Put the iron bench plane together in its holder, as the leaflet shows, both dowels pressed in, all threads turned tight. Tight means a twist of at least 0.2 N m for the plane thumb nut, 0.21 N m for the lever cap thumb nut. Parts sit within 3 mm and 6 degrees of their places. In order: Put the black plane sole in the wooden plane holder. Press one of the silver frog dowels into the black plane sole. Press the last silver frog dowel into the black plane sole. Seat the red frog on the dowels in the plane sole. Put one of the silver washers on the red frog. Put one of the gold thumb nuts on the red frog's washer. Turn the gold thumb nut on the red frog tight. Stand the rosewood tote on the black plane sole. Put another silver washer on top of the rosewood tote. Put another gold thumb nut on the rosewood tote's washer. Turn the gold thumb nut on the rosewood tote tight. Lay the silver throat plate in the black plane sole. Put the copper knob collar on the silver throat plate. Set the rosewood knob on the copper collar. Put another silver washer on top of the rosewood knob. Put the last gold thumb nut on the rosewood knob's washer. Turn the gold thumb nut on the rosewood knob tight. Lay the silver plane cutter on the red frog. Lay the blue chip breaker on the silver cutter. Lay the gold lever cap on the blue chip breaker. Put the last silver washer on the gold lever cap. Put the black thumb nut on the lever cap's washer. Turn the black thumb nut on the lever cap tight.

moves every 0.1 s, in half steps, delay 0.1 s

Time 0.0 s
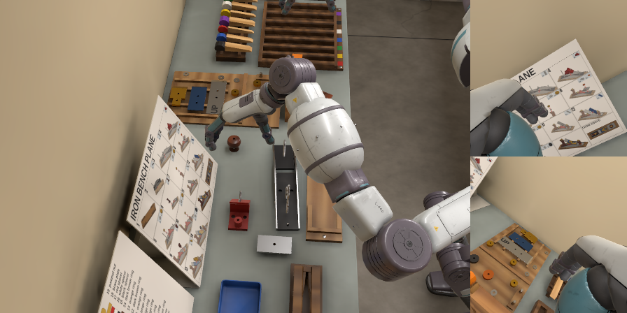C547 R548799676500600500400500498119t521486652i530630654m506630655e668765741 L496802543499600500600501501119t522514652i530370654m506370654e577797453

hold
B499498500
B495492500
B489485500
B484478500
B480472500
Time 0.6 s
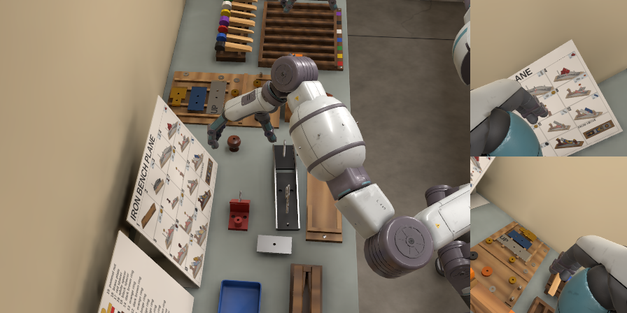C547 R552799683500600500400500498119t521486652i530630654m506630655e672765746 L501803549500600500600500501119t522514652i530370654m506370654e580797458

B477468500
B476466499
B476467499
B478469500
B480472500
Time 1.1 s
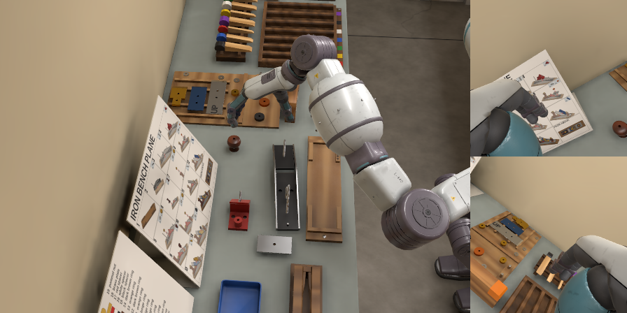C547 R565799701500600500400500498119t521486652i530630654m506630655e684765764 L513802568499600500600501501119t522514652i530370654m506370654e592797476

B484477500
B489485500
B494492500
hold
hold
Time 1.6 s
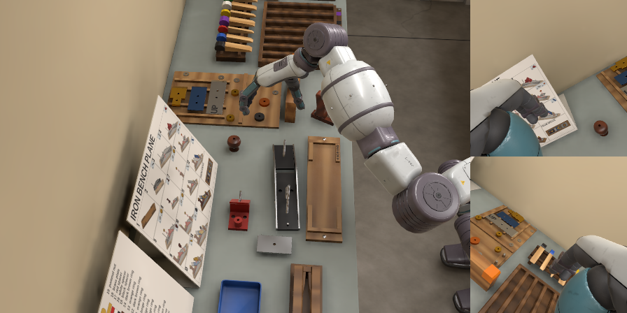C547 R569799707500600500400500498119t521486652i530630654m506630655e689765771 L517802574499600500600501501119t522514652i530370654m506370654e597797483

hold
hold
hold
hold
R500500498498500500500
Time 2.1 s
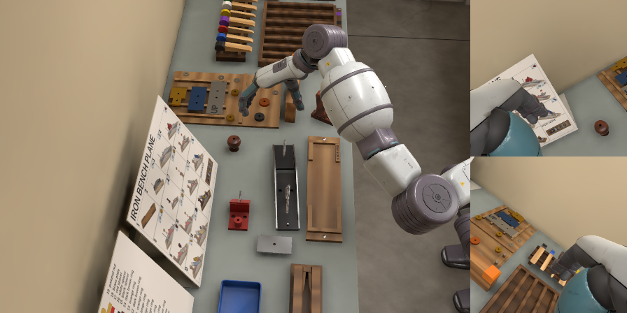C547 R569799707500600500400500498119t521486652i530630654m506630655e689765771 L517802573499600500600501501119t522514652i530370654m506370654e597797483

R499502494496500501500
R499506490492498499500e502504502
R498508486488498500500e502506502
R497508480482498500500e502510502
R497508474478498499500e503516506
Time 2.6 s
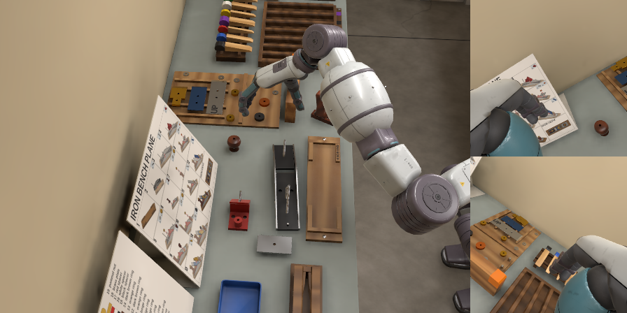C547 R568800703500600491400500497119t521486652i530630654m506630655e690767772 L517802573499600500600501501119t522514652i530370654m506370654e597797483

R496506470474498499500e501520506
R494506467468498500500e501526506
R493504463464498501500e503530508
R491500459460500501500e501534508
R488494457454502500500e501534508
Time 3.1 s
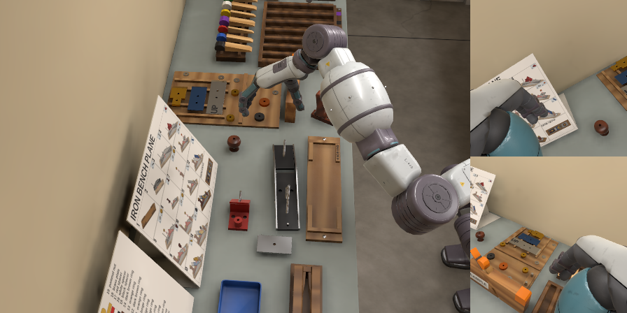C547 R567801693501593462400499495119t521486652i530630654m506630655e690773773 L517802573499600500600501501119t522514652i530370654m506370654e597796483

R486490455450502500500e499540508
R483482458446504501500e497540506
R479476460441506499500e495544507
R473470465439508498500e493546507
R466464472435512498500e491544505
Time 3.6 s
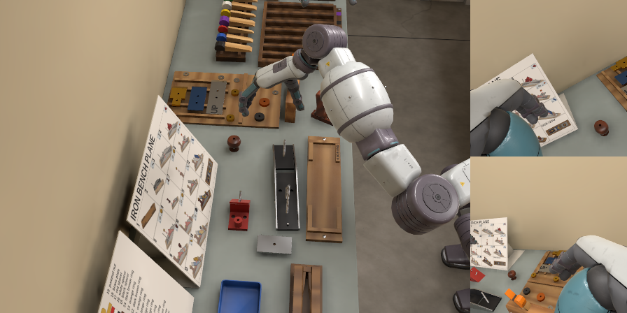C547 R562794680499563423400499500119t521486652i530630654m506630655e689783775 L517802573499600500600501501119t522514652i530370654m506370654e597797483

R460460483433516496500e491548505
R455458496431518495500e488546504
R446460507429520493500
R438466520426524489500
R432478535426528485500
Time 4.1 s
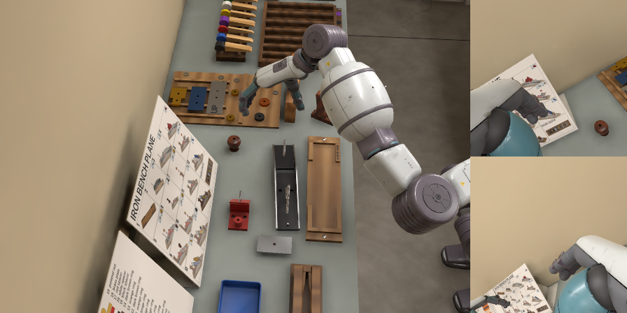C547 R547780680484500401402513516119t521486652i530630654m506630655e685795776 L517802573499600500600501501119t522514652i530370654m506370654e597797483

R425490546427530481500
R422502554426532477500e471548498
R424510554426530471500
R433510545425524467500
R448502531421512464500
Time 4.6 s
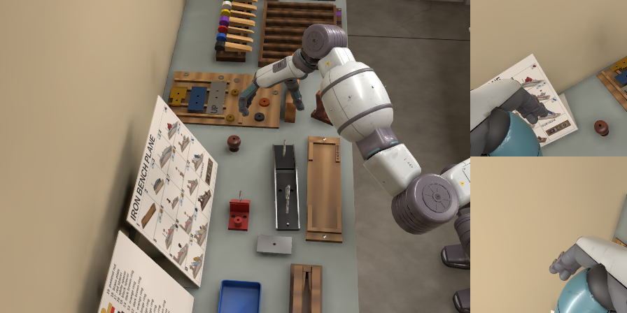C547 R527778693456449427415550517119t521486652i530630654m506630654e677807775 L517802573499600500600501501119t522514652i530370654m506370654e597797483

R458490517417502462500e469530494
R466480504412496461500e463526491
R471480494412490459500e460524489
R474482485414486461500e460518489
R475486479416484458500e458516487
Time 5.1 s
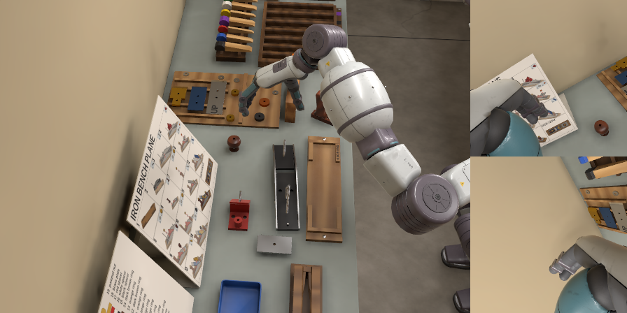C547 R517773695435429474440570461119t521486652i530630654m506630655e668814772 L517802573499600500600501501119t522514652i530370654m506370654e597797483

R476492471418482456500e458514487
R479498460420480456500e458510487
R482502452421480454500e456506486
R481506446423480451500e454506484
R478516440429480447500e449502482
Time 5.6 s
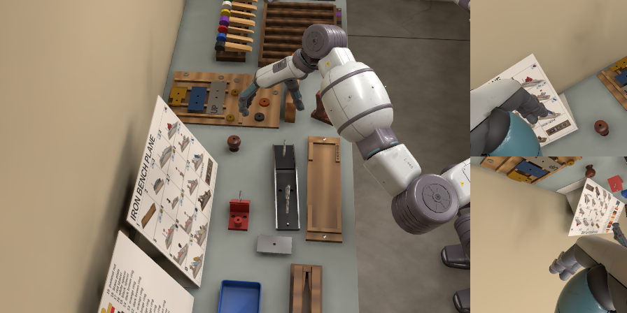C547 R511775684410457504477538410119t521486652i530630654m506630655e656817768 L517802573499600500600501501119t522514652i530370654m506370654e597796483

R474528439432482442500e445498479
R472538435438486437500e438492476
R473546433443488433500e438492474
R480554436451490430500e440486473
R487556447461494430500e449480476
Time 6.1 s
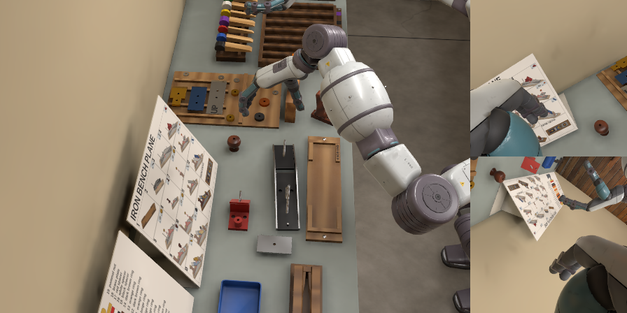C547 R504788669401512503497497400119t521486652i530630654m506630655e640816761 L517802573499600500600501501119t522514652i530370654m506370654e597796483

R494558467469500433500e457472481
R498558484478504436500e468472486
R504558499482508438500e474468489
R511554507486510439500e479466491
R515546510489510443500e481470490
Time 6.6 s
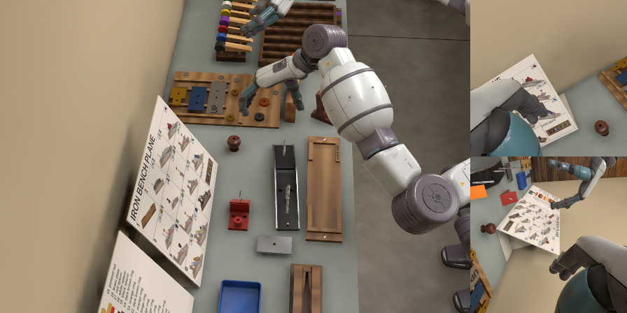C547 R506806665424565499484481403119t521486652i530630654m506630654e632808758 L517802573499600500600501501119t522514652i530370654m506370654e597797483

R520538512491512447500e483466492
R522530513492512451500e487468494
R526524513494512452500e485472492
R526518513494512456500e489472493
R526514513495510460500e489474493
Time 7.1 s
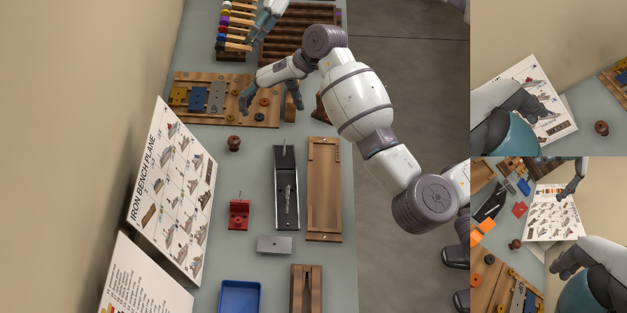C547 R514815668463593500465486407119t521486652i530630654m506630655e628801756 L517802573499600500600501501119t522514652i530370654m506370654e597797483

R526506511495510464500e493474495
R526504511498510468500e493474495
R523502509498510472500e496478497
R519502510499508474500e496484497
R517498508499506478500e493486495
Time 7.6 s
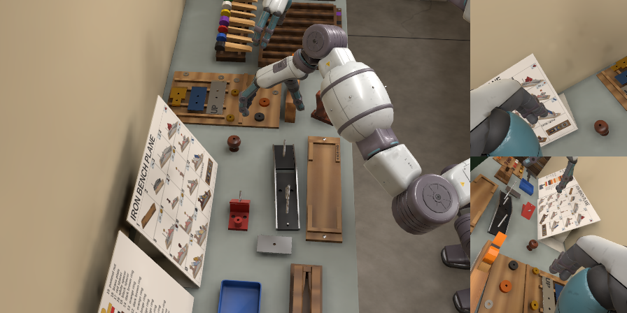C547 R521816671489599500455495411119t521486652i530630654m506630655e627795755 L517802573499600500600501501119t522514652i530370654m506370654e597797483

R515496508500506482500e493486495
R513498506498506484500e496490497
R511498505498504488500e496490497
R506498503501502492500
R502498502
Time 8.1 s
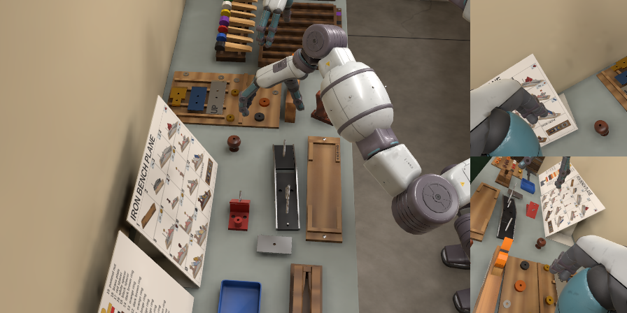C547 R525815672500600500451500413119t521486652i530630654m506630655e626792754 L517802573499600500600501501119t522514652i530370654m506370654e597796483

R500500500500500498500
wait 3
Li501500500
Li502500500m501500500
Li503500500m502500500
Lm503500500
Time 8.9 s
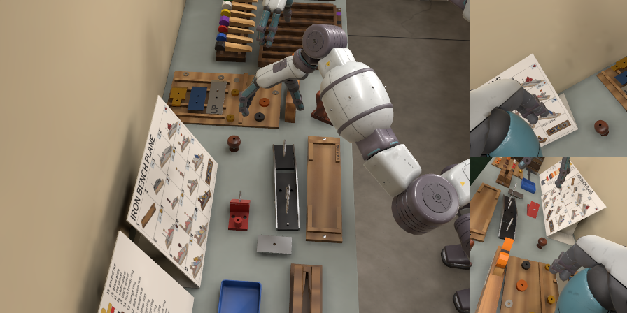C547 R525816672500600500452500413119t521486652i530630654m506630655e626792754 L517802573499600500600501501119t522514652i532371654m507370654e597797483

hold
hold
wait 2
L505516493t500498501i501505501m500502500
L510534485t500495501i501508501m500506500
L515554476500502500500t500492501i500510500m500509500
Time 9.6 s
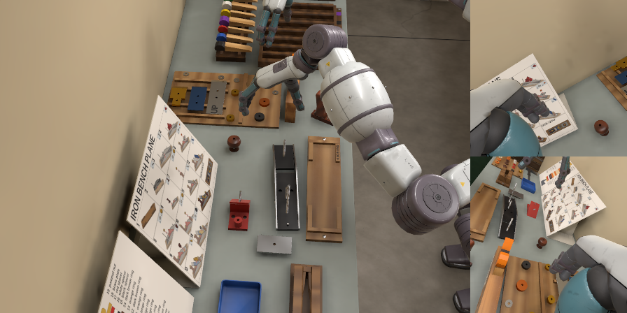C547 R525816673500600500452500413119t521486652i530630654m506630655e626792754 L518806572499600500600501501117t522512652i534376655m509372654e599799481

L517566472t500490501i500510500m500510500
L520574469t500489501i500510500m500510500
L522574469i500505500m500510500e535534459
L520574469500502498500i500505500m500511500e537532459
L520574467t499498498i500505500m500505500e537534461
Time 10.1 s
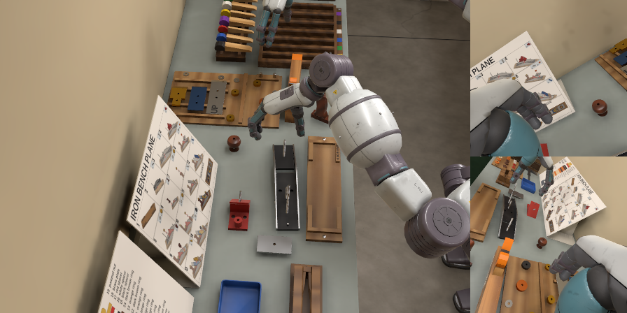C547 R525816672500600500452500413119t521486652i530630654m506630655e626792754 L523824564499600500600501500088t522498654i534389655m509389654e607809471

L519570471t500495499m500504500e536532465
L517566476500502500500t500499500i500502500e533530472
L512556482t500489500i500507500m500508499e527522476
L509548489t500498500i500501500m500501500
R500500502 L503534494t500501500
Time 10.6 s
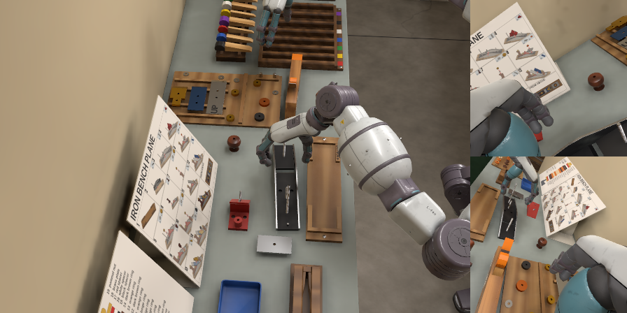C547 R525816672500600500452500413119t521486652i530630654m506630655e626792754 L527841558500600500600500499073t522490654i534397655m509397654e615816464

L500524498t500501500i500497500
L500514500
Lm500499500
hold
hold
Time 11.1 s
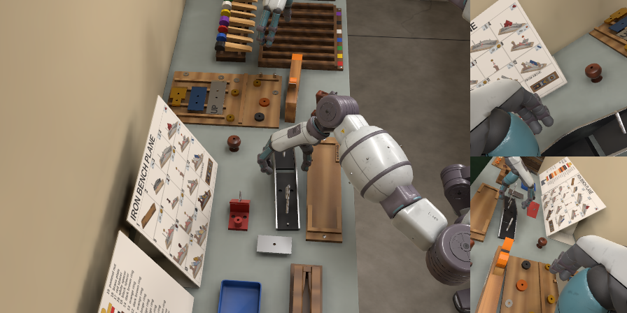C547 R525815673500600500452500413119t521486652i530630654m506630655e626792754 L527844558500600500600500499077t522491654i534394655m509393654e616817464

L500516500
L500532500502500500500
L500542500
L500540500
L500538500
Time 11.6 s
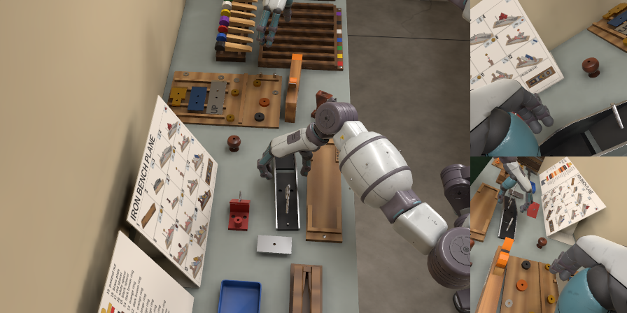C547 R525816673500600500452500413119t521486652i530630654m506630655e626792754 L527852558500600501600500499077t522491654i534394655m509393654e617821463

L500532500
L500524500
L500516500
hold
hold
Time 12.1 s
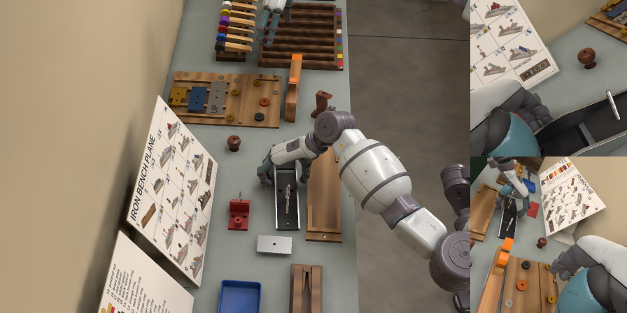C547 R525815673500600500452500413119t521486652i530630654m506630655e626792754 L527857558500600501600500499077t522491654i534394655m509393654e618824463

L500500500
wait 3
Lt500498500i500503500m500503500
Lt500496500i500505500m500505500
Li500505500m500505500
Lt500496500i500505500m500505500
Lt500496500i500505500m500505500
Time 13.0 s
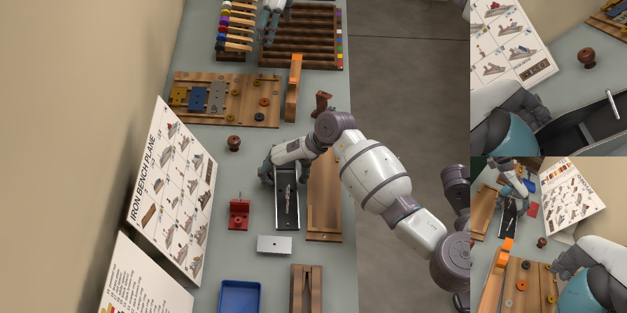C547 R525816673500600500452500413119t521486652i530630654m506630655e626792754 L527857558500600501600500499068t522487654i534399655m509398654e618824463

Li500505500m500505500
Lt500496500i501500500m501500500
Lt500496500i500499500m500499500
Lt499500500i500501500m500501500
Lt500489498i499508499m499508498
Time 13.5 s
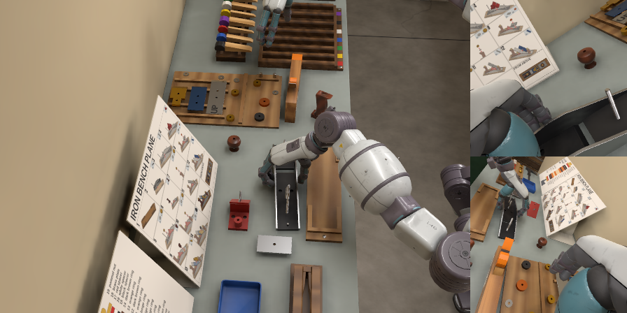C547 R525815673500600500452500413119t521486652i530630654m506630655e626792754 L527857558500600501600500499060t521482653i534402655m509401654e618824463

Lt501476496i499515498m499514497
Lt503467493i498518497m499518496
hold
Lt503466493i498519497m500518496
Li499519497
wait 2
L502486500e498488498
L502472500e496482499
L502454500e496478499
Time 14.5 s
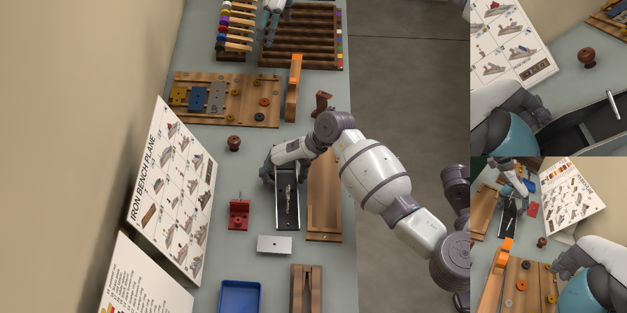C547 R524816673500600500452500413119t521486652i530630654m506630655e626792754 L527856558500600501600500499058t522482653i534404655m509403655e618823463

L508438499
L528424498500502500500
L550428498500504500500
L574446497500506500500
L592470494500506500500e542484462
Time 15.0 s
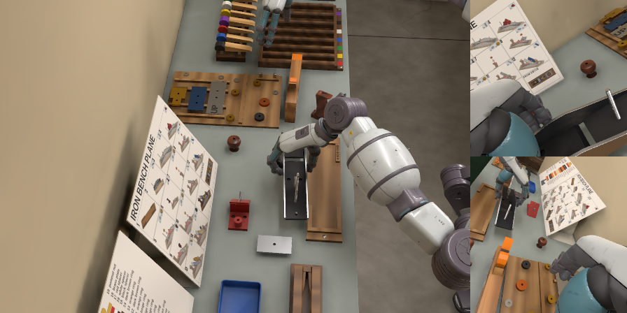C547 R524816673500600500452500413119t521486652i530630654m506630655e626792754 L539843557500600501600500496058t522482653i534404655m509404655e621817459

L592484494500506500500e545488460
L578490496500506500500e538490469
L550502498500506498500e526498481
L524510499e517502488
L506516501e507506493
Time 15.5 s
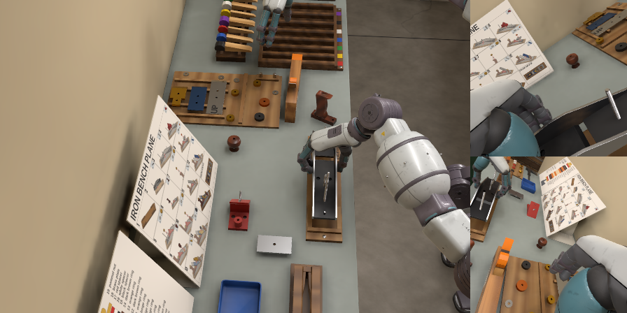C547 R525816673500600500452500413119t521486652i530630654m506630655e626792754 L553844556499600500600501491058t522482653i534404655m509404655e630816452

R502500500 L502516502e504508498
L502508500e503502496
hold
hold
L500488502500502500500
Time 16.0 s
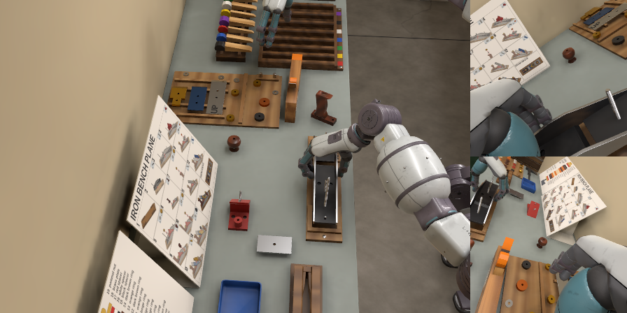C547 R525816672500600500452500413119t521486652i530630654m506630655e626792754 L553848556500600501600500491058t522482653i534404655m509404655e631817452

hold
hold
hold
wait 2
L502488500
hold
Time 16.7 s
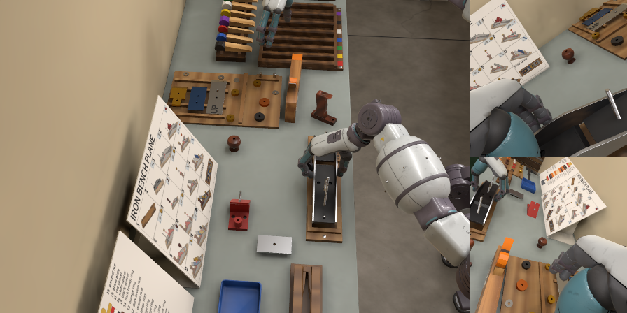C547 R525816672500600500452500413119t521486652i530630654m506630655e626792754 L553848556500600501600500490058t522482653i534404655m509404655e631817452

hold
hold
L504494501499498504500
L506498501497498508500
L506500501497500510500
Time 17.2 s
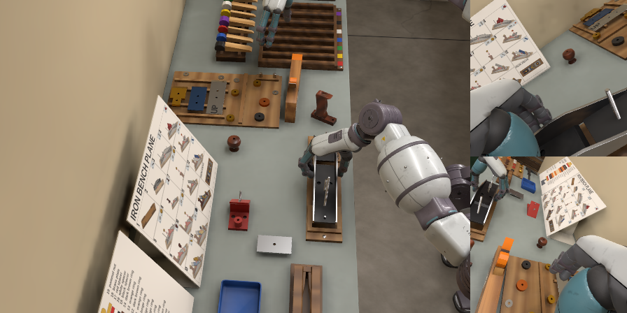C547 R525816672500600500452500413119t521486652i530630654m506630655e626792754 L554848556497600500600503491058t522482653i534404655m509404655e631818452

L506498503497500510500
L506500503497500510500
L506504503497500508500
L504506501
L502504504
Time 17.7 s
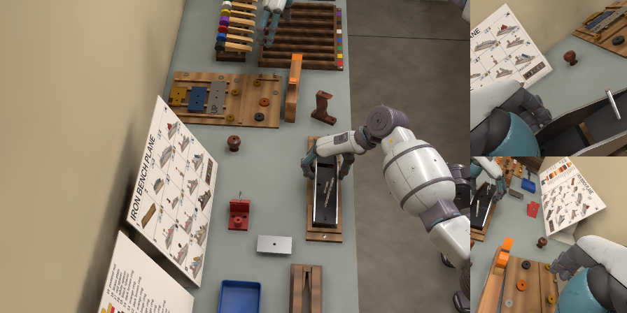C547 R525816672500600500452500413119t521486652i530630654m506630655e626792754 L554851557489599497599510491058t522482653i534404655m509404655e633820451

L503500506
L503496506502500502500
L502494504504500501500
L504496501504500499500
L506496499
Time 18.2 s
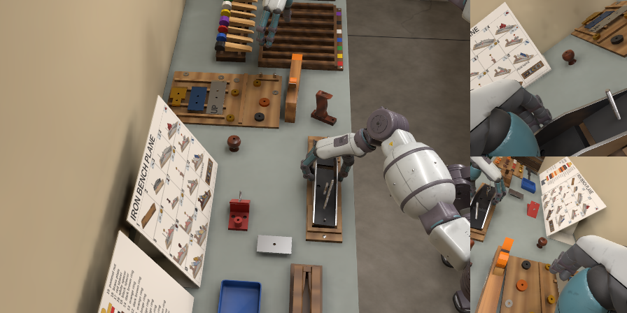C547 R525816672500600500452500413119t521486652i530630654m506630655e626792754 L554853557490599499599510492058t522482653i534404655m509404655e633821451

L508494499502500498500
L506492499501500496500
L504492499501500496500
L504492499499500494500
L502492500499500494500
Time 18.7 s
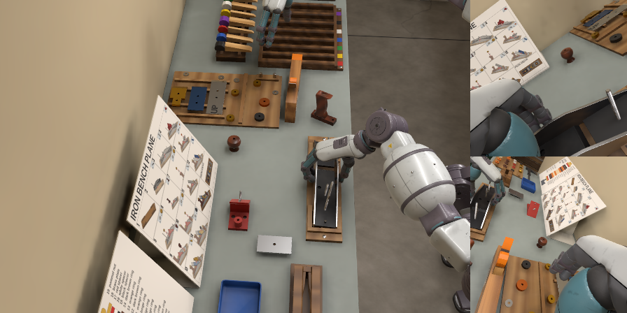C547 R525816673500600500451500413119t521486652i530630654m506630655e626792754 L555854557492600500599508491058t522481653i534404655m509403655e633821451

L502492500499500492500
L502492500499500492500t504465492m499518495
L502492500499500494500
L502494500499500494500
L500496500499500494500
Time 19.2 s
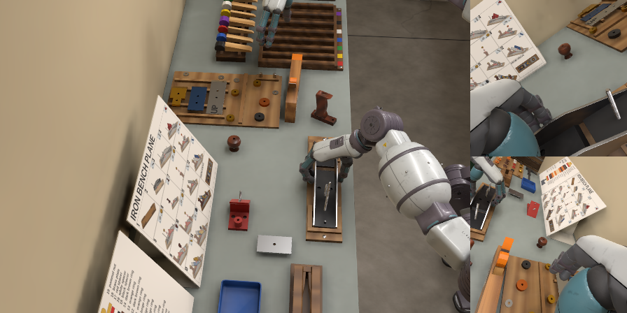C547 R525816672500600500452500413119t521486652i530630654m506630655e626792754 L554854557498600499600502491058t522481653i534404655m509403655e632821452

L498498500
hold
hold
L500502500500498500500t502482498i499509499m499509498
Lt500501500i500501500m500501500
Li500499500m500499500
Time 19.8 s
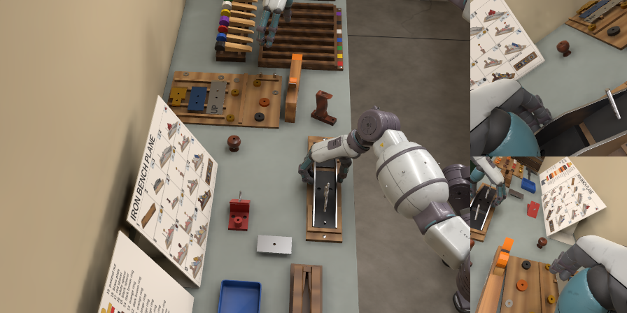C547 R525816673500600500452500413119t521486652i530630654m506630655e626792754 L554855557499600499600501491061t522484654i534403655m509403655e631821452

Li500499500
L502502500t500499500i500499500m500499500
Lt501500500i500499500m500499500
Lt500504500i500495500m500495500
Lt500508500i499491500m500492500
Lt500506500i499493500
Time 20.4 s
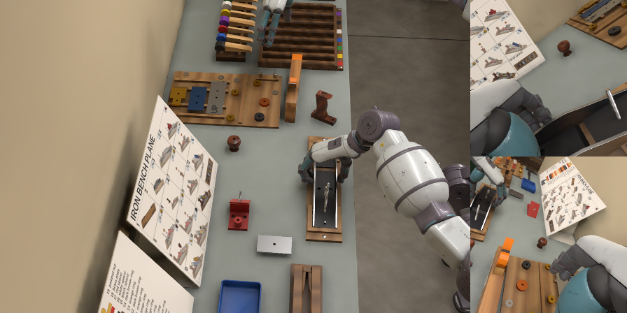C547 R525816673500600500452500413119t521486652i530630654m506630655e626792754 L554855557499600499600500492067t522486654i534399655m509398655e631821452

Lt500502500i500498500m500498500
Li500501500
hold
Lt500499500
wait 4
L498502500
hold
hold
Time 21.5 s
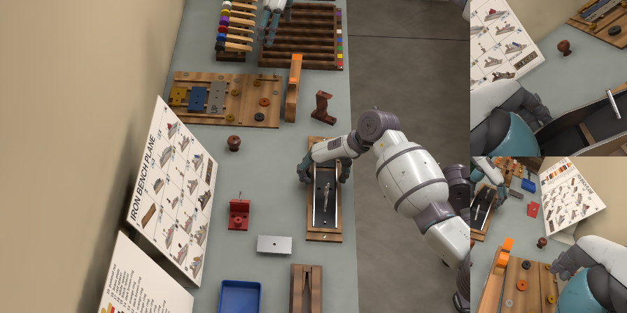C547 R525816673500600500452500413119t521486652i530630654m506630655e626792754 L554855557500600499600500492075t522490654i534395655m509395655e631821453

hold
Rm500499500
Ri497500500m500482500
Ri495500500m501443481
Ri493500499m502434457
Rm502452444
Rm502481460
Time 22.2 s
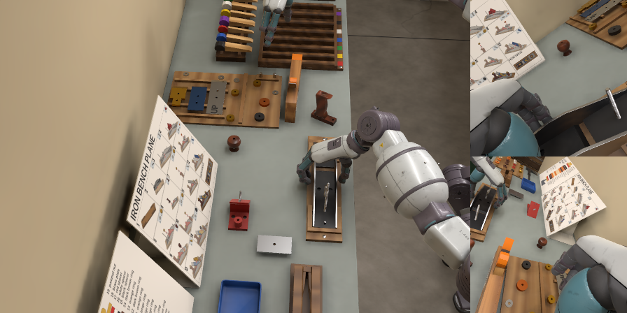C547 R525816673500600500452500413088t521486652i523629653m508559612e626792754 L554855557500600499600500492075t522490654i534395655m509395655e631821453

Ri499500500
Rm500499494
hold
Ri500497501
R500502500t500504501i500490502 L500486500
R500506500t500507502i500487502 L500466498e496480499
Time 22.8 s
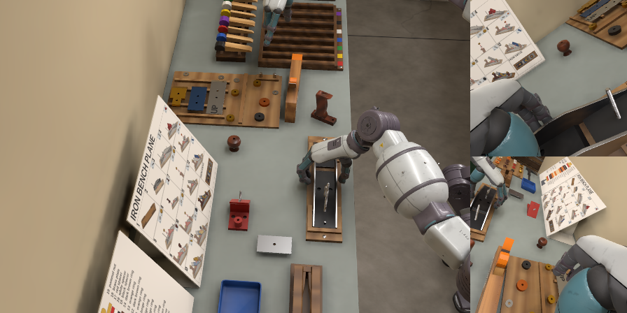C547 R525816673500600500452500413082t522487652i522625654m508554593e626792754 L554855557500600499600500492075t522490654i534395655m509395655e631821453

R500510500500498500500t500509501i500487501 L495448493e496470497
R500514502t500510501i500489500 L488440481
R500518500498496500500t500511500i500490500 L478432469
R500520500t499510500i499490500 L470424455
R500520500498496502500t499509500i499490500 L465418448
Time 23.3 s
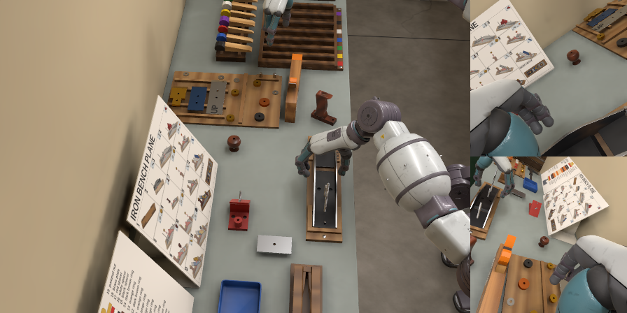C547 R525820673500600499454499411056t521504654i522605655m508554593e626794754 L550838551499600499600501491075t522490654i534395655m509395655e631814451

R500524500t500509500i500489500 L463416444e509462489
R500528500498496500500t500509500i500489500 L463414444e505462493
R500530502498494500500t501508500i501489500 L463416446e500466498
R498528502t500509500i501490500 L463416446502500500500e498470500
R500530500500496500500t500509500i501489500 L465416446e498468500
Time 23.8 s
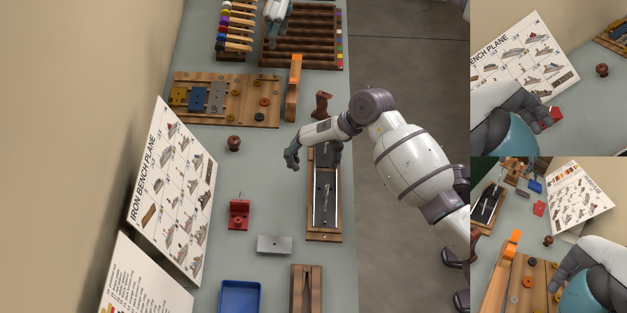C547 R525826673499600498457498410036t521515654i522590655m508554592e627797755 L541818538500600500600500491075t522490654i534395655m509395655e632805449

R500528500498494500500t500510500i501494500 L467420448500500500500
R500530500498494500500t500510500i501494500 L470430455
R500530502498496500500t500511500 L476448467
R500528500498496500500i500498500 L483464478
R500526500498496502500t501509498i501490498m500500499 L490480485
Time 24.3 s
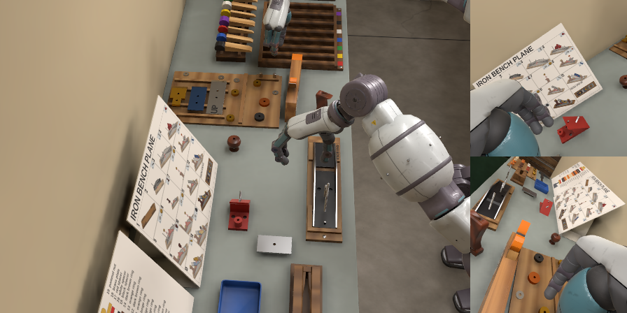C547 R525834673499600496461496408015t521532654i524580655m508554592e628801756 L533799526500600500600500491075t522490654i534395655m509395655e630799451

R500526500500496500500t500502499i500500499m500500501e502504502
R500524500500496500500t500502500i500500499m500500501
R498522500i499505501
R500522500498498500500
R500520502
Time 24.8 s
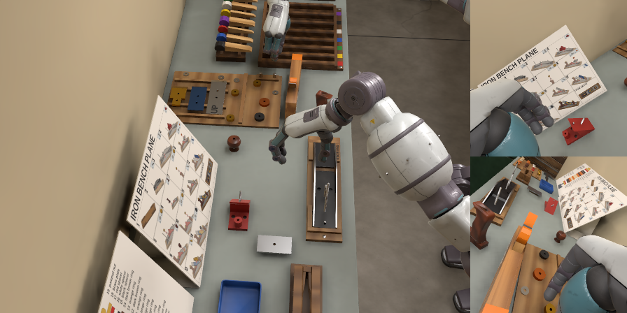C547 R525840673499600496464496407010t522536653i523579655m508554593e628803756 L533798525500600500600500491075t522490654i534395655m509395655e630799451

R500518502500498500500
R500518500500498500500
R500518498
R500516500500498500500
R500512500
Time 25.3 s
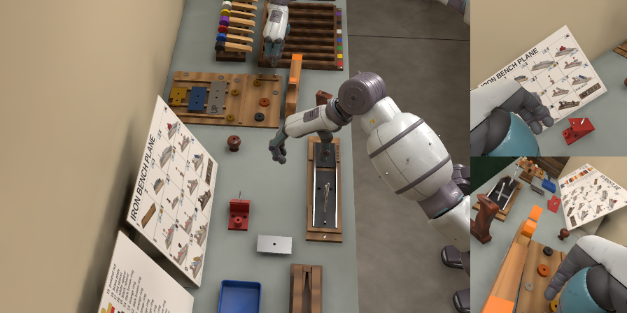C547 R525845673499600495465495406010t522536653i523579655m508554593e628805756 L533798525500600500600500491075t522490654i534395655m509395655e630799451

R500512500
R500510500
R500508500
R500506500
R500506500
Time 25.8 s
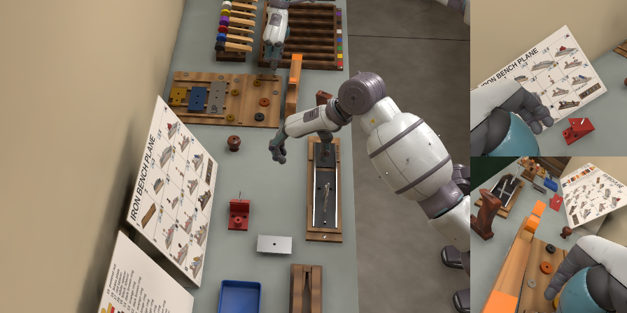C547 R525848673499600495466495406010t522536653i523579655m508554593e628806756 L533798525500600500600500491075t522490654i534395655m509395655e630799451

hold
hold
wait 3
R500500498
hold
hold
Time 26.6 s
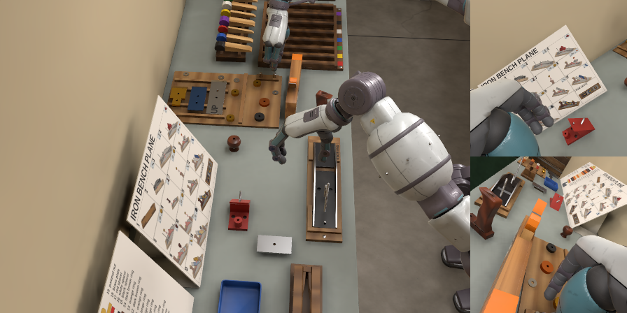C547 R525848673499600495466495406010t522536653i523579655m508554593e628806756 L533798525500600500600500491075t522490654i534395655m509395655e630799451

R500502500
R498516500500500502500
R498530502e506504503
R500536502
R500532500
R500526500
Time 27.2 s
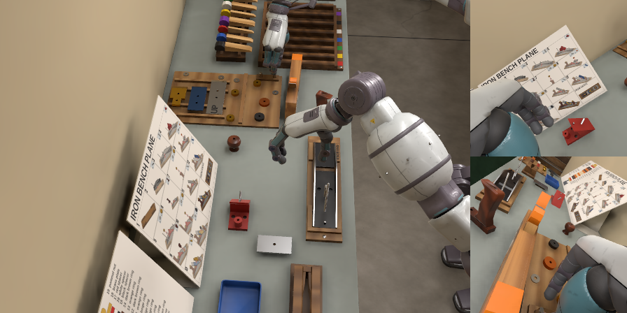C547 R525854673498600495466495406010t522536653i523579655m508554593e629807756 L533798525500600500600500491075t522490654i534395655m509395655e630799451

R500516500
R500506500
R500502500
hold
hold
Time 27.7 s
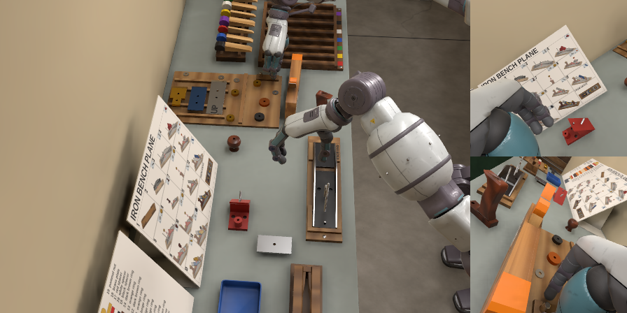C547 R524857673498600495466495406010t522536653i523579655m508554593e629808756 L533798525500600500600500491075t522490654i534395655m509395655e630799451

Rt499503500i500498500
Rt500506500i501495500
Rt500506500i501495500
Rt500505500i501495500
Rt499505500i500495500
Rt499505500i500495500
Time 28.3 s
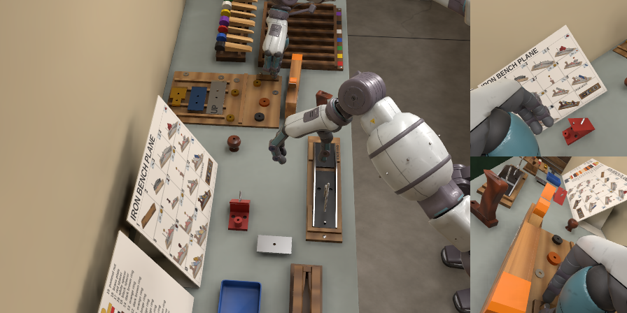C547 R524857673498600495466495406000t521544654i524572655m508554593e629808756 L533798525500600500600500491075t522490654i534395655m509395655e630799451

Rt500505500
Rt501504498i501495498m500500499
Rt502510496i502489496m500500496
Rt502515494i503484494
Rt502516494m500500496
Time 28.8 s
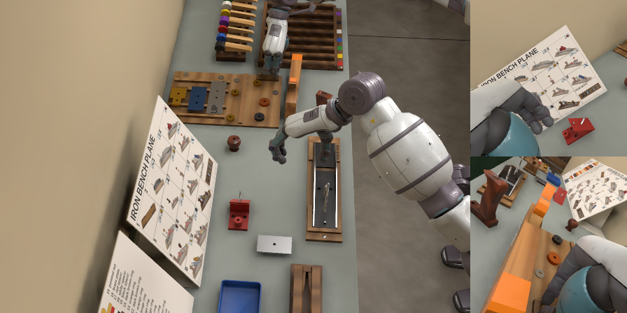C547 R524857673498600495466495406000t521546653i525570655m508555589e629808756 L533798525500600500600500491075t522490654i534395655m509395655e630799451

Rt502516495i503484494m500500496
Ri502484494m500500496
Rm500500496
Rm501500496
R500498500
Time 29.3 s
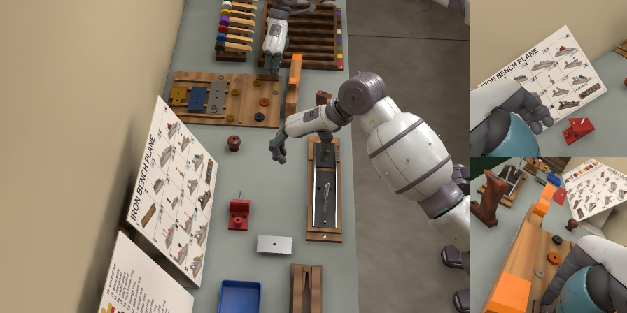C547 R524857673498600495466495406000t520546653i524570655m509555584e629808756 L533798525500600500600500491075t522490654i534395655m509395655e630799451

R500492500m500500496
R500482500
R500468498
R501458496t504516495m500501498
R504448483500498500500e496478499
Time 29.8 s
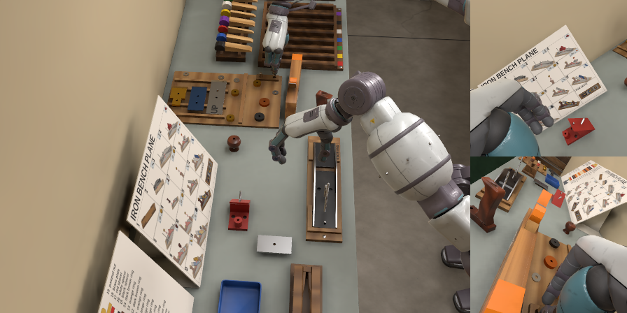C547 R525851672498600495466495406000t520546653i524570655m509555579e629807756 L533798525500600500600500491075t522490654i534395655m509395655e630799451

R506442469
R510428450
R512420438500498500500
R515416430500496500500e471468480
R516422423e467468476
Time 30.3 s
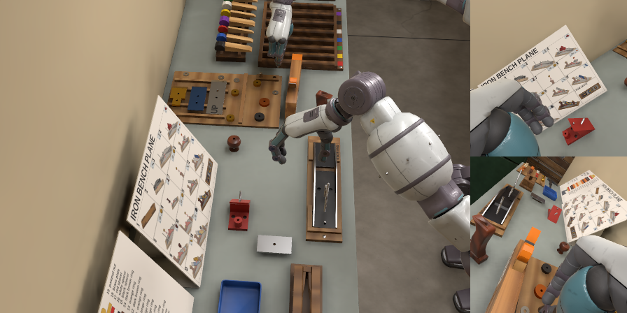C547 R528830657498600495468495405000t521546653i524570655m509556578e623800752 L533798525500600500600500491075t522490654i534395655m509395655e630799451

R517434413500496498500e464470472
R518448407500496498500e462474469
R520460401498496500500e457478461
R521472396498494500500e456484459
R521482393500494500500e456486457
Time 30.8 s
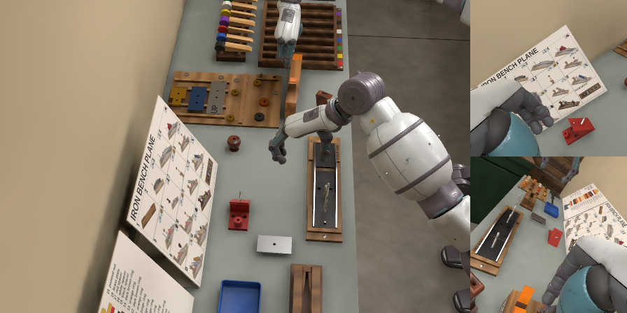C547 R533819634498600495471495404000t521546653i524570655m509556578e612793743 L533798525500600500600500491075t522490654i534395655m509395655e630799451

R522490392500494500500e453486452
R522496390498494500500e455490451
R522500392498494500500e455490447
R522502392500494500500
R522500390500494502500
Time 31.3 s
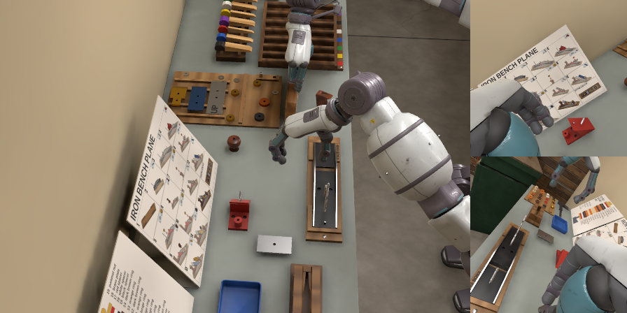C547 R539818603499600496477496403000t521546653i524570655m509556578e600790728 L533798525500600500600500491075t522490654i534395655m509395655e630799451

R522506390e455492435
R522512392498496500500e460492437
R521522396498494500500e462500436
R520534401498494500500e461508430
R518546405498496500500e465514434
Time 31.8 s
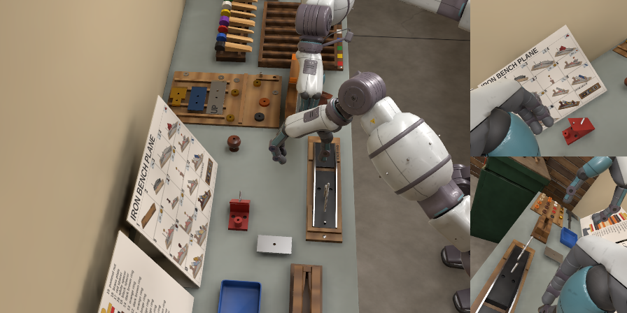C547 R545824575499600495481495402000t521546653i524570655m509556578e588789710 L533798525500600500600500491075t522490654i534395655m509395655e630799451

R519560411500496502500e470520439
R518572419e475524445
R515580430498498500500e477534448
R512578440498498500500e483536458
R510572452e488534467
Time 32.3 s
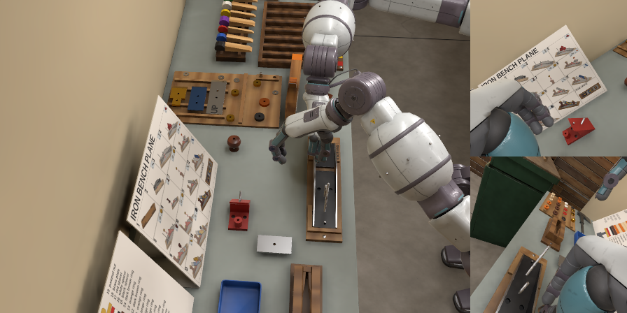C547 R550843556499600496484496401000t521546653i524570655m509556578e581796695 L533798525500600500600500491075t522490654i534395655m509395655e630799451

R506556467
R504544481
R503538492
R501530496
R500516498t505516495i503485495
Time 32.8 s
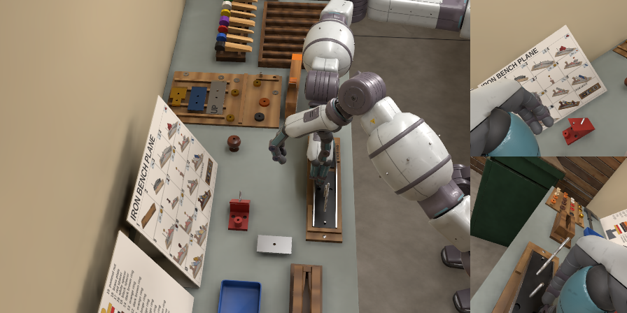C547 R550853552499600495484495401000t521546653i524570655m509556578e580802691 L533798525500600500600500491075t522490654i534395655m509395655e630799451

R500506500
hold
R500500500500498500500
hold
R500500500
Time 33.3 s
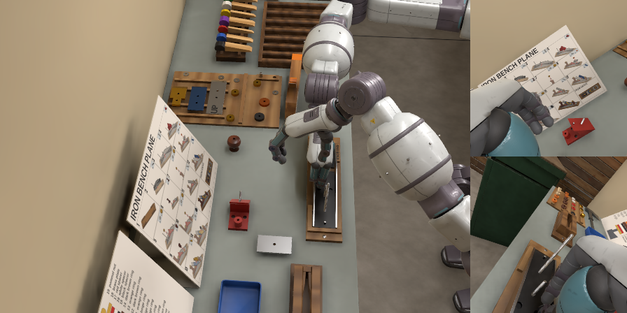C547 R550853552499600495485495401000t522547653i526570655m509556578e580803691 L533798525500600500600500491075t522490654i534395655m509395655e630799451

hold
R502506504
R505512505500500502500
R502514504
R500510502
R500508500
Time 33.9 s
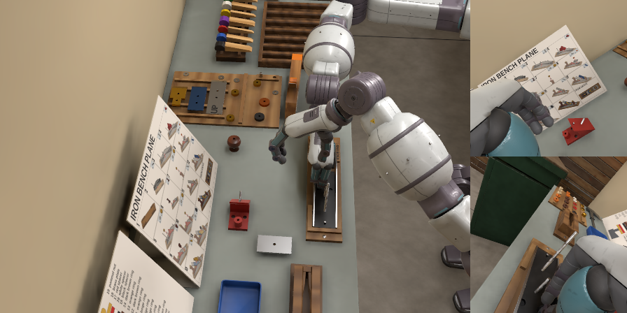C547 R551855552498600495485495401000t522547653i526570655m509556578e580804692 L533798525500600500600500491075t522490654i534395655m509395655e630799451

hold
hold
R500504500
R502502498
R502502500e500494500
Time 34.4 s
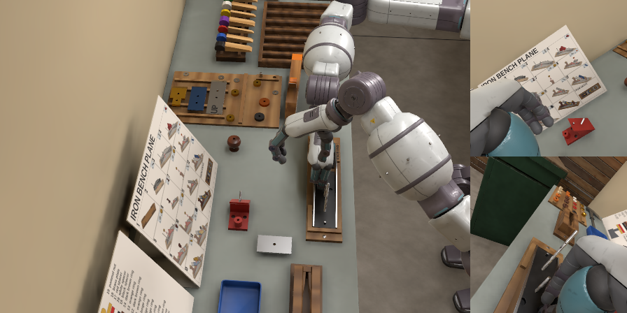C547 R551855552498600495485495401000t522547653i525570655m509556578e580804691 L533798525500600500600500491075t522490654i534395655m509395655e630799451

R502502502e500494502
Re500498502
R500502502
R498502502
R498502500
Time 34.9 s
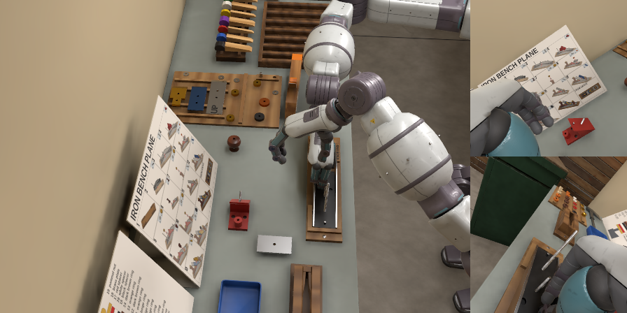C547 R551856553498600495485495401000t522547653i525570655m509556578e580803692 L533798525500600500600500491075t522490654i534395655m509395655e630799451

R498502498
hold
R500500498
hold
R502500498
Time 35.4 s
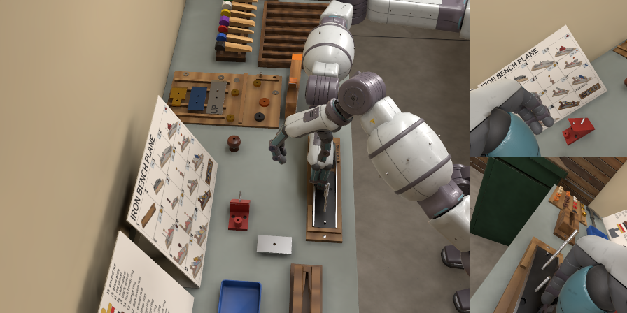C547 R551856552498600495485495401000t522547653i525570655m509556578e580803691 L533798525500600500600500491075t522490654i534395655m509395655e630799451

hold
R502502500
R500504502
hold
hold
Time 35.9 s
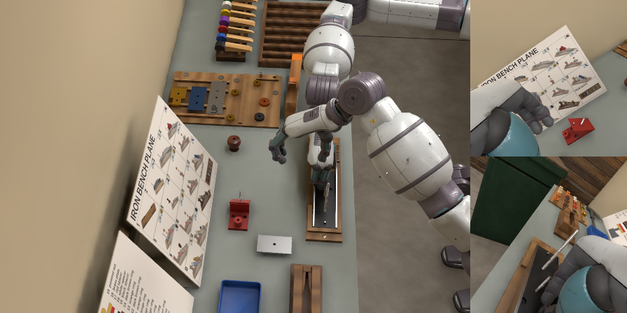C547 R551856552498600495485495401000t522547653i525570655m509556578e580804692 L533798525500600500600500491075t522490654i534395655m509395655e630799451

hold
R500506500t506520492i503480491
R500512500t506522492i503478491
R500518500
R502522500
hold
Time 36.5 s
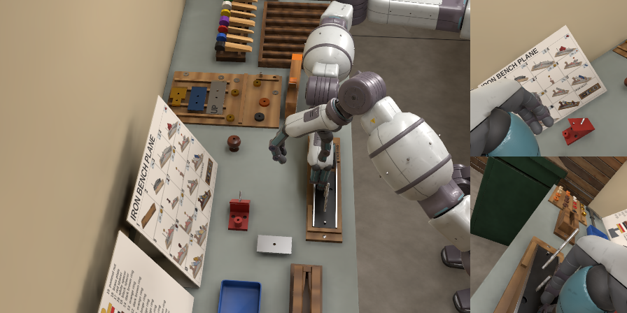C547 R551857552498600495485494401000t522547653i526570655m509556578e581805692 L533798525500600500600500491075t522490654i534395655m509395655e630799451

R500518500
R500512500t501522492
R500506500
R500502500
R500496500
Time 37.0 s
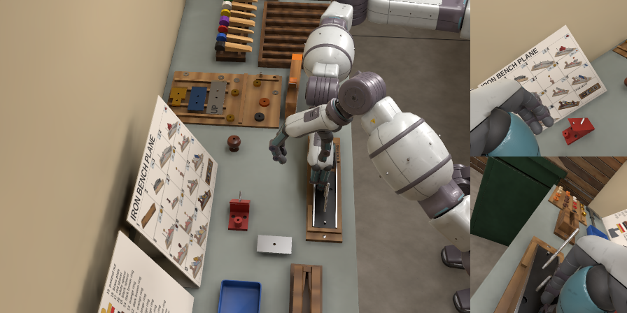C547 R551857552498600495485495401000t521547653i526570655m509556578e580804692 L533798525500600500600500491075t522490654i534395655m509395655e630799451

Rt504521492i502478491
hold
R500500500
hold
Rt506521492
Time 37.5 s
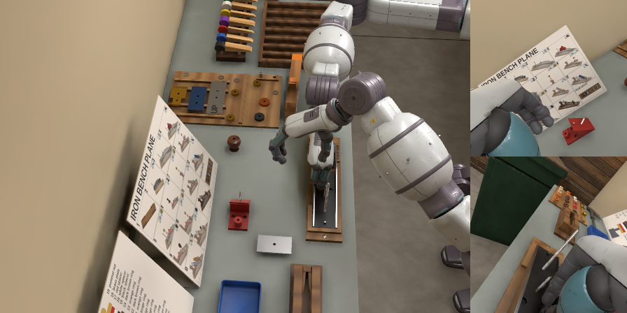C547 R551856552498600495485495401000t519547653i524570655m509556578e580804692 L533798525500600500600500491075t522490654i534395655m509395655e630799451

hold
R500502500
hold
hold
Rt504517494i503483494
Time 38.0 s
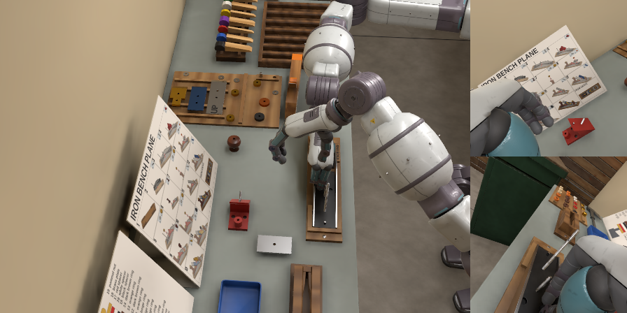C547 R551856552498600495485495401000t520547653i524570655m509556578e580804692 L533798525500600500600500491075t522490654i534395655m509395655e630799451

Rt501506498i501494498
Rt500499500i500501500
hold
hold
Rt501499500i500500499
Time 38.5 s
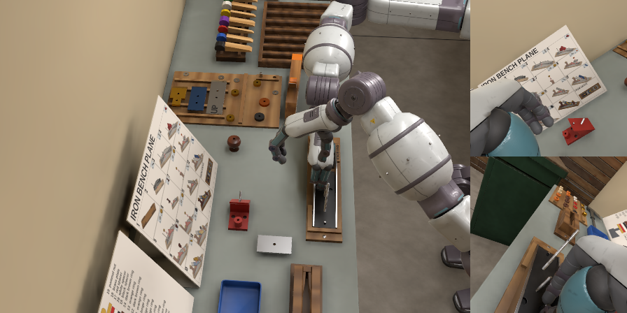C547 R551856552498600495485495401000t520545653i524572655m509556578e580804692 L533798525500600500600500491075t522490654i534395655m509395655e630799451

Rt501497500i500502500
Rt501493500i499506500m500498503
Ri499507500m500499505
Ri499506500m500498506
Rt501499500i500501500m500500508
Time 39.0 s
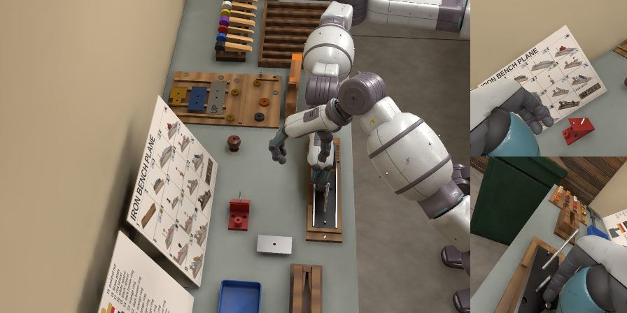C547 R551856552498600495485495401007t520539653i523578655m509554582e580804692 L533798525500600500600500491075t522490654i534395655m509395655e630799451

Ri500498500m500500505
Rm500500503
Rm500500503
R500498500
Rm500500503
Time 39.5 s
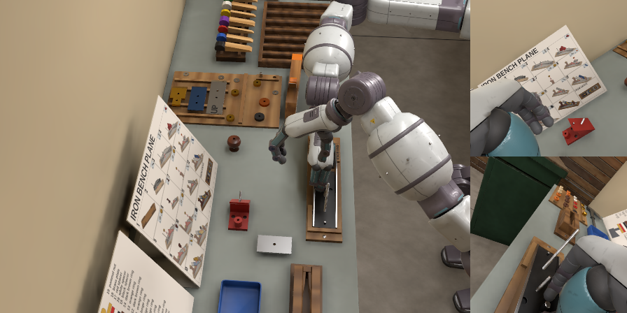C547 R551856552498600495485495401007t521539653i523578655m509554591e580804692 L533798525500600500600500491075t522490654i534395655m509395655e630799451

Rm500501502
Rm500501502
hold
Rt500501500i500499500
Rt500504500i500496500
hold
Rt500504500i501495500
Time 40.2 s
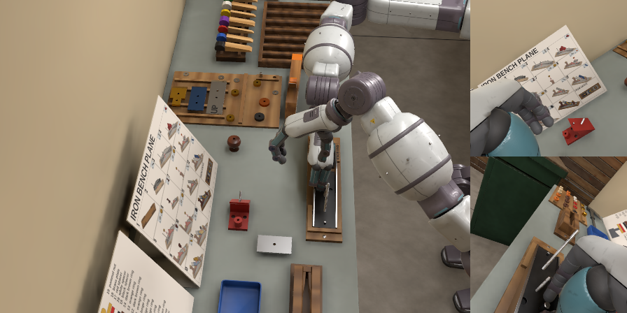C547 R551856552498600495485495401003t521541653i524575655m509555593e580804692 L533798525500600500600500491075t522490654i534395655m509395655e630799451

Rt500504500i501495500
Ri500497500
Rt500504500i500501500
Rt500503499i500495498
Rt501510496i502486495m500500497
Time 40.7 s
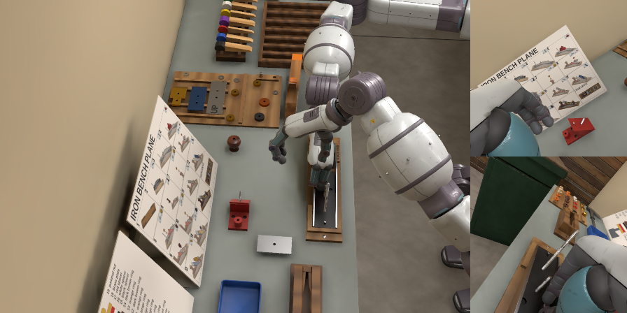C547 R551856552498600495485495401000t521546653i524573655m509555593e580804692 L533798525500600500600500491075t522490654i534395655m509395655e630799451

Rt502518493i504477492m500499496
Rt502521492i504477491m500499496
Rm500500496
Rt503521492m500500496
Rm500500496
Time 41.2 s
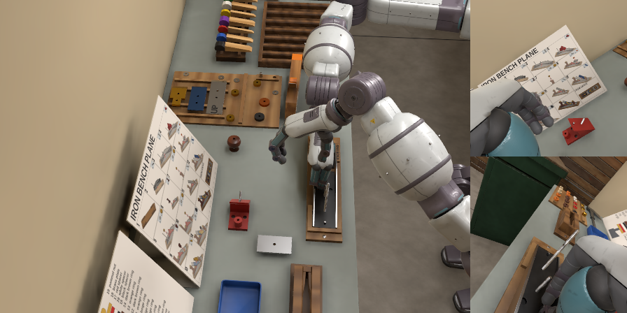C547 R551856552498600495485495401000t521546652i524569654m509554586e580804692 L533798525500600500600500491075t522490654i534395655m509395655e630799451

Rm500500496
hold
R500506500m500500496e500496500
R500512500
R500516500
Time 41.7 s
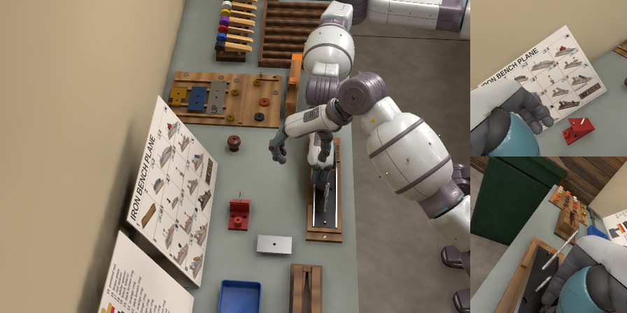C547 R551856552498600495485495401000t521546652i524569654m509554580e580803692 L533798525500600500600500491075t522490654i534395655m509395655e630799451

R498520500m500501498
hold
hold
R500512500
R500504500
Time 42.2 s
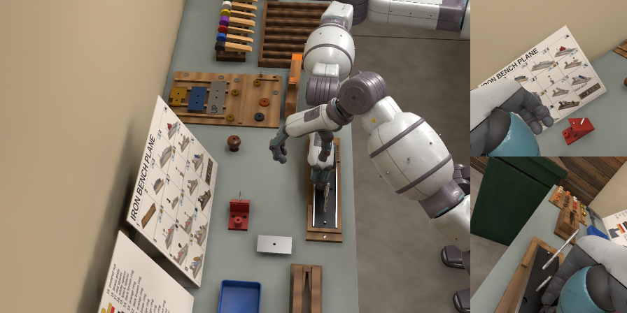C547 R551856552498600495485495401000t521546652i525569654m509555579e580804692 L533798525500600500600500491075t522490654i534395655m509395655e630799451

R498500500
R498496500
R500496500
hold
hold
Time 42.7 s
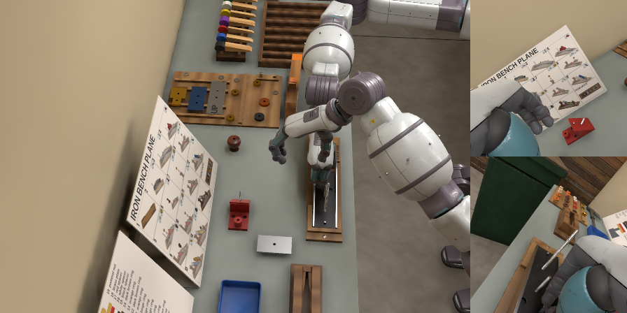C547 R551856552498600495485495401000t521546652i525569654m509555579e580804691 L533798525500600500600500491075t522490654i534395655m509395655e630799451

R500500500
R500502500
hold
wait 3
R500502502t505521492m500501500
hold
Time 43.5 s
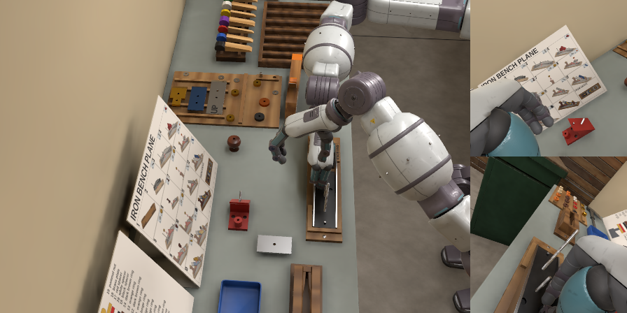C547 R551856552498600495485495401000t521546652i525569654m509555579e580804692 L533798525500600500600500491075t522490654i534395655m509395655e630799451

R500502500
hold
hold
Rt503516495i503484494
Rt501505498i501495498
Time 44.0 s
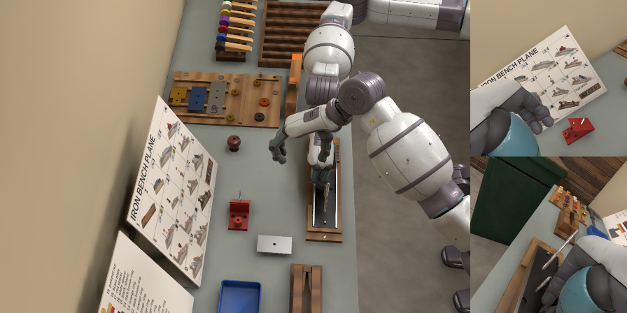C547 R551856552498600495485495401000t521546652i525569654m509556579e580804692 L533798525500600500600500491075t522490654i534395655m509395655e630799451

Rt500499500i500501500
hold
Rt500499500
Ri500500499
Rt500497500i499502500
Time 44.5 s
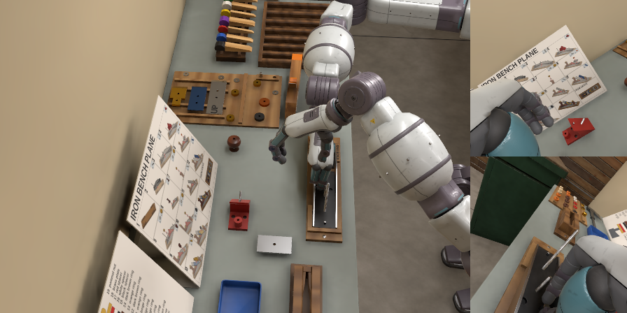C547 R551856552498600495485495401000t521544652i524572654m509556579e580804692 L533798525500600500600500491075t522490654i534395655m509395655e630799451

Rt500496500i499504500
hold
Rt501499500i500502500
Rm500499502
Rt501499500i500501500m500501505
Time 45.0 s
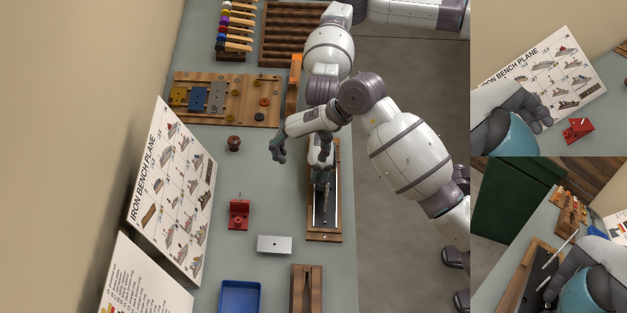C547 R551856552498600495485495401005t522541652i524576655m509556580e580804692 L533798525500600500600500491075t522490654i534395655m509395655e630799451

Rt500499501i500501500m500500506
R500498500i500501500m500496507
Rm500498507
R500498500t500499500i500501500m500500506
Rm499502504
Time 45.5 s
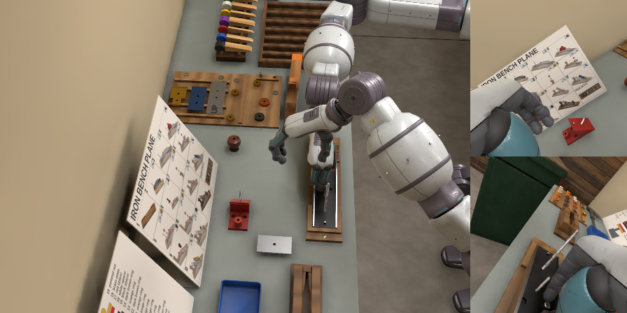C547 R551856552498600495485495401006t521539653i524577655m509554591e580804692 L533798525500600500600500491075t522490654i534395655m509395655e630799451

Rm499500503
Rm500500502
Rt500502500i500499500
Rt500505500i500496500
Rt500505500
Rt500505500i500496500
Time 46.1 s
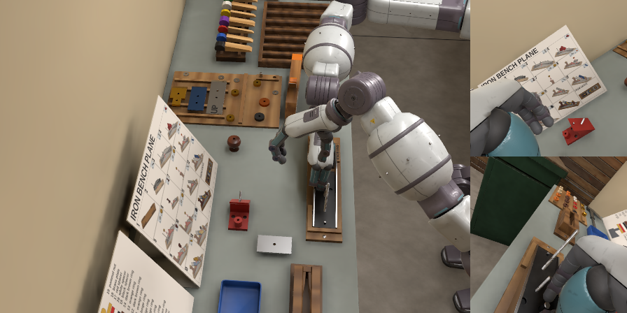C547 R551856552498600495485495401001t522543653i524574655m509554593e580804692 L533798525500600500600500491075t522490654i534395655m509395655e630799451

Rt500504500i501496500
Rt500504500i501496500
Rt500500499i500499500
Rt501508497i501492497m500500498
Rt502516494i503483494m500499496
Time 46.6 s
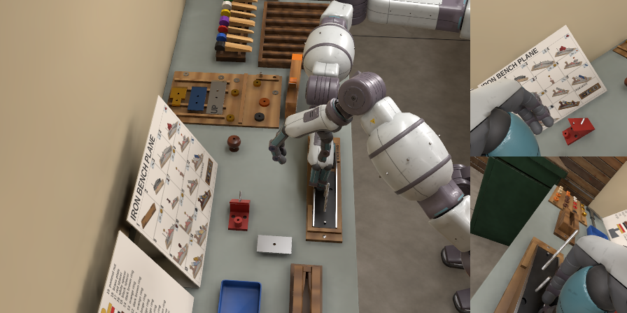C547 R551856552498600495485495401000t522546653i524571655m509554592e580804692 L533798525500600500600500491075t522490654i534395655m509395655e630799451

Rt502523492i504478491
Rm500500496
Rm500500496
Rt504515495i502485494m500500496
Rt503508498i500492497m500500496
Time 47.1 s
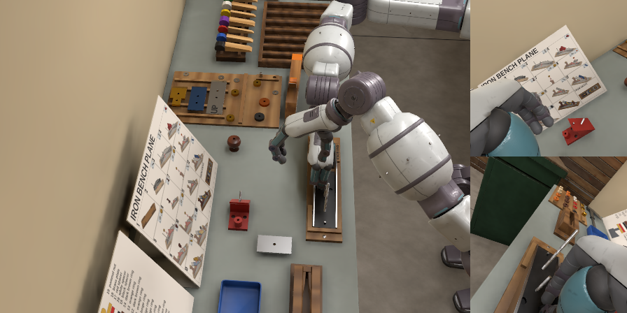C547 R551856552498600495485495401000t520548652i525570654m509554586e580804692 L533798525500600500600500491075t522490654i534395655m509395655e630799451

Rm500500496
Rt503509497m500500496
R500506500m500500496
R500512500
R500516500t504510497i502490497m500501498
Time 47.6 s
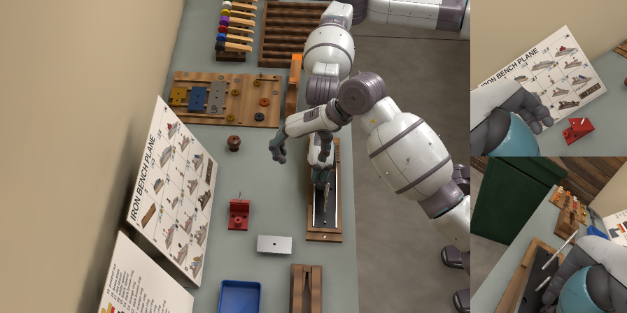C547 R551856552498600495485495401000t520547653i524571654m509554580e580804692 L533798525500600500600500491075t522490654i534395655m509395655e630799451

R500518500t504513496i502488496m500502499
R500518500t504515495i502486495
Rt504517494i502484494
R498510500t505519493i503482493e500498500
R498504500t505522492i503479492e500494502
R500498498t505521492
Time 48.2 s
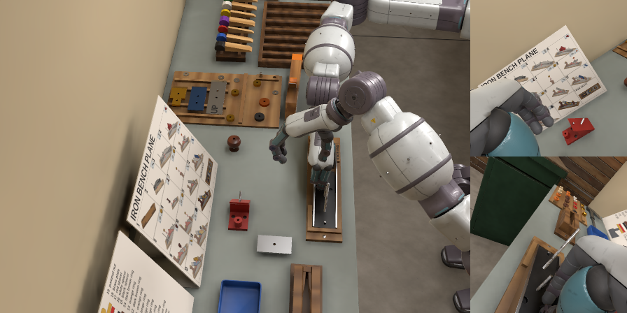C547 R551856553498600495485495401000t521547652i524570654m509556579e580804692 L533798525500600500600500491075t522490654i534395655m509395655e630799451

R500496500i504480492
R500496500
Rt505519493i503483493
Rt504511497i500489496m500500499
Rt504508498i500492497
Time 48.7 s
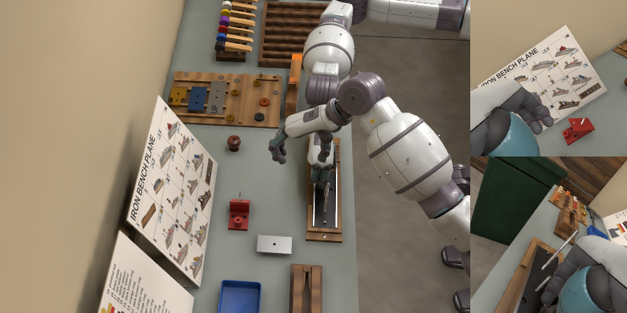C547 R551856553498600495485495401000t521547652i525570654m509556579e580803692 L533798525500600500600500491075t522490654i534395655m509395655e630799451

hold
Rt504510497i501493497
Rt503510497m500500501
R500498500
hold
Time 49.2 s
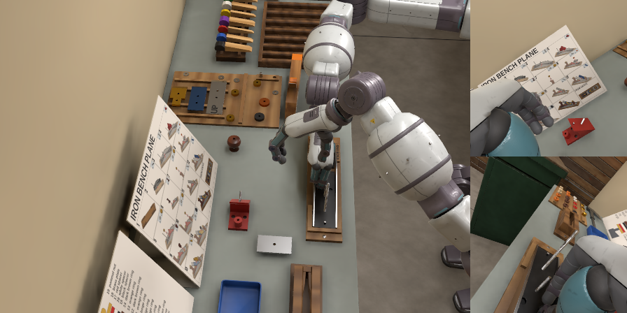C547 R551856552498600495485495401000t522547653i524571654m509556578e580803692 L533798525500600500600500491075t522490654i534395655m509395655e630799451

hold
hold
hold
R500504500
hold
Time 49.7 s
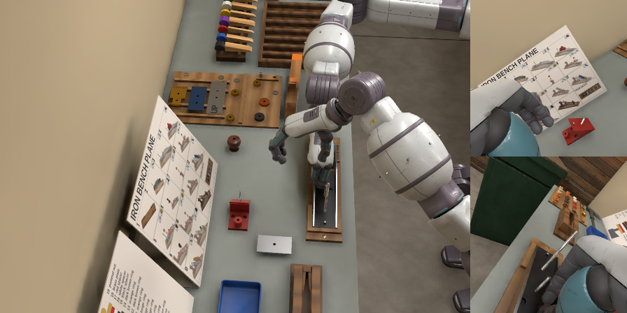C547 R551855553498600495485495401000t523547653i524571654m509556579e580803692 L533798525500600500600500491075t522490654i534395655m509395655e630799451

Rt502510497i502490497
Rt502513496i502488496
Rt502515495i502486495
Rt502512496i502489496
Rt501504499i501496499
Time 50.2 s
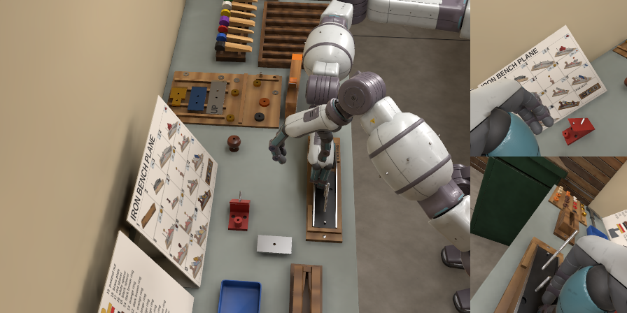C547 R551856553498600495485495401000t523547653i524570654m509556579e580803692 L533798525500600500600500491075t522490654i534395655m509395655e630799451

Rt500499500i500501500
hold
Rt500499500i500501500
Rt500499500i500501500
Rt501497500i500503500
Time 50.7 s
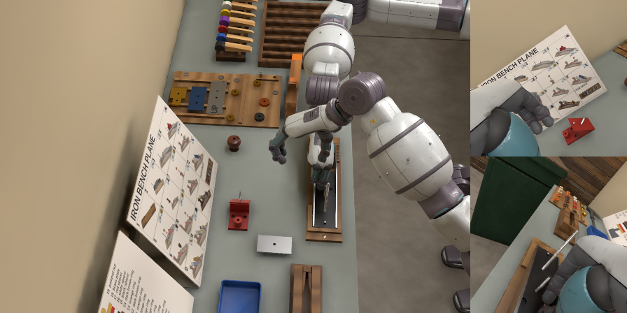C547 R551856552498600495485495401000t522545653i525573654m509556579e580803692 L533798525500600500600500491075t522490654i534395655m509395655e630799451

Rt500496500i499503500
Rt500497500i499503500
Rm500500501
Rt499498500m500501504
Rm500499508
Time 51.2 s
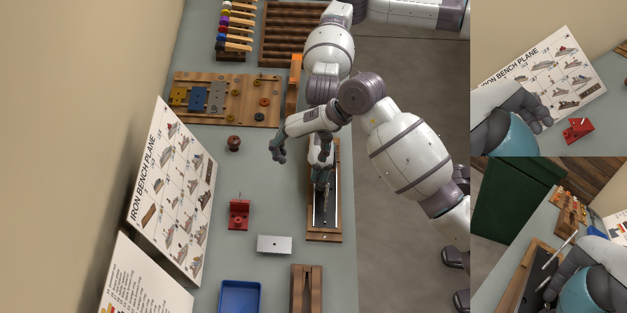C547 R551856552498600495485495401005t522541653i524577654m509556580e580803692 L533798525500600500600500491075t522490654i534395655m509395655e630799451

Rt499498500m500496507
R500498500m500499507
R500496500m500500506
Ri500501500
hold
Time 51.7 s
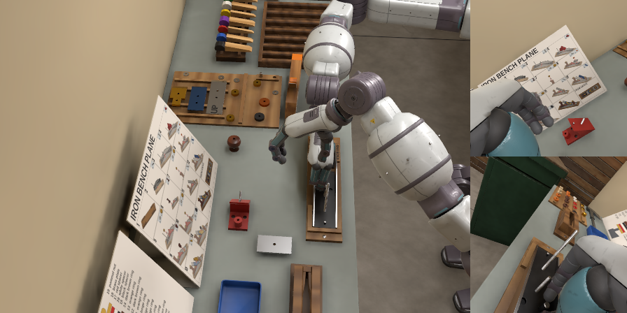C547 R551855553498600495485495401007t522539653i524577654m509554592e580803692 L533798525500600500600500491075t522490654i534395655m509395655e630799451

Rm499500501
hold
Rt500501500m500500501
Rt500504500i500497500
hold
Rt499504500i500496500
Rt499503500i500496500
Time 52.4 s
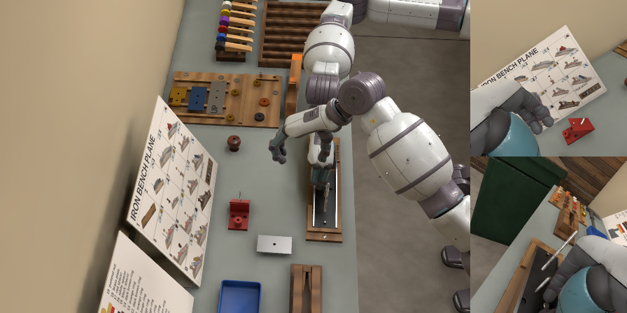C547 R551855553498600495485495401000t521544653i524574655m509554593e580803692 L533798525500600500600500491075t522490654i534395655m509395655e630799451

Rt500503500
Rt500503500i500496500
Rt500504500i500501500
hold
Rt501502499i501495499
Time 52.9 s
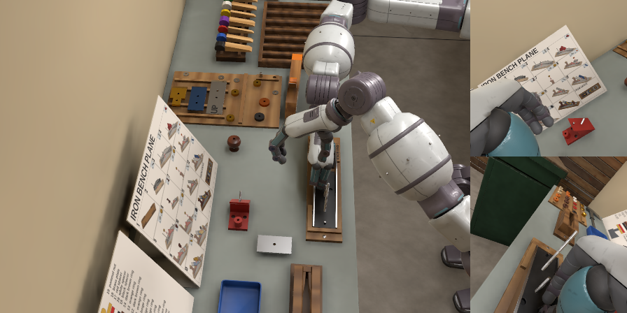C547 R551855552498600495485495401000t521547653i524574655m509554593e580803692 L533798525500600500600500491075t522490654i534395655m509395655e630799451

Rt501503499i502491498m500500498
Ri501492498m500500497
Rt500504499m500500496
hold
Rm500500498
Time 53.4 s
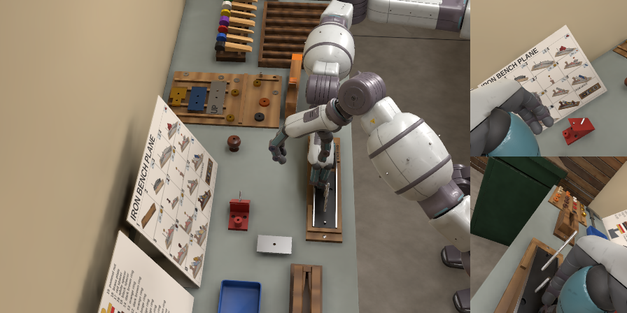C547 R551855552498600495485495401000t521547653i524570655m509554589e580803692 L533798525500600500600500491075t522490654i534395655m509395655e630799451

hold
hold
R500502500
hold
hold
Rt500503499i500498499
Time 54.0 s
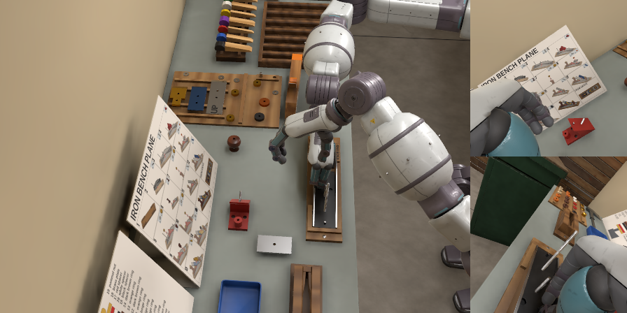C547 R551855552498600495485495401000t521547653i524570655m509554588e580803692 L533798525500600500600500491075t522490654i534395655m509395655e630799451

Rt501500500i500500501
Rt500499500i500501500
hold
Rt500498500i500501499
Rt500498500
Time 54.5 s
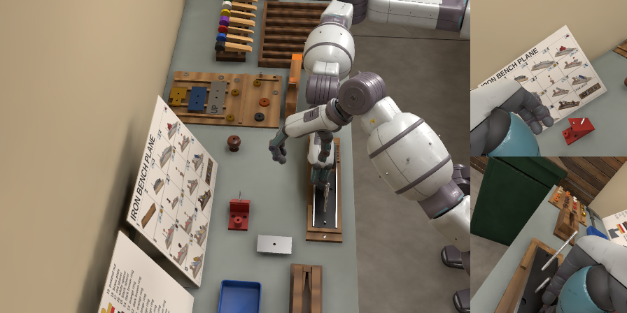C547 R551855552498600495485495401000t521546653i524572655m509554588e580803692 L533798525500600500600500491075t522490654i534395655m509395655e630799451

Rt500494500i499505500
Rt500492500i499509500m500500502
Ri499509500m500500503
Ri499503500
Ri500499500m500500503
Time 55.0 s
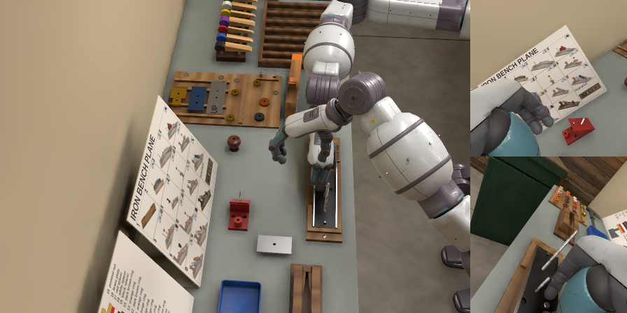C547 R551855552498600495485495401010t521537653i523580655m509554591e580803692 L533798525500600500600500491075t522490654i534395655m509395655e630799451

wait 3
R500502500t500503500i500498500
R500504500t500504500i500497500
Rt500504500i500497500
R500502500t500504500i500497500
Rt500504500i500497500
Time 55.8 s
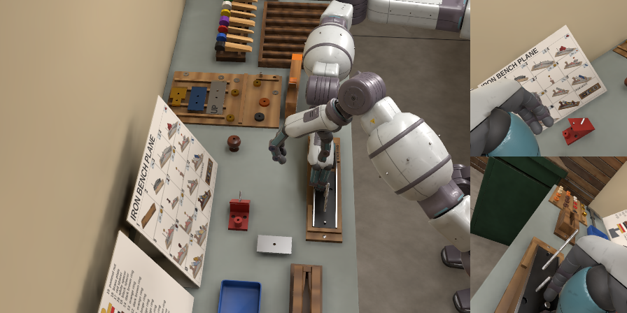C547 R551856552498600495485495401004t521541653i524576655m509554593e580804692 L533798525500600500600500491075t522490654i534395655m509395655e630799451

Rt500504500i500496500
Rt500504500i500496500
Rt500504500i500496500
Rt500499500i500499500
Rt501510496i502489496m500500498
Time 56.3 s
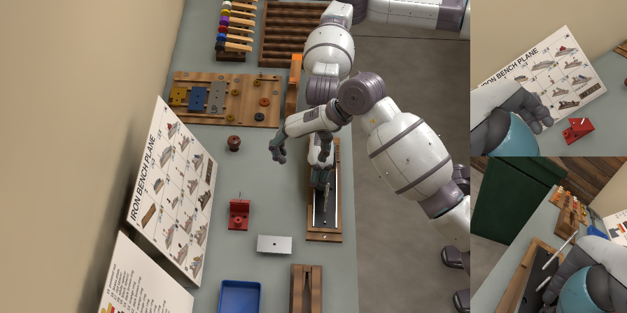C547 R551856552498600495485495401000t521545653i524573655m509554593e580804692 L533798525500600500600500491075t522490654i534395655m509395655e630799451

R500502500t503522491i504478491m500499496
R500506500t504531487i506470486
R500510500m500500496
R498514500m500500496
R498520500m500500496
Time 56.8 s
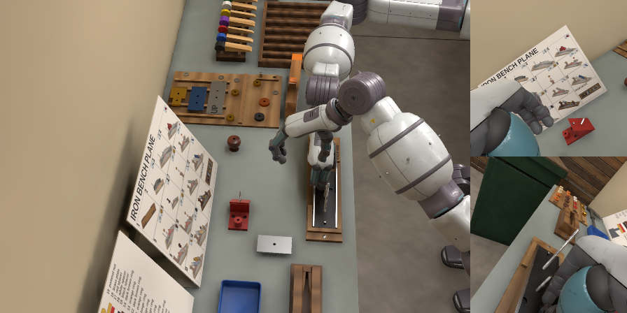C547 R551857552498600495485495401000t521548652i524571654m509554587e581804692 L533798525500600500600500491075t522490654i534395655m509395655e630799451

R500524500m500500496
R500526500
Rm500500496
R498526502
hold
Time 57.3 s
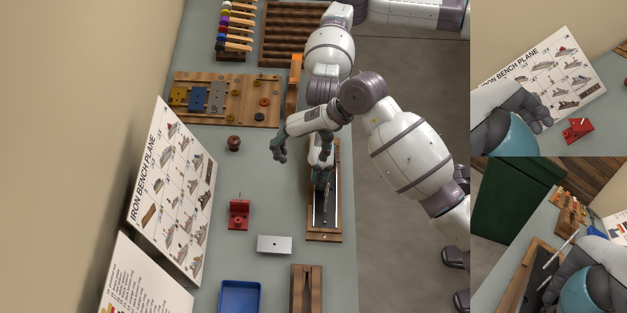C547 R551857552498600494485494401000t520548652i524571654m509554582e581805692 L533798525500600500600500491075t522490654i534395655m509395655e630799451

Rm500501498
hold
hold
R500516500
R500508500e500494500
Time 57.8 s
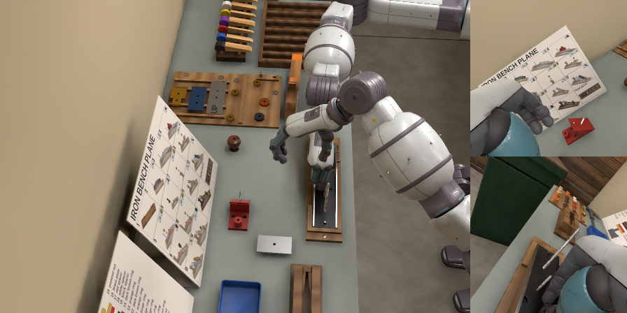C547 R551857552498600495485494401000t520548652i524571654m509555579e581805692 L533798525500600500600500491075t522490654i534395655m509395655e630799451

R498500500
R498494500
R500494500
R500496500
hold
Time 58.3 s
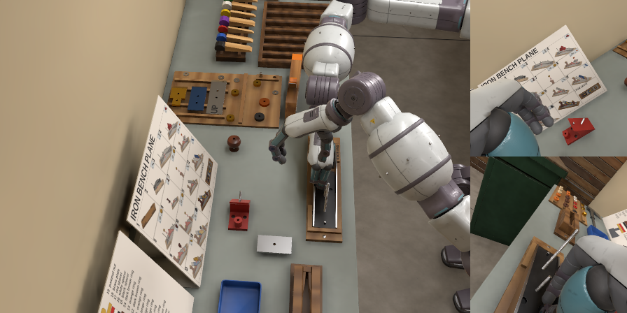C547 R551856553498600495485495401000t520548652i524570654m509555579e580803692 L533798525500600500600500491075t522490654i534395655m509395655e630798451

hold
hold
R500498500
R500496500t505524490i504479491m500501499
Rt505516494i502488495m500501500
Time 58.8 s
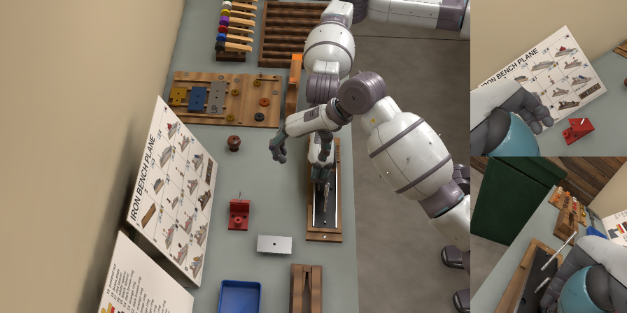C547 R551854553498600495485495401000t518554650i526561651m509555579e581803692 L533798525500600500600500491075t522490654i534395655m509395655e630798451

Rt504494503i498511504m500499514
Rt504498501i499505502m500499513
Rm500500508
Rt502500501i500500501m499501503
Rt501501501i500499501
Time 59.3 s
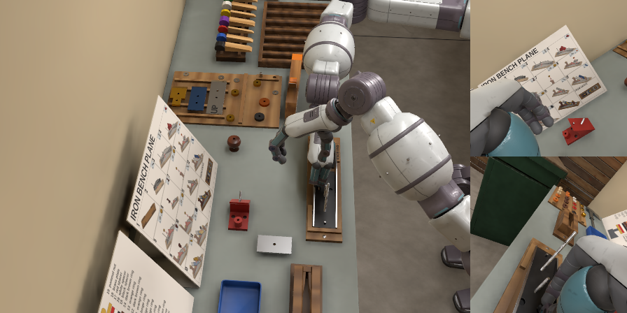C547 R551855553498600495485495401000t520549653i525568655m508555592e580803692 L533798525500600500600500491075t522490654i534395655m509395655e630798451

Rt501502501i500498501m500500502
Rt502505498i501494498m500499500
Rt503519493i503482493m500500497
Rt505530487i506471486m500499496
Rt504529488i505474488m500500496
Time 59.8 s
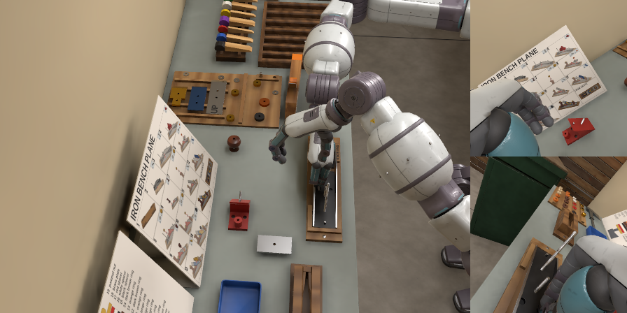C547 R551854553498600495485495401000t520551652i525564654m508554589e581803692 L533798525500600500600500491075t522490654i534395655m509395655e630798451

Rt504520492i504482492m500500496
R500502498t503512495i503489496m500500496
Rt501504498i498497499m500500496
Rt500499500i494503501m500500496
Rt501499500m501500496
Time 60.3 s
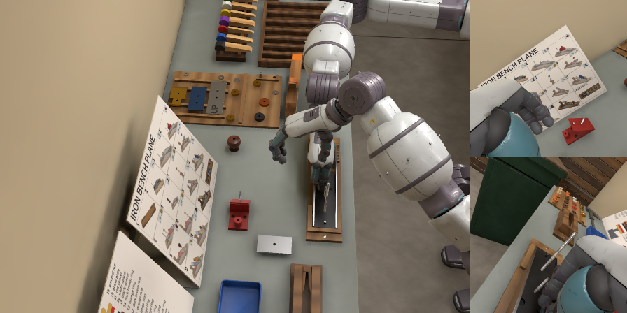C547 R551854553498600495485495401000t519550652i527566655m508554583e580803692 L533798525500600500600500491075t522490654i534395655m509395655e630798451

Rm500501498
Rt502508497i501492497m500501502
Rt504521492i504480491m500500502
Rt505529486i506472485m500500499
Rt503520491i498482491m500500496
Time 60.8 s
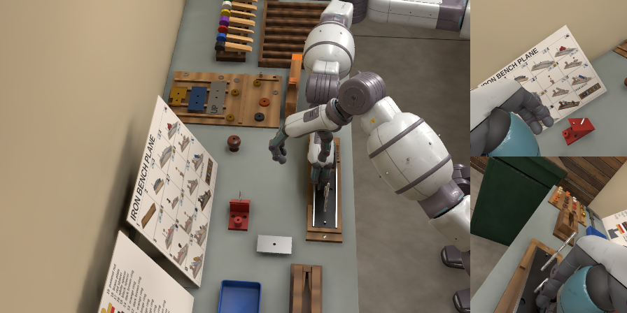C547 R551854553498600495485495401000t518556650i533557652m509555583e581802692 L533798525500600500600500491075t522490654i534395655m509395655e630798451

Rt503510495i496496497
Rt507503500i501499500m500500497
Rt509505500i502498500m500501499
Ri500496499m500500501
Rt507506499i499494498m500500502
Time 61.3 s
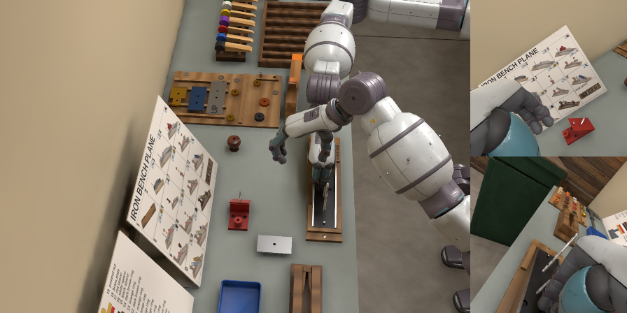C547 R552854552498600495485495401000t514557649i528559653m509555580e580803692 L533798525500600500600500491075t522490654i534395655m509395655e630798451

Rt508507499i500493497
Rt508508498i500492496
Rt508507499i500494497m500500499
Rt507502500i499499499m500501497
Rt506495502i499505502
R498502500i499505502m500500501
Rt506494502i500505502m500499504
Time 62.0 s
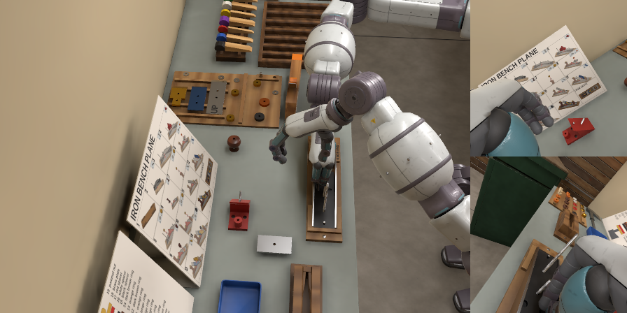C547 R552854552498600495485495401000t514556650i527561653m509556578e580803692 L533798525500600500600500491075t522490654i534395655m509395655e630798451

Rm500499505
Rt506494501i501505502m500499504
Rt505494501
Ri501506502m500500502
R500500500t502492501i500506501m500500503
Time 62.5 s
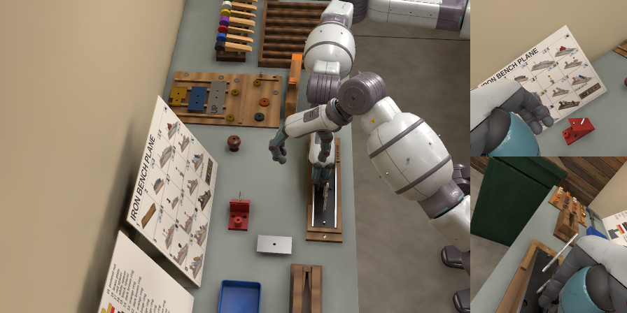C547 R551855553498600495485495401000t518550650i529567656m509555585e580803692 L533798525500600500600500491075t522490654i534395655m509395655e630798451

Rt501487502i498512501m500500507
Rt501486502i497514501m500500507
Ri497515500m500500505
Rt501496501i497513500
Ri496511500m500500501
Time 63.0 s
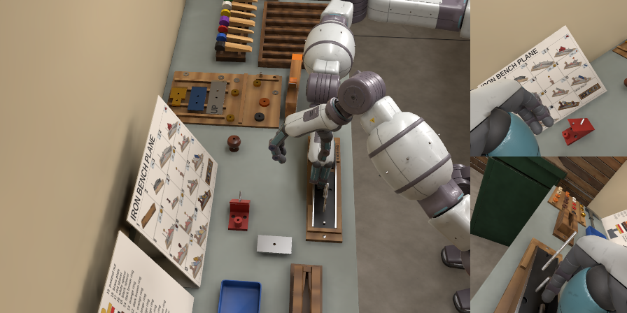C547 R551854553498600495484495401012t519535653i524581655m509554592e581803692 L532798525500600500600500491075t522490654i534395655m509395655e630798451

Rt501500500
Rt501501500
Rt501501500i499499500
Ri499497500
R498498500i500496499
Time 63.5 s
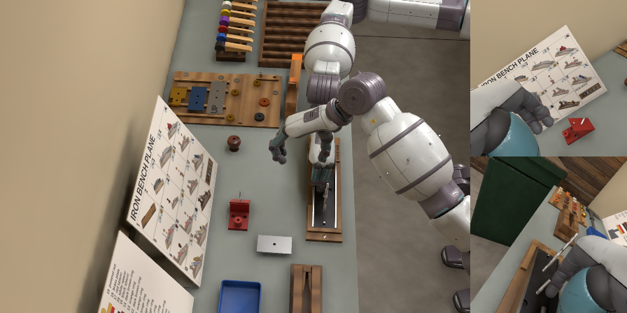C547 R551854552498600495485495401013t520536653i522584655m509554593e580803692 L533798525500600500600500491075t522490654i534395655m509395655e630798451

Rt501500500i500495499
hold
R498500500i500498500
hold
R498500500
Ri500500501
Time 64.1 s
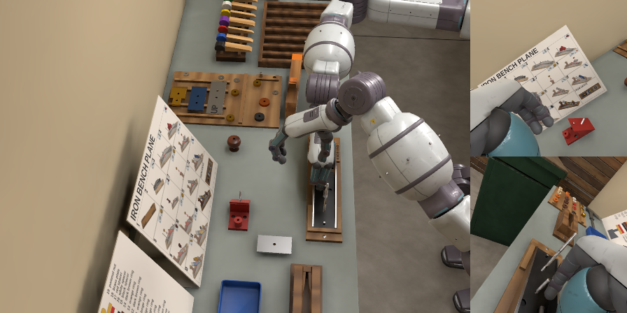C547 R551854552498600495485495401011t521536653i523580655m509554593e580803692 L533798525500600500600500491075t522490654i534395655m509395655e630798451

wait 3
R500500500502500500500t500498501i500502500
R500500502504498501500t500495500i499505499
R502500502504498503500
R502500500504500503500
R502500500506500501500i500502500
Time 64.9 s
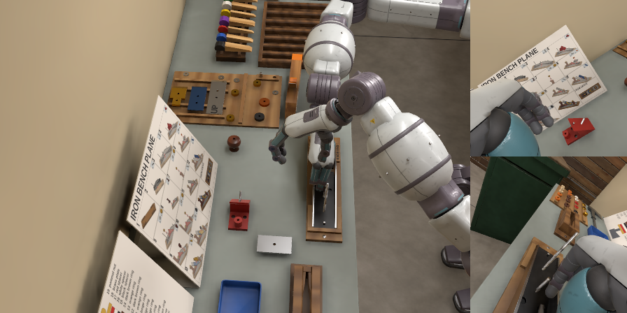C547 R551854553496600499485498401018t521532653i523585655m509554593e580801691 L533798525500600500600500491075t522490654i534395655m509395655e630798451

R500500500506498501500
R500502500504498503500
R502502502504500503500
R502500502504500501500
R502500500504500501500
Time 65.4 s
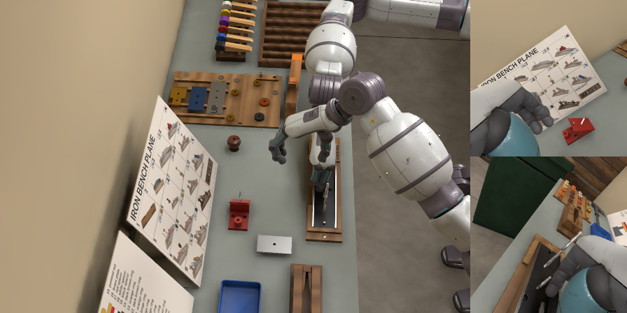C547 R551855553495600503486502401018t521532653i523586655m509554593e580799689 L533798525500600500600500491075t522490654i534395655m509395655e630798451

R500506500
R500510500502498502500i500499500
R500514502
R500512500500500500500
R500508500
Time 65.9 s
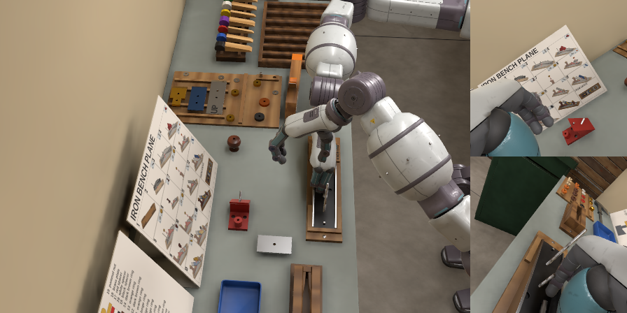C547 R551857553494600504486503401018t521532653i523586655m509554593e579800688 L533798525500600500600500491075t522490654i534395655m509395655e630798451

Ri500498500
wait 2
R502504502
R502506502
Ri500498500
R500502500
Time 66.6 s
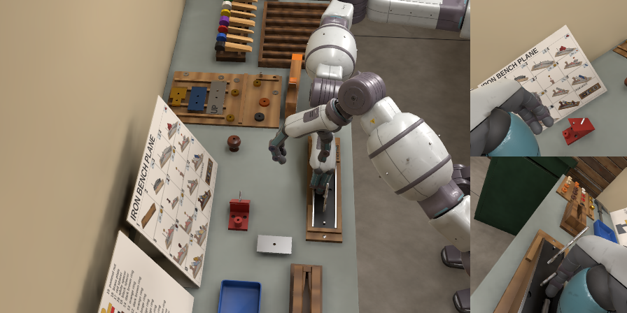C547 R551858553494600504486503401018t521532653i522585655m509554593e579800689 L533798525500600500600500491075t522490654i534395655m509395655e630798451

hold
hold
R500504502
R500506502
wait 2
Rt500502500i500499500
Rt500504500
Ri500499500
Rt500503500i500499500
Rt500503500i500499500
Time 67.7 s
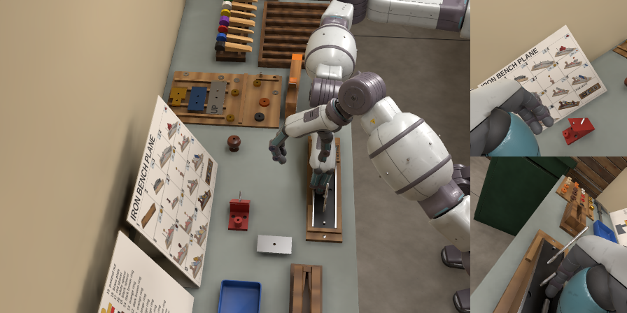C547 R551858553494600504486503401014t521536653i522585655m509554593e580801689 L533798525500600500600500491075t522490654i534395655m509395655e630798451

Ri501500500
Rt500503500i501500500
R502506500i500499500
R502506500t500503500i499500500
hold
Rt500502500i500501500
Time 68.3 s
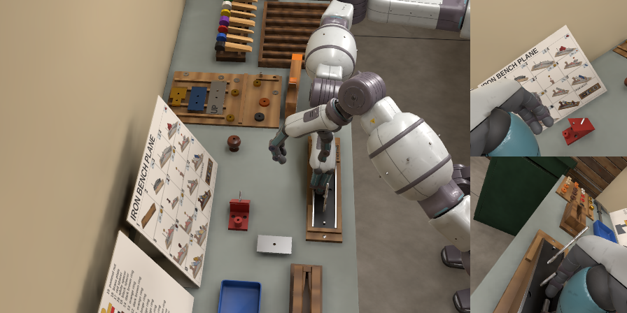C547 R551858553494600504486503401009t521540653i522585655m509554593e579801689 L533798525500600500600500491075t522490654i534395655m509395655e630798451

Rt500503500
hold
Rt500503500
Rt500503500
hold
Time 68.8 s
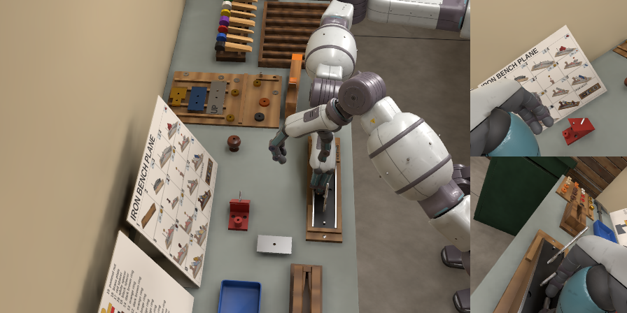C547 R551858553494600504486503401005t522544653i522585655m509554593e580801689 L533798525500600500600500491075t522490654i534395655m509395655e630798451

Rt500503500
Rt500501500i500498500
Rt500504498i501493499m500500497
Rt501508497i502489498m500499496
Rt501508497i502488497m500500496
Rt500505498i501492498m500500496
Rt500502499i500496499m500500496
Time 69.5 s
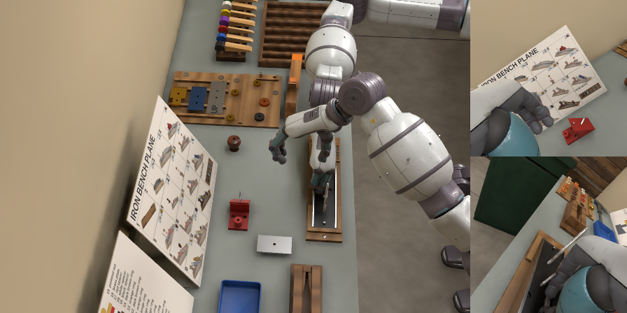C547 R551858553494600504486503401002t522546652i523583654m509554589e579801688 L533798525500600500600500491075t522490654i534395655m509395655e630798451

Rt500502500m500500496
hold
R500500502
R500494502
R500482500e500482500
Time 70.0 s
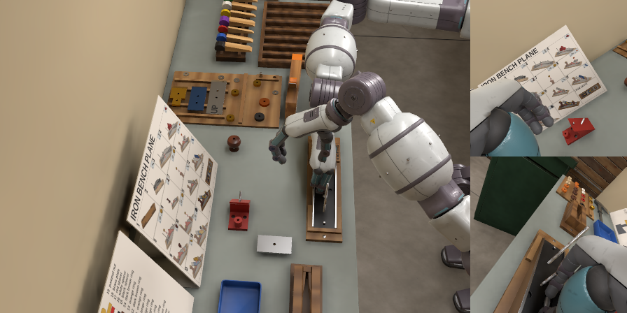C547 R551858553494600504486503401003t521546653i523583654m509554584e579800688 L533798525500600500600500491075t522490654i534395655m509395655e630798451

R502468500t501503499m500500501
R502456502500498500500t500502499
R499452504500496500500t500502499i500497500
R491450509500490500500t500502499i500497499m500501499
R480454521500478500500t500503499i500496499m500501498
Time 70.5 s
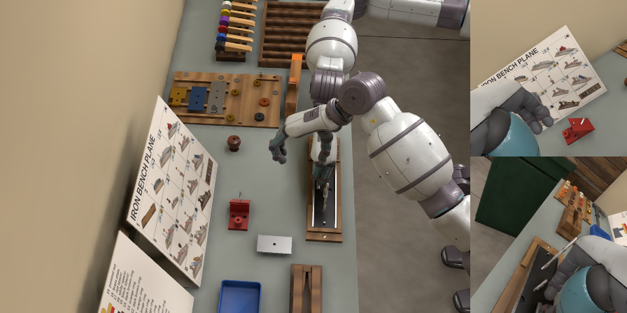C547 R551847554494600504490503401000t522550651i524578653m509554585e580795689 L533798525500600500600500491075t522490654i534395655m509395655e630798451

R472464532500468498500t499494502i499504501m500500508
R467476539500464498500t499497502i499502502e501512506
R465488541500462498500e500516502
R463496543500462498500t500502501i500497501e500520498
R463502543500462498500t500503500i501495500e499522496
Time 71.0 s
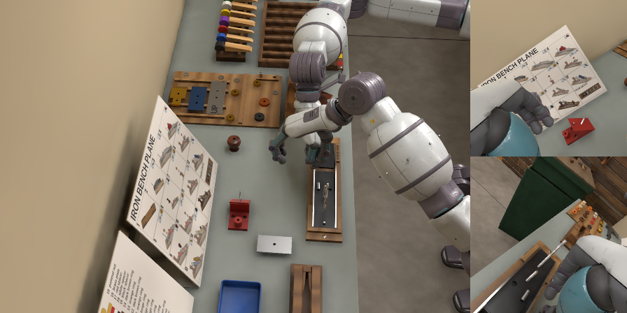C547 R543841563494600501518503402000t521547653i523579655m509554592e580799691 L533798525500600500600500491075t522490654i534395655m509395655e630798451

R470502534500470500500t500504500i501494500
R484502516502484500500i501494500
Ri500494500
Rt500501500i501494500
R502500498500502500500t500493500i500500499
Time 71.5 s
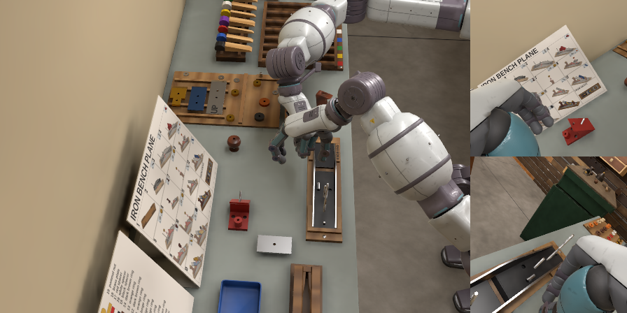C547 R538841568494600500535502407000t521551653i524570656m509554592e580801689 L533798525500600500600500491075t522490654i534395655m509395655e630798451

R509502489500510500500t500490500i499505499
R517504478500520500500t500488500i499509500
R524504467500528500500t500488500i499511500
R529504462500532500500t500489500i499510500
R531504460500534502500t500493500i499507500e500472500
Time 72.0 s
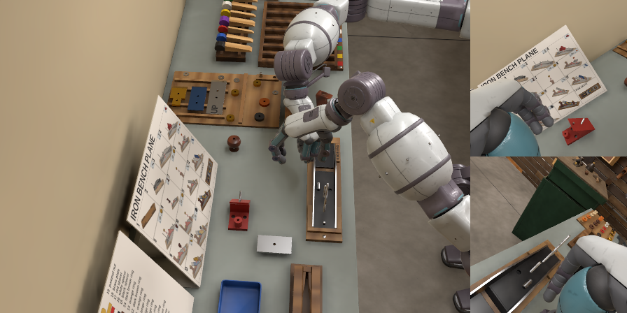C547 R543842562494600502517503402013t521535653i523581655m509554592e580799690 L533798525500600500600500491075t522490654i534395655m509395655e630798451

R531504460500534502500e499468496
R529504462500532502500e499470492
R526508466498528502500e499474492
R519516473498522502500e499484494
R512522484500514500500e497502492
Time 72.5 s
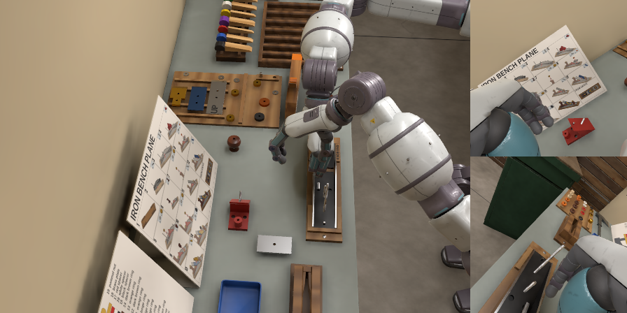C547 R550843554494600504492503400018t521531653i523584655m509554592e579792687 L533798525500600500600500491075t522490654i534395655m509395655e630798451

R505526493500508500500e497512494
R502526498e500510502
Re500506500
R502504500
hold
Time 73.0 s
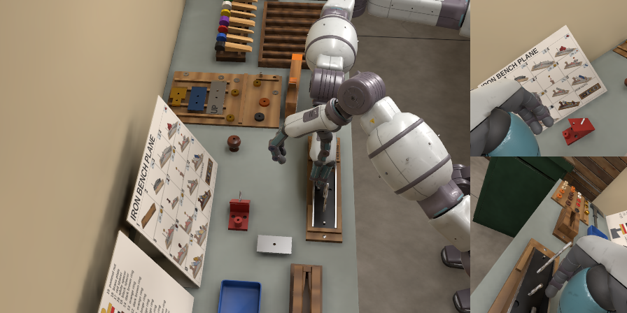C547 R551848552494600504486504401018t521531653i523584655m509554592e579794687 L533798525500600500600500491075t522490654i534395655m509395655e630799451

hold
R500510502
R501520504
R501528504
R500528502
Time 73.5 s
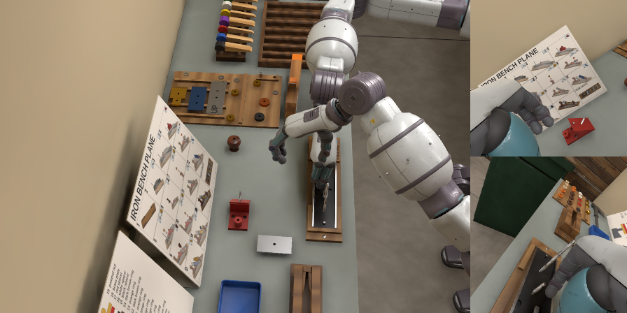C547 R551852553494600504486503401018t521531653i523584655m509554592e579796687 L533798525500600500600500491075t522490654i534395655m509395655e630799451

R500526500
R500520500e500504500
R500516500
R500510500
R498506500
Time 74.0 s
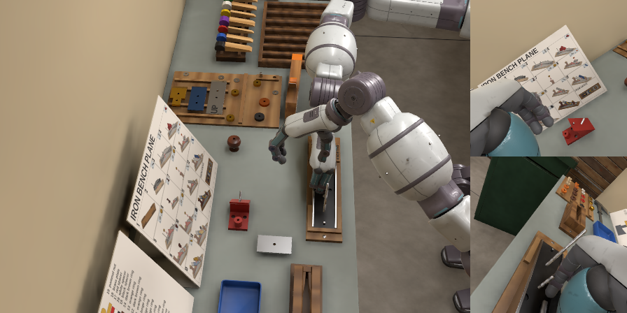C547 R551857553494600504486503401018t521531653i523584655m509554592e579798687 L533798525500600500600500491075t522490654i534395655m509395655e630799451

hold
hold
R502500500
Rt500503500i500498500
R500502500t500506500i500495500
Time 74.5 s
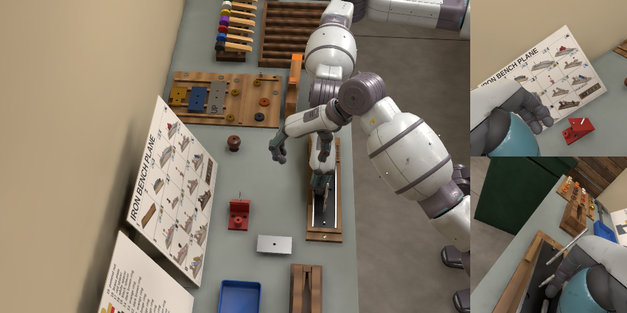C547 R551857552494600504486503401016t521533653i523583655m509554592e579798687 L533798525500600500600500491075t522490654i534395655m509395655e630799451

R500504500
Rt500504500i501495500
Rt500504500i501495500
Rt500504500i500499500
Rt500504500
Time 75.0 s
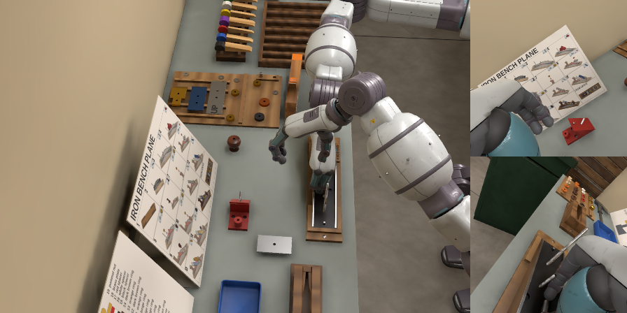C547 R551858552494600504486503401008t521539653i523579655m509554592e579798687 L533798525500600500600500491075t522490654i534395655m509395655e630799451

Rt500502499i501496499
Rt500504498i501491498m500500498
Rm500500497
Rm500500496
R502502502i501494499
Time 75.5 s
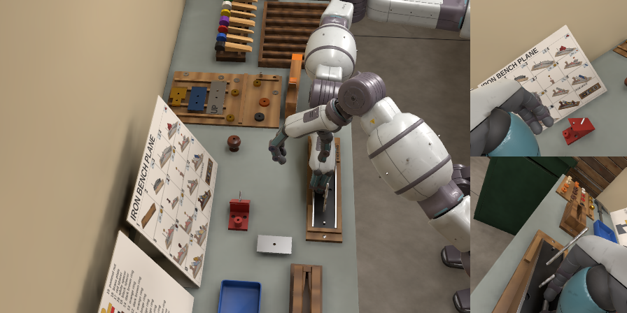C547 R551858552494600504486503401005t521541652i523577655m509555589e579798687 L533798525500600500600500491075t522490654i534395655m509395655e630799451

Rm500500498
Rt501504500
R502498502
R502496502
R502492502i501493498
R502488502i501492498
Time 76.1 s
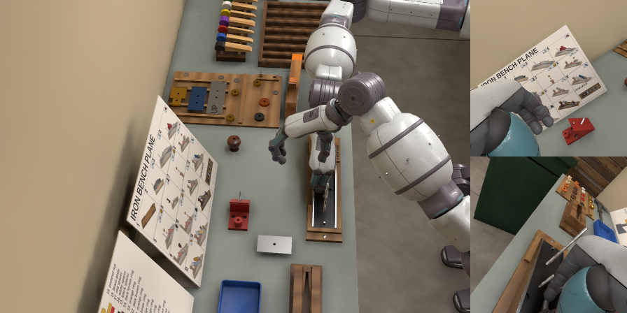C547 R551857553494600505486504401002t522543653i524576654m509555588e579798687 L532798525500600500600500491075t522490654i534395655m509395655e630799451

R504484499t500503499
R504486499t500502499m500500499
R502490500t500503499i501497499
Rt500503499i500497499m500500498
Rt500504499i500497499m500500498
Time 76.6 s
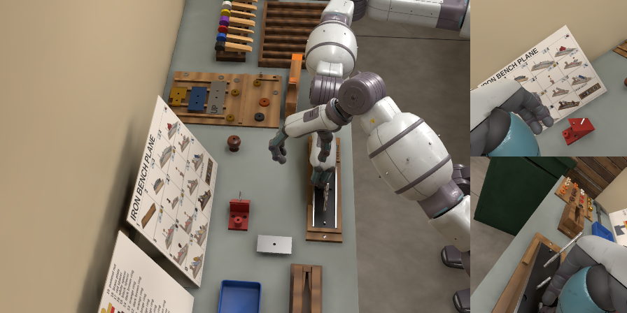C547 R551855553494600504486503401000t522547651i525569653m509555586e579797688 L533798525500600500600500491075t522490654i534395655m509395655e630799451

Rt500504499i500497499m500500498
Rt500504499i500497499m500500498
Rt500504499i500496499m500500498
hold
Rt500497500i500503500m500500502
R498500500500500498500t499488502i498512502m500500507
R498500500499500496500t499483502i497518502m499500506
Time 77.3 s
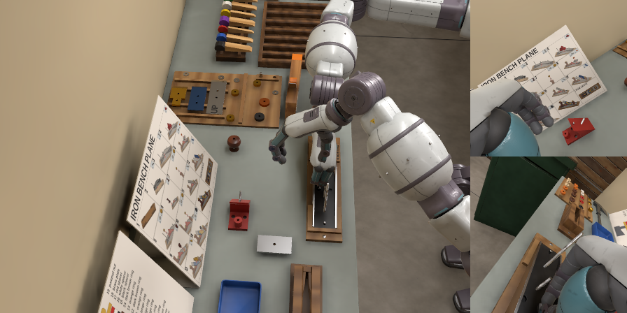C547 R551854553494600504486503401000t522548651i525567652m509555585e579797688 L533798525500600500600500491075t522490654i534395655m509395655e630799451

Rt500486502i498516502m499501504
R500500498500500498500t500492501i498511501m500500503
R500500500500500498500i499503501
R498500500499500496500
Ri500498500m500500501
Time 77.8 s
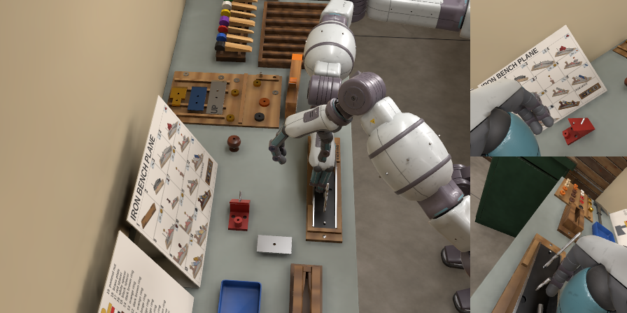C547 R551854553496600504487503401019t521531653i522587655m509555592e579798687 L533798525500600500600500491075t522490654i534395655m509395655e630799451

R498500500499500496500
hold
hold
hold
hold
R500502502498500498500
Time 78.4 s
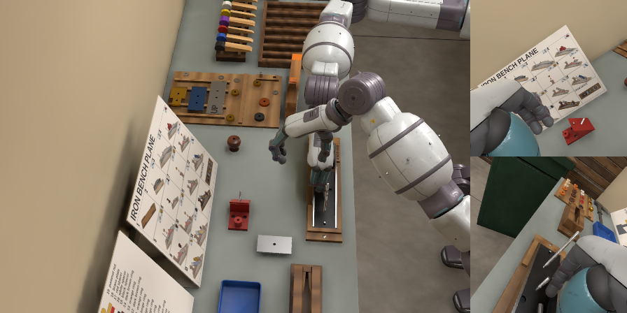C547 R551854553499600504487503401019t521531653i522585655m509555592e579799687 L533798525500600500600500491075t522490654i534395655m509395655e630799451

R501504504496502499500
R502506504496502499500
R502504504496502499500
R501504504494502499500
R501504504494502499500
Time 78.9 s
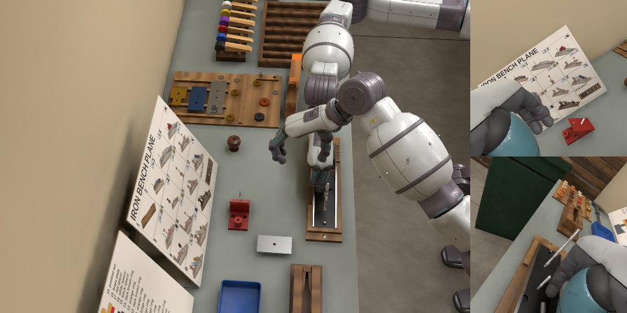C547 R551855553500600499485499401019t521531653i522585655m509555592e580801690 L533798525500600500600500491075t522490654i534395655m509395655e630799451

R502508502496502499500
R502510500498502498500e503502506
R500512500
R498508500
R500508500
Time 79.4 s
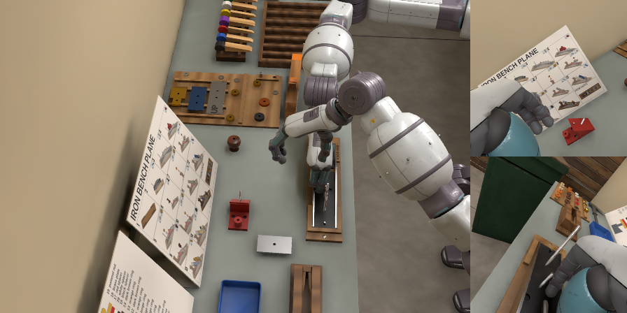C547 R551858553501600497484498401019t521531653i522585655m509555592e580803691 L533798525500600500600500491075t522490654i534395655m509395655e630798451

R500502500
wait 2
Rt500504500i501495500
Rt500505500i501494500
Rt500505500i501494500
Rt500505500i501494500
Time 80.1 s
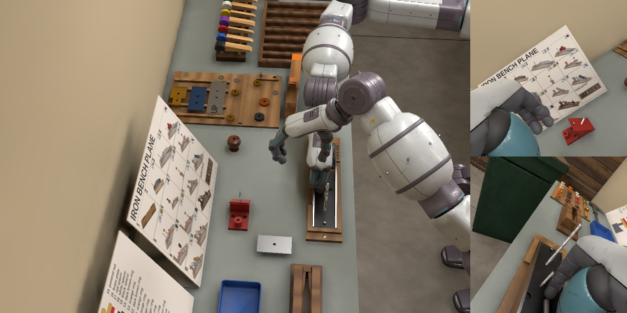C547 R551858554501600498484498401012t522535653i523580655m509555593e580803691 L533798525500600500600500491075t522490654i534395655m509395655e630798451

Rt500505500i501494500
Rt500505500i501494500
Rt500501499i500498499
Rt500504498i500495498m500500499
Rt501507498i501493498m500500496
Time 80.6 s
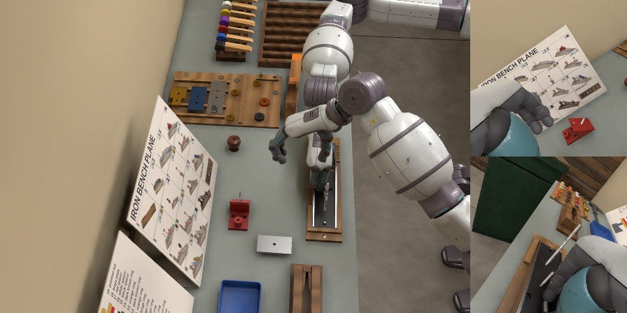C547 R551858553501600497484498401008t521537653i524575655m509555592e580803691 L533798525500600500600500491075t522490654i534395655m509395655e630798451

Ri501494499
Rm500500496
Rm500500496
Rm500500496
hold
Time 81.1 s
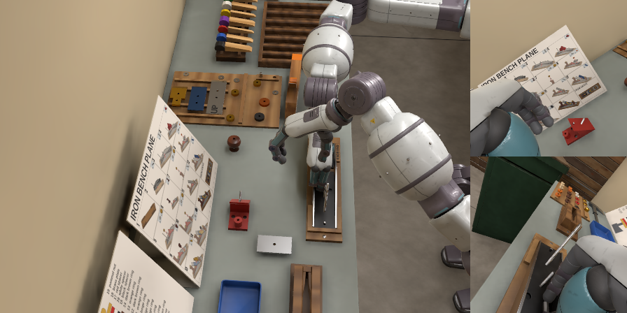C547 R551858553501600497484498401007t521538653i524575655m509555585e580803691 L533798525500600500600500491075t522490654i534395655m509395655e630798451

hold
R501502506
R504502512
R504502514500498500500
R504502512500496500500
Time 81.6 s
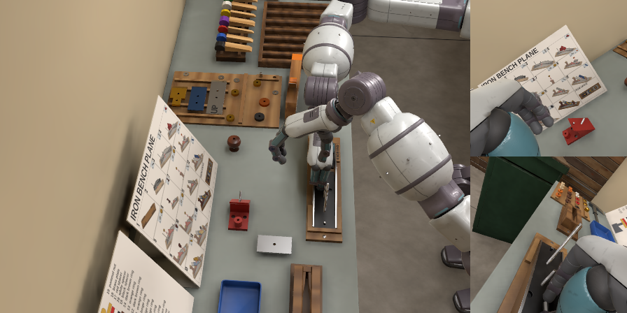C547 R552858555501600497484498401000t522542652i524572654m509555585e581803693 L533798525500600500600500491075t522490654i534395655m509395655e630798451

R503500508500496500500i500497499m500500499
R501500506500496502500t499501500
R501500504500494502500t499500500i500499500
R502500504500494500500
R503500506500494500500m500500501
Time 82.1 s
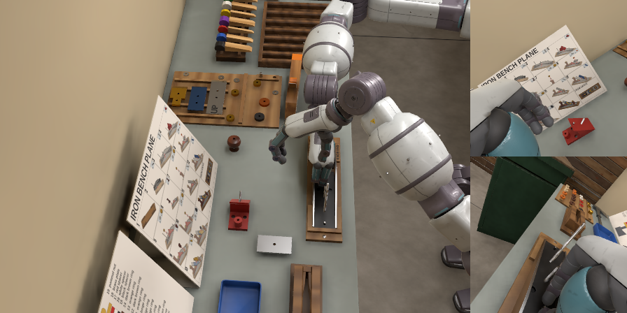C547 R553858557501600497489497401000t522543652i524570654m509555584e581804694 L533798525500600500600500491075t522490654i534395655m509395655e630798451

R503502506500494500500
R503502506500494500500
R502500504500494502500m500500501
R502500504500494500500t500499501i500501500m500500502
R502500504500492500500m500500503
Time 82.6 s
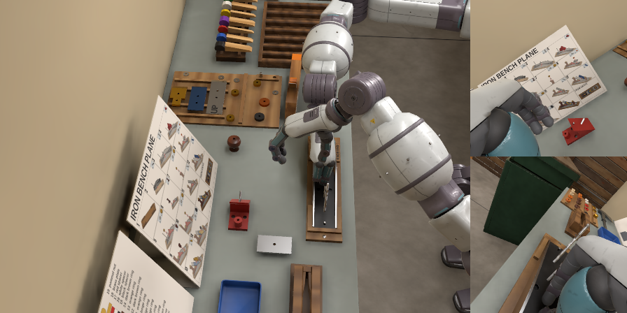C547 R553858558500600497494497400000t522543652i524570654m509555585e582805695 L533798525500600500600500491075t522490654i534395655m509395655e630798451

R502502504500490500500t500499501i500503501
R502500504500490500500t500498501i500504501m500500506
R502502504500490500500i499503501e500500502
R501502504500492500500t500497501i499502500
R501502506500492500500
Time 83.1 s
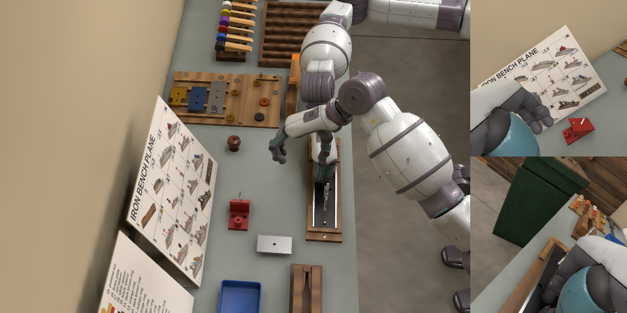C547 R554858559500600497503497400002t522543653i524575655m509555592e582806695 L533798525500600500600500491075t522490654i534395655m509395655e630798451

R503502506500490500500
R502502504500490498500t500497500
R502502504500490498500
R502502504500490500500
R502502504500492500500t500498500
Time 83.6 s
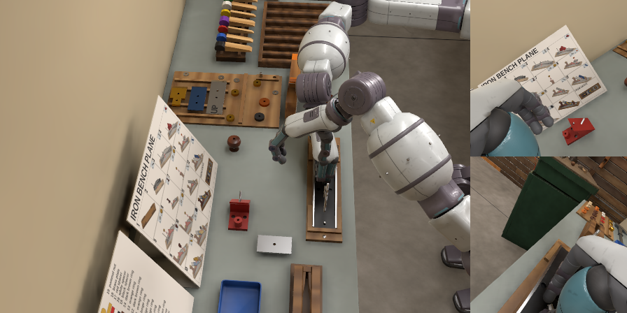C547 R555858560501600497512497401004t521541653i524575655m509555592e582808695 L533798525500600500600500491075t522490654i534395655m509395655e630798451

R502502504502492500500
R502502504502490500500
R502502504500490500500
R501502504500492500500t500499501
R501502504500492500500
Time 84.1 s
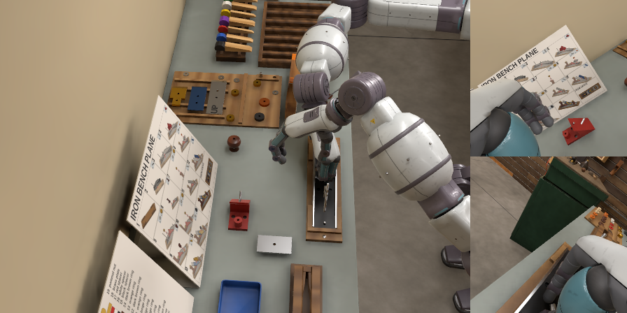C547 R555858561501600497520497402004t521541653i524575655m509555592e582809694 L533798525500600500600500491075t522490654i534395655m509395655e630798451

R502502504500490500500
R502502504500490500500
R502502504500490500500
R501502504500492498500
R501502504500492498500e497498494
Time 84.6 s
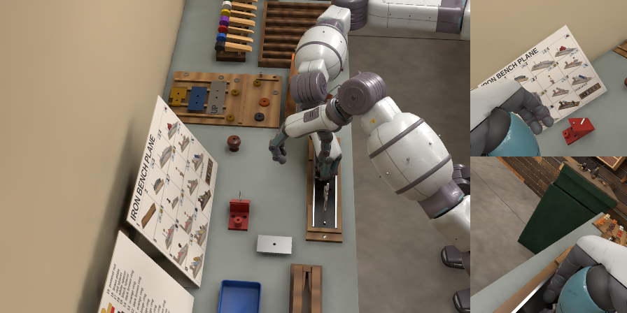C547 R556858562501600497528497404003t521541653i524575655m509555592e582811693 L533798525500600500600500491075t522490654i534395655m509395655e630798451

R501504504500492500500
R502504502500492500500
hold
R500502500500498500500
hold
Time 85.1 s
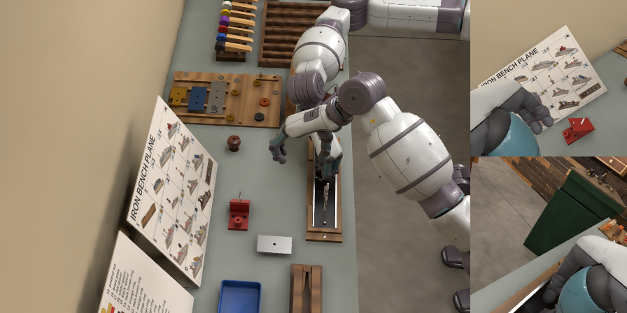C547 R556858563501600497534497406003t521542653i524575655m509555592e581810693 L533798525500600500600500491075t522490654i534395655m509395655e630799451

Rt501497500
R500500500
R500488500
R500470500
R500460500t500501500
R500462500500504500500t500502500
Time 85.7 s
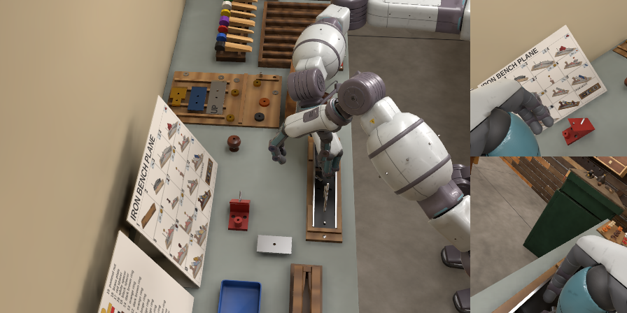C547 R556852563501600497533497406005t522539653i524575655m509555592e581808693 L533798525500600500600500491075t522490654i534395655m509395655e630799451

R500472500500514500500
R498482500502522500500e504472516
R498490498502528500500e504468518
R498490498502534500500
R498492500502536500500
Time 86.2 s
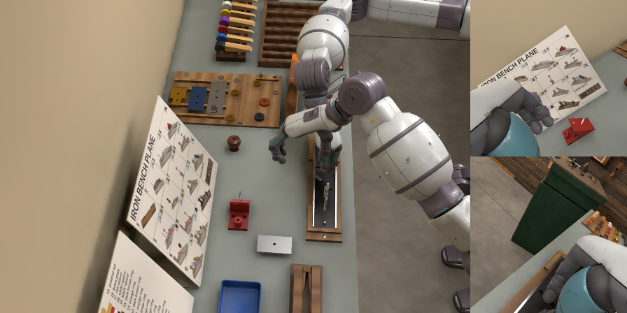C547 R555848563501600499509499400004t522541653i524575655m509555592e582801696 L533798525500600500600500491075t522490654i534395655m509395655e630799451

R496490501500536500500
R498492498500536502500
R498492498502534502500e505460511
R498492498502532502500
R498492498500528500500
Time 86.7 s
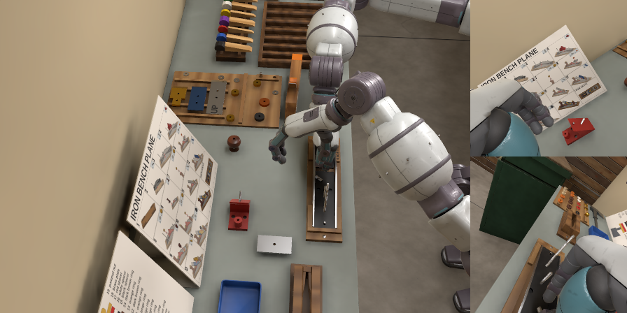C547 R555846562500600500481501402004t522541653i524575655m509555592e583793699 L533798525500600500600500491075t522490654i534395655m509395655e630798451

R500496500500520500500
R498498502500512502500
R498498500500506502500
hold
R502500500
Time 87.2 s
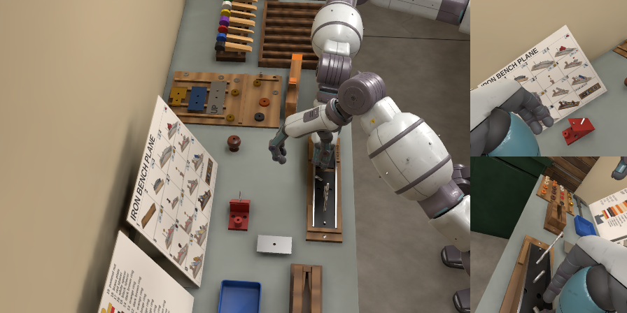C547 R554845562500600500470500405004t522541653i524575655m509555592e583790699 L533798525500600500600500491075t522490654i534395655m509395655e630798451

hold
hold
hold
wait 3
R496508497500494500500t500497500i500504500
R493518493498488500500t500496500
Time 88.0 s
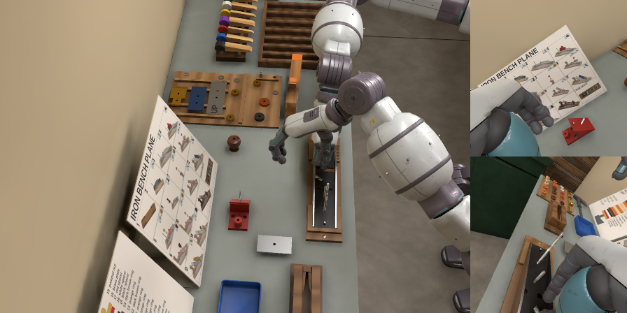C547 R554846562500600500473500404006t522539653i524577655m509555592e583791699 L533798525500600500600500491075t522490654i534395655m509395655e630798451

R491524489496486501500
R489524489496486501500
R493528491496488501500
R495534495498492500500e497522494
R498534498e500516500
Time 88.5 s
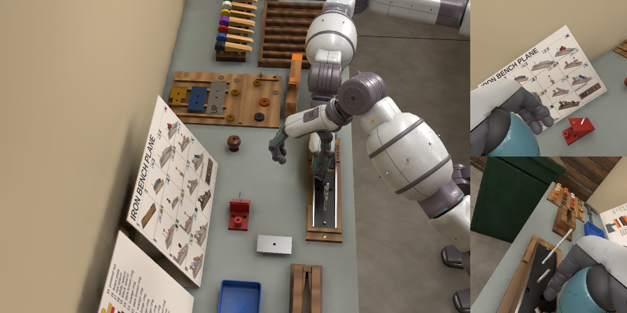C547 R552853560500600498483498402010t522537653i524579655m509555592e582798697 L533798525500600500600500491075t522490654i534395655m509395655e630799451

R500530500500498500500e500514500
R500522500
R500514500
R500506500
hold
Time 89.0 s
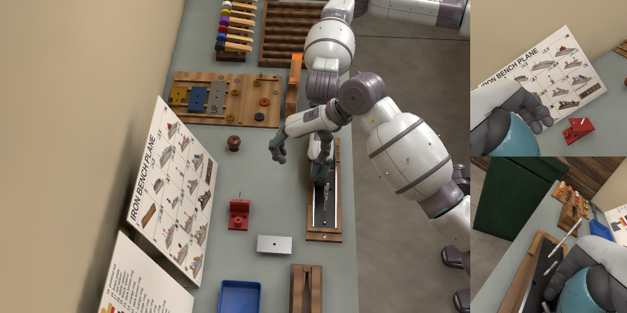C547 R552858560500600498484498401009t522537653i524579655m509555592e582801697 L533798525500600500600500491075t522490654i534395655m509395655e630799451

hold
Rt500504500i500496500
Rt500506500i500495500
Ri500495500
Rt500505500i501494500
Rt500505500i501494500
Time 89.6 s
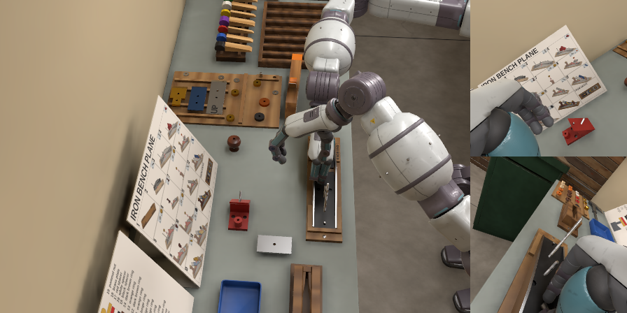C547 R552858560500600498484498401000t522543654i524572655m509555592e582801697 L533798525500600500600500491075t522490654i534395655m509395655e630799451

Rt500505500i500500499
Rt500502499i500497499
Rt500505498i501493498m500500498
Ri501492498m500499496
hold
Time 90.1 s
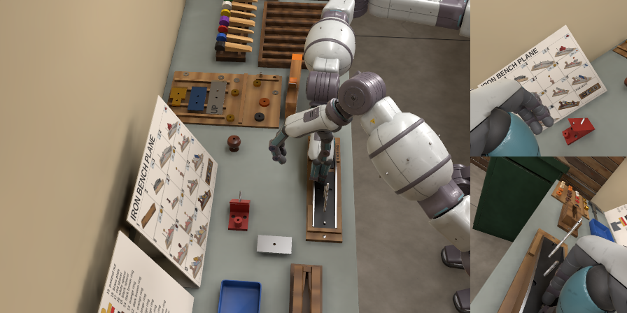C547 R552858560500600498484498401000t521545653i524570655m509554589e582801697 L533798525500600500600500491075t522490654i534395655m509395655e630799451

Rt501505499m500500496
Rm500500497
Rm500500497
R500502500500502500500m500500498
R502502502500504500500
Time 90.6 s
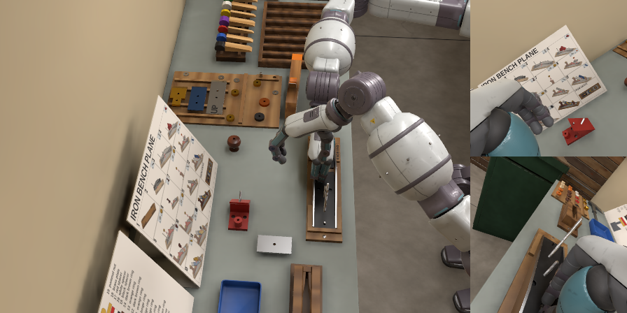C547 R552858560500600497483497402000t522546653i525569654m509554585e582801697 L533798525500600500600500491075t522490654i534395655m509395655e630799451

R506502503500504500500
R507502505500504500500
R507502507500506500500
R505502507500506500500
R505502505500506500500t501504499
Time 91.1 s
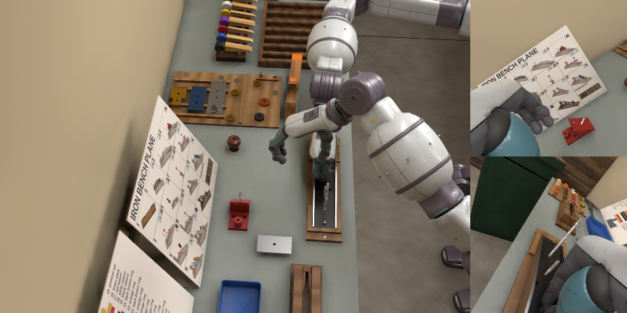C547 R554858561500600497478497403000t522547653i525567654m509554585e583800699 L533798525500600500600500491075t522490654i534395655m509395655e630799451

R507502505500506500500
R507504505500506500500
R507504507500506500500
R507504507i500498500
R507506507502504500500i500497499
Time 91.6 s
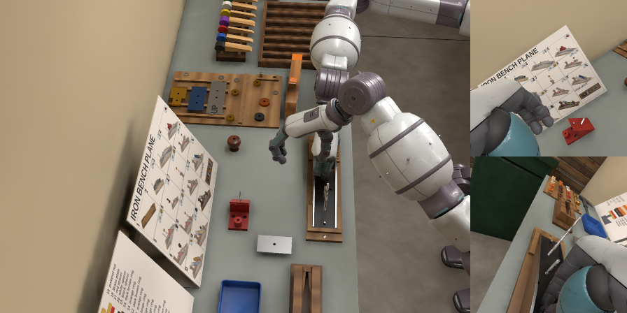C547 R556857562499600497473497404000t522549652i525566654m509554585e584799701 L533798525500600500600500491075t522490654i534395655m509395655e630799451

R503506506502504500500t500502499i501496499m500500499
Rt500504499i501495499m500501498
Rt500505498m500501497
Ri501494498m500500497
R500508502m500500497
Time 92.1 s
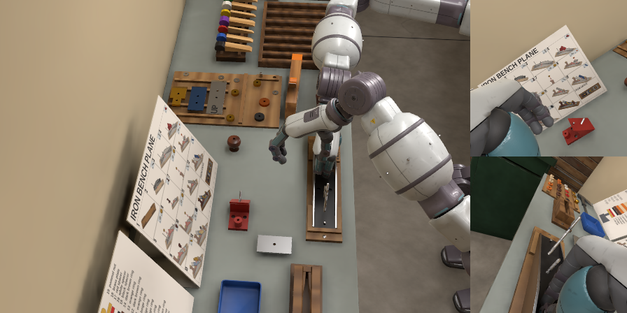C547 R556857562499600497472497404000t522549652i525565654m509555582e584799702 L533798525500600500600500491075t522490654i534395655m509395655e630799451

hold
R500506502t500502499i500498499m500500501
R500504502t500495500i499507500m500499507
Rt500488501i498514501m500499511
R500502502t500488501i498515501m500499509
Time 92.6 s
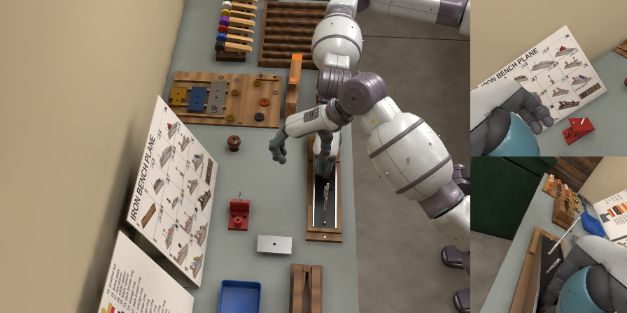C547 R556857563499600497472497404000t522544652i524571654m509554587e584799702 L533798525500600500600500491075t522490654i534395655m509395655e630799451

Ri499511501m499501506
R500498500i500504501
hold
R500498500i500499500
R500486500e500486500
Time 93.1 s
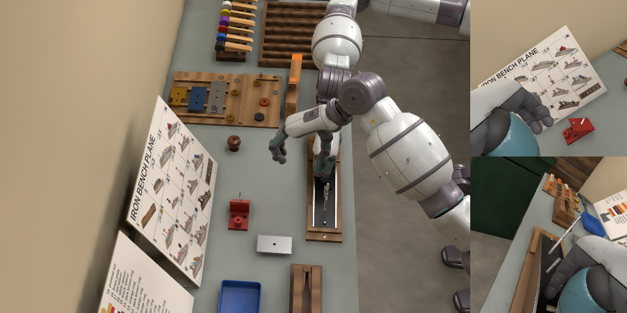C547 R556857563499600498472497404012t522536653i524581655m508555593e584799702 L533798525500600500600500491075t522490654i534395655m509395655e630799451

R500470500e500478498
R500458500e500476500
R500456500e502476504
R500462500
R500468500
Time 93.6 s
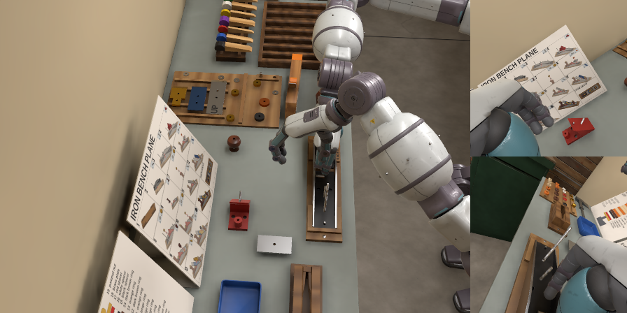C547 R556847563499600497472497404012t522536653i524581655m508555593e584793702 L533798525500600500600500491075t522490654i534395655m509395655e630798451

R500484500
hold
hold
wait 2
Rt500497501i499505501
Rt499484503i498519503
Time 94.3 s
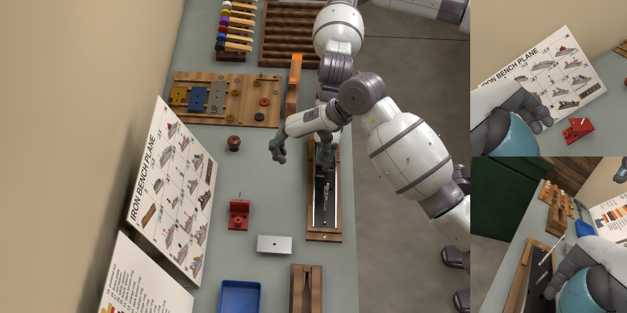C547 R556845563499600498472497404012t522536653i524581655m508555593e584792702 L533798525500600500600500491075t522490654i534395655m509395655e630798451

Rt500470502i498531501
Rt500460499i499540497
Rt501470497i500529495
Rt500480496
hold
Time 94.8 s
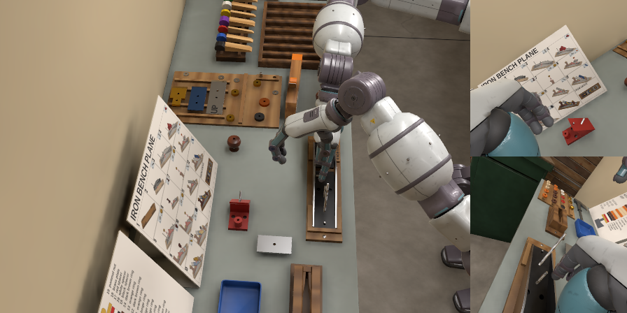C547 R556846563499600498472497404077t522493654i522625654m508555593e584792702 L533798525500600500600500491075t522490654i534395655m509395655e630798451

hold
hold
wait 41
Rt500508501i499497500
R500500500500502502500t500511501i499494500
Rt500513501i500492500
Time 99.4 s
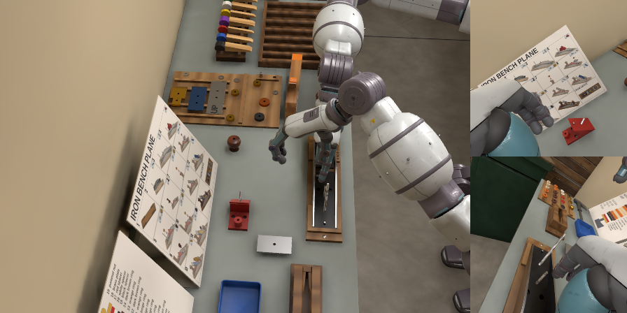C547 R556846563499600498471497404073t521493653i521618656m508555593e584792702 L533798525500600500600500491075t522490654i534395655m509395655e630798451

R500500500502502502500t500511501i500494499
R500500500502500504500t500511500i500496498
R500500498502500504500t500511500i500496499
R498500498502502504500t500509497i500493499
R498500500502502504500t501510491i500491496
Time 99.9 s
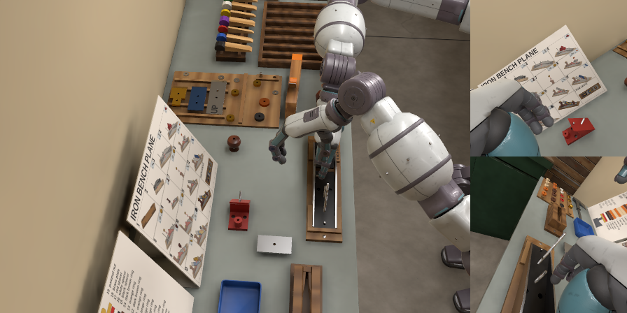C547 R555846563496600499471498404053t521509653i521610655m508555593e584791701 L533798525500600500600500491075t522490654i534395655m509395655e630798451

R500500500503502506500t502511484i501490490
R500500500503502506500t502509484i502491486
R498500498503502506500t502507489i503491485
R498500500503502506500t500507496i502491491
R498500500503502506500t500509498i502491496
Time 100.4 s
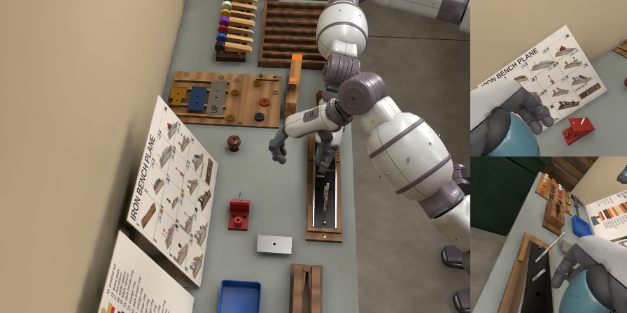C547 R555846563491600502469499405026t524526634i525591636m508555593e584789700 L533798525500600500600500491075t522490654i534395655m509395655e630798451

R498500500503502506500t500508499i501490499
R500500500503502506500i500495500
R500502500502502504500t500501500i500495500
R500502500502502504500
R498500500502502504500t500501500
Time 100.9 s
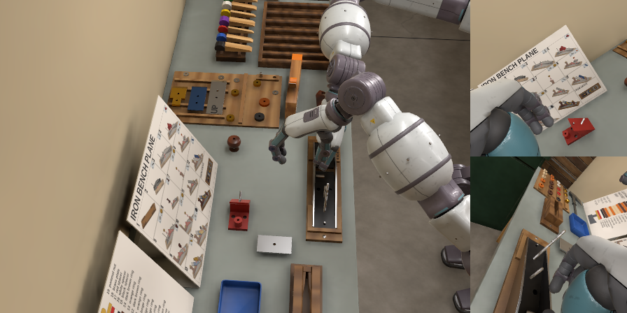C547 R554846563487599504467500406014t524534633i526581635m508555593e584787699 L533798525500600500600500491075t522490654i534395655m509395655e630798451

R498500500502502504500t500503500i500499500
R498500500501502504500t500499500i500499500
R498500500501502504500t500501499i500497499m501499498
R498500500502500504500t500502500i500499500m500499500
R500500498502500504500t500501500i500499500
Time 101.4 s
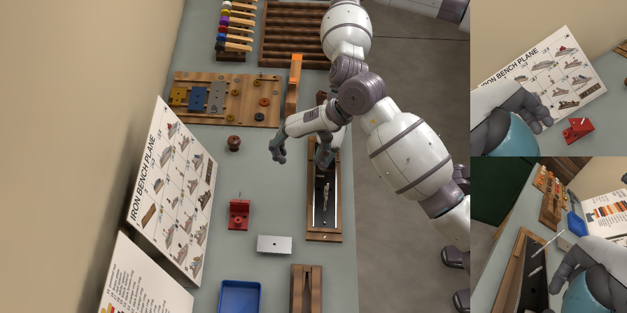C547 R554846563484598506466500406010t524535633i526578635m509554592e583787699 L533798525500600500600500491075t522490654i534395655m509395655e630798451

Rt500501500i500501500m500500501
R500500500500502502500t500501500i500501500
Re500492498
R500500500500500502500
hold
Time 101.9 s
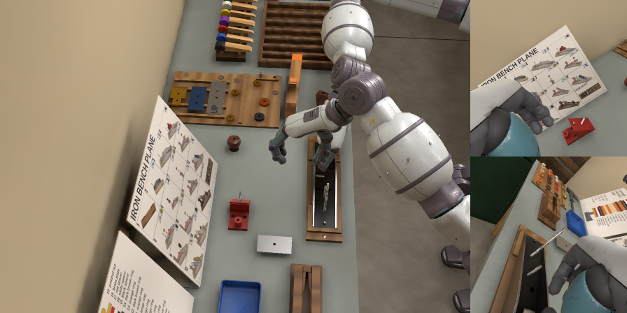C547 R554846563482598507465500406010t524537633i526579635m509554593e583785698 L533798525500600500600500491075t522490654i534395655m509395655e630799451

hold
R500502500
R500516500
R500530500
R500538502502500500500
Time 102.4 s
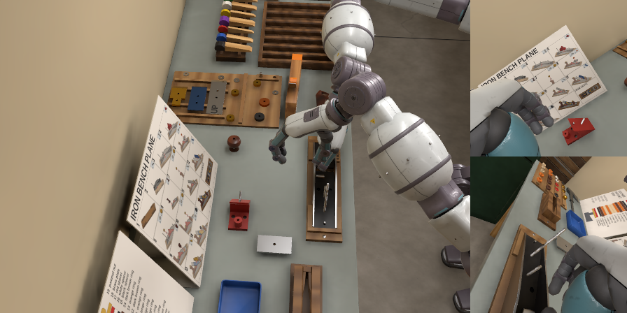C547 R554849563482598507465500406010t524537633i526579635m509554593e583787698 L533798525500600500600500491075t522490654i534395655m509395655e630799451

R500536500
R500532500
R500526500e500508502
R500514500
hold
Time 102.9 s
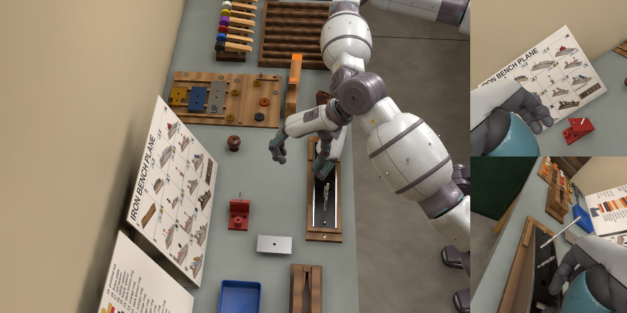C547 R553856563482598508465501406010t524537633i526579635m509554593e583790697 L533798525500600500600500491075t522490654i534395655m509395655e630798451

hold
R500500500
R500502500
R500510500500500502500
R500518500
R500520500
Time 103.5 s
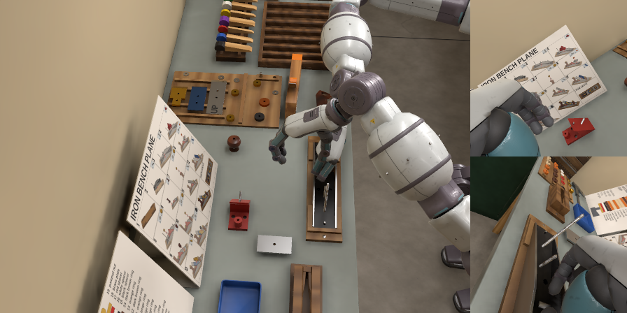C547 R554858563481598508465500406010t524537633i526579635m509554593e583792697 L533798525500600500600500491075t522490654i534395655m509395655e630798451

R498518500
R498514500
R500512500500500502500
R500514500
R500516502
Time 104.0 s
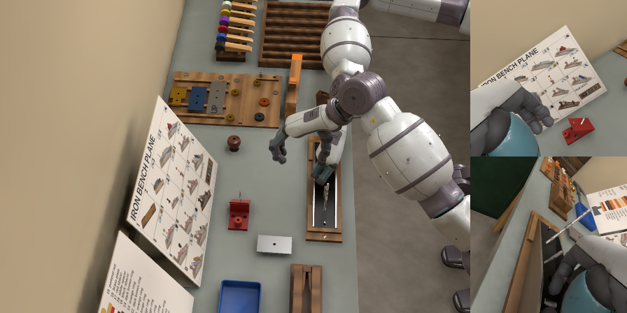C547 R553861563479598507465500406010t524537633i526579635m509554592e582794697 L533798525500600500600500491075t522490654i534395655m509395655e630798451

R498516502m500501501
hold
hold
R498510502
R498506502m499500502
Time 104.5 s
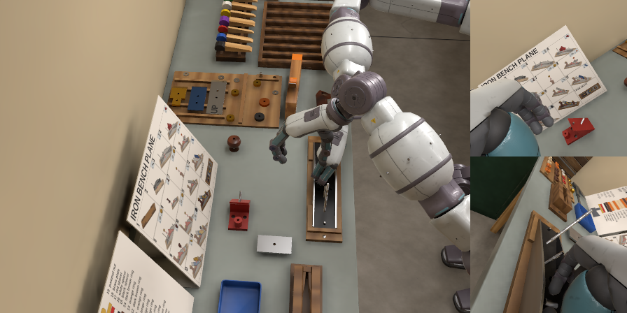C547 R554861563479597507465499406010t524537633i526579635m509555592e583794698 L533798525500600500600500491075t522490654i534395655m509395655e630798451

R498502502
R498500500
R498500500
hold
hold
R498500500500498498500
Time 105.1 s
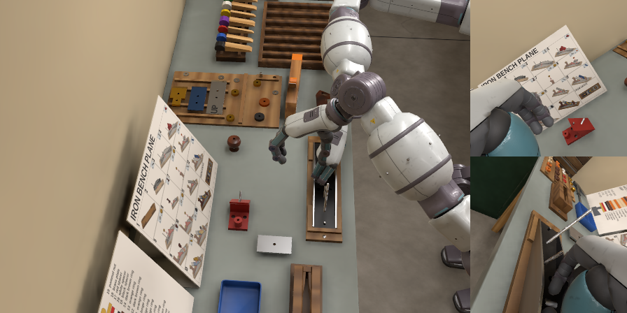C547 R553860563480598508465500406010t524537633i526579635m508554594e582794697 L533798525500600500600500491075t522490654i534395655m509395655e630798451

R498500502500496498500m501500500
R498502502500496498500
R498502500500496498500
R498502500500494498500
R498502502500494498500
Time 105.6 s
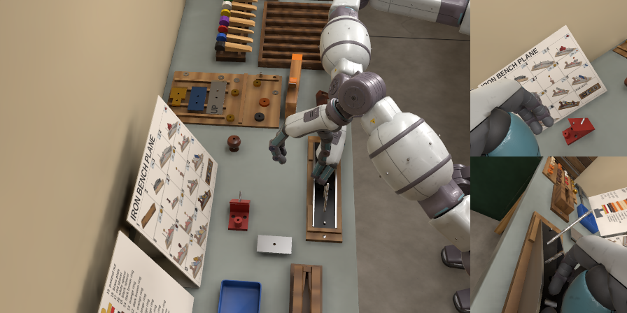C547 R553860563481598506469500405010t524537633i526579635m509554593e583794698 L533798525500600500600500491075t522490654i534395655m509395655e630798451

R498502502500494498500m500501500
R496502502500494498500e500494500
R496502502499496496500
R498504502500496498500m499500500
R498508500
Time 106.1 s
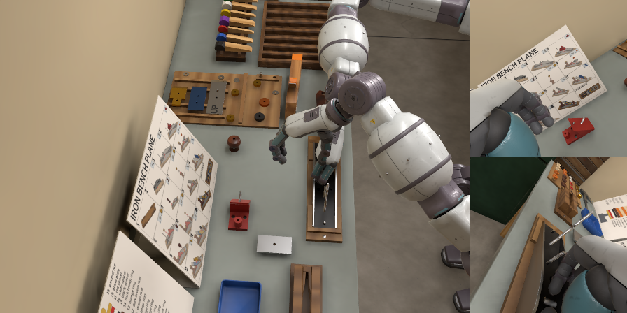C547 R553860563482598505474500403010t524537633i526579635m509555593e583793699 L533798525500600500600500491075t522490654i534395655m509395655e630799451

R498512500
R500516500502500498500
R500520502
R498520502
hold
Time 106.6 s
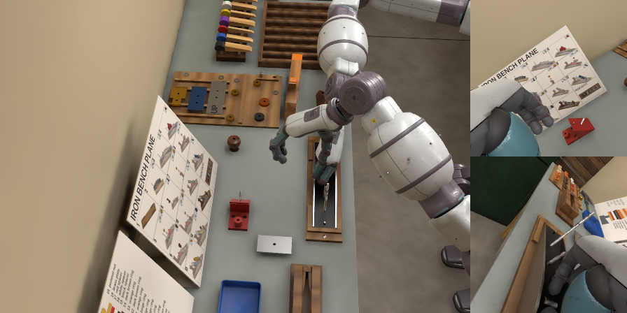C547 R553861563481598504475499403010t524537633i526579635m508555592e583794699 L533798525500600500600500491075t522490654i534395655m509395655e630799451

Rm500499502
hold
R496516502
R496508502m501500502
R496500502
R496498502502498500500
R496498502
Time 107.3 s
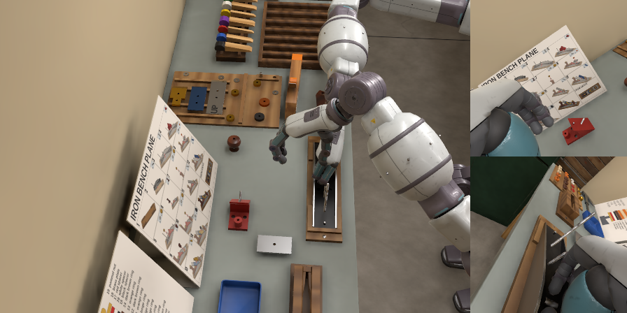C547 R553860563481598505476500403010t524537633i526579635m509554594e583794699 L533798525500600500600500491075t522490654i534395655m509395655e630799451

R498500502500496502500m500501500
R498500500501496504500
R498500500501496504500
R500500498501496504500m499500499
R500500500501494504500
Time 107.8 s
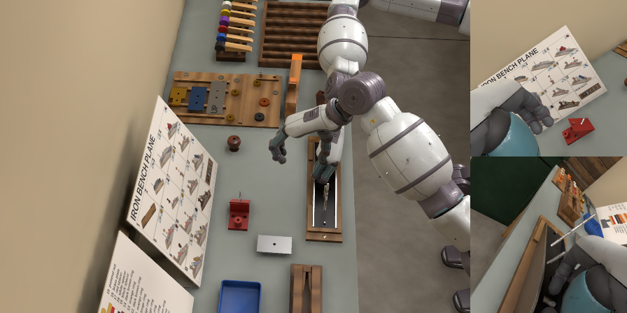C547 R552860563478597504479499402010t524537633i526579635m509555594e583794700 L533798525500600500600500491075t522490654i534395655m509395655e630799451

R500500500501494504500
R500500500501496506500
R500500500501496506500
R500500500501494504500
R500500500501494504500e502492502
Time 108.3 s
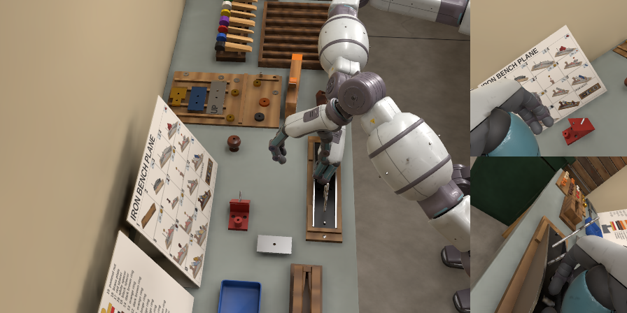C547 R552860563473596504483499401010t524537633i526579635m508555593e583794700 L533798525500600500600500491075t522490654i534395655m509395655e630799451

R500500500501496504500
R500500498501496506500
R502504500501496504500
R500500500501494504500
R500500500501494506500
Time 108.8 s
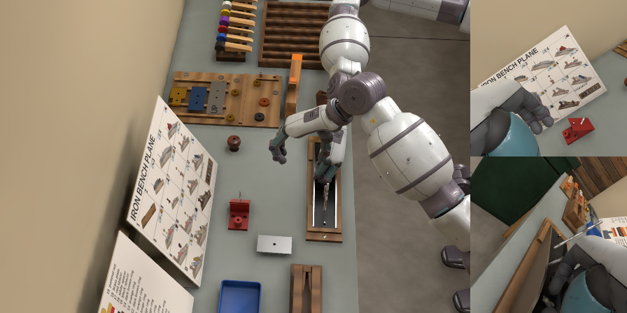C547 R552860563469595503488499401010t524537633i526579635m508555593e584793700 L533798525500600500600500491075t522490654i534395655m509395655e630798451

R500500500501496506500
R500500500501496504500
R500500500502496504500
R500500500503496506500
R500500498501496506500
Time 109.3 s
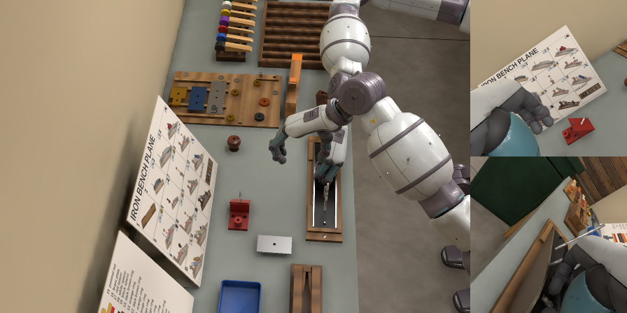C547 R552860563465593503492500400010t524537633i526579635m508555593e584792700 L533798525500600500600500491075t522490654i534395655m509395655e630798451

R498500500501494504500
R498500500501494504500
R498502500501496504500
R500506500501498504500
R500508500
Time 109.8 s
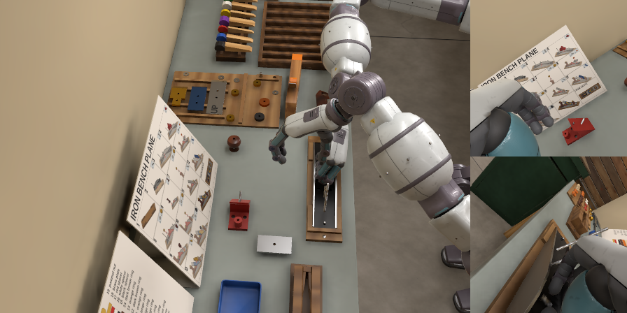C547 R551861563460592501497500400010t524537633i526579635m508555593e584793701 L533798525500600500600500491075t522490654i534395655m509395655e630798451

R502510500
R500510500
R500510500
R500506500
hold
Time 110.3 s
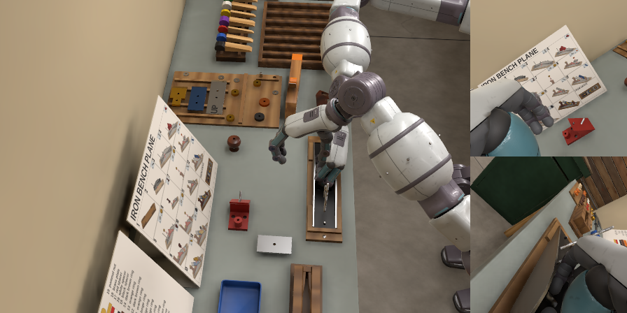C547 R551862563460592501497500400010t524537633i526579635m508555593e584794701 L533798525500600500600500491075t522490654i534395655m509395655e630798451

hold
R500504500i500501501
R500506500
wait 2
Rt500503500i500498501
Rt500505500i500496501
hold
Rt500503500i501495500
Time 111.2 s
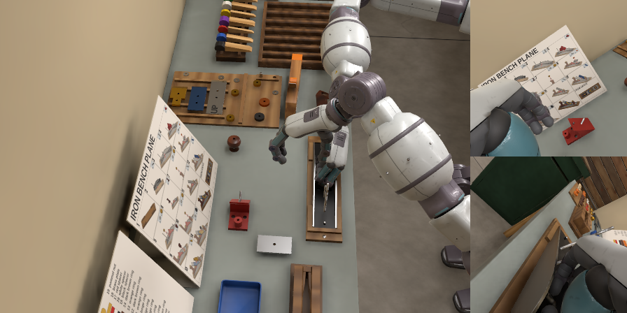C547 R552862563460592501497500400004t524541633i526576635m508554593e584794700 L533798525500600500600500491075t522490654i534395655m509395655e630798451

Rt500502500i501495500
Rt500502500
Rt500503500i500496501
Rt500503500i500496501
Rt500504500
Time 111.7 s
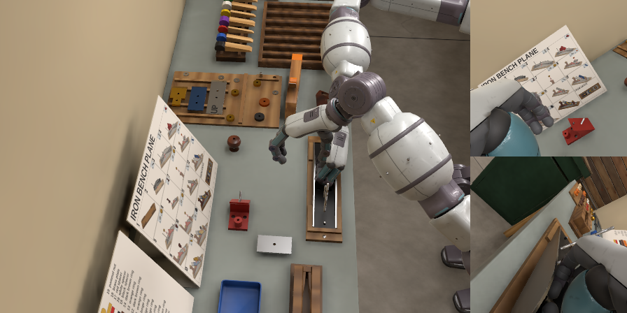C547 R552862563460592501497500400000t524544633i527570635m508554593e584794700 L533798525500600500600500491075t522490654i534395655m509395655e630798451

Rt500504500i500501501
Rt500501499i500499500
Rt500502498i500497499m501500496
hold
Rt501503498m500500496
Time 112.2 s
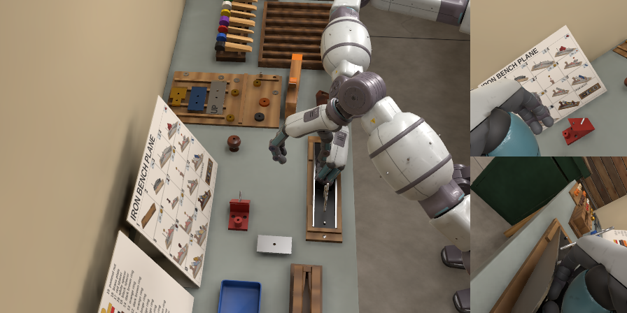C547 R552862563460592501497500400000t524545633i527570635m509555590e584794700 L533798525500600500600500491075t522490654i534395655m509395655e630798451

Rm500500496
Rm500500496
Rm500500496
R500504502
R500500502m500500496
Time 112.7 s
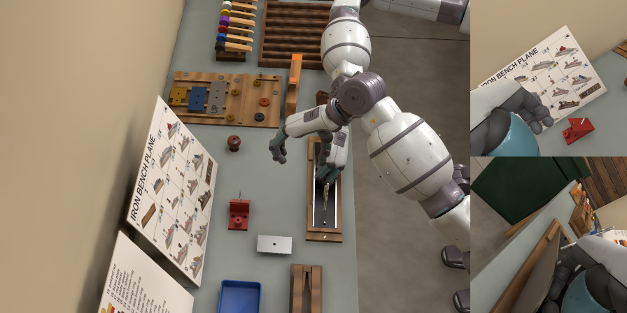C547 R552862563460592501497500400000t524545633i527570635m509555584e584794700 L533798525500600500600500491075t522490654i534395655m509395655e630798451

R500496502
R498490500
R500484500t500502499
R500482500i500498499m500500502e500480498
R500480500m500500503
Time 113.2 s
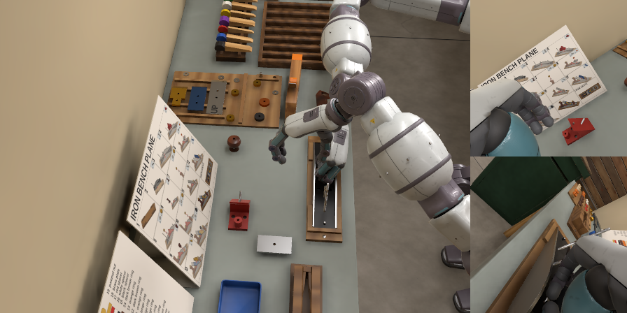C547 R552860563460592501497500400000t524545633i527570635m509555581e584792701 L533798525500600500600500491075t522490654i534395655m509395655e630798451

R500480498m500500503
R500482500m500500502
R500486500
R500490500
R500494500
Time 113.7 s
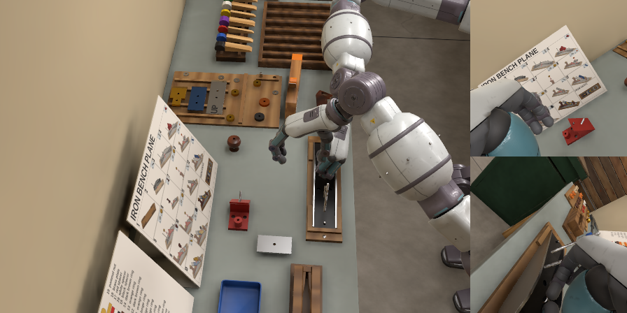C547 R551855563460592501497500400000t524545633i527570635m509555584e584789701 L533798525500600500600500491075t522490654i534395655m509395655e630799451

hold
hold
hold
R500484500 L500500472
R500468498 L501500441
R497462492496502499500 L503500411
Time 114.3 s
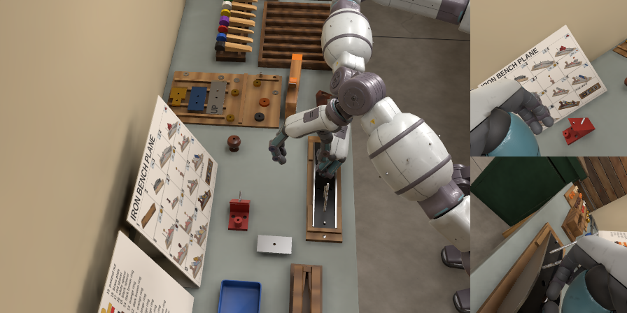C547 R551853563460592501496500400000t524545633i527570635m509555584e584787701 L532798521500600500600500491075t522490654i534395655m509395655e633799449

R494468487491506495500 L503500395e558498466
R488480483487510492500 L502502387
R485492478483512492500 L502500387
R485502476481512490500 L502502387
R485500476481512490500 L500500387
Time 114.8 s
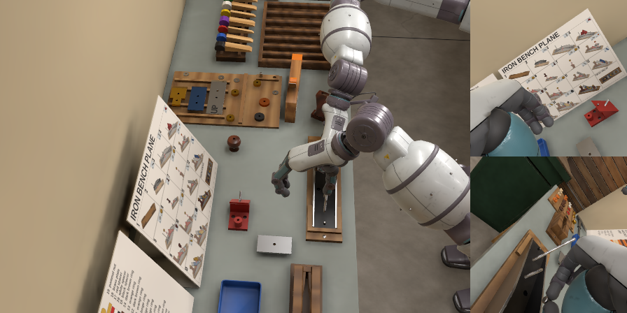C547 R549847558466594493488488401000t524545633i527570635m509555584e584791700 L533798490500600500600500491075t522490654i534395655m509395655e647799441

R483500476483514490500e495524493 L502502387
R485500474483514490500 L502500387e536496485
R485498474480512488500 L502500387e533494488
R485498476480512488500 L502500389e531490488
R485504478482514488500 L501504399
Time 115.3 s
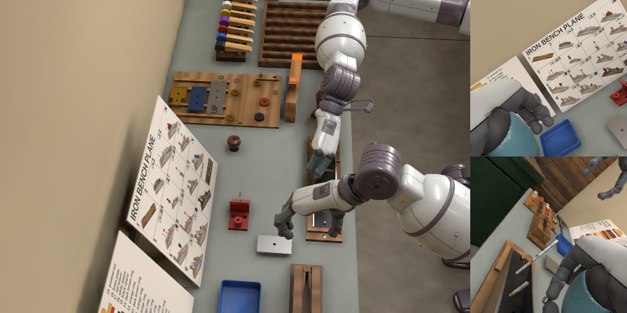C547 R545847550475595481474474407000t524545633i527570635m509555584e583798699 L534799460500600500600500491075t522490654i534395655m509395655e657799437

R485502476482514488500 L501500411
R483496476482514488500 L500498436
R485500476484514488500 L503500457
R485500476484512488500 L501500480
R485502476482512486500
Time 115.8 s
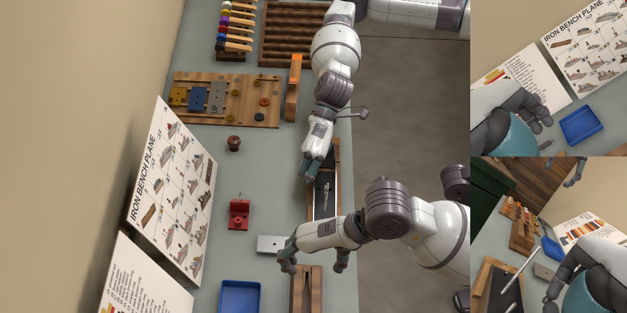C547 R542847543483594470459466416000t524545633i527570635m509555584e582808695 L534798445500600500600500491075t522490654i534395655m509395655e658799437

R483502476484514486500
R485502476484514486500e500530482
R485498474484514486500
R487500475484514486500
R487504475486512486500
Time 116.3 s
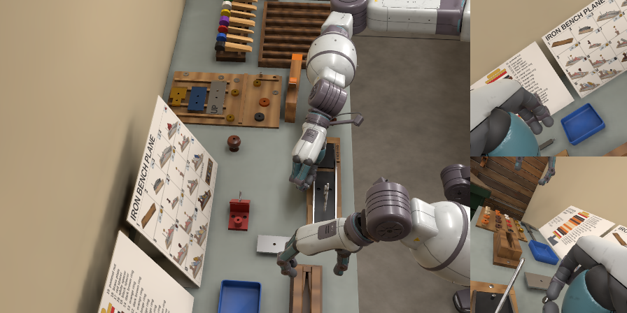C547 R538847537491591459445461426000t524545633i527570635m509555584e581816691 L534798445500600500600500491075t522490654i534395655m509395655e659798437

R483502476486512486500
R485500474486512484500
R485500476486514484500
R485500476486514484500
R485502474486512484500
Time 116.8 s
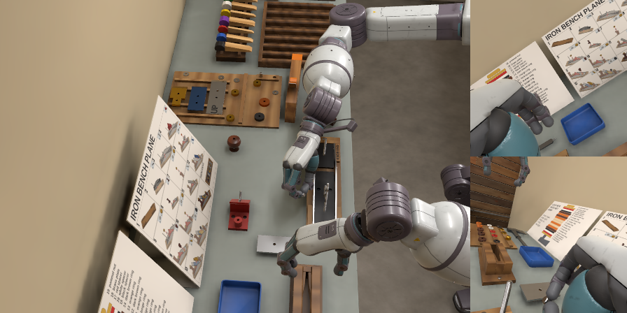C547 R535847530499586449431462438000t524545633i527570635m509555584e581825685 L534799445500600500600500491075t522490654i534395655m509395655e659798437

R485502474486512484500
R485502474486512482500
R485502476488512481500
R485502476488512481500e501520474
R487500473488510481500
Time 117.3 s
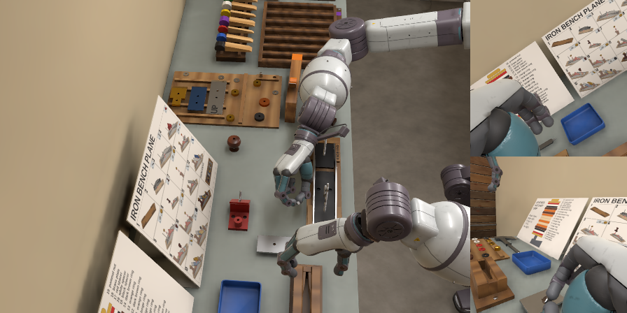C547 R530847522509578437418470451000t524545633i527570635m509555585e582832678 L534799445500600500600500491075t522490654i534395655m509395655e659798437

R487502473488510481500
R487510473490510481500
R486520472489510479500
R496506501500500500500
hold
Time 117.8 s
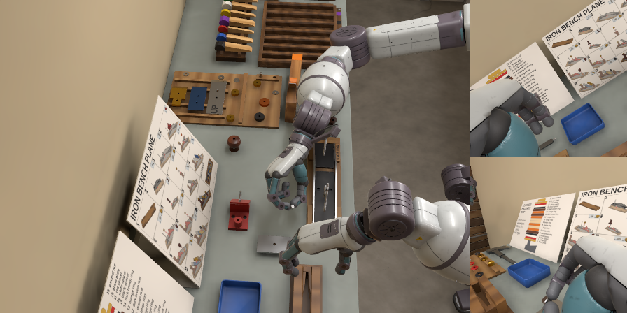C547 R527843517512572432413474458000t524545633i527570635m509555585e581834673 L535798445500600500600500491075t522490654i534395655m509395655e659798437

R499506504500498500500
hold
R498508500502500500500
R498502500500500500500
Re497488504
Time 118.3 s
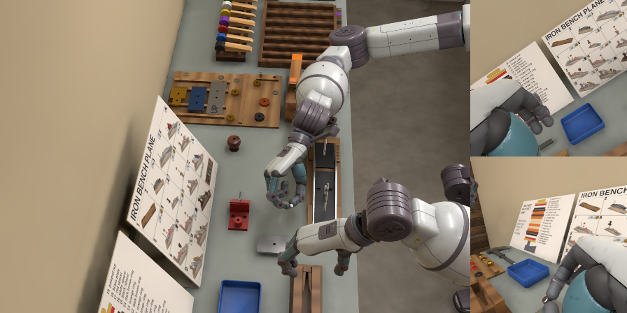C547 R527843518511572432413473458000t524545633i527570635m509555585e582834673 L534799445500600500600500491075t522490654i534395655m509395655e659798437

Re495476507
Re493470507
hold
hold
hold
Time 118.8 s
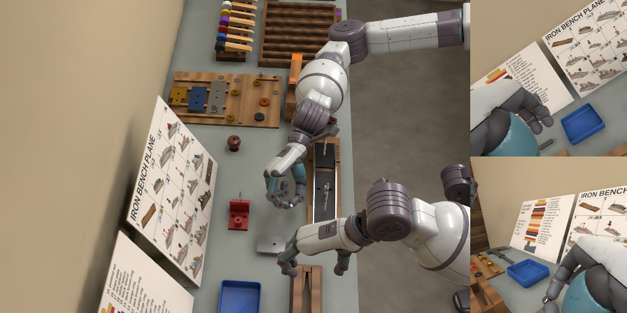C547 R527843518511572431413473458000t524545633i527570635m509555585e580829675 L534798445500600500600500491075t522490654i534395655m509395655e659798437

hold
R500500500
hold
Re493466507
R500500500e488434514
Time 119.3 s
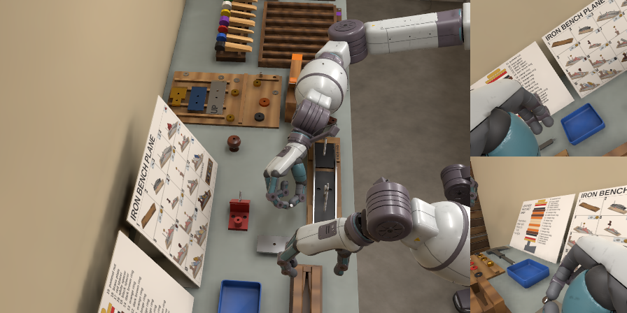C547 R527843518512572431413473458000t524545633i527570635m509555585e580827675 L534798445500600500600500491075t522490654i534395655m509395655e659798437

R500496500e485416512
Re489416509
Re490416503
Re492418497
Re496422497
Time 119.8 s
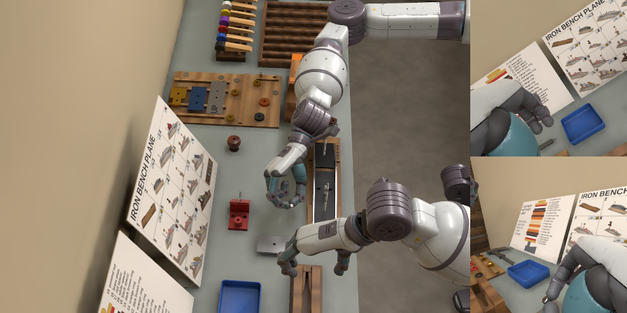C547 R527843518511572431413473458000t524545633i527570635m509555585e577806677 L534799445500600500600500491075t522490654i534395655m509395655e659798437

R498498500e497426490
Re498430488
Re500434486
R502498500e502436486
Re504440487
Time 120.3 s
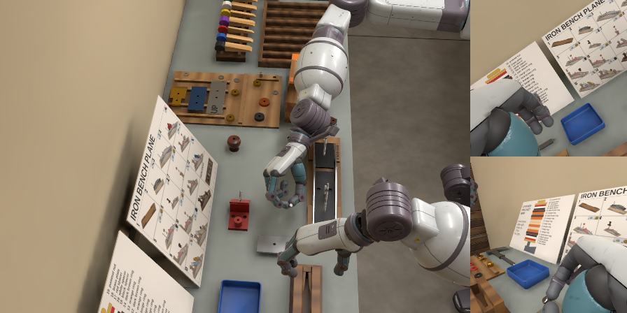C547 R527842518512572431413473458000t524545633i527570635m509555585e577789674 L534799445500600500600500491075t522490654i534395655m509395655e659798437

Re504452487
hold
hold
hold
hold
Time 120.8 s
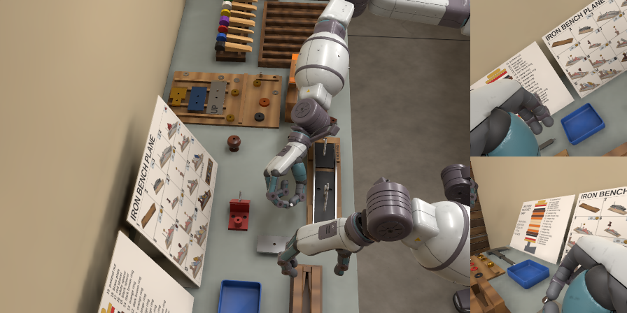C547 R527843518512572432413474458000t524545633i527570635m509555585e577783672 L534799445500600500600500491075t522490654i534395655m509395655e659798437

hold
R497508490497502494500
R494516483495506489500
R491520479494508485500
R490520481494508485500e495516478
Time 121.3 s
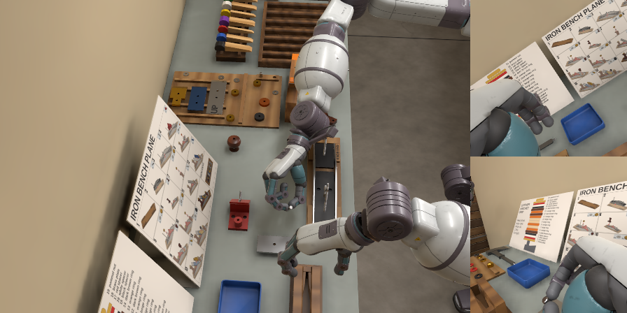C547 R526845515514569429410479461000t524545633i527570635m509555585e576786670 L534799445500600500600500491075t522490654i534395655m509395655e659798437

R490520481494506485500
R491520479494506485500
R491518479494508485500
R490520481494508485500
R491520479494506485500
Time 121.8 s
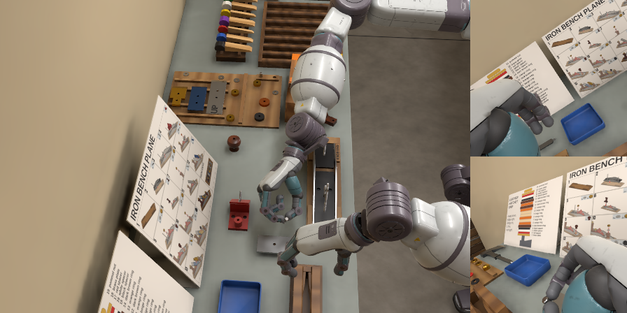C547 R524850509520563425406491468000t524545633i527570635m509555585e576790663 L534799445500600500600500491075t522490654i534395655m509395655e659798437

R491520479494506485500
R492516483496506486500
R494512487497504490500
R497506492497502494500
R498504498500502498500
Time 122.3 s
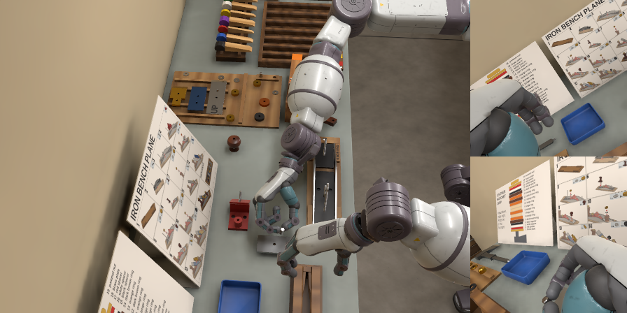C547 R522854505523558422404499471000t524545633i527570635m509555585e575791658 L534799445500600500600500491075t522490654i534395655m509395655e659798437

hold
hold
R502508500496502499500
R502514502494504499500
R501520506494506499500
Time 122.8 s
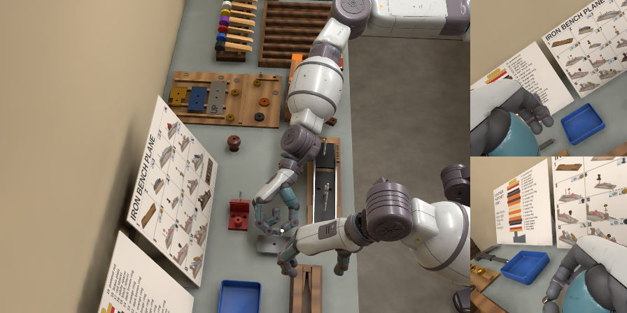C547 R523855505522556420404500473000t524545633i527570635m509555585e575797660 L534799445500600500600500491075t522490654i534395655m509395655e659798437

R501518504492506497500
R502520502492504497500
R502518502492504499500
R501516504494506499500
R501516504494504499500
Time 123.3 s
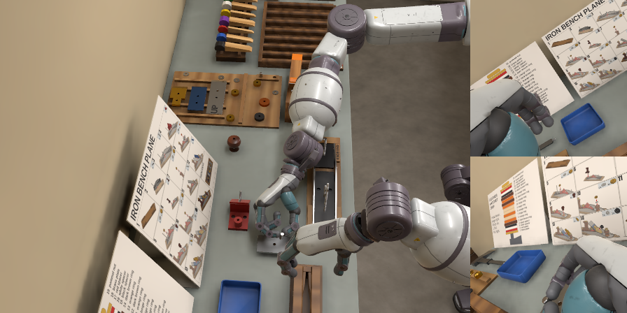C547 R522859506519550416403500478000t524545633i527570635m509555585e576813664 L534799445500600500600500491075t522490654i534395655m509395655e659798437

R500510500496502499500
R502510500
R502508498
R500510500
hold
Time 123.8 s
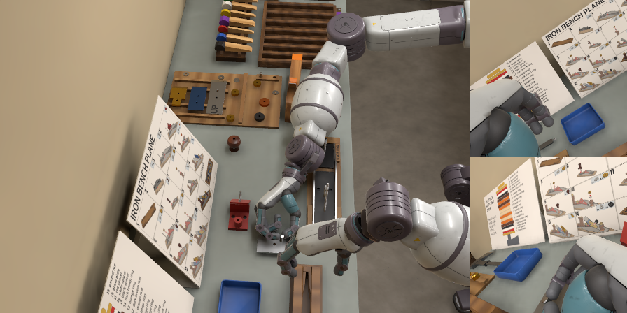C547 R523861506519549415402500479000t524545633i527570635m509555584e577818664 L534799445500600500600500491075t522490654i534395655m509395655e659798437

hold
hold
Rt500501500
Ri500499500
Rt500499500i500501500
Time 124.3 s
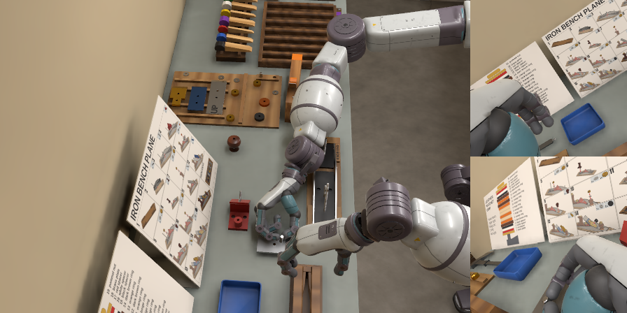C547 R522862506519549415402500479000t524545633i527570635m509555584e577818664 L534799445500600500600500491075t522490654i534395655m509395655e659798437

hold
Rt500498500i500502500
hold
Rt500497500i499503500
Rt500494500i499507500m500500503
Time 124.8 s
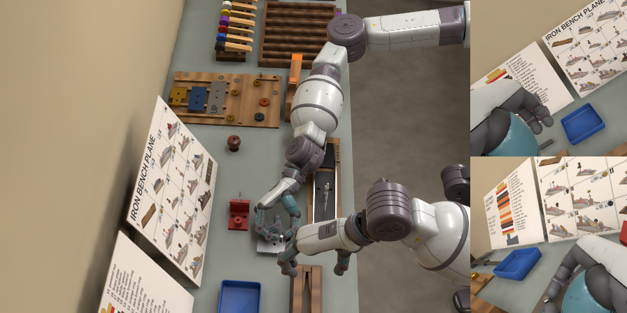C547 R522862506519549415402500479001t524542633i527572635m509555585e577818664 L534799445500600500600500491075t522490654i534395655m509395655e659798437

Rt500491501i499509500
Rt500494500i499507500m500500504
Rm500500505
Rm500500506
R500498500m500501507
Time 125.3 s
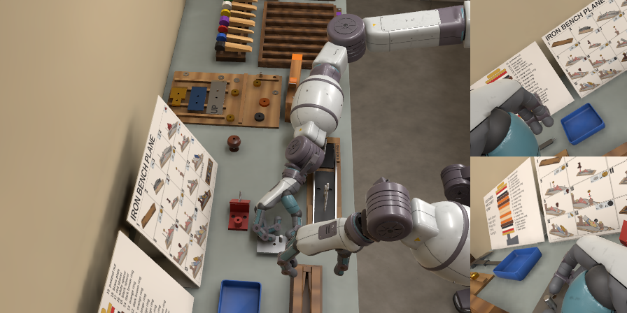C547 R523862506519549415402500479013t524535633i526581635m509554591e577819664 L534799445500600500600500491075t522490654i534395655m509395655e659798437

R500488502m499501506e496482502
R499476506
R497470508m500500499
R497466510
R497460510m500499497
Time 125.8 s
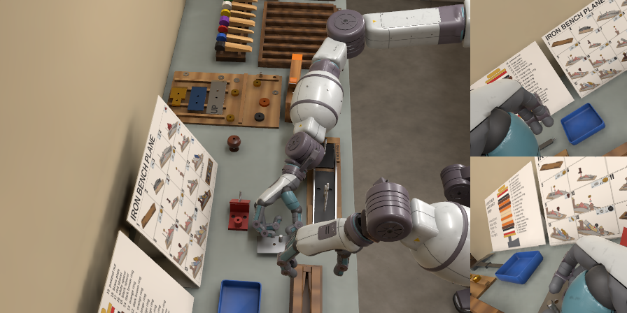C547 R522856507519549415402500479013t524535633i526581635m508555595e576813666 L534799445500600500600500491075t522490654i534395655m509395655e659798437

R497454508m500500498
R499458506e499456508
R501466504e499462504
R500482502e498476500
hold
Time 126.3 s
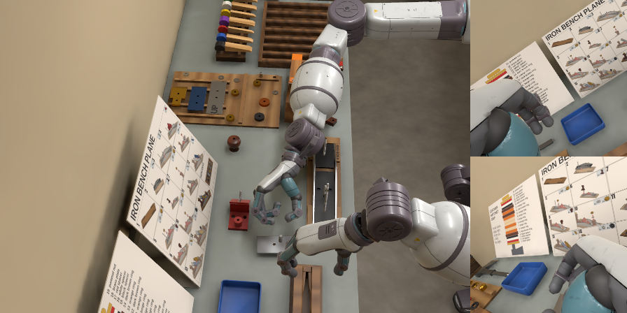C547 R522847509519549415402500479013t524535633i526582635m508554593e576804668 L534799445500600500600500491075t522490654i534395655m509395655e659798437

R498500500
hold
hold
Rt501497505i499505507
Rt501484516i497520517
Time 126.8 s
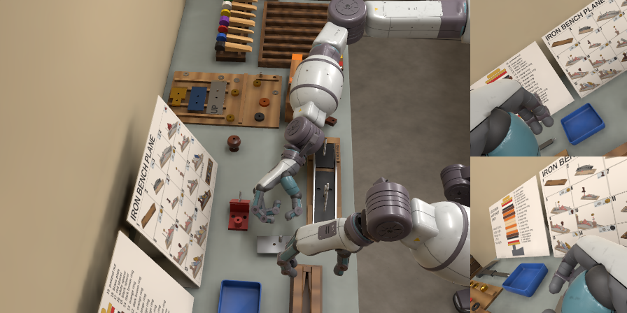C547 R522847509519549415402500479015t524534634i525583638m508554593e576804668 L534799445500600500600500491075t522490654i534395655m509395655e659798437

Rt501466519i496536517
Rt501462513i498535509
Rt499472503i500525500
Rt496486499i500511498
Rt496493498
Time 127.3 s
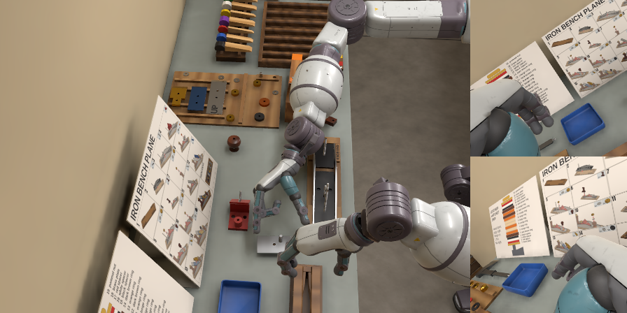C547 R522847509519549415402500479082t524490653i522629653m508554593e576804668 L534799445500600500600500491075t522490654i534395655m509395655e659798437

hold
R500498500t500504501i500498501
R500484500502498504500t500508501i500495501
R500472500505496507500t500511501i500492501
R502476498508494513500t500511500i500491501
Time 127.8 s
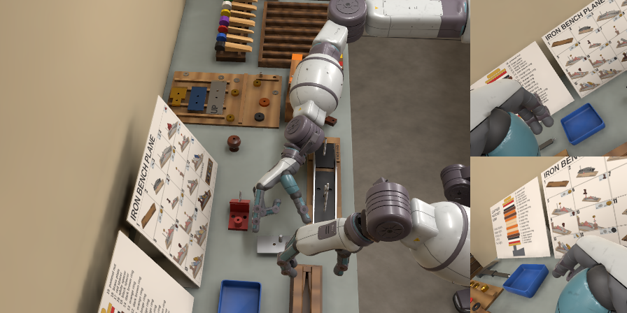C547 R522843509518551416403497477070t522497653i522621654m508554593e575800668 L534799445500600500600500491075t522490654i534395655m509395655e659798437

R502490498512490519500t500511500i500490500
R499494496517488520500t500510500i500490500
R499494496517488522500t500510500i500490500
R502496498517488522500t500511500i500490500
R502498498517486520500t500511500i500490500
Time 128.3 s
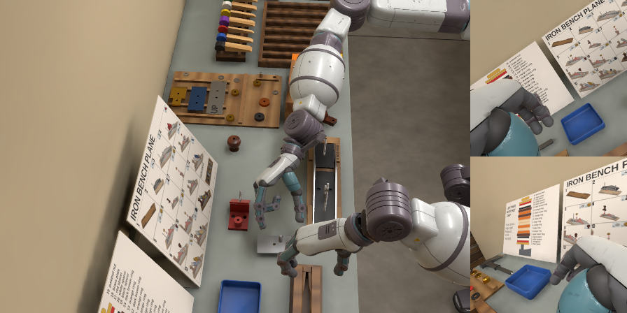C547 R522843509516566426408483465045t521514653i522604655m508554593e576787664 L534799445500600500600500491075t522490654i534395655m509395655e659798437

R499494496517484520500t500510500i500490500
R499496496517484520500t500509500i500489500
R501496496516484518500t500509500i500489500
R501496496518484518500t500509500i501489500
R501494496518484518500t500509500i501489500
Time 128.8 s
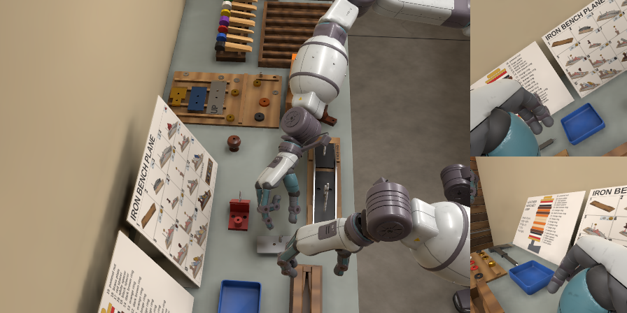C547 R522843509513578439418474448022t521528653i522587655m508554593e579767653 L534799445500600500600500491075t522490654i534395655m509395655e659798437

R501496496518484518500t500510500i501493500
R499496496518484516500t500503500i500495500
R501496496518482516500t500504500i500496500e534434431
R501496496518482516500t500502499m500500499
R501498496518482516500t500506499i501494499m500499496e531456444
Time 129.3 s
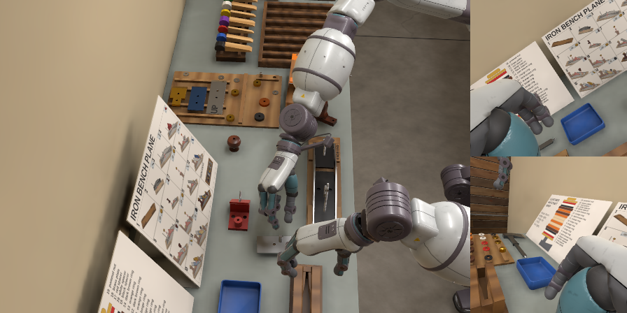C547 R522842508510588453431472434011t522536653i523580655m508555593e587750637 L534798445500600500600500491075t522490654i534395655m509395655e659798437

R501498496520480514500t500501500i500499500m500499500e529466444
R499498496520480512500t500503499i500497499m500500499
R501498496520480512500t500499500i500502500m500501502e524480451
R501496496520480512500
R501498496520480512500e517492460
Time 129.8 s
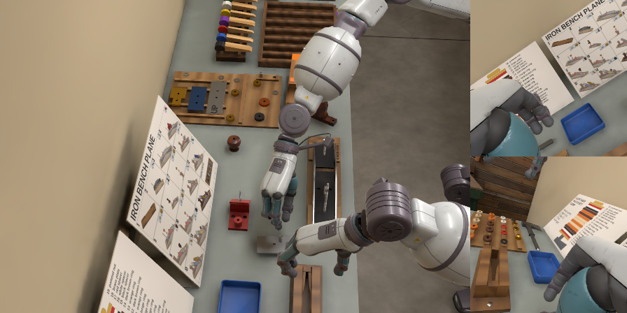C547 R522842508506595470447477418008t522538653i524578654m508555592e594743624 L534799445500600500600500491075t522490654i534395655m509395655e659798437

R501498496519480510500e512498468
R501502496519480510500
R499500496519480510500e506506471
R501500494519480508500
R499502496519480506500e501516476
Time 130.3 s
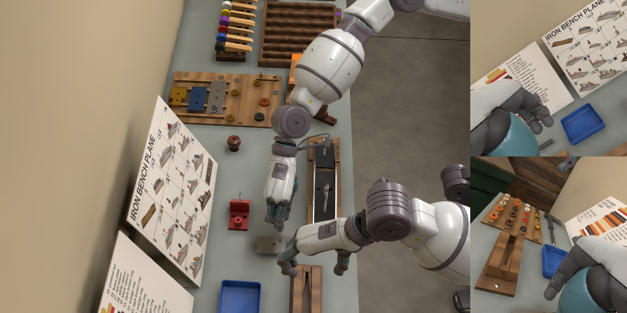C547 R522842508501599489467490406009t522538653i524579654m508555593e596744616 L534799445500600500600500491075t522490654i534395655m509395655e659798437

R501512496517482504500
R500522498513486504500e494524485
R500524498506492503500e491522495
R500522500e488518504
R500512500
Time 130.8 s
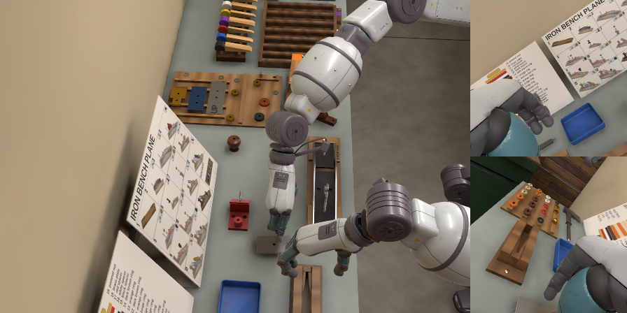C547 R522848508499600497476497403009t522538653i524579654m508555593e595750613 L534799445500600500600500491075t522490654i534395655m509395655e659798437

R500504500500500500500
hold
R500500500
hold
R502500498
R505498489496502499500
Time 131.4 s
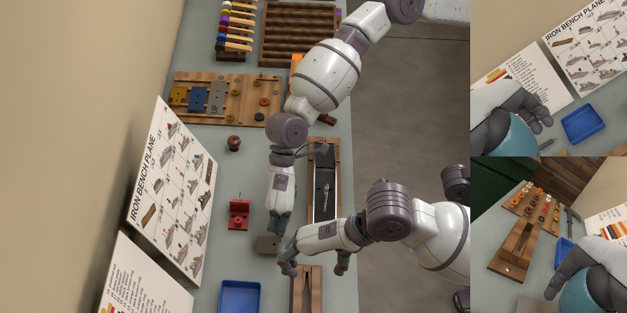C547 R522848508499600497476497403009t522538653i524579654m508555593e594750613 L534799445500600500600500491075t522490654i534395655m509395655e659798437

R509498477492506497500
R514498466487510496500
R516496456483512494500e500504498
R518490451479512493500e498506498
R516482450475510495500e495506507
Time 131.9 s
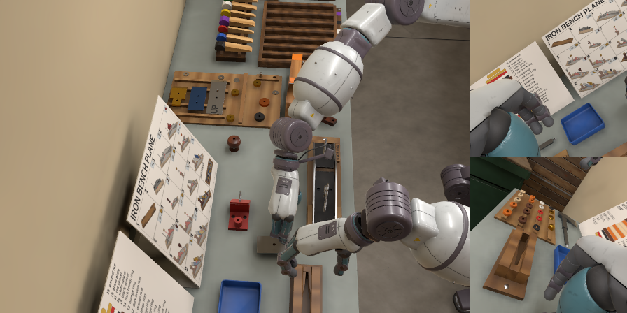C547 R525847499503599486468488406009t522538653i524579654m508555593e594751612 L534799445500600500600500491075t522490654i534395655m509395655e659798437

R510472452474508499500e492506513
R501460458472506504500e487508522
R495454462472506506500e483512526
R488450469473510508500e482510533
R487448473473512508500e482510535
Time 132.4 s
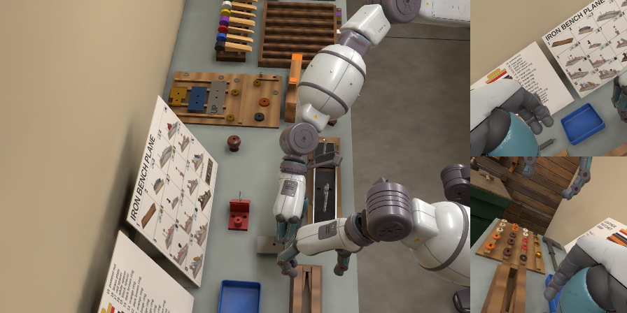C547 R526837486500593464462466414009t522538653i524579654m508555593e592753617 L534799445500600500600500491075t522490654i534395655m509395655e659798437

R481446480474516505500e481514537
R478448487478518505500e479520539
R475450495484520504500e479520543
R478454505488520502500e481516543
R481460512492520499500e479520543
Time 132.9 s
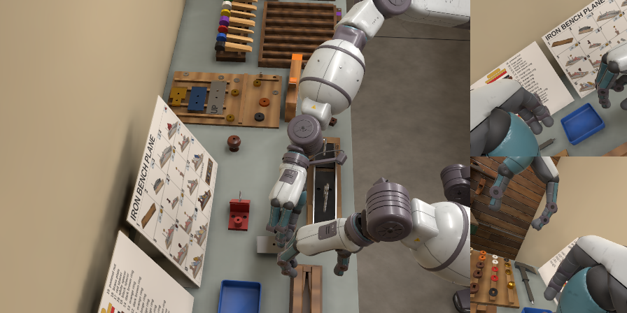C547 R520822482488584448450449430009t522538653i524579654m508555593e587755626 L534799445500600500600500491075t522490654i534395655m509395655e659798437

R486468520497518494500e482520545
R493478525505516491500e481522541
R491494525511510495500e484526534
R489510522516504500500e485534522
R483532522523502503500e483546510
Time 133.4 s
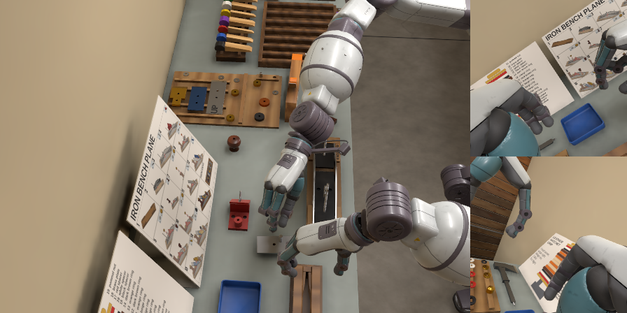C547 R517817488485587453440454434009t522538653i524579654m508555593e583761635 L534798445500600500600500491075t522490654i534395655m509395655e659798437

R483540522527498505500e484548500
R487542524527494503500e486546498
R493540525526490501500e488546498
R500542528526488499500e488546498
R504540528524486497500e490542499
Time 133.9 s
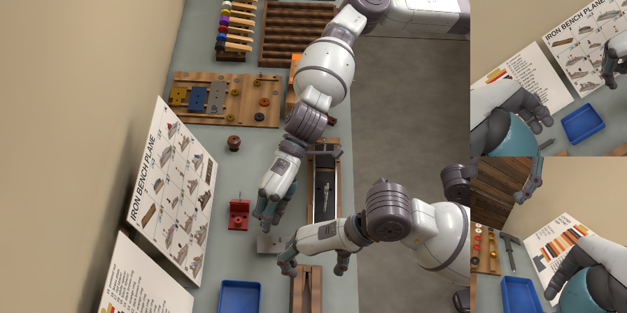C547 R514828495485595473445470422009t522538653i524579654m508555593e579774636 L534799445500600500600500491075t522490654i534395655m509395655e659798437

R508538527522482495500e492540503
R511538525519480493500e492542497
R513532523517480494500e494536497
R513526523515480494500e496532499
R515524520513480494500e496534497
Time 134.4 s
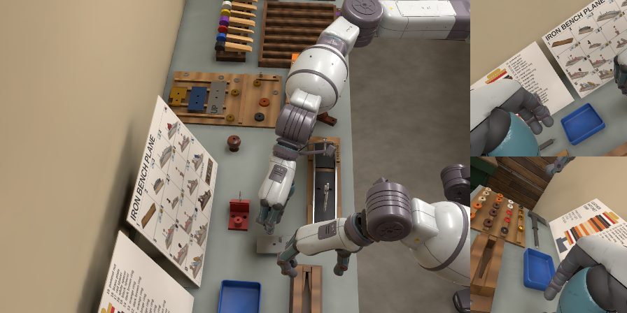C547 R517837502492599489458487410009t522538653i524579654m508555593e578784636 L534799445500600500600500491075t522490654i534395655m509395655e659798437

R514520518509482495500
R514520514507484493500
R510514513505486495500
R509510509505488495500
R507508507504492498500
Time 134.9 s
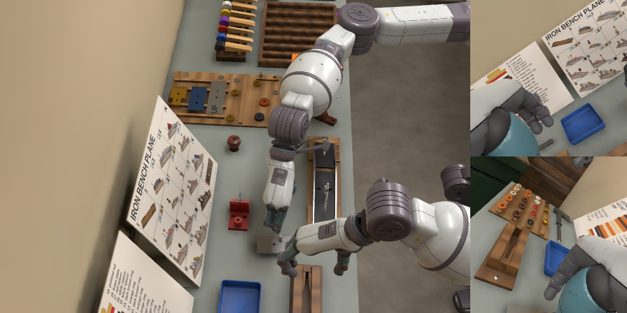C547 R521842507498600496473496404009t522538653i524579654m508555593e577790636 L534799445500600500600500491075t522490654i534395655m509395655e659798437

R504504503502494498500
R502502504
hold
hold
hold
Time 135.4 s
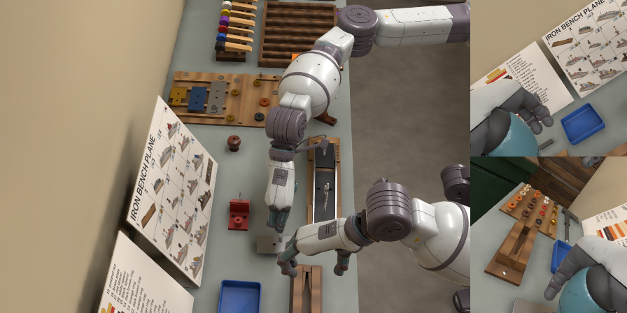C547 R522843508499600497476497403009t522538653i524579654m508555593e577791636 L534799445500600500600500491075t522490654i534395655m509395655e659798437

R500516498500498500500
R502532498500494500500
R501544496500492500500
R499542496500494500500
R502538498500496500500
R500530500
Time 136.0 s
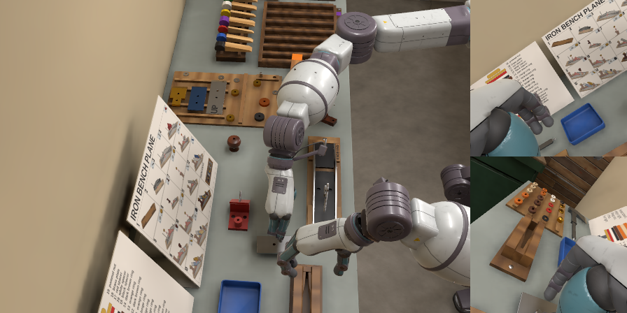C547 R522852507500600497481497402009t522538653i524579654m508555593e577798635 L534799445500600500600500491075t522490654i534395655m509395655e659798437

R500522502
R500516502e500500502
R500508500
hold
hold
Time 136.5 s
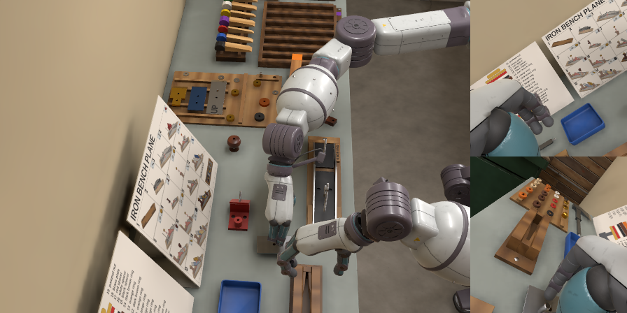C547 R522856507499600497481497402009t522538653i524579654m508555593e577799635 L534799445500600500600500491075t522490654i534395655m509395655e659798437

hold
R500502500
hold
R500502500
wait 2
Rt500502501i500499501
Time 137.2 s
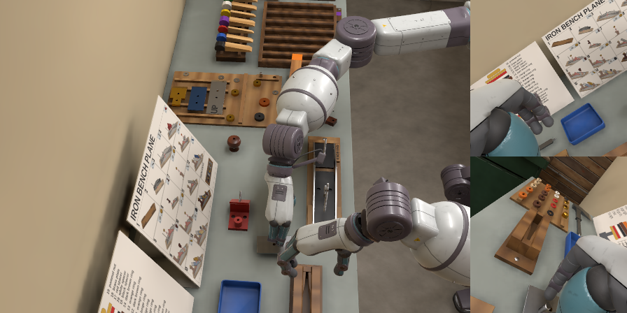C547 R522857507499600497481497402009t522537653i524579654m508555593e577799635 L534799445500600500600500491075t522490654i534395655m509395655e659798437

Rt500504501i500497501
Rt500505500i500496500
Rt500506500i501494500
Rt500505500i501494500
Rt500505500i501494500
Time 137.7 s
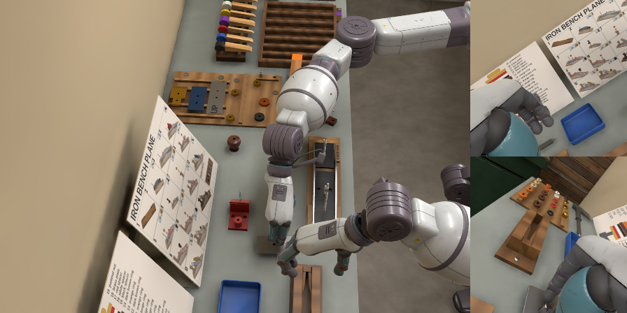C547 R522857507499600497481497402000t522544654i524573655m508555593e577799635 L534799445500600500600500491075t522490654i534395655m509395655e659798437

Rt499501500
Rt500506498i501494498m500500499
Rt501513495i502488495m500499496
Rt502518494i502484494
Rm500500496
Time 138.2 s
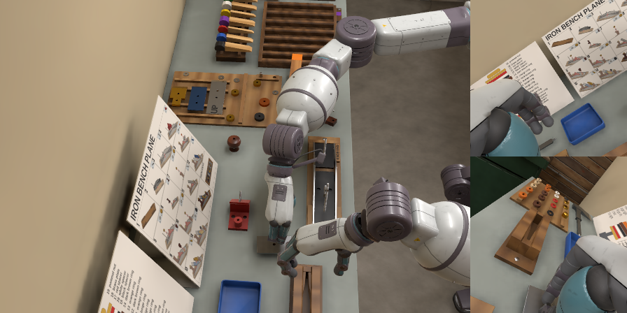C547 R522857507499600497481497402000t521546653i524570655m508554589e577799635 L534799445500600500600500491075t522490654i534395655m509395655e659798437

Rm500500496
Ri503484494m500500496
Rm500500496
hold
R500496500m500500496
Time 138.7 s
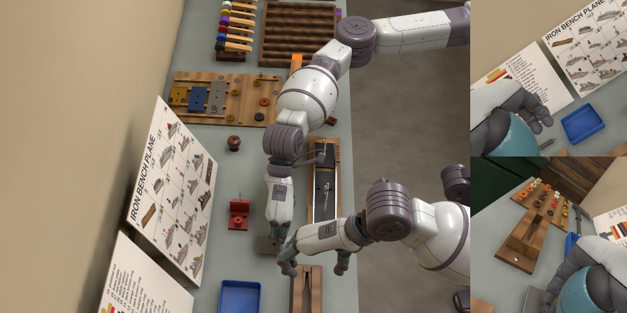C547 R522857507499600497481497402000t521546653i525570655m509554583e577799635 L534799445500600500600500491075t522490654i534395655m509395655e659798437

R500488500
R500474500t503516494m500500497
R500462502m500501498
R507450511
R517444526
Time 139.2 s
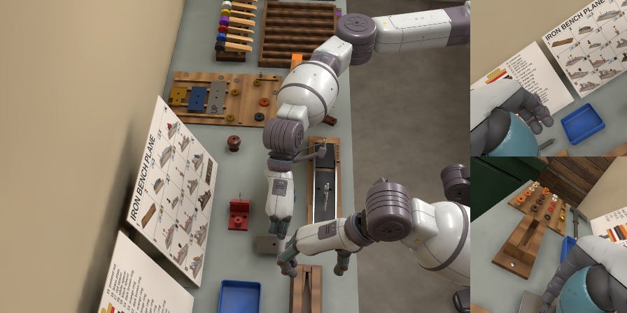C547 R523847508499600497481497402000t521546653i525570655m509555579e577796636 L534799445500600500600500491075t522490654i534395655m509395655e659798437

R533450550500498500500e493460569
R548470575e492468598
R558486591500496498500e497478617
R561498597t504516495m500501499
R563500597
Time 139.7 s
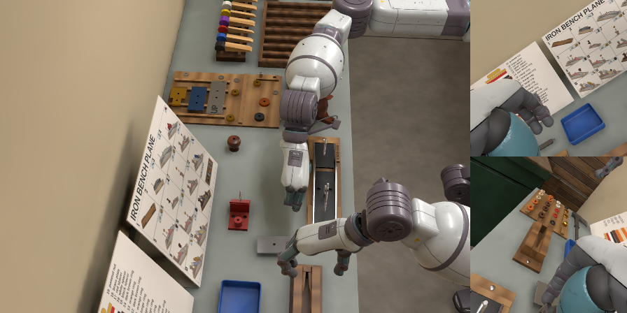C547 R535842527498600496483496402000t521546653i525570655m509556579e576788662 L534798445500600500600500491075t522490654i534395655m509395655e659798437

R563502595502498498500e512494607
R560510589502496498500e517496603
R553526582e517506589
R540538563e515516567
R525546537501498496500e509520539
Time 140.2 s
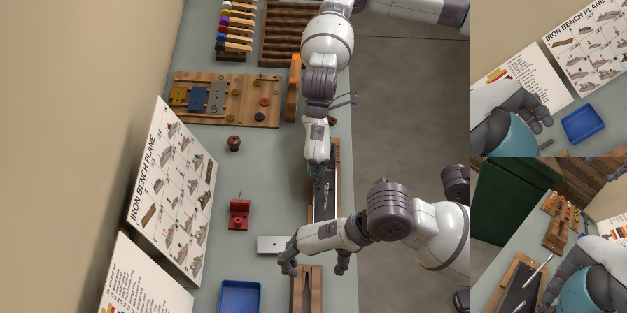C547 R549846549498600497484496401000t521546653i525570655m509556579e580789687 L534798445500600500600500491075t522490654i534395655m509395655e659798437

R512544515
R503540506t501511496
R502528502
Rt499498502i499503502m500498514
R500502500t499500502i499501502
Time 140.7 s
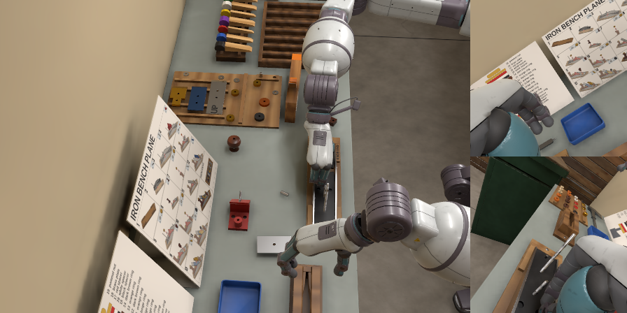C547 R551854552500600497485497401000t521549653i525567655m509554587e580793689 L534799445500600500600500491075t522490654i534395655m509395655e659798436

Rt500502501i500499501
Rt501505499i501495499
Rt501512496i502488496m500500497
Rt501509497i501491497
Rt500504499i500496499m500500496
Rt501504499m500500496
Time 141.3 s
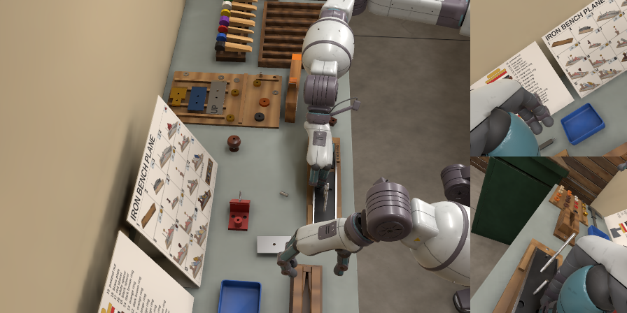C547 R550854551500600497485497401000t521551653i525566655m509554589e580793689 L534799445500600500600500491075t522490654i534395655m509395655e659798437

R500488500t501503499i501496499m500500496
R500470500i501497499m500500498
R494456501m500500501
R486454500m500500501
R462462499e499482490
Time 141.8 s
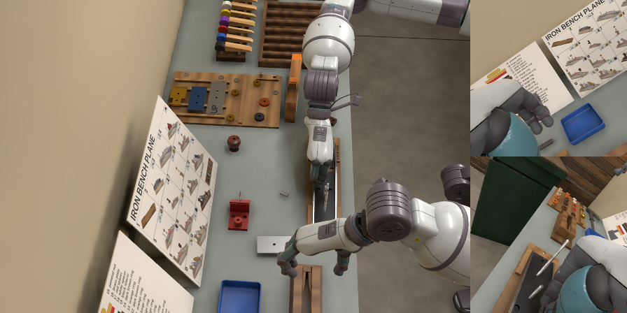C547 R549846551500600497485497401000t521550653i525567655m509554586e580790689 L534798445500600500600500491075t522490654i534395655m509395655e659798437

R437472500
R427480499m500500499
R431486499
R447490499
R466494500e496500484
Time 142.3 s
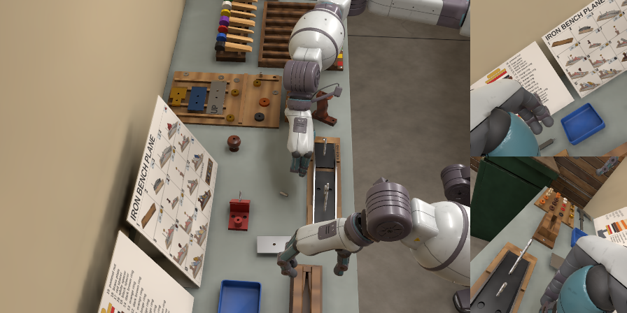C547 R533841551500600497485497401000t521550653i525567655m509554585e578791683 L534799445500600500600500491075t522490654i534395655m509395655e659798437

R482496500t500503498e499494494
hold
hold
hold
hold
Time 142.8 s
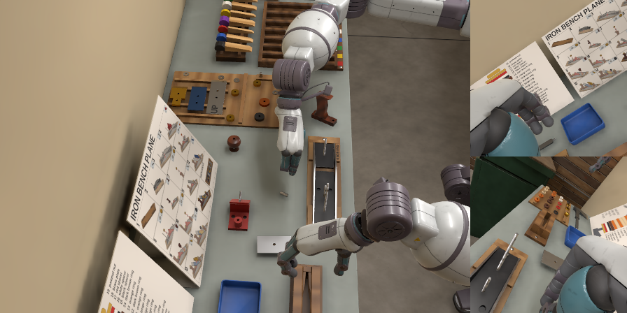C547 R530840551500600497485497401000t521550653i525566655m509554585e578790682 L534799445500600500600500491075t522490654i534395655m509395655e659798437

Rt501500500i500503501
Rt500485503i498522503m500500502
Rt499465504i497541502m500500504
Rt501453502i497553497m500500506
Rt501455497i499536496m500500505
Rt501469495i500522495
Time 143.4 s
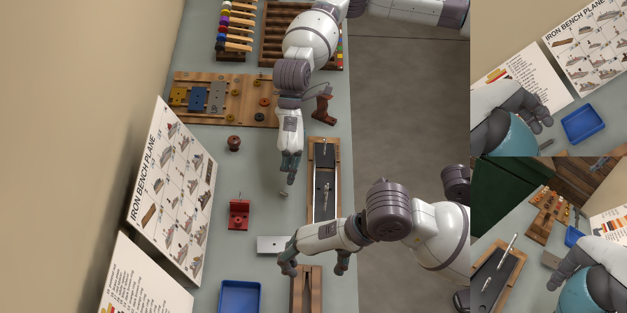C547 R530840551500600497485497401065t521502656i522621655m509554591e578790682 L534799445500600500600500491075t522490654i534395655m509395655e659798437

Rt500483496i500509497
Rm500500501
Rt500501500i499499500
Rt500506501i499497501
R500502498502502504500t500509501i500495500
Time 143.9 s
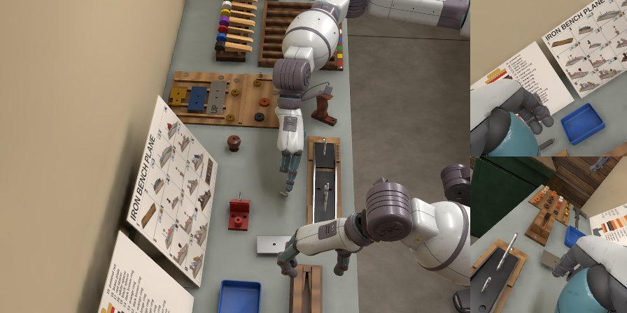C547 R530840551500600497485497401080t522489653i521624654m509554593e578790682 L534799445500600500600500491075t522490654i534395655m509395655e659798437

R500504498503504506500t500510501i500493500
R500504498505504507500t500510500i500491500
R498506500505506509500t500510500i500491500
R498506498505506511500t500510500i500490500
R498508498505506511500t500510499i500489498
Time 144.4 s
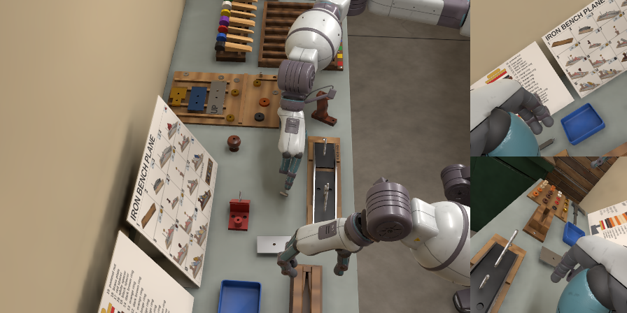C547 R530842551492600501481500402056t522505653i522610655m509554593e578786682 L534799445500600500600500491075t522490654i534395655m509395655e659798437

R498508498505506511500t500510494i500489492
R498508498505508511500t501511487i501490487
R500510498506508513500t502510483i503492484
R498508498506506513500i503492489
R498508500506506513500t501506493i502491495e503472494
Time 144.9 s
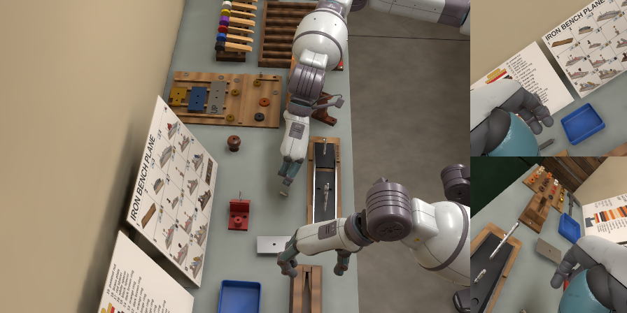C547 R529844551482598507475502403030t524522636i525592637m509554593e579781680 L534799445500600500600500491075t522490654i534395655m509395655e659798437

R498508500506508513500t500508497i501490499
R500510498506508513500t500510498i500494499
R499512496505506511500i500494499
R498510498505506511500t500502500i500496500
R498508498506506513500i500497500
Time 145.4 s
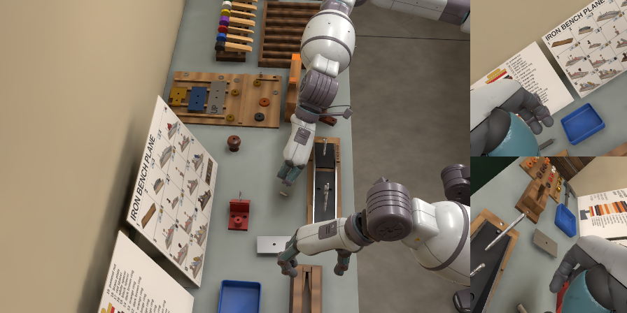C547 R528846551473595513469504405014t524533633i526581635m509554593e579776678 L534799445500600500600500491075t522490654i534395655m509395655e659797437

R500508498506506513500t500501500
R500510498506508513500t500503500
R498510498504508514500t501500500i500499500
R498510498504506514500t501502499i501496499m500500498e500488488
R498510498506506513500t500502500i500500501m500501500
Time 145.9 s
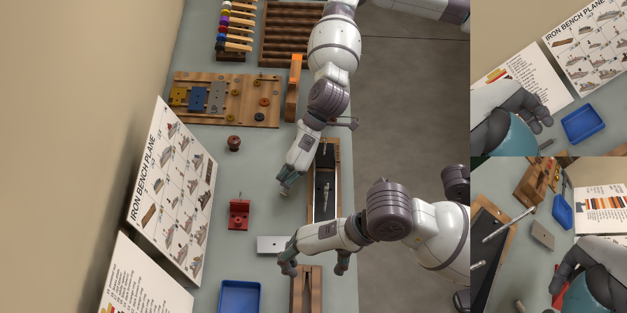C547 R527849551461590519461503408012t524534633i526578635m509554593e579774675 L534799445500600500600500491075t522490654i534395655m509395655e659797436

R500508498506506513500t500502499i500499499
R500510498504506514500t500501500i500502500m500500501
R498510500504506514500i500501500
R498510500504504512500
R500508498503504510500
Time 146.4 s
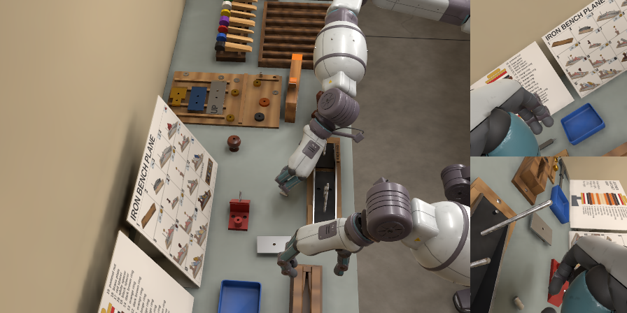C547 R526851551452584525456502410010t524536633i526579635m509554593e579774671 L534799445500600500600500491075t522490654i534395655m509395655e659797437

R500508498503504510500
R500512498
R498518500501502506500
R498518500
R500518500e499502492
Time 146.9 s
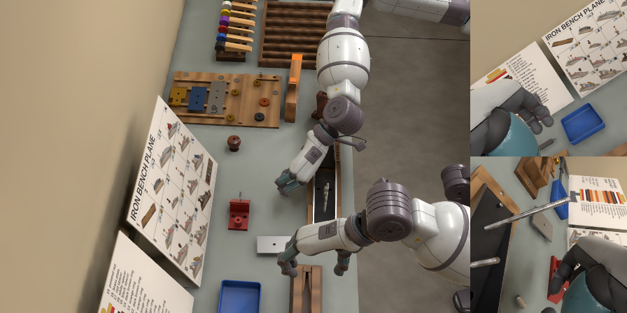C547 R526854550448581527454500411010t524536633i526579635m509554593e578777669 L534799445500600500600500491075t522490654i534395655m509395655e659797437

R500512500e499500496
R500508500
hold
R498500500
hold
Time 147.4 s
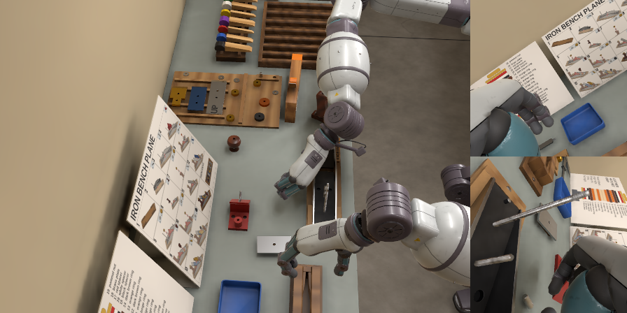C547 R525857550448581527454500411010t524536633i526579635m509554593e578777669 L534799445500600500600500491075t522490654i534395655m509395655e659798437

hold
R502518498502504500500
R500536498502508500500
R500542498
R500534500500504502500
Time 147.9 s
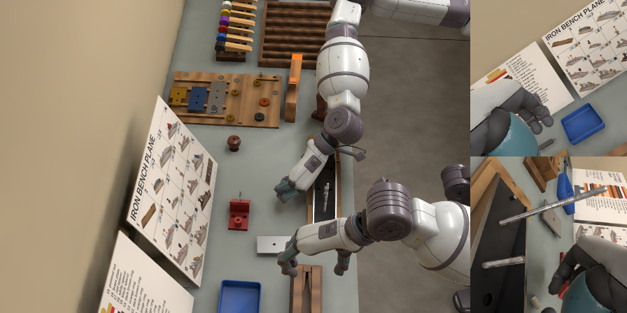C547 R526862550449581529451501413010t524536633i526579635m509554593e577781666 L534799445500600500600500491075t522490654i534395655m509395655e659798437

R500522500500504502500
R502516500e499502492
R500512500e499500496
R500510500
R500508500
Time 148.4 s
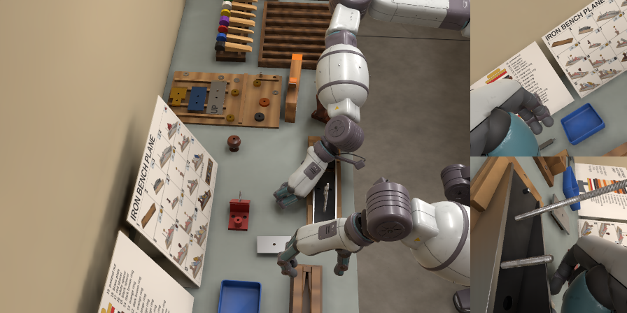C547 R525866550449580530449500414010t524536633i526579635m509554593e576783665 L534799445500600500600500491075t522490654i534395655m509395655e659798437

hold
Ri500501501
hold
Rt500501500i500500501
Rt500505500i501496501
hold
Ri501496500
Rt499502500i500495500
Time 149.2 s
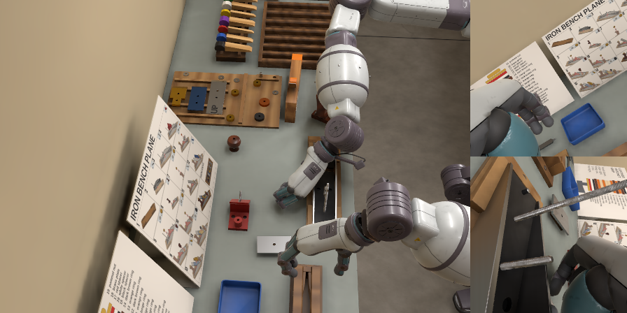C547 R525866550449581530449500414004t524541633i527577635m509554593e576783665 L534799445500600500600500491075t522490654i534395655m509395655e659798436

Rt499502500i500495500
Rt500503500
Rt500503500i500496500
Rt500503500i500496500
Rt500503500i500496500
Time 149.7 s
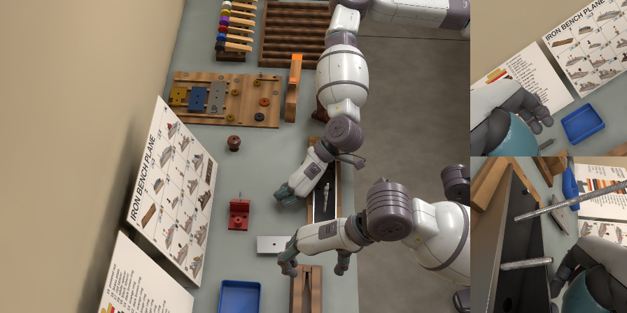C547 R526866550449581530449500414000t524545633i527571635m509554593e576783665 L534799445500600500600500491075t522490654i534395655m509395655e659798437

Rt500504500i500496501
Rt500504500i500496501
Rt500500499i500499500
Rt501502498i501498498m500500497
Rm500499496
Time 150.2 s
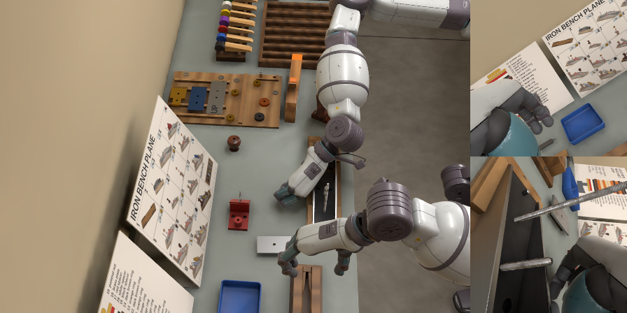C547 R526866550449581530449500414000t524546633i527571635m509554592e576783665 L534798445500600500600500491075t522490654i534395655m509395655e659798437

Rt501503499i501497499m500500496
Rm500500496
Rm500500496
Rm500500496
Rm500500496
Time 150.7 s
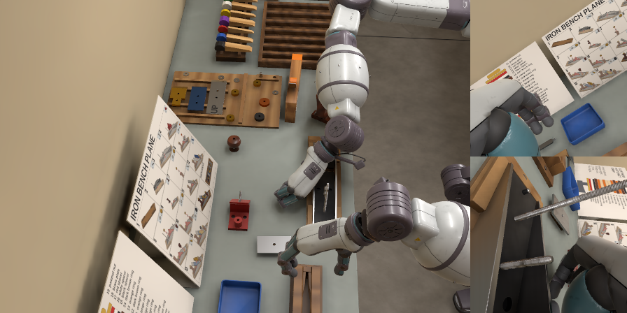C547 R526866550449581530449500414000t524547633i528571635m509554585e576783665 L534798445500600500600500491075t522490654i534395655m509395655e659798437

R500504502
R500500502m500501497
R500494502
R500486500
R500480500t501502499i500498499
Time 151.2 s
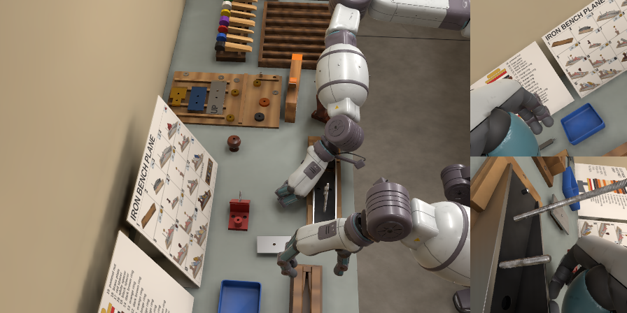C547 R525864550449581530450501414000t524546633i528570635m509555581e577782665 L534799445500600500600500491075t522490654i534395655m509395655e659798437

R500480500m500500502
R500478500m500499503
R500476500t500501499
R500472500m500500502e504476501
R500474500
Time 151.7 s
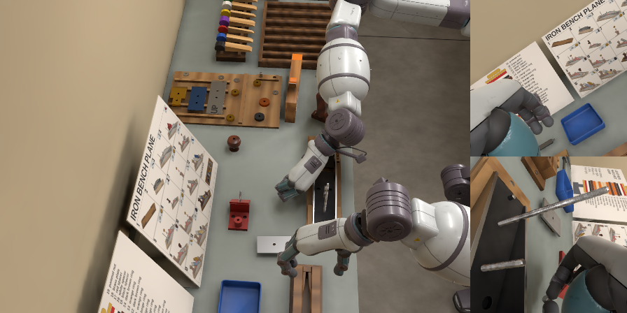C547 R526859550449580530449501414000t524546633i528570635m509554584e577778666 L534799445500600500600500491075t522490654i534395655m509395655e659798437

R500484500
R500496500
hold
hold
R499476506497500494500
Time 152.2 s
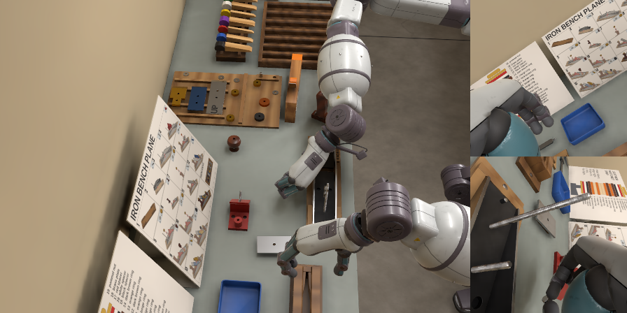C547 R526857550449581530450501414000t524546633i528570635m509555585e577777666 L534799445500600500600500491075t522490654i534395655m509395655e659798437

R500458514495500489500
R498460529489500479500
R497482539486498472500e510496561
R491492543484498466500
R491498543483498464500
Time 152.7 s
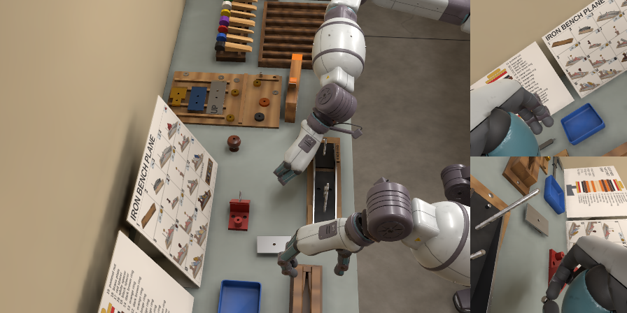C547 R526850557466591522451503413000t524546633i528570635m509555585e580775679 L534798445500600500600500491075t522490654i534395655m509395655e659798437

R493500543484498466500t500502499
R494498545482500466500
R494498545482500466500t501503499i500498499m500500499e509534551
R494500545482498466500i500497499m500500498e508536545
R493500543482498466500m500500497
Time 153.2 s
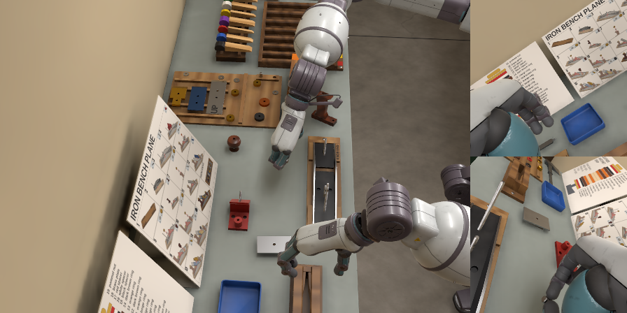C547 R525850569498600506453504412000t524546633i527570635m509555583e582783693 L534799445500600500600500491075t522490654i534395655m509395655e659798437

R493502543481498464500
R493502543482498466500t500504498
R493504543484500466500m500500499
R494504545484500466500e507548521
R493504543482498466500e506546517
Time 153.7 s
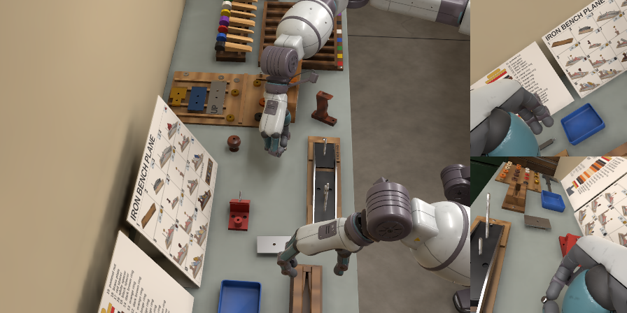C547 R525850580528595490456504410000t524546633i527570635m509555581e584797702 L534798445500600500600500491075t522490654i534395655m509395655e659798437

R493504543482498466500
R493506543484498466500
R495504543484498466500
R495504543482500466500
R495506543482500466500
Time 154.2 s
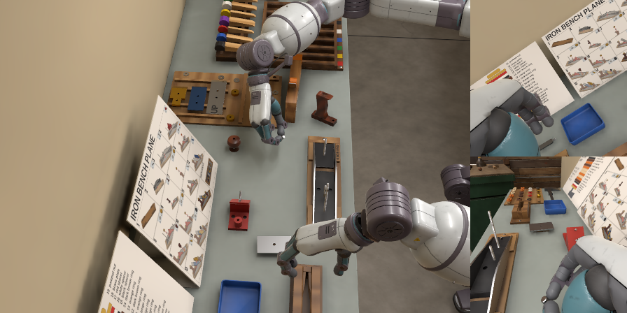C547 R525850589553582477458502409000t524546633i527570635m509555581e586809705 L534799445500600500600500491075t522490654i534395655m509395655e659798437

R495506543482498468500e504538499
R497506537484498470500
R498504531487498473500
R499506522489500479500
R498502516494500487500
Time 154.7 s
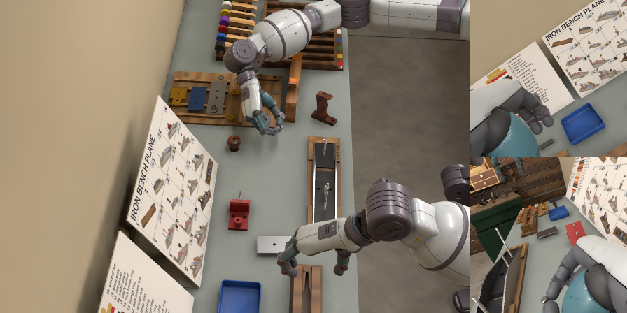C547 R525850598571562468459500409000t524546633i527570635m509555581e587818705 L534799445500600500600500491075t522490654i534395655m509395655e659798437

Rt500502499i500498499
Rm500500502
Rm500500503
Rm500500503
hold
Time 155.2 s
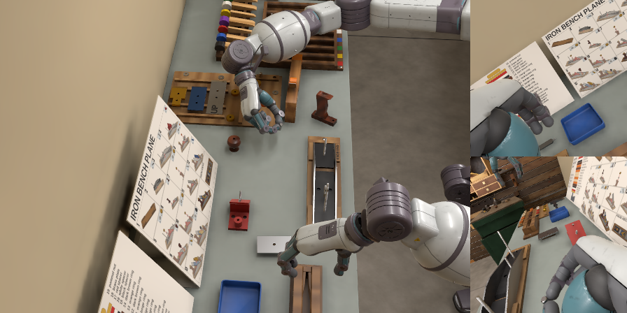C547 R525850599573560467459500409000t524546633i527570635m509555584e587819705 L534799445500600500600500491075t522490654i534395655m509395655e659798437

Re498480502
Re497462504
Re494454503
Re496456502
Re496456501
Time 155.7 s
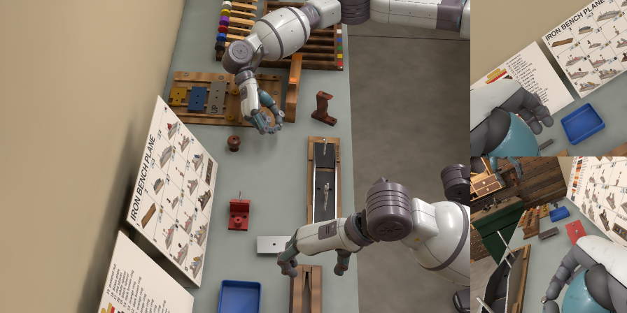C547 R525850599573560468459501409000t524546633i527570635m509555584e586810705 L534799445500600500600500491075t522490654i534395655m509395655e659798437

Re496458499
hold
hold
hold
hold
R500506502498496498500
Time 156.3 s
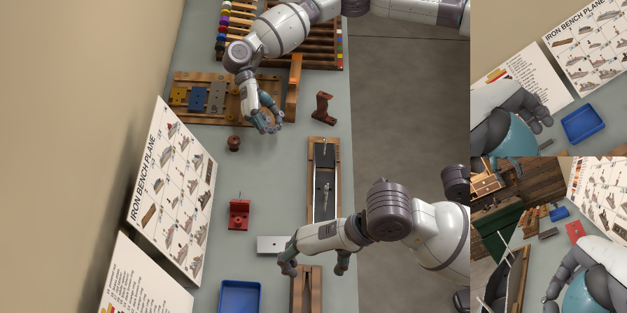C547 R525850599573560468459501409000t524546633i527570635m509555584e586805705 L534799445500600500600500491075t522490654i534395655m509395655e659798437

R499512506498490498500
R499516508499486496500e490524471
R497516508499486496500e490528469
R497518508499486496500e490528467
R497518508499486496500e489526465
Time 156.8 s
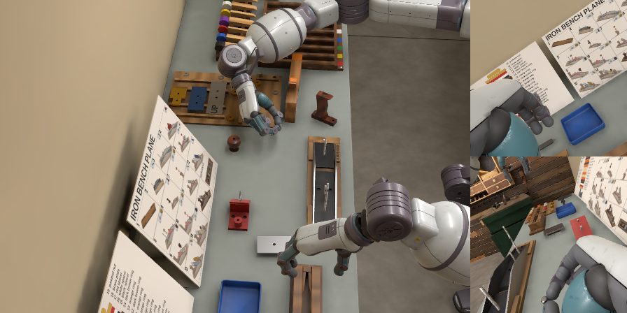C547 R525853601577558474468500405000t524546633i527570635m509555584e583811698 L534799445500600500600500491075t522490654i534395655m509395655e659798437

R497514508498486496500e489526463
R499518508498486496500e491528463
R499524506499488496500e493532463
R499530504499490496500e495538464
R501534504e497540474
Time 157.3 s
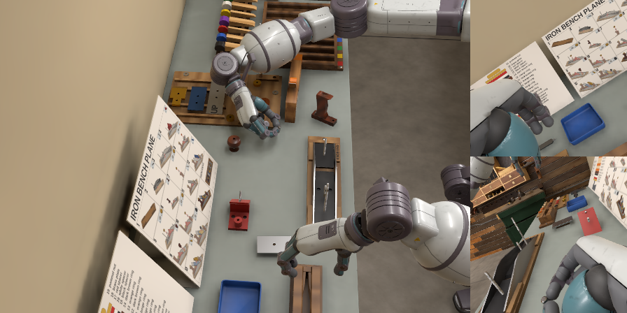C547 R524859604582555482479499402000t524546633i527570635m509555584e582819689 L534799445500600500600500491075t522490654i534395655m509395655e659798437

R500532502e502536484
R500522500e503524490
R500516500e499512494
R502518498
R502520498
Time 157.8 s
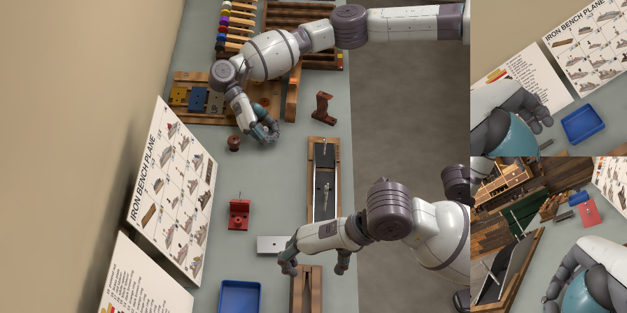C547 R524863604582555483480499402000t524546633i527570635m509555584e582824687 L534798445500600500600500491075t522490654i534395655m509395655e659798437

R502520498
hold
hold
R502508498
R502496498
R500490500
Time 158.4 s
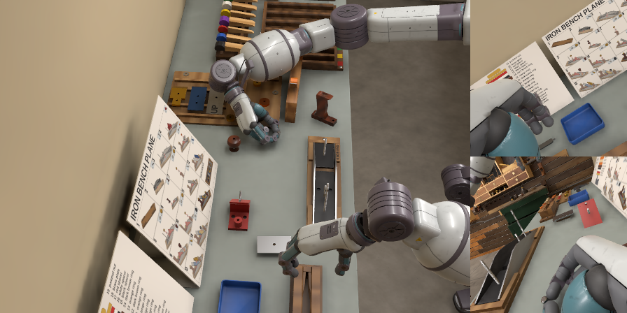C547 R524863604582555483480499402000t524546633i527570635m509555584e582825688 L534799445500600500600500491075t522490654i534395655m509395655e659798437

R500484500500500498500
hold
hold
hold
hold
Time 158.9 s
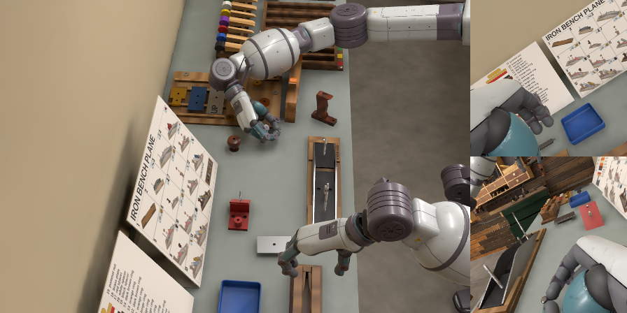C547 R524861604582554483480499402000t524546633i527570635m509555584e582824688 L534798445500600500600500491075t522490654i534395655m509395655e659798436

hold
hold
R500472500
R500444498502500500500e497470510
R500424486507506505500e497452523
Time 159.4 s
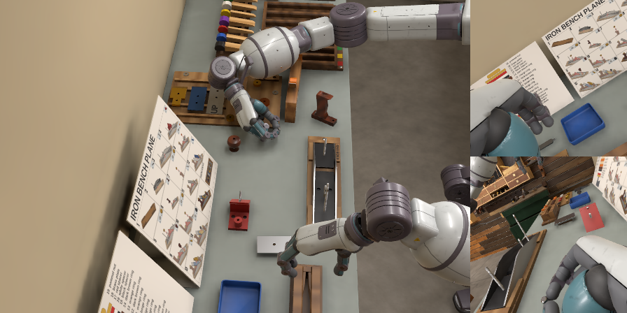C547 R524855604582554483480500402000t524546633i527570635m509555584e582821689 L534799445500600500600500491075t522490654i534395655m509395655e659798437

R501424474513512508500e502446530
R501444464516516512500e504450532
R501474458518520516500
R500490454520524516500
R500488454518526516500i501497498
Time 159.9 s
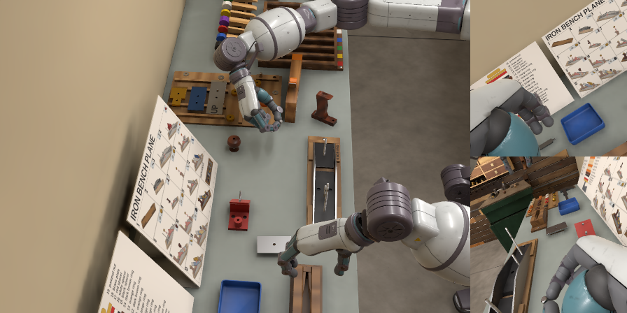C547 R524844593572567480463513408000t524546633i527570635m509555584e582809696 L534799445500600500600500491075t522490654i534395655m509395655e659798437

R500488456516526516500t501503499m500500499
R502488455516526516500m500500498
R500490454516526516500e504448512
R500490454516528514500m500500498
R500490454514528514500
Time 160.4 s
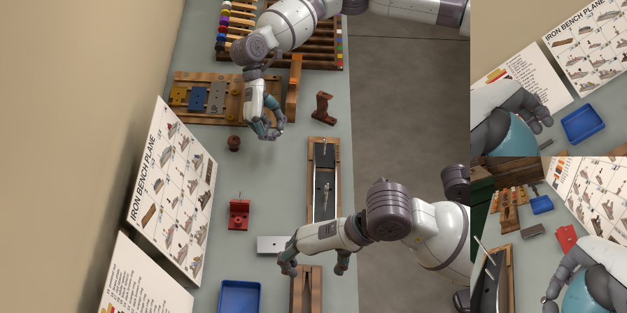C547 R524841581557579476440520422000t524546634i528569635m509555582e583797700 L534799445500600500600500491075t522490654i534395655m509395655e659798437

R502490455514528516500
R502488453512530517500
R502488453510530515500e503436492
R502490453510530513500e502432482
R500490454510530515500e503428475
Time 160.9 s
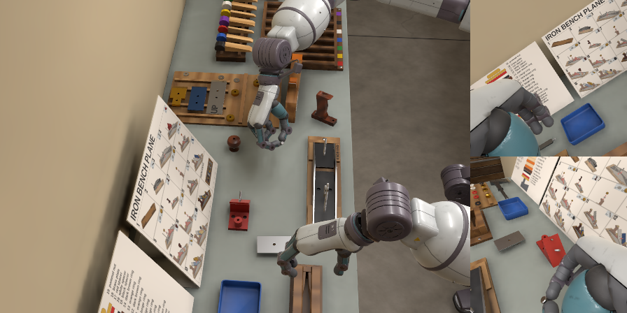C547 R523839568540587472420518443000t524546634i528569635m509555581e584781697 L534799445500600500600500491075t522490654i534395655m509395655e659798437

R502490453508530515500e502428469
R502490453508532513500e505424463
R502492453506532513500e504428455
R502490451506532513500e505430447
R504490449502532512500e505438445
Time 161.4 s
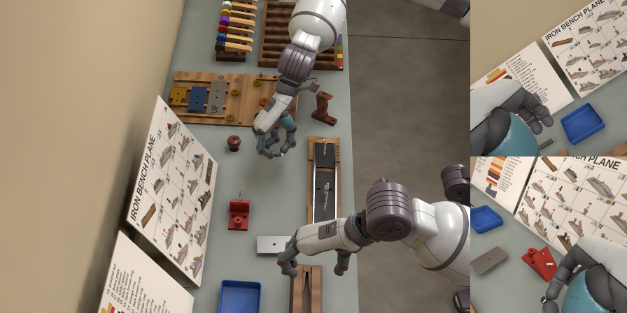C547 R523837557523592469407512466000t524546634i528569635m509555581e585763687 L534799445500600500600500491075t522490654i534395655m509395655e659798437

R503494445498532512500e502450439
R502500435491530511500e498468438
R501508425485526508500e490494437
R499516417476520505500e477546459
R497522414470514502500e468584472
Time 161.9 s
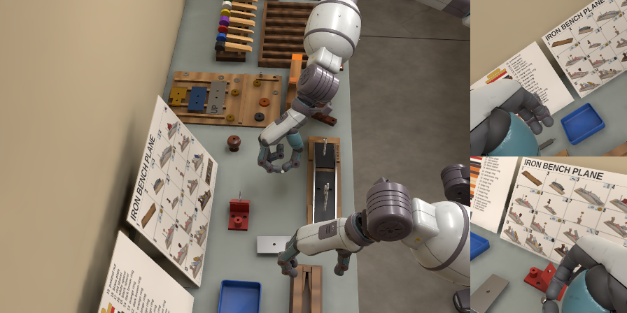C547 R523837536506588453400502491000t524546634i528569635m509555581e583760672 L534799445500600500600500491075t522490654i534395655m509395655e659798437

R496530420466508498500e469596480 Le498500500
R494530422462502499500e476592485
R497532426462498499500e478602485
R497534428462496499500e482608486
R496532436466498498500
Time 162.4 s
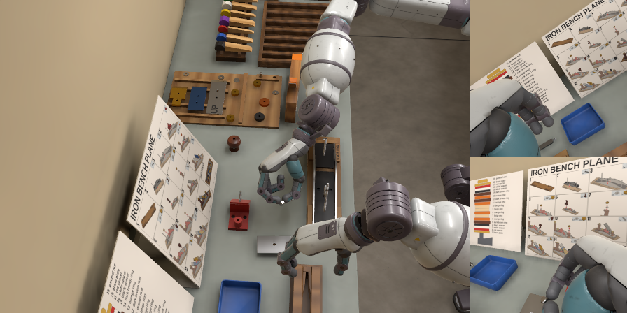C547 R522844515509568428401502490000t524546634i528569635m509555581e576784667 L534798445500600500600500491075t522490654i534395655m509395655e659798437

R495528446470498500500
R497522460476498499500
R497514474482500500500
R498506488i500498499
R499504496496500501500i500498500
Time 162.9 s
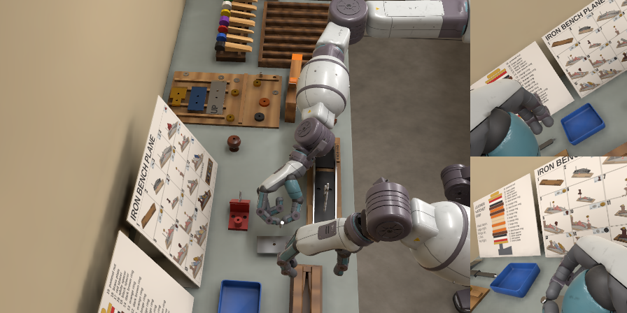C547 R522847507510557418401501489000t524546634i528569635m509555581e575802664 L534799445500600500600500491075t522490654i534395655m509395655e659798437

Ri500499500m500500501
Rt500502499m500500502
Rm500500503e500492500
R500500500t500502499i500498499e499468496
Re498446488
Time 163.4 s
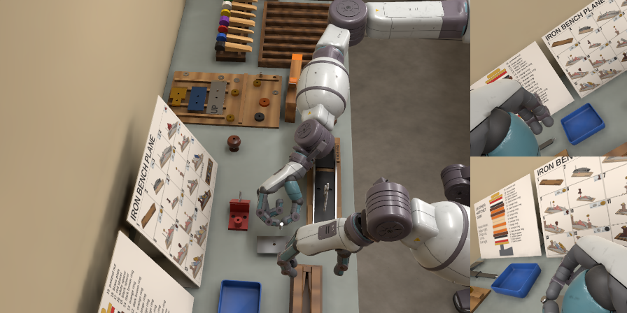C547 R522848507510556418401501489000t524546633i527570635m509555584e575800663 L534799445500600500600500491075t522490654i534395655m509395655e659798437

Re500436484
R500498500e502436482
Re503436479
Re505440479
Re504458481
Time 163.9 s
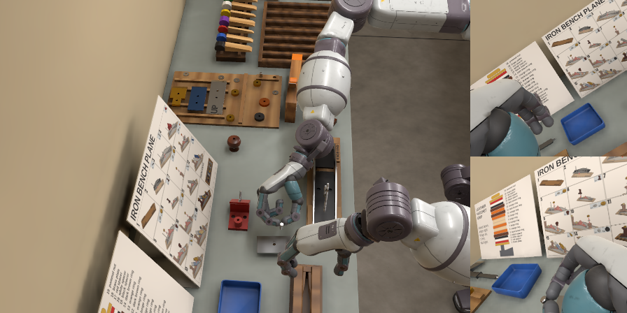C547 R522848507510556418401501489000t524547633i527570635m509555584e576785659 L534799445500600500600500491075t522490654i534395655m509395655e659798437

hold
hold
hold
hold
R500502500
R500520498496498501500
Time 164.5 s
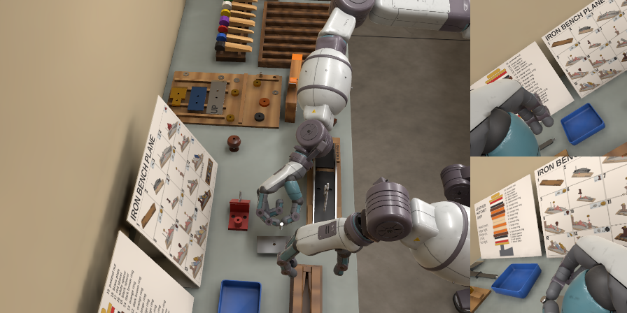C547 R522848507510556418401501489000t524547633i527570635m509555584e576782658 L534799445500600500600500491075t522490654i534395655m509395655e659798437

R500540498492496499500e492588517
R500550500492494499500
R498546500494496501500
R500538498
R502530498498500500500
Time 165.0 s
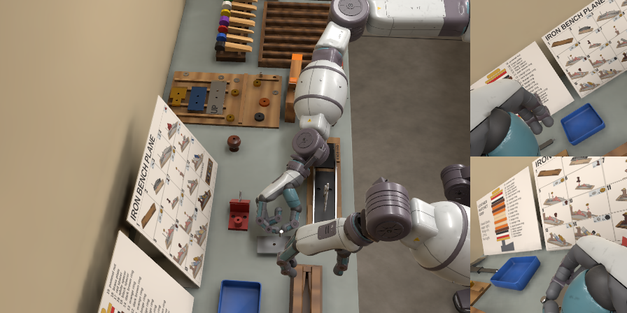C547 R522858506513553416401500485000t524547633i527570635m509555584e575800661 L534799445500600500600500491075t522490654i534395655m509395655e659798437

R500520500
R500516500
R500510500
R502510500
hold
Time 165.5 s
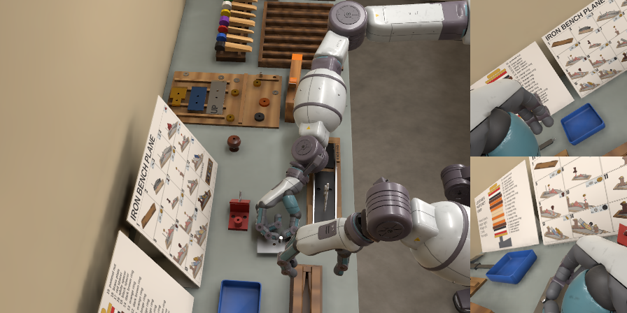C547 R522862506512552415401500485000t524547633i527570635m509555584e575805661 L534799445500600500600500491075t522490654i534395655m509395655e659798437

hold
hold
R500502502
hold
hold
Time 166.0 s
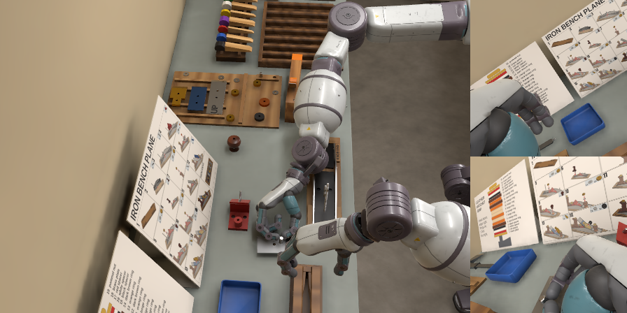C547 R522862506512552415401500486000t524547633i527570635m509555584e575805662 L534799445500600500600500491075t522490654i534395655m509395655e659798437

hold
Rt500501500
Rt501500500i500499500
Rt500499500i500501500
hold
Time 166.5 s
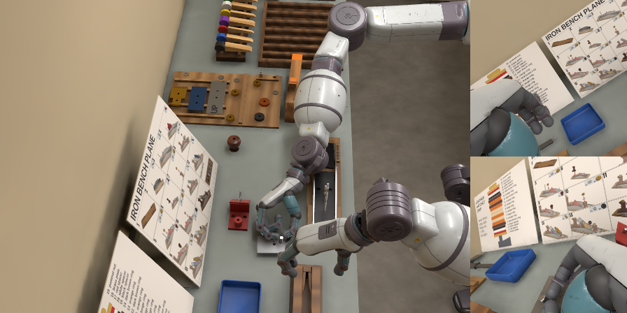C547 R522862506512552415401500485000t525546633i527569635m509555584e575805661 L534799445500600500600500491075t522490654i534395655m509395655e659798437

Rt500498500i500502500
Rt499495500i499505500m500500504
Rt500492500i499508500m500499506
Rt500490500i499510500m500500506
Rt500493500m500500504
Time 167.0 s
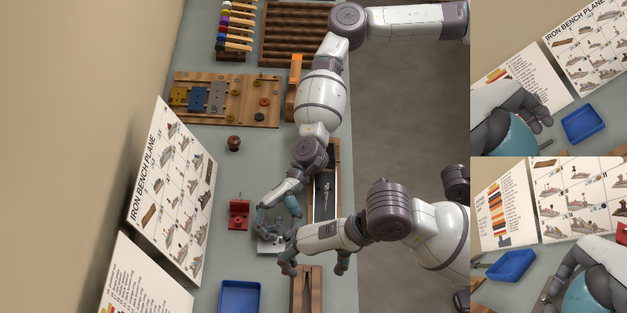C547 R522862506512552415401500486010t524537633i526580635m509554591e575805661 L534799445500600500600500491075t522490654i534395655m509395655e659798437

hold
Rt500499500
Rm500500501
R499494504
R499482506e499478504
R499472508e499468506
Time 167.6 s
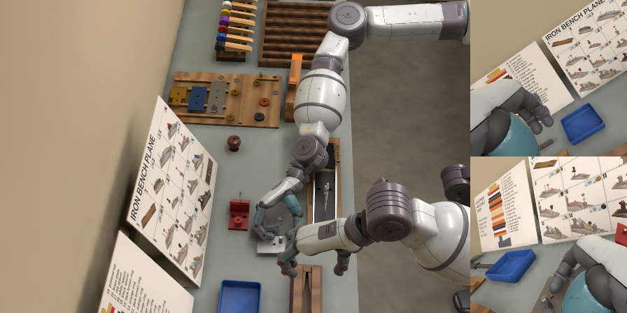C547 R522860507512552415401500486013t524535633i526582635m509554593e575804662 L534799445500600500600500491075t522490654i534395655m509395655e659798437

R499468508e499470506
R497462510e501462510
R499458510e501456508
R499454508e501456506
R501464506e503460506
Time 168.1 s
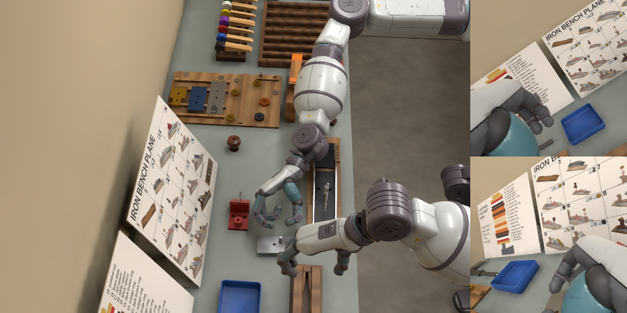C547 R522850510512552415401500486013t524534633i526582635m509554593e575794664 L534799445500600500600500491075t522490654i534395655m509395655e659798437

R499474504e502470504
Re500488498
R500500500
hold
hold
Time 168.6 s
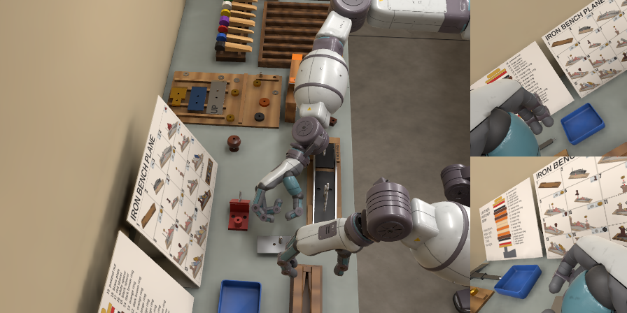C547 R522847510512552416401500486013t524534633i526582635m509554593e576790665 L534799445500600500600500491075t522490654i534395655m509395655e659798437

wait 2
R500500500t500497505i498505507
Rt500484516i496519517
Rt501466519i496536517
Rt501462513i498535509
Rt499472503i500525500
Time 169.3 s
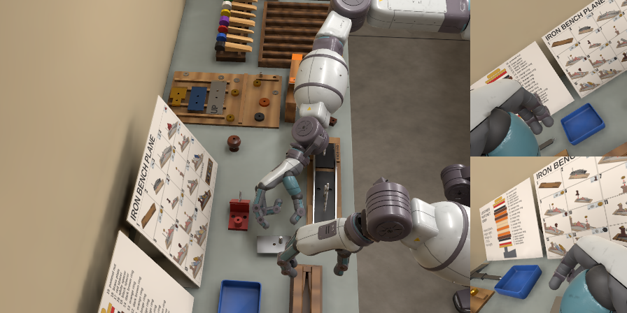C547 R522847510512552416401500486065t525502654i521619655m509554593e576790665 L534799445500600500600500491075t522490654i534395655m509395655e659798437

Rt497486498
Rt497493498
hold
Rt499505501i500499500
R500496498506500499500t500510501i500495501
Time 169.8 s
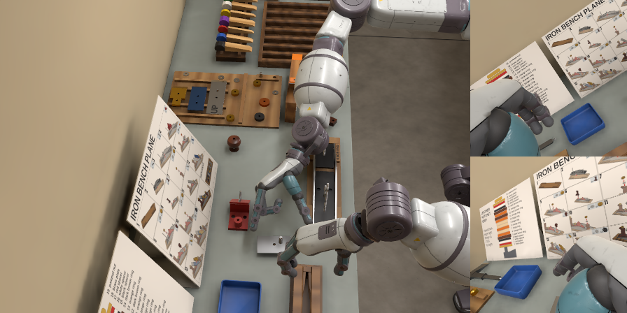C547 R522847510512552416401500486083t522488652i522629653m509554593e576790665 L534799445500600500600500491075t522490654i534395655m509395655e659798437

R499490496514502500500t500513501i500493502
R501482492525502503500t500511500i500491501e512400450
R501480492533504502500t500511500i500490501e520386437 Le502500500
R501478490534504502500t500510500i500490500e527386428
R501480492536506501500t500511500i500490500e531398427
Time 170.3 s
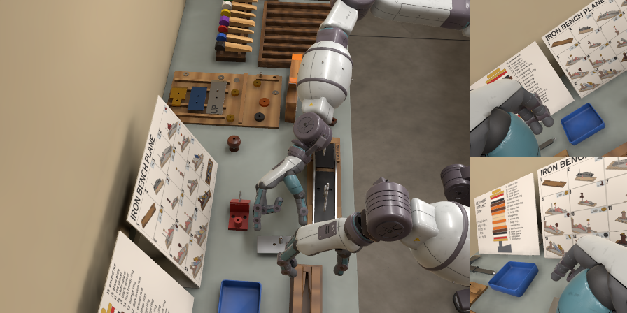C547 R521844509510569428401502488057t522507653i522614655m509554593e579768653 L534798445500600500600500491075t522490654i534395655m509395655e659798437

R501482492537506503500t500511500i500490500e528424434
R501480490537504503500t500511500i500490500e523450443
R501482490537504503500t500510500i500490500e514478450
R501484490537506503500t500508500i500489500e510492454
R501482490535504504500t499508500i500489500e508498455
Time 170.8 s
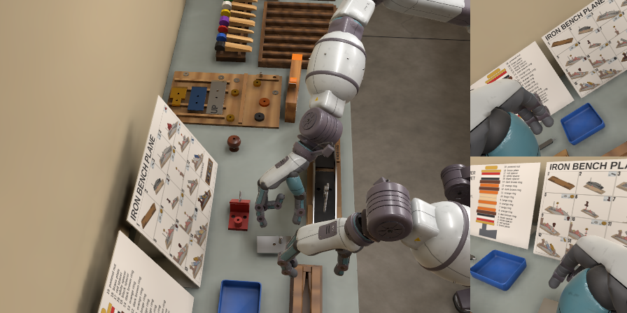C547 R521841508506587450400502493035t522522653i522599655m509554593e584757638 L534799445500600500600500491075t522490654i534395655m509395655e659798437

R503486490535500506500t500508500i501489500e504510455
R501488492531492508500t500509500i501489500e500518468
R501494492526484511500t500509500e494528485
R499500496518476512500t500503500i501494500e488532504
R498504498511470511500t500503500i501495500e484538520
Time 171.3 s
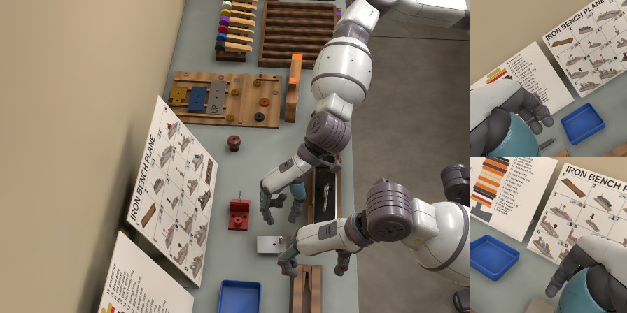C547 R522839507501597476401498486014t521534653i523583655m509554593e583762632 L534799445500600500600500491075t522490654i534395655m509395655e659798437

R498506500507468507500t500502499i500496499m500500499e479550527
R498506500505468507500t500500499i500499500m499500500e478556533
R500504500505466507500t500500499i500499500e482554531
R500506500505466505500t500503500i500496500m500500499e483556524
R500506498505466505500t500505500i500494499m501500496e486554520
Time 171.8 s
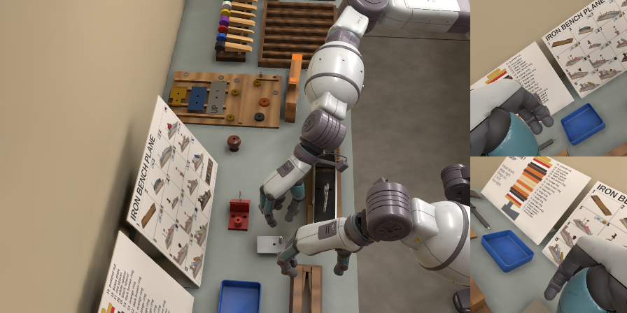C547 R521840507500599483410492457011t522536652i523579655m508554593e579775639 L534799445500600500600500491075t522490654i534395655m509395655e659798437

R500506498505466505500t500498501i500501500m500500501e488556516
R500504500505468505500t500498501m500500502e489556511
R500508500507468505500
R498506498506466503500
R500504498506466503500
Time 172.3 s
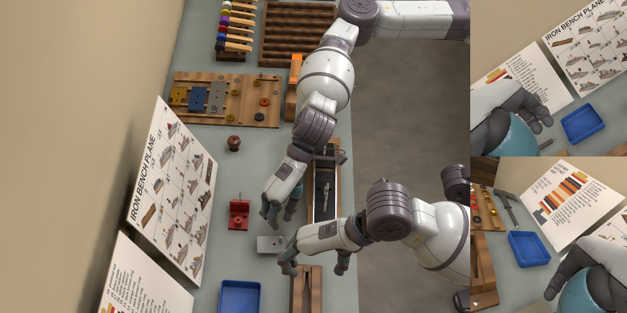C547 R521841507499599489428492431010t521536653i524579655m509554593e576787641 L534799445500600500600500491075t522490654i534395655m509395655e659798437

R500504500504466503500
R502504498504466503500
R500506500506466501500
R500506498506468501500e502514482
R500516500506472501500e502506482
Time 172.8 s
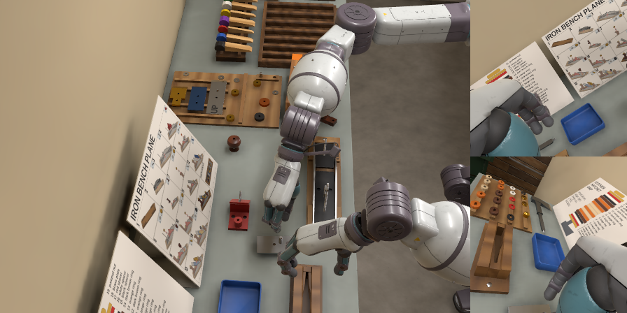C547 R521842507500600495456495410010t521536653i524579655m509554593e576793639 L534799445500600500600500491075t522490654i534395655m509395655e659798437

R500520500504476501500e502508486
R500526500504484501500
R500526500502492500500
R500520500
R500508500
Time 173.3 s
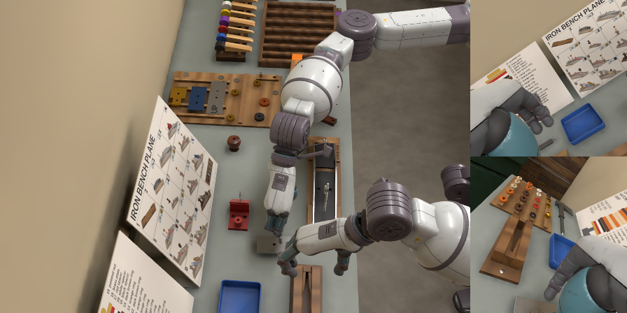C547 R521848507500600497468497405010t522536653i524579655m509554593e577796636 L534799445500600500600500491075t522490654i534395655m509395655e659798437

hold
hold
R502512498500498502500
R501528494
R501534494
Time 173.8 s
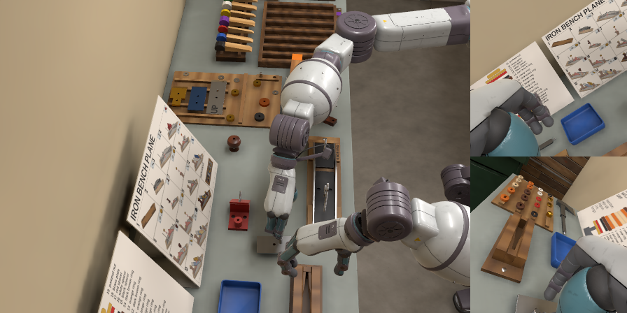C547 R522850507499600497468497405010t522536653i524579655m509554593e577798636 L534798445500600500600500491075t522490654i534395655m509395655e659798437

R502528498
R502522502
R500516502
hold
hold
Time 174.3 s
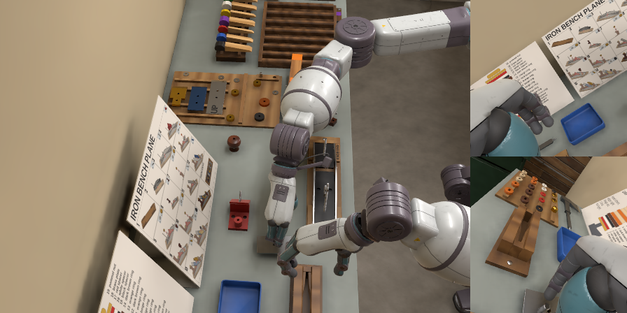C547 R522856506499600497468497405010t522536653i524579655m509554593e577801636 L534799445500600500600500491075t522490654i534395655m509395655e659798437

hold
R500502498
hold
R500502498
hold
hold
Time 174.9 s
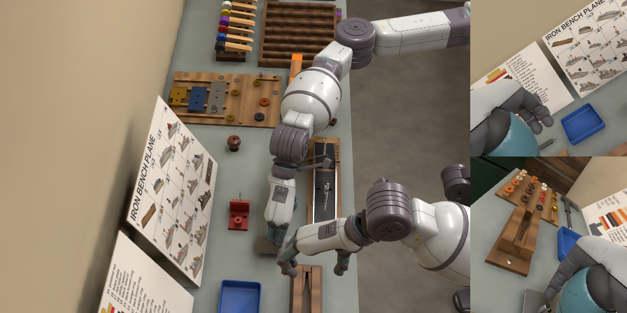C547 R522857506499600497468497405010t522536653i524579655m509554593e577801635 L534799445500600500600500491075t522490654i534395655m509395655e659798437

hold
Rt500505500i500497500
Rt500506500i500496500
Rt500506500i501495500
Rt500506500i501495500
Rt500505500i501495500
Rt500505500i500495500
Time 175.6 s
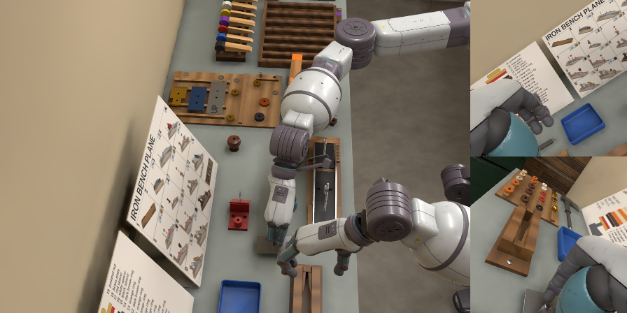C547 R522857506499600497468497405000t522544654i524573655m509554593e577801635 L534799445500600500600500491075t522490654i534395655m509395655e659798437

Rt500502499i500498499
Rt500505498i500495498m500500498
R500502500t501509497i501492497m500499496
Ri501493498
Ri501492498m500500496
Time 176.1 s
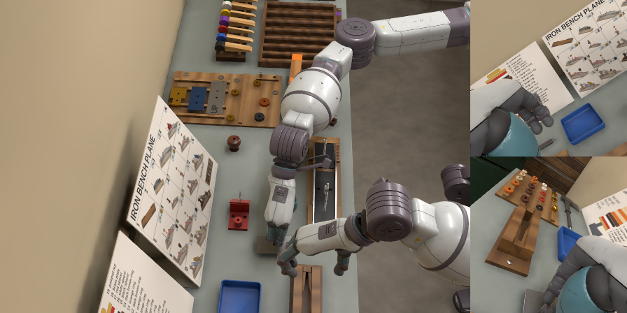C547 R522857506499600497468497405000t521546653i524571655m509554590e577801635 L534799445500600500600500491075t522490654i534395655m509395655e659798437

Rm500500496
Rm500500496
Rm500500496
hold
R500496500m500500496
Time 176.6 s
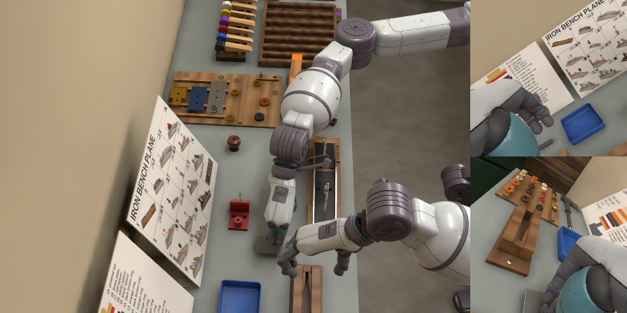C547 R522857506499600497468497405000t521546653i524571655m509554583e577801635 L534799445500600500600500491075t522490654i534395655m509395655e659798437

R500488500e500488502
R500478500m500501497e500482502
R500470500e500480502
R500468500
R500470500
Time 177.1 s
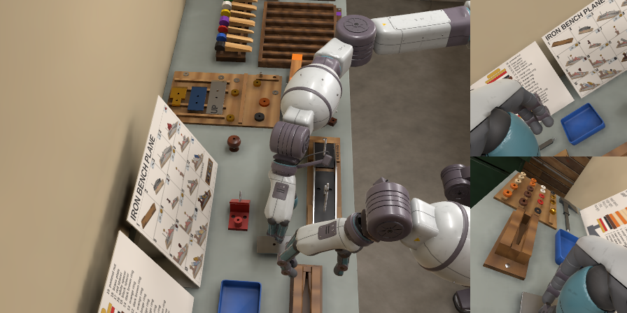C547 R522851506499600497468497405000t521546653i524571655m509555580e577797635 L534799445500600500600500491075t522490654i534395655m509395655e659798437

R500478500
hold
hold
hold
R512484519500498500500
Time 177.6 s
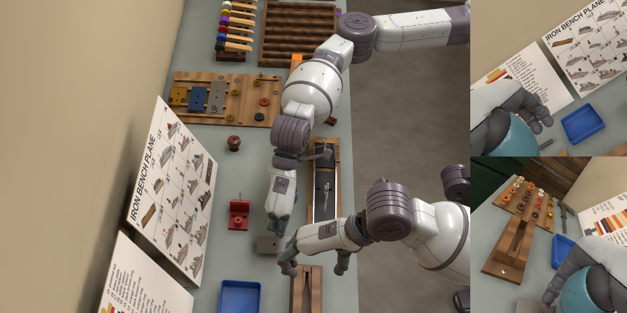C547 R522848506499600497468497405000t521546653i524571655m509555580e577796635 L534799445500600500600500491075t522490654i534395655m509395655e659798437

R527468541500494500500
R541464569498492500500e491478590
R554476588500490498500e493484606
R559488597500490498500e499490617
R561498597502490498500e505496614
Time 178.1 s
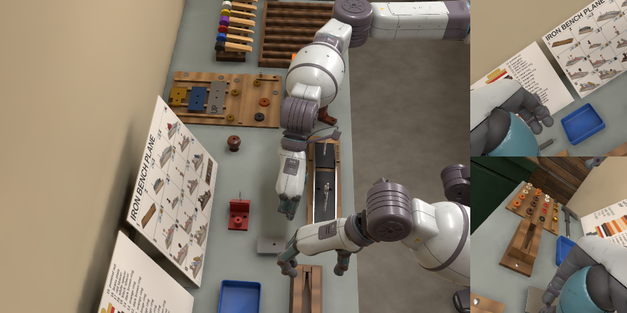C547 R531842521498600497474496403000t521546653i524571655m509555580e575792659 L534798445500600500600500491075t522490654i534395655m509395655e659798437

R561500597502490498500e508502608
R563504595501490496500e513504605
R558516589501490496500e516510597
R548528578502490498500e519516584
R533542554e513526557
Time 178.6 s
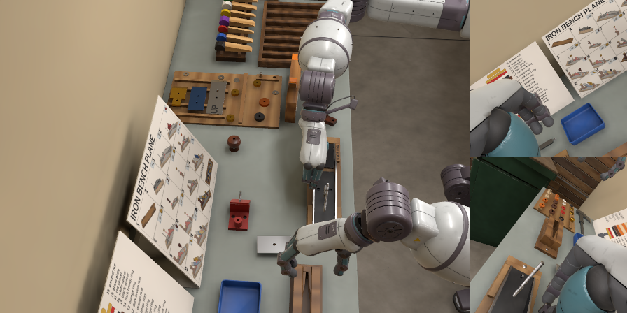C547 R548845548498600497484497401000t521546653i524571655m509555580e579793685 L534798445500600500600500491075t522490654i534395655m509395655e659798437

R518544528501496496500e508524529
R509546511
R502534504
hold
R500506500
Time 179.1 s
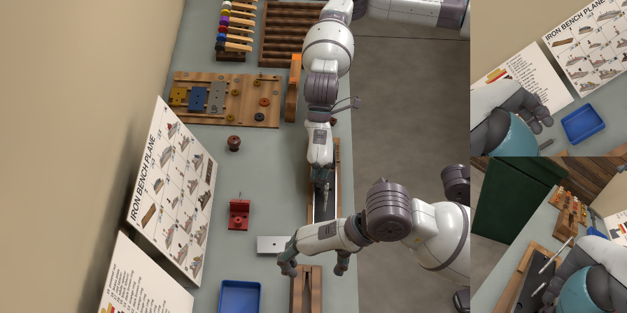C547 R551854551500600497485497401000t521546653i524571655m509555580e580798689 L534799445500600500600500491075t522490654i534395655m509395655e659798436

hold
hold
R500506500
R500514500500500502500
R500516500
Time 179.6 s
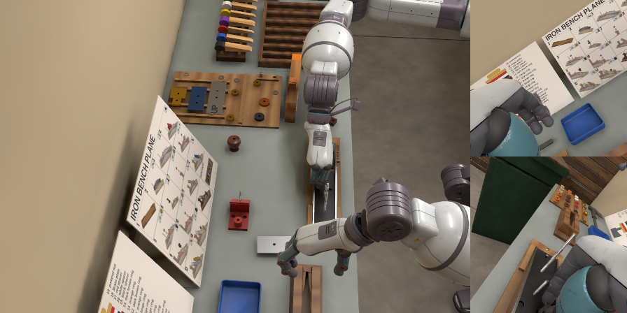C547 R551855551500600497485497401000t521546653i524571655m509555580e580799689 L534799445500600500600500491075t522490654i534395655m509395655e659798437

R500510500
hold
hold
hold
R500504498
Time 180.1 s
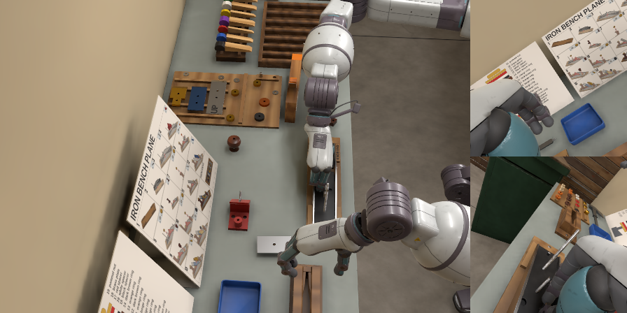C547 R551856551499600497485497401000t521546653i524571655m509555580e580800689 L534799445500600500600500491075t522490654i534395655m509395655e659798437

hold
R502502500
R500502502
hold
R498502502
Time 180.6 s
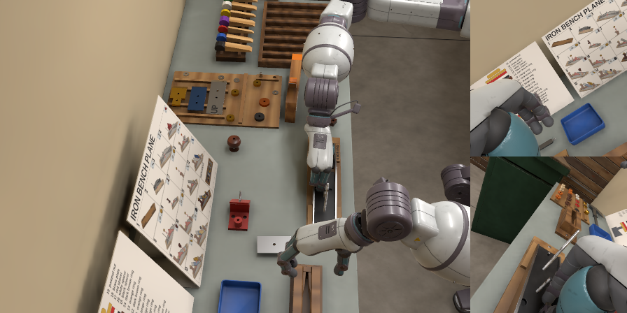C547 R551856551499600497485497401000t521546653i524571655m509555580e580800689 L534799445500600500600500491075t522490654i534395655m509395655e659798437

hold
R498502500
hold
R500502498
hold
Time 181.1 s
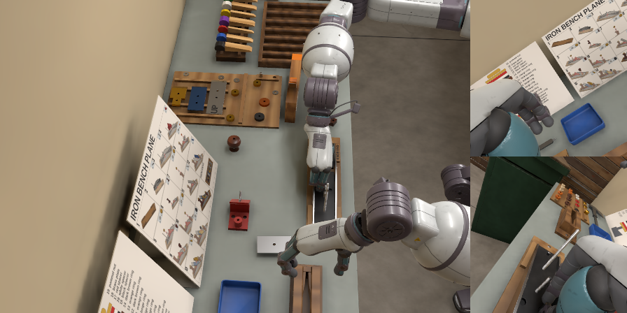C547 R550856551499600497485497401000t521546653i524571655m509555580e580800689 L534799445500600500600500491075t522490654i534395655m509395655e659798437

hold
R502502500
R500504500
hold
R500504502
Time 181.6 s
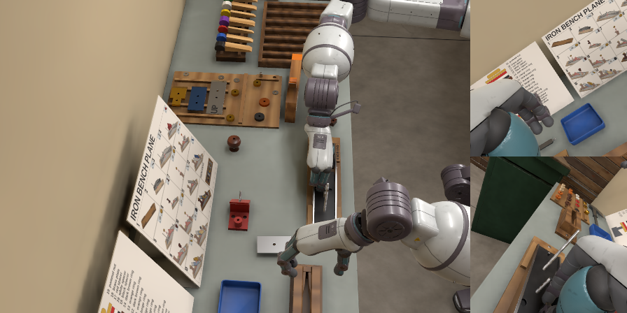C547 R550856551499600497485497401000t521546653i524571655m509555580e580800689 L534798445500600500600500491075t522490654i534395655m509395655e659798437

hold
hold
R500504500
Rt502506498i501494498m500501499
Rt500502499i500498499m500500499
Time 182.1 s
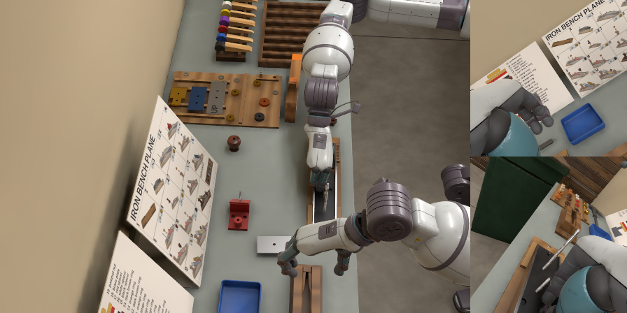C547 R550856551499600497485497401000t521546653i524571655m509555579e580800689 L534799445500600500600500491075t522490654i534395655m509395655e659798437

Rt500499500i500501500m500499500
Rm500499501
Rt500499500
Rt500499500i500501500
Rt500497500i499503500
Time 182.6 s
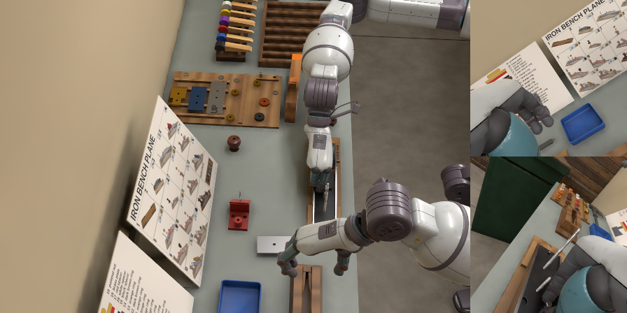C547 R550857551499600497485497401000t521544653i524573655m509555580e580800689 L534799445500600500600500491075t522490654i534395655m509395655e659798437

Rt500493500i499506500m500500503
Rt500495500m500497505
Rt501497500i500502500m500500508
Rm500500505
Rm500500503
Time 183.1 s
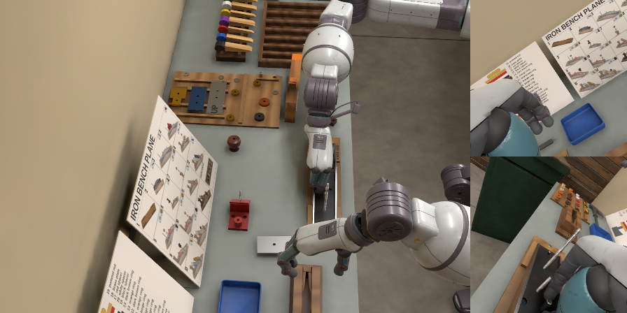C547 R550857551499600497485497401007t521539653i524578655m509554587e580800689 L534799445500600500600500491075t522490654i534395655m509395655e659798437

Rm500500503
hold
Rm500500503
Rt500501500i500497500m500501503
Rt500505500i501494500
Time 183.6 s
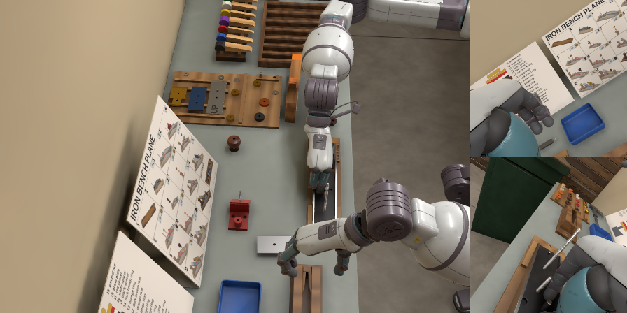C547 R550857551499600497485497401007t521539653i524578655m509553592e580800689 L534799445500600500600500491075t522490654i534395655m509395655e659798437

Ri501494500
Rt500504500i501494500
Rt500504500i501494500
Rt500504500i501493500
Rt500501499i500496498
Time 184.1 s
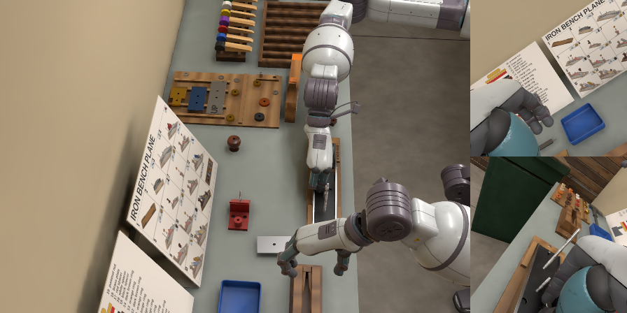C547 R550857551499600497485497401000t522544654i525570656m509554593e580800689 L534799445500600500600500491075t522490654i534395655m509395655e659798437

Rt500504498i501493497m500500498
Rt501505498m500499496
Rt500504499i500498499
Rm500500496
Rm500500497
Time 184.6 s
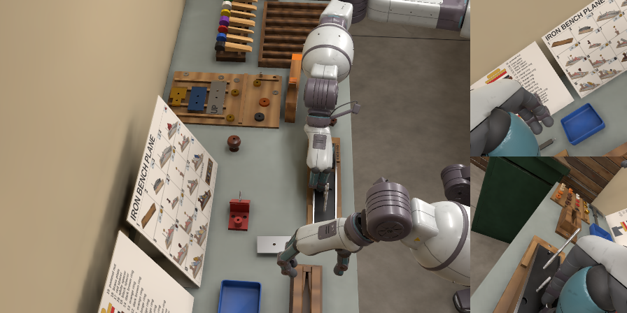C547 R550857551499600497485497401000t521543653i524570655m509554588e580800689 L534799445500600500600500491075t522490654i534395655m509395655e659798437

Rt501504499m500501497
hold
R500502498502500500500
R500502498504500499500
R499502496506500499500
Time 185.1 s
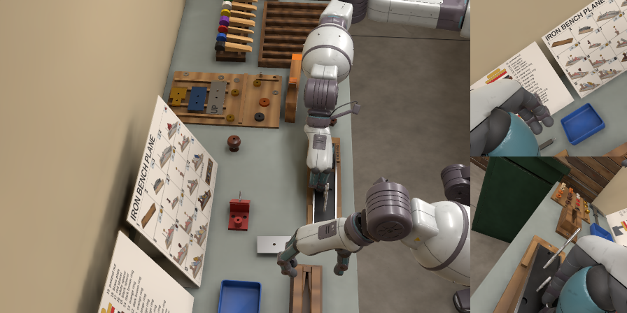C547 R550857551499600499485499401000t521544653i524570655m509555585e580800688 L534799445500600500600500491075t522490654i534395655m509395655e659798437

R498504496508500499500
R499504496510500499500
R502502498508500501500
hold
R500502502496500501500e501498508
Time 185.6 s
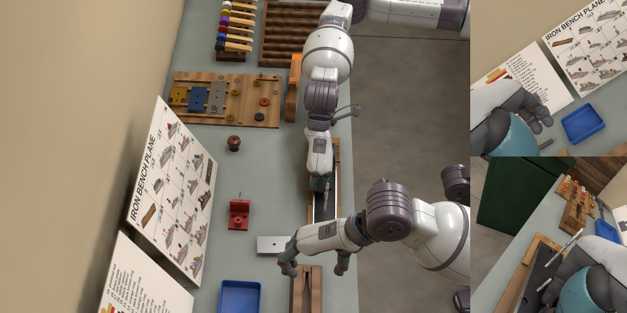C547 R550857551499600505485505401000t521544653i524570655m509555585e579797685 L534799445500600500600500491075t522490654i534395655m509395655e659798437

R501502504492500499500
R501500506490500501500
R500502502496500501500i501495499
R500502500502500500500t501504499i501494498m500500499
R500502498504500499500i501493498m500500498
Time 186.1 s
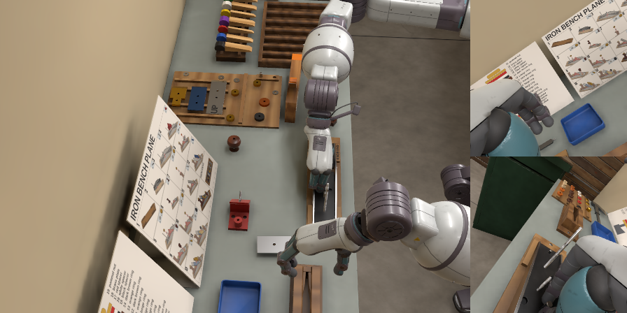C547 R550857551499600501485501401000t522544653i524570655m509555585e579798687 L534798445500600500600500491075t522490654i534395655m509395655e659798437

Rt501505499i501493498m500500497
R500502500i501494499m500500497
Ri501494498
Rt501508498i502491497
R500502502498498500500t501513496i502485495
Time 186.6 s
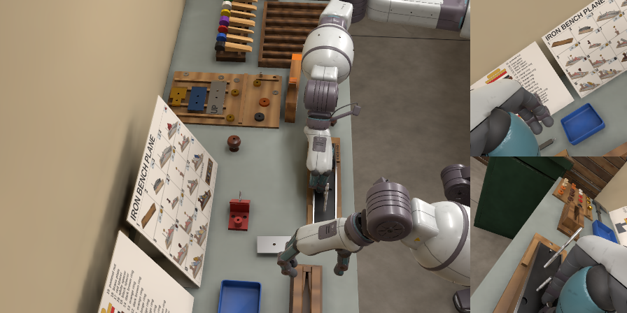C547 R550857551499600502485502401000t522544653i525570655m509555582e579798687 L534799445500600500600500491075t522490654i534395655m509395655e659798437

R500502502496498501500t502517495i503483494m500501498
R501504504494500501500t502517494i503482493
R501504504494500501500
R501502504496500501500m500500499
hold
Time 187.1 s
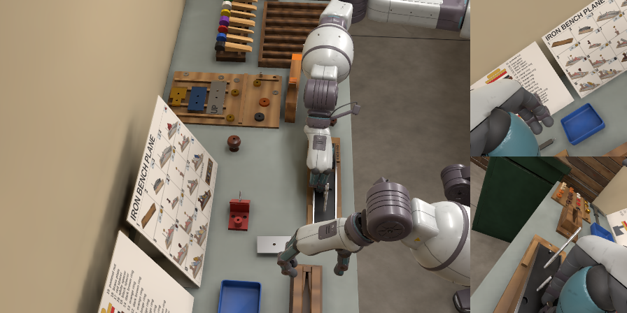C547 R550858551499600498485497401000t521545652i524569655m509556580e580800689 L534799445500600500600500491075t522490654i534395655m509395655e659798437

hold
hold
hold
R500506500t503519493i504479491
R500510500t503520493i504478491
R500512500
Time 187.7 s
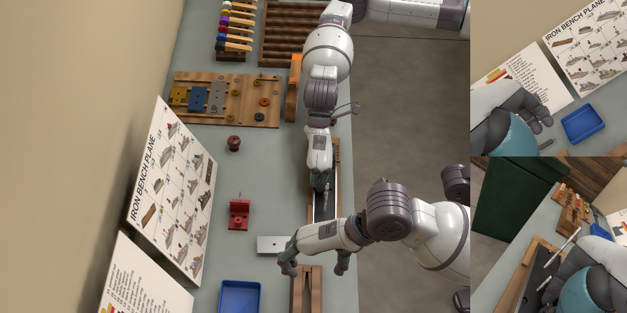C547 R550858551499600497485497401000t521546652i525569655m509556579e580800689 L534798445500600500600500491075t522490654i534395655m509395655e659798437

R500516500
R500520502t504520493
R500522502
hold
hold
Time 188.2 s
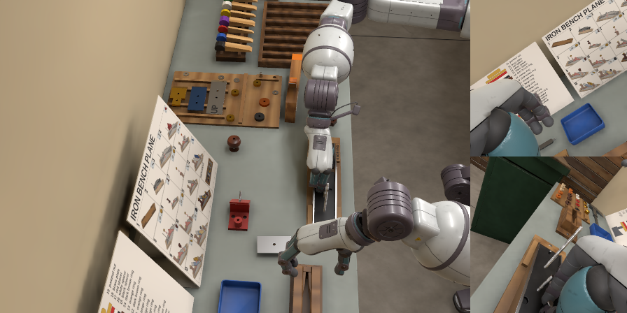C547 R551858551499600497485497401000t521546652i524569655m509556579e580801689 L534798445500600500600500491075t522490654i534395655m509395655e659798437

R500522502
hold
hold
R500516502t503517494i504480492m500500499
R500510502t502515495i503482493
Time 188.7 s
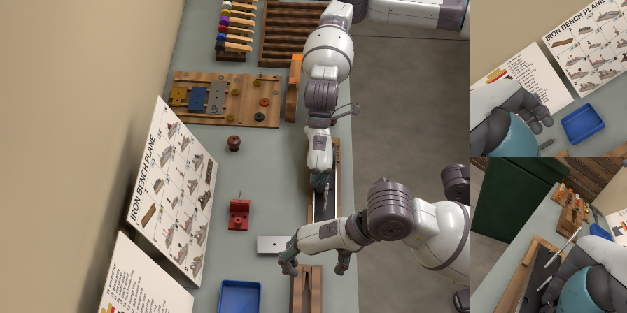C547 R550858551499600497485497401000t521546652i525570655m509556579e580801689 L534798445500600500600500491075t522490654i534395655m509395655e659798437

R500508502498500500500t502513496i502483494
R500504502496498501500t502512497i502484495
R501504504494498501500t502511497i502485495
R501506504494500501500
R501506504494500501500t502511497i502486495
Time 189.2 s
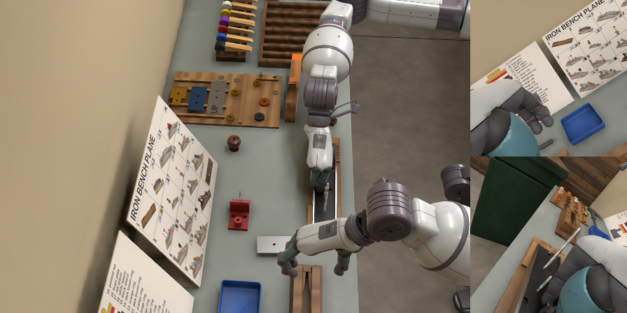C547 R551858552499600493485493401000t520545653i524570655m509556578e580803692 L534798445500600500600500491075t522490654i534395655m509395655e659798437

R499506504494500501500
hold
R500506502498500500500t502511497i502487496
hold
hold
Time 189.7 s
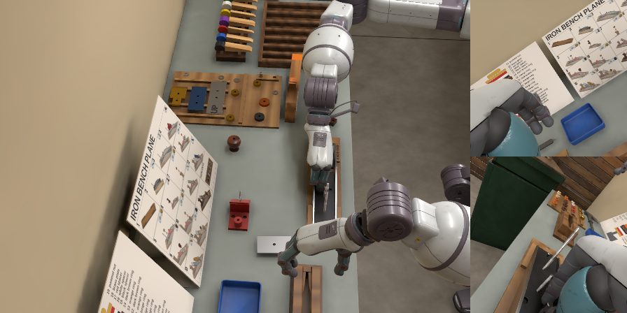C547 R551857552498599490486490402000t520546653i524570656m509556578e581804693 L534798445500600500600500491075t522490654i534395655m509395655e659798437

R498504500t502508498i502490497
Rt501503499i501497499
Rt500499500i500501500
R500502500
Rt500499500e500492500
R500500500t500499500i500500499
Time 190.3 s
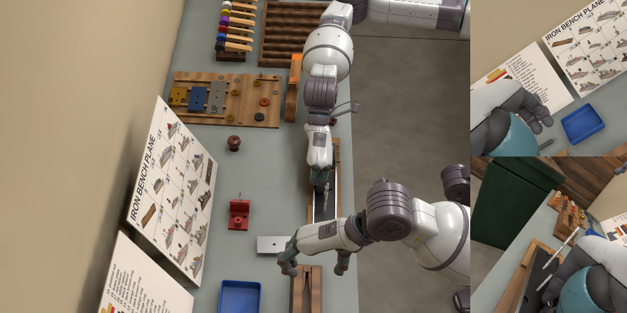C547 R551858552499600490486490402000t520544653i524572656m509556578e581804693 L534799445500600500600500491075t522490654i534395655m509395655e659798437

Rt500497500i499503499
Rt501492500i499509499m500498503
Rt501491500i499509499m500499505
Rt501491500i499507499m500498506
Rt501493500i500501500m500500508
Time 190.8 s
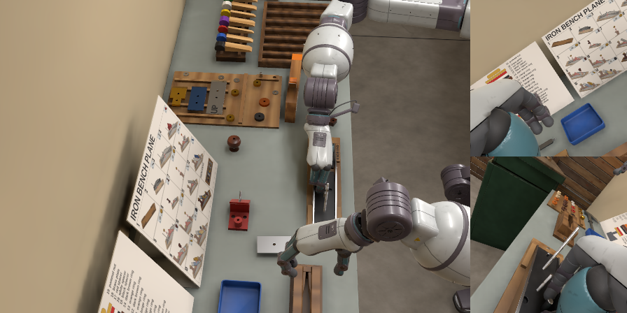C547 R551858552499600490486490402010t521537653i523580654m509554582e581803693 L534799445500600500600500491075t522490654i534395655m509395655e659798437

Rt501495501i500498501m500500505
Rm500500503
Rt500499501m500500503
hold
Rt500500501i500499500m500500503
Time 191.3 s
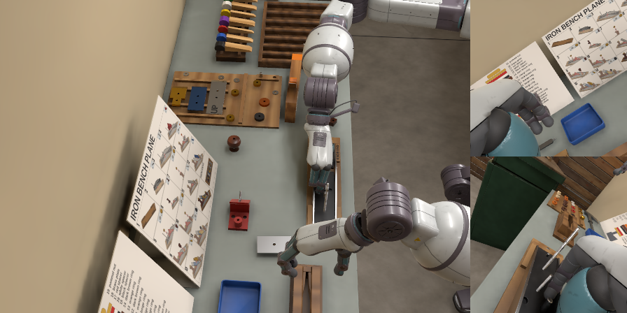C547 R551857552498600490486490402013t522533653i523579655m509554590e581803693 L534799445500600500600500491075t522490654i534395655m509395655e659798437

Rt500501501m499501503
Rt500501500
Rt500501500
Rt500501500
Rt500505500i501496500
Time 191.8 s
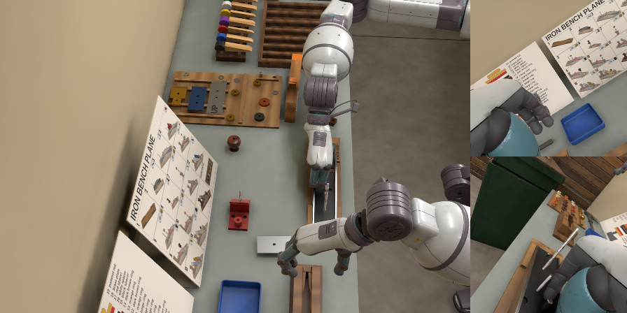C547 R551857552499600490486490402012t522534654i523579655m508554593e581803693 L534798445500600500600500491075t522490654i534395655m509395655e659798437

R500504498500500500500t500507500i501494500
R499502496502500500500t500507499
R499502496504500499500t499507500i500494500
R499500496504500499500t499506500i500494500
R499498496504500499500t500505500i501494500
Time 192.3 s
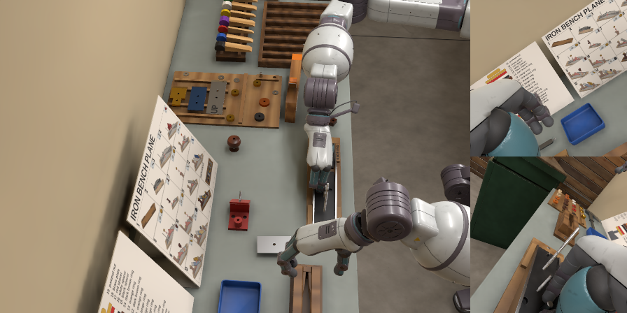C547 R551858552499600492485492401000t521543654i524572655m508555593e580802692 L534799445500600500600500491075t522490654i534395655m509395655e659798437

R499498496504500499500t501502499i501497499
R499498496504500499500t501506498i501494498m500500498
Rt501505498i501495498m501499496
Ri500496499
Rm500500496
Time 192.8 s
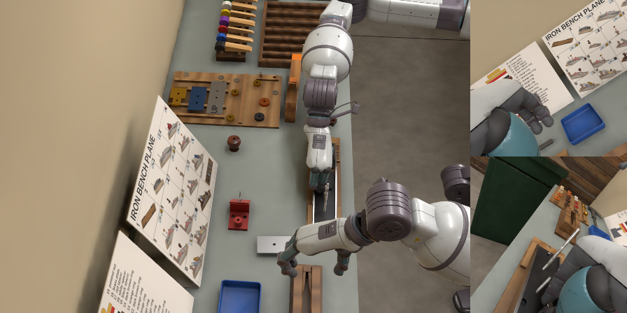C547 R550857551499600495485495401000t521543653i525569655m509554590e580801690 L534799445500600500600500491075t522490654i534395655m509395655e659798437

Rm500500497
hold
Rm500500498
hold
R500500500
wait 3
R500500502
R500502502
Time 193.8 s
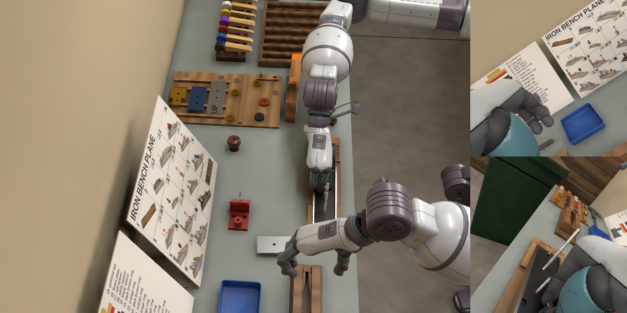C547 R550857551499600495485495401000t521544653i524570656m509554586e580801690 L534799445500600500600500491075t522490654i534395655m509395655e659798437

hold
hold
R500502498
hold
hold
R500502500
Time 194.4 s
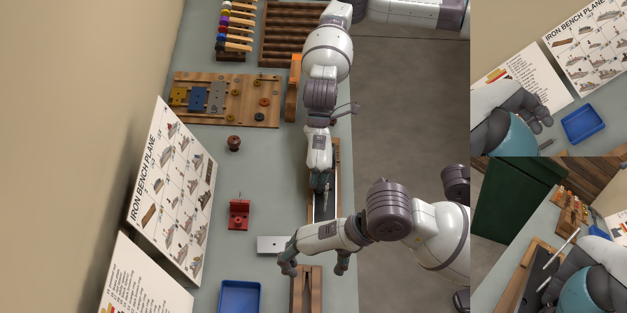C547 R550858551499600495485495401000t521544653i524570656m509554586e580801690 L534799445500600500600500491075t522490654i534395655m509395655e659798437

hold
R500502500
hold
R500502500
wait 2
R500502502498500500500
R501502504494500501500
R501502504492500501500
R501502504492500501500t501503499
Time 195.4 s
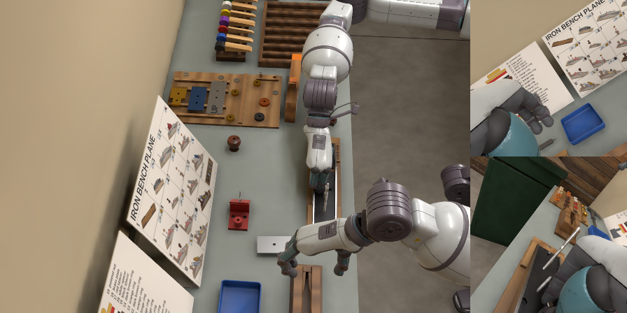C547 R550858551499600492485492401000t521544653i524570656m509554586e581803692 L534799445500600500600500491075t522490654i534395655m509395655e659798437

R501502504
R500502502t501502500m500500501
Ri501496499
Rm500500502
Ri501497499
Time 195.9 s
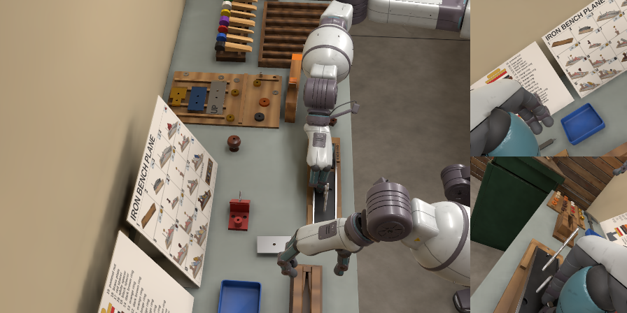C547 R550858551499599490485490402000t521544653i524570656m509554587e581804693 L534799445500600500600500491075t522490654i534395655m509395655e659798437

hold
Rm500500501
hold
Rt500501500i500497499
Ri500499500
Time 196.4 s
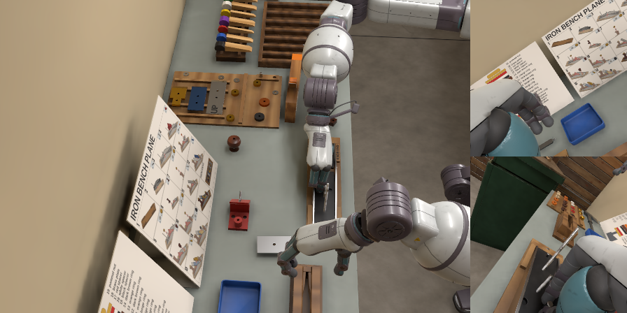C547 R550858551499599490485490402000t521544653i525571656m509554588e581804693 L534799445500600500600500491075t522490654i534395655m509395655e659798437

Rt500499500i500501500m500500499
hold
Rt500498500i500501500
hold
Rt500495500i500503499
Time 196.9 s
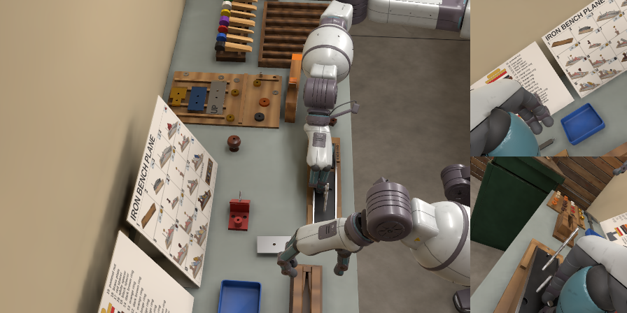C547 R550858551499599490485490402000t521544653i524573656m509554587e581804693 L534799445500600500600500491075t522490654i534395655m509395655e659798437

Rt500493500i499506499m500500502
Rt500492500m500500504
Rt500493501m500500503
Ri500499500m500500503
R500500500
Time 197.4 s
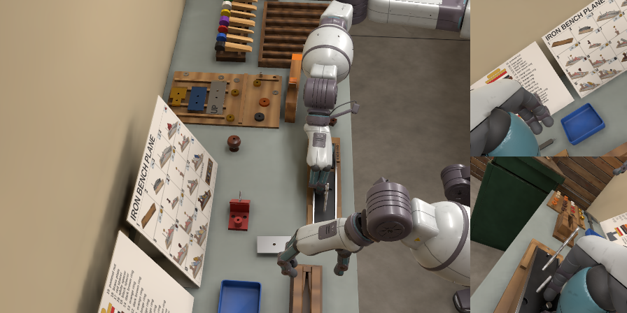C547 R551858551499599490485490402008t521538653i524578655m509554592e581804693 L534799445500600500600500491075t522490654i534395655m509395655e659798437

Ri500498500
R500500500
R500498500t501499501
Rt500501500i500498500
Rt500503499m500500499
Rt500504499m500500498
Rt500502500i500501500m500500501
Ri500498500
R500498500502500500500t500503500i501495500
R500498500504500499500t500505500i501494500
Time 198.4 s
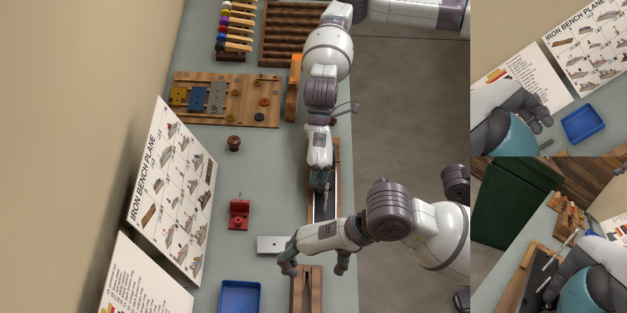C547 R551857551499600490485490402003t522540653i524573655m509554593e581804693 L534799445500600500600500491075t522490654i534395655m509395655e659798437

R500498498506500499500i501494500
R500498498t500504500i500497500
R500498500504500499500t500502499i500496498m500500499
R500498500504500499500t500506498i501493497m500500497
R500498500504500499500t500505498m500499496
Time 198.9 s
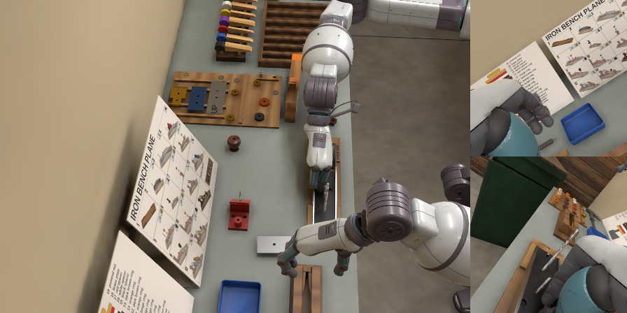C547 R550857551499600494485494401000t521543653i524569655m509554592e580802691 L534799445500600500600500491075t522490654i534395655m509395655e659798437

R500500500t501503499i501497499m500500496
Rm500500496
Rm500500497
Rm500501497
hold
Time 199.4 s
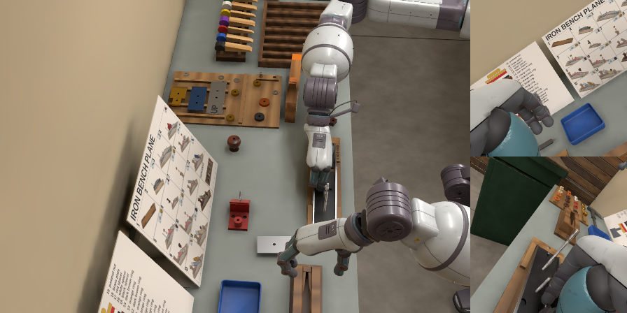C547 R550856551500600495485495401000t521543653i525570655m509554586e580801690 L534799445500600500600500491075t522490654i534395655m509395655e659798437

hold
R500502500t501506498i501493498
R500504500t501509497i501490497m500500498
R500504500m500500496
R500506500
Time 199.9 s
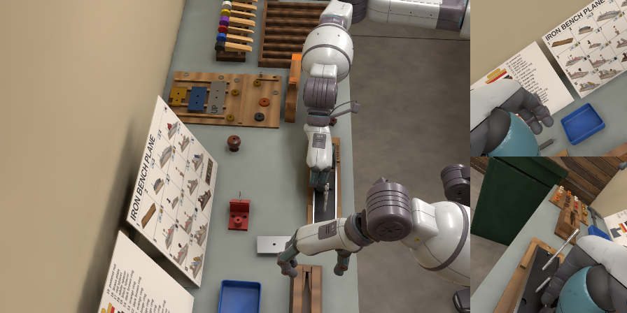C547 R550857551500600495485495401000t521544652i525569655m509555583e580802690 L534799445500600500600500491075t522490654i534395655m509395655e659798437

R500508500m500501497
R500508500m500501498
R500512500t502510497i502488496e500498500
R500514500t502512497i502486495m500500499
R500516500t503514496i503484494
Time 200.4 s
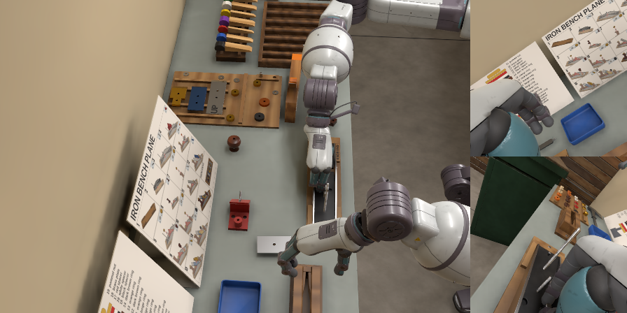C547 R550858551499600495485495401000t521544652i524569655m509556580e580801690 L534798445500600500600500491075t522490654i534395655m509395655e659798437

R500520502t503517495i503482493
Rt503519494i503480492
Rt503519493i504479491
hold
hold
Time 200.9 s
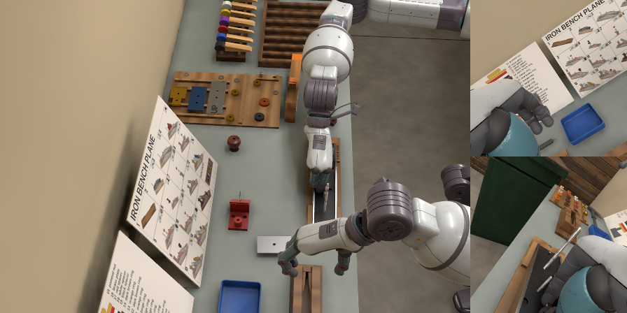C547 R551858551499600495485495401000t521545652i525569655m509556579e580802690 L534798445500600500600500491075t522490654i534395655m509395655e659798437

R500510500t502518494i503480492
R500504500
R500500500t502516495
R500496500i503481493
R500494502
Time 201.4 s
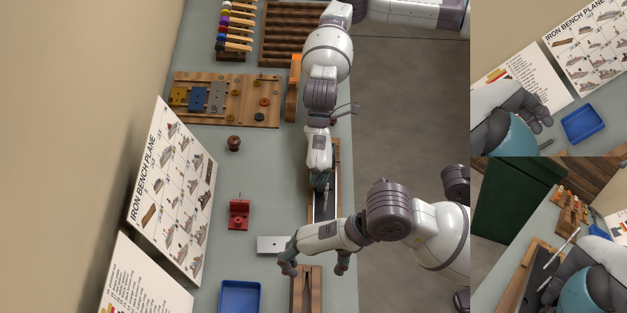C547 R550858551500600495485495401000t521545652i525569655m509556579e580801690 L534799445500600500600500491075t522490654i534395655m509395655e659798437

R500492502
R500492500
Rt502515495
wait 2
Rt501508498i501491497
Rt500501500i500501500
Rt500499500
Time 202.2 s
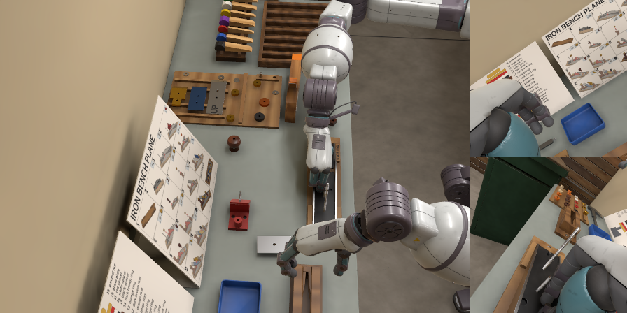C547 R550857551500600495485495401000t522544653i526569655m509556579e580801690 L534799445500600500600500491075t522490654i534395655m509395655e659798437

hold
Ri500500499
Rt500499500
Rt500495500i500505500m500500501
Rt500492500i498509500m500499506
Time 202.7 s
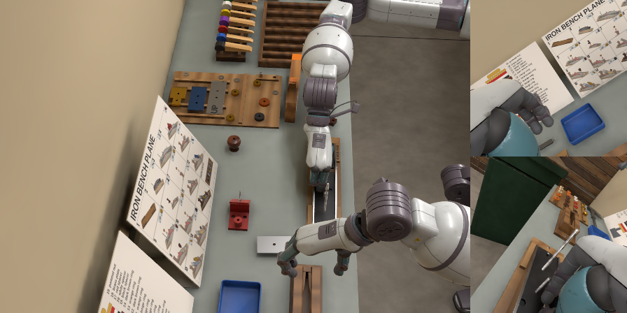C547 R550857551500600495485495401001t522543653i526572655m509556579e580801690 L534799445500600500600500491075t522490654i534395655m509395655e659798437

Rt500495500i498509500m500498509
Ri498505499m500499509
Rt500501500i499500500m500500507
Rm500500503
Ri500498500m500500503
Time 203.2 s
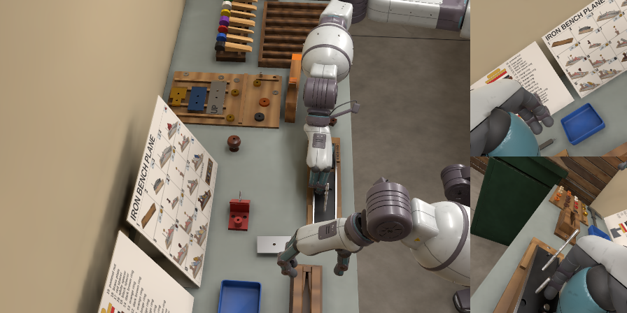C547 R550857551500600495485495401010t522537653i523580655m509554591e580801690 L534799445500600500600500491075t522490654i534395655m509395655e659798437

hold
Ri500499500
R500490500t500499500i500501500
R500468500
R500450502e500472502
R501444504e500466502
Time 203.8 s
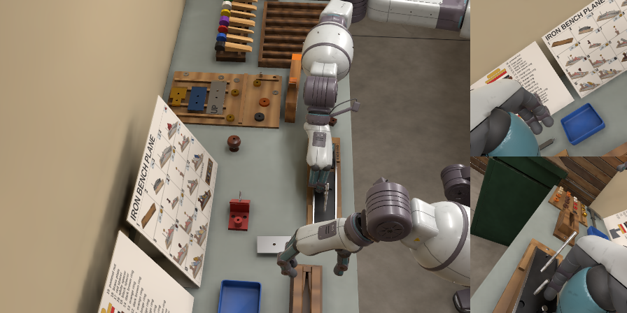C547 R550852551500600495485495401010t522537653i524580655m509554593e580798690 L534799445500600500600500491075t522490654i534395655m509395655e659798437

R496440515500498500500e503472510
R490432534500494500500e509474523
R483426553500492500500e513478535
R478424567500490498500e515480540
R476436578500488498500e518488546
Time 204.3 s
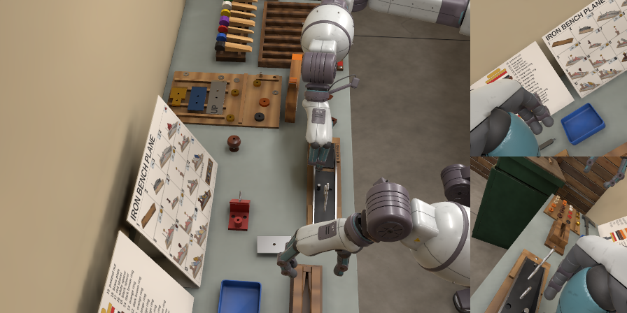C547 R548835559499600495490495401010t522537653i524580655m509554593e583792697 L534799445500600500600500491075t522490654i534395655m509395655e659798437

R471448588500488500500e523494555
R470468599502488500500e523502554
R469478603502486498500e525512555
R469488603500486498500e525516551
R467496603502486498500e524514547
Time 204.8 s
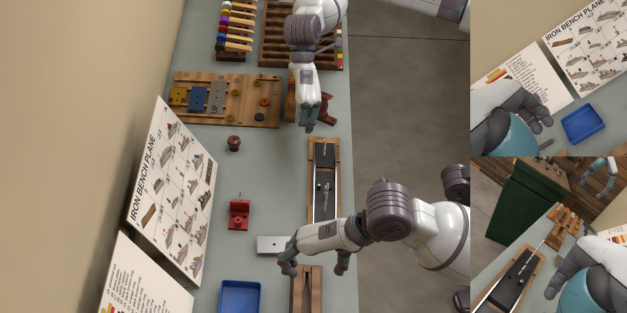C547 R540824587500600494503494400010t522537653i524580655m509554593e589793712 L534799445500600500600500491075t522490654i534395655m509395655e659798437

R467498605502486498500e524512543
R467502605502486498500e523512539
R467502605502486500500e520512534
R469502605502486500500e520510532
R469502605502486500500e520508530
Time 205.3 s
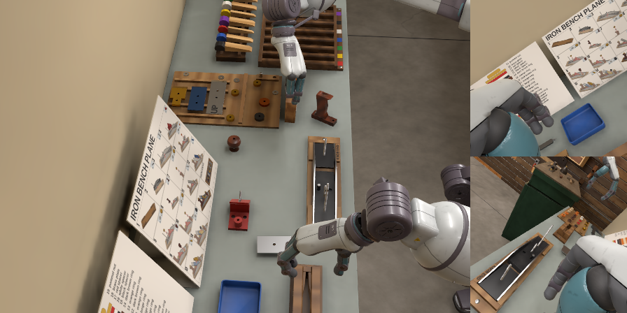C547 R532823611500600495514495401010t521537653i524580655m509554593e595796723 L534798445500600500600500491075t522490654i534395655m509395655e659798437

R467504605502486498500e517504524
R467504605502486498500e515502520
R467506605502486500500e512502517
R469508605502486500500e510504513
R467514603502486500500e505502507
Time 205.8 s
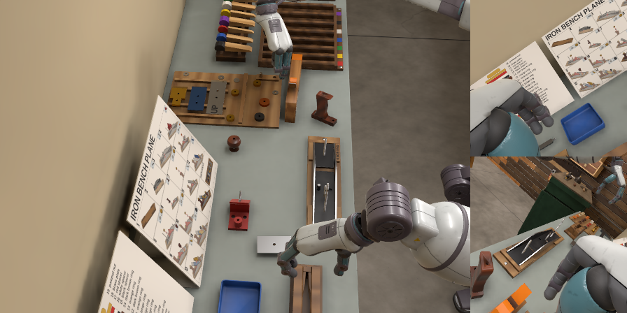C547 R523824639501600494527494404010t521537653i524580655m509554593e600797729 L534799445500600500600500491075t522490654i534395655m509395655e659798437

R469526603502486500500e503504506
R470538599504486499500
R471552588504488499500
R475570576502488500500
R482578561502490500500e500526498
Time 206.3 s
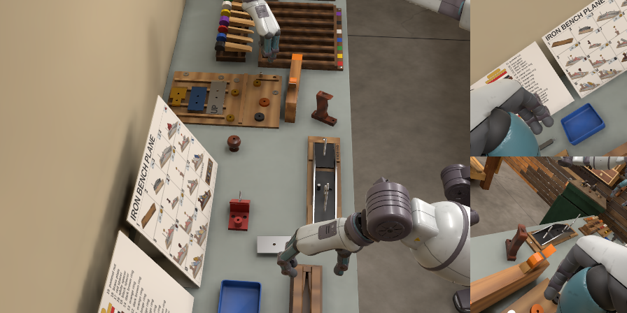C547 R515835666502600494540494408010t521537653i524580655m509554593e600802730 L534799445500600500600500491075t522490654i534395655m509395655e659798437

R486574546502494500500e498520498
R492560529504496499500
R496546515
R498528502502498500500
R500512500
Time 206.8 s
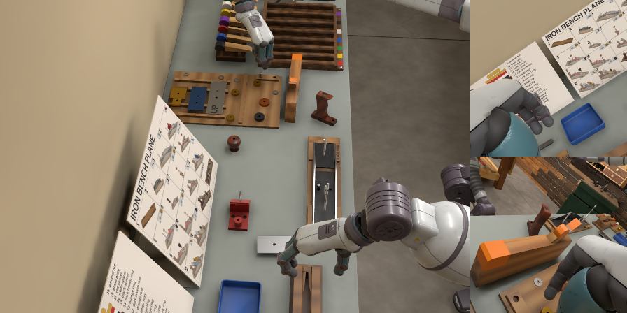C547 R513849673503600495543494410010t521537653i524580655m509554593e600807729 L534799445500600500600500491075t522490654i534395655m509395655e659798437

hold
hold
R498516502
R498532502
R498538502
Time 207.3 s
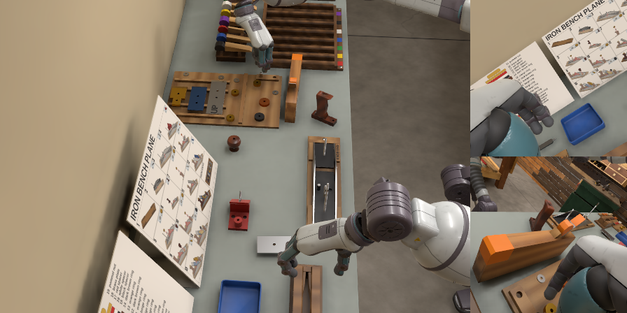C547 R513853673503600495543495410010t521537653i524580655m509554593e600808729 L534799445500600500600500491075t522490654i534395655m509395655e659798437

R500532500500502502500
R500524500
R500516500e500500502
hold
R500502500
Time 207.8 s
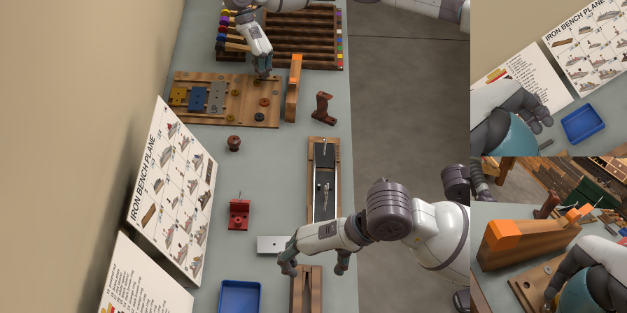C547 R513858673502600496542495410010t521537653i524580655m509554593e601810730 L534798445500600500600500491075t522490654i534395655m509395655e659798437

hold
R500500500
Rt500501500i500499500
Rt500504500i500496500
hold
Rt500504500i500496500
Rt500503500i501496500
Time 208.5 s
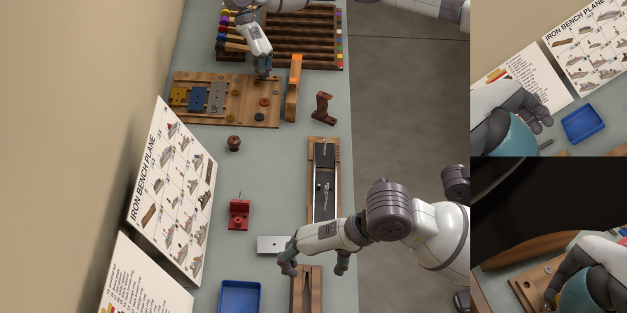C547 R513858673502600496542495410005t522540653i524576655m509554593e601810730 L534799445500600500600500491075t522490654i534395655m509395655e659798437

Rt500503500i501496500
Rt499503500i500496500
Rt500503500i500496500
Rt500504500i500496500
Rt500502499i500498499
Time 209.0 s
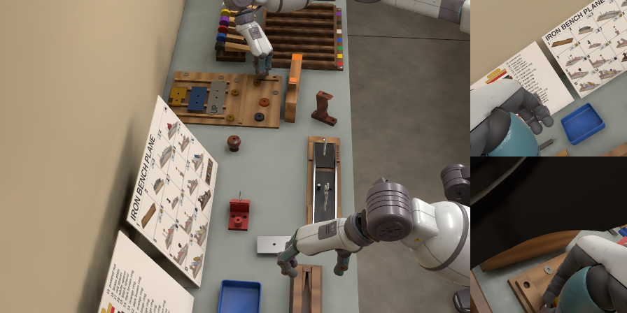C547 R513858673502600496542495410000t521544653i524571655m509554593e601810730 L534799445500600500600500491075t522490654i534395655m509395655e659798437

Rt501505498i501495498m500500497
Rt501507497i501493497m500499496
Rt501507498m500500496
Ri501493498m500500496
Rm500500496
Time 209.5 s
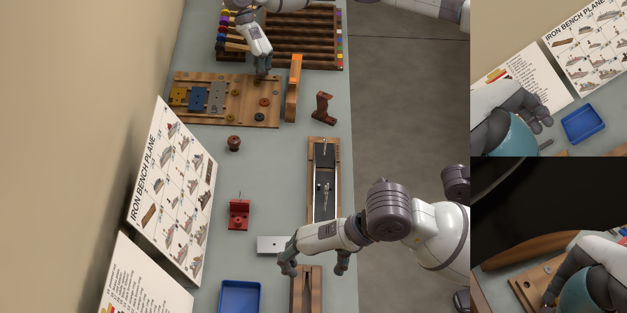C547 R513858673502600496542495410000t521545652i524570654m509554589e601810730 L534799445500600500600500491075t522490654i534395655m509395655e659798437

Rm500500496
Rm500500496
hold
R500492500m500500496
R500482500
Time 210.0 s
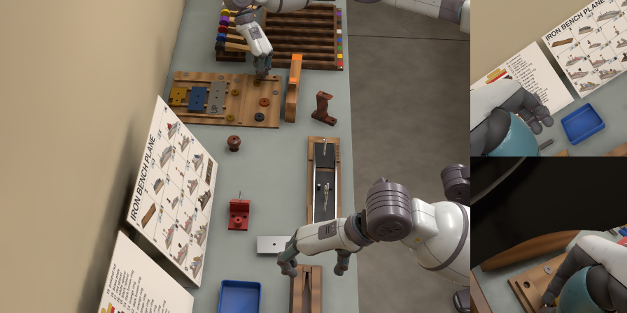C547 R513858673502600496542495410000t521545653i524570655m509554582e601810730 L534799445500600500600500491075t522490654i534395655m509395655e659798437

R500466498
R501454496m500501498
R508444481
R514436466500502498500e498472500
R518424449500506498500e500466502
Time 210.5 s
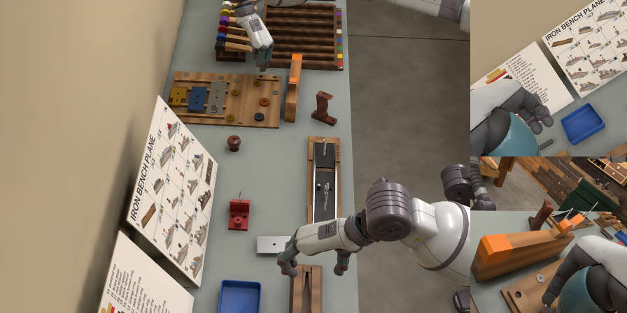C547 R514845669502600496542495409000t521545653i524570655m509555579e601805730 L534799445500600500600500491075t522490654i534395655m509395655e659798437

R522414437500506500500e496466499
R527418428500506500500e496470497
R528424422500508500500e495472495
R531434413498510500500e495474495
R534448407498512500500
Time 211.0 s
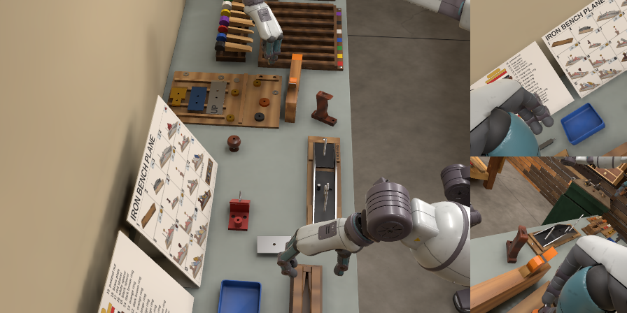C547 R520826652502600497536496407000t521545653i524570655m509555579e600797729 L534799445500600500600500491075t522490654i534395655m509395655e659798437

R536464401498514500500
R537476396498514498500e493490489
R539486394498514498500e490490485
R539494392498514500500e488494481
R539498392498514500500e485496478
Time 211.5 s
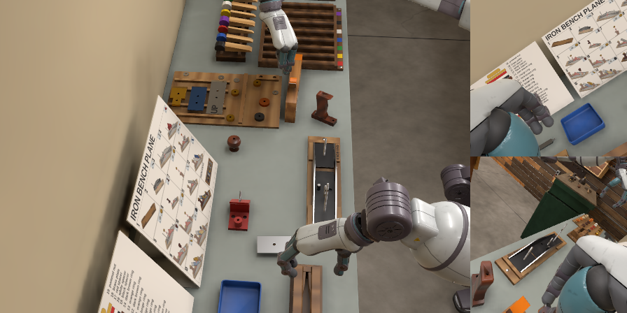C547 R531818622501600497523496403000t521545653i524570655m509555579e597794725 L534798445500600500600500491075t522490654i534395655m509395655e659798437

R539500392498514500500e483494474
R539502392498514500500e482492472
R539504392498514500500e480490466
R539504392498514500500e477490461
R539510392498514500500e476488457
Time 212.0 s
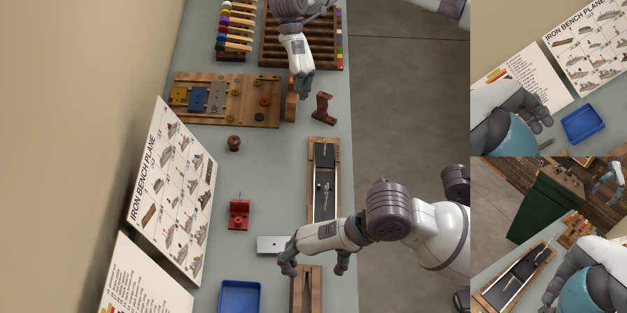C547 R542818594501600497510497401000t521545653i524570655m509555579e591790715 L534799445500600500600500491075t522490654i534395655m509395655e659798437

R539520394498514502500
R537530396498514502500
R536546401498512500500e475502449
R532558407498512500500e478508452
R530574418498510502500e480518456
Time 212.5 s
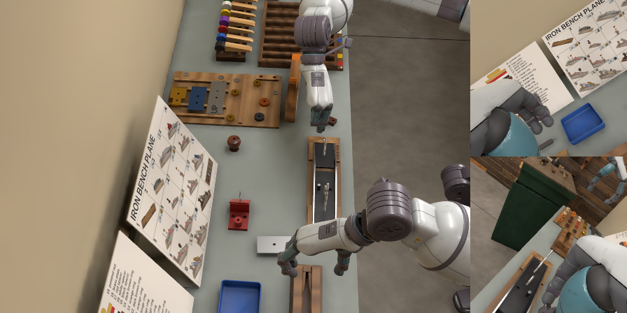C547 R552828567500600497498497400000t521545653i524570655m509555579e584789702 L534799445500600500600500491075t522490654i534395655m509395655e659798437

R525584426498508502500e483524460
R522584437498506500500e485528464
R518576449498506500500
R512562464
R507550479
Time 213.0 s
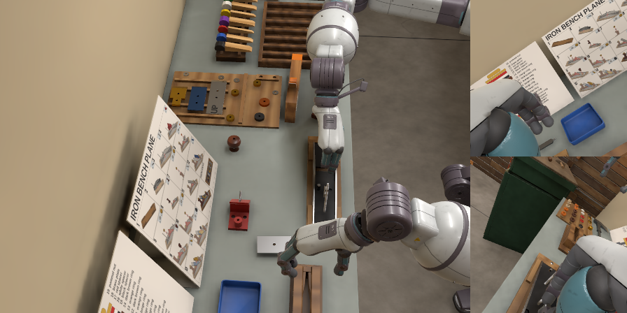C547 R558846553500600496493496400000t521545653i524570655m509555579e580796691 L534799445500600500600500491075t522490654i534395655m509395655e659798437

R503540490
R501534496
R500520498
hold
hold
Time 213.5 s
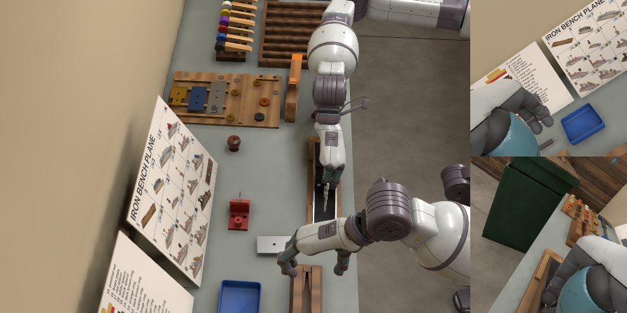C547 R558854551500600496493496400000t521545653i524570655m509555579e580800690 L534799445500600500600500491075t522490654i534395655m509395655e659798437

hold
R500504498504502501500e497484492
R502508498510502501500
R501510496512502500500
R499508496510500499500
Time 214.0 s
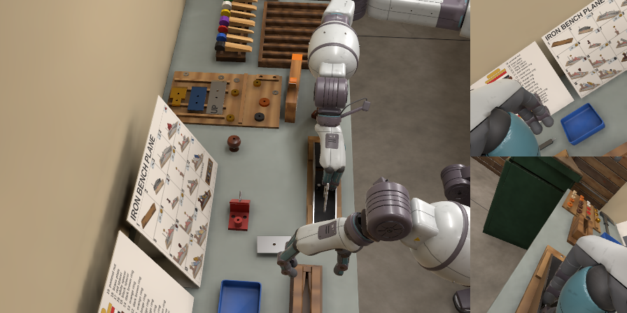C547 R558855550499600501492501400000t521545653i524570655m509555579e579797687 L534799445500600500600500491075t522490654i534395655m509395655e659798437

R500506498506500499500
hold
R500502500
R500502498
hold
R500502498498500500500
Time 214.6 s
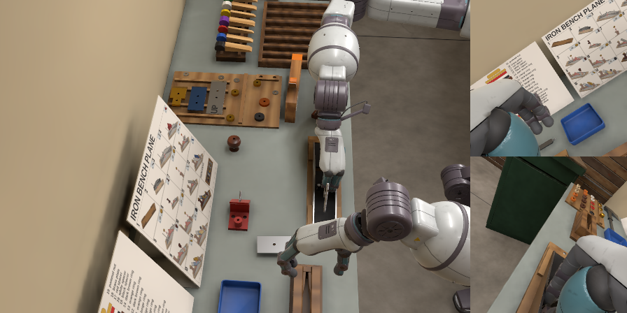C547 R558856550500600504492504400000t521545653i524570655m509555579e579796686 L534799445500600500600500491075t522490654i534395655m509395655e659798437

R500502502494500501500
R501502504492500501500
R501502506490500501500
R501504506490500501500
R501504504492500501500
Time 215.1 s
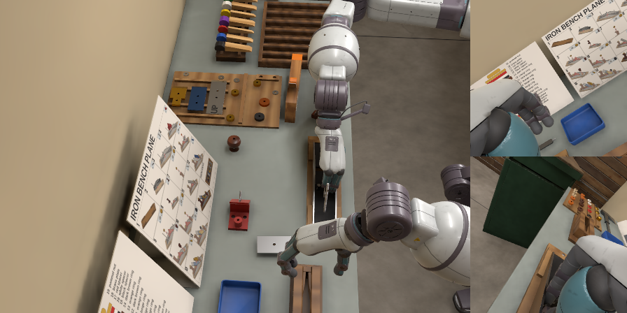C547 R558857550499600497492497400000t521545653i524570655m509555579e580800690 L534799445500600500600500491075t522490654i534395655m509395655e659798437

hold
hold
Rt502509498i502491497
R500504500t503516495i503485494m500500501
R500506500t503517494i503483493
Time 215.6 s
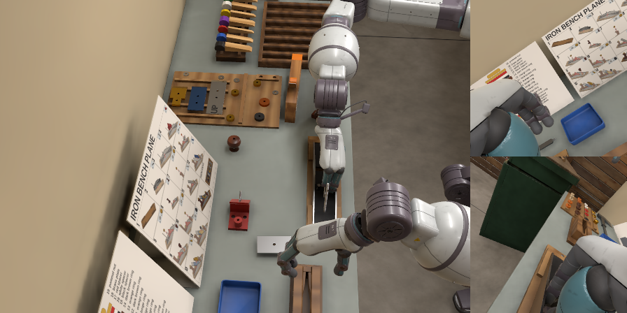C547 R558857550498600495492495400000t521545653i525570654m509555579e580801691 L534799445500600500600500491075t522490654i534395655m509395655e659798437

R502508500t502515495i502486495m500501500
R502512500t502517495i502484494
R500516500t503519494i503481493
R500520500t504519493
R500522500t504519493i504480492
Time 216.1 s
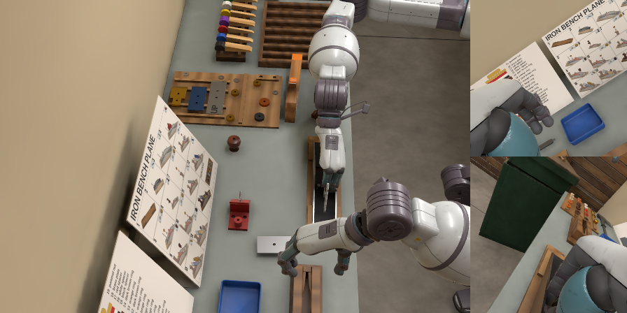C547 R558857550498600495492495400000t521546652i525570654m509556579e580801691 L534798445500600500600500491075t522490654i534395655m509395655e659798437

Ri503480492
hold
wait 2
R500516500t502518493i503481492
R500510500
R500502500t502517494i503482493e500492498
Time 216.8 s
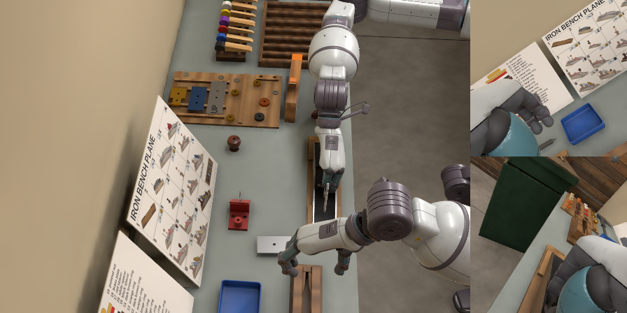C547 R558858550498600495492495400000t521546652i524569654m509556579e580802691 L534798445500600500600500491075t522490654i534395655m509395655e659798437

R500496500e500488498
R500494500
R500492500i503483494
hold
Rt503517495
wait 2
Rt502513496i502487495
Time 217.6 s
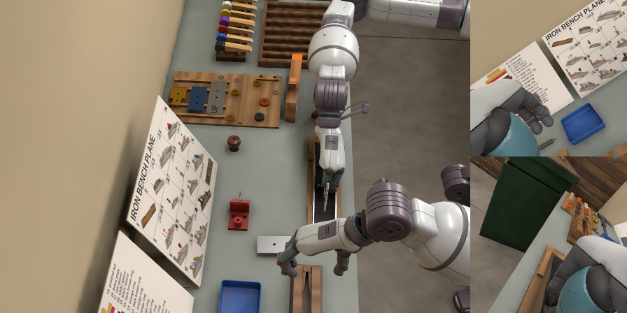C547 R558857550499600495492495400000t521545653i525570655m509556579e580800691 L534799445500600500600500491075t522490654i534395655m509395655e659798437

Rt501504499i501496499
Rt500499500i500501500
hold
Ri500501500
Rt500500499
Rt500498499i500503499
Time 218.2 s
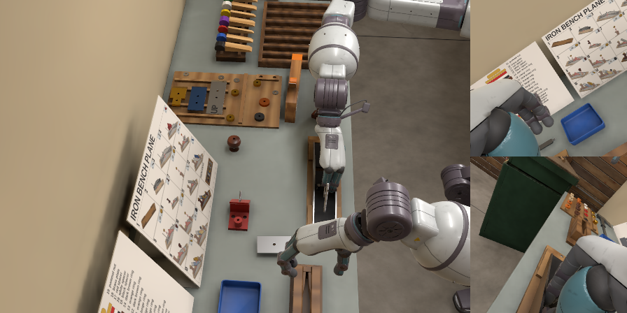C547 R558856550498600495492495400001t521543653i525572655m509556579e580800691 L534799445500600500600500491075t522490654i534395655m509395655e659798437

Rt500494500i499507500m500499503
Ri498508500m500499504
Rm500499509
Rt500499500i499501500m500500506
Ri500499500m500501505
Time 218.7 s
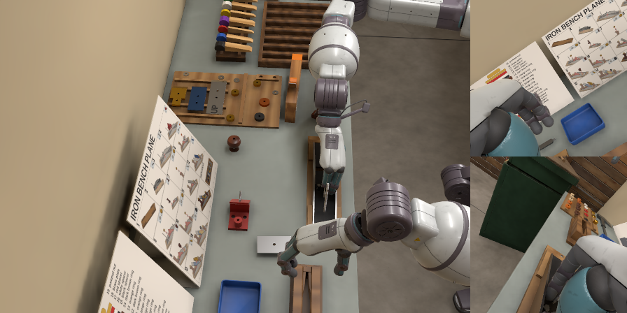C547 R558856550498600495492495400009t521538653i523580655m509555587e580800691 L534799445500600500600500491075t522490654i534395655m509395655e659798437

Rm500500503
Rm500500503
Rm500500503
R500496500t500497500i499502500
R500478500t500494500i499506500m500500502
R500456500t500491500i499509500
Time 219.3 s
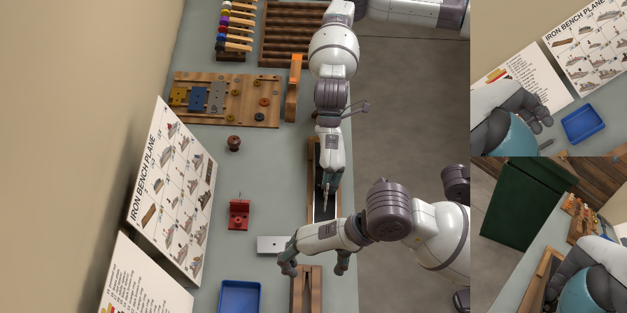C547 R558856550498600495492495400011t521536653i523580655m509555592e580799691 L534799445500600500600500491075t522490654i534395655m509395655e659798437

R498442500500502500500t501490501i499510500
R494440499500508498500t501489501i499511500e499460496
R479444495500518498500t500489500i499511500
R466450490502528498500t500489500i500510500
R454460486502536498500i500506500
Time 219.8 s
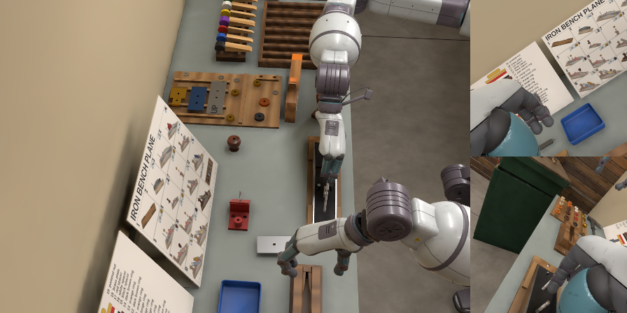C547 R555841550499600495482495402035t521520653i522596655m509555593e580789689 L534799445500600500600500491075t522490654i534395655m509395655e659798437

R446470485502538498500t500496500
R439482484500538500500e496466472
R435490484500538500500e496470468
R435496482500540500500e495474464
R433498482502540500500
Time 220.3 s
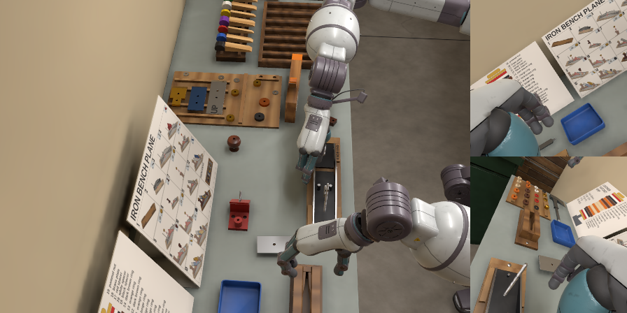C547 R538835545500600497446497416043t521515653i522601655m509555593e579781681 L534798445500600500600500491075t522490654i534395655m509395655e659798437

R431502481502538502500
R431502481500538502500
R431502483500540502500e495482448
R431500483502540500500
R431500483502538502500
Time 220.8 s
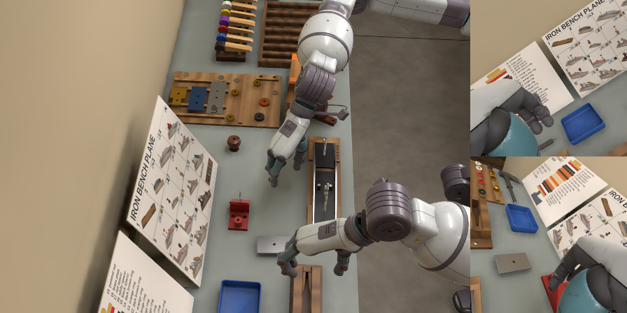C547 R522835541500600498422499437043t521515653i522601655m509555593e577778667 L534799445500600500600500491075t522490654i534395655m509395655e659798437

R433502480502538502500
R431502481502538502500e499494432
R433502482502538502500e501492425
R437502484502540502500e505492427
R443500483502540502500e507500427
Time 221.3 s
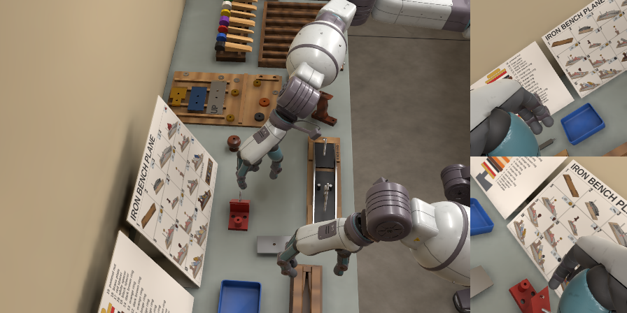C547 R503835535501600499404501471043t521515653i522601655m509555593e577776649 L534799445500600500600500491075t522490654i534395655m509395655e659798437

R454502486502538502500e503522431
R466504490502538502500e500540437
R481512496502536502500e502538453
R494520499502530502500e501526462
R500526500502520502500
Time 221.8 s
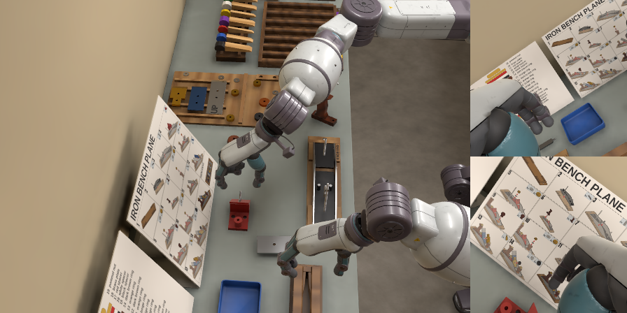C547 R495837533501600499400501504043t521515653i522601655m509555593e578783634 L534799445500600500600500491075t522490654i534395655m509395655e659798437

R502532500502510502500
R500522500
hold
hold
hold
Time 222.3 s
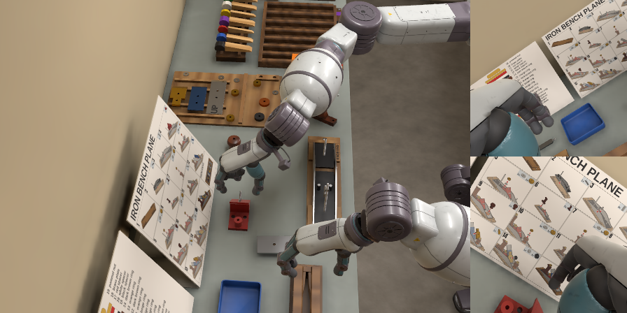C547 R495841533500600500400500508043t521515653i522601655m509555593e578786633 L534799445500600500600500491075t522490654i534395655m509395655e659798437

R500520500
R500542498
R500554498
R500548500
R500536500e498534500
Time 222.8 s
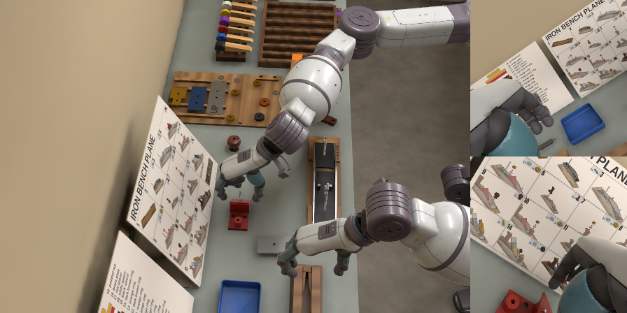C547 R495850533500600500400500508043t521515653i522601655m509555593e577791633 L534799445500600500600500491075t522490654i534395655m509395655e659798437

R500522500e498532498
R502512500e498520496
hold
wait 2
Rt500504500i500497500
Rt500506500i500495500
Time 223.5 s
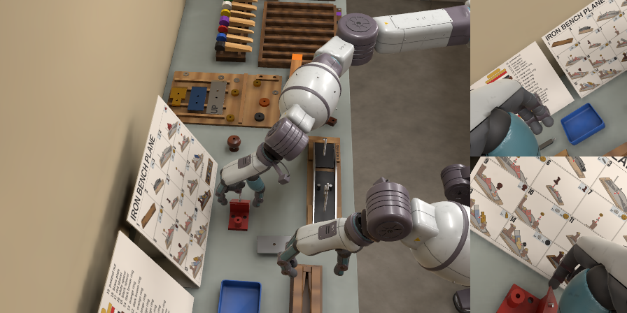C547 R495853533500600500400500508042t521515653i522600655m509555593e577796633 L534799445500600500600500491075t522490654i534395655m509395655e659798437

hold
Rt500504500i500495500
Rt500504500i500495500
Rt500504500i500495500
Rt500504500i500499500
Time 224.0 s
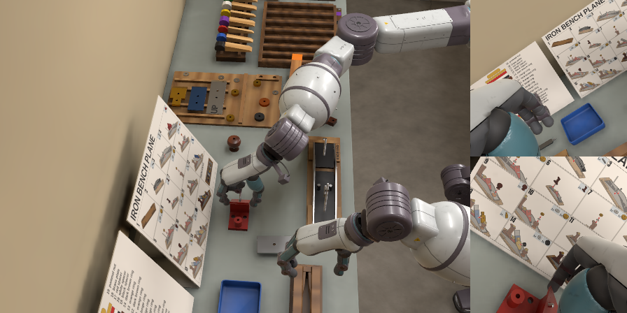C547 R495853533500600500400500508031t521523654i522594655m509555593e577796633 L534799445500600500600500491075t522490654i534395655m509395655e659798437

R500500500t500504500
Rt501511498i502487498m500499499
Rt502523495i504474494m500499496
Rt503533491i505464490
R500500500i505466490m500500496
Rt503534491i506465490m500500496
Rm500500496
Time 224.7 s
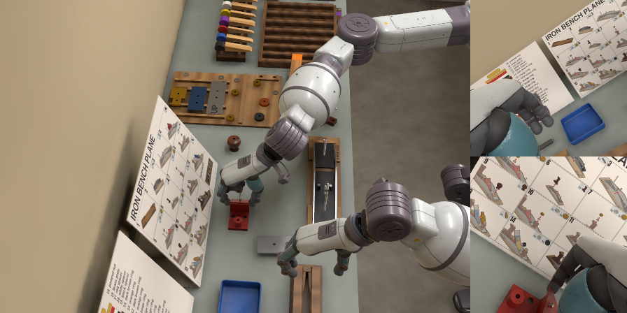C547 R495853533500600500400500508027t521525653i522591655m509554588e577796633 L534799445500600500600500491075t522490654i534395655m509395655e659798437

Rm500500496
hold
Rt503534490m500500496
R500492500
R500478500
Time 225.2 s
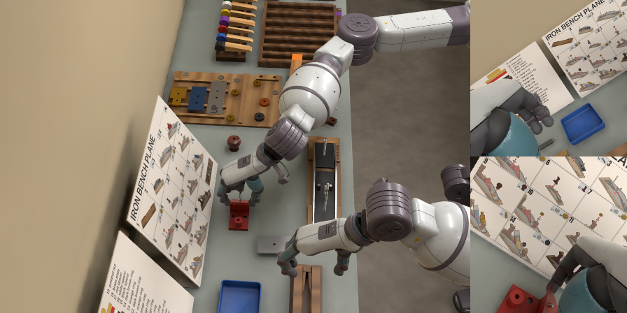C547 R495853533500600500400500508027t521526653i523591655m509554582e577796633 L534799445500600500600500491075t522490654i534395655m509395655e659798437

R500460500m500501498
R502446500
R504428501
R508412503e502450500
R530416510e501446522
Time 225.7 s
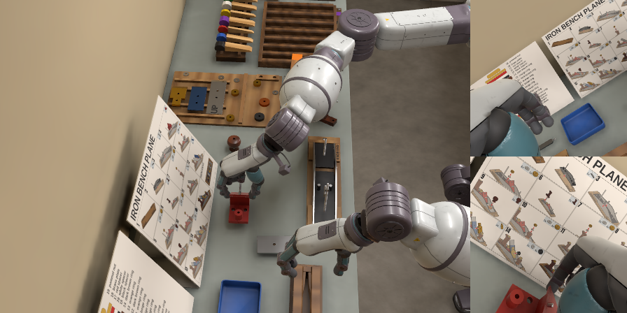C547 R496838533500600500400500508027t521526653i523591655m509555579e578788634 L534799445500600500600500491075t522490654i534395655m509395655e659798437

R566436524e495462553
R591464535e494474575
R602484541502502498500e496480577
R604494541e497490569
R606500539t504533490m500501499e498498565
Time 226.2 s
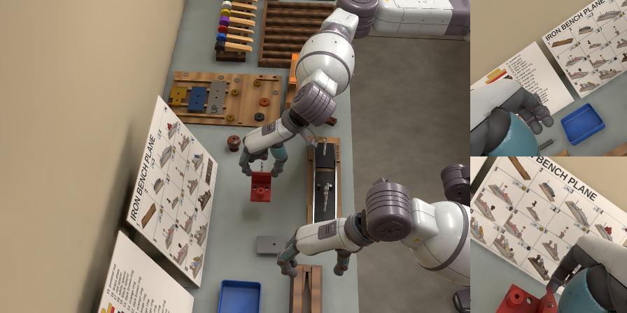C547 R516829541499600500400499509027t521526653i523591655m509555579e576781652 L534799445500600500600500491075t522490654i534395655m509395655e659798437

R606498539e502490560
R606498539e503492552
R604498539e504492544
R597502536e503496540
R580504530e502500532
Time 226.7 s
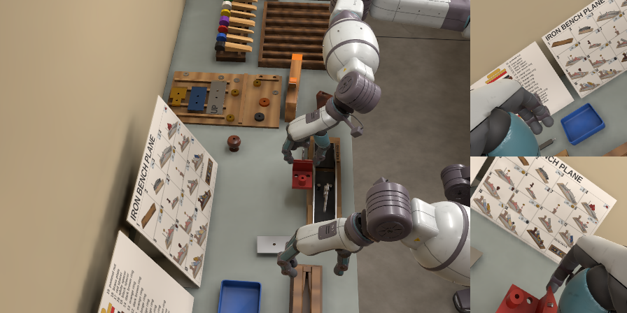C547 R543829551499600500400499509028t522526653i523591655m509556578e577780666 L534798445500600500600500491075t522490654i534395655m509395655e659798437

R559514521e501506520
R536518514e500508512
R521524507e499514504
R508522503e498514502
Rt505533491e500502500
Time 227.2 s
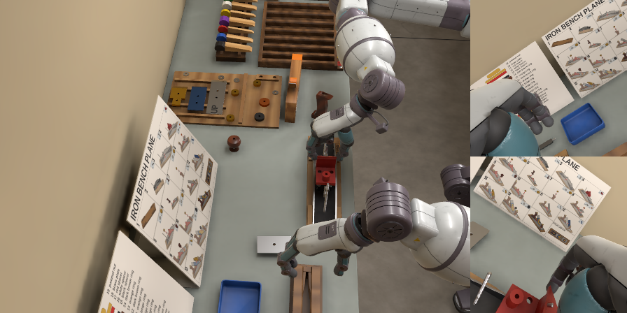C547 R554835556500600501400500509028t522526653i523591655m509556578e577782669 L534798445500600500600500491075t522490654i534395655m509395655e659798437

hold
hold
hold
R502504502
R502512502502498502500
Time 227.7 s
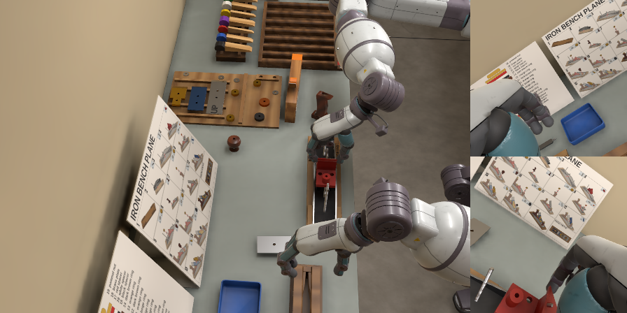C547 R555835556501600501400500509028t523525653i523591655m509556578e577783669 L534799445500600500600500491075t522490654i534395655m509395655e659798437

R502516502
R502512500
hold
hold
hold
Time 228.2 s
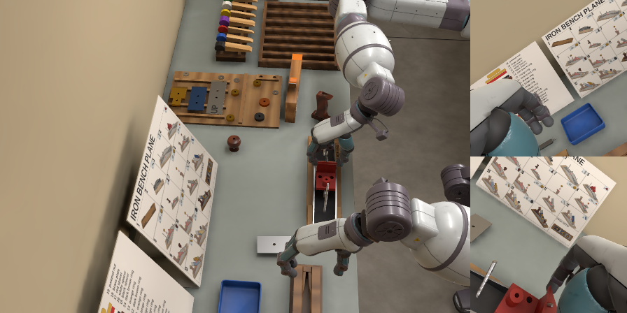C547 R555838556500600502400500508028t523525653i523591655m509556578e577784669 L534799445500600500600500491075t522490654i534395655m509395655e659798437

hold
R500514500502500500500
R500530500e498514498
R500534498e498512500
R500524498500498500500e500508498
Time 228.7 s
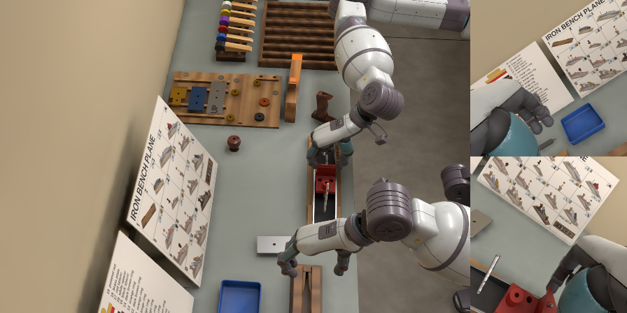C547 R555844556500600503400500508028t523525653i523591655m509556578e576786668 L534799445500600500600500491075t522490654i534395655m509395655e659798437

R500520500e500508498
R502518502
R500518502
R500512500
R500506500
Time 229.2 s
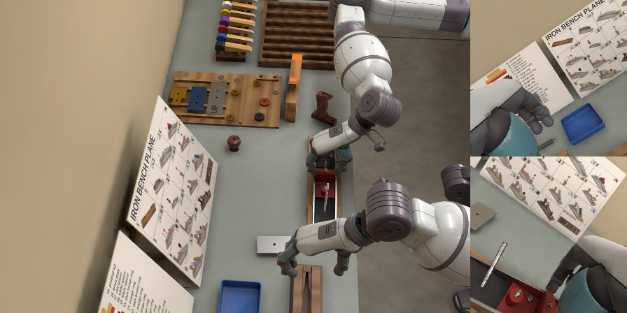C547 R555849556500600503400500507028t523525653i523591655m509556578e576789668 L534799445500600500600500491075t522490654i534395655m509395655e659798437

hold
R500500500
hold
R500502500t502526494i503474494
Rt501509499i501491499
R500500500t500499500i500501500
hold
R500498500
Rt500500499i500501500
R500494500t500498500i500502500
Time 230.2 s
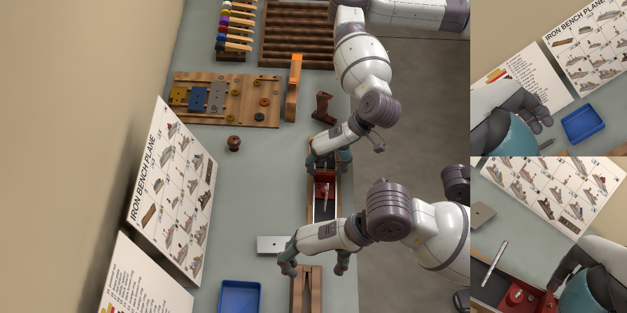C547 R555849556500600503400500507032t523523653i523594655m509556578e576789668 L534799445500600500600500491075t522490654i534395655m509395655e659798437

R500482500t499493500i499506500m500499504
R500470500t499490500i499509500m500498509
R500464500t499493500i499506500m500498509
R500464500t499498500i499502500m500500509e502476502
R500470500
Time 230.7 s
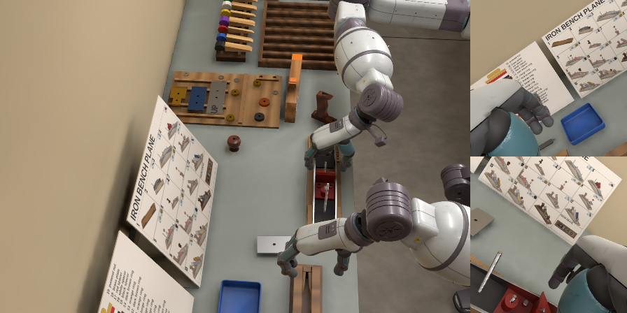C547 R555841556500600503400500507044t522514653i522602655m509554590e576786669 L534799445500600500600500491075t522490654i534395655m509395655e659798437

R500478500m499500504
hold
Rm500500501
R500500500
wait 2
Rt500497500i500504500
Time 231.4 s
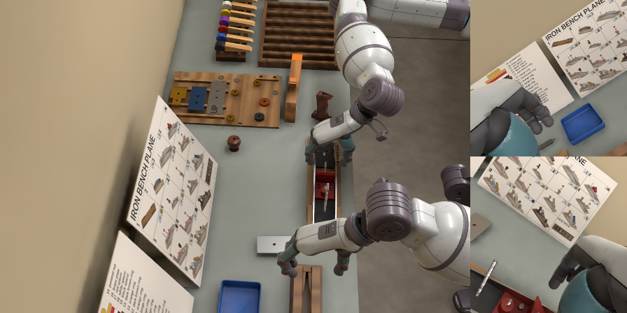C547 R555839556500600503400500507043t521515653i521601655m509554593e577784669 L534799445500600500600500491075t522490654i534395655m509395655e659798437

Rt500488501i500513500
Rt500479500i500518500
Rt500480500i500522498
Rt500484498
Ri500508498
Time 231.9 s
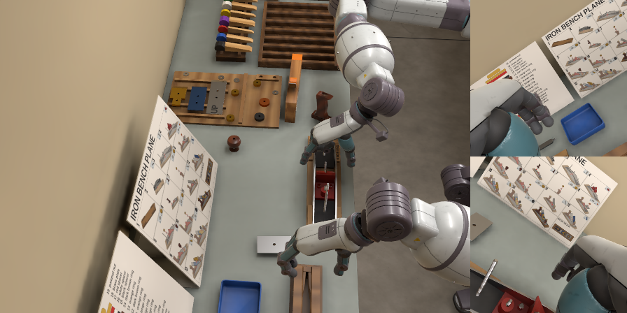C547 R555839556500600503400500507081t521490653i521627653m509554593e577784668 L534799445500600500600500491075t522490654i534395655m509395655e659798437

hold
hold
R506498517500508500500t500501501i500498501
R515496536500514500500t500505502i500495502e505488520
R521494556500520500500t500508501i500492502e510460533
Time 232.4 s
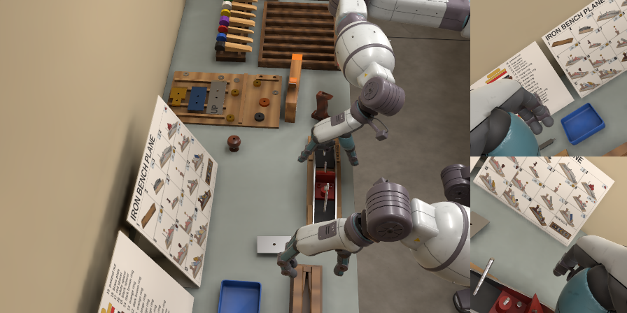C547 R557838561500600503401500514080t522490653i521626654m509554593e577783671 L534799445500600500600500491075t522490654i534395655m509395655e659798437

R525492569500526500500t500510501i500490501e517432540
R526492575500528500500t500510500i500491500e520430544
R522488578500530500500t500510500i500493499e524432545
R518492578500530500500t500510499i500493499e525438541
R516490579502530500500t500510500i500491500e523452541
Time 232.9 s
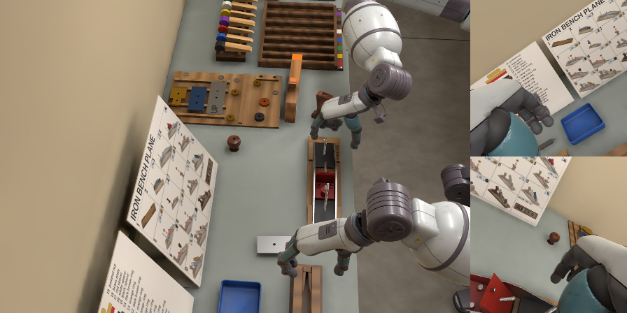C547 R562836581499600501408499539055t522507653i521610655m509554593e582767682 L534799445500600500600500491075t522490654i534395655m509395655e659798437

R514492579502530498500t500510496i500490496e527448541
R510492579502530498500t501511489i501490490e528454543
R506490578502530500500t502510484i502491485e524472545
R500492579500530500500t502507485i503491485e520494548
R494492579500530500500t501507491i502491491e521498552
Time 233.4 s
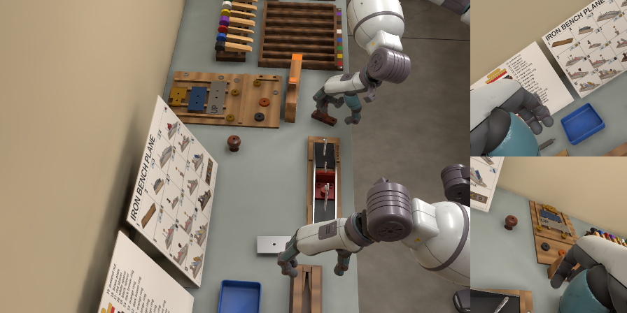C547 R564834602499600501422499562030t524523636i524592637m509554593e589759695 L534799445500600500600500491075t522490654i534395655m509395655e659798437

R488492580502530498500t500508496i501491497e520500550
R484492579502530498500t500510498i501494499e520504548
R478492577502530500500i501495500e520506548
R469492577500530500500i500495500e522504546
R462492578500530500500t501500500i500496500e521504542
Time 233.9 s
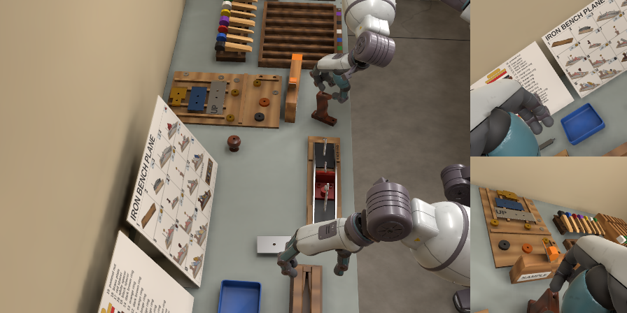C547 R559832621500600501440500580015t524534633i526583635m509554593e595760709 L534799445500600500600500491075t522490654i534395655m509395655e659798437

R455494574502528500500t500500501e519504538
R449494571502526500500t500502500e516506532
R446492569500526500500t500500499i500498499e516506528
R446494567500526500500t500503498i501495498m500500497e519486520
R444494568500526502500t500499500i500499500m499500500e520472512
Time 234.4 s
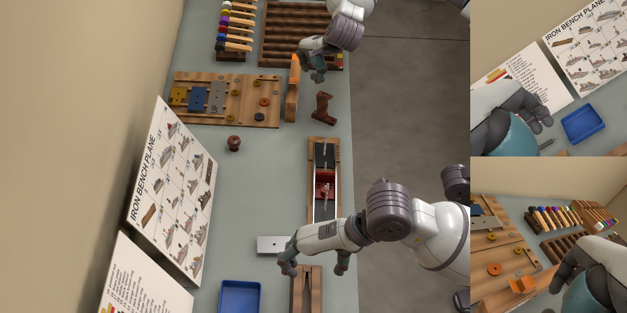C547 R546831640501600500461500592011t524535632i526579634m509554592e600760718 L534799445500600500600500491075t522490654i534395655m509395655e659798437

R444492566502526502500t500501501i500502501m500500501e513484510
R444498566502524502500e505502509
R443514560500522500500e499514508
R451540541500516500500
R462566519
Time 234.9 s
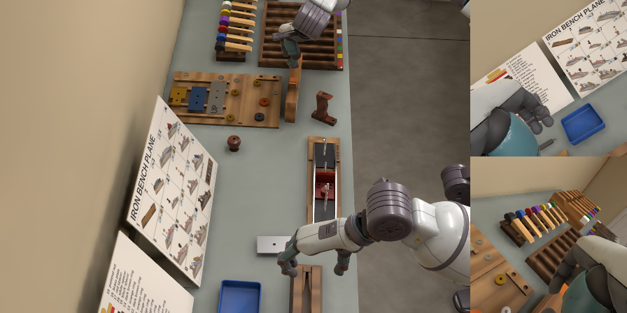C547 R530835655501600500482501598012t524536633i526580635m509554593e601761720 L534798445500600500600500491075t522490654i534395655m509395655e659798437

R470576504
R476574501e483532490
R484564500e487524492
R490552499500500502500e489522493
R496538499
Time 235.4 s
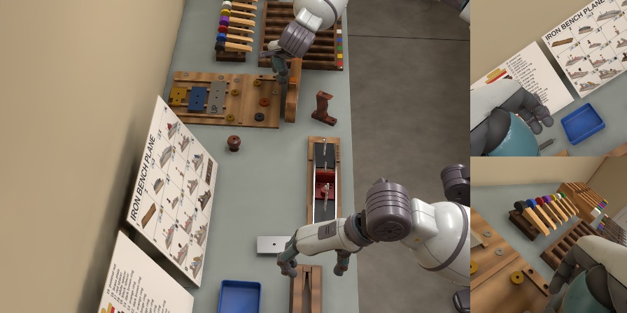C547 R525852656501600500482500598012t524536633i526580635m509554593e596769717 L534799445500600500600500491075t522490654i534395655m509395655e659798437

R498526498
R500512498500500502500
hold
hold
hold
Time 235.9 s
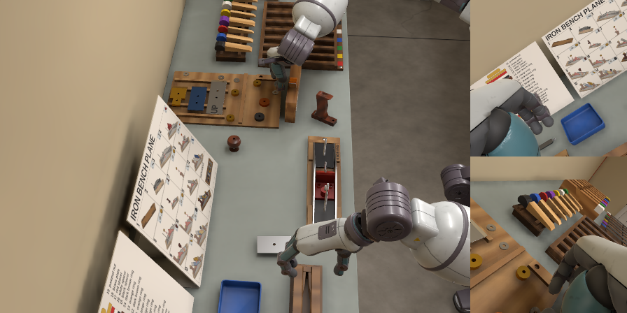C547 R525854655500600500482500598012t524536633i526580635m509554593e595771717 L534799445500600500600500491075t522490654i534395655m509395655e659798437

R500520500
R502540500
R502548500
R500540500e493514495
R500530500
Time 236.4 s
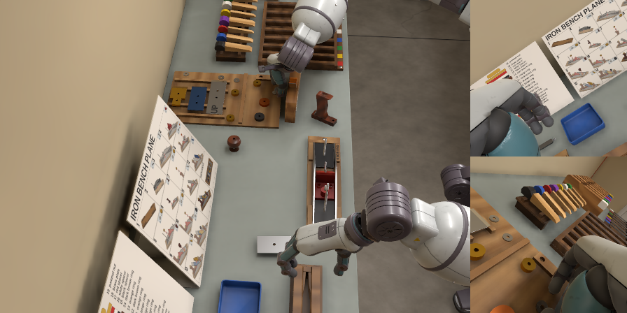C547 R525863655501600500482500598012t524536633i526580635m509554593e594775717 L534799445500600500600500491075t522490654i534395655m509395655e659798437

R500518500
R500512502
R500504500
hold
hold
Rt500502500i500498500
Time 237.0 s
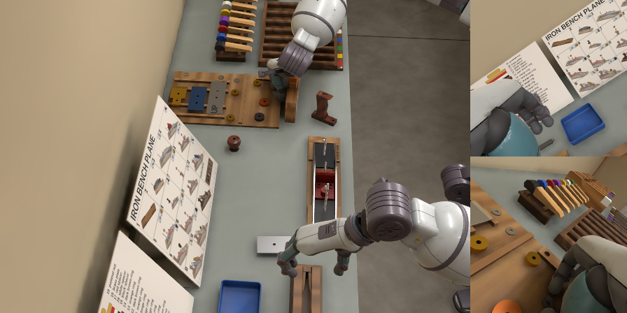C547 R525865655500600500482500598011t524536633i526580635m509554593e594776716 L534799445500600500600500491075t522490654i534395655m509395655e659798437

Rt499505500i500495500
hold
Rt500503500i501495500
Rt501502500i501495500
Rt500502500i500495500
Rt500498500i500499500
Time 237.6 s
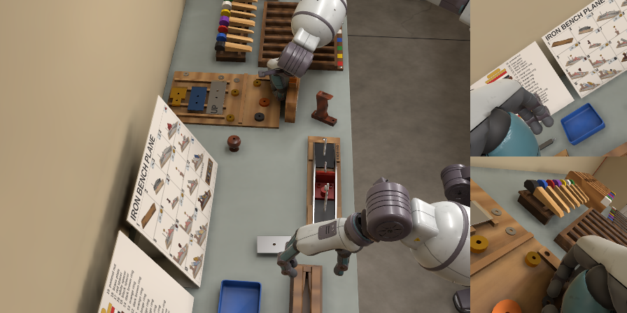C547 R525865655500600500482500598003t524540634i527573636m509554593e594776716 L534799445500600500600500491075t522490654i534395655m509395655e659798437

Rt500501498i500498498m500500499
Rt501503498i501498498m500499496
Rt501505499i501496499
Rm500500496
Rt500504499m500500496
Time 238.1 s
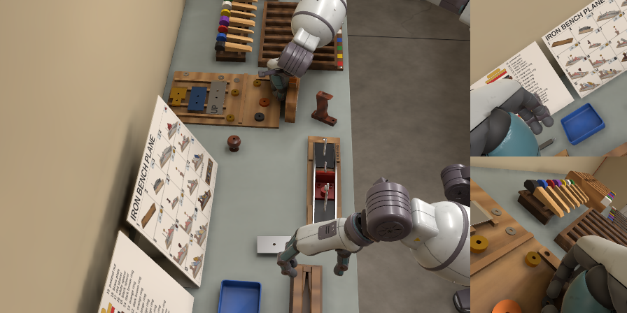C547 R525865655500600500482500598003t524540634i527573636m509554589e594776716 L534799445500600500600500491075t522490654i534395655m509395655e659798437

Ri500496498m500500496
R500500500m500500496
R500492500
R500482500m500501497
R500468500
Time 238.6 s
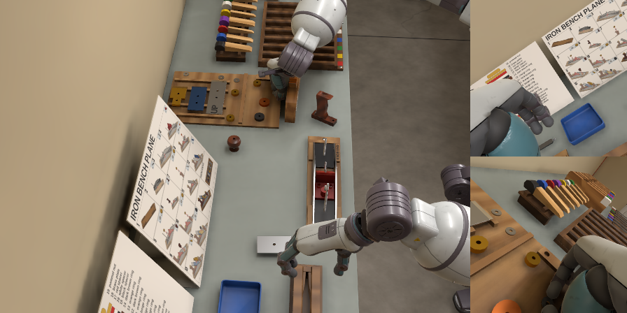C547 R525864655500600500482500598003t524540634i527573636m509554583e594776717 L534799445500600500600500491075t522490654i534395655m509395655e659798437

R502458502
R508444501e511470505
R516432500e515460506
R524414499e522456513
R532400498e524454513
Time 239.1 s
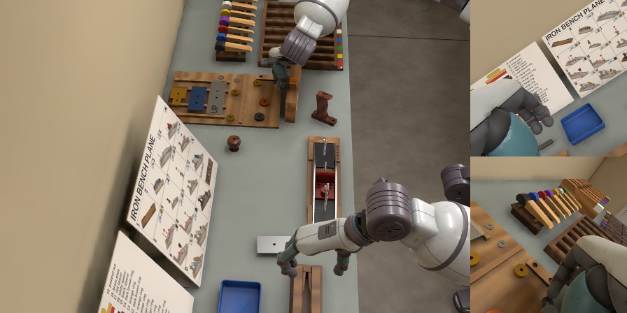C547 R529848656500600500482500598003t524540634i527573636m509555582e598767719 L534799445500600500600500491075t522490654i534395655m509395655e659798437

R538396495e526452513
R541404489500498498500e525450509
R551440461500488498500
R562476430500480498500
R565504411502476498500
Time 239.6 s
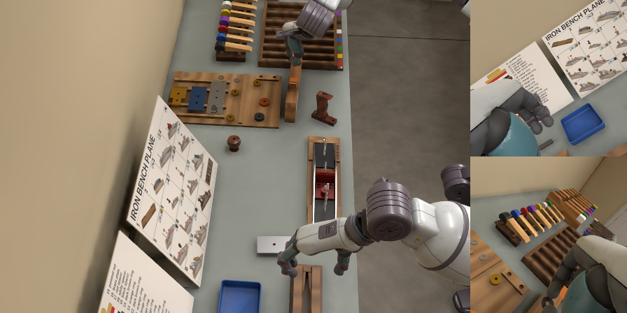C547 R540828650499600500476500597003t524540634i527573636m509555582e602757720 L534798445500600500600500491075t522490654i534395655m509395655e659798437

R563512407502476498500e479488460
R563516407500476498500e478486456
R565514407500474498500e476490451
R560514406500474498500e471496445
R554516402498474498500e470496437
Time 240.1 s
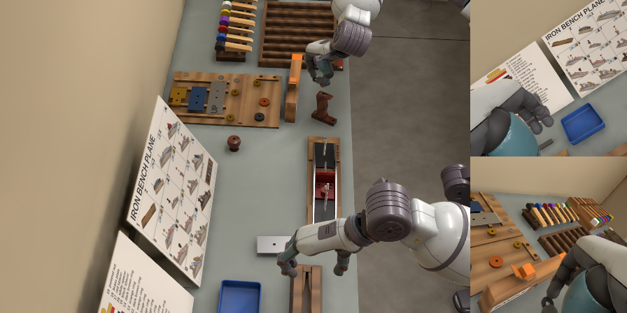C547 R557831626500600501455499589003t524540634i527572636m509555582e596755707 L534799445500600500600500491075t522490654i534395655m509395655e659798437

R546518399498472498500e471492431
R539518396498472498500
R529514393498470500500
R516516391498470500500e471504415
R502516391500470498500e475502414
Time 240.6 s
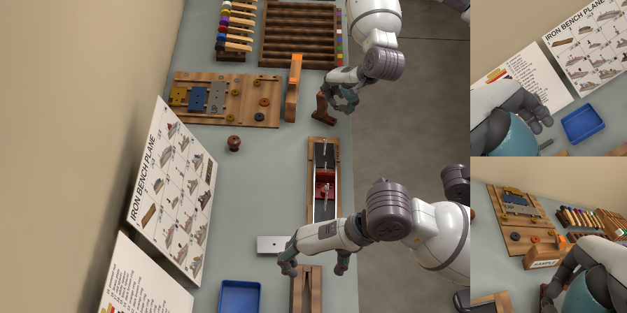C547 R567836599500600501433499574003t524540634i527572636m509555582e588754686 L534799445500600500600500491075t522490654i534395655m509395655e659798437

R490516390500470498500e477508416
R480518394498470500500e480514422
R468516395496470502500e483518428
R463514398498472502500e485518431
R461516398498472500500e489516429
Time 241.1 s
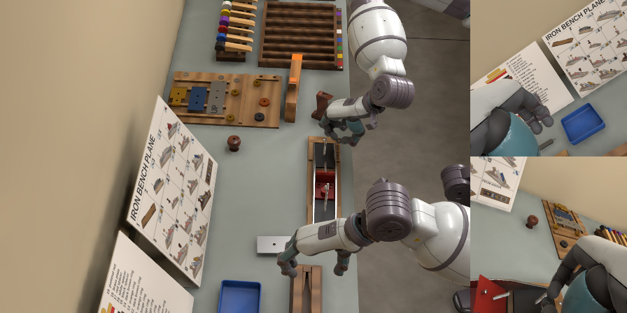C547 R563840570501600501416500554003t524540634i527572636m509555582e583758664 L534799445500600500600500491075t522490654i534395655m509395655e659798437

R461516404496474501500e492516437
R463516414496476502500e493520444
R472520437498482502500e493524459
R481524458498486502500e494520472
R487528477e496514486
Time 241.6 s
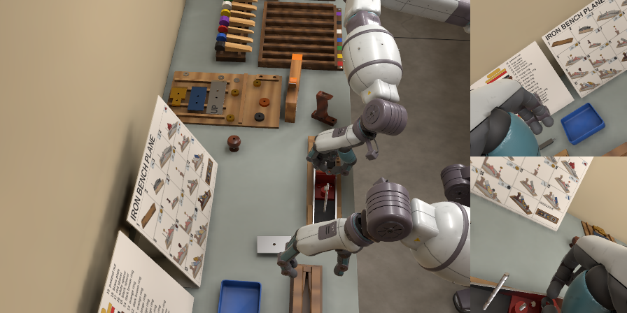C547 R555846548501600501406500535003t524540634i527572636m509555582e581762650 L534799445500600500600500491075t522490654i534395655m509395655e659798437

R493526491e495516495
R498516496498498500500e496514499
R498506500e499504504
hold
hold
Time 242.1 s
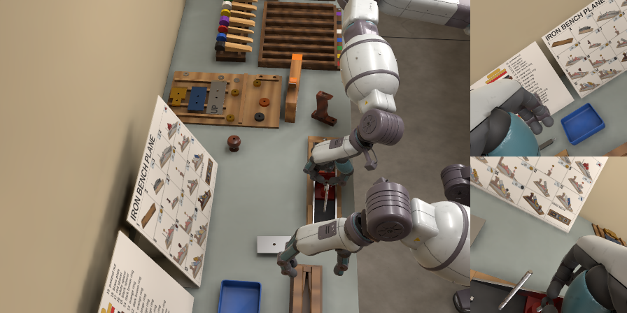C547 R554849546501600500406500533003t524540634i527572636m509555582e580765649 L534799445500600500600500491075t522490654i534395655m509395655e659798437

hold
hold
R500508498500502502500
R500516498
R500518498
R500514500
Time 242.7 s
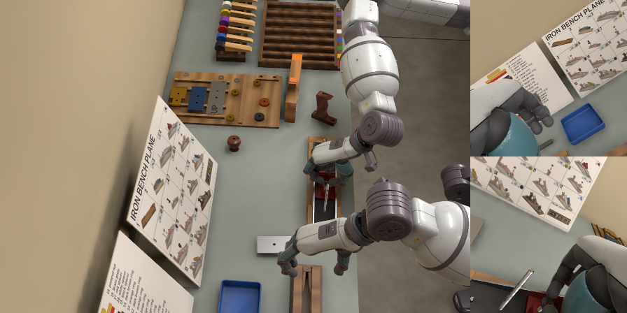C547 R554851546500600500406500533003t524540634i527572636m509555582e580766648 L534799445500600500600500491075t522490654i534395655m509395655e659798437

hold
hold
hold
R500506500498500500500
R500514500
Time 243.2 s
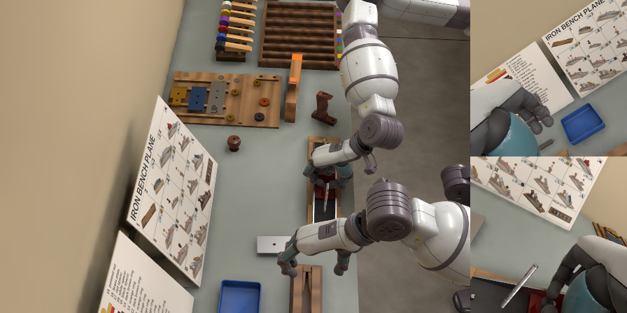C547 R554853546500600500406500534003t524540634i527572636m509555582e580767648 L534799445500600500600500491075t522490654i534395655m509395655e659798437

R500516500498500498500
R500512500
hold
R500508502
hold
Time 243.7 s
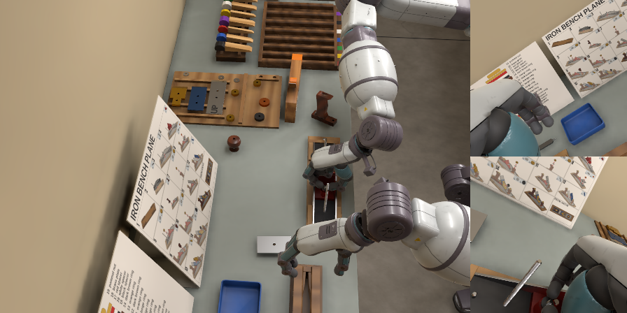C547 R554855546500600500406500533003t524540634i527572636m509555581e579768648 L534799445500600500600500491075t522490654i534395655m509395655e659798437

hold
Rt500502499i500498499
Rt501500500i500499500
Rt500499500i500501500
hold
Rt500498500i500502500
Rt500498500i500502500
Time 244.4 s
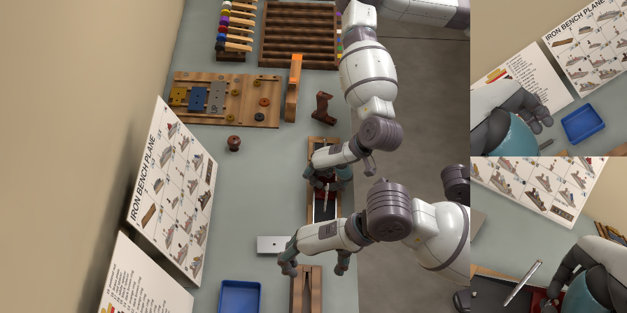C547 R554855546500600500406500533005t524539634i527574636m509555581e579768648 L534799445500600500600500491075t522490654i534395655m509395655e659798437

Rt500495500i499505500m500500501
Rt500497500i499506500m500498505
Rt500499499i499504499m500497507
Rm500501511
R498496502t500501500m500503509
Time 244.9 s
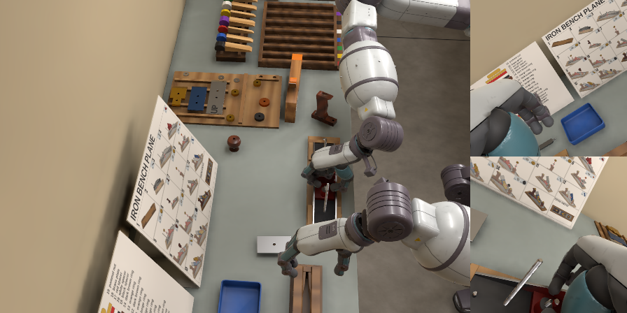C547 R554855546500600500406500533009t524536633i526580635m509551588e579768648 L534799445500600500600500491075t522490654i534395655m509395655e659798437

R499476504m500504509e504484512
R498462502m500503506e506476513
R500460500m500501500e507476505
R502474500m500499498
Rm500499497
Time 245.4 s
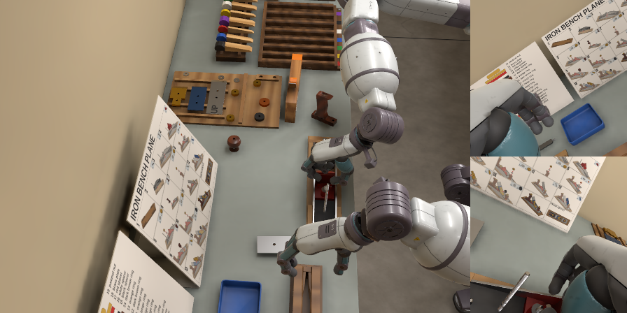C547 R554847546500600499406500534011t524537634i526580635m509555594e580764649 L534798445500600500600500491075t522490654i534395655m509395655e659798437

hold
hold
hold
Rt500499501i499502503
Rt500492509i497512512
Rt500475519i496530519
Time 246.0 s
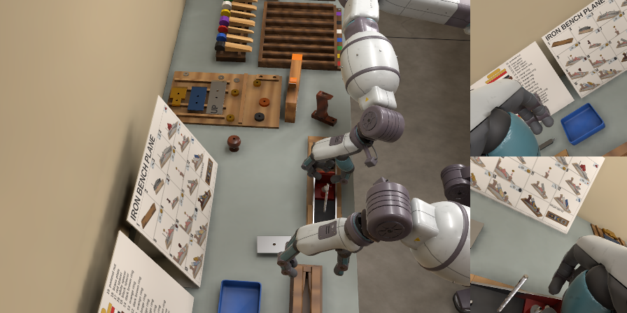C547 R554847546500600499406501534021t524531640i524589645m509555593e580764649 L534799445500600500600500491075t522490654i534395655m509395655e659798437

Rt498459517i497540513
Rt499464508i499532503
Rt498477500i500515499
Rt499490498i500507499
Rt499495499
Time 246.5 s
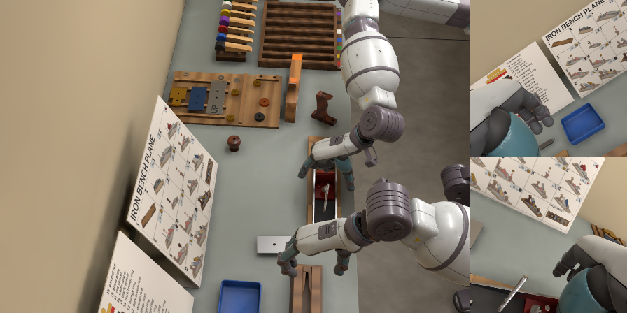C547 R554847546500600499406501534083t522488653i521628653m509555593e580764649 L534799445500600500600500491075t522490654i534395655m509395655e659798437

hold
R497486504500498500500t500507501i500497501
R493462511500494500500t500511501i500494501
R480452535500486500500t500514501i500492501
R464460565498474500500i500491500e508480594
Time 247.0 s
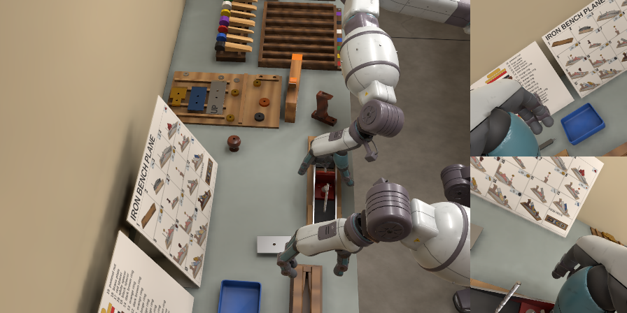C547 R552841549500600499404500529072t522496653i522621655m509555593e581761655 L534799445500600500600500491075t522490654i534395655m509395655e659798437

R452476585498466500500i500491500e511488618
R449490591498462500500i500490500e514502625
R447500591500462500500t500501498i500490500e516516625
R447500589500464502500t500505500i500490500e520524622
R449500589498464502500t500508500i500490500e525526616
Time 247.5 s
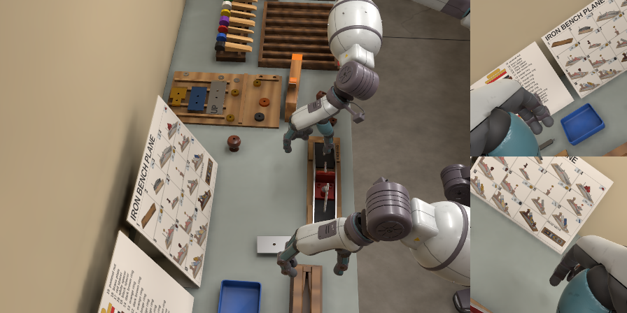C547 R539838572500600500400500496055t522504653i522605655m509555593e585762686 L534799445500600500600500491075t522490654i534395655m509395655e659798437

R451500591498462500500t500510500i500489500e530526611
R449500591498462500500t499510500i500489500e536524608
R447500591498464500500t500511500i501489500e537526596
R447500589498464500500t500510500i501495500e535532586
R449500589500464500500t500510500i500496500e534532576
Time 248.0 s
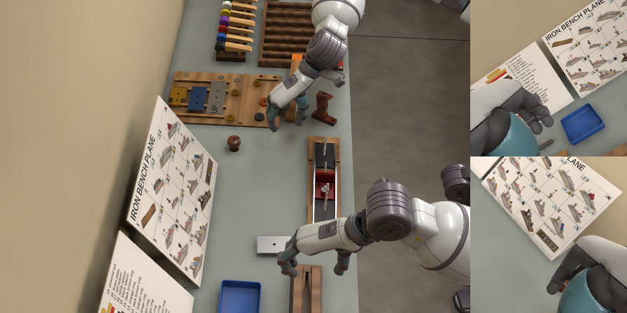C547 R524838597500600499409499459030t522521653i522589655m509555593e594769713 L534799445500600500600500491075t522490654i534395655m509395655e659798437

R449500589498464500500t500505500i500499500e533530566
R449500591498464500500t500501499i500494499m500500498e532530560
R449502591498462500500t500500499i500499500m500500499
R449500589500462502500t500503500
R449502589500464502500t500502500i500499500
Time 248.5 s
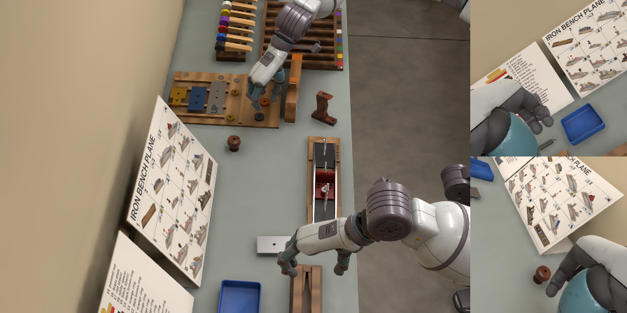C547 R510838621499600499428499431024t521526653i522586655m509554592e601778728 L534799445500600500600500491075t522490654i534395655m509395655e659798437

R449500589500464500500t501505500i501495499m500500497e509538521
R449502589500462500500t500501500i500501500m500500501e501536510
R449500587500462500500t500501500i500501500
R449502589500464500500t499501500i499503500
R449504589500464502500
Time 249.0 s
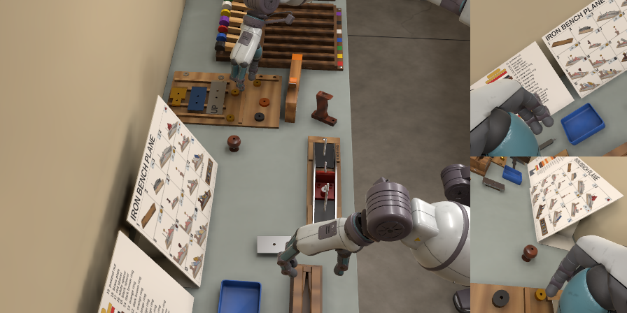C547 R497838645500600498455498411021t521529653i522586654m509554593e601789730 L534799445500600500600500491075t522490654i534395655m509395655e659798437

R459522572502470502500t500501500i500501500e483526480
R475550543502480500500e484524482
R488558518
R497550506502498500500
R498526500
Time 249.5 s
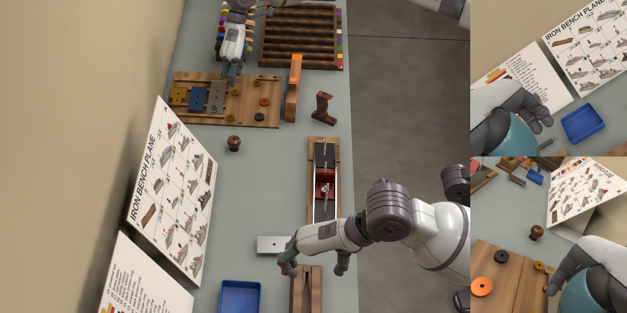C547 R491848653500600498467498406021t521529653i523586654m509554593e598796727 L534799445500600500600500491075t522490654i534395655m509395655e659798437

R502514500
hold
hold
hold
R500518500
R500536500
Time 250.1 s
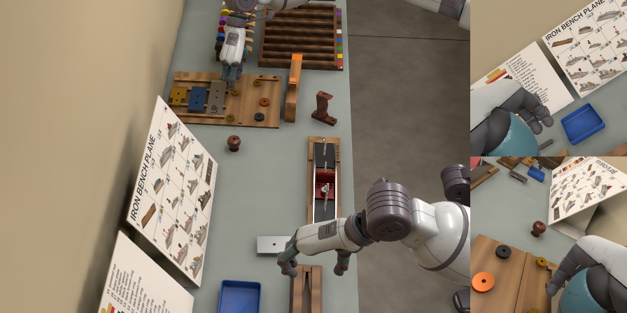C547 R492850653500600498466498406021t521529653i523586654m509554593e598798727 L534799445500600500600500491075t522490654i534395655m509395655e659798437

R498546500500498500500
R498540500e500512498
R500528498
R502516500
R500510500
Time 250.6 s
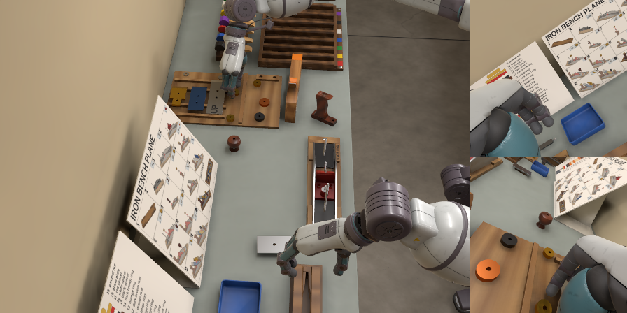C547 R492859653500600498467498406021t521529653i523586654m509554593e598801727 L534799445500600500600500491075t522490654i534395655m509395655e659798437

hold
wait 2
Rt500503500i500498500
Rt500504500i500497500
Ri500497500
Rt500504500i500497500
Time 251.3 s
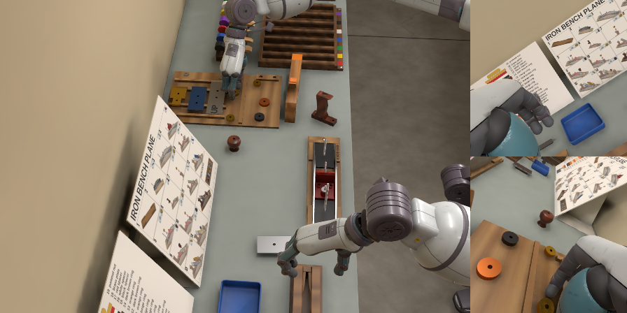C547 R491860653500600498467498406017t522532653i523584654m509554593e598801727 L534799445500600500600500491075t522490654i534395655m509395655e659798437

Ri500497500
Rt499504500i500497500
Ri500497500
Rt500504500i501497500
Rt500499500i500496500
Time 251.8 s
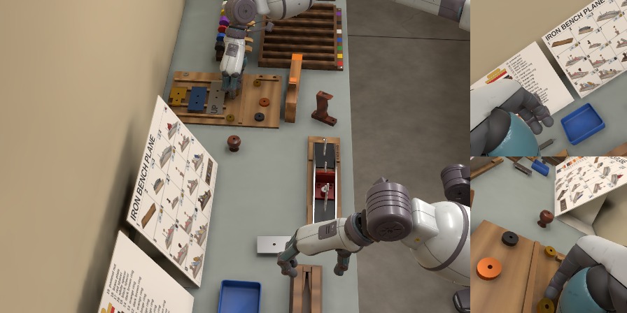C547 R491860653500600498467498406012t521535653i523580655m509554593e598801727 L534799445500600500600500491075t522490654i534395655m509395655e659798437

Rt500503499i500498499m500500499
Rt501509498i501492498m500500496
Rt502516496i502487496
Rt501516496i502486496m500500496
Rt501516496i502486496m500500496
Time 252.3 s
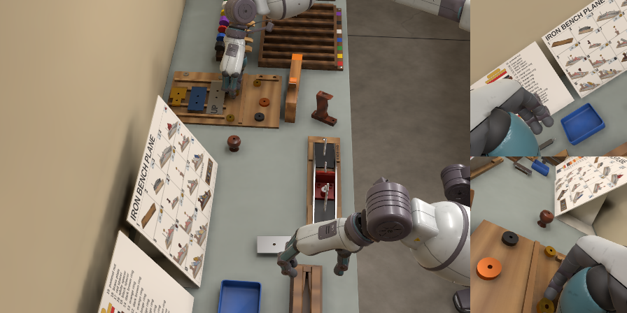C547 R491860653500600498467498406009t522537653i523578654m509555589e598801727 L534799445500600500600500491075t522490654i534395655m509395655e659798437

Rm500500496
Rm500500496
Rm500500496
R500492500
R500478500m500500496
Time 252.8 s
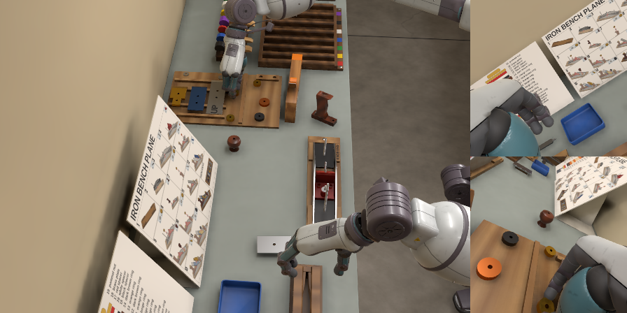C547 R491860653500600498467498406009t521538653i523579654m509555583e598801727 L534799445500600500600500491075t522490654i534395655m509395655e659798437

R501462496500502502500
R505452493
R512440480500508500500t502515496m500501498
R521432461500516498500e507454509
R535434439500520500500e512448513
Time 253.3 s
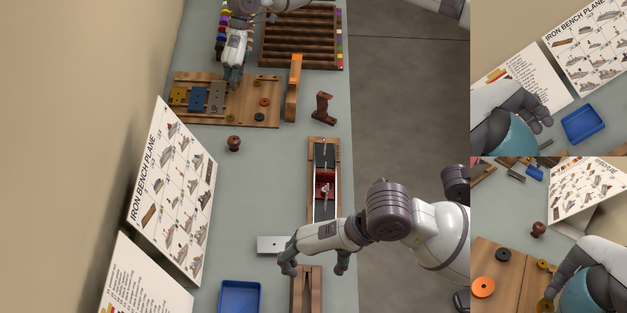C547 R494847648500600498461498408009t521538653i523579654m509556578e599794729 L534799445500600500600500491075t522490654i534395655m509395655e659798437

R546448419500522500500e511456511
R553470409500520500500e506462503
R554486402500518500500e501464496
R554494400500518500500e496464488
R556498402498518500500e492468483
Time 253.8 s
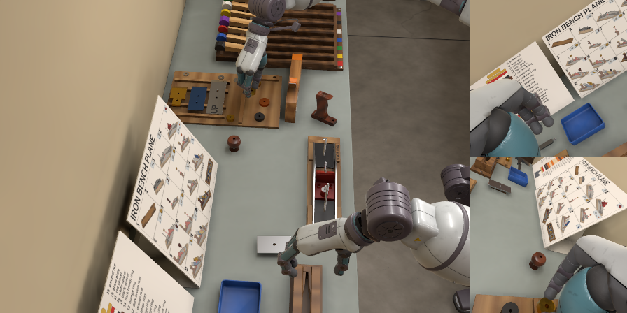C547 R509839622499600500443499418009t522538653i523579654m509556578e600783728 L534799445500600500600500491075t522490654i534395655m509395655e659798437

R556498402498516500500e489468477
R556498402498516500500e484464468
R556498400500516500500
R556502402500518500500
R556500400500518500500e475468449
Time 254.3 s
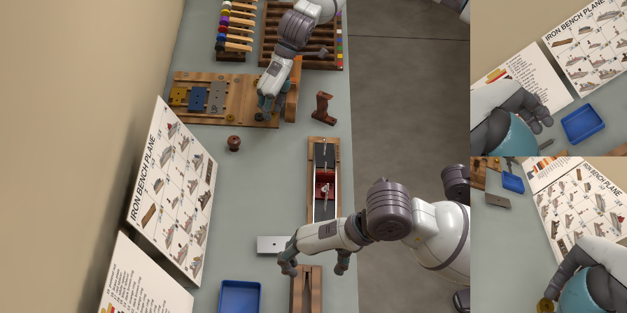C547 R524839597499600500431499428009t522538653i523579654m509556578e596774719 L534799445500600500600500491075t522490654i534395655m509395655e659797437

R556500402498518500500e475466443
R556498402500516500500e472472435
R556498400500516500500e470472425
R556500400500516500500e469476417
R556500402500518500500e471480415
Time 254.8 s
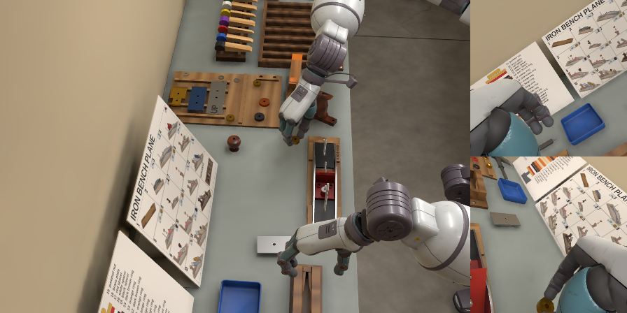C547 R539839571499600500421499439009t522538653i523579654m509556578e588767701 L534799445500600500600500491075t522490654i534395655m509395655e659798437

R556498402500518500500e475476413
R556500402500518500500e475480402
R555500406500520500500e480482404
R548500415500524500500e485480399
R535504439500524502500e491482416
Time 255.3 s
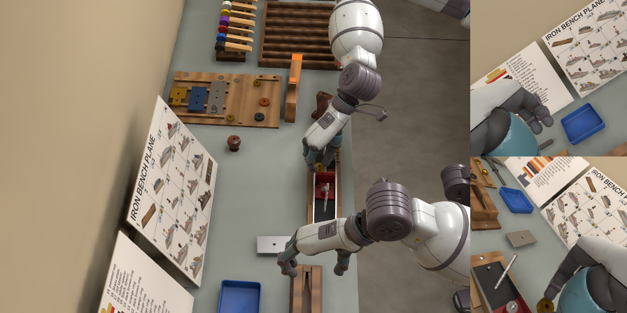C547 R553839547499600500410499456009t522538653i523579654m509556578e583762676 L534799445500600500600500491075t522490654i534395655m509395655e659798437

R517512472500520502500
R503520496500514500500
R498528502500508500500
R498524500
hold
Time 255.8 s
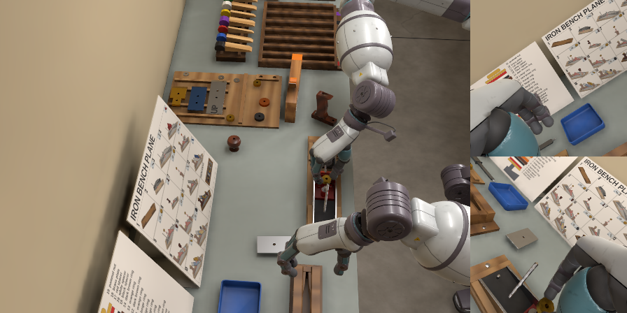C547 R554844545498600500406498465009t522538653i523579654m509556578e581763668 L534799445500600500600500491075t522490654i534395655m509395655e659798437

R502502500500500500500
hold
hold
R500508500
R500516500
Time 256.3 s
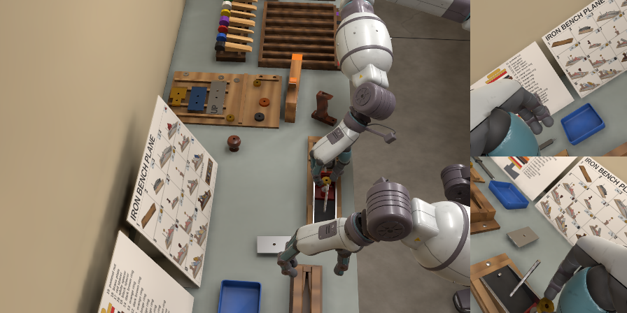C547 R554845545498600500406498465009t522538653i523579654m509556578e581763668 L534799445500600500600500491075t522490654i534395655m509395655e659798437

R500518500
R500516500
R500514500e499502494
R500512500498502500500
R500506500498508500500
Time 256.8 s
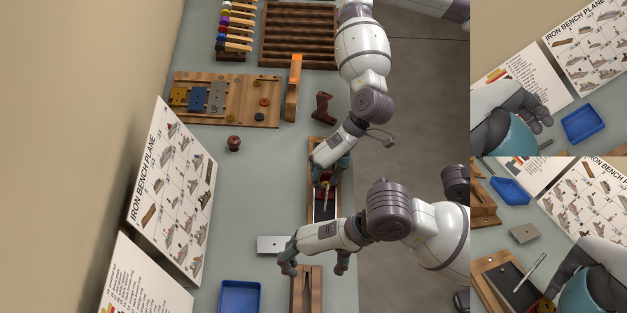C547 R554849545498600500406498465009t522538653i523579654m509556578e580765668 L534799445500600500600500491075t522490654i534395655m509395655e659798437

R500502500500514500500
R502500500502514500500
R502502500500518500500
R502502500500550500500e500490450
R502502500500584500500
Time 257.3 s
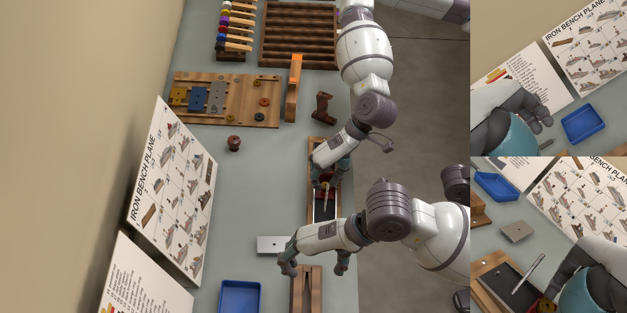C547 R554849545498600499400498495009t522538653i523579654m509556578e580765662 L534798445500600500600500491075t522490654i534395655m509395655e659798437

R502502498502602500500e502498387
R502502498504598499500
R504500498504562501500
R502502500504524501500e503502463
hold
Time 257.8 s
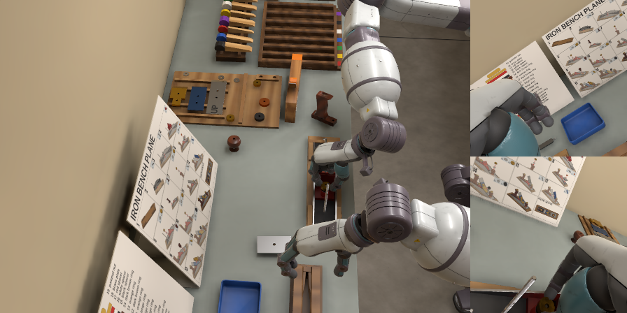C547 R554849545498600501413498549009t521538653i523579654m509556578e580766642 L534799445500600500600500491075t522490654i534395655m509395655e659798437

hold
R500500500t501511497i502488497
R500500500500500498500t500504499i500496499
R500498500t500499500i500501500
hold
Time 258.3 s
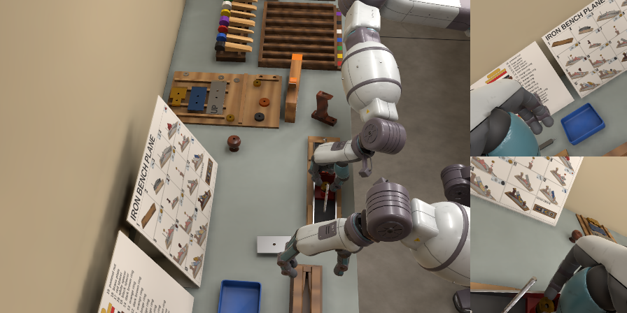C547 R554849545499600501413498549011t521537653i523580655m509556578e581766642 L534799445500600500600500491075t522490654i534395655m509395655e659798437

R502498500500492500500t500499500
R502500500500484500500i500501500
R500500502500476500500t500497500i500502500
R498500500500470498500t500496500i499503500e500492528
R500500500500468498500
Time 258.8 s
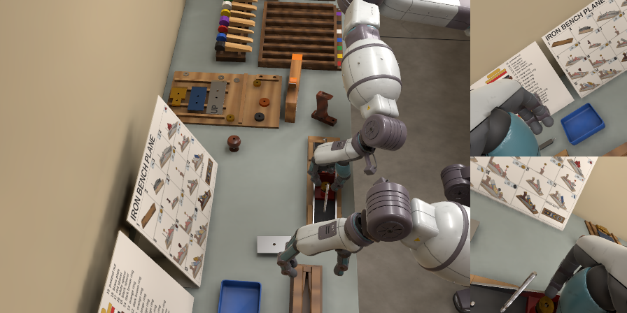C547 R554849545499600502405499531016t521534653i523584655m509556578e580765646 L534798445500600500600500491075t522490654i534395655m509395655e659798437

R500500500500468498500t500497500i500501500m500499506
R500502502498470498500m500499507
R498500500498474498500m500500507
R498500500500482500500m499500507e501496520
R500500500500488500500i500501500m500500503
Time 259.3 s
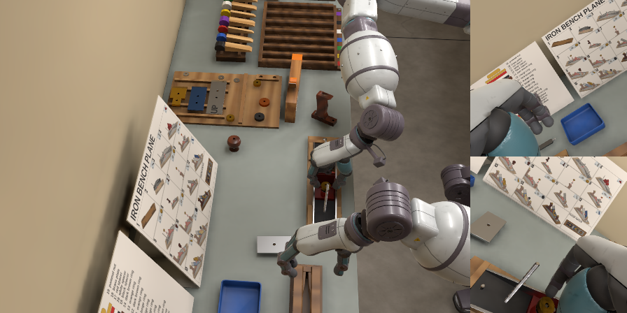C547 R554849545500600502401500510018t521532653i523584655m509555587e580765653 L534799445500600500600500491075t522490654i534395655m509395655e659798437

Rm500500503
Rm500500503
hold
Rm500500502
R502500500m500500502
R508500499
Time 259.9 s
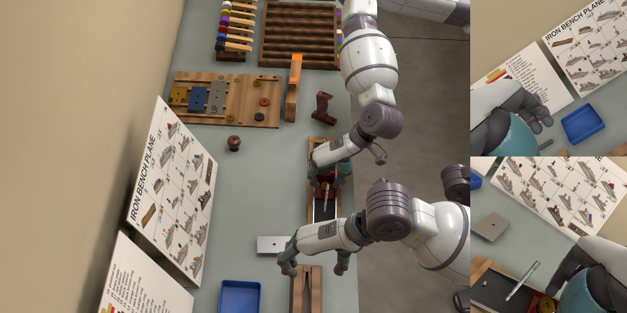C547 R554849545500600501400500508018t521532653i523585655m509554592e580764654 L534799445500600500600500491075t522490654i534395655m509395655e659798437

R514500500498500500500
R518500516
R524502529
R535500524i500496499e504488516
R545500502i500495499
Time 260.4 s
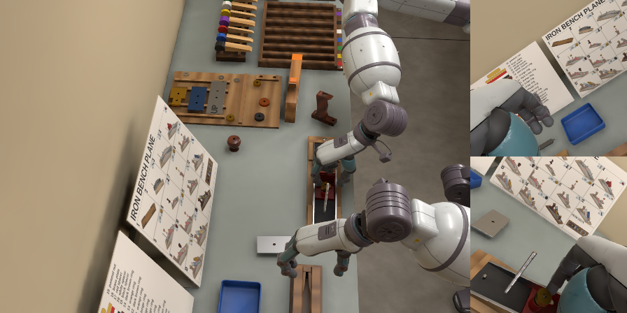C547 R559850549500600500400500508020t521532653i522589655m509555593e580763658 L534799445500600500600500491075t522490654i534395655m509395655e659798437

R541500477i500494499
R527502460
R502502451i500496500
R478504456e499506464
R465502476i500502500e500502484
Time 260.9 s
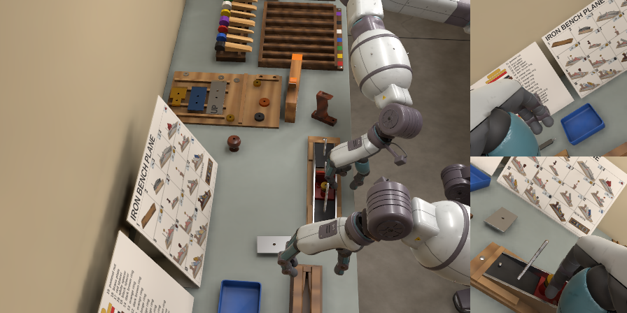C547 R564849541500600501400500508016t521531653i523581654m509555593e580764649 L534799445500600500600500491075t522490654i534395655m509395655e659798436

R460500499i500503500e499504504
R465498523i499505501e497504527
R475500540i498507501e499498540
R496500549i498506501
R518502548
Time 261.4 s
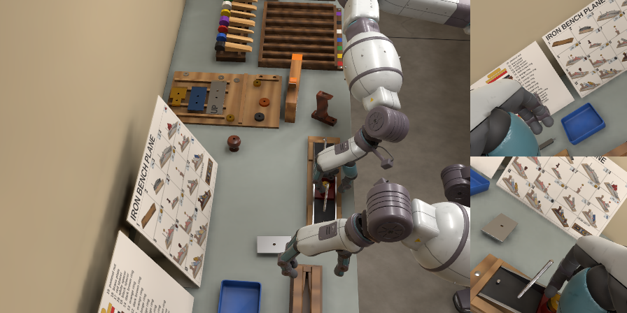C547 R556850545500600500400500507020t521531653i522589655m509555593e580764655 L534799445500600500600500491075t522490654i534395655m509395655e659798436

R538500527i499498500
R545500502i500496499
R539500477i500495499e502492471
R527502460i500493499
R506500451i501493499
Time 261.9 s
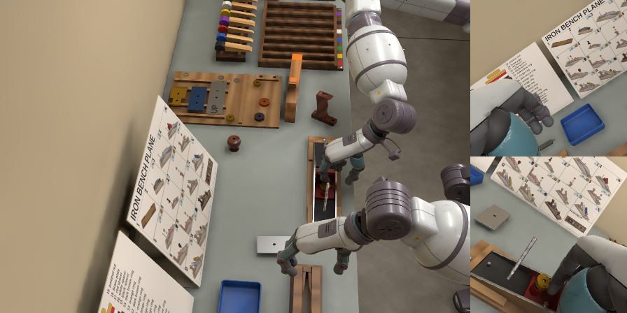C547 R565850547499600501400499510019t521531653i522587655m509555593e581763654 L534798446500600500600500491075t522490654i534395655m509395655e658798437

R481502446i500495499
R462504469i499501500
R455502496i499503501e499504504
R465498525i499503501e499498526
R481498539e499498540
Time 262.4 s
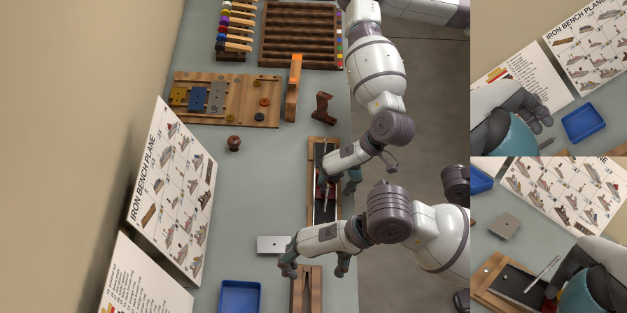C547 R558850540500600501400500508017t521531653i523582654m509555593e580764650 L534799444500600500600500491075t522490654i534395655m509395655e659798436

R500500546i499503500e500498544
R520500544e503490538
R536500526i500497499
R545500504i500495499
R540500479i500495499
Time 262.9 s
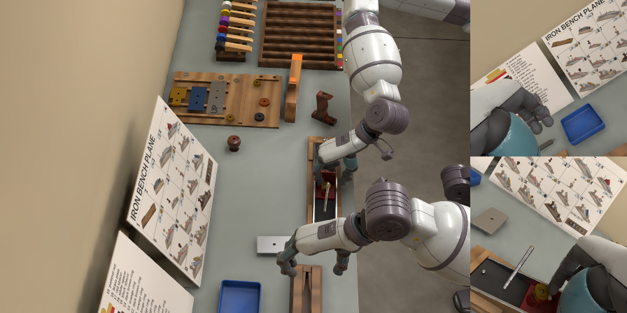C547 R561850549500600500400500508021t521531653i522590655m509555593e580763658 L534798445500600500600500491075t522490654i534395655m509395655e659798437

R529502460i501492499
R506502451
R485502443i501492499e500504456
R462504458
R456504489i499504501
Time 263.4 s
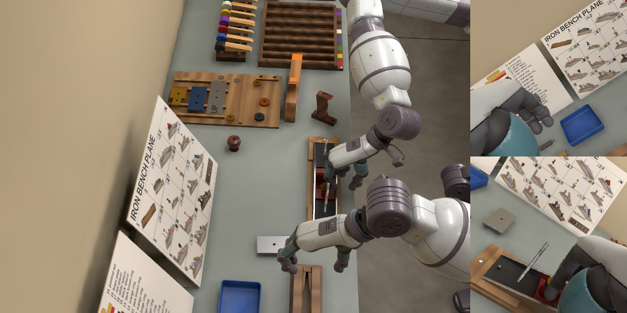C547 R562850539500600501400500509016t521531653i523580654m509555593e580764648 L534799444500600500600500492075t522490654i534395655m509395655e659798436

R465500523i499504501
R477498541i499504501
R500500546e502492544
R520500544i499501500
R538500525i500498499
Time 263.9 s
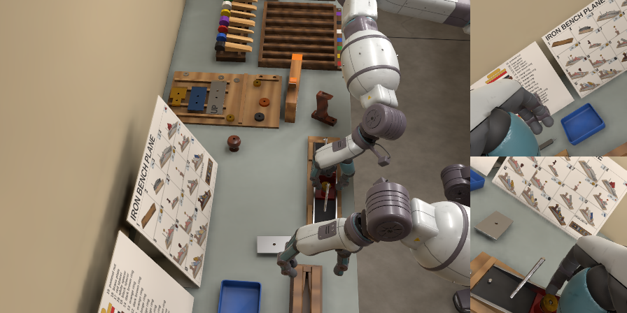C547 R558850548500600500400500508020t521531653i522589655m509555593e580764657 L534799445500600500600500491075t522490654i534395655m509395655e659798437

R545500502i500496499
R540500479i501495499
R529500458i501493499e501498458
R506502451i501494499e500500456
R485502443i501492499e499508460
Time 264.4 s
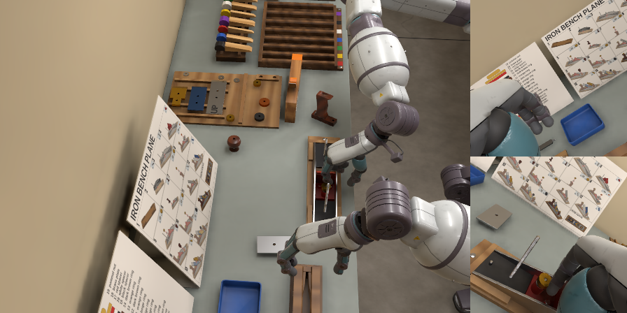C547 R565850547500600501401499511020t521531653i522588655m509555593e581763652 L534798446500600499600500491075t522490654i534395655m509395655e658798437

R462502456e499508476
R454504490i499504501
R462500521i499504501
R477498539
R484498530i499504500
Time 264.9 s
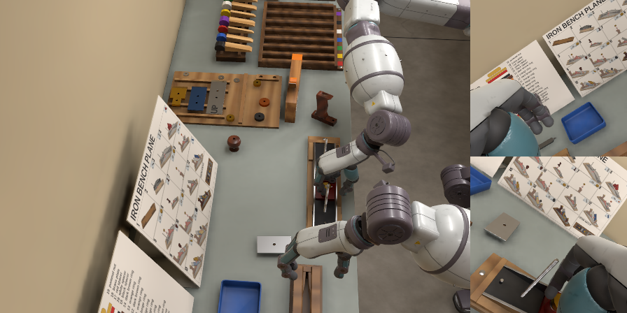C547 R557850541500600501400500508017t521531653i523583655m509555593e580765652 L534799445500600500600500491075t522490654i534395655m509395655e659798436

R486500514i499500500
R490502501
hold
hold
hold
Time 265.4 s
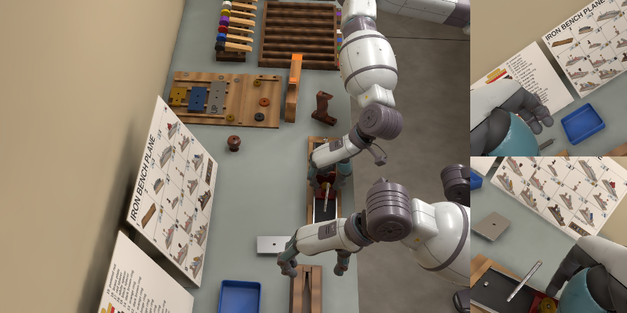C547 R554850545500600500400500508019t521531653i522586655m509555593e580766655 L534799445500600500600500491075t522490654i534395655m509395655e659798437

R510498501
R519496504e504488498
R522496517
R526498529
R537502523i501496499
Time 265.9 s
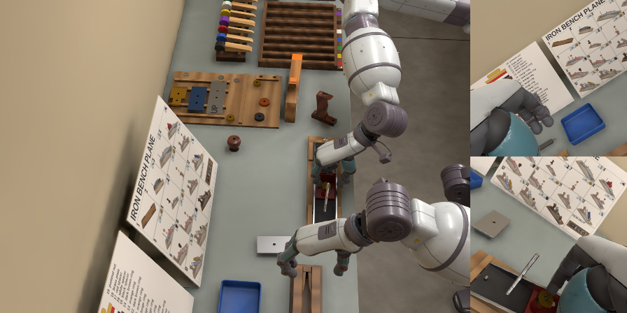C547 R559850549499600500400499508020t521531653i522589656m509555593e580764658 L534799445500600500600500491075t522490654i534395655m509395655e659798437

R545502502i501495499
R539500477i501494499e502494469
R525500460502500498500e502494455
R502500453
R481502458
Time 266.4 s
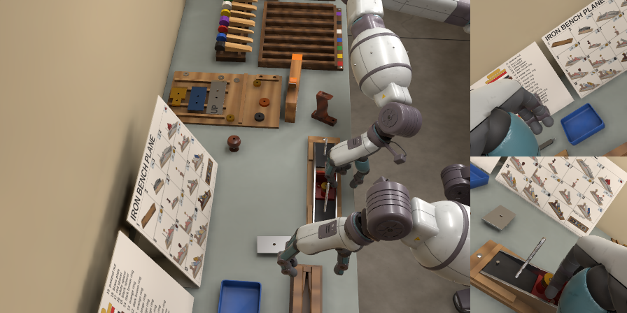C547 R565850543500600501400500508017t521531653i523582654m509555593e581763651 L534798445500600500600500491075t522490654i534395655m509395655e659798437

R465502476500500500500i500502500
R457500497
R463500523i499505501e499498526
R477500539i498507501
R498500549
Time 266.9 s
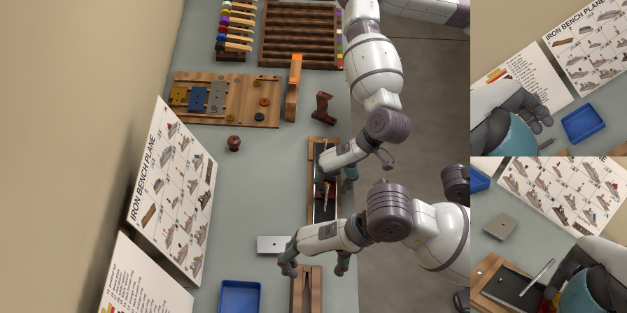C547 R557850544500600501400500508020t521531653i523588655m509555593e580764652 L534799444500600500600500492075t522490654i534395655m509395655e659798436

R519502550i497502500
R536500530i499497500
R545500502i500496500e503488496
R537500477i500496500
R525502460
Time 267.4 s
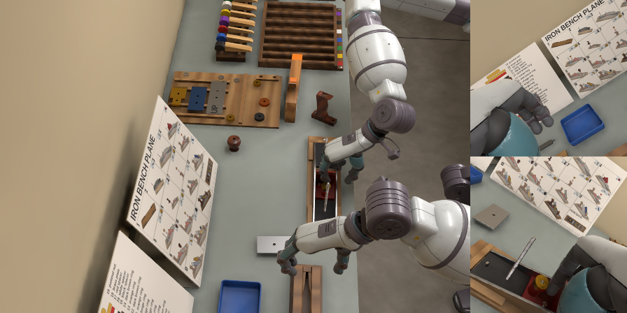C547 R565850547500600501400500509019t521531653i522586655m509555593e581763656 L534798445500600500600500491075t522490654i534395655m509395655e659798437

R502502453i500496499
R478502456
R463502477
R457500497i499504500e499504504
R463500523i499505501e499498524
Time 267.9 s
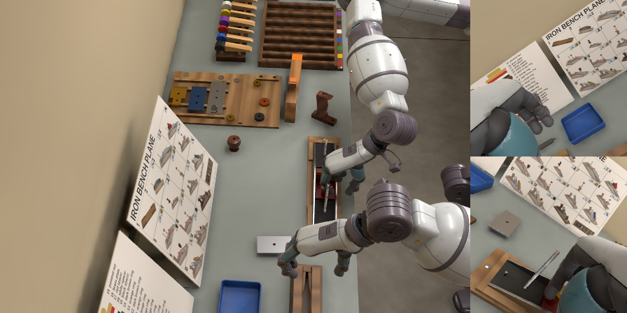C547 R559850540500600501400500508015t521531653i524579653m509555593e580765649 L534799444500600500600500491075t522490654i534395655m509395655e659798436

R473500538i499508502e499498538
R478500535i498509502e500496532
R481502527i497507501e500498518
R489498509i498501500e499502508
R496500501i500498499e500500500
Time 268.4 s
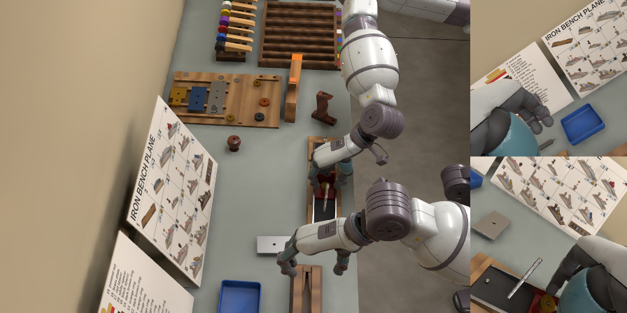C547 R555850546500600501400500508020t521531653i522589655m509555593e580765655 L534798446500600500600500491075t522490654i534395655m509395655e659798437

Ri500497499
hold
Ri500499500
hold
R498500500i500501500
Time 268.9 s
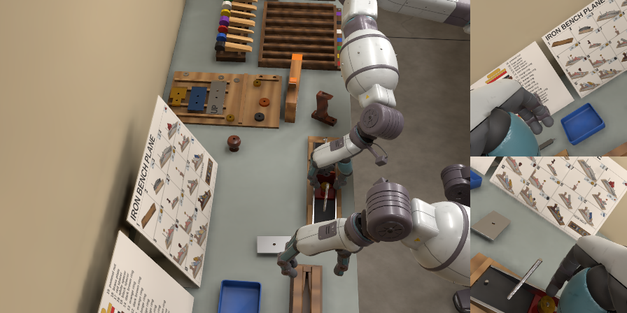C547 R555850545500600501400500508019t521531653i522586655m509555593e580764654 L534799445500600500600500491075t522490654i534395655m509395655e659798437

R494500501t501504499i501496499m500500499
R492500501500478500500t501501500i500499500m499500500
R496500501500440500500t501502500i500498500m500500499e498510567
R498498502498412500500t501507499i501493499m500500497e502512591
R499498504498404500500t501514497i502486497m500499496
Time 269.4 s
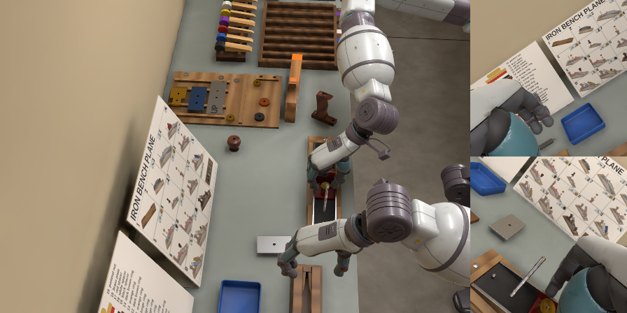C547 R554850545500600502404500472013t522535653i523582654m509555591e580766665 L534799445500600500600500491075t522490654i534395655m509395655e659798436

R498498502498422500500t499497501i499502501m500500502
R498500500496458499500t499493501m500500503e501518542
Rt498492501i499507501
R500500500498498500500t499497500i499502500
Ri500501500
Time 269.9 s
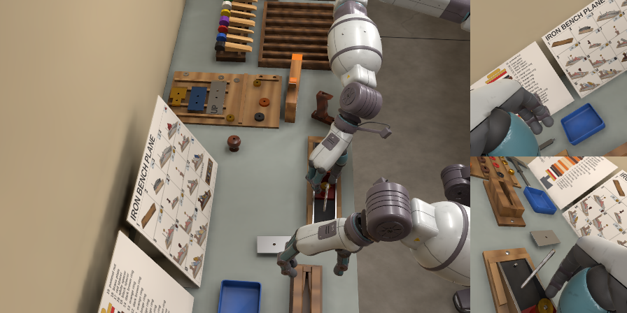C547 R553850545500600500420500440019t521531653i523585655m509554593e580769674 L534799445500600500600500491075t522490654i534395655m509395655e659798437

Rt500501500i500499500
R500502500t500504500i500496500
R500504500t500505500i500494500
R500504500t500505500i501494500
Rt500504500i501495500
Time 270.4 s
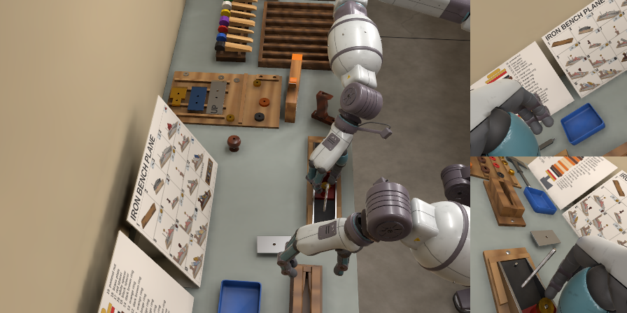C547 R553851545499600500420500440011t521535653i523579655m509554593e580769675 L534799445500600500600500491075t522490654i534395655m509395655e659798437

Rt500499500i500499500
Rt501507498i501492497m500500499
R500500500500518498500t502515496i503484495m500500496
R502502500500554498500t502522493i504477492e498484454
R502500498502582500500m500500496
R504500498502596500500t503521493m500500496e498480404
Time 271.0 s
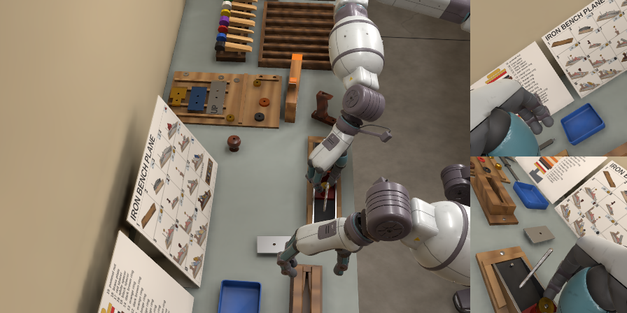C547 R553851545501600500405501469007t520538652i524576654m509554589e580767667 L534799445500600500600500491075t522490654i534395655m509395655e659798437

R502500500502600500500m500500496
R502500500502600502500t506521494m500500496e502494391
R502500500504602501500m500500496
R502500498504602499500e496552406
R502500498504586499500t506522493i503480493m500500496
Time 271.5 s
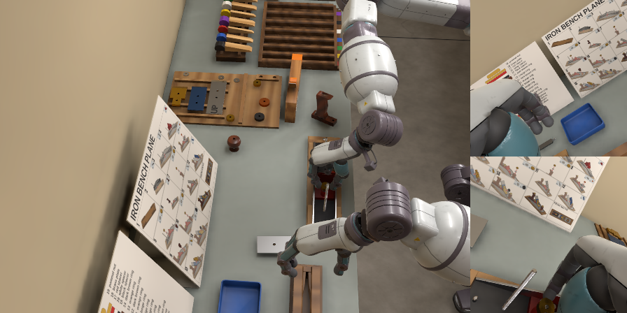C547 R554851545500600499418501557007t519538653i524576654m509555582e579771643 L534799445500600500600500491075t522490654i534395655m509395655e659798437

R502500500504548499500
hold
Rm500501499
hold
Rt503513496i501487496
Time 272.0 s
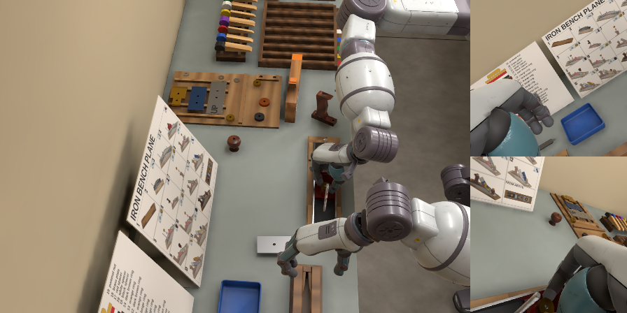C547 R554851546500600500432500573008t520538653i525576654m509555579e579775637 L534798445500600500600500491075t522490654i534395655m509395655e659798437

Rt500502500i500498500m500499500e498512498
R500498500t500499500i500501500e496518501
R500498500e496516502
R500500500500484500500t500500499e498500514
R500498498500448500500t500499500i500500499
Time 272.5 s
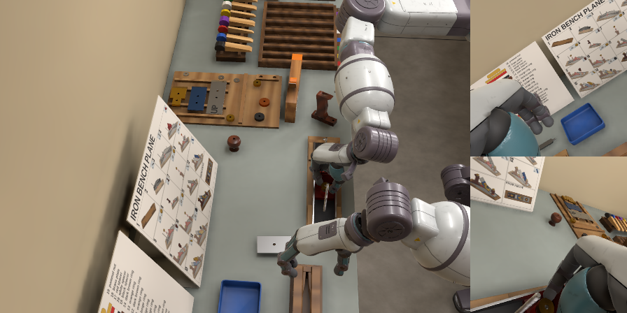C547 R554850545500600501431500572010t519536653i524578655m509555579e578777638 L534799445500600500600500491075t522490654i534395655m509395655e659798437

R500498500500416500500t500496500i500503500e498472575
R500498502498402500500i500504500e494492598
R498498502498400500500
R498500502498400500500t501500500m500500504
R498500500496400499500i499501500m500500507e502520611
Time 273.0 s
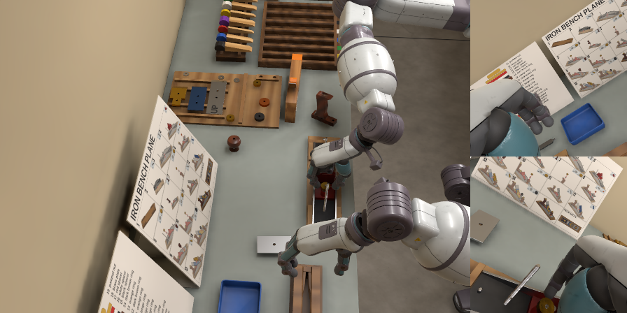C547 R554850545500600502400500502016t519532653i524582655m509554579e577775660 L534799445500600500600500491075t522490654i534395655m509395655e659798437

R500498500496400499500t502500500i499501500m500499509
R498498502496414499500i499501500m500500508e507522584
R498500502496452499500m500500506
R498500500496484499500t500500501m500500503
Rm500501502
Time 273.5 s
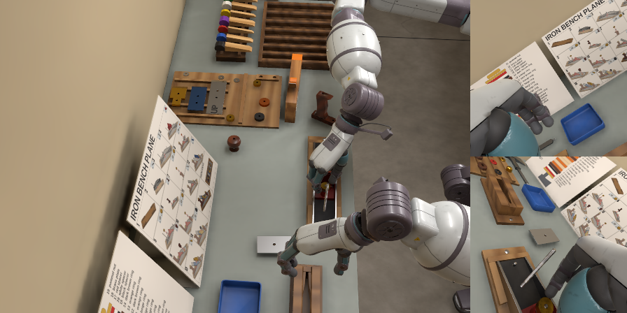C547 R554850545500600501420500440016t521532653i523584655m509554591e578779676 L534798445500600500600500491075t522490654i534395655m509395655e659798437

hold
Rt500503500i500498500
R500502502t500506500i500496500m500500501
R500504500t500506500i500496500
Rt500505500i500495500
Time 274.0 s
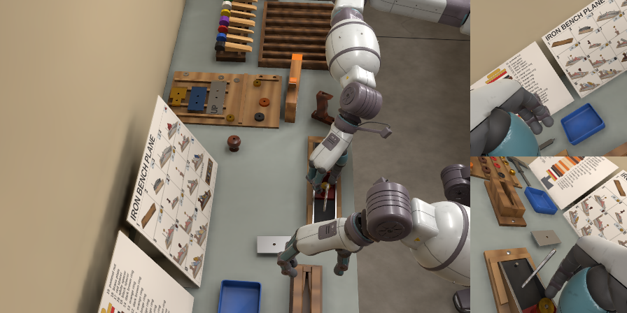C547 R554850545500600500420500439010t521537654i523580655m509554593e578780677 L534799445500600500600500491075t522490654i534395655m509395655e659798437

Rt500501499i500498500
Rt501508497i501494498m500500499
R500500500500514500500t502517495i502486495m500499496
R500500500500550500500t503524493i504479493e497484458
R500500500502582500500m500500496
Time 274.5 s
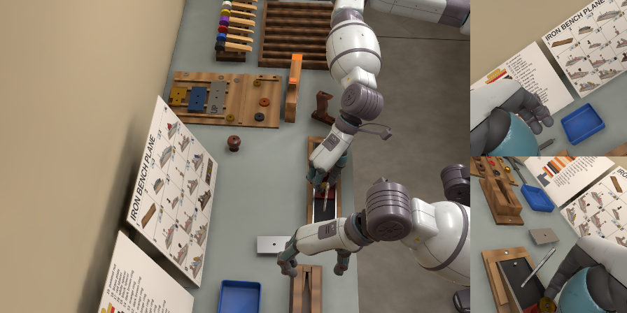C547 R554851545501600500412500453006t521539653i524578654m509554590e578779673 L534799445500600500600500491075t522490654i534395655m509395655e659798437

R500500498502596502500t502522493m500500496e494480406
R500500498502600502500m500500496
R500500498502600500500m500500496e498498391
R500500500504600499500e502502391
R502500500504602499500t505523493i502481493m500500496e508496390
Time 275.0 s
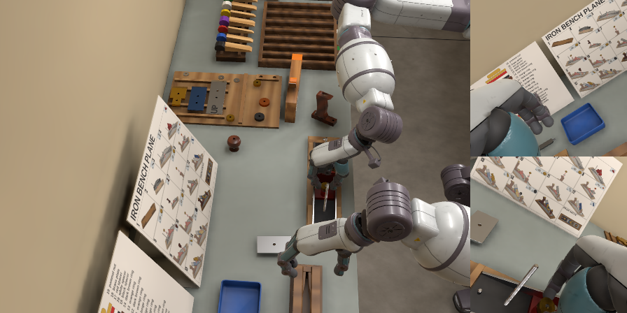C547 R554851545501600499408501539006t520539653i525577654m509554584e577777649 L534799445500600500600500491075t522490654i534395655m509395655e659798437

R500500500504590501500
R500500500504552501500m500501497
R500500500
hold
Rt505523492m500501498
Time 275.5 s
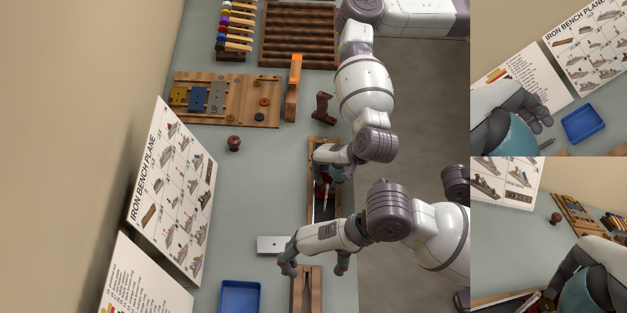C547 R554851545500600500432500573007t520539653i524577654m509555580e578779638 L534799445500600500600500491075t522490654i534395655m509395655e659798437

Rt503515496i501487496m500501499
Rt500504499i500497499m500500501
R498498500t499500500i501500500
Rt500499500i501500500m500499501
R500496500500488500500i500501500
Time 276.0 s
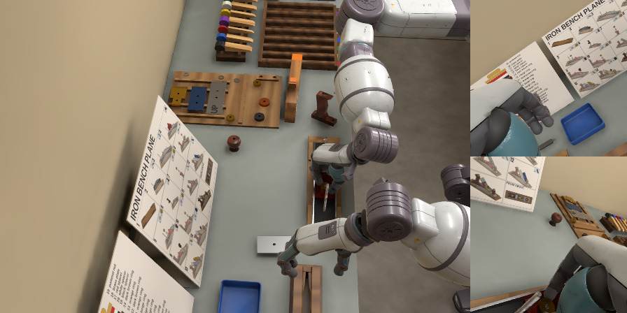C547 R554850545500600501431500572010t520536653i524579654m509555580e578778637 L534799445500600500600500491075t522490654i534395655m509395655e659798437

R500498500500452500500t500500499e499476540
R498498502500418500500t500497500i499504500
R499498504500402500500t500496500e498476591
R500500502498400500500
R500500500498400498500i500499500e500502609
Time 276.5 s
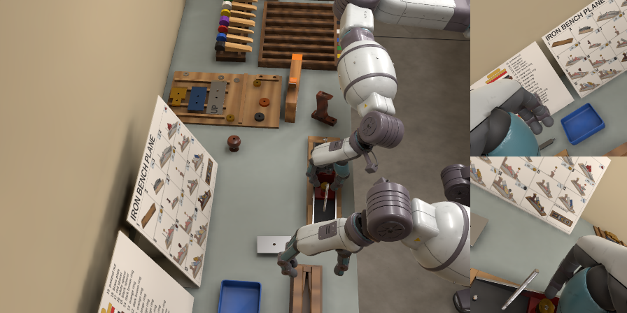C547 R554850545500600502400500504016t520533653i523583654m509555580e578773654 L534799445500600500600500491075t522490654i534395655m509395655e659798437

R500500500498400498500t501499500i500499500m500499505e504508606
R500498500496402499500i500501500m500500507
R500500502496412499500m500499508e505526590
R498502502496446499500m500500503
R498500500496480499500i499501500m500500503
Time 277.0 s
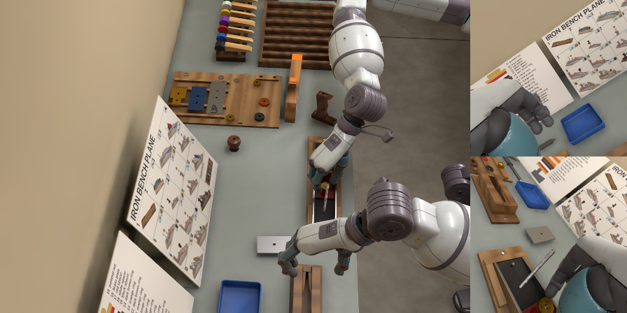C547 R554850546499600502419501441016t521532653i523583654m509553588e579777675 L534799445500600500600500491075t522490654i534395655m509395655e659798437

Rm500500503
hold
Rm500501503
Rt500501500i500501500
R498504500t500504500i500497500
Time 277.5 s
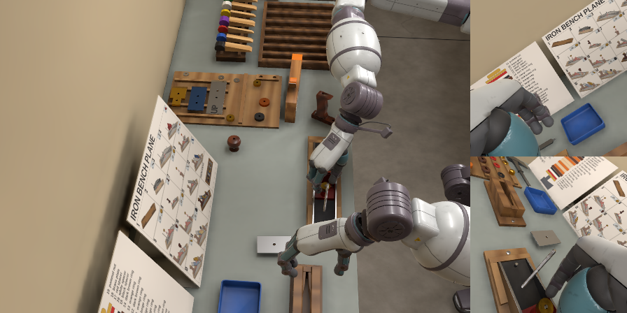C547 R554850545500600501420500440017t521532653i523584655m509554592e579777676 L534799445500600500600500491075t522490654i534395655m509395655e659798437

R500506500t500505500i500496500
Rt500505500
Rt500504500i500496500
Rt500499500i500496500
Rt500501500i500499500
R500500500500524500500t501510498i501492498m500500498e499488478
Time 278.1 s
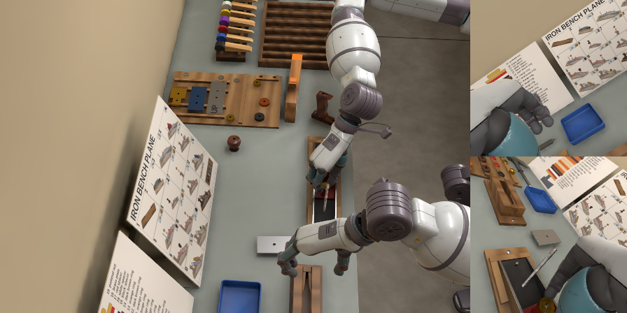C547 R554851545500600500420500440011t521536653i523580655m509555593e579778676 L534799445500600500600500491075t522490654i534395655m509395655e659798437

R500502500500562500500t502519495i503484495m500499496
R502500498500588500500t503524492i504479492e494480420
R502500498502598500500m500500496
R502500498502600500500t504524492i503478493m500500496e497490396
R500498498502600502500m500500496
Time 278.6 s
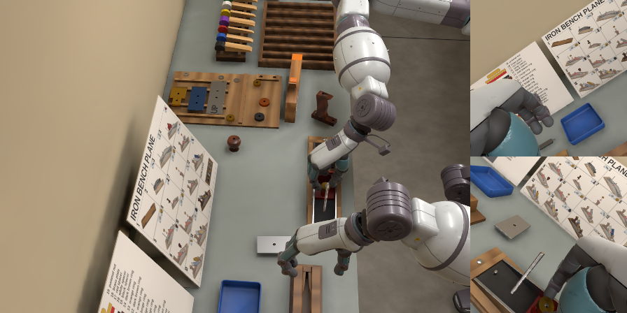C547 R554851546501600499400501509007t518539653i524578654m509554587e577775658 L534799445500600500600500491075t522490654i534395655m509395655e659798437

R502498498504600501500t507523492i503479493m500500496e502508393
R499500496504602499500
R499500496504580499500i503480493m500500496e505518417
R500500498504540501500
Rt510523493m500501497
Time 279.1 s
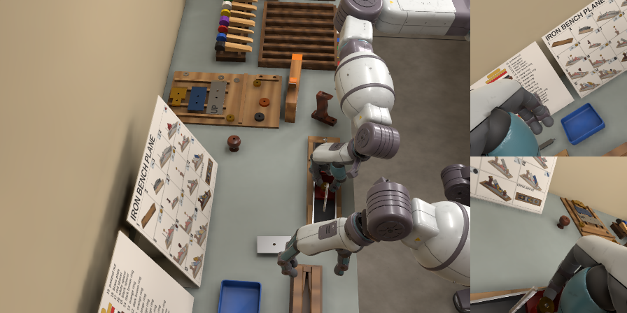C547 R554851545500600500431500572006t517539652i524577654m509554581e578779638 L534799445500600500600500491075t522490654i534395655m509395655e659798437

R498498498502502500500
hold
R498500498
Rt505512497i501490497
R498498498t500499500i500499500
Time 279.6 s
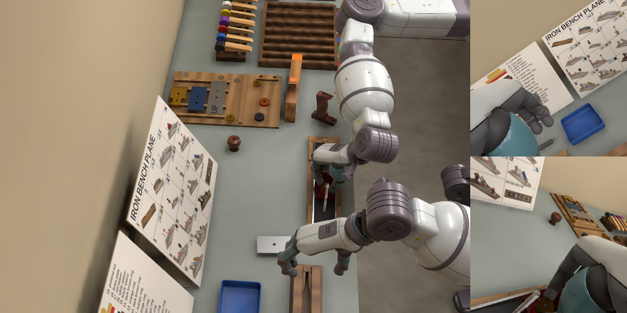C547 R554851546500600500432500573007t518539653i524577654m509555579e578779638 L534798445500600500600500491075t522490654i534395655m509395655e659798437

R498496498i500501500
hold
R500496500500478500500t501500500i500501500
R500498500500440500500e497482553
R498498500500410500500t501496500i500503500e496476581
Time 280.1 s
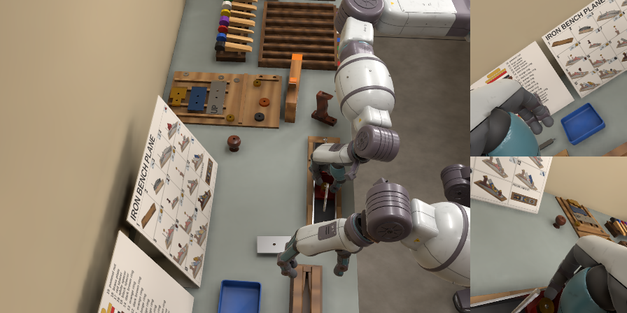C547 R554850545500600501414500551011t517536653i523580655m509555579e578777642 L534799445500600500600500491075t522490654i534395655m509395655e659798437

R498498502498400500500i500503499e498478597
R498498502498400500500m500500501
R500498500498400500500t502498500i500501500m500499506e501502605
R500504500498400498500t503499500i500501501m500498509
R498500500496402499500m500499509e507520598
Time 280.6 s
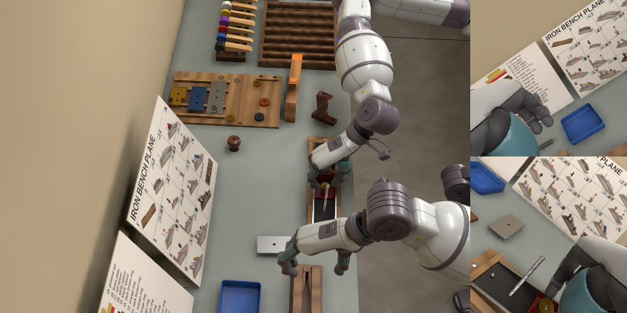C547 R554850545500600503407501463016t520532653i523583655m509553587e578775666 L534799445500600500600500491075t522490654i534395655m509395655e659798437

R498498502496422499500m499501507 Le502496500
R500496502496458499500t501500500i499500500m499500503
Rm500501502
hold
hold
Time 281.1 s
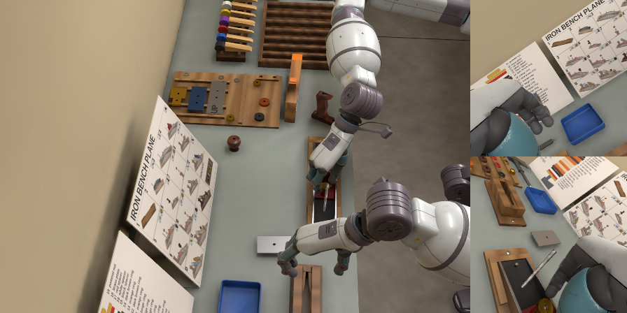C547 R553850545500600501421500439017t521532653i523584655m509554592e579778676 L534799445500600500600500491075t522490654i534395655m509395655e659798437

Rm500500501
R500500502i500499500
R500502500t500504500i500495500
R500506500
Ri500495500
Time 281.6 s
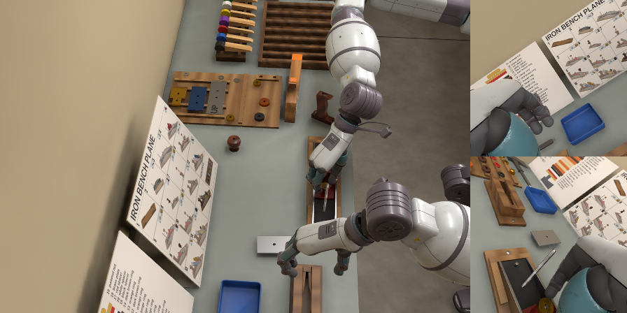C547 R554851545500600501420501439011t521536653i523580655m509554593e579778676 L534799445500600500600500491075t522490654i534395655m509395655e659798437

Rt500503500i500496500
Ri500499500
R500500500500504500500t500501500i500496499
R500500500500536500500t501509497i502487496m500500497e498486472
R500500500500572500500t502518494i504479493m500499496
R502500498500592500500t502521494i504477492m500500496e493482416
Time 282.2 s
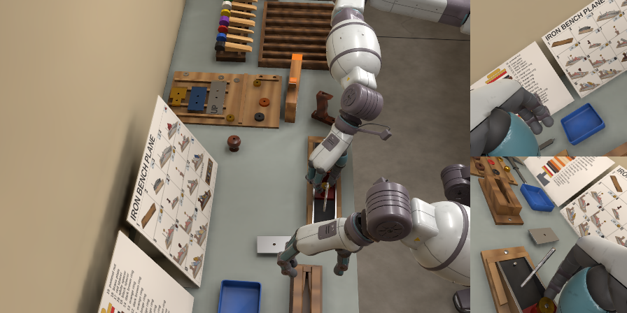C547 R553851545501600500408501462007t520538652i524577655m509554590e578777671 L534798445500600500600500491075t522490654i534395655m509395655e659797437

R502500500502598502500t504521494m500500496 Le498506500
R502500500504600501500m500500496
R502498500504602501500t508521494m500500496
R504500501504602499500m500500496e502516393
R504500499504598499500
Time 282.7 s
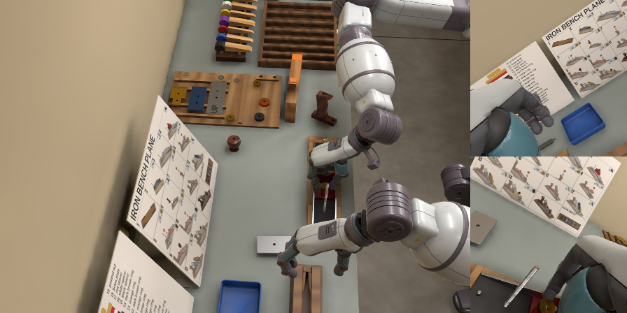C547 R553851545500600499409501541007t516538652i525575655m509554584e577777646 L534799445500600500600500491075t522490654i534395655m509395655e659798437

R504500499504568499500t510521494i502480493m500500496
R504500499504530499500
Rt514520494i502481493m500501497
hold
Rt511516496i502484495m500501499
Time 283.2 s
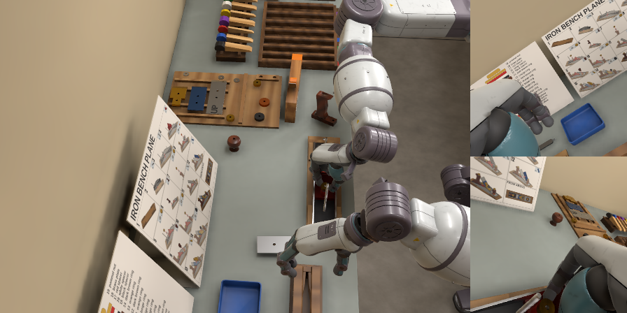C547 R554851546501600500431500573006t517539652i524575654m509555579e578780638 L534798445500600500600500491075t522490654i534395655m509395655e659798437

R498498496t502506499i501494499
Rt497499500i500501500m500499501
R498498496
R499496496500498500500t499499500
R500496498498468500500t500499500i500500499e499484524
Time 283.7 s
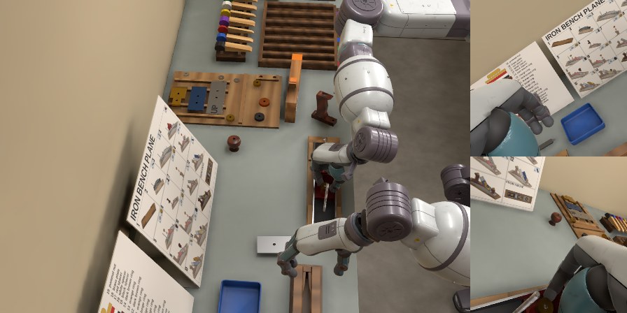C547 R554850545501600501431500572009t515537652i523578655m509554580e578779638 L534799445500600500600500491075t522490654i534395655m509395655e659798437

R498498498498428500500t500497500i500501500
R498498500498406500500t502495500i500504499m500500503e497476585
R500498502498400500500t504496501i500505500m500500506
R500498502498400500500t504498501i499504500m500500508e501490603
R500500502498400500500t503499501m500500508
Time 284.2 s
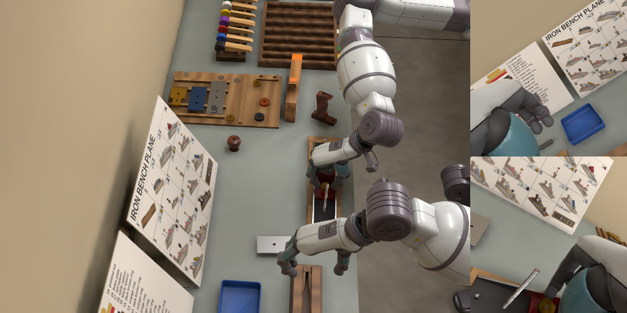C547 R554850545500600502401500511016t518532653i523583654m509554584e578774658 L534798445500600500600500491075t522490654i534395655m509395655e659798437

R498500500498400500500t503500500m500500506e505512602
R498502502496402499500
R498498502496432499500m499500502
R498498502496472499500
hold
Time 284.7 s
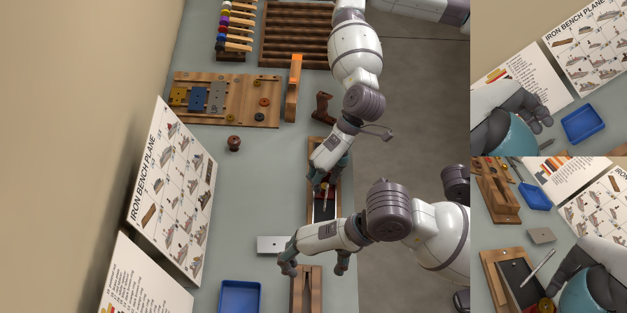C547 R554850545499600502420500440017t521532653i523584654m508554592e578778676 L534798445500600500600500491075t522490654i534395655m509395655e659798437

hold
R498504500
Rt500504500i500497500
R500504502i500496500
Rt500504500
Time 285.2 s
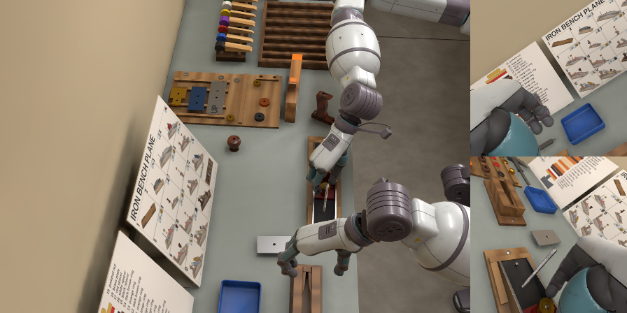C547 R553850545500600501420500440014t521534653i523583655m508554592e578779676 L534799445500600500600500491075t522490654i534395655m509395655e659798437

R500500500t500503500i500496500
R498500500500506500500t500503500i500496500e501488494
R500500500500538500500t500499500i501496500
R502500500500574500500t501507498i501494498m500501499
R504502498500592500500t501516495i502486495m501500497e493486414
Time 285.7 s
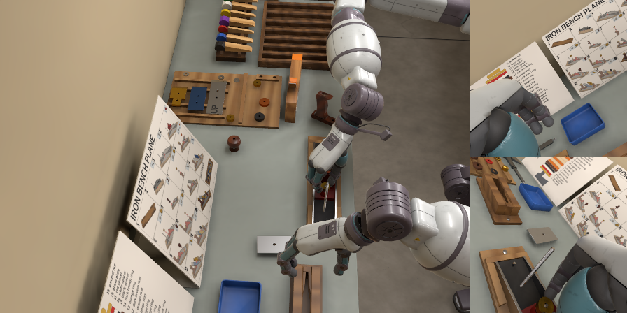C547 R554851545500600500407500463009t521537653i524579655m508554592e578777671 L534798445500600500600500491075t522490654i534395655m509395655e659798437

R502502498502598500500t502522493i503479492m501500496
R502500500504600499500t505521493m500500496e498490391
R502500500504602501500t508521494m500500496
R501498496504602501500t510521494i503482494m500500496e504510391
R501500494504596499500t512521494m500500496
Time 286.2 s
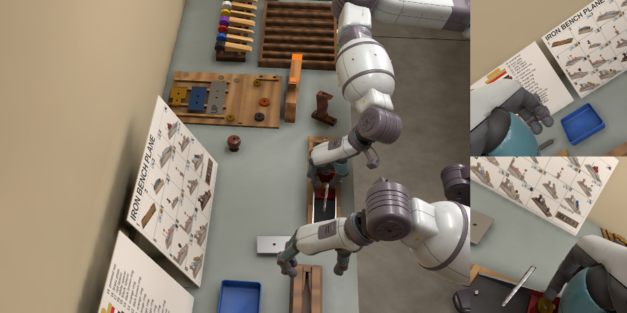C547 R554851546500600499414501550005t513539652i524575653m509554586e577777646 L534798445500600500600500491075t522490654i534395655m509395655e659798437

R503500496504564499500
Rt515521494m500500496
R499500496502506502500
hold
Rt513519494m500501498
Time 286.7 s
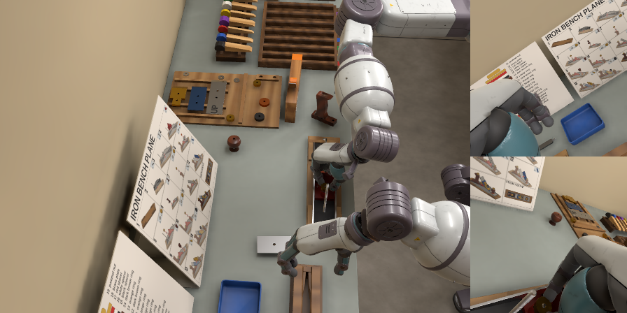C547 R554851546500600500431500573003t516541652i524575653m509554581e578780638 L534798445500600500600500491075t522490654i534395655m509395655e659798437

R495500495t511515496i502487496
Rt504506499i500495499m500501500
Rt500499500i500500499m500499501
Ri500501500
hold
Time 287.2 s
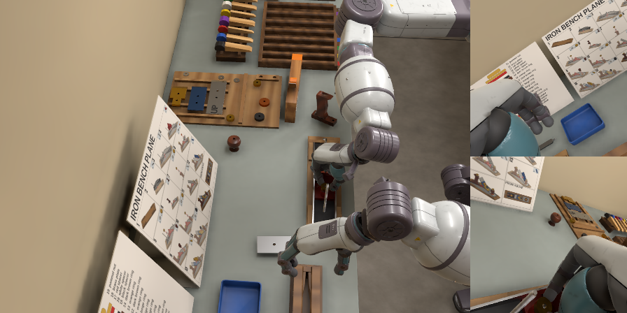C547 R554851546500600501431499573006t513540652i524576653m509555580e578780638 L534798445500600500600500491075t522490654i534395655m509395655e659798436

Rt502500500
Rt502498500i500502500
Rt504493500i499506500m500500503
Rt507492501i499508500m500500505
Rt507493501i499506501m500500508
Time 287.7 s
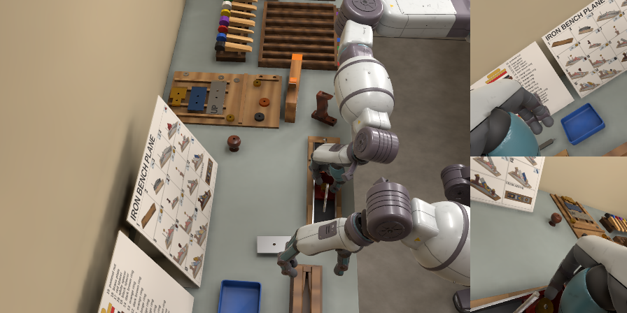C547 R554851545500600501431499573015t518533652i523583654m509554583e578780638 L534799445500600500600500491075t522490654i534395655m509395655e659798437

Rt504498501i500503501m500500508
Rt501500501m500500506
R500500502
Ri499501500m500500502
hold
R500498502t500499500i499503501
R501480504t500497500i498506501
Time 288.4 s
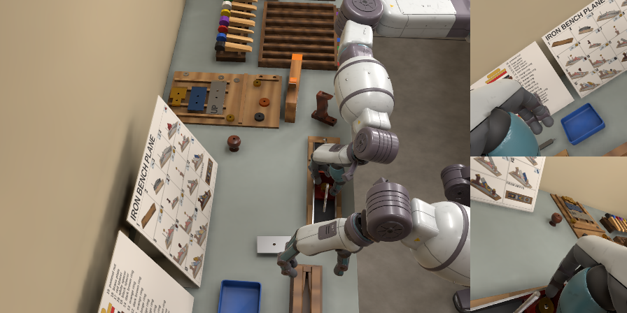C547 R554851545500600501431499573019t521531654i523585655m509554592e578780638 L534799445500600500600500491075t522490654i534395655m509395655e659798437

R501456508500498500500i498506500e504470512
R503436526500488500500e507440535
R504424544500476500500e508430565
R504424562500468498500i499502500e508438594
R505432570500464498500i500498500e510450608
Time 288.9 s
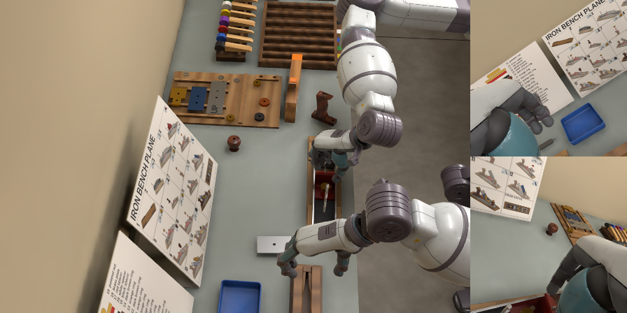C547 R555835553500600501421499561024t521528654i522591655m509554593e579767650 L534799445500600500600500491075t522490654i534395655m509395655e659798437

R505448572500462500500e512464607
R505466572500462500500e513482613
R503480570500462498500e516490609
R503488570500462498500e518500611
R505496572500462498500e523506614
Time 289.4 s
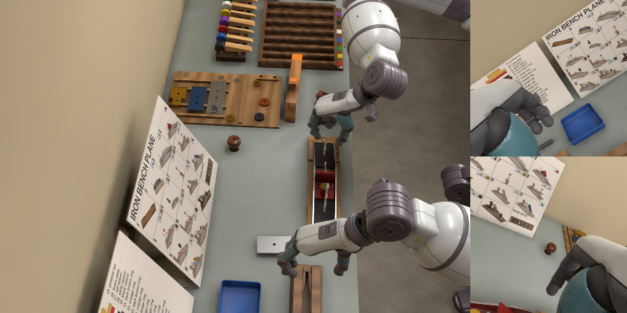C547 R556826572500600501405500530024t521528653i522589655m509554593e583762679 L534799445500600500600500491075t522490654i534395655m509395655e659798437

R505498572498462500500e529508613
R507500572500462500500
R505500570500462498500
R505502570500462498500
R503502570498462498500
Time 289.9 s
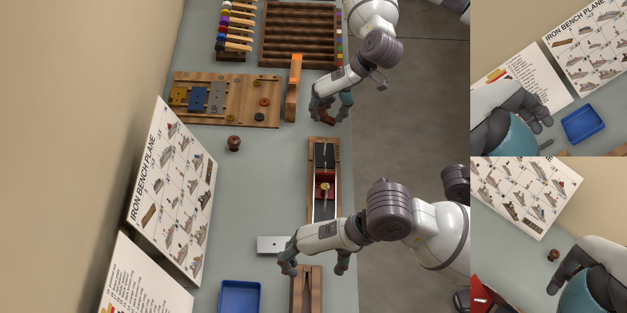C547 R557826589500600501400500498024t521528653i522589655m509554593e592766708 L534799445500600500600500491075t522490654i534395655m509395655e659798437

R505500572498464498500e554528604
R505498572498464500500e559526599
R505498570500462500500e563524595
R503500570500462498500e564528587
R505502570500462498500e565530580
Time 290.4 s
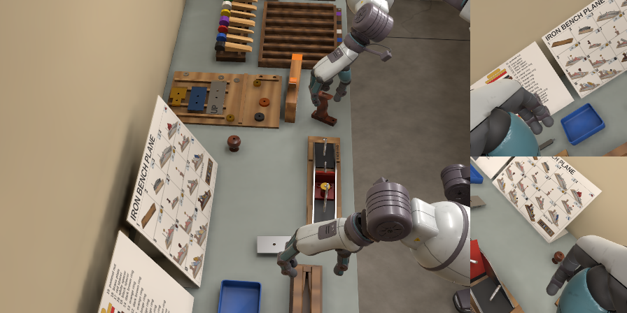C547 R558826610500600501408500461024t521528653i522589655m509554593e607773734 L534799445500600500600500491075t522490654i534395655m509395655e659798437

R505500568498462498500e566530574
R504498562498462498500
R503502556500462498500
R501502540500462498500
R500502528500462498500
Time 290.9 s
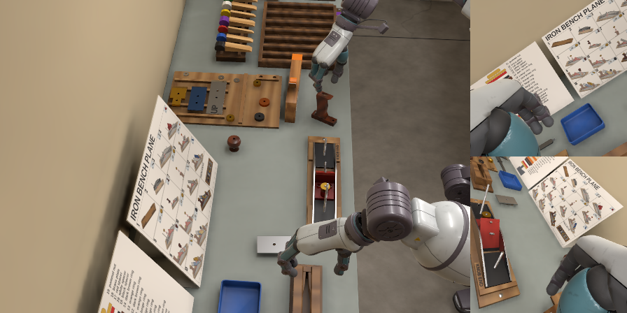C547 R560826625500600501428500431024t521528653i522589655m509554593e622781749 L534798445500600500600500491075t522490654i534395655m509395655e659798437

R500506514500464500500
R499514506500470500500
R500524500500480498500e498512500
R500530498500490498500e498510500
R500522500e500508502
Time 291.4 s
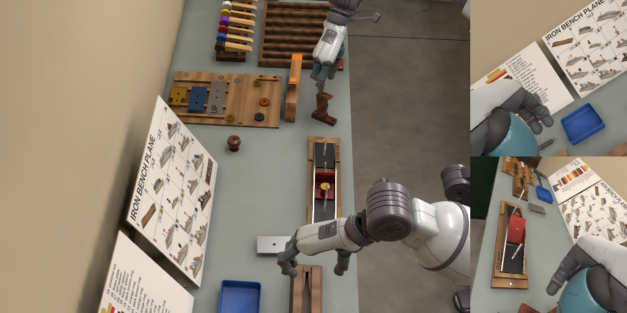C547 R560830627500600501445500416024t521528653i522589655m509554593e623785751 L534798445500600500600500491075t522490654i534395655m509395655e659798437

R500510500e500506502
Re500498500
hold
hold
R500520500500498500500
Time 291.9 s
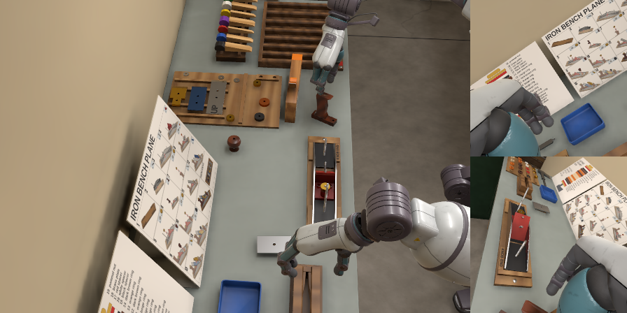C547 R560832627500600501446501416024t521528653i522589655m509554593e623785751 L534799445500600500600500491075t522490654i534395655m509395655e659798437

R500542498
R500552500
R500544500
R500534500e502510504
R500522500e502500502
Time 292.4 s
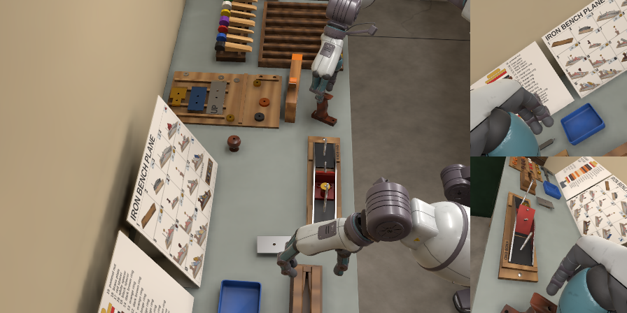C547 R560842626500600501446501416024t521528653i522589655m509554593e623790751 L534799445500600500600500491075t522490654i534395655m509395655e659798437

R500512500e500502500
Re500506502
hold
hold
hold
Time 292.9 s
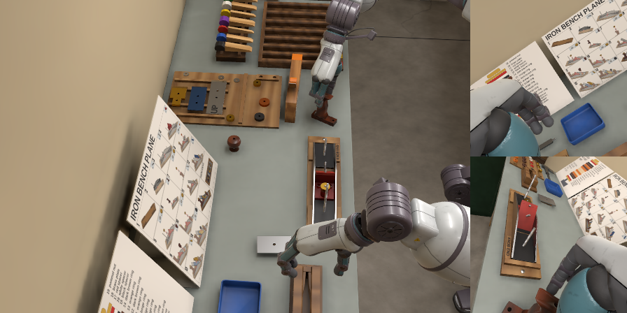C547 R559844626500600501446501416024t521528653i522589655m509554593e623790751 L534799445500600500600500491075t522490654i534395655m509395655e659798437

hold
Rt500504500i501495500
Rt500506500i501494500
Ri501494500
Rt500505500i501494500
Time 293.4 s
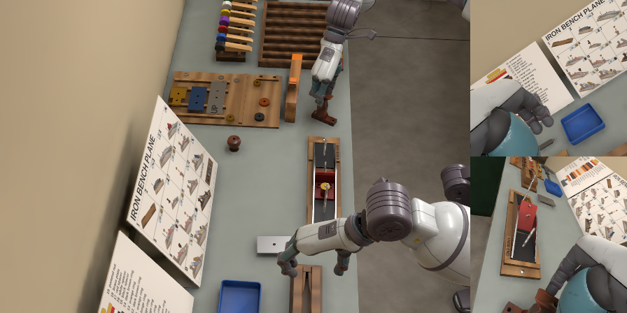C547 R559844626500600501446500416016t521533653i523583655m509554593e623790751 L534799445500600500600500491075t522490654i534395655m509395655e659798437

Rt500505500i500494500
Rt500505500i500494500
Rt500505500i501494500
Rt500505498i501494498
Rt501514496i502486495m500500497
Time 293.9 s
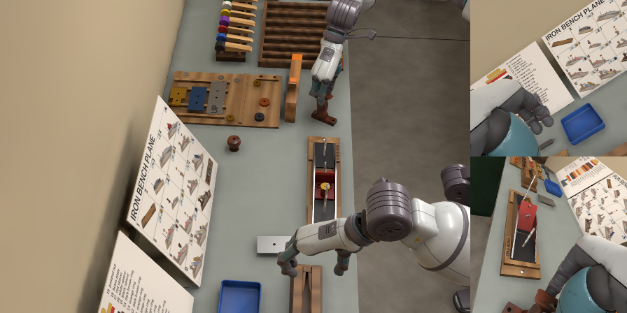C547 R560844626500600501446500416009t521537654i524577656m509554593e623790751 L534799445500600500600500491075t522490654i534395655m509395655e659798437

Rt502523492i503478491m500499496
Rt503525492i504477492m500500496
Ri504477492m500500496
Rm500500496
Rm500500496
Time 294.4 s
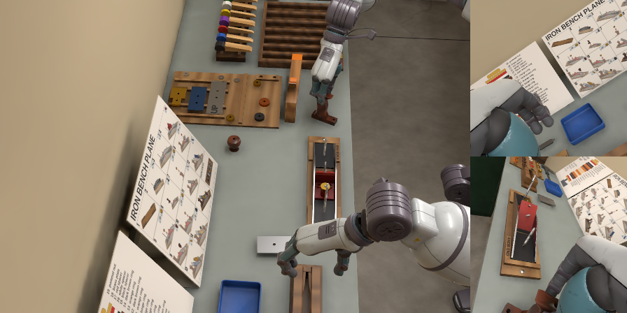C547 R560844626500600501446500416007t521538653i524576655m509554587e623790751 L534799445500600500600500491075t522490654i534395655m509395655e659798437

Rm500500496
R500492500
R500478500m500500496
R500462500
R500452500e502476500
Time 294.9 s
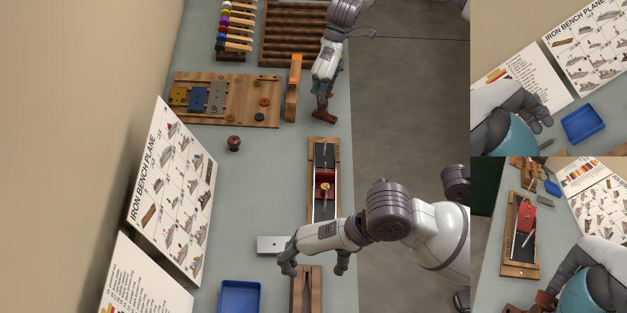C547 R559841626500600500446500416007t521538653i524576655m509554581e623789751 L534799445500600500600500491075t522490654i534395655m509395655e659798437

R500436500m500502498e502468498
R500418500e499464494
R501404496e495464493
R500396488500504498500e490458485
R498402468500510500500e478450473
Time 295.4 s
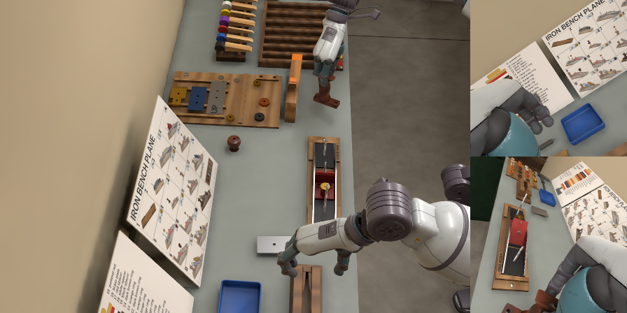C547 R559818626500600500445500416008t521538653i524576655m509556578e622780749 L534798445500600500600500491075t522490654i534395655m509395655e659797437

R494420438500520500500e460444453
R491442412500528500500e445438432
R491462396500534500500e439434419
R494482390502536500500e436438407
R492492388500538500500e434446398
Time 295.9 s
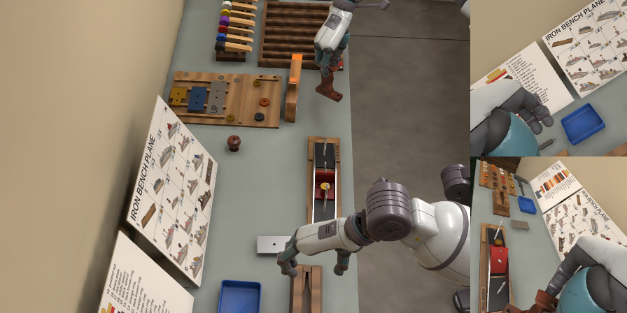C547 R558804606501600500428501430008t521538653i524576655m509556578e608764731 L534799445500600500600500491075t522490654i534395655m509395655e659798437

R490498388500538502500e440446391
R490502388500538502500e445448384
R492504388500538502500t505524492e442470378
R492502388500536502500e441488370
R492502388500536502500
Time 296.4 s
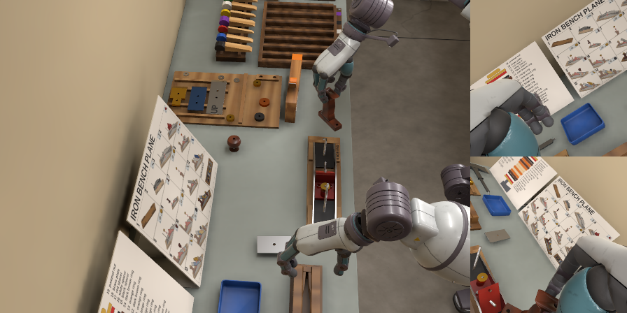C547 R556804574501600501408501462008t522538653i524576655m509556578e593754700 L534799445500600500600500491075t522490654i534395655m509395655e659798437

R490502388500538502500
R492502388502538502500
R491502386502538502500e485472353
R490502392500536502500e496472359
R491504400500534502500e501482367
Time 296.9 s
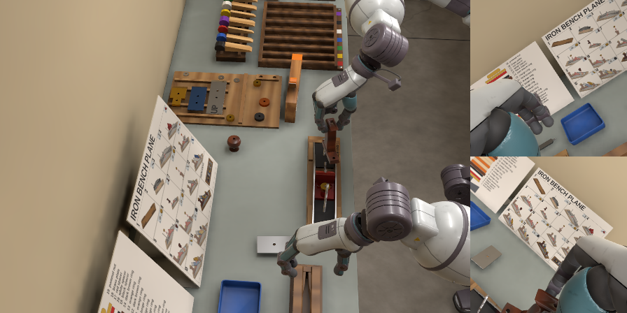C547 R553804548502600501400502492008t523538653i524576655m509556578e587747662 L534799445500600500600500491075t522490654i534395655m509395655e659798437

R494508418500528502500e502496391
R494516440500520502500e503502417
R495522462500512502500
R498526482500506502500
R499522494
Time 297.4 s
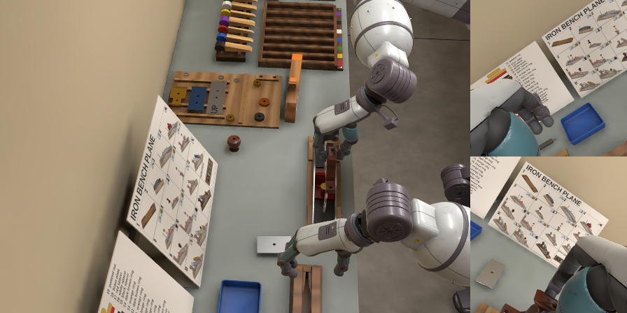C547 R552808530501600501401501512008t523538653i524576655m509556578e587748642 L534799445500600500600500491075t522490654i534395655m509395655e659798437

hold
R500502500
hold
hold
R498506500502500502500e496510499
R498514502e492520497
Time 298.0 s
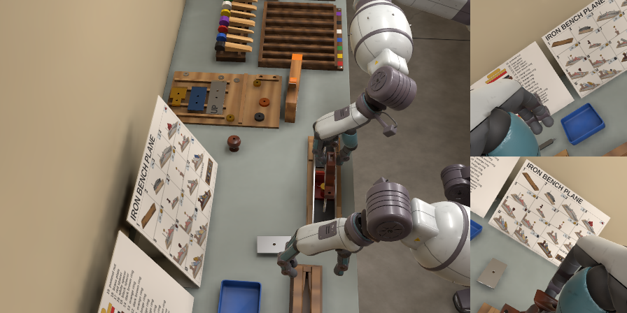C547 R552810530500600502401500512008t523538653i524576655m509556578e587749642 L534799445500600500600500491075t522490654i534395655m509395655e659798437

R498516502502500502500e490524497
R500514502e490524497
R500514500e490524499
Rt502523492e494516499
hold
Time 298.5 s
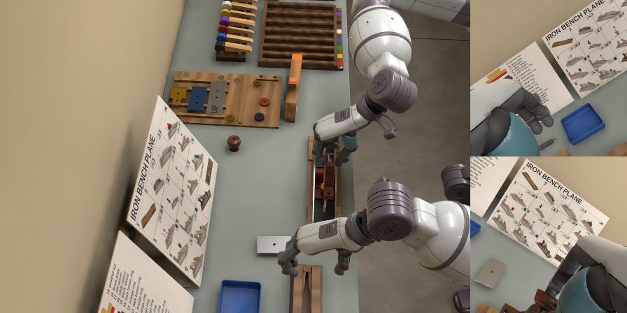C547 R552811530499600502401499512007t523539653i524576655m509556578e585754642 L534798445500600500600500491075t522490654i534395655m509395655e659798437

hold
R498512502
R498510502
hold
R498510498
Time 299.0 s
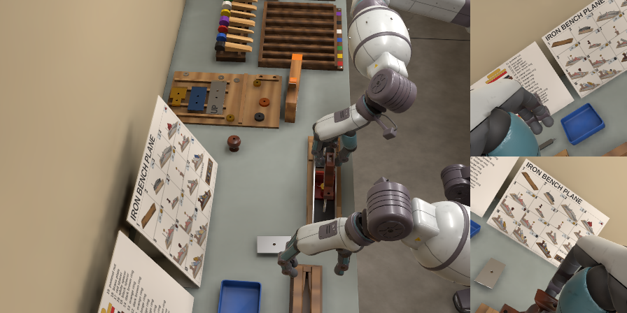C547 R552811531499600502401499512007t523539653i524576655m509556578e585754642 L534798445500600500600500491075t522490654i534395655m509395655e659798437

hold
R500510498
R502510500
R502510500
R502510502
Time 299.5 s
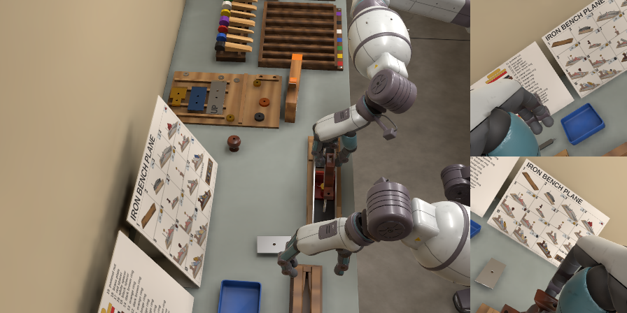C547 R552811530499600502401499512007t523539653i524576655m509556578e585754642 L534798445500600500600500491075t522490654i534395655m509395655e659798437

hold
R500510502
R498510502
hold
R496510502
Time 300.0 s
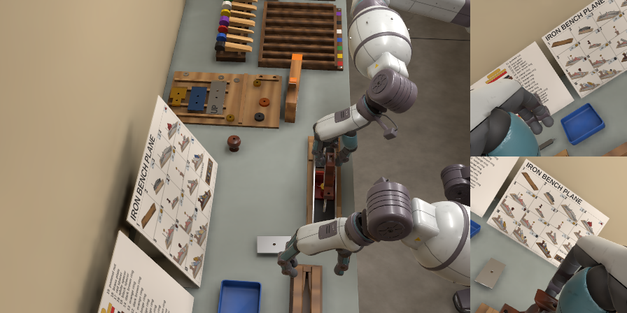C547 R552811531499600502401499512007t523539653i524576655m509556578e585754642 L534798445500600500600500491075t522490654i534395655m509395655e659798437

R498512500
R500514498
Rt501523493i504476491
hold
hold
R498512502
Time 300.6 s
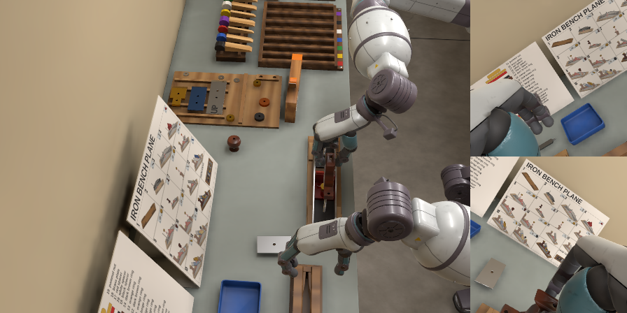C547 R552811530499600502401499512008t522538653i524576655m509556578e584754642 L534798445500600500600500491075t522490654i534395655m509395655e659798437

R497510504
R496510502
R496510501
R498510498
R498510496
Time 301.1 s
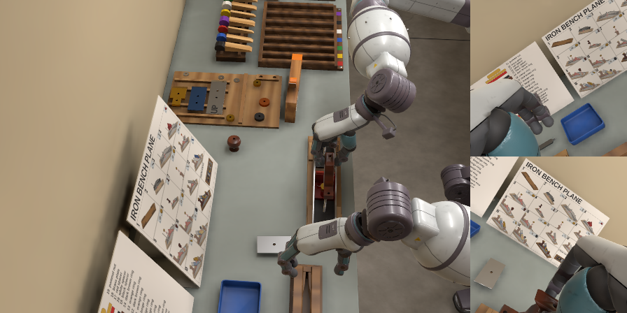C547 R551811531499600502401499512008t522538653i524576655m509556578e584754642 L534798445500600500600500491075t522490654i534395655m509395655e659798437

R499510496
R501510496
R502510498
R502510500
R504510501
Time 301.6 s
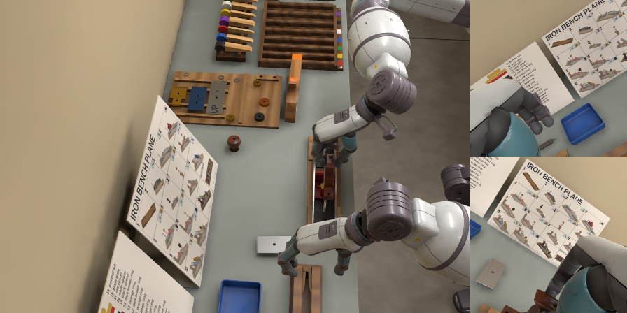C547 R552811530499600502401499512008t522538653i524576655m509556578e584754641 L534798445500600500600500491075t522490654i534395655m509395655e659798437

hold
R502510502
R502510504
R501510504e500498502
R499510504e500498502
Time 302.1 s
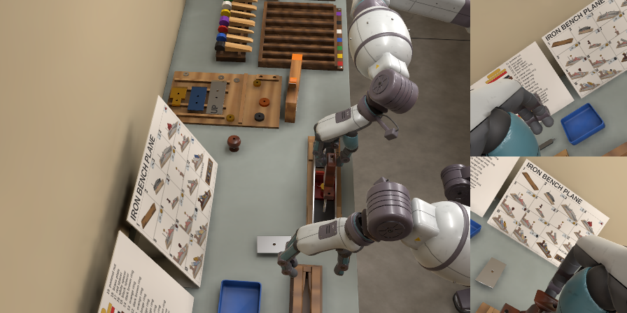C547 R552811531499600502401499512008t522538653i524576655m509556578e585754642 L534798445500600500600500491075t522490654i534395655m509395655e659798437

R497510504e500498502
Re498504500
R496510502
R494510501
R498502498
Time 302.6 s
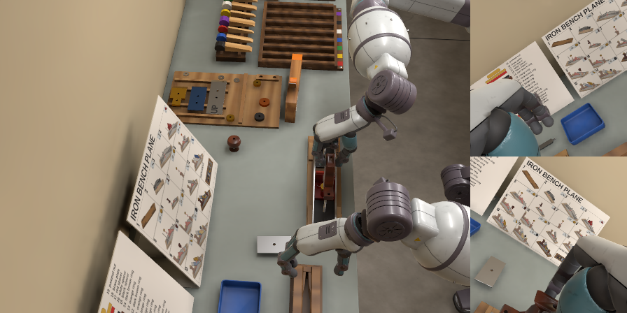C547 R551812531499600502401499512008t522538653i524576655m509556578e584754643 L534799445500600500600500491075t522490654i534395655m509395655e659798437

R501502496
hold
hold
R500500500
hold
R500502500
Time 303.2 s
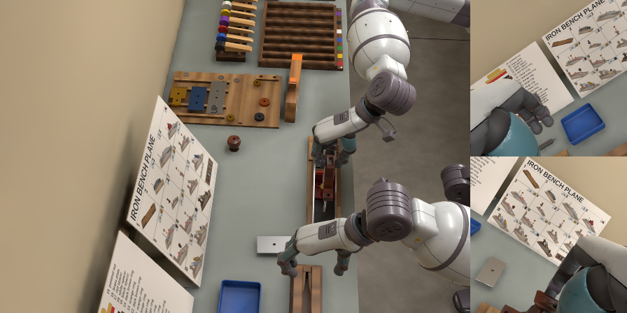C547 R552812531499600503401499512008t522538653i524576655m509556578e584755642 L534799445500600500600500491075t522490654i534395655m509395655e659798437

R500522500
R500544500500502500500
R500558500
R500560500500502500500e481556496
R500562500e480564501
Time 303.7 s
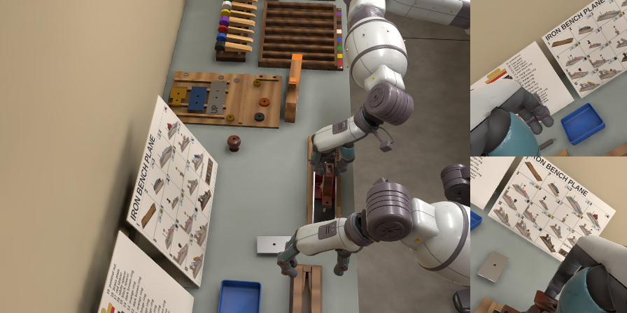C547 R552823531499600503401499513008t522538653i524576655m509556578e582762642 L534799445500600500600500491075t522490654i534395655m509395655e659798437

R500560502500502500500e486550498
R500550502e493526495
R500540500
R500534500
R498528500
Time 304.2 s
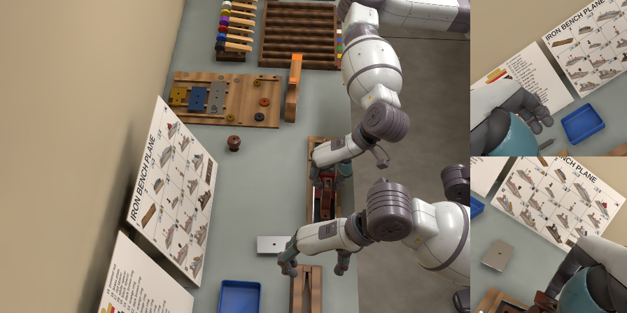C547 R552836531499600503401499514008t522538653i524576655m509556578e579771641 L534799445500600500600500491075t522490654i534395655m509395655e659798437

R498522500
R500518500e494528501
R500512500
hold
hold
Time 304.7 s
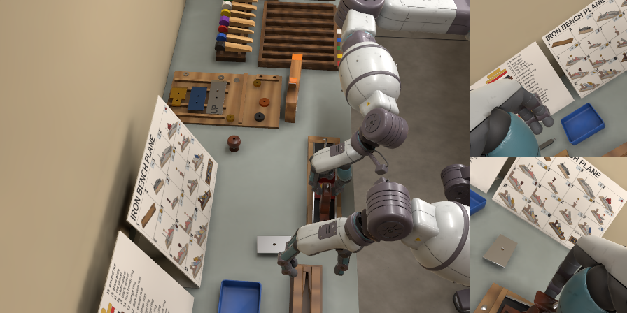C547 R552839531499600502401499514008t521537653i524575654m509556578e578775641 L534798445500600500600500491075t522490654i534395655m509395655e659798437

hold
Rt501513497i502488497
Rt500499500i500499500
R498502502i500501500
hold
R500500500t500500499i500501500
R500496500i500501500
R500482500t500496500i499505500m500500501
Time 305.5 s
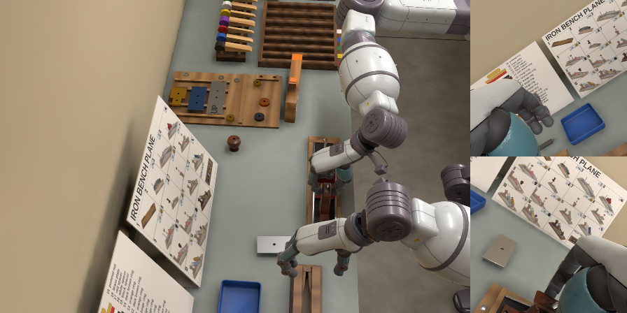C547 R552839531499600502401499514013t521534653i524578655m509556578e578775641 L534799445500600500600500491075t522490654i534395655m509395655e659798437

R500470500t500492500i498510499m500499506
R500468500i499508500m500500507
R500476500t500497500m499500507
R500488500t500501500m499500507
Rm500498505
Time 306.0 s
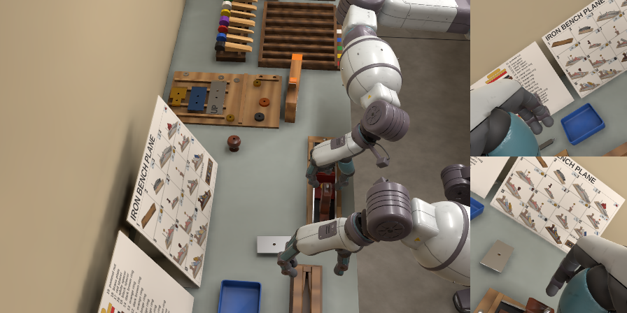C547 R552833531499600502401499514023t521528653i523587655m508555588e579773642 L534799445500600500600500491075t522490654i534395655m509395655e659798437

Rm500499505
hold
Ri500501500
Rt500495501i499506501
Rt500483503i499519502
Rt501473502i499533500
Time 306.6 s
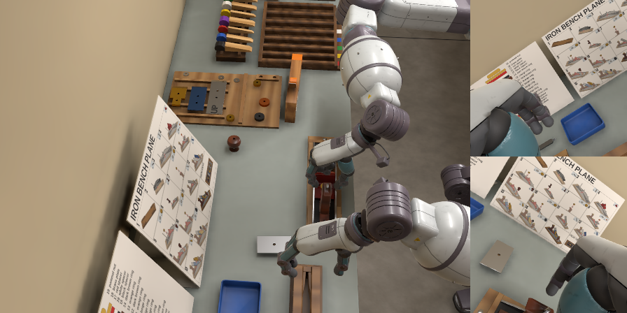C547 R552833531499600502401499514033t521522655i522596656m508554593e579773642 L534799445500600500600500491075t522490654i534395655m509395655e659798437

Rt500465498i500533497
Rt500474496i500521496
hold
hold
hold
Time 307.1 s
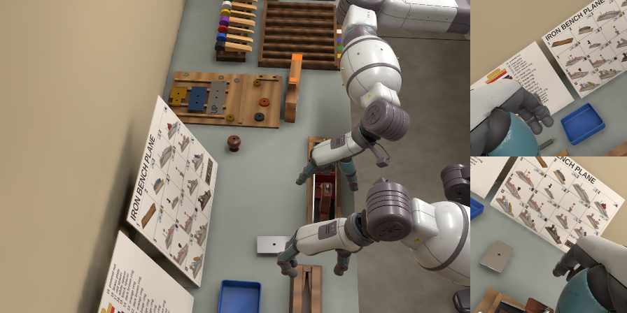C547 R552833531499600502401499514085t521487652i521629653m508554593e579773642 L534799445500600500600500491075t522490654i534395655m509395655e659798437

hold
hold
R489500524500492500500t500505501i500493502
R478500551500484500500t500509502i500490502e495496571
R466498581498474498500t500511501i500488501e495498605
R460498598498468498500t500511500i500490500e498508629
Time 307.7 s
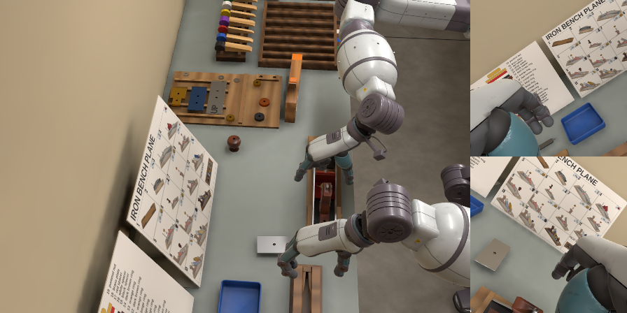C547 R548833540499600503400499503071t522495654i521618655m508554593e578772654 L534799445500600500600500491075t522490654i534395655m509395655e659798437

R457498604498466498500t500510500i500490500e505514636 Le500500500
R457500602500466498500t500510500i500490500e513514631
R456496600500466500500t500510500i500490496e521514630
R459504604500468498500t500510495i501490490e524528624
R457500604498468498500t501510488i502491485e529528617
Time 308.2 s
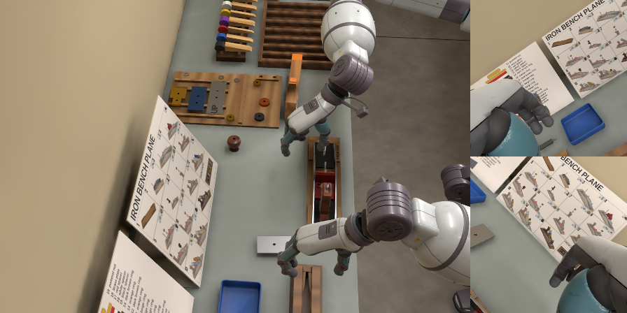C547 R535833570499600502405500470042t522514651i522598647m508554593e582776688 L534799445500600500600500491075t522490654i534395655m509395655e659798437

R455502603498466498500t502510484i503491485e534524611 Le500498500
R455500603498466498500t502506487i502491491e540524606
R457496602498466498500t501506491i501491496e540526594
R459500602500466498500t501508496e539530584
R457502602500466500500t500510498i501495500e540524576
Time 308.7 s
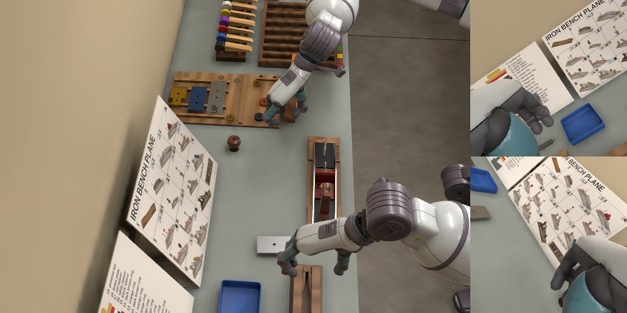C547 R525832594500600502417501444024t524526634i525586635m508554593e591783715 L534798445500600500600500491075t522490654i534395655m509395655e659797436

R455502603500468500500t500509499i501495500
R457500602498468498500
R459500602500466498500t500501500i500498500
R457500602500466500500t500500501e525524537
R456500600500466500500t500501500e520520528
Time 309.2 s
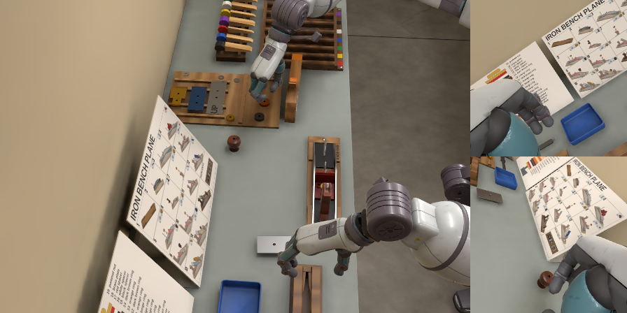C547 R513833621499600501439501421014t524534634i526581635m508554593e600790729 L534799445500600500600500491075t522490654i534395655m509395655e659797436

R457500602500466498500t500501499i500496499m500500499e515522520
R458500600500466498500t500501499i500499500m500500501e505522507
R457502602500466500500t500501500i500501500m500500501e498520500
R457500602500466500500e493514493
R459504602502466500500e486512484
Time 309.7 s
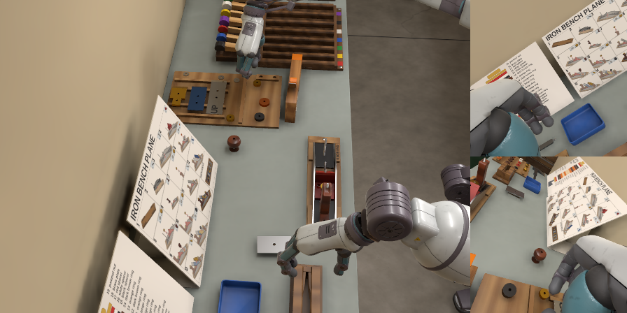C547 R501833650500600499469499405012t524536633i526581635m508554593e602796731 L534799445500600500600500491075t522490654i534395655m509395655e659798436

R458506598502468500500e479506475
R460518594502468500500e471506465
R467546575502474500500e476516469
R477572553504482499500
R487582526
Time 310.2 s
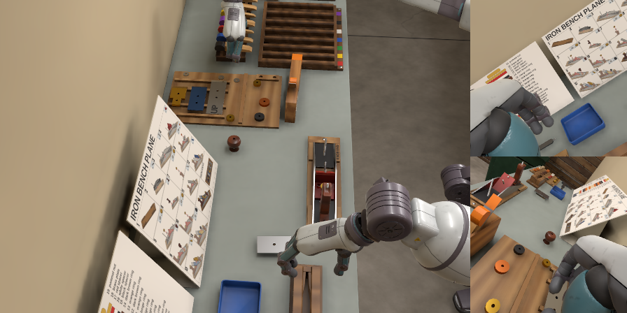C547 R492841669500600499491499400012t524536633i526581635m508554593e597801725 L534799445500600500600500491075t522490654i534395655m509395655e659797436

R497576508
R500556500502500500500
R500538500
R500520498
hold
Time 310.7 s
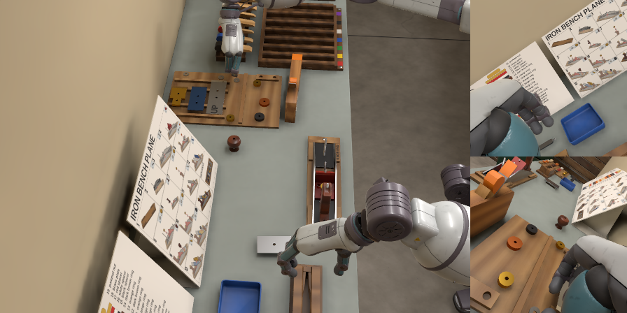C547 R492855670500600500492500400012t524536633i526581635m508554593e597807724 L534799445500600500600500491075t522490654i534395655m509395655e659797436

hold
hold
hold
R500518500e498500500
R500538500
R498544502
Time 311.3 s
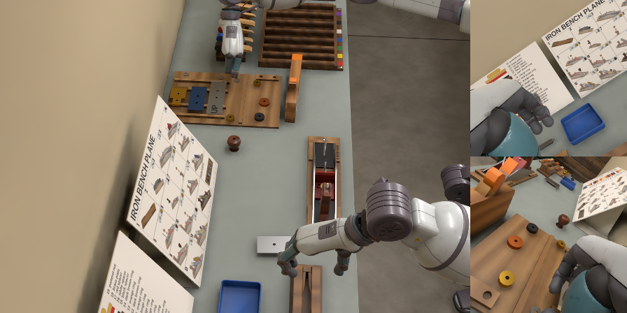C547 R492857670500600500492500400012t524536633i526581635m508554593e597808724 L534799445500600500600500491075t522490654i534395655m509395655e659797436

R498538502500498500500
R500528500
R502520498
R500510500
hold
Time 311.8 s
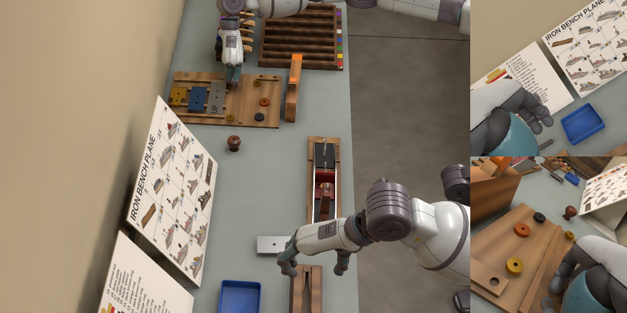C547 R492865670500600500493500400012t524536633i526581635m508554593e597812724 L534799445500600500600500491075t522490654i534395655m509395655e659797436

hold
hold
Rt500503500i500497500
Rt500504500i500495500
Rt500504500
Ri501495500
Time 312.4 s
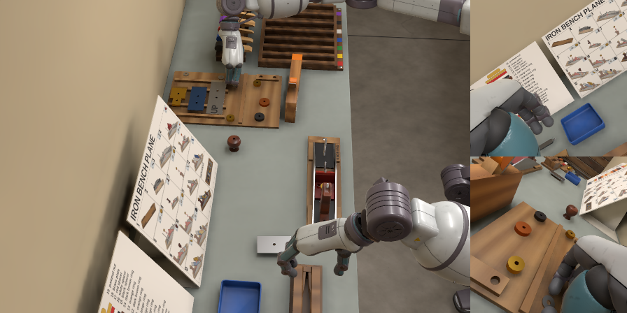C547 R492865671500600500493500400006t524539633i526577635m508554593e597812724 L534799445500600500600500491075t522490654i534395655m509395655e659797436

Ri501495500
Rt500502500i501495500
Rt500499500i500498500
Rt500501499i500499499m500500499
Rt500503498i500498498m500499496
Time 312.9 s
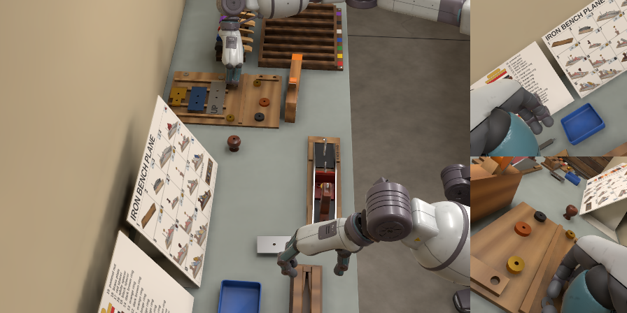C547 R492865671500600500493500400004t524539633i527573635m508554593e597812724 L534799445500600500600500491075t522490654i534395655m509395655e659797436

hold
Rt500504499i500496499m500500496
Rm500500496
Rm500500496
Rm500500496
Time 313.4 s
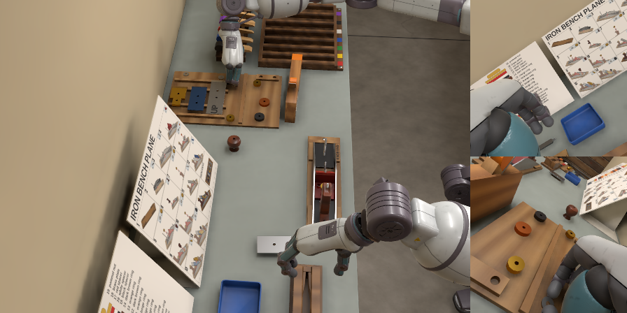C547 R492865671500600500493500400003t524540634i527573636m509554586e597812724 L534799445500600500600500491075t522490654i534395655m509395655e659797436

hold
R500496500m500500497
R500488500
R500476498m500501498
R502462498
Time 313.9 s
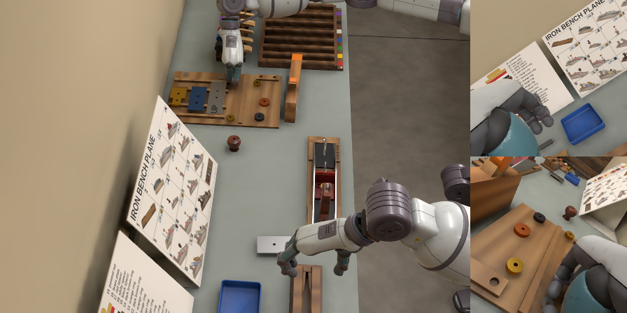C547 R492862670500600500493500400004t524540634i527573636m509554582e597811724 L534799445500600500600500491075t522490654i534395655m509395655e659797436

R505450489e503472506
R509440477
R515432462
R521420447
R528418434e502466504
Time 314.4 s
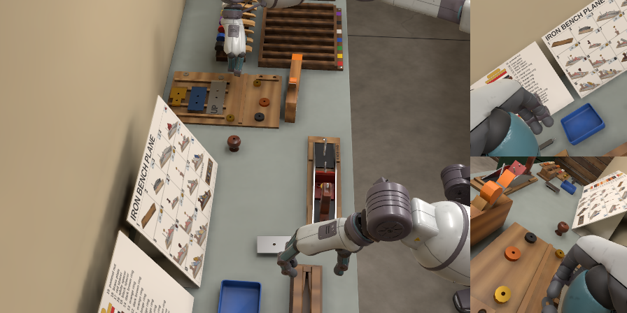C547 R496844661500600501493501400004t524540634i527573636m509555581e597804725 L534799445500600500600500491075t522490654i534395655m509395655e659797436

R531420425e500462500
R534432419e498468496
R537444413e495476493
R538460404e493482489
R540472400e490488483
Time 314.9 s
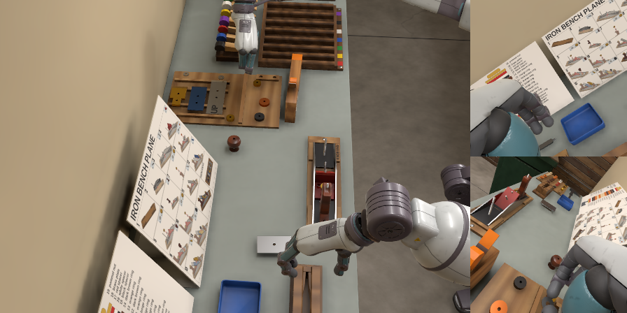C547 R506829638500600501493501400004t524540634i527573636m509555581e596795724 L534799445500600500600500491075t522490654i534395655m509395655e659798436

R543484398e488492481
R543488398e487492479
R543498398e483496474
R543500396e480496468
R543502396e482496468
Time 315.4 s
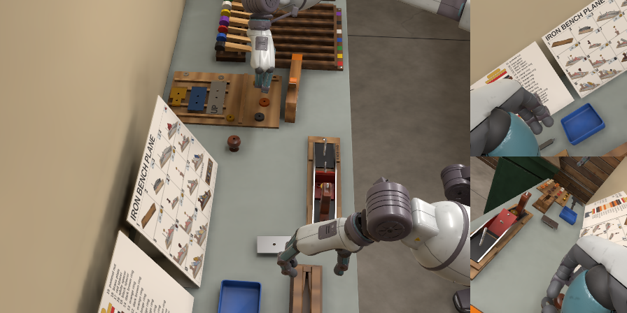C547 R517827611500600501493501400004t524540634i527573636m509555581e592793717 L534799445500600500600500491075t522490654i534395655m509395655e659797436

R543500396e482494466
R543500398e479492460
R543500396e478494456
R541498396e478492452
R543500396e477490446
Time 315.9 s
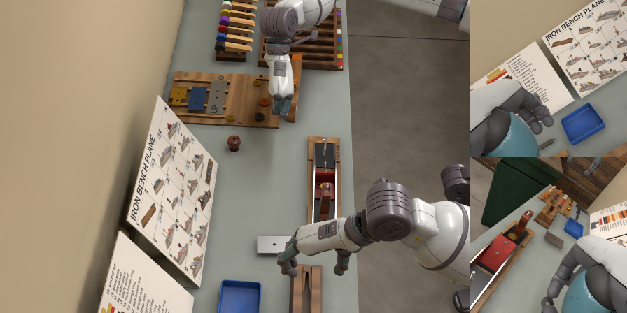C547 R529827583500600501493501400004t524540634i527573636m509555581e586791705 L534799445500600500600500491075t522490654i534395655m509395655e659797436

R543500396e479488446
R545498395e478488440
R545500397500502500500e477492434
R543500398e479490430
R543500396498500500500e483484432
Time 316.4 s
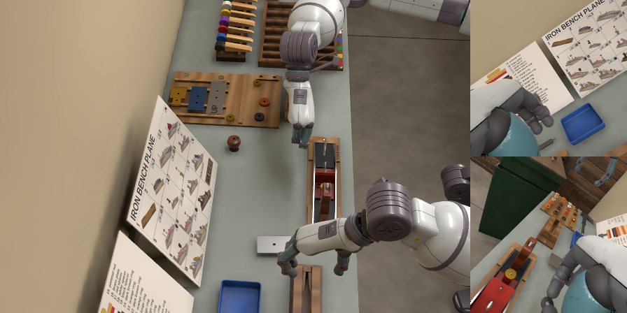C547 R540827559500600502492502400004t524540634i527573636m509555581e580787688 L534799445500600500600500491075t522490654i534395655m509395655e659797436

R543498396e485484427
R542498400e486486425
R539502408e489490429
R531506427e493494444
R520512453
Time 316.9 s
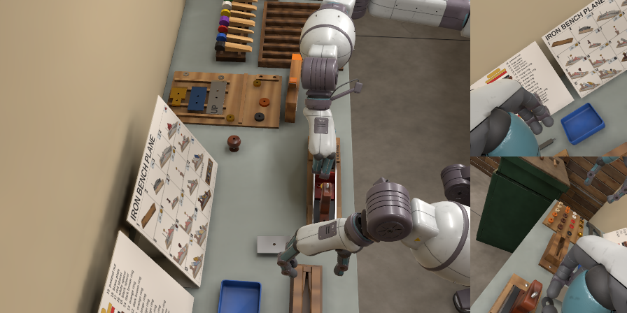C547 R550828534501600501492501400004t524540634i527573636m509555581e577784669 L534799445500600500600500491075t522490654i534395655m509395655e659797436

R509520477
R503528494
R500524500
hold
hold
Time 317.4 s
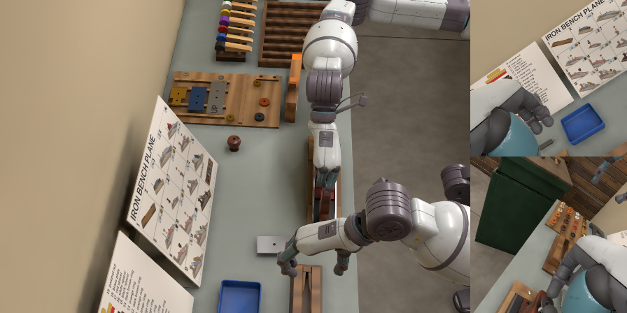C547 R551833531500600500492501400004t524540634i527573636m509555581e576787667 L534799445500600500600500491075t522490654i534395655m509395655e659797436

hold
hold
R500508502
R500514502
R500516502
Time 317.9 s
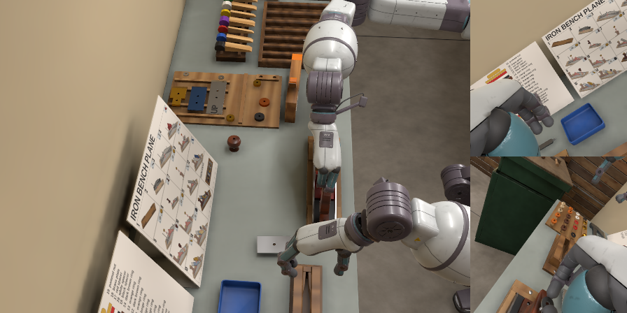C547 R551834531500600500492500400004t524540634i527573636m509555581e576788667 L534799445500600500600500491075t522490654i534395655m509395655e659797436

R500512500
hold
hold
hold
R500506500500502502500
R500510500501502504500
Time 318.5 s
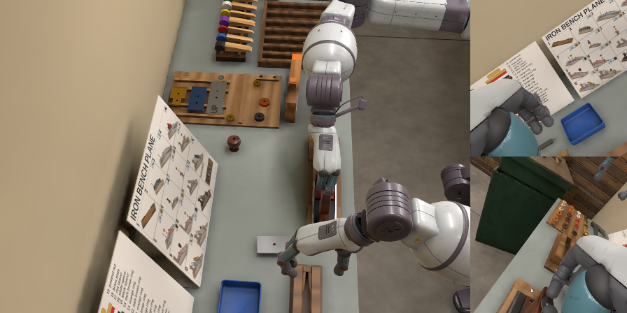C547 R551836531500600500492500400004t524540634i527573636m509555581e576788668 L534799445500600500600500491075t522490654i534395655m509395655e659797436

R500508500
hold
hold
Rt500502499i500498499
Rt500501500i500499500
Rt500499500i500501500
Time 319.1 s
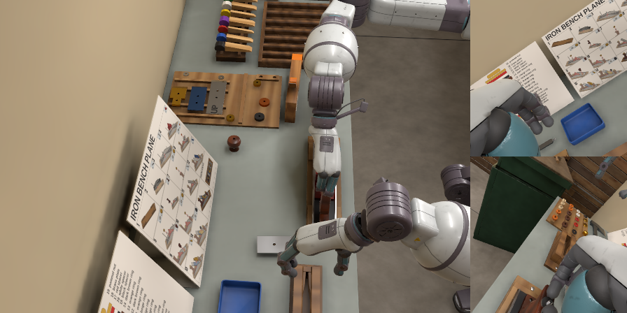C547 R551837531499600501491500400004t524540634i527573636m509555581e576789668 L534799445500600500600500491075t522490654i534395655m509395655e659797436

hold
Rt500498500i500502500
Rt500496500i499506500m500499505
Rm500500507
Rt500499500m500500508
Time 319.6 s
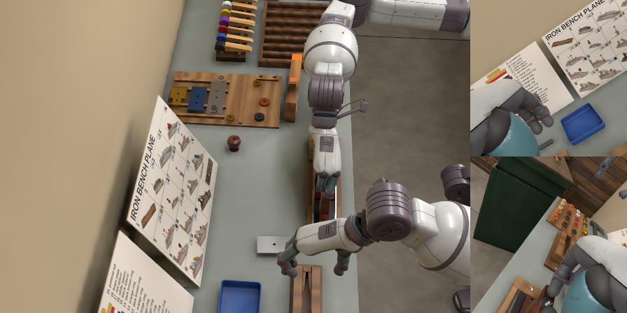C547 R551837531499600501491500400010t524536634i526578636m509554586e576789668 L534799445500600500600500491075t522490654i534395655m509395655e659797436

Rm500500506
Rm500500504
R500490500i500500499e502484500
R500470500
R500456500m500500501
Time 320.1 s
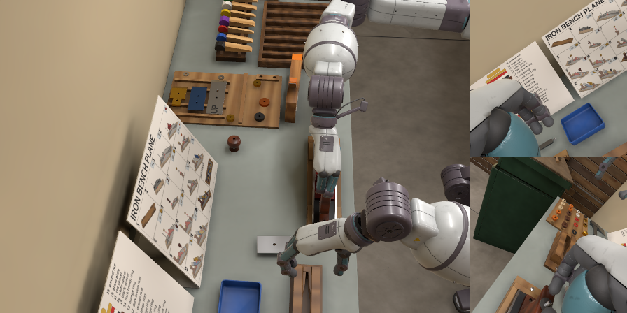C547 R551834531498600501491500400010t524537634i526579635m509554592e576786668 L534799445500600500600500491075t522490654i534395655m509395655e659797436

R502462500
R500476500
R500490500
hold
hold
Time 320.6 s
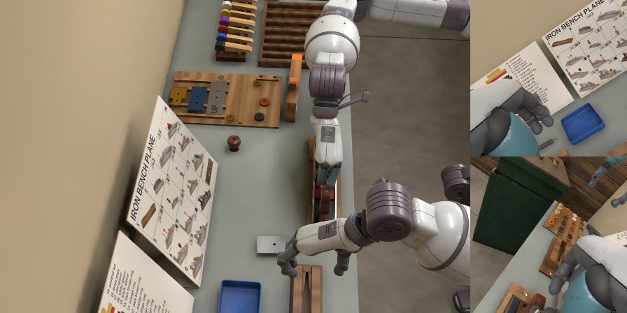C547 R552829531499600501491500400010t524537634i526580635m509554593e577784667 L534799445500600500600500491075t522490654i534395655m509395655e659797436

hold
Rt500499501i499502503
Rt501491510i498512512
Rt501475519i496530519
Rt501463517i497540513
Rt498464508i498533504
Rt497476500i500515499
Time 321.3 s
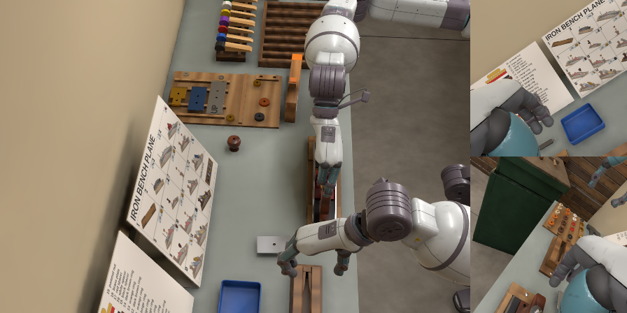C547 R552829531499600501491500400069t524499654i521623654m509554593e577784667 L534799445500600500600500491075t522490654i534395655m509395655e659797436

Ri500507499
Rt498495498
hold
hold
R494486517500490500500t500507501i500497501
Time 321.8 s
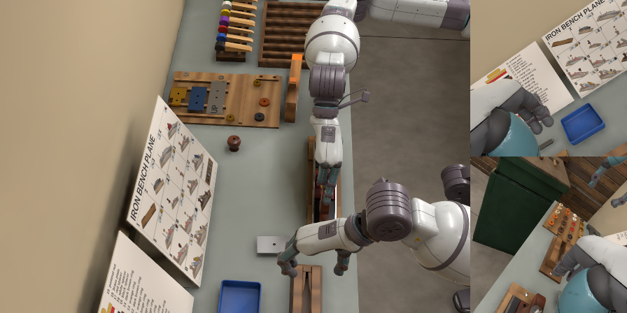C547 R552829531499600501491500400084t521487652i521628653m509554593e577784667 L534799445500600500600500491075t522490654i534395655m509395655e659797436

R487472538500482500500t500511501i500494501
R477470570500478500500t500513501i500491501e503508542
R471478590500478498500t500511500i500490500e508512561
R469486603500480498500t500510501i500491500e508518563
R469494605502482498500t500510500i500491500e513520567
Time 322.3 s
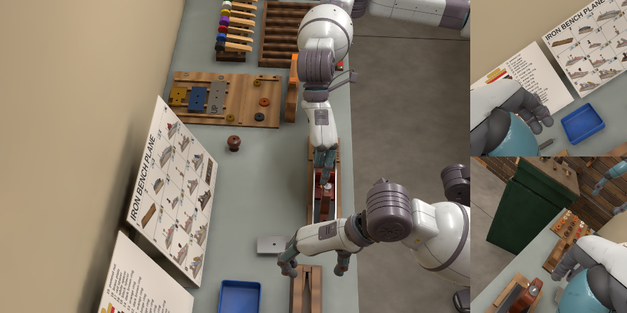C547 R547823546498600500508500400062t521503653i522615655m509554593e578787680 L534799445500600500600500491075t522490654i534395655m509395655e659797436

R469500605502484498500t500511500i500490500e512524561
R467500603502486498500t500511500i500489500e516520562
R467502603502486498500t500511500i500489500e518518560
R467502605502484498500t500509500i500490500e517514552
R467502605502484498500t500509500i500490500e519514552
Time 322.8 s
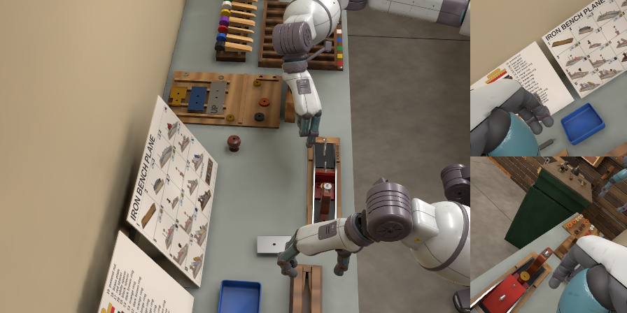C547 R537822576499600499524500403035t521521653i522597655m509554593e582792696 L534799445500600500600500491075t522490654i534395655m509395655e659797436

R467500605502486498500t500509500i501490500e518512548
R467502605502486498500t500501500i500497500m500500499e518512544
R469502603502486498500i500499500m500501500e517508538
R467500605502486500500t500499500i500497500e517506536
R469500605502486500500i500499500m500500501e514502530
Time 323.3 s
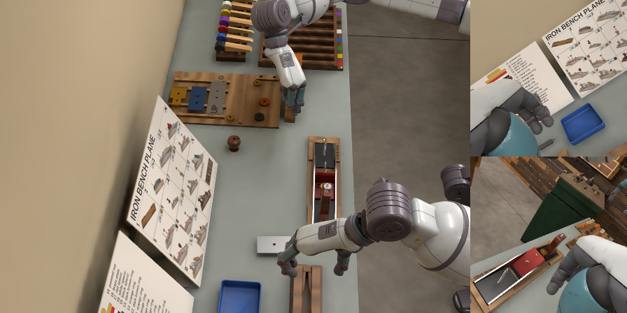C547 R529822604500600499536499407027t521525653i522589655m509555593e587795708 L534798445500600500600500491075t522490654i534395655m509395655e659797436

R469502605502484498500t500505499i500495499m500500499e513502527
R467502605502484498500t500501500i500499500m500499500e513500523
R467506603502486500500e511500521
R467508603502486500500t500503500i500497500m500500499e510502517
R469514603502486500500t500501500i500499500m500501500e508500515
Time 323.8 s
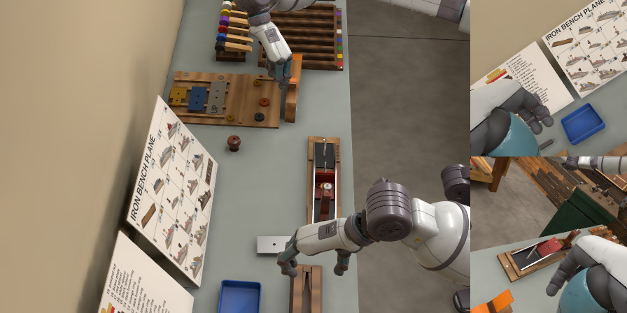C547 R520823631500600498549498413022t521528653i522586655m509554592e590796715 L534799445500600500600500491075t522490654i534395655m509395655e659797436

R469522603502484500500t500501500i500499500e505502509
R470536599502484500500i500501500m500500501e503512506
R472548592502486498500t500501500i500501500e500512502
R476566580504486498500
R478576567502486500500
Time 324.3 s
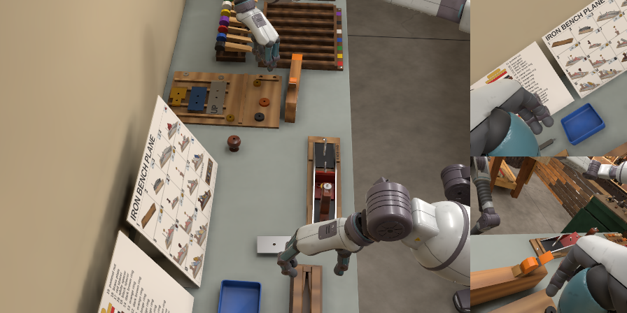C547 R513831654501600497559497419021t522529653i523586655m509554593e592799717 L534799445500600500600500491075t522490654i534395655m509395655e659797436

R484576550502490502500
R489568538502494502500
R495552521502496500500e500514498
R497536508502498500500
R500518502
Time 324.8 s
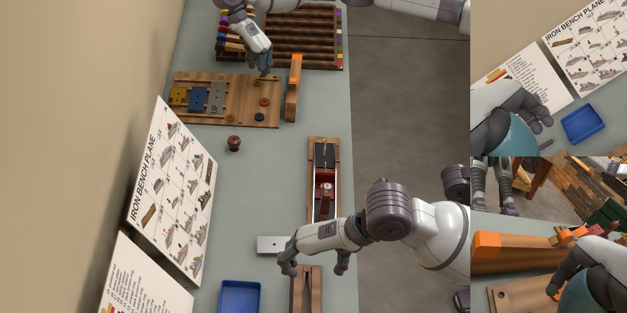C547 R510849664502600498565497424021t522529653i523586655m509554593e592805717 L534798445500600500600500491075t522490654i534395655m509395655e659797436

R500508500
hold
hold
R500518500
R498536500502498500500
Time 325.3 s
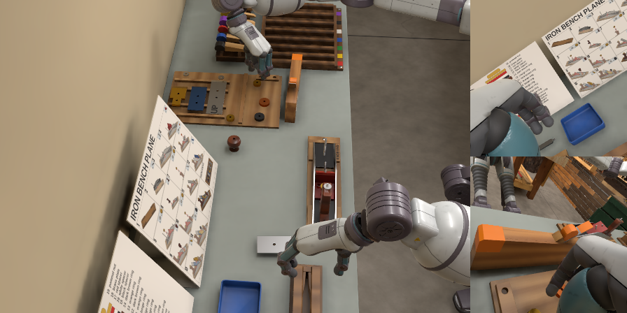C547 R510851664501600498565498424021t522529653i523586655m509554593e592806717 L534799445500600500600500491075t522490654i534395655m509395655e659797436

R498544500
R498536500
R500528500
R502518500
R500508500
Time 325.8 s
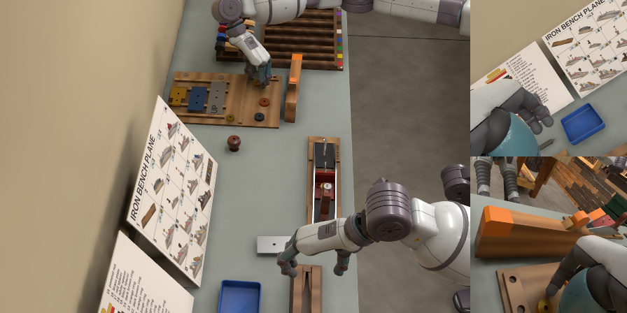C547 R510860664502600499565498424021t522529653i523586655m509554593e592811716 L534799445500600500600500491075t522490654i534395655m509395655e659797436

hold
R500502500
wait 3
Rt500503500i500497500
Rt500504500i500495500
hold
Rt500504500i501495500
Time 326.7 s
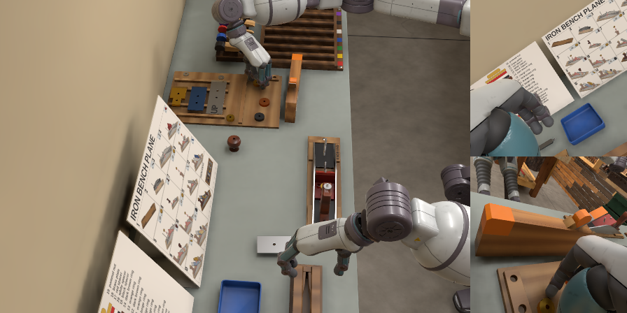C547 R510860664501600499565499424016t521532653i523582655m509554593e592811716 L534799445500600500600500491075t522490654i534395655m509395655e659797436

Rt500504500i501495500
Rt500504500i501495500
Rt500505500i500495500
Rt500505500i500495500
Rt500503499i500497499
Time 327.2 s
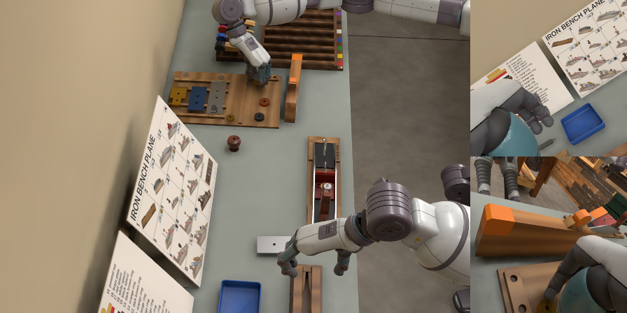C547 R510860664501600499565499424010t521535654i523577655m509554593e592811716 L534799445500600500600500491075t522490654i534395655m509395655e659797436

Rt501509497i502491497m500500497
Rt501515496i502486495m500499496
Rt501517495i502485495m500500496
Rm500500496
Rm500500496
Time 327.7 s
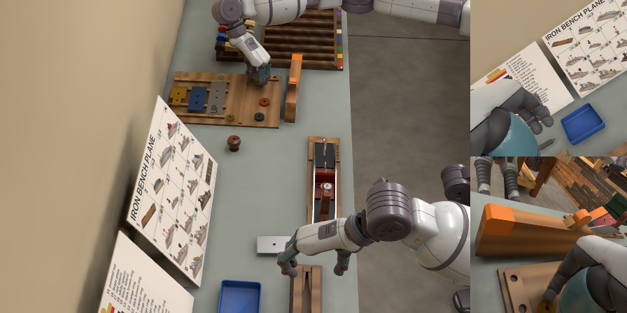C547 R510860664501600499565499424008t521537653i524575654m509554588e592811716 L534799445500600500600500491075t522490654i534395655m509395655e659797436

Rm500500496
Rm500500496
hold
R500492500m500500496
R500478500
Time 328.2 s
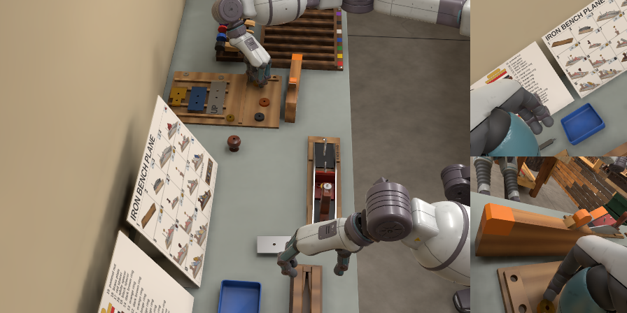C547 R510860664501600499565498424008t521537653i524575654m509554583e592811716 L534799445500600500600500491075t522490654i534395655m509395655e659797436

R500460500e501474504
R500448500i503485495m500501498
R500432500
R500416500
R503402492e493454493
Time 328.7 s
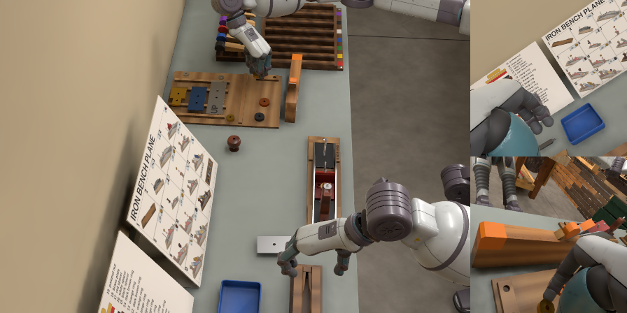C547 R509844664501600499565498424008t521537653i525575655m509555579e591803716 L534799445500600500600500491075t522490654i534395655m509395655e659797436

R507394479500498500500e493450489
R514406456500494500500e490458481
R523432426500488500500e487474473
R528458404500486498500e484482468
R531478393500484498500e481492462
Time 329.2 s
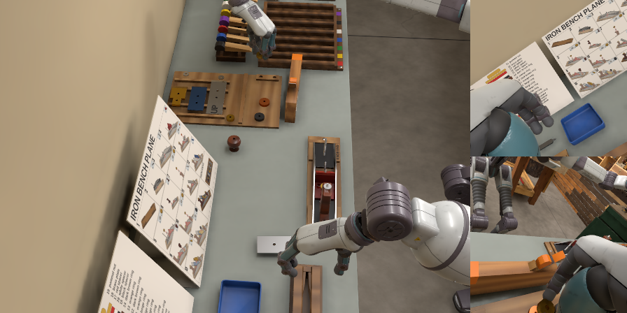C547 R513824653501600499570499428008t521537653i525575655m509555579e588794711 L534798445500600500600500491075t522490654i534395655m509395655e659797436

R532488391500484500500e481500460
R534496391500484500500e480504456
R536500390500484498500t503516496e482504454
R534500391498484498500e479502448
R534500391498484500500e479502444
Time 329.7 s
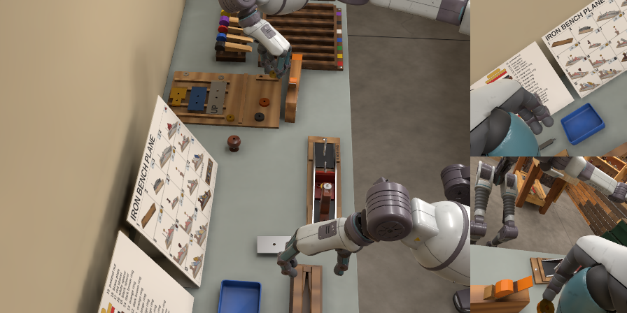C547 R524822621501600500580499440009t522537653i525575655m509555579e583794698 L534799445500600500600500491075t522490654i534395655m509395655e659798436

R534500391498484500500e478498438
R534500391500484500500e479500432
R534500391500484500500e481502428
R534500391500484498500e482500422
R534500391498484498500e484492419
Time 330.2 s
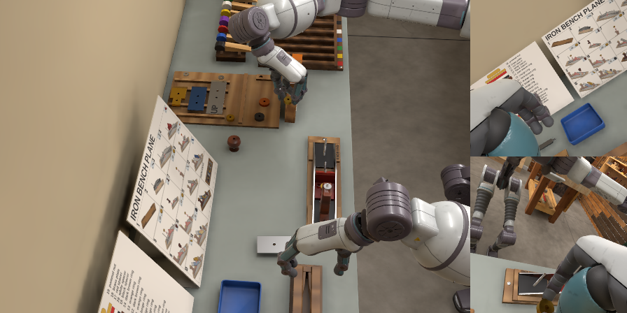C547 R533822592502600500588499453009t522537653i525575655m509555579e577794680 L534799445500600500600500491075t522490654i534395655m509395655e659797436

R534500391498484500500e488470421
R535500393500484502500e492468418
R535498393500484500500e495482412
R534500391498484500500e496492406
R534500391498484500500e499494399
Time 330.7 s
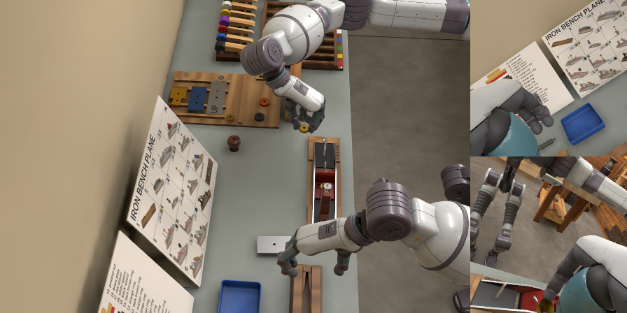C547 R542822563502600500594498467009t522537653i525575655m509555579e575788656 L534799445500600500600500491075t522490654i534395655m509395655e659798436

R534500391500484500500e507488396
R535500395500484500500e513468398
R533500399498484502500e520450405
R528504416498488502500e520464419
R520512439498492502500e515488442
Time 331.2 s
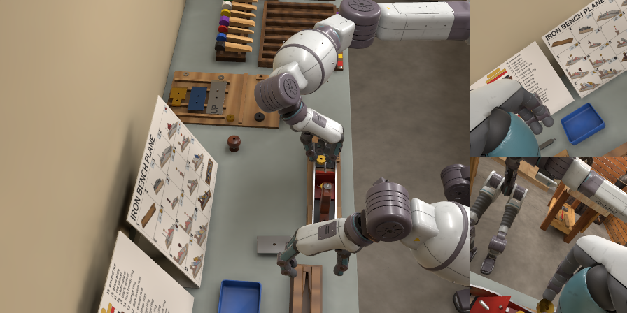C547 R551822536502600501598498481009t522537653i525575655m509555579e579781630 L534798445500600500600500491075t522490654i534395655m509395655e659797436

R512522464498494500500
R504524481
R501522492
hold
hold
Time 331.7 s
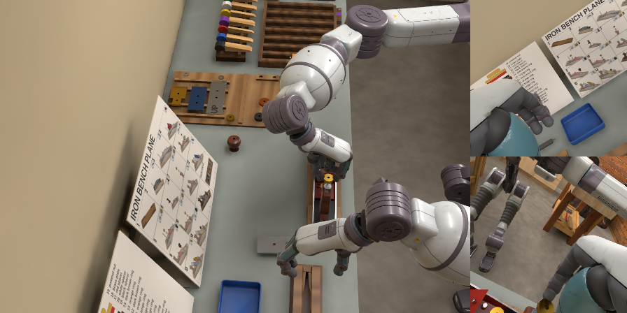C547 R553828531502600500599498483009t522537653i525575655m509555579e580783624 L534799445500600500600500491075t522490654i534395655m509395655e659797436

hold
hold
R498510500502500500500
R498518500
R500520500502500500500
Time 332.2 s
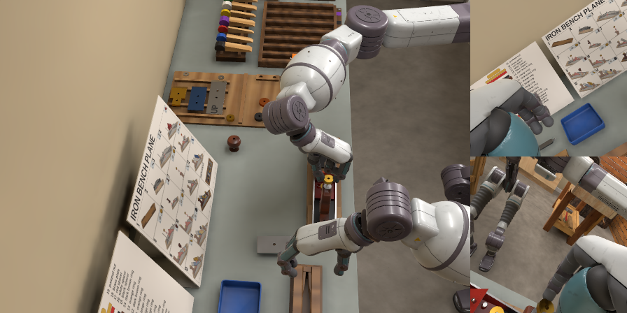C547 R553829531502600501599498483009t522537653i525575655m509555579e580784624 L534799445500600500600500491075t522490654i534395655m509395655e659797436

R500514500
R500508500500506500500
R500502500500514500500
R500500502500514500500
R500500500500518500500e495494527
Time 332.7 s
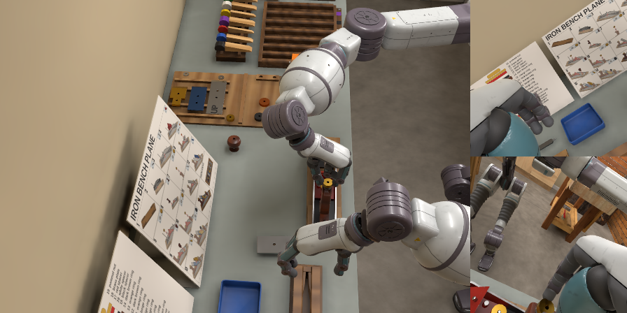C547 R553831531502600501597498477009t522537653i525576655m509555579e580786627 L534799445500600500600500491075t522490654i534395655m509395655e659797436

R498502500500550500500
R496500501500584500500e482490609
R496500502498600500500
R496500502496598501500e494468626
R498500502496564499500
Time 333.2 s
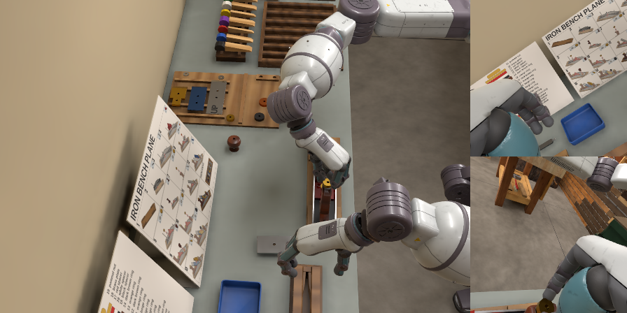C547 R552831531502600502560500420008t522537653i525576655m509555579e577781651 L534798445500600500600500491075t522490654i534395655m509395655e659797436

hold
hold
hold
R500498500t502511497i501488496
Rt500504499i500496499
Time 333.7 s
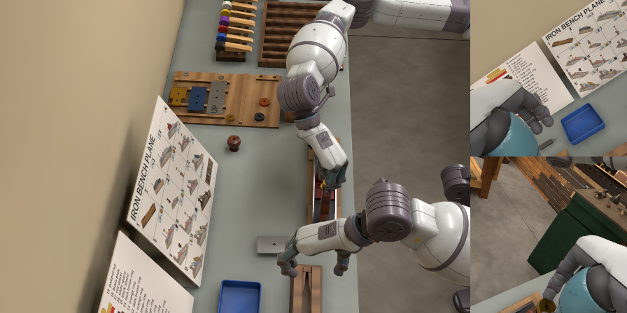C547 R552831531503600500551499414008t522537653i524576655m509555579e577780655 L534799445500600500600500491075t522490654i534395655m509395655e659797436

Rt500499500i501500500
R498496500i501501500
R498498500500494500500i500501500
R500500500500484500500t500499500
R500502500500476502500t500497500i499502500
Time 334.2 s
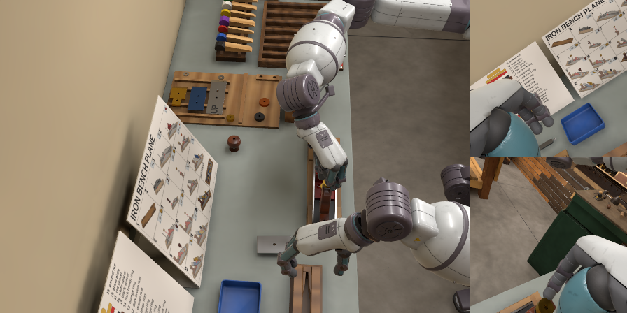C547 R552831531502600500556498417011t522536653i525579655m509555579e576781653 L534798445500600500600500491075t522490654i534395655m509395655e659797436

R500502500500470502500t500494500i499506499m500499504
R500500500500468502500t499496500i498507499m500499508e502506466
R500502500500468502500i499504500m500498509
R500500500500470502500m500500508
R500502500500476502500m500501506
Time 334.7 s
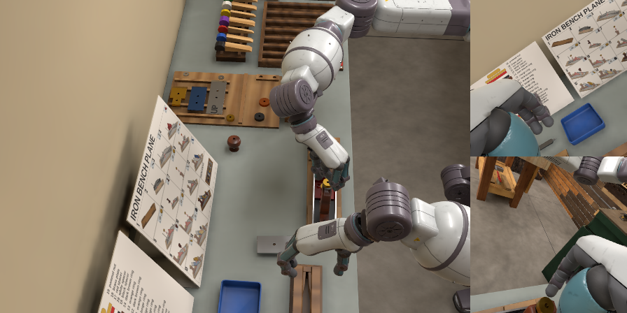C547 R552831531501600499575499434018t521531653i523586654m509553587e576784645 L534799445500600500600500491075t522490654i534395655m509395655e659797436

R500500500502482502500m500500503
R500502500502488500500m500500502
hold
hold
hold
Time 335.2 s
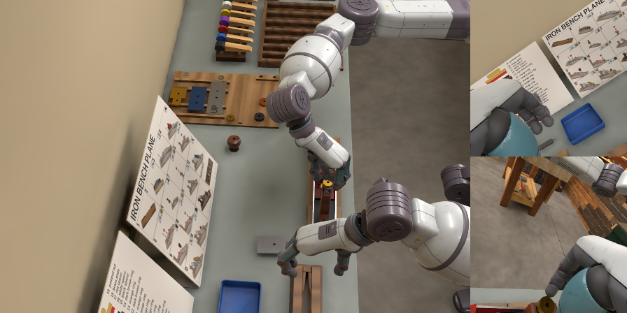C547 R552831531501600500582499443019t521531653i523585655m509554592e577785641 L534799445500600500600500491075t522490654i534395655m509395655e659797436

R496498502502500502500
R489498505
R475498497502498502500e505490479
R462500489
R458500499
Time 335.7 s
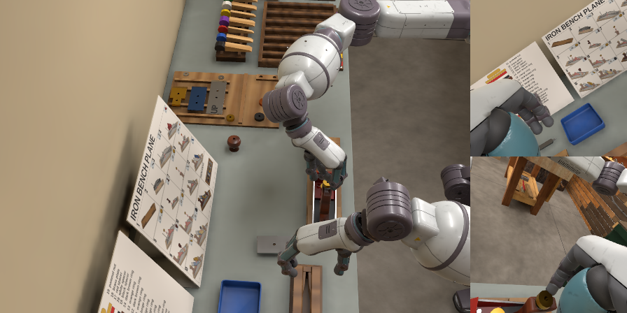C547 R547831531500600501583501444021t521531653i523589655m509554592e578783637 L534798445500600500600500491075t522490654i534395655m509395655e659797436

R460502519i500495499
R477502539i500494499
R498500549i500493499e495496553
R522500544e493494559
R540498525i500499500e497496553
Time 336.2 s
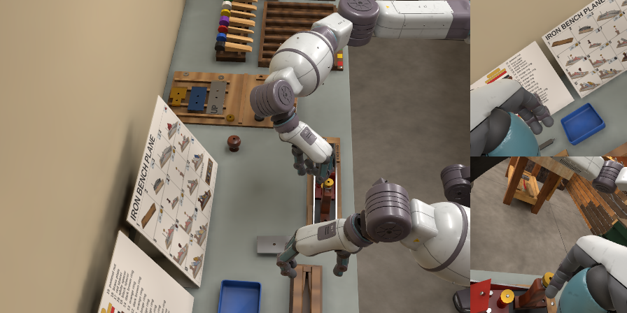C547 R544831539499600501582501443017t521531653i523582654m509554592e577784644 L534799445500600500600500491075t522490654i534395655m509395655e659798437

R544500500500500500500i499502500e498498531
R538500479e501496504
R519502463i499506501e503498475
R502500453i498509502
R480500454i497512503
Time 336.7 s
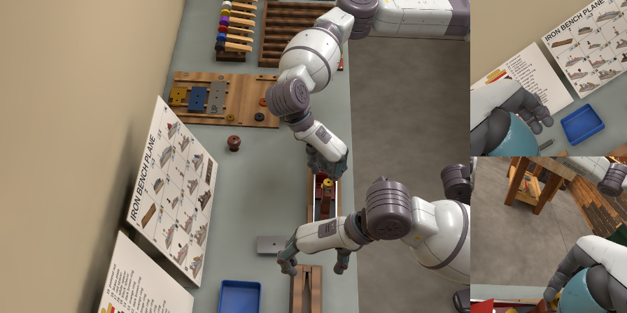C547 R551830536500600502583501444013t521531653i526574652m509554592e577783644 L534798446500600499600500491075t522490654i534395655m509395655e659797437

R460504457i496516503
R453510476i495519503
R455514498i495521503
R472506532i498499500e497496527
R496496549i500494499e494490549
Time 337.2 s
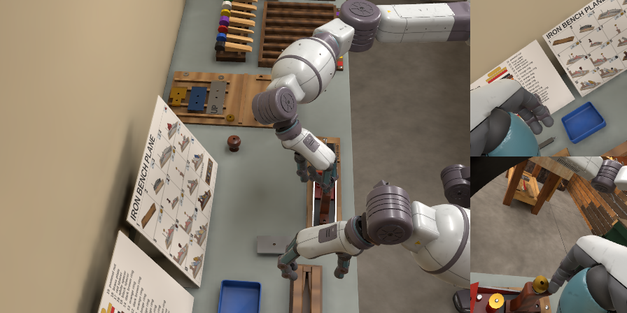C547 R542832534500600501582501443024t521531653i521595656m509554592e577784637 L534799444500600500600500492075t522490654i534395655m509395655e659798436

R522494546i501490499
R541498533i502486499
R545502508i501491499
R542502479
R521502459i500501500e502498469
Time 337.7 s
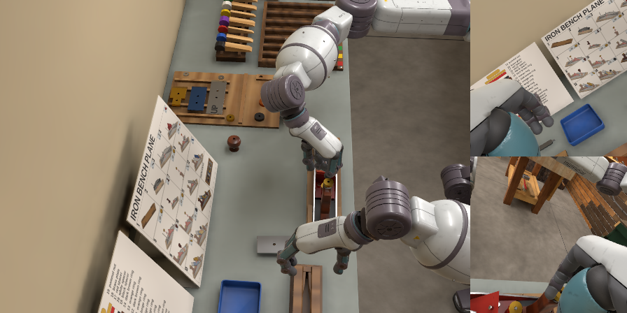C547 R551831538499600501582501443014t521531653i524576653m509554592e576784648 L534798446500600500600500491075t522490654i534395655m509395655e659797437

R502500451i499506501e506494455
R478500456i497510502
R461502463i496513503
R454506490i497505501
R458502517
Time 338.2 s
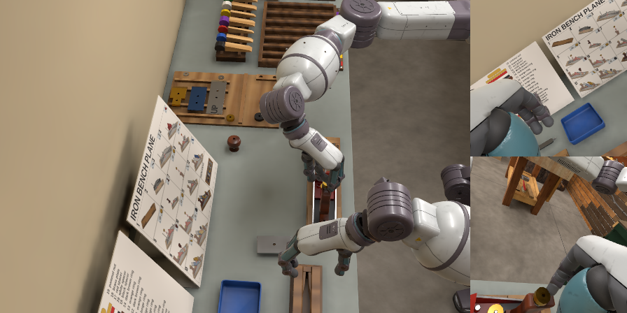C547 R545831530500600501583501444020t521531653i522588656m509554592e578784636 L534799444500600500600500492075t522490654i534395655m509395655e659797436

R477498539i500498499
R498498547i500495499e494492547
R523500541
R542500527i500498499
R547500502
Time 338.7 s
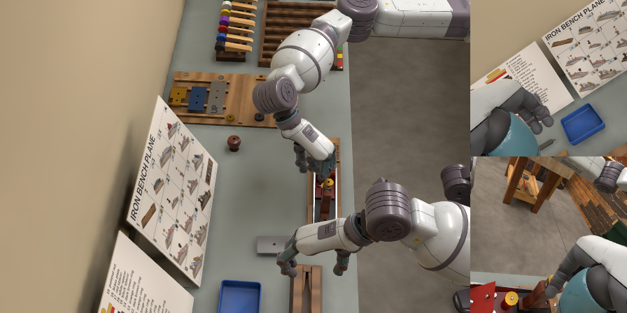C547 R547831540499600501582501443016t521531653i523581654m509554592e576784647 L534798445500600500600500491075t522490654i534395655m509395655e659797437

R540500479i499503500
R521500461i498506502e502496471
R502500451i498509502e506496455
R480500452i497512503e507500445
R462504458i495517503e507504445
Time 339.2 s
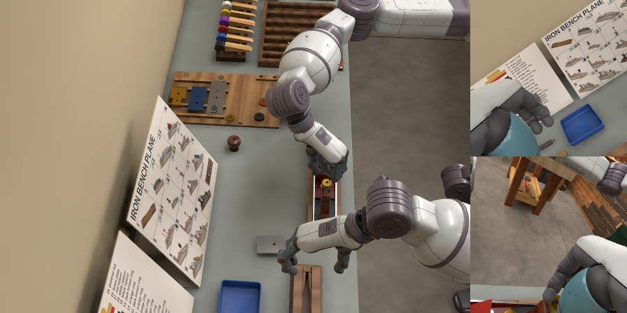C547 R550830534500600501583501444018t521531653i523585655m509554592e577783641 L534798446500600499600500491075t522490654i534395655m509395655e659797437

R454508486i497507501e506506467
R458502517i499500500e501500496
R479496541i500496499
R498498549i501494499
R521500540i501493499
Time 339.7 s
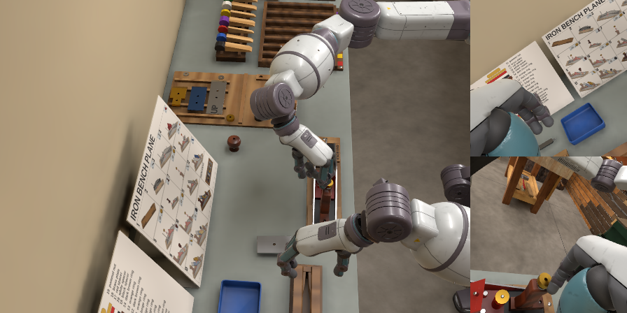C547 R542831538499600501582501443019t521531653i522585655m509554592e577784640 L534799445500600500600500491075t522490654i534395655m509395655e659797436

R540502527i501494499
R547500502e497494525
R542500479e500494498
R521500461i499504501e503498473
R506500453i498508502e505500459
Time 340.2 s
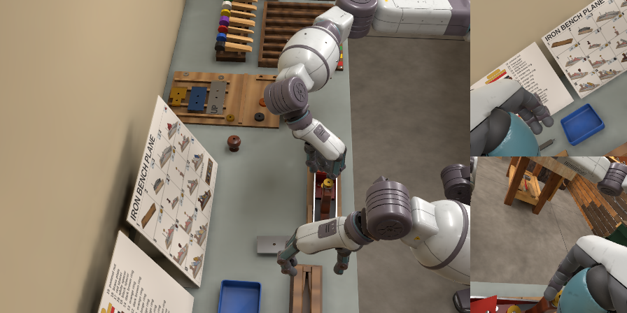C547 R551831537499600501583501444014t521531653i525576653m509554592e577783646 L534798445500600500600500491075t522490654i534395655m509395655e659797437

R501500460i497510502
R504504471i496510501
R502504488
Ri500499500
hold
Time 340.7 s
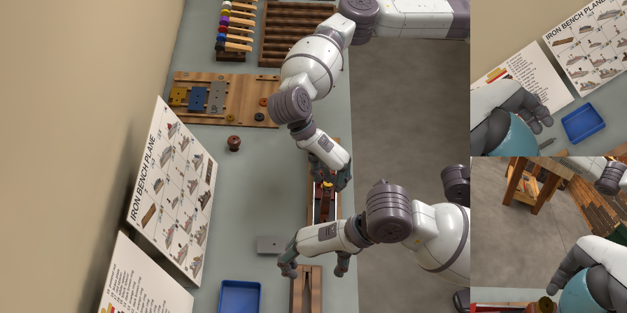C547 R552831531500600501582501443020t521531653i522588655m509554592e577783641 L534799445500600500600500491075t522490654i534395655m509395655e659797436

Ri500497500
R500502500i500498500
R495502505
R489502507498500498500
R475500497
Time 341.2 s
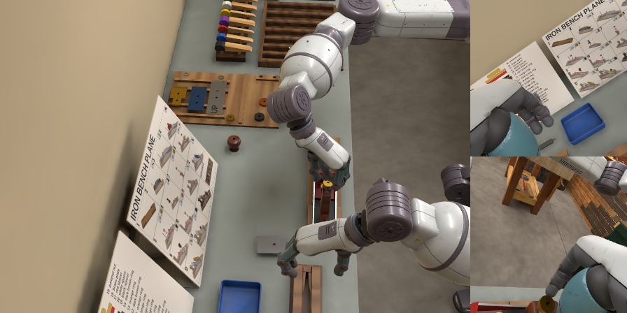C547 R551832532500600500582500443019t521531653i522586655m509554592e577784641 L534799445500600500600500491075t522490654i534395655m509395655e659797436

R462502489
R458502499
R460502519i501495499e501494496
R477500539i501494498
R496500549i501493498
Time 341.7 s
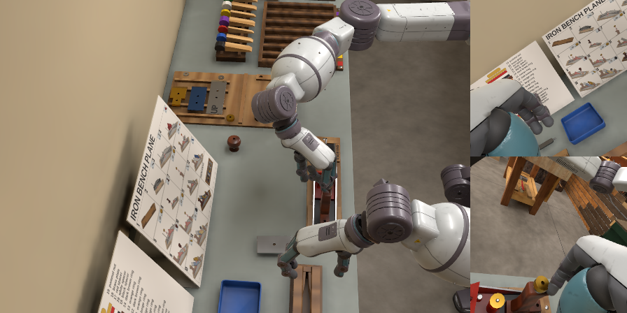C547 R542832535500600500582500443018t521531653i523584654m509554592e577785638 L534799444500600500600500491075t522490654i534395655m509395655e659798436

R522500544
R540500525
R544498500i499502501e500490528
R538500479i499503501
R519500463
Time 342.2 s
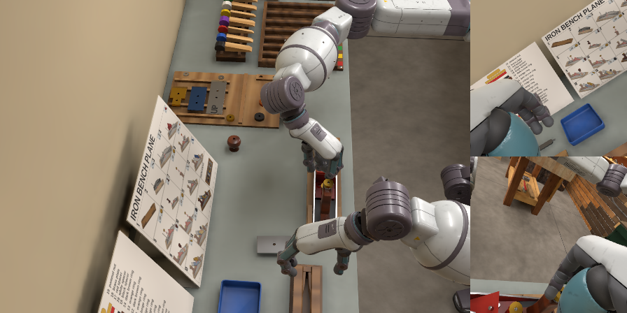C547 R551832538500600500582500443016t521531653i524579654m509554592e576783648 L534798445500600500600500491075t522490654i534395655m509395655e659797437

R502500453i499508502
R478500456i498508502
R462504469i498504500
R455504496e504498469
R460500519i500498499
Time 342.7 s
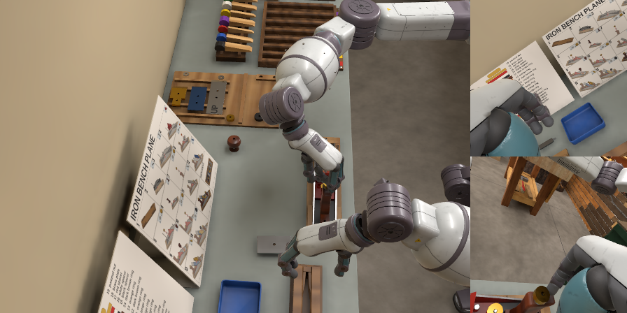C547 R545832531501600500583499444021t521531653i522590655m509554592e577785636 L534799444500600500600500492075t522490654i534395655m509395655e659797436

R477498539i500497500
R496498549i500493500
R521500542
R540502529i500494499e497492553
R547500502e500490528
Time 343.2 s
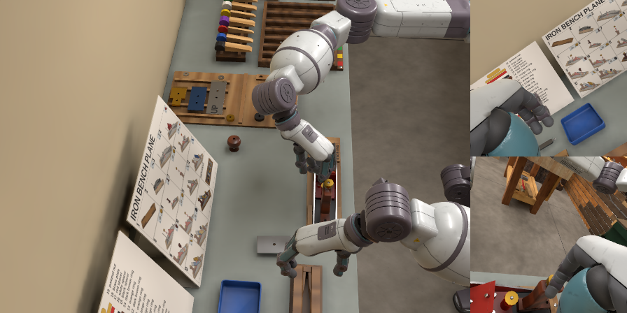C547 R547832541500600500582500443017t521531653i523581654m509554592e576784647 L534798446500600500600500491075t522490654i534395655m509395655e659797437

R542500479i499502500
R521502461i499504500
R504500453i498508501
R501500462i498510502
R505502475i498505501
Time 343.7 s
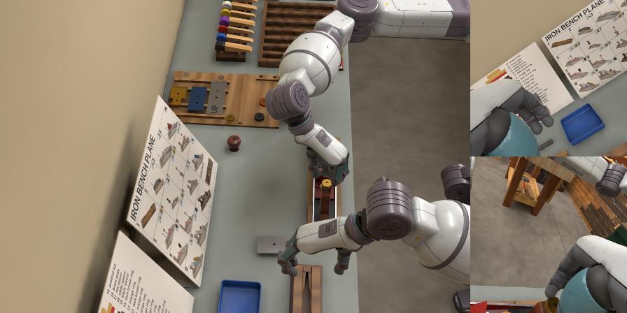C547 R552832532500600500583500444019t521531653i522587655m509554592e577784642 L534799445500600500600500491075t522490654i534395655m509395655e659797437

Ri499501500
Ri500498500
hold
hold
R503502496t500501500i500498499
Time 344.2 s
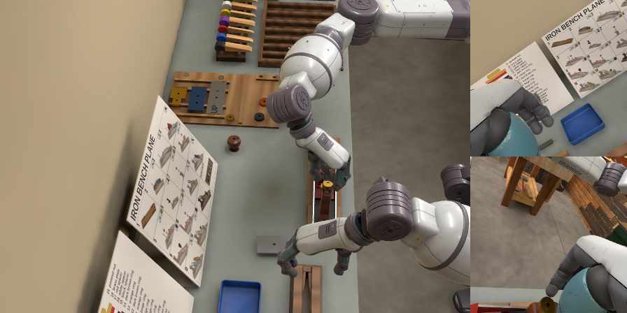C547 R552832532500600500582500443019t521531653i522586655m509554592e577784642 L534798445500600500600500491075t522490654i534395655m509395655e659797436

R503502496502494500500
R504502498502460502500i500499500e507500445
R502500498500424502500
R502500498500404500500e528498386
R502502498502404500500
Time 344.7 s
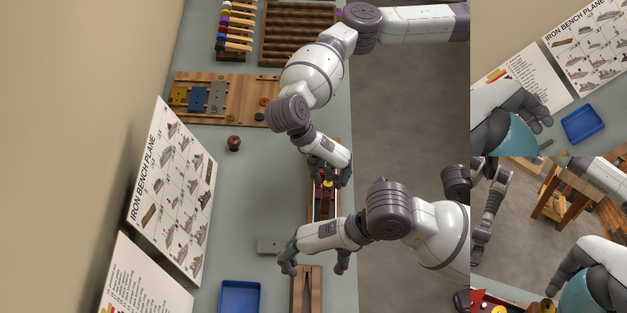C547 R553832531500600499599500486017t521532653i523584655m509554592e580785626 L534799445500600500600500491075t522490654i534395655m509395655e659797436

R504498499502416502500e532474405
R504500499502428502500e536440423
R500496500502438504500e545410430 Le502502500
R500496500504460503500e536432451
R500496500502484502500
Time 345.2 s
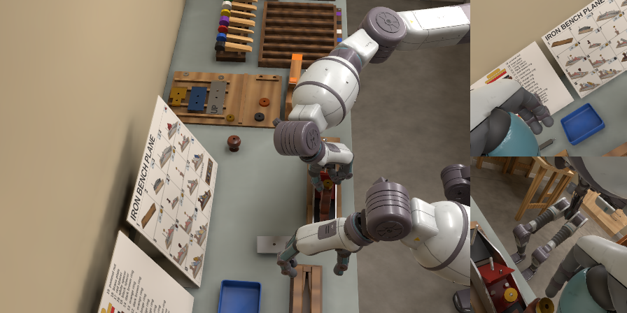C547 R553832531500600500589500546017t521532653i523584655m509554592e589772607 L534798445500600500600500491075t522490654i534395655m509395655e659797436

hold
hold
hold
hold
hold
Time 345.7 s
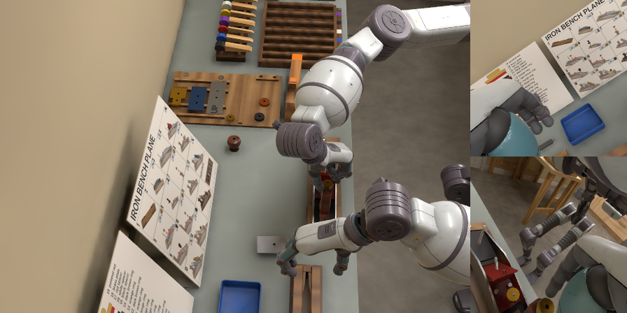C547 R553832531500600500589500546017t521532653i523584655m509554592e589771607 L534799445500600500600500491075t522490654i534395655m509395655e659797436

hold
hold
Rt500502500i500497500
R500502500t500504500i501495500
Ri501494500
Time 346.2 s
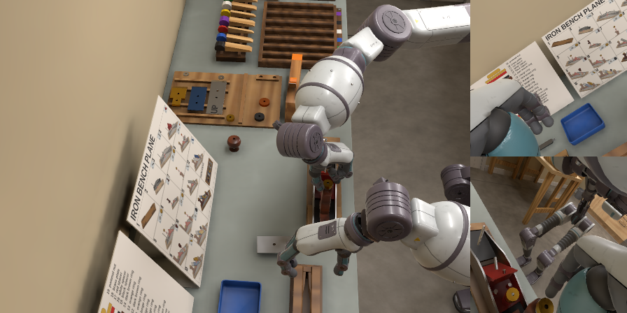C547 R553832531500600500589500546014t521533653i523582655m509554592e589771607 L534799445500600500600500491075t522490654i534395655m509395655e659797436

R500502500t500504500i501494500
Rt500503500
R500500500500506500500t500499500i500499500
R500502498500538500500t501507498i501491497m500500499e480532531
R500504498502576500500t502516495i503483494m500500496e461560572
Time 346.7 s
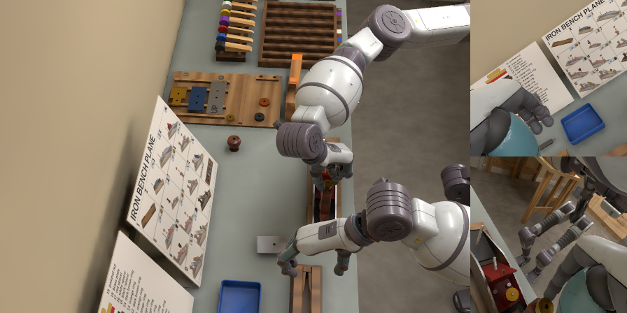C547 R553832531499600500593501536010t521536653i524577655m509554592e587774609 L534798445500600500600500491075t522490654i534395655m509395655e659797436

R496504502500596498500t502523493i504477492e452558599
R494500503498600498500i503479492m500500496
R496500502498600498500m500500496e463526622
R498500502498600498500t504521494m500500496
R498500502496598499500t505521494m500500496
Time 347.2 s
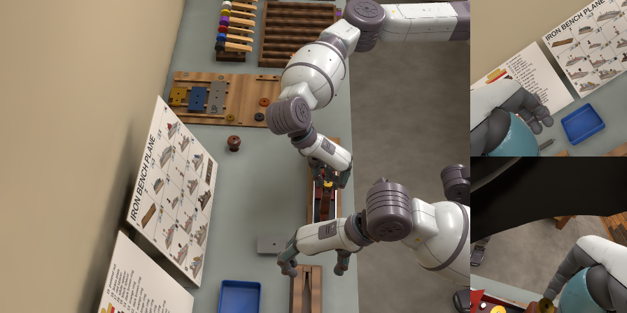C547 R553833531499600502582502443007t519537652i524576654m509554585e578782637 L534799445500600500600500491075t522490654i534395655m509395655e659798436

R498498502496598501500e494474626
R499498504496600501500m500500496e502452613
R501498504496598501500e512430597
R500498502494590499500e523410572
R502498502494582501500m500501498
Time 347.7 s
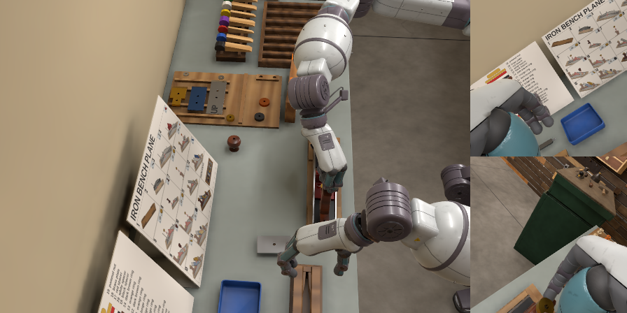C547 R552833531501600502510502400008t520537653i524576654m509554580e579767661 L534799445500600500600500491075t522490654i534395655m509395655e659797436

R502498502496562501500
R504496501498532500500
hold
hold
Rt507522494
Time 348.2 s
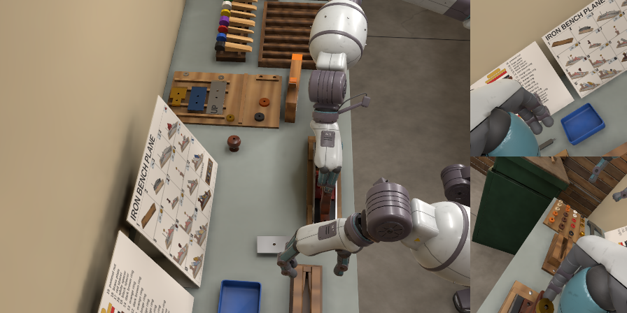C547 R552833531501600501489501401008t519537653i524576654m509555579e583755664 L534799445500600500600500491075t522490654i534395655m509395655e659797436

Rt504511497i502489497
R502496500t499500500i500499500
Rt500499500i500501500
R502494500
R502496500500484500500t501500500
R500500500500454500500t501499500i500501500e475572497
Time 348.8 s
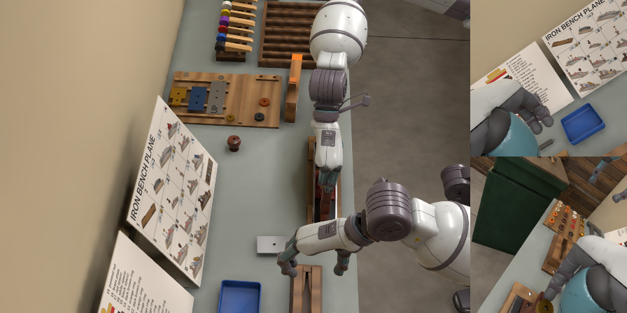C547 R553831531500600501493501400011t519535653i524578655m509555579e583757664 L534798445500600500600500491075t522490654i534395655m509395655e659797436

R498506500500432500500t500496500i499504500
R498504498500416500500e472600457
R500504498502406500500t500498500m500499503
R502502498502402500500t502500500i500502500m500500507e490564403
R504504498502402498500i500502500m500500507
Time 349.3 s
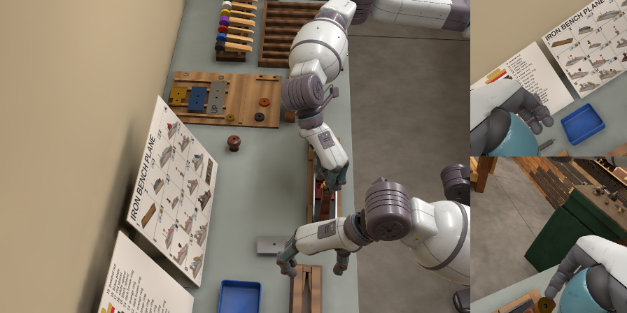C547 R552832531499600500564500423016t519532653i523582655m509554582e577780651 L534799445500600500600500491075t522490654i534395655m509395655e659797436

R504500498504402499500i500502500m499501506e511524378
R502502500504400499500t501500500m499501504
R504500499504400501500m500500503e528498371
R504502498504402501500m500500503
R502498498504414501500e535482395
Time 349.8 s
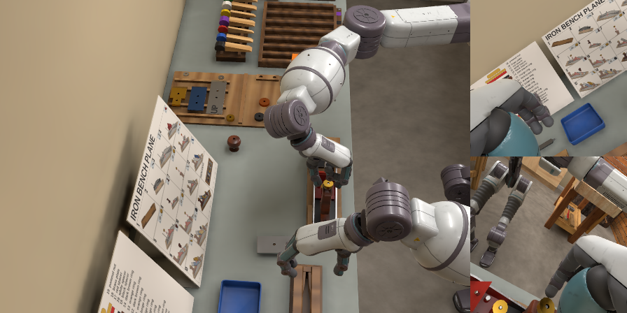C547 R553832531500600498600500502017t521532653i523584655m509555590e581784621 L534799445500600500600500491075t522490654i534395655m509395655e659797436

R504502498504428501500m500500502e538446419
R502498500504438503500m500500502e543412430 Le500502500
R500494502504456503500e538426449 Le500504500
Rm500499501
hold
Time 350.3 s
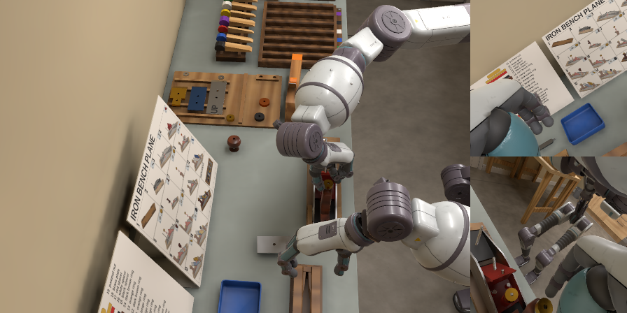C547 R553832531500600500589500546017t521532653i523584655m509554593e589771607 L534798445500600500600500491075t522490654i534395655m509395655e659798436

hold
hold
hold
R502502498t501502500i500498500
R500504500t500504500i500496500
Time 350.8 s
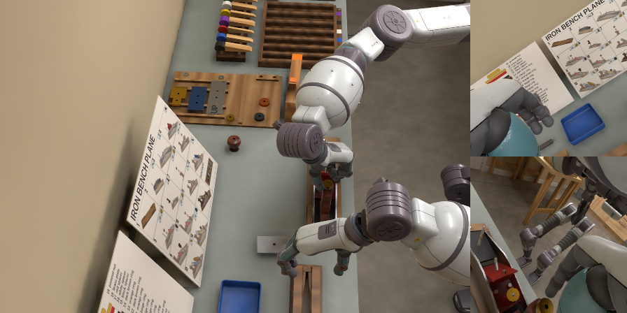C547 R553832531500600500589500546016t521532653i523584655m509554593e589771606 L534798445500600500600500491075t522490654i534395655m509395655e659798436

Ri500496500
R498502500t500503500i500496500
Rt500503500i500496500
R502500500500506500500t500500501i500501500
R500502500500540500500t501506499i501492498m500500499e475532540 Le500498500
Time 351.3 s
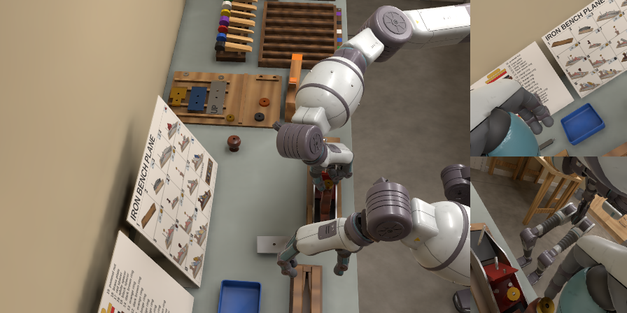C547 R553832531499600501591500542011t521535654i523579655m509554593e589771607 L534799445500600500600500491075t522490654i534395655m509395655e659798437

R500502500500576500500t502516495i503484495m500500496e455564576
R496502502498594498500t503523492i504479492
R496500502498598498500i503481493m500500496
R498500502498600498500i503479493m500500496e463530622
R498498502498600498500t507520494m500500496
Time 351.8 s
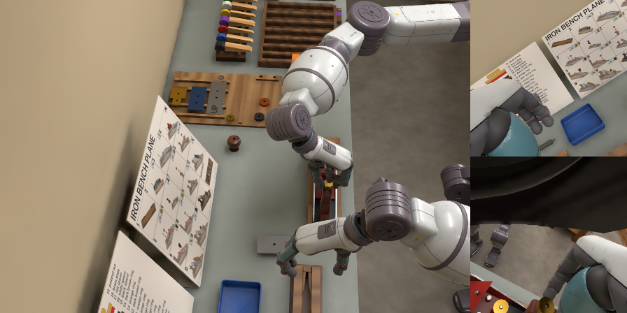C547 R553833531499600502595502468006t517538652i525576654m509554587e579782630 L534798445500600500600500491075t522490654i534395655m509395655e659797436

R496498502496600499500t508521494m500500496
R496498502496600501500t510522494i502481493m500500496e492474624
R496498502496600501500e505446616
R496498502494600501500t512522494m500500497 Le498502500
R496496502494592501500e522414574
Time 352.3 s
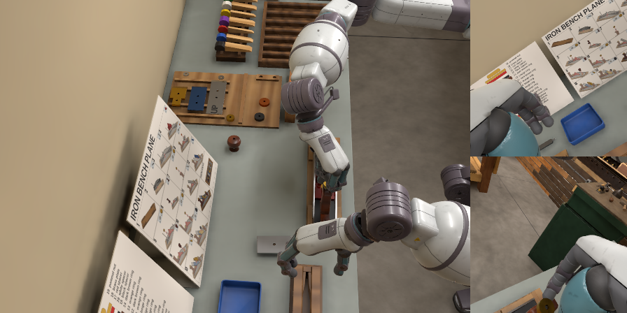C547 R553833531500600503533503406006t515538652i525575654m509554581e578772658 L534798445500600500600500491075t522490654i534395655m509395655e659797436

R498496502494584501500m500501498 Le498504500
R504496503496564501500
R506498503496532501500e519446508
hold
Rt505513496i502489497m500501499
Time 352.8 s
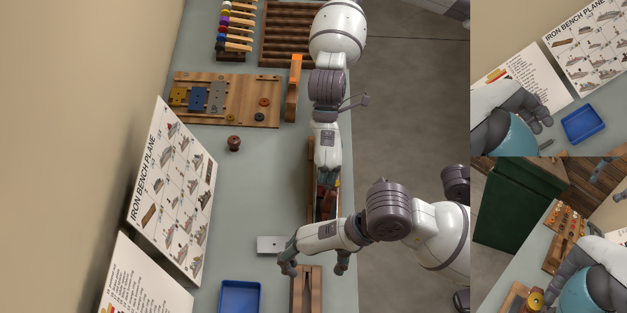C547 R552832531501600500489500401000t523549650i526565651m509555579e583755664 L534798445500600500600500491075t522490654i534395655m509395655e659797436

R504502499500500500500t500509497
Rt500506498i501494498m500500501
R506500497t499497500i499504500m500500502
Rt499486502i497515502m500500507
R504498499t499483503i497518503m500499508
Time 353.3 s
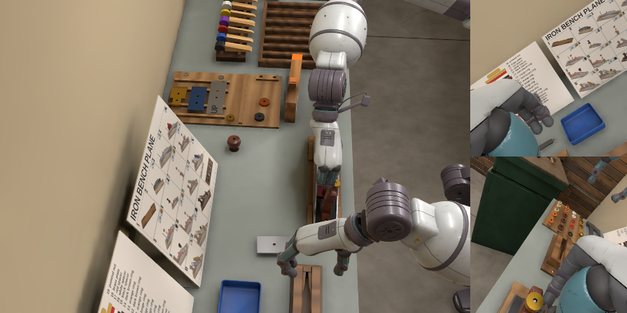C547 R552832531501600500489500401005t519540652i524575653m509555584e583755664 L534799445500600500600500491075t522490654i534395655m509395655e659797436

R504498499500484500500t502485503i498516503
R504500498500454500500t504492501i499507501m500500503e475572497
R500504500502432500500t501498500i500501500m500500503
R498504500502416500500t500501500e472600453
R500504498502406500500t499502500m500500503 Le496504501
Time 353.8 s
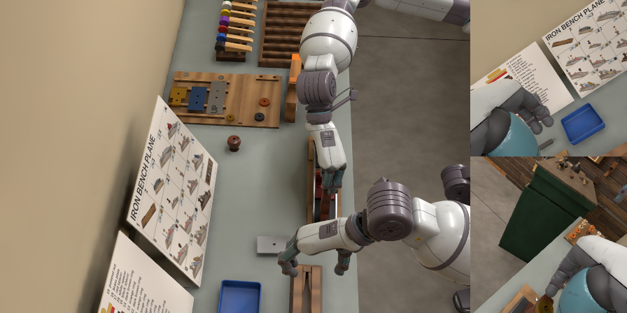C547 R552832531499600500541501409019t522530654i523585655m509555590e578773660 L534799445500600500600500491075t522490654i534395655m509395655e659797436

R502502498500402500500i500499500m500500503e488568403
R504502498502402500500e500542389
R502498498502402500500 Le498500500
R504500499504400499500e520512370
R502502500504400499500
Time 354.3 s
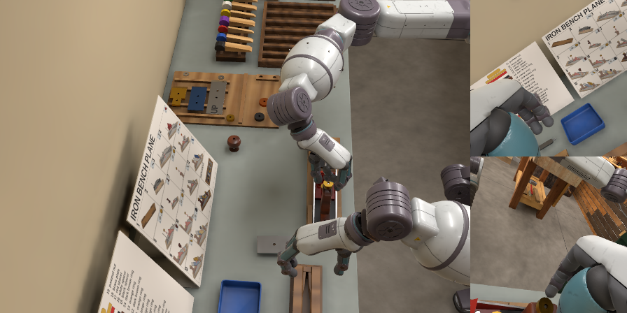C547 R553832531500600498594500466018t521531653i523584655m509555592e578785633 L534799445500600500600500491075t522490654i534395655m509395655e659797436

R502498498504402501500e535492377
R504502498504414501500e535480395
R504498498504428503500e538442417
R502498500504436503500e545416430 Le500502500
R500494502504456503500e538428449 Le502502500
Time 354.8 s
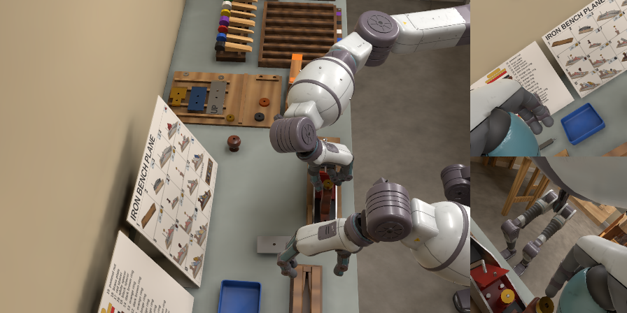C547 R553832531501600499590500543018t521531653i523584655m509555592e587775610 L534799445500600500600500491075t522490654i534395655m509395655e659797436

hold
R498500500502496502500
hold
Rt500501500
Rt500505500i500496500
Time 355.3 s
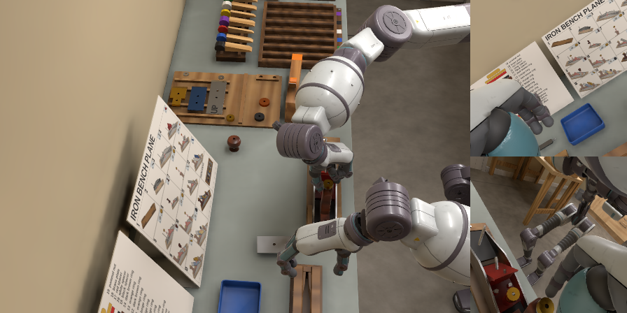C547 R553832531500600500589500546017t521532653i523584655m509555592e589771606 L534799445500600500600500491075t522490654i534395655m509395655e659797436

R502502500t500506500
R500504500t500505500i500495500
Rt500505500i500495500
Rt500502499i500499499
R500500500500502500500t501510497i501490497m500500498
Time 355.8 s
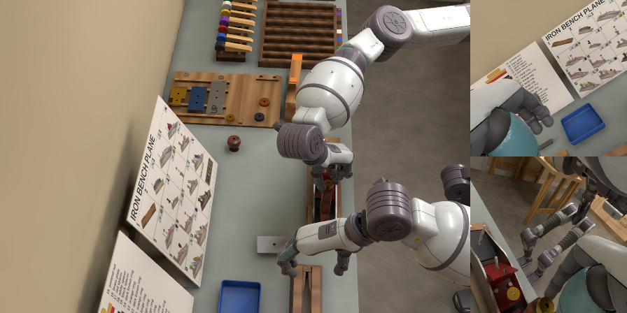C547 R553832531500600500589500546010t521537654i523580655m509555592e589771606 L534799445500600500600500491075t522490654i534395655m509395655e659797436

R500502500500528500500t502519494i503482494m500499496e481524529 Le500498500
R500502500500568500500t503523493i504478493e460556566
R496500502498592498500m500500496e452562597 Le498508500
R497500504498598498500t505523493m500500496
R499500504498600498500t508522493m500500496
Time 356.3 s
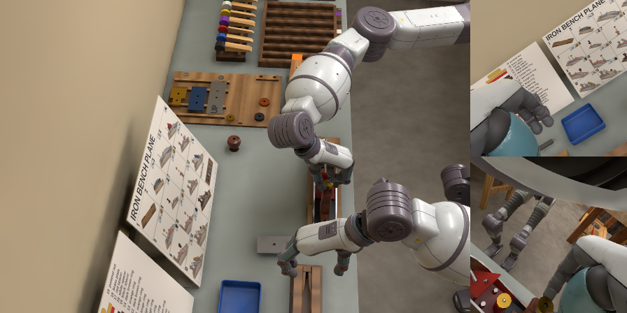C547 R553833531499600501600501490005t515540652i525576654m509554586e581781623 L534799445500600500600500491075t522490654i534395655m509395655e659798437

R498498502498600498500t511521493m500500496e470518627
R496498502496600499500t514521493m500500496
R496498502496600499500e488486625
R501496506496600499500t514519494m500501497e499456619
R503496508496600501500
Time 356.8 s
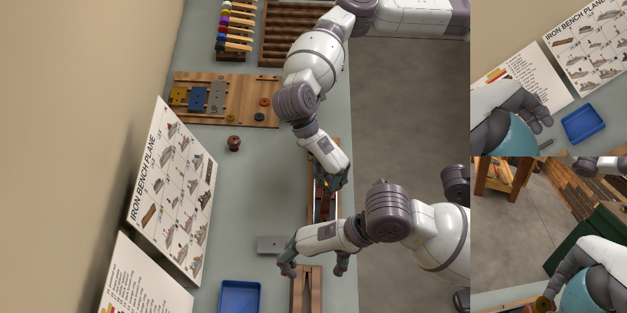C547 R552833530500600503546502411000t516547650i525573653m509555580e577778652 L534799445500600500600500491075t522490654i534395655m509395655e659798437

R503496508496594501500t509516495m500501498e521414584
R505498507496584501500t506513496i502483494e529398555
R505498505496570501500t506511497i502485495e534396528
R506498503496540502500t504506499i502490497
Rt503500501i501494499
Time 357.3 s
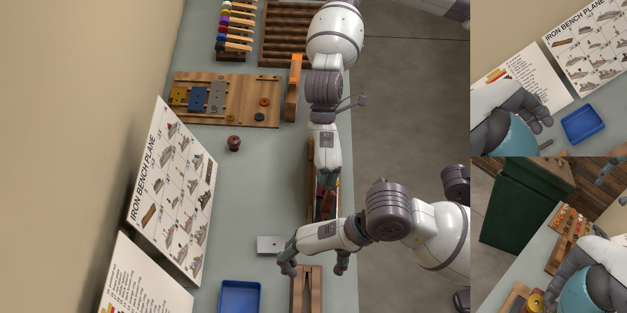C547 R552832531501600501489501401000t520557648i526566652m509555579e583756663 L534799445500600500600500491075t522490654i534395655m509395655e659798437

Rt503496502i500498500m500501499
R502500504500500500500t502494503i499501501
Rt502493503i499502501
Rt502492503i499503501m500499501
R502502504t502491503i499503501m500499503
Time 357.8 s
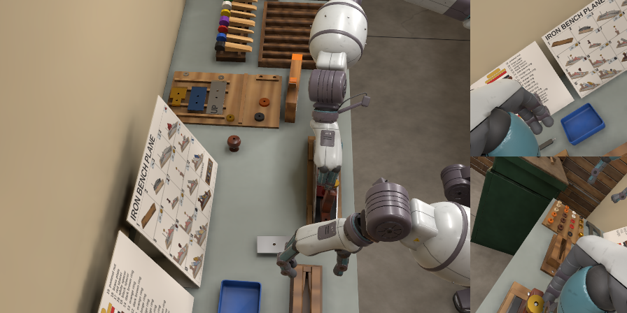C547 R552832531500600500488500401000t519554649i525569654m509556579e584755664 L534799445500600500600500491075t522490654i534395655m509395655e659798437

R498504502t502488504i499505502m500498509
R494504503t503484504i499507501m500499513
R494504503t504484504i499507501
R496504502t505487503
R496502501t506494501i500501500
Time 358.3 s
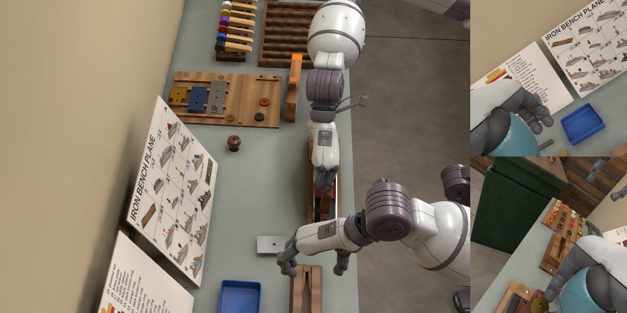C547 R550833531500600500489500401011t521534654i523577655m509554592e583756664 L534799445500600500600500491075t522490654i534395655m509395655e659798437

R494502499t504498500
R492502499t501503499i500499500
R492502501t498506499
R492502501t498507499
R492502501t498506499
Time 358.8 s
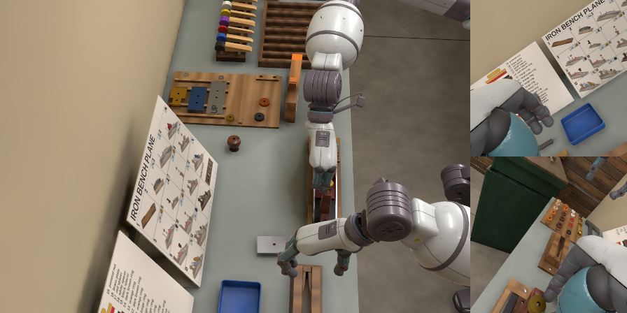C547 R549833531500600500489501401006t522539653i524576655m509554592e582758664 L534799445500600500600500491075t522490654i534395655m509395655e659798437

R490502501t499502500
R492500501
R496500501
hold
hold
R500486500
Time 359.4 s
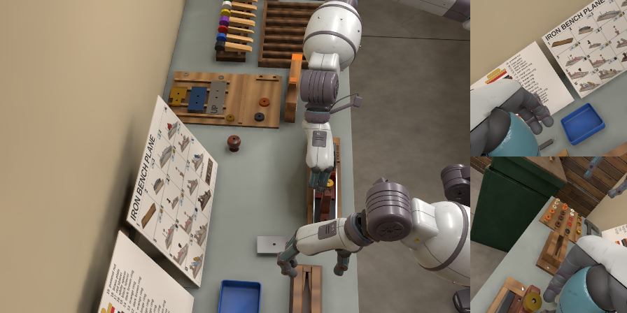C547 R547833531500600501489501401005t521540654i524576655m509554592e582759663 L534799445500600500600500491075t522490654i534395655m509395655e659798437

R502472500500498500500e504488499
R506472501500490500500e503496506
R512484502500482500500
R517494504500476500500
R518494502500474500500
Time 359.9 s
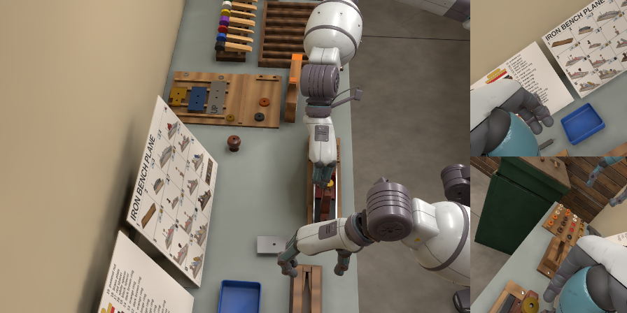C547 R549828532500600500498500400005t521540654i524576655m509554592e582760665 L534799445500600500600500491075t522490654i534395655m509395655e659798437

R516496502500474500500
R514496502500478500500
R512498502502484500500e498508496
R508498501502490500500
hold
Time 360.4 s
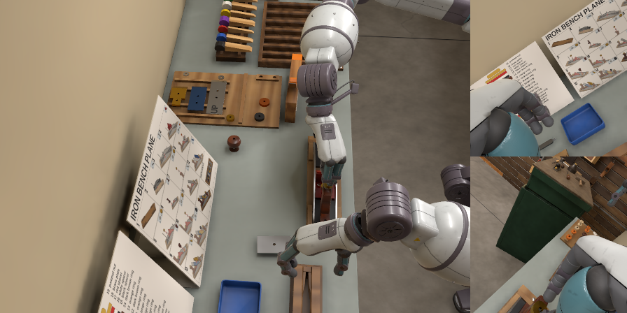C547 R553827533499600501517501401005t521540654i524576655m509554592e580765664 L534799445500600500600500491075t522490654i534395655m509395655e659798437

hold
hold
hold
hold
Rt500499500i500503500m499500501
Rt500487502i501516503m499501514
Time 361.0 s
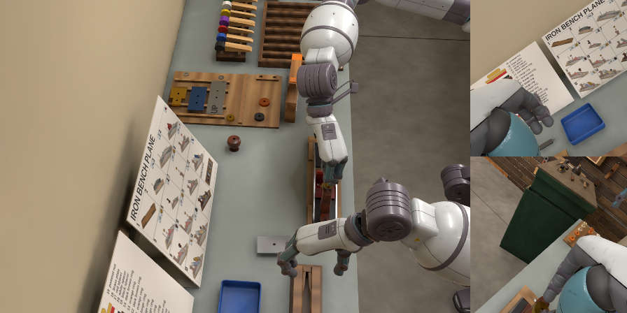C547 R553827532499600501518501402005t521540654i524576655m509554592e580765664 L534799445500600500600500491075t522490654i534395655m509395655e659798437

Rt500470503i502531503m498513539
Rt500455500i506540500m499548556
Rt501464497i507533496m501571543
Rt500475496i508522496m502559519
Rm502530502
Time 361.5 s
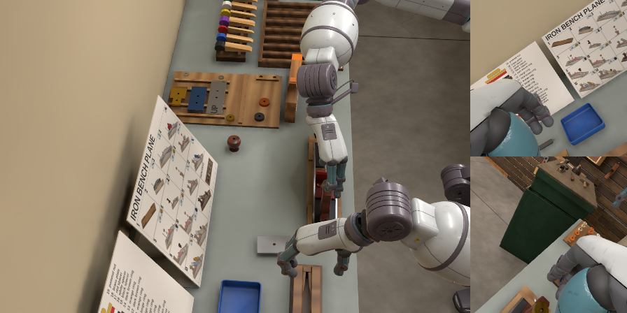C547 R553827532499600501518501402103t521494654i530621656m508612655e580765664 L534799445500600500600500491075t522490654i534395655m509395655e659798437

Rm501510499
Rt500499500
R500500500500498500500t500504501i500497500m500496500
R500502500500496500500t500508501i500493500m500492500
R500502500500494498500t500511501i500491500m500489500
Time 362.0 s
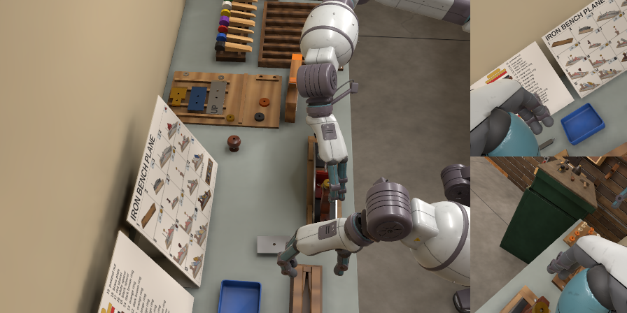C547 R553827532499600501519501402117t521489652i534624656m509627654e580766664 L534799445500600500600500491075t522490654i534395655m509395655e659798437

R500502500500492498500t500511501i500493499m500489500
R500504500500492500500t500510500i500493499m500489500
R500504500500492500500t500511500i500492500m500490500
R500502500500492500500t500511500i500490500m500490500
R498502500500492500500t500511500i500490500m500490500
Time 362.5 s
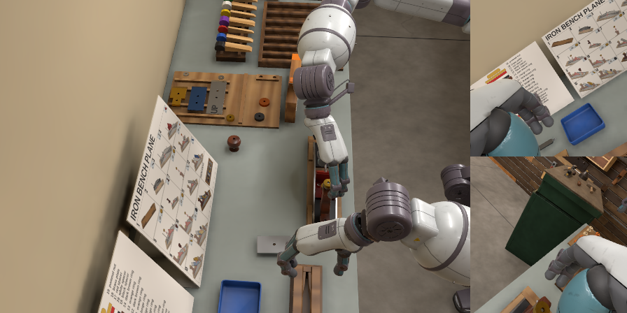C547 R553828532500600501526500403083t521507653i534610655m509610654e579769663 L534799445500600500600500491075t522490654i534395655m509395655e659798437

R498504500500492500500t500511500i500490500m500489500
R500504500500492500500t500510500i500490500m500489500
R500502498500494500500t500509500i500489500m500489500
R500502500500494500500t500509500i500489500m500489500
R500504500500492500500t500509500i500493500m500495500
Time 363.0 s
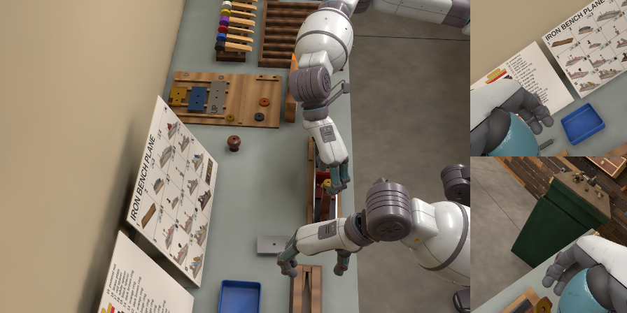C547 R553828532500600500532500405050t521522653i534593655m509592655e578772662 L534799445500600500600500491075t522490654i534395655m509395655e659798437

R500504500500492500500t500507500i500495500m500495500
R500504500500492500500t500503500i500496500m500496500
R500502500500492500500i500498500m500499500
R500502500500494500500t501508498i500494499m500496499e499500492
R500502498500494500500t500501500i500498500m500499500e499500490
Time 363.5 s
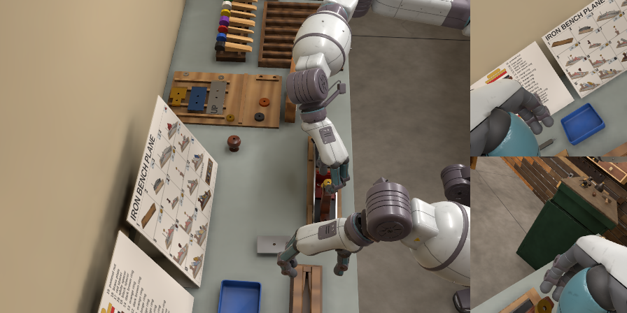C547 R553829532500600500540500408033t522532653i533585655m509585654e578774660 L534799445500600500600500491075t522490654i534395655m509395655e659798437

R500502500502492500500t500506499i500496499m500496499e498504488
R500504500502492500500t500497500i500502500m500501500e499506490
R498500500500492500500t500498500e499504492
R500504500500492500500t500497501
R500504500500494500500
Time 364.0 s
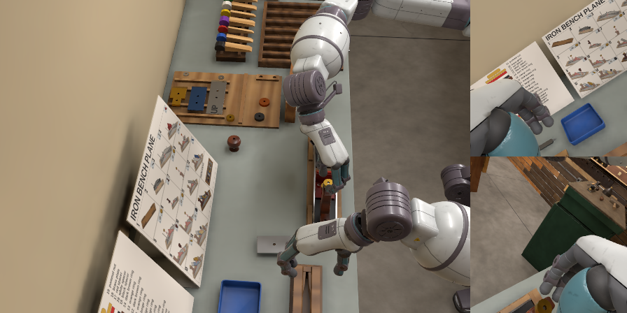C547 R553830532500600501546500411032t522532653i533584654m509584654e577776658 L534799445500600500600500491075t522490654i534395655m509395655e659798437

R500504500500494500500
R500504500500494500500
R500506500500494500500
R500508500500496500500
R500510500
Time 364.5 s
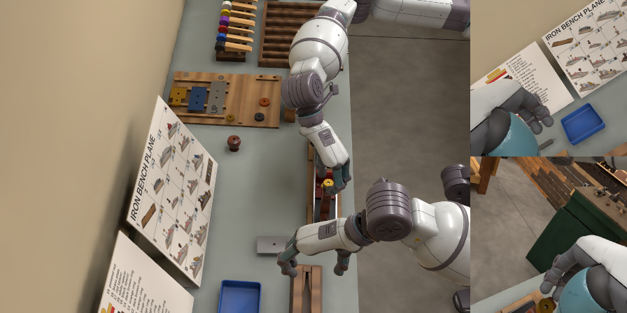C547 R553831532500600500551500414033t521531653i533584654m509585654e577778657 L534799445500600500600500491075t522490654i534395655m509395655e659798437

R500508500500498500500
hold
hold
hold
R500502498t500505500i500498500m500497500
R502502498500502500500t500508500i500494500m500494500
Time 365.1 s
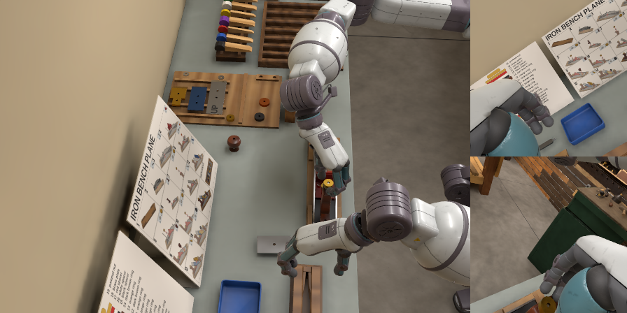C547 R553833532500600500551500414029t522534653i533583654m509583654e577778656 L534799445500600500600500491075t522490654i534395655m509395655e659798437

Rt500510500i500491500m500491500
Rt500505500i500489500m500490500
Rt500502499i500501500m500501500
R500500500500502500500t501511496i499499498m500500498
R500502500500516500500t502520493i498496497m500496496
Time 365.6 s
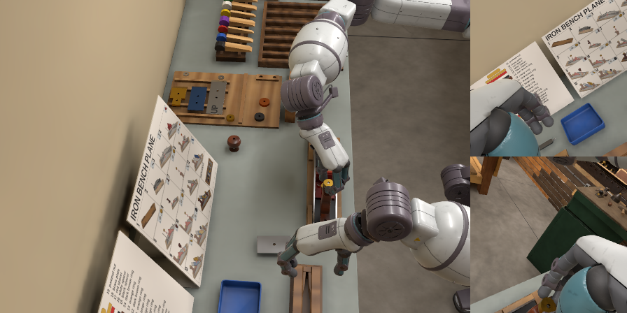C547 R553833532500600500549500413018t521539653i533578654m509577653e577778657 L534799445500600500600500491075t522490654i534395655m509395655e659798437

R500500500500534500500t502522492i499492497m500493496e508466531
R502498500500550500500t503521493i499491497m499492497
R502496498500558500500
R502496498498562500500e522424529
R502496498498562500500t507520494i498493498
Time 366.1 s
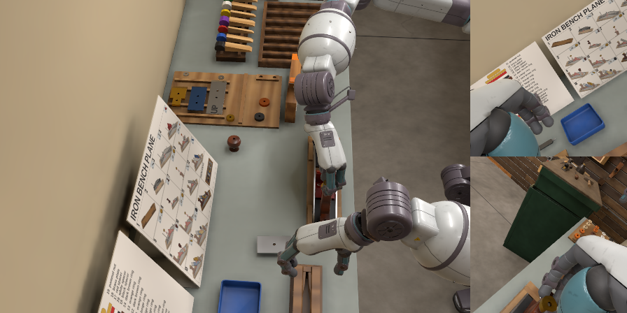C547 R553833533501600501503501400014t517541652i534576653m508576653e580765665 L534799445500600500600500491075t522490654i534395655m509395655e659798437

R502496498498556500500t508520494i498493498e527422509
R500496498498548502500e519450506
R498496498498528502500
hold
Rt510520494m500491497
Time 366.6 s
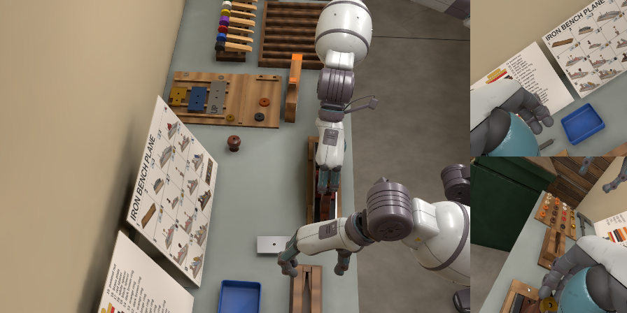C547 R554833532501600500476500403014t517542652i533575653m508577653e584754666 L534799445500600500600500491075t522490654i534395655m509395655e659798437

R498496498500502500500
hold
hold
R498498498500518502500e504490499
R498498498500538500500e506486499
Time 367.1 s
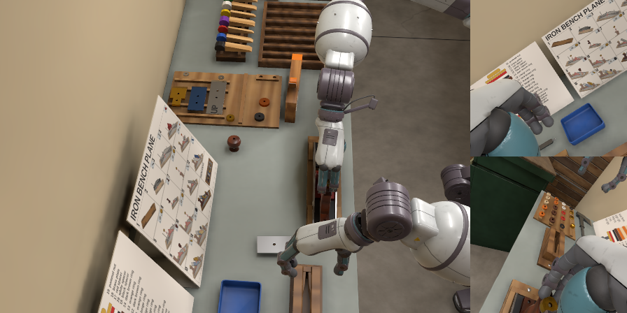C547 R553833532500600500468501405014t517542652i533575653m508577654e584753666 L534799445500600500600500491075t522490654i534395655m509395655e659798437

R500498498500552500500t511520493m500490495e505486495
R500498498500558500500e499502492
R500498498500562500500e493516489
R498498498500564502500t513520493e484538484
R496498499500560502500e485534478
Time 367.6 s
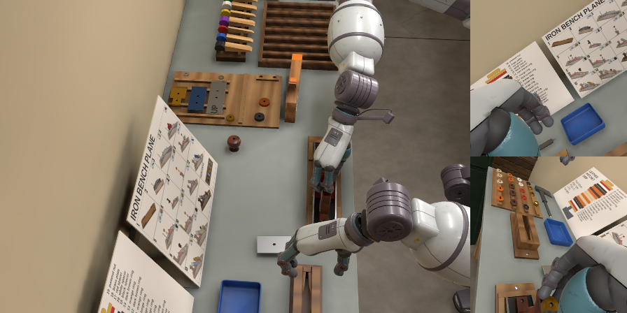C547 R554833532501600500428501430013t524544652i533573653m509580654e583756664 L534798445500600500600500491075t522490654i534395655m509395655e659798437

R496500502500550502500t504517495i499495499m499484494
R497498504502530502500
Rt496512496m498484493
R497500506502504500500
hold
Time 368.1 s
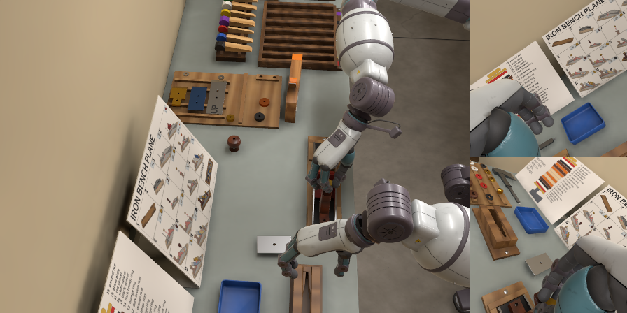C547 R554833531500600499414500448008t529547651i533570652m508580654e582757660 L534799444500600500600500491075t522490654i534395655m509395655e659798436

R495500509t495513495i500499499
Rt496509497m500487496
R497500508t499503499i500499500m500496499
R497500506t501500500i500500501m499500500
Rt500499500i500501500m499500499
R499500504m500500499
R498500502t499499500i500501500m500501500
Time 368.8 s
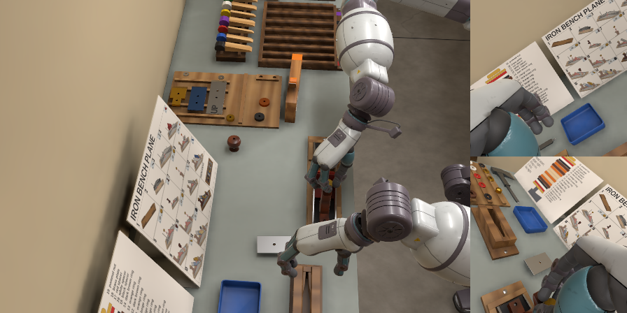C547 R554833531500600500414500449012t530545652i533573653m508582654e582757660 L534799445500600500600500491075t522490654i534395655m509395655e659798437

Rt498497500i499502500m500503500
R499498504t496489501i500509501m500507500
R499496504t492484501i500514501m501508500
R499496504t492486501i500513501m501504500
R498498502t496493500i500506500
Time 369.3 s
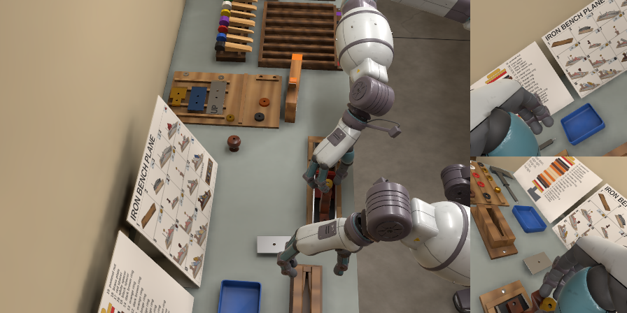C547 R554832532500600500414500449034t524532653i533584654m508589654e583757660 L534799445500600500600500491075t522490654i534395655m509395655e659798437

Rt499499500i501501500m500498500
R500500500
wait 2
R500498500t499495500i500505500m500504500
Rt499491500i500508500m500508500
R500496500t500490500i500510500m500510500
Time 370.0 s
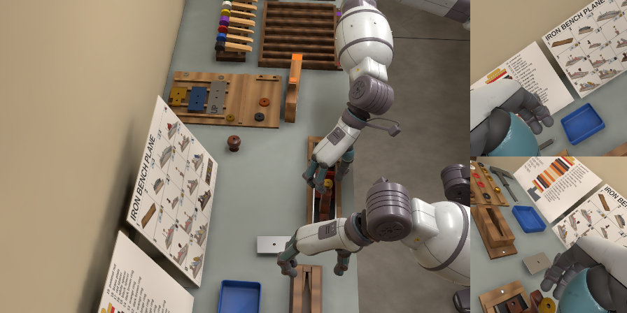C547 R553832532500600500414500449050t521523653i534594654m509593654e583757660 L534799445500600500600500491075t522490654i534395655m509395655e659798437

hold
hold
R500496500
R500484500
R500474500
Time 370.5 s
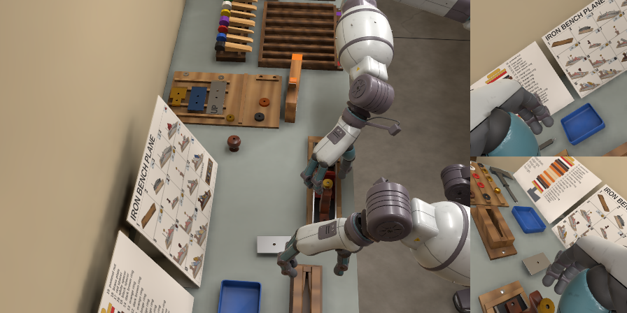C547 R553830532500600500414500449060t522518653i534598654m509598654e583756661 L534799445500600500600500491075t522490654i534395655m509395655e659798437

R500474500
R500480500
hold
hold
hold
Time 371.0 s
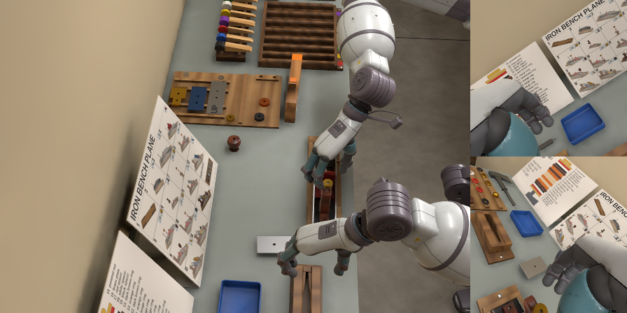C547 R553826532500600500414500449060t522518653i534598654m509598654e583755661 L534799445500600500600500491075t522490654i534395655m509395655e659798437

R500500500
Ri500500501
Rt499496501i498505502m500494498
Rt500487502i495514502m498479486
Rt500477500i494522500m498464465
Rt501478499i492520498m500465450
Rt500481498i492515497m500482460
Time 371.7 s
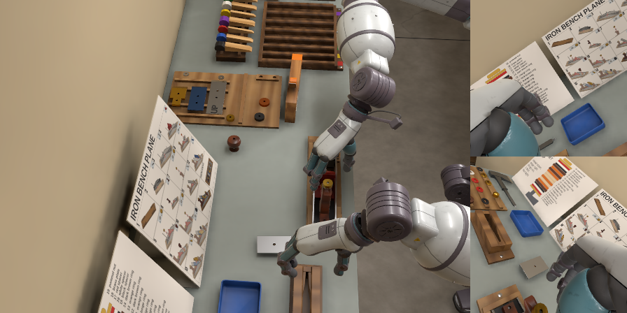C547 R553826532500600500414500449077t522493653i526623655m507557608e583755661 L534799445500600500600500491075t522490654i534395655m509395655e659798437

Ri496509498m501494482
Ri498504499m501499490
hold
Rt500506501i499498500
R496500499494508501500t500509501i499496501
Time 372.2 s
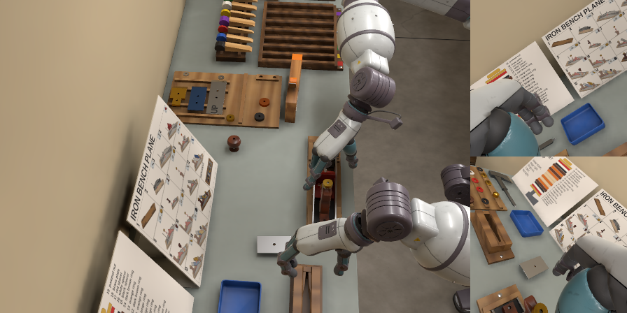C547 R553826532500600500414500449083t521488652i522628653m508555593e583755661 L534799445500600500600500491075t522490654i534395655m509395655e659798437

R489500495490514499500t500508501i499494501e500500500
R474500485486522498500t500502501i500494502
R458500471482526498500t500505501i500490502m500500499
R447502460480528499500t500501500i500498500m500500501
R436504456479530497500t500505501i500496501m500500499e491524463
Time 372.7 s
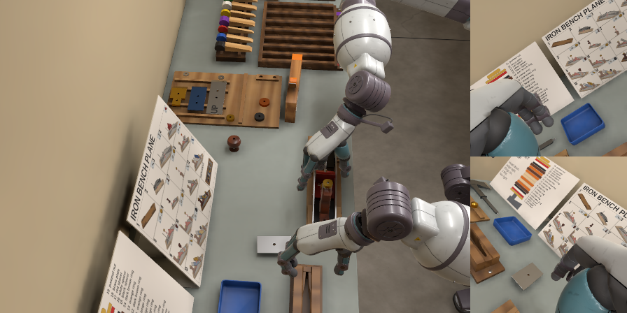C547 R545826526501599486406496467068t522498654i522617656m508555592e582758657 L534799445500600500600500491075t522490654i534395655m509395655e659798437

R432506454479530497500t500513501i500488501m500500496e490530455
R429514453479528497500t500498499i500501499m500500501e490536451
R429530451479526495500i500506498m500500502e490544451
R429548451481524494500e489552447
R438568456486520498500e486580455
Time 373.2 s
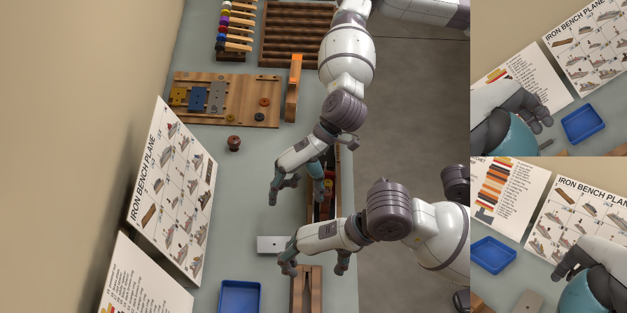C547 R525833511501595468400499494071t522496653i521619654m508555593e579769644 L534798445500600500600500491075t522490654i534395655m509395655e659798437

R449578464490514499500t500499500i500501500e483612464
R464584474492508499500e483630476
R474570483494506501500e490614485
R485554492e497576492
R493534495498502502500
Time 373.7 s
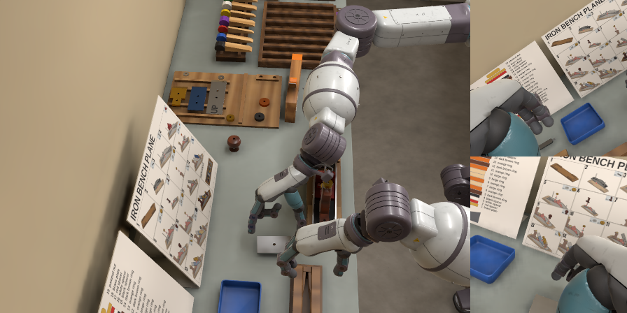C547 R517850506500593463400501500072t521496653i521620654m508555593e576796638 L533799445500600500600500491075t522490654i534395655m509395655e659798437

R502518498
R502508500
hold
hold
hold
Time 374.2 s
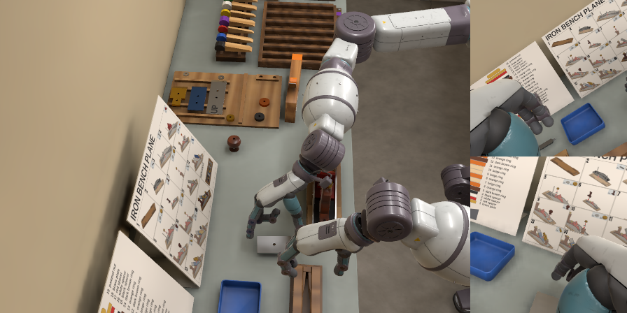C547 R517852505500593463400500501072t521496653i521620654m508555593e577797638 L534799445500600500600500491075t522490654i534395655m509395655e659798437

hold
R502518500
R502536500
R500544500
R500538500
R500528500e500536500
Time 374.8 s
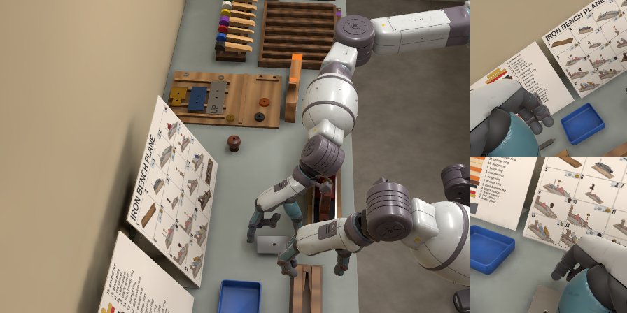C547 R518859505500593463400500501072t521496653i521620654m508555593e577802637 L534799445500600500600500491075t522490654i534395655m509395655e659798437

R502520500e500538498
R500510500e502524502
hold
R500500500
hold
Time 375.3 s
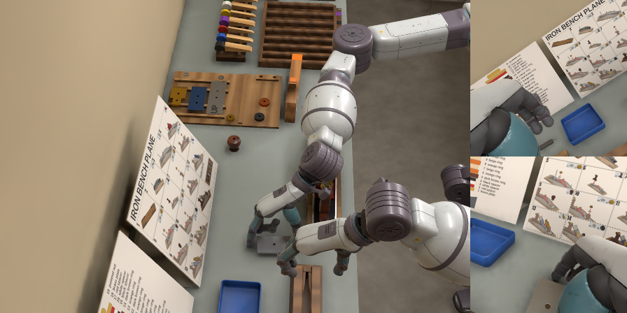C547 R518862505500593463400500501072t521496653i521620654m508555593e577808637 L534798445500600500600500491075t522490654i534395655m509395655e659798437

hold
hold
hold
R498500502
hold
hold
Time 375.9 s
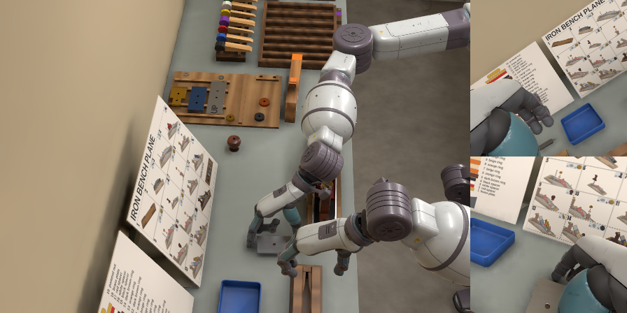C547 R518862505500593463400500501072t521496653i521620654m508555593e577808638 L534799445500600500600500491075t522490654i534395655m509395655e659798437

hold
Rt500504500i500496500
Rt500506500i500494500
Ri500495500
Rt500505500i500495500
Rt500505500i500494500
Rt500505500i500494500
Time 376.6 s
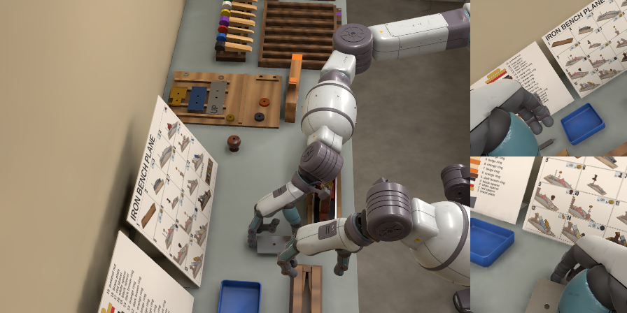C547 R518862505500593463400500501059t522503653i522611654m508555593e577808638 L534799445500600500600500491075t522490654i534395655m509395655e659798437

Rt500501500i500499500
Rt500510501i501491501m500500498
Rt500519500i501482500m500499496
Rt501526499i502475499
Rm500500496
Rt501526499i502474499m500500496
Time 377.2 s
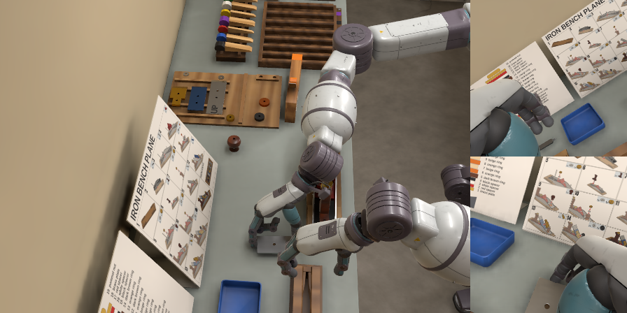C547 R518862505500593463400500501056t522505653i521609655m508554588e577808638 L534799445500600500600500491075t522490654i534395655m509395655e659798437

Rm500500496
Rm500500496
hold
R500496500m501500496
R500488500
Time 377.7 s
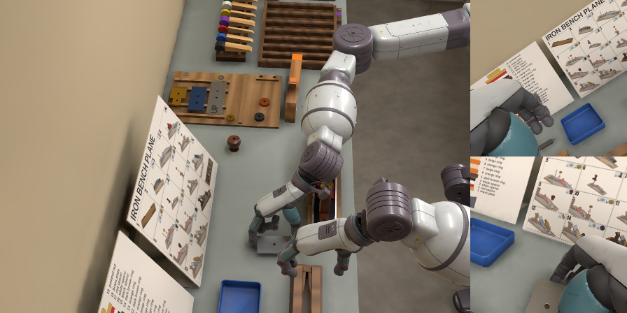C547 R518862505500593463400500501056t522505653i521609655m509554582e577808638 L534799445500600500600500491075t522490654i534395655m509395655e659798437

R500474500m500501497
R500462500
R505450507500496500500e495470511
R510442519502494500500e496464529
R517432536502490502500e494460547
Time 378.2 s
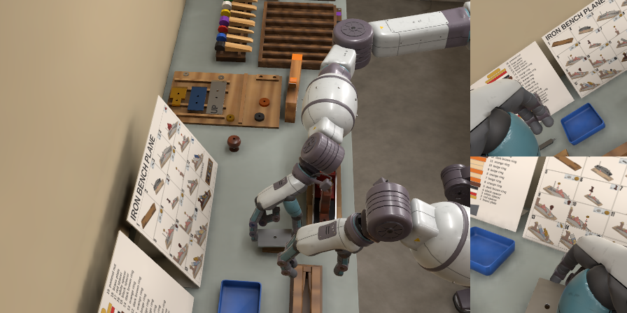C547 R519852507500593463400500498057t521505653i521609655m509555579e576802640 L534799445500600500600500491075t522490654i534395655m509395655e659798437

R525420551504486501500e494456563
R530416561504482501500e495454573
R532416564504478499500e498456579
R533422566504474499500e503458584
R533434570506470499500
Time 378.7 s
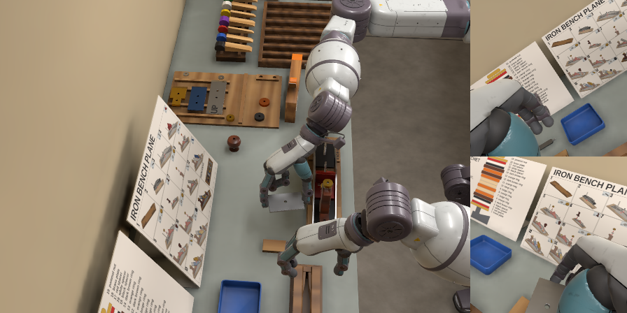C547 R527830525505594468402497479057t521505653i521609655m509555579e575791660 L534799445500600500600500491075t522490654i534395655m509395655e659798437

R533448570506466501500
R533466568506464499500
R528480563504464499500e512498575
R526490559504464498500
R527496557504464498500
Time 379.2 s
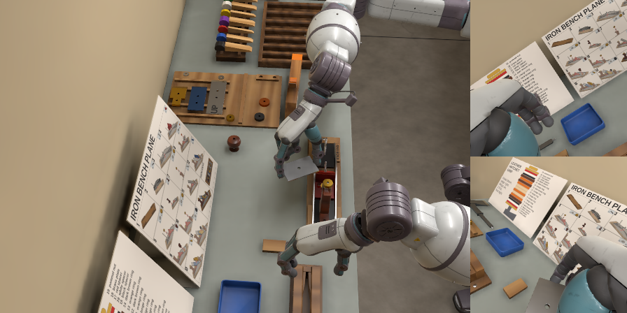C547 R536823542513596475414498449057t521505653i521609655m509555579e578788680 L534799445500600500600500491075t522490654i534395655m509395655e659798437

R527500555504464498500
R525500555502464498500
R523500555501464496500
R525500555501464496500
R527500555501464496500e514520545
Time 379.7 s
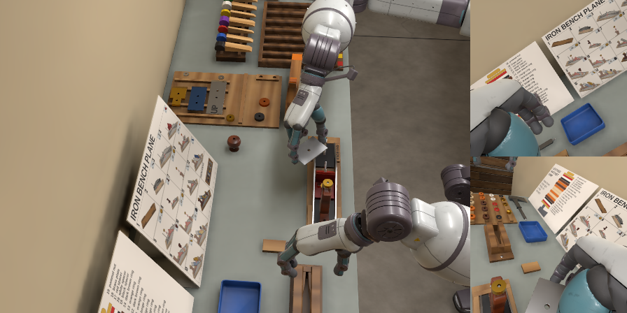C547 R543823557521596482435500424057t521505653i521609655m509555579e581794693 L534799445500600500600500491075t522490654i534395655m509395655e659798437

R525500555499464494500e513522541
R525500555499464494500e513526535
R525504553499464494500e512530531
R525508553499464494500e511530527
R525516553497464492500e511536525
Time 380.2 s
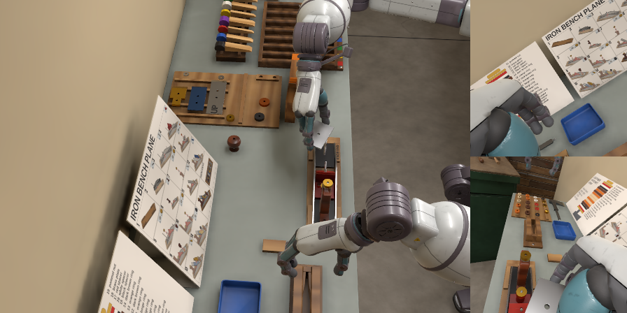C547 R550824571528595489462501407057t521505653i521609655m509555579e585801703 L534799445500600500600500491075t522490654i534395655m509395655e659798437

R523526554497464492500e511538521
R522538550497466492500
R519548542499470492500
R514552532499476492500
R511548521499482494500
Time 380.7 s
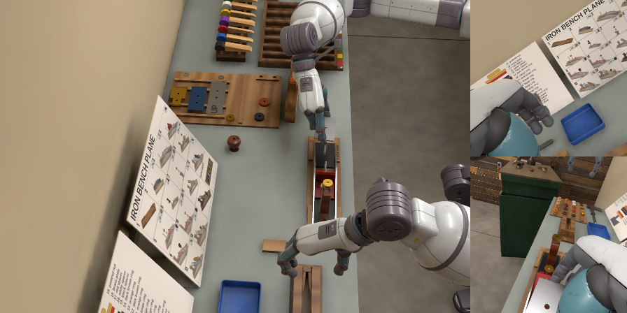C547 R555833582535594495486500401057t521505653i521609655m509555579e588812708 L534799445500600500600500491075t522490654i534395655m509395655e659798437

R506542513499488496500
R503536506e504518503
R502524502e502508504
Re500502500
R500500500
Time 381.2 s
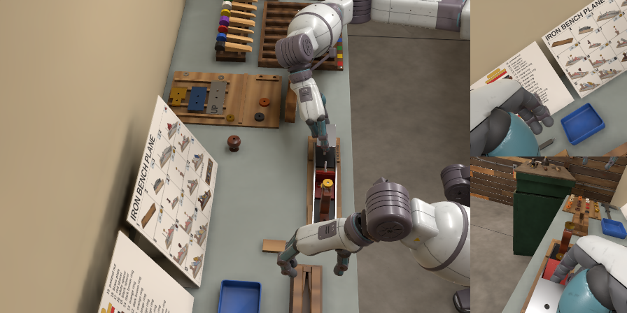C547 R556841584537593496491500400057t521505653i521609655m509555579e589816709 L534799445500600500600500491075t522490654i534395655m509395655e659798437

hold
hold
R500506502
R500512502498500498500
R500514502
R500510500
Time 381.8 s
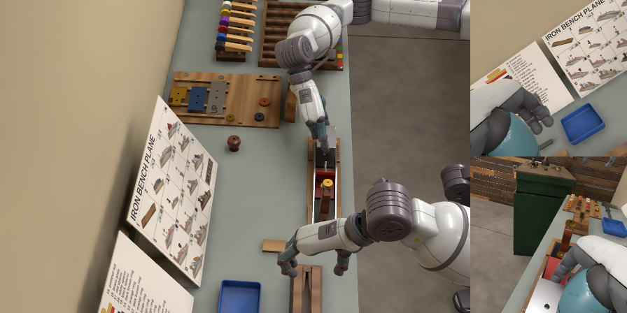C547 R556843584538593496491499400057t521505653i521609655m509555579e589818709 L534799445500600500600500491075t522490654i534395655m509395655e659798437

hold
hold
hold
R500520502
R500542502e504516503
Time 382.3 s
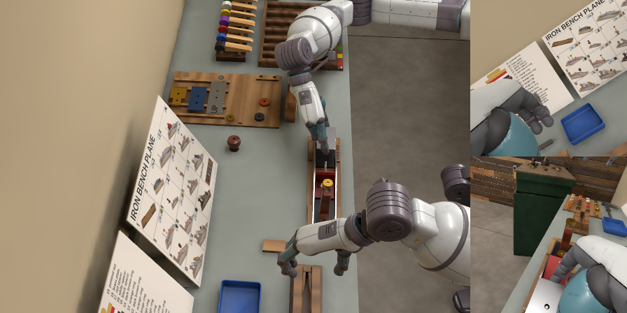C547 R556845584537593496491499400057t521505653i521609655m509555579e589819709 L534799445500600500600500491075t522490654i534395655m509395655e659798437

R500548500e507518505
R500538500500500502500
R500530500
R502526500
R500522500
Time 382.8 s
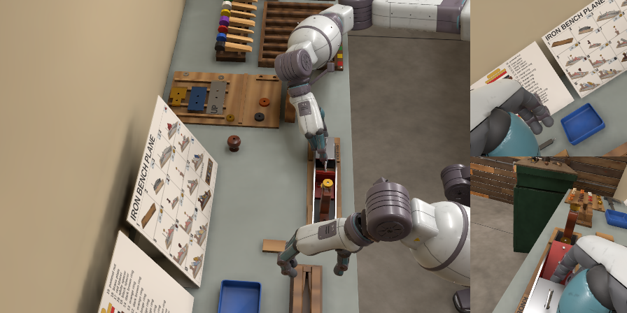C547 R557856584537593496491499400057t521505653i521609655m509555579e591824710 L534799445500600500600500491075t522490654i534395655m509395655e659798437

R500518500502500500500
R500512500504500499500
R500510498504500499500
R500510498504500499500
R500510500504500499500
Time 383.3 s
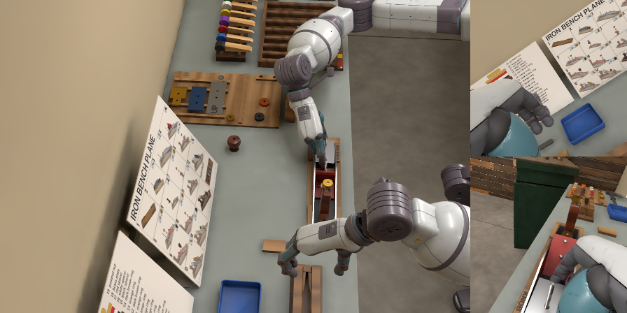C547 R556858584537593499491503400057t522505653i521609655m509555579e590824708 L534798445500600500600500491075t522490654i534395655m509395655e659798437

R502508500
hold
hold
Rt499513500i501487500
Rt500499500i500499500
R502504500i500501500
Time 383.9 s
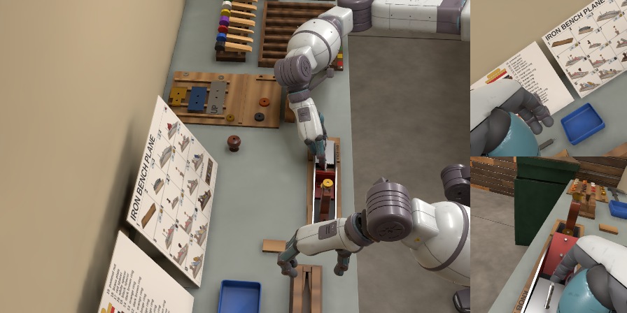C547 R556859584537593501492504400059t522504653i521611654m509555579e589823708 L534799445500600500600500491075t522490654i534395655m509395655e659798437

Rt500499500
R500498500i500500501
R500494500t500499500i500501500
R500476500t500496500i500504500m500500501
R500456500i500505500m500499506e494474501
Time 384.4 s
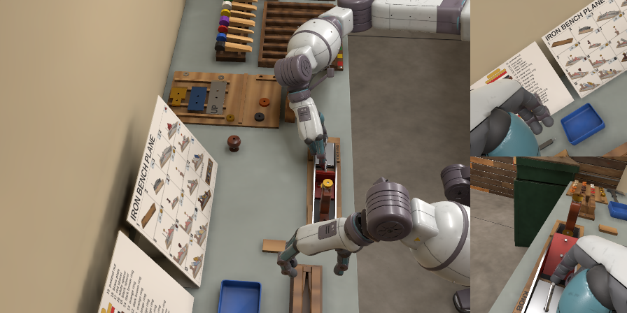C547 R556857584537593500491503400062t522502653i521613655m509555580e590823708 L534799445500600500600500491075t522490654i534395655m509395655e659798437

R500438500i500503500m500498509e492464499
R502434500m500499509e492466497
R500444500t499500500m500500507e494472497
R500462500m500501504
R500480500
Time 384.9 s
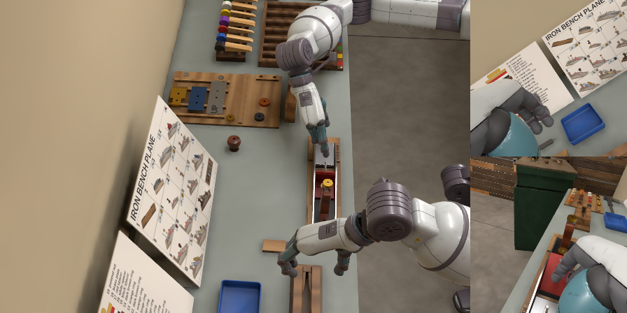C547 R556842584537593500491503400065t521500653i521616655m509554592e588815708 L534798445500600500600500491075t522490654i534395655m509395655e659798437

hold
Rm500500501
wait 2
Rt500499500i500502500
Rt500494500i500507500
Rt500490500i500511499
Rt500489499i501510498
hold
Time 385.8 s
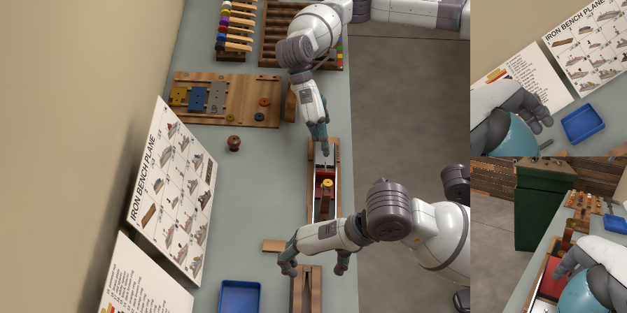C547 R557842584537593500491503400081t521489653i521627654m509554593e588815708 L534799445500600500600500491075t522490654i534395655m509395655e659798437

hold
hold
hold
R493486509500498502500t501506501i500498500
R484468520500496502500t501509501i500495501
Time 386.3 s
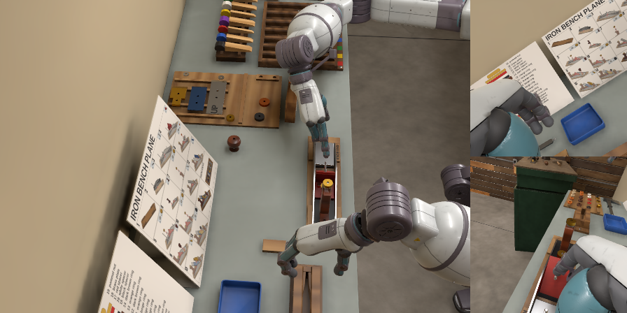C547 R556841585537593500492503400083t521488652i522628653m509554593e588815708 L534799445500600500600500491075t522490654i534395655m509395655e659798437

R476452533499496504500t500511501i500493502
R469444544499494508500t500510500i500491501
R464442553499492510500t500510500i500490501e504464516
R463448555501490510500t500511500i500490500e504462514
R457456560502488512500t500510499i500490500e504468512
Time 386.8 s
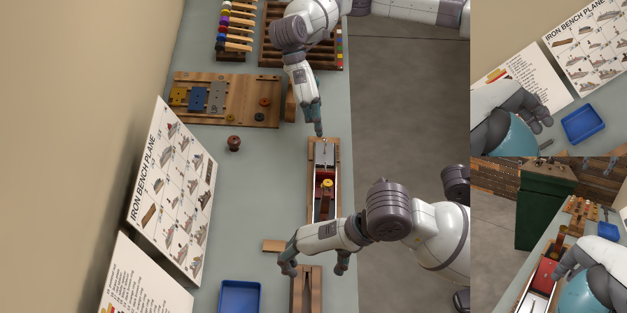C547 R547827597530595501498502400058t522506653i522614655m509554593e589807711 L534798445500600500600500491075t522490654i534395655m509395655e659798437

R456464562502486516500t500510494i499490499
R454476566502484518500t502511486i500490493
R454488568502482518500t502510482i501490487
R453500571502482518500t501504490i503491484e508490515
R452510569504484518500t500504494i501497492e510492517
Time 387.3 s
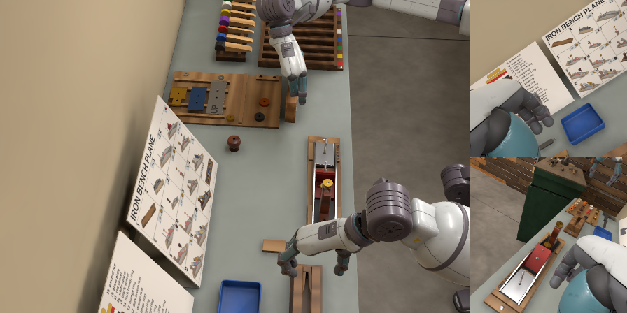C547 R536822612516599505511503401033t524522637i523597644m509554593e591803715 L534799445500600500600500491075t522490654i534395655m509395655e659798437

R454524566504484516500i501496493e508502513
R456534564504486516500t500504497i500499500e510508517
R459546560504490512500t501507497i501494500m500500497e510510517
R463554555505492509500t500499500i500499499m500501500
R466562549503492508500t500500502i500497498m500500499
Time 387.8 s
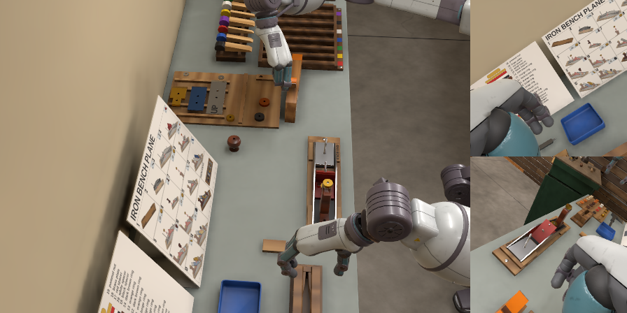C547 R522832631502600509523508403023t524528632i524590637m509554591e593806719 L534798445500600500600500491075t522490654i534395655m509395655e659798437

R467566545503494506500t500497501i500503499m500500502
R471566540502496504500i500501499
R474562536502498504500m500500501
R481554527502498504500e507516507
R488548518e505512505
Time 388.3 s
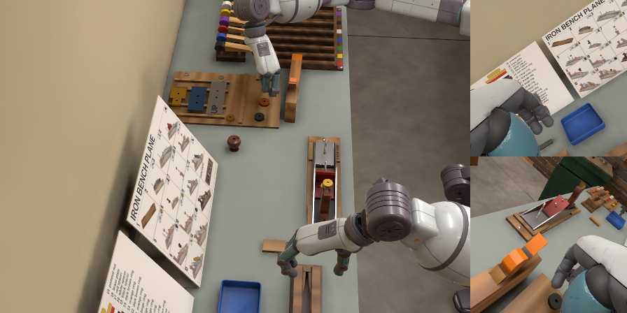C547 R515849641498599510526510404027t524526634i525591635m509554593e595813721 L534799445500600500600500491075t522490654i534395655m509395655e659798437

R493536509
R499524504500500502500
R500512500
hold
hold
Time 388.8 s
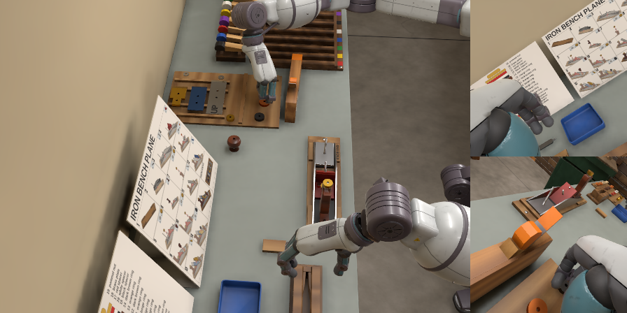C547 R514854642497599510526511404027t524526634i525591635m509554593e595815721 L534799445500600500600500491075t522490654i534395655m509395655e659798437

hold
R500518500
R500536502
R500544502
R500538500500498500500
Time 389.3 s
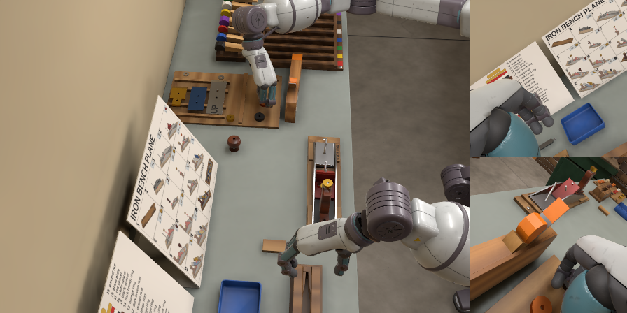C547 R514860642497599510526511404027t524526634i525591635m509554593e596818721 L534799445500600500600500491075t522490654i534395655m509395655e659798437

R500528500
R500518500500500500500
R500508500
R500504500
hold
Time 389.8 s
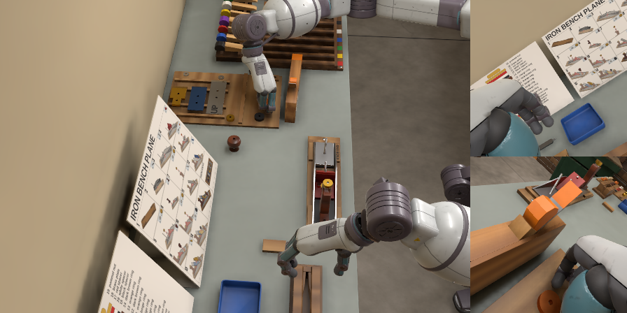C547 R514865642497599510527511404027t524526633i525591635m509554593e596820721 L534799445500600500600500491075t522490654i534395655m509395655e659798437

hold
Rt500504500i500497500
Rt500505500i501495500
Rt500505500
Ri501495500
Ri500495501
Rt500502500
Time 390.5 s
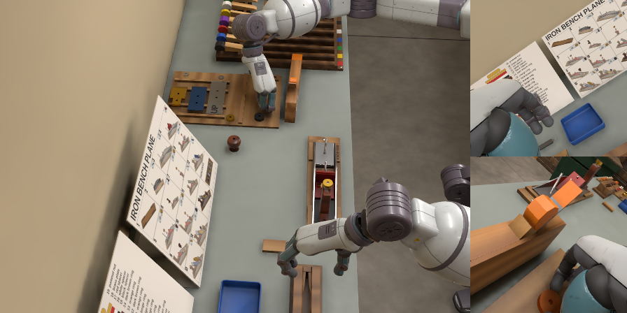C547 R514865642497599510527511404017t524531634i526584635m509554593e596820721 L534799445500600500600500491075t522490654i534395655m509395655e659798437

Rt500502500i500495500
Rt500503500i501494500
Rt500499499i500499499
Rt500502498i500497498m500500498
Rt500503498m500500496
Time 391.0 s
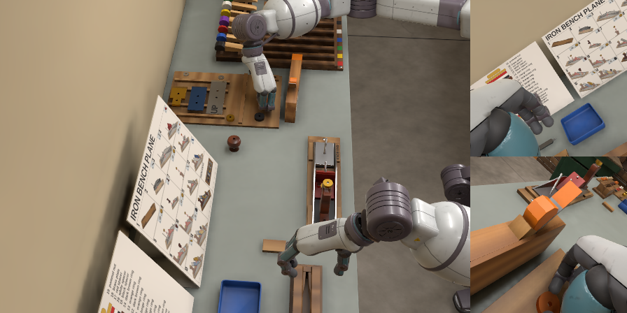C547 R514865642497599510527511404015t524532633i526580635m509554592e596820721 L534799445500600500600500491075t522490654i534395655m509395655e659798437

Rt500505499i500496499
Ri501494498m500500496
Rt500505498i501493498m500500496
Rt500506498m500500496
R500498500t500507497i501492497m500500496
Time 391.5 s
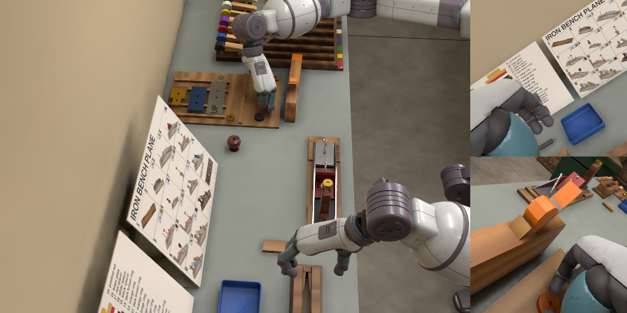C547 R514864642497599510527511404014t524533634i526580636m509555586e596820721 L534799445500600500600500491075t522490654i534395655m509395655e659798437

R500490500
R500474500t501508497i502491496m500500496e498482502
R500460500
R500444500
R502432498t499509496i501490496m500501498
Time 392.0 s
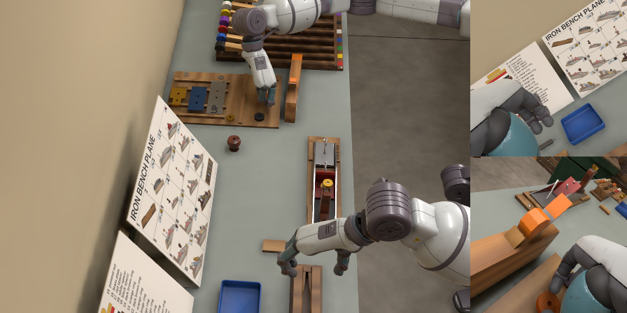C547 R514855642497599510527511404014t525533634i526580636m509555581e596816721 L534799445500600500600500491075t522490654i534395655m509395655e659798437

R500414498e491460495
R502398498e489450493
R512396484500504500500e491452495
R527406460500510498500e496462497
R542428438500516498500e498470500
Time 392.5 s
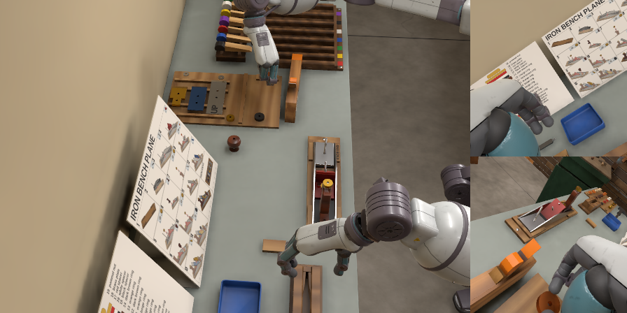C547 R517832638498599510524510403014t525534634i526580636m509556579e594805720 L534799445500600500600500491075t522490654i534395655m509395655e659798437

R554452420500520500500e500482502
R563476413500524500500e500492502
R565488409498524500500e502496504
R567496409498524498500e498498496
R567500407498524498500e493498489
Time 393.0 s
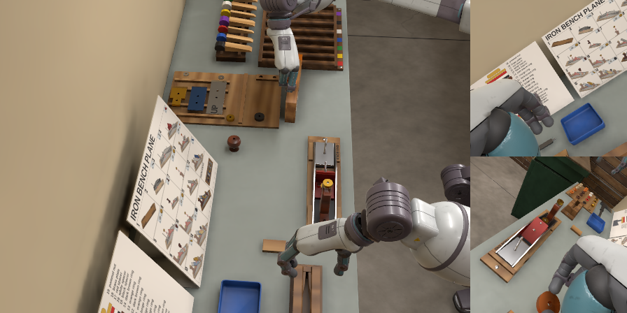C547 R535825614500599511501511401014t525534634i526580636m509556579e594802720 L534798445500600500600500491075t522490654i534395655m509395655e659798437

R566500405498524498500e490494485
R567500407498524500500e487492479
R565504407498524500500e485490474
R565508407498524500500
R555526422498520500500
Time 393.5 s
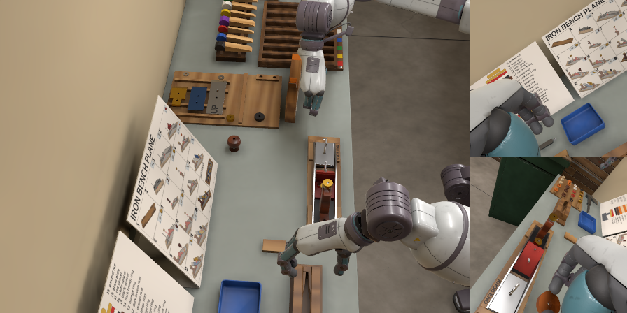C547 R553826589502599511479511403014t525534634i526580636m509556579e590799713 L534799445500600500600500491075t522490654i534395655m509395655e659798437

R538554447500514500500
R519568473
R507562491498502498500e502528504
R502548500
R500536502
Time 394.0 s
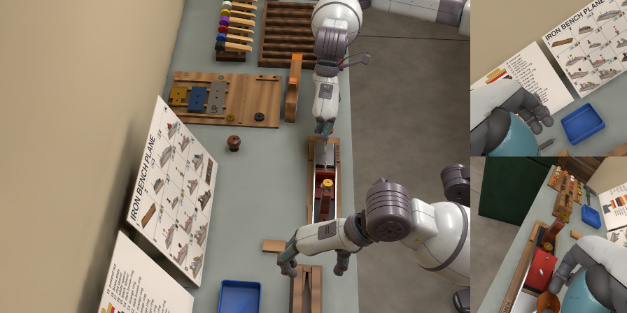C547 R556840584504599511474511404014t525534634i526580636m509556579e589805711 L534799445500600500600500491075t522490654i534395655m509395655e658798437

R500524500
R498512500
hold
R500500500
hold
R502502500500500502500
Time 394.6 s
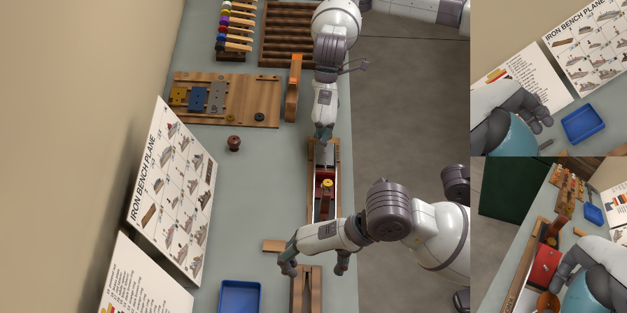C547 R556843584503599510475511404014t525534634i526580636m509556579e589807712 L534799445500600500600500491075t522490654i534395655m509395655e659798437

R502508500498500502500
R502512502498500502500
R500514502
hold
R500504500
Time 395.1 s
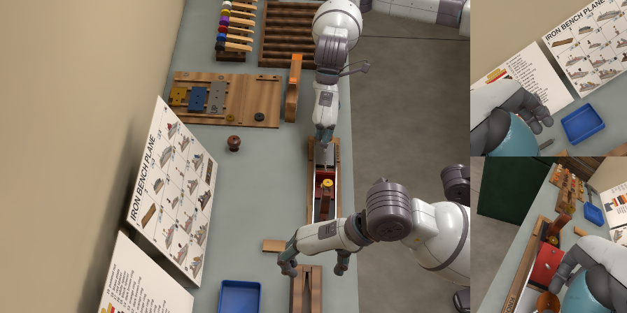C547 R557846584502600510474510404014t525534634i526580636m509556579e589809712 L534799445500600500600500491075t522490654i534395655m509395655e659798437

hold
hold
hold
R500518500
R500536500
R500544500
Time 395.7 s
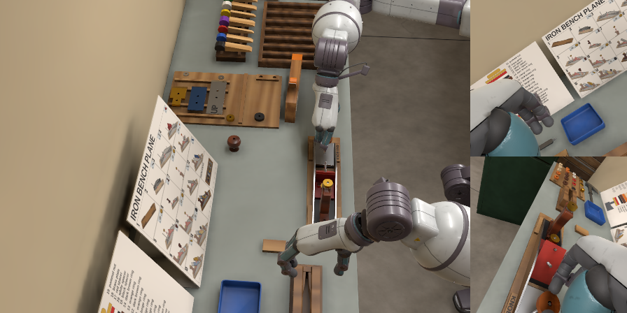C547 R557850584502600510474510404014t525534634i526580636m509556579e590811713 L534799445500600500600500491075t522490654i534395655m509395655e659798437

R498540500e504516503
R500532500e504510503
R500524502
R500520500
R500518500
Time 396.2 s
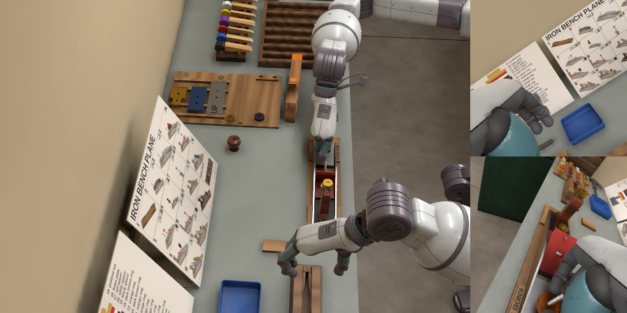C547 R556858584502600510474510404014t525534634i526580636m509556579e591814713 L534799445500600500600500491075t522490654i534395655m509395655e659798437

R500518500
R500516500
R500510500
hold
hold
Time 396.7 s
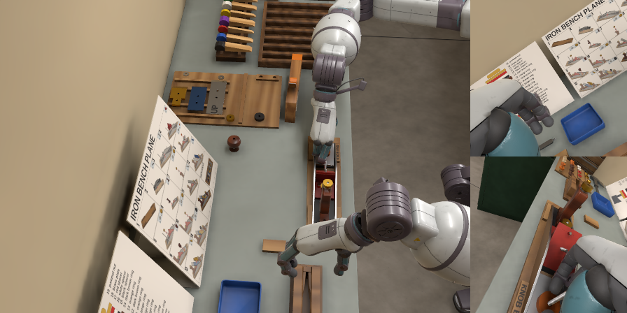C547 R556861584502600509474510404014t525534634i526580636m509556579e591816713 L534799445500600500600500491075t522490654i534395655m509395655e659798437

hold
Rt500507498i502492497
Rt500502499i501497499
Rt500499500i500501500
hold
Rt500499500i499502500
Rt500498500
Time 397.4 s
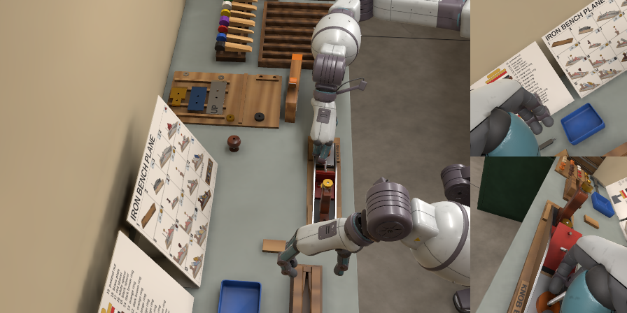C547 R556861584502600509474510404016t525533634i526581636m509556579e591816713 L534799445500600500600500491075t522490654i534395655m509395655e659798437

Rt500496500i499503500
Ri499505500m500499504
Ri500504499m500497507
Rt500500499m500499511
R500500498i500501499m500501510
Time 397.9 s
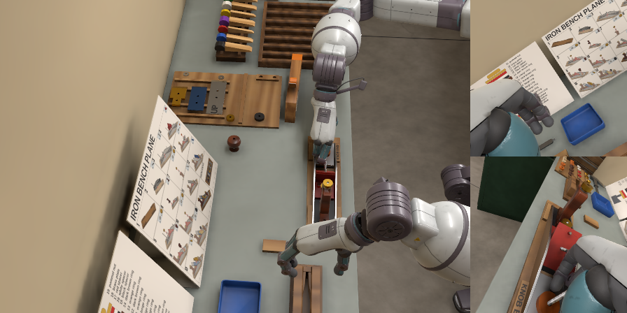C547 R557860584502600509474509404020t524529633i525586635m509552587e591816714 L534798445500600500600500491075t522490654i534395655m509395655e659798437

R500486498t500501500m500502509
R500468498m500502508
R500450498m500502504
R500442500m500501499e494466497
R500440500m500500497e494462497
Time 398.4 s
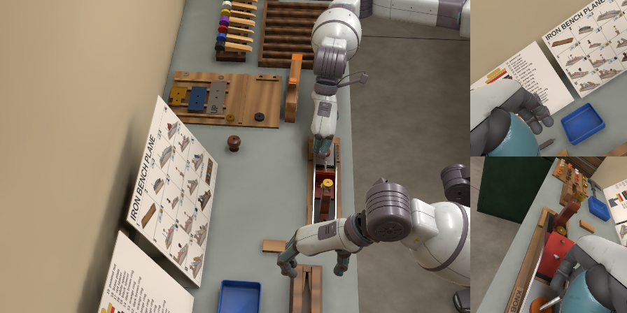C547 R556851584502600509474510404021t524530634i525587635m509555595e590812713 L534799445500600500600500491075t522490654i534395655m509395655e659798437

R500442500e493468495
R500454500e496476497
R500470500
R500484500
hold
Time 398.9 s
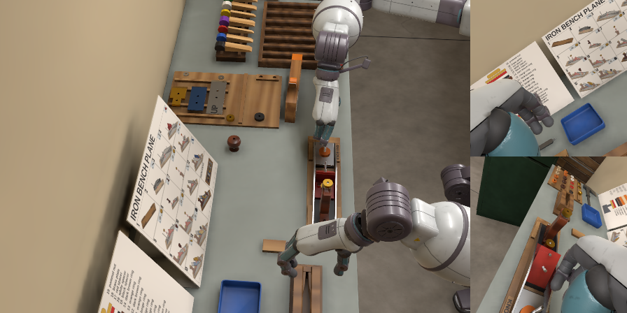C547 R557841584502600510474510404021t524530634i525587635m509555593e589806712 L534799445500600500600500491075t522490654i534395655m509395655e659798437

R500500500
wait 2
Rt500497505i499504507
Rt500486515i497517517
Rt501474519i496532517
Rt501469513i498531509
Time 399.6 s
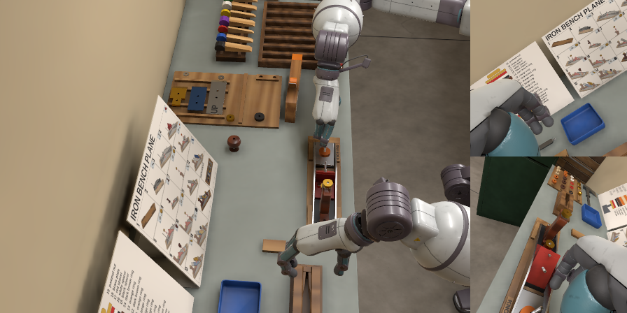C547 R557841584502600510474510404046t525515649i522607653m509555593e589806712 L534799445500600500600500491075t522490654i534395655m509395655e659798437

Rt498473503i500522500
Rt497484499
Rt497492498
Rt498497499
hold
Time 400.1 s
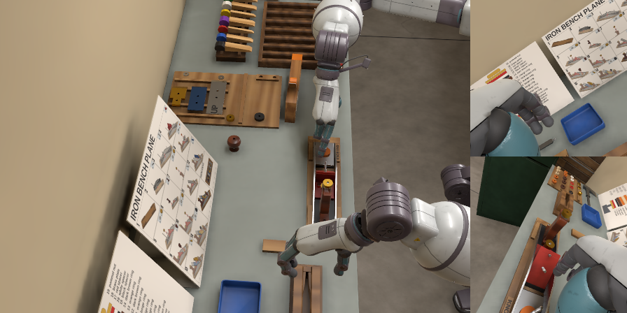C547 R557841584502600510474510404085t521487652i522629653m509555593e589806712 L534799445500600500600500491075t522490654i534395655m509395655e659798437

Rt500504501i500498501
R488500502t500507501i500489502
R469500506498500500500t500510501i500486502
R447498509t500511501i500486501
R427498513496498501500t500509501i500489500
R415498515i500490500e495502489
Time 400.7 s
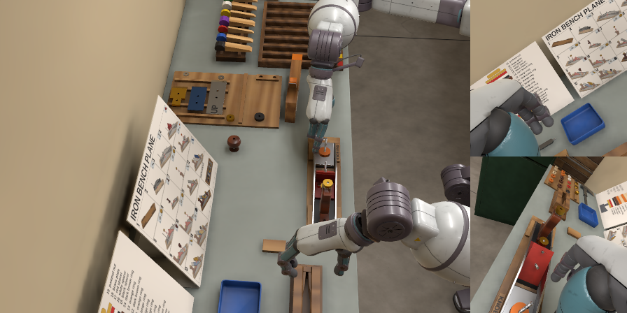C547 R546841586502600508475508404061t522502655i522611655m509555593e589807711 L534799445500600500600500491075t522490654i534395655m509395655e659798437

R411498515496500501500t500503498i500490500e492498485
R411496515496500502500t500505499i500490500e489500479
R413498515496500502500t500508500i500496500e489504477
R413498515496500502500t500510500i500496500e489502475
R411498515t500511500i500496500e486500468
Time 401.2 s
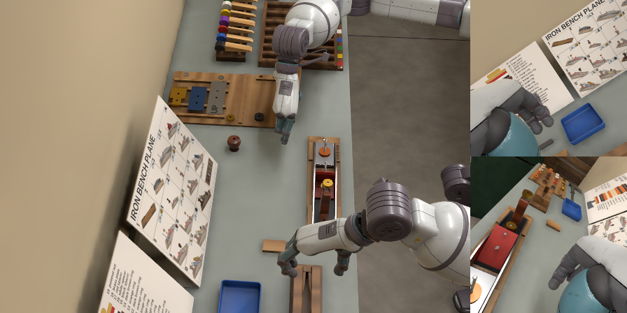C547 R523840589502600504476505403046t521510653i522599655m509555593e586808705 L534799445500600500600500491075t522490654i534395655m509395655e659798437

R411498517496498502500t500510500e486500466
R413498515t500502500i500495500m500500499e485498464
R413498515497500504500i500499500m500499500e485498462
R417500515t500501500e484496458
R427508513498500502500t500503500i500498500e487498459
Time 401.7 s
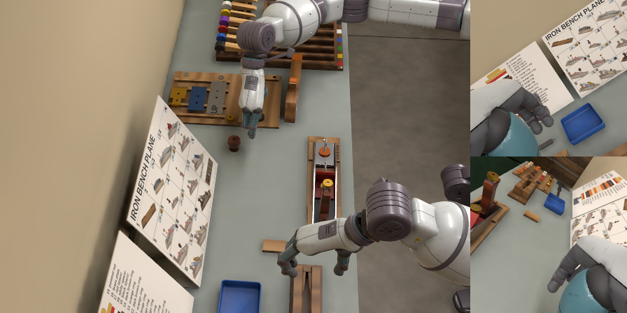C547 R502840593501600501477501403037t521517653i522594655m509554593e582807694 L534799445500600500600500491075t522490654i534395655m509395655e659798437

R443518511498500502500t501508499i501492499m500500497
R463522507t500502500i500501500m500501500
R482522502
R496516499
hold
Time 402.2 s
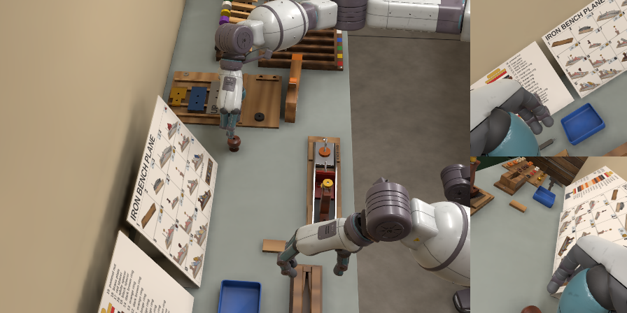C547 R491845595500600500477500403034t521521653i522595655m509555593e580809689 L534799445500600500600500491075t522490654i534395655m509395655e659798437

hold
R500504502
R500522502
R500540502
R502550502
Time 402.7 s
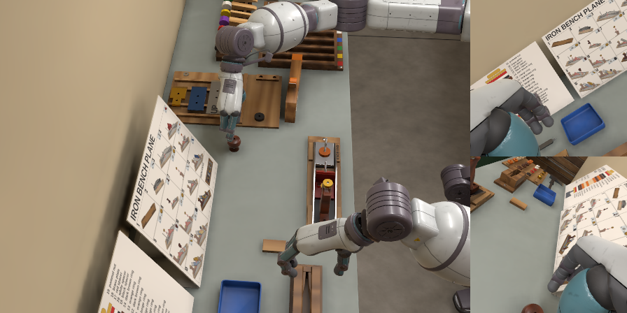C547 R491849595500600500477500403034t521521653i522595655m509555593e580812689 L534799445500600500600500491075t522490654i534395655m509395655e659798437

R500546502
R500534500e502512502
R500522498
R500510500
R502506500
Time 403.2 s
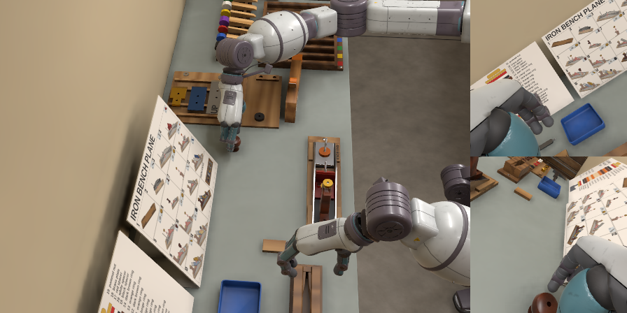C547 R491857595500600500477500403034t521521653i522595655m509555593e581815690 L534799445500600500600500491075t522490654i534395655m509395655e659798437

hold
hold
Rt500502500i500498500
Rt500505500i500495500
Ri500494500
Rt500505500i501494500
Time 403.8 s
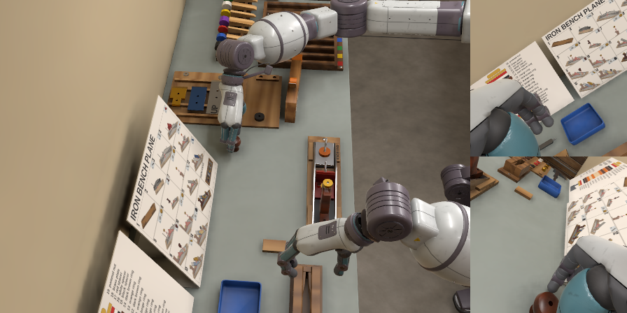C547 R491857595500600500477500403028t521524653i522591655m509555593e581816690 L534799445500600500600500491075t522490654i534395655m509395655e659798437

Rt500504500i501494500
Rt500504500i501494500
Rt500504500i500495500
Rt500505500i501495500
Rt500501500i500499500
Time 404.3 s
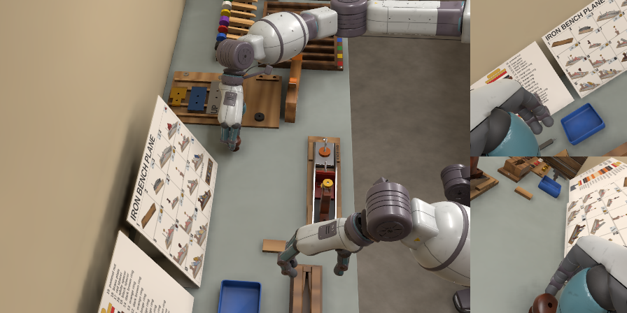C547 R491857595500600500477500403020t522529654i523584655m509555593e581816690 L534799445500600500600500491075t522490654i534395655m509395655e659798437

Rt500507498i501493498m500500499
Rt501514497i502486496m500499496
Rt502519495i503481494
Rm500500496
Rt502519495i502482495m500500496
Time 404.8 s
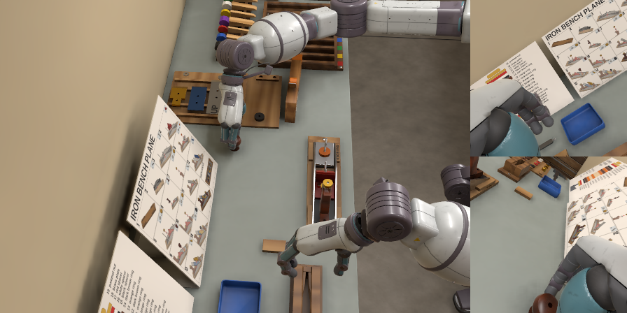C547 R491857595500600500477500403017t521531653i524582654m509554589e581816690 L534799445500600500600500491075t522490654i534395655m509395655e659798437

Rm500500496
Rm500500496
hold
R500496500t502518496m500500496
R500484500
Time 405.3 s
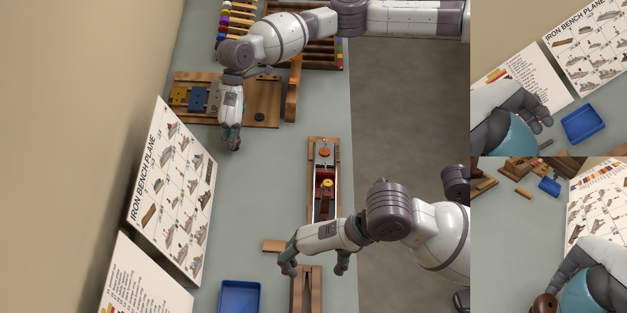C547 R491857595500600500477500403017t521531653i523582654m509554584e581815690 L534799445500600500600500491075t522490654i534395655m509395655e659798437

R500468500m500500496
R504456499
R514446496m500501498
R533434494e505468524
R551424491e511464537
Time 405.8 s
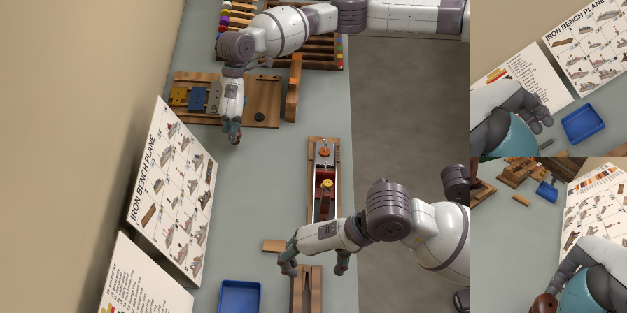C547 R494845594500600500477500403017t521531653i523582654m509555579e581810692 L534799445500600500600500491075t522490654i534395655m509395655e659798437

R571424489500502500500e514468545
R587434485500504500500e516476548
R599450483500504498500e521482554
R604468481500504498500e520488550
R608482480500504498500e520494546
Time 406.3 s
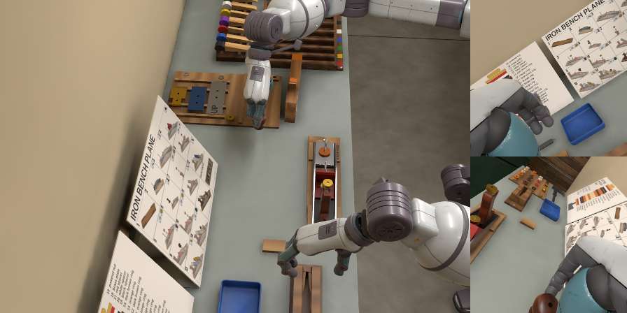C547 R515830591499600501474500403017t521531653i523582654m509555578e585804705 L534799445500600500600500491075t522490654i534395655m509395655e659798437

R610490480500504498500e519496542
R613496482499506496500e519498538
R612500480e516498530
R606502480500504498500e513496525
R595504484500504498500e510496519
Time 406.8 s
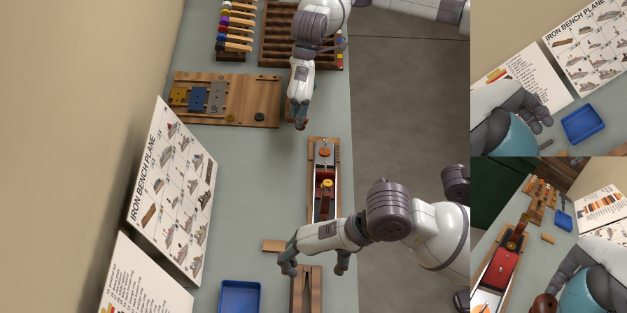C547 R544828586499600501470500405017t521531653i523582654m509555578e590802714 L534798445500600500600500491075t522490654i534395655m509395655e659798437

R567510487498504498500e508500513
R537518493498504498500
R516526498500504498500
R504528499
R500518500500500498500
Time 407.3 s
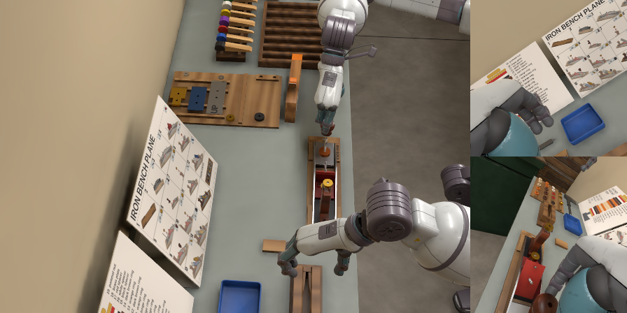C547 R557832584499600500466500406017t521531653i523582654m509555578e591804717 L534799445500600500600500491075t522490654i534395655m509395655e659798437

hold
hold
hold
hold
R500508500
R500514500498500500500
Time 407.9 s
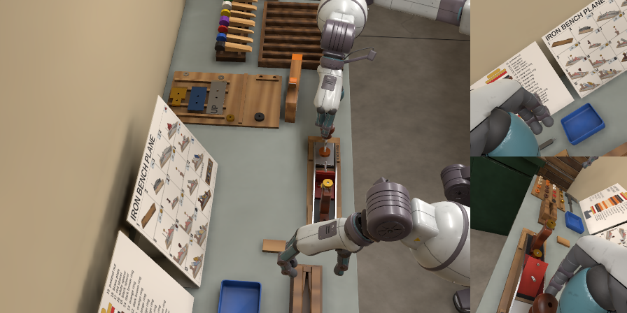C547 R557834584500600500466500406017t521531653i523582654m509555578e592805717 L534799445500600500600500491075t522490654i534395655m509395655e659798437

R500516500
R500512500
R500508500
hold
hold
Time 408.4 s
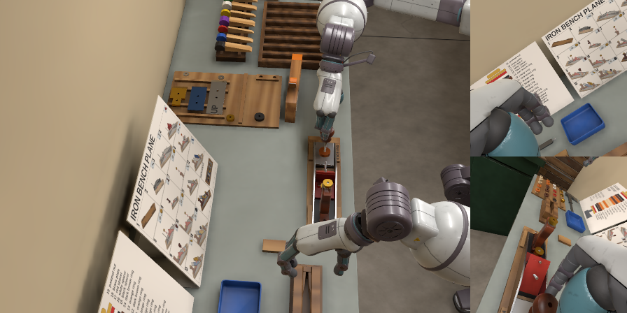C547 R557837584500600499466499406017t521531653i523582654m509555578e592807717 L534799445500600500600500491075t522490654i534395655m509395655e659798437

hold
R500520500
R500540500498500498500
R500544502
R500532502
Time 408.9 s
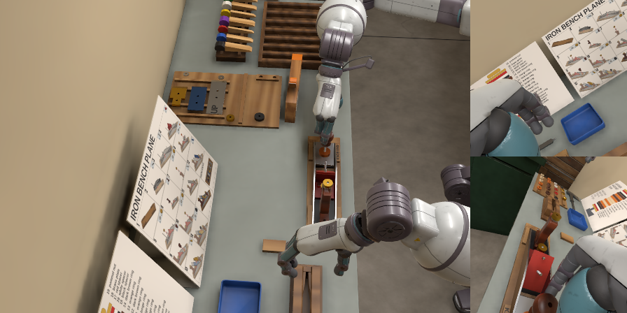C547 R557844584501600498466499406017t521531653i523582654m509555578e593811718 L534799445500600500600500491075t522490654i534395655m509395655e659798437

R500524500
R500522500e502504502
R500522500
R500520500
R500514500
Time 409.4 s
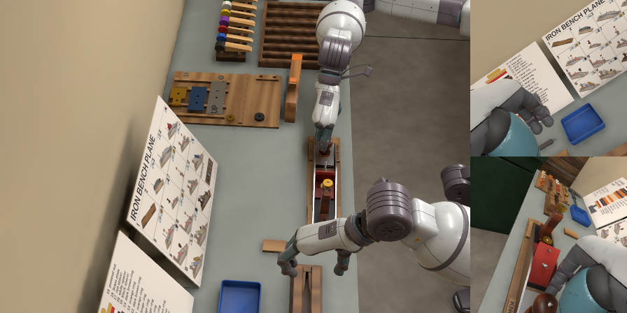C547 R557850584501600498466499406017t521531653i523582654m509555578e594813719 L534799445500600500600500491075t522490654i534395655m509395655e659798437

hold
hold
Rt502514497i502486497
R498500500t501505499i501495499
R500498500t500499500i500501500
R500498500
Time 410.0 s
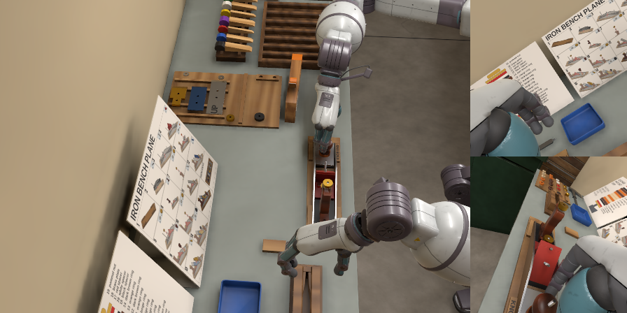C547 R557849584501600498466499406020t522530653i523583655m509555578e594813719 L534799445500600500600500491075t522490654i534395655m509395655e659798437

Rt500499500
R500494500i500501500
R500478500t500497500i500503500
R500464500t500494500i499508500m500499504
R500466500t500493500i499508500m500498508
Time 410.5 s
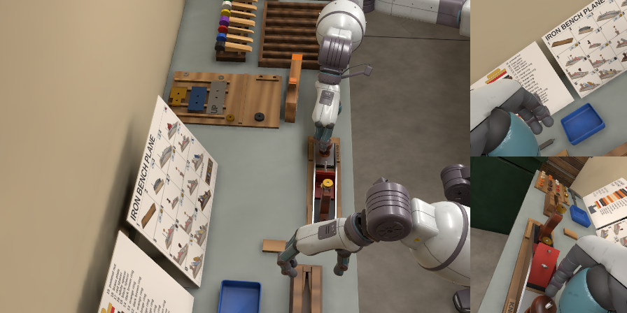C547 R557845584500600498466498406025t521526653i523587655m509555579e593812718 L534799445500600500600500491075t522490654i534395655m509395655e659798437

R500474500t500496500m500499510
R500486500t500499500m500500508
R500494500m500501506
hold
hold
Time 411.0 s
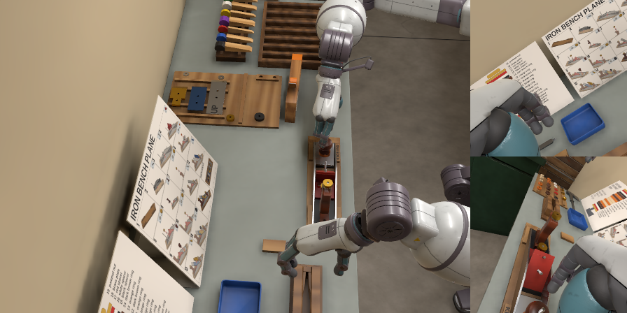C547 R557842584501600498466499406031t521523653i522593655m509554592e593810718 L534799445500600500600500491075t522490654i534395655m509395655e659798437

hold
Rt500496501i499506501
Rt500485502i499517502
Rt500476501i500524500
Rt501474499i501528497
Rt500478497m500500501
hold
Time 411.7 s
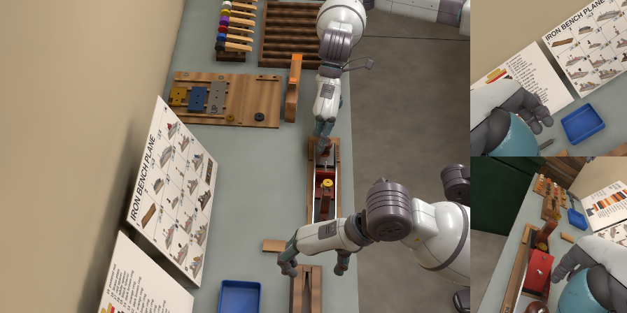C547 R557842584501600498466499406079t522491653i522627654m509554592e593810718 L534799445500600500600500491075t522490654i534395655m509395655e659798437

Ri500502499
hold
hold
hold
hold
hold
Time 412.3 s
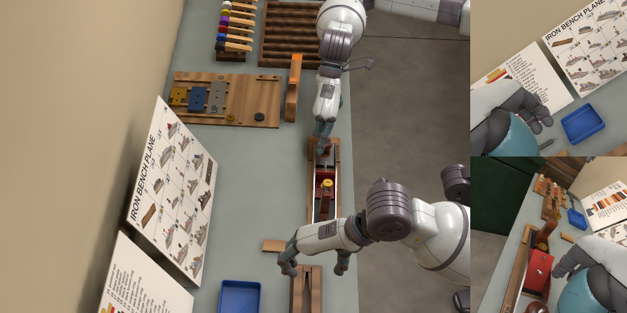C547 R557842584501600498466499406083t521486652i522625654m509554593e593810718 L534799445500600500600500491075t522490654i534395655m509395655e659798437

R498476502t500506501i499499500
R495450505500502500500t500509501i499495500e498468500
R484428518500508500500t500511501i500493500e501456506
R472424536502514500500t500510501i500494499e506456513
R457438554502522498500t500510500i500495498e516464528
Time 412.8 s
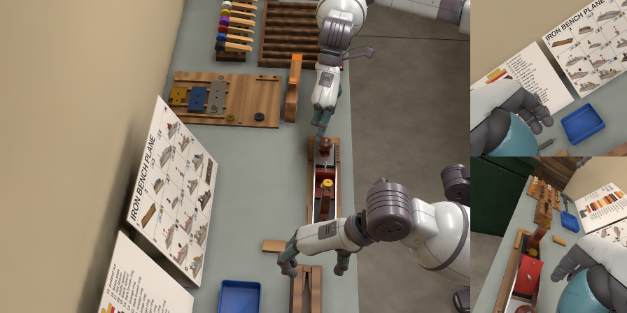C547 R553827589501600499459499409064t521500653i521614655m509554593e593802720 L534799445500600500600500491075t522490654i534395655m509395655e659798437

R442454568500528500500t500511500i500494499
R437474577500530500500t500510500i500492500
R436486579500530500500t500510496i500490496
R435496577502532500500t501511488i501490490
R433500577502532500500t502510484i502491485e524486531
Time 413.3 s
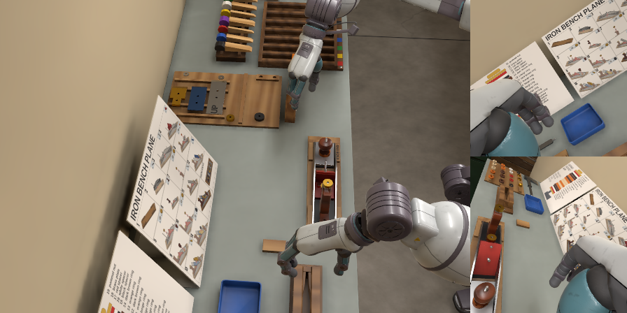C547 R537822607501600498437499422040t522517649i522600650m509554593e599799729 L534799445500600500600500491075t522490654i534395655m509395655e659798437

R435500577502532502500t502507485i503492485e522488527
R436498579502532502500t501507491i502492491e519494524
R436500579502532502500t500508496i501491497e517496520
R434500579502532502500t500509499e514494516
R436500579502532500500t500507500i501495500e512494513
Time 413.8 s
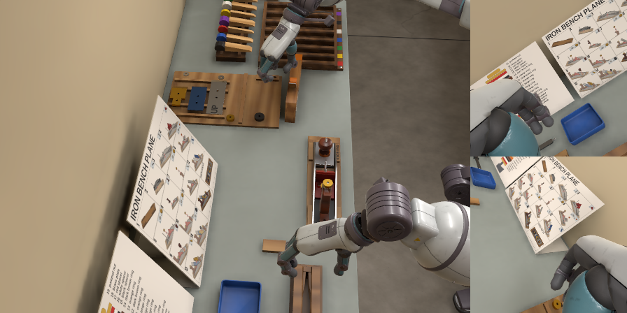C547 R518822630501600499416500446019t524531634i525585636m509554593e604797735 L534799445500600500600500491075t522490654i534395655m509395655e659798437

R436500579502532500500i501495500e512494513
R436500579502532502500t500500499e505494505
R435502577502532502500t500500499e505496505
R433502577502532502500t500502500e502496502
R433502577502532502500t501500500i500498499e498496496
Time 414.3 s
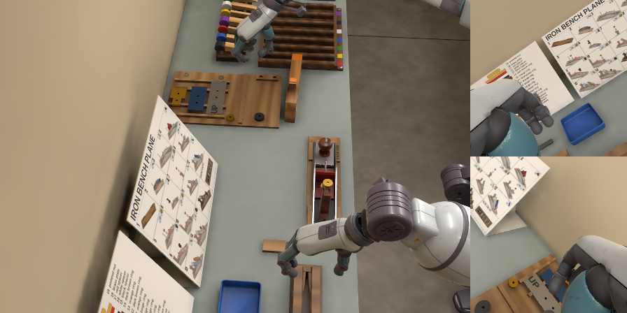C547 R502822649501600499405501470014t524534633i526581636m509554593e606795736 L534799445500600500600500491075t522490654i534395655m509395655e659798437

R435504577502534502500t501503499i501495498m500500497e495496495
R435508577502534502500t500501500i500501500m499500500e493496493
R437518575502532502500i500502501e491500489
R438528570502530502500e491506489
R449550559502524502500e495518493
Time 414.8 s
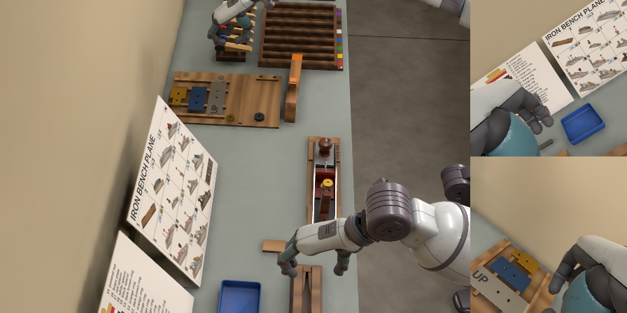C547 R484826671501600499400501502012t524535633i526581636m508554593e604795734 L534799445500600500600500491075t522490654i534395655m509395655e659798437

R461574545502518502500e496526497
R477588523502510504500
R493598507
R500586498
R502570498
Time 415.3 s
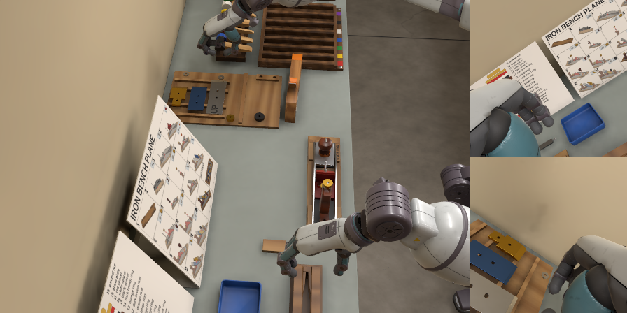C547 R479847675500600500400500508012t524535633i526581636m508554593e604804734 L534799445500600500600500491075t522490654i534395655m509395655e658798437

R502550498500500500500e504516501
R500536500
R500518500
hold
hold
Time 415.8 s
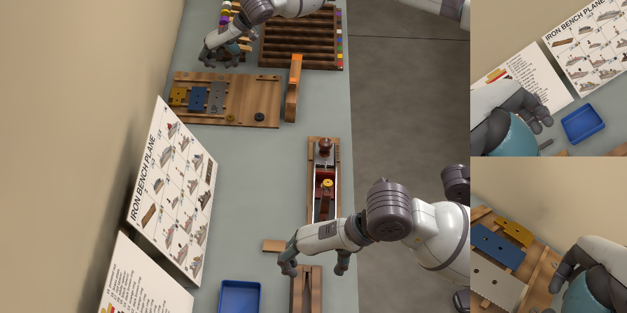C547 R480855675500600500400500508012t524535633i526581636m508554593e604807734 L534799445500600500600500491075t522490654i534395655m509395655e659798437

hold
R500518500
R502538500
R502546500
R500538502
R500526500
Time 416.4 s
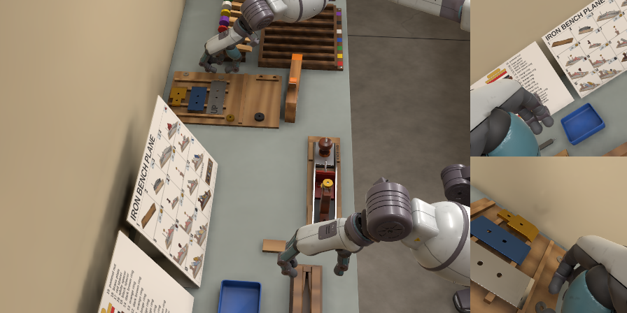C547 R480863675500600500400500508012t524535633i526581636m508554593e605811734 L534799445500600500600500491075t522490654i534395655m509395655e659798437

R502520500
R500510500
hold
Ri499500500
hold
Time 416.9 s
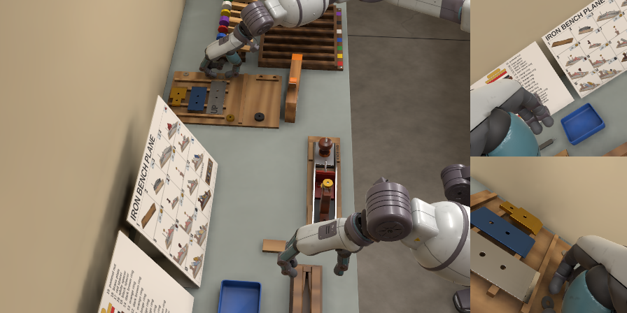C547 R480865675500600500400500508012t524535633i526580635m508554593e605812734 L534799445500600500600500491075t522490654i534395655m509395655e659798437

Rt500502500i500498500
Rt500505500i501495500
Ri501495500
Ri501495500
Rt500502500i500495500
Rt500502500i500495500
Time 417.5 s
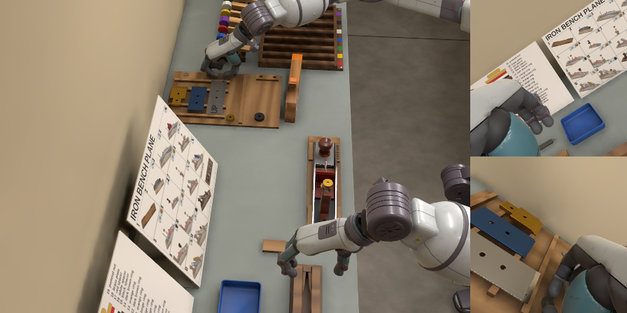C547 R480865675500600500400500508003t524540633i527573636m508554593e605812734 L534799445500600500600500491075t522490654i534395655m509395655e659798437

Rt500503500i500495500
Rt500500499i500498499m501500499
Rt500502498i501497497m501500496
hold
Rt501505498i501495498m500500496
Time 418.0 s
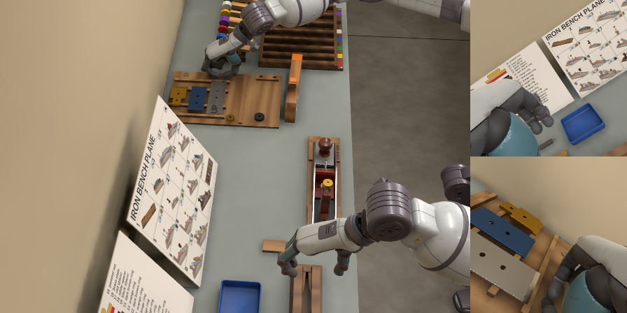C547 R480865675500600500400500508004t524540633i527572635m509554589e605812734 L534799445500600500600500491075t522490654i534395655m509395655e659798437

Rm500500496
Rm500500496
Rm500500496
hold
Rt500505498m500500497
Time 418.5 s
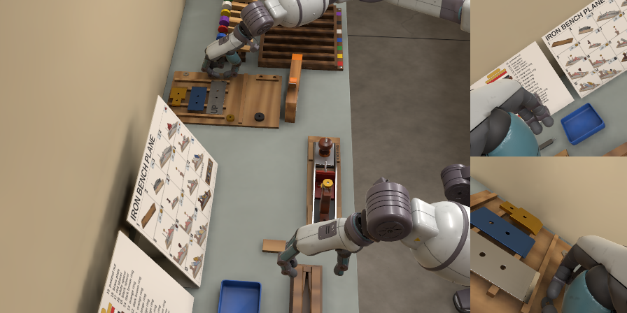C547 R480865675500600500400500508003t524540633i527572636m509555584e605812734 L534799445500600500600500491075t522490654i534395655m509395655e659798437

R500492500
R500482500e500486502
R500468498e498478502
R504458498
R511450489
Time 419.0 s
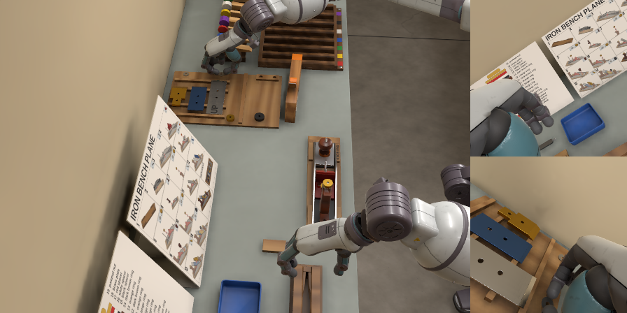C547 R480859675500600500400500508003t524540633i527572636m509555582e605809735 L534799445500600500600500491075t522490654i534395655m509395655e659798437

R519440477
R531428462
R540418451e500464502
R545418442e498462498
R549422439e495466495
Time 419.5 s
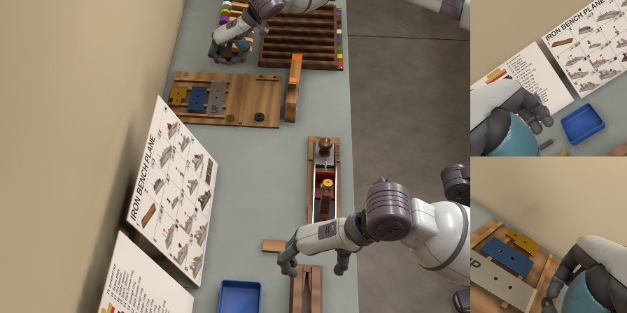C547 R490838663499600500400499508003t524540633i527572636m509555582e605801735 L534798445500600500600500491075t522490654i534395655m509395655e659798437

R554434433500500498500e493472493
R559446428e493474493
R564462421e491480489
R568468417e486482482
R570482414e486488482
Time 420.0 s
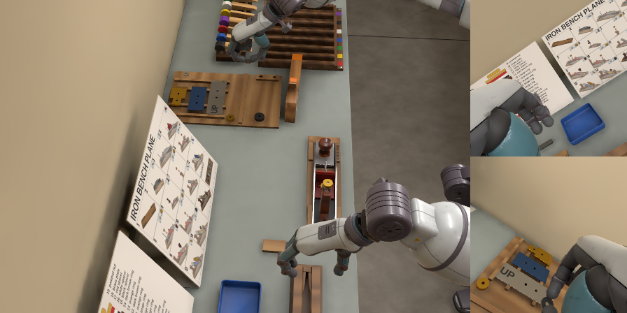C547 R507826644499600500400499508003t524540633i527572636m509555582e603795733 L534798445500600500600500491075t522490654i534395655m509395655e659798437

R570490414e481490476
R570498414e478494473
R570500414e476494469
R571500412e473492463
R571500412e471496459
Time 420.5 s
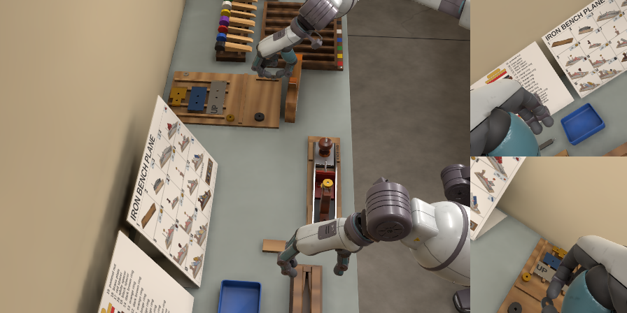C547 R526826622499600500400499508003t524540633i527572636m509555582e598793726 L534799445500600500600500491075t522490654i534395655m509395655e659798437

R569500412e468494452
R570502414e467492448
R570502414e467490444
R572504416e466494440
R570516418e465502434
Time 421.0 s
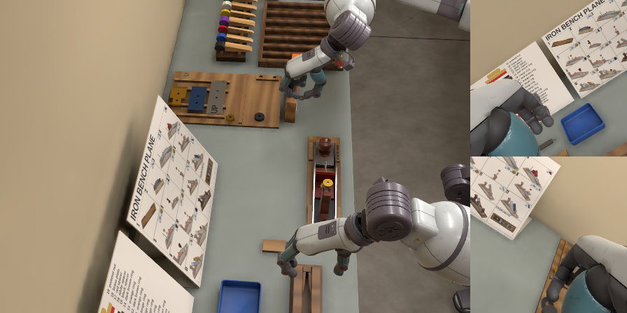C547 R545827599499600500400499508003t524540633i527572636m509555582e589792712 L534799445500600500600500491075t522490654i534395655m509395655e659798437

R564530421e468508436
R552546435500500498500e475514445
R537556455
R525554473
R514546484
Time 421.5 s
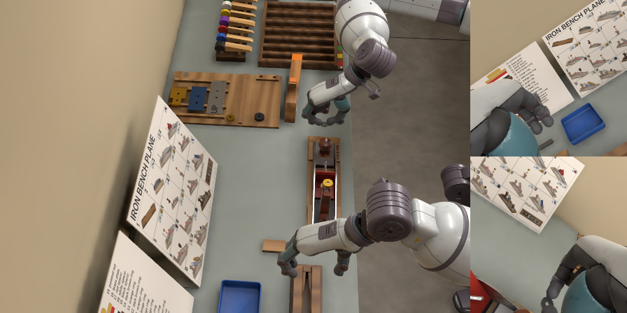C547 R556838587500600500400500509003t524540633i527572636m509555582e583796700 L534799445500600500600500491075t522490654i534395655m509395655e659798437

R507536491
R503530496
R502516500
hold
hold
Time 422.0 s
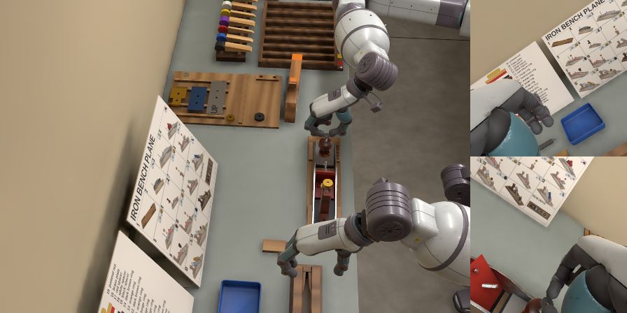C547 R557844586500600500400500508003t524540633i527572636m509555582e583800699 L534799445500600500600500491075t522490654i534395655m509395655e659798437

hold
R500508500
R500514500502500500500e500498498
R500516502
R500510500
R502508500
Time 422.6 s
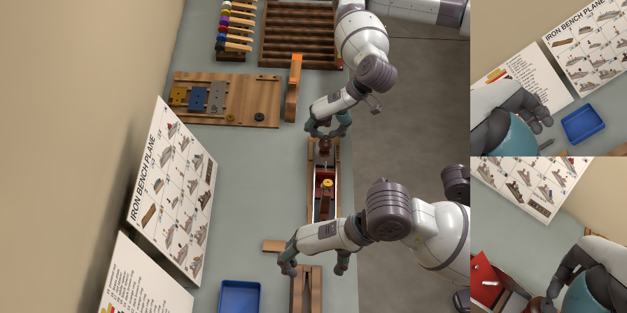C547 R557846586500600501400500508003t524540633i527572636m509555582e583801699 L534799445500600500600500491075t522490654i534395655m509395655e659798437

hold
R500500500
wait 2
R500504500498500500500
R500508502496500499500
R500508502496500499500
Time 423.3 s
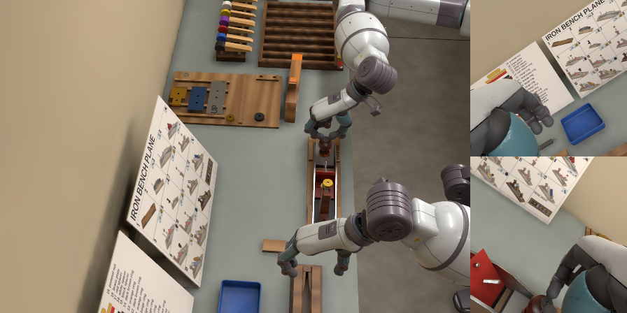C547 R557847586500600500400500508003t524540633i527572636m509555582e583802700 L534799445500600500600500491075t522490654i534395655m509395655e659798437

R498506502
R500504500498500500500
hold
hold
hold
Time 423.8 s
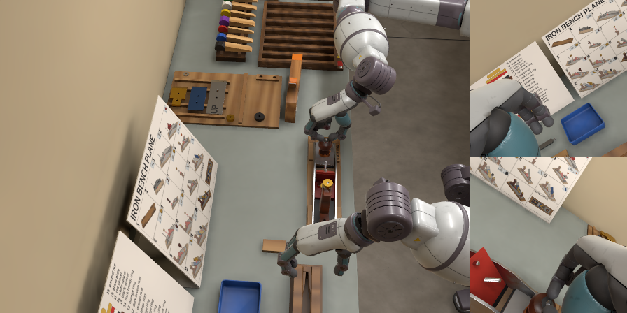C547 R557849586501600498400501508003t524540633i527572636m509555582e584803701 L534799445500600500600500491075t522490654i534395655m509395655e659798437

Rt500502499i500498499
Rt499500500i500499500
Rt500499500i500501500
hold
Rt501498500i500503500m500500501
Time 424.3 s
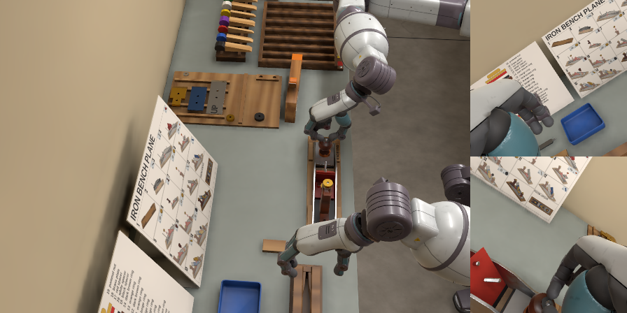C547 R557849586501600498400501508004t524539633i527573636m509555582e584803701 L534799445500600500600500491075t522490654i534395655m509395655e659798437

Rt500495500i499507500m500500506
Rt500496500m500500507
Rt500499500m500500507
Ri500501499m500500505
Rt500502500
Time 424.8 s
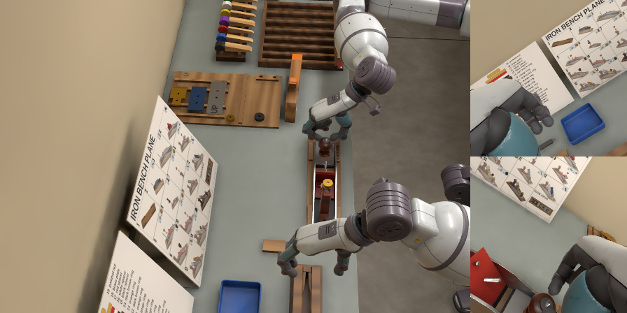C547 R557849586501600498400501508011t524536633i526579636m509554591e584803701 L534799445500600500600500491075t522490654i534395655m509395655e659798437

R500492500t500501500m500500502
R500478500
R500470500
R500472500
R500482500
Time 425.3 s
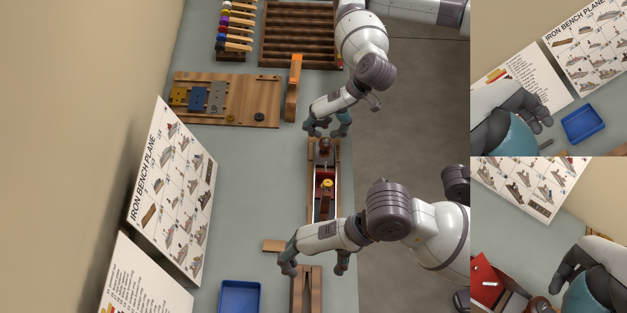C547 R557844586501600498400501508010t524537633i526579635m509554592e584801700 L534799445500600500600500491075t522490654i534395655m509395655e659798437

hold
hold
hold
Rt500499501i499502503
Rt500492509i497512512
Rt500475519i496530519
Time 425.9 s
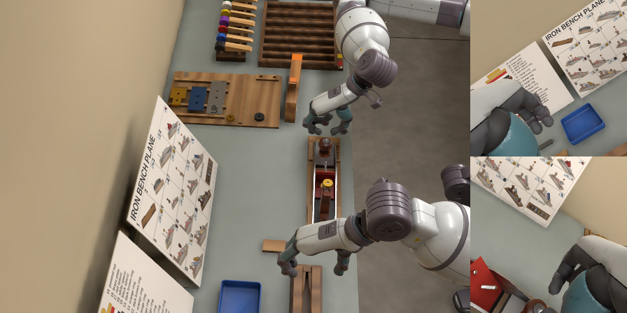C547 R557843586501600498400501508015t524534636i525584641m509554592e584800700 L534799445500600500600500491075t522490654i534395655m509395655e659798437

Rt498459517i497541513
Rt499464509i499533504
Rt498477500i500515499
Rt498490498i500506499
Rt499495498
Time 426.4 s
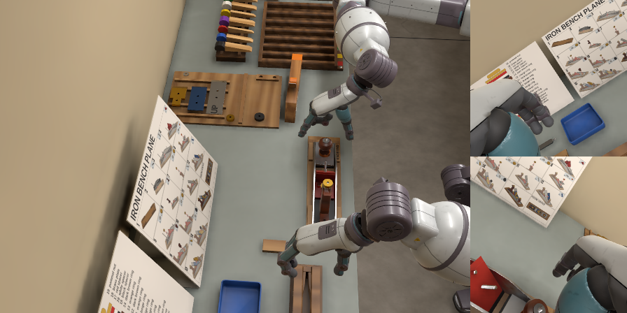C547 R557843586501600498400501508082t522489653i521628653m509554592e584800700 L534799445500600500600500491075t522490654i534395655m509395655e659798437

hold
R496496502500498500500t500506501i500498501
R491490505500492500500t500511501i500495501
R481484510500482500500t500513501i500492501e510488527
R472480516500476500500t500512500i500491500e515486538
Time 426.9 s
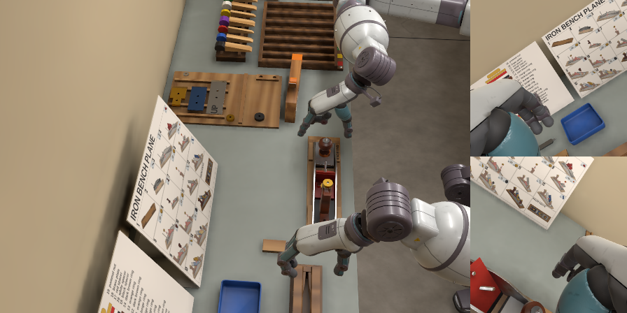C547 R555841587501600498400501502070t522498653i522622655m509554592e584799703 L534799445500600500600500491075t522490654i534395655m509395655e659798437

R463480523498472502500t499511500i500491500e522492546
R455482526498470502500t499510500i500491500e524498549
R449490531498470500500t500510500i500490500e524504547
R444492531498470500500t500511500i500490500e524506545
R440494534498470502500t500511500i500490500e523508539
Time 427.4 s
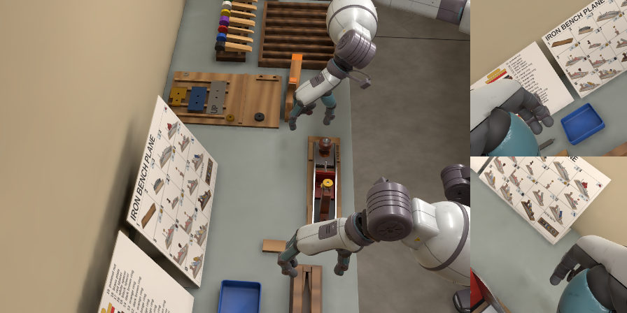C547 R541837594501600499404500473043t521516653i522604655m509554592e590798714 L534799445500600500600500491075t522490654i534395655m509395655e659798437

R438496536498472502500t500510500i500489500e523510537
R436498538498472502500t500509500i500489500e520510534
R434500537498470502500t500508500i500489500e518510528
R434502539498470500500t500498500i500499500
R432500539498470500500t500502500i500496500m500500498
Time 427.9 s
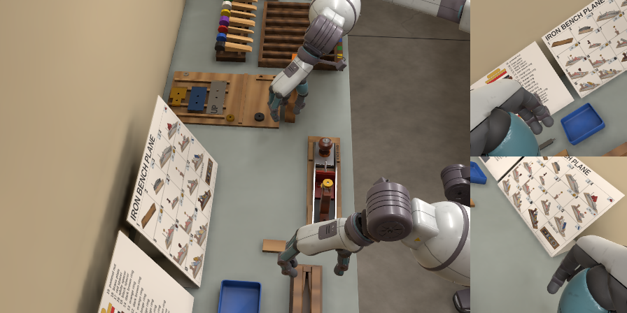C547 R524836604501600498415500447028t521525653i522592655m509554592e594800722 L534799445500600500600500491075t522490654i534395655m509395655e659798437

R432502539498470502500t500499500m499500500
R432500537498472502500t500504500i501495500
R434500537500472502500t500501500i500499500m500500501e498506496
R434500537500470502500t500505499i500495499m500500498e493504489
R434502537500470502500t500502500i500499500m500500501e492508487
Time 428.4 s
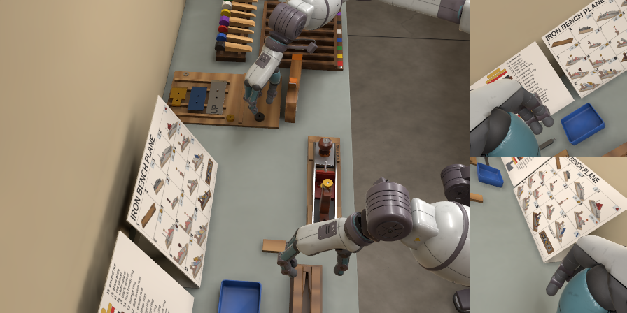C547 R508836612500600498431499428022t521528653i522587654m509554592e594803721 L534799445500600500600500491075t522490654i534395655m509395655e659798437

R436504536500472502500i500498500m500500501
R440508534500472502500t500504500i500496500m500500498
R446510531500470502500t500499500i500499500m500501501
R453520526500470502500t500499500i500502500
R460530521500472502500
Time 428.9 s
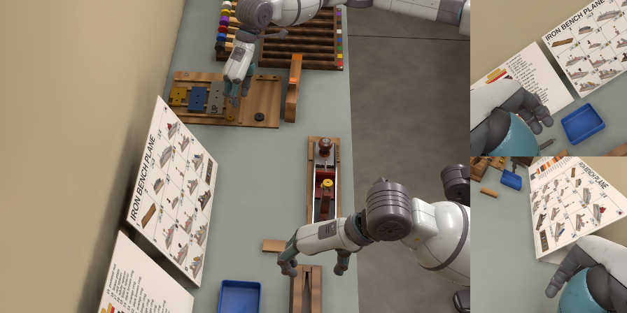C547 R492840621500600498455498411021t521529653i523586655m508555593e590807714 L534799445500600500600500491075t522490654i534395655m509395655e659798437

R470538516500476502500
R479544513502482500500e491516477
R489542507502488500500e496514486
R494532503e499510494
R498518500500498502500
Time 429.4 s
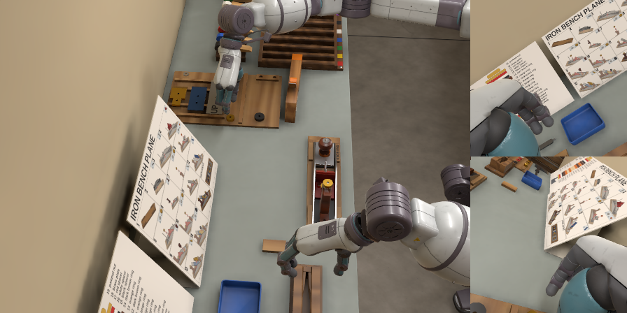C547 R488849623500600498467498406021t521529653i523587655m508555593e588811708 L534799445500600500600500491075t522490654i534395655m509395655e659798437

R500506500
hold
R500500500
hold
R500512500
R502528500
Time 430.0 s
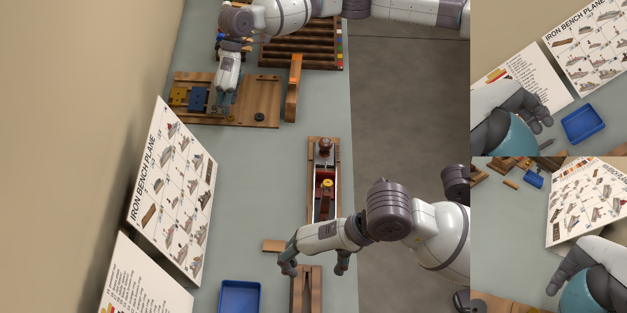C547 R488850623499600498467498406021t521529653i523587655m508555593e588812708 L534799445500600500600500491075t522490654i534395655m509395655e659798437

R502540500
R500540502
R500534500
R500526500
R500514500
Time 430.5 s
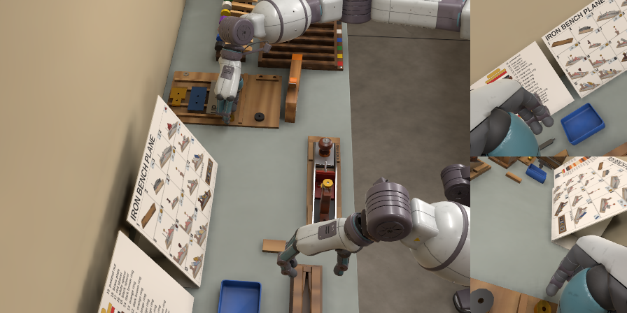C547 R488859623499600498467498406021t521529653i523587655m508555593e589817709 L534799445500600500600500491075t522490654i534395655m509395655e659798437

hold
R500502500
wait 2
Rt500503500i500498500
Rt500504500i500496500
hold
Rt500504500i500496500
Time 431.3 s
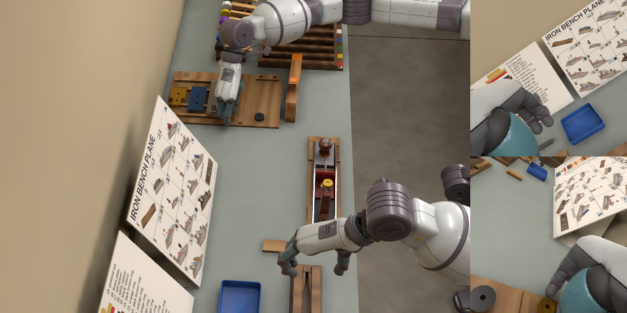C547 R488860624499600498467498406017t521532653i523584655m508555593e589817709 L534799445500600500600500491075t522490654i534395655m509395655e659798437

Rt500504500i500496500
Ri500496500
Rt500504500i500496500
Rt500504500i500496500
Rt500505500i500501500
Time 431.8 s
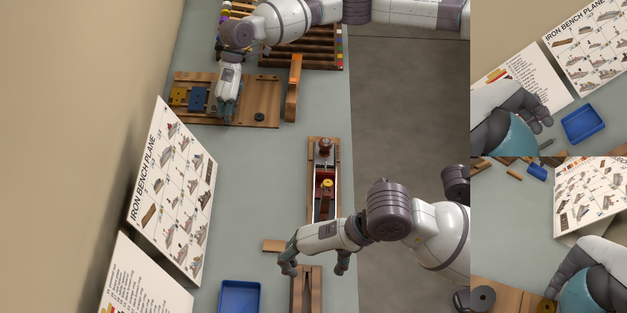C547 R488860624499600498467498406012t521535653i523579655m508555593e589817709 L534799445500600500600500491075t522490654i534395655m509395655e659798437

Rt501505499i501495499m500500499
Rt501511497i502488497m500499496
Rt502515495i503483495
Rm500500496
Rt501517496i502484495m500500496
Rt501516496m500500496
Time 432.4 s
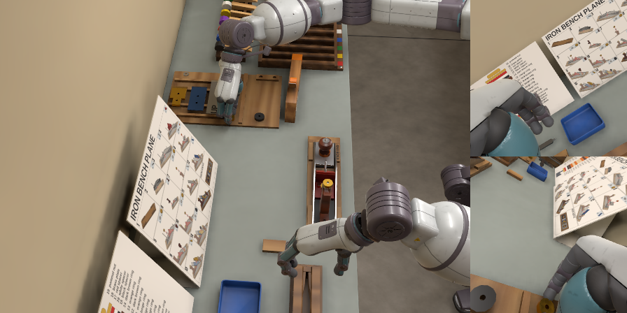C547 R488860623499600498467498406009t522537653i524577655m509554588e589817709 L534799445500600500600500491075t522490654i534395655m509395655e659798437

Rm500500496
hold
R500494500m500500496
R500480500
R502462498m500500496e496476502
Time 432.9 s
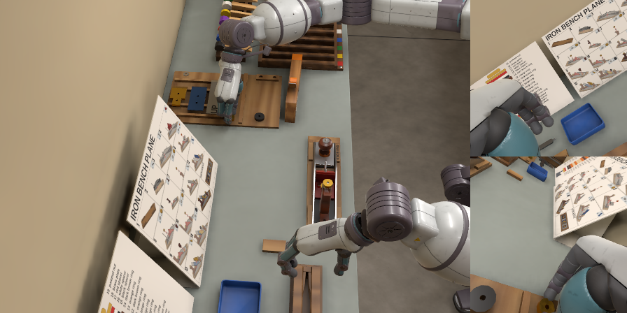C547 R488859623499600498467498406008t522537653i524577655m509554582e589817709 L534799445500600500600500491075t522490654i534395655m509395655e659798437

R507450495
R521438489500502498500m500501498
R538428479500506498500
R554424467500508500500
R571432457500508500500e514466532
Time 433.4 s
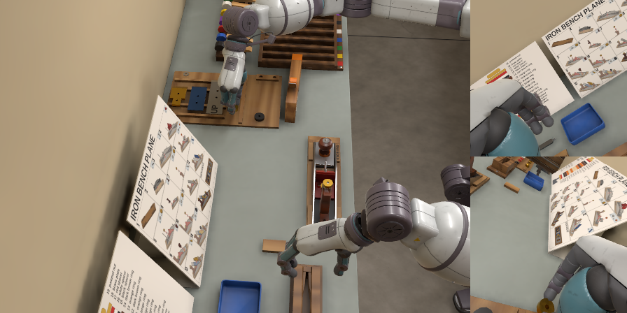C547 R494844620499600498464498407009t522537653i524577655m509555579e590809713 L534799445500600500600500491075t522490654i534395655m509395655e659798437

R582446451500510500500e516468534
R592464448500512498500e516478530
R596482445500512498500e515490526
R598492443498510498500e515492524
R598496443498512500500e510490517
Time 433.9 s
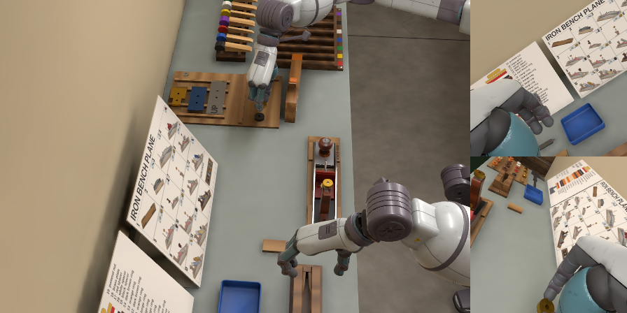C547 R517834607499600499455499411009t522537653i524577655m509555579e594804721 L534799445500600500600500491075t522490654i534395655m509395655e659798437

R598498443500512500500e505490509
R599500441500512498500e500490502
R598500443500512498500e498490496
R596500443500512498500e493490489
R594498446498512498500e490490483
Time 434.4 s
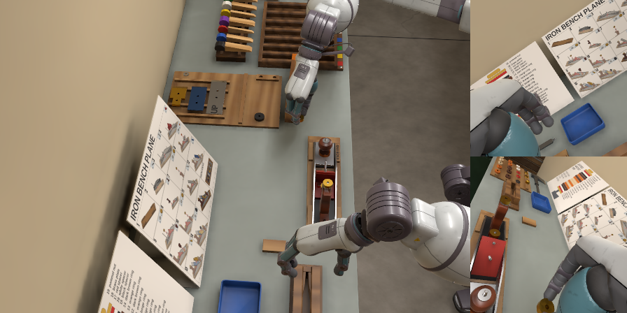C547 R546833591498600499444498417009t522537653i524577655m509555579e594801721 L534798445500600500600500491075t522490654i534395655m509395655e659798437

R575504456500512498500
R545512474500512500500
R519522488500510500500
R506528497
R500524500500502498500
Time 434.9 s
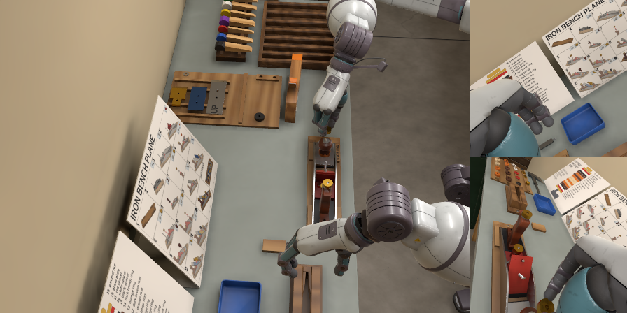C547 R557837584498600499436498423009t522537653i524577655m509555579e592802718 L534799445500600500600500491075t522490654i534395655m509395655e659798437

hold
R500502500
hold
hold
R502506500500500502500
R502512502
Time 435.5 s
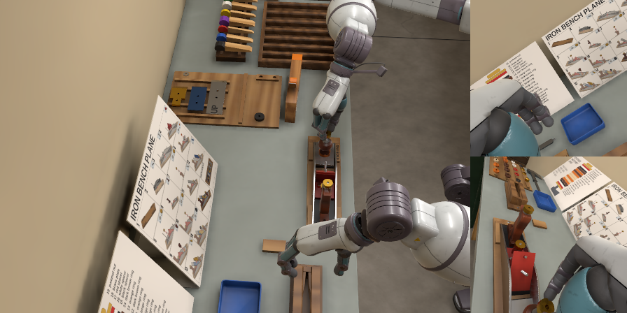C547 R557839584498600499436498423009t522537653i524577655m509555579e592803718 L534799445500600500600500491075t522490654i534395655m509395655e659798437

R502514502
R500512502
R500512500
R500510500
R500506500500506500500
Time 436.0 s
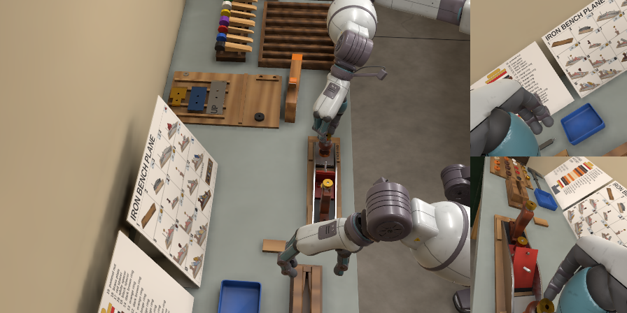C547 R557842584498600499436498423009t522537653i523577655m509555579e593805719 L534799445500600500600500491075t522490654i534395655m509395655e659798437

R500502500500514502500e498492496
R500502500500514502500
R500502500500518500500
R500504500502546498500e482512470
R502504500502576498500
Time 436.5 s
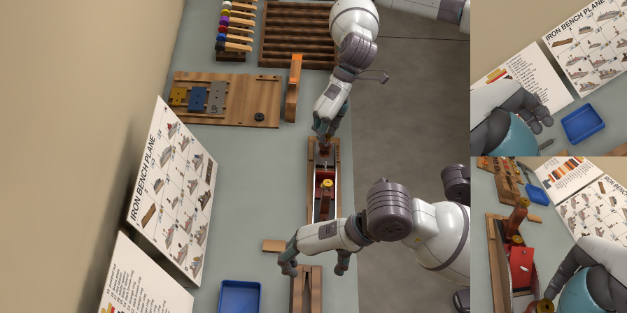C547 R557842584498600499425497434009t522538653i523577655m509555579e591805716 L534799445500600500600500491075t522490654i534395655m509395655e659798437

R502502500502594500500
R502502498502600502500e456486407
R502502498502570502500
R502502500504530501500
hold
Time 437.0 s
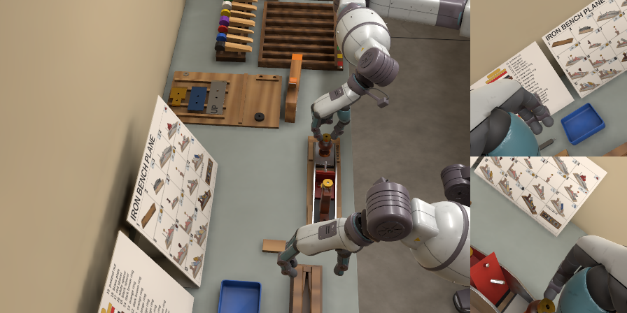C547 R557842584498600500400498499009t521538653i523577655m509555579e584804700 L534799445500600500600500491075t522490654i534395655m509395655e659798437

hold
Rt501513496i502486496
R500500500t501505499i501494499
Rt500499500i500501500
R500500500
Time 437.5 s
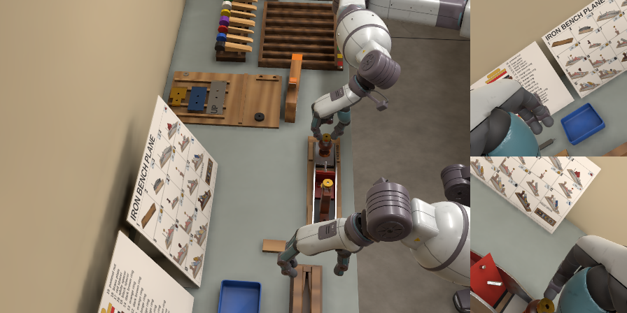C547 R557842585498600501400498499011t522536653i523579655m509555579e583804699 L534799445500600500600500491075t522490654i534395655m509395655e659798437

R500500500500492500500
R500500500500484498500t500499500i500500499
R500500502500476498500t500498500i500502500
R500500502500470498500t499495500i499505500m500500502
R500500502500468498500t500496500i499505500m500500507e514500534
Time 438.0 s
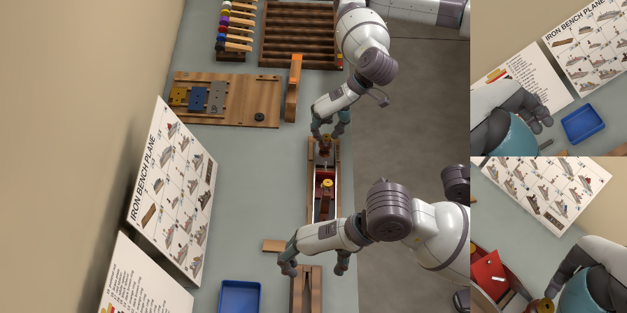C547 R557842585498600502401499483015t521534653i523582655m509555579e585804704 L534799445500600500600500491075t522490654i534395655m509395655e659798437

R500502502498468498500m500498509
R500502500498470498500m500499509
R500500500498474498500m500500506
R502500500500482498500m500500503
R500500502500490500500m500500503
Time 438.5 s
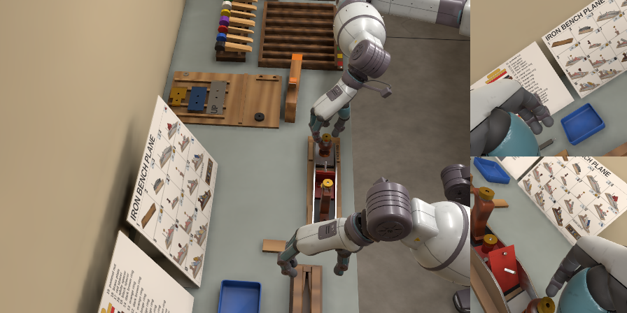C547 R558843585500600501409500460018t521532653i522585655m509554591e588805710 L534799445500600500600500491075t522490654i534395655m509395655e659798437

R500500500498494500500
R500500500
hold
hold
R506500503
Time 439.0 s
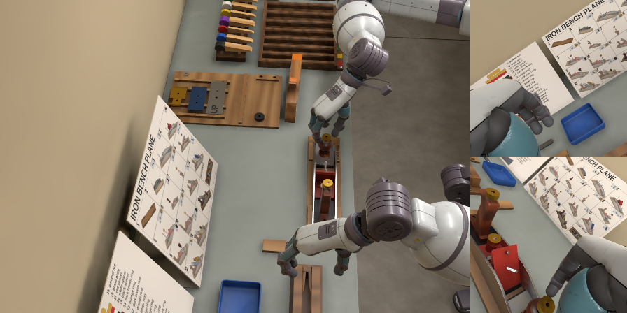C547 R558843585499600500410500457018t521531653i522585655m509554593e589806711 L534799445500600500600500491075t522490654i534395655m509395655e659798437

R511498509500502498500
R511498525e513492525
R509500537
R521500538i501496500
R535500524i501494499
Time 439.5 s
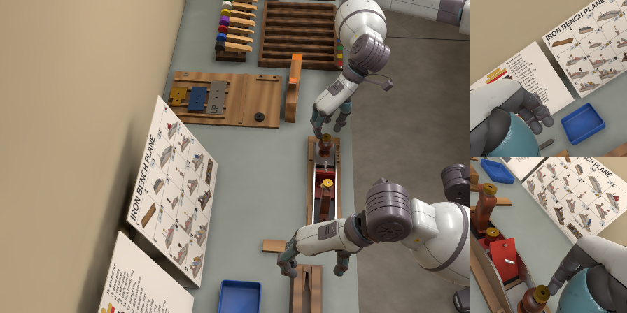C547 R562842592500600500409500458020t521531653i522589655m509554593e592805717 L534799445500600500600500491075t522490654i534395655m509395655e659798437

R542500501i501493499
R542500479i501493499
R525502460
R502502451e474494455
R479502462i500502500e479492462
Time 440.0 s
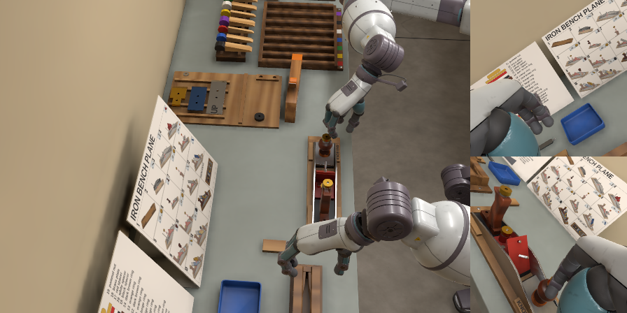C547 R568843586500600500409500458016t521531653i523581654m509554593e589805712 L534798445500600500600500491075t522490654i534395655m509395655e659798437

R465500478i499504501e487496477
R458500501e500502502
R461500523i499506501e511502521
R473500544i498506501e521502540
R492502551e526502549
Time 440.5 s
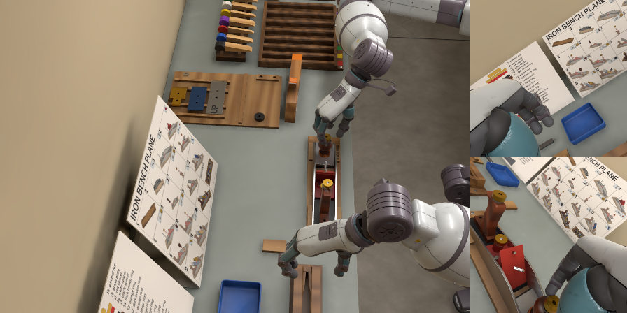C547 R559843588501600501409501458020t521531653i522590656m509554593e589805713 L534799445500600500600500491075t522490654i534395655m509395655e659798436

R517500542i499497500
R538500525i500496499
R542500501i500496499
R539500477i500496499
R523500459i500496499
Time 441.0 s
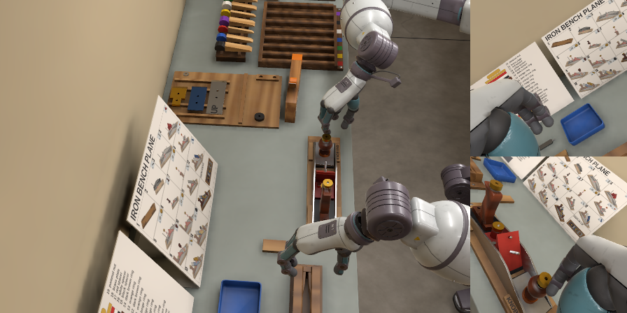C547 R568842590500600500409500458017t521531653i523583654m509554593e592805717 L534798445500600500600500491075t522490654i534395655m509395655e659798437

R502502451
R479502460i499502500e479494462
R465502476i499504501e487494479
R458500501
R461500525i499505501
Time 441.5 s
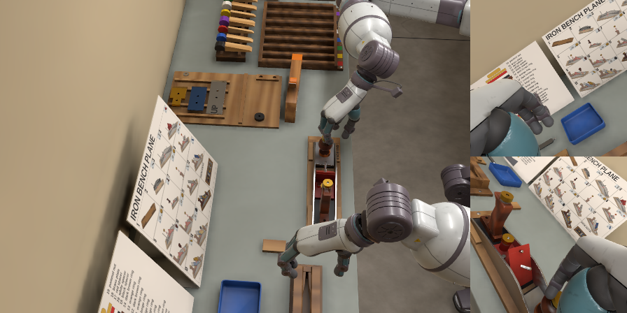C547 R563843583501600501409501457017t521531653i523582654m509554593e588805709 L534799445500600500600500491075t522490654i534395655m509395655e659798437

R475500543i499504501
R494500551i499500500
R517500542i499497500
R535500524i500495499e515496526
R542500501e502494504
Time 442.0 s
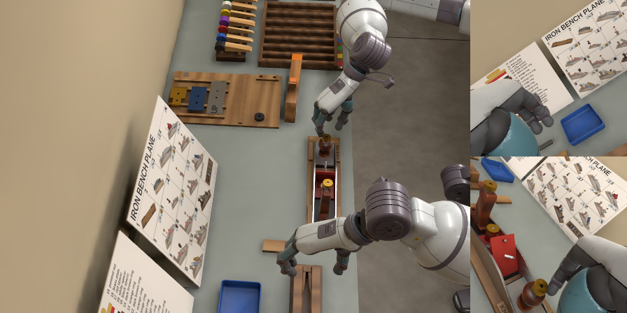C547 R563843593500600500409500458020t521531653i522589655m509554593e593806719 L534798445500600500600500491075t522490654i534395655m509395655e659798437

R542500479i500495499e490496483
R523502461i500497500e477498463
R502502451e474498453
R479502460e479500462
R463500477i499504501e489498477
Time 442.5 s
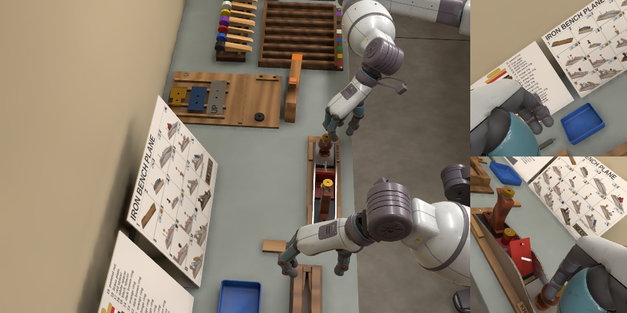C547 R567843584500600500409500458016t521531653i523581654m509554593e588805710 L534798445500600500600500491075t522490654i534395655m509395655e659798437

R458502501i499505501
R461500523
R473502544i498506500
R492502551
R517500542
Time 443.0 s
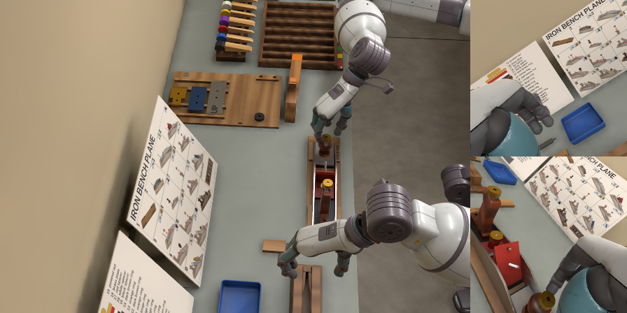C547 R559843589500600500409501458020t521531653i522590655m509554593e591806715 L534799445500600500600500491075t522490654i534395655m509395655e659798437

R538498525i500496499
R542500501i500496500e503494506
R540502479i500496500e488492483
R523502459i500497500e477494463
R502502451
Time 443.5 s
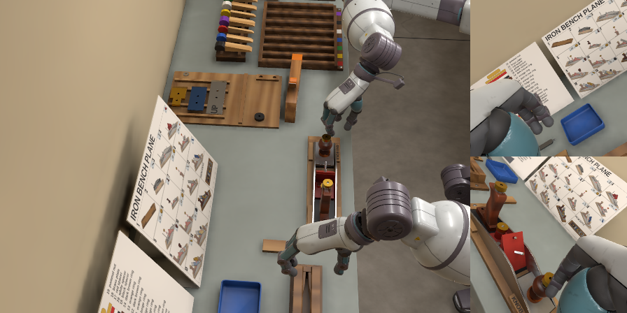C547 R568843587500600500409500458016t521531653i523582654m509554593e591805715 L534798445500600500600500491075t522490654i534395655m509395655e659798437

R479500460
R463502477
R456502500i499505501
R460500519i498506501
R466500520i498506501
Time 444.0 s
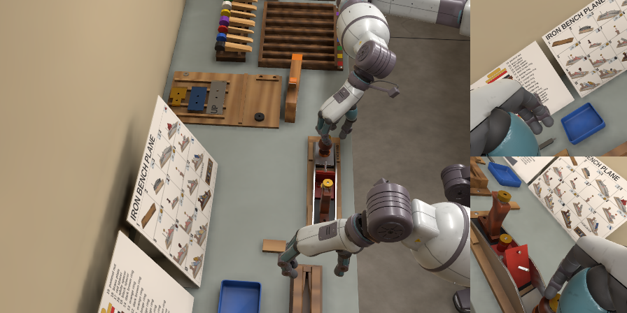C547 R561843583500600501410501457019t521531653i523586655m509554593e588806710 L534799444500600500600500492075t522490654i534395655m509395655e659798436

R477500511i498501500
R490500499
R498500496i500498499
hold
hold
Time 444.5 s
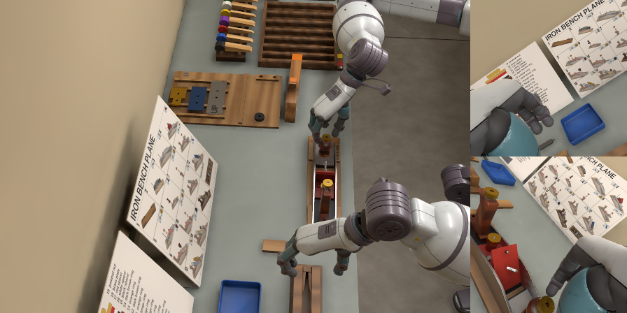C547 R558843585500600500409501458018t521531653i522585655m509554593e589806711 L534799445500600500600500491075t522490654i534395655m509395655e659798437

R504500503500500502500
R511500509498498502500
R511500525e516496530
R509500539
R521500538i501496500
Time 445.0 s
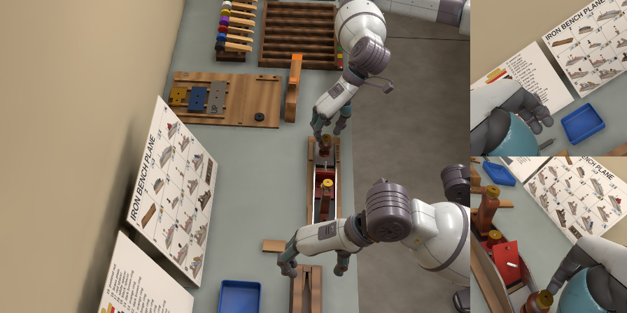C547 R559843589499600500410499457020t521531653i522589655m509554593e591806716 L534799445500600500600500491075t522490654i534395655m509395655e659798437

R535500524i501495500
R542500499i501494499
R539500477502500500500i501495499
R525502458e475492463
R504502451
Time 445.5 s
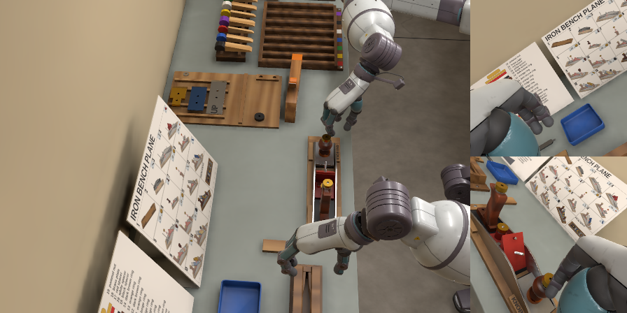C547 R568843587499600500410499457016t521531653i523581654m509554593e591805715 L534799445500600500600500491075t522490654i534395655m509395655e659798437

R479500462i500501501
R463500479i499503501
R458500501i499504501
R461500523i498506501
R473500542i498507501
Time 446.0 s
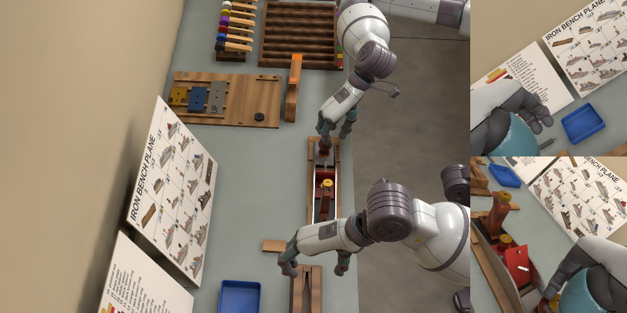C547 R561843584499600501410500457018t521531653i523586655m509554593e588806711 L534799444500600500600500492075t522490654i534395655m509395655e659798436

R494502551e526498547
R520502544e526496545
R538500525i500497499e518498528
R542500499i500496499e501500504
R537500477e488498481
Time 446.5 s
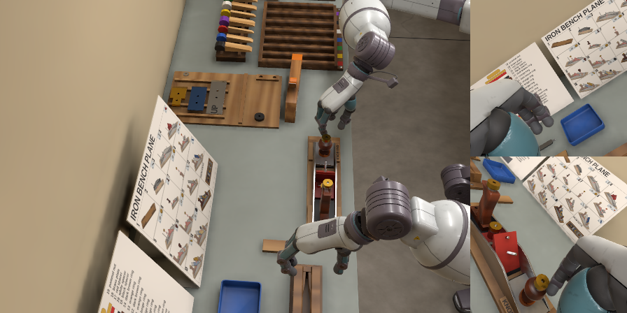C547 R565843592499600500409499458019t521531653i522587655m509554593e593805719 L534798445500600500600500491075t522490654i534395655m509395655e659798437

R523502461e477498463
R502502451i499500500e474498455
R479504460
R462500475i499504501
R456502500i498507501
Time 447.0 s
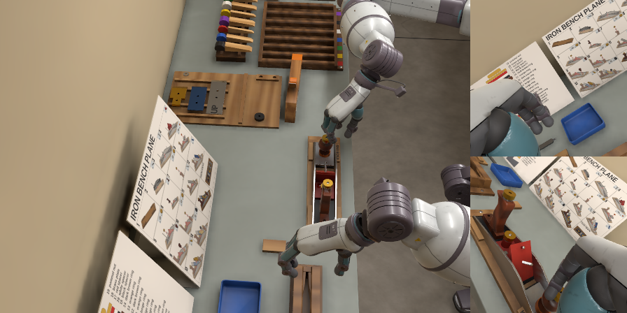C547 R565843583499600500410500457015t521531653i523579654m509554593e588805710 L534799444500600500600500491075t522490654i534395655m509395655e659798436

R459502523i498508501
R473502542i498508501
R492502551i498503500e526498549
R518500544i499498500
R536498526i500496500
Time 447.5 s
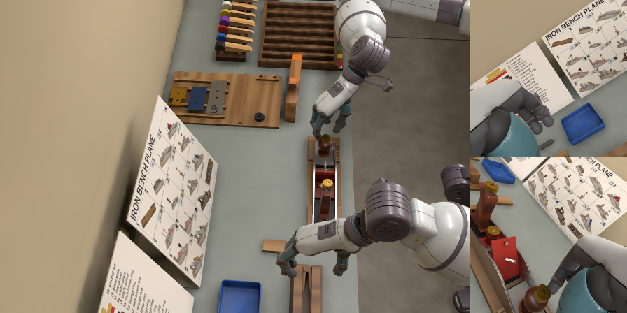C547 R561843592499600500410499457021t521531653i522590655m509554593e592805718 L534798445500600500600500491075t522490654i534395655m509395655e659798437

R542500499i500495500
R539502477
R527502456i500496499
R509500444e469494448
R480500450e474492455
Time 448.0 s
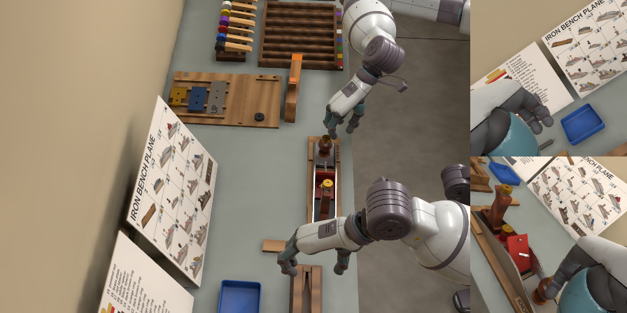C547 R568843584499600500410499457018t521531653i523584654m509554593e589806712 L534799445500600500600500491075t522490654i534395655m509395655e659798437

R454500470e484496472
R446500501i500501500e500502500
R453500524e511504523
R471498524e511502523
hold
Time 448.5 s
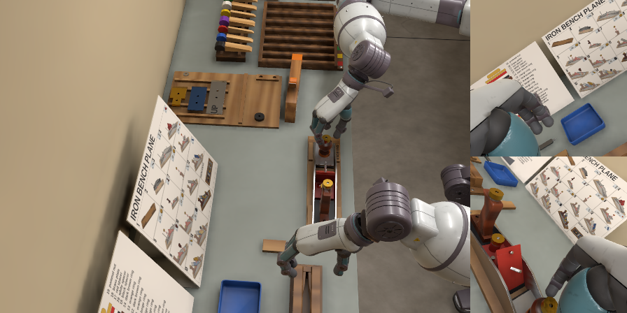C547 R557843585499600500410500457018t521531653i523585654m509554593e589805711 L534798445500600500600500491075t522490654i534395655m509395655e659798437

hold
hold
hold
hold
R498500498
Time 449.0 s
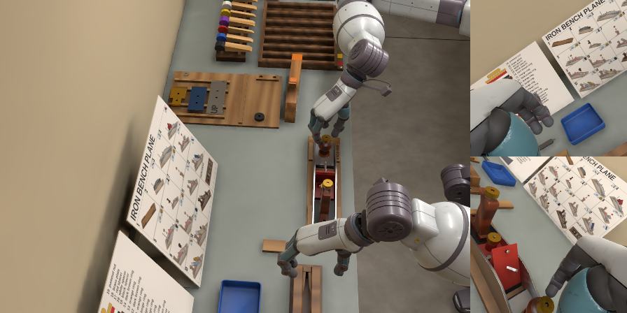C547 R558843585499600500410499457018t521531653i523585654m509554593e589805711 L534799445500600500600500491075t522490654i534395655m509395655e659798437

R498502496500494500500t500505499i500496499m500500499
R498502496500462500500t500501500i500500501m500501500
R498500498500430498500t500503500i500498500e524492543
R498498502498418498500t500498501i500501501m500500501
R498496502496418501500e518500530
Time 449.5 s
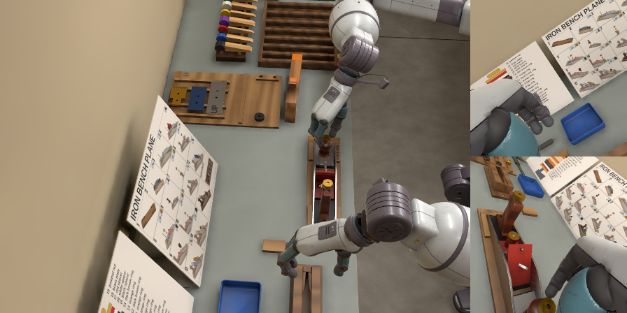C547 R557843584499600501434500425015t522534653i523583655m509555593e592805717 L534798445500600500600500491075t522490654i534395655m509395655e659798437

R498500500496432501500i500501500
R496500499498462498500
R498500500
hold
R500500502498500500500
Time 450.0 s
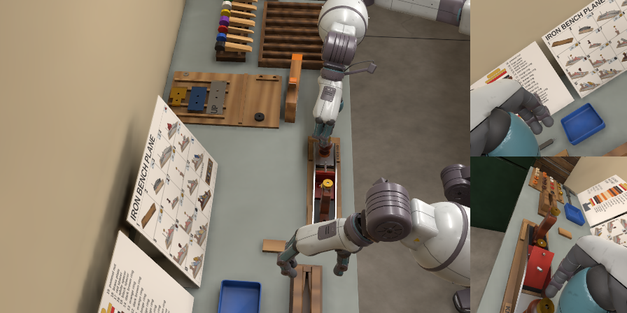C547 R557843584500600500461499408017t521532654i523584655m509554593e593806719 L534799445500600500600500491075t522490654i534395655m509395655e659798437

R500500500
R500500500500500500500
R500502500t500504500i500497500
R500504500t500506500i500495500
R500504500t500506500
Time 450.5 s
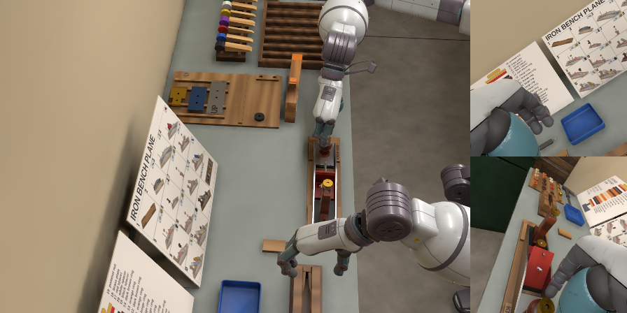C547 R557844584499600499461499408012t522535654i523582655m509554593e593807719 L534799445500600500600500491075t522490654i534395655m509395655e659798437

Rt500505500i501495500
Rt500503499i500497499m500500499
Rt501512497i502489497m500500497
R500502500500512500500t502520494i503482494m500499496e500506498
R500502500500542500500t502523492i503479493m500500496
R500500500500568500500t502524492i503478493m500500496
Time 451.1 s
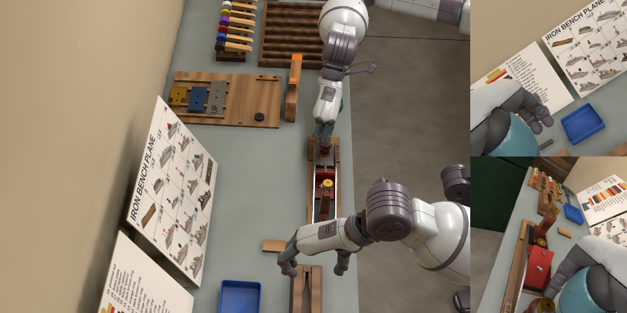C547 R557844584500600499450499414007t521539653i523578654m509554589e593807719 L534799445500600500600500491075t522490654i534395655m509395655e659798437

R500500500502582500500m500500496
R500500500502588500500t503522493m500500496
R500502500502592502500i504478492m500500496
R500502500502596502500t504522493i503479493m500500496
R500500500502600500500t504521493i503481493m500500496e458486405
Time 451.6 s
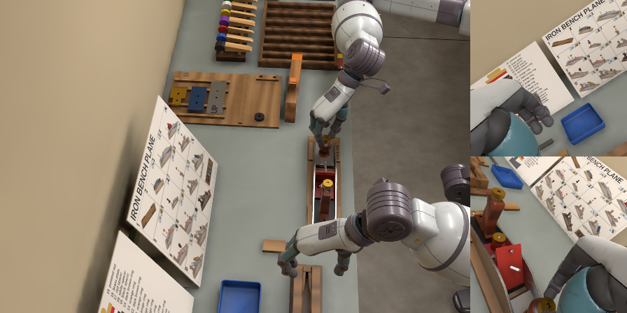C547 R557844584500600499403500476007t520539653i524577655m509554583e586805707 L534799445500600500600500491075t522490654i534395655m509395655e659798437

R502500498504598499500e458470396
R502500500504576501500t504520494i503482494m500501498e469452417
R500500500506538501500t506522493i503480494m500501498
R500500502t507523493i503479493
Rt508523493m500501499
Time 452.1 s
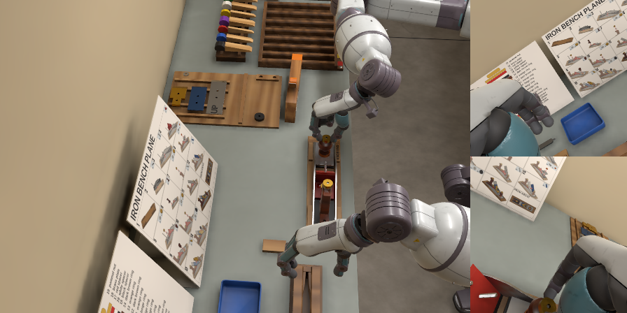C547 R557844584500600500404500528007t518539653i524578655m509555579e580799692 L534799445500600500600500491075t522490654i534395655m509395655e659798437

hold
Rt503512497i501489497e500490500
R500498502t499500500i501500500m500499500e500480502
Rt499500500i500501500e501476504
R500498502t500500499e502470500
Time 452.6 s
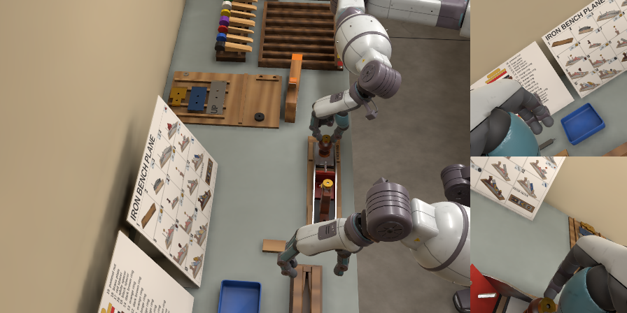C547 R557844584499600501404499528010t519537653i524579655m509555578e580796692 L534799445500600500600500491075t522490654i534395655m509395655e659798437

R500496502500480500500t500500499i499501500e509474523
R500498500498442500500t500499500
R500500502498414498500t500496500i499505500m500500501
R498498502498404498500t501495500m500499507
R498500502498402500500t502496500m500499510
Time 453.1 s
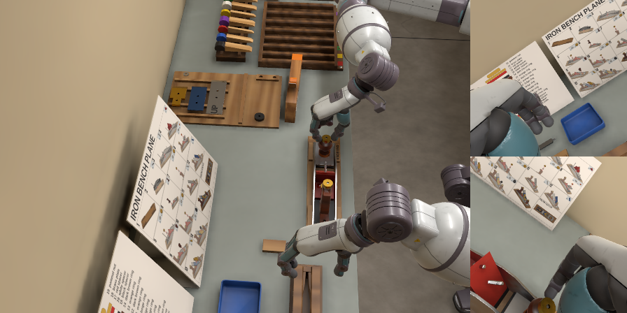C547 R557844584500600501403500476016t519533653i523584655m509554581e586795706 L534798445500600500600500491075t522490654i534395655m509395655e659798437

R498500500496406501500t502499500i500501500m500499509
R498498500496412501500m500500503
R498500500496416499500t501500500i500499500m500500503e523516539
R498500500496420499500
R498498500496440499500m499500503
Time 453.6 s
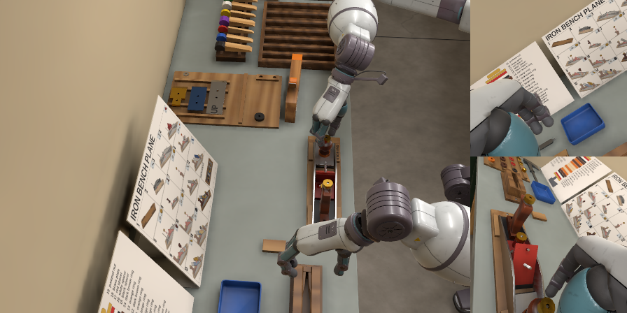C547 R557844584499600501449500414017t521532653i523584655m509553590e593800719 L534799445500600500600500491075t522490654i534395655m509395655e659798437

R498498500496470499500m499501502
Rm500501502
hold
hold
R500502500500500500500t500502500i500496500
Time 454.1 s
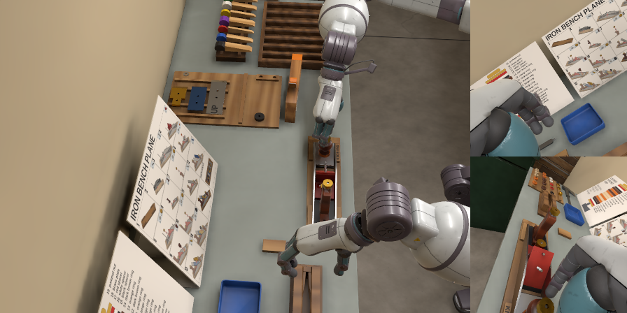C547 R557843584500600499461499408017t521532653i523584655m509554593e593802720 L534799445500600500600500491075t522490654i534395655m509395655e659798437

R500504500t501504500i501495500
Ri501494500
Rt500503500i500495500
Rt500503501i500500499
R502502500500504500500t500503499i501494498
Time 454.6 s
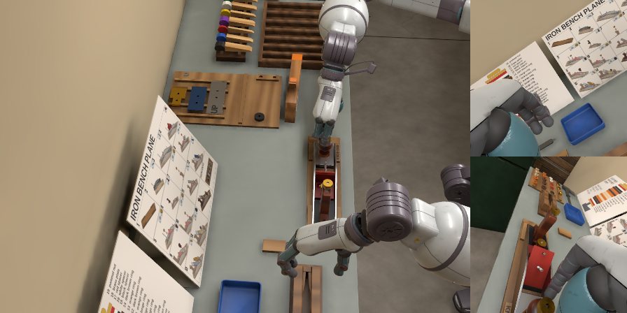C547 R557844584499600499461499408011t521536653i523579655m509554593e593802720 L534799445500600500600500491075t522490654i534395655m509395655e659798437

R502502500500532500500t501511497i502486496m500500497e500504498
R500500500500562500500t502519493i503478493m500499496
R502500500500578500500t503521493i504477492m500499496
R502500500502584500500m500500496
R502500500502588500500t506520494m500500496e469482448
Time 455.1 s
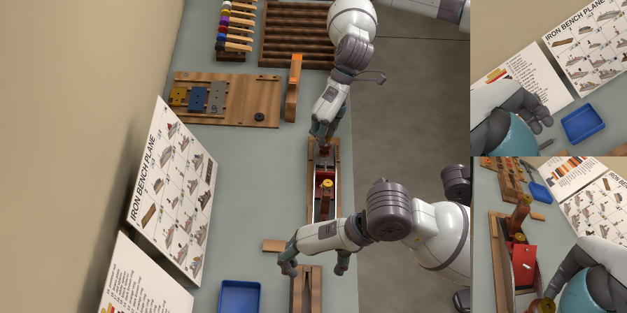C547 R557844584501600499420500440006t517539652i524576654m509554588e591801716 L534799445500600500600500491075t522490654i534395655m509395655e659798437

R500500502502594502500t509519495m500500496
R502500502502600502500m500500496e458480411
R504498501504602501500t511520494m500500496
R504498499504590501500e463474400
R502498500504554501500t513520494i502480493m500501497
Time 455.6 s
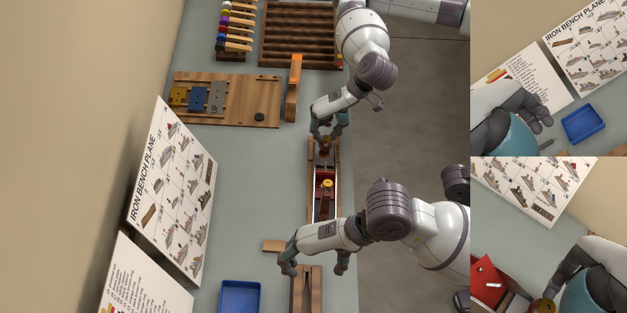C547 R557844584500600498402500520006t514539651i525576654m509554582e582797695 L534799445500600500600500491075t522490654i534395655m509395655e659798437

hold
Rt517520494m500501498
hold
hold
Rt506512497i501489497e499482492
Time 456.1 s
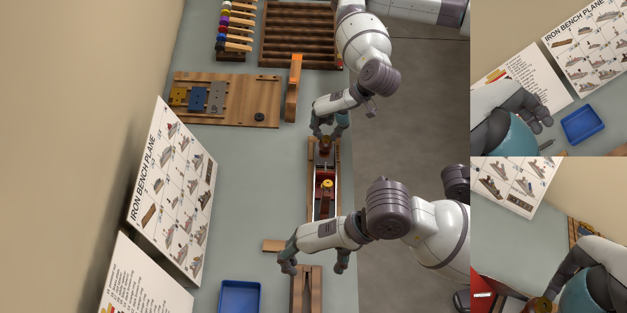C547 R557844585499600500404499528006t518539652i524575654m509555579e581796693 L534798445500600500600500491075t522490654i534395655m509395655e659798437

Rt500502500i500498500e499470494
R501496494t499500500i501500500e499470496
R499496494500496498500t501499500i501500500e502472500
R499496496500468498500i500500499e512480531
R500498498500438500500t502499500
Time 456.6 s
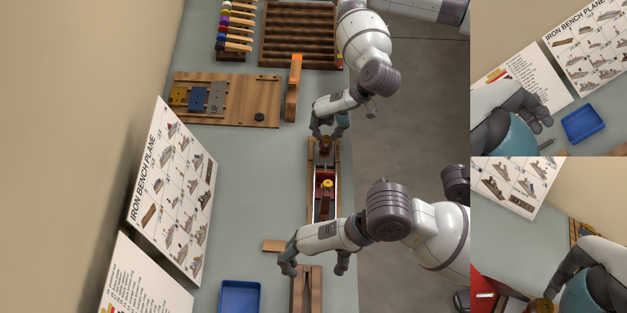C547 R557844584500600501401500513011t517536652i524579655m509555579e582789695 L534799445500600500600500491075t522490654i534395655m509395655e659798437

R500500500498422500500t502497500i500502499e531524581
R500498500498418500500
R500500502498418500500
R500500500496418501500t501499500i499502500m500499504
R498498500496418499500m500499505
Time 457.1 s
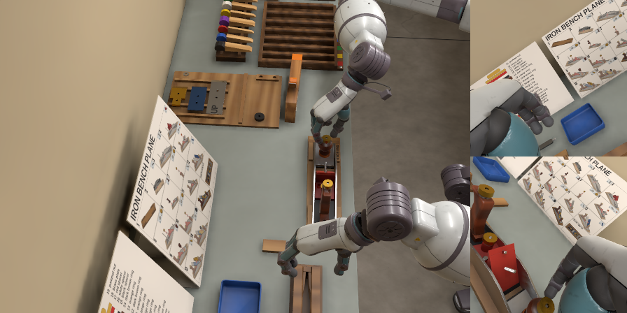C547 R557844584499600501414500449014t518533652i524581654m509555580e590795713 L534799445500600500600500491075t522490654i534395655m509395655e659798437

R496500502496424499500e526514545
R496498501496452499500m500500502
R498498500t501499501i500501501m500499504
Rt502499501i500502501m500500506
Rm500500506
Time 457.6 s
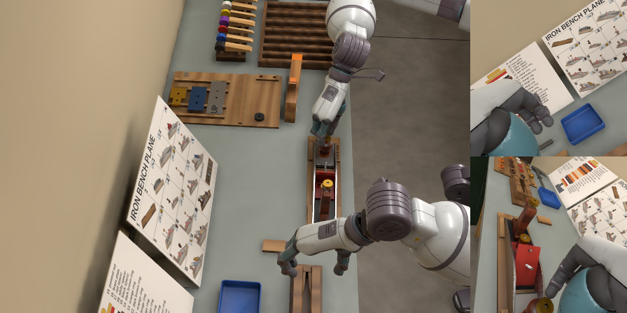C547 R557843584500600500437500422016t520532653i523583655m509553587e593796719 L534799445500600500600500491075t522490654i534395655m509395655e659798437

Rt502501500i500499500m499501506
R500504500500500500500t501505500i500495500
hold
R500504500t500504500i500495500
Rt500504500i500499500
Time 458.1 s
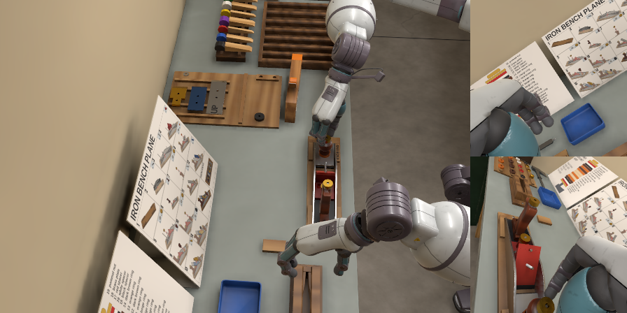C547 R557844584500600500437499422010t521537653i523579655m508554593e593797719 L534799445500600500600500491075t522490654i534395655m509395655e659798437

Rt501503499i501496499m500500499
R500500500500506500500t501512497i502487496m500500497
R500502500500532500500t502519494i503479493m501499496
R502500500500562500500t502521493i503478492m501500496
R502500500502578500500t504522493i504478492m500500496e474482455
R500500500502582500500m500500496
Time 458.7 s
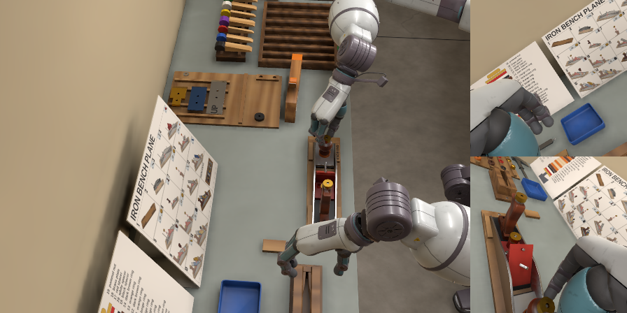C547 R557844584500600499413500450006t517539652i524577654m509554588e590795714 L534799445500600500600500491075t522490654i534395655m509395655e659798437

R502500498502582502500t508521494m500500496e465478430
R504500498502582502500t509521493i502480493m500500496
R503500496502582500500e464482410
R503500496504576499500t513521494m500500496e469458415
R503498496504548501500e482450438
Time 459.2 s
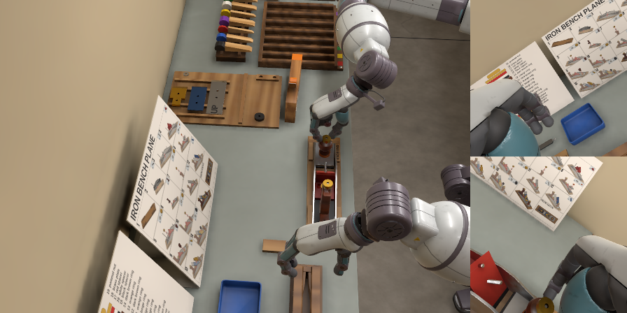C547 R557844585500600499401500515004t513541651i524576654m509554583e582790696 L534799445500600500600500491075t522490654i534395655m509395655e659798437

R501498494504518501500
R499498494502504500500t515519494i503482494m500501498
hold
Rt512514496i502487496
R501496490t504505499i501496499m500500501e499484490
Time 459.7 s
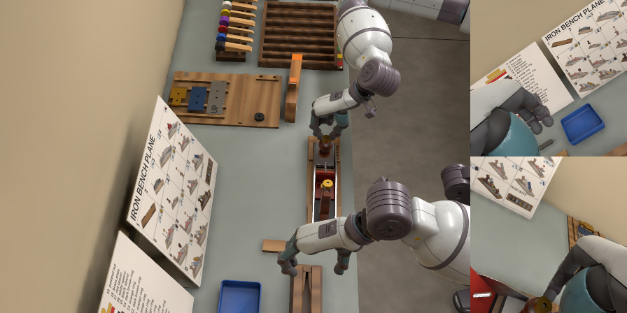C547 R557844586500600500404500529003t514541651i524574654m509555579e582787693 L534798445500600500600500491075t522490654i534395655m509395655e659798437

Rt499500500i500501500m500499501e501474490
Re501472494
R499494494t502499500i500500499e501476496
Rt502499500e501482496
R500494498t502497500i500501500
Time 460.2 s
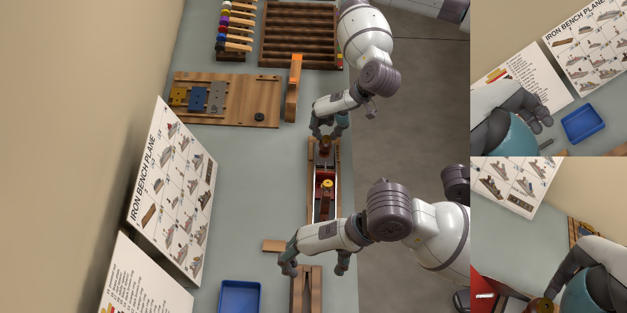C547 R557844584499600500404499529008t512538652i524578654m509554580e582781692 L534799445500600500600500491075t522490654i534395655m509395655e659798436

R502486498t504493500i499506500m500500503
R500474500t508492501i499508500m500500507
R500472500t506494501m500500507
R500480500t504498501i500502501m500500508
R500490500m500500503
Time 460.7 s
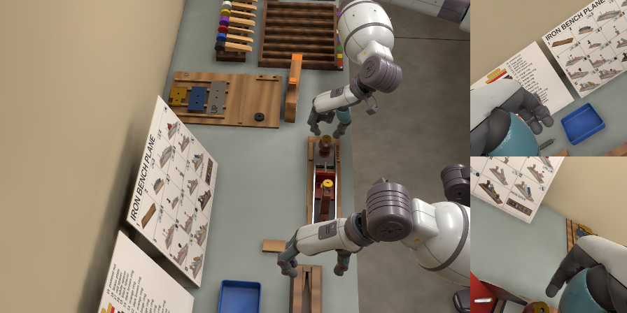C547 R557838584500600500404499529020t520530653i523586654m509554588e582778692 L534799445500600500600500491075t522490654i534395655m509395655e659798437

Rm500500503
Rm500500503
hold
hold
Rt500496501i500507501m499500505
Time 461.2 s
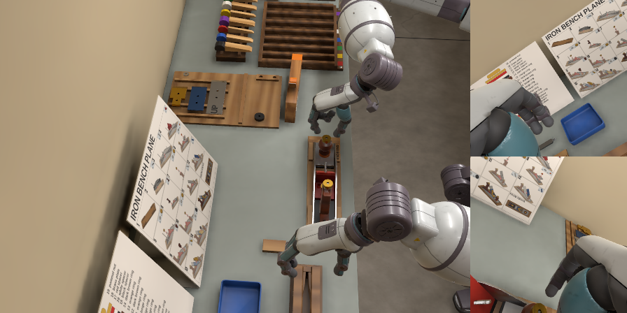C547 R557838585500600500404500529019t521530653i523586655m509554593e582778692 L534799445500600500600500491075t522490654i534395655m509395655e659798437

Rt500482503i502517503m499503524
Rt501472502i506532501m497535553
Rt501463498i508531499m500563553
Rt501473496i507524496m500562531
Ri505513497m503539508
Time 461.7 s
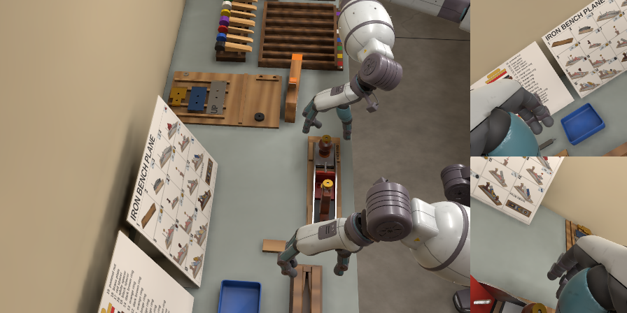C547 R557838585500600500404500529112t522489653i531626655m507617655e582778692 L534799445500600500600500491075t522490654i534395655m509395655e659798437

Rm502520500
hold
Rt500499500
hold
R494496503t500508501i500497501m500497500
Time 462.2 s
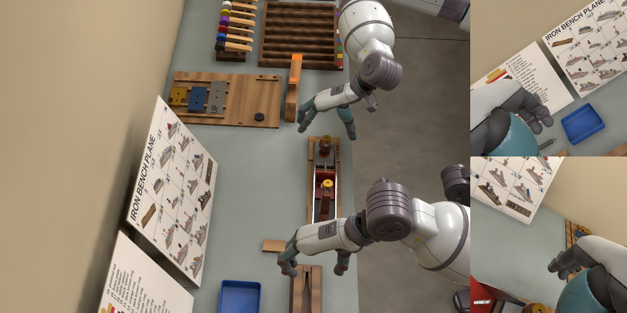C547 R557838585500600500404500529119t522486652i533630654m509630654e582778692 L534799445500600500600500491075t522490654i534395655m509395655e659798437

R480480515500496500500t500512501i500494501m500494500
R462470531500494498500t500511501i500491501m500491500
R440470550499494496500t500509500i500491500m500490500e521492554
R424480564500494498500t500509500i500491500m500489500e526496561 Le500500500
R416488569500494498500t500510500i500490500m500489500e526502561
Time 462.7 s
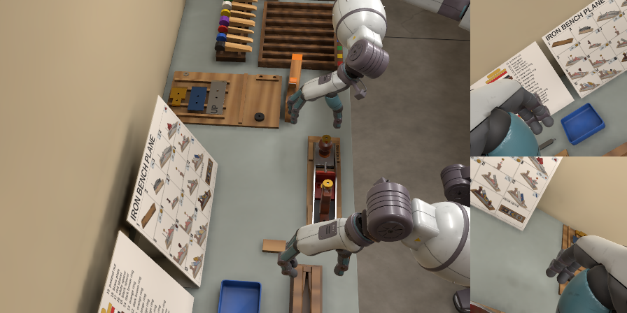C547 R543832596502600501403502524091t522504653i533615655m509615654e586777702 L534798445500600500600500491075t522490654i534395655m509395655e658799437

R414494569498494498500t500511500i500490500m500489500e525506557
R416502569498494498500t500511500i500490500m500490500
R414502567500494500500t500504500i500490500m500490500
R414500569500494500500t500503500i501496500m500495500
R416500569t500502500i501496500m500496500e516512532
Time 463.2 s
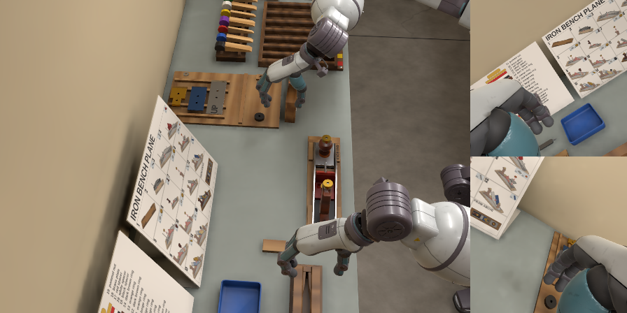C547 R520832614504600501402504518066t522515653i534602655m509601654e592780714 L534799445500600500600500491075t522490654i534395655m509395655e658799437

R416500569498496500500t499500500i500499500m500499500e516506528
R416502567498494500500t500507500i499495500m500496500e511510521
R416504569500494500500t500501500i500498500m500499500e508514517
R416504567500494500500t500505500i500497500m500497500e503510508
R416506567t500498500i500501500m500501500e501512504
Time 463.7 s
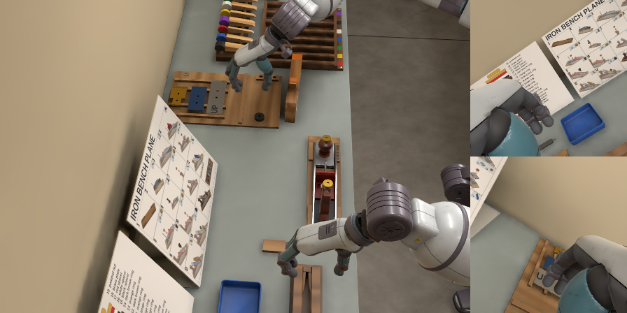C547 R498832632506600500401506513058t522519653i534598655m509598654e594782719 L534799445500600500600500491075t522490654i534395655m509395655e659798437

R418518567500496500500e498516500
R423536562500494500500i500501500m500501500e496524499
R434552553498494500500e494530497
R452564538498496500500
R471562522500496502500
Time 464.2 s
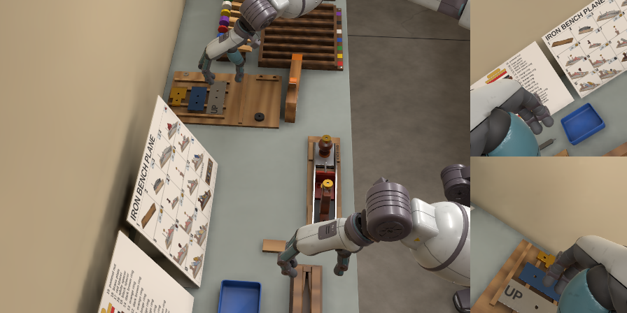C547 R481843645508600500401508509061t521517653i533599655m509599654e593789718 L534799445500600500600500491075t522490654i534395655m509395655e659798437

R485552510
R496536501
R500516498
hold
R500500500
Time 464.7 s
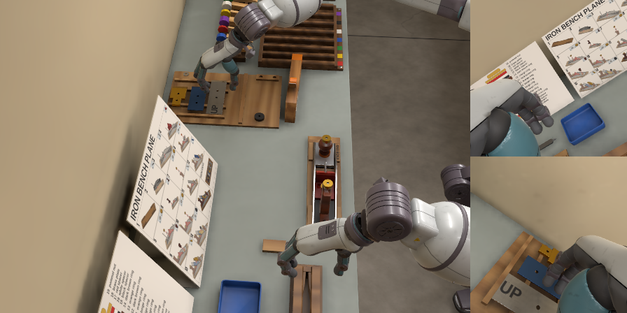C547 R480849646507600500401507508061t521517653i533599655m509599654e592793718 L534799445500600500600500491075t522490654i534395655m509395655e659798437

hold
R500506500
R500522500
R500534500e498508498
R500534500
R502522500
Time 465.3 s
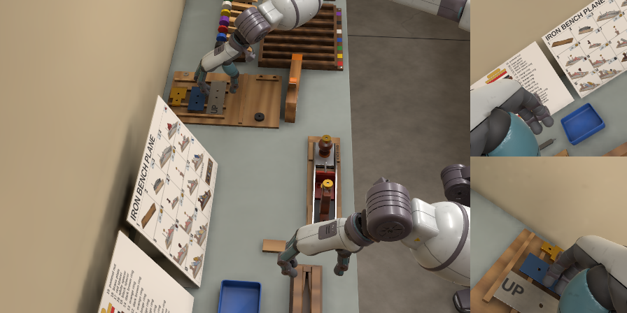C547 R479855646507600500401507508061t521517653i533599655m509599654e592795718 L534799445500600500600500491075t522490654i534395655m509395655e659798437

R506516499
R508510499
R512506498
R516506500
R518506500
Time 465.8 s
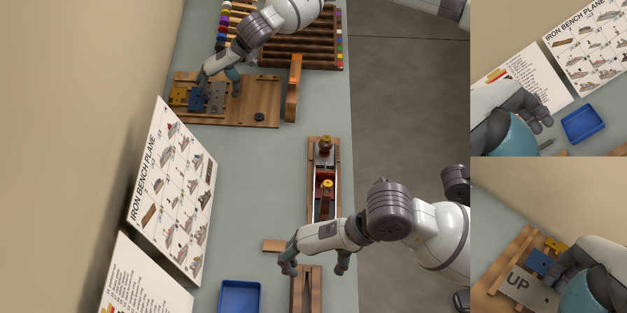C547 R481857646506600500400506508062t521517653i534599655m509599654e593796719 L534799445500600500600500491075t522490654i534395655m509395655e659798437

R518506500
R516502500
R510496499
R498490500500500502500i500499499
R490484499501500508500
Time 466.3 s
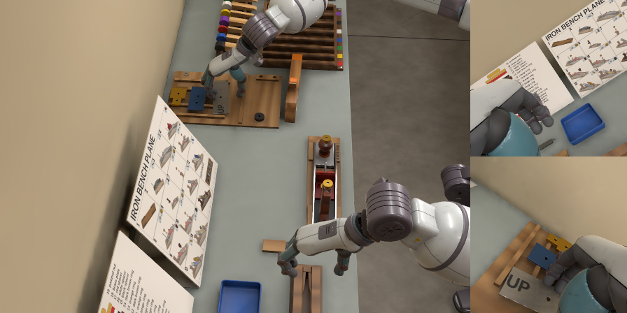C547 R485856645506600500400506508062t521517653i534599655m509599654e594796721 L534799445500600500600500491075t522490654i534395655m509395655e659798437

R490488499501500510500
R492494499499500510500
R496498499i500500501
hold
R500500500
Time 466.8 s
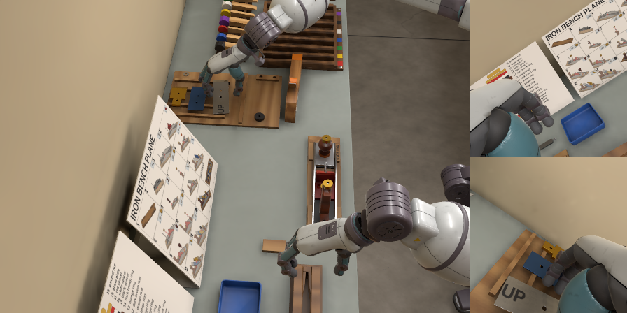C547 R482854645499600500400499508061t521517653i533599655m509599654e595796722 L534799445500600500600500491075t522490654i534395655m509395655e659798437

hold
hold
R495512507502500498500
R491522509e498502496
R495526507e495504495
R500518502e500504500
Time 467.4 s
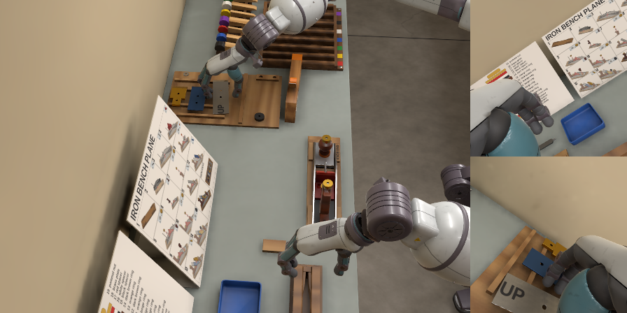C547 R481858647500600501400500508061t521517653i533598655m509599654e594796722 L534799445500600500600500491075t522490654i534395655m509395655e658798437

R506510499
R512504500
R512498498
R508496499
R500492498
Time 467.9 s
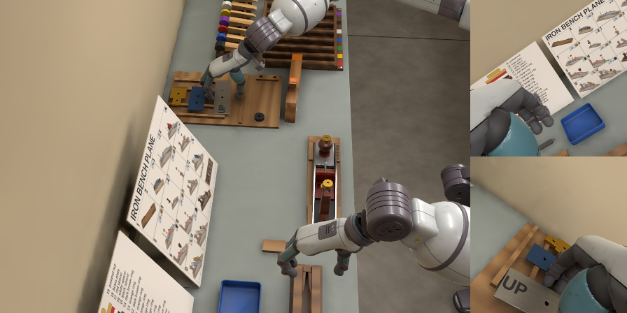C547 R484859646500600501400500508062t521517653i533599655m509599654e595797723 L534799445500600500600500491075t522490654i534395655m509395655e659798437

R494490497500500502500
R492492497
hold
hold
hold
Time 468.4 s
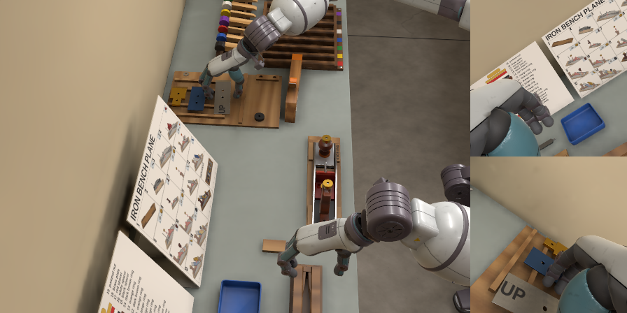C547 R482857646499600501400499508061t521517653i533598655m509599654e595796722 L534799445500600500600500491075t522490654i534395655m509395655e659798437

R500500500498496500500t500501500i500499500
R498502500498490500500t500507499i500496499m500497499
R498508502500490500500t500501500i500498500m500499500
R498514500500492500500t500504500i500497500m500498500
R500516498t500499500i500501500
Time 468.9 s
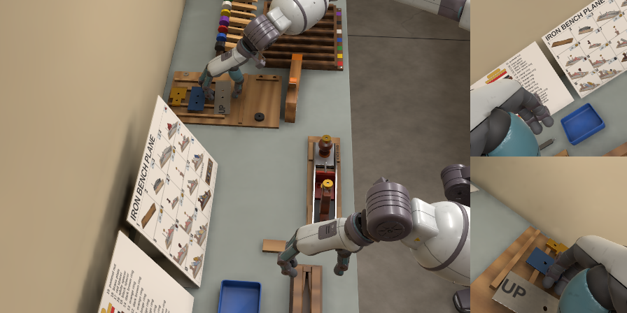C547 R482859646499600501400499501056t521520653i533596655m509597654e596798723 L534799445500600500600500491075t522490654i534395655m509395655e659798437

R500516500
R500510500i500501500
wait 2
Rt500501500i500498500m500499500
Rt500504500i500495500m500495500
Ri500495500
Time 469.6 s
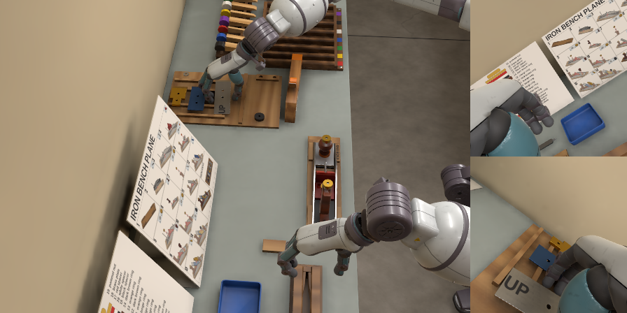C547 R482860646499600500400499501053t522521653i533594655m509595654e596799723 L534799445500600500600500491075t522490654i534395655m509395655e659798437

R500504500500500500500i500495500m500495500
Rt500504500i500501500m500495500
Rm501500500
Rt500510499i500495499m500497499
Rt501520496i499488498m500491497
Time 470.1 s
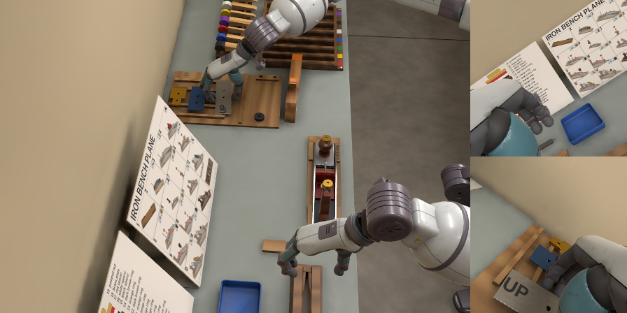C547 R482860646499600500400499501048t522523653i533591654m509591654e596799723 L534799445500600500600500491075t522490654i534395655m509395655e659798437

Rt502529493i499484497m499486496
Ri499486497
Rt502529493i499485497m499486496
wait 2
R500496500
R500488500
R500474500e500484500
R500464500e500478500
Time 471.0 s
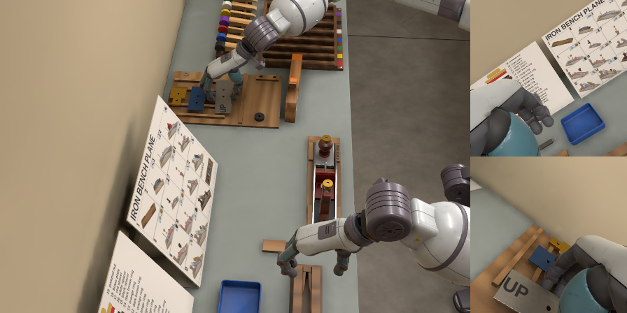C547 R482857646499600500400499501044t521525653i534589654m509589654e596797723 L534799445500600500600500491075t522490654i534395655m509395655e659798437

R500462498
R500470500
R500484500
R500494500
hold
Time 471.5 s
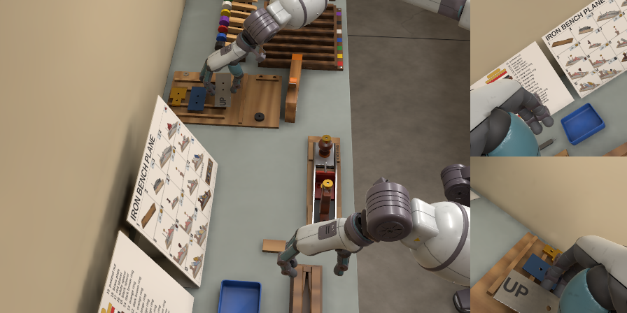C547 R482852646499600500400499501044t521525653i534589654m509589654e596795723 L534799445500600500600500491075t522490654i534395655m509395655e659798437

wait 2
R510476487498500500500t504529493
R523454473494500501500
R535430459492502501500e507472507
R544420452492502499500e507464505
R549418445490500499500e504464501
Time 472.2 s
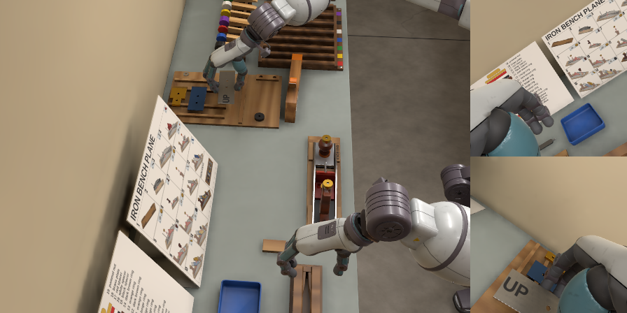C547 R489840638498600495400498502044t522525653i534589654m509589654e597790724 L534799445500600500600500491075t522490654i534395655m509395655e658798437

R553424441488500500500e504472501
R556432436488502500500e504478501
R560442432486502500500e502478498
R563454427484502500500e502486500
R567464423482502500500e500492498
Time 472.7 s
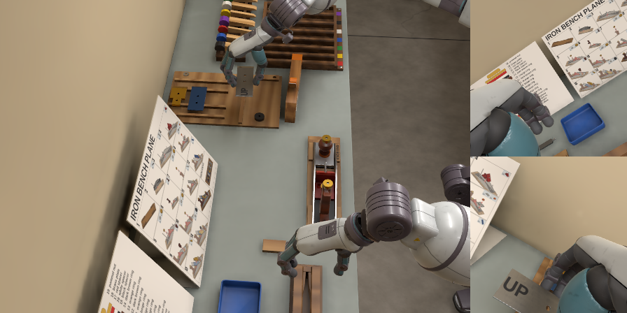C547 R502824622497599485400498503044t522525653i534589654m509589654e598784725 L534799445500600500600500491075t522490654i534395655m509395655e659798437

R570478420480502501500e498498496
R570484420480500501500
R570494420480500499500
R572500418480502499500
R572500418480502501500e488514485
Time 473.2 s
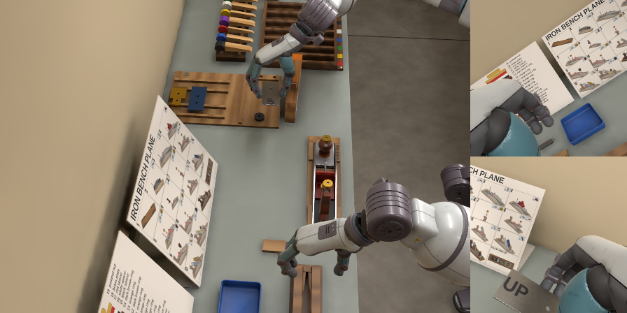C547 R521819601496594467400498505044t522525653i534589654m509589654e596786723 L534799445500600500600500491075t522490654i534395655m509395655e658798437

R572502418480500501500e488512485
R570500420478500499500e485512478
R572502418478502499500e480518470
R572502418480502499500e478520467
R570504420480502501500e477520465
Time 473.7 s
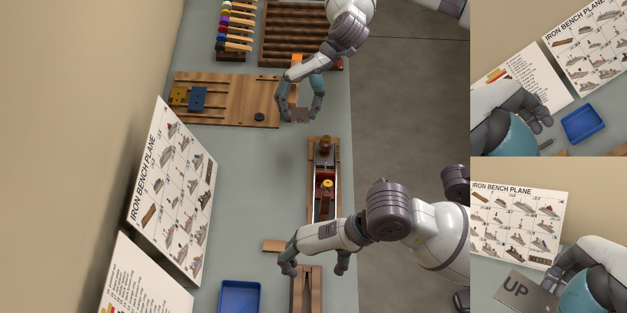C547 R543820576495586449400499508044t522525653i534589654m509589654e591790716 L534799445500600500600500491075t522490654i534395655m509395655e659798437

R569502423476502501500e477532465
R564506431472502500500e482542470
R539518459474500499500e495548491
R514532486478500501500
R502548502486500500500
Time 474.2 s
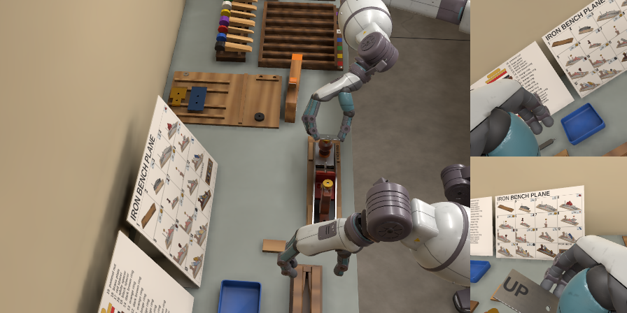C547 R555823562493572431400500510044t522524653i534589654m509589654e588800711 L534799445500600500600500491075t522490654i534395655m509395655e659798437

R498556502
R498552500e505534505
R500542500e502524504
R502532500e502518504
R500526502e502516502
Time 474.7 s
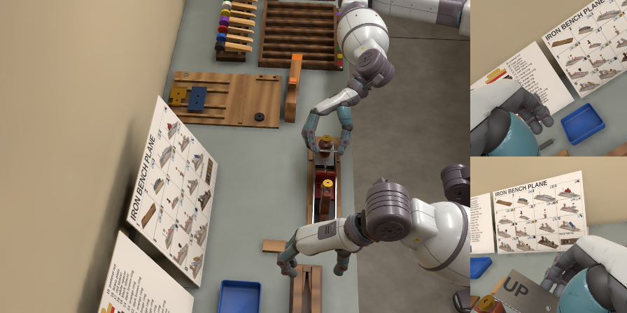C547 R555834562494571429400501509044t522524653i534589654m509589654e590810713 L534799445500600500600500491075t522490654i534395655m509395655e658798437

R500514502e502508502
Re502506502
hold
hold
R500512502t502529493
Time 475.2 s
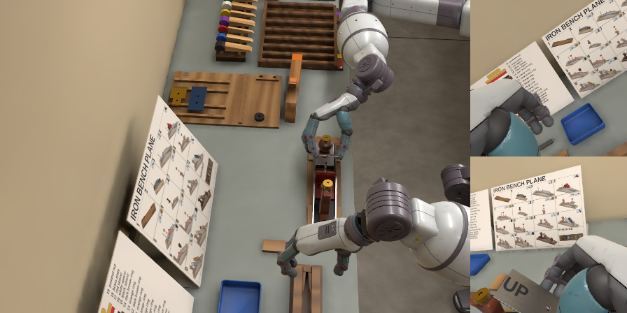C547 R555837562494571429400501509044t522524653i534589654m509589654e590811713 L534799445500600500600500491075t522490654i534395655m509395655e659798437

R499524504498500500500
R501526504e505514505
R500518500
hold
R502504500
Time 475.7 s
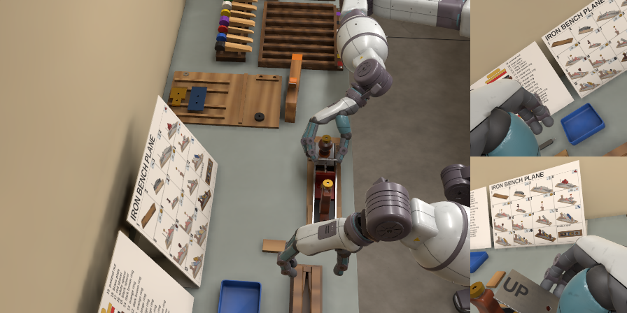C547 R555842562494570429400501509044t522524653i534589654m509589654e591814713 L534799445500600500600500491075t522490654i534395655m509395655e659798437

hold
R500500502
hold
R500500498500500502500
R499504494501500504500
R501506492
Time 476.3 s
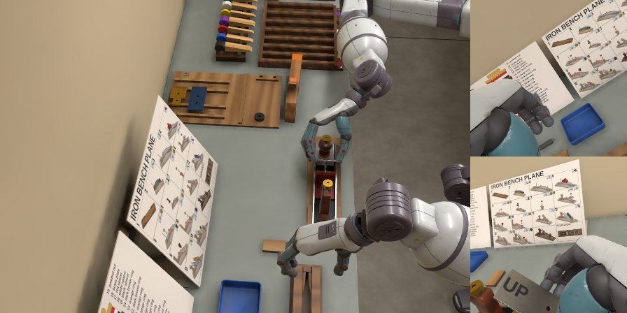C547 R555842562493570429400499509044t522524653i534589654m509589654e591815713 L534799445500600500600500491075t522490654i534395655m509395655e659798437

R499506494
hold
R500500500
hold
hold
R499506494
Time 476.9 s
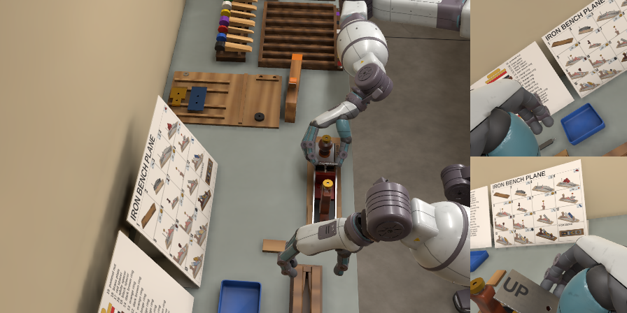C547 R555843561492570429400499509044t522524653i534589654m509589654e590816712 L534799445500600500600500491075t522490654i534395655m509395655e659798437

R498512488
R498514486500498498500
R498514486
R498512486500500498500
R498510488
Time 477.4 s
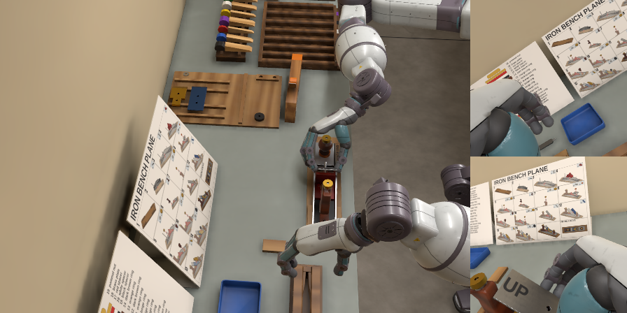C547 R555847557494570429400500509044t522524653i534589654m509589654e589819709 L534799445500600500600500491075t522490654i534395655m509395655e659798437

R499506494
hold
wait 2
Rt501515498i499493499m500494499
R500502500t500501500i500499500m500499500
Rt500499500i500501500m500501500
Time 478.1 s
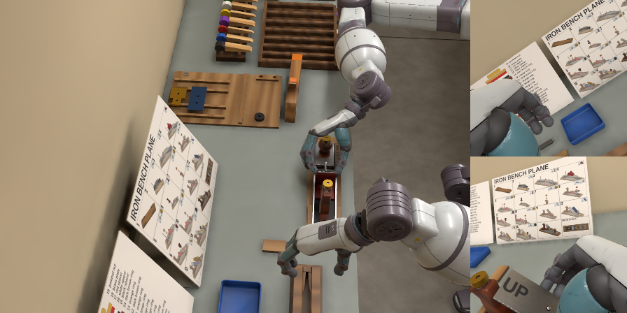C547 R555847557494570429400500509046t521523653i534589655m509589654e589819708 L534799445500600500600500491075t522490654i534395655m509395655e659798437

R500500500
R500500502t501500500i500501500m500501500
R501498504i500501500m500502500e501490506
R501490510t500496500i500506500m500506500
R500482518i500506500m499507500
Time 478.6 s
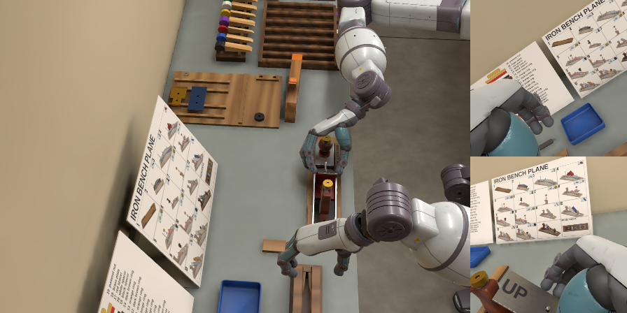C547 R555847557494570429400500509050t522522653i534591655m509592654e589818709 L534799445500600500600500491075t522490654i534395655m509395655e659798437

R502482518t500498500m500504500
R502486514
R501492506
R498498502
hold
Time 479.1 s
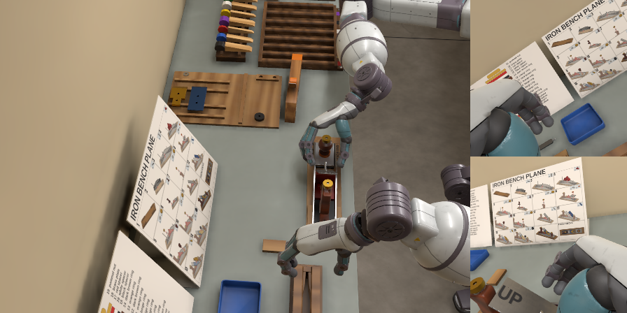C547 R555843561494570429400500509058t522519653i534597655m509597654e590816712 L534799445500600500600500491075t522490654i534395655m509395655e659798437

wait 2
Rt500497501i499505501m499494498
Rt500487502i495516502m498479486
Rt500478501i492523501m498464465
Rt500476498i491525497m500467448
Rt500481497i492516496m501482457
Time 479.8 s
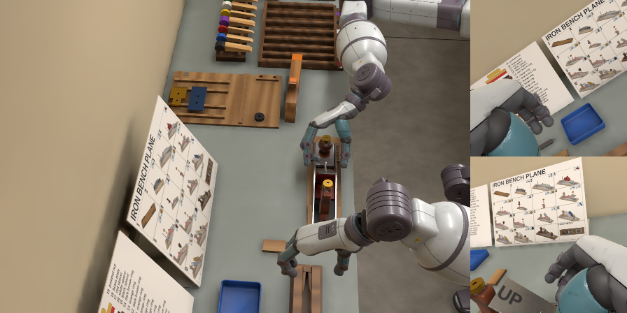C547 R555844561494570429400500509073t521497654i526622656m507559616e590816712 L534799445500600500600500491075t522490654i534395655m509395655e659798437

Rm501495482
Rm501499493
hold
Rt500505501i500498500
R495498505508500499500t500509501i500495501m500500499
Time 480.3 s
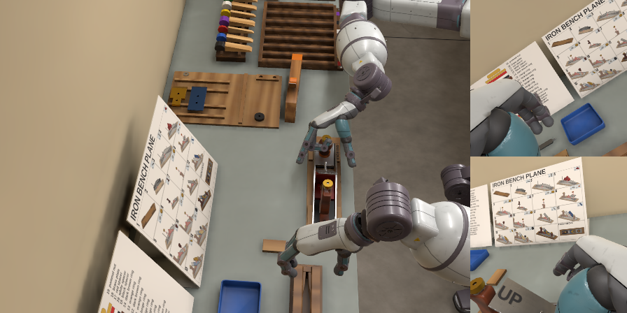C547 R555844561494570429400500509085t521487652i521629653m509554594e590816712 L534799445500600500600500491075t522490654i534395655m509395655e659798437

R486496514518500498500t500511501i500493502
R460494535524500499500t500511500i500491501e497442506
R437496558526500499500t500510500i500490501e505440520
R423496574522500499500t500510500i500490500e514452532
R421498577518500500500t500505500i500490500e519466536
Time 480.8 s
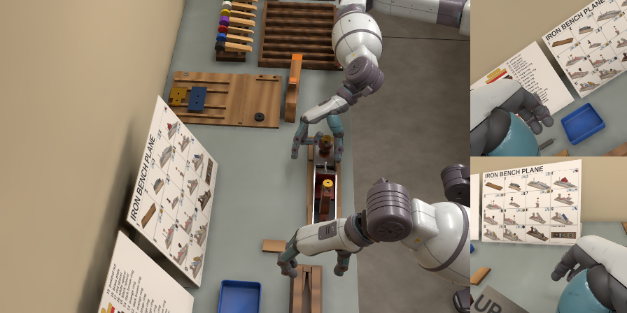C547 R545843570494581442400500509061t522504653i522616655m509554593e591804716 L534799445500600500600500491075t522490654i534395655m509395655e658798437

R419496577516500500500t500504500i500498500e518470530
R421496575516500498500t500514500i500490501m500500497e518474530
R421498575516500498500t500502500i500498500m500500499e515478524
R421498575514500500500t500505500i500493500e512478519
R421500577514500500500t500494500i500501499m500500502e510480515
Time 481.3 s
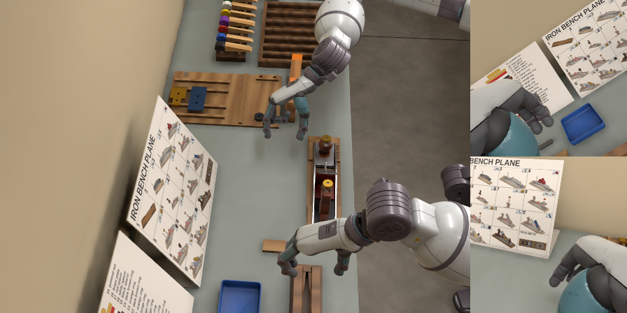C547 R524843591496589454400499508045t522514653i522605655m509554592e595798723 L534799445500600500600500491075t522490654i534395655m509395655e659798437

R421498577514502500500m500500501e507482509
R421496577516502502500e505484505
R421498575516500502500e502488504
R423500574516500500500e498488496
R421498575514502500500e495488493
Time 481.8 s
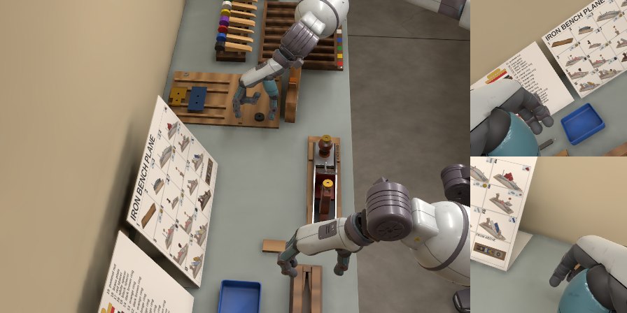C547 R500844613496595468400499508050t522510653i522606654m509554593e596794724 L534799445500600500600500491075t522490654i534395655m509395655e659798437

R421496575514502500500e495488491
R423500574514500500500e490490485
R423500574516500502500e488492481
R421500577516502502500e485494478
R421502575516502500500e485492474
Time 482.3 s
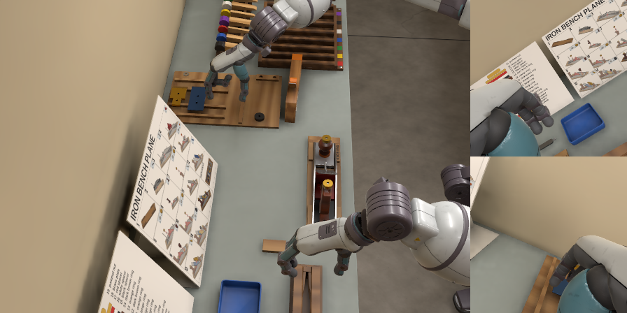C547 R479843634497598481400498508050t522510653i522606654m509554593e594791720 L534799445500600500600500491075t522490654i534395655m509395655e659798437

R424504570520500501500
R446516549524500501500
R469526526526502501500
R487534508518502502500
R496530501
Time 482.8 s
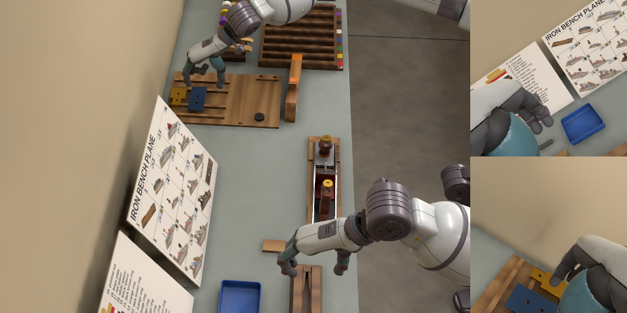C547 R467847646497600499400498508050t522510653i522606654m509554593e589791712 L534799445500600500600500491075t522490654i534395655m509395655e659798437

R500522500
hold
hold
hold
hold
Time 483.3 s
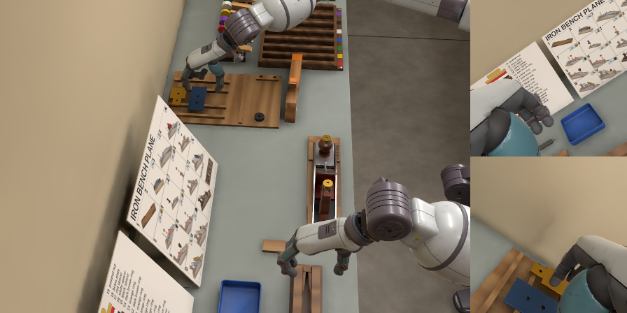C547 R466851646497600500400497508050t522510653i522606654m509554593e589792712 L534799445500600500600500491075t522490654i534395655m509395655e659798437

hold
R500518500502500500500
R502532500e498510498
R502536500e498508498
R500524500
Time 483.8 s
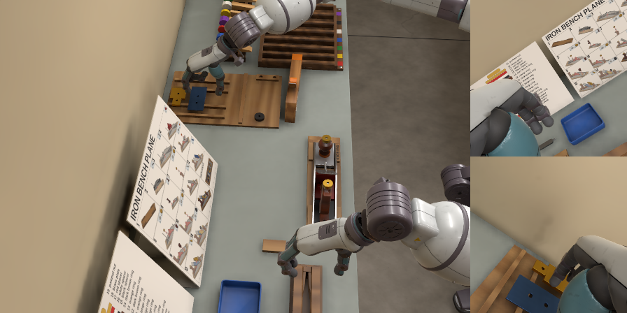C547 R467855646497600501400497508050t522510653i522606654m509554593e589794711 L534799445500600500600500491075t522490654i534395655m509395655e659798437

R500518500
R500516500
R500508500
R504504499
R510504499
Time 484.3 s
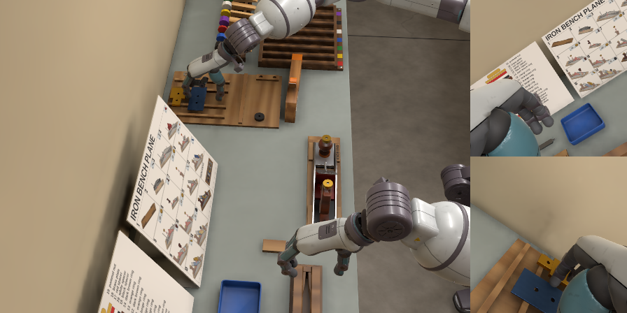C547 R467859646496600501400496508050t522510653i521606654m509554593e589795712 L534799445500600500600500491075t522490654i534395655m509395655e659798437

R516502498
R518502500i500499501
R520502499i500498501
R518502500
R518504498i500496500
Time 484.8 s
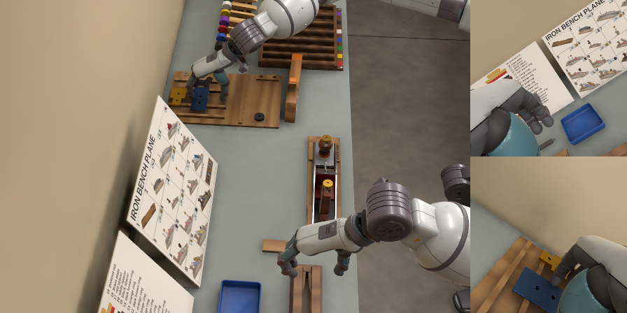C547 R471859645496600501400496508051t522510653i521608655m509554593e591795715 L534799445500600500600500491075t522490654i534395655m509395655e659798437

R518504498
R518504498
Ri501497500
hold
Ri501497500
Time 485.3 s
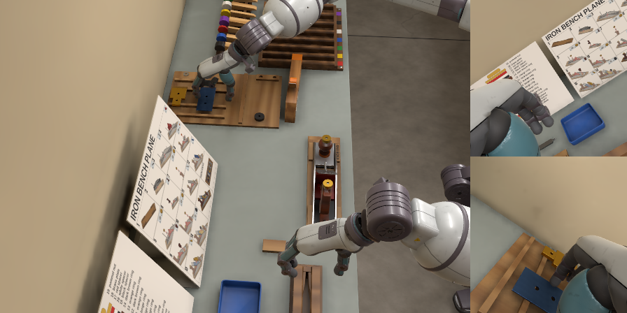C547 R474859645496600501400496508051t522510653i521607654m509554593e592795717 L534799445500600500600500491075t522490654i534395655m509395655e659798437

hold
R500502498t500501500i500496500
R492492499t500503499i500494495
R484486498499498496500t500507493i500494494e490488483
R475490495499498494500t501507491i501496492e484486472
R473500493499500494500t500503494i501497492e482500468
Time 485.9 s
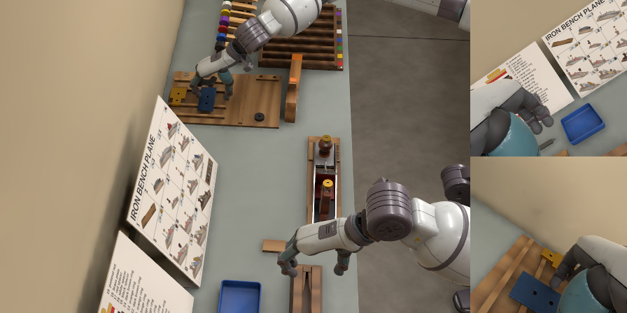C547 R472857645498600501400498507041t522516649i522599649m509554593e590793714 L534799445500600500600500491075t522490654i534395655m509395655e658798437

R483506494t500501495e487502477
Rt500502497i500499500e495502493
Rt501508496i501494500m500500497
R500498502500500500500t500501499i500499500m499500500
Rt500503500i501496498m500500499
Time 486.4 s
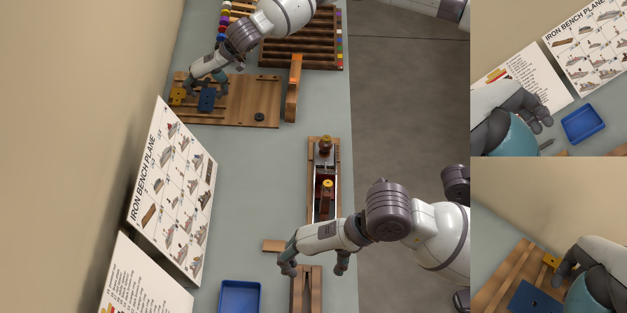C547 R469858644500600501400500508032t523522642i523594643m509554591e589794711 L534799445500600500600500491075t522490654i534395655m509395655e659798437

Rt500506500i501494498m500500496
R500502500t501509499i501492498
R500512498t500496498i499505500m500500503
R500524498500502500500m500500505
R500528498
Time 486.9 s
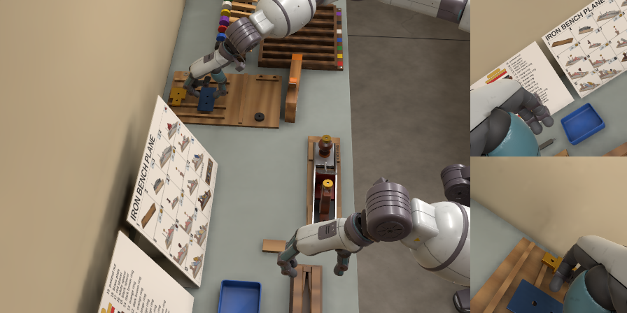C547 R469859644500600501400500508028t523525641i524592642m508554591e588795711 L534798445500600500600500491075t522490654i534395655m509395655e659798437

R500522500
R500516500t499499500
R500512500t500499500
R500508500
Rt501500500i500501500
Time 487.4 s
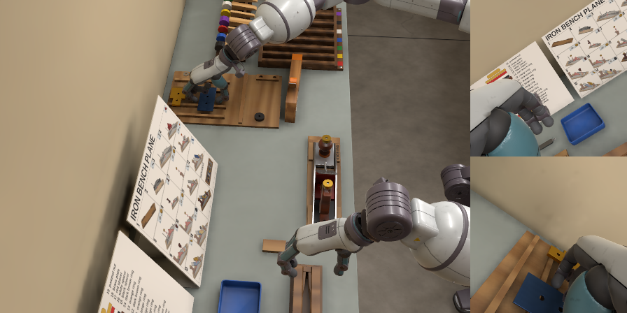C547 R469864644500600501400500508035t522520640i523596642m508554593e588797711 L534798445500600500600500491075t522490654i534395655m509395655e659798437

hold
hold
Rt502504494i501497495
Rt502505493i502496493
Ri501496495
Rt500499501i501496498
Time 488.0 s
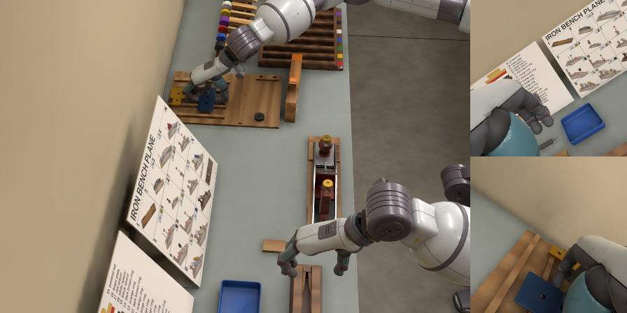C547 R469864644500600501400500508029t524524634i525592635m508554593e588797711 L534799445500600500600500491075t522490654i534395655m509395655e659798437

Rt499501503i500497500
Rt500510500i501490497m500500497
Rt501519496i502485495m500499496
Rt502520494i503484494m500500496
Rt502518493i502485495m500500496
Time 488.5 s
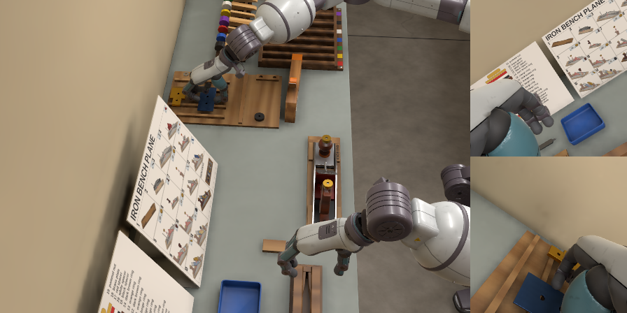C547 R469863644500600500400500508023t524528635i525588634m508554589e588797711 L534798445500600500600500491075t522490654i534395655m509395655e659798437

Rt502513494i502487495m500500496
Rt502510496i502489497m500500496
Rt502507497i501492498m500500496
Rt501504499i500495499m500501498
R500500500t501501499i500498499m500501500
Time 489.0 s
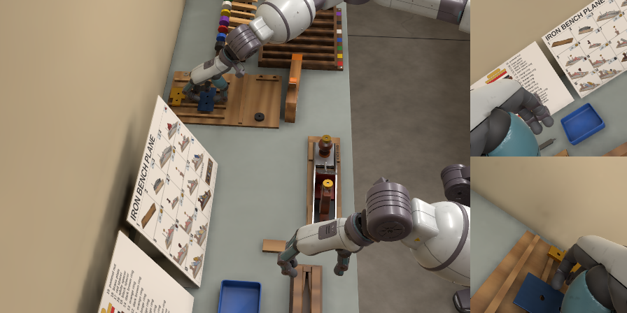C547 R469864644500600501400500508023t524528633i525588635m508554583e588797711 L534799445500600500600500491075t522490654i534395655m509395655e659798437

R500494500i500499500m500500503
R498482500
R500468500t501500500m500499503
R500464500m500500502
R500468500m500500502
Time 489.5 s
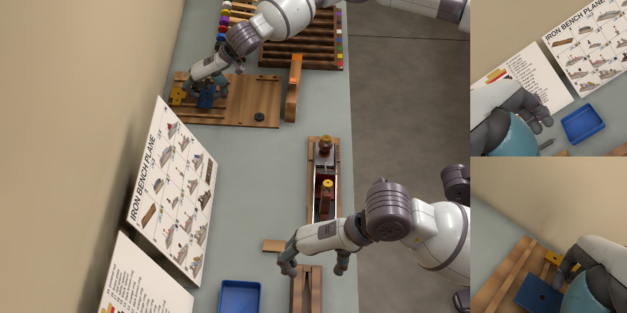C547 R469858644500600501400500508024t525528633i525589635m508554587e588795711 L534799445500600500600500491075t522490654i534395655m509395655e659798437

R500478500e500486500
Re500490500
hold
hold
hold
R513478488498500500500
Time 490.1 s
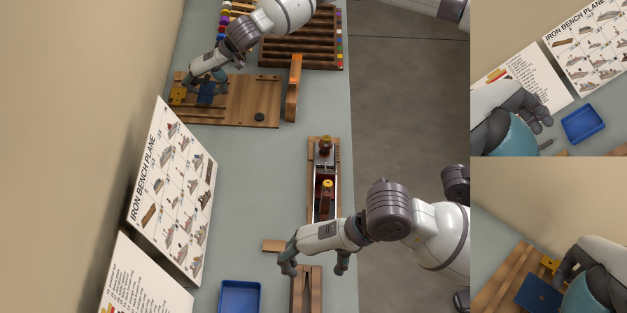C547 R469856644500600501400500508024t525528633i525589635m508554588e588793711 L534799445500600500600500491075t522490654i534395655m509395655e659798437

R525456477496500501500
R540434463492500501500e510468515
R549426455490500501500e515466520
R556424448488500502500e515466520
R564436445488500500500e515476520
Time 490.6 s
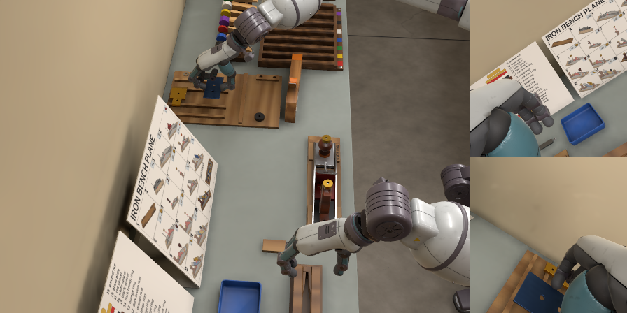C547 R478842635498600495400499509024t525528633i525589635m508554588e591787716 L534799445500600500600500491075t522490654i534395655m509395655e659798437

R567442439486500500500e512480517
R571454437484500500500e512484517
R574464432484498500500e512490517
R576474430484498500500e507498511
R578486430482500500500e505504509
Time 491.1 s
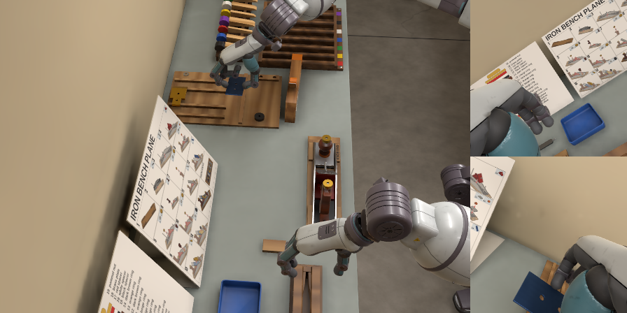C547 R499828616497598480400498508024t525528633i525589635m508554588e595783720 L534798445500600500600500491075t522490654i534395655m509395655e659798437

R577496428482500500500e503506506
R577500428482500500500e500508502
R579500427482498500500e500508502
R580502429482498500500
R580500429482500502500
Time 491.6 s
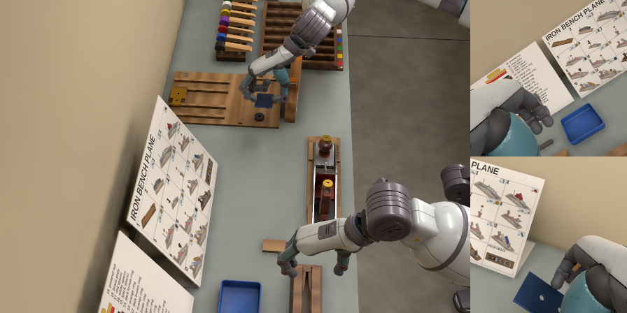C547 R520828597495593464400498509024t525528633i525589635m508554588e595785721 L534799445500600500600500491075t522490654i534395655m509395655e658798437

R577502428484500502500
R577502428484498500500e488514483
R577502428482498500500e488512481
R579502427482500500500e485514478
R579504427482500502500e480524472
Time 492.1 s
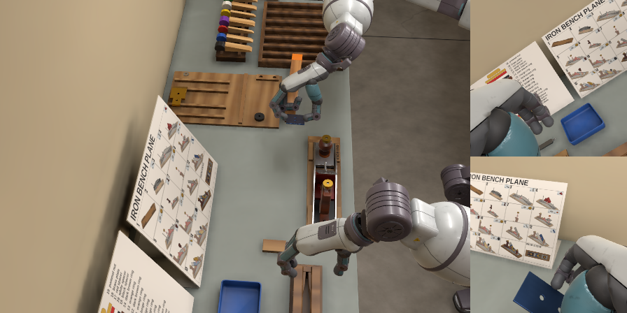C547 R541828577493586450400498509024t525528633i525589635m508554588e592789716 L534799445500600500600500491075t522490654i534395655m509395655e659798437

R576502430480500503500e480530472
R563504443476500501500e488538481
R547502460474498503500e497540492
R528504480480498503500
R511502493486500502500
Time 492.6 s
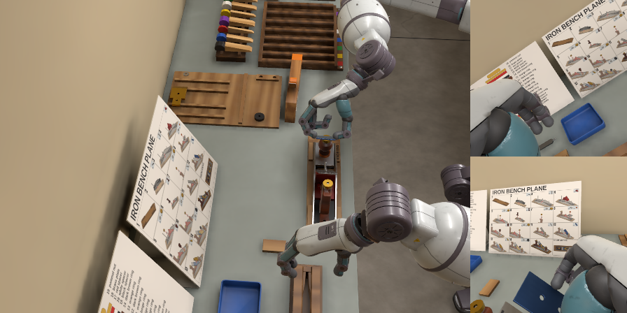C547 R555828564491575434400497509024t525528633i525589635m508554588e589798712 L534799445500600500600500491075t522490654i534395655m509395655e659798437

hold
hold
hold
hold
R500520502500498500500
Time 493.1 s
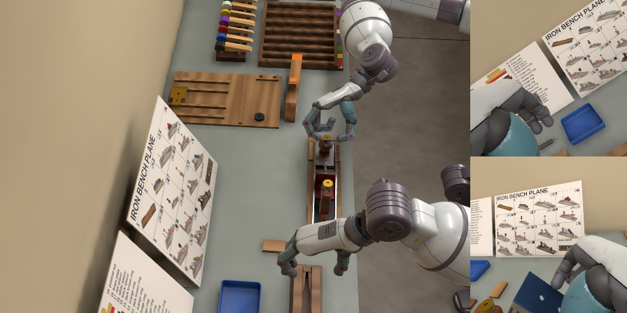C547 R556828563491573432401497510024t525528633i525589635m508554588e589800713 L534799445500600500600500491075t522490654i534395655m509395655e659798437

R500542502
R500556502498498500500e505534505
R500552500e505530505
R500544500e504530503
R500534500e502524502
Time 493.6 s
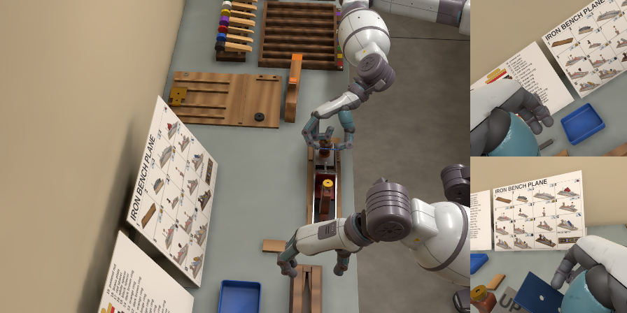C547 R556840563492572431400497508024t525528633i525589635m508554588e590808714 L534799445500600500600500491075t522490654i534395655m509395655e659798437

R500530500e502520502
R500524500e502516500
R500512500
hold
hold
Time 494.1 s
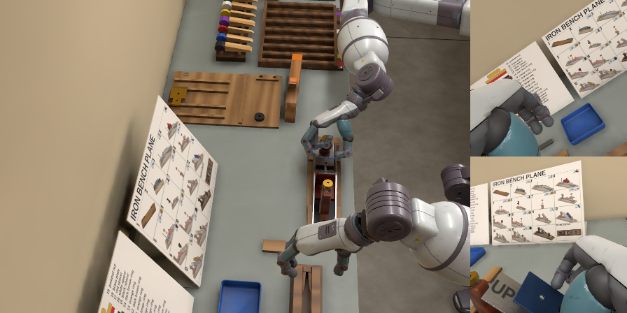C547 R555845563492572431400497508024t525528633i525589635m508554588e591812714 L534799445500600500600500491075t522490654i534395655m509395655e659798437

R500504502502500500500
R501508504
R502508502
R502508500
R499508496
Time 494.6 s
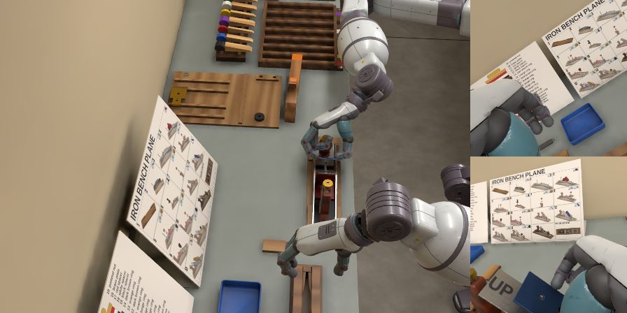C547 R556847564492573432400497508024t525528633i525589635m508554588e591813714 L534799445500600500600500491075t522490654i534395655m509395655e659798437

R499508492
R499508492
R499506492
R499504496
hold
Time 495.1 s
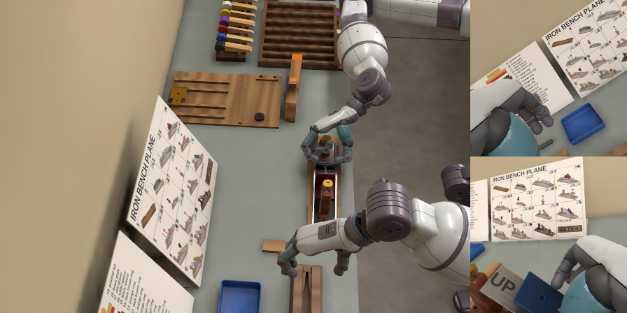C547 R555849562492573432400497508024t525528633i525589635m508554588e590814712 L534799445500600500600500491075t522490654i534395655m509395655e659798437

hold
hold
R499504496
R499508490
R498512488e492500487
R498512488500500502500
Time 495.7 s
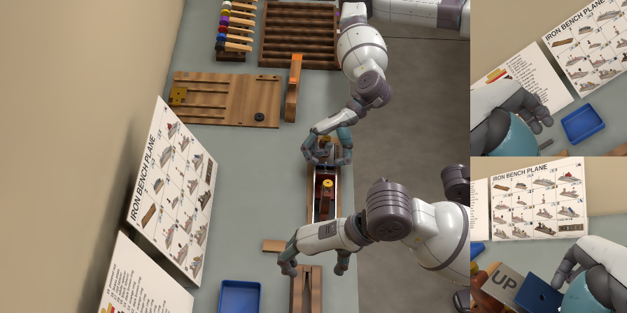C547 R555851560492573432400496508024t525528633i525589635m508554588e589815711 L534799445500600500600500491075t522490654i534395655m509395655e659798437

R500510488
R501510490
hold
R500502498
hold
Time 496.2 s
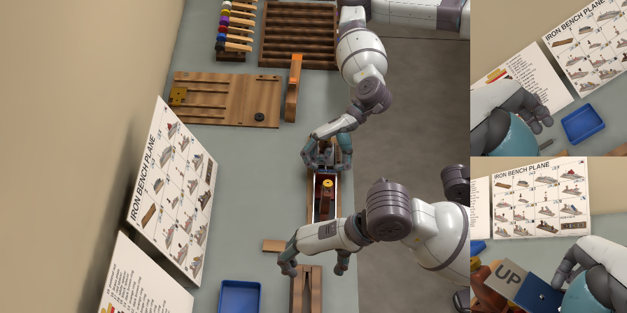C547 R555853558491573432400496508024t525527633i525589635m508554588e589816709 L534799445500600500600500491075t522490654i534395655m509395655e658798437

hold
Rt499500500
Rt499500500i500499500
Rt500499500i500501500
hold
Rt501498500i500502500
hold
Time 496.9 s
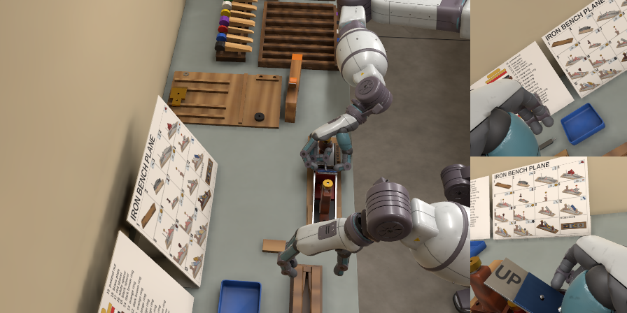C547 R555853558491573432400496508026t525526633i525590635m508554588e588816709 L534799445500600500600500491075t522490654i534395655m509395655e658798437

Rt500497501i499503501
Rt500497501
Rm500500501
Rm500500503
R500498502t499500500m500500503
R501490510m500500503
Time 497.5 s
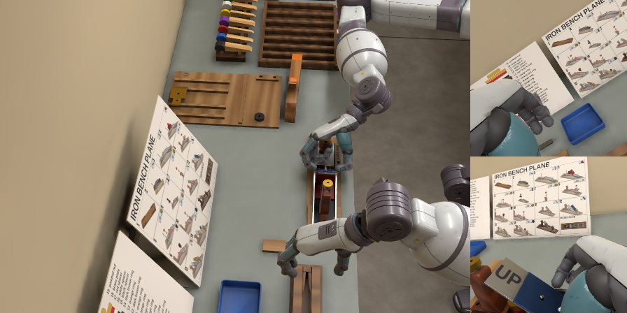C547 R555852559491573432400496508031t525523634i524593636m508554590e589816709 L534799445500600500600500491075t522490654i534395655m509395655e658798437

R503478520
R501466522
R500462516m500500501e506474515
R501470508e501472508
R500478502
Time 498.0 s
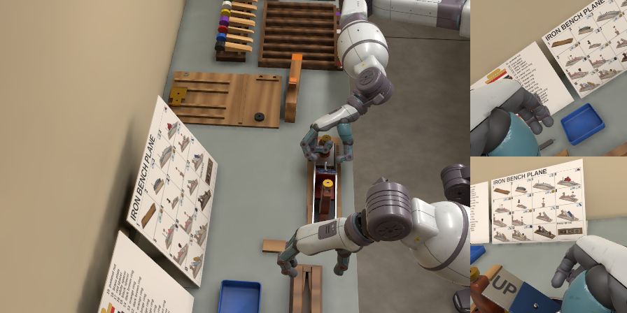C547 R555845563491573432400496508030t524523634i524593636m508554593e590811713 L534798445500600500600500491075t522490654i534395655m509395655e659798437

R500490500
hold
hold
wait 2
Rt501498504i499504506
Rt501489514i498515515
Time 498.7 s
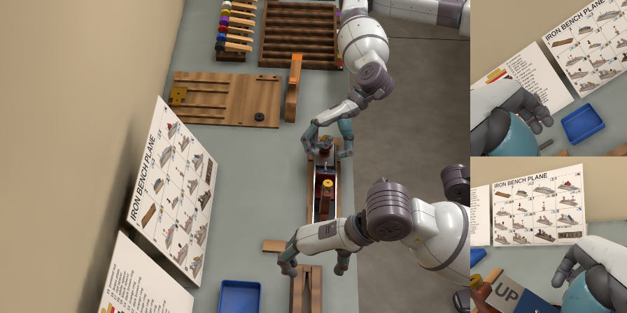C547 R556843563491573432400496508031t524523634i524593637m508554593e590810713 L534799445500600500600500491075t522490654i534395655m509395655e658798437

Rt500475518i498528516
Rt500470512i499525509
Rt499478504i500518501
Rt497490500
Rt497495499
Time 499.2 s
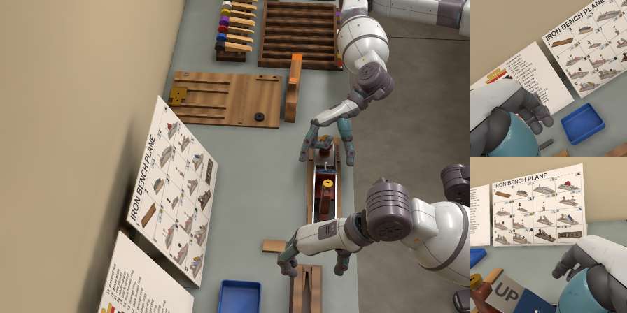C547 R555843563491573432400496508082t524489653i522628653m508554593e590810713 L534799445500600500600500491075t522490654i534395655m509395655e658798437

hold
hold
hold
R495498505508500499500t500508501i500490502
R483496512518500498500t500511502i500487502
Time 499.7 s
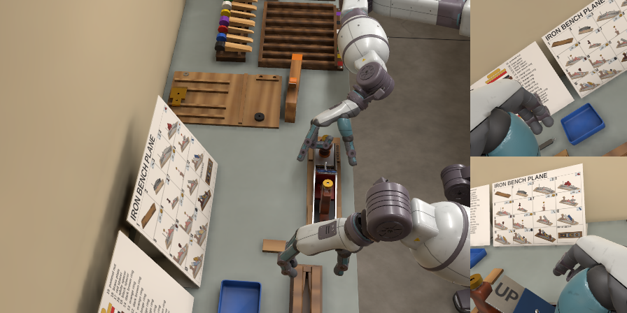C547 R555844563491574434400496508082t521488652i522627654m508554593e590809713 L534799445500600500600500491075t522490654i534395655m509395655e658798437

R458496534522500497500t500513501i500486501
R432498555524500495500t500511500i500489500e509450521
R418496571520500495500t500510500i500490500e516454530
R417494573516500498500t500510500i500490500e518464532
R419498573514500498500t500510500i500490500e520476534
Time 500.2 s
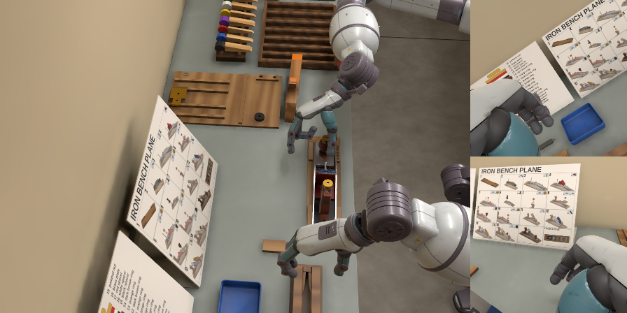C547 R541843576494585447400497507055t522505653i522607655m508554593e592798718 L534799445500600500600500491075t522490654i534395655m509395655e658799437

R418498571512500498500t500511500i500495500e517478526
R418498571512502498500t500503500i500496500e515480522
R418498571512502500500t500503500e510482513
R418498571512500500500t500501500i500497500e510484513
R418498571512500498500t500512499i501488499m500500497e505486505
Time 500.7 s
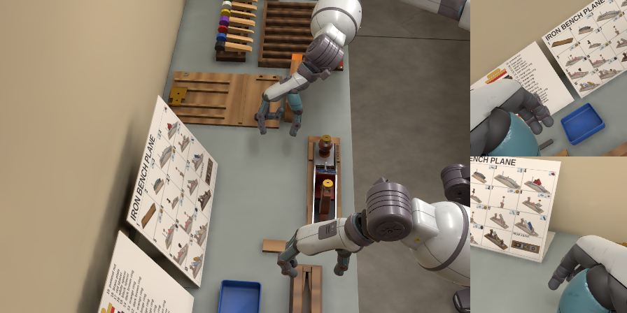C547 R516843597495591458400498507040t522516653i522598655m508554593e596793723 L534799445500600500600500491075t522490654i534395655m509395655e659798437

R418498571514502498500t500501500i499500500m500501500e502486502
R418498571514502500500t500499500i499503500m500500501e500486498
R418498569512500500500
R418500571512500500500i500502500
R418500571514502498500
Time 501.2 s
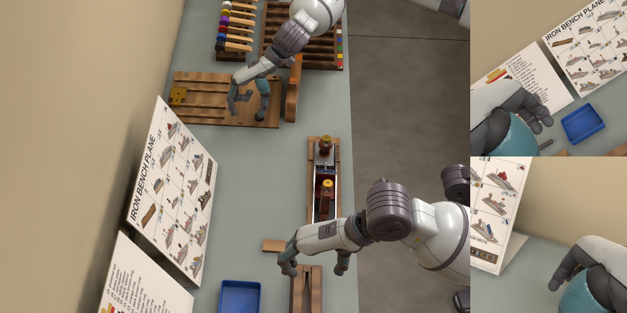C547 R497843614497595468400499507038t522518653i521598655m508554593e595791722 L534799445500600500600500491075t522490654i534395655m509395655e659798437

R418500571514502498500e487490479
R418498569512502500500e490488481
R418498571512500500500e485494476
R418498571514500500500e482500470
R418498571514502500500e479496462
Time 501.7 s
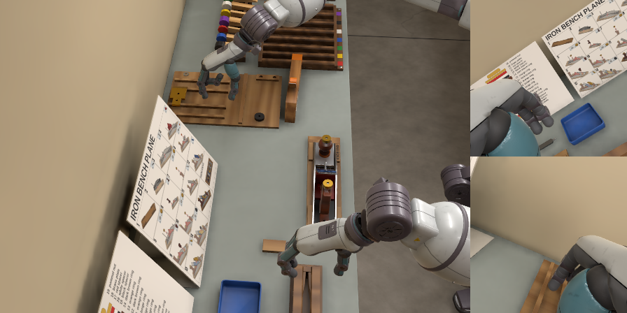C547 R473843635499598480400500507038t522518653i521598655m508554593e591789716 L534799445500600500600500491075t522490654i534395655m509395655e658798437

R420500569514502500500
R424502564516502500500
R445514545522502499500
R468520520526500499500
R488526504518500502500
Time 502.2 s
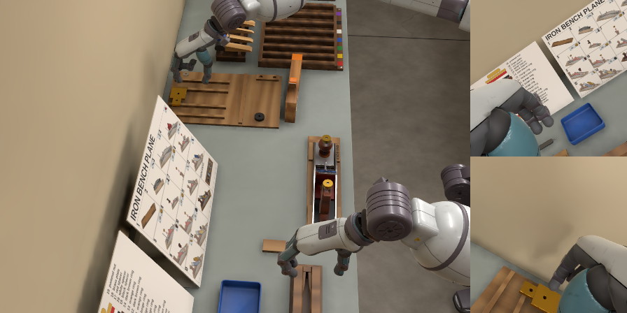C547 R456845649501600496400501507038t522518653i521598655m508554593e585790703 L534799445500600500600500491075t522490654i534395655m509395655e659798437

R498528500
R500520502504502501500
hold
R500500498500500500500
hold
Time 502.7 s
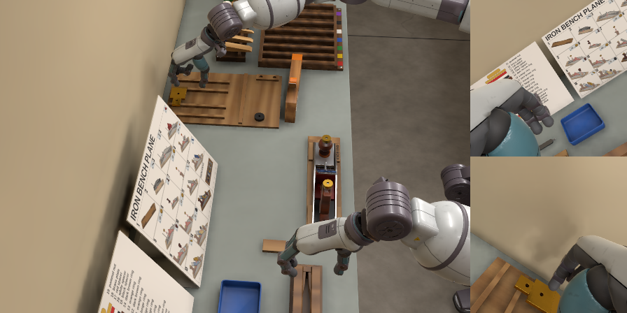C547 R456849650500600500400500508038t522518653i521598655m508554593e584791702 L534799445500600500600500491075t522490654i534395655m509395655e659798437

hold
R500518498e502498500
R502532498e496510499
R502536498e498514500
R500528498
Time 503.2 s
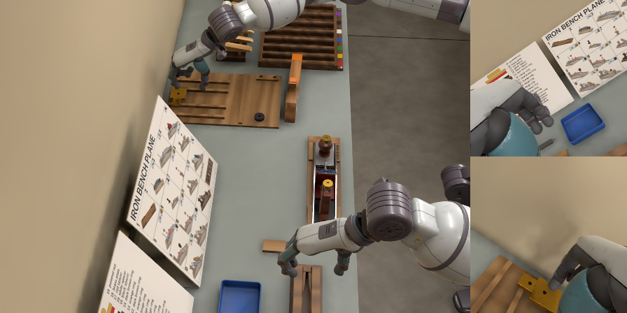C547 R456853649500600500400500508038t522518653i521598655m508554593e584793702 L534799445500600500600500491075t522490654i534395655m509395655e659798437

R500520500
R502514500
R502512500
R502512500
R508512501
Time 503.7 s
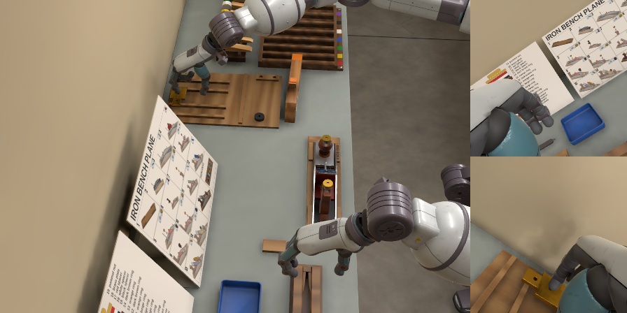C547 R456856649499600500400499508039t522518653i521599655m508554593e584794702 L534798445500600500600500491075t522490654i534395655m509395655e659798437

R514512500
R518510500i501497500
R520510499i501494500
R518508498i501494500
R518508498
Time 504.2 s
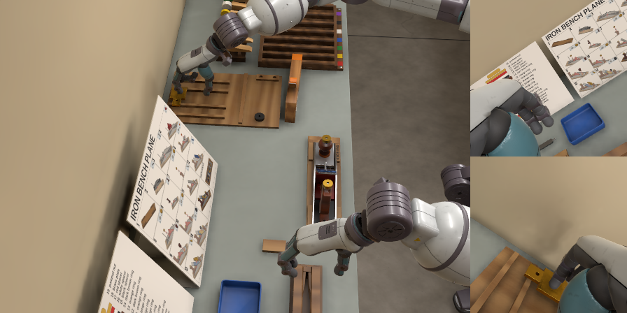C547 R460857649498600500400498508040t522517653i521601655m508554593e586793706 L534799445500600500600500491075t522490654i534395655m509395655e659798437

R518508498i501493500
R516508500i501493500
R512508500i501493500
Ri501493500
R502510500
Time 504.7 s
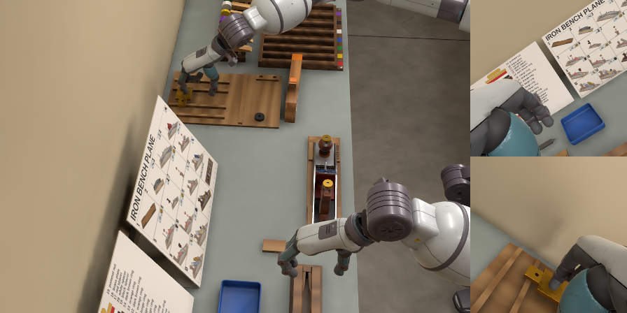C547 R463856648498600500400498508039t522517653i521599655m508554593e588793709 L534798445500600500600500491075t522490654i534395655m509395655e659798437

hold
hold
R496500501
R488490498
R473484493e486488468
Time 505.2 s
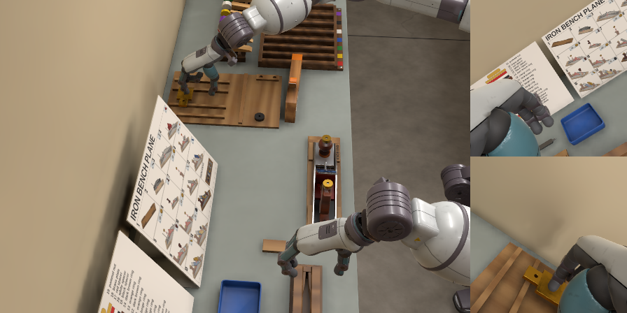C547 R461855648500600500400500508036t521517653i522594655m508554593e587793708 L534799445500600500600500491075t522490654i534395655m509395655e659798437

R460484487i500501500
R460490485i499504500
R466496486i499504500
R477498493
hold
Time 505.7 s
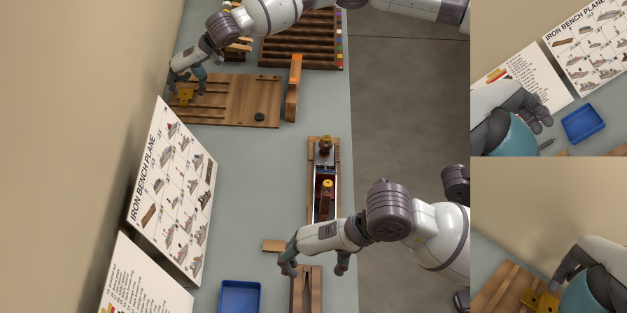C547 R453853645501600500400501508038t522518653i521597655m508554593e582793696 L534799445500600500600500491075t522490654i534395655m509395655e659798437

Ri500501500
hold
Rt500501500
R496512501
R492528501502500500500
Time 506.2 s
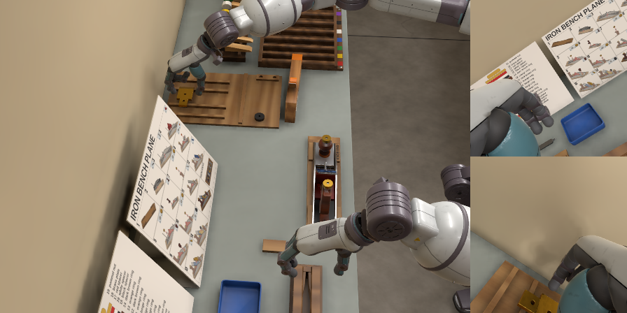C547 R453854645500600500400500508038t522518653i521598655m508554593e582793696 L534799445500600500600500491075t522490654i534395655m509395655e659798437

R492534501
R496526501
R500514500
hold
hold
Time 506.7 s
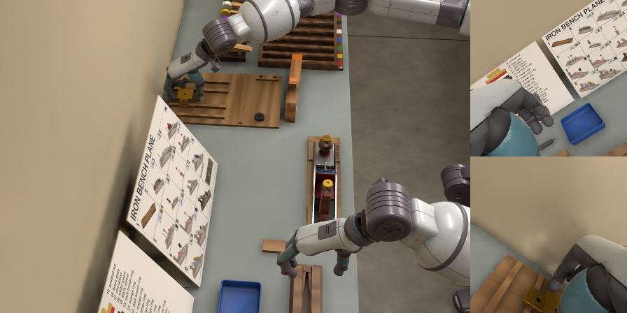C547 R452860645500600501400500508037t522518653i521598655m508554593e581796695 L534799445500600500600500491075t522490654i534395655m509395655e659798437

hold
Ri500499500
Rt500504500i500496500
Rt500505500i500495500
Ri500495500
Rt500504500i501495500
Rt500504500i501495500
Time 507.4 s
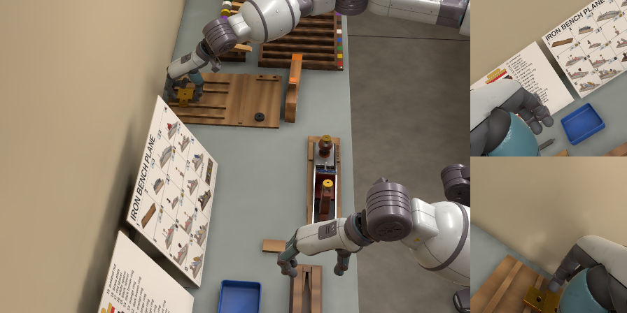C547 R452860645500600501400500508031t522523653i522593655m508554593e581796695 L534799445500600500600500491075t522490654i534395655m509395655e659798437

Rt500504500i500499500
Rt500499500
Rt501507499i501491499m500500499
Rt501517496i502480496m500500496
Rt502527493i504472493
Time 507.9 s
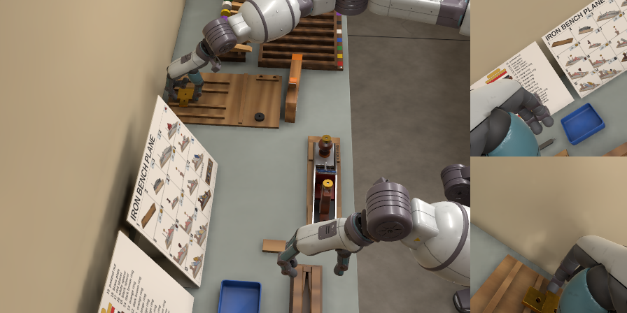C547 R452860645500600501400500508025t522526653i522589655m509554590e581796695 L534799445500600500600500491075t522490654i534395655m509395655e659798437

Rt502527493m500500496
Rt502528493i504472492m500500496
Rm500500496
Rm500500496
hold
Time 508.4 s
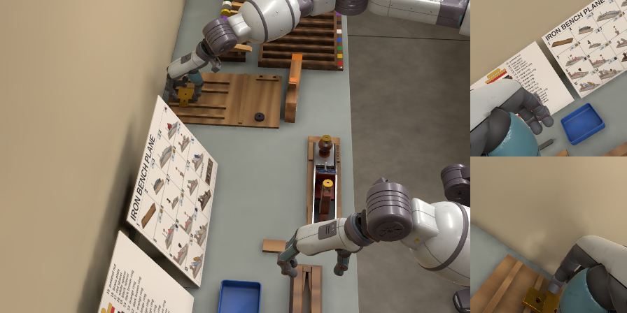C547 R452860645500600501400500508024t521527653i522589655m509554584e581796695 L534799445500600500600500491075t522490654i534395655m509395655e659798437

R500494500m500500496
R500486500
R500476500m500500497
R500468500m500501498
R500464500e500478498
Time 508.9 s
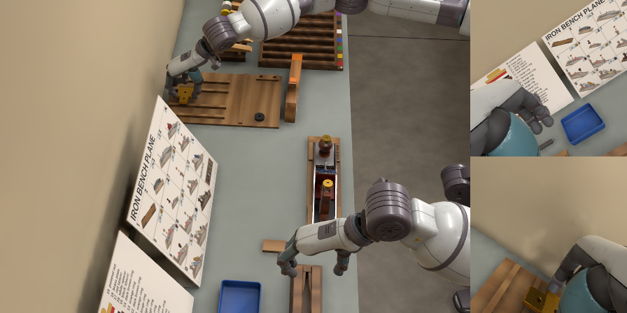C547 R452855646500600501400500508025t521527653i522589655m509555580e582795695 L534799445500600500600500491075t522490654i534395655m509395655e659798437

R500466500e500478498
R500476498
hold
R500498500
hold
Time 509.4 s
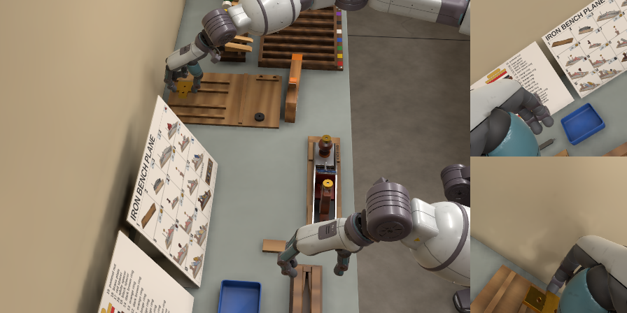C547 R452851645500600501400500508025t521527653i522589655m509555579e582792694 L534799445500600500600500491075t522490654i534395655m509395655e658798437

hold
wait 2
R502498500
hold
hold
R515476490498502500500
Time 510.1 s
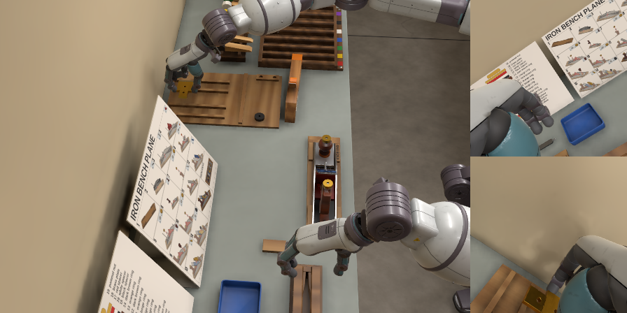C547 R452851645500600501400500508025t521527653i522589655m509555579e582792695 L534799445500600500600500491075t522490654i534395655m509395655e658798437

R529452478494502501500
R548430466490500501500
R561424456488498500500e522462544
R568428449486500500500e524460543
R574436444486500500500e523468541
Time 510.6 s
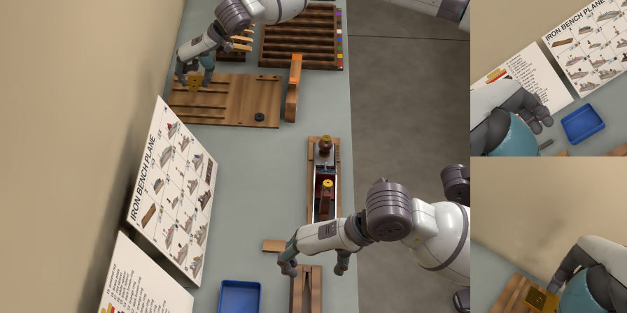C547 R467834634498600491400499509025t521527653i522589655m509555579e587784705 L534798445500600500600500491075t522490654i534395655m509395655e658798437

R579448439486500500500e523476539
R585460439486500500500e523480537
R587474436484498500500e521490536
R588482434484498500500e518498532
R588494434484500498500e513502525
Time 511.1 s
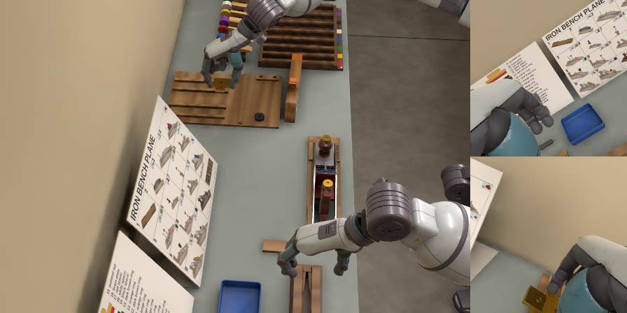C547 R489826617496597478400498508025t521527653i522589654m509555579e593780715 L534799445500600500600500491075t522490654i534395655m509395655e659798437

R588498432484500498500e513504523
R590502432484498500500e510506519
R590500432484498500500e508504513
R590500434484500500500e505504509
R590500432484500500500t504528493m500501499e503506506
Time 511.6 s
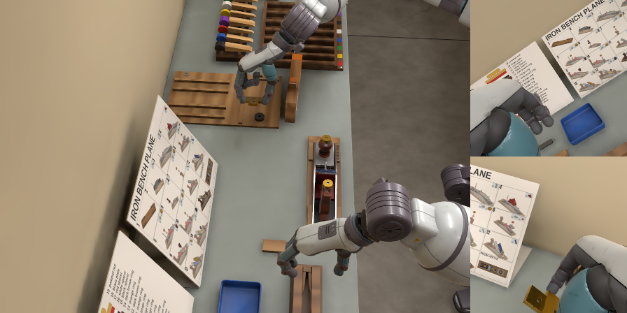C547 R513826599495593464400498509025t521527653i522589654m509555579e595781720 L534799445500600500600500491075t522490654i534395655m509395655e659798437

R590502432486498500500e498508498
R588500432486498500500e496512497
R588500434484500500500e493512491
R590502434484500500500e490510485
R590502432486498500500e488508483
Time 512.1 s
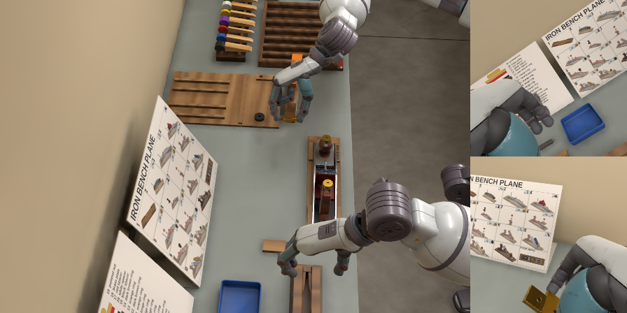C547 R537826581494587451400498509025t522527653i522589654m509556579e594783719 L534799445500600500600500491075t522490654i534395655m509395655e658798437

R588502432486498500500e483516478
R586500434482500500500e483518478 Le502498500
R583506439480500501500e483528478
R556512463478498503500e496538497
R525532487478498503500e504558514
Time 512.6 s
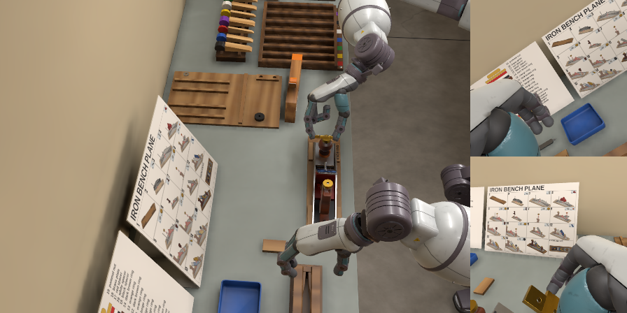C547 R556827567493577437400498509025t522527653i522589654m509556579e590790714 L534799445500600500600500491075t522490654i534395655m509395655e659798437

R504548501484500500500e508556517
R498560502e503550510
R498550500e502536504
R500546500e500532502
R500532500e500520502
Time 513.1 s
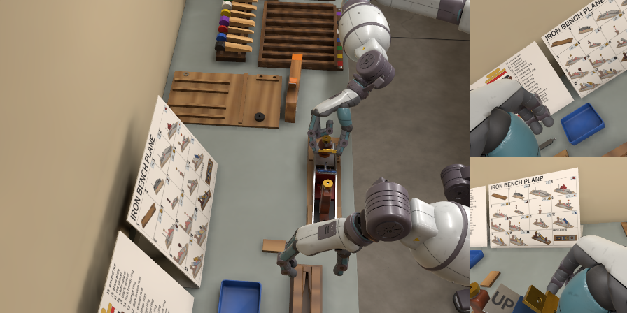C547 R556840567493574433400499509025t522527653i522589654m509556579e591801716 L534799445500600500600500491075t522490654i534395655m509395655e659798437

R500526502
R500514502
hold
hold
hold
R500498500502500500500
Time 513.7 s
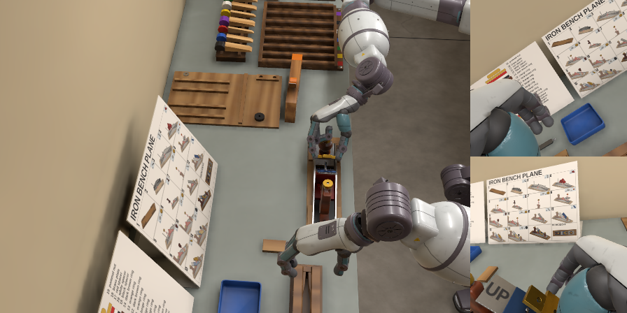C547 R556843567493574433400499509025t522527653i522589654m509556579e591804716 L534799445500600500600500491075t522490654i534395655m509395655e659798437

hold
R500498498504500501500
R500500498
R500500498504500499500
R500500500504498499500
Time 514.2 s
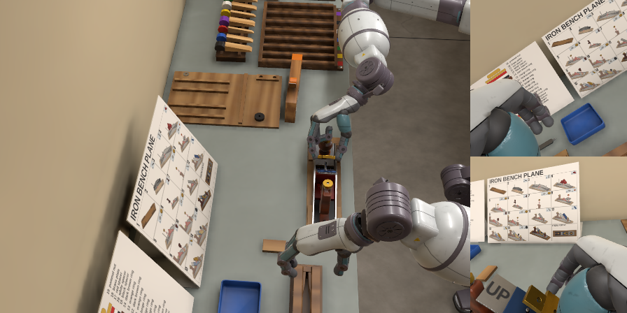C547 R556844566493576436400498509025t522527653i522589654m509556579e590803715 L534799445500600500600500491075t522490654i534395655m509395655e659798437

R502498500504498499500
R502500500504500499500
R502500498504500499500
R500500498504500499500
R499502496
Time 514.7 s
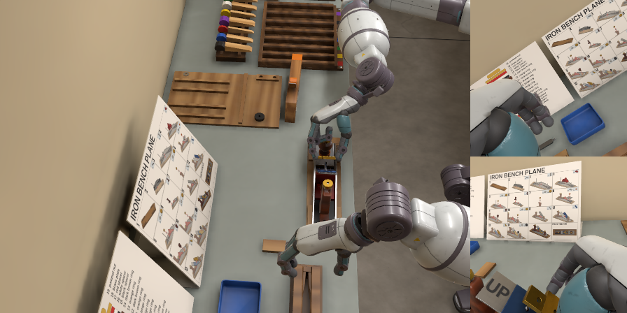C547 R556844566493578438400498508025t522527653i522589654m509556579e590801713 L534799445500600500600500491075t522490654i534395655m509395655e659798437

R499506494502500500500
R501508492
R499508492
R499504496
hold
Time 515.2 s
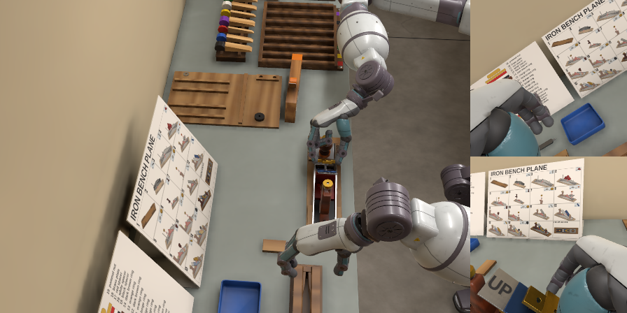C547 R556846565494579439400498508025t522527653i522589654m509556579e589802711 L534799445500600500600500491075t522490654i534395655m509395655e659798437

hold
R501506492e497498492
R500512486e494506487
R498516484498500500500e494512485
R498514486e494514487
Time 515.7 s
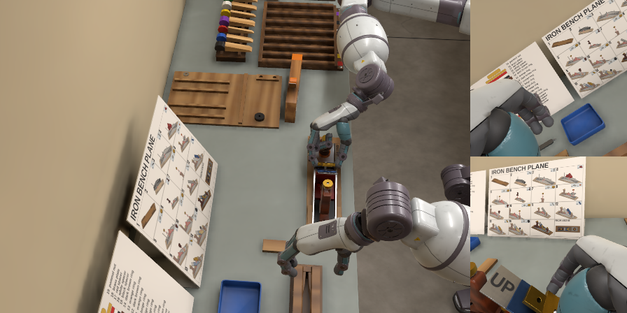C547 R556849562494578438400498508025t522527653i522589654m509556579e588804709 L534799445500600500600500491075t522490654i534395655m509395655e659798437

R499506492e497508490
Re499502496
hold
hold
hold
hold
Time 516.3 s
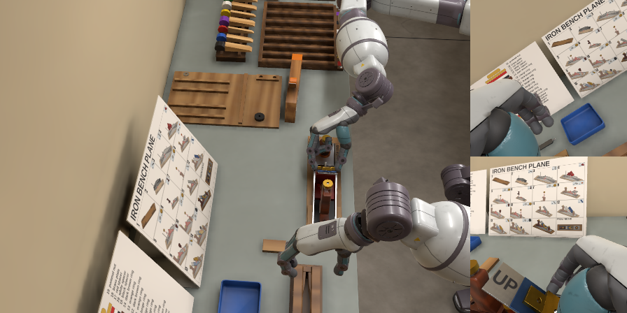C547 R556849561493578438400498508026t521527653i522589654m509556579e587805708 L534799445500600500600500491075t522490654i534395655m509395655e659798437

Rt502515497i502486497
R500500500t500501500i500499500
Rt500499500i500501500
R500498502
Rt500499500i500500499
R501496504
R501490510t500495500i499504500m500500501
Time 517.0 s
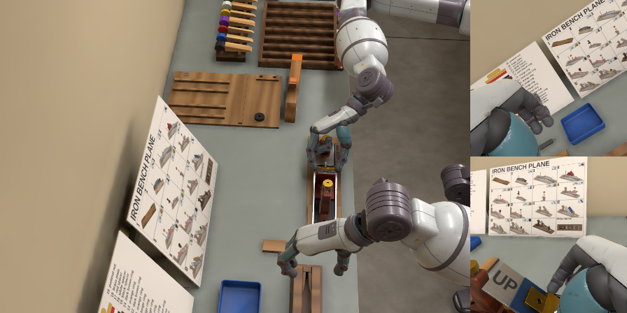C547 R556849562494578438400498508029t521524653i522591654m509556579e587804709 L534799445500600500600500491075t522490654i534395655m509395655e659798437

R502482518i499505501m500499506
R500482518t501497500m500500507
R500486514i500501500m500500507e506484513
Rm500500507
R500498502i500499500m500499506
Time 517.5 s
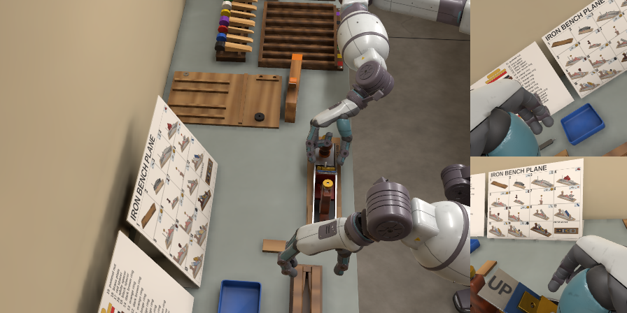C547 R556845565493578438400498508035t521520653i521596655m509556587e589801712 L534799445500600500600500491075t522490654i534395655m509395655e659798437

Rm500499505
Rm500500502
Rm500500501
Rt500497501i500505501
Rt500487501i500516501
Rt500477501i500525500
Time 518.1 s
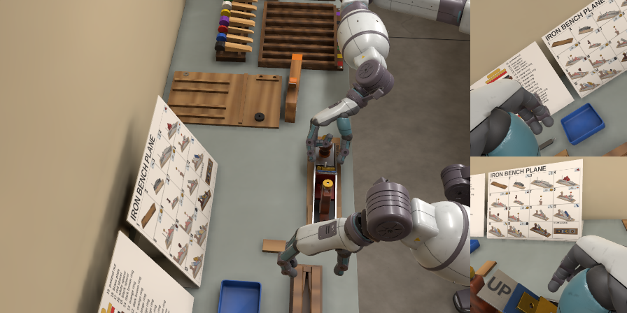C547 R556845565494578438400498508043t521515654i521602656m509555592e589801712 L534799445500600500600500491075t522490654i534395655m509395655e659798437

Rt500473498i501523498
Rt500479497i501517497
hold
hold
hold
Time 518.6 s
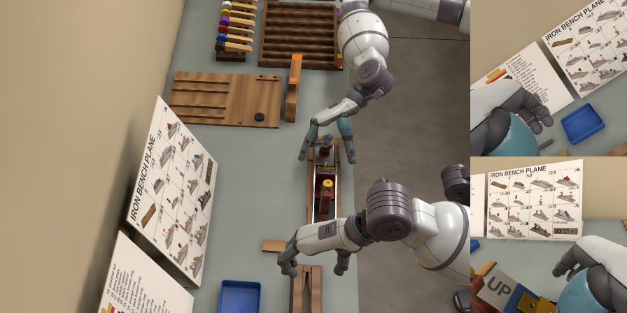C547 R556845565494578438400498508086t521486652i522629653m509555592e589801712 L534799445500600500600500491075t522490654i534395655m509395655e659798437

hold
hold
R488478514504502499500t500503501i499491502
R472458532510502499500t500506502i499488502
R454448552514502496500t500509501i500487501e518436530
R442452568515502494500t500510501i500489500
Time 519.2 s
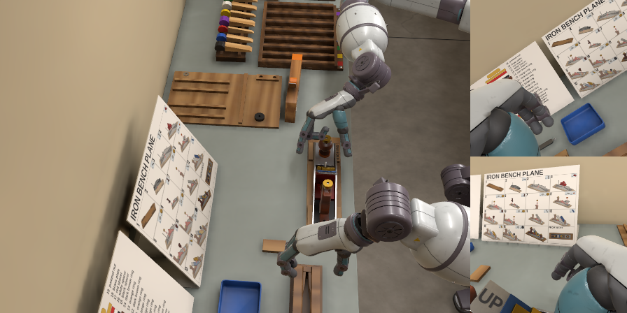C547 R549837573494583444400499510070t522494654i521615655m509555592e591794716 L534799445500600500600500491075t522490654i534395655m509395655e659798437

R433460577517502494500t500510500i500490500
R430474582516500496500t500510500i500496500e527466535
R426484584514500496500t500510500i500496500e527476535
R426492584514502496500t500501500i500496500e524480531
R426496584512502496500t500509501i501486500m500500498e521484525
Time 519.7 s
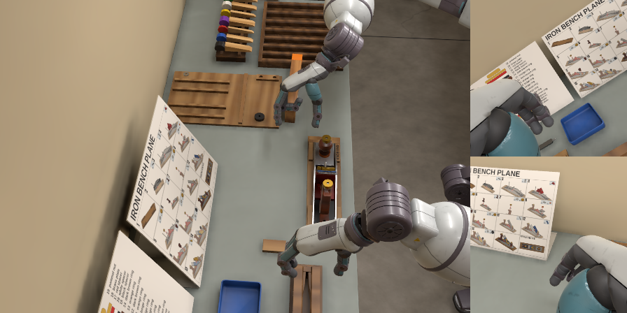C547 R530832595497590456401502511054t522506654i521605655m509555592e598785725 L534798445500600500600500491075t522490654i534395655m509395655e659798437

R428496584512502498500t500501500i500500499m500500501
R428498584512502498500t500502500i500504500m500500501
R426500584512502498500t500497499i500506500
R426500584512502496500t500507499i501492500m500500498e509494511
R428500584514502496500t500499500i500501500m500499500e507486505
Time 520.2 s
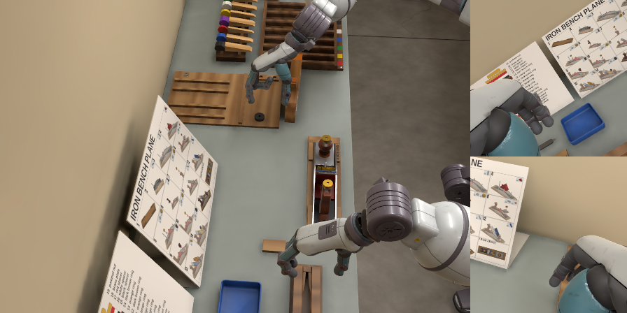C547 R510832618500594465401504512046t522511653i522600655m509555592e602784731 L534799445500600500600500491075t522490654i534395655m509395655e659798437

R428498584514502498500t500502500i500501500e504490503
R428500584512502498500t500498500i499506500m500500501e500498500
R426500584512502498500e498496496
R426498584512504498500
R428498582512504500500
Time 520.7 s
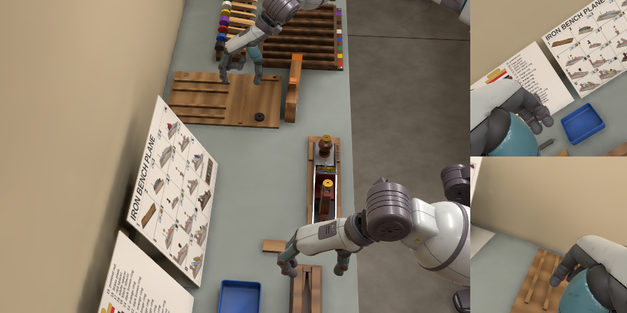C547 R491832641502597475401505514051t522510653i521606655m509554593e602783730 L534799445500600500600500491075t522490654i534395655m509395655e659798437

R430500582514502498500
R428500582514502498500e485498480
R426502582512502498500e485492476
R428508582514502500500
R430516582514502500500
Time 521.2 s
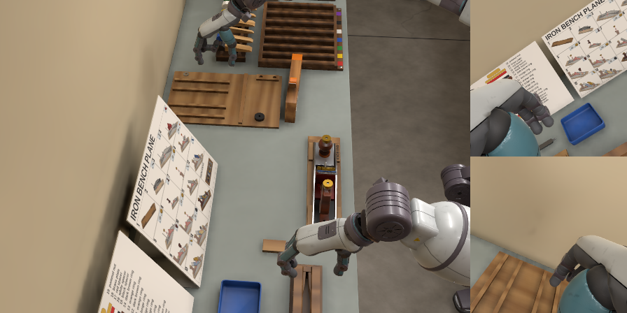C547 R471833663504599487401506516051t522510653i521606655m509554593e597782724 L534798445500600500600500491075t522490654i534395655m509395655e659797437

R435540575516504498500
R440558564518504498500
R455568546516502500500
R472568530512502500500e485522478
R484554518
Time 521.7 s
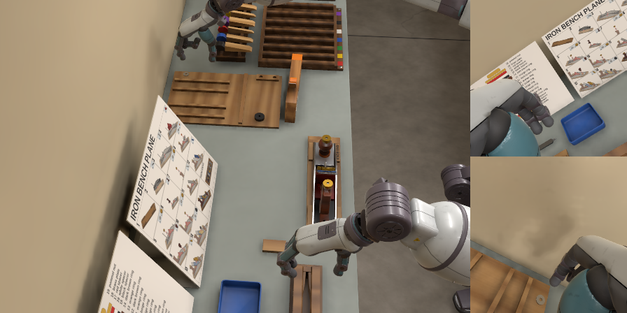C547 R459848677506600498402507519051t522510653i521606655m509554593e591789714 L534799445500600500600500491075t522490654i534395655m509395655e659798437

R493538507504500501500
R498520500
hold
hold
hold
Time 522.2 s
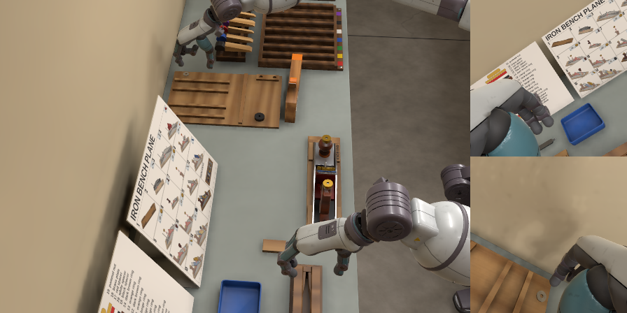C547 R459852677506600499402506518051t522510653i521606655m509554593e590791714 L534799445500600500600500491075t522490654i534395655m509395655e659798437

R500516500
R500530500
R502534498
R500524498500502502500
R500518500
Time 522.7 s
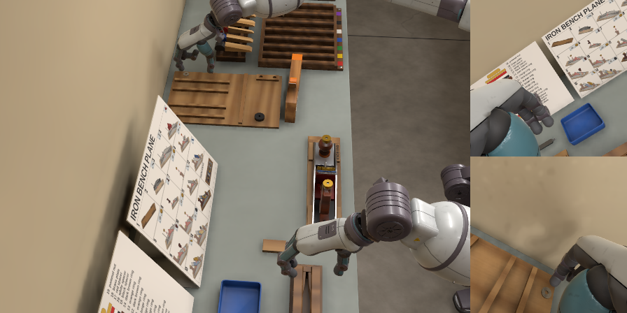C547 R459858677505600499402505519051t522510653i521606655m509554593e590794714 L534799445500600500600500491075t522490654i534395655m509395655e659798437

R502514500
R502508500
R504504499
R508500499
R514500496e505492511
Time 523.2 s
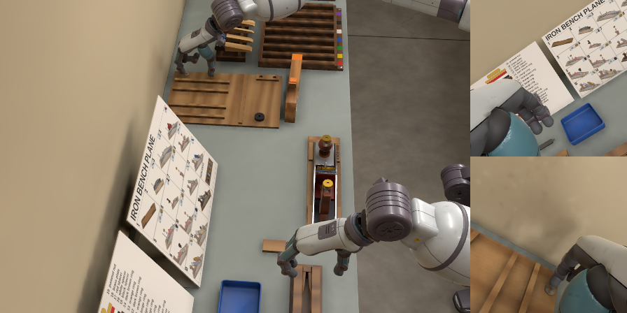C547 R460860677505600499402505519051t522510653i521607655m509554593e591795715 L534799445500600500600500491075t522490654i534395655m509395655e659798437

R518500496e510486515
R518500498e508494515
R518500498e508498515
R518502496
R516500496
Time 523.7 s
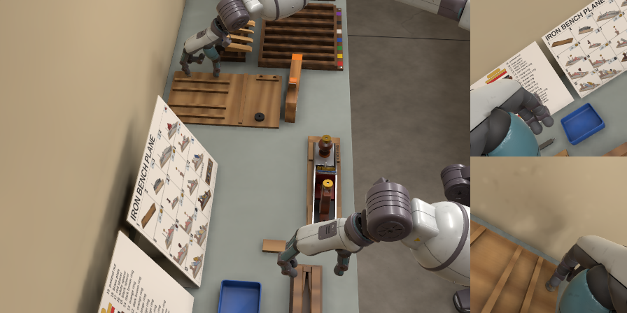C547 R465860676505600500402505519051t522510653i521607655m509554593e593793719 L534799445500600500600500491075t522490654i534395655m509395655e659798437

R518500496i500499500
R518500498
R516500496
R508500499
hold
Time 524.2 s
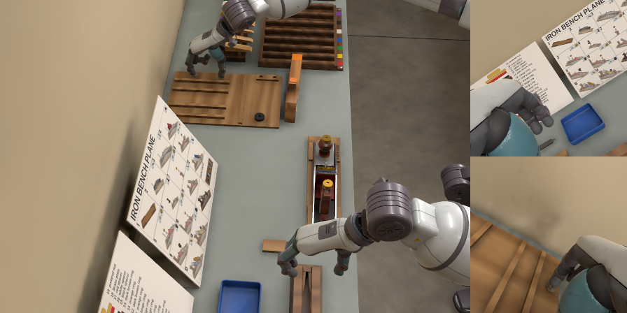C547 R468860675505600500402505519050t522510653i521606655m509554593e595792722 L534799445500600500600500491075t522490654i534395655m509395655e659798437

hold
hold
hold
R498494500t500502500i500498500
R496488501t500504497i500495494
R494484501500498500500t500507491i501492488
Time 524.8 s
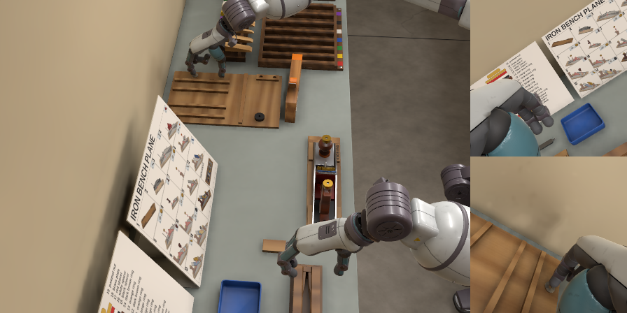C547 R468858675505600500402505519044t522513652i521601651m509554593e595792722 L534799445500600500600500491075t522490654i534395655m509395655e659798437

R494486501t502510484i503491484
R490492503500496502500t502509483i503492487
R485500506500494502500t502508489i502492493
R483504506501494504500t500508496i501491498
R482506504501494504500t500509499i501494500
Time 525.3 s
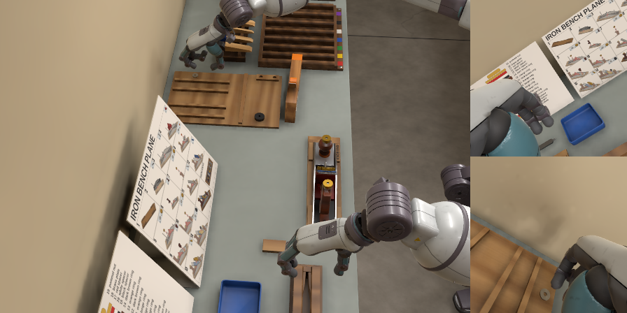C547 R464857676503600500401503515022t524528634i525586636m509554593e594793721 L534799445500600500600500491075t522490654i534395655m509395655e659798437

R485506506501494504500t500508500i501495500
R485506506501494504500i500496500
R485506506501494504500t500500499i500497500
R486506504500494502500t500500499e495500493
R491504505500496502500t500501500
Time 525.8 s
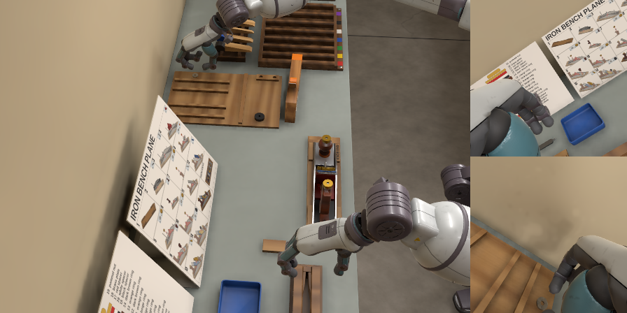C547 R460859678501600500400501509014t524534633i526581636m509554593e593794719 L534799445500600500600500491075t522490654i534395655m509395655e659798437

R492502503500496502500t501500500i500497499
Rt501504499i501494498m500500497
Rt499500500i500500499m499500500
Rt500501501i500502501m500500501
hold
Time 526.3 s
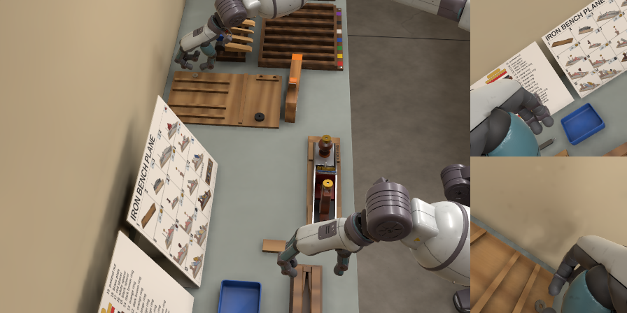C547 R460859678500600500400500508011t524535633i526579635m508554592e593794719 L534799445500600500600500491075t522490654i534395655m509395655e659798437

R500502500
R496512501
R492522501
R492526499
R496522499
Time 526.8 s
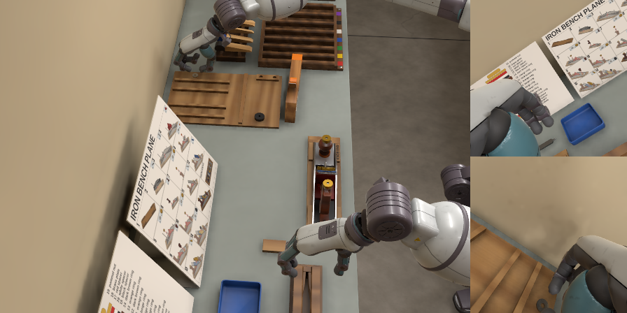C547 R458863678500600500400500508012t525536634i526580636m509554593e592796717 L534799445500600500600500491075t522490654i534395655m509395655e659798437

R500518500
R502514500
hold
R500502500
hold
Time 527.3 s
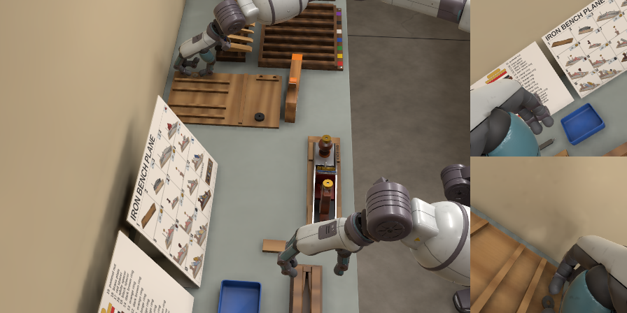C547 R458866678500600500400500508012t525536634i526580635m509554593e592798717 L534799445500600500600500491075t522490654i534395655m509395655e659798437

hold
Rt500504500i500496500
Rt499505500i500495500
Ri500495500
Rt500503500i501495500
Ri500495500
Rt500503499i500495500
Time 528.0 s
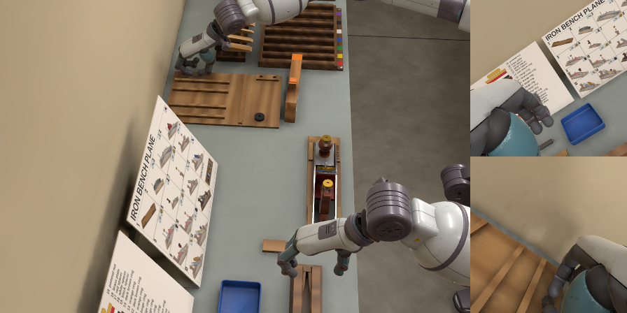C547 R458866678500600500400500508003t524541634i527574636m509554593e592798717 L534799445500600500600500491075t522490654i534395655m509395655e659798437

Rt500500499i500499499m500500499
Rt501503497i501497497m500500496
hold
Rt501504499i501496499m500500496
Rm500500496
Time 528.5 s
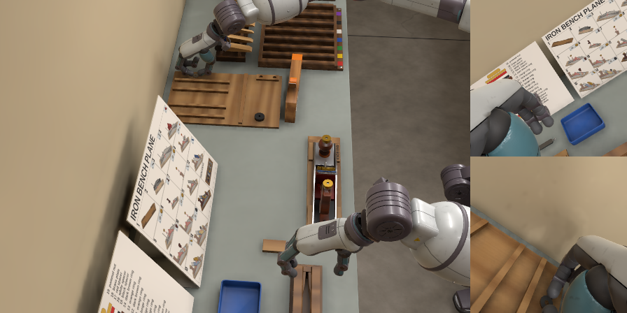C547 R458866678500600500400500508003t524540633i527573635m509554589e592798717 L534799445500600500600500491075t522490654i534395655m509395655e659798437

Rm500500496
Rm500500496
hold
Rt500504498i500496498m500500497
R498502500
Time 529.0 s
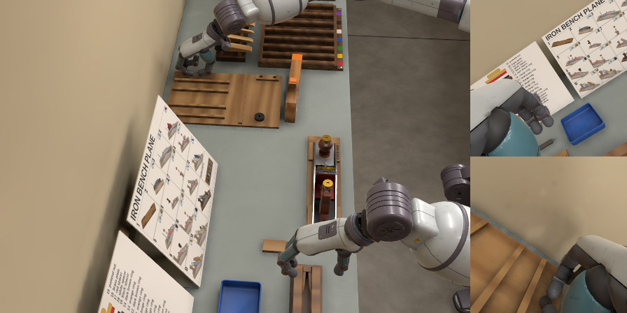C547 R458865678500600500400500508003t524540634i527572636m509555583e592798717 L534799445500600500600500491075t522490654i534395655m509395655e659798437

R498504500
hold
hold
R500494500
R500484500
R500470500
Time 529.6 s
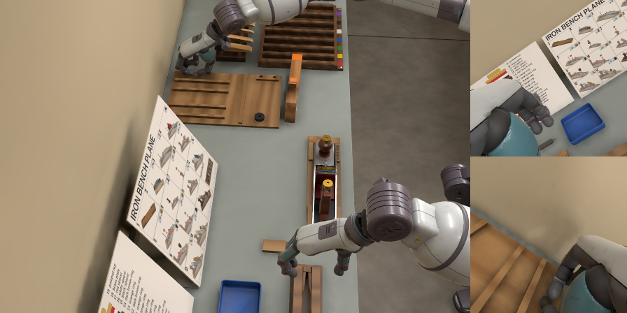C547 R458865678500600500400500508003t524540634i527572636m509554582e592798717 L534799445500600500600500491075t522490654i534395655m509395655e659798437

R504458498e500478502
R511446489498500500500e505470507
R521438477494500501500e510470517
R534430465490500499500e519466526
R543424456488500500500
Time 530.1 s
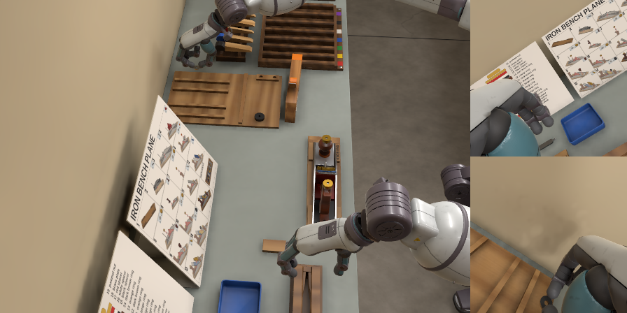C547 R463850674500600497400500508003t524540634i527572636m509555582e594790721 L534799445500600500600500491075t522490654i534395655m509395655e659798437

R553426443486500500500
R560438436484500500500
R566456429484500500500e526480531
R569470425484500500500e524488529
R572482420484500500500e521492525
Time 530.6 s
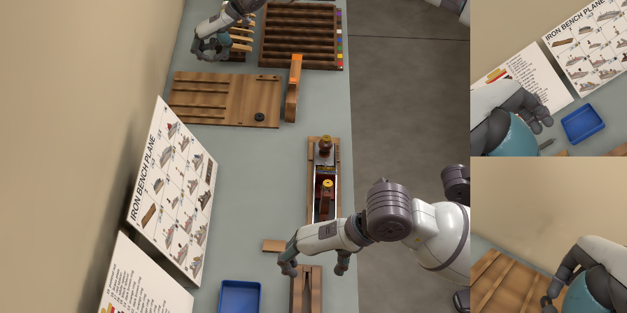C547 R477836658498599485400499508003t524540634i527572636m509554582e601784730 L534798445500600500600500491075t522490654i534395655m509395655e659798437

R574494420484500498500
R572494420484500500500
R575502422484500500500
R574502420482498500500e512504515
R574502420484498500500
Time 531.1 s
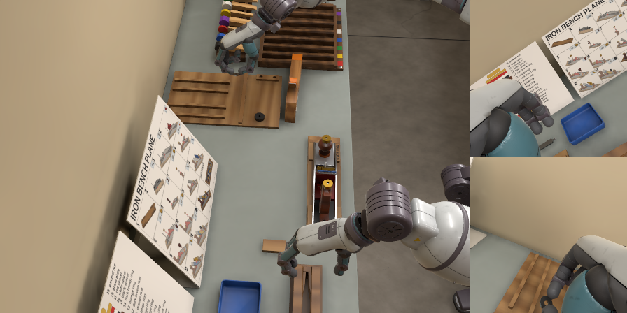C547 R497834637496596472400499509003t524540634i527572636m509554582e606785735 L534799445500600500600500491075t522490654i534395655m509395655e659798437

R574502420484498500500
R574502420484500498500
R572502420484500498500e498506498
R572502420484498500500e495504495
R574502420484498502500e493508493
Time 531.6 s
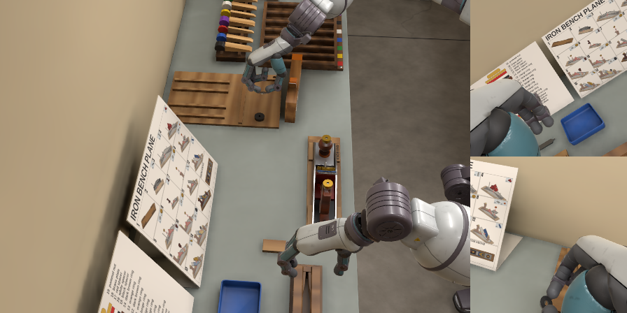C547 R516834615496591458400500509003t524540634i527572636m509554582e606787735 L534798445500600500600500491075t522490654i534395655m509395655e659797437

R574504420484500500500
R572502420484500500500
R572502420484500500500e481514478
R574506420484498500500
R574508420484498502500
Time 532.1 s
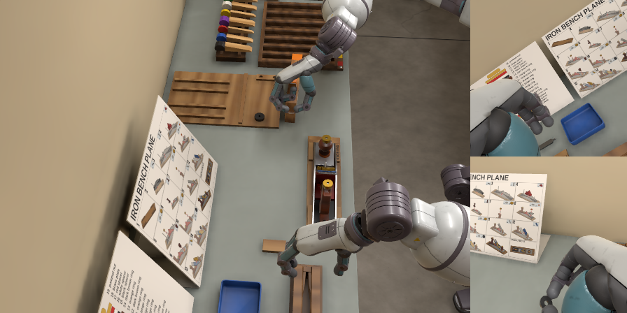C547 R538834592495583444400500509003t524540634i527572636m509554582e601792731 L534799445500600500600500491075t522490654i534395655m509395655e659798437

R571520424482500502500e476536471
R567534427482500500500
R553550441482500500500
R539558455484500500500
R524552467486500502500e494558487
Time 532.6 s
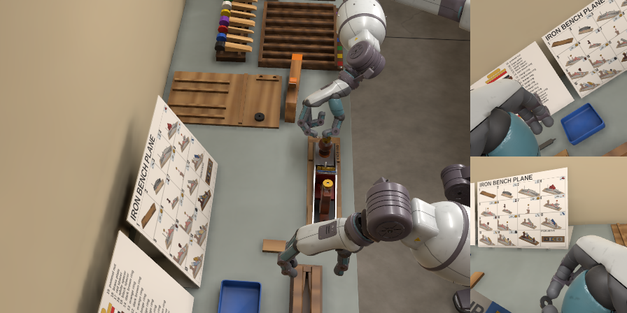C547 R553842575494574433400500509003t524540634i527572636m509554582e596806724 L534799445500600500600500491075t522490654i534395655m509395655e659798437

R513540474
R505530477496498501500
R501524480
R502520488
hold
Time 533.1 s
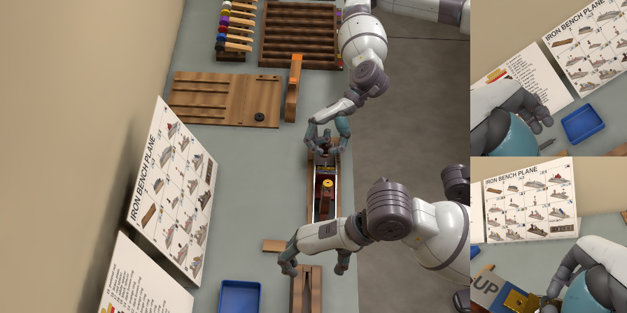C547 R556849569494571430400500508003t524540634i527572636m509555580e594812720 L534798445500600500600500491075t522490654i534395655m509395655e659798437

hold
hold
R496506499496502501500
R495512493
R495514493
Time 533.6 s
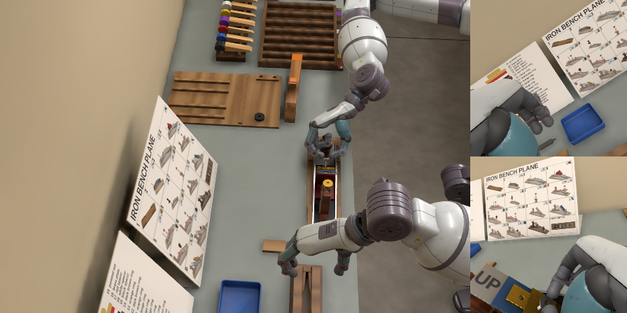C547 R556851567493570429400500509003t524540634i527572636m509554581e594814719 L534798445500600500600500491075t522490654i534395655m509395655e659798437

R495512495
R498508496
hold
hold
hold
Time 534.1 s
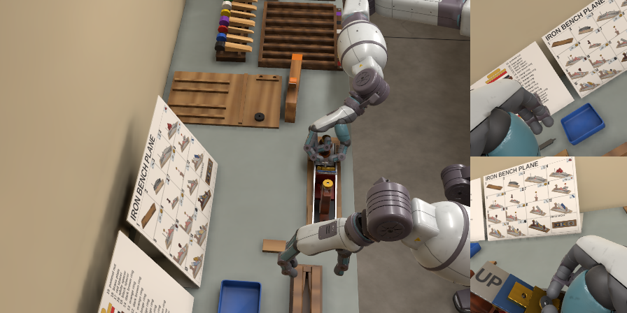C547 R555852566493570429400500509003t524540634i527572636m509554581e593815717 L534799445500600500600500491075t522490654i534395655m509395655e659798437

R498510496
R497514490500498498500e495500493
R497512492
hold
hold
hold
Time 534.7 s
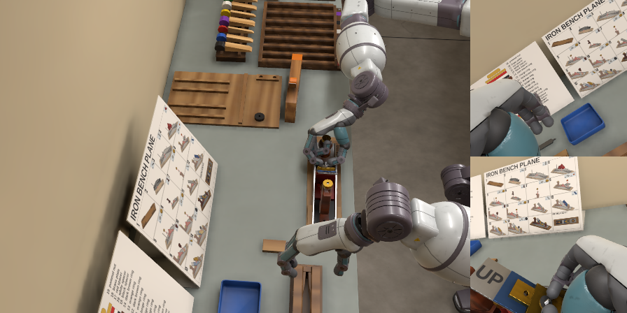C547 R555854565495570429400501508003t525540633i527572636m509554582e593815716 L534799445500600500600500491075t522490654i534395655m509395655e659798437

Rt500503499i501497499m500501499
Rt500501500i500499500m500500499
Rt500499500i500501500m500499500
Rm500500501
Rt500498500i500501500
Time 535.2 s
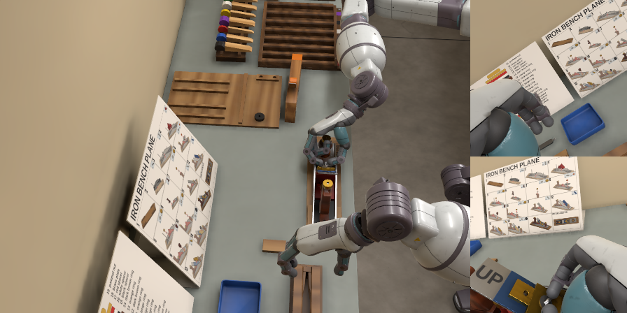C547 R555854565495570429400501508003t525540633i527573636m509554581e593815716 L534799445500600500600500491075t522490654i534395655m509395655e659798437

Rt500498500i500502500
Rt499495501i499504500
Rt499493501i499508500m500499503
Rt499493501i499508500m500499506
Rm500500507
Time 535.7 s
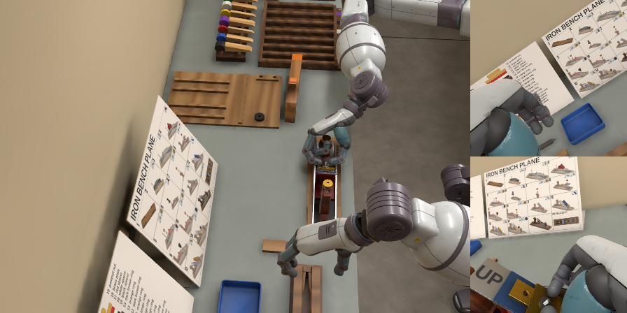C547 R555854565495570429400501508011t525535633i526579635m509554585e593815716 L534798445500600500600500491075t522490654i534395655m509395655e659798437

R500502502i499504500m500501506
R499492510t499501500i500501500m500501505
R501480520t499501500i500498500
R501466520t500503499i501496499m500500497
R502462516e506472515
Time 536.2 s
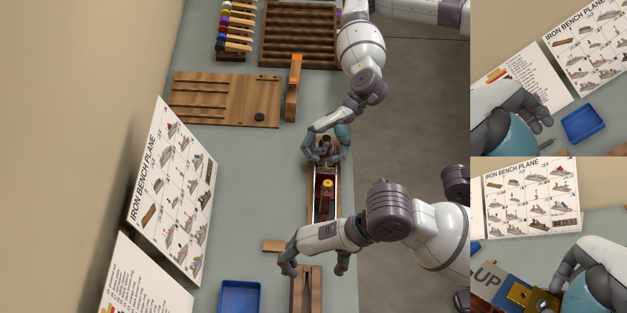C547 R555850568495570429400501508012t524535633i526579635m509555592e594813719 L534799445500600500600500491075t522490654i534395655m509395655e659798437

R501468510t500503499i500497499e503474510
R501476504m500500496e501480504
Rt499500501i499503502m500500504
Rt500499501
Rm500500505
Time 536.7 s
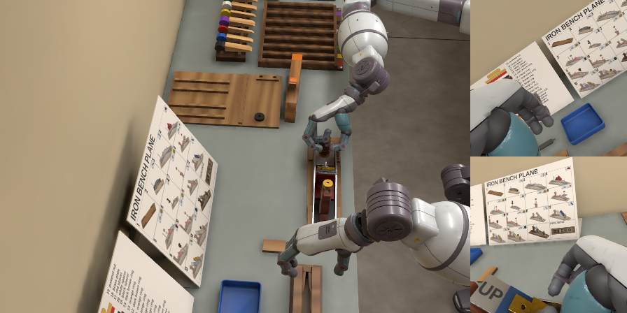C547 R555845569495570429400501508009t524537633i526579635m509554591e594809721 L534799445500600500600500491075t522490654i534395655m509395655e659798437

R500498500
hold
hold
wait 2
R500498500
hold
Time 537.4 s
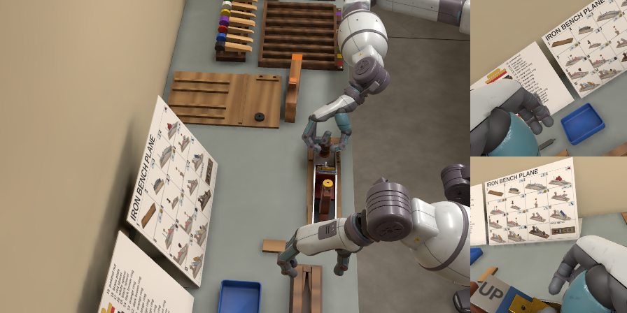C547 R555845569495570429400500508010t524537633i526580636m509554593e594809721 L534799445500600500600500491075t522490654i534395655m509395655e659798437

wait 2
Rt500499501i500501502
Rt500492509i497511512
Rt501476519i496530519
Rt499461517i497541513
Rt497462508i499533503
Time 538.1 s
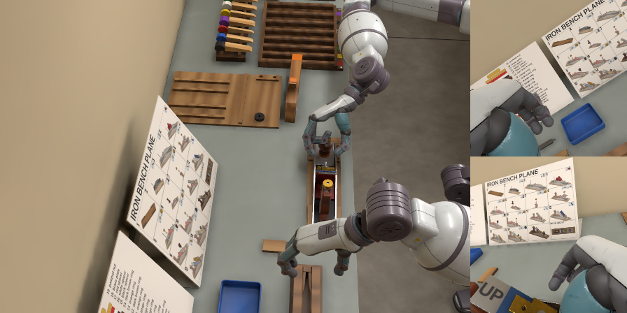C547 R555845569495570429400500508051t525512652i521612655m509554593e594809721 L534799445500600500600500491075t522490654i534395655m509395655e659798437

Rt499480502i500514499
Rt498490499i500506499
Rt499495499
hold
R498490500t500505501i500496501
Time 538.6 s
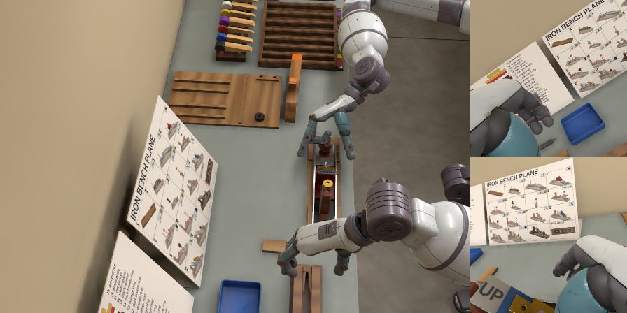C547 R556845569495570429400501508084t522487652i521628653m509554593e594809721 L534799445500600500600500491075t522490654i534395655m509395655e659798437

R496470502502500500500t500509501i500493501
R488452514506498501500t500512501i500491501
R474442534515494506500t500511500i500493499e511434521
R460448549521490507500t500510500i500496498e518424530
R453464558525486509500t500510500e522436529
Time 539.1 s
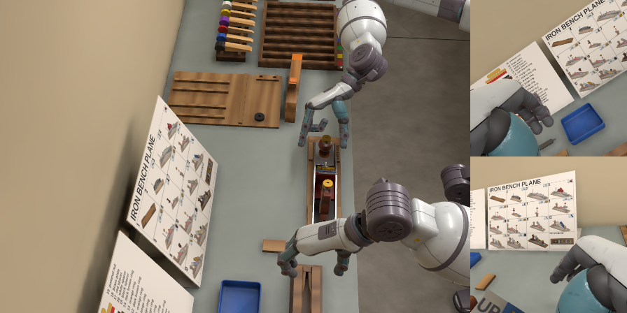C547 R550834575494576436400496504060t522503653i522612656m509554593e596797724 L534799445500600500600500491075t522490654i534395655m509395655e659798437

R451482561525486509500t500511500i500496499e524448529
R447490561525486509500t500510500i500493500
R447494561527486507500t500509500i500490500
R449498561527486507500t500509500i500490500
R449496561527484507500t500509500i500489500e516468514
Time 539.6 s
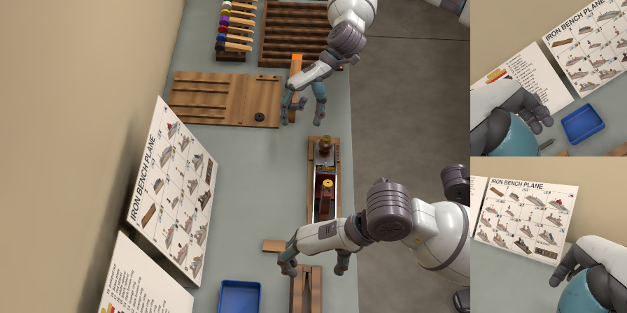C547 R537832592496589455401490489039t522519654i522601655m509554593e602786731 L534799445500600500600500491075t522490654i534395655m509395655e659798437

R449498561527484505500t500508500i500489500e513464508
R449496561527484505500t500499500i500498500
R451498561527484505500t500504499i500495499m500500497
R449498561527484503500t499500500i500497500m500500501
R449498559527484503500i500499500m500500501e502478498
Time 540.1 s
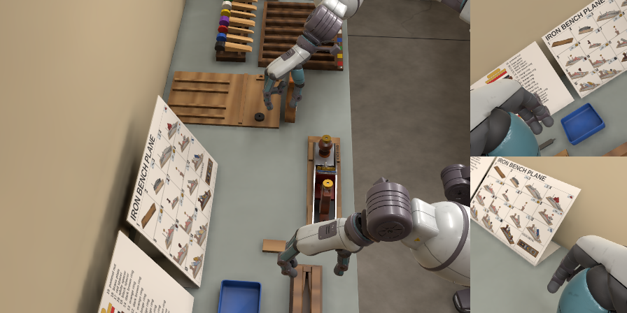C547 R523832609497597477405491471027t522525653i522591654m509554591e604779732 L534799445500600500600500491075t522490654i534395655m509395655e659798437

R449502559526484501500t500504500i500496500m500500499e499478492 Le502500500
R449506559526484501500t500501500i500501500m499500500e497486492
R456526552524486501500t500504499i500497500m500500499e493502493
R468550536516490500500t500499500i500500501m500500502e491514493
R484568520510494501500m500500501e491522495
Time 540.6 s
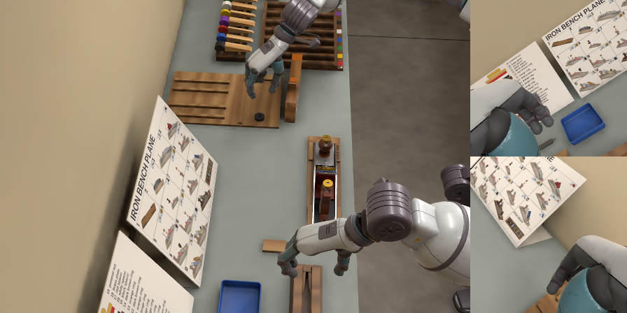C547 R511837624499600498409498458024t521528653i522589655m509554592e603778731 L534799445500600500600500491075t522490654i534395655m509395655e659798437

R495566507e494526499
R498550500i500500499e494520497
R500536500e498512500
R502520500e500508502
R500508500
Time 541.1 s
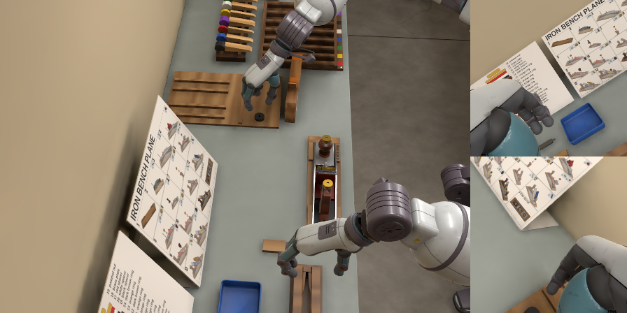C547 R511849625498600500410498457025t521526653i522590654m508554593e602782730 L534799445500600500600500491075t522490654i534395655m509395655e659797437

hold
hold
hold
R502518498
R502538498500502498500
R500546500
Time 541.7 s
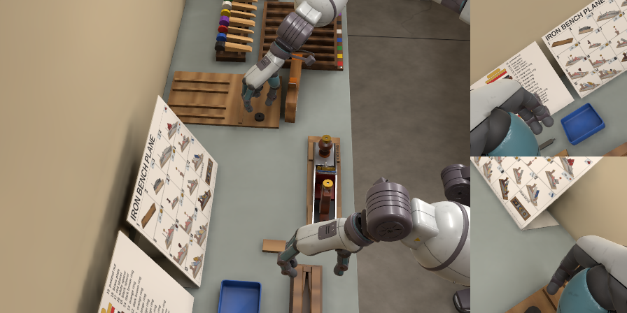C547 R511852625498600500410498457025t521526653i522590654m508554593e602785730 L534798445500600500600500491075t522490654i534395655m509395655e659797436

R498538500
R500530500
R502518500e498504498
R500508500e500496500
hold
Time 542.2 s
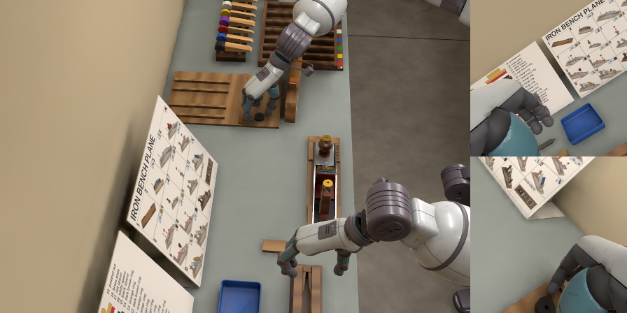C547 R511860625499600500410499457025t521526653i522590654m508554593e601787730 L534799445500600500600500491075t522490654i534395655m509395655e659798437

R500502500
hold
Rt500502500
Rt500505500i500497500
hold
Rt500505500i500496501
Rt500505500i500497500
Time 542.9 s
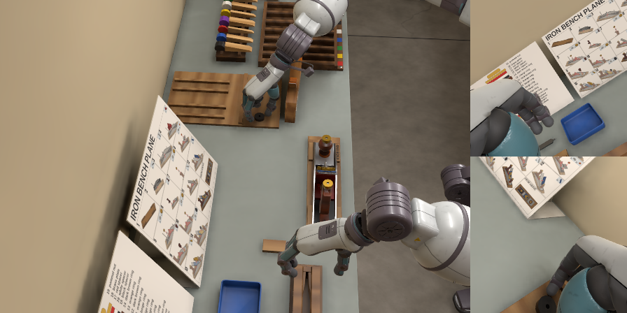C547 R511860625499600500410499457020t521530653i522587655m508554593e601787730 L534799445500600500600500491075t522490654i534395655m509395655e659798437

Rt500505500i500495500
Rt500505500i501494500
Rt500505500
Rt500505500i500498500
Rt500504499i500496499
Rt501510497i501490497m500500497
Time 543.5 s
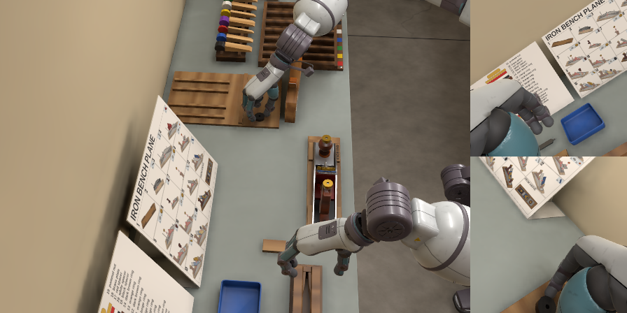C547 R511860625499600500410499457013t521535654i523582655m508554593e601787730 L534799445500600500600500491075t522490654i534395655m509395655e659798437

Rt501515495i502484495m500499496
Rt502517495i503484495m500500496
Ri502485496m500500496
Rm500500496
Rm500500496
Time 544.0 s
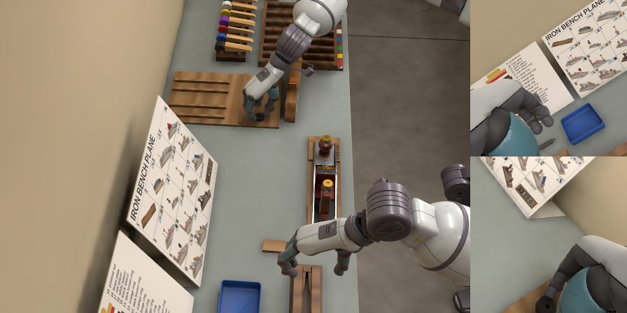C547 R511860625499600500410499457011t521536653i523580654m509554587e601787730 L534799445500600500600500491075t522490654i534395655m509395655e659798437

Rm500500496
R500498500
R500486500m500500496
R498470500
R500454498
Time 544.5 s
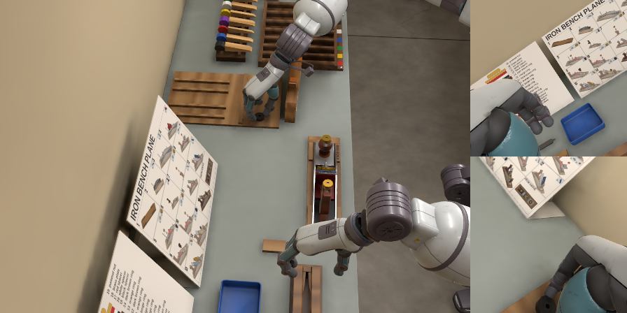C547 R511859625499600500410499457011t522536653i523581655m509554581e601786730 L534799445500600500600500491075t522490654i534395655m509395655e659798437

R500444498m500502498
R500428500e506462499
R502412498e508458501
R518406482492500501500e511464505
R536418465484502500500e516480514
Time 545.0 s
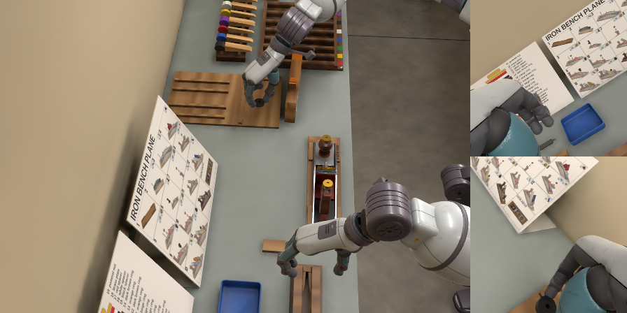C547 R512838623498600497410497457000t523548650i525568651m509556578e603778731 L534799445500600500600500491075t522490654i534395655m509395655e659798437

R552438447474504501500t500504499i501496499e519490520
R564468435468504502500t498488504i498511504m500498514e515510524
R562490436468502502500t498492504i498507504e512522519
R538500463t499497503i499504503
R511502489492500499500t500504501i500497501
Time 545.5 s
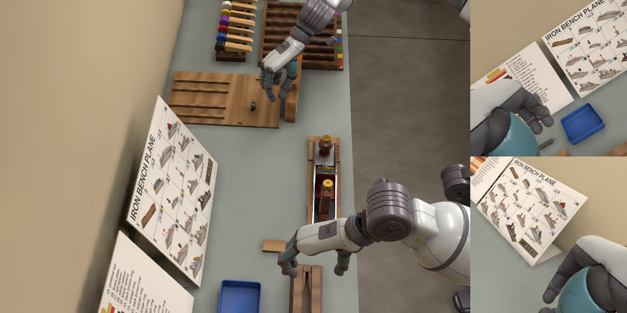C547 R526829608496597475409486462002t521542653i524575655m509554592e607779735 L534798445500600500600500491075t522490654i534395655m509395655e659798437

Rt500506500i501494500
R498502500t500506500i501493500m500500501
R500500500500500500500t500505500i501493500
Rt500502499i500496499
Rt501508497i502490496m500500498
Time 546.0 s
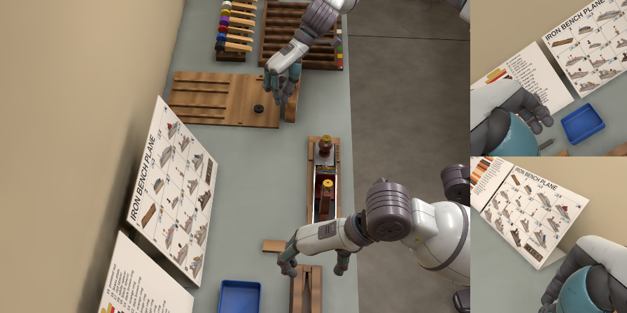C547 R526829608496597474409486462000t521549654i525567656m509554593e607780735 L534799445500600500600500491075t522490654i534395655m509395655e659798437

R493490509502496500500t501506498i501495498
R483474524508492501500t500495500i499509501m500500499
R473466542514486502500t500482500i497523501m500500501
R467472557521478503500t500480500i497526502m500500502
R462494563523474503500t500484500i497522500e504490501
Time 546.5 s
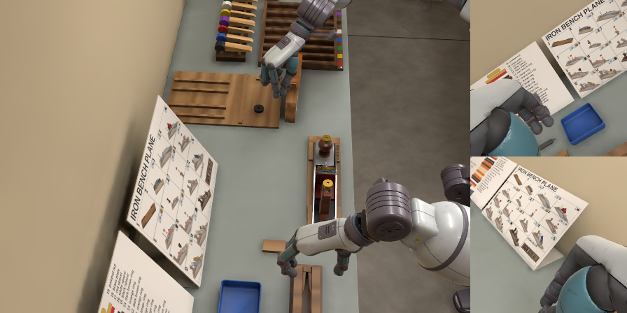C547 R522824615497598481412489454008t522537654i524576657m509554592e608777736 L534799445500600500600500491075t522490654i534395655m509395655e659798437

R458522566524474501500i499509498e500502500
R461554561520478499500e496518501
R468584550514484498500i500500499e497534504
R475590538508492499500e497538504
R483582526504496499500e496532502
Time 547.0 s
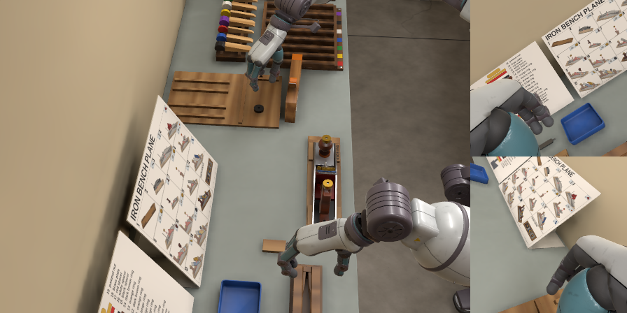C547 R512839631499600498423498436026t521526653i522590655m509554593e607783736 L534799445500600500600500491075t522490654i534395655m509395655e659798437

R492564517502498502500
R497548508
R498528502
hold
hold
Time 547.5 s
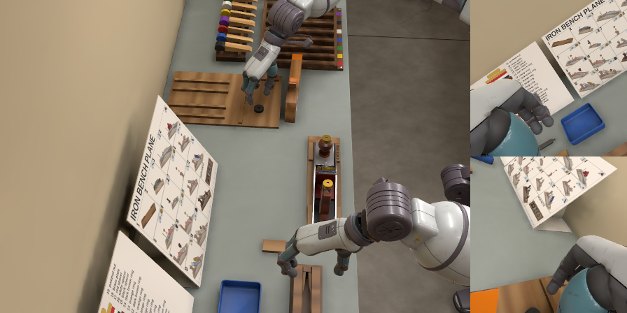C547 R510850634499600499424498435026t521526653i522590655m509554593e607787737 L534799445500600500600500491075t522490654i534395655m509395655e659798437

hold
hold
R500520500502500500500t500501500
R500538502
R500546500
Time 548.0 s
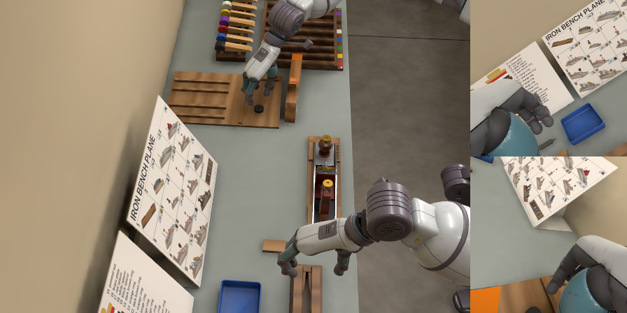C547 R511852634498600500424499435026t521526653i522590655m509554593e607789737 L534798445500600500600500491075t522490654i534395655m509395655e659798437

R498540500e496512497
R500530500
R500518500
R502510500
R500504500
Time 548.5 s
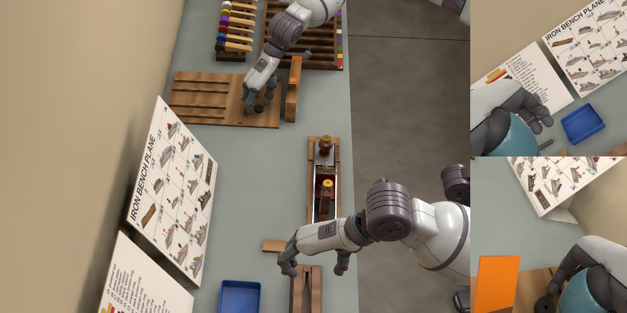C547 R510860634499600500424499435026t521526653i522590655m509554593e606791736 L534799445500600500600500491075t522490654i534395655m509395655e659798437

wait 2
Rt500502500i500498500
Rt500505500i500495500
Ri500495500
Rt500506500i501495500
Rt500505500i501495500
Rt500505500i501495500
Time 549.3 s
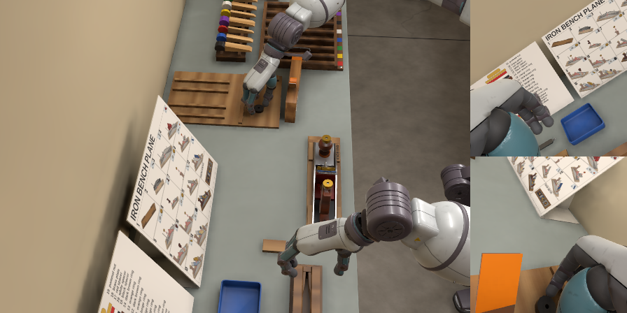C547 R510860634499600500424499435017t521532654i523583655m509554593e606791736 L534799445500600500600500491075t522490654i534395655m509395655e659798437

Rt500505500i500495500
Rt500506500i500495500
Rt500504499i500496499
Rt501510497i502491497m500500497
Rt501516495i502485495m500499496
Rt501518495i502484495m500499496
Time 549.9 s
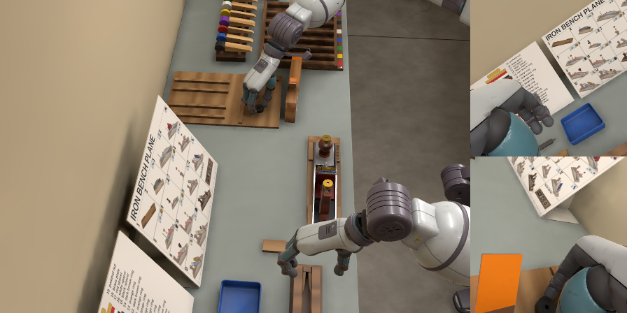C547 R510860634499600500424499435012t521535653i523579655m509554591e606791736 L534799445500600500600500491075t522490654i534395655m509395655e659798437

Rm500500496
Rm500500496
Rm500500496
Rm500500496
hold
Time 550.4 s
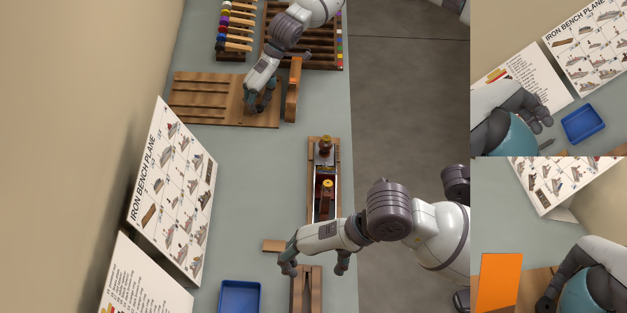C547 R510860634499600500424499435011t521535653i523579655m509554585e606791736 L534799445500600500600500491075t522490654i534395655m509395655e659798437

R500500500m500500496
R500488500
R500472500
R500456500t502517496m500501498
R500446500e504474501
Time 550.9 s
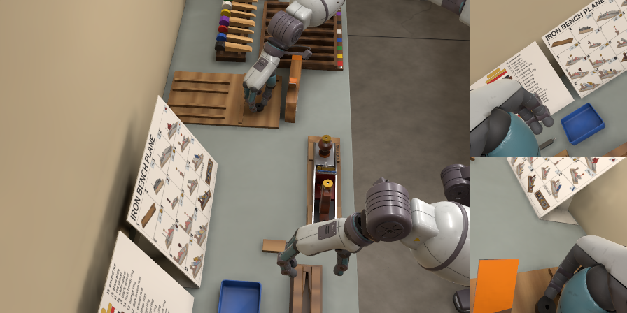C547 R510855634498600500424499435011t521535653i523579655m509554580e607790737 L534799445500600500600500491075t522490654i534395655m509395655e659798437

R500428500e504466499
R500414498e501464496
R503400496498500498500e504464498
R511400489496502499500e506464499
R526410468488506502500e509468505
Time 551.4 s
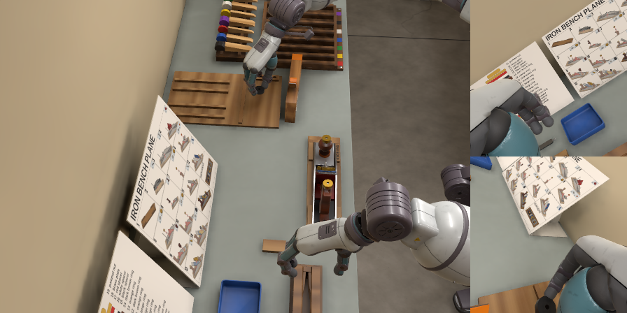C547 R511833633499600498423498436012t521535653i523579655m509555579e608781737 L534799445500600500600500491075t522490654i534395655m509395655e659798437

R543430446478510503500e513482510
R556456430472512502500e516496516
R561474424468512500500e514504516
R564490421467514498500e508510513
R566498419467514498500e505516509 Le500498500
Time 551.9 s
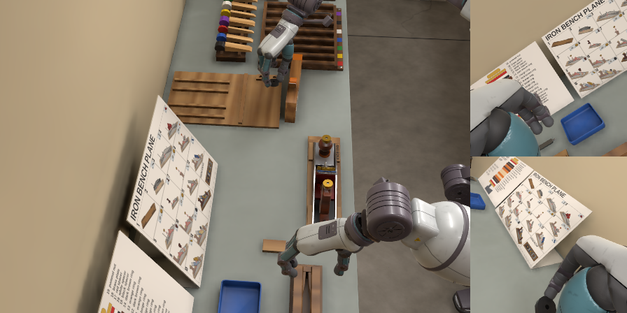C547 R524821616496597477418484445012t521535653i523579655m509555579e611779740 L534799445500600500600500491075t522490654i534395655m509395655e659798437

R566502419466514498500e501522504
R566504419466512498500
R566506419465512496500
R566506419467512494500
R564510419467512494500
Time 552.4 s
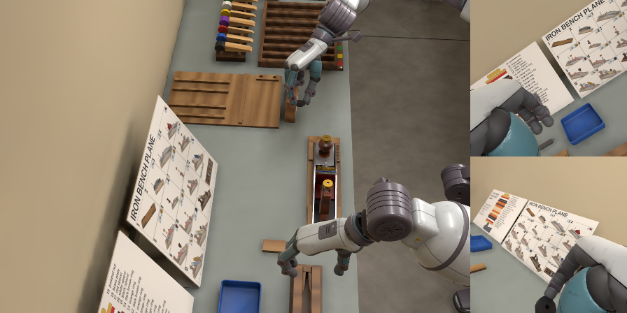C547 R542821594494586450411472463012t521535653i523579655m509555579e609788739 L534799445500600500600500491075t522490654i534395655m509395655e659797437

R562520419467512494500e470578474
R557542428469510496500e474592473
R545564442475508495500e480604472
R526578464486504498500e492594481
R508580483e501576492
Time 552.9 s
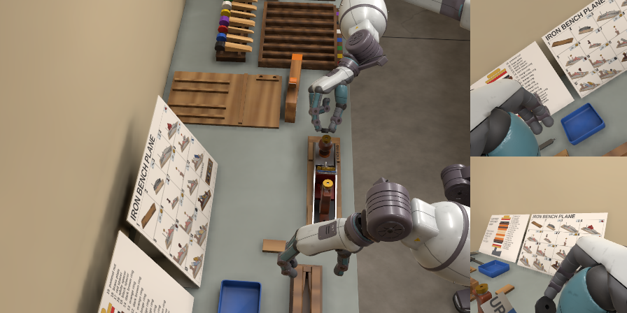C547 R556830575492571430407469479012t521535653i523579655m509555579e603811732 L534799445500600500600500491075t522490654i534395655m509395655e659798436

R501564490498500500500e501550492
R498548488t503517495m500501499
R498534486
R498526484
R499514490
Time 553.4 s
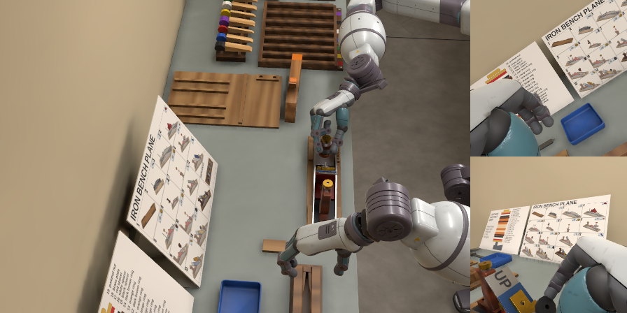C547 R556844571492570429407469479012t521535653i523579655m509556578e603821729 L534799445500600500600500491075t522490654i534395655m509395655e659798437

hold
hold
hold
R499504496
R499510492
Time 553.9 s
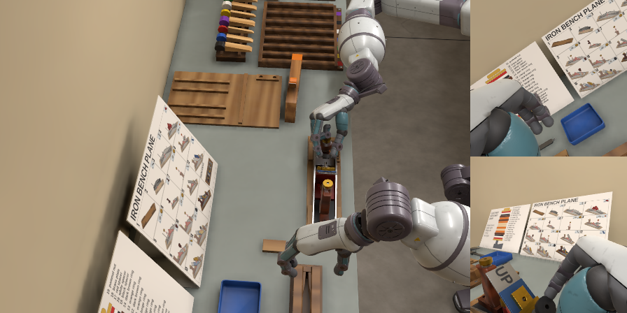C547 R556846570492570429407469479012t521535653i523579655m509556578e602822729 L534799445500600500600500491075t522490654i534395655m509395655e659798437

R501512490
R499510492
R499508492
R499508492500500498500
R501504496499504494500
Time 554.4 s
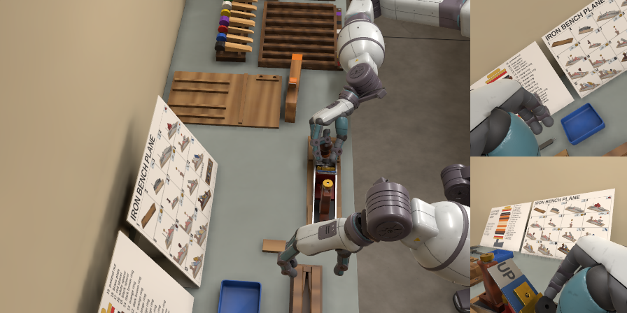C547 R556848568492570429407469479012t522535653i523579655m509556578e601824726 L534799445500600500600500491075t522490654i534395655m509395655e659798437

R502502498499510490500e493496493
R500502500499510490500
R500500500498512488500
R500500500498534466500
R500500498494560440500e460504439
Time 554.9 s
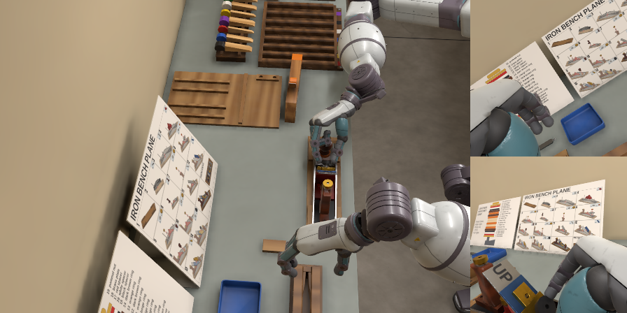C547 R556848568492570429401490500012t522535653i523580655m509556578e599825723 L534798445500600500600500491075t522490654i534395655m509395655e659798437

R502500498493572428500
R502500498495570430500e451494418
R502500498498544456500
R502500498502516484500
R502500500
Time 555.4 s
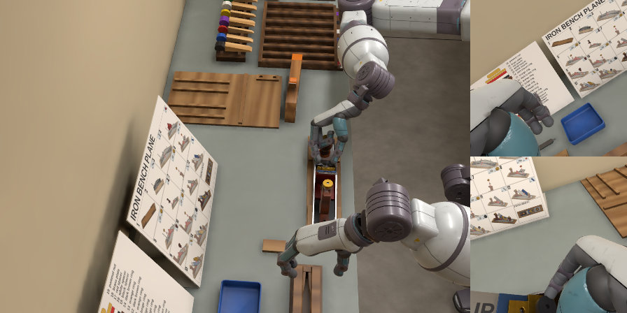C547 R556849568492570429412529538012t521536653i523580655m509556578e590825708 L534799445500600500600500491075t522490654i534395655m509395655e659797437

hold
R500500500502500500500t502512497i502488497
Rt500504499i500496499
Rt500499500i500501500
R500498502
R501496504t500499500
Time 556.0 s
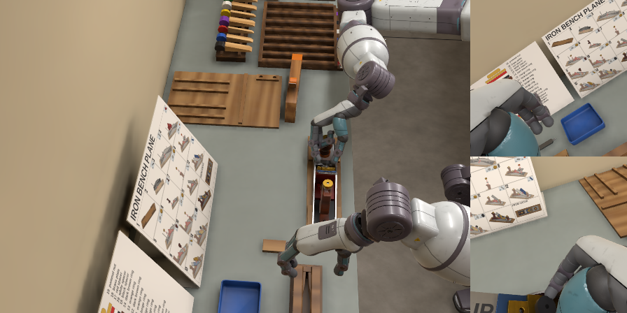C547 R556848568492571430412529539014t521534653i523581655m509556578e590825708 L534799445500600500600500491075t522490654i534395655m509395655e659798436

R501490508502498502500i500501500
R502486512504496503500t500497500i500502500
R501486510511490507500t500495500i499505500m500498504
R499490504517482508500t500496500i499504500m500499507
R498492498519476510500m500497509
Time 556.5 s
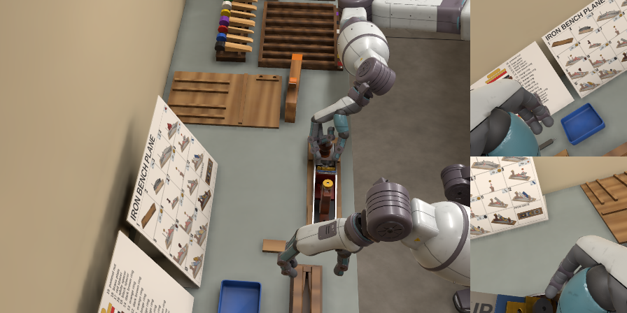C547 R556846570494575434409523535020t521530653i522585655m509554581e590820709 L534798445500600500600500491075t522490654i534395655m509395655e659797437

R498492496522474511500m500500508e492460497
R498492496522472511500m500500504e492458497
R498490496521472509500m500500503
R500492498521472507500m500500503
R499490496521472505500
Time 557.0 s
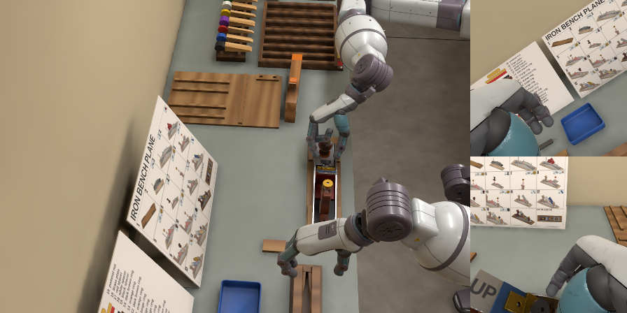C547 R556845570501586449402509515021t521529653i522587655m509553590e588811708 L534799445500600500600500491075t522490654i534395655m509395655e659798437

R498492496519470506500
R498492496519470506500m500501501e496466497
R498492496519470504500e495464495
R498492496518468502500e495468493
R498494496518468502500e495474493
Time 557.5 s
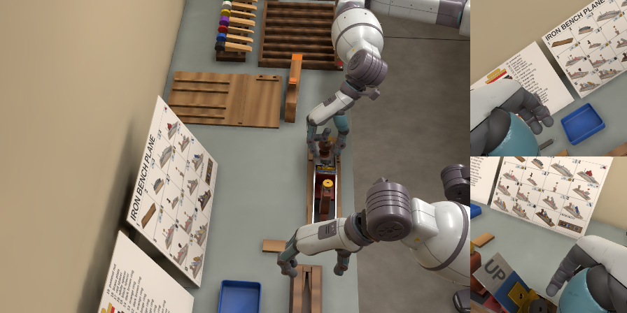C547 R556843569509595469401504485021t521529653i522587655m509554592e586802706 L534799445500600500600500491075t522490654i534395655m509395655e659798437

R498494496516468500500
R498492496516468498500
R498494496516468498500
R498494496514472498500
R499496494512476496500e494480485
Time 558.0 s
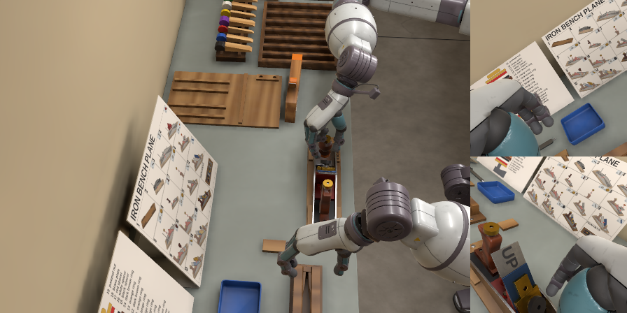C547 R556842569515598486408508461021t521529653i522587655m509554592e585797703 L534799445500600500600500491075t522490654i534395655m509395655e659798437

R502498486508486497500
R505500477504494499500
R504502483
R501500494500498500500
hold
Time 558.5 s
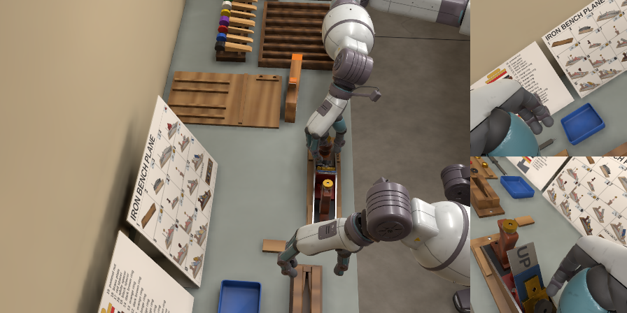C547 R556842566518598493413512452021t521529653i522587655m509554592e583795698 L534799445500600500600500491075t522490654i534395655m509395655e659798436

hold
R518504498
R534508496498502498500
R524510501
R501510508
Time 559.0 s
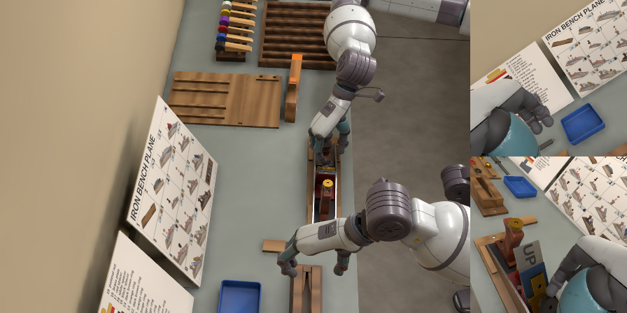C547 R561843566518598491413512453022t521529653i522588655m509554593e583796699 L534799445500600500600500491075t522490654i534395655m509395655e659798436

R487512512
R482516514
R484518514
R488518516
R494516515i500496499e506500513
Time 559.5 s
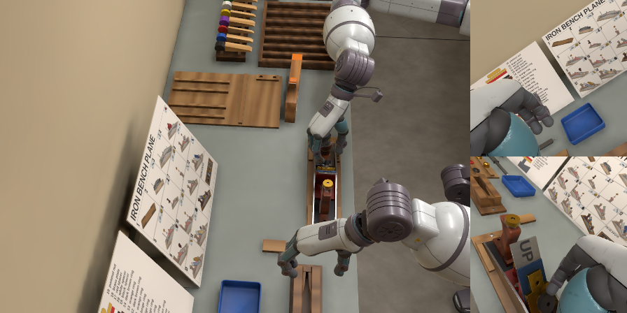C547 R557845568518598491413512453022t521529653i522589655m509554593e584798702 L534799445500600500600500491075t522490654i534395655m509395655e659798436

R496514517
R492506513i500495499
R487496508i500495499
R494480487i500495500
R510470466i500499500
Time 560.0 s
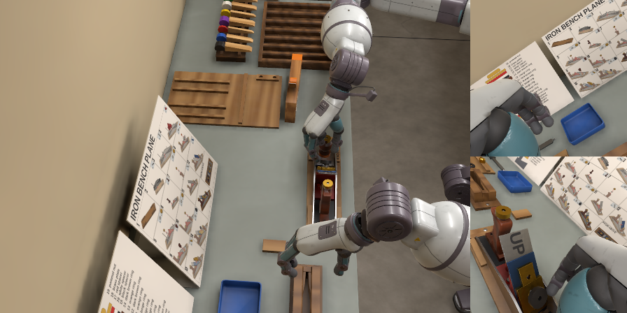C547 R555845570518598491413512453020t521529653i523585654m509554593e585798703 L534799445500600500600500491075t522490654i534395655m509395655e659797437

R528480468i500501500
R538496481i500502500
R522508499
R501512508
R487514512e503500510
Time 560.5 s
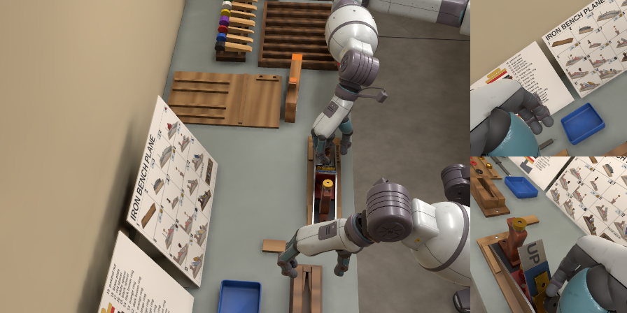C547 R560843566518598491413512453022t521529653i523588655m509554593e583797699 L534798445500600500600500491075t522490654i534395655m509395655e659797436

R483516512
R484516514i499498500
R488516516
R492518517
R494516517i500497500
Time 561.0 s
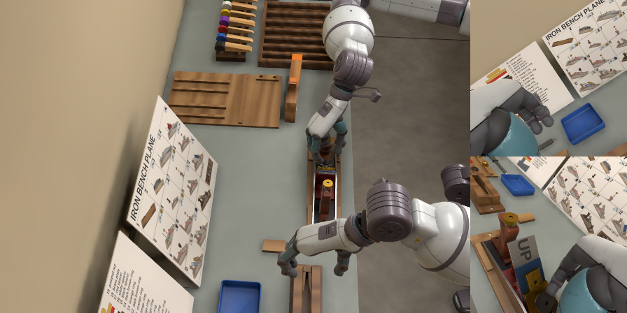C547 R557845569518598491413512453022t521529653i522589655m509554593e584798702 L534799445500600500600500491075t522490654i534395655m509395655e659798437

R490506515i500496500
R487494508i500495500
R494480487
R510472466i500499500
R528480468i500501500
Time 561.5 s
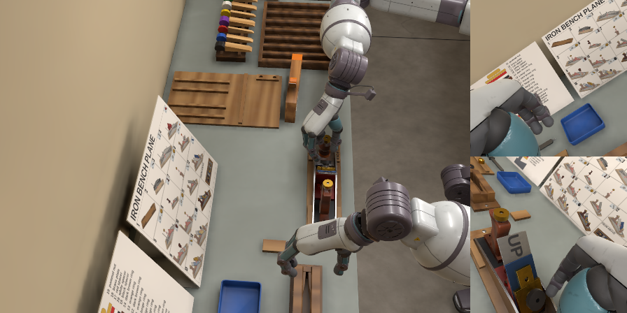C547 R555844569519598491413512453020t521529653i522585655m509554593e584797700 L534798445500600500600500491075t522490654i534395655m509395655e659798437

R538496483e496488488
R524508499i500501500
R501510508
R487514512
R482516514
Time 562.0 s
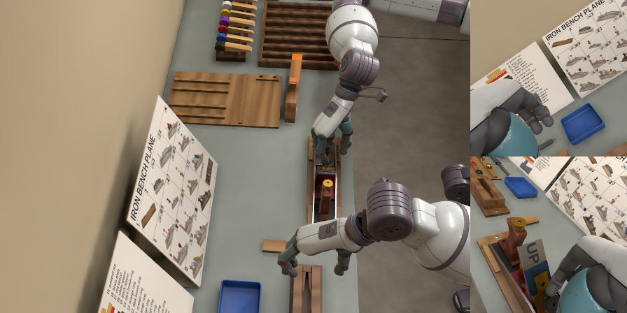C547 R560843566518598491413511453022t521529653i523588655m509554593e583796700 L534798445500600500600500491075t522490654i534395655m509395655e659797436

R484518514i499499499
R488518516i499498499
R494516517
R494514517
R490506513i500495499
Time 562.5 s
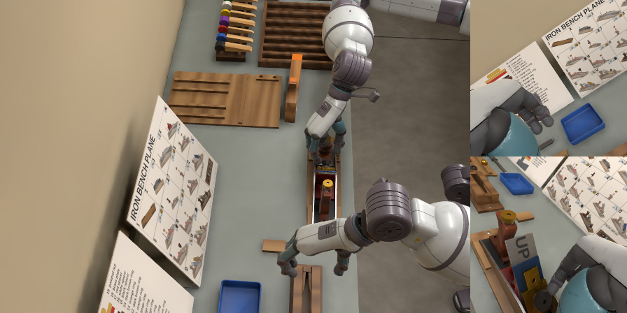C547 R557846570518598491413512453023t521529653i522590655m509554593e585798703 L534799445500600500600500491075t522490654i534395655m509395655e659797437

R487496508
R494480487i500496500
R510470468i500500501
R530480468e488482471
R538496481i500501500e494488487
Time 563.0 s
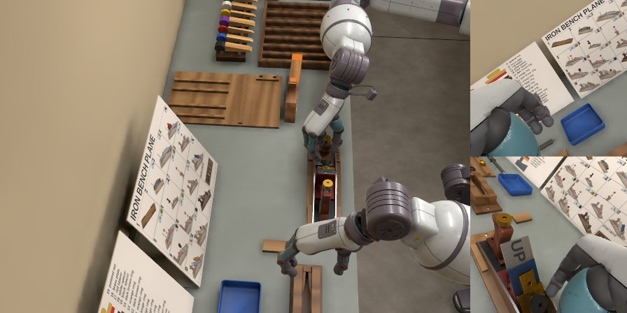C547 R558842566518598491413512453021t521529653i522586655m509554593e583796699 L534799445500600500600500491075t522490654i534395655m509395655e659797437

R522508499i500501500
R499510508
R487514512
R483516512
R484516514
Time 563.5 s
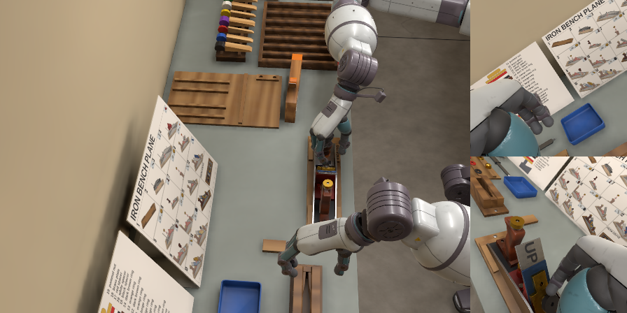C547 R559844567518598491413511453022t521529653i523588655m509554593e584797700 L534799445500600500600500491075t522490654i534395655m509395655e659798436

R488516516i499498499
R494518517
R494516517i499497499
R490506513i500495500
R487494508
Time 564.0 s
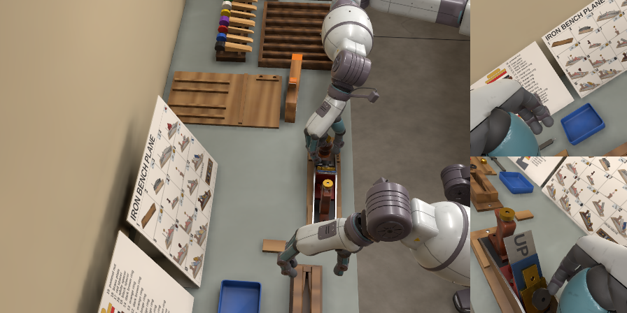C547 R556847571518598491413512453022t521529653i522588655m509554593e585799703 L534799445500600500600500491075t522490654i534395655m509395655e659798437

R496480486i500496500
R506470469i499500500
R509478473i500502500
hold
R500500500
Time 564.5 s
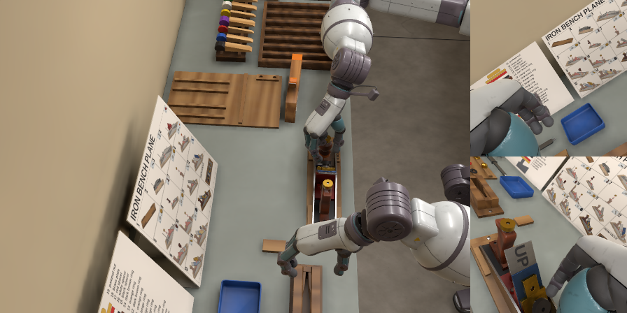C547 R556842566518598491413512453021t521529653i523586655m509554593e583796699 L534799445500600500600500491075t522490654i534395655m509395655e659798436

Re500494498
hold
hold
R521502493500498500500
R539506491
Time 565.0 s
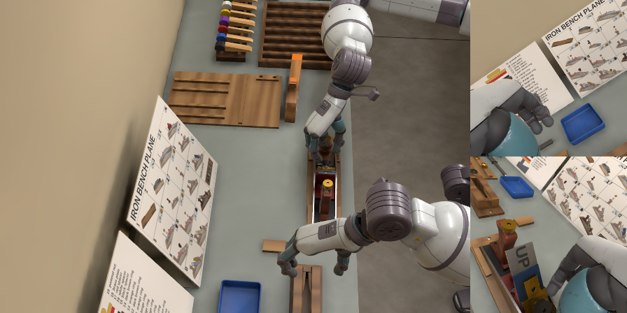C547 R556842566518598491413512453021t521529653i523587655m509554593e583796699 L534799445500600500600500491075t522490654i534395655m509395655e659798437

R526510497
R501510506502500500500
R487512512
R484514514
R484516514i499498500e506502513
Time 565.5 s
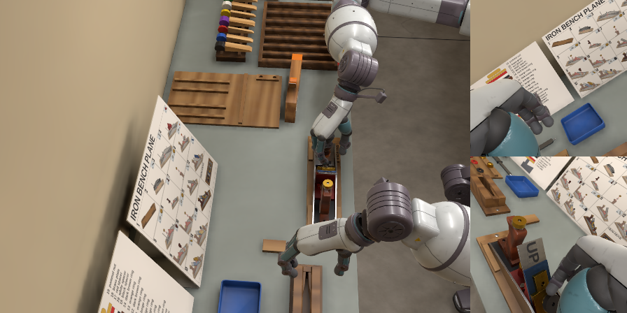C547 R559844567518598492413512452022t521529653i523588655m509554593e583797700 L534799445500600500600500491075t522490654i534395655m509395655e659798436

R488518516
R494518517i499496500
R496516517
R490506513i500494499
R487496506500500500500i500493499
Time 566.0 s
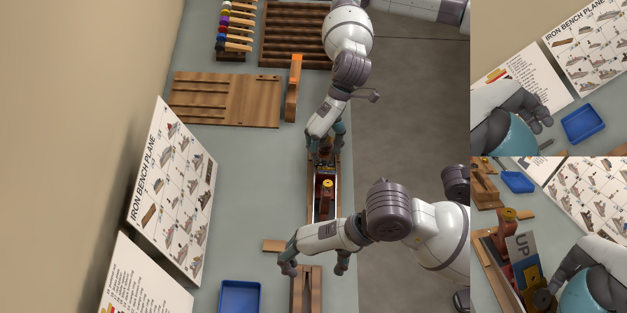C547 R556847570518598492413512452022t521529653i522589655m509554593e585798703 L534799445500600500600500491075t522490654i534395655m509395655e659797437

R496480486i500494499
R510472468i500499500
R528480468i500502500
R538498481e494490487
R524508499
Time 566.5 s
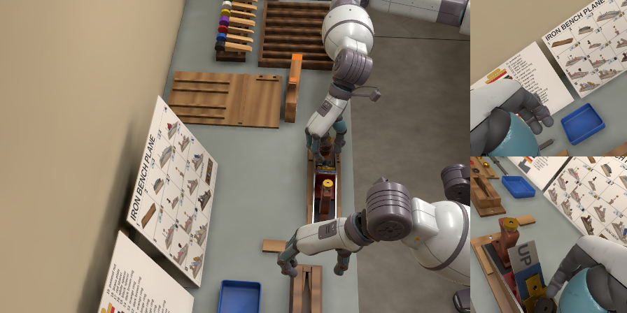C547 R560843565518598492413512452021t521529653i523586655m509554593e583795698 L534799445500600500600500491075t522490654i534395655m509395655e659797436

R501510510
R486512514
R482516514
R484518514i499498500
R488516516i499498500
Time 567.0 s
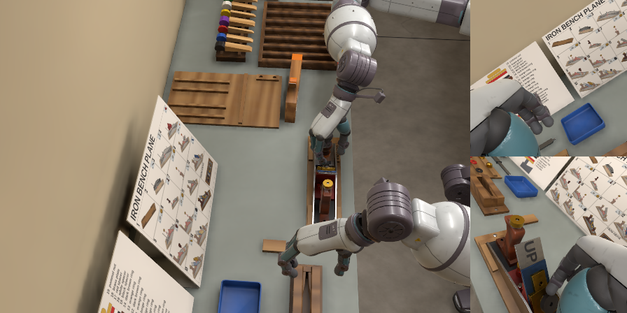C547 R559844567518598492413511452022t521529653i523588655m509554593e584797701 L534799445500600500600500491075t522490654i534395655m509395655e659798436

R492518517i499497500
R496516517
R492508515i500495499
R487496508i500494499
R494480487i500494499
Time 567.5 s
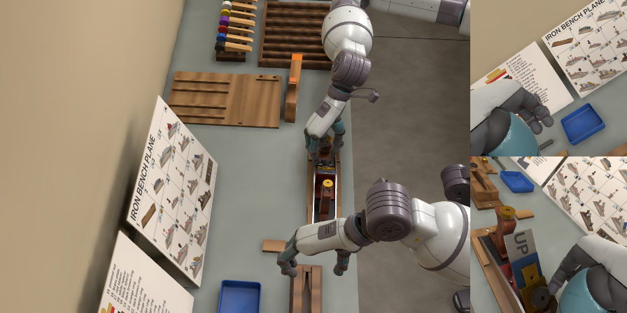C547 R555846571518598492413512452021t521529653i522587655m509554593e585798703 L534799445500600500600500491075t522490654i534395655m509395655e659798437

R510470466i500498500
R528480468i500501500e491478475
R538498483i500502500
R522508499
R501512508
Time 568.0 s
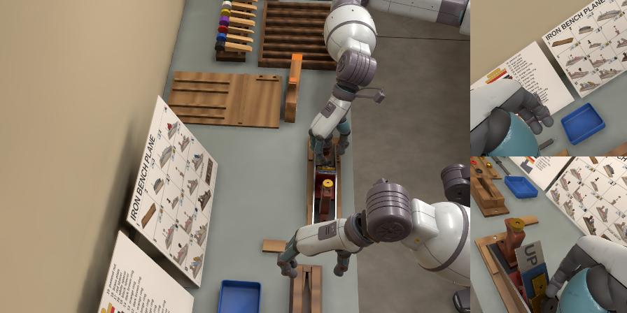C547 R561843565518598492413512452021t521529653i522587655m509554593e583795699 L534799445500600500600500491075t522490654i534395655m509395655e659797436

R487514512
R484516514
R484516514i499498500
R488516516
R492518517i499497500
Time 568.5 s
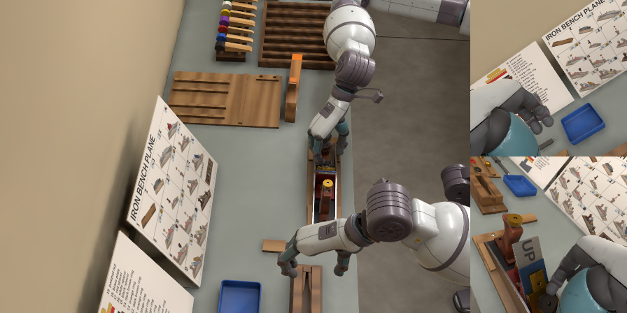C547 R558845568518598492413511452023t521529653i522590655m509554593e584797701 L534799445500600500600500491075t522490654i534395655m509395655e659797436

R494516517i500495500
R492508515
R487494508i500493499
R494480487
R510470468i500497499
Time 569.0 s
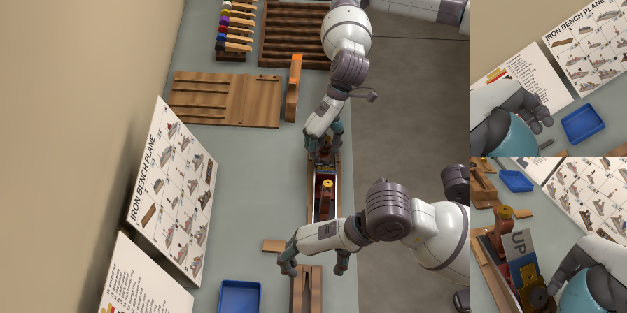C547 R555845570518598492413512452020t521529653i523584655m509554593e584797702 L534798445500600500600500491075t522490654i534395655m509395655e659797437

R530482468i500502500e491478477
R538496481e494490487
R522508499e500500500
R501512510e503508508
R486514514i499501500
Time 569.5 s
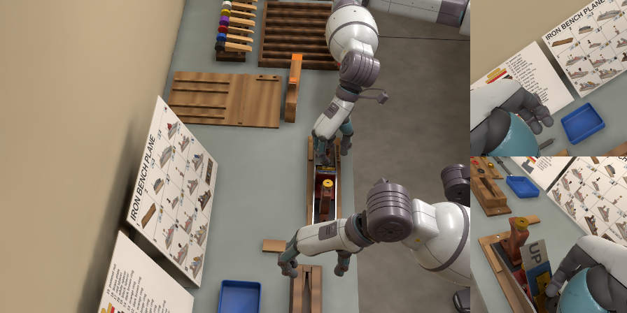C547 R561843565518598492413511452021t521529653i523587655m509554593e583795699 L534798445500600500600500491075t522490654i534395655m509395655e659797436

R482516514
R484518516
R488518516i499498500
R492518517i499497500
R494516517i500495500
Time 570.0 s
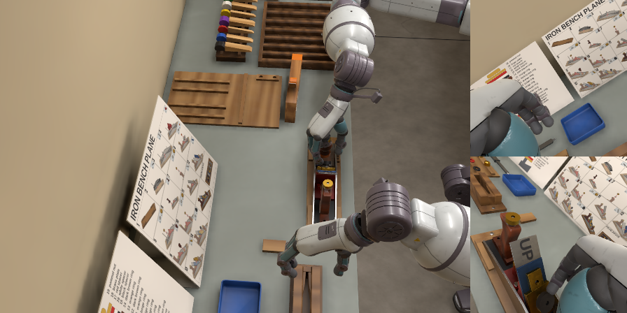C547 R557846569518598492413511452023t521529653i522591655m509554593e584798702 L534799445500600500600500491075t522490654i534395655m509395655e659797437

R490508513i500494499
R487496508i500493499
R496480486i500494499
R506470469
R509478473i500501500e491478477
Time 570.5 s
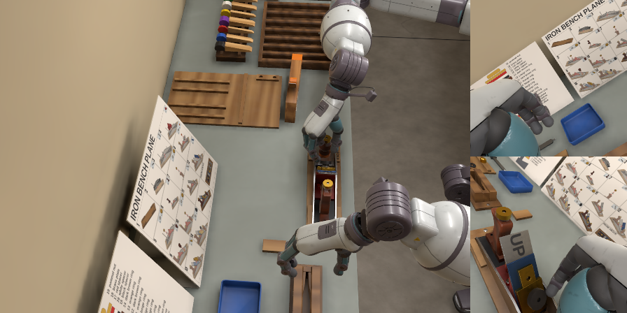C547 R556844568518598492413512452020t521529653i523584654m509554593e583797700 L534798445500600500600500491075t522490654i534395655m509395655e659797437

Ri500502500e497486492
Ri500502500
hold
hold
hold
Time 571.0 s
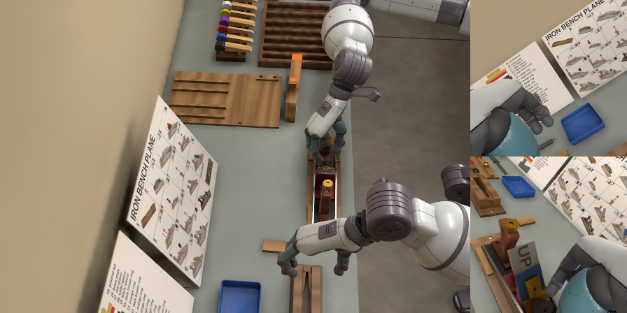C547 R557842566518598492413512452021t521529653i523586654m509554593e583795699 L534799445500600500600500491075t522490654i534395655m509395655e659797437

R519500493
R535502491
R524508499
R501512508
R485514512
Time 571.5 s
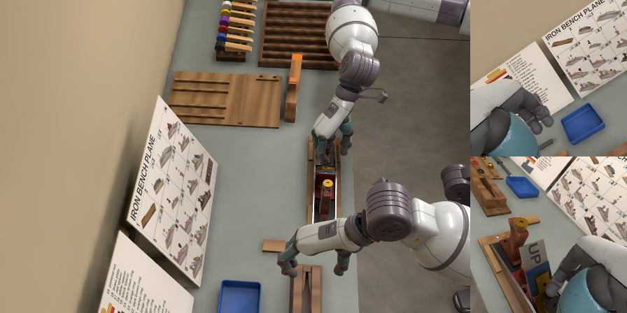C547 R561843565517598492413511452021t521529653i523586654m509554593e583796699 L534798445500600500600500491075t522490654i534395655m509395655e659797436

R482516514i499501500
R484518516
R488518514i499499500
R492518515
R496516517
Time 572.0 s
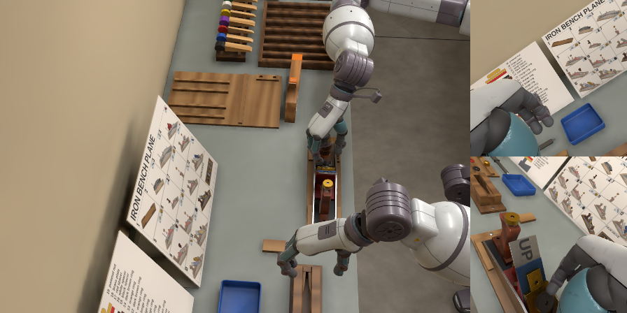C547 R557846568518598492413511452022t521529653i522589655m509554593e584798702 L534799445500600500600500491075t522490654i534395655m509395655e659797437

R492506515i499496500
R487494508i500495500
R494480485i500495500e494482487
R510472466i500499500
R528480468
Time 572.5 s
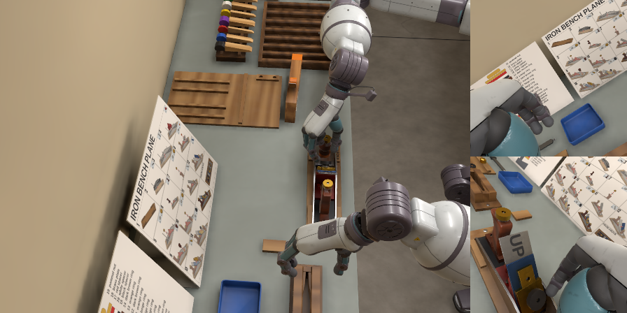C547 R556843567518598492413512452021t521529653i522585655m509554593e583796700 L534798445500600500600500491075t522490654i534395655m509395655e659797437

R538496483i500501500
R522508499
R501512508
R487514512
R483516512
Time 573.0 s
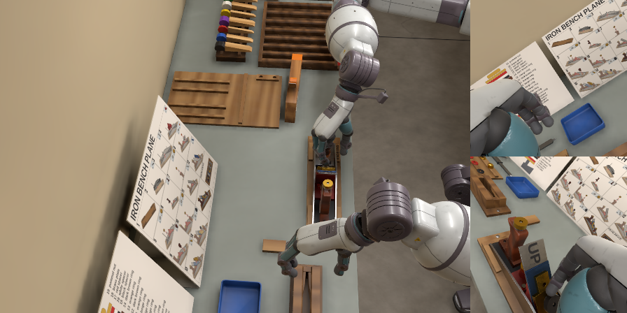C547 R560843566517598492413511452022t521529653i523588655m509554593e583796699 L534798445500600500600500491075t522490654i534395655m509395655e659797436

R484516514i499498499
R488516516
R492518517
R494516517i500496499
R490506515e503496510
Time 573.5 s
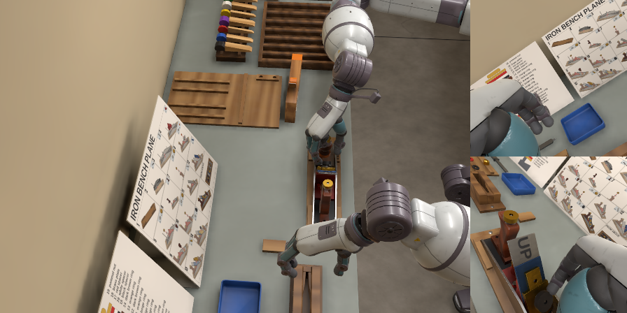C547 R557846569518598492413512452023t521529653i522590655m509554593e584799702 L534799445500600500600500491075t522490654i534395655m509395655e659797437

R487494508i500494499
R494480487i500495500
R510470466i500499500
R528480468i500502500
R538496483i500502500
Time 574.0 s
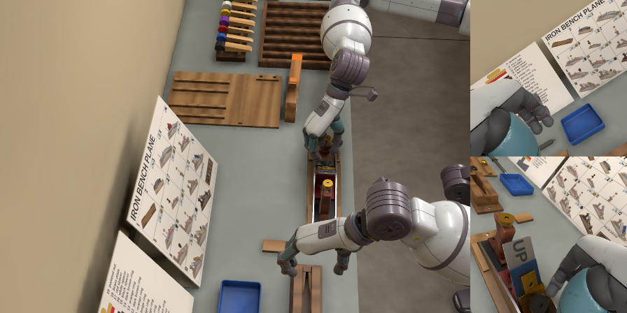C547 R557842566518598492413512452020t521529653i523585654m509554593e583795699 L534798445500600500600500491075t522490654i534395655m509395655e659798437

R522508499
R501512508
R487514512e505502511
R482516514i499501501e506502513
R484520516
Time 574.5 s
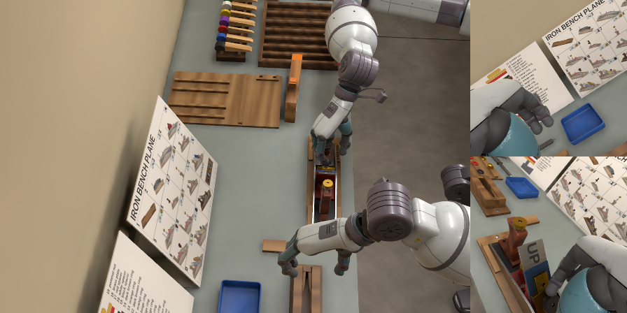C547 R559844566517598492413511452022t521529653i523588655m509554593e583796700 L534798445500600500600500491075t522490654i534395655m509395655e659797436

R488518514i499499500
R492516515
R494516517i499496500
R490508515
R487496508
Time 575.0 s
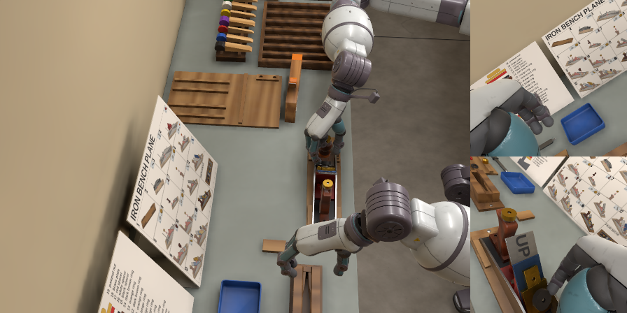C547 R556847570518598492413512452023t521529653i522590655m509554593e585798703 L534799445500600500600500491075t522490654i534395655m509395655e659797437

R496480486i500495499
R510470466i500498499
R528480468i500501499e488484471
R538498481i500502500e495492489
R522508499e500500502
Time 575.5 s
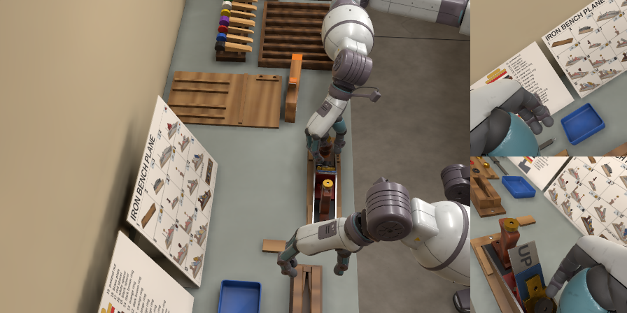C547 R560843565518598492413512452021t521529653i523586654m509554593e583795698 L534799445500600500600500491075t522490654i534395655m509395655e659798437

R501510508e503504508
R487512512e503506508
R483514512
R484516514
R488516516i499498500
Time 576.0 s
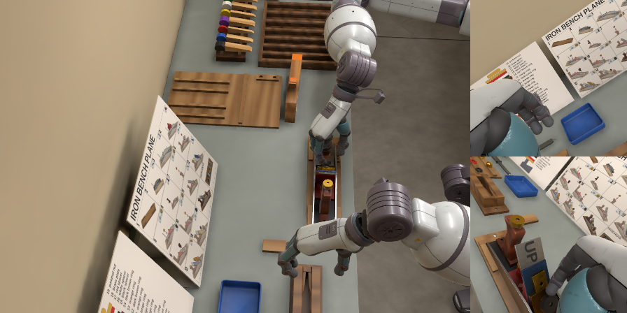C547 R558844567518598492413511452022t521529653i523588655m509554593e583796700 L534799445500600500600500491075t522490654i534395655m509395655e659798437

R494516517
R496514517
R490506513i500495499
R487496506
R496480486i500495499
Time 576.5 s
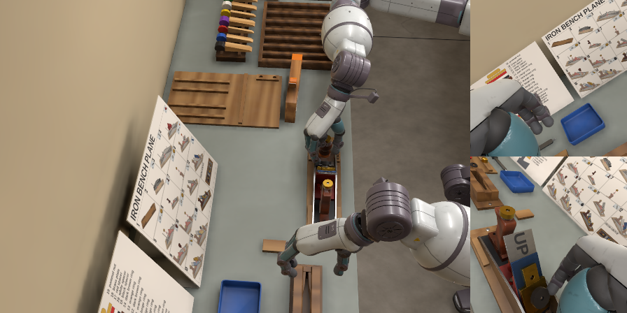C547 R556847570518598492413512452021t521529653i522587655m509554593e584798703 L534799445500600500600500491075t522490654i534395655m509395655e659798437

R508472469i500499500
R509478473i500501500
hold
Ri500502500
hold
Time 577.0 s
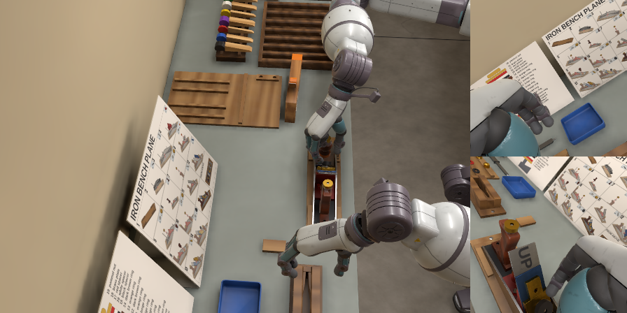C547 R556842566518598492413512452021t521529653i523586654m509554593e583796698 L534799445500600500600500491075t522490654i534395655m509395655e659798437

hold
hold
R522502495e500494498
R537506493e500496500
R526510499e502500502
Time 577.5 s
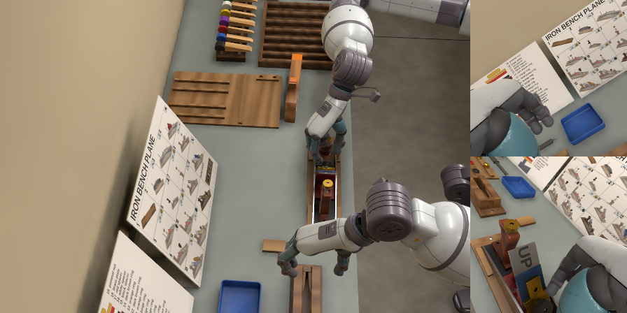C547 R559843565518598492413512452021t521529653i523587654m509554593e583795698 L534799445500600500600500491075t522490654i534395655m509395655e659798437

R501512508500500498500
R487514512
R484516514i499498500
R486516514i499497500
R488516514i499496500
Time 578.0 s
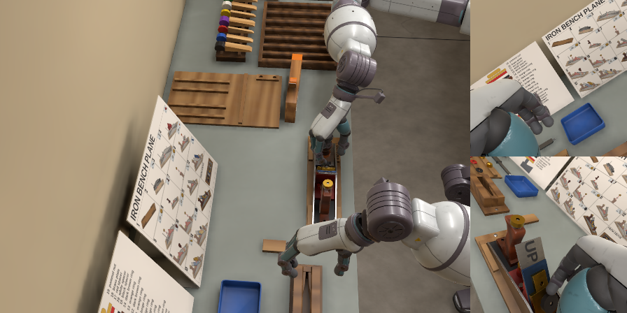C547 R558845567518598491413512452023t521529653i522590655m509554593e584797701 L534799445500600500600500491075t522490654i534395655m509395655e659797436

R492518515
R494516517i500494500
R492508515
R489496507i500492499
R496480486i500493499
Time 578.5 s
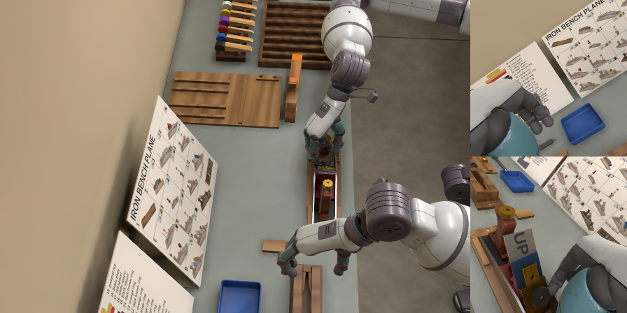C547 R556847570519598492413512452021t521529653i522586655m509554593e585798703 L534799445500600500600500491075t522490654i534395655m509395655e659797436

R510470466i500496499
R528480468i500500499e489480473
R538496481i499503500e495488489
R522508499
R501512508i500501500
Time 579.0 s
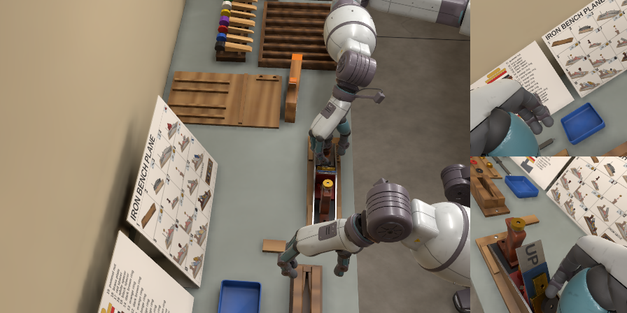C547 R561843565518598492413512452021t521529653i522586655m509554593e583795698 L534799445500600500600500491075t522490654i534395655m509395655e659798436

R488514514i500501500
R482518516
R484520516502502498500
R488518514i499498500
R492518517
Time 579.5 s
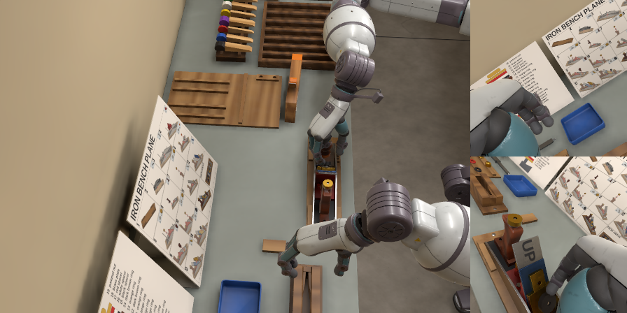C547 R557845568518598491413512452023t521529653i522590655m509554593e584797701 L534799445500600500600500491075t522490654i534395655m509395655e659798437

R496516517i499496500
R492508515i500495500
R487496508i500493499
R494480487
R510470466e488476469
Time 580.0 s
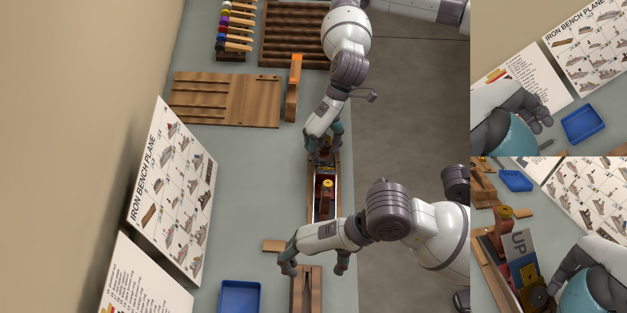C547 R555845569519598492413513453020t521529653i523585655m509554593e584797702 L534798445500600500600500491075t522490654i534395655m509395655e659798437

R530480468i500501500e491480475
R538496481i500502500e496490488
R522508499
R501512508
R487514512
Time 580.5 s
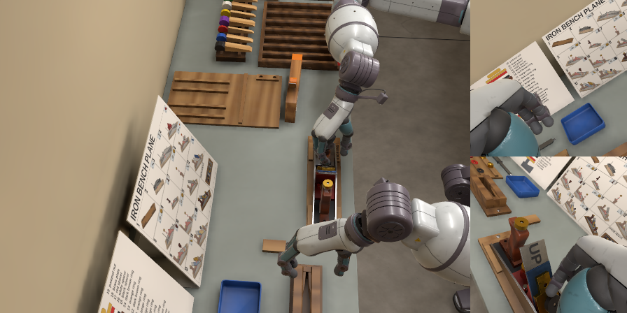C547 R561843565518598491413512452021t521529653i523586654m509554593e583795699 L534798445500600500600500491075t522490654i534395655m509395655e659797436

R482518514
R482520516i498501500
R488520516i498499500
R492518517
R496516517i500496500
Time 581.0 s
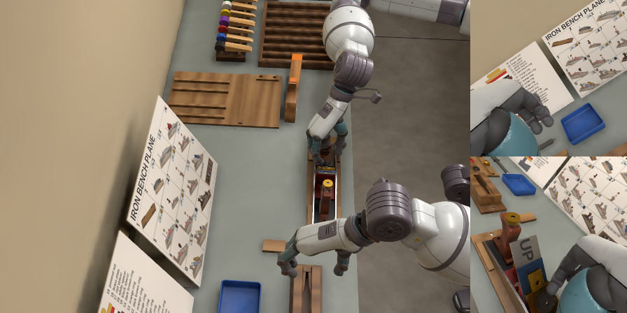C547 R557846568518598491413512452023t521529653i522591655m509554593e584797702 L534799445500600500600500491075t522490654i534395655m509395655e659797437

R492506513i500495500
R487494508i500494500
R494478487i500494500
R510470468i500497500
R530482468i500501499e489484473
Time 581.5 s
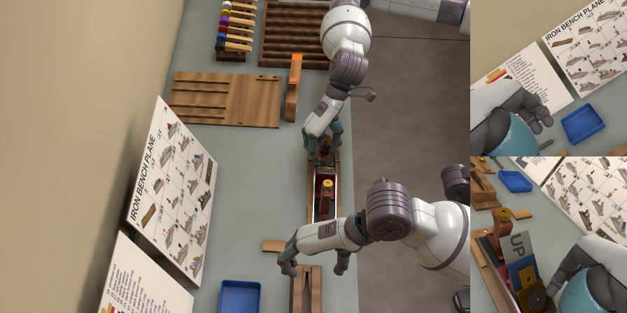C547 R556843567519598492413513453020t521529653i522585655m509554593e583796700 L534798445500600500600500491075t522490654i534395655m509395655e659797437

R538498481e495490489
R522508499i500502500
R501510508
R487514512
R482518514i499500500
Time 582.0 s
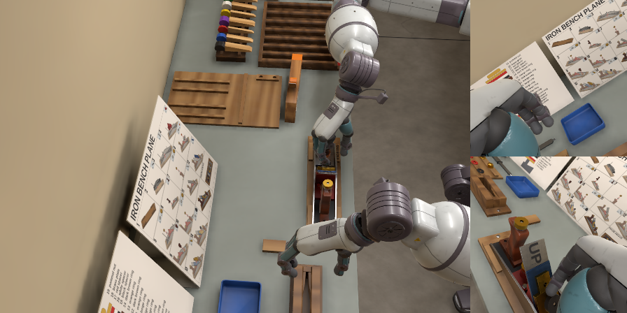C547 R561843565518598491413512452021t521529653i523587655m509554593e583796699 L534798445500600500600500491075t522490654i534395655m509395655e659798436

R484520516
R488520516
R492518517i499498500
R494516517i499496500
R490508515
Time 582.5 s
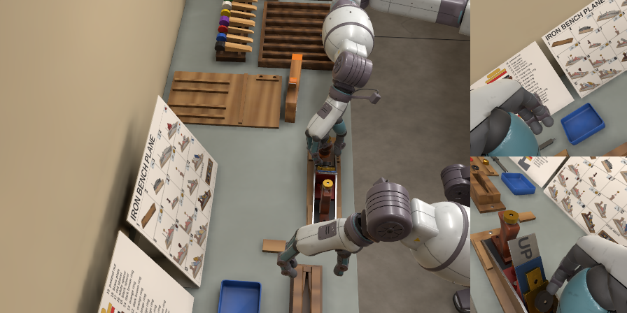C547 R557847569518598491413512452023t521529653i522591655m509554593e584798702 L534799445500600500600500491075t522490654i534395655m509395655e659798437

R487498510i500493499
R496482488
R508470469i500496499e488478469
R508478471i500501500e491478477
Re497490490
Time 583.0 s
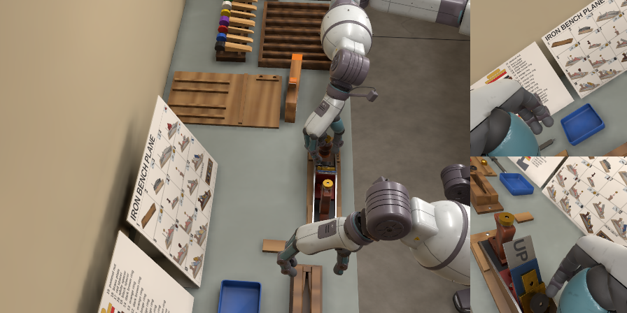C547 R557843566519598492413513452020t521529653i523584654m509554593e583795699 L534799445500600500600500491075t522490654i534395655m509395655e659798437

Ri500502500
hold
hold
hold
Li500499500m500501499
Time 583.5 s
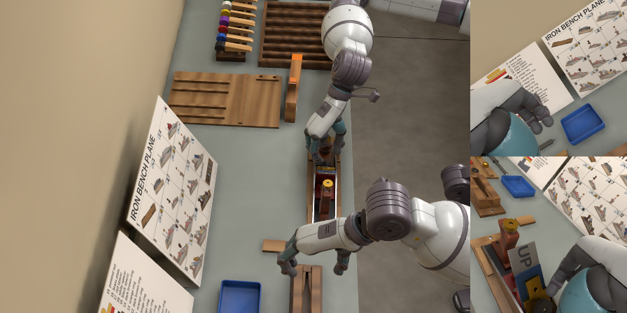C547 R557843566519598492413513452021t521529653i523586654m509554593e583795699 L534799445500600500600500491075t522490654i534395655m509395655e659797437

Lt499505501i497493501m499514495
Lt499514501i493487501m498537477
Lt500520499i491481499m499544455
Lt501517497i493487498m500532452
Li495491497
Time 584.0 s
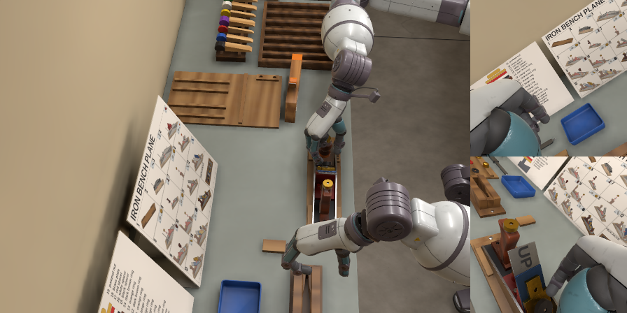C547 R557843566519598492413513452021t521529653i523586654m509554593e583795699 L534799445500600500600500491079t521507654i525376655m507439618e659797437

Lm501504488
Lm501501493
Lm500500494
R501494506 L501504510498500500500t499492502i499503501
R502482518 L507510535496498501500t499488501i499507501
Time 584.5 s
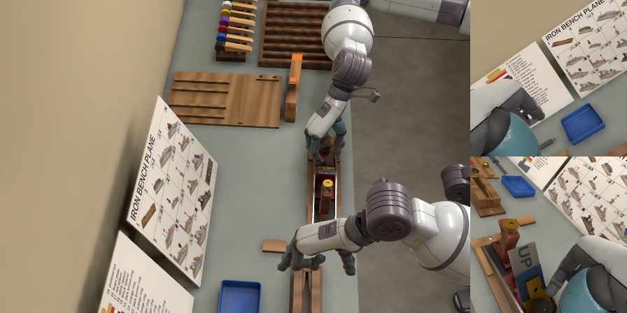C547 R557842566519598492413513452021t521529653i523586654m509554593e583795699 L534799445500600499600500491082t522512652i522373654m508446593e659797436

R502470530 L511518567492498501500t500486501i500509501
R497464541500500502500 L516524593486498502500t500488500i500509500
R487458552501500504500 L518528607484498502500t500490500i500505498
R474452566503500506500e524474547 L518530611486496502500t500490500i500503498
R467446575505500505500e529468555 L518532613486496500500t500489500i500504499e486504504
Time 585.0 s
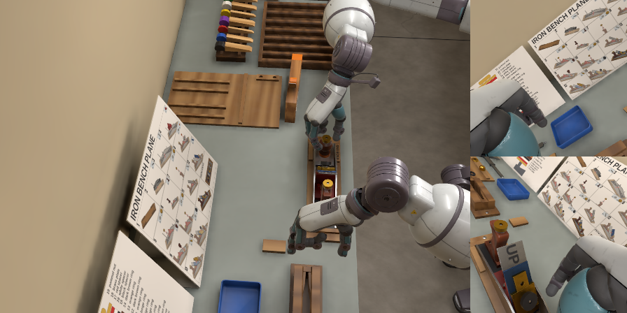C547 R554832578516598493413510453021t521529653i523586654m509554593e588790709 L538805469498599488600501494054t521492653i522388655m508446593e661800436

R466442577505500507500e531470554 L518530613486498500500t500489500i500507500e473504510
R466442579503500508500e533474554 L518528613486498502500t500490500i500509500e467506512
R466442579503500508500e535478552 L518532611486498502500t500491500i500510500e454508518
R464444581505500507500e534480548 L516532611484496502500t500492500i500510500e444510521
R464444581505500507500e534480544 L516532611486496500500t500492500i500511500e433508529
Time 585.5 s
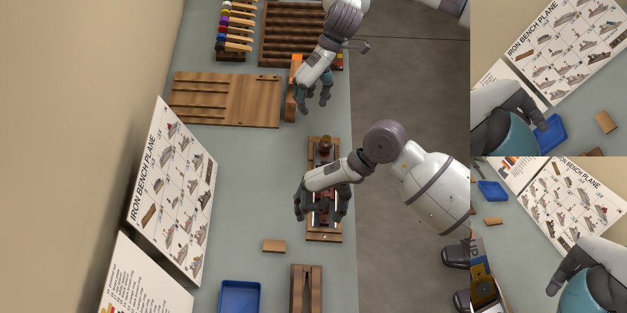C547 R545819597509599495412506453021t521529653i523586654m509554593e597784723 L542813495497597475600502497034t521478653i522400655m508446593e651801439

R464444579505500507500e534482542 L516532613486498500500t500499500i501511500e428508533
R464442579503500508500e533480538 L518530613484498502500t500498500i500505500e419512543
R466446577503500508500 L518532613484496502500t500498500i500505500e412512550
R470452568503500506500 L518532611484496502500t500501500i500501500e407508560
R475460556503500506500 L516532611484498502500t501494499i501508499m500500499e406506567
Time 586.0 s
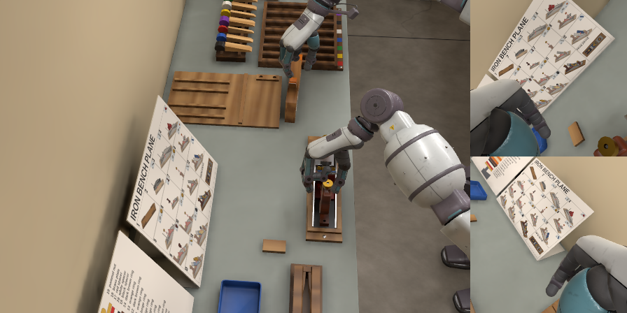C547 R536804618503600498412501453021t521529653i523586654m509554593e605779733 L547821524496593462600505500023t521472653i522411655m508446593e630804451

R483472539502500504500 L516532613484498502500t500499500i500501500m500499500e405486575
R491486523 L518532613484496502500t500497500i500503500e409454576
R495492511502500502500 L518528613484496502500t500501500i500499500m500500501e412426584
L518530611486498502500e415422596
L518532609486498502500e420418603
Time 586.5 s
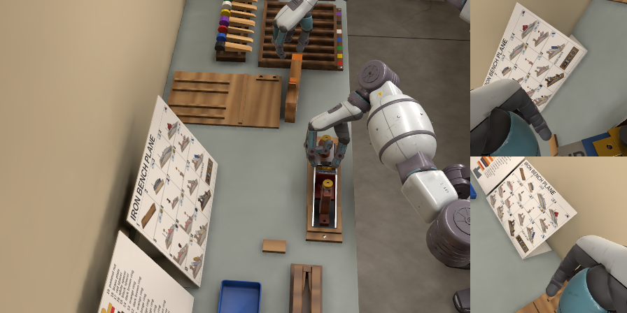C547 R532799625500600500412500453021t521529653i523586654m509554593e607778735 L551829553495586449600507502019t522470653i523414655m508446593e606792472

L517532599486498502500e431416606
L512530581488498502500e446424600
L509534553492498501500e467440571
L504538518e486460536
L501540492e503470510
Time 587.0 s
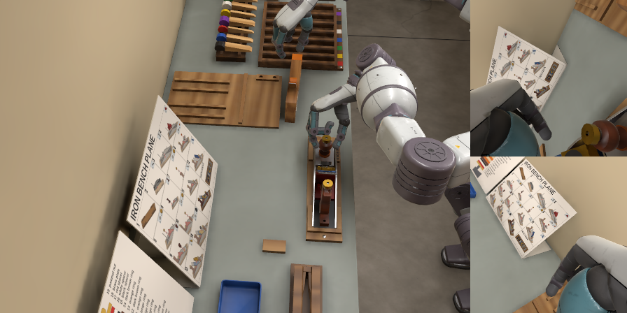C547 R532799626500600500412500453021t521529653i523586654m509554593e607778735 L555838573494580440600510503020t522471653i523414654m508446593e594774494

L500536482e510468499
L498526486e508474501
L499512494e506486497
hold
hold
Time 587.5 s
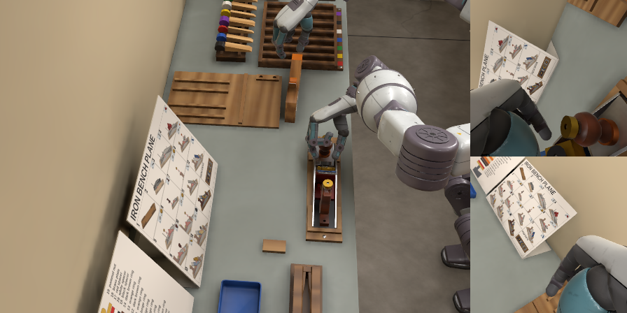C547 R532799625500600500412500453021t521529653i523586654m509554593e607778735 L555845570494580440600509503020t522471653i523414654m508446593e595769494

hold
L501508492500500502500e503496496
L500516484e507488493
L500516482e508486497
L498510486e508482497
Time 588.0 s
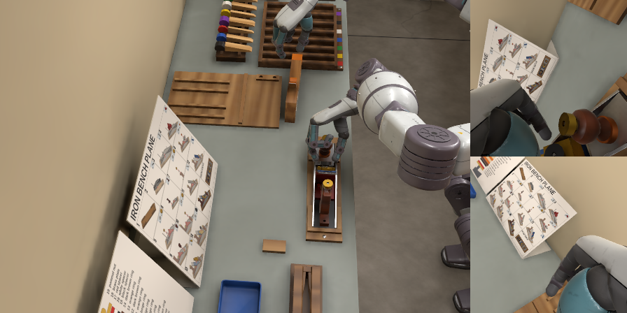C547 R532799625500600500412500453021t521529653i523586654m509554593e607778735 L554847568494580440599510503020t522471653i523414654m508446593e596767493

L499506492
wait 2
Lt501500501
hold
L502504500t501496500i500504500
L504504499t501495500
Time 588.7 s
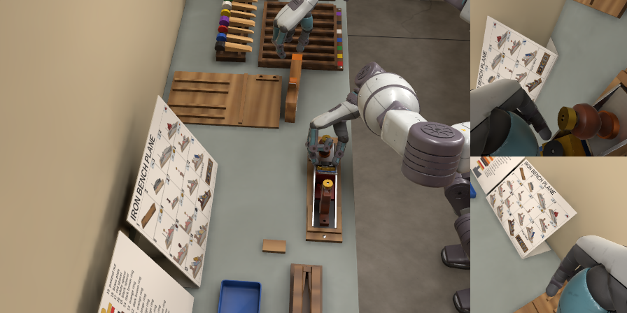C547 R532799625500600500412500453021t521529653i523586654m509554593e607778735 L555848567494580440599510503017t520469653i523416655m508446593e597766493

Lt501500500
Li500504500
hold
L500504498498504498500i500504500
L500504498498520486500t502491498i501507498m500500498
L500502500496538472500t503482496i503516495m500500496
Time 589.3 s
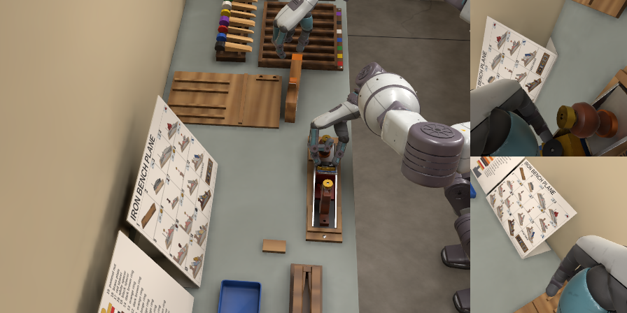C547 R532799625500600500412500453021t521529653i523586654m509554593e607778735 L555848567494580440600506497014t521467653i523420655m508446593e598765491

L500502498497548464500t503474493i504524492e535488455
L498502500497550462500t502477493m500500496
L498502500499550462500t500477493i504525491m500500496
L498502500499546464500m500500496
L500502500501530478500m500500496
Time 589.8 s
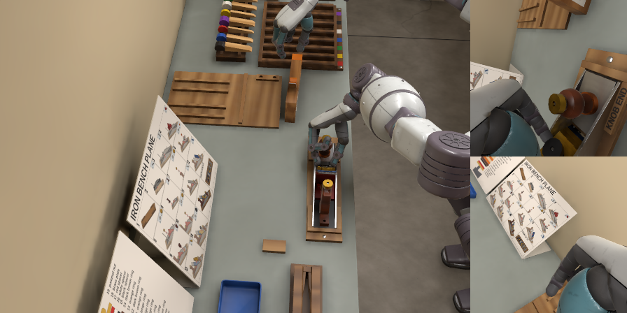C547 R532799625500600500412500453021t521529653i523586654m509554593e607778735 L554848567493579440588476459011t522464652i523420655m508446586e606764480

Lm500500496
hold
Lm500500496
L500502500500500500500t500483495i503519494m500500498
L500500502t500494499i501507499m500500501
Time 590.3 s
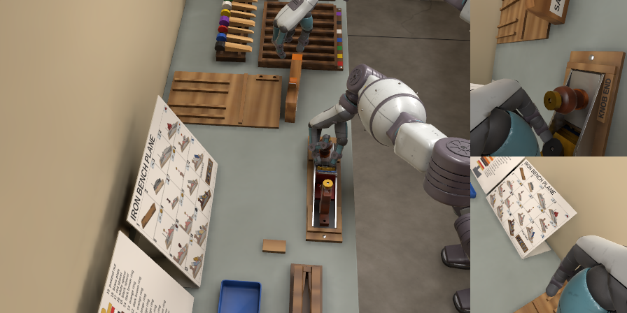C547 R532799625500600500412500453021t521529653i523586654m509554593e607778735 L554848567493580440583471452011t522464652i523420655m509446581e606764479

Lt500501500i500499500
L501498504
L501496506501496504500t500501500i500499500e497494506
L499496506503470522500i500499500e485490524
L497496504506442544500t500503500i499497500
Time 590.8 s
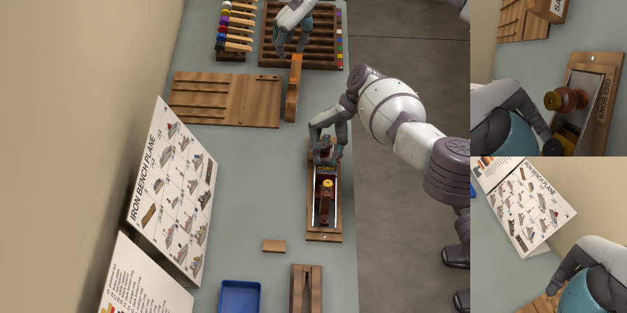C547 R532799625500600500412500453021t521529653i523586654m509554593e607778735 L555848567494580440585473455014t521466653i523419655m509446582e605763481

L496496502505428556500i499496500e456500564
L500498500503430554500
L500502498501456536500
L499506496m500500501
L501504494m500500502
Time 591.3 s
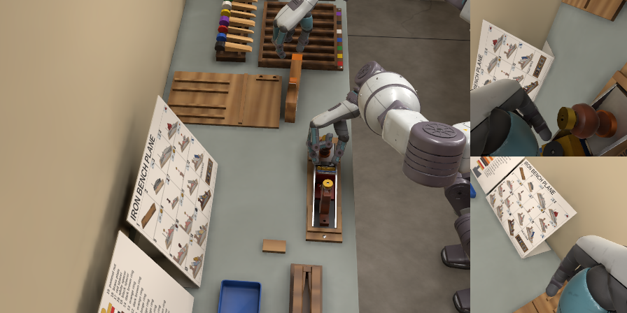C547 R532799625500600500412500453021t521529653i523586654m509554593e607778735 L554848567493580441599510502019t521469653i523415655m509446582e597765493

Lm500500502
hold
Lm500500501
Lt500503501i500502500m500500509
Li501505500
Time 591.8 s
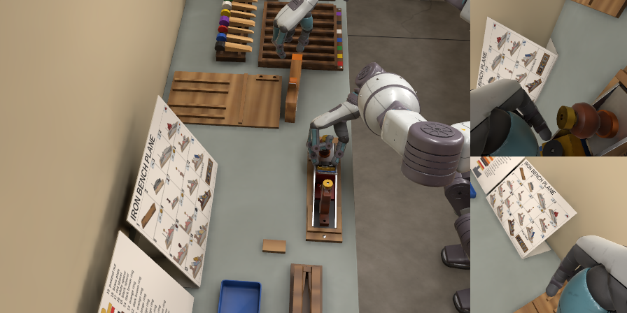C547 R532799625500600500412500453021t521529653i523586654m509554593e607778735 L554848567493580440599510502017t521468653i523415655m509446587e597765493

L502502500i501505500
L504504499i501505500
Lt500499500i500503499
Lt501491498i501510497m500500497
L500502498500502498500t502482496i503519494m500501496
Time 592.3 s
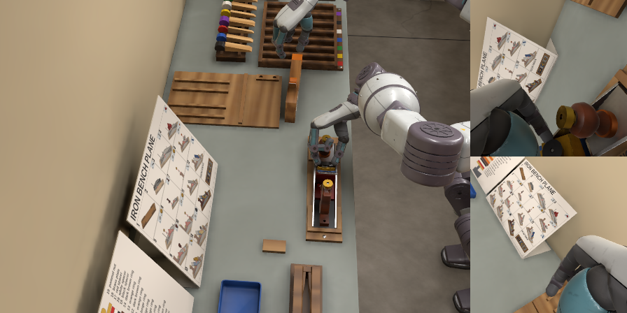C547 R532799625500600500412500453021t521529653i523586654m509554593e607778735 L555848567493580440599510502013t521467652i523420655m509446592e597765493

L500502498500518486500t503477494i504523492m500501496e516492480
L500500500498538472500m500500496
L500500500497548464500t502476493i504524492m500500496
L498502500497550462500t500477493m500500496e534492453
L498502500497550462500m500500496
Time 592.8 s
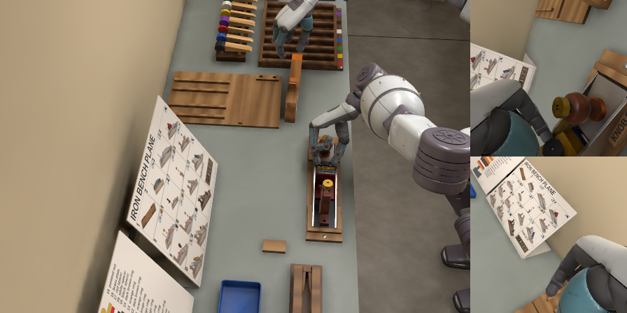C547 R532799625500600500412500453021t521529653i523586654m509554593e607778735 L555848567493579439593483467010t525464653i524421655m509446585e603763484

L498502500497546464500t497478493i504525491m500500496
L498502500501530476500
Lm500499497
L500502500
hold
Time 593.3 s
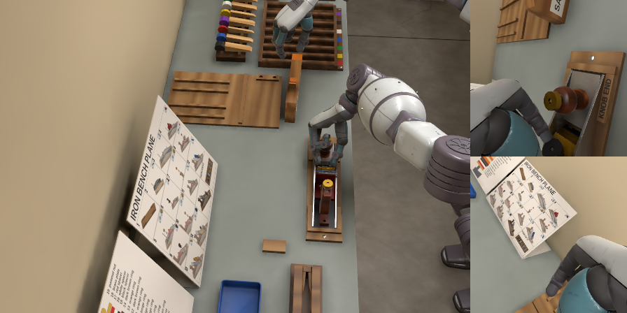C547 R532799625500600500412500453021t521529653i523586654m509554593e607778735 L554848567494580440583471452011t526464653i523421655m509445580e606764480

Lt496483495i503520494m500499499
Lt499494499i501507499m500499500
L500500502t500501500i500499500m500501501
L500498502m500501501
L499496504501496504500t500501500
L499496504501470522500i500499500e485490522
L498498502503444542500t500502500i500497500
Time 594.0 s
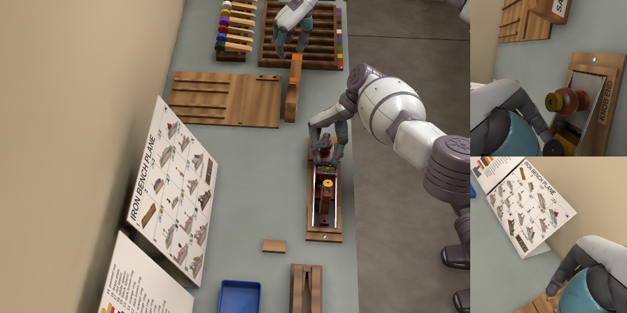C547 R532799625500600500412500453021t521529653i523586654m509554593e607778735 L554847567494580440588476459015t526467653i523419655m509445580e605763482

L498498502505430554500t500503500i500496500e456502566
L500500500505430554500i500498500
L500504498501456536500
L499506494498482514500t500501499
Lt502500499
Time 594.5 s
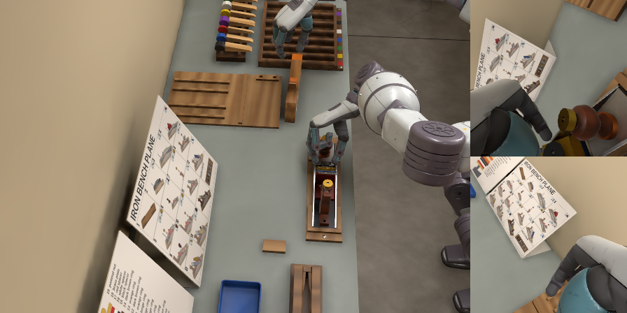C547 R532799625500600500412500453021t521529653i523586654m509554593e607778735 L554847567494580441599510503020t524471652i523416655m509445580e597765493

Lt502499500
Lt502499500
L500506498
Lt498501501i500502500m500500513
L502506498t497498501i500505500
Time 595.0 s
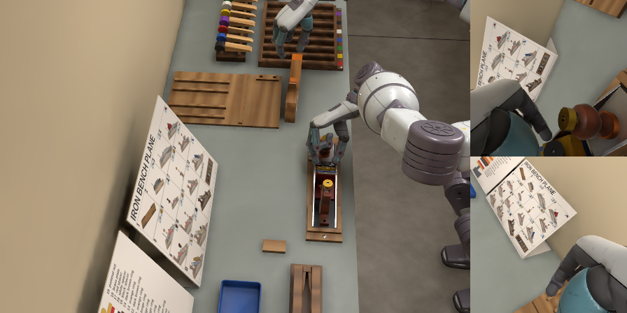C547 R532799625500600500412500453021t521529653i523586654m509554593e607778735 L555847567494580440600509503018t523470653i523417655m509446588e597765493

Lt497494501i500505500e500498500
L502504498t499501501i500501500
Lt501495499i501506498m500500499
Lt502486496i502516495m500501496
L500504498500504498500t503477493i504524492
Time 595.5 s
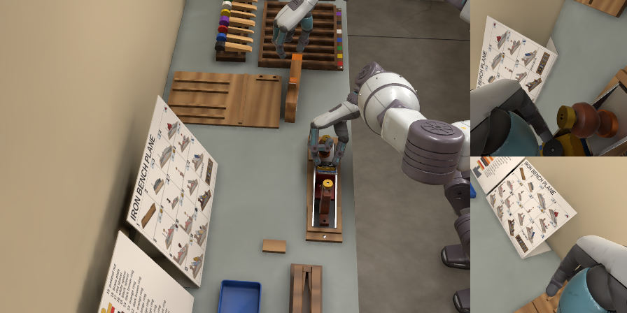C547 R532799625500600500412500453021t521529653i523586654m509554593e607778735 L555848567494580440599510503013t521467653i523421654m509446591e597765493

L500502500498520486500m500500496
L500502500498538472500t503477493i504524492m500500496e529490458
L498502500497548464500m500500496
L498504502497550462500m500500496
L501506504499550460500t501479494m500500496e531494460
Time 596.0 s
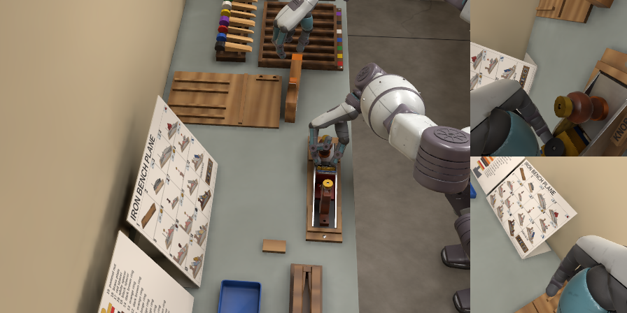C547 R532799625500600500412500453021t521529653i523586654m509554593e607778735 L554847566493579439595487472010t523464652i523422654m509446585e603763484

L501506504499548462500
L502504504501532476500t499479494m500500496
hold
L502504504501504496500t497479494i505526491m500499497
L502504502
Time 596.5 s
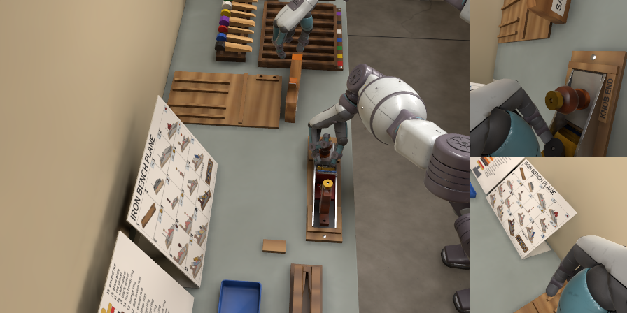C547 R532799625500600500412500453021t521529653i523586654m509554593e607778735 L554848567493580440583471452011t524465652i523421655m509446580e607762480

hold
Lt498483496i502519494m500499500
L502502502t500494499i500507498m500500501
L502500502t500501500i499500500
L502498502i501500500m500501500
L501496504501496504500t501501500i501500500
L499496504503470522500t500501500i501500500
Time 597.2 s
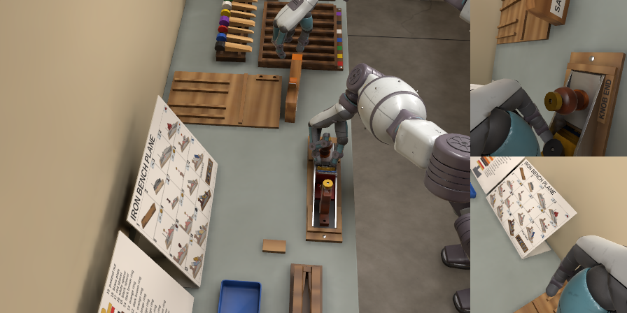C547 R532799625500600500412500453021t521529653i523586654m509554593e607778735 L554847567493580440583472453014t523467653i524419655m509445579e607762480

L498498502503442542500t500503500i500498500
L500500502505430554500t500504499i499496499e456502564
L500500500503432554500
L500502498501456536500t501502500i500498500
L499506494t500500501i500498500m500500504
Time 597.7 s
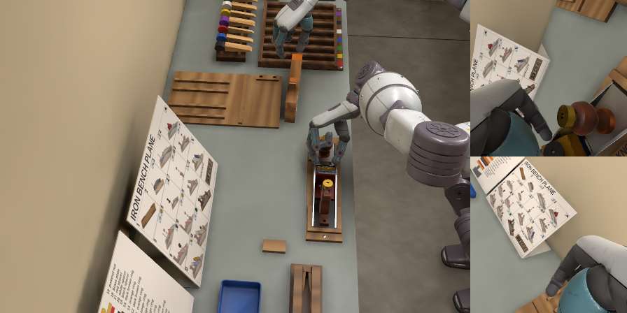C547 R532799625500600500412500453021t521529653i523586654m509554593e607778735 L554847567493580441599510502021t523472652i524415655m509445579e597764493

L499504494498496502500t499499501m500500507e497498506
Li499499500m500500506e499494506
hold
hold
L502504498t500501500i500501500m499500507
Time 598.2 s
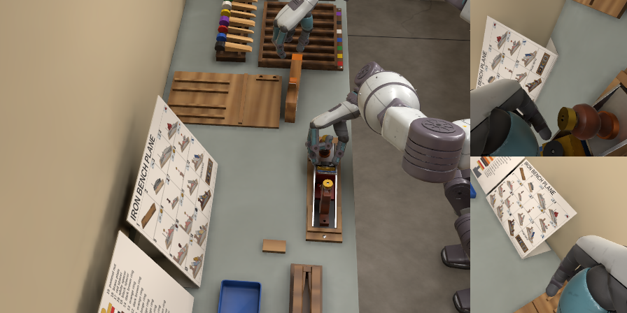C547 R532799625500600500412500453021t521529653i523586654m509554593e607778735 L554847567494580440599510503020t521470653i523414655m509446586e597763494

L504504498i500505500
hold
Li500505500
Li501505500
L500502498500504498500t501499500i501502499
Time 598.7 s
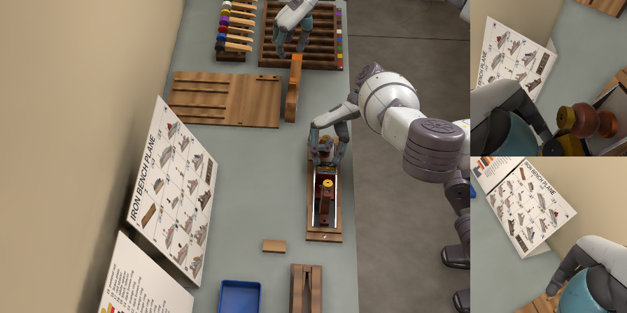C547 R532799625500600500412500453021t521529653i523586654m509554593e607778735 L555848567494580440600510503016t521469653i523420655m508446593e597763494

L500502498498520486500t501490498i501510497m500500498
L500502498496538472500t502481496i502519494m501501496
L500500498497548464500t502480495i503521494e536488451
L500502498497550462500t501479495i504522493m500500496
L500504500497550462500t500479494i504523492m500500496
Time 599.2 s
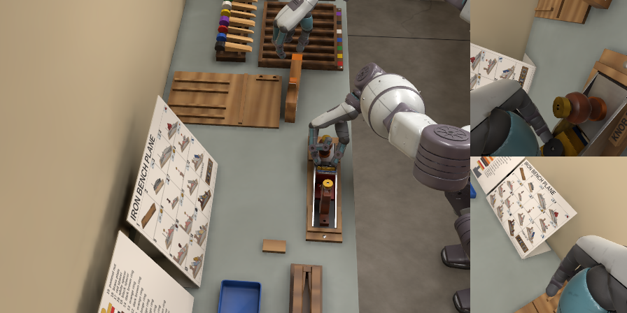C547 R532799625500600500412500453021t521529653i523586654m509554593e607778735 L554847566493579439595486472010t523464652i523421654m509446588e603761485

L500504502499546464500t500481494i504524491m500500496
L502506504501530476500i504523492m500500496
Lm500500496
L505506505501504496500
Lt497481494m500500497
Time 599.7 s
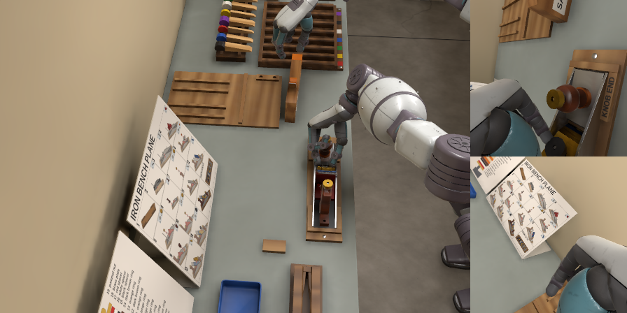C547 R532799625500600500412500453021t521529653i523586654m509554593e607778735 L554847566493580440583471452010t525464652i523421654m509446581e607762480

hold
Lt497485496i503518494m500499499
Lt499495499i501506499m500500501
Lt500501500i500499500
hold
hold
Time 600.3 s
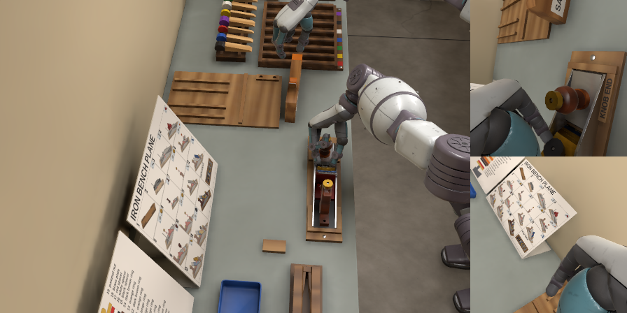C547 R532799625500600500412500453021t521529653i523586654m509554593e607778735 L554848567493580440583471452013t523466652i523420655m509446581e607763480

Lt501500500i500499500
Lt501503500i499497500
hold
Li500496500
Lt501500500
Lt500499500i499496500
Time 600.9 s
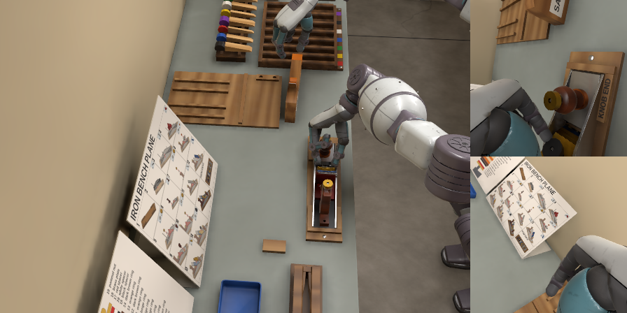C547 R532799625500600500412500453021t521529653i523586654m509554593e607778735 L555848567493580440582471452016t525468652i523418654m509446581e607763480

hold
Lt500499500i499495501
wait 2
L502484514i499495501e497486510
L505468524504498499500
L514452514514494502500m500500502e515510476
L524444495525492503500t498501501m500500507e539528439
L529440478533488502500i500501500m500500508
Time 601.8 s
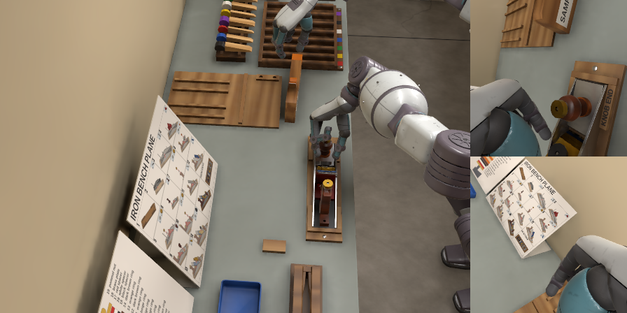C547 R532799626500600500412500453021t521529653i523586654m509554593e607778735 L557841570494584446584475452018t525468652i522413655m509446583e610764475

L531438474534488502500t497502501m500500507
L531438474536486501500t498501500m500500503
L533440476536486501500m500500503e569542427
L531440476536486499500e568544433
L531444472534486498500m499499502
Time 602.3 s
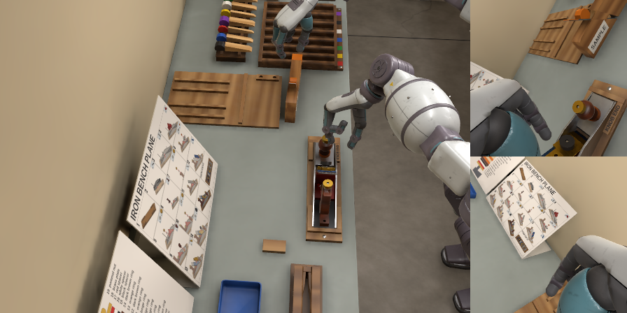C547 R532799625500600500412500453021t521529653i523586654m509554593e607778735 L566825565496597474589492456019t521470653i522414655m509446591e628771456

L529446476532486496500
L526452481528488496500
L518466486520492497500
L511480491512494498500
L503490496506498499500
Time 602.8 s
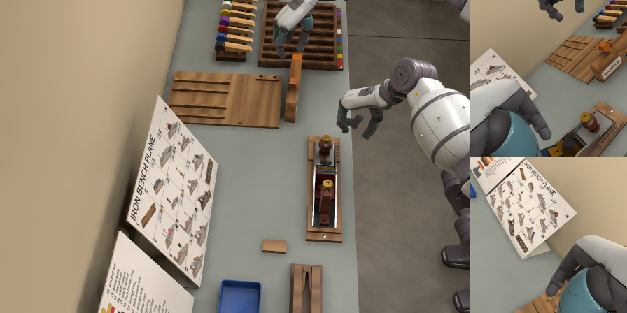C547 R532799625500600500412500453021t521529653i523586654m509554593e607778735 L572813561500600499594500465020t521470653i522414655m508446593e642775446

hold
hold
hold
hold
hold
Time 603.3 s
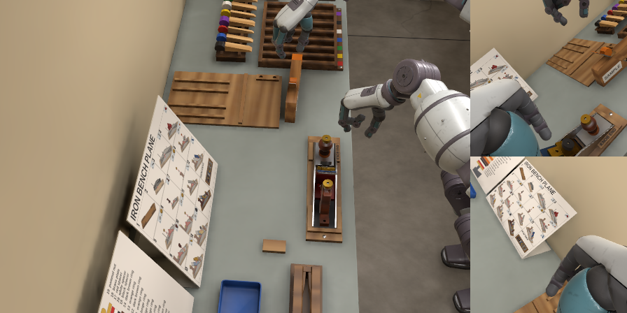C547 R532799625500600500412500453021t521529653i523586654m509554593e607778735 L572812561500600500593500464020t521470653i522414655m508446593e642775446

hold
hold
hold
hold
hold
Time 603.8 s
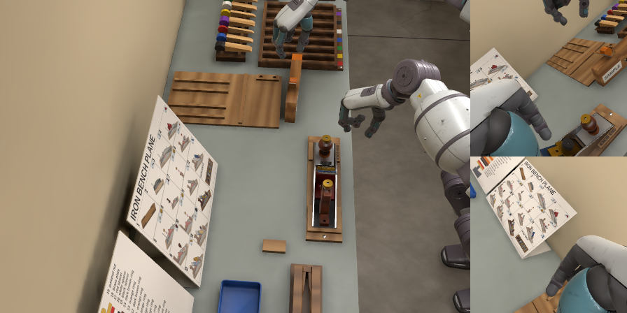C547 R532799625500600500412500453021t521529653i523586654m509554593e607778735 L572812561500600500593500464020t521470653i522414655m508446593e642775446

done
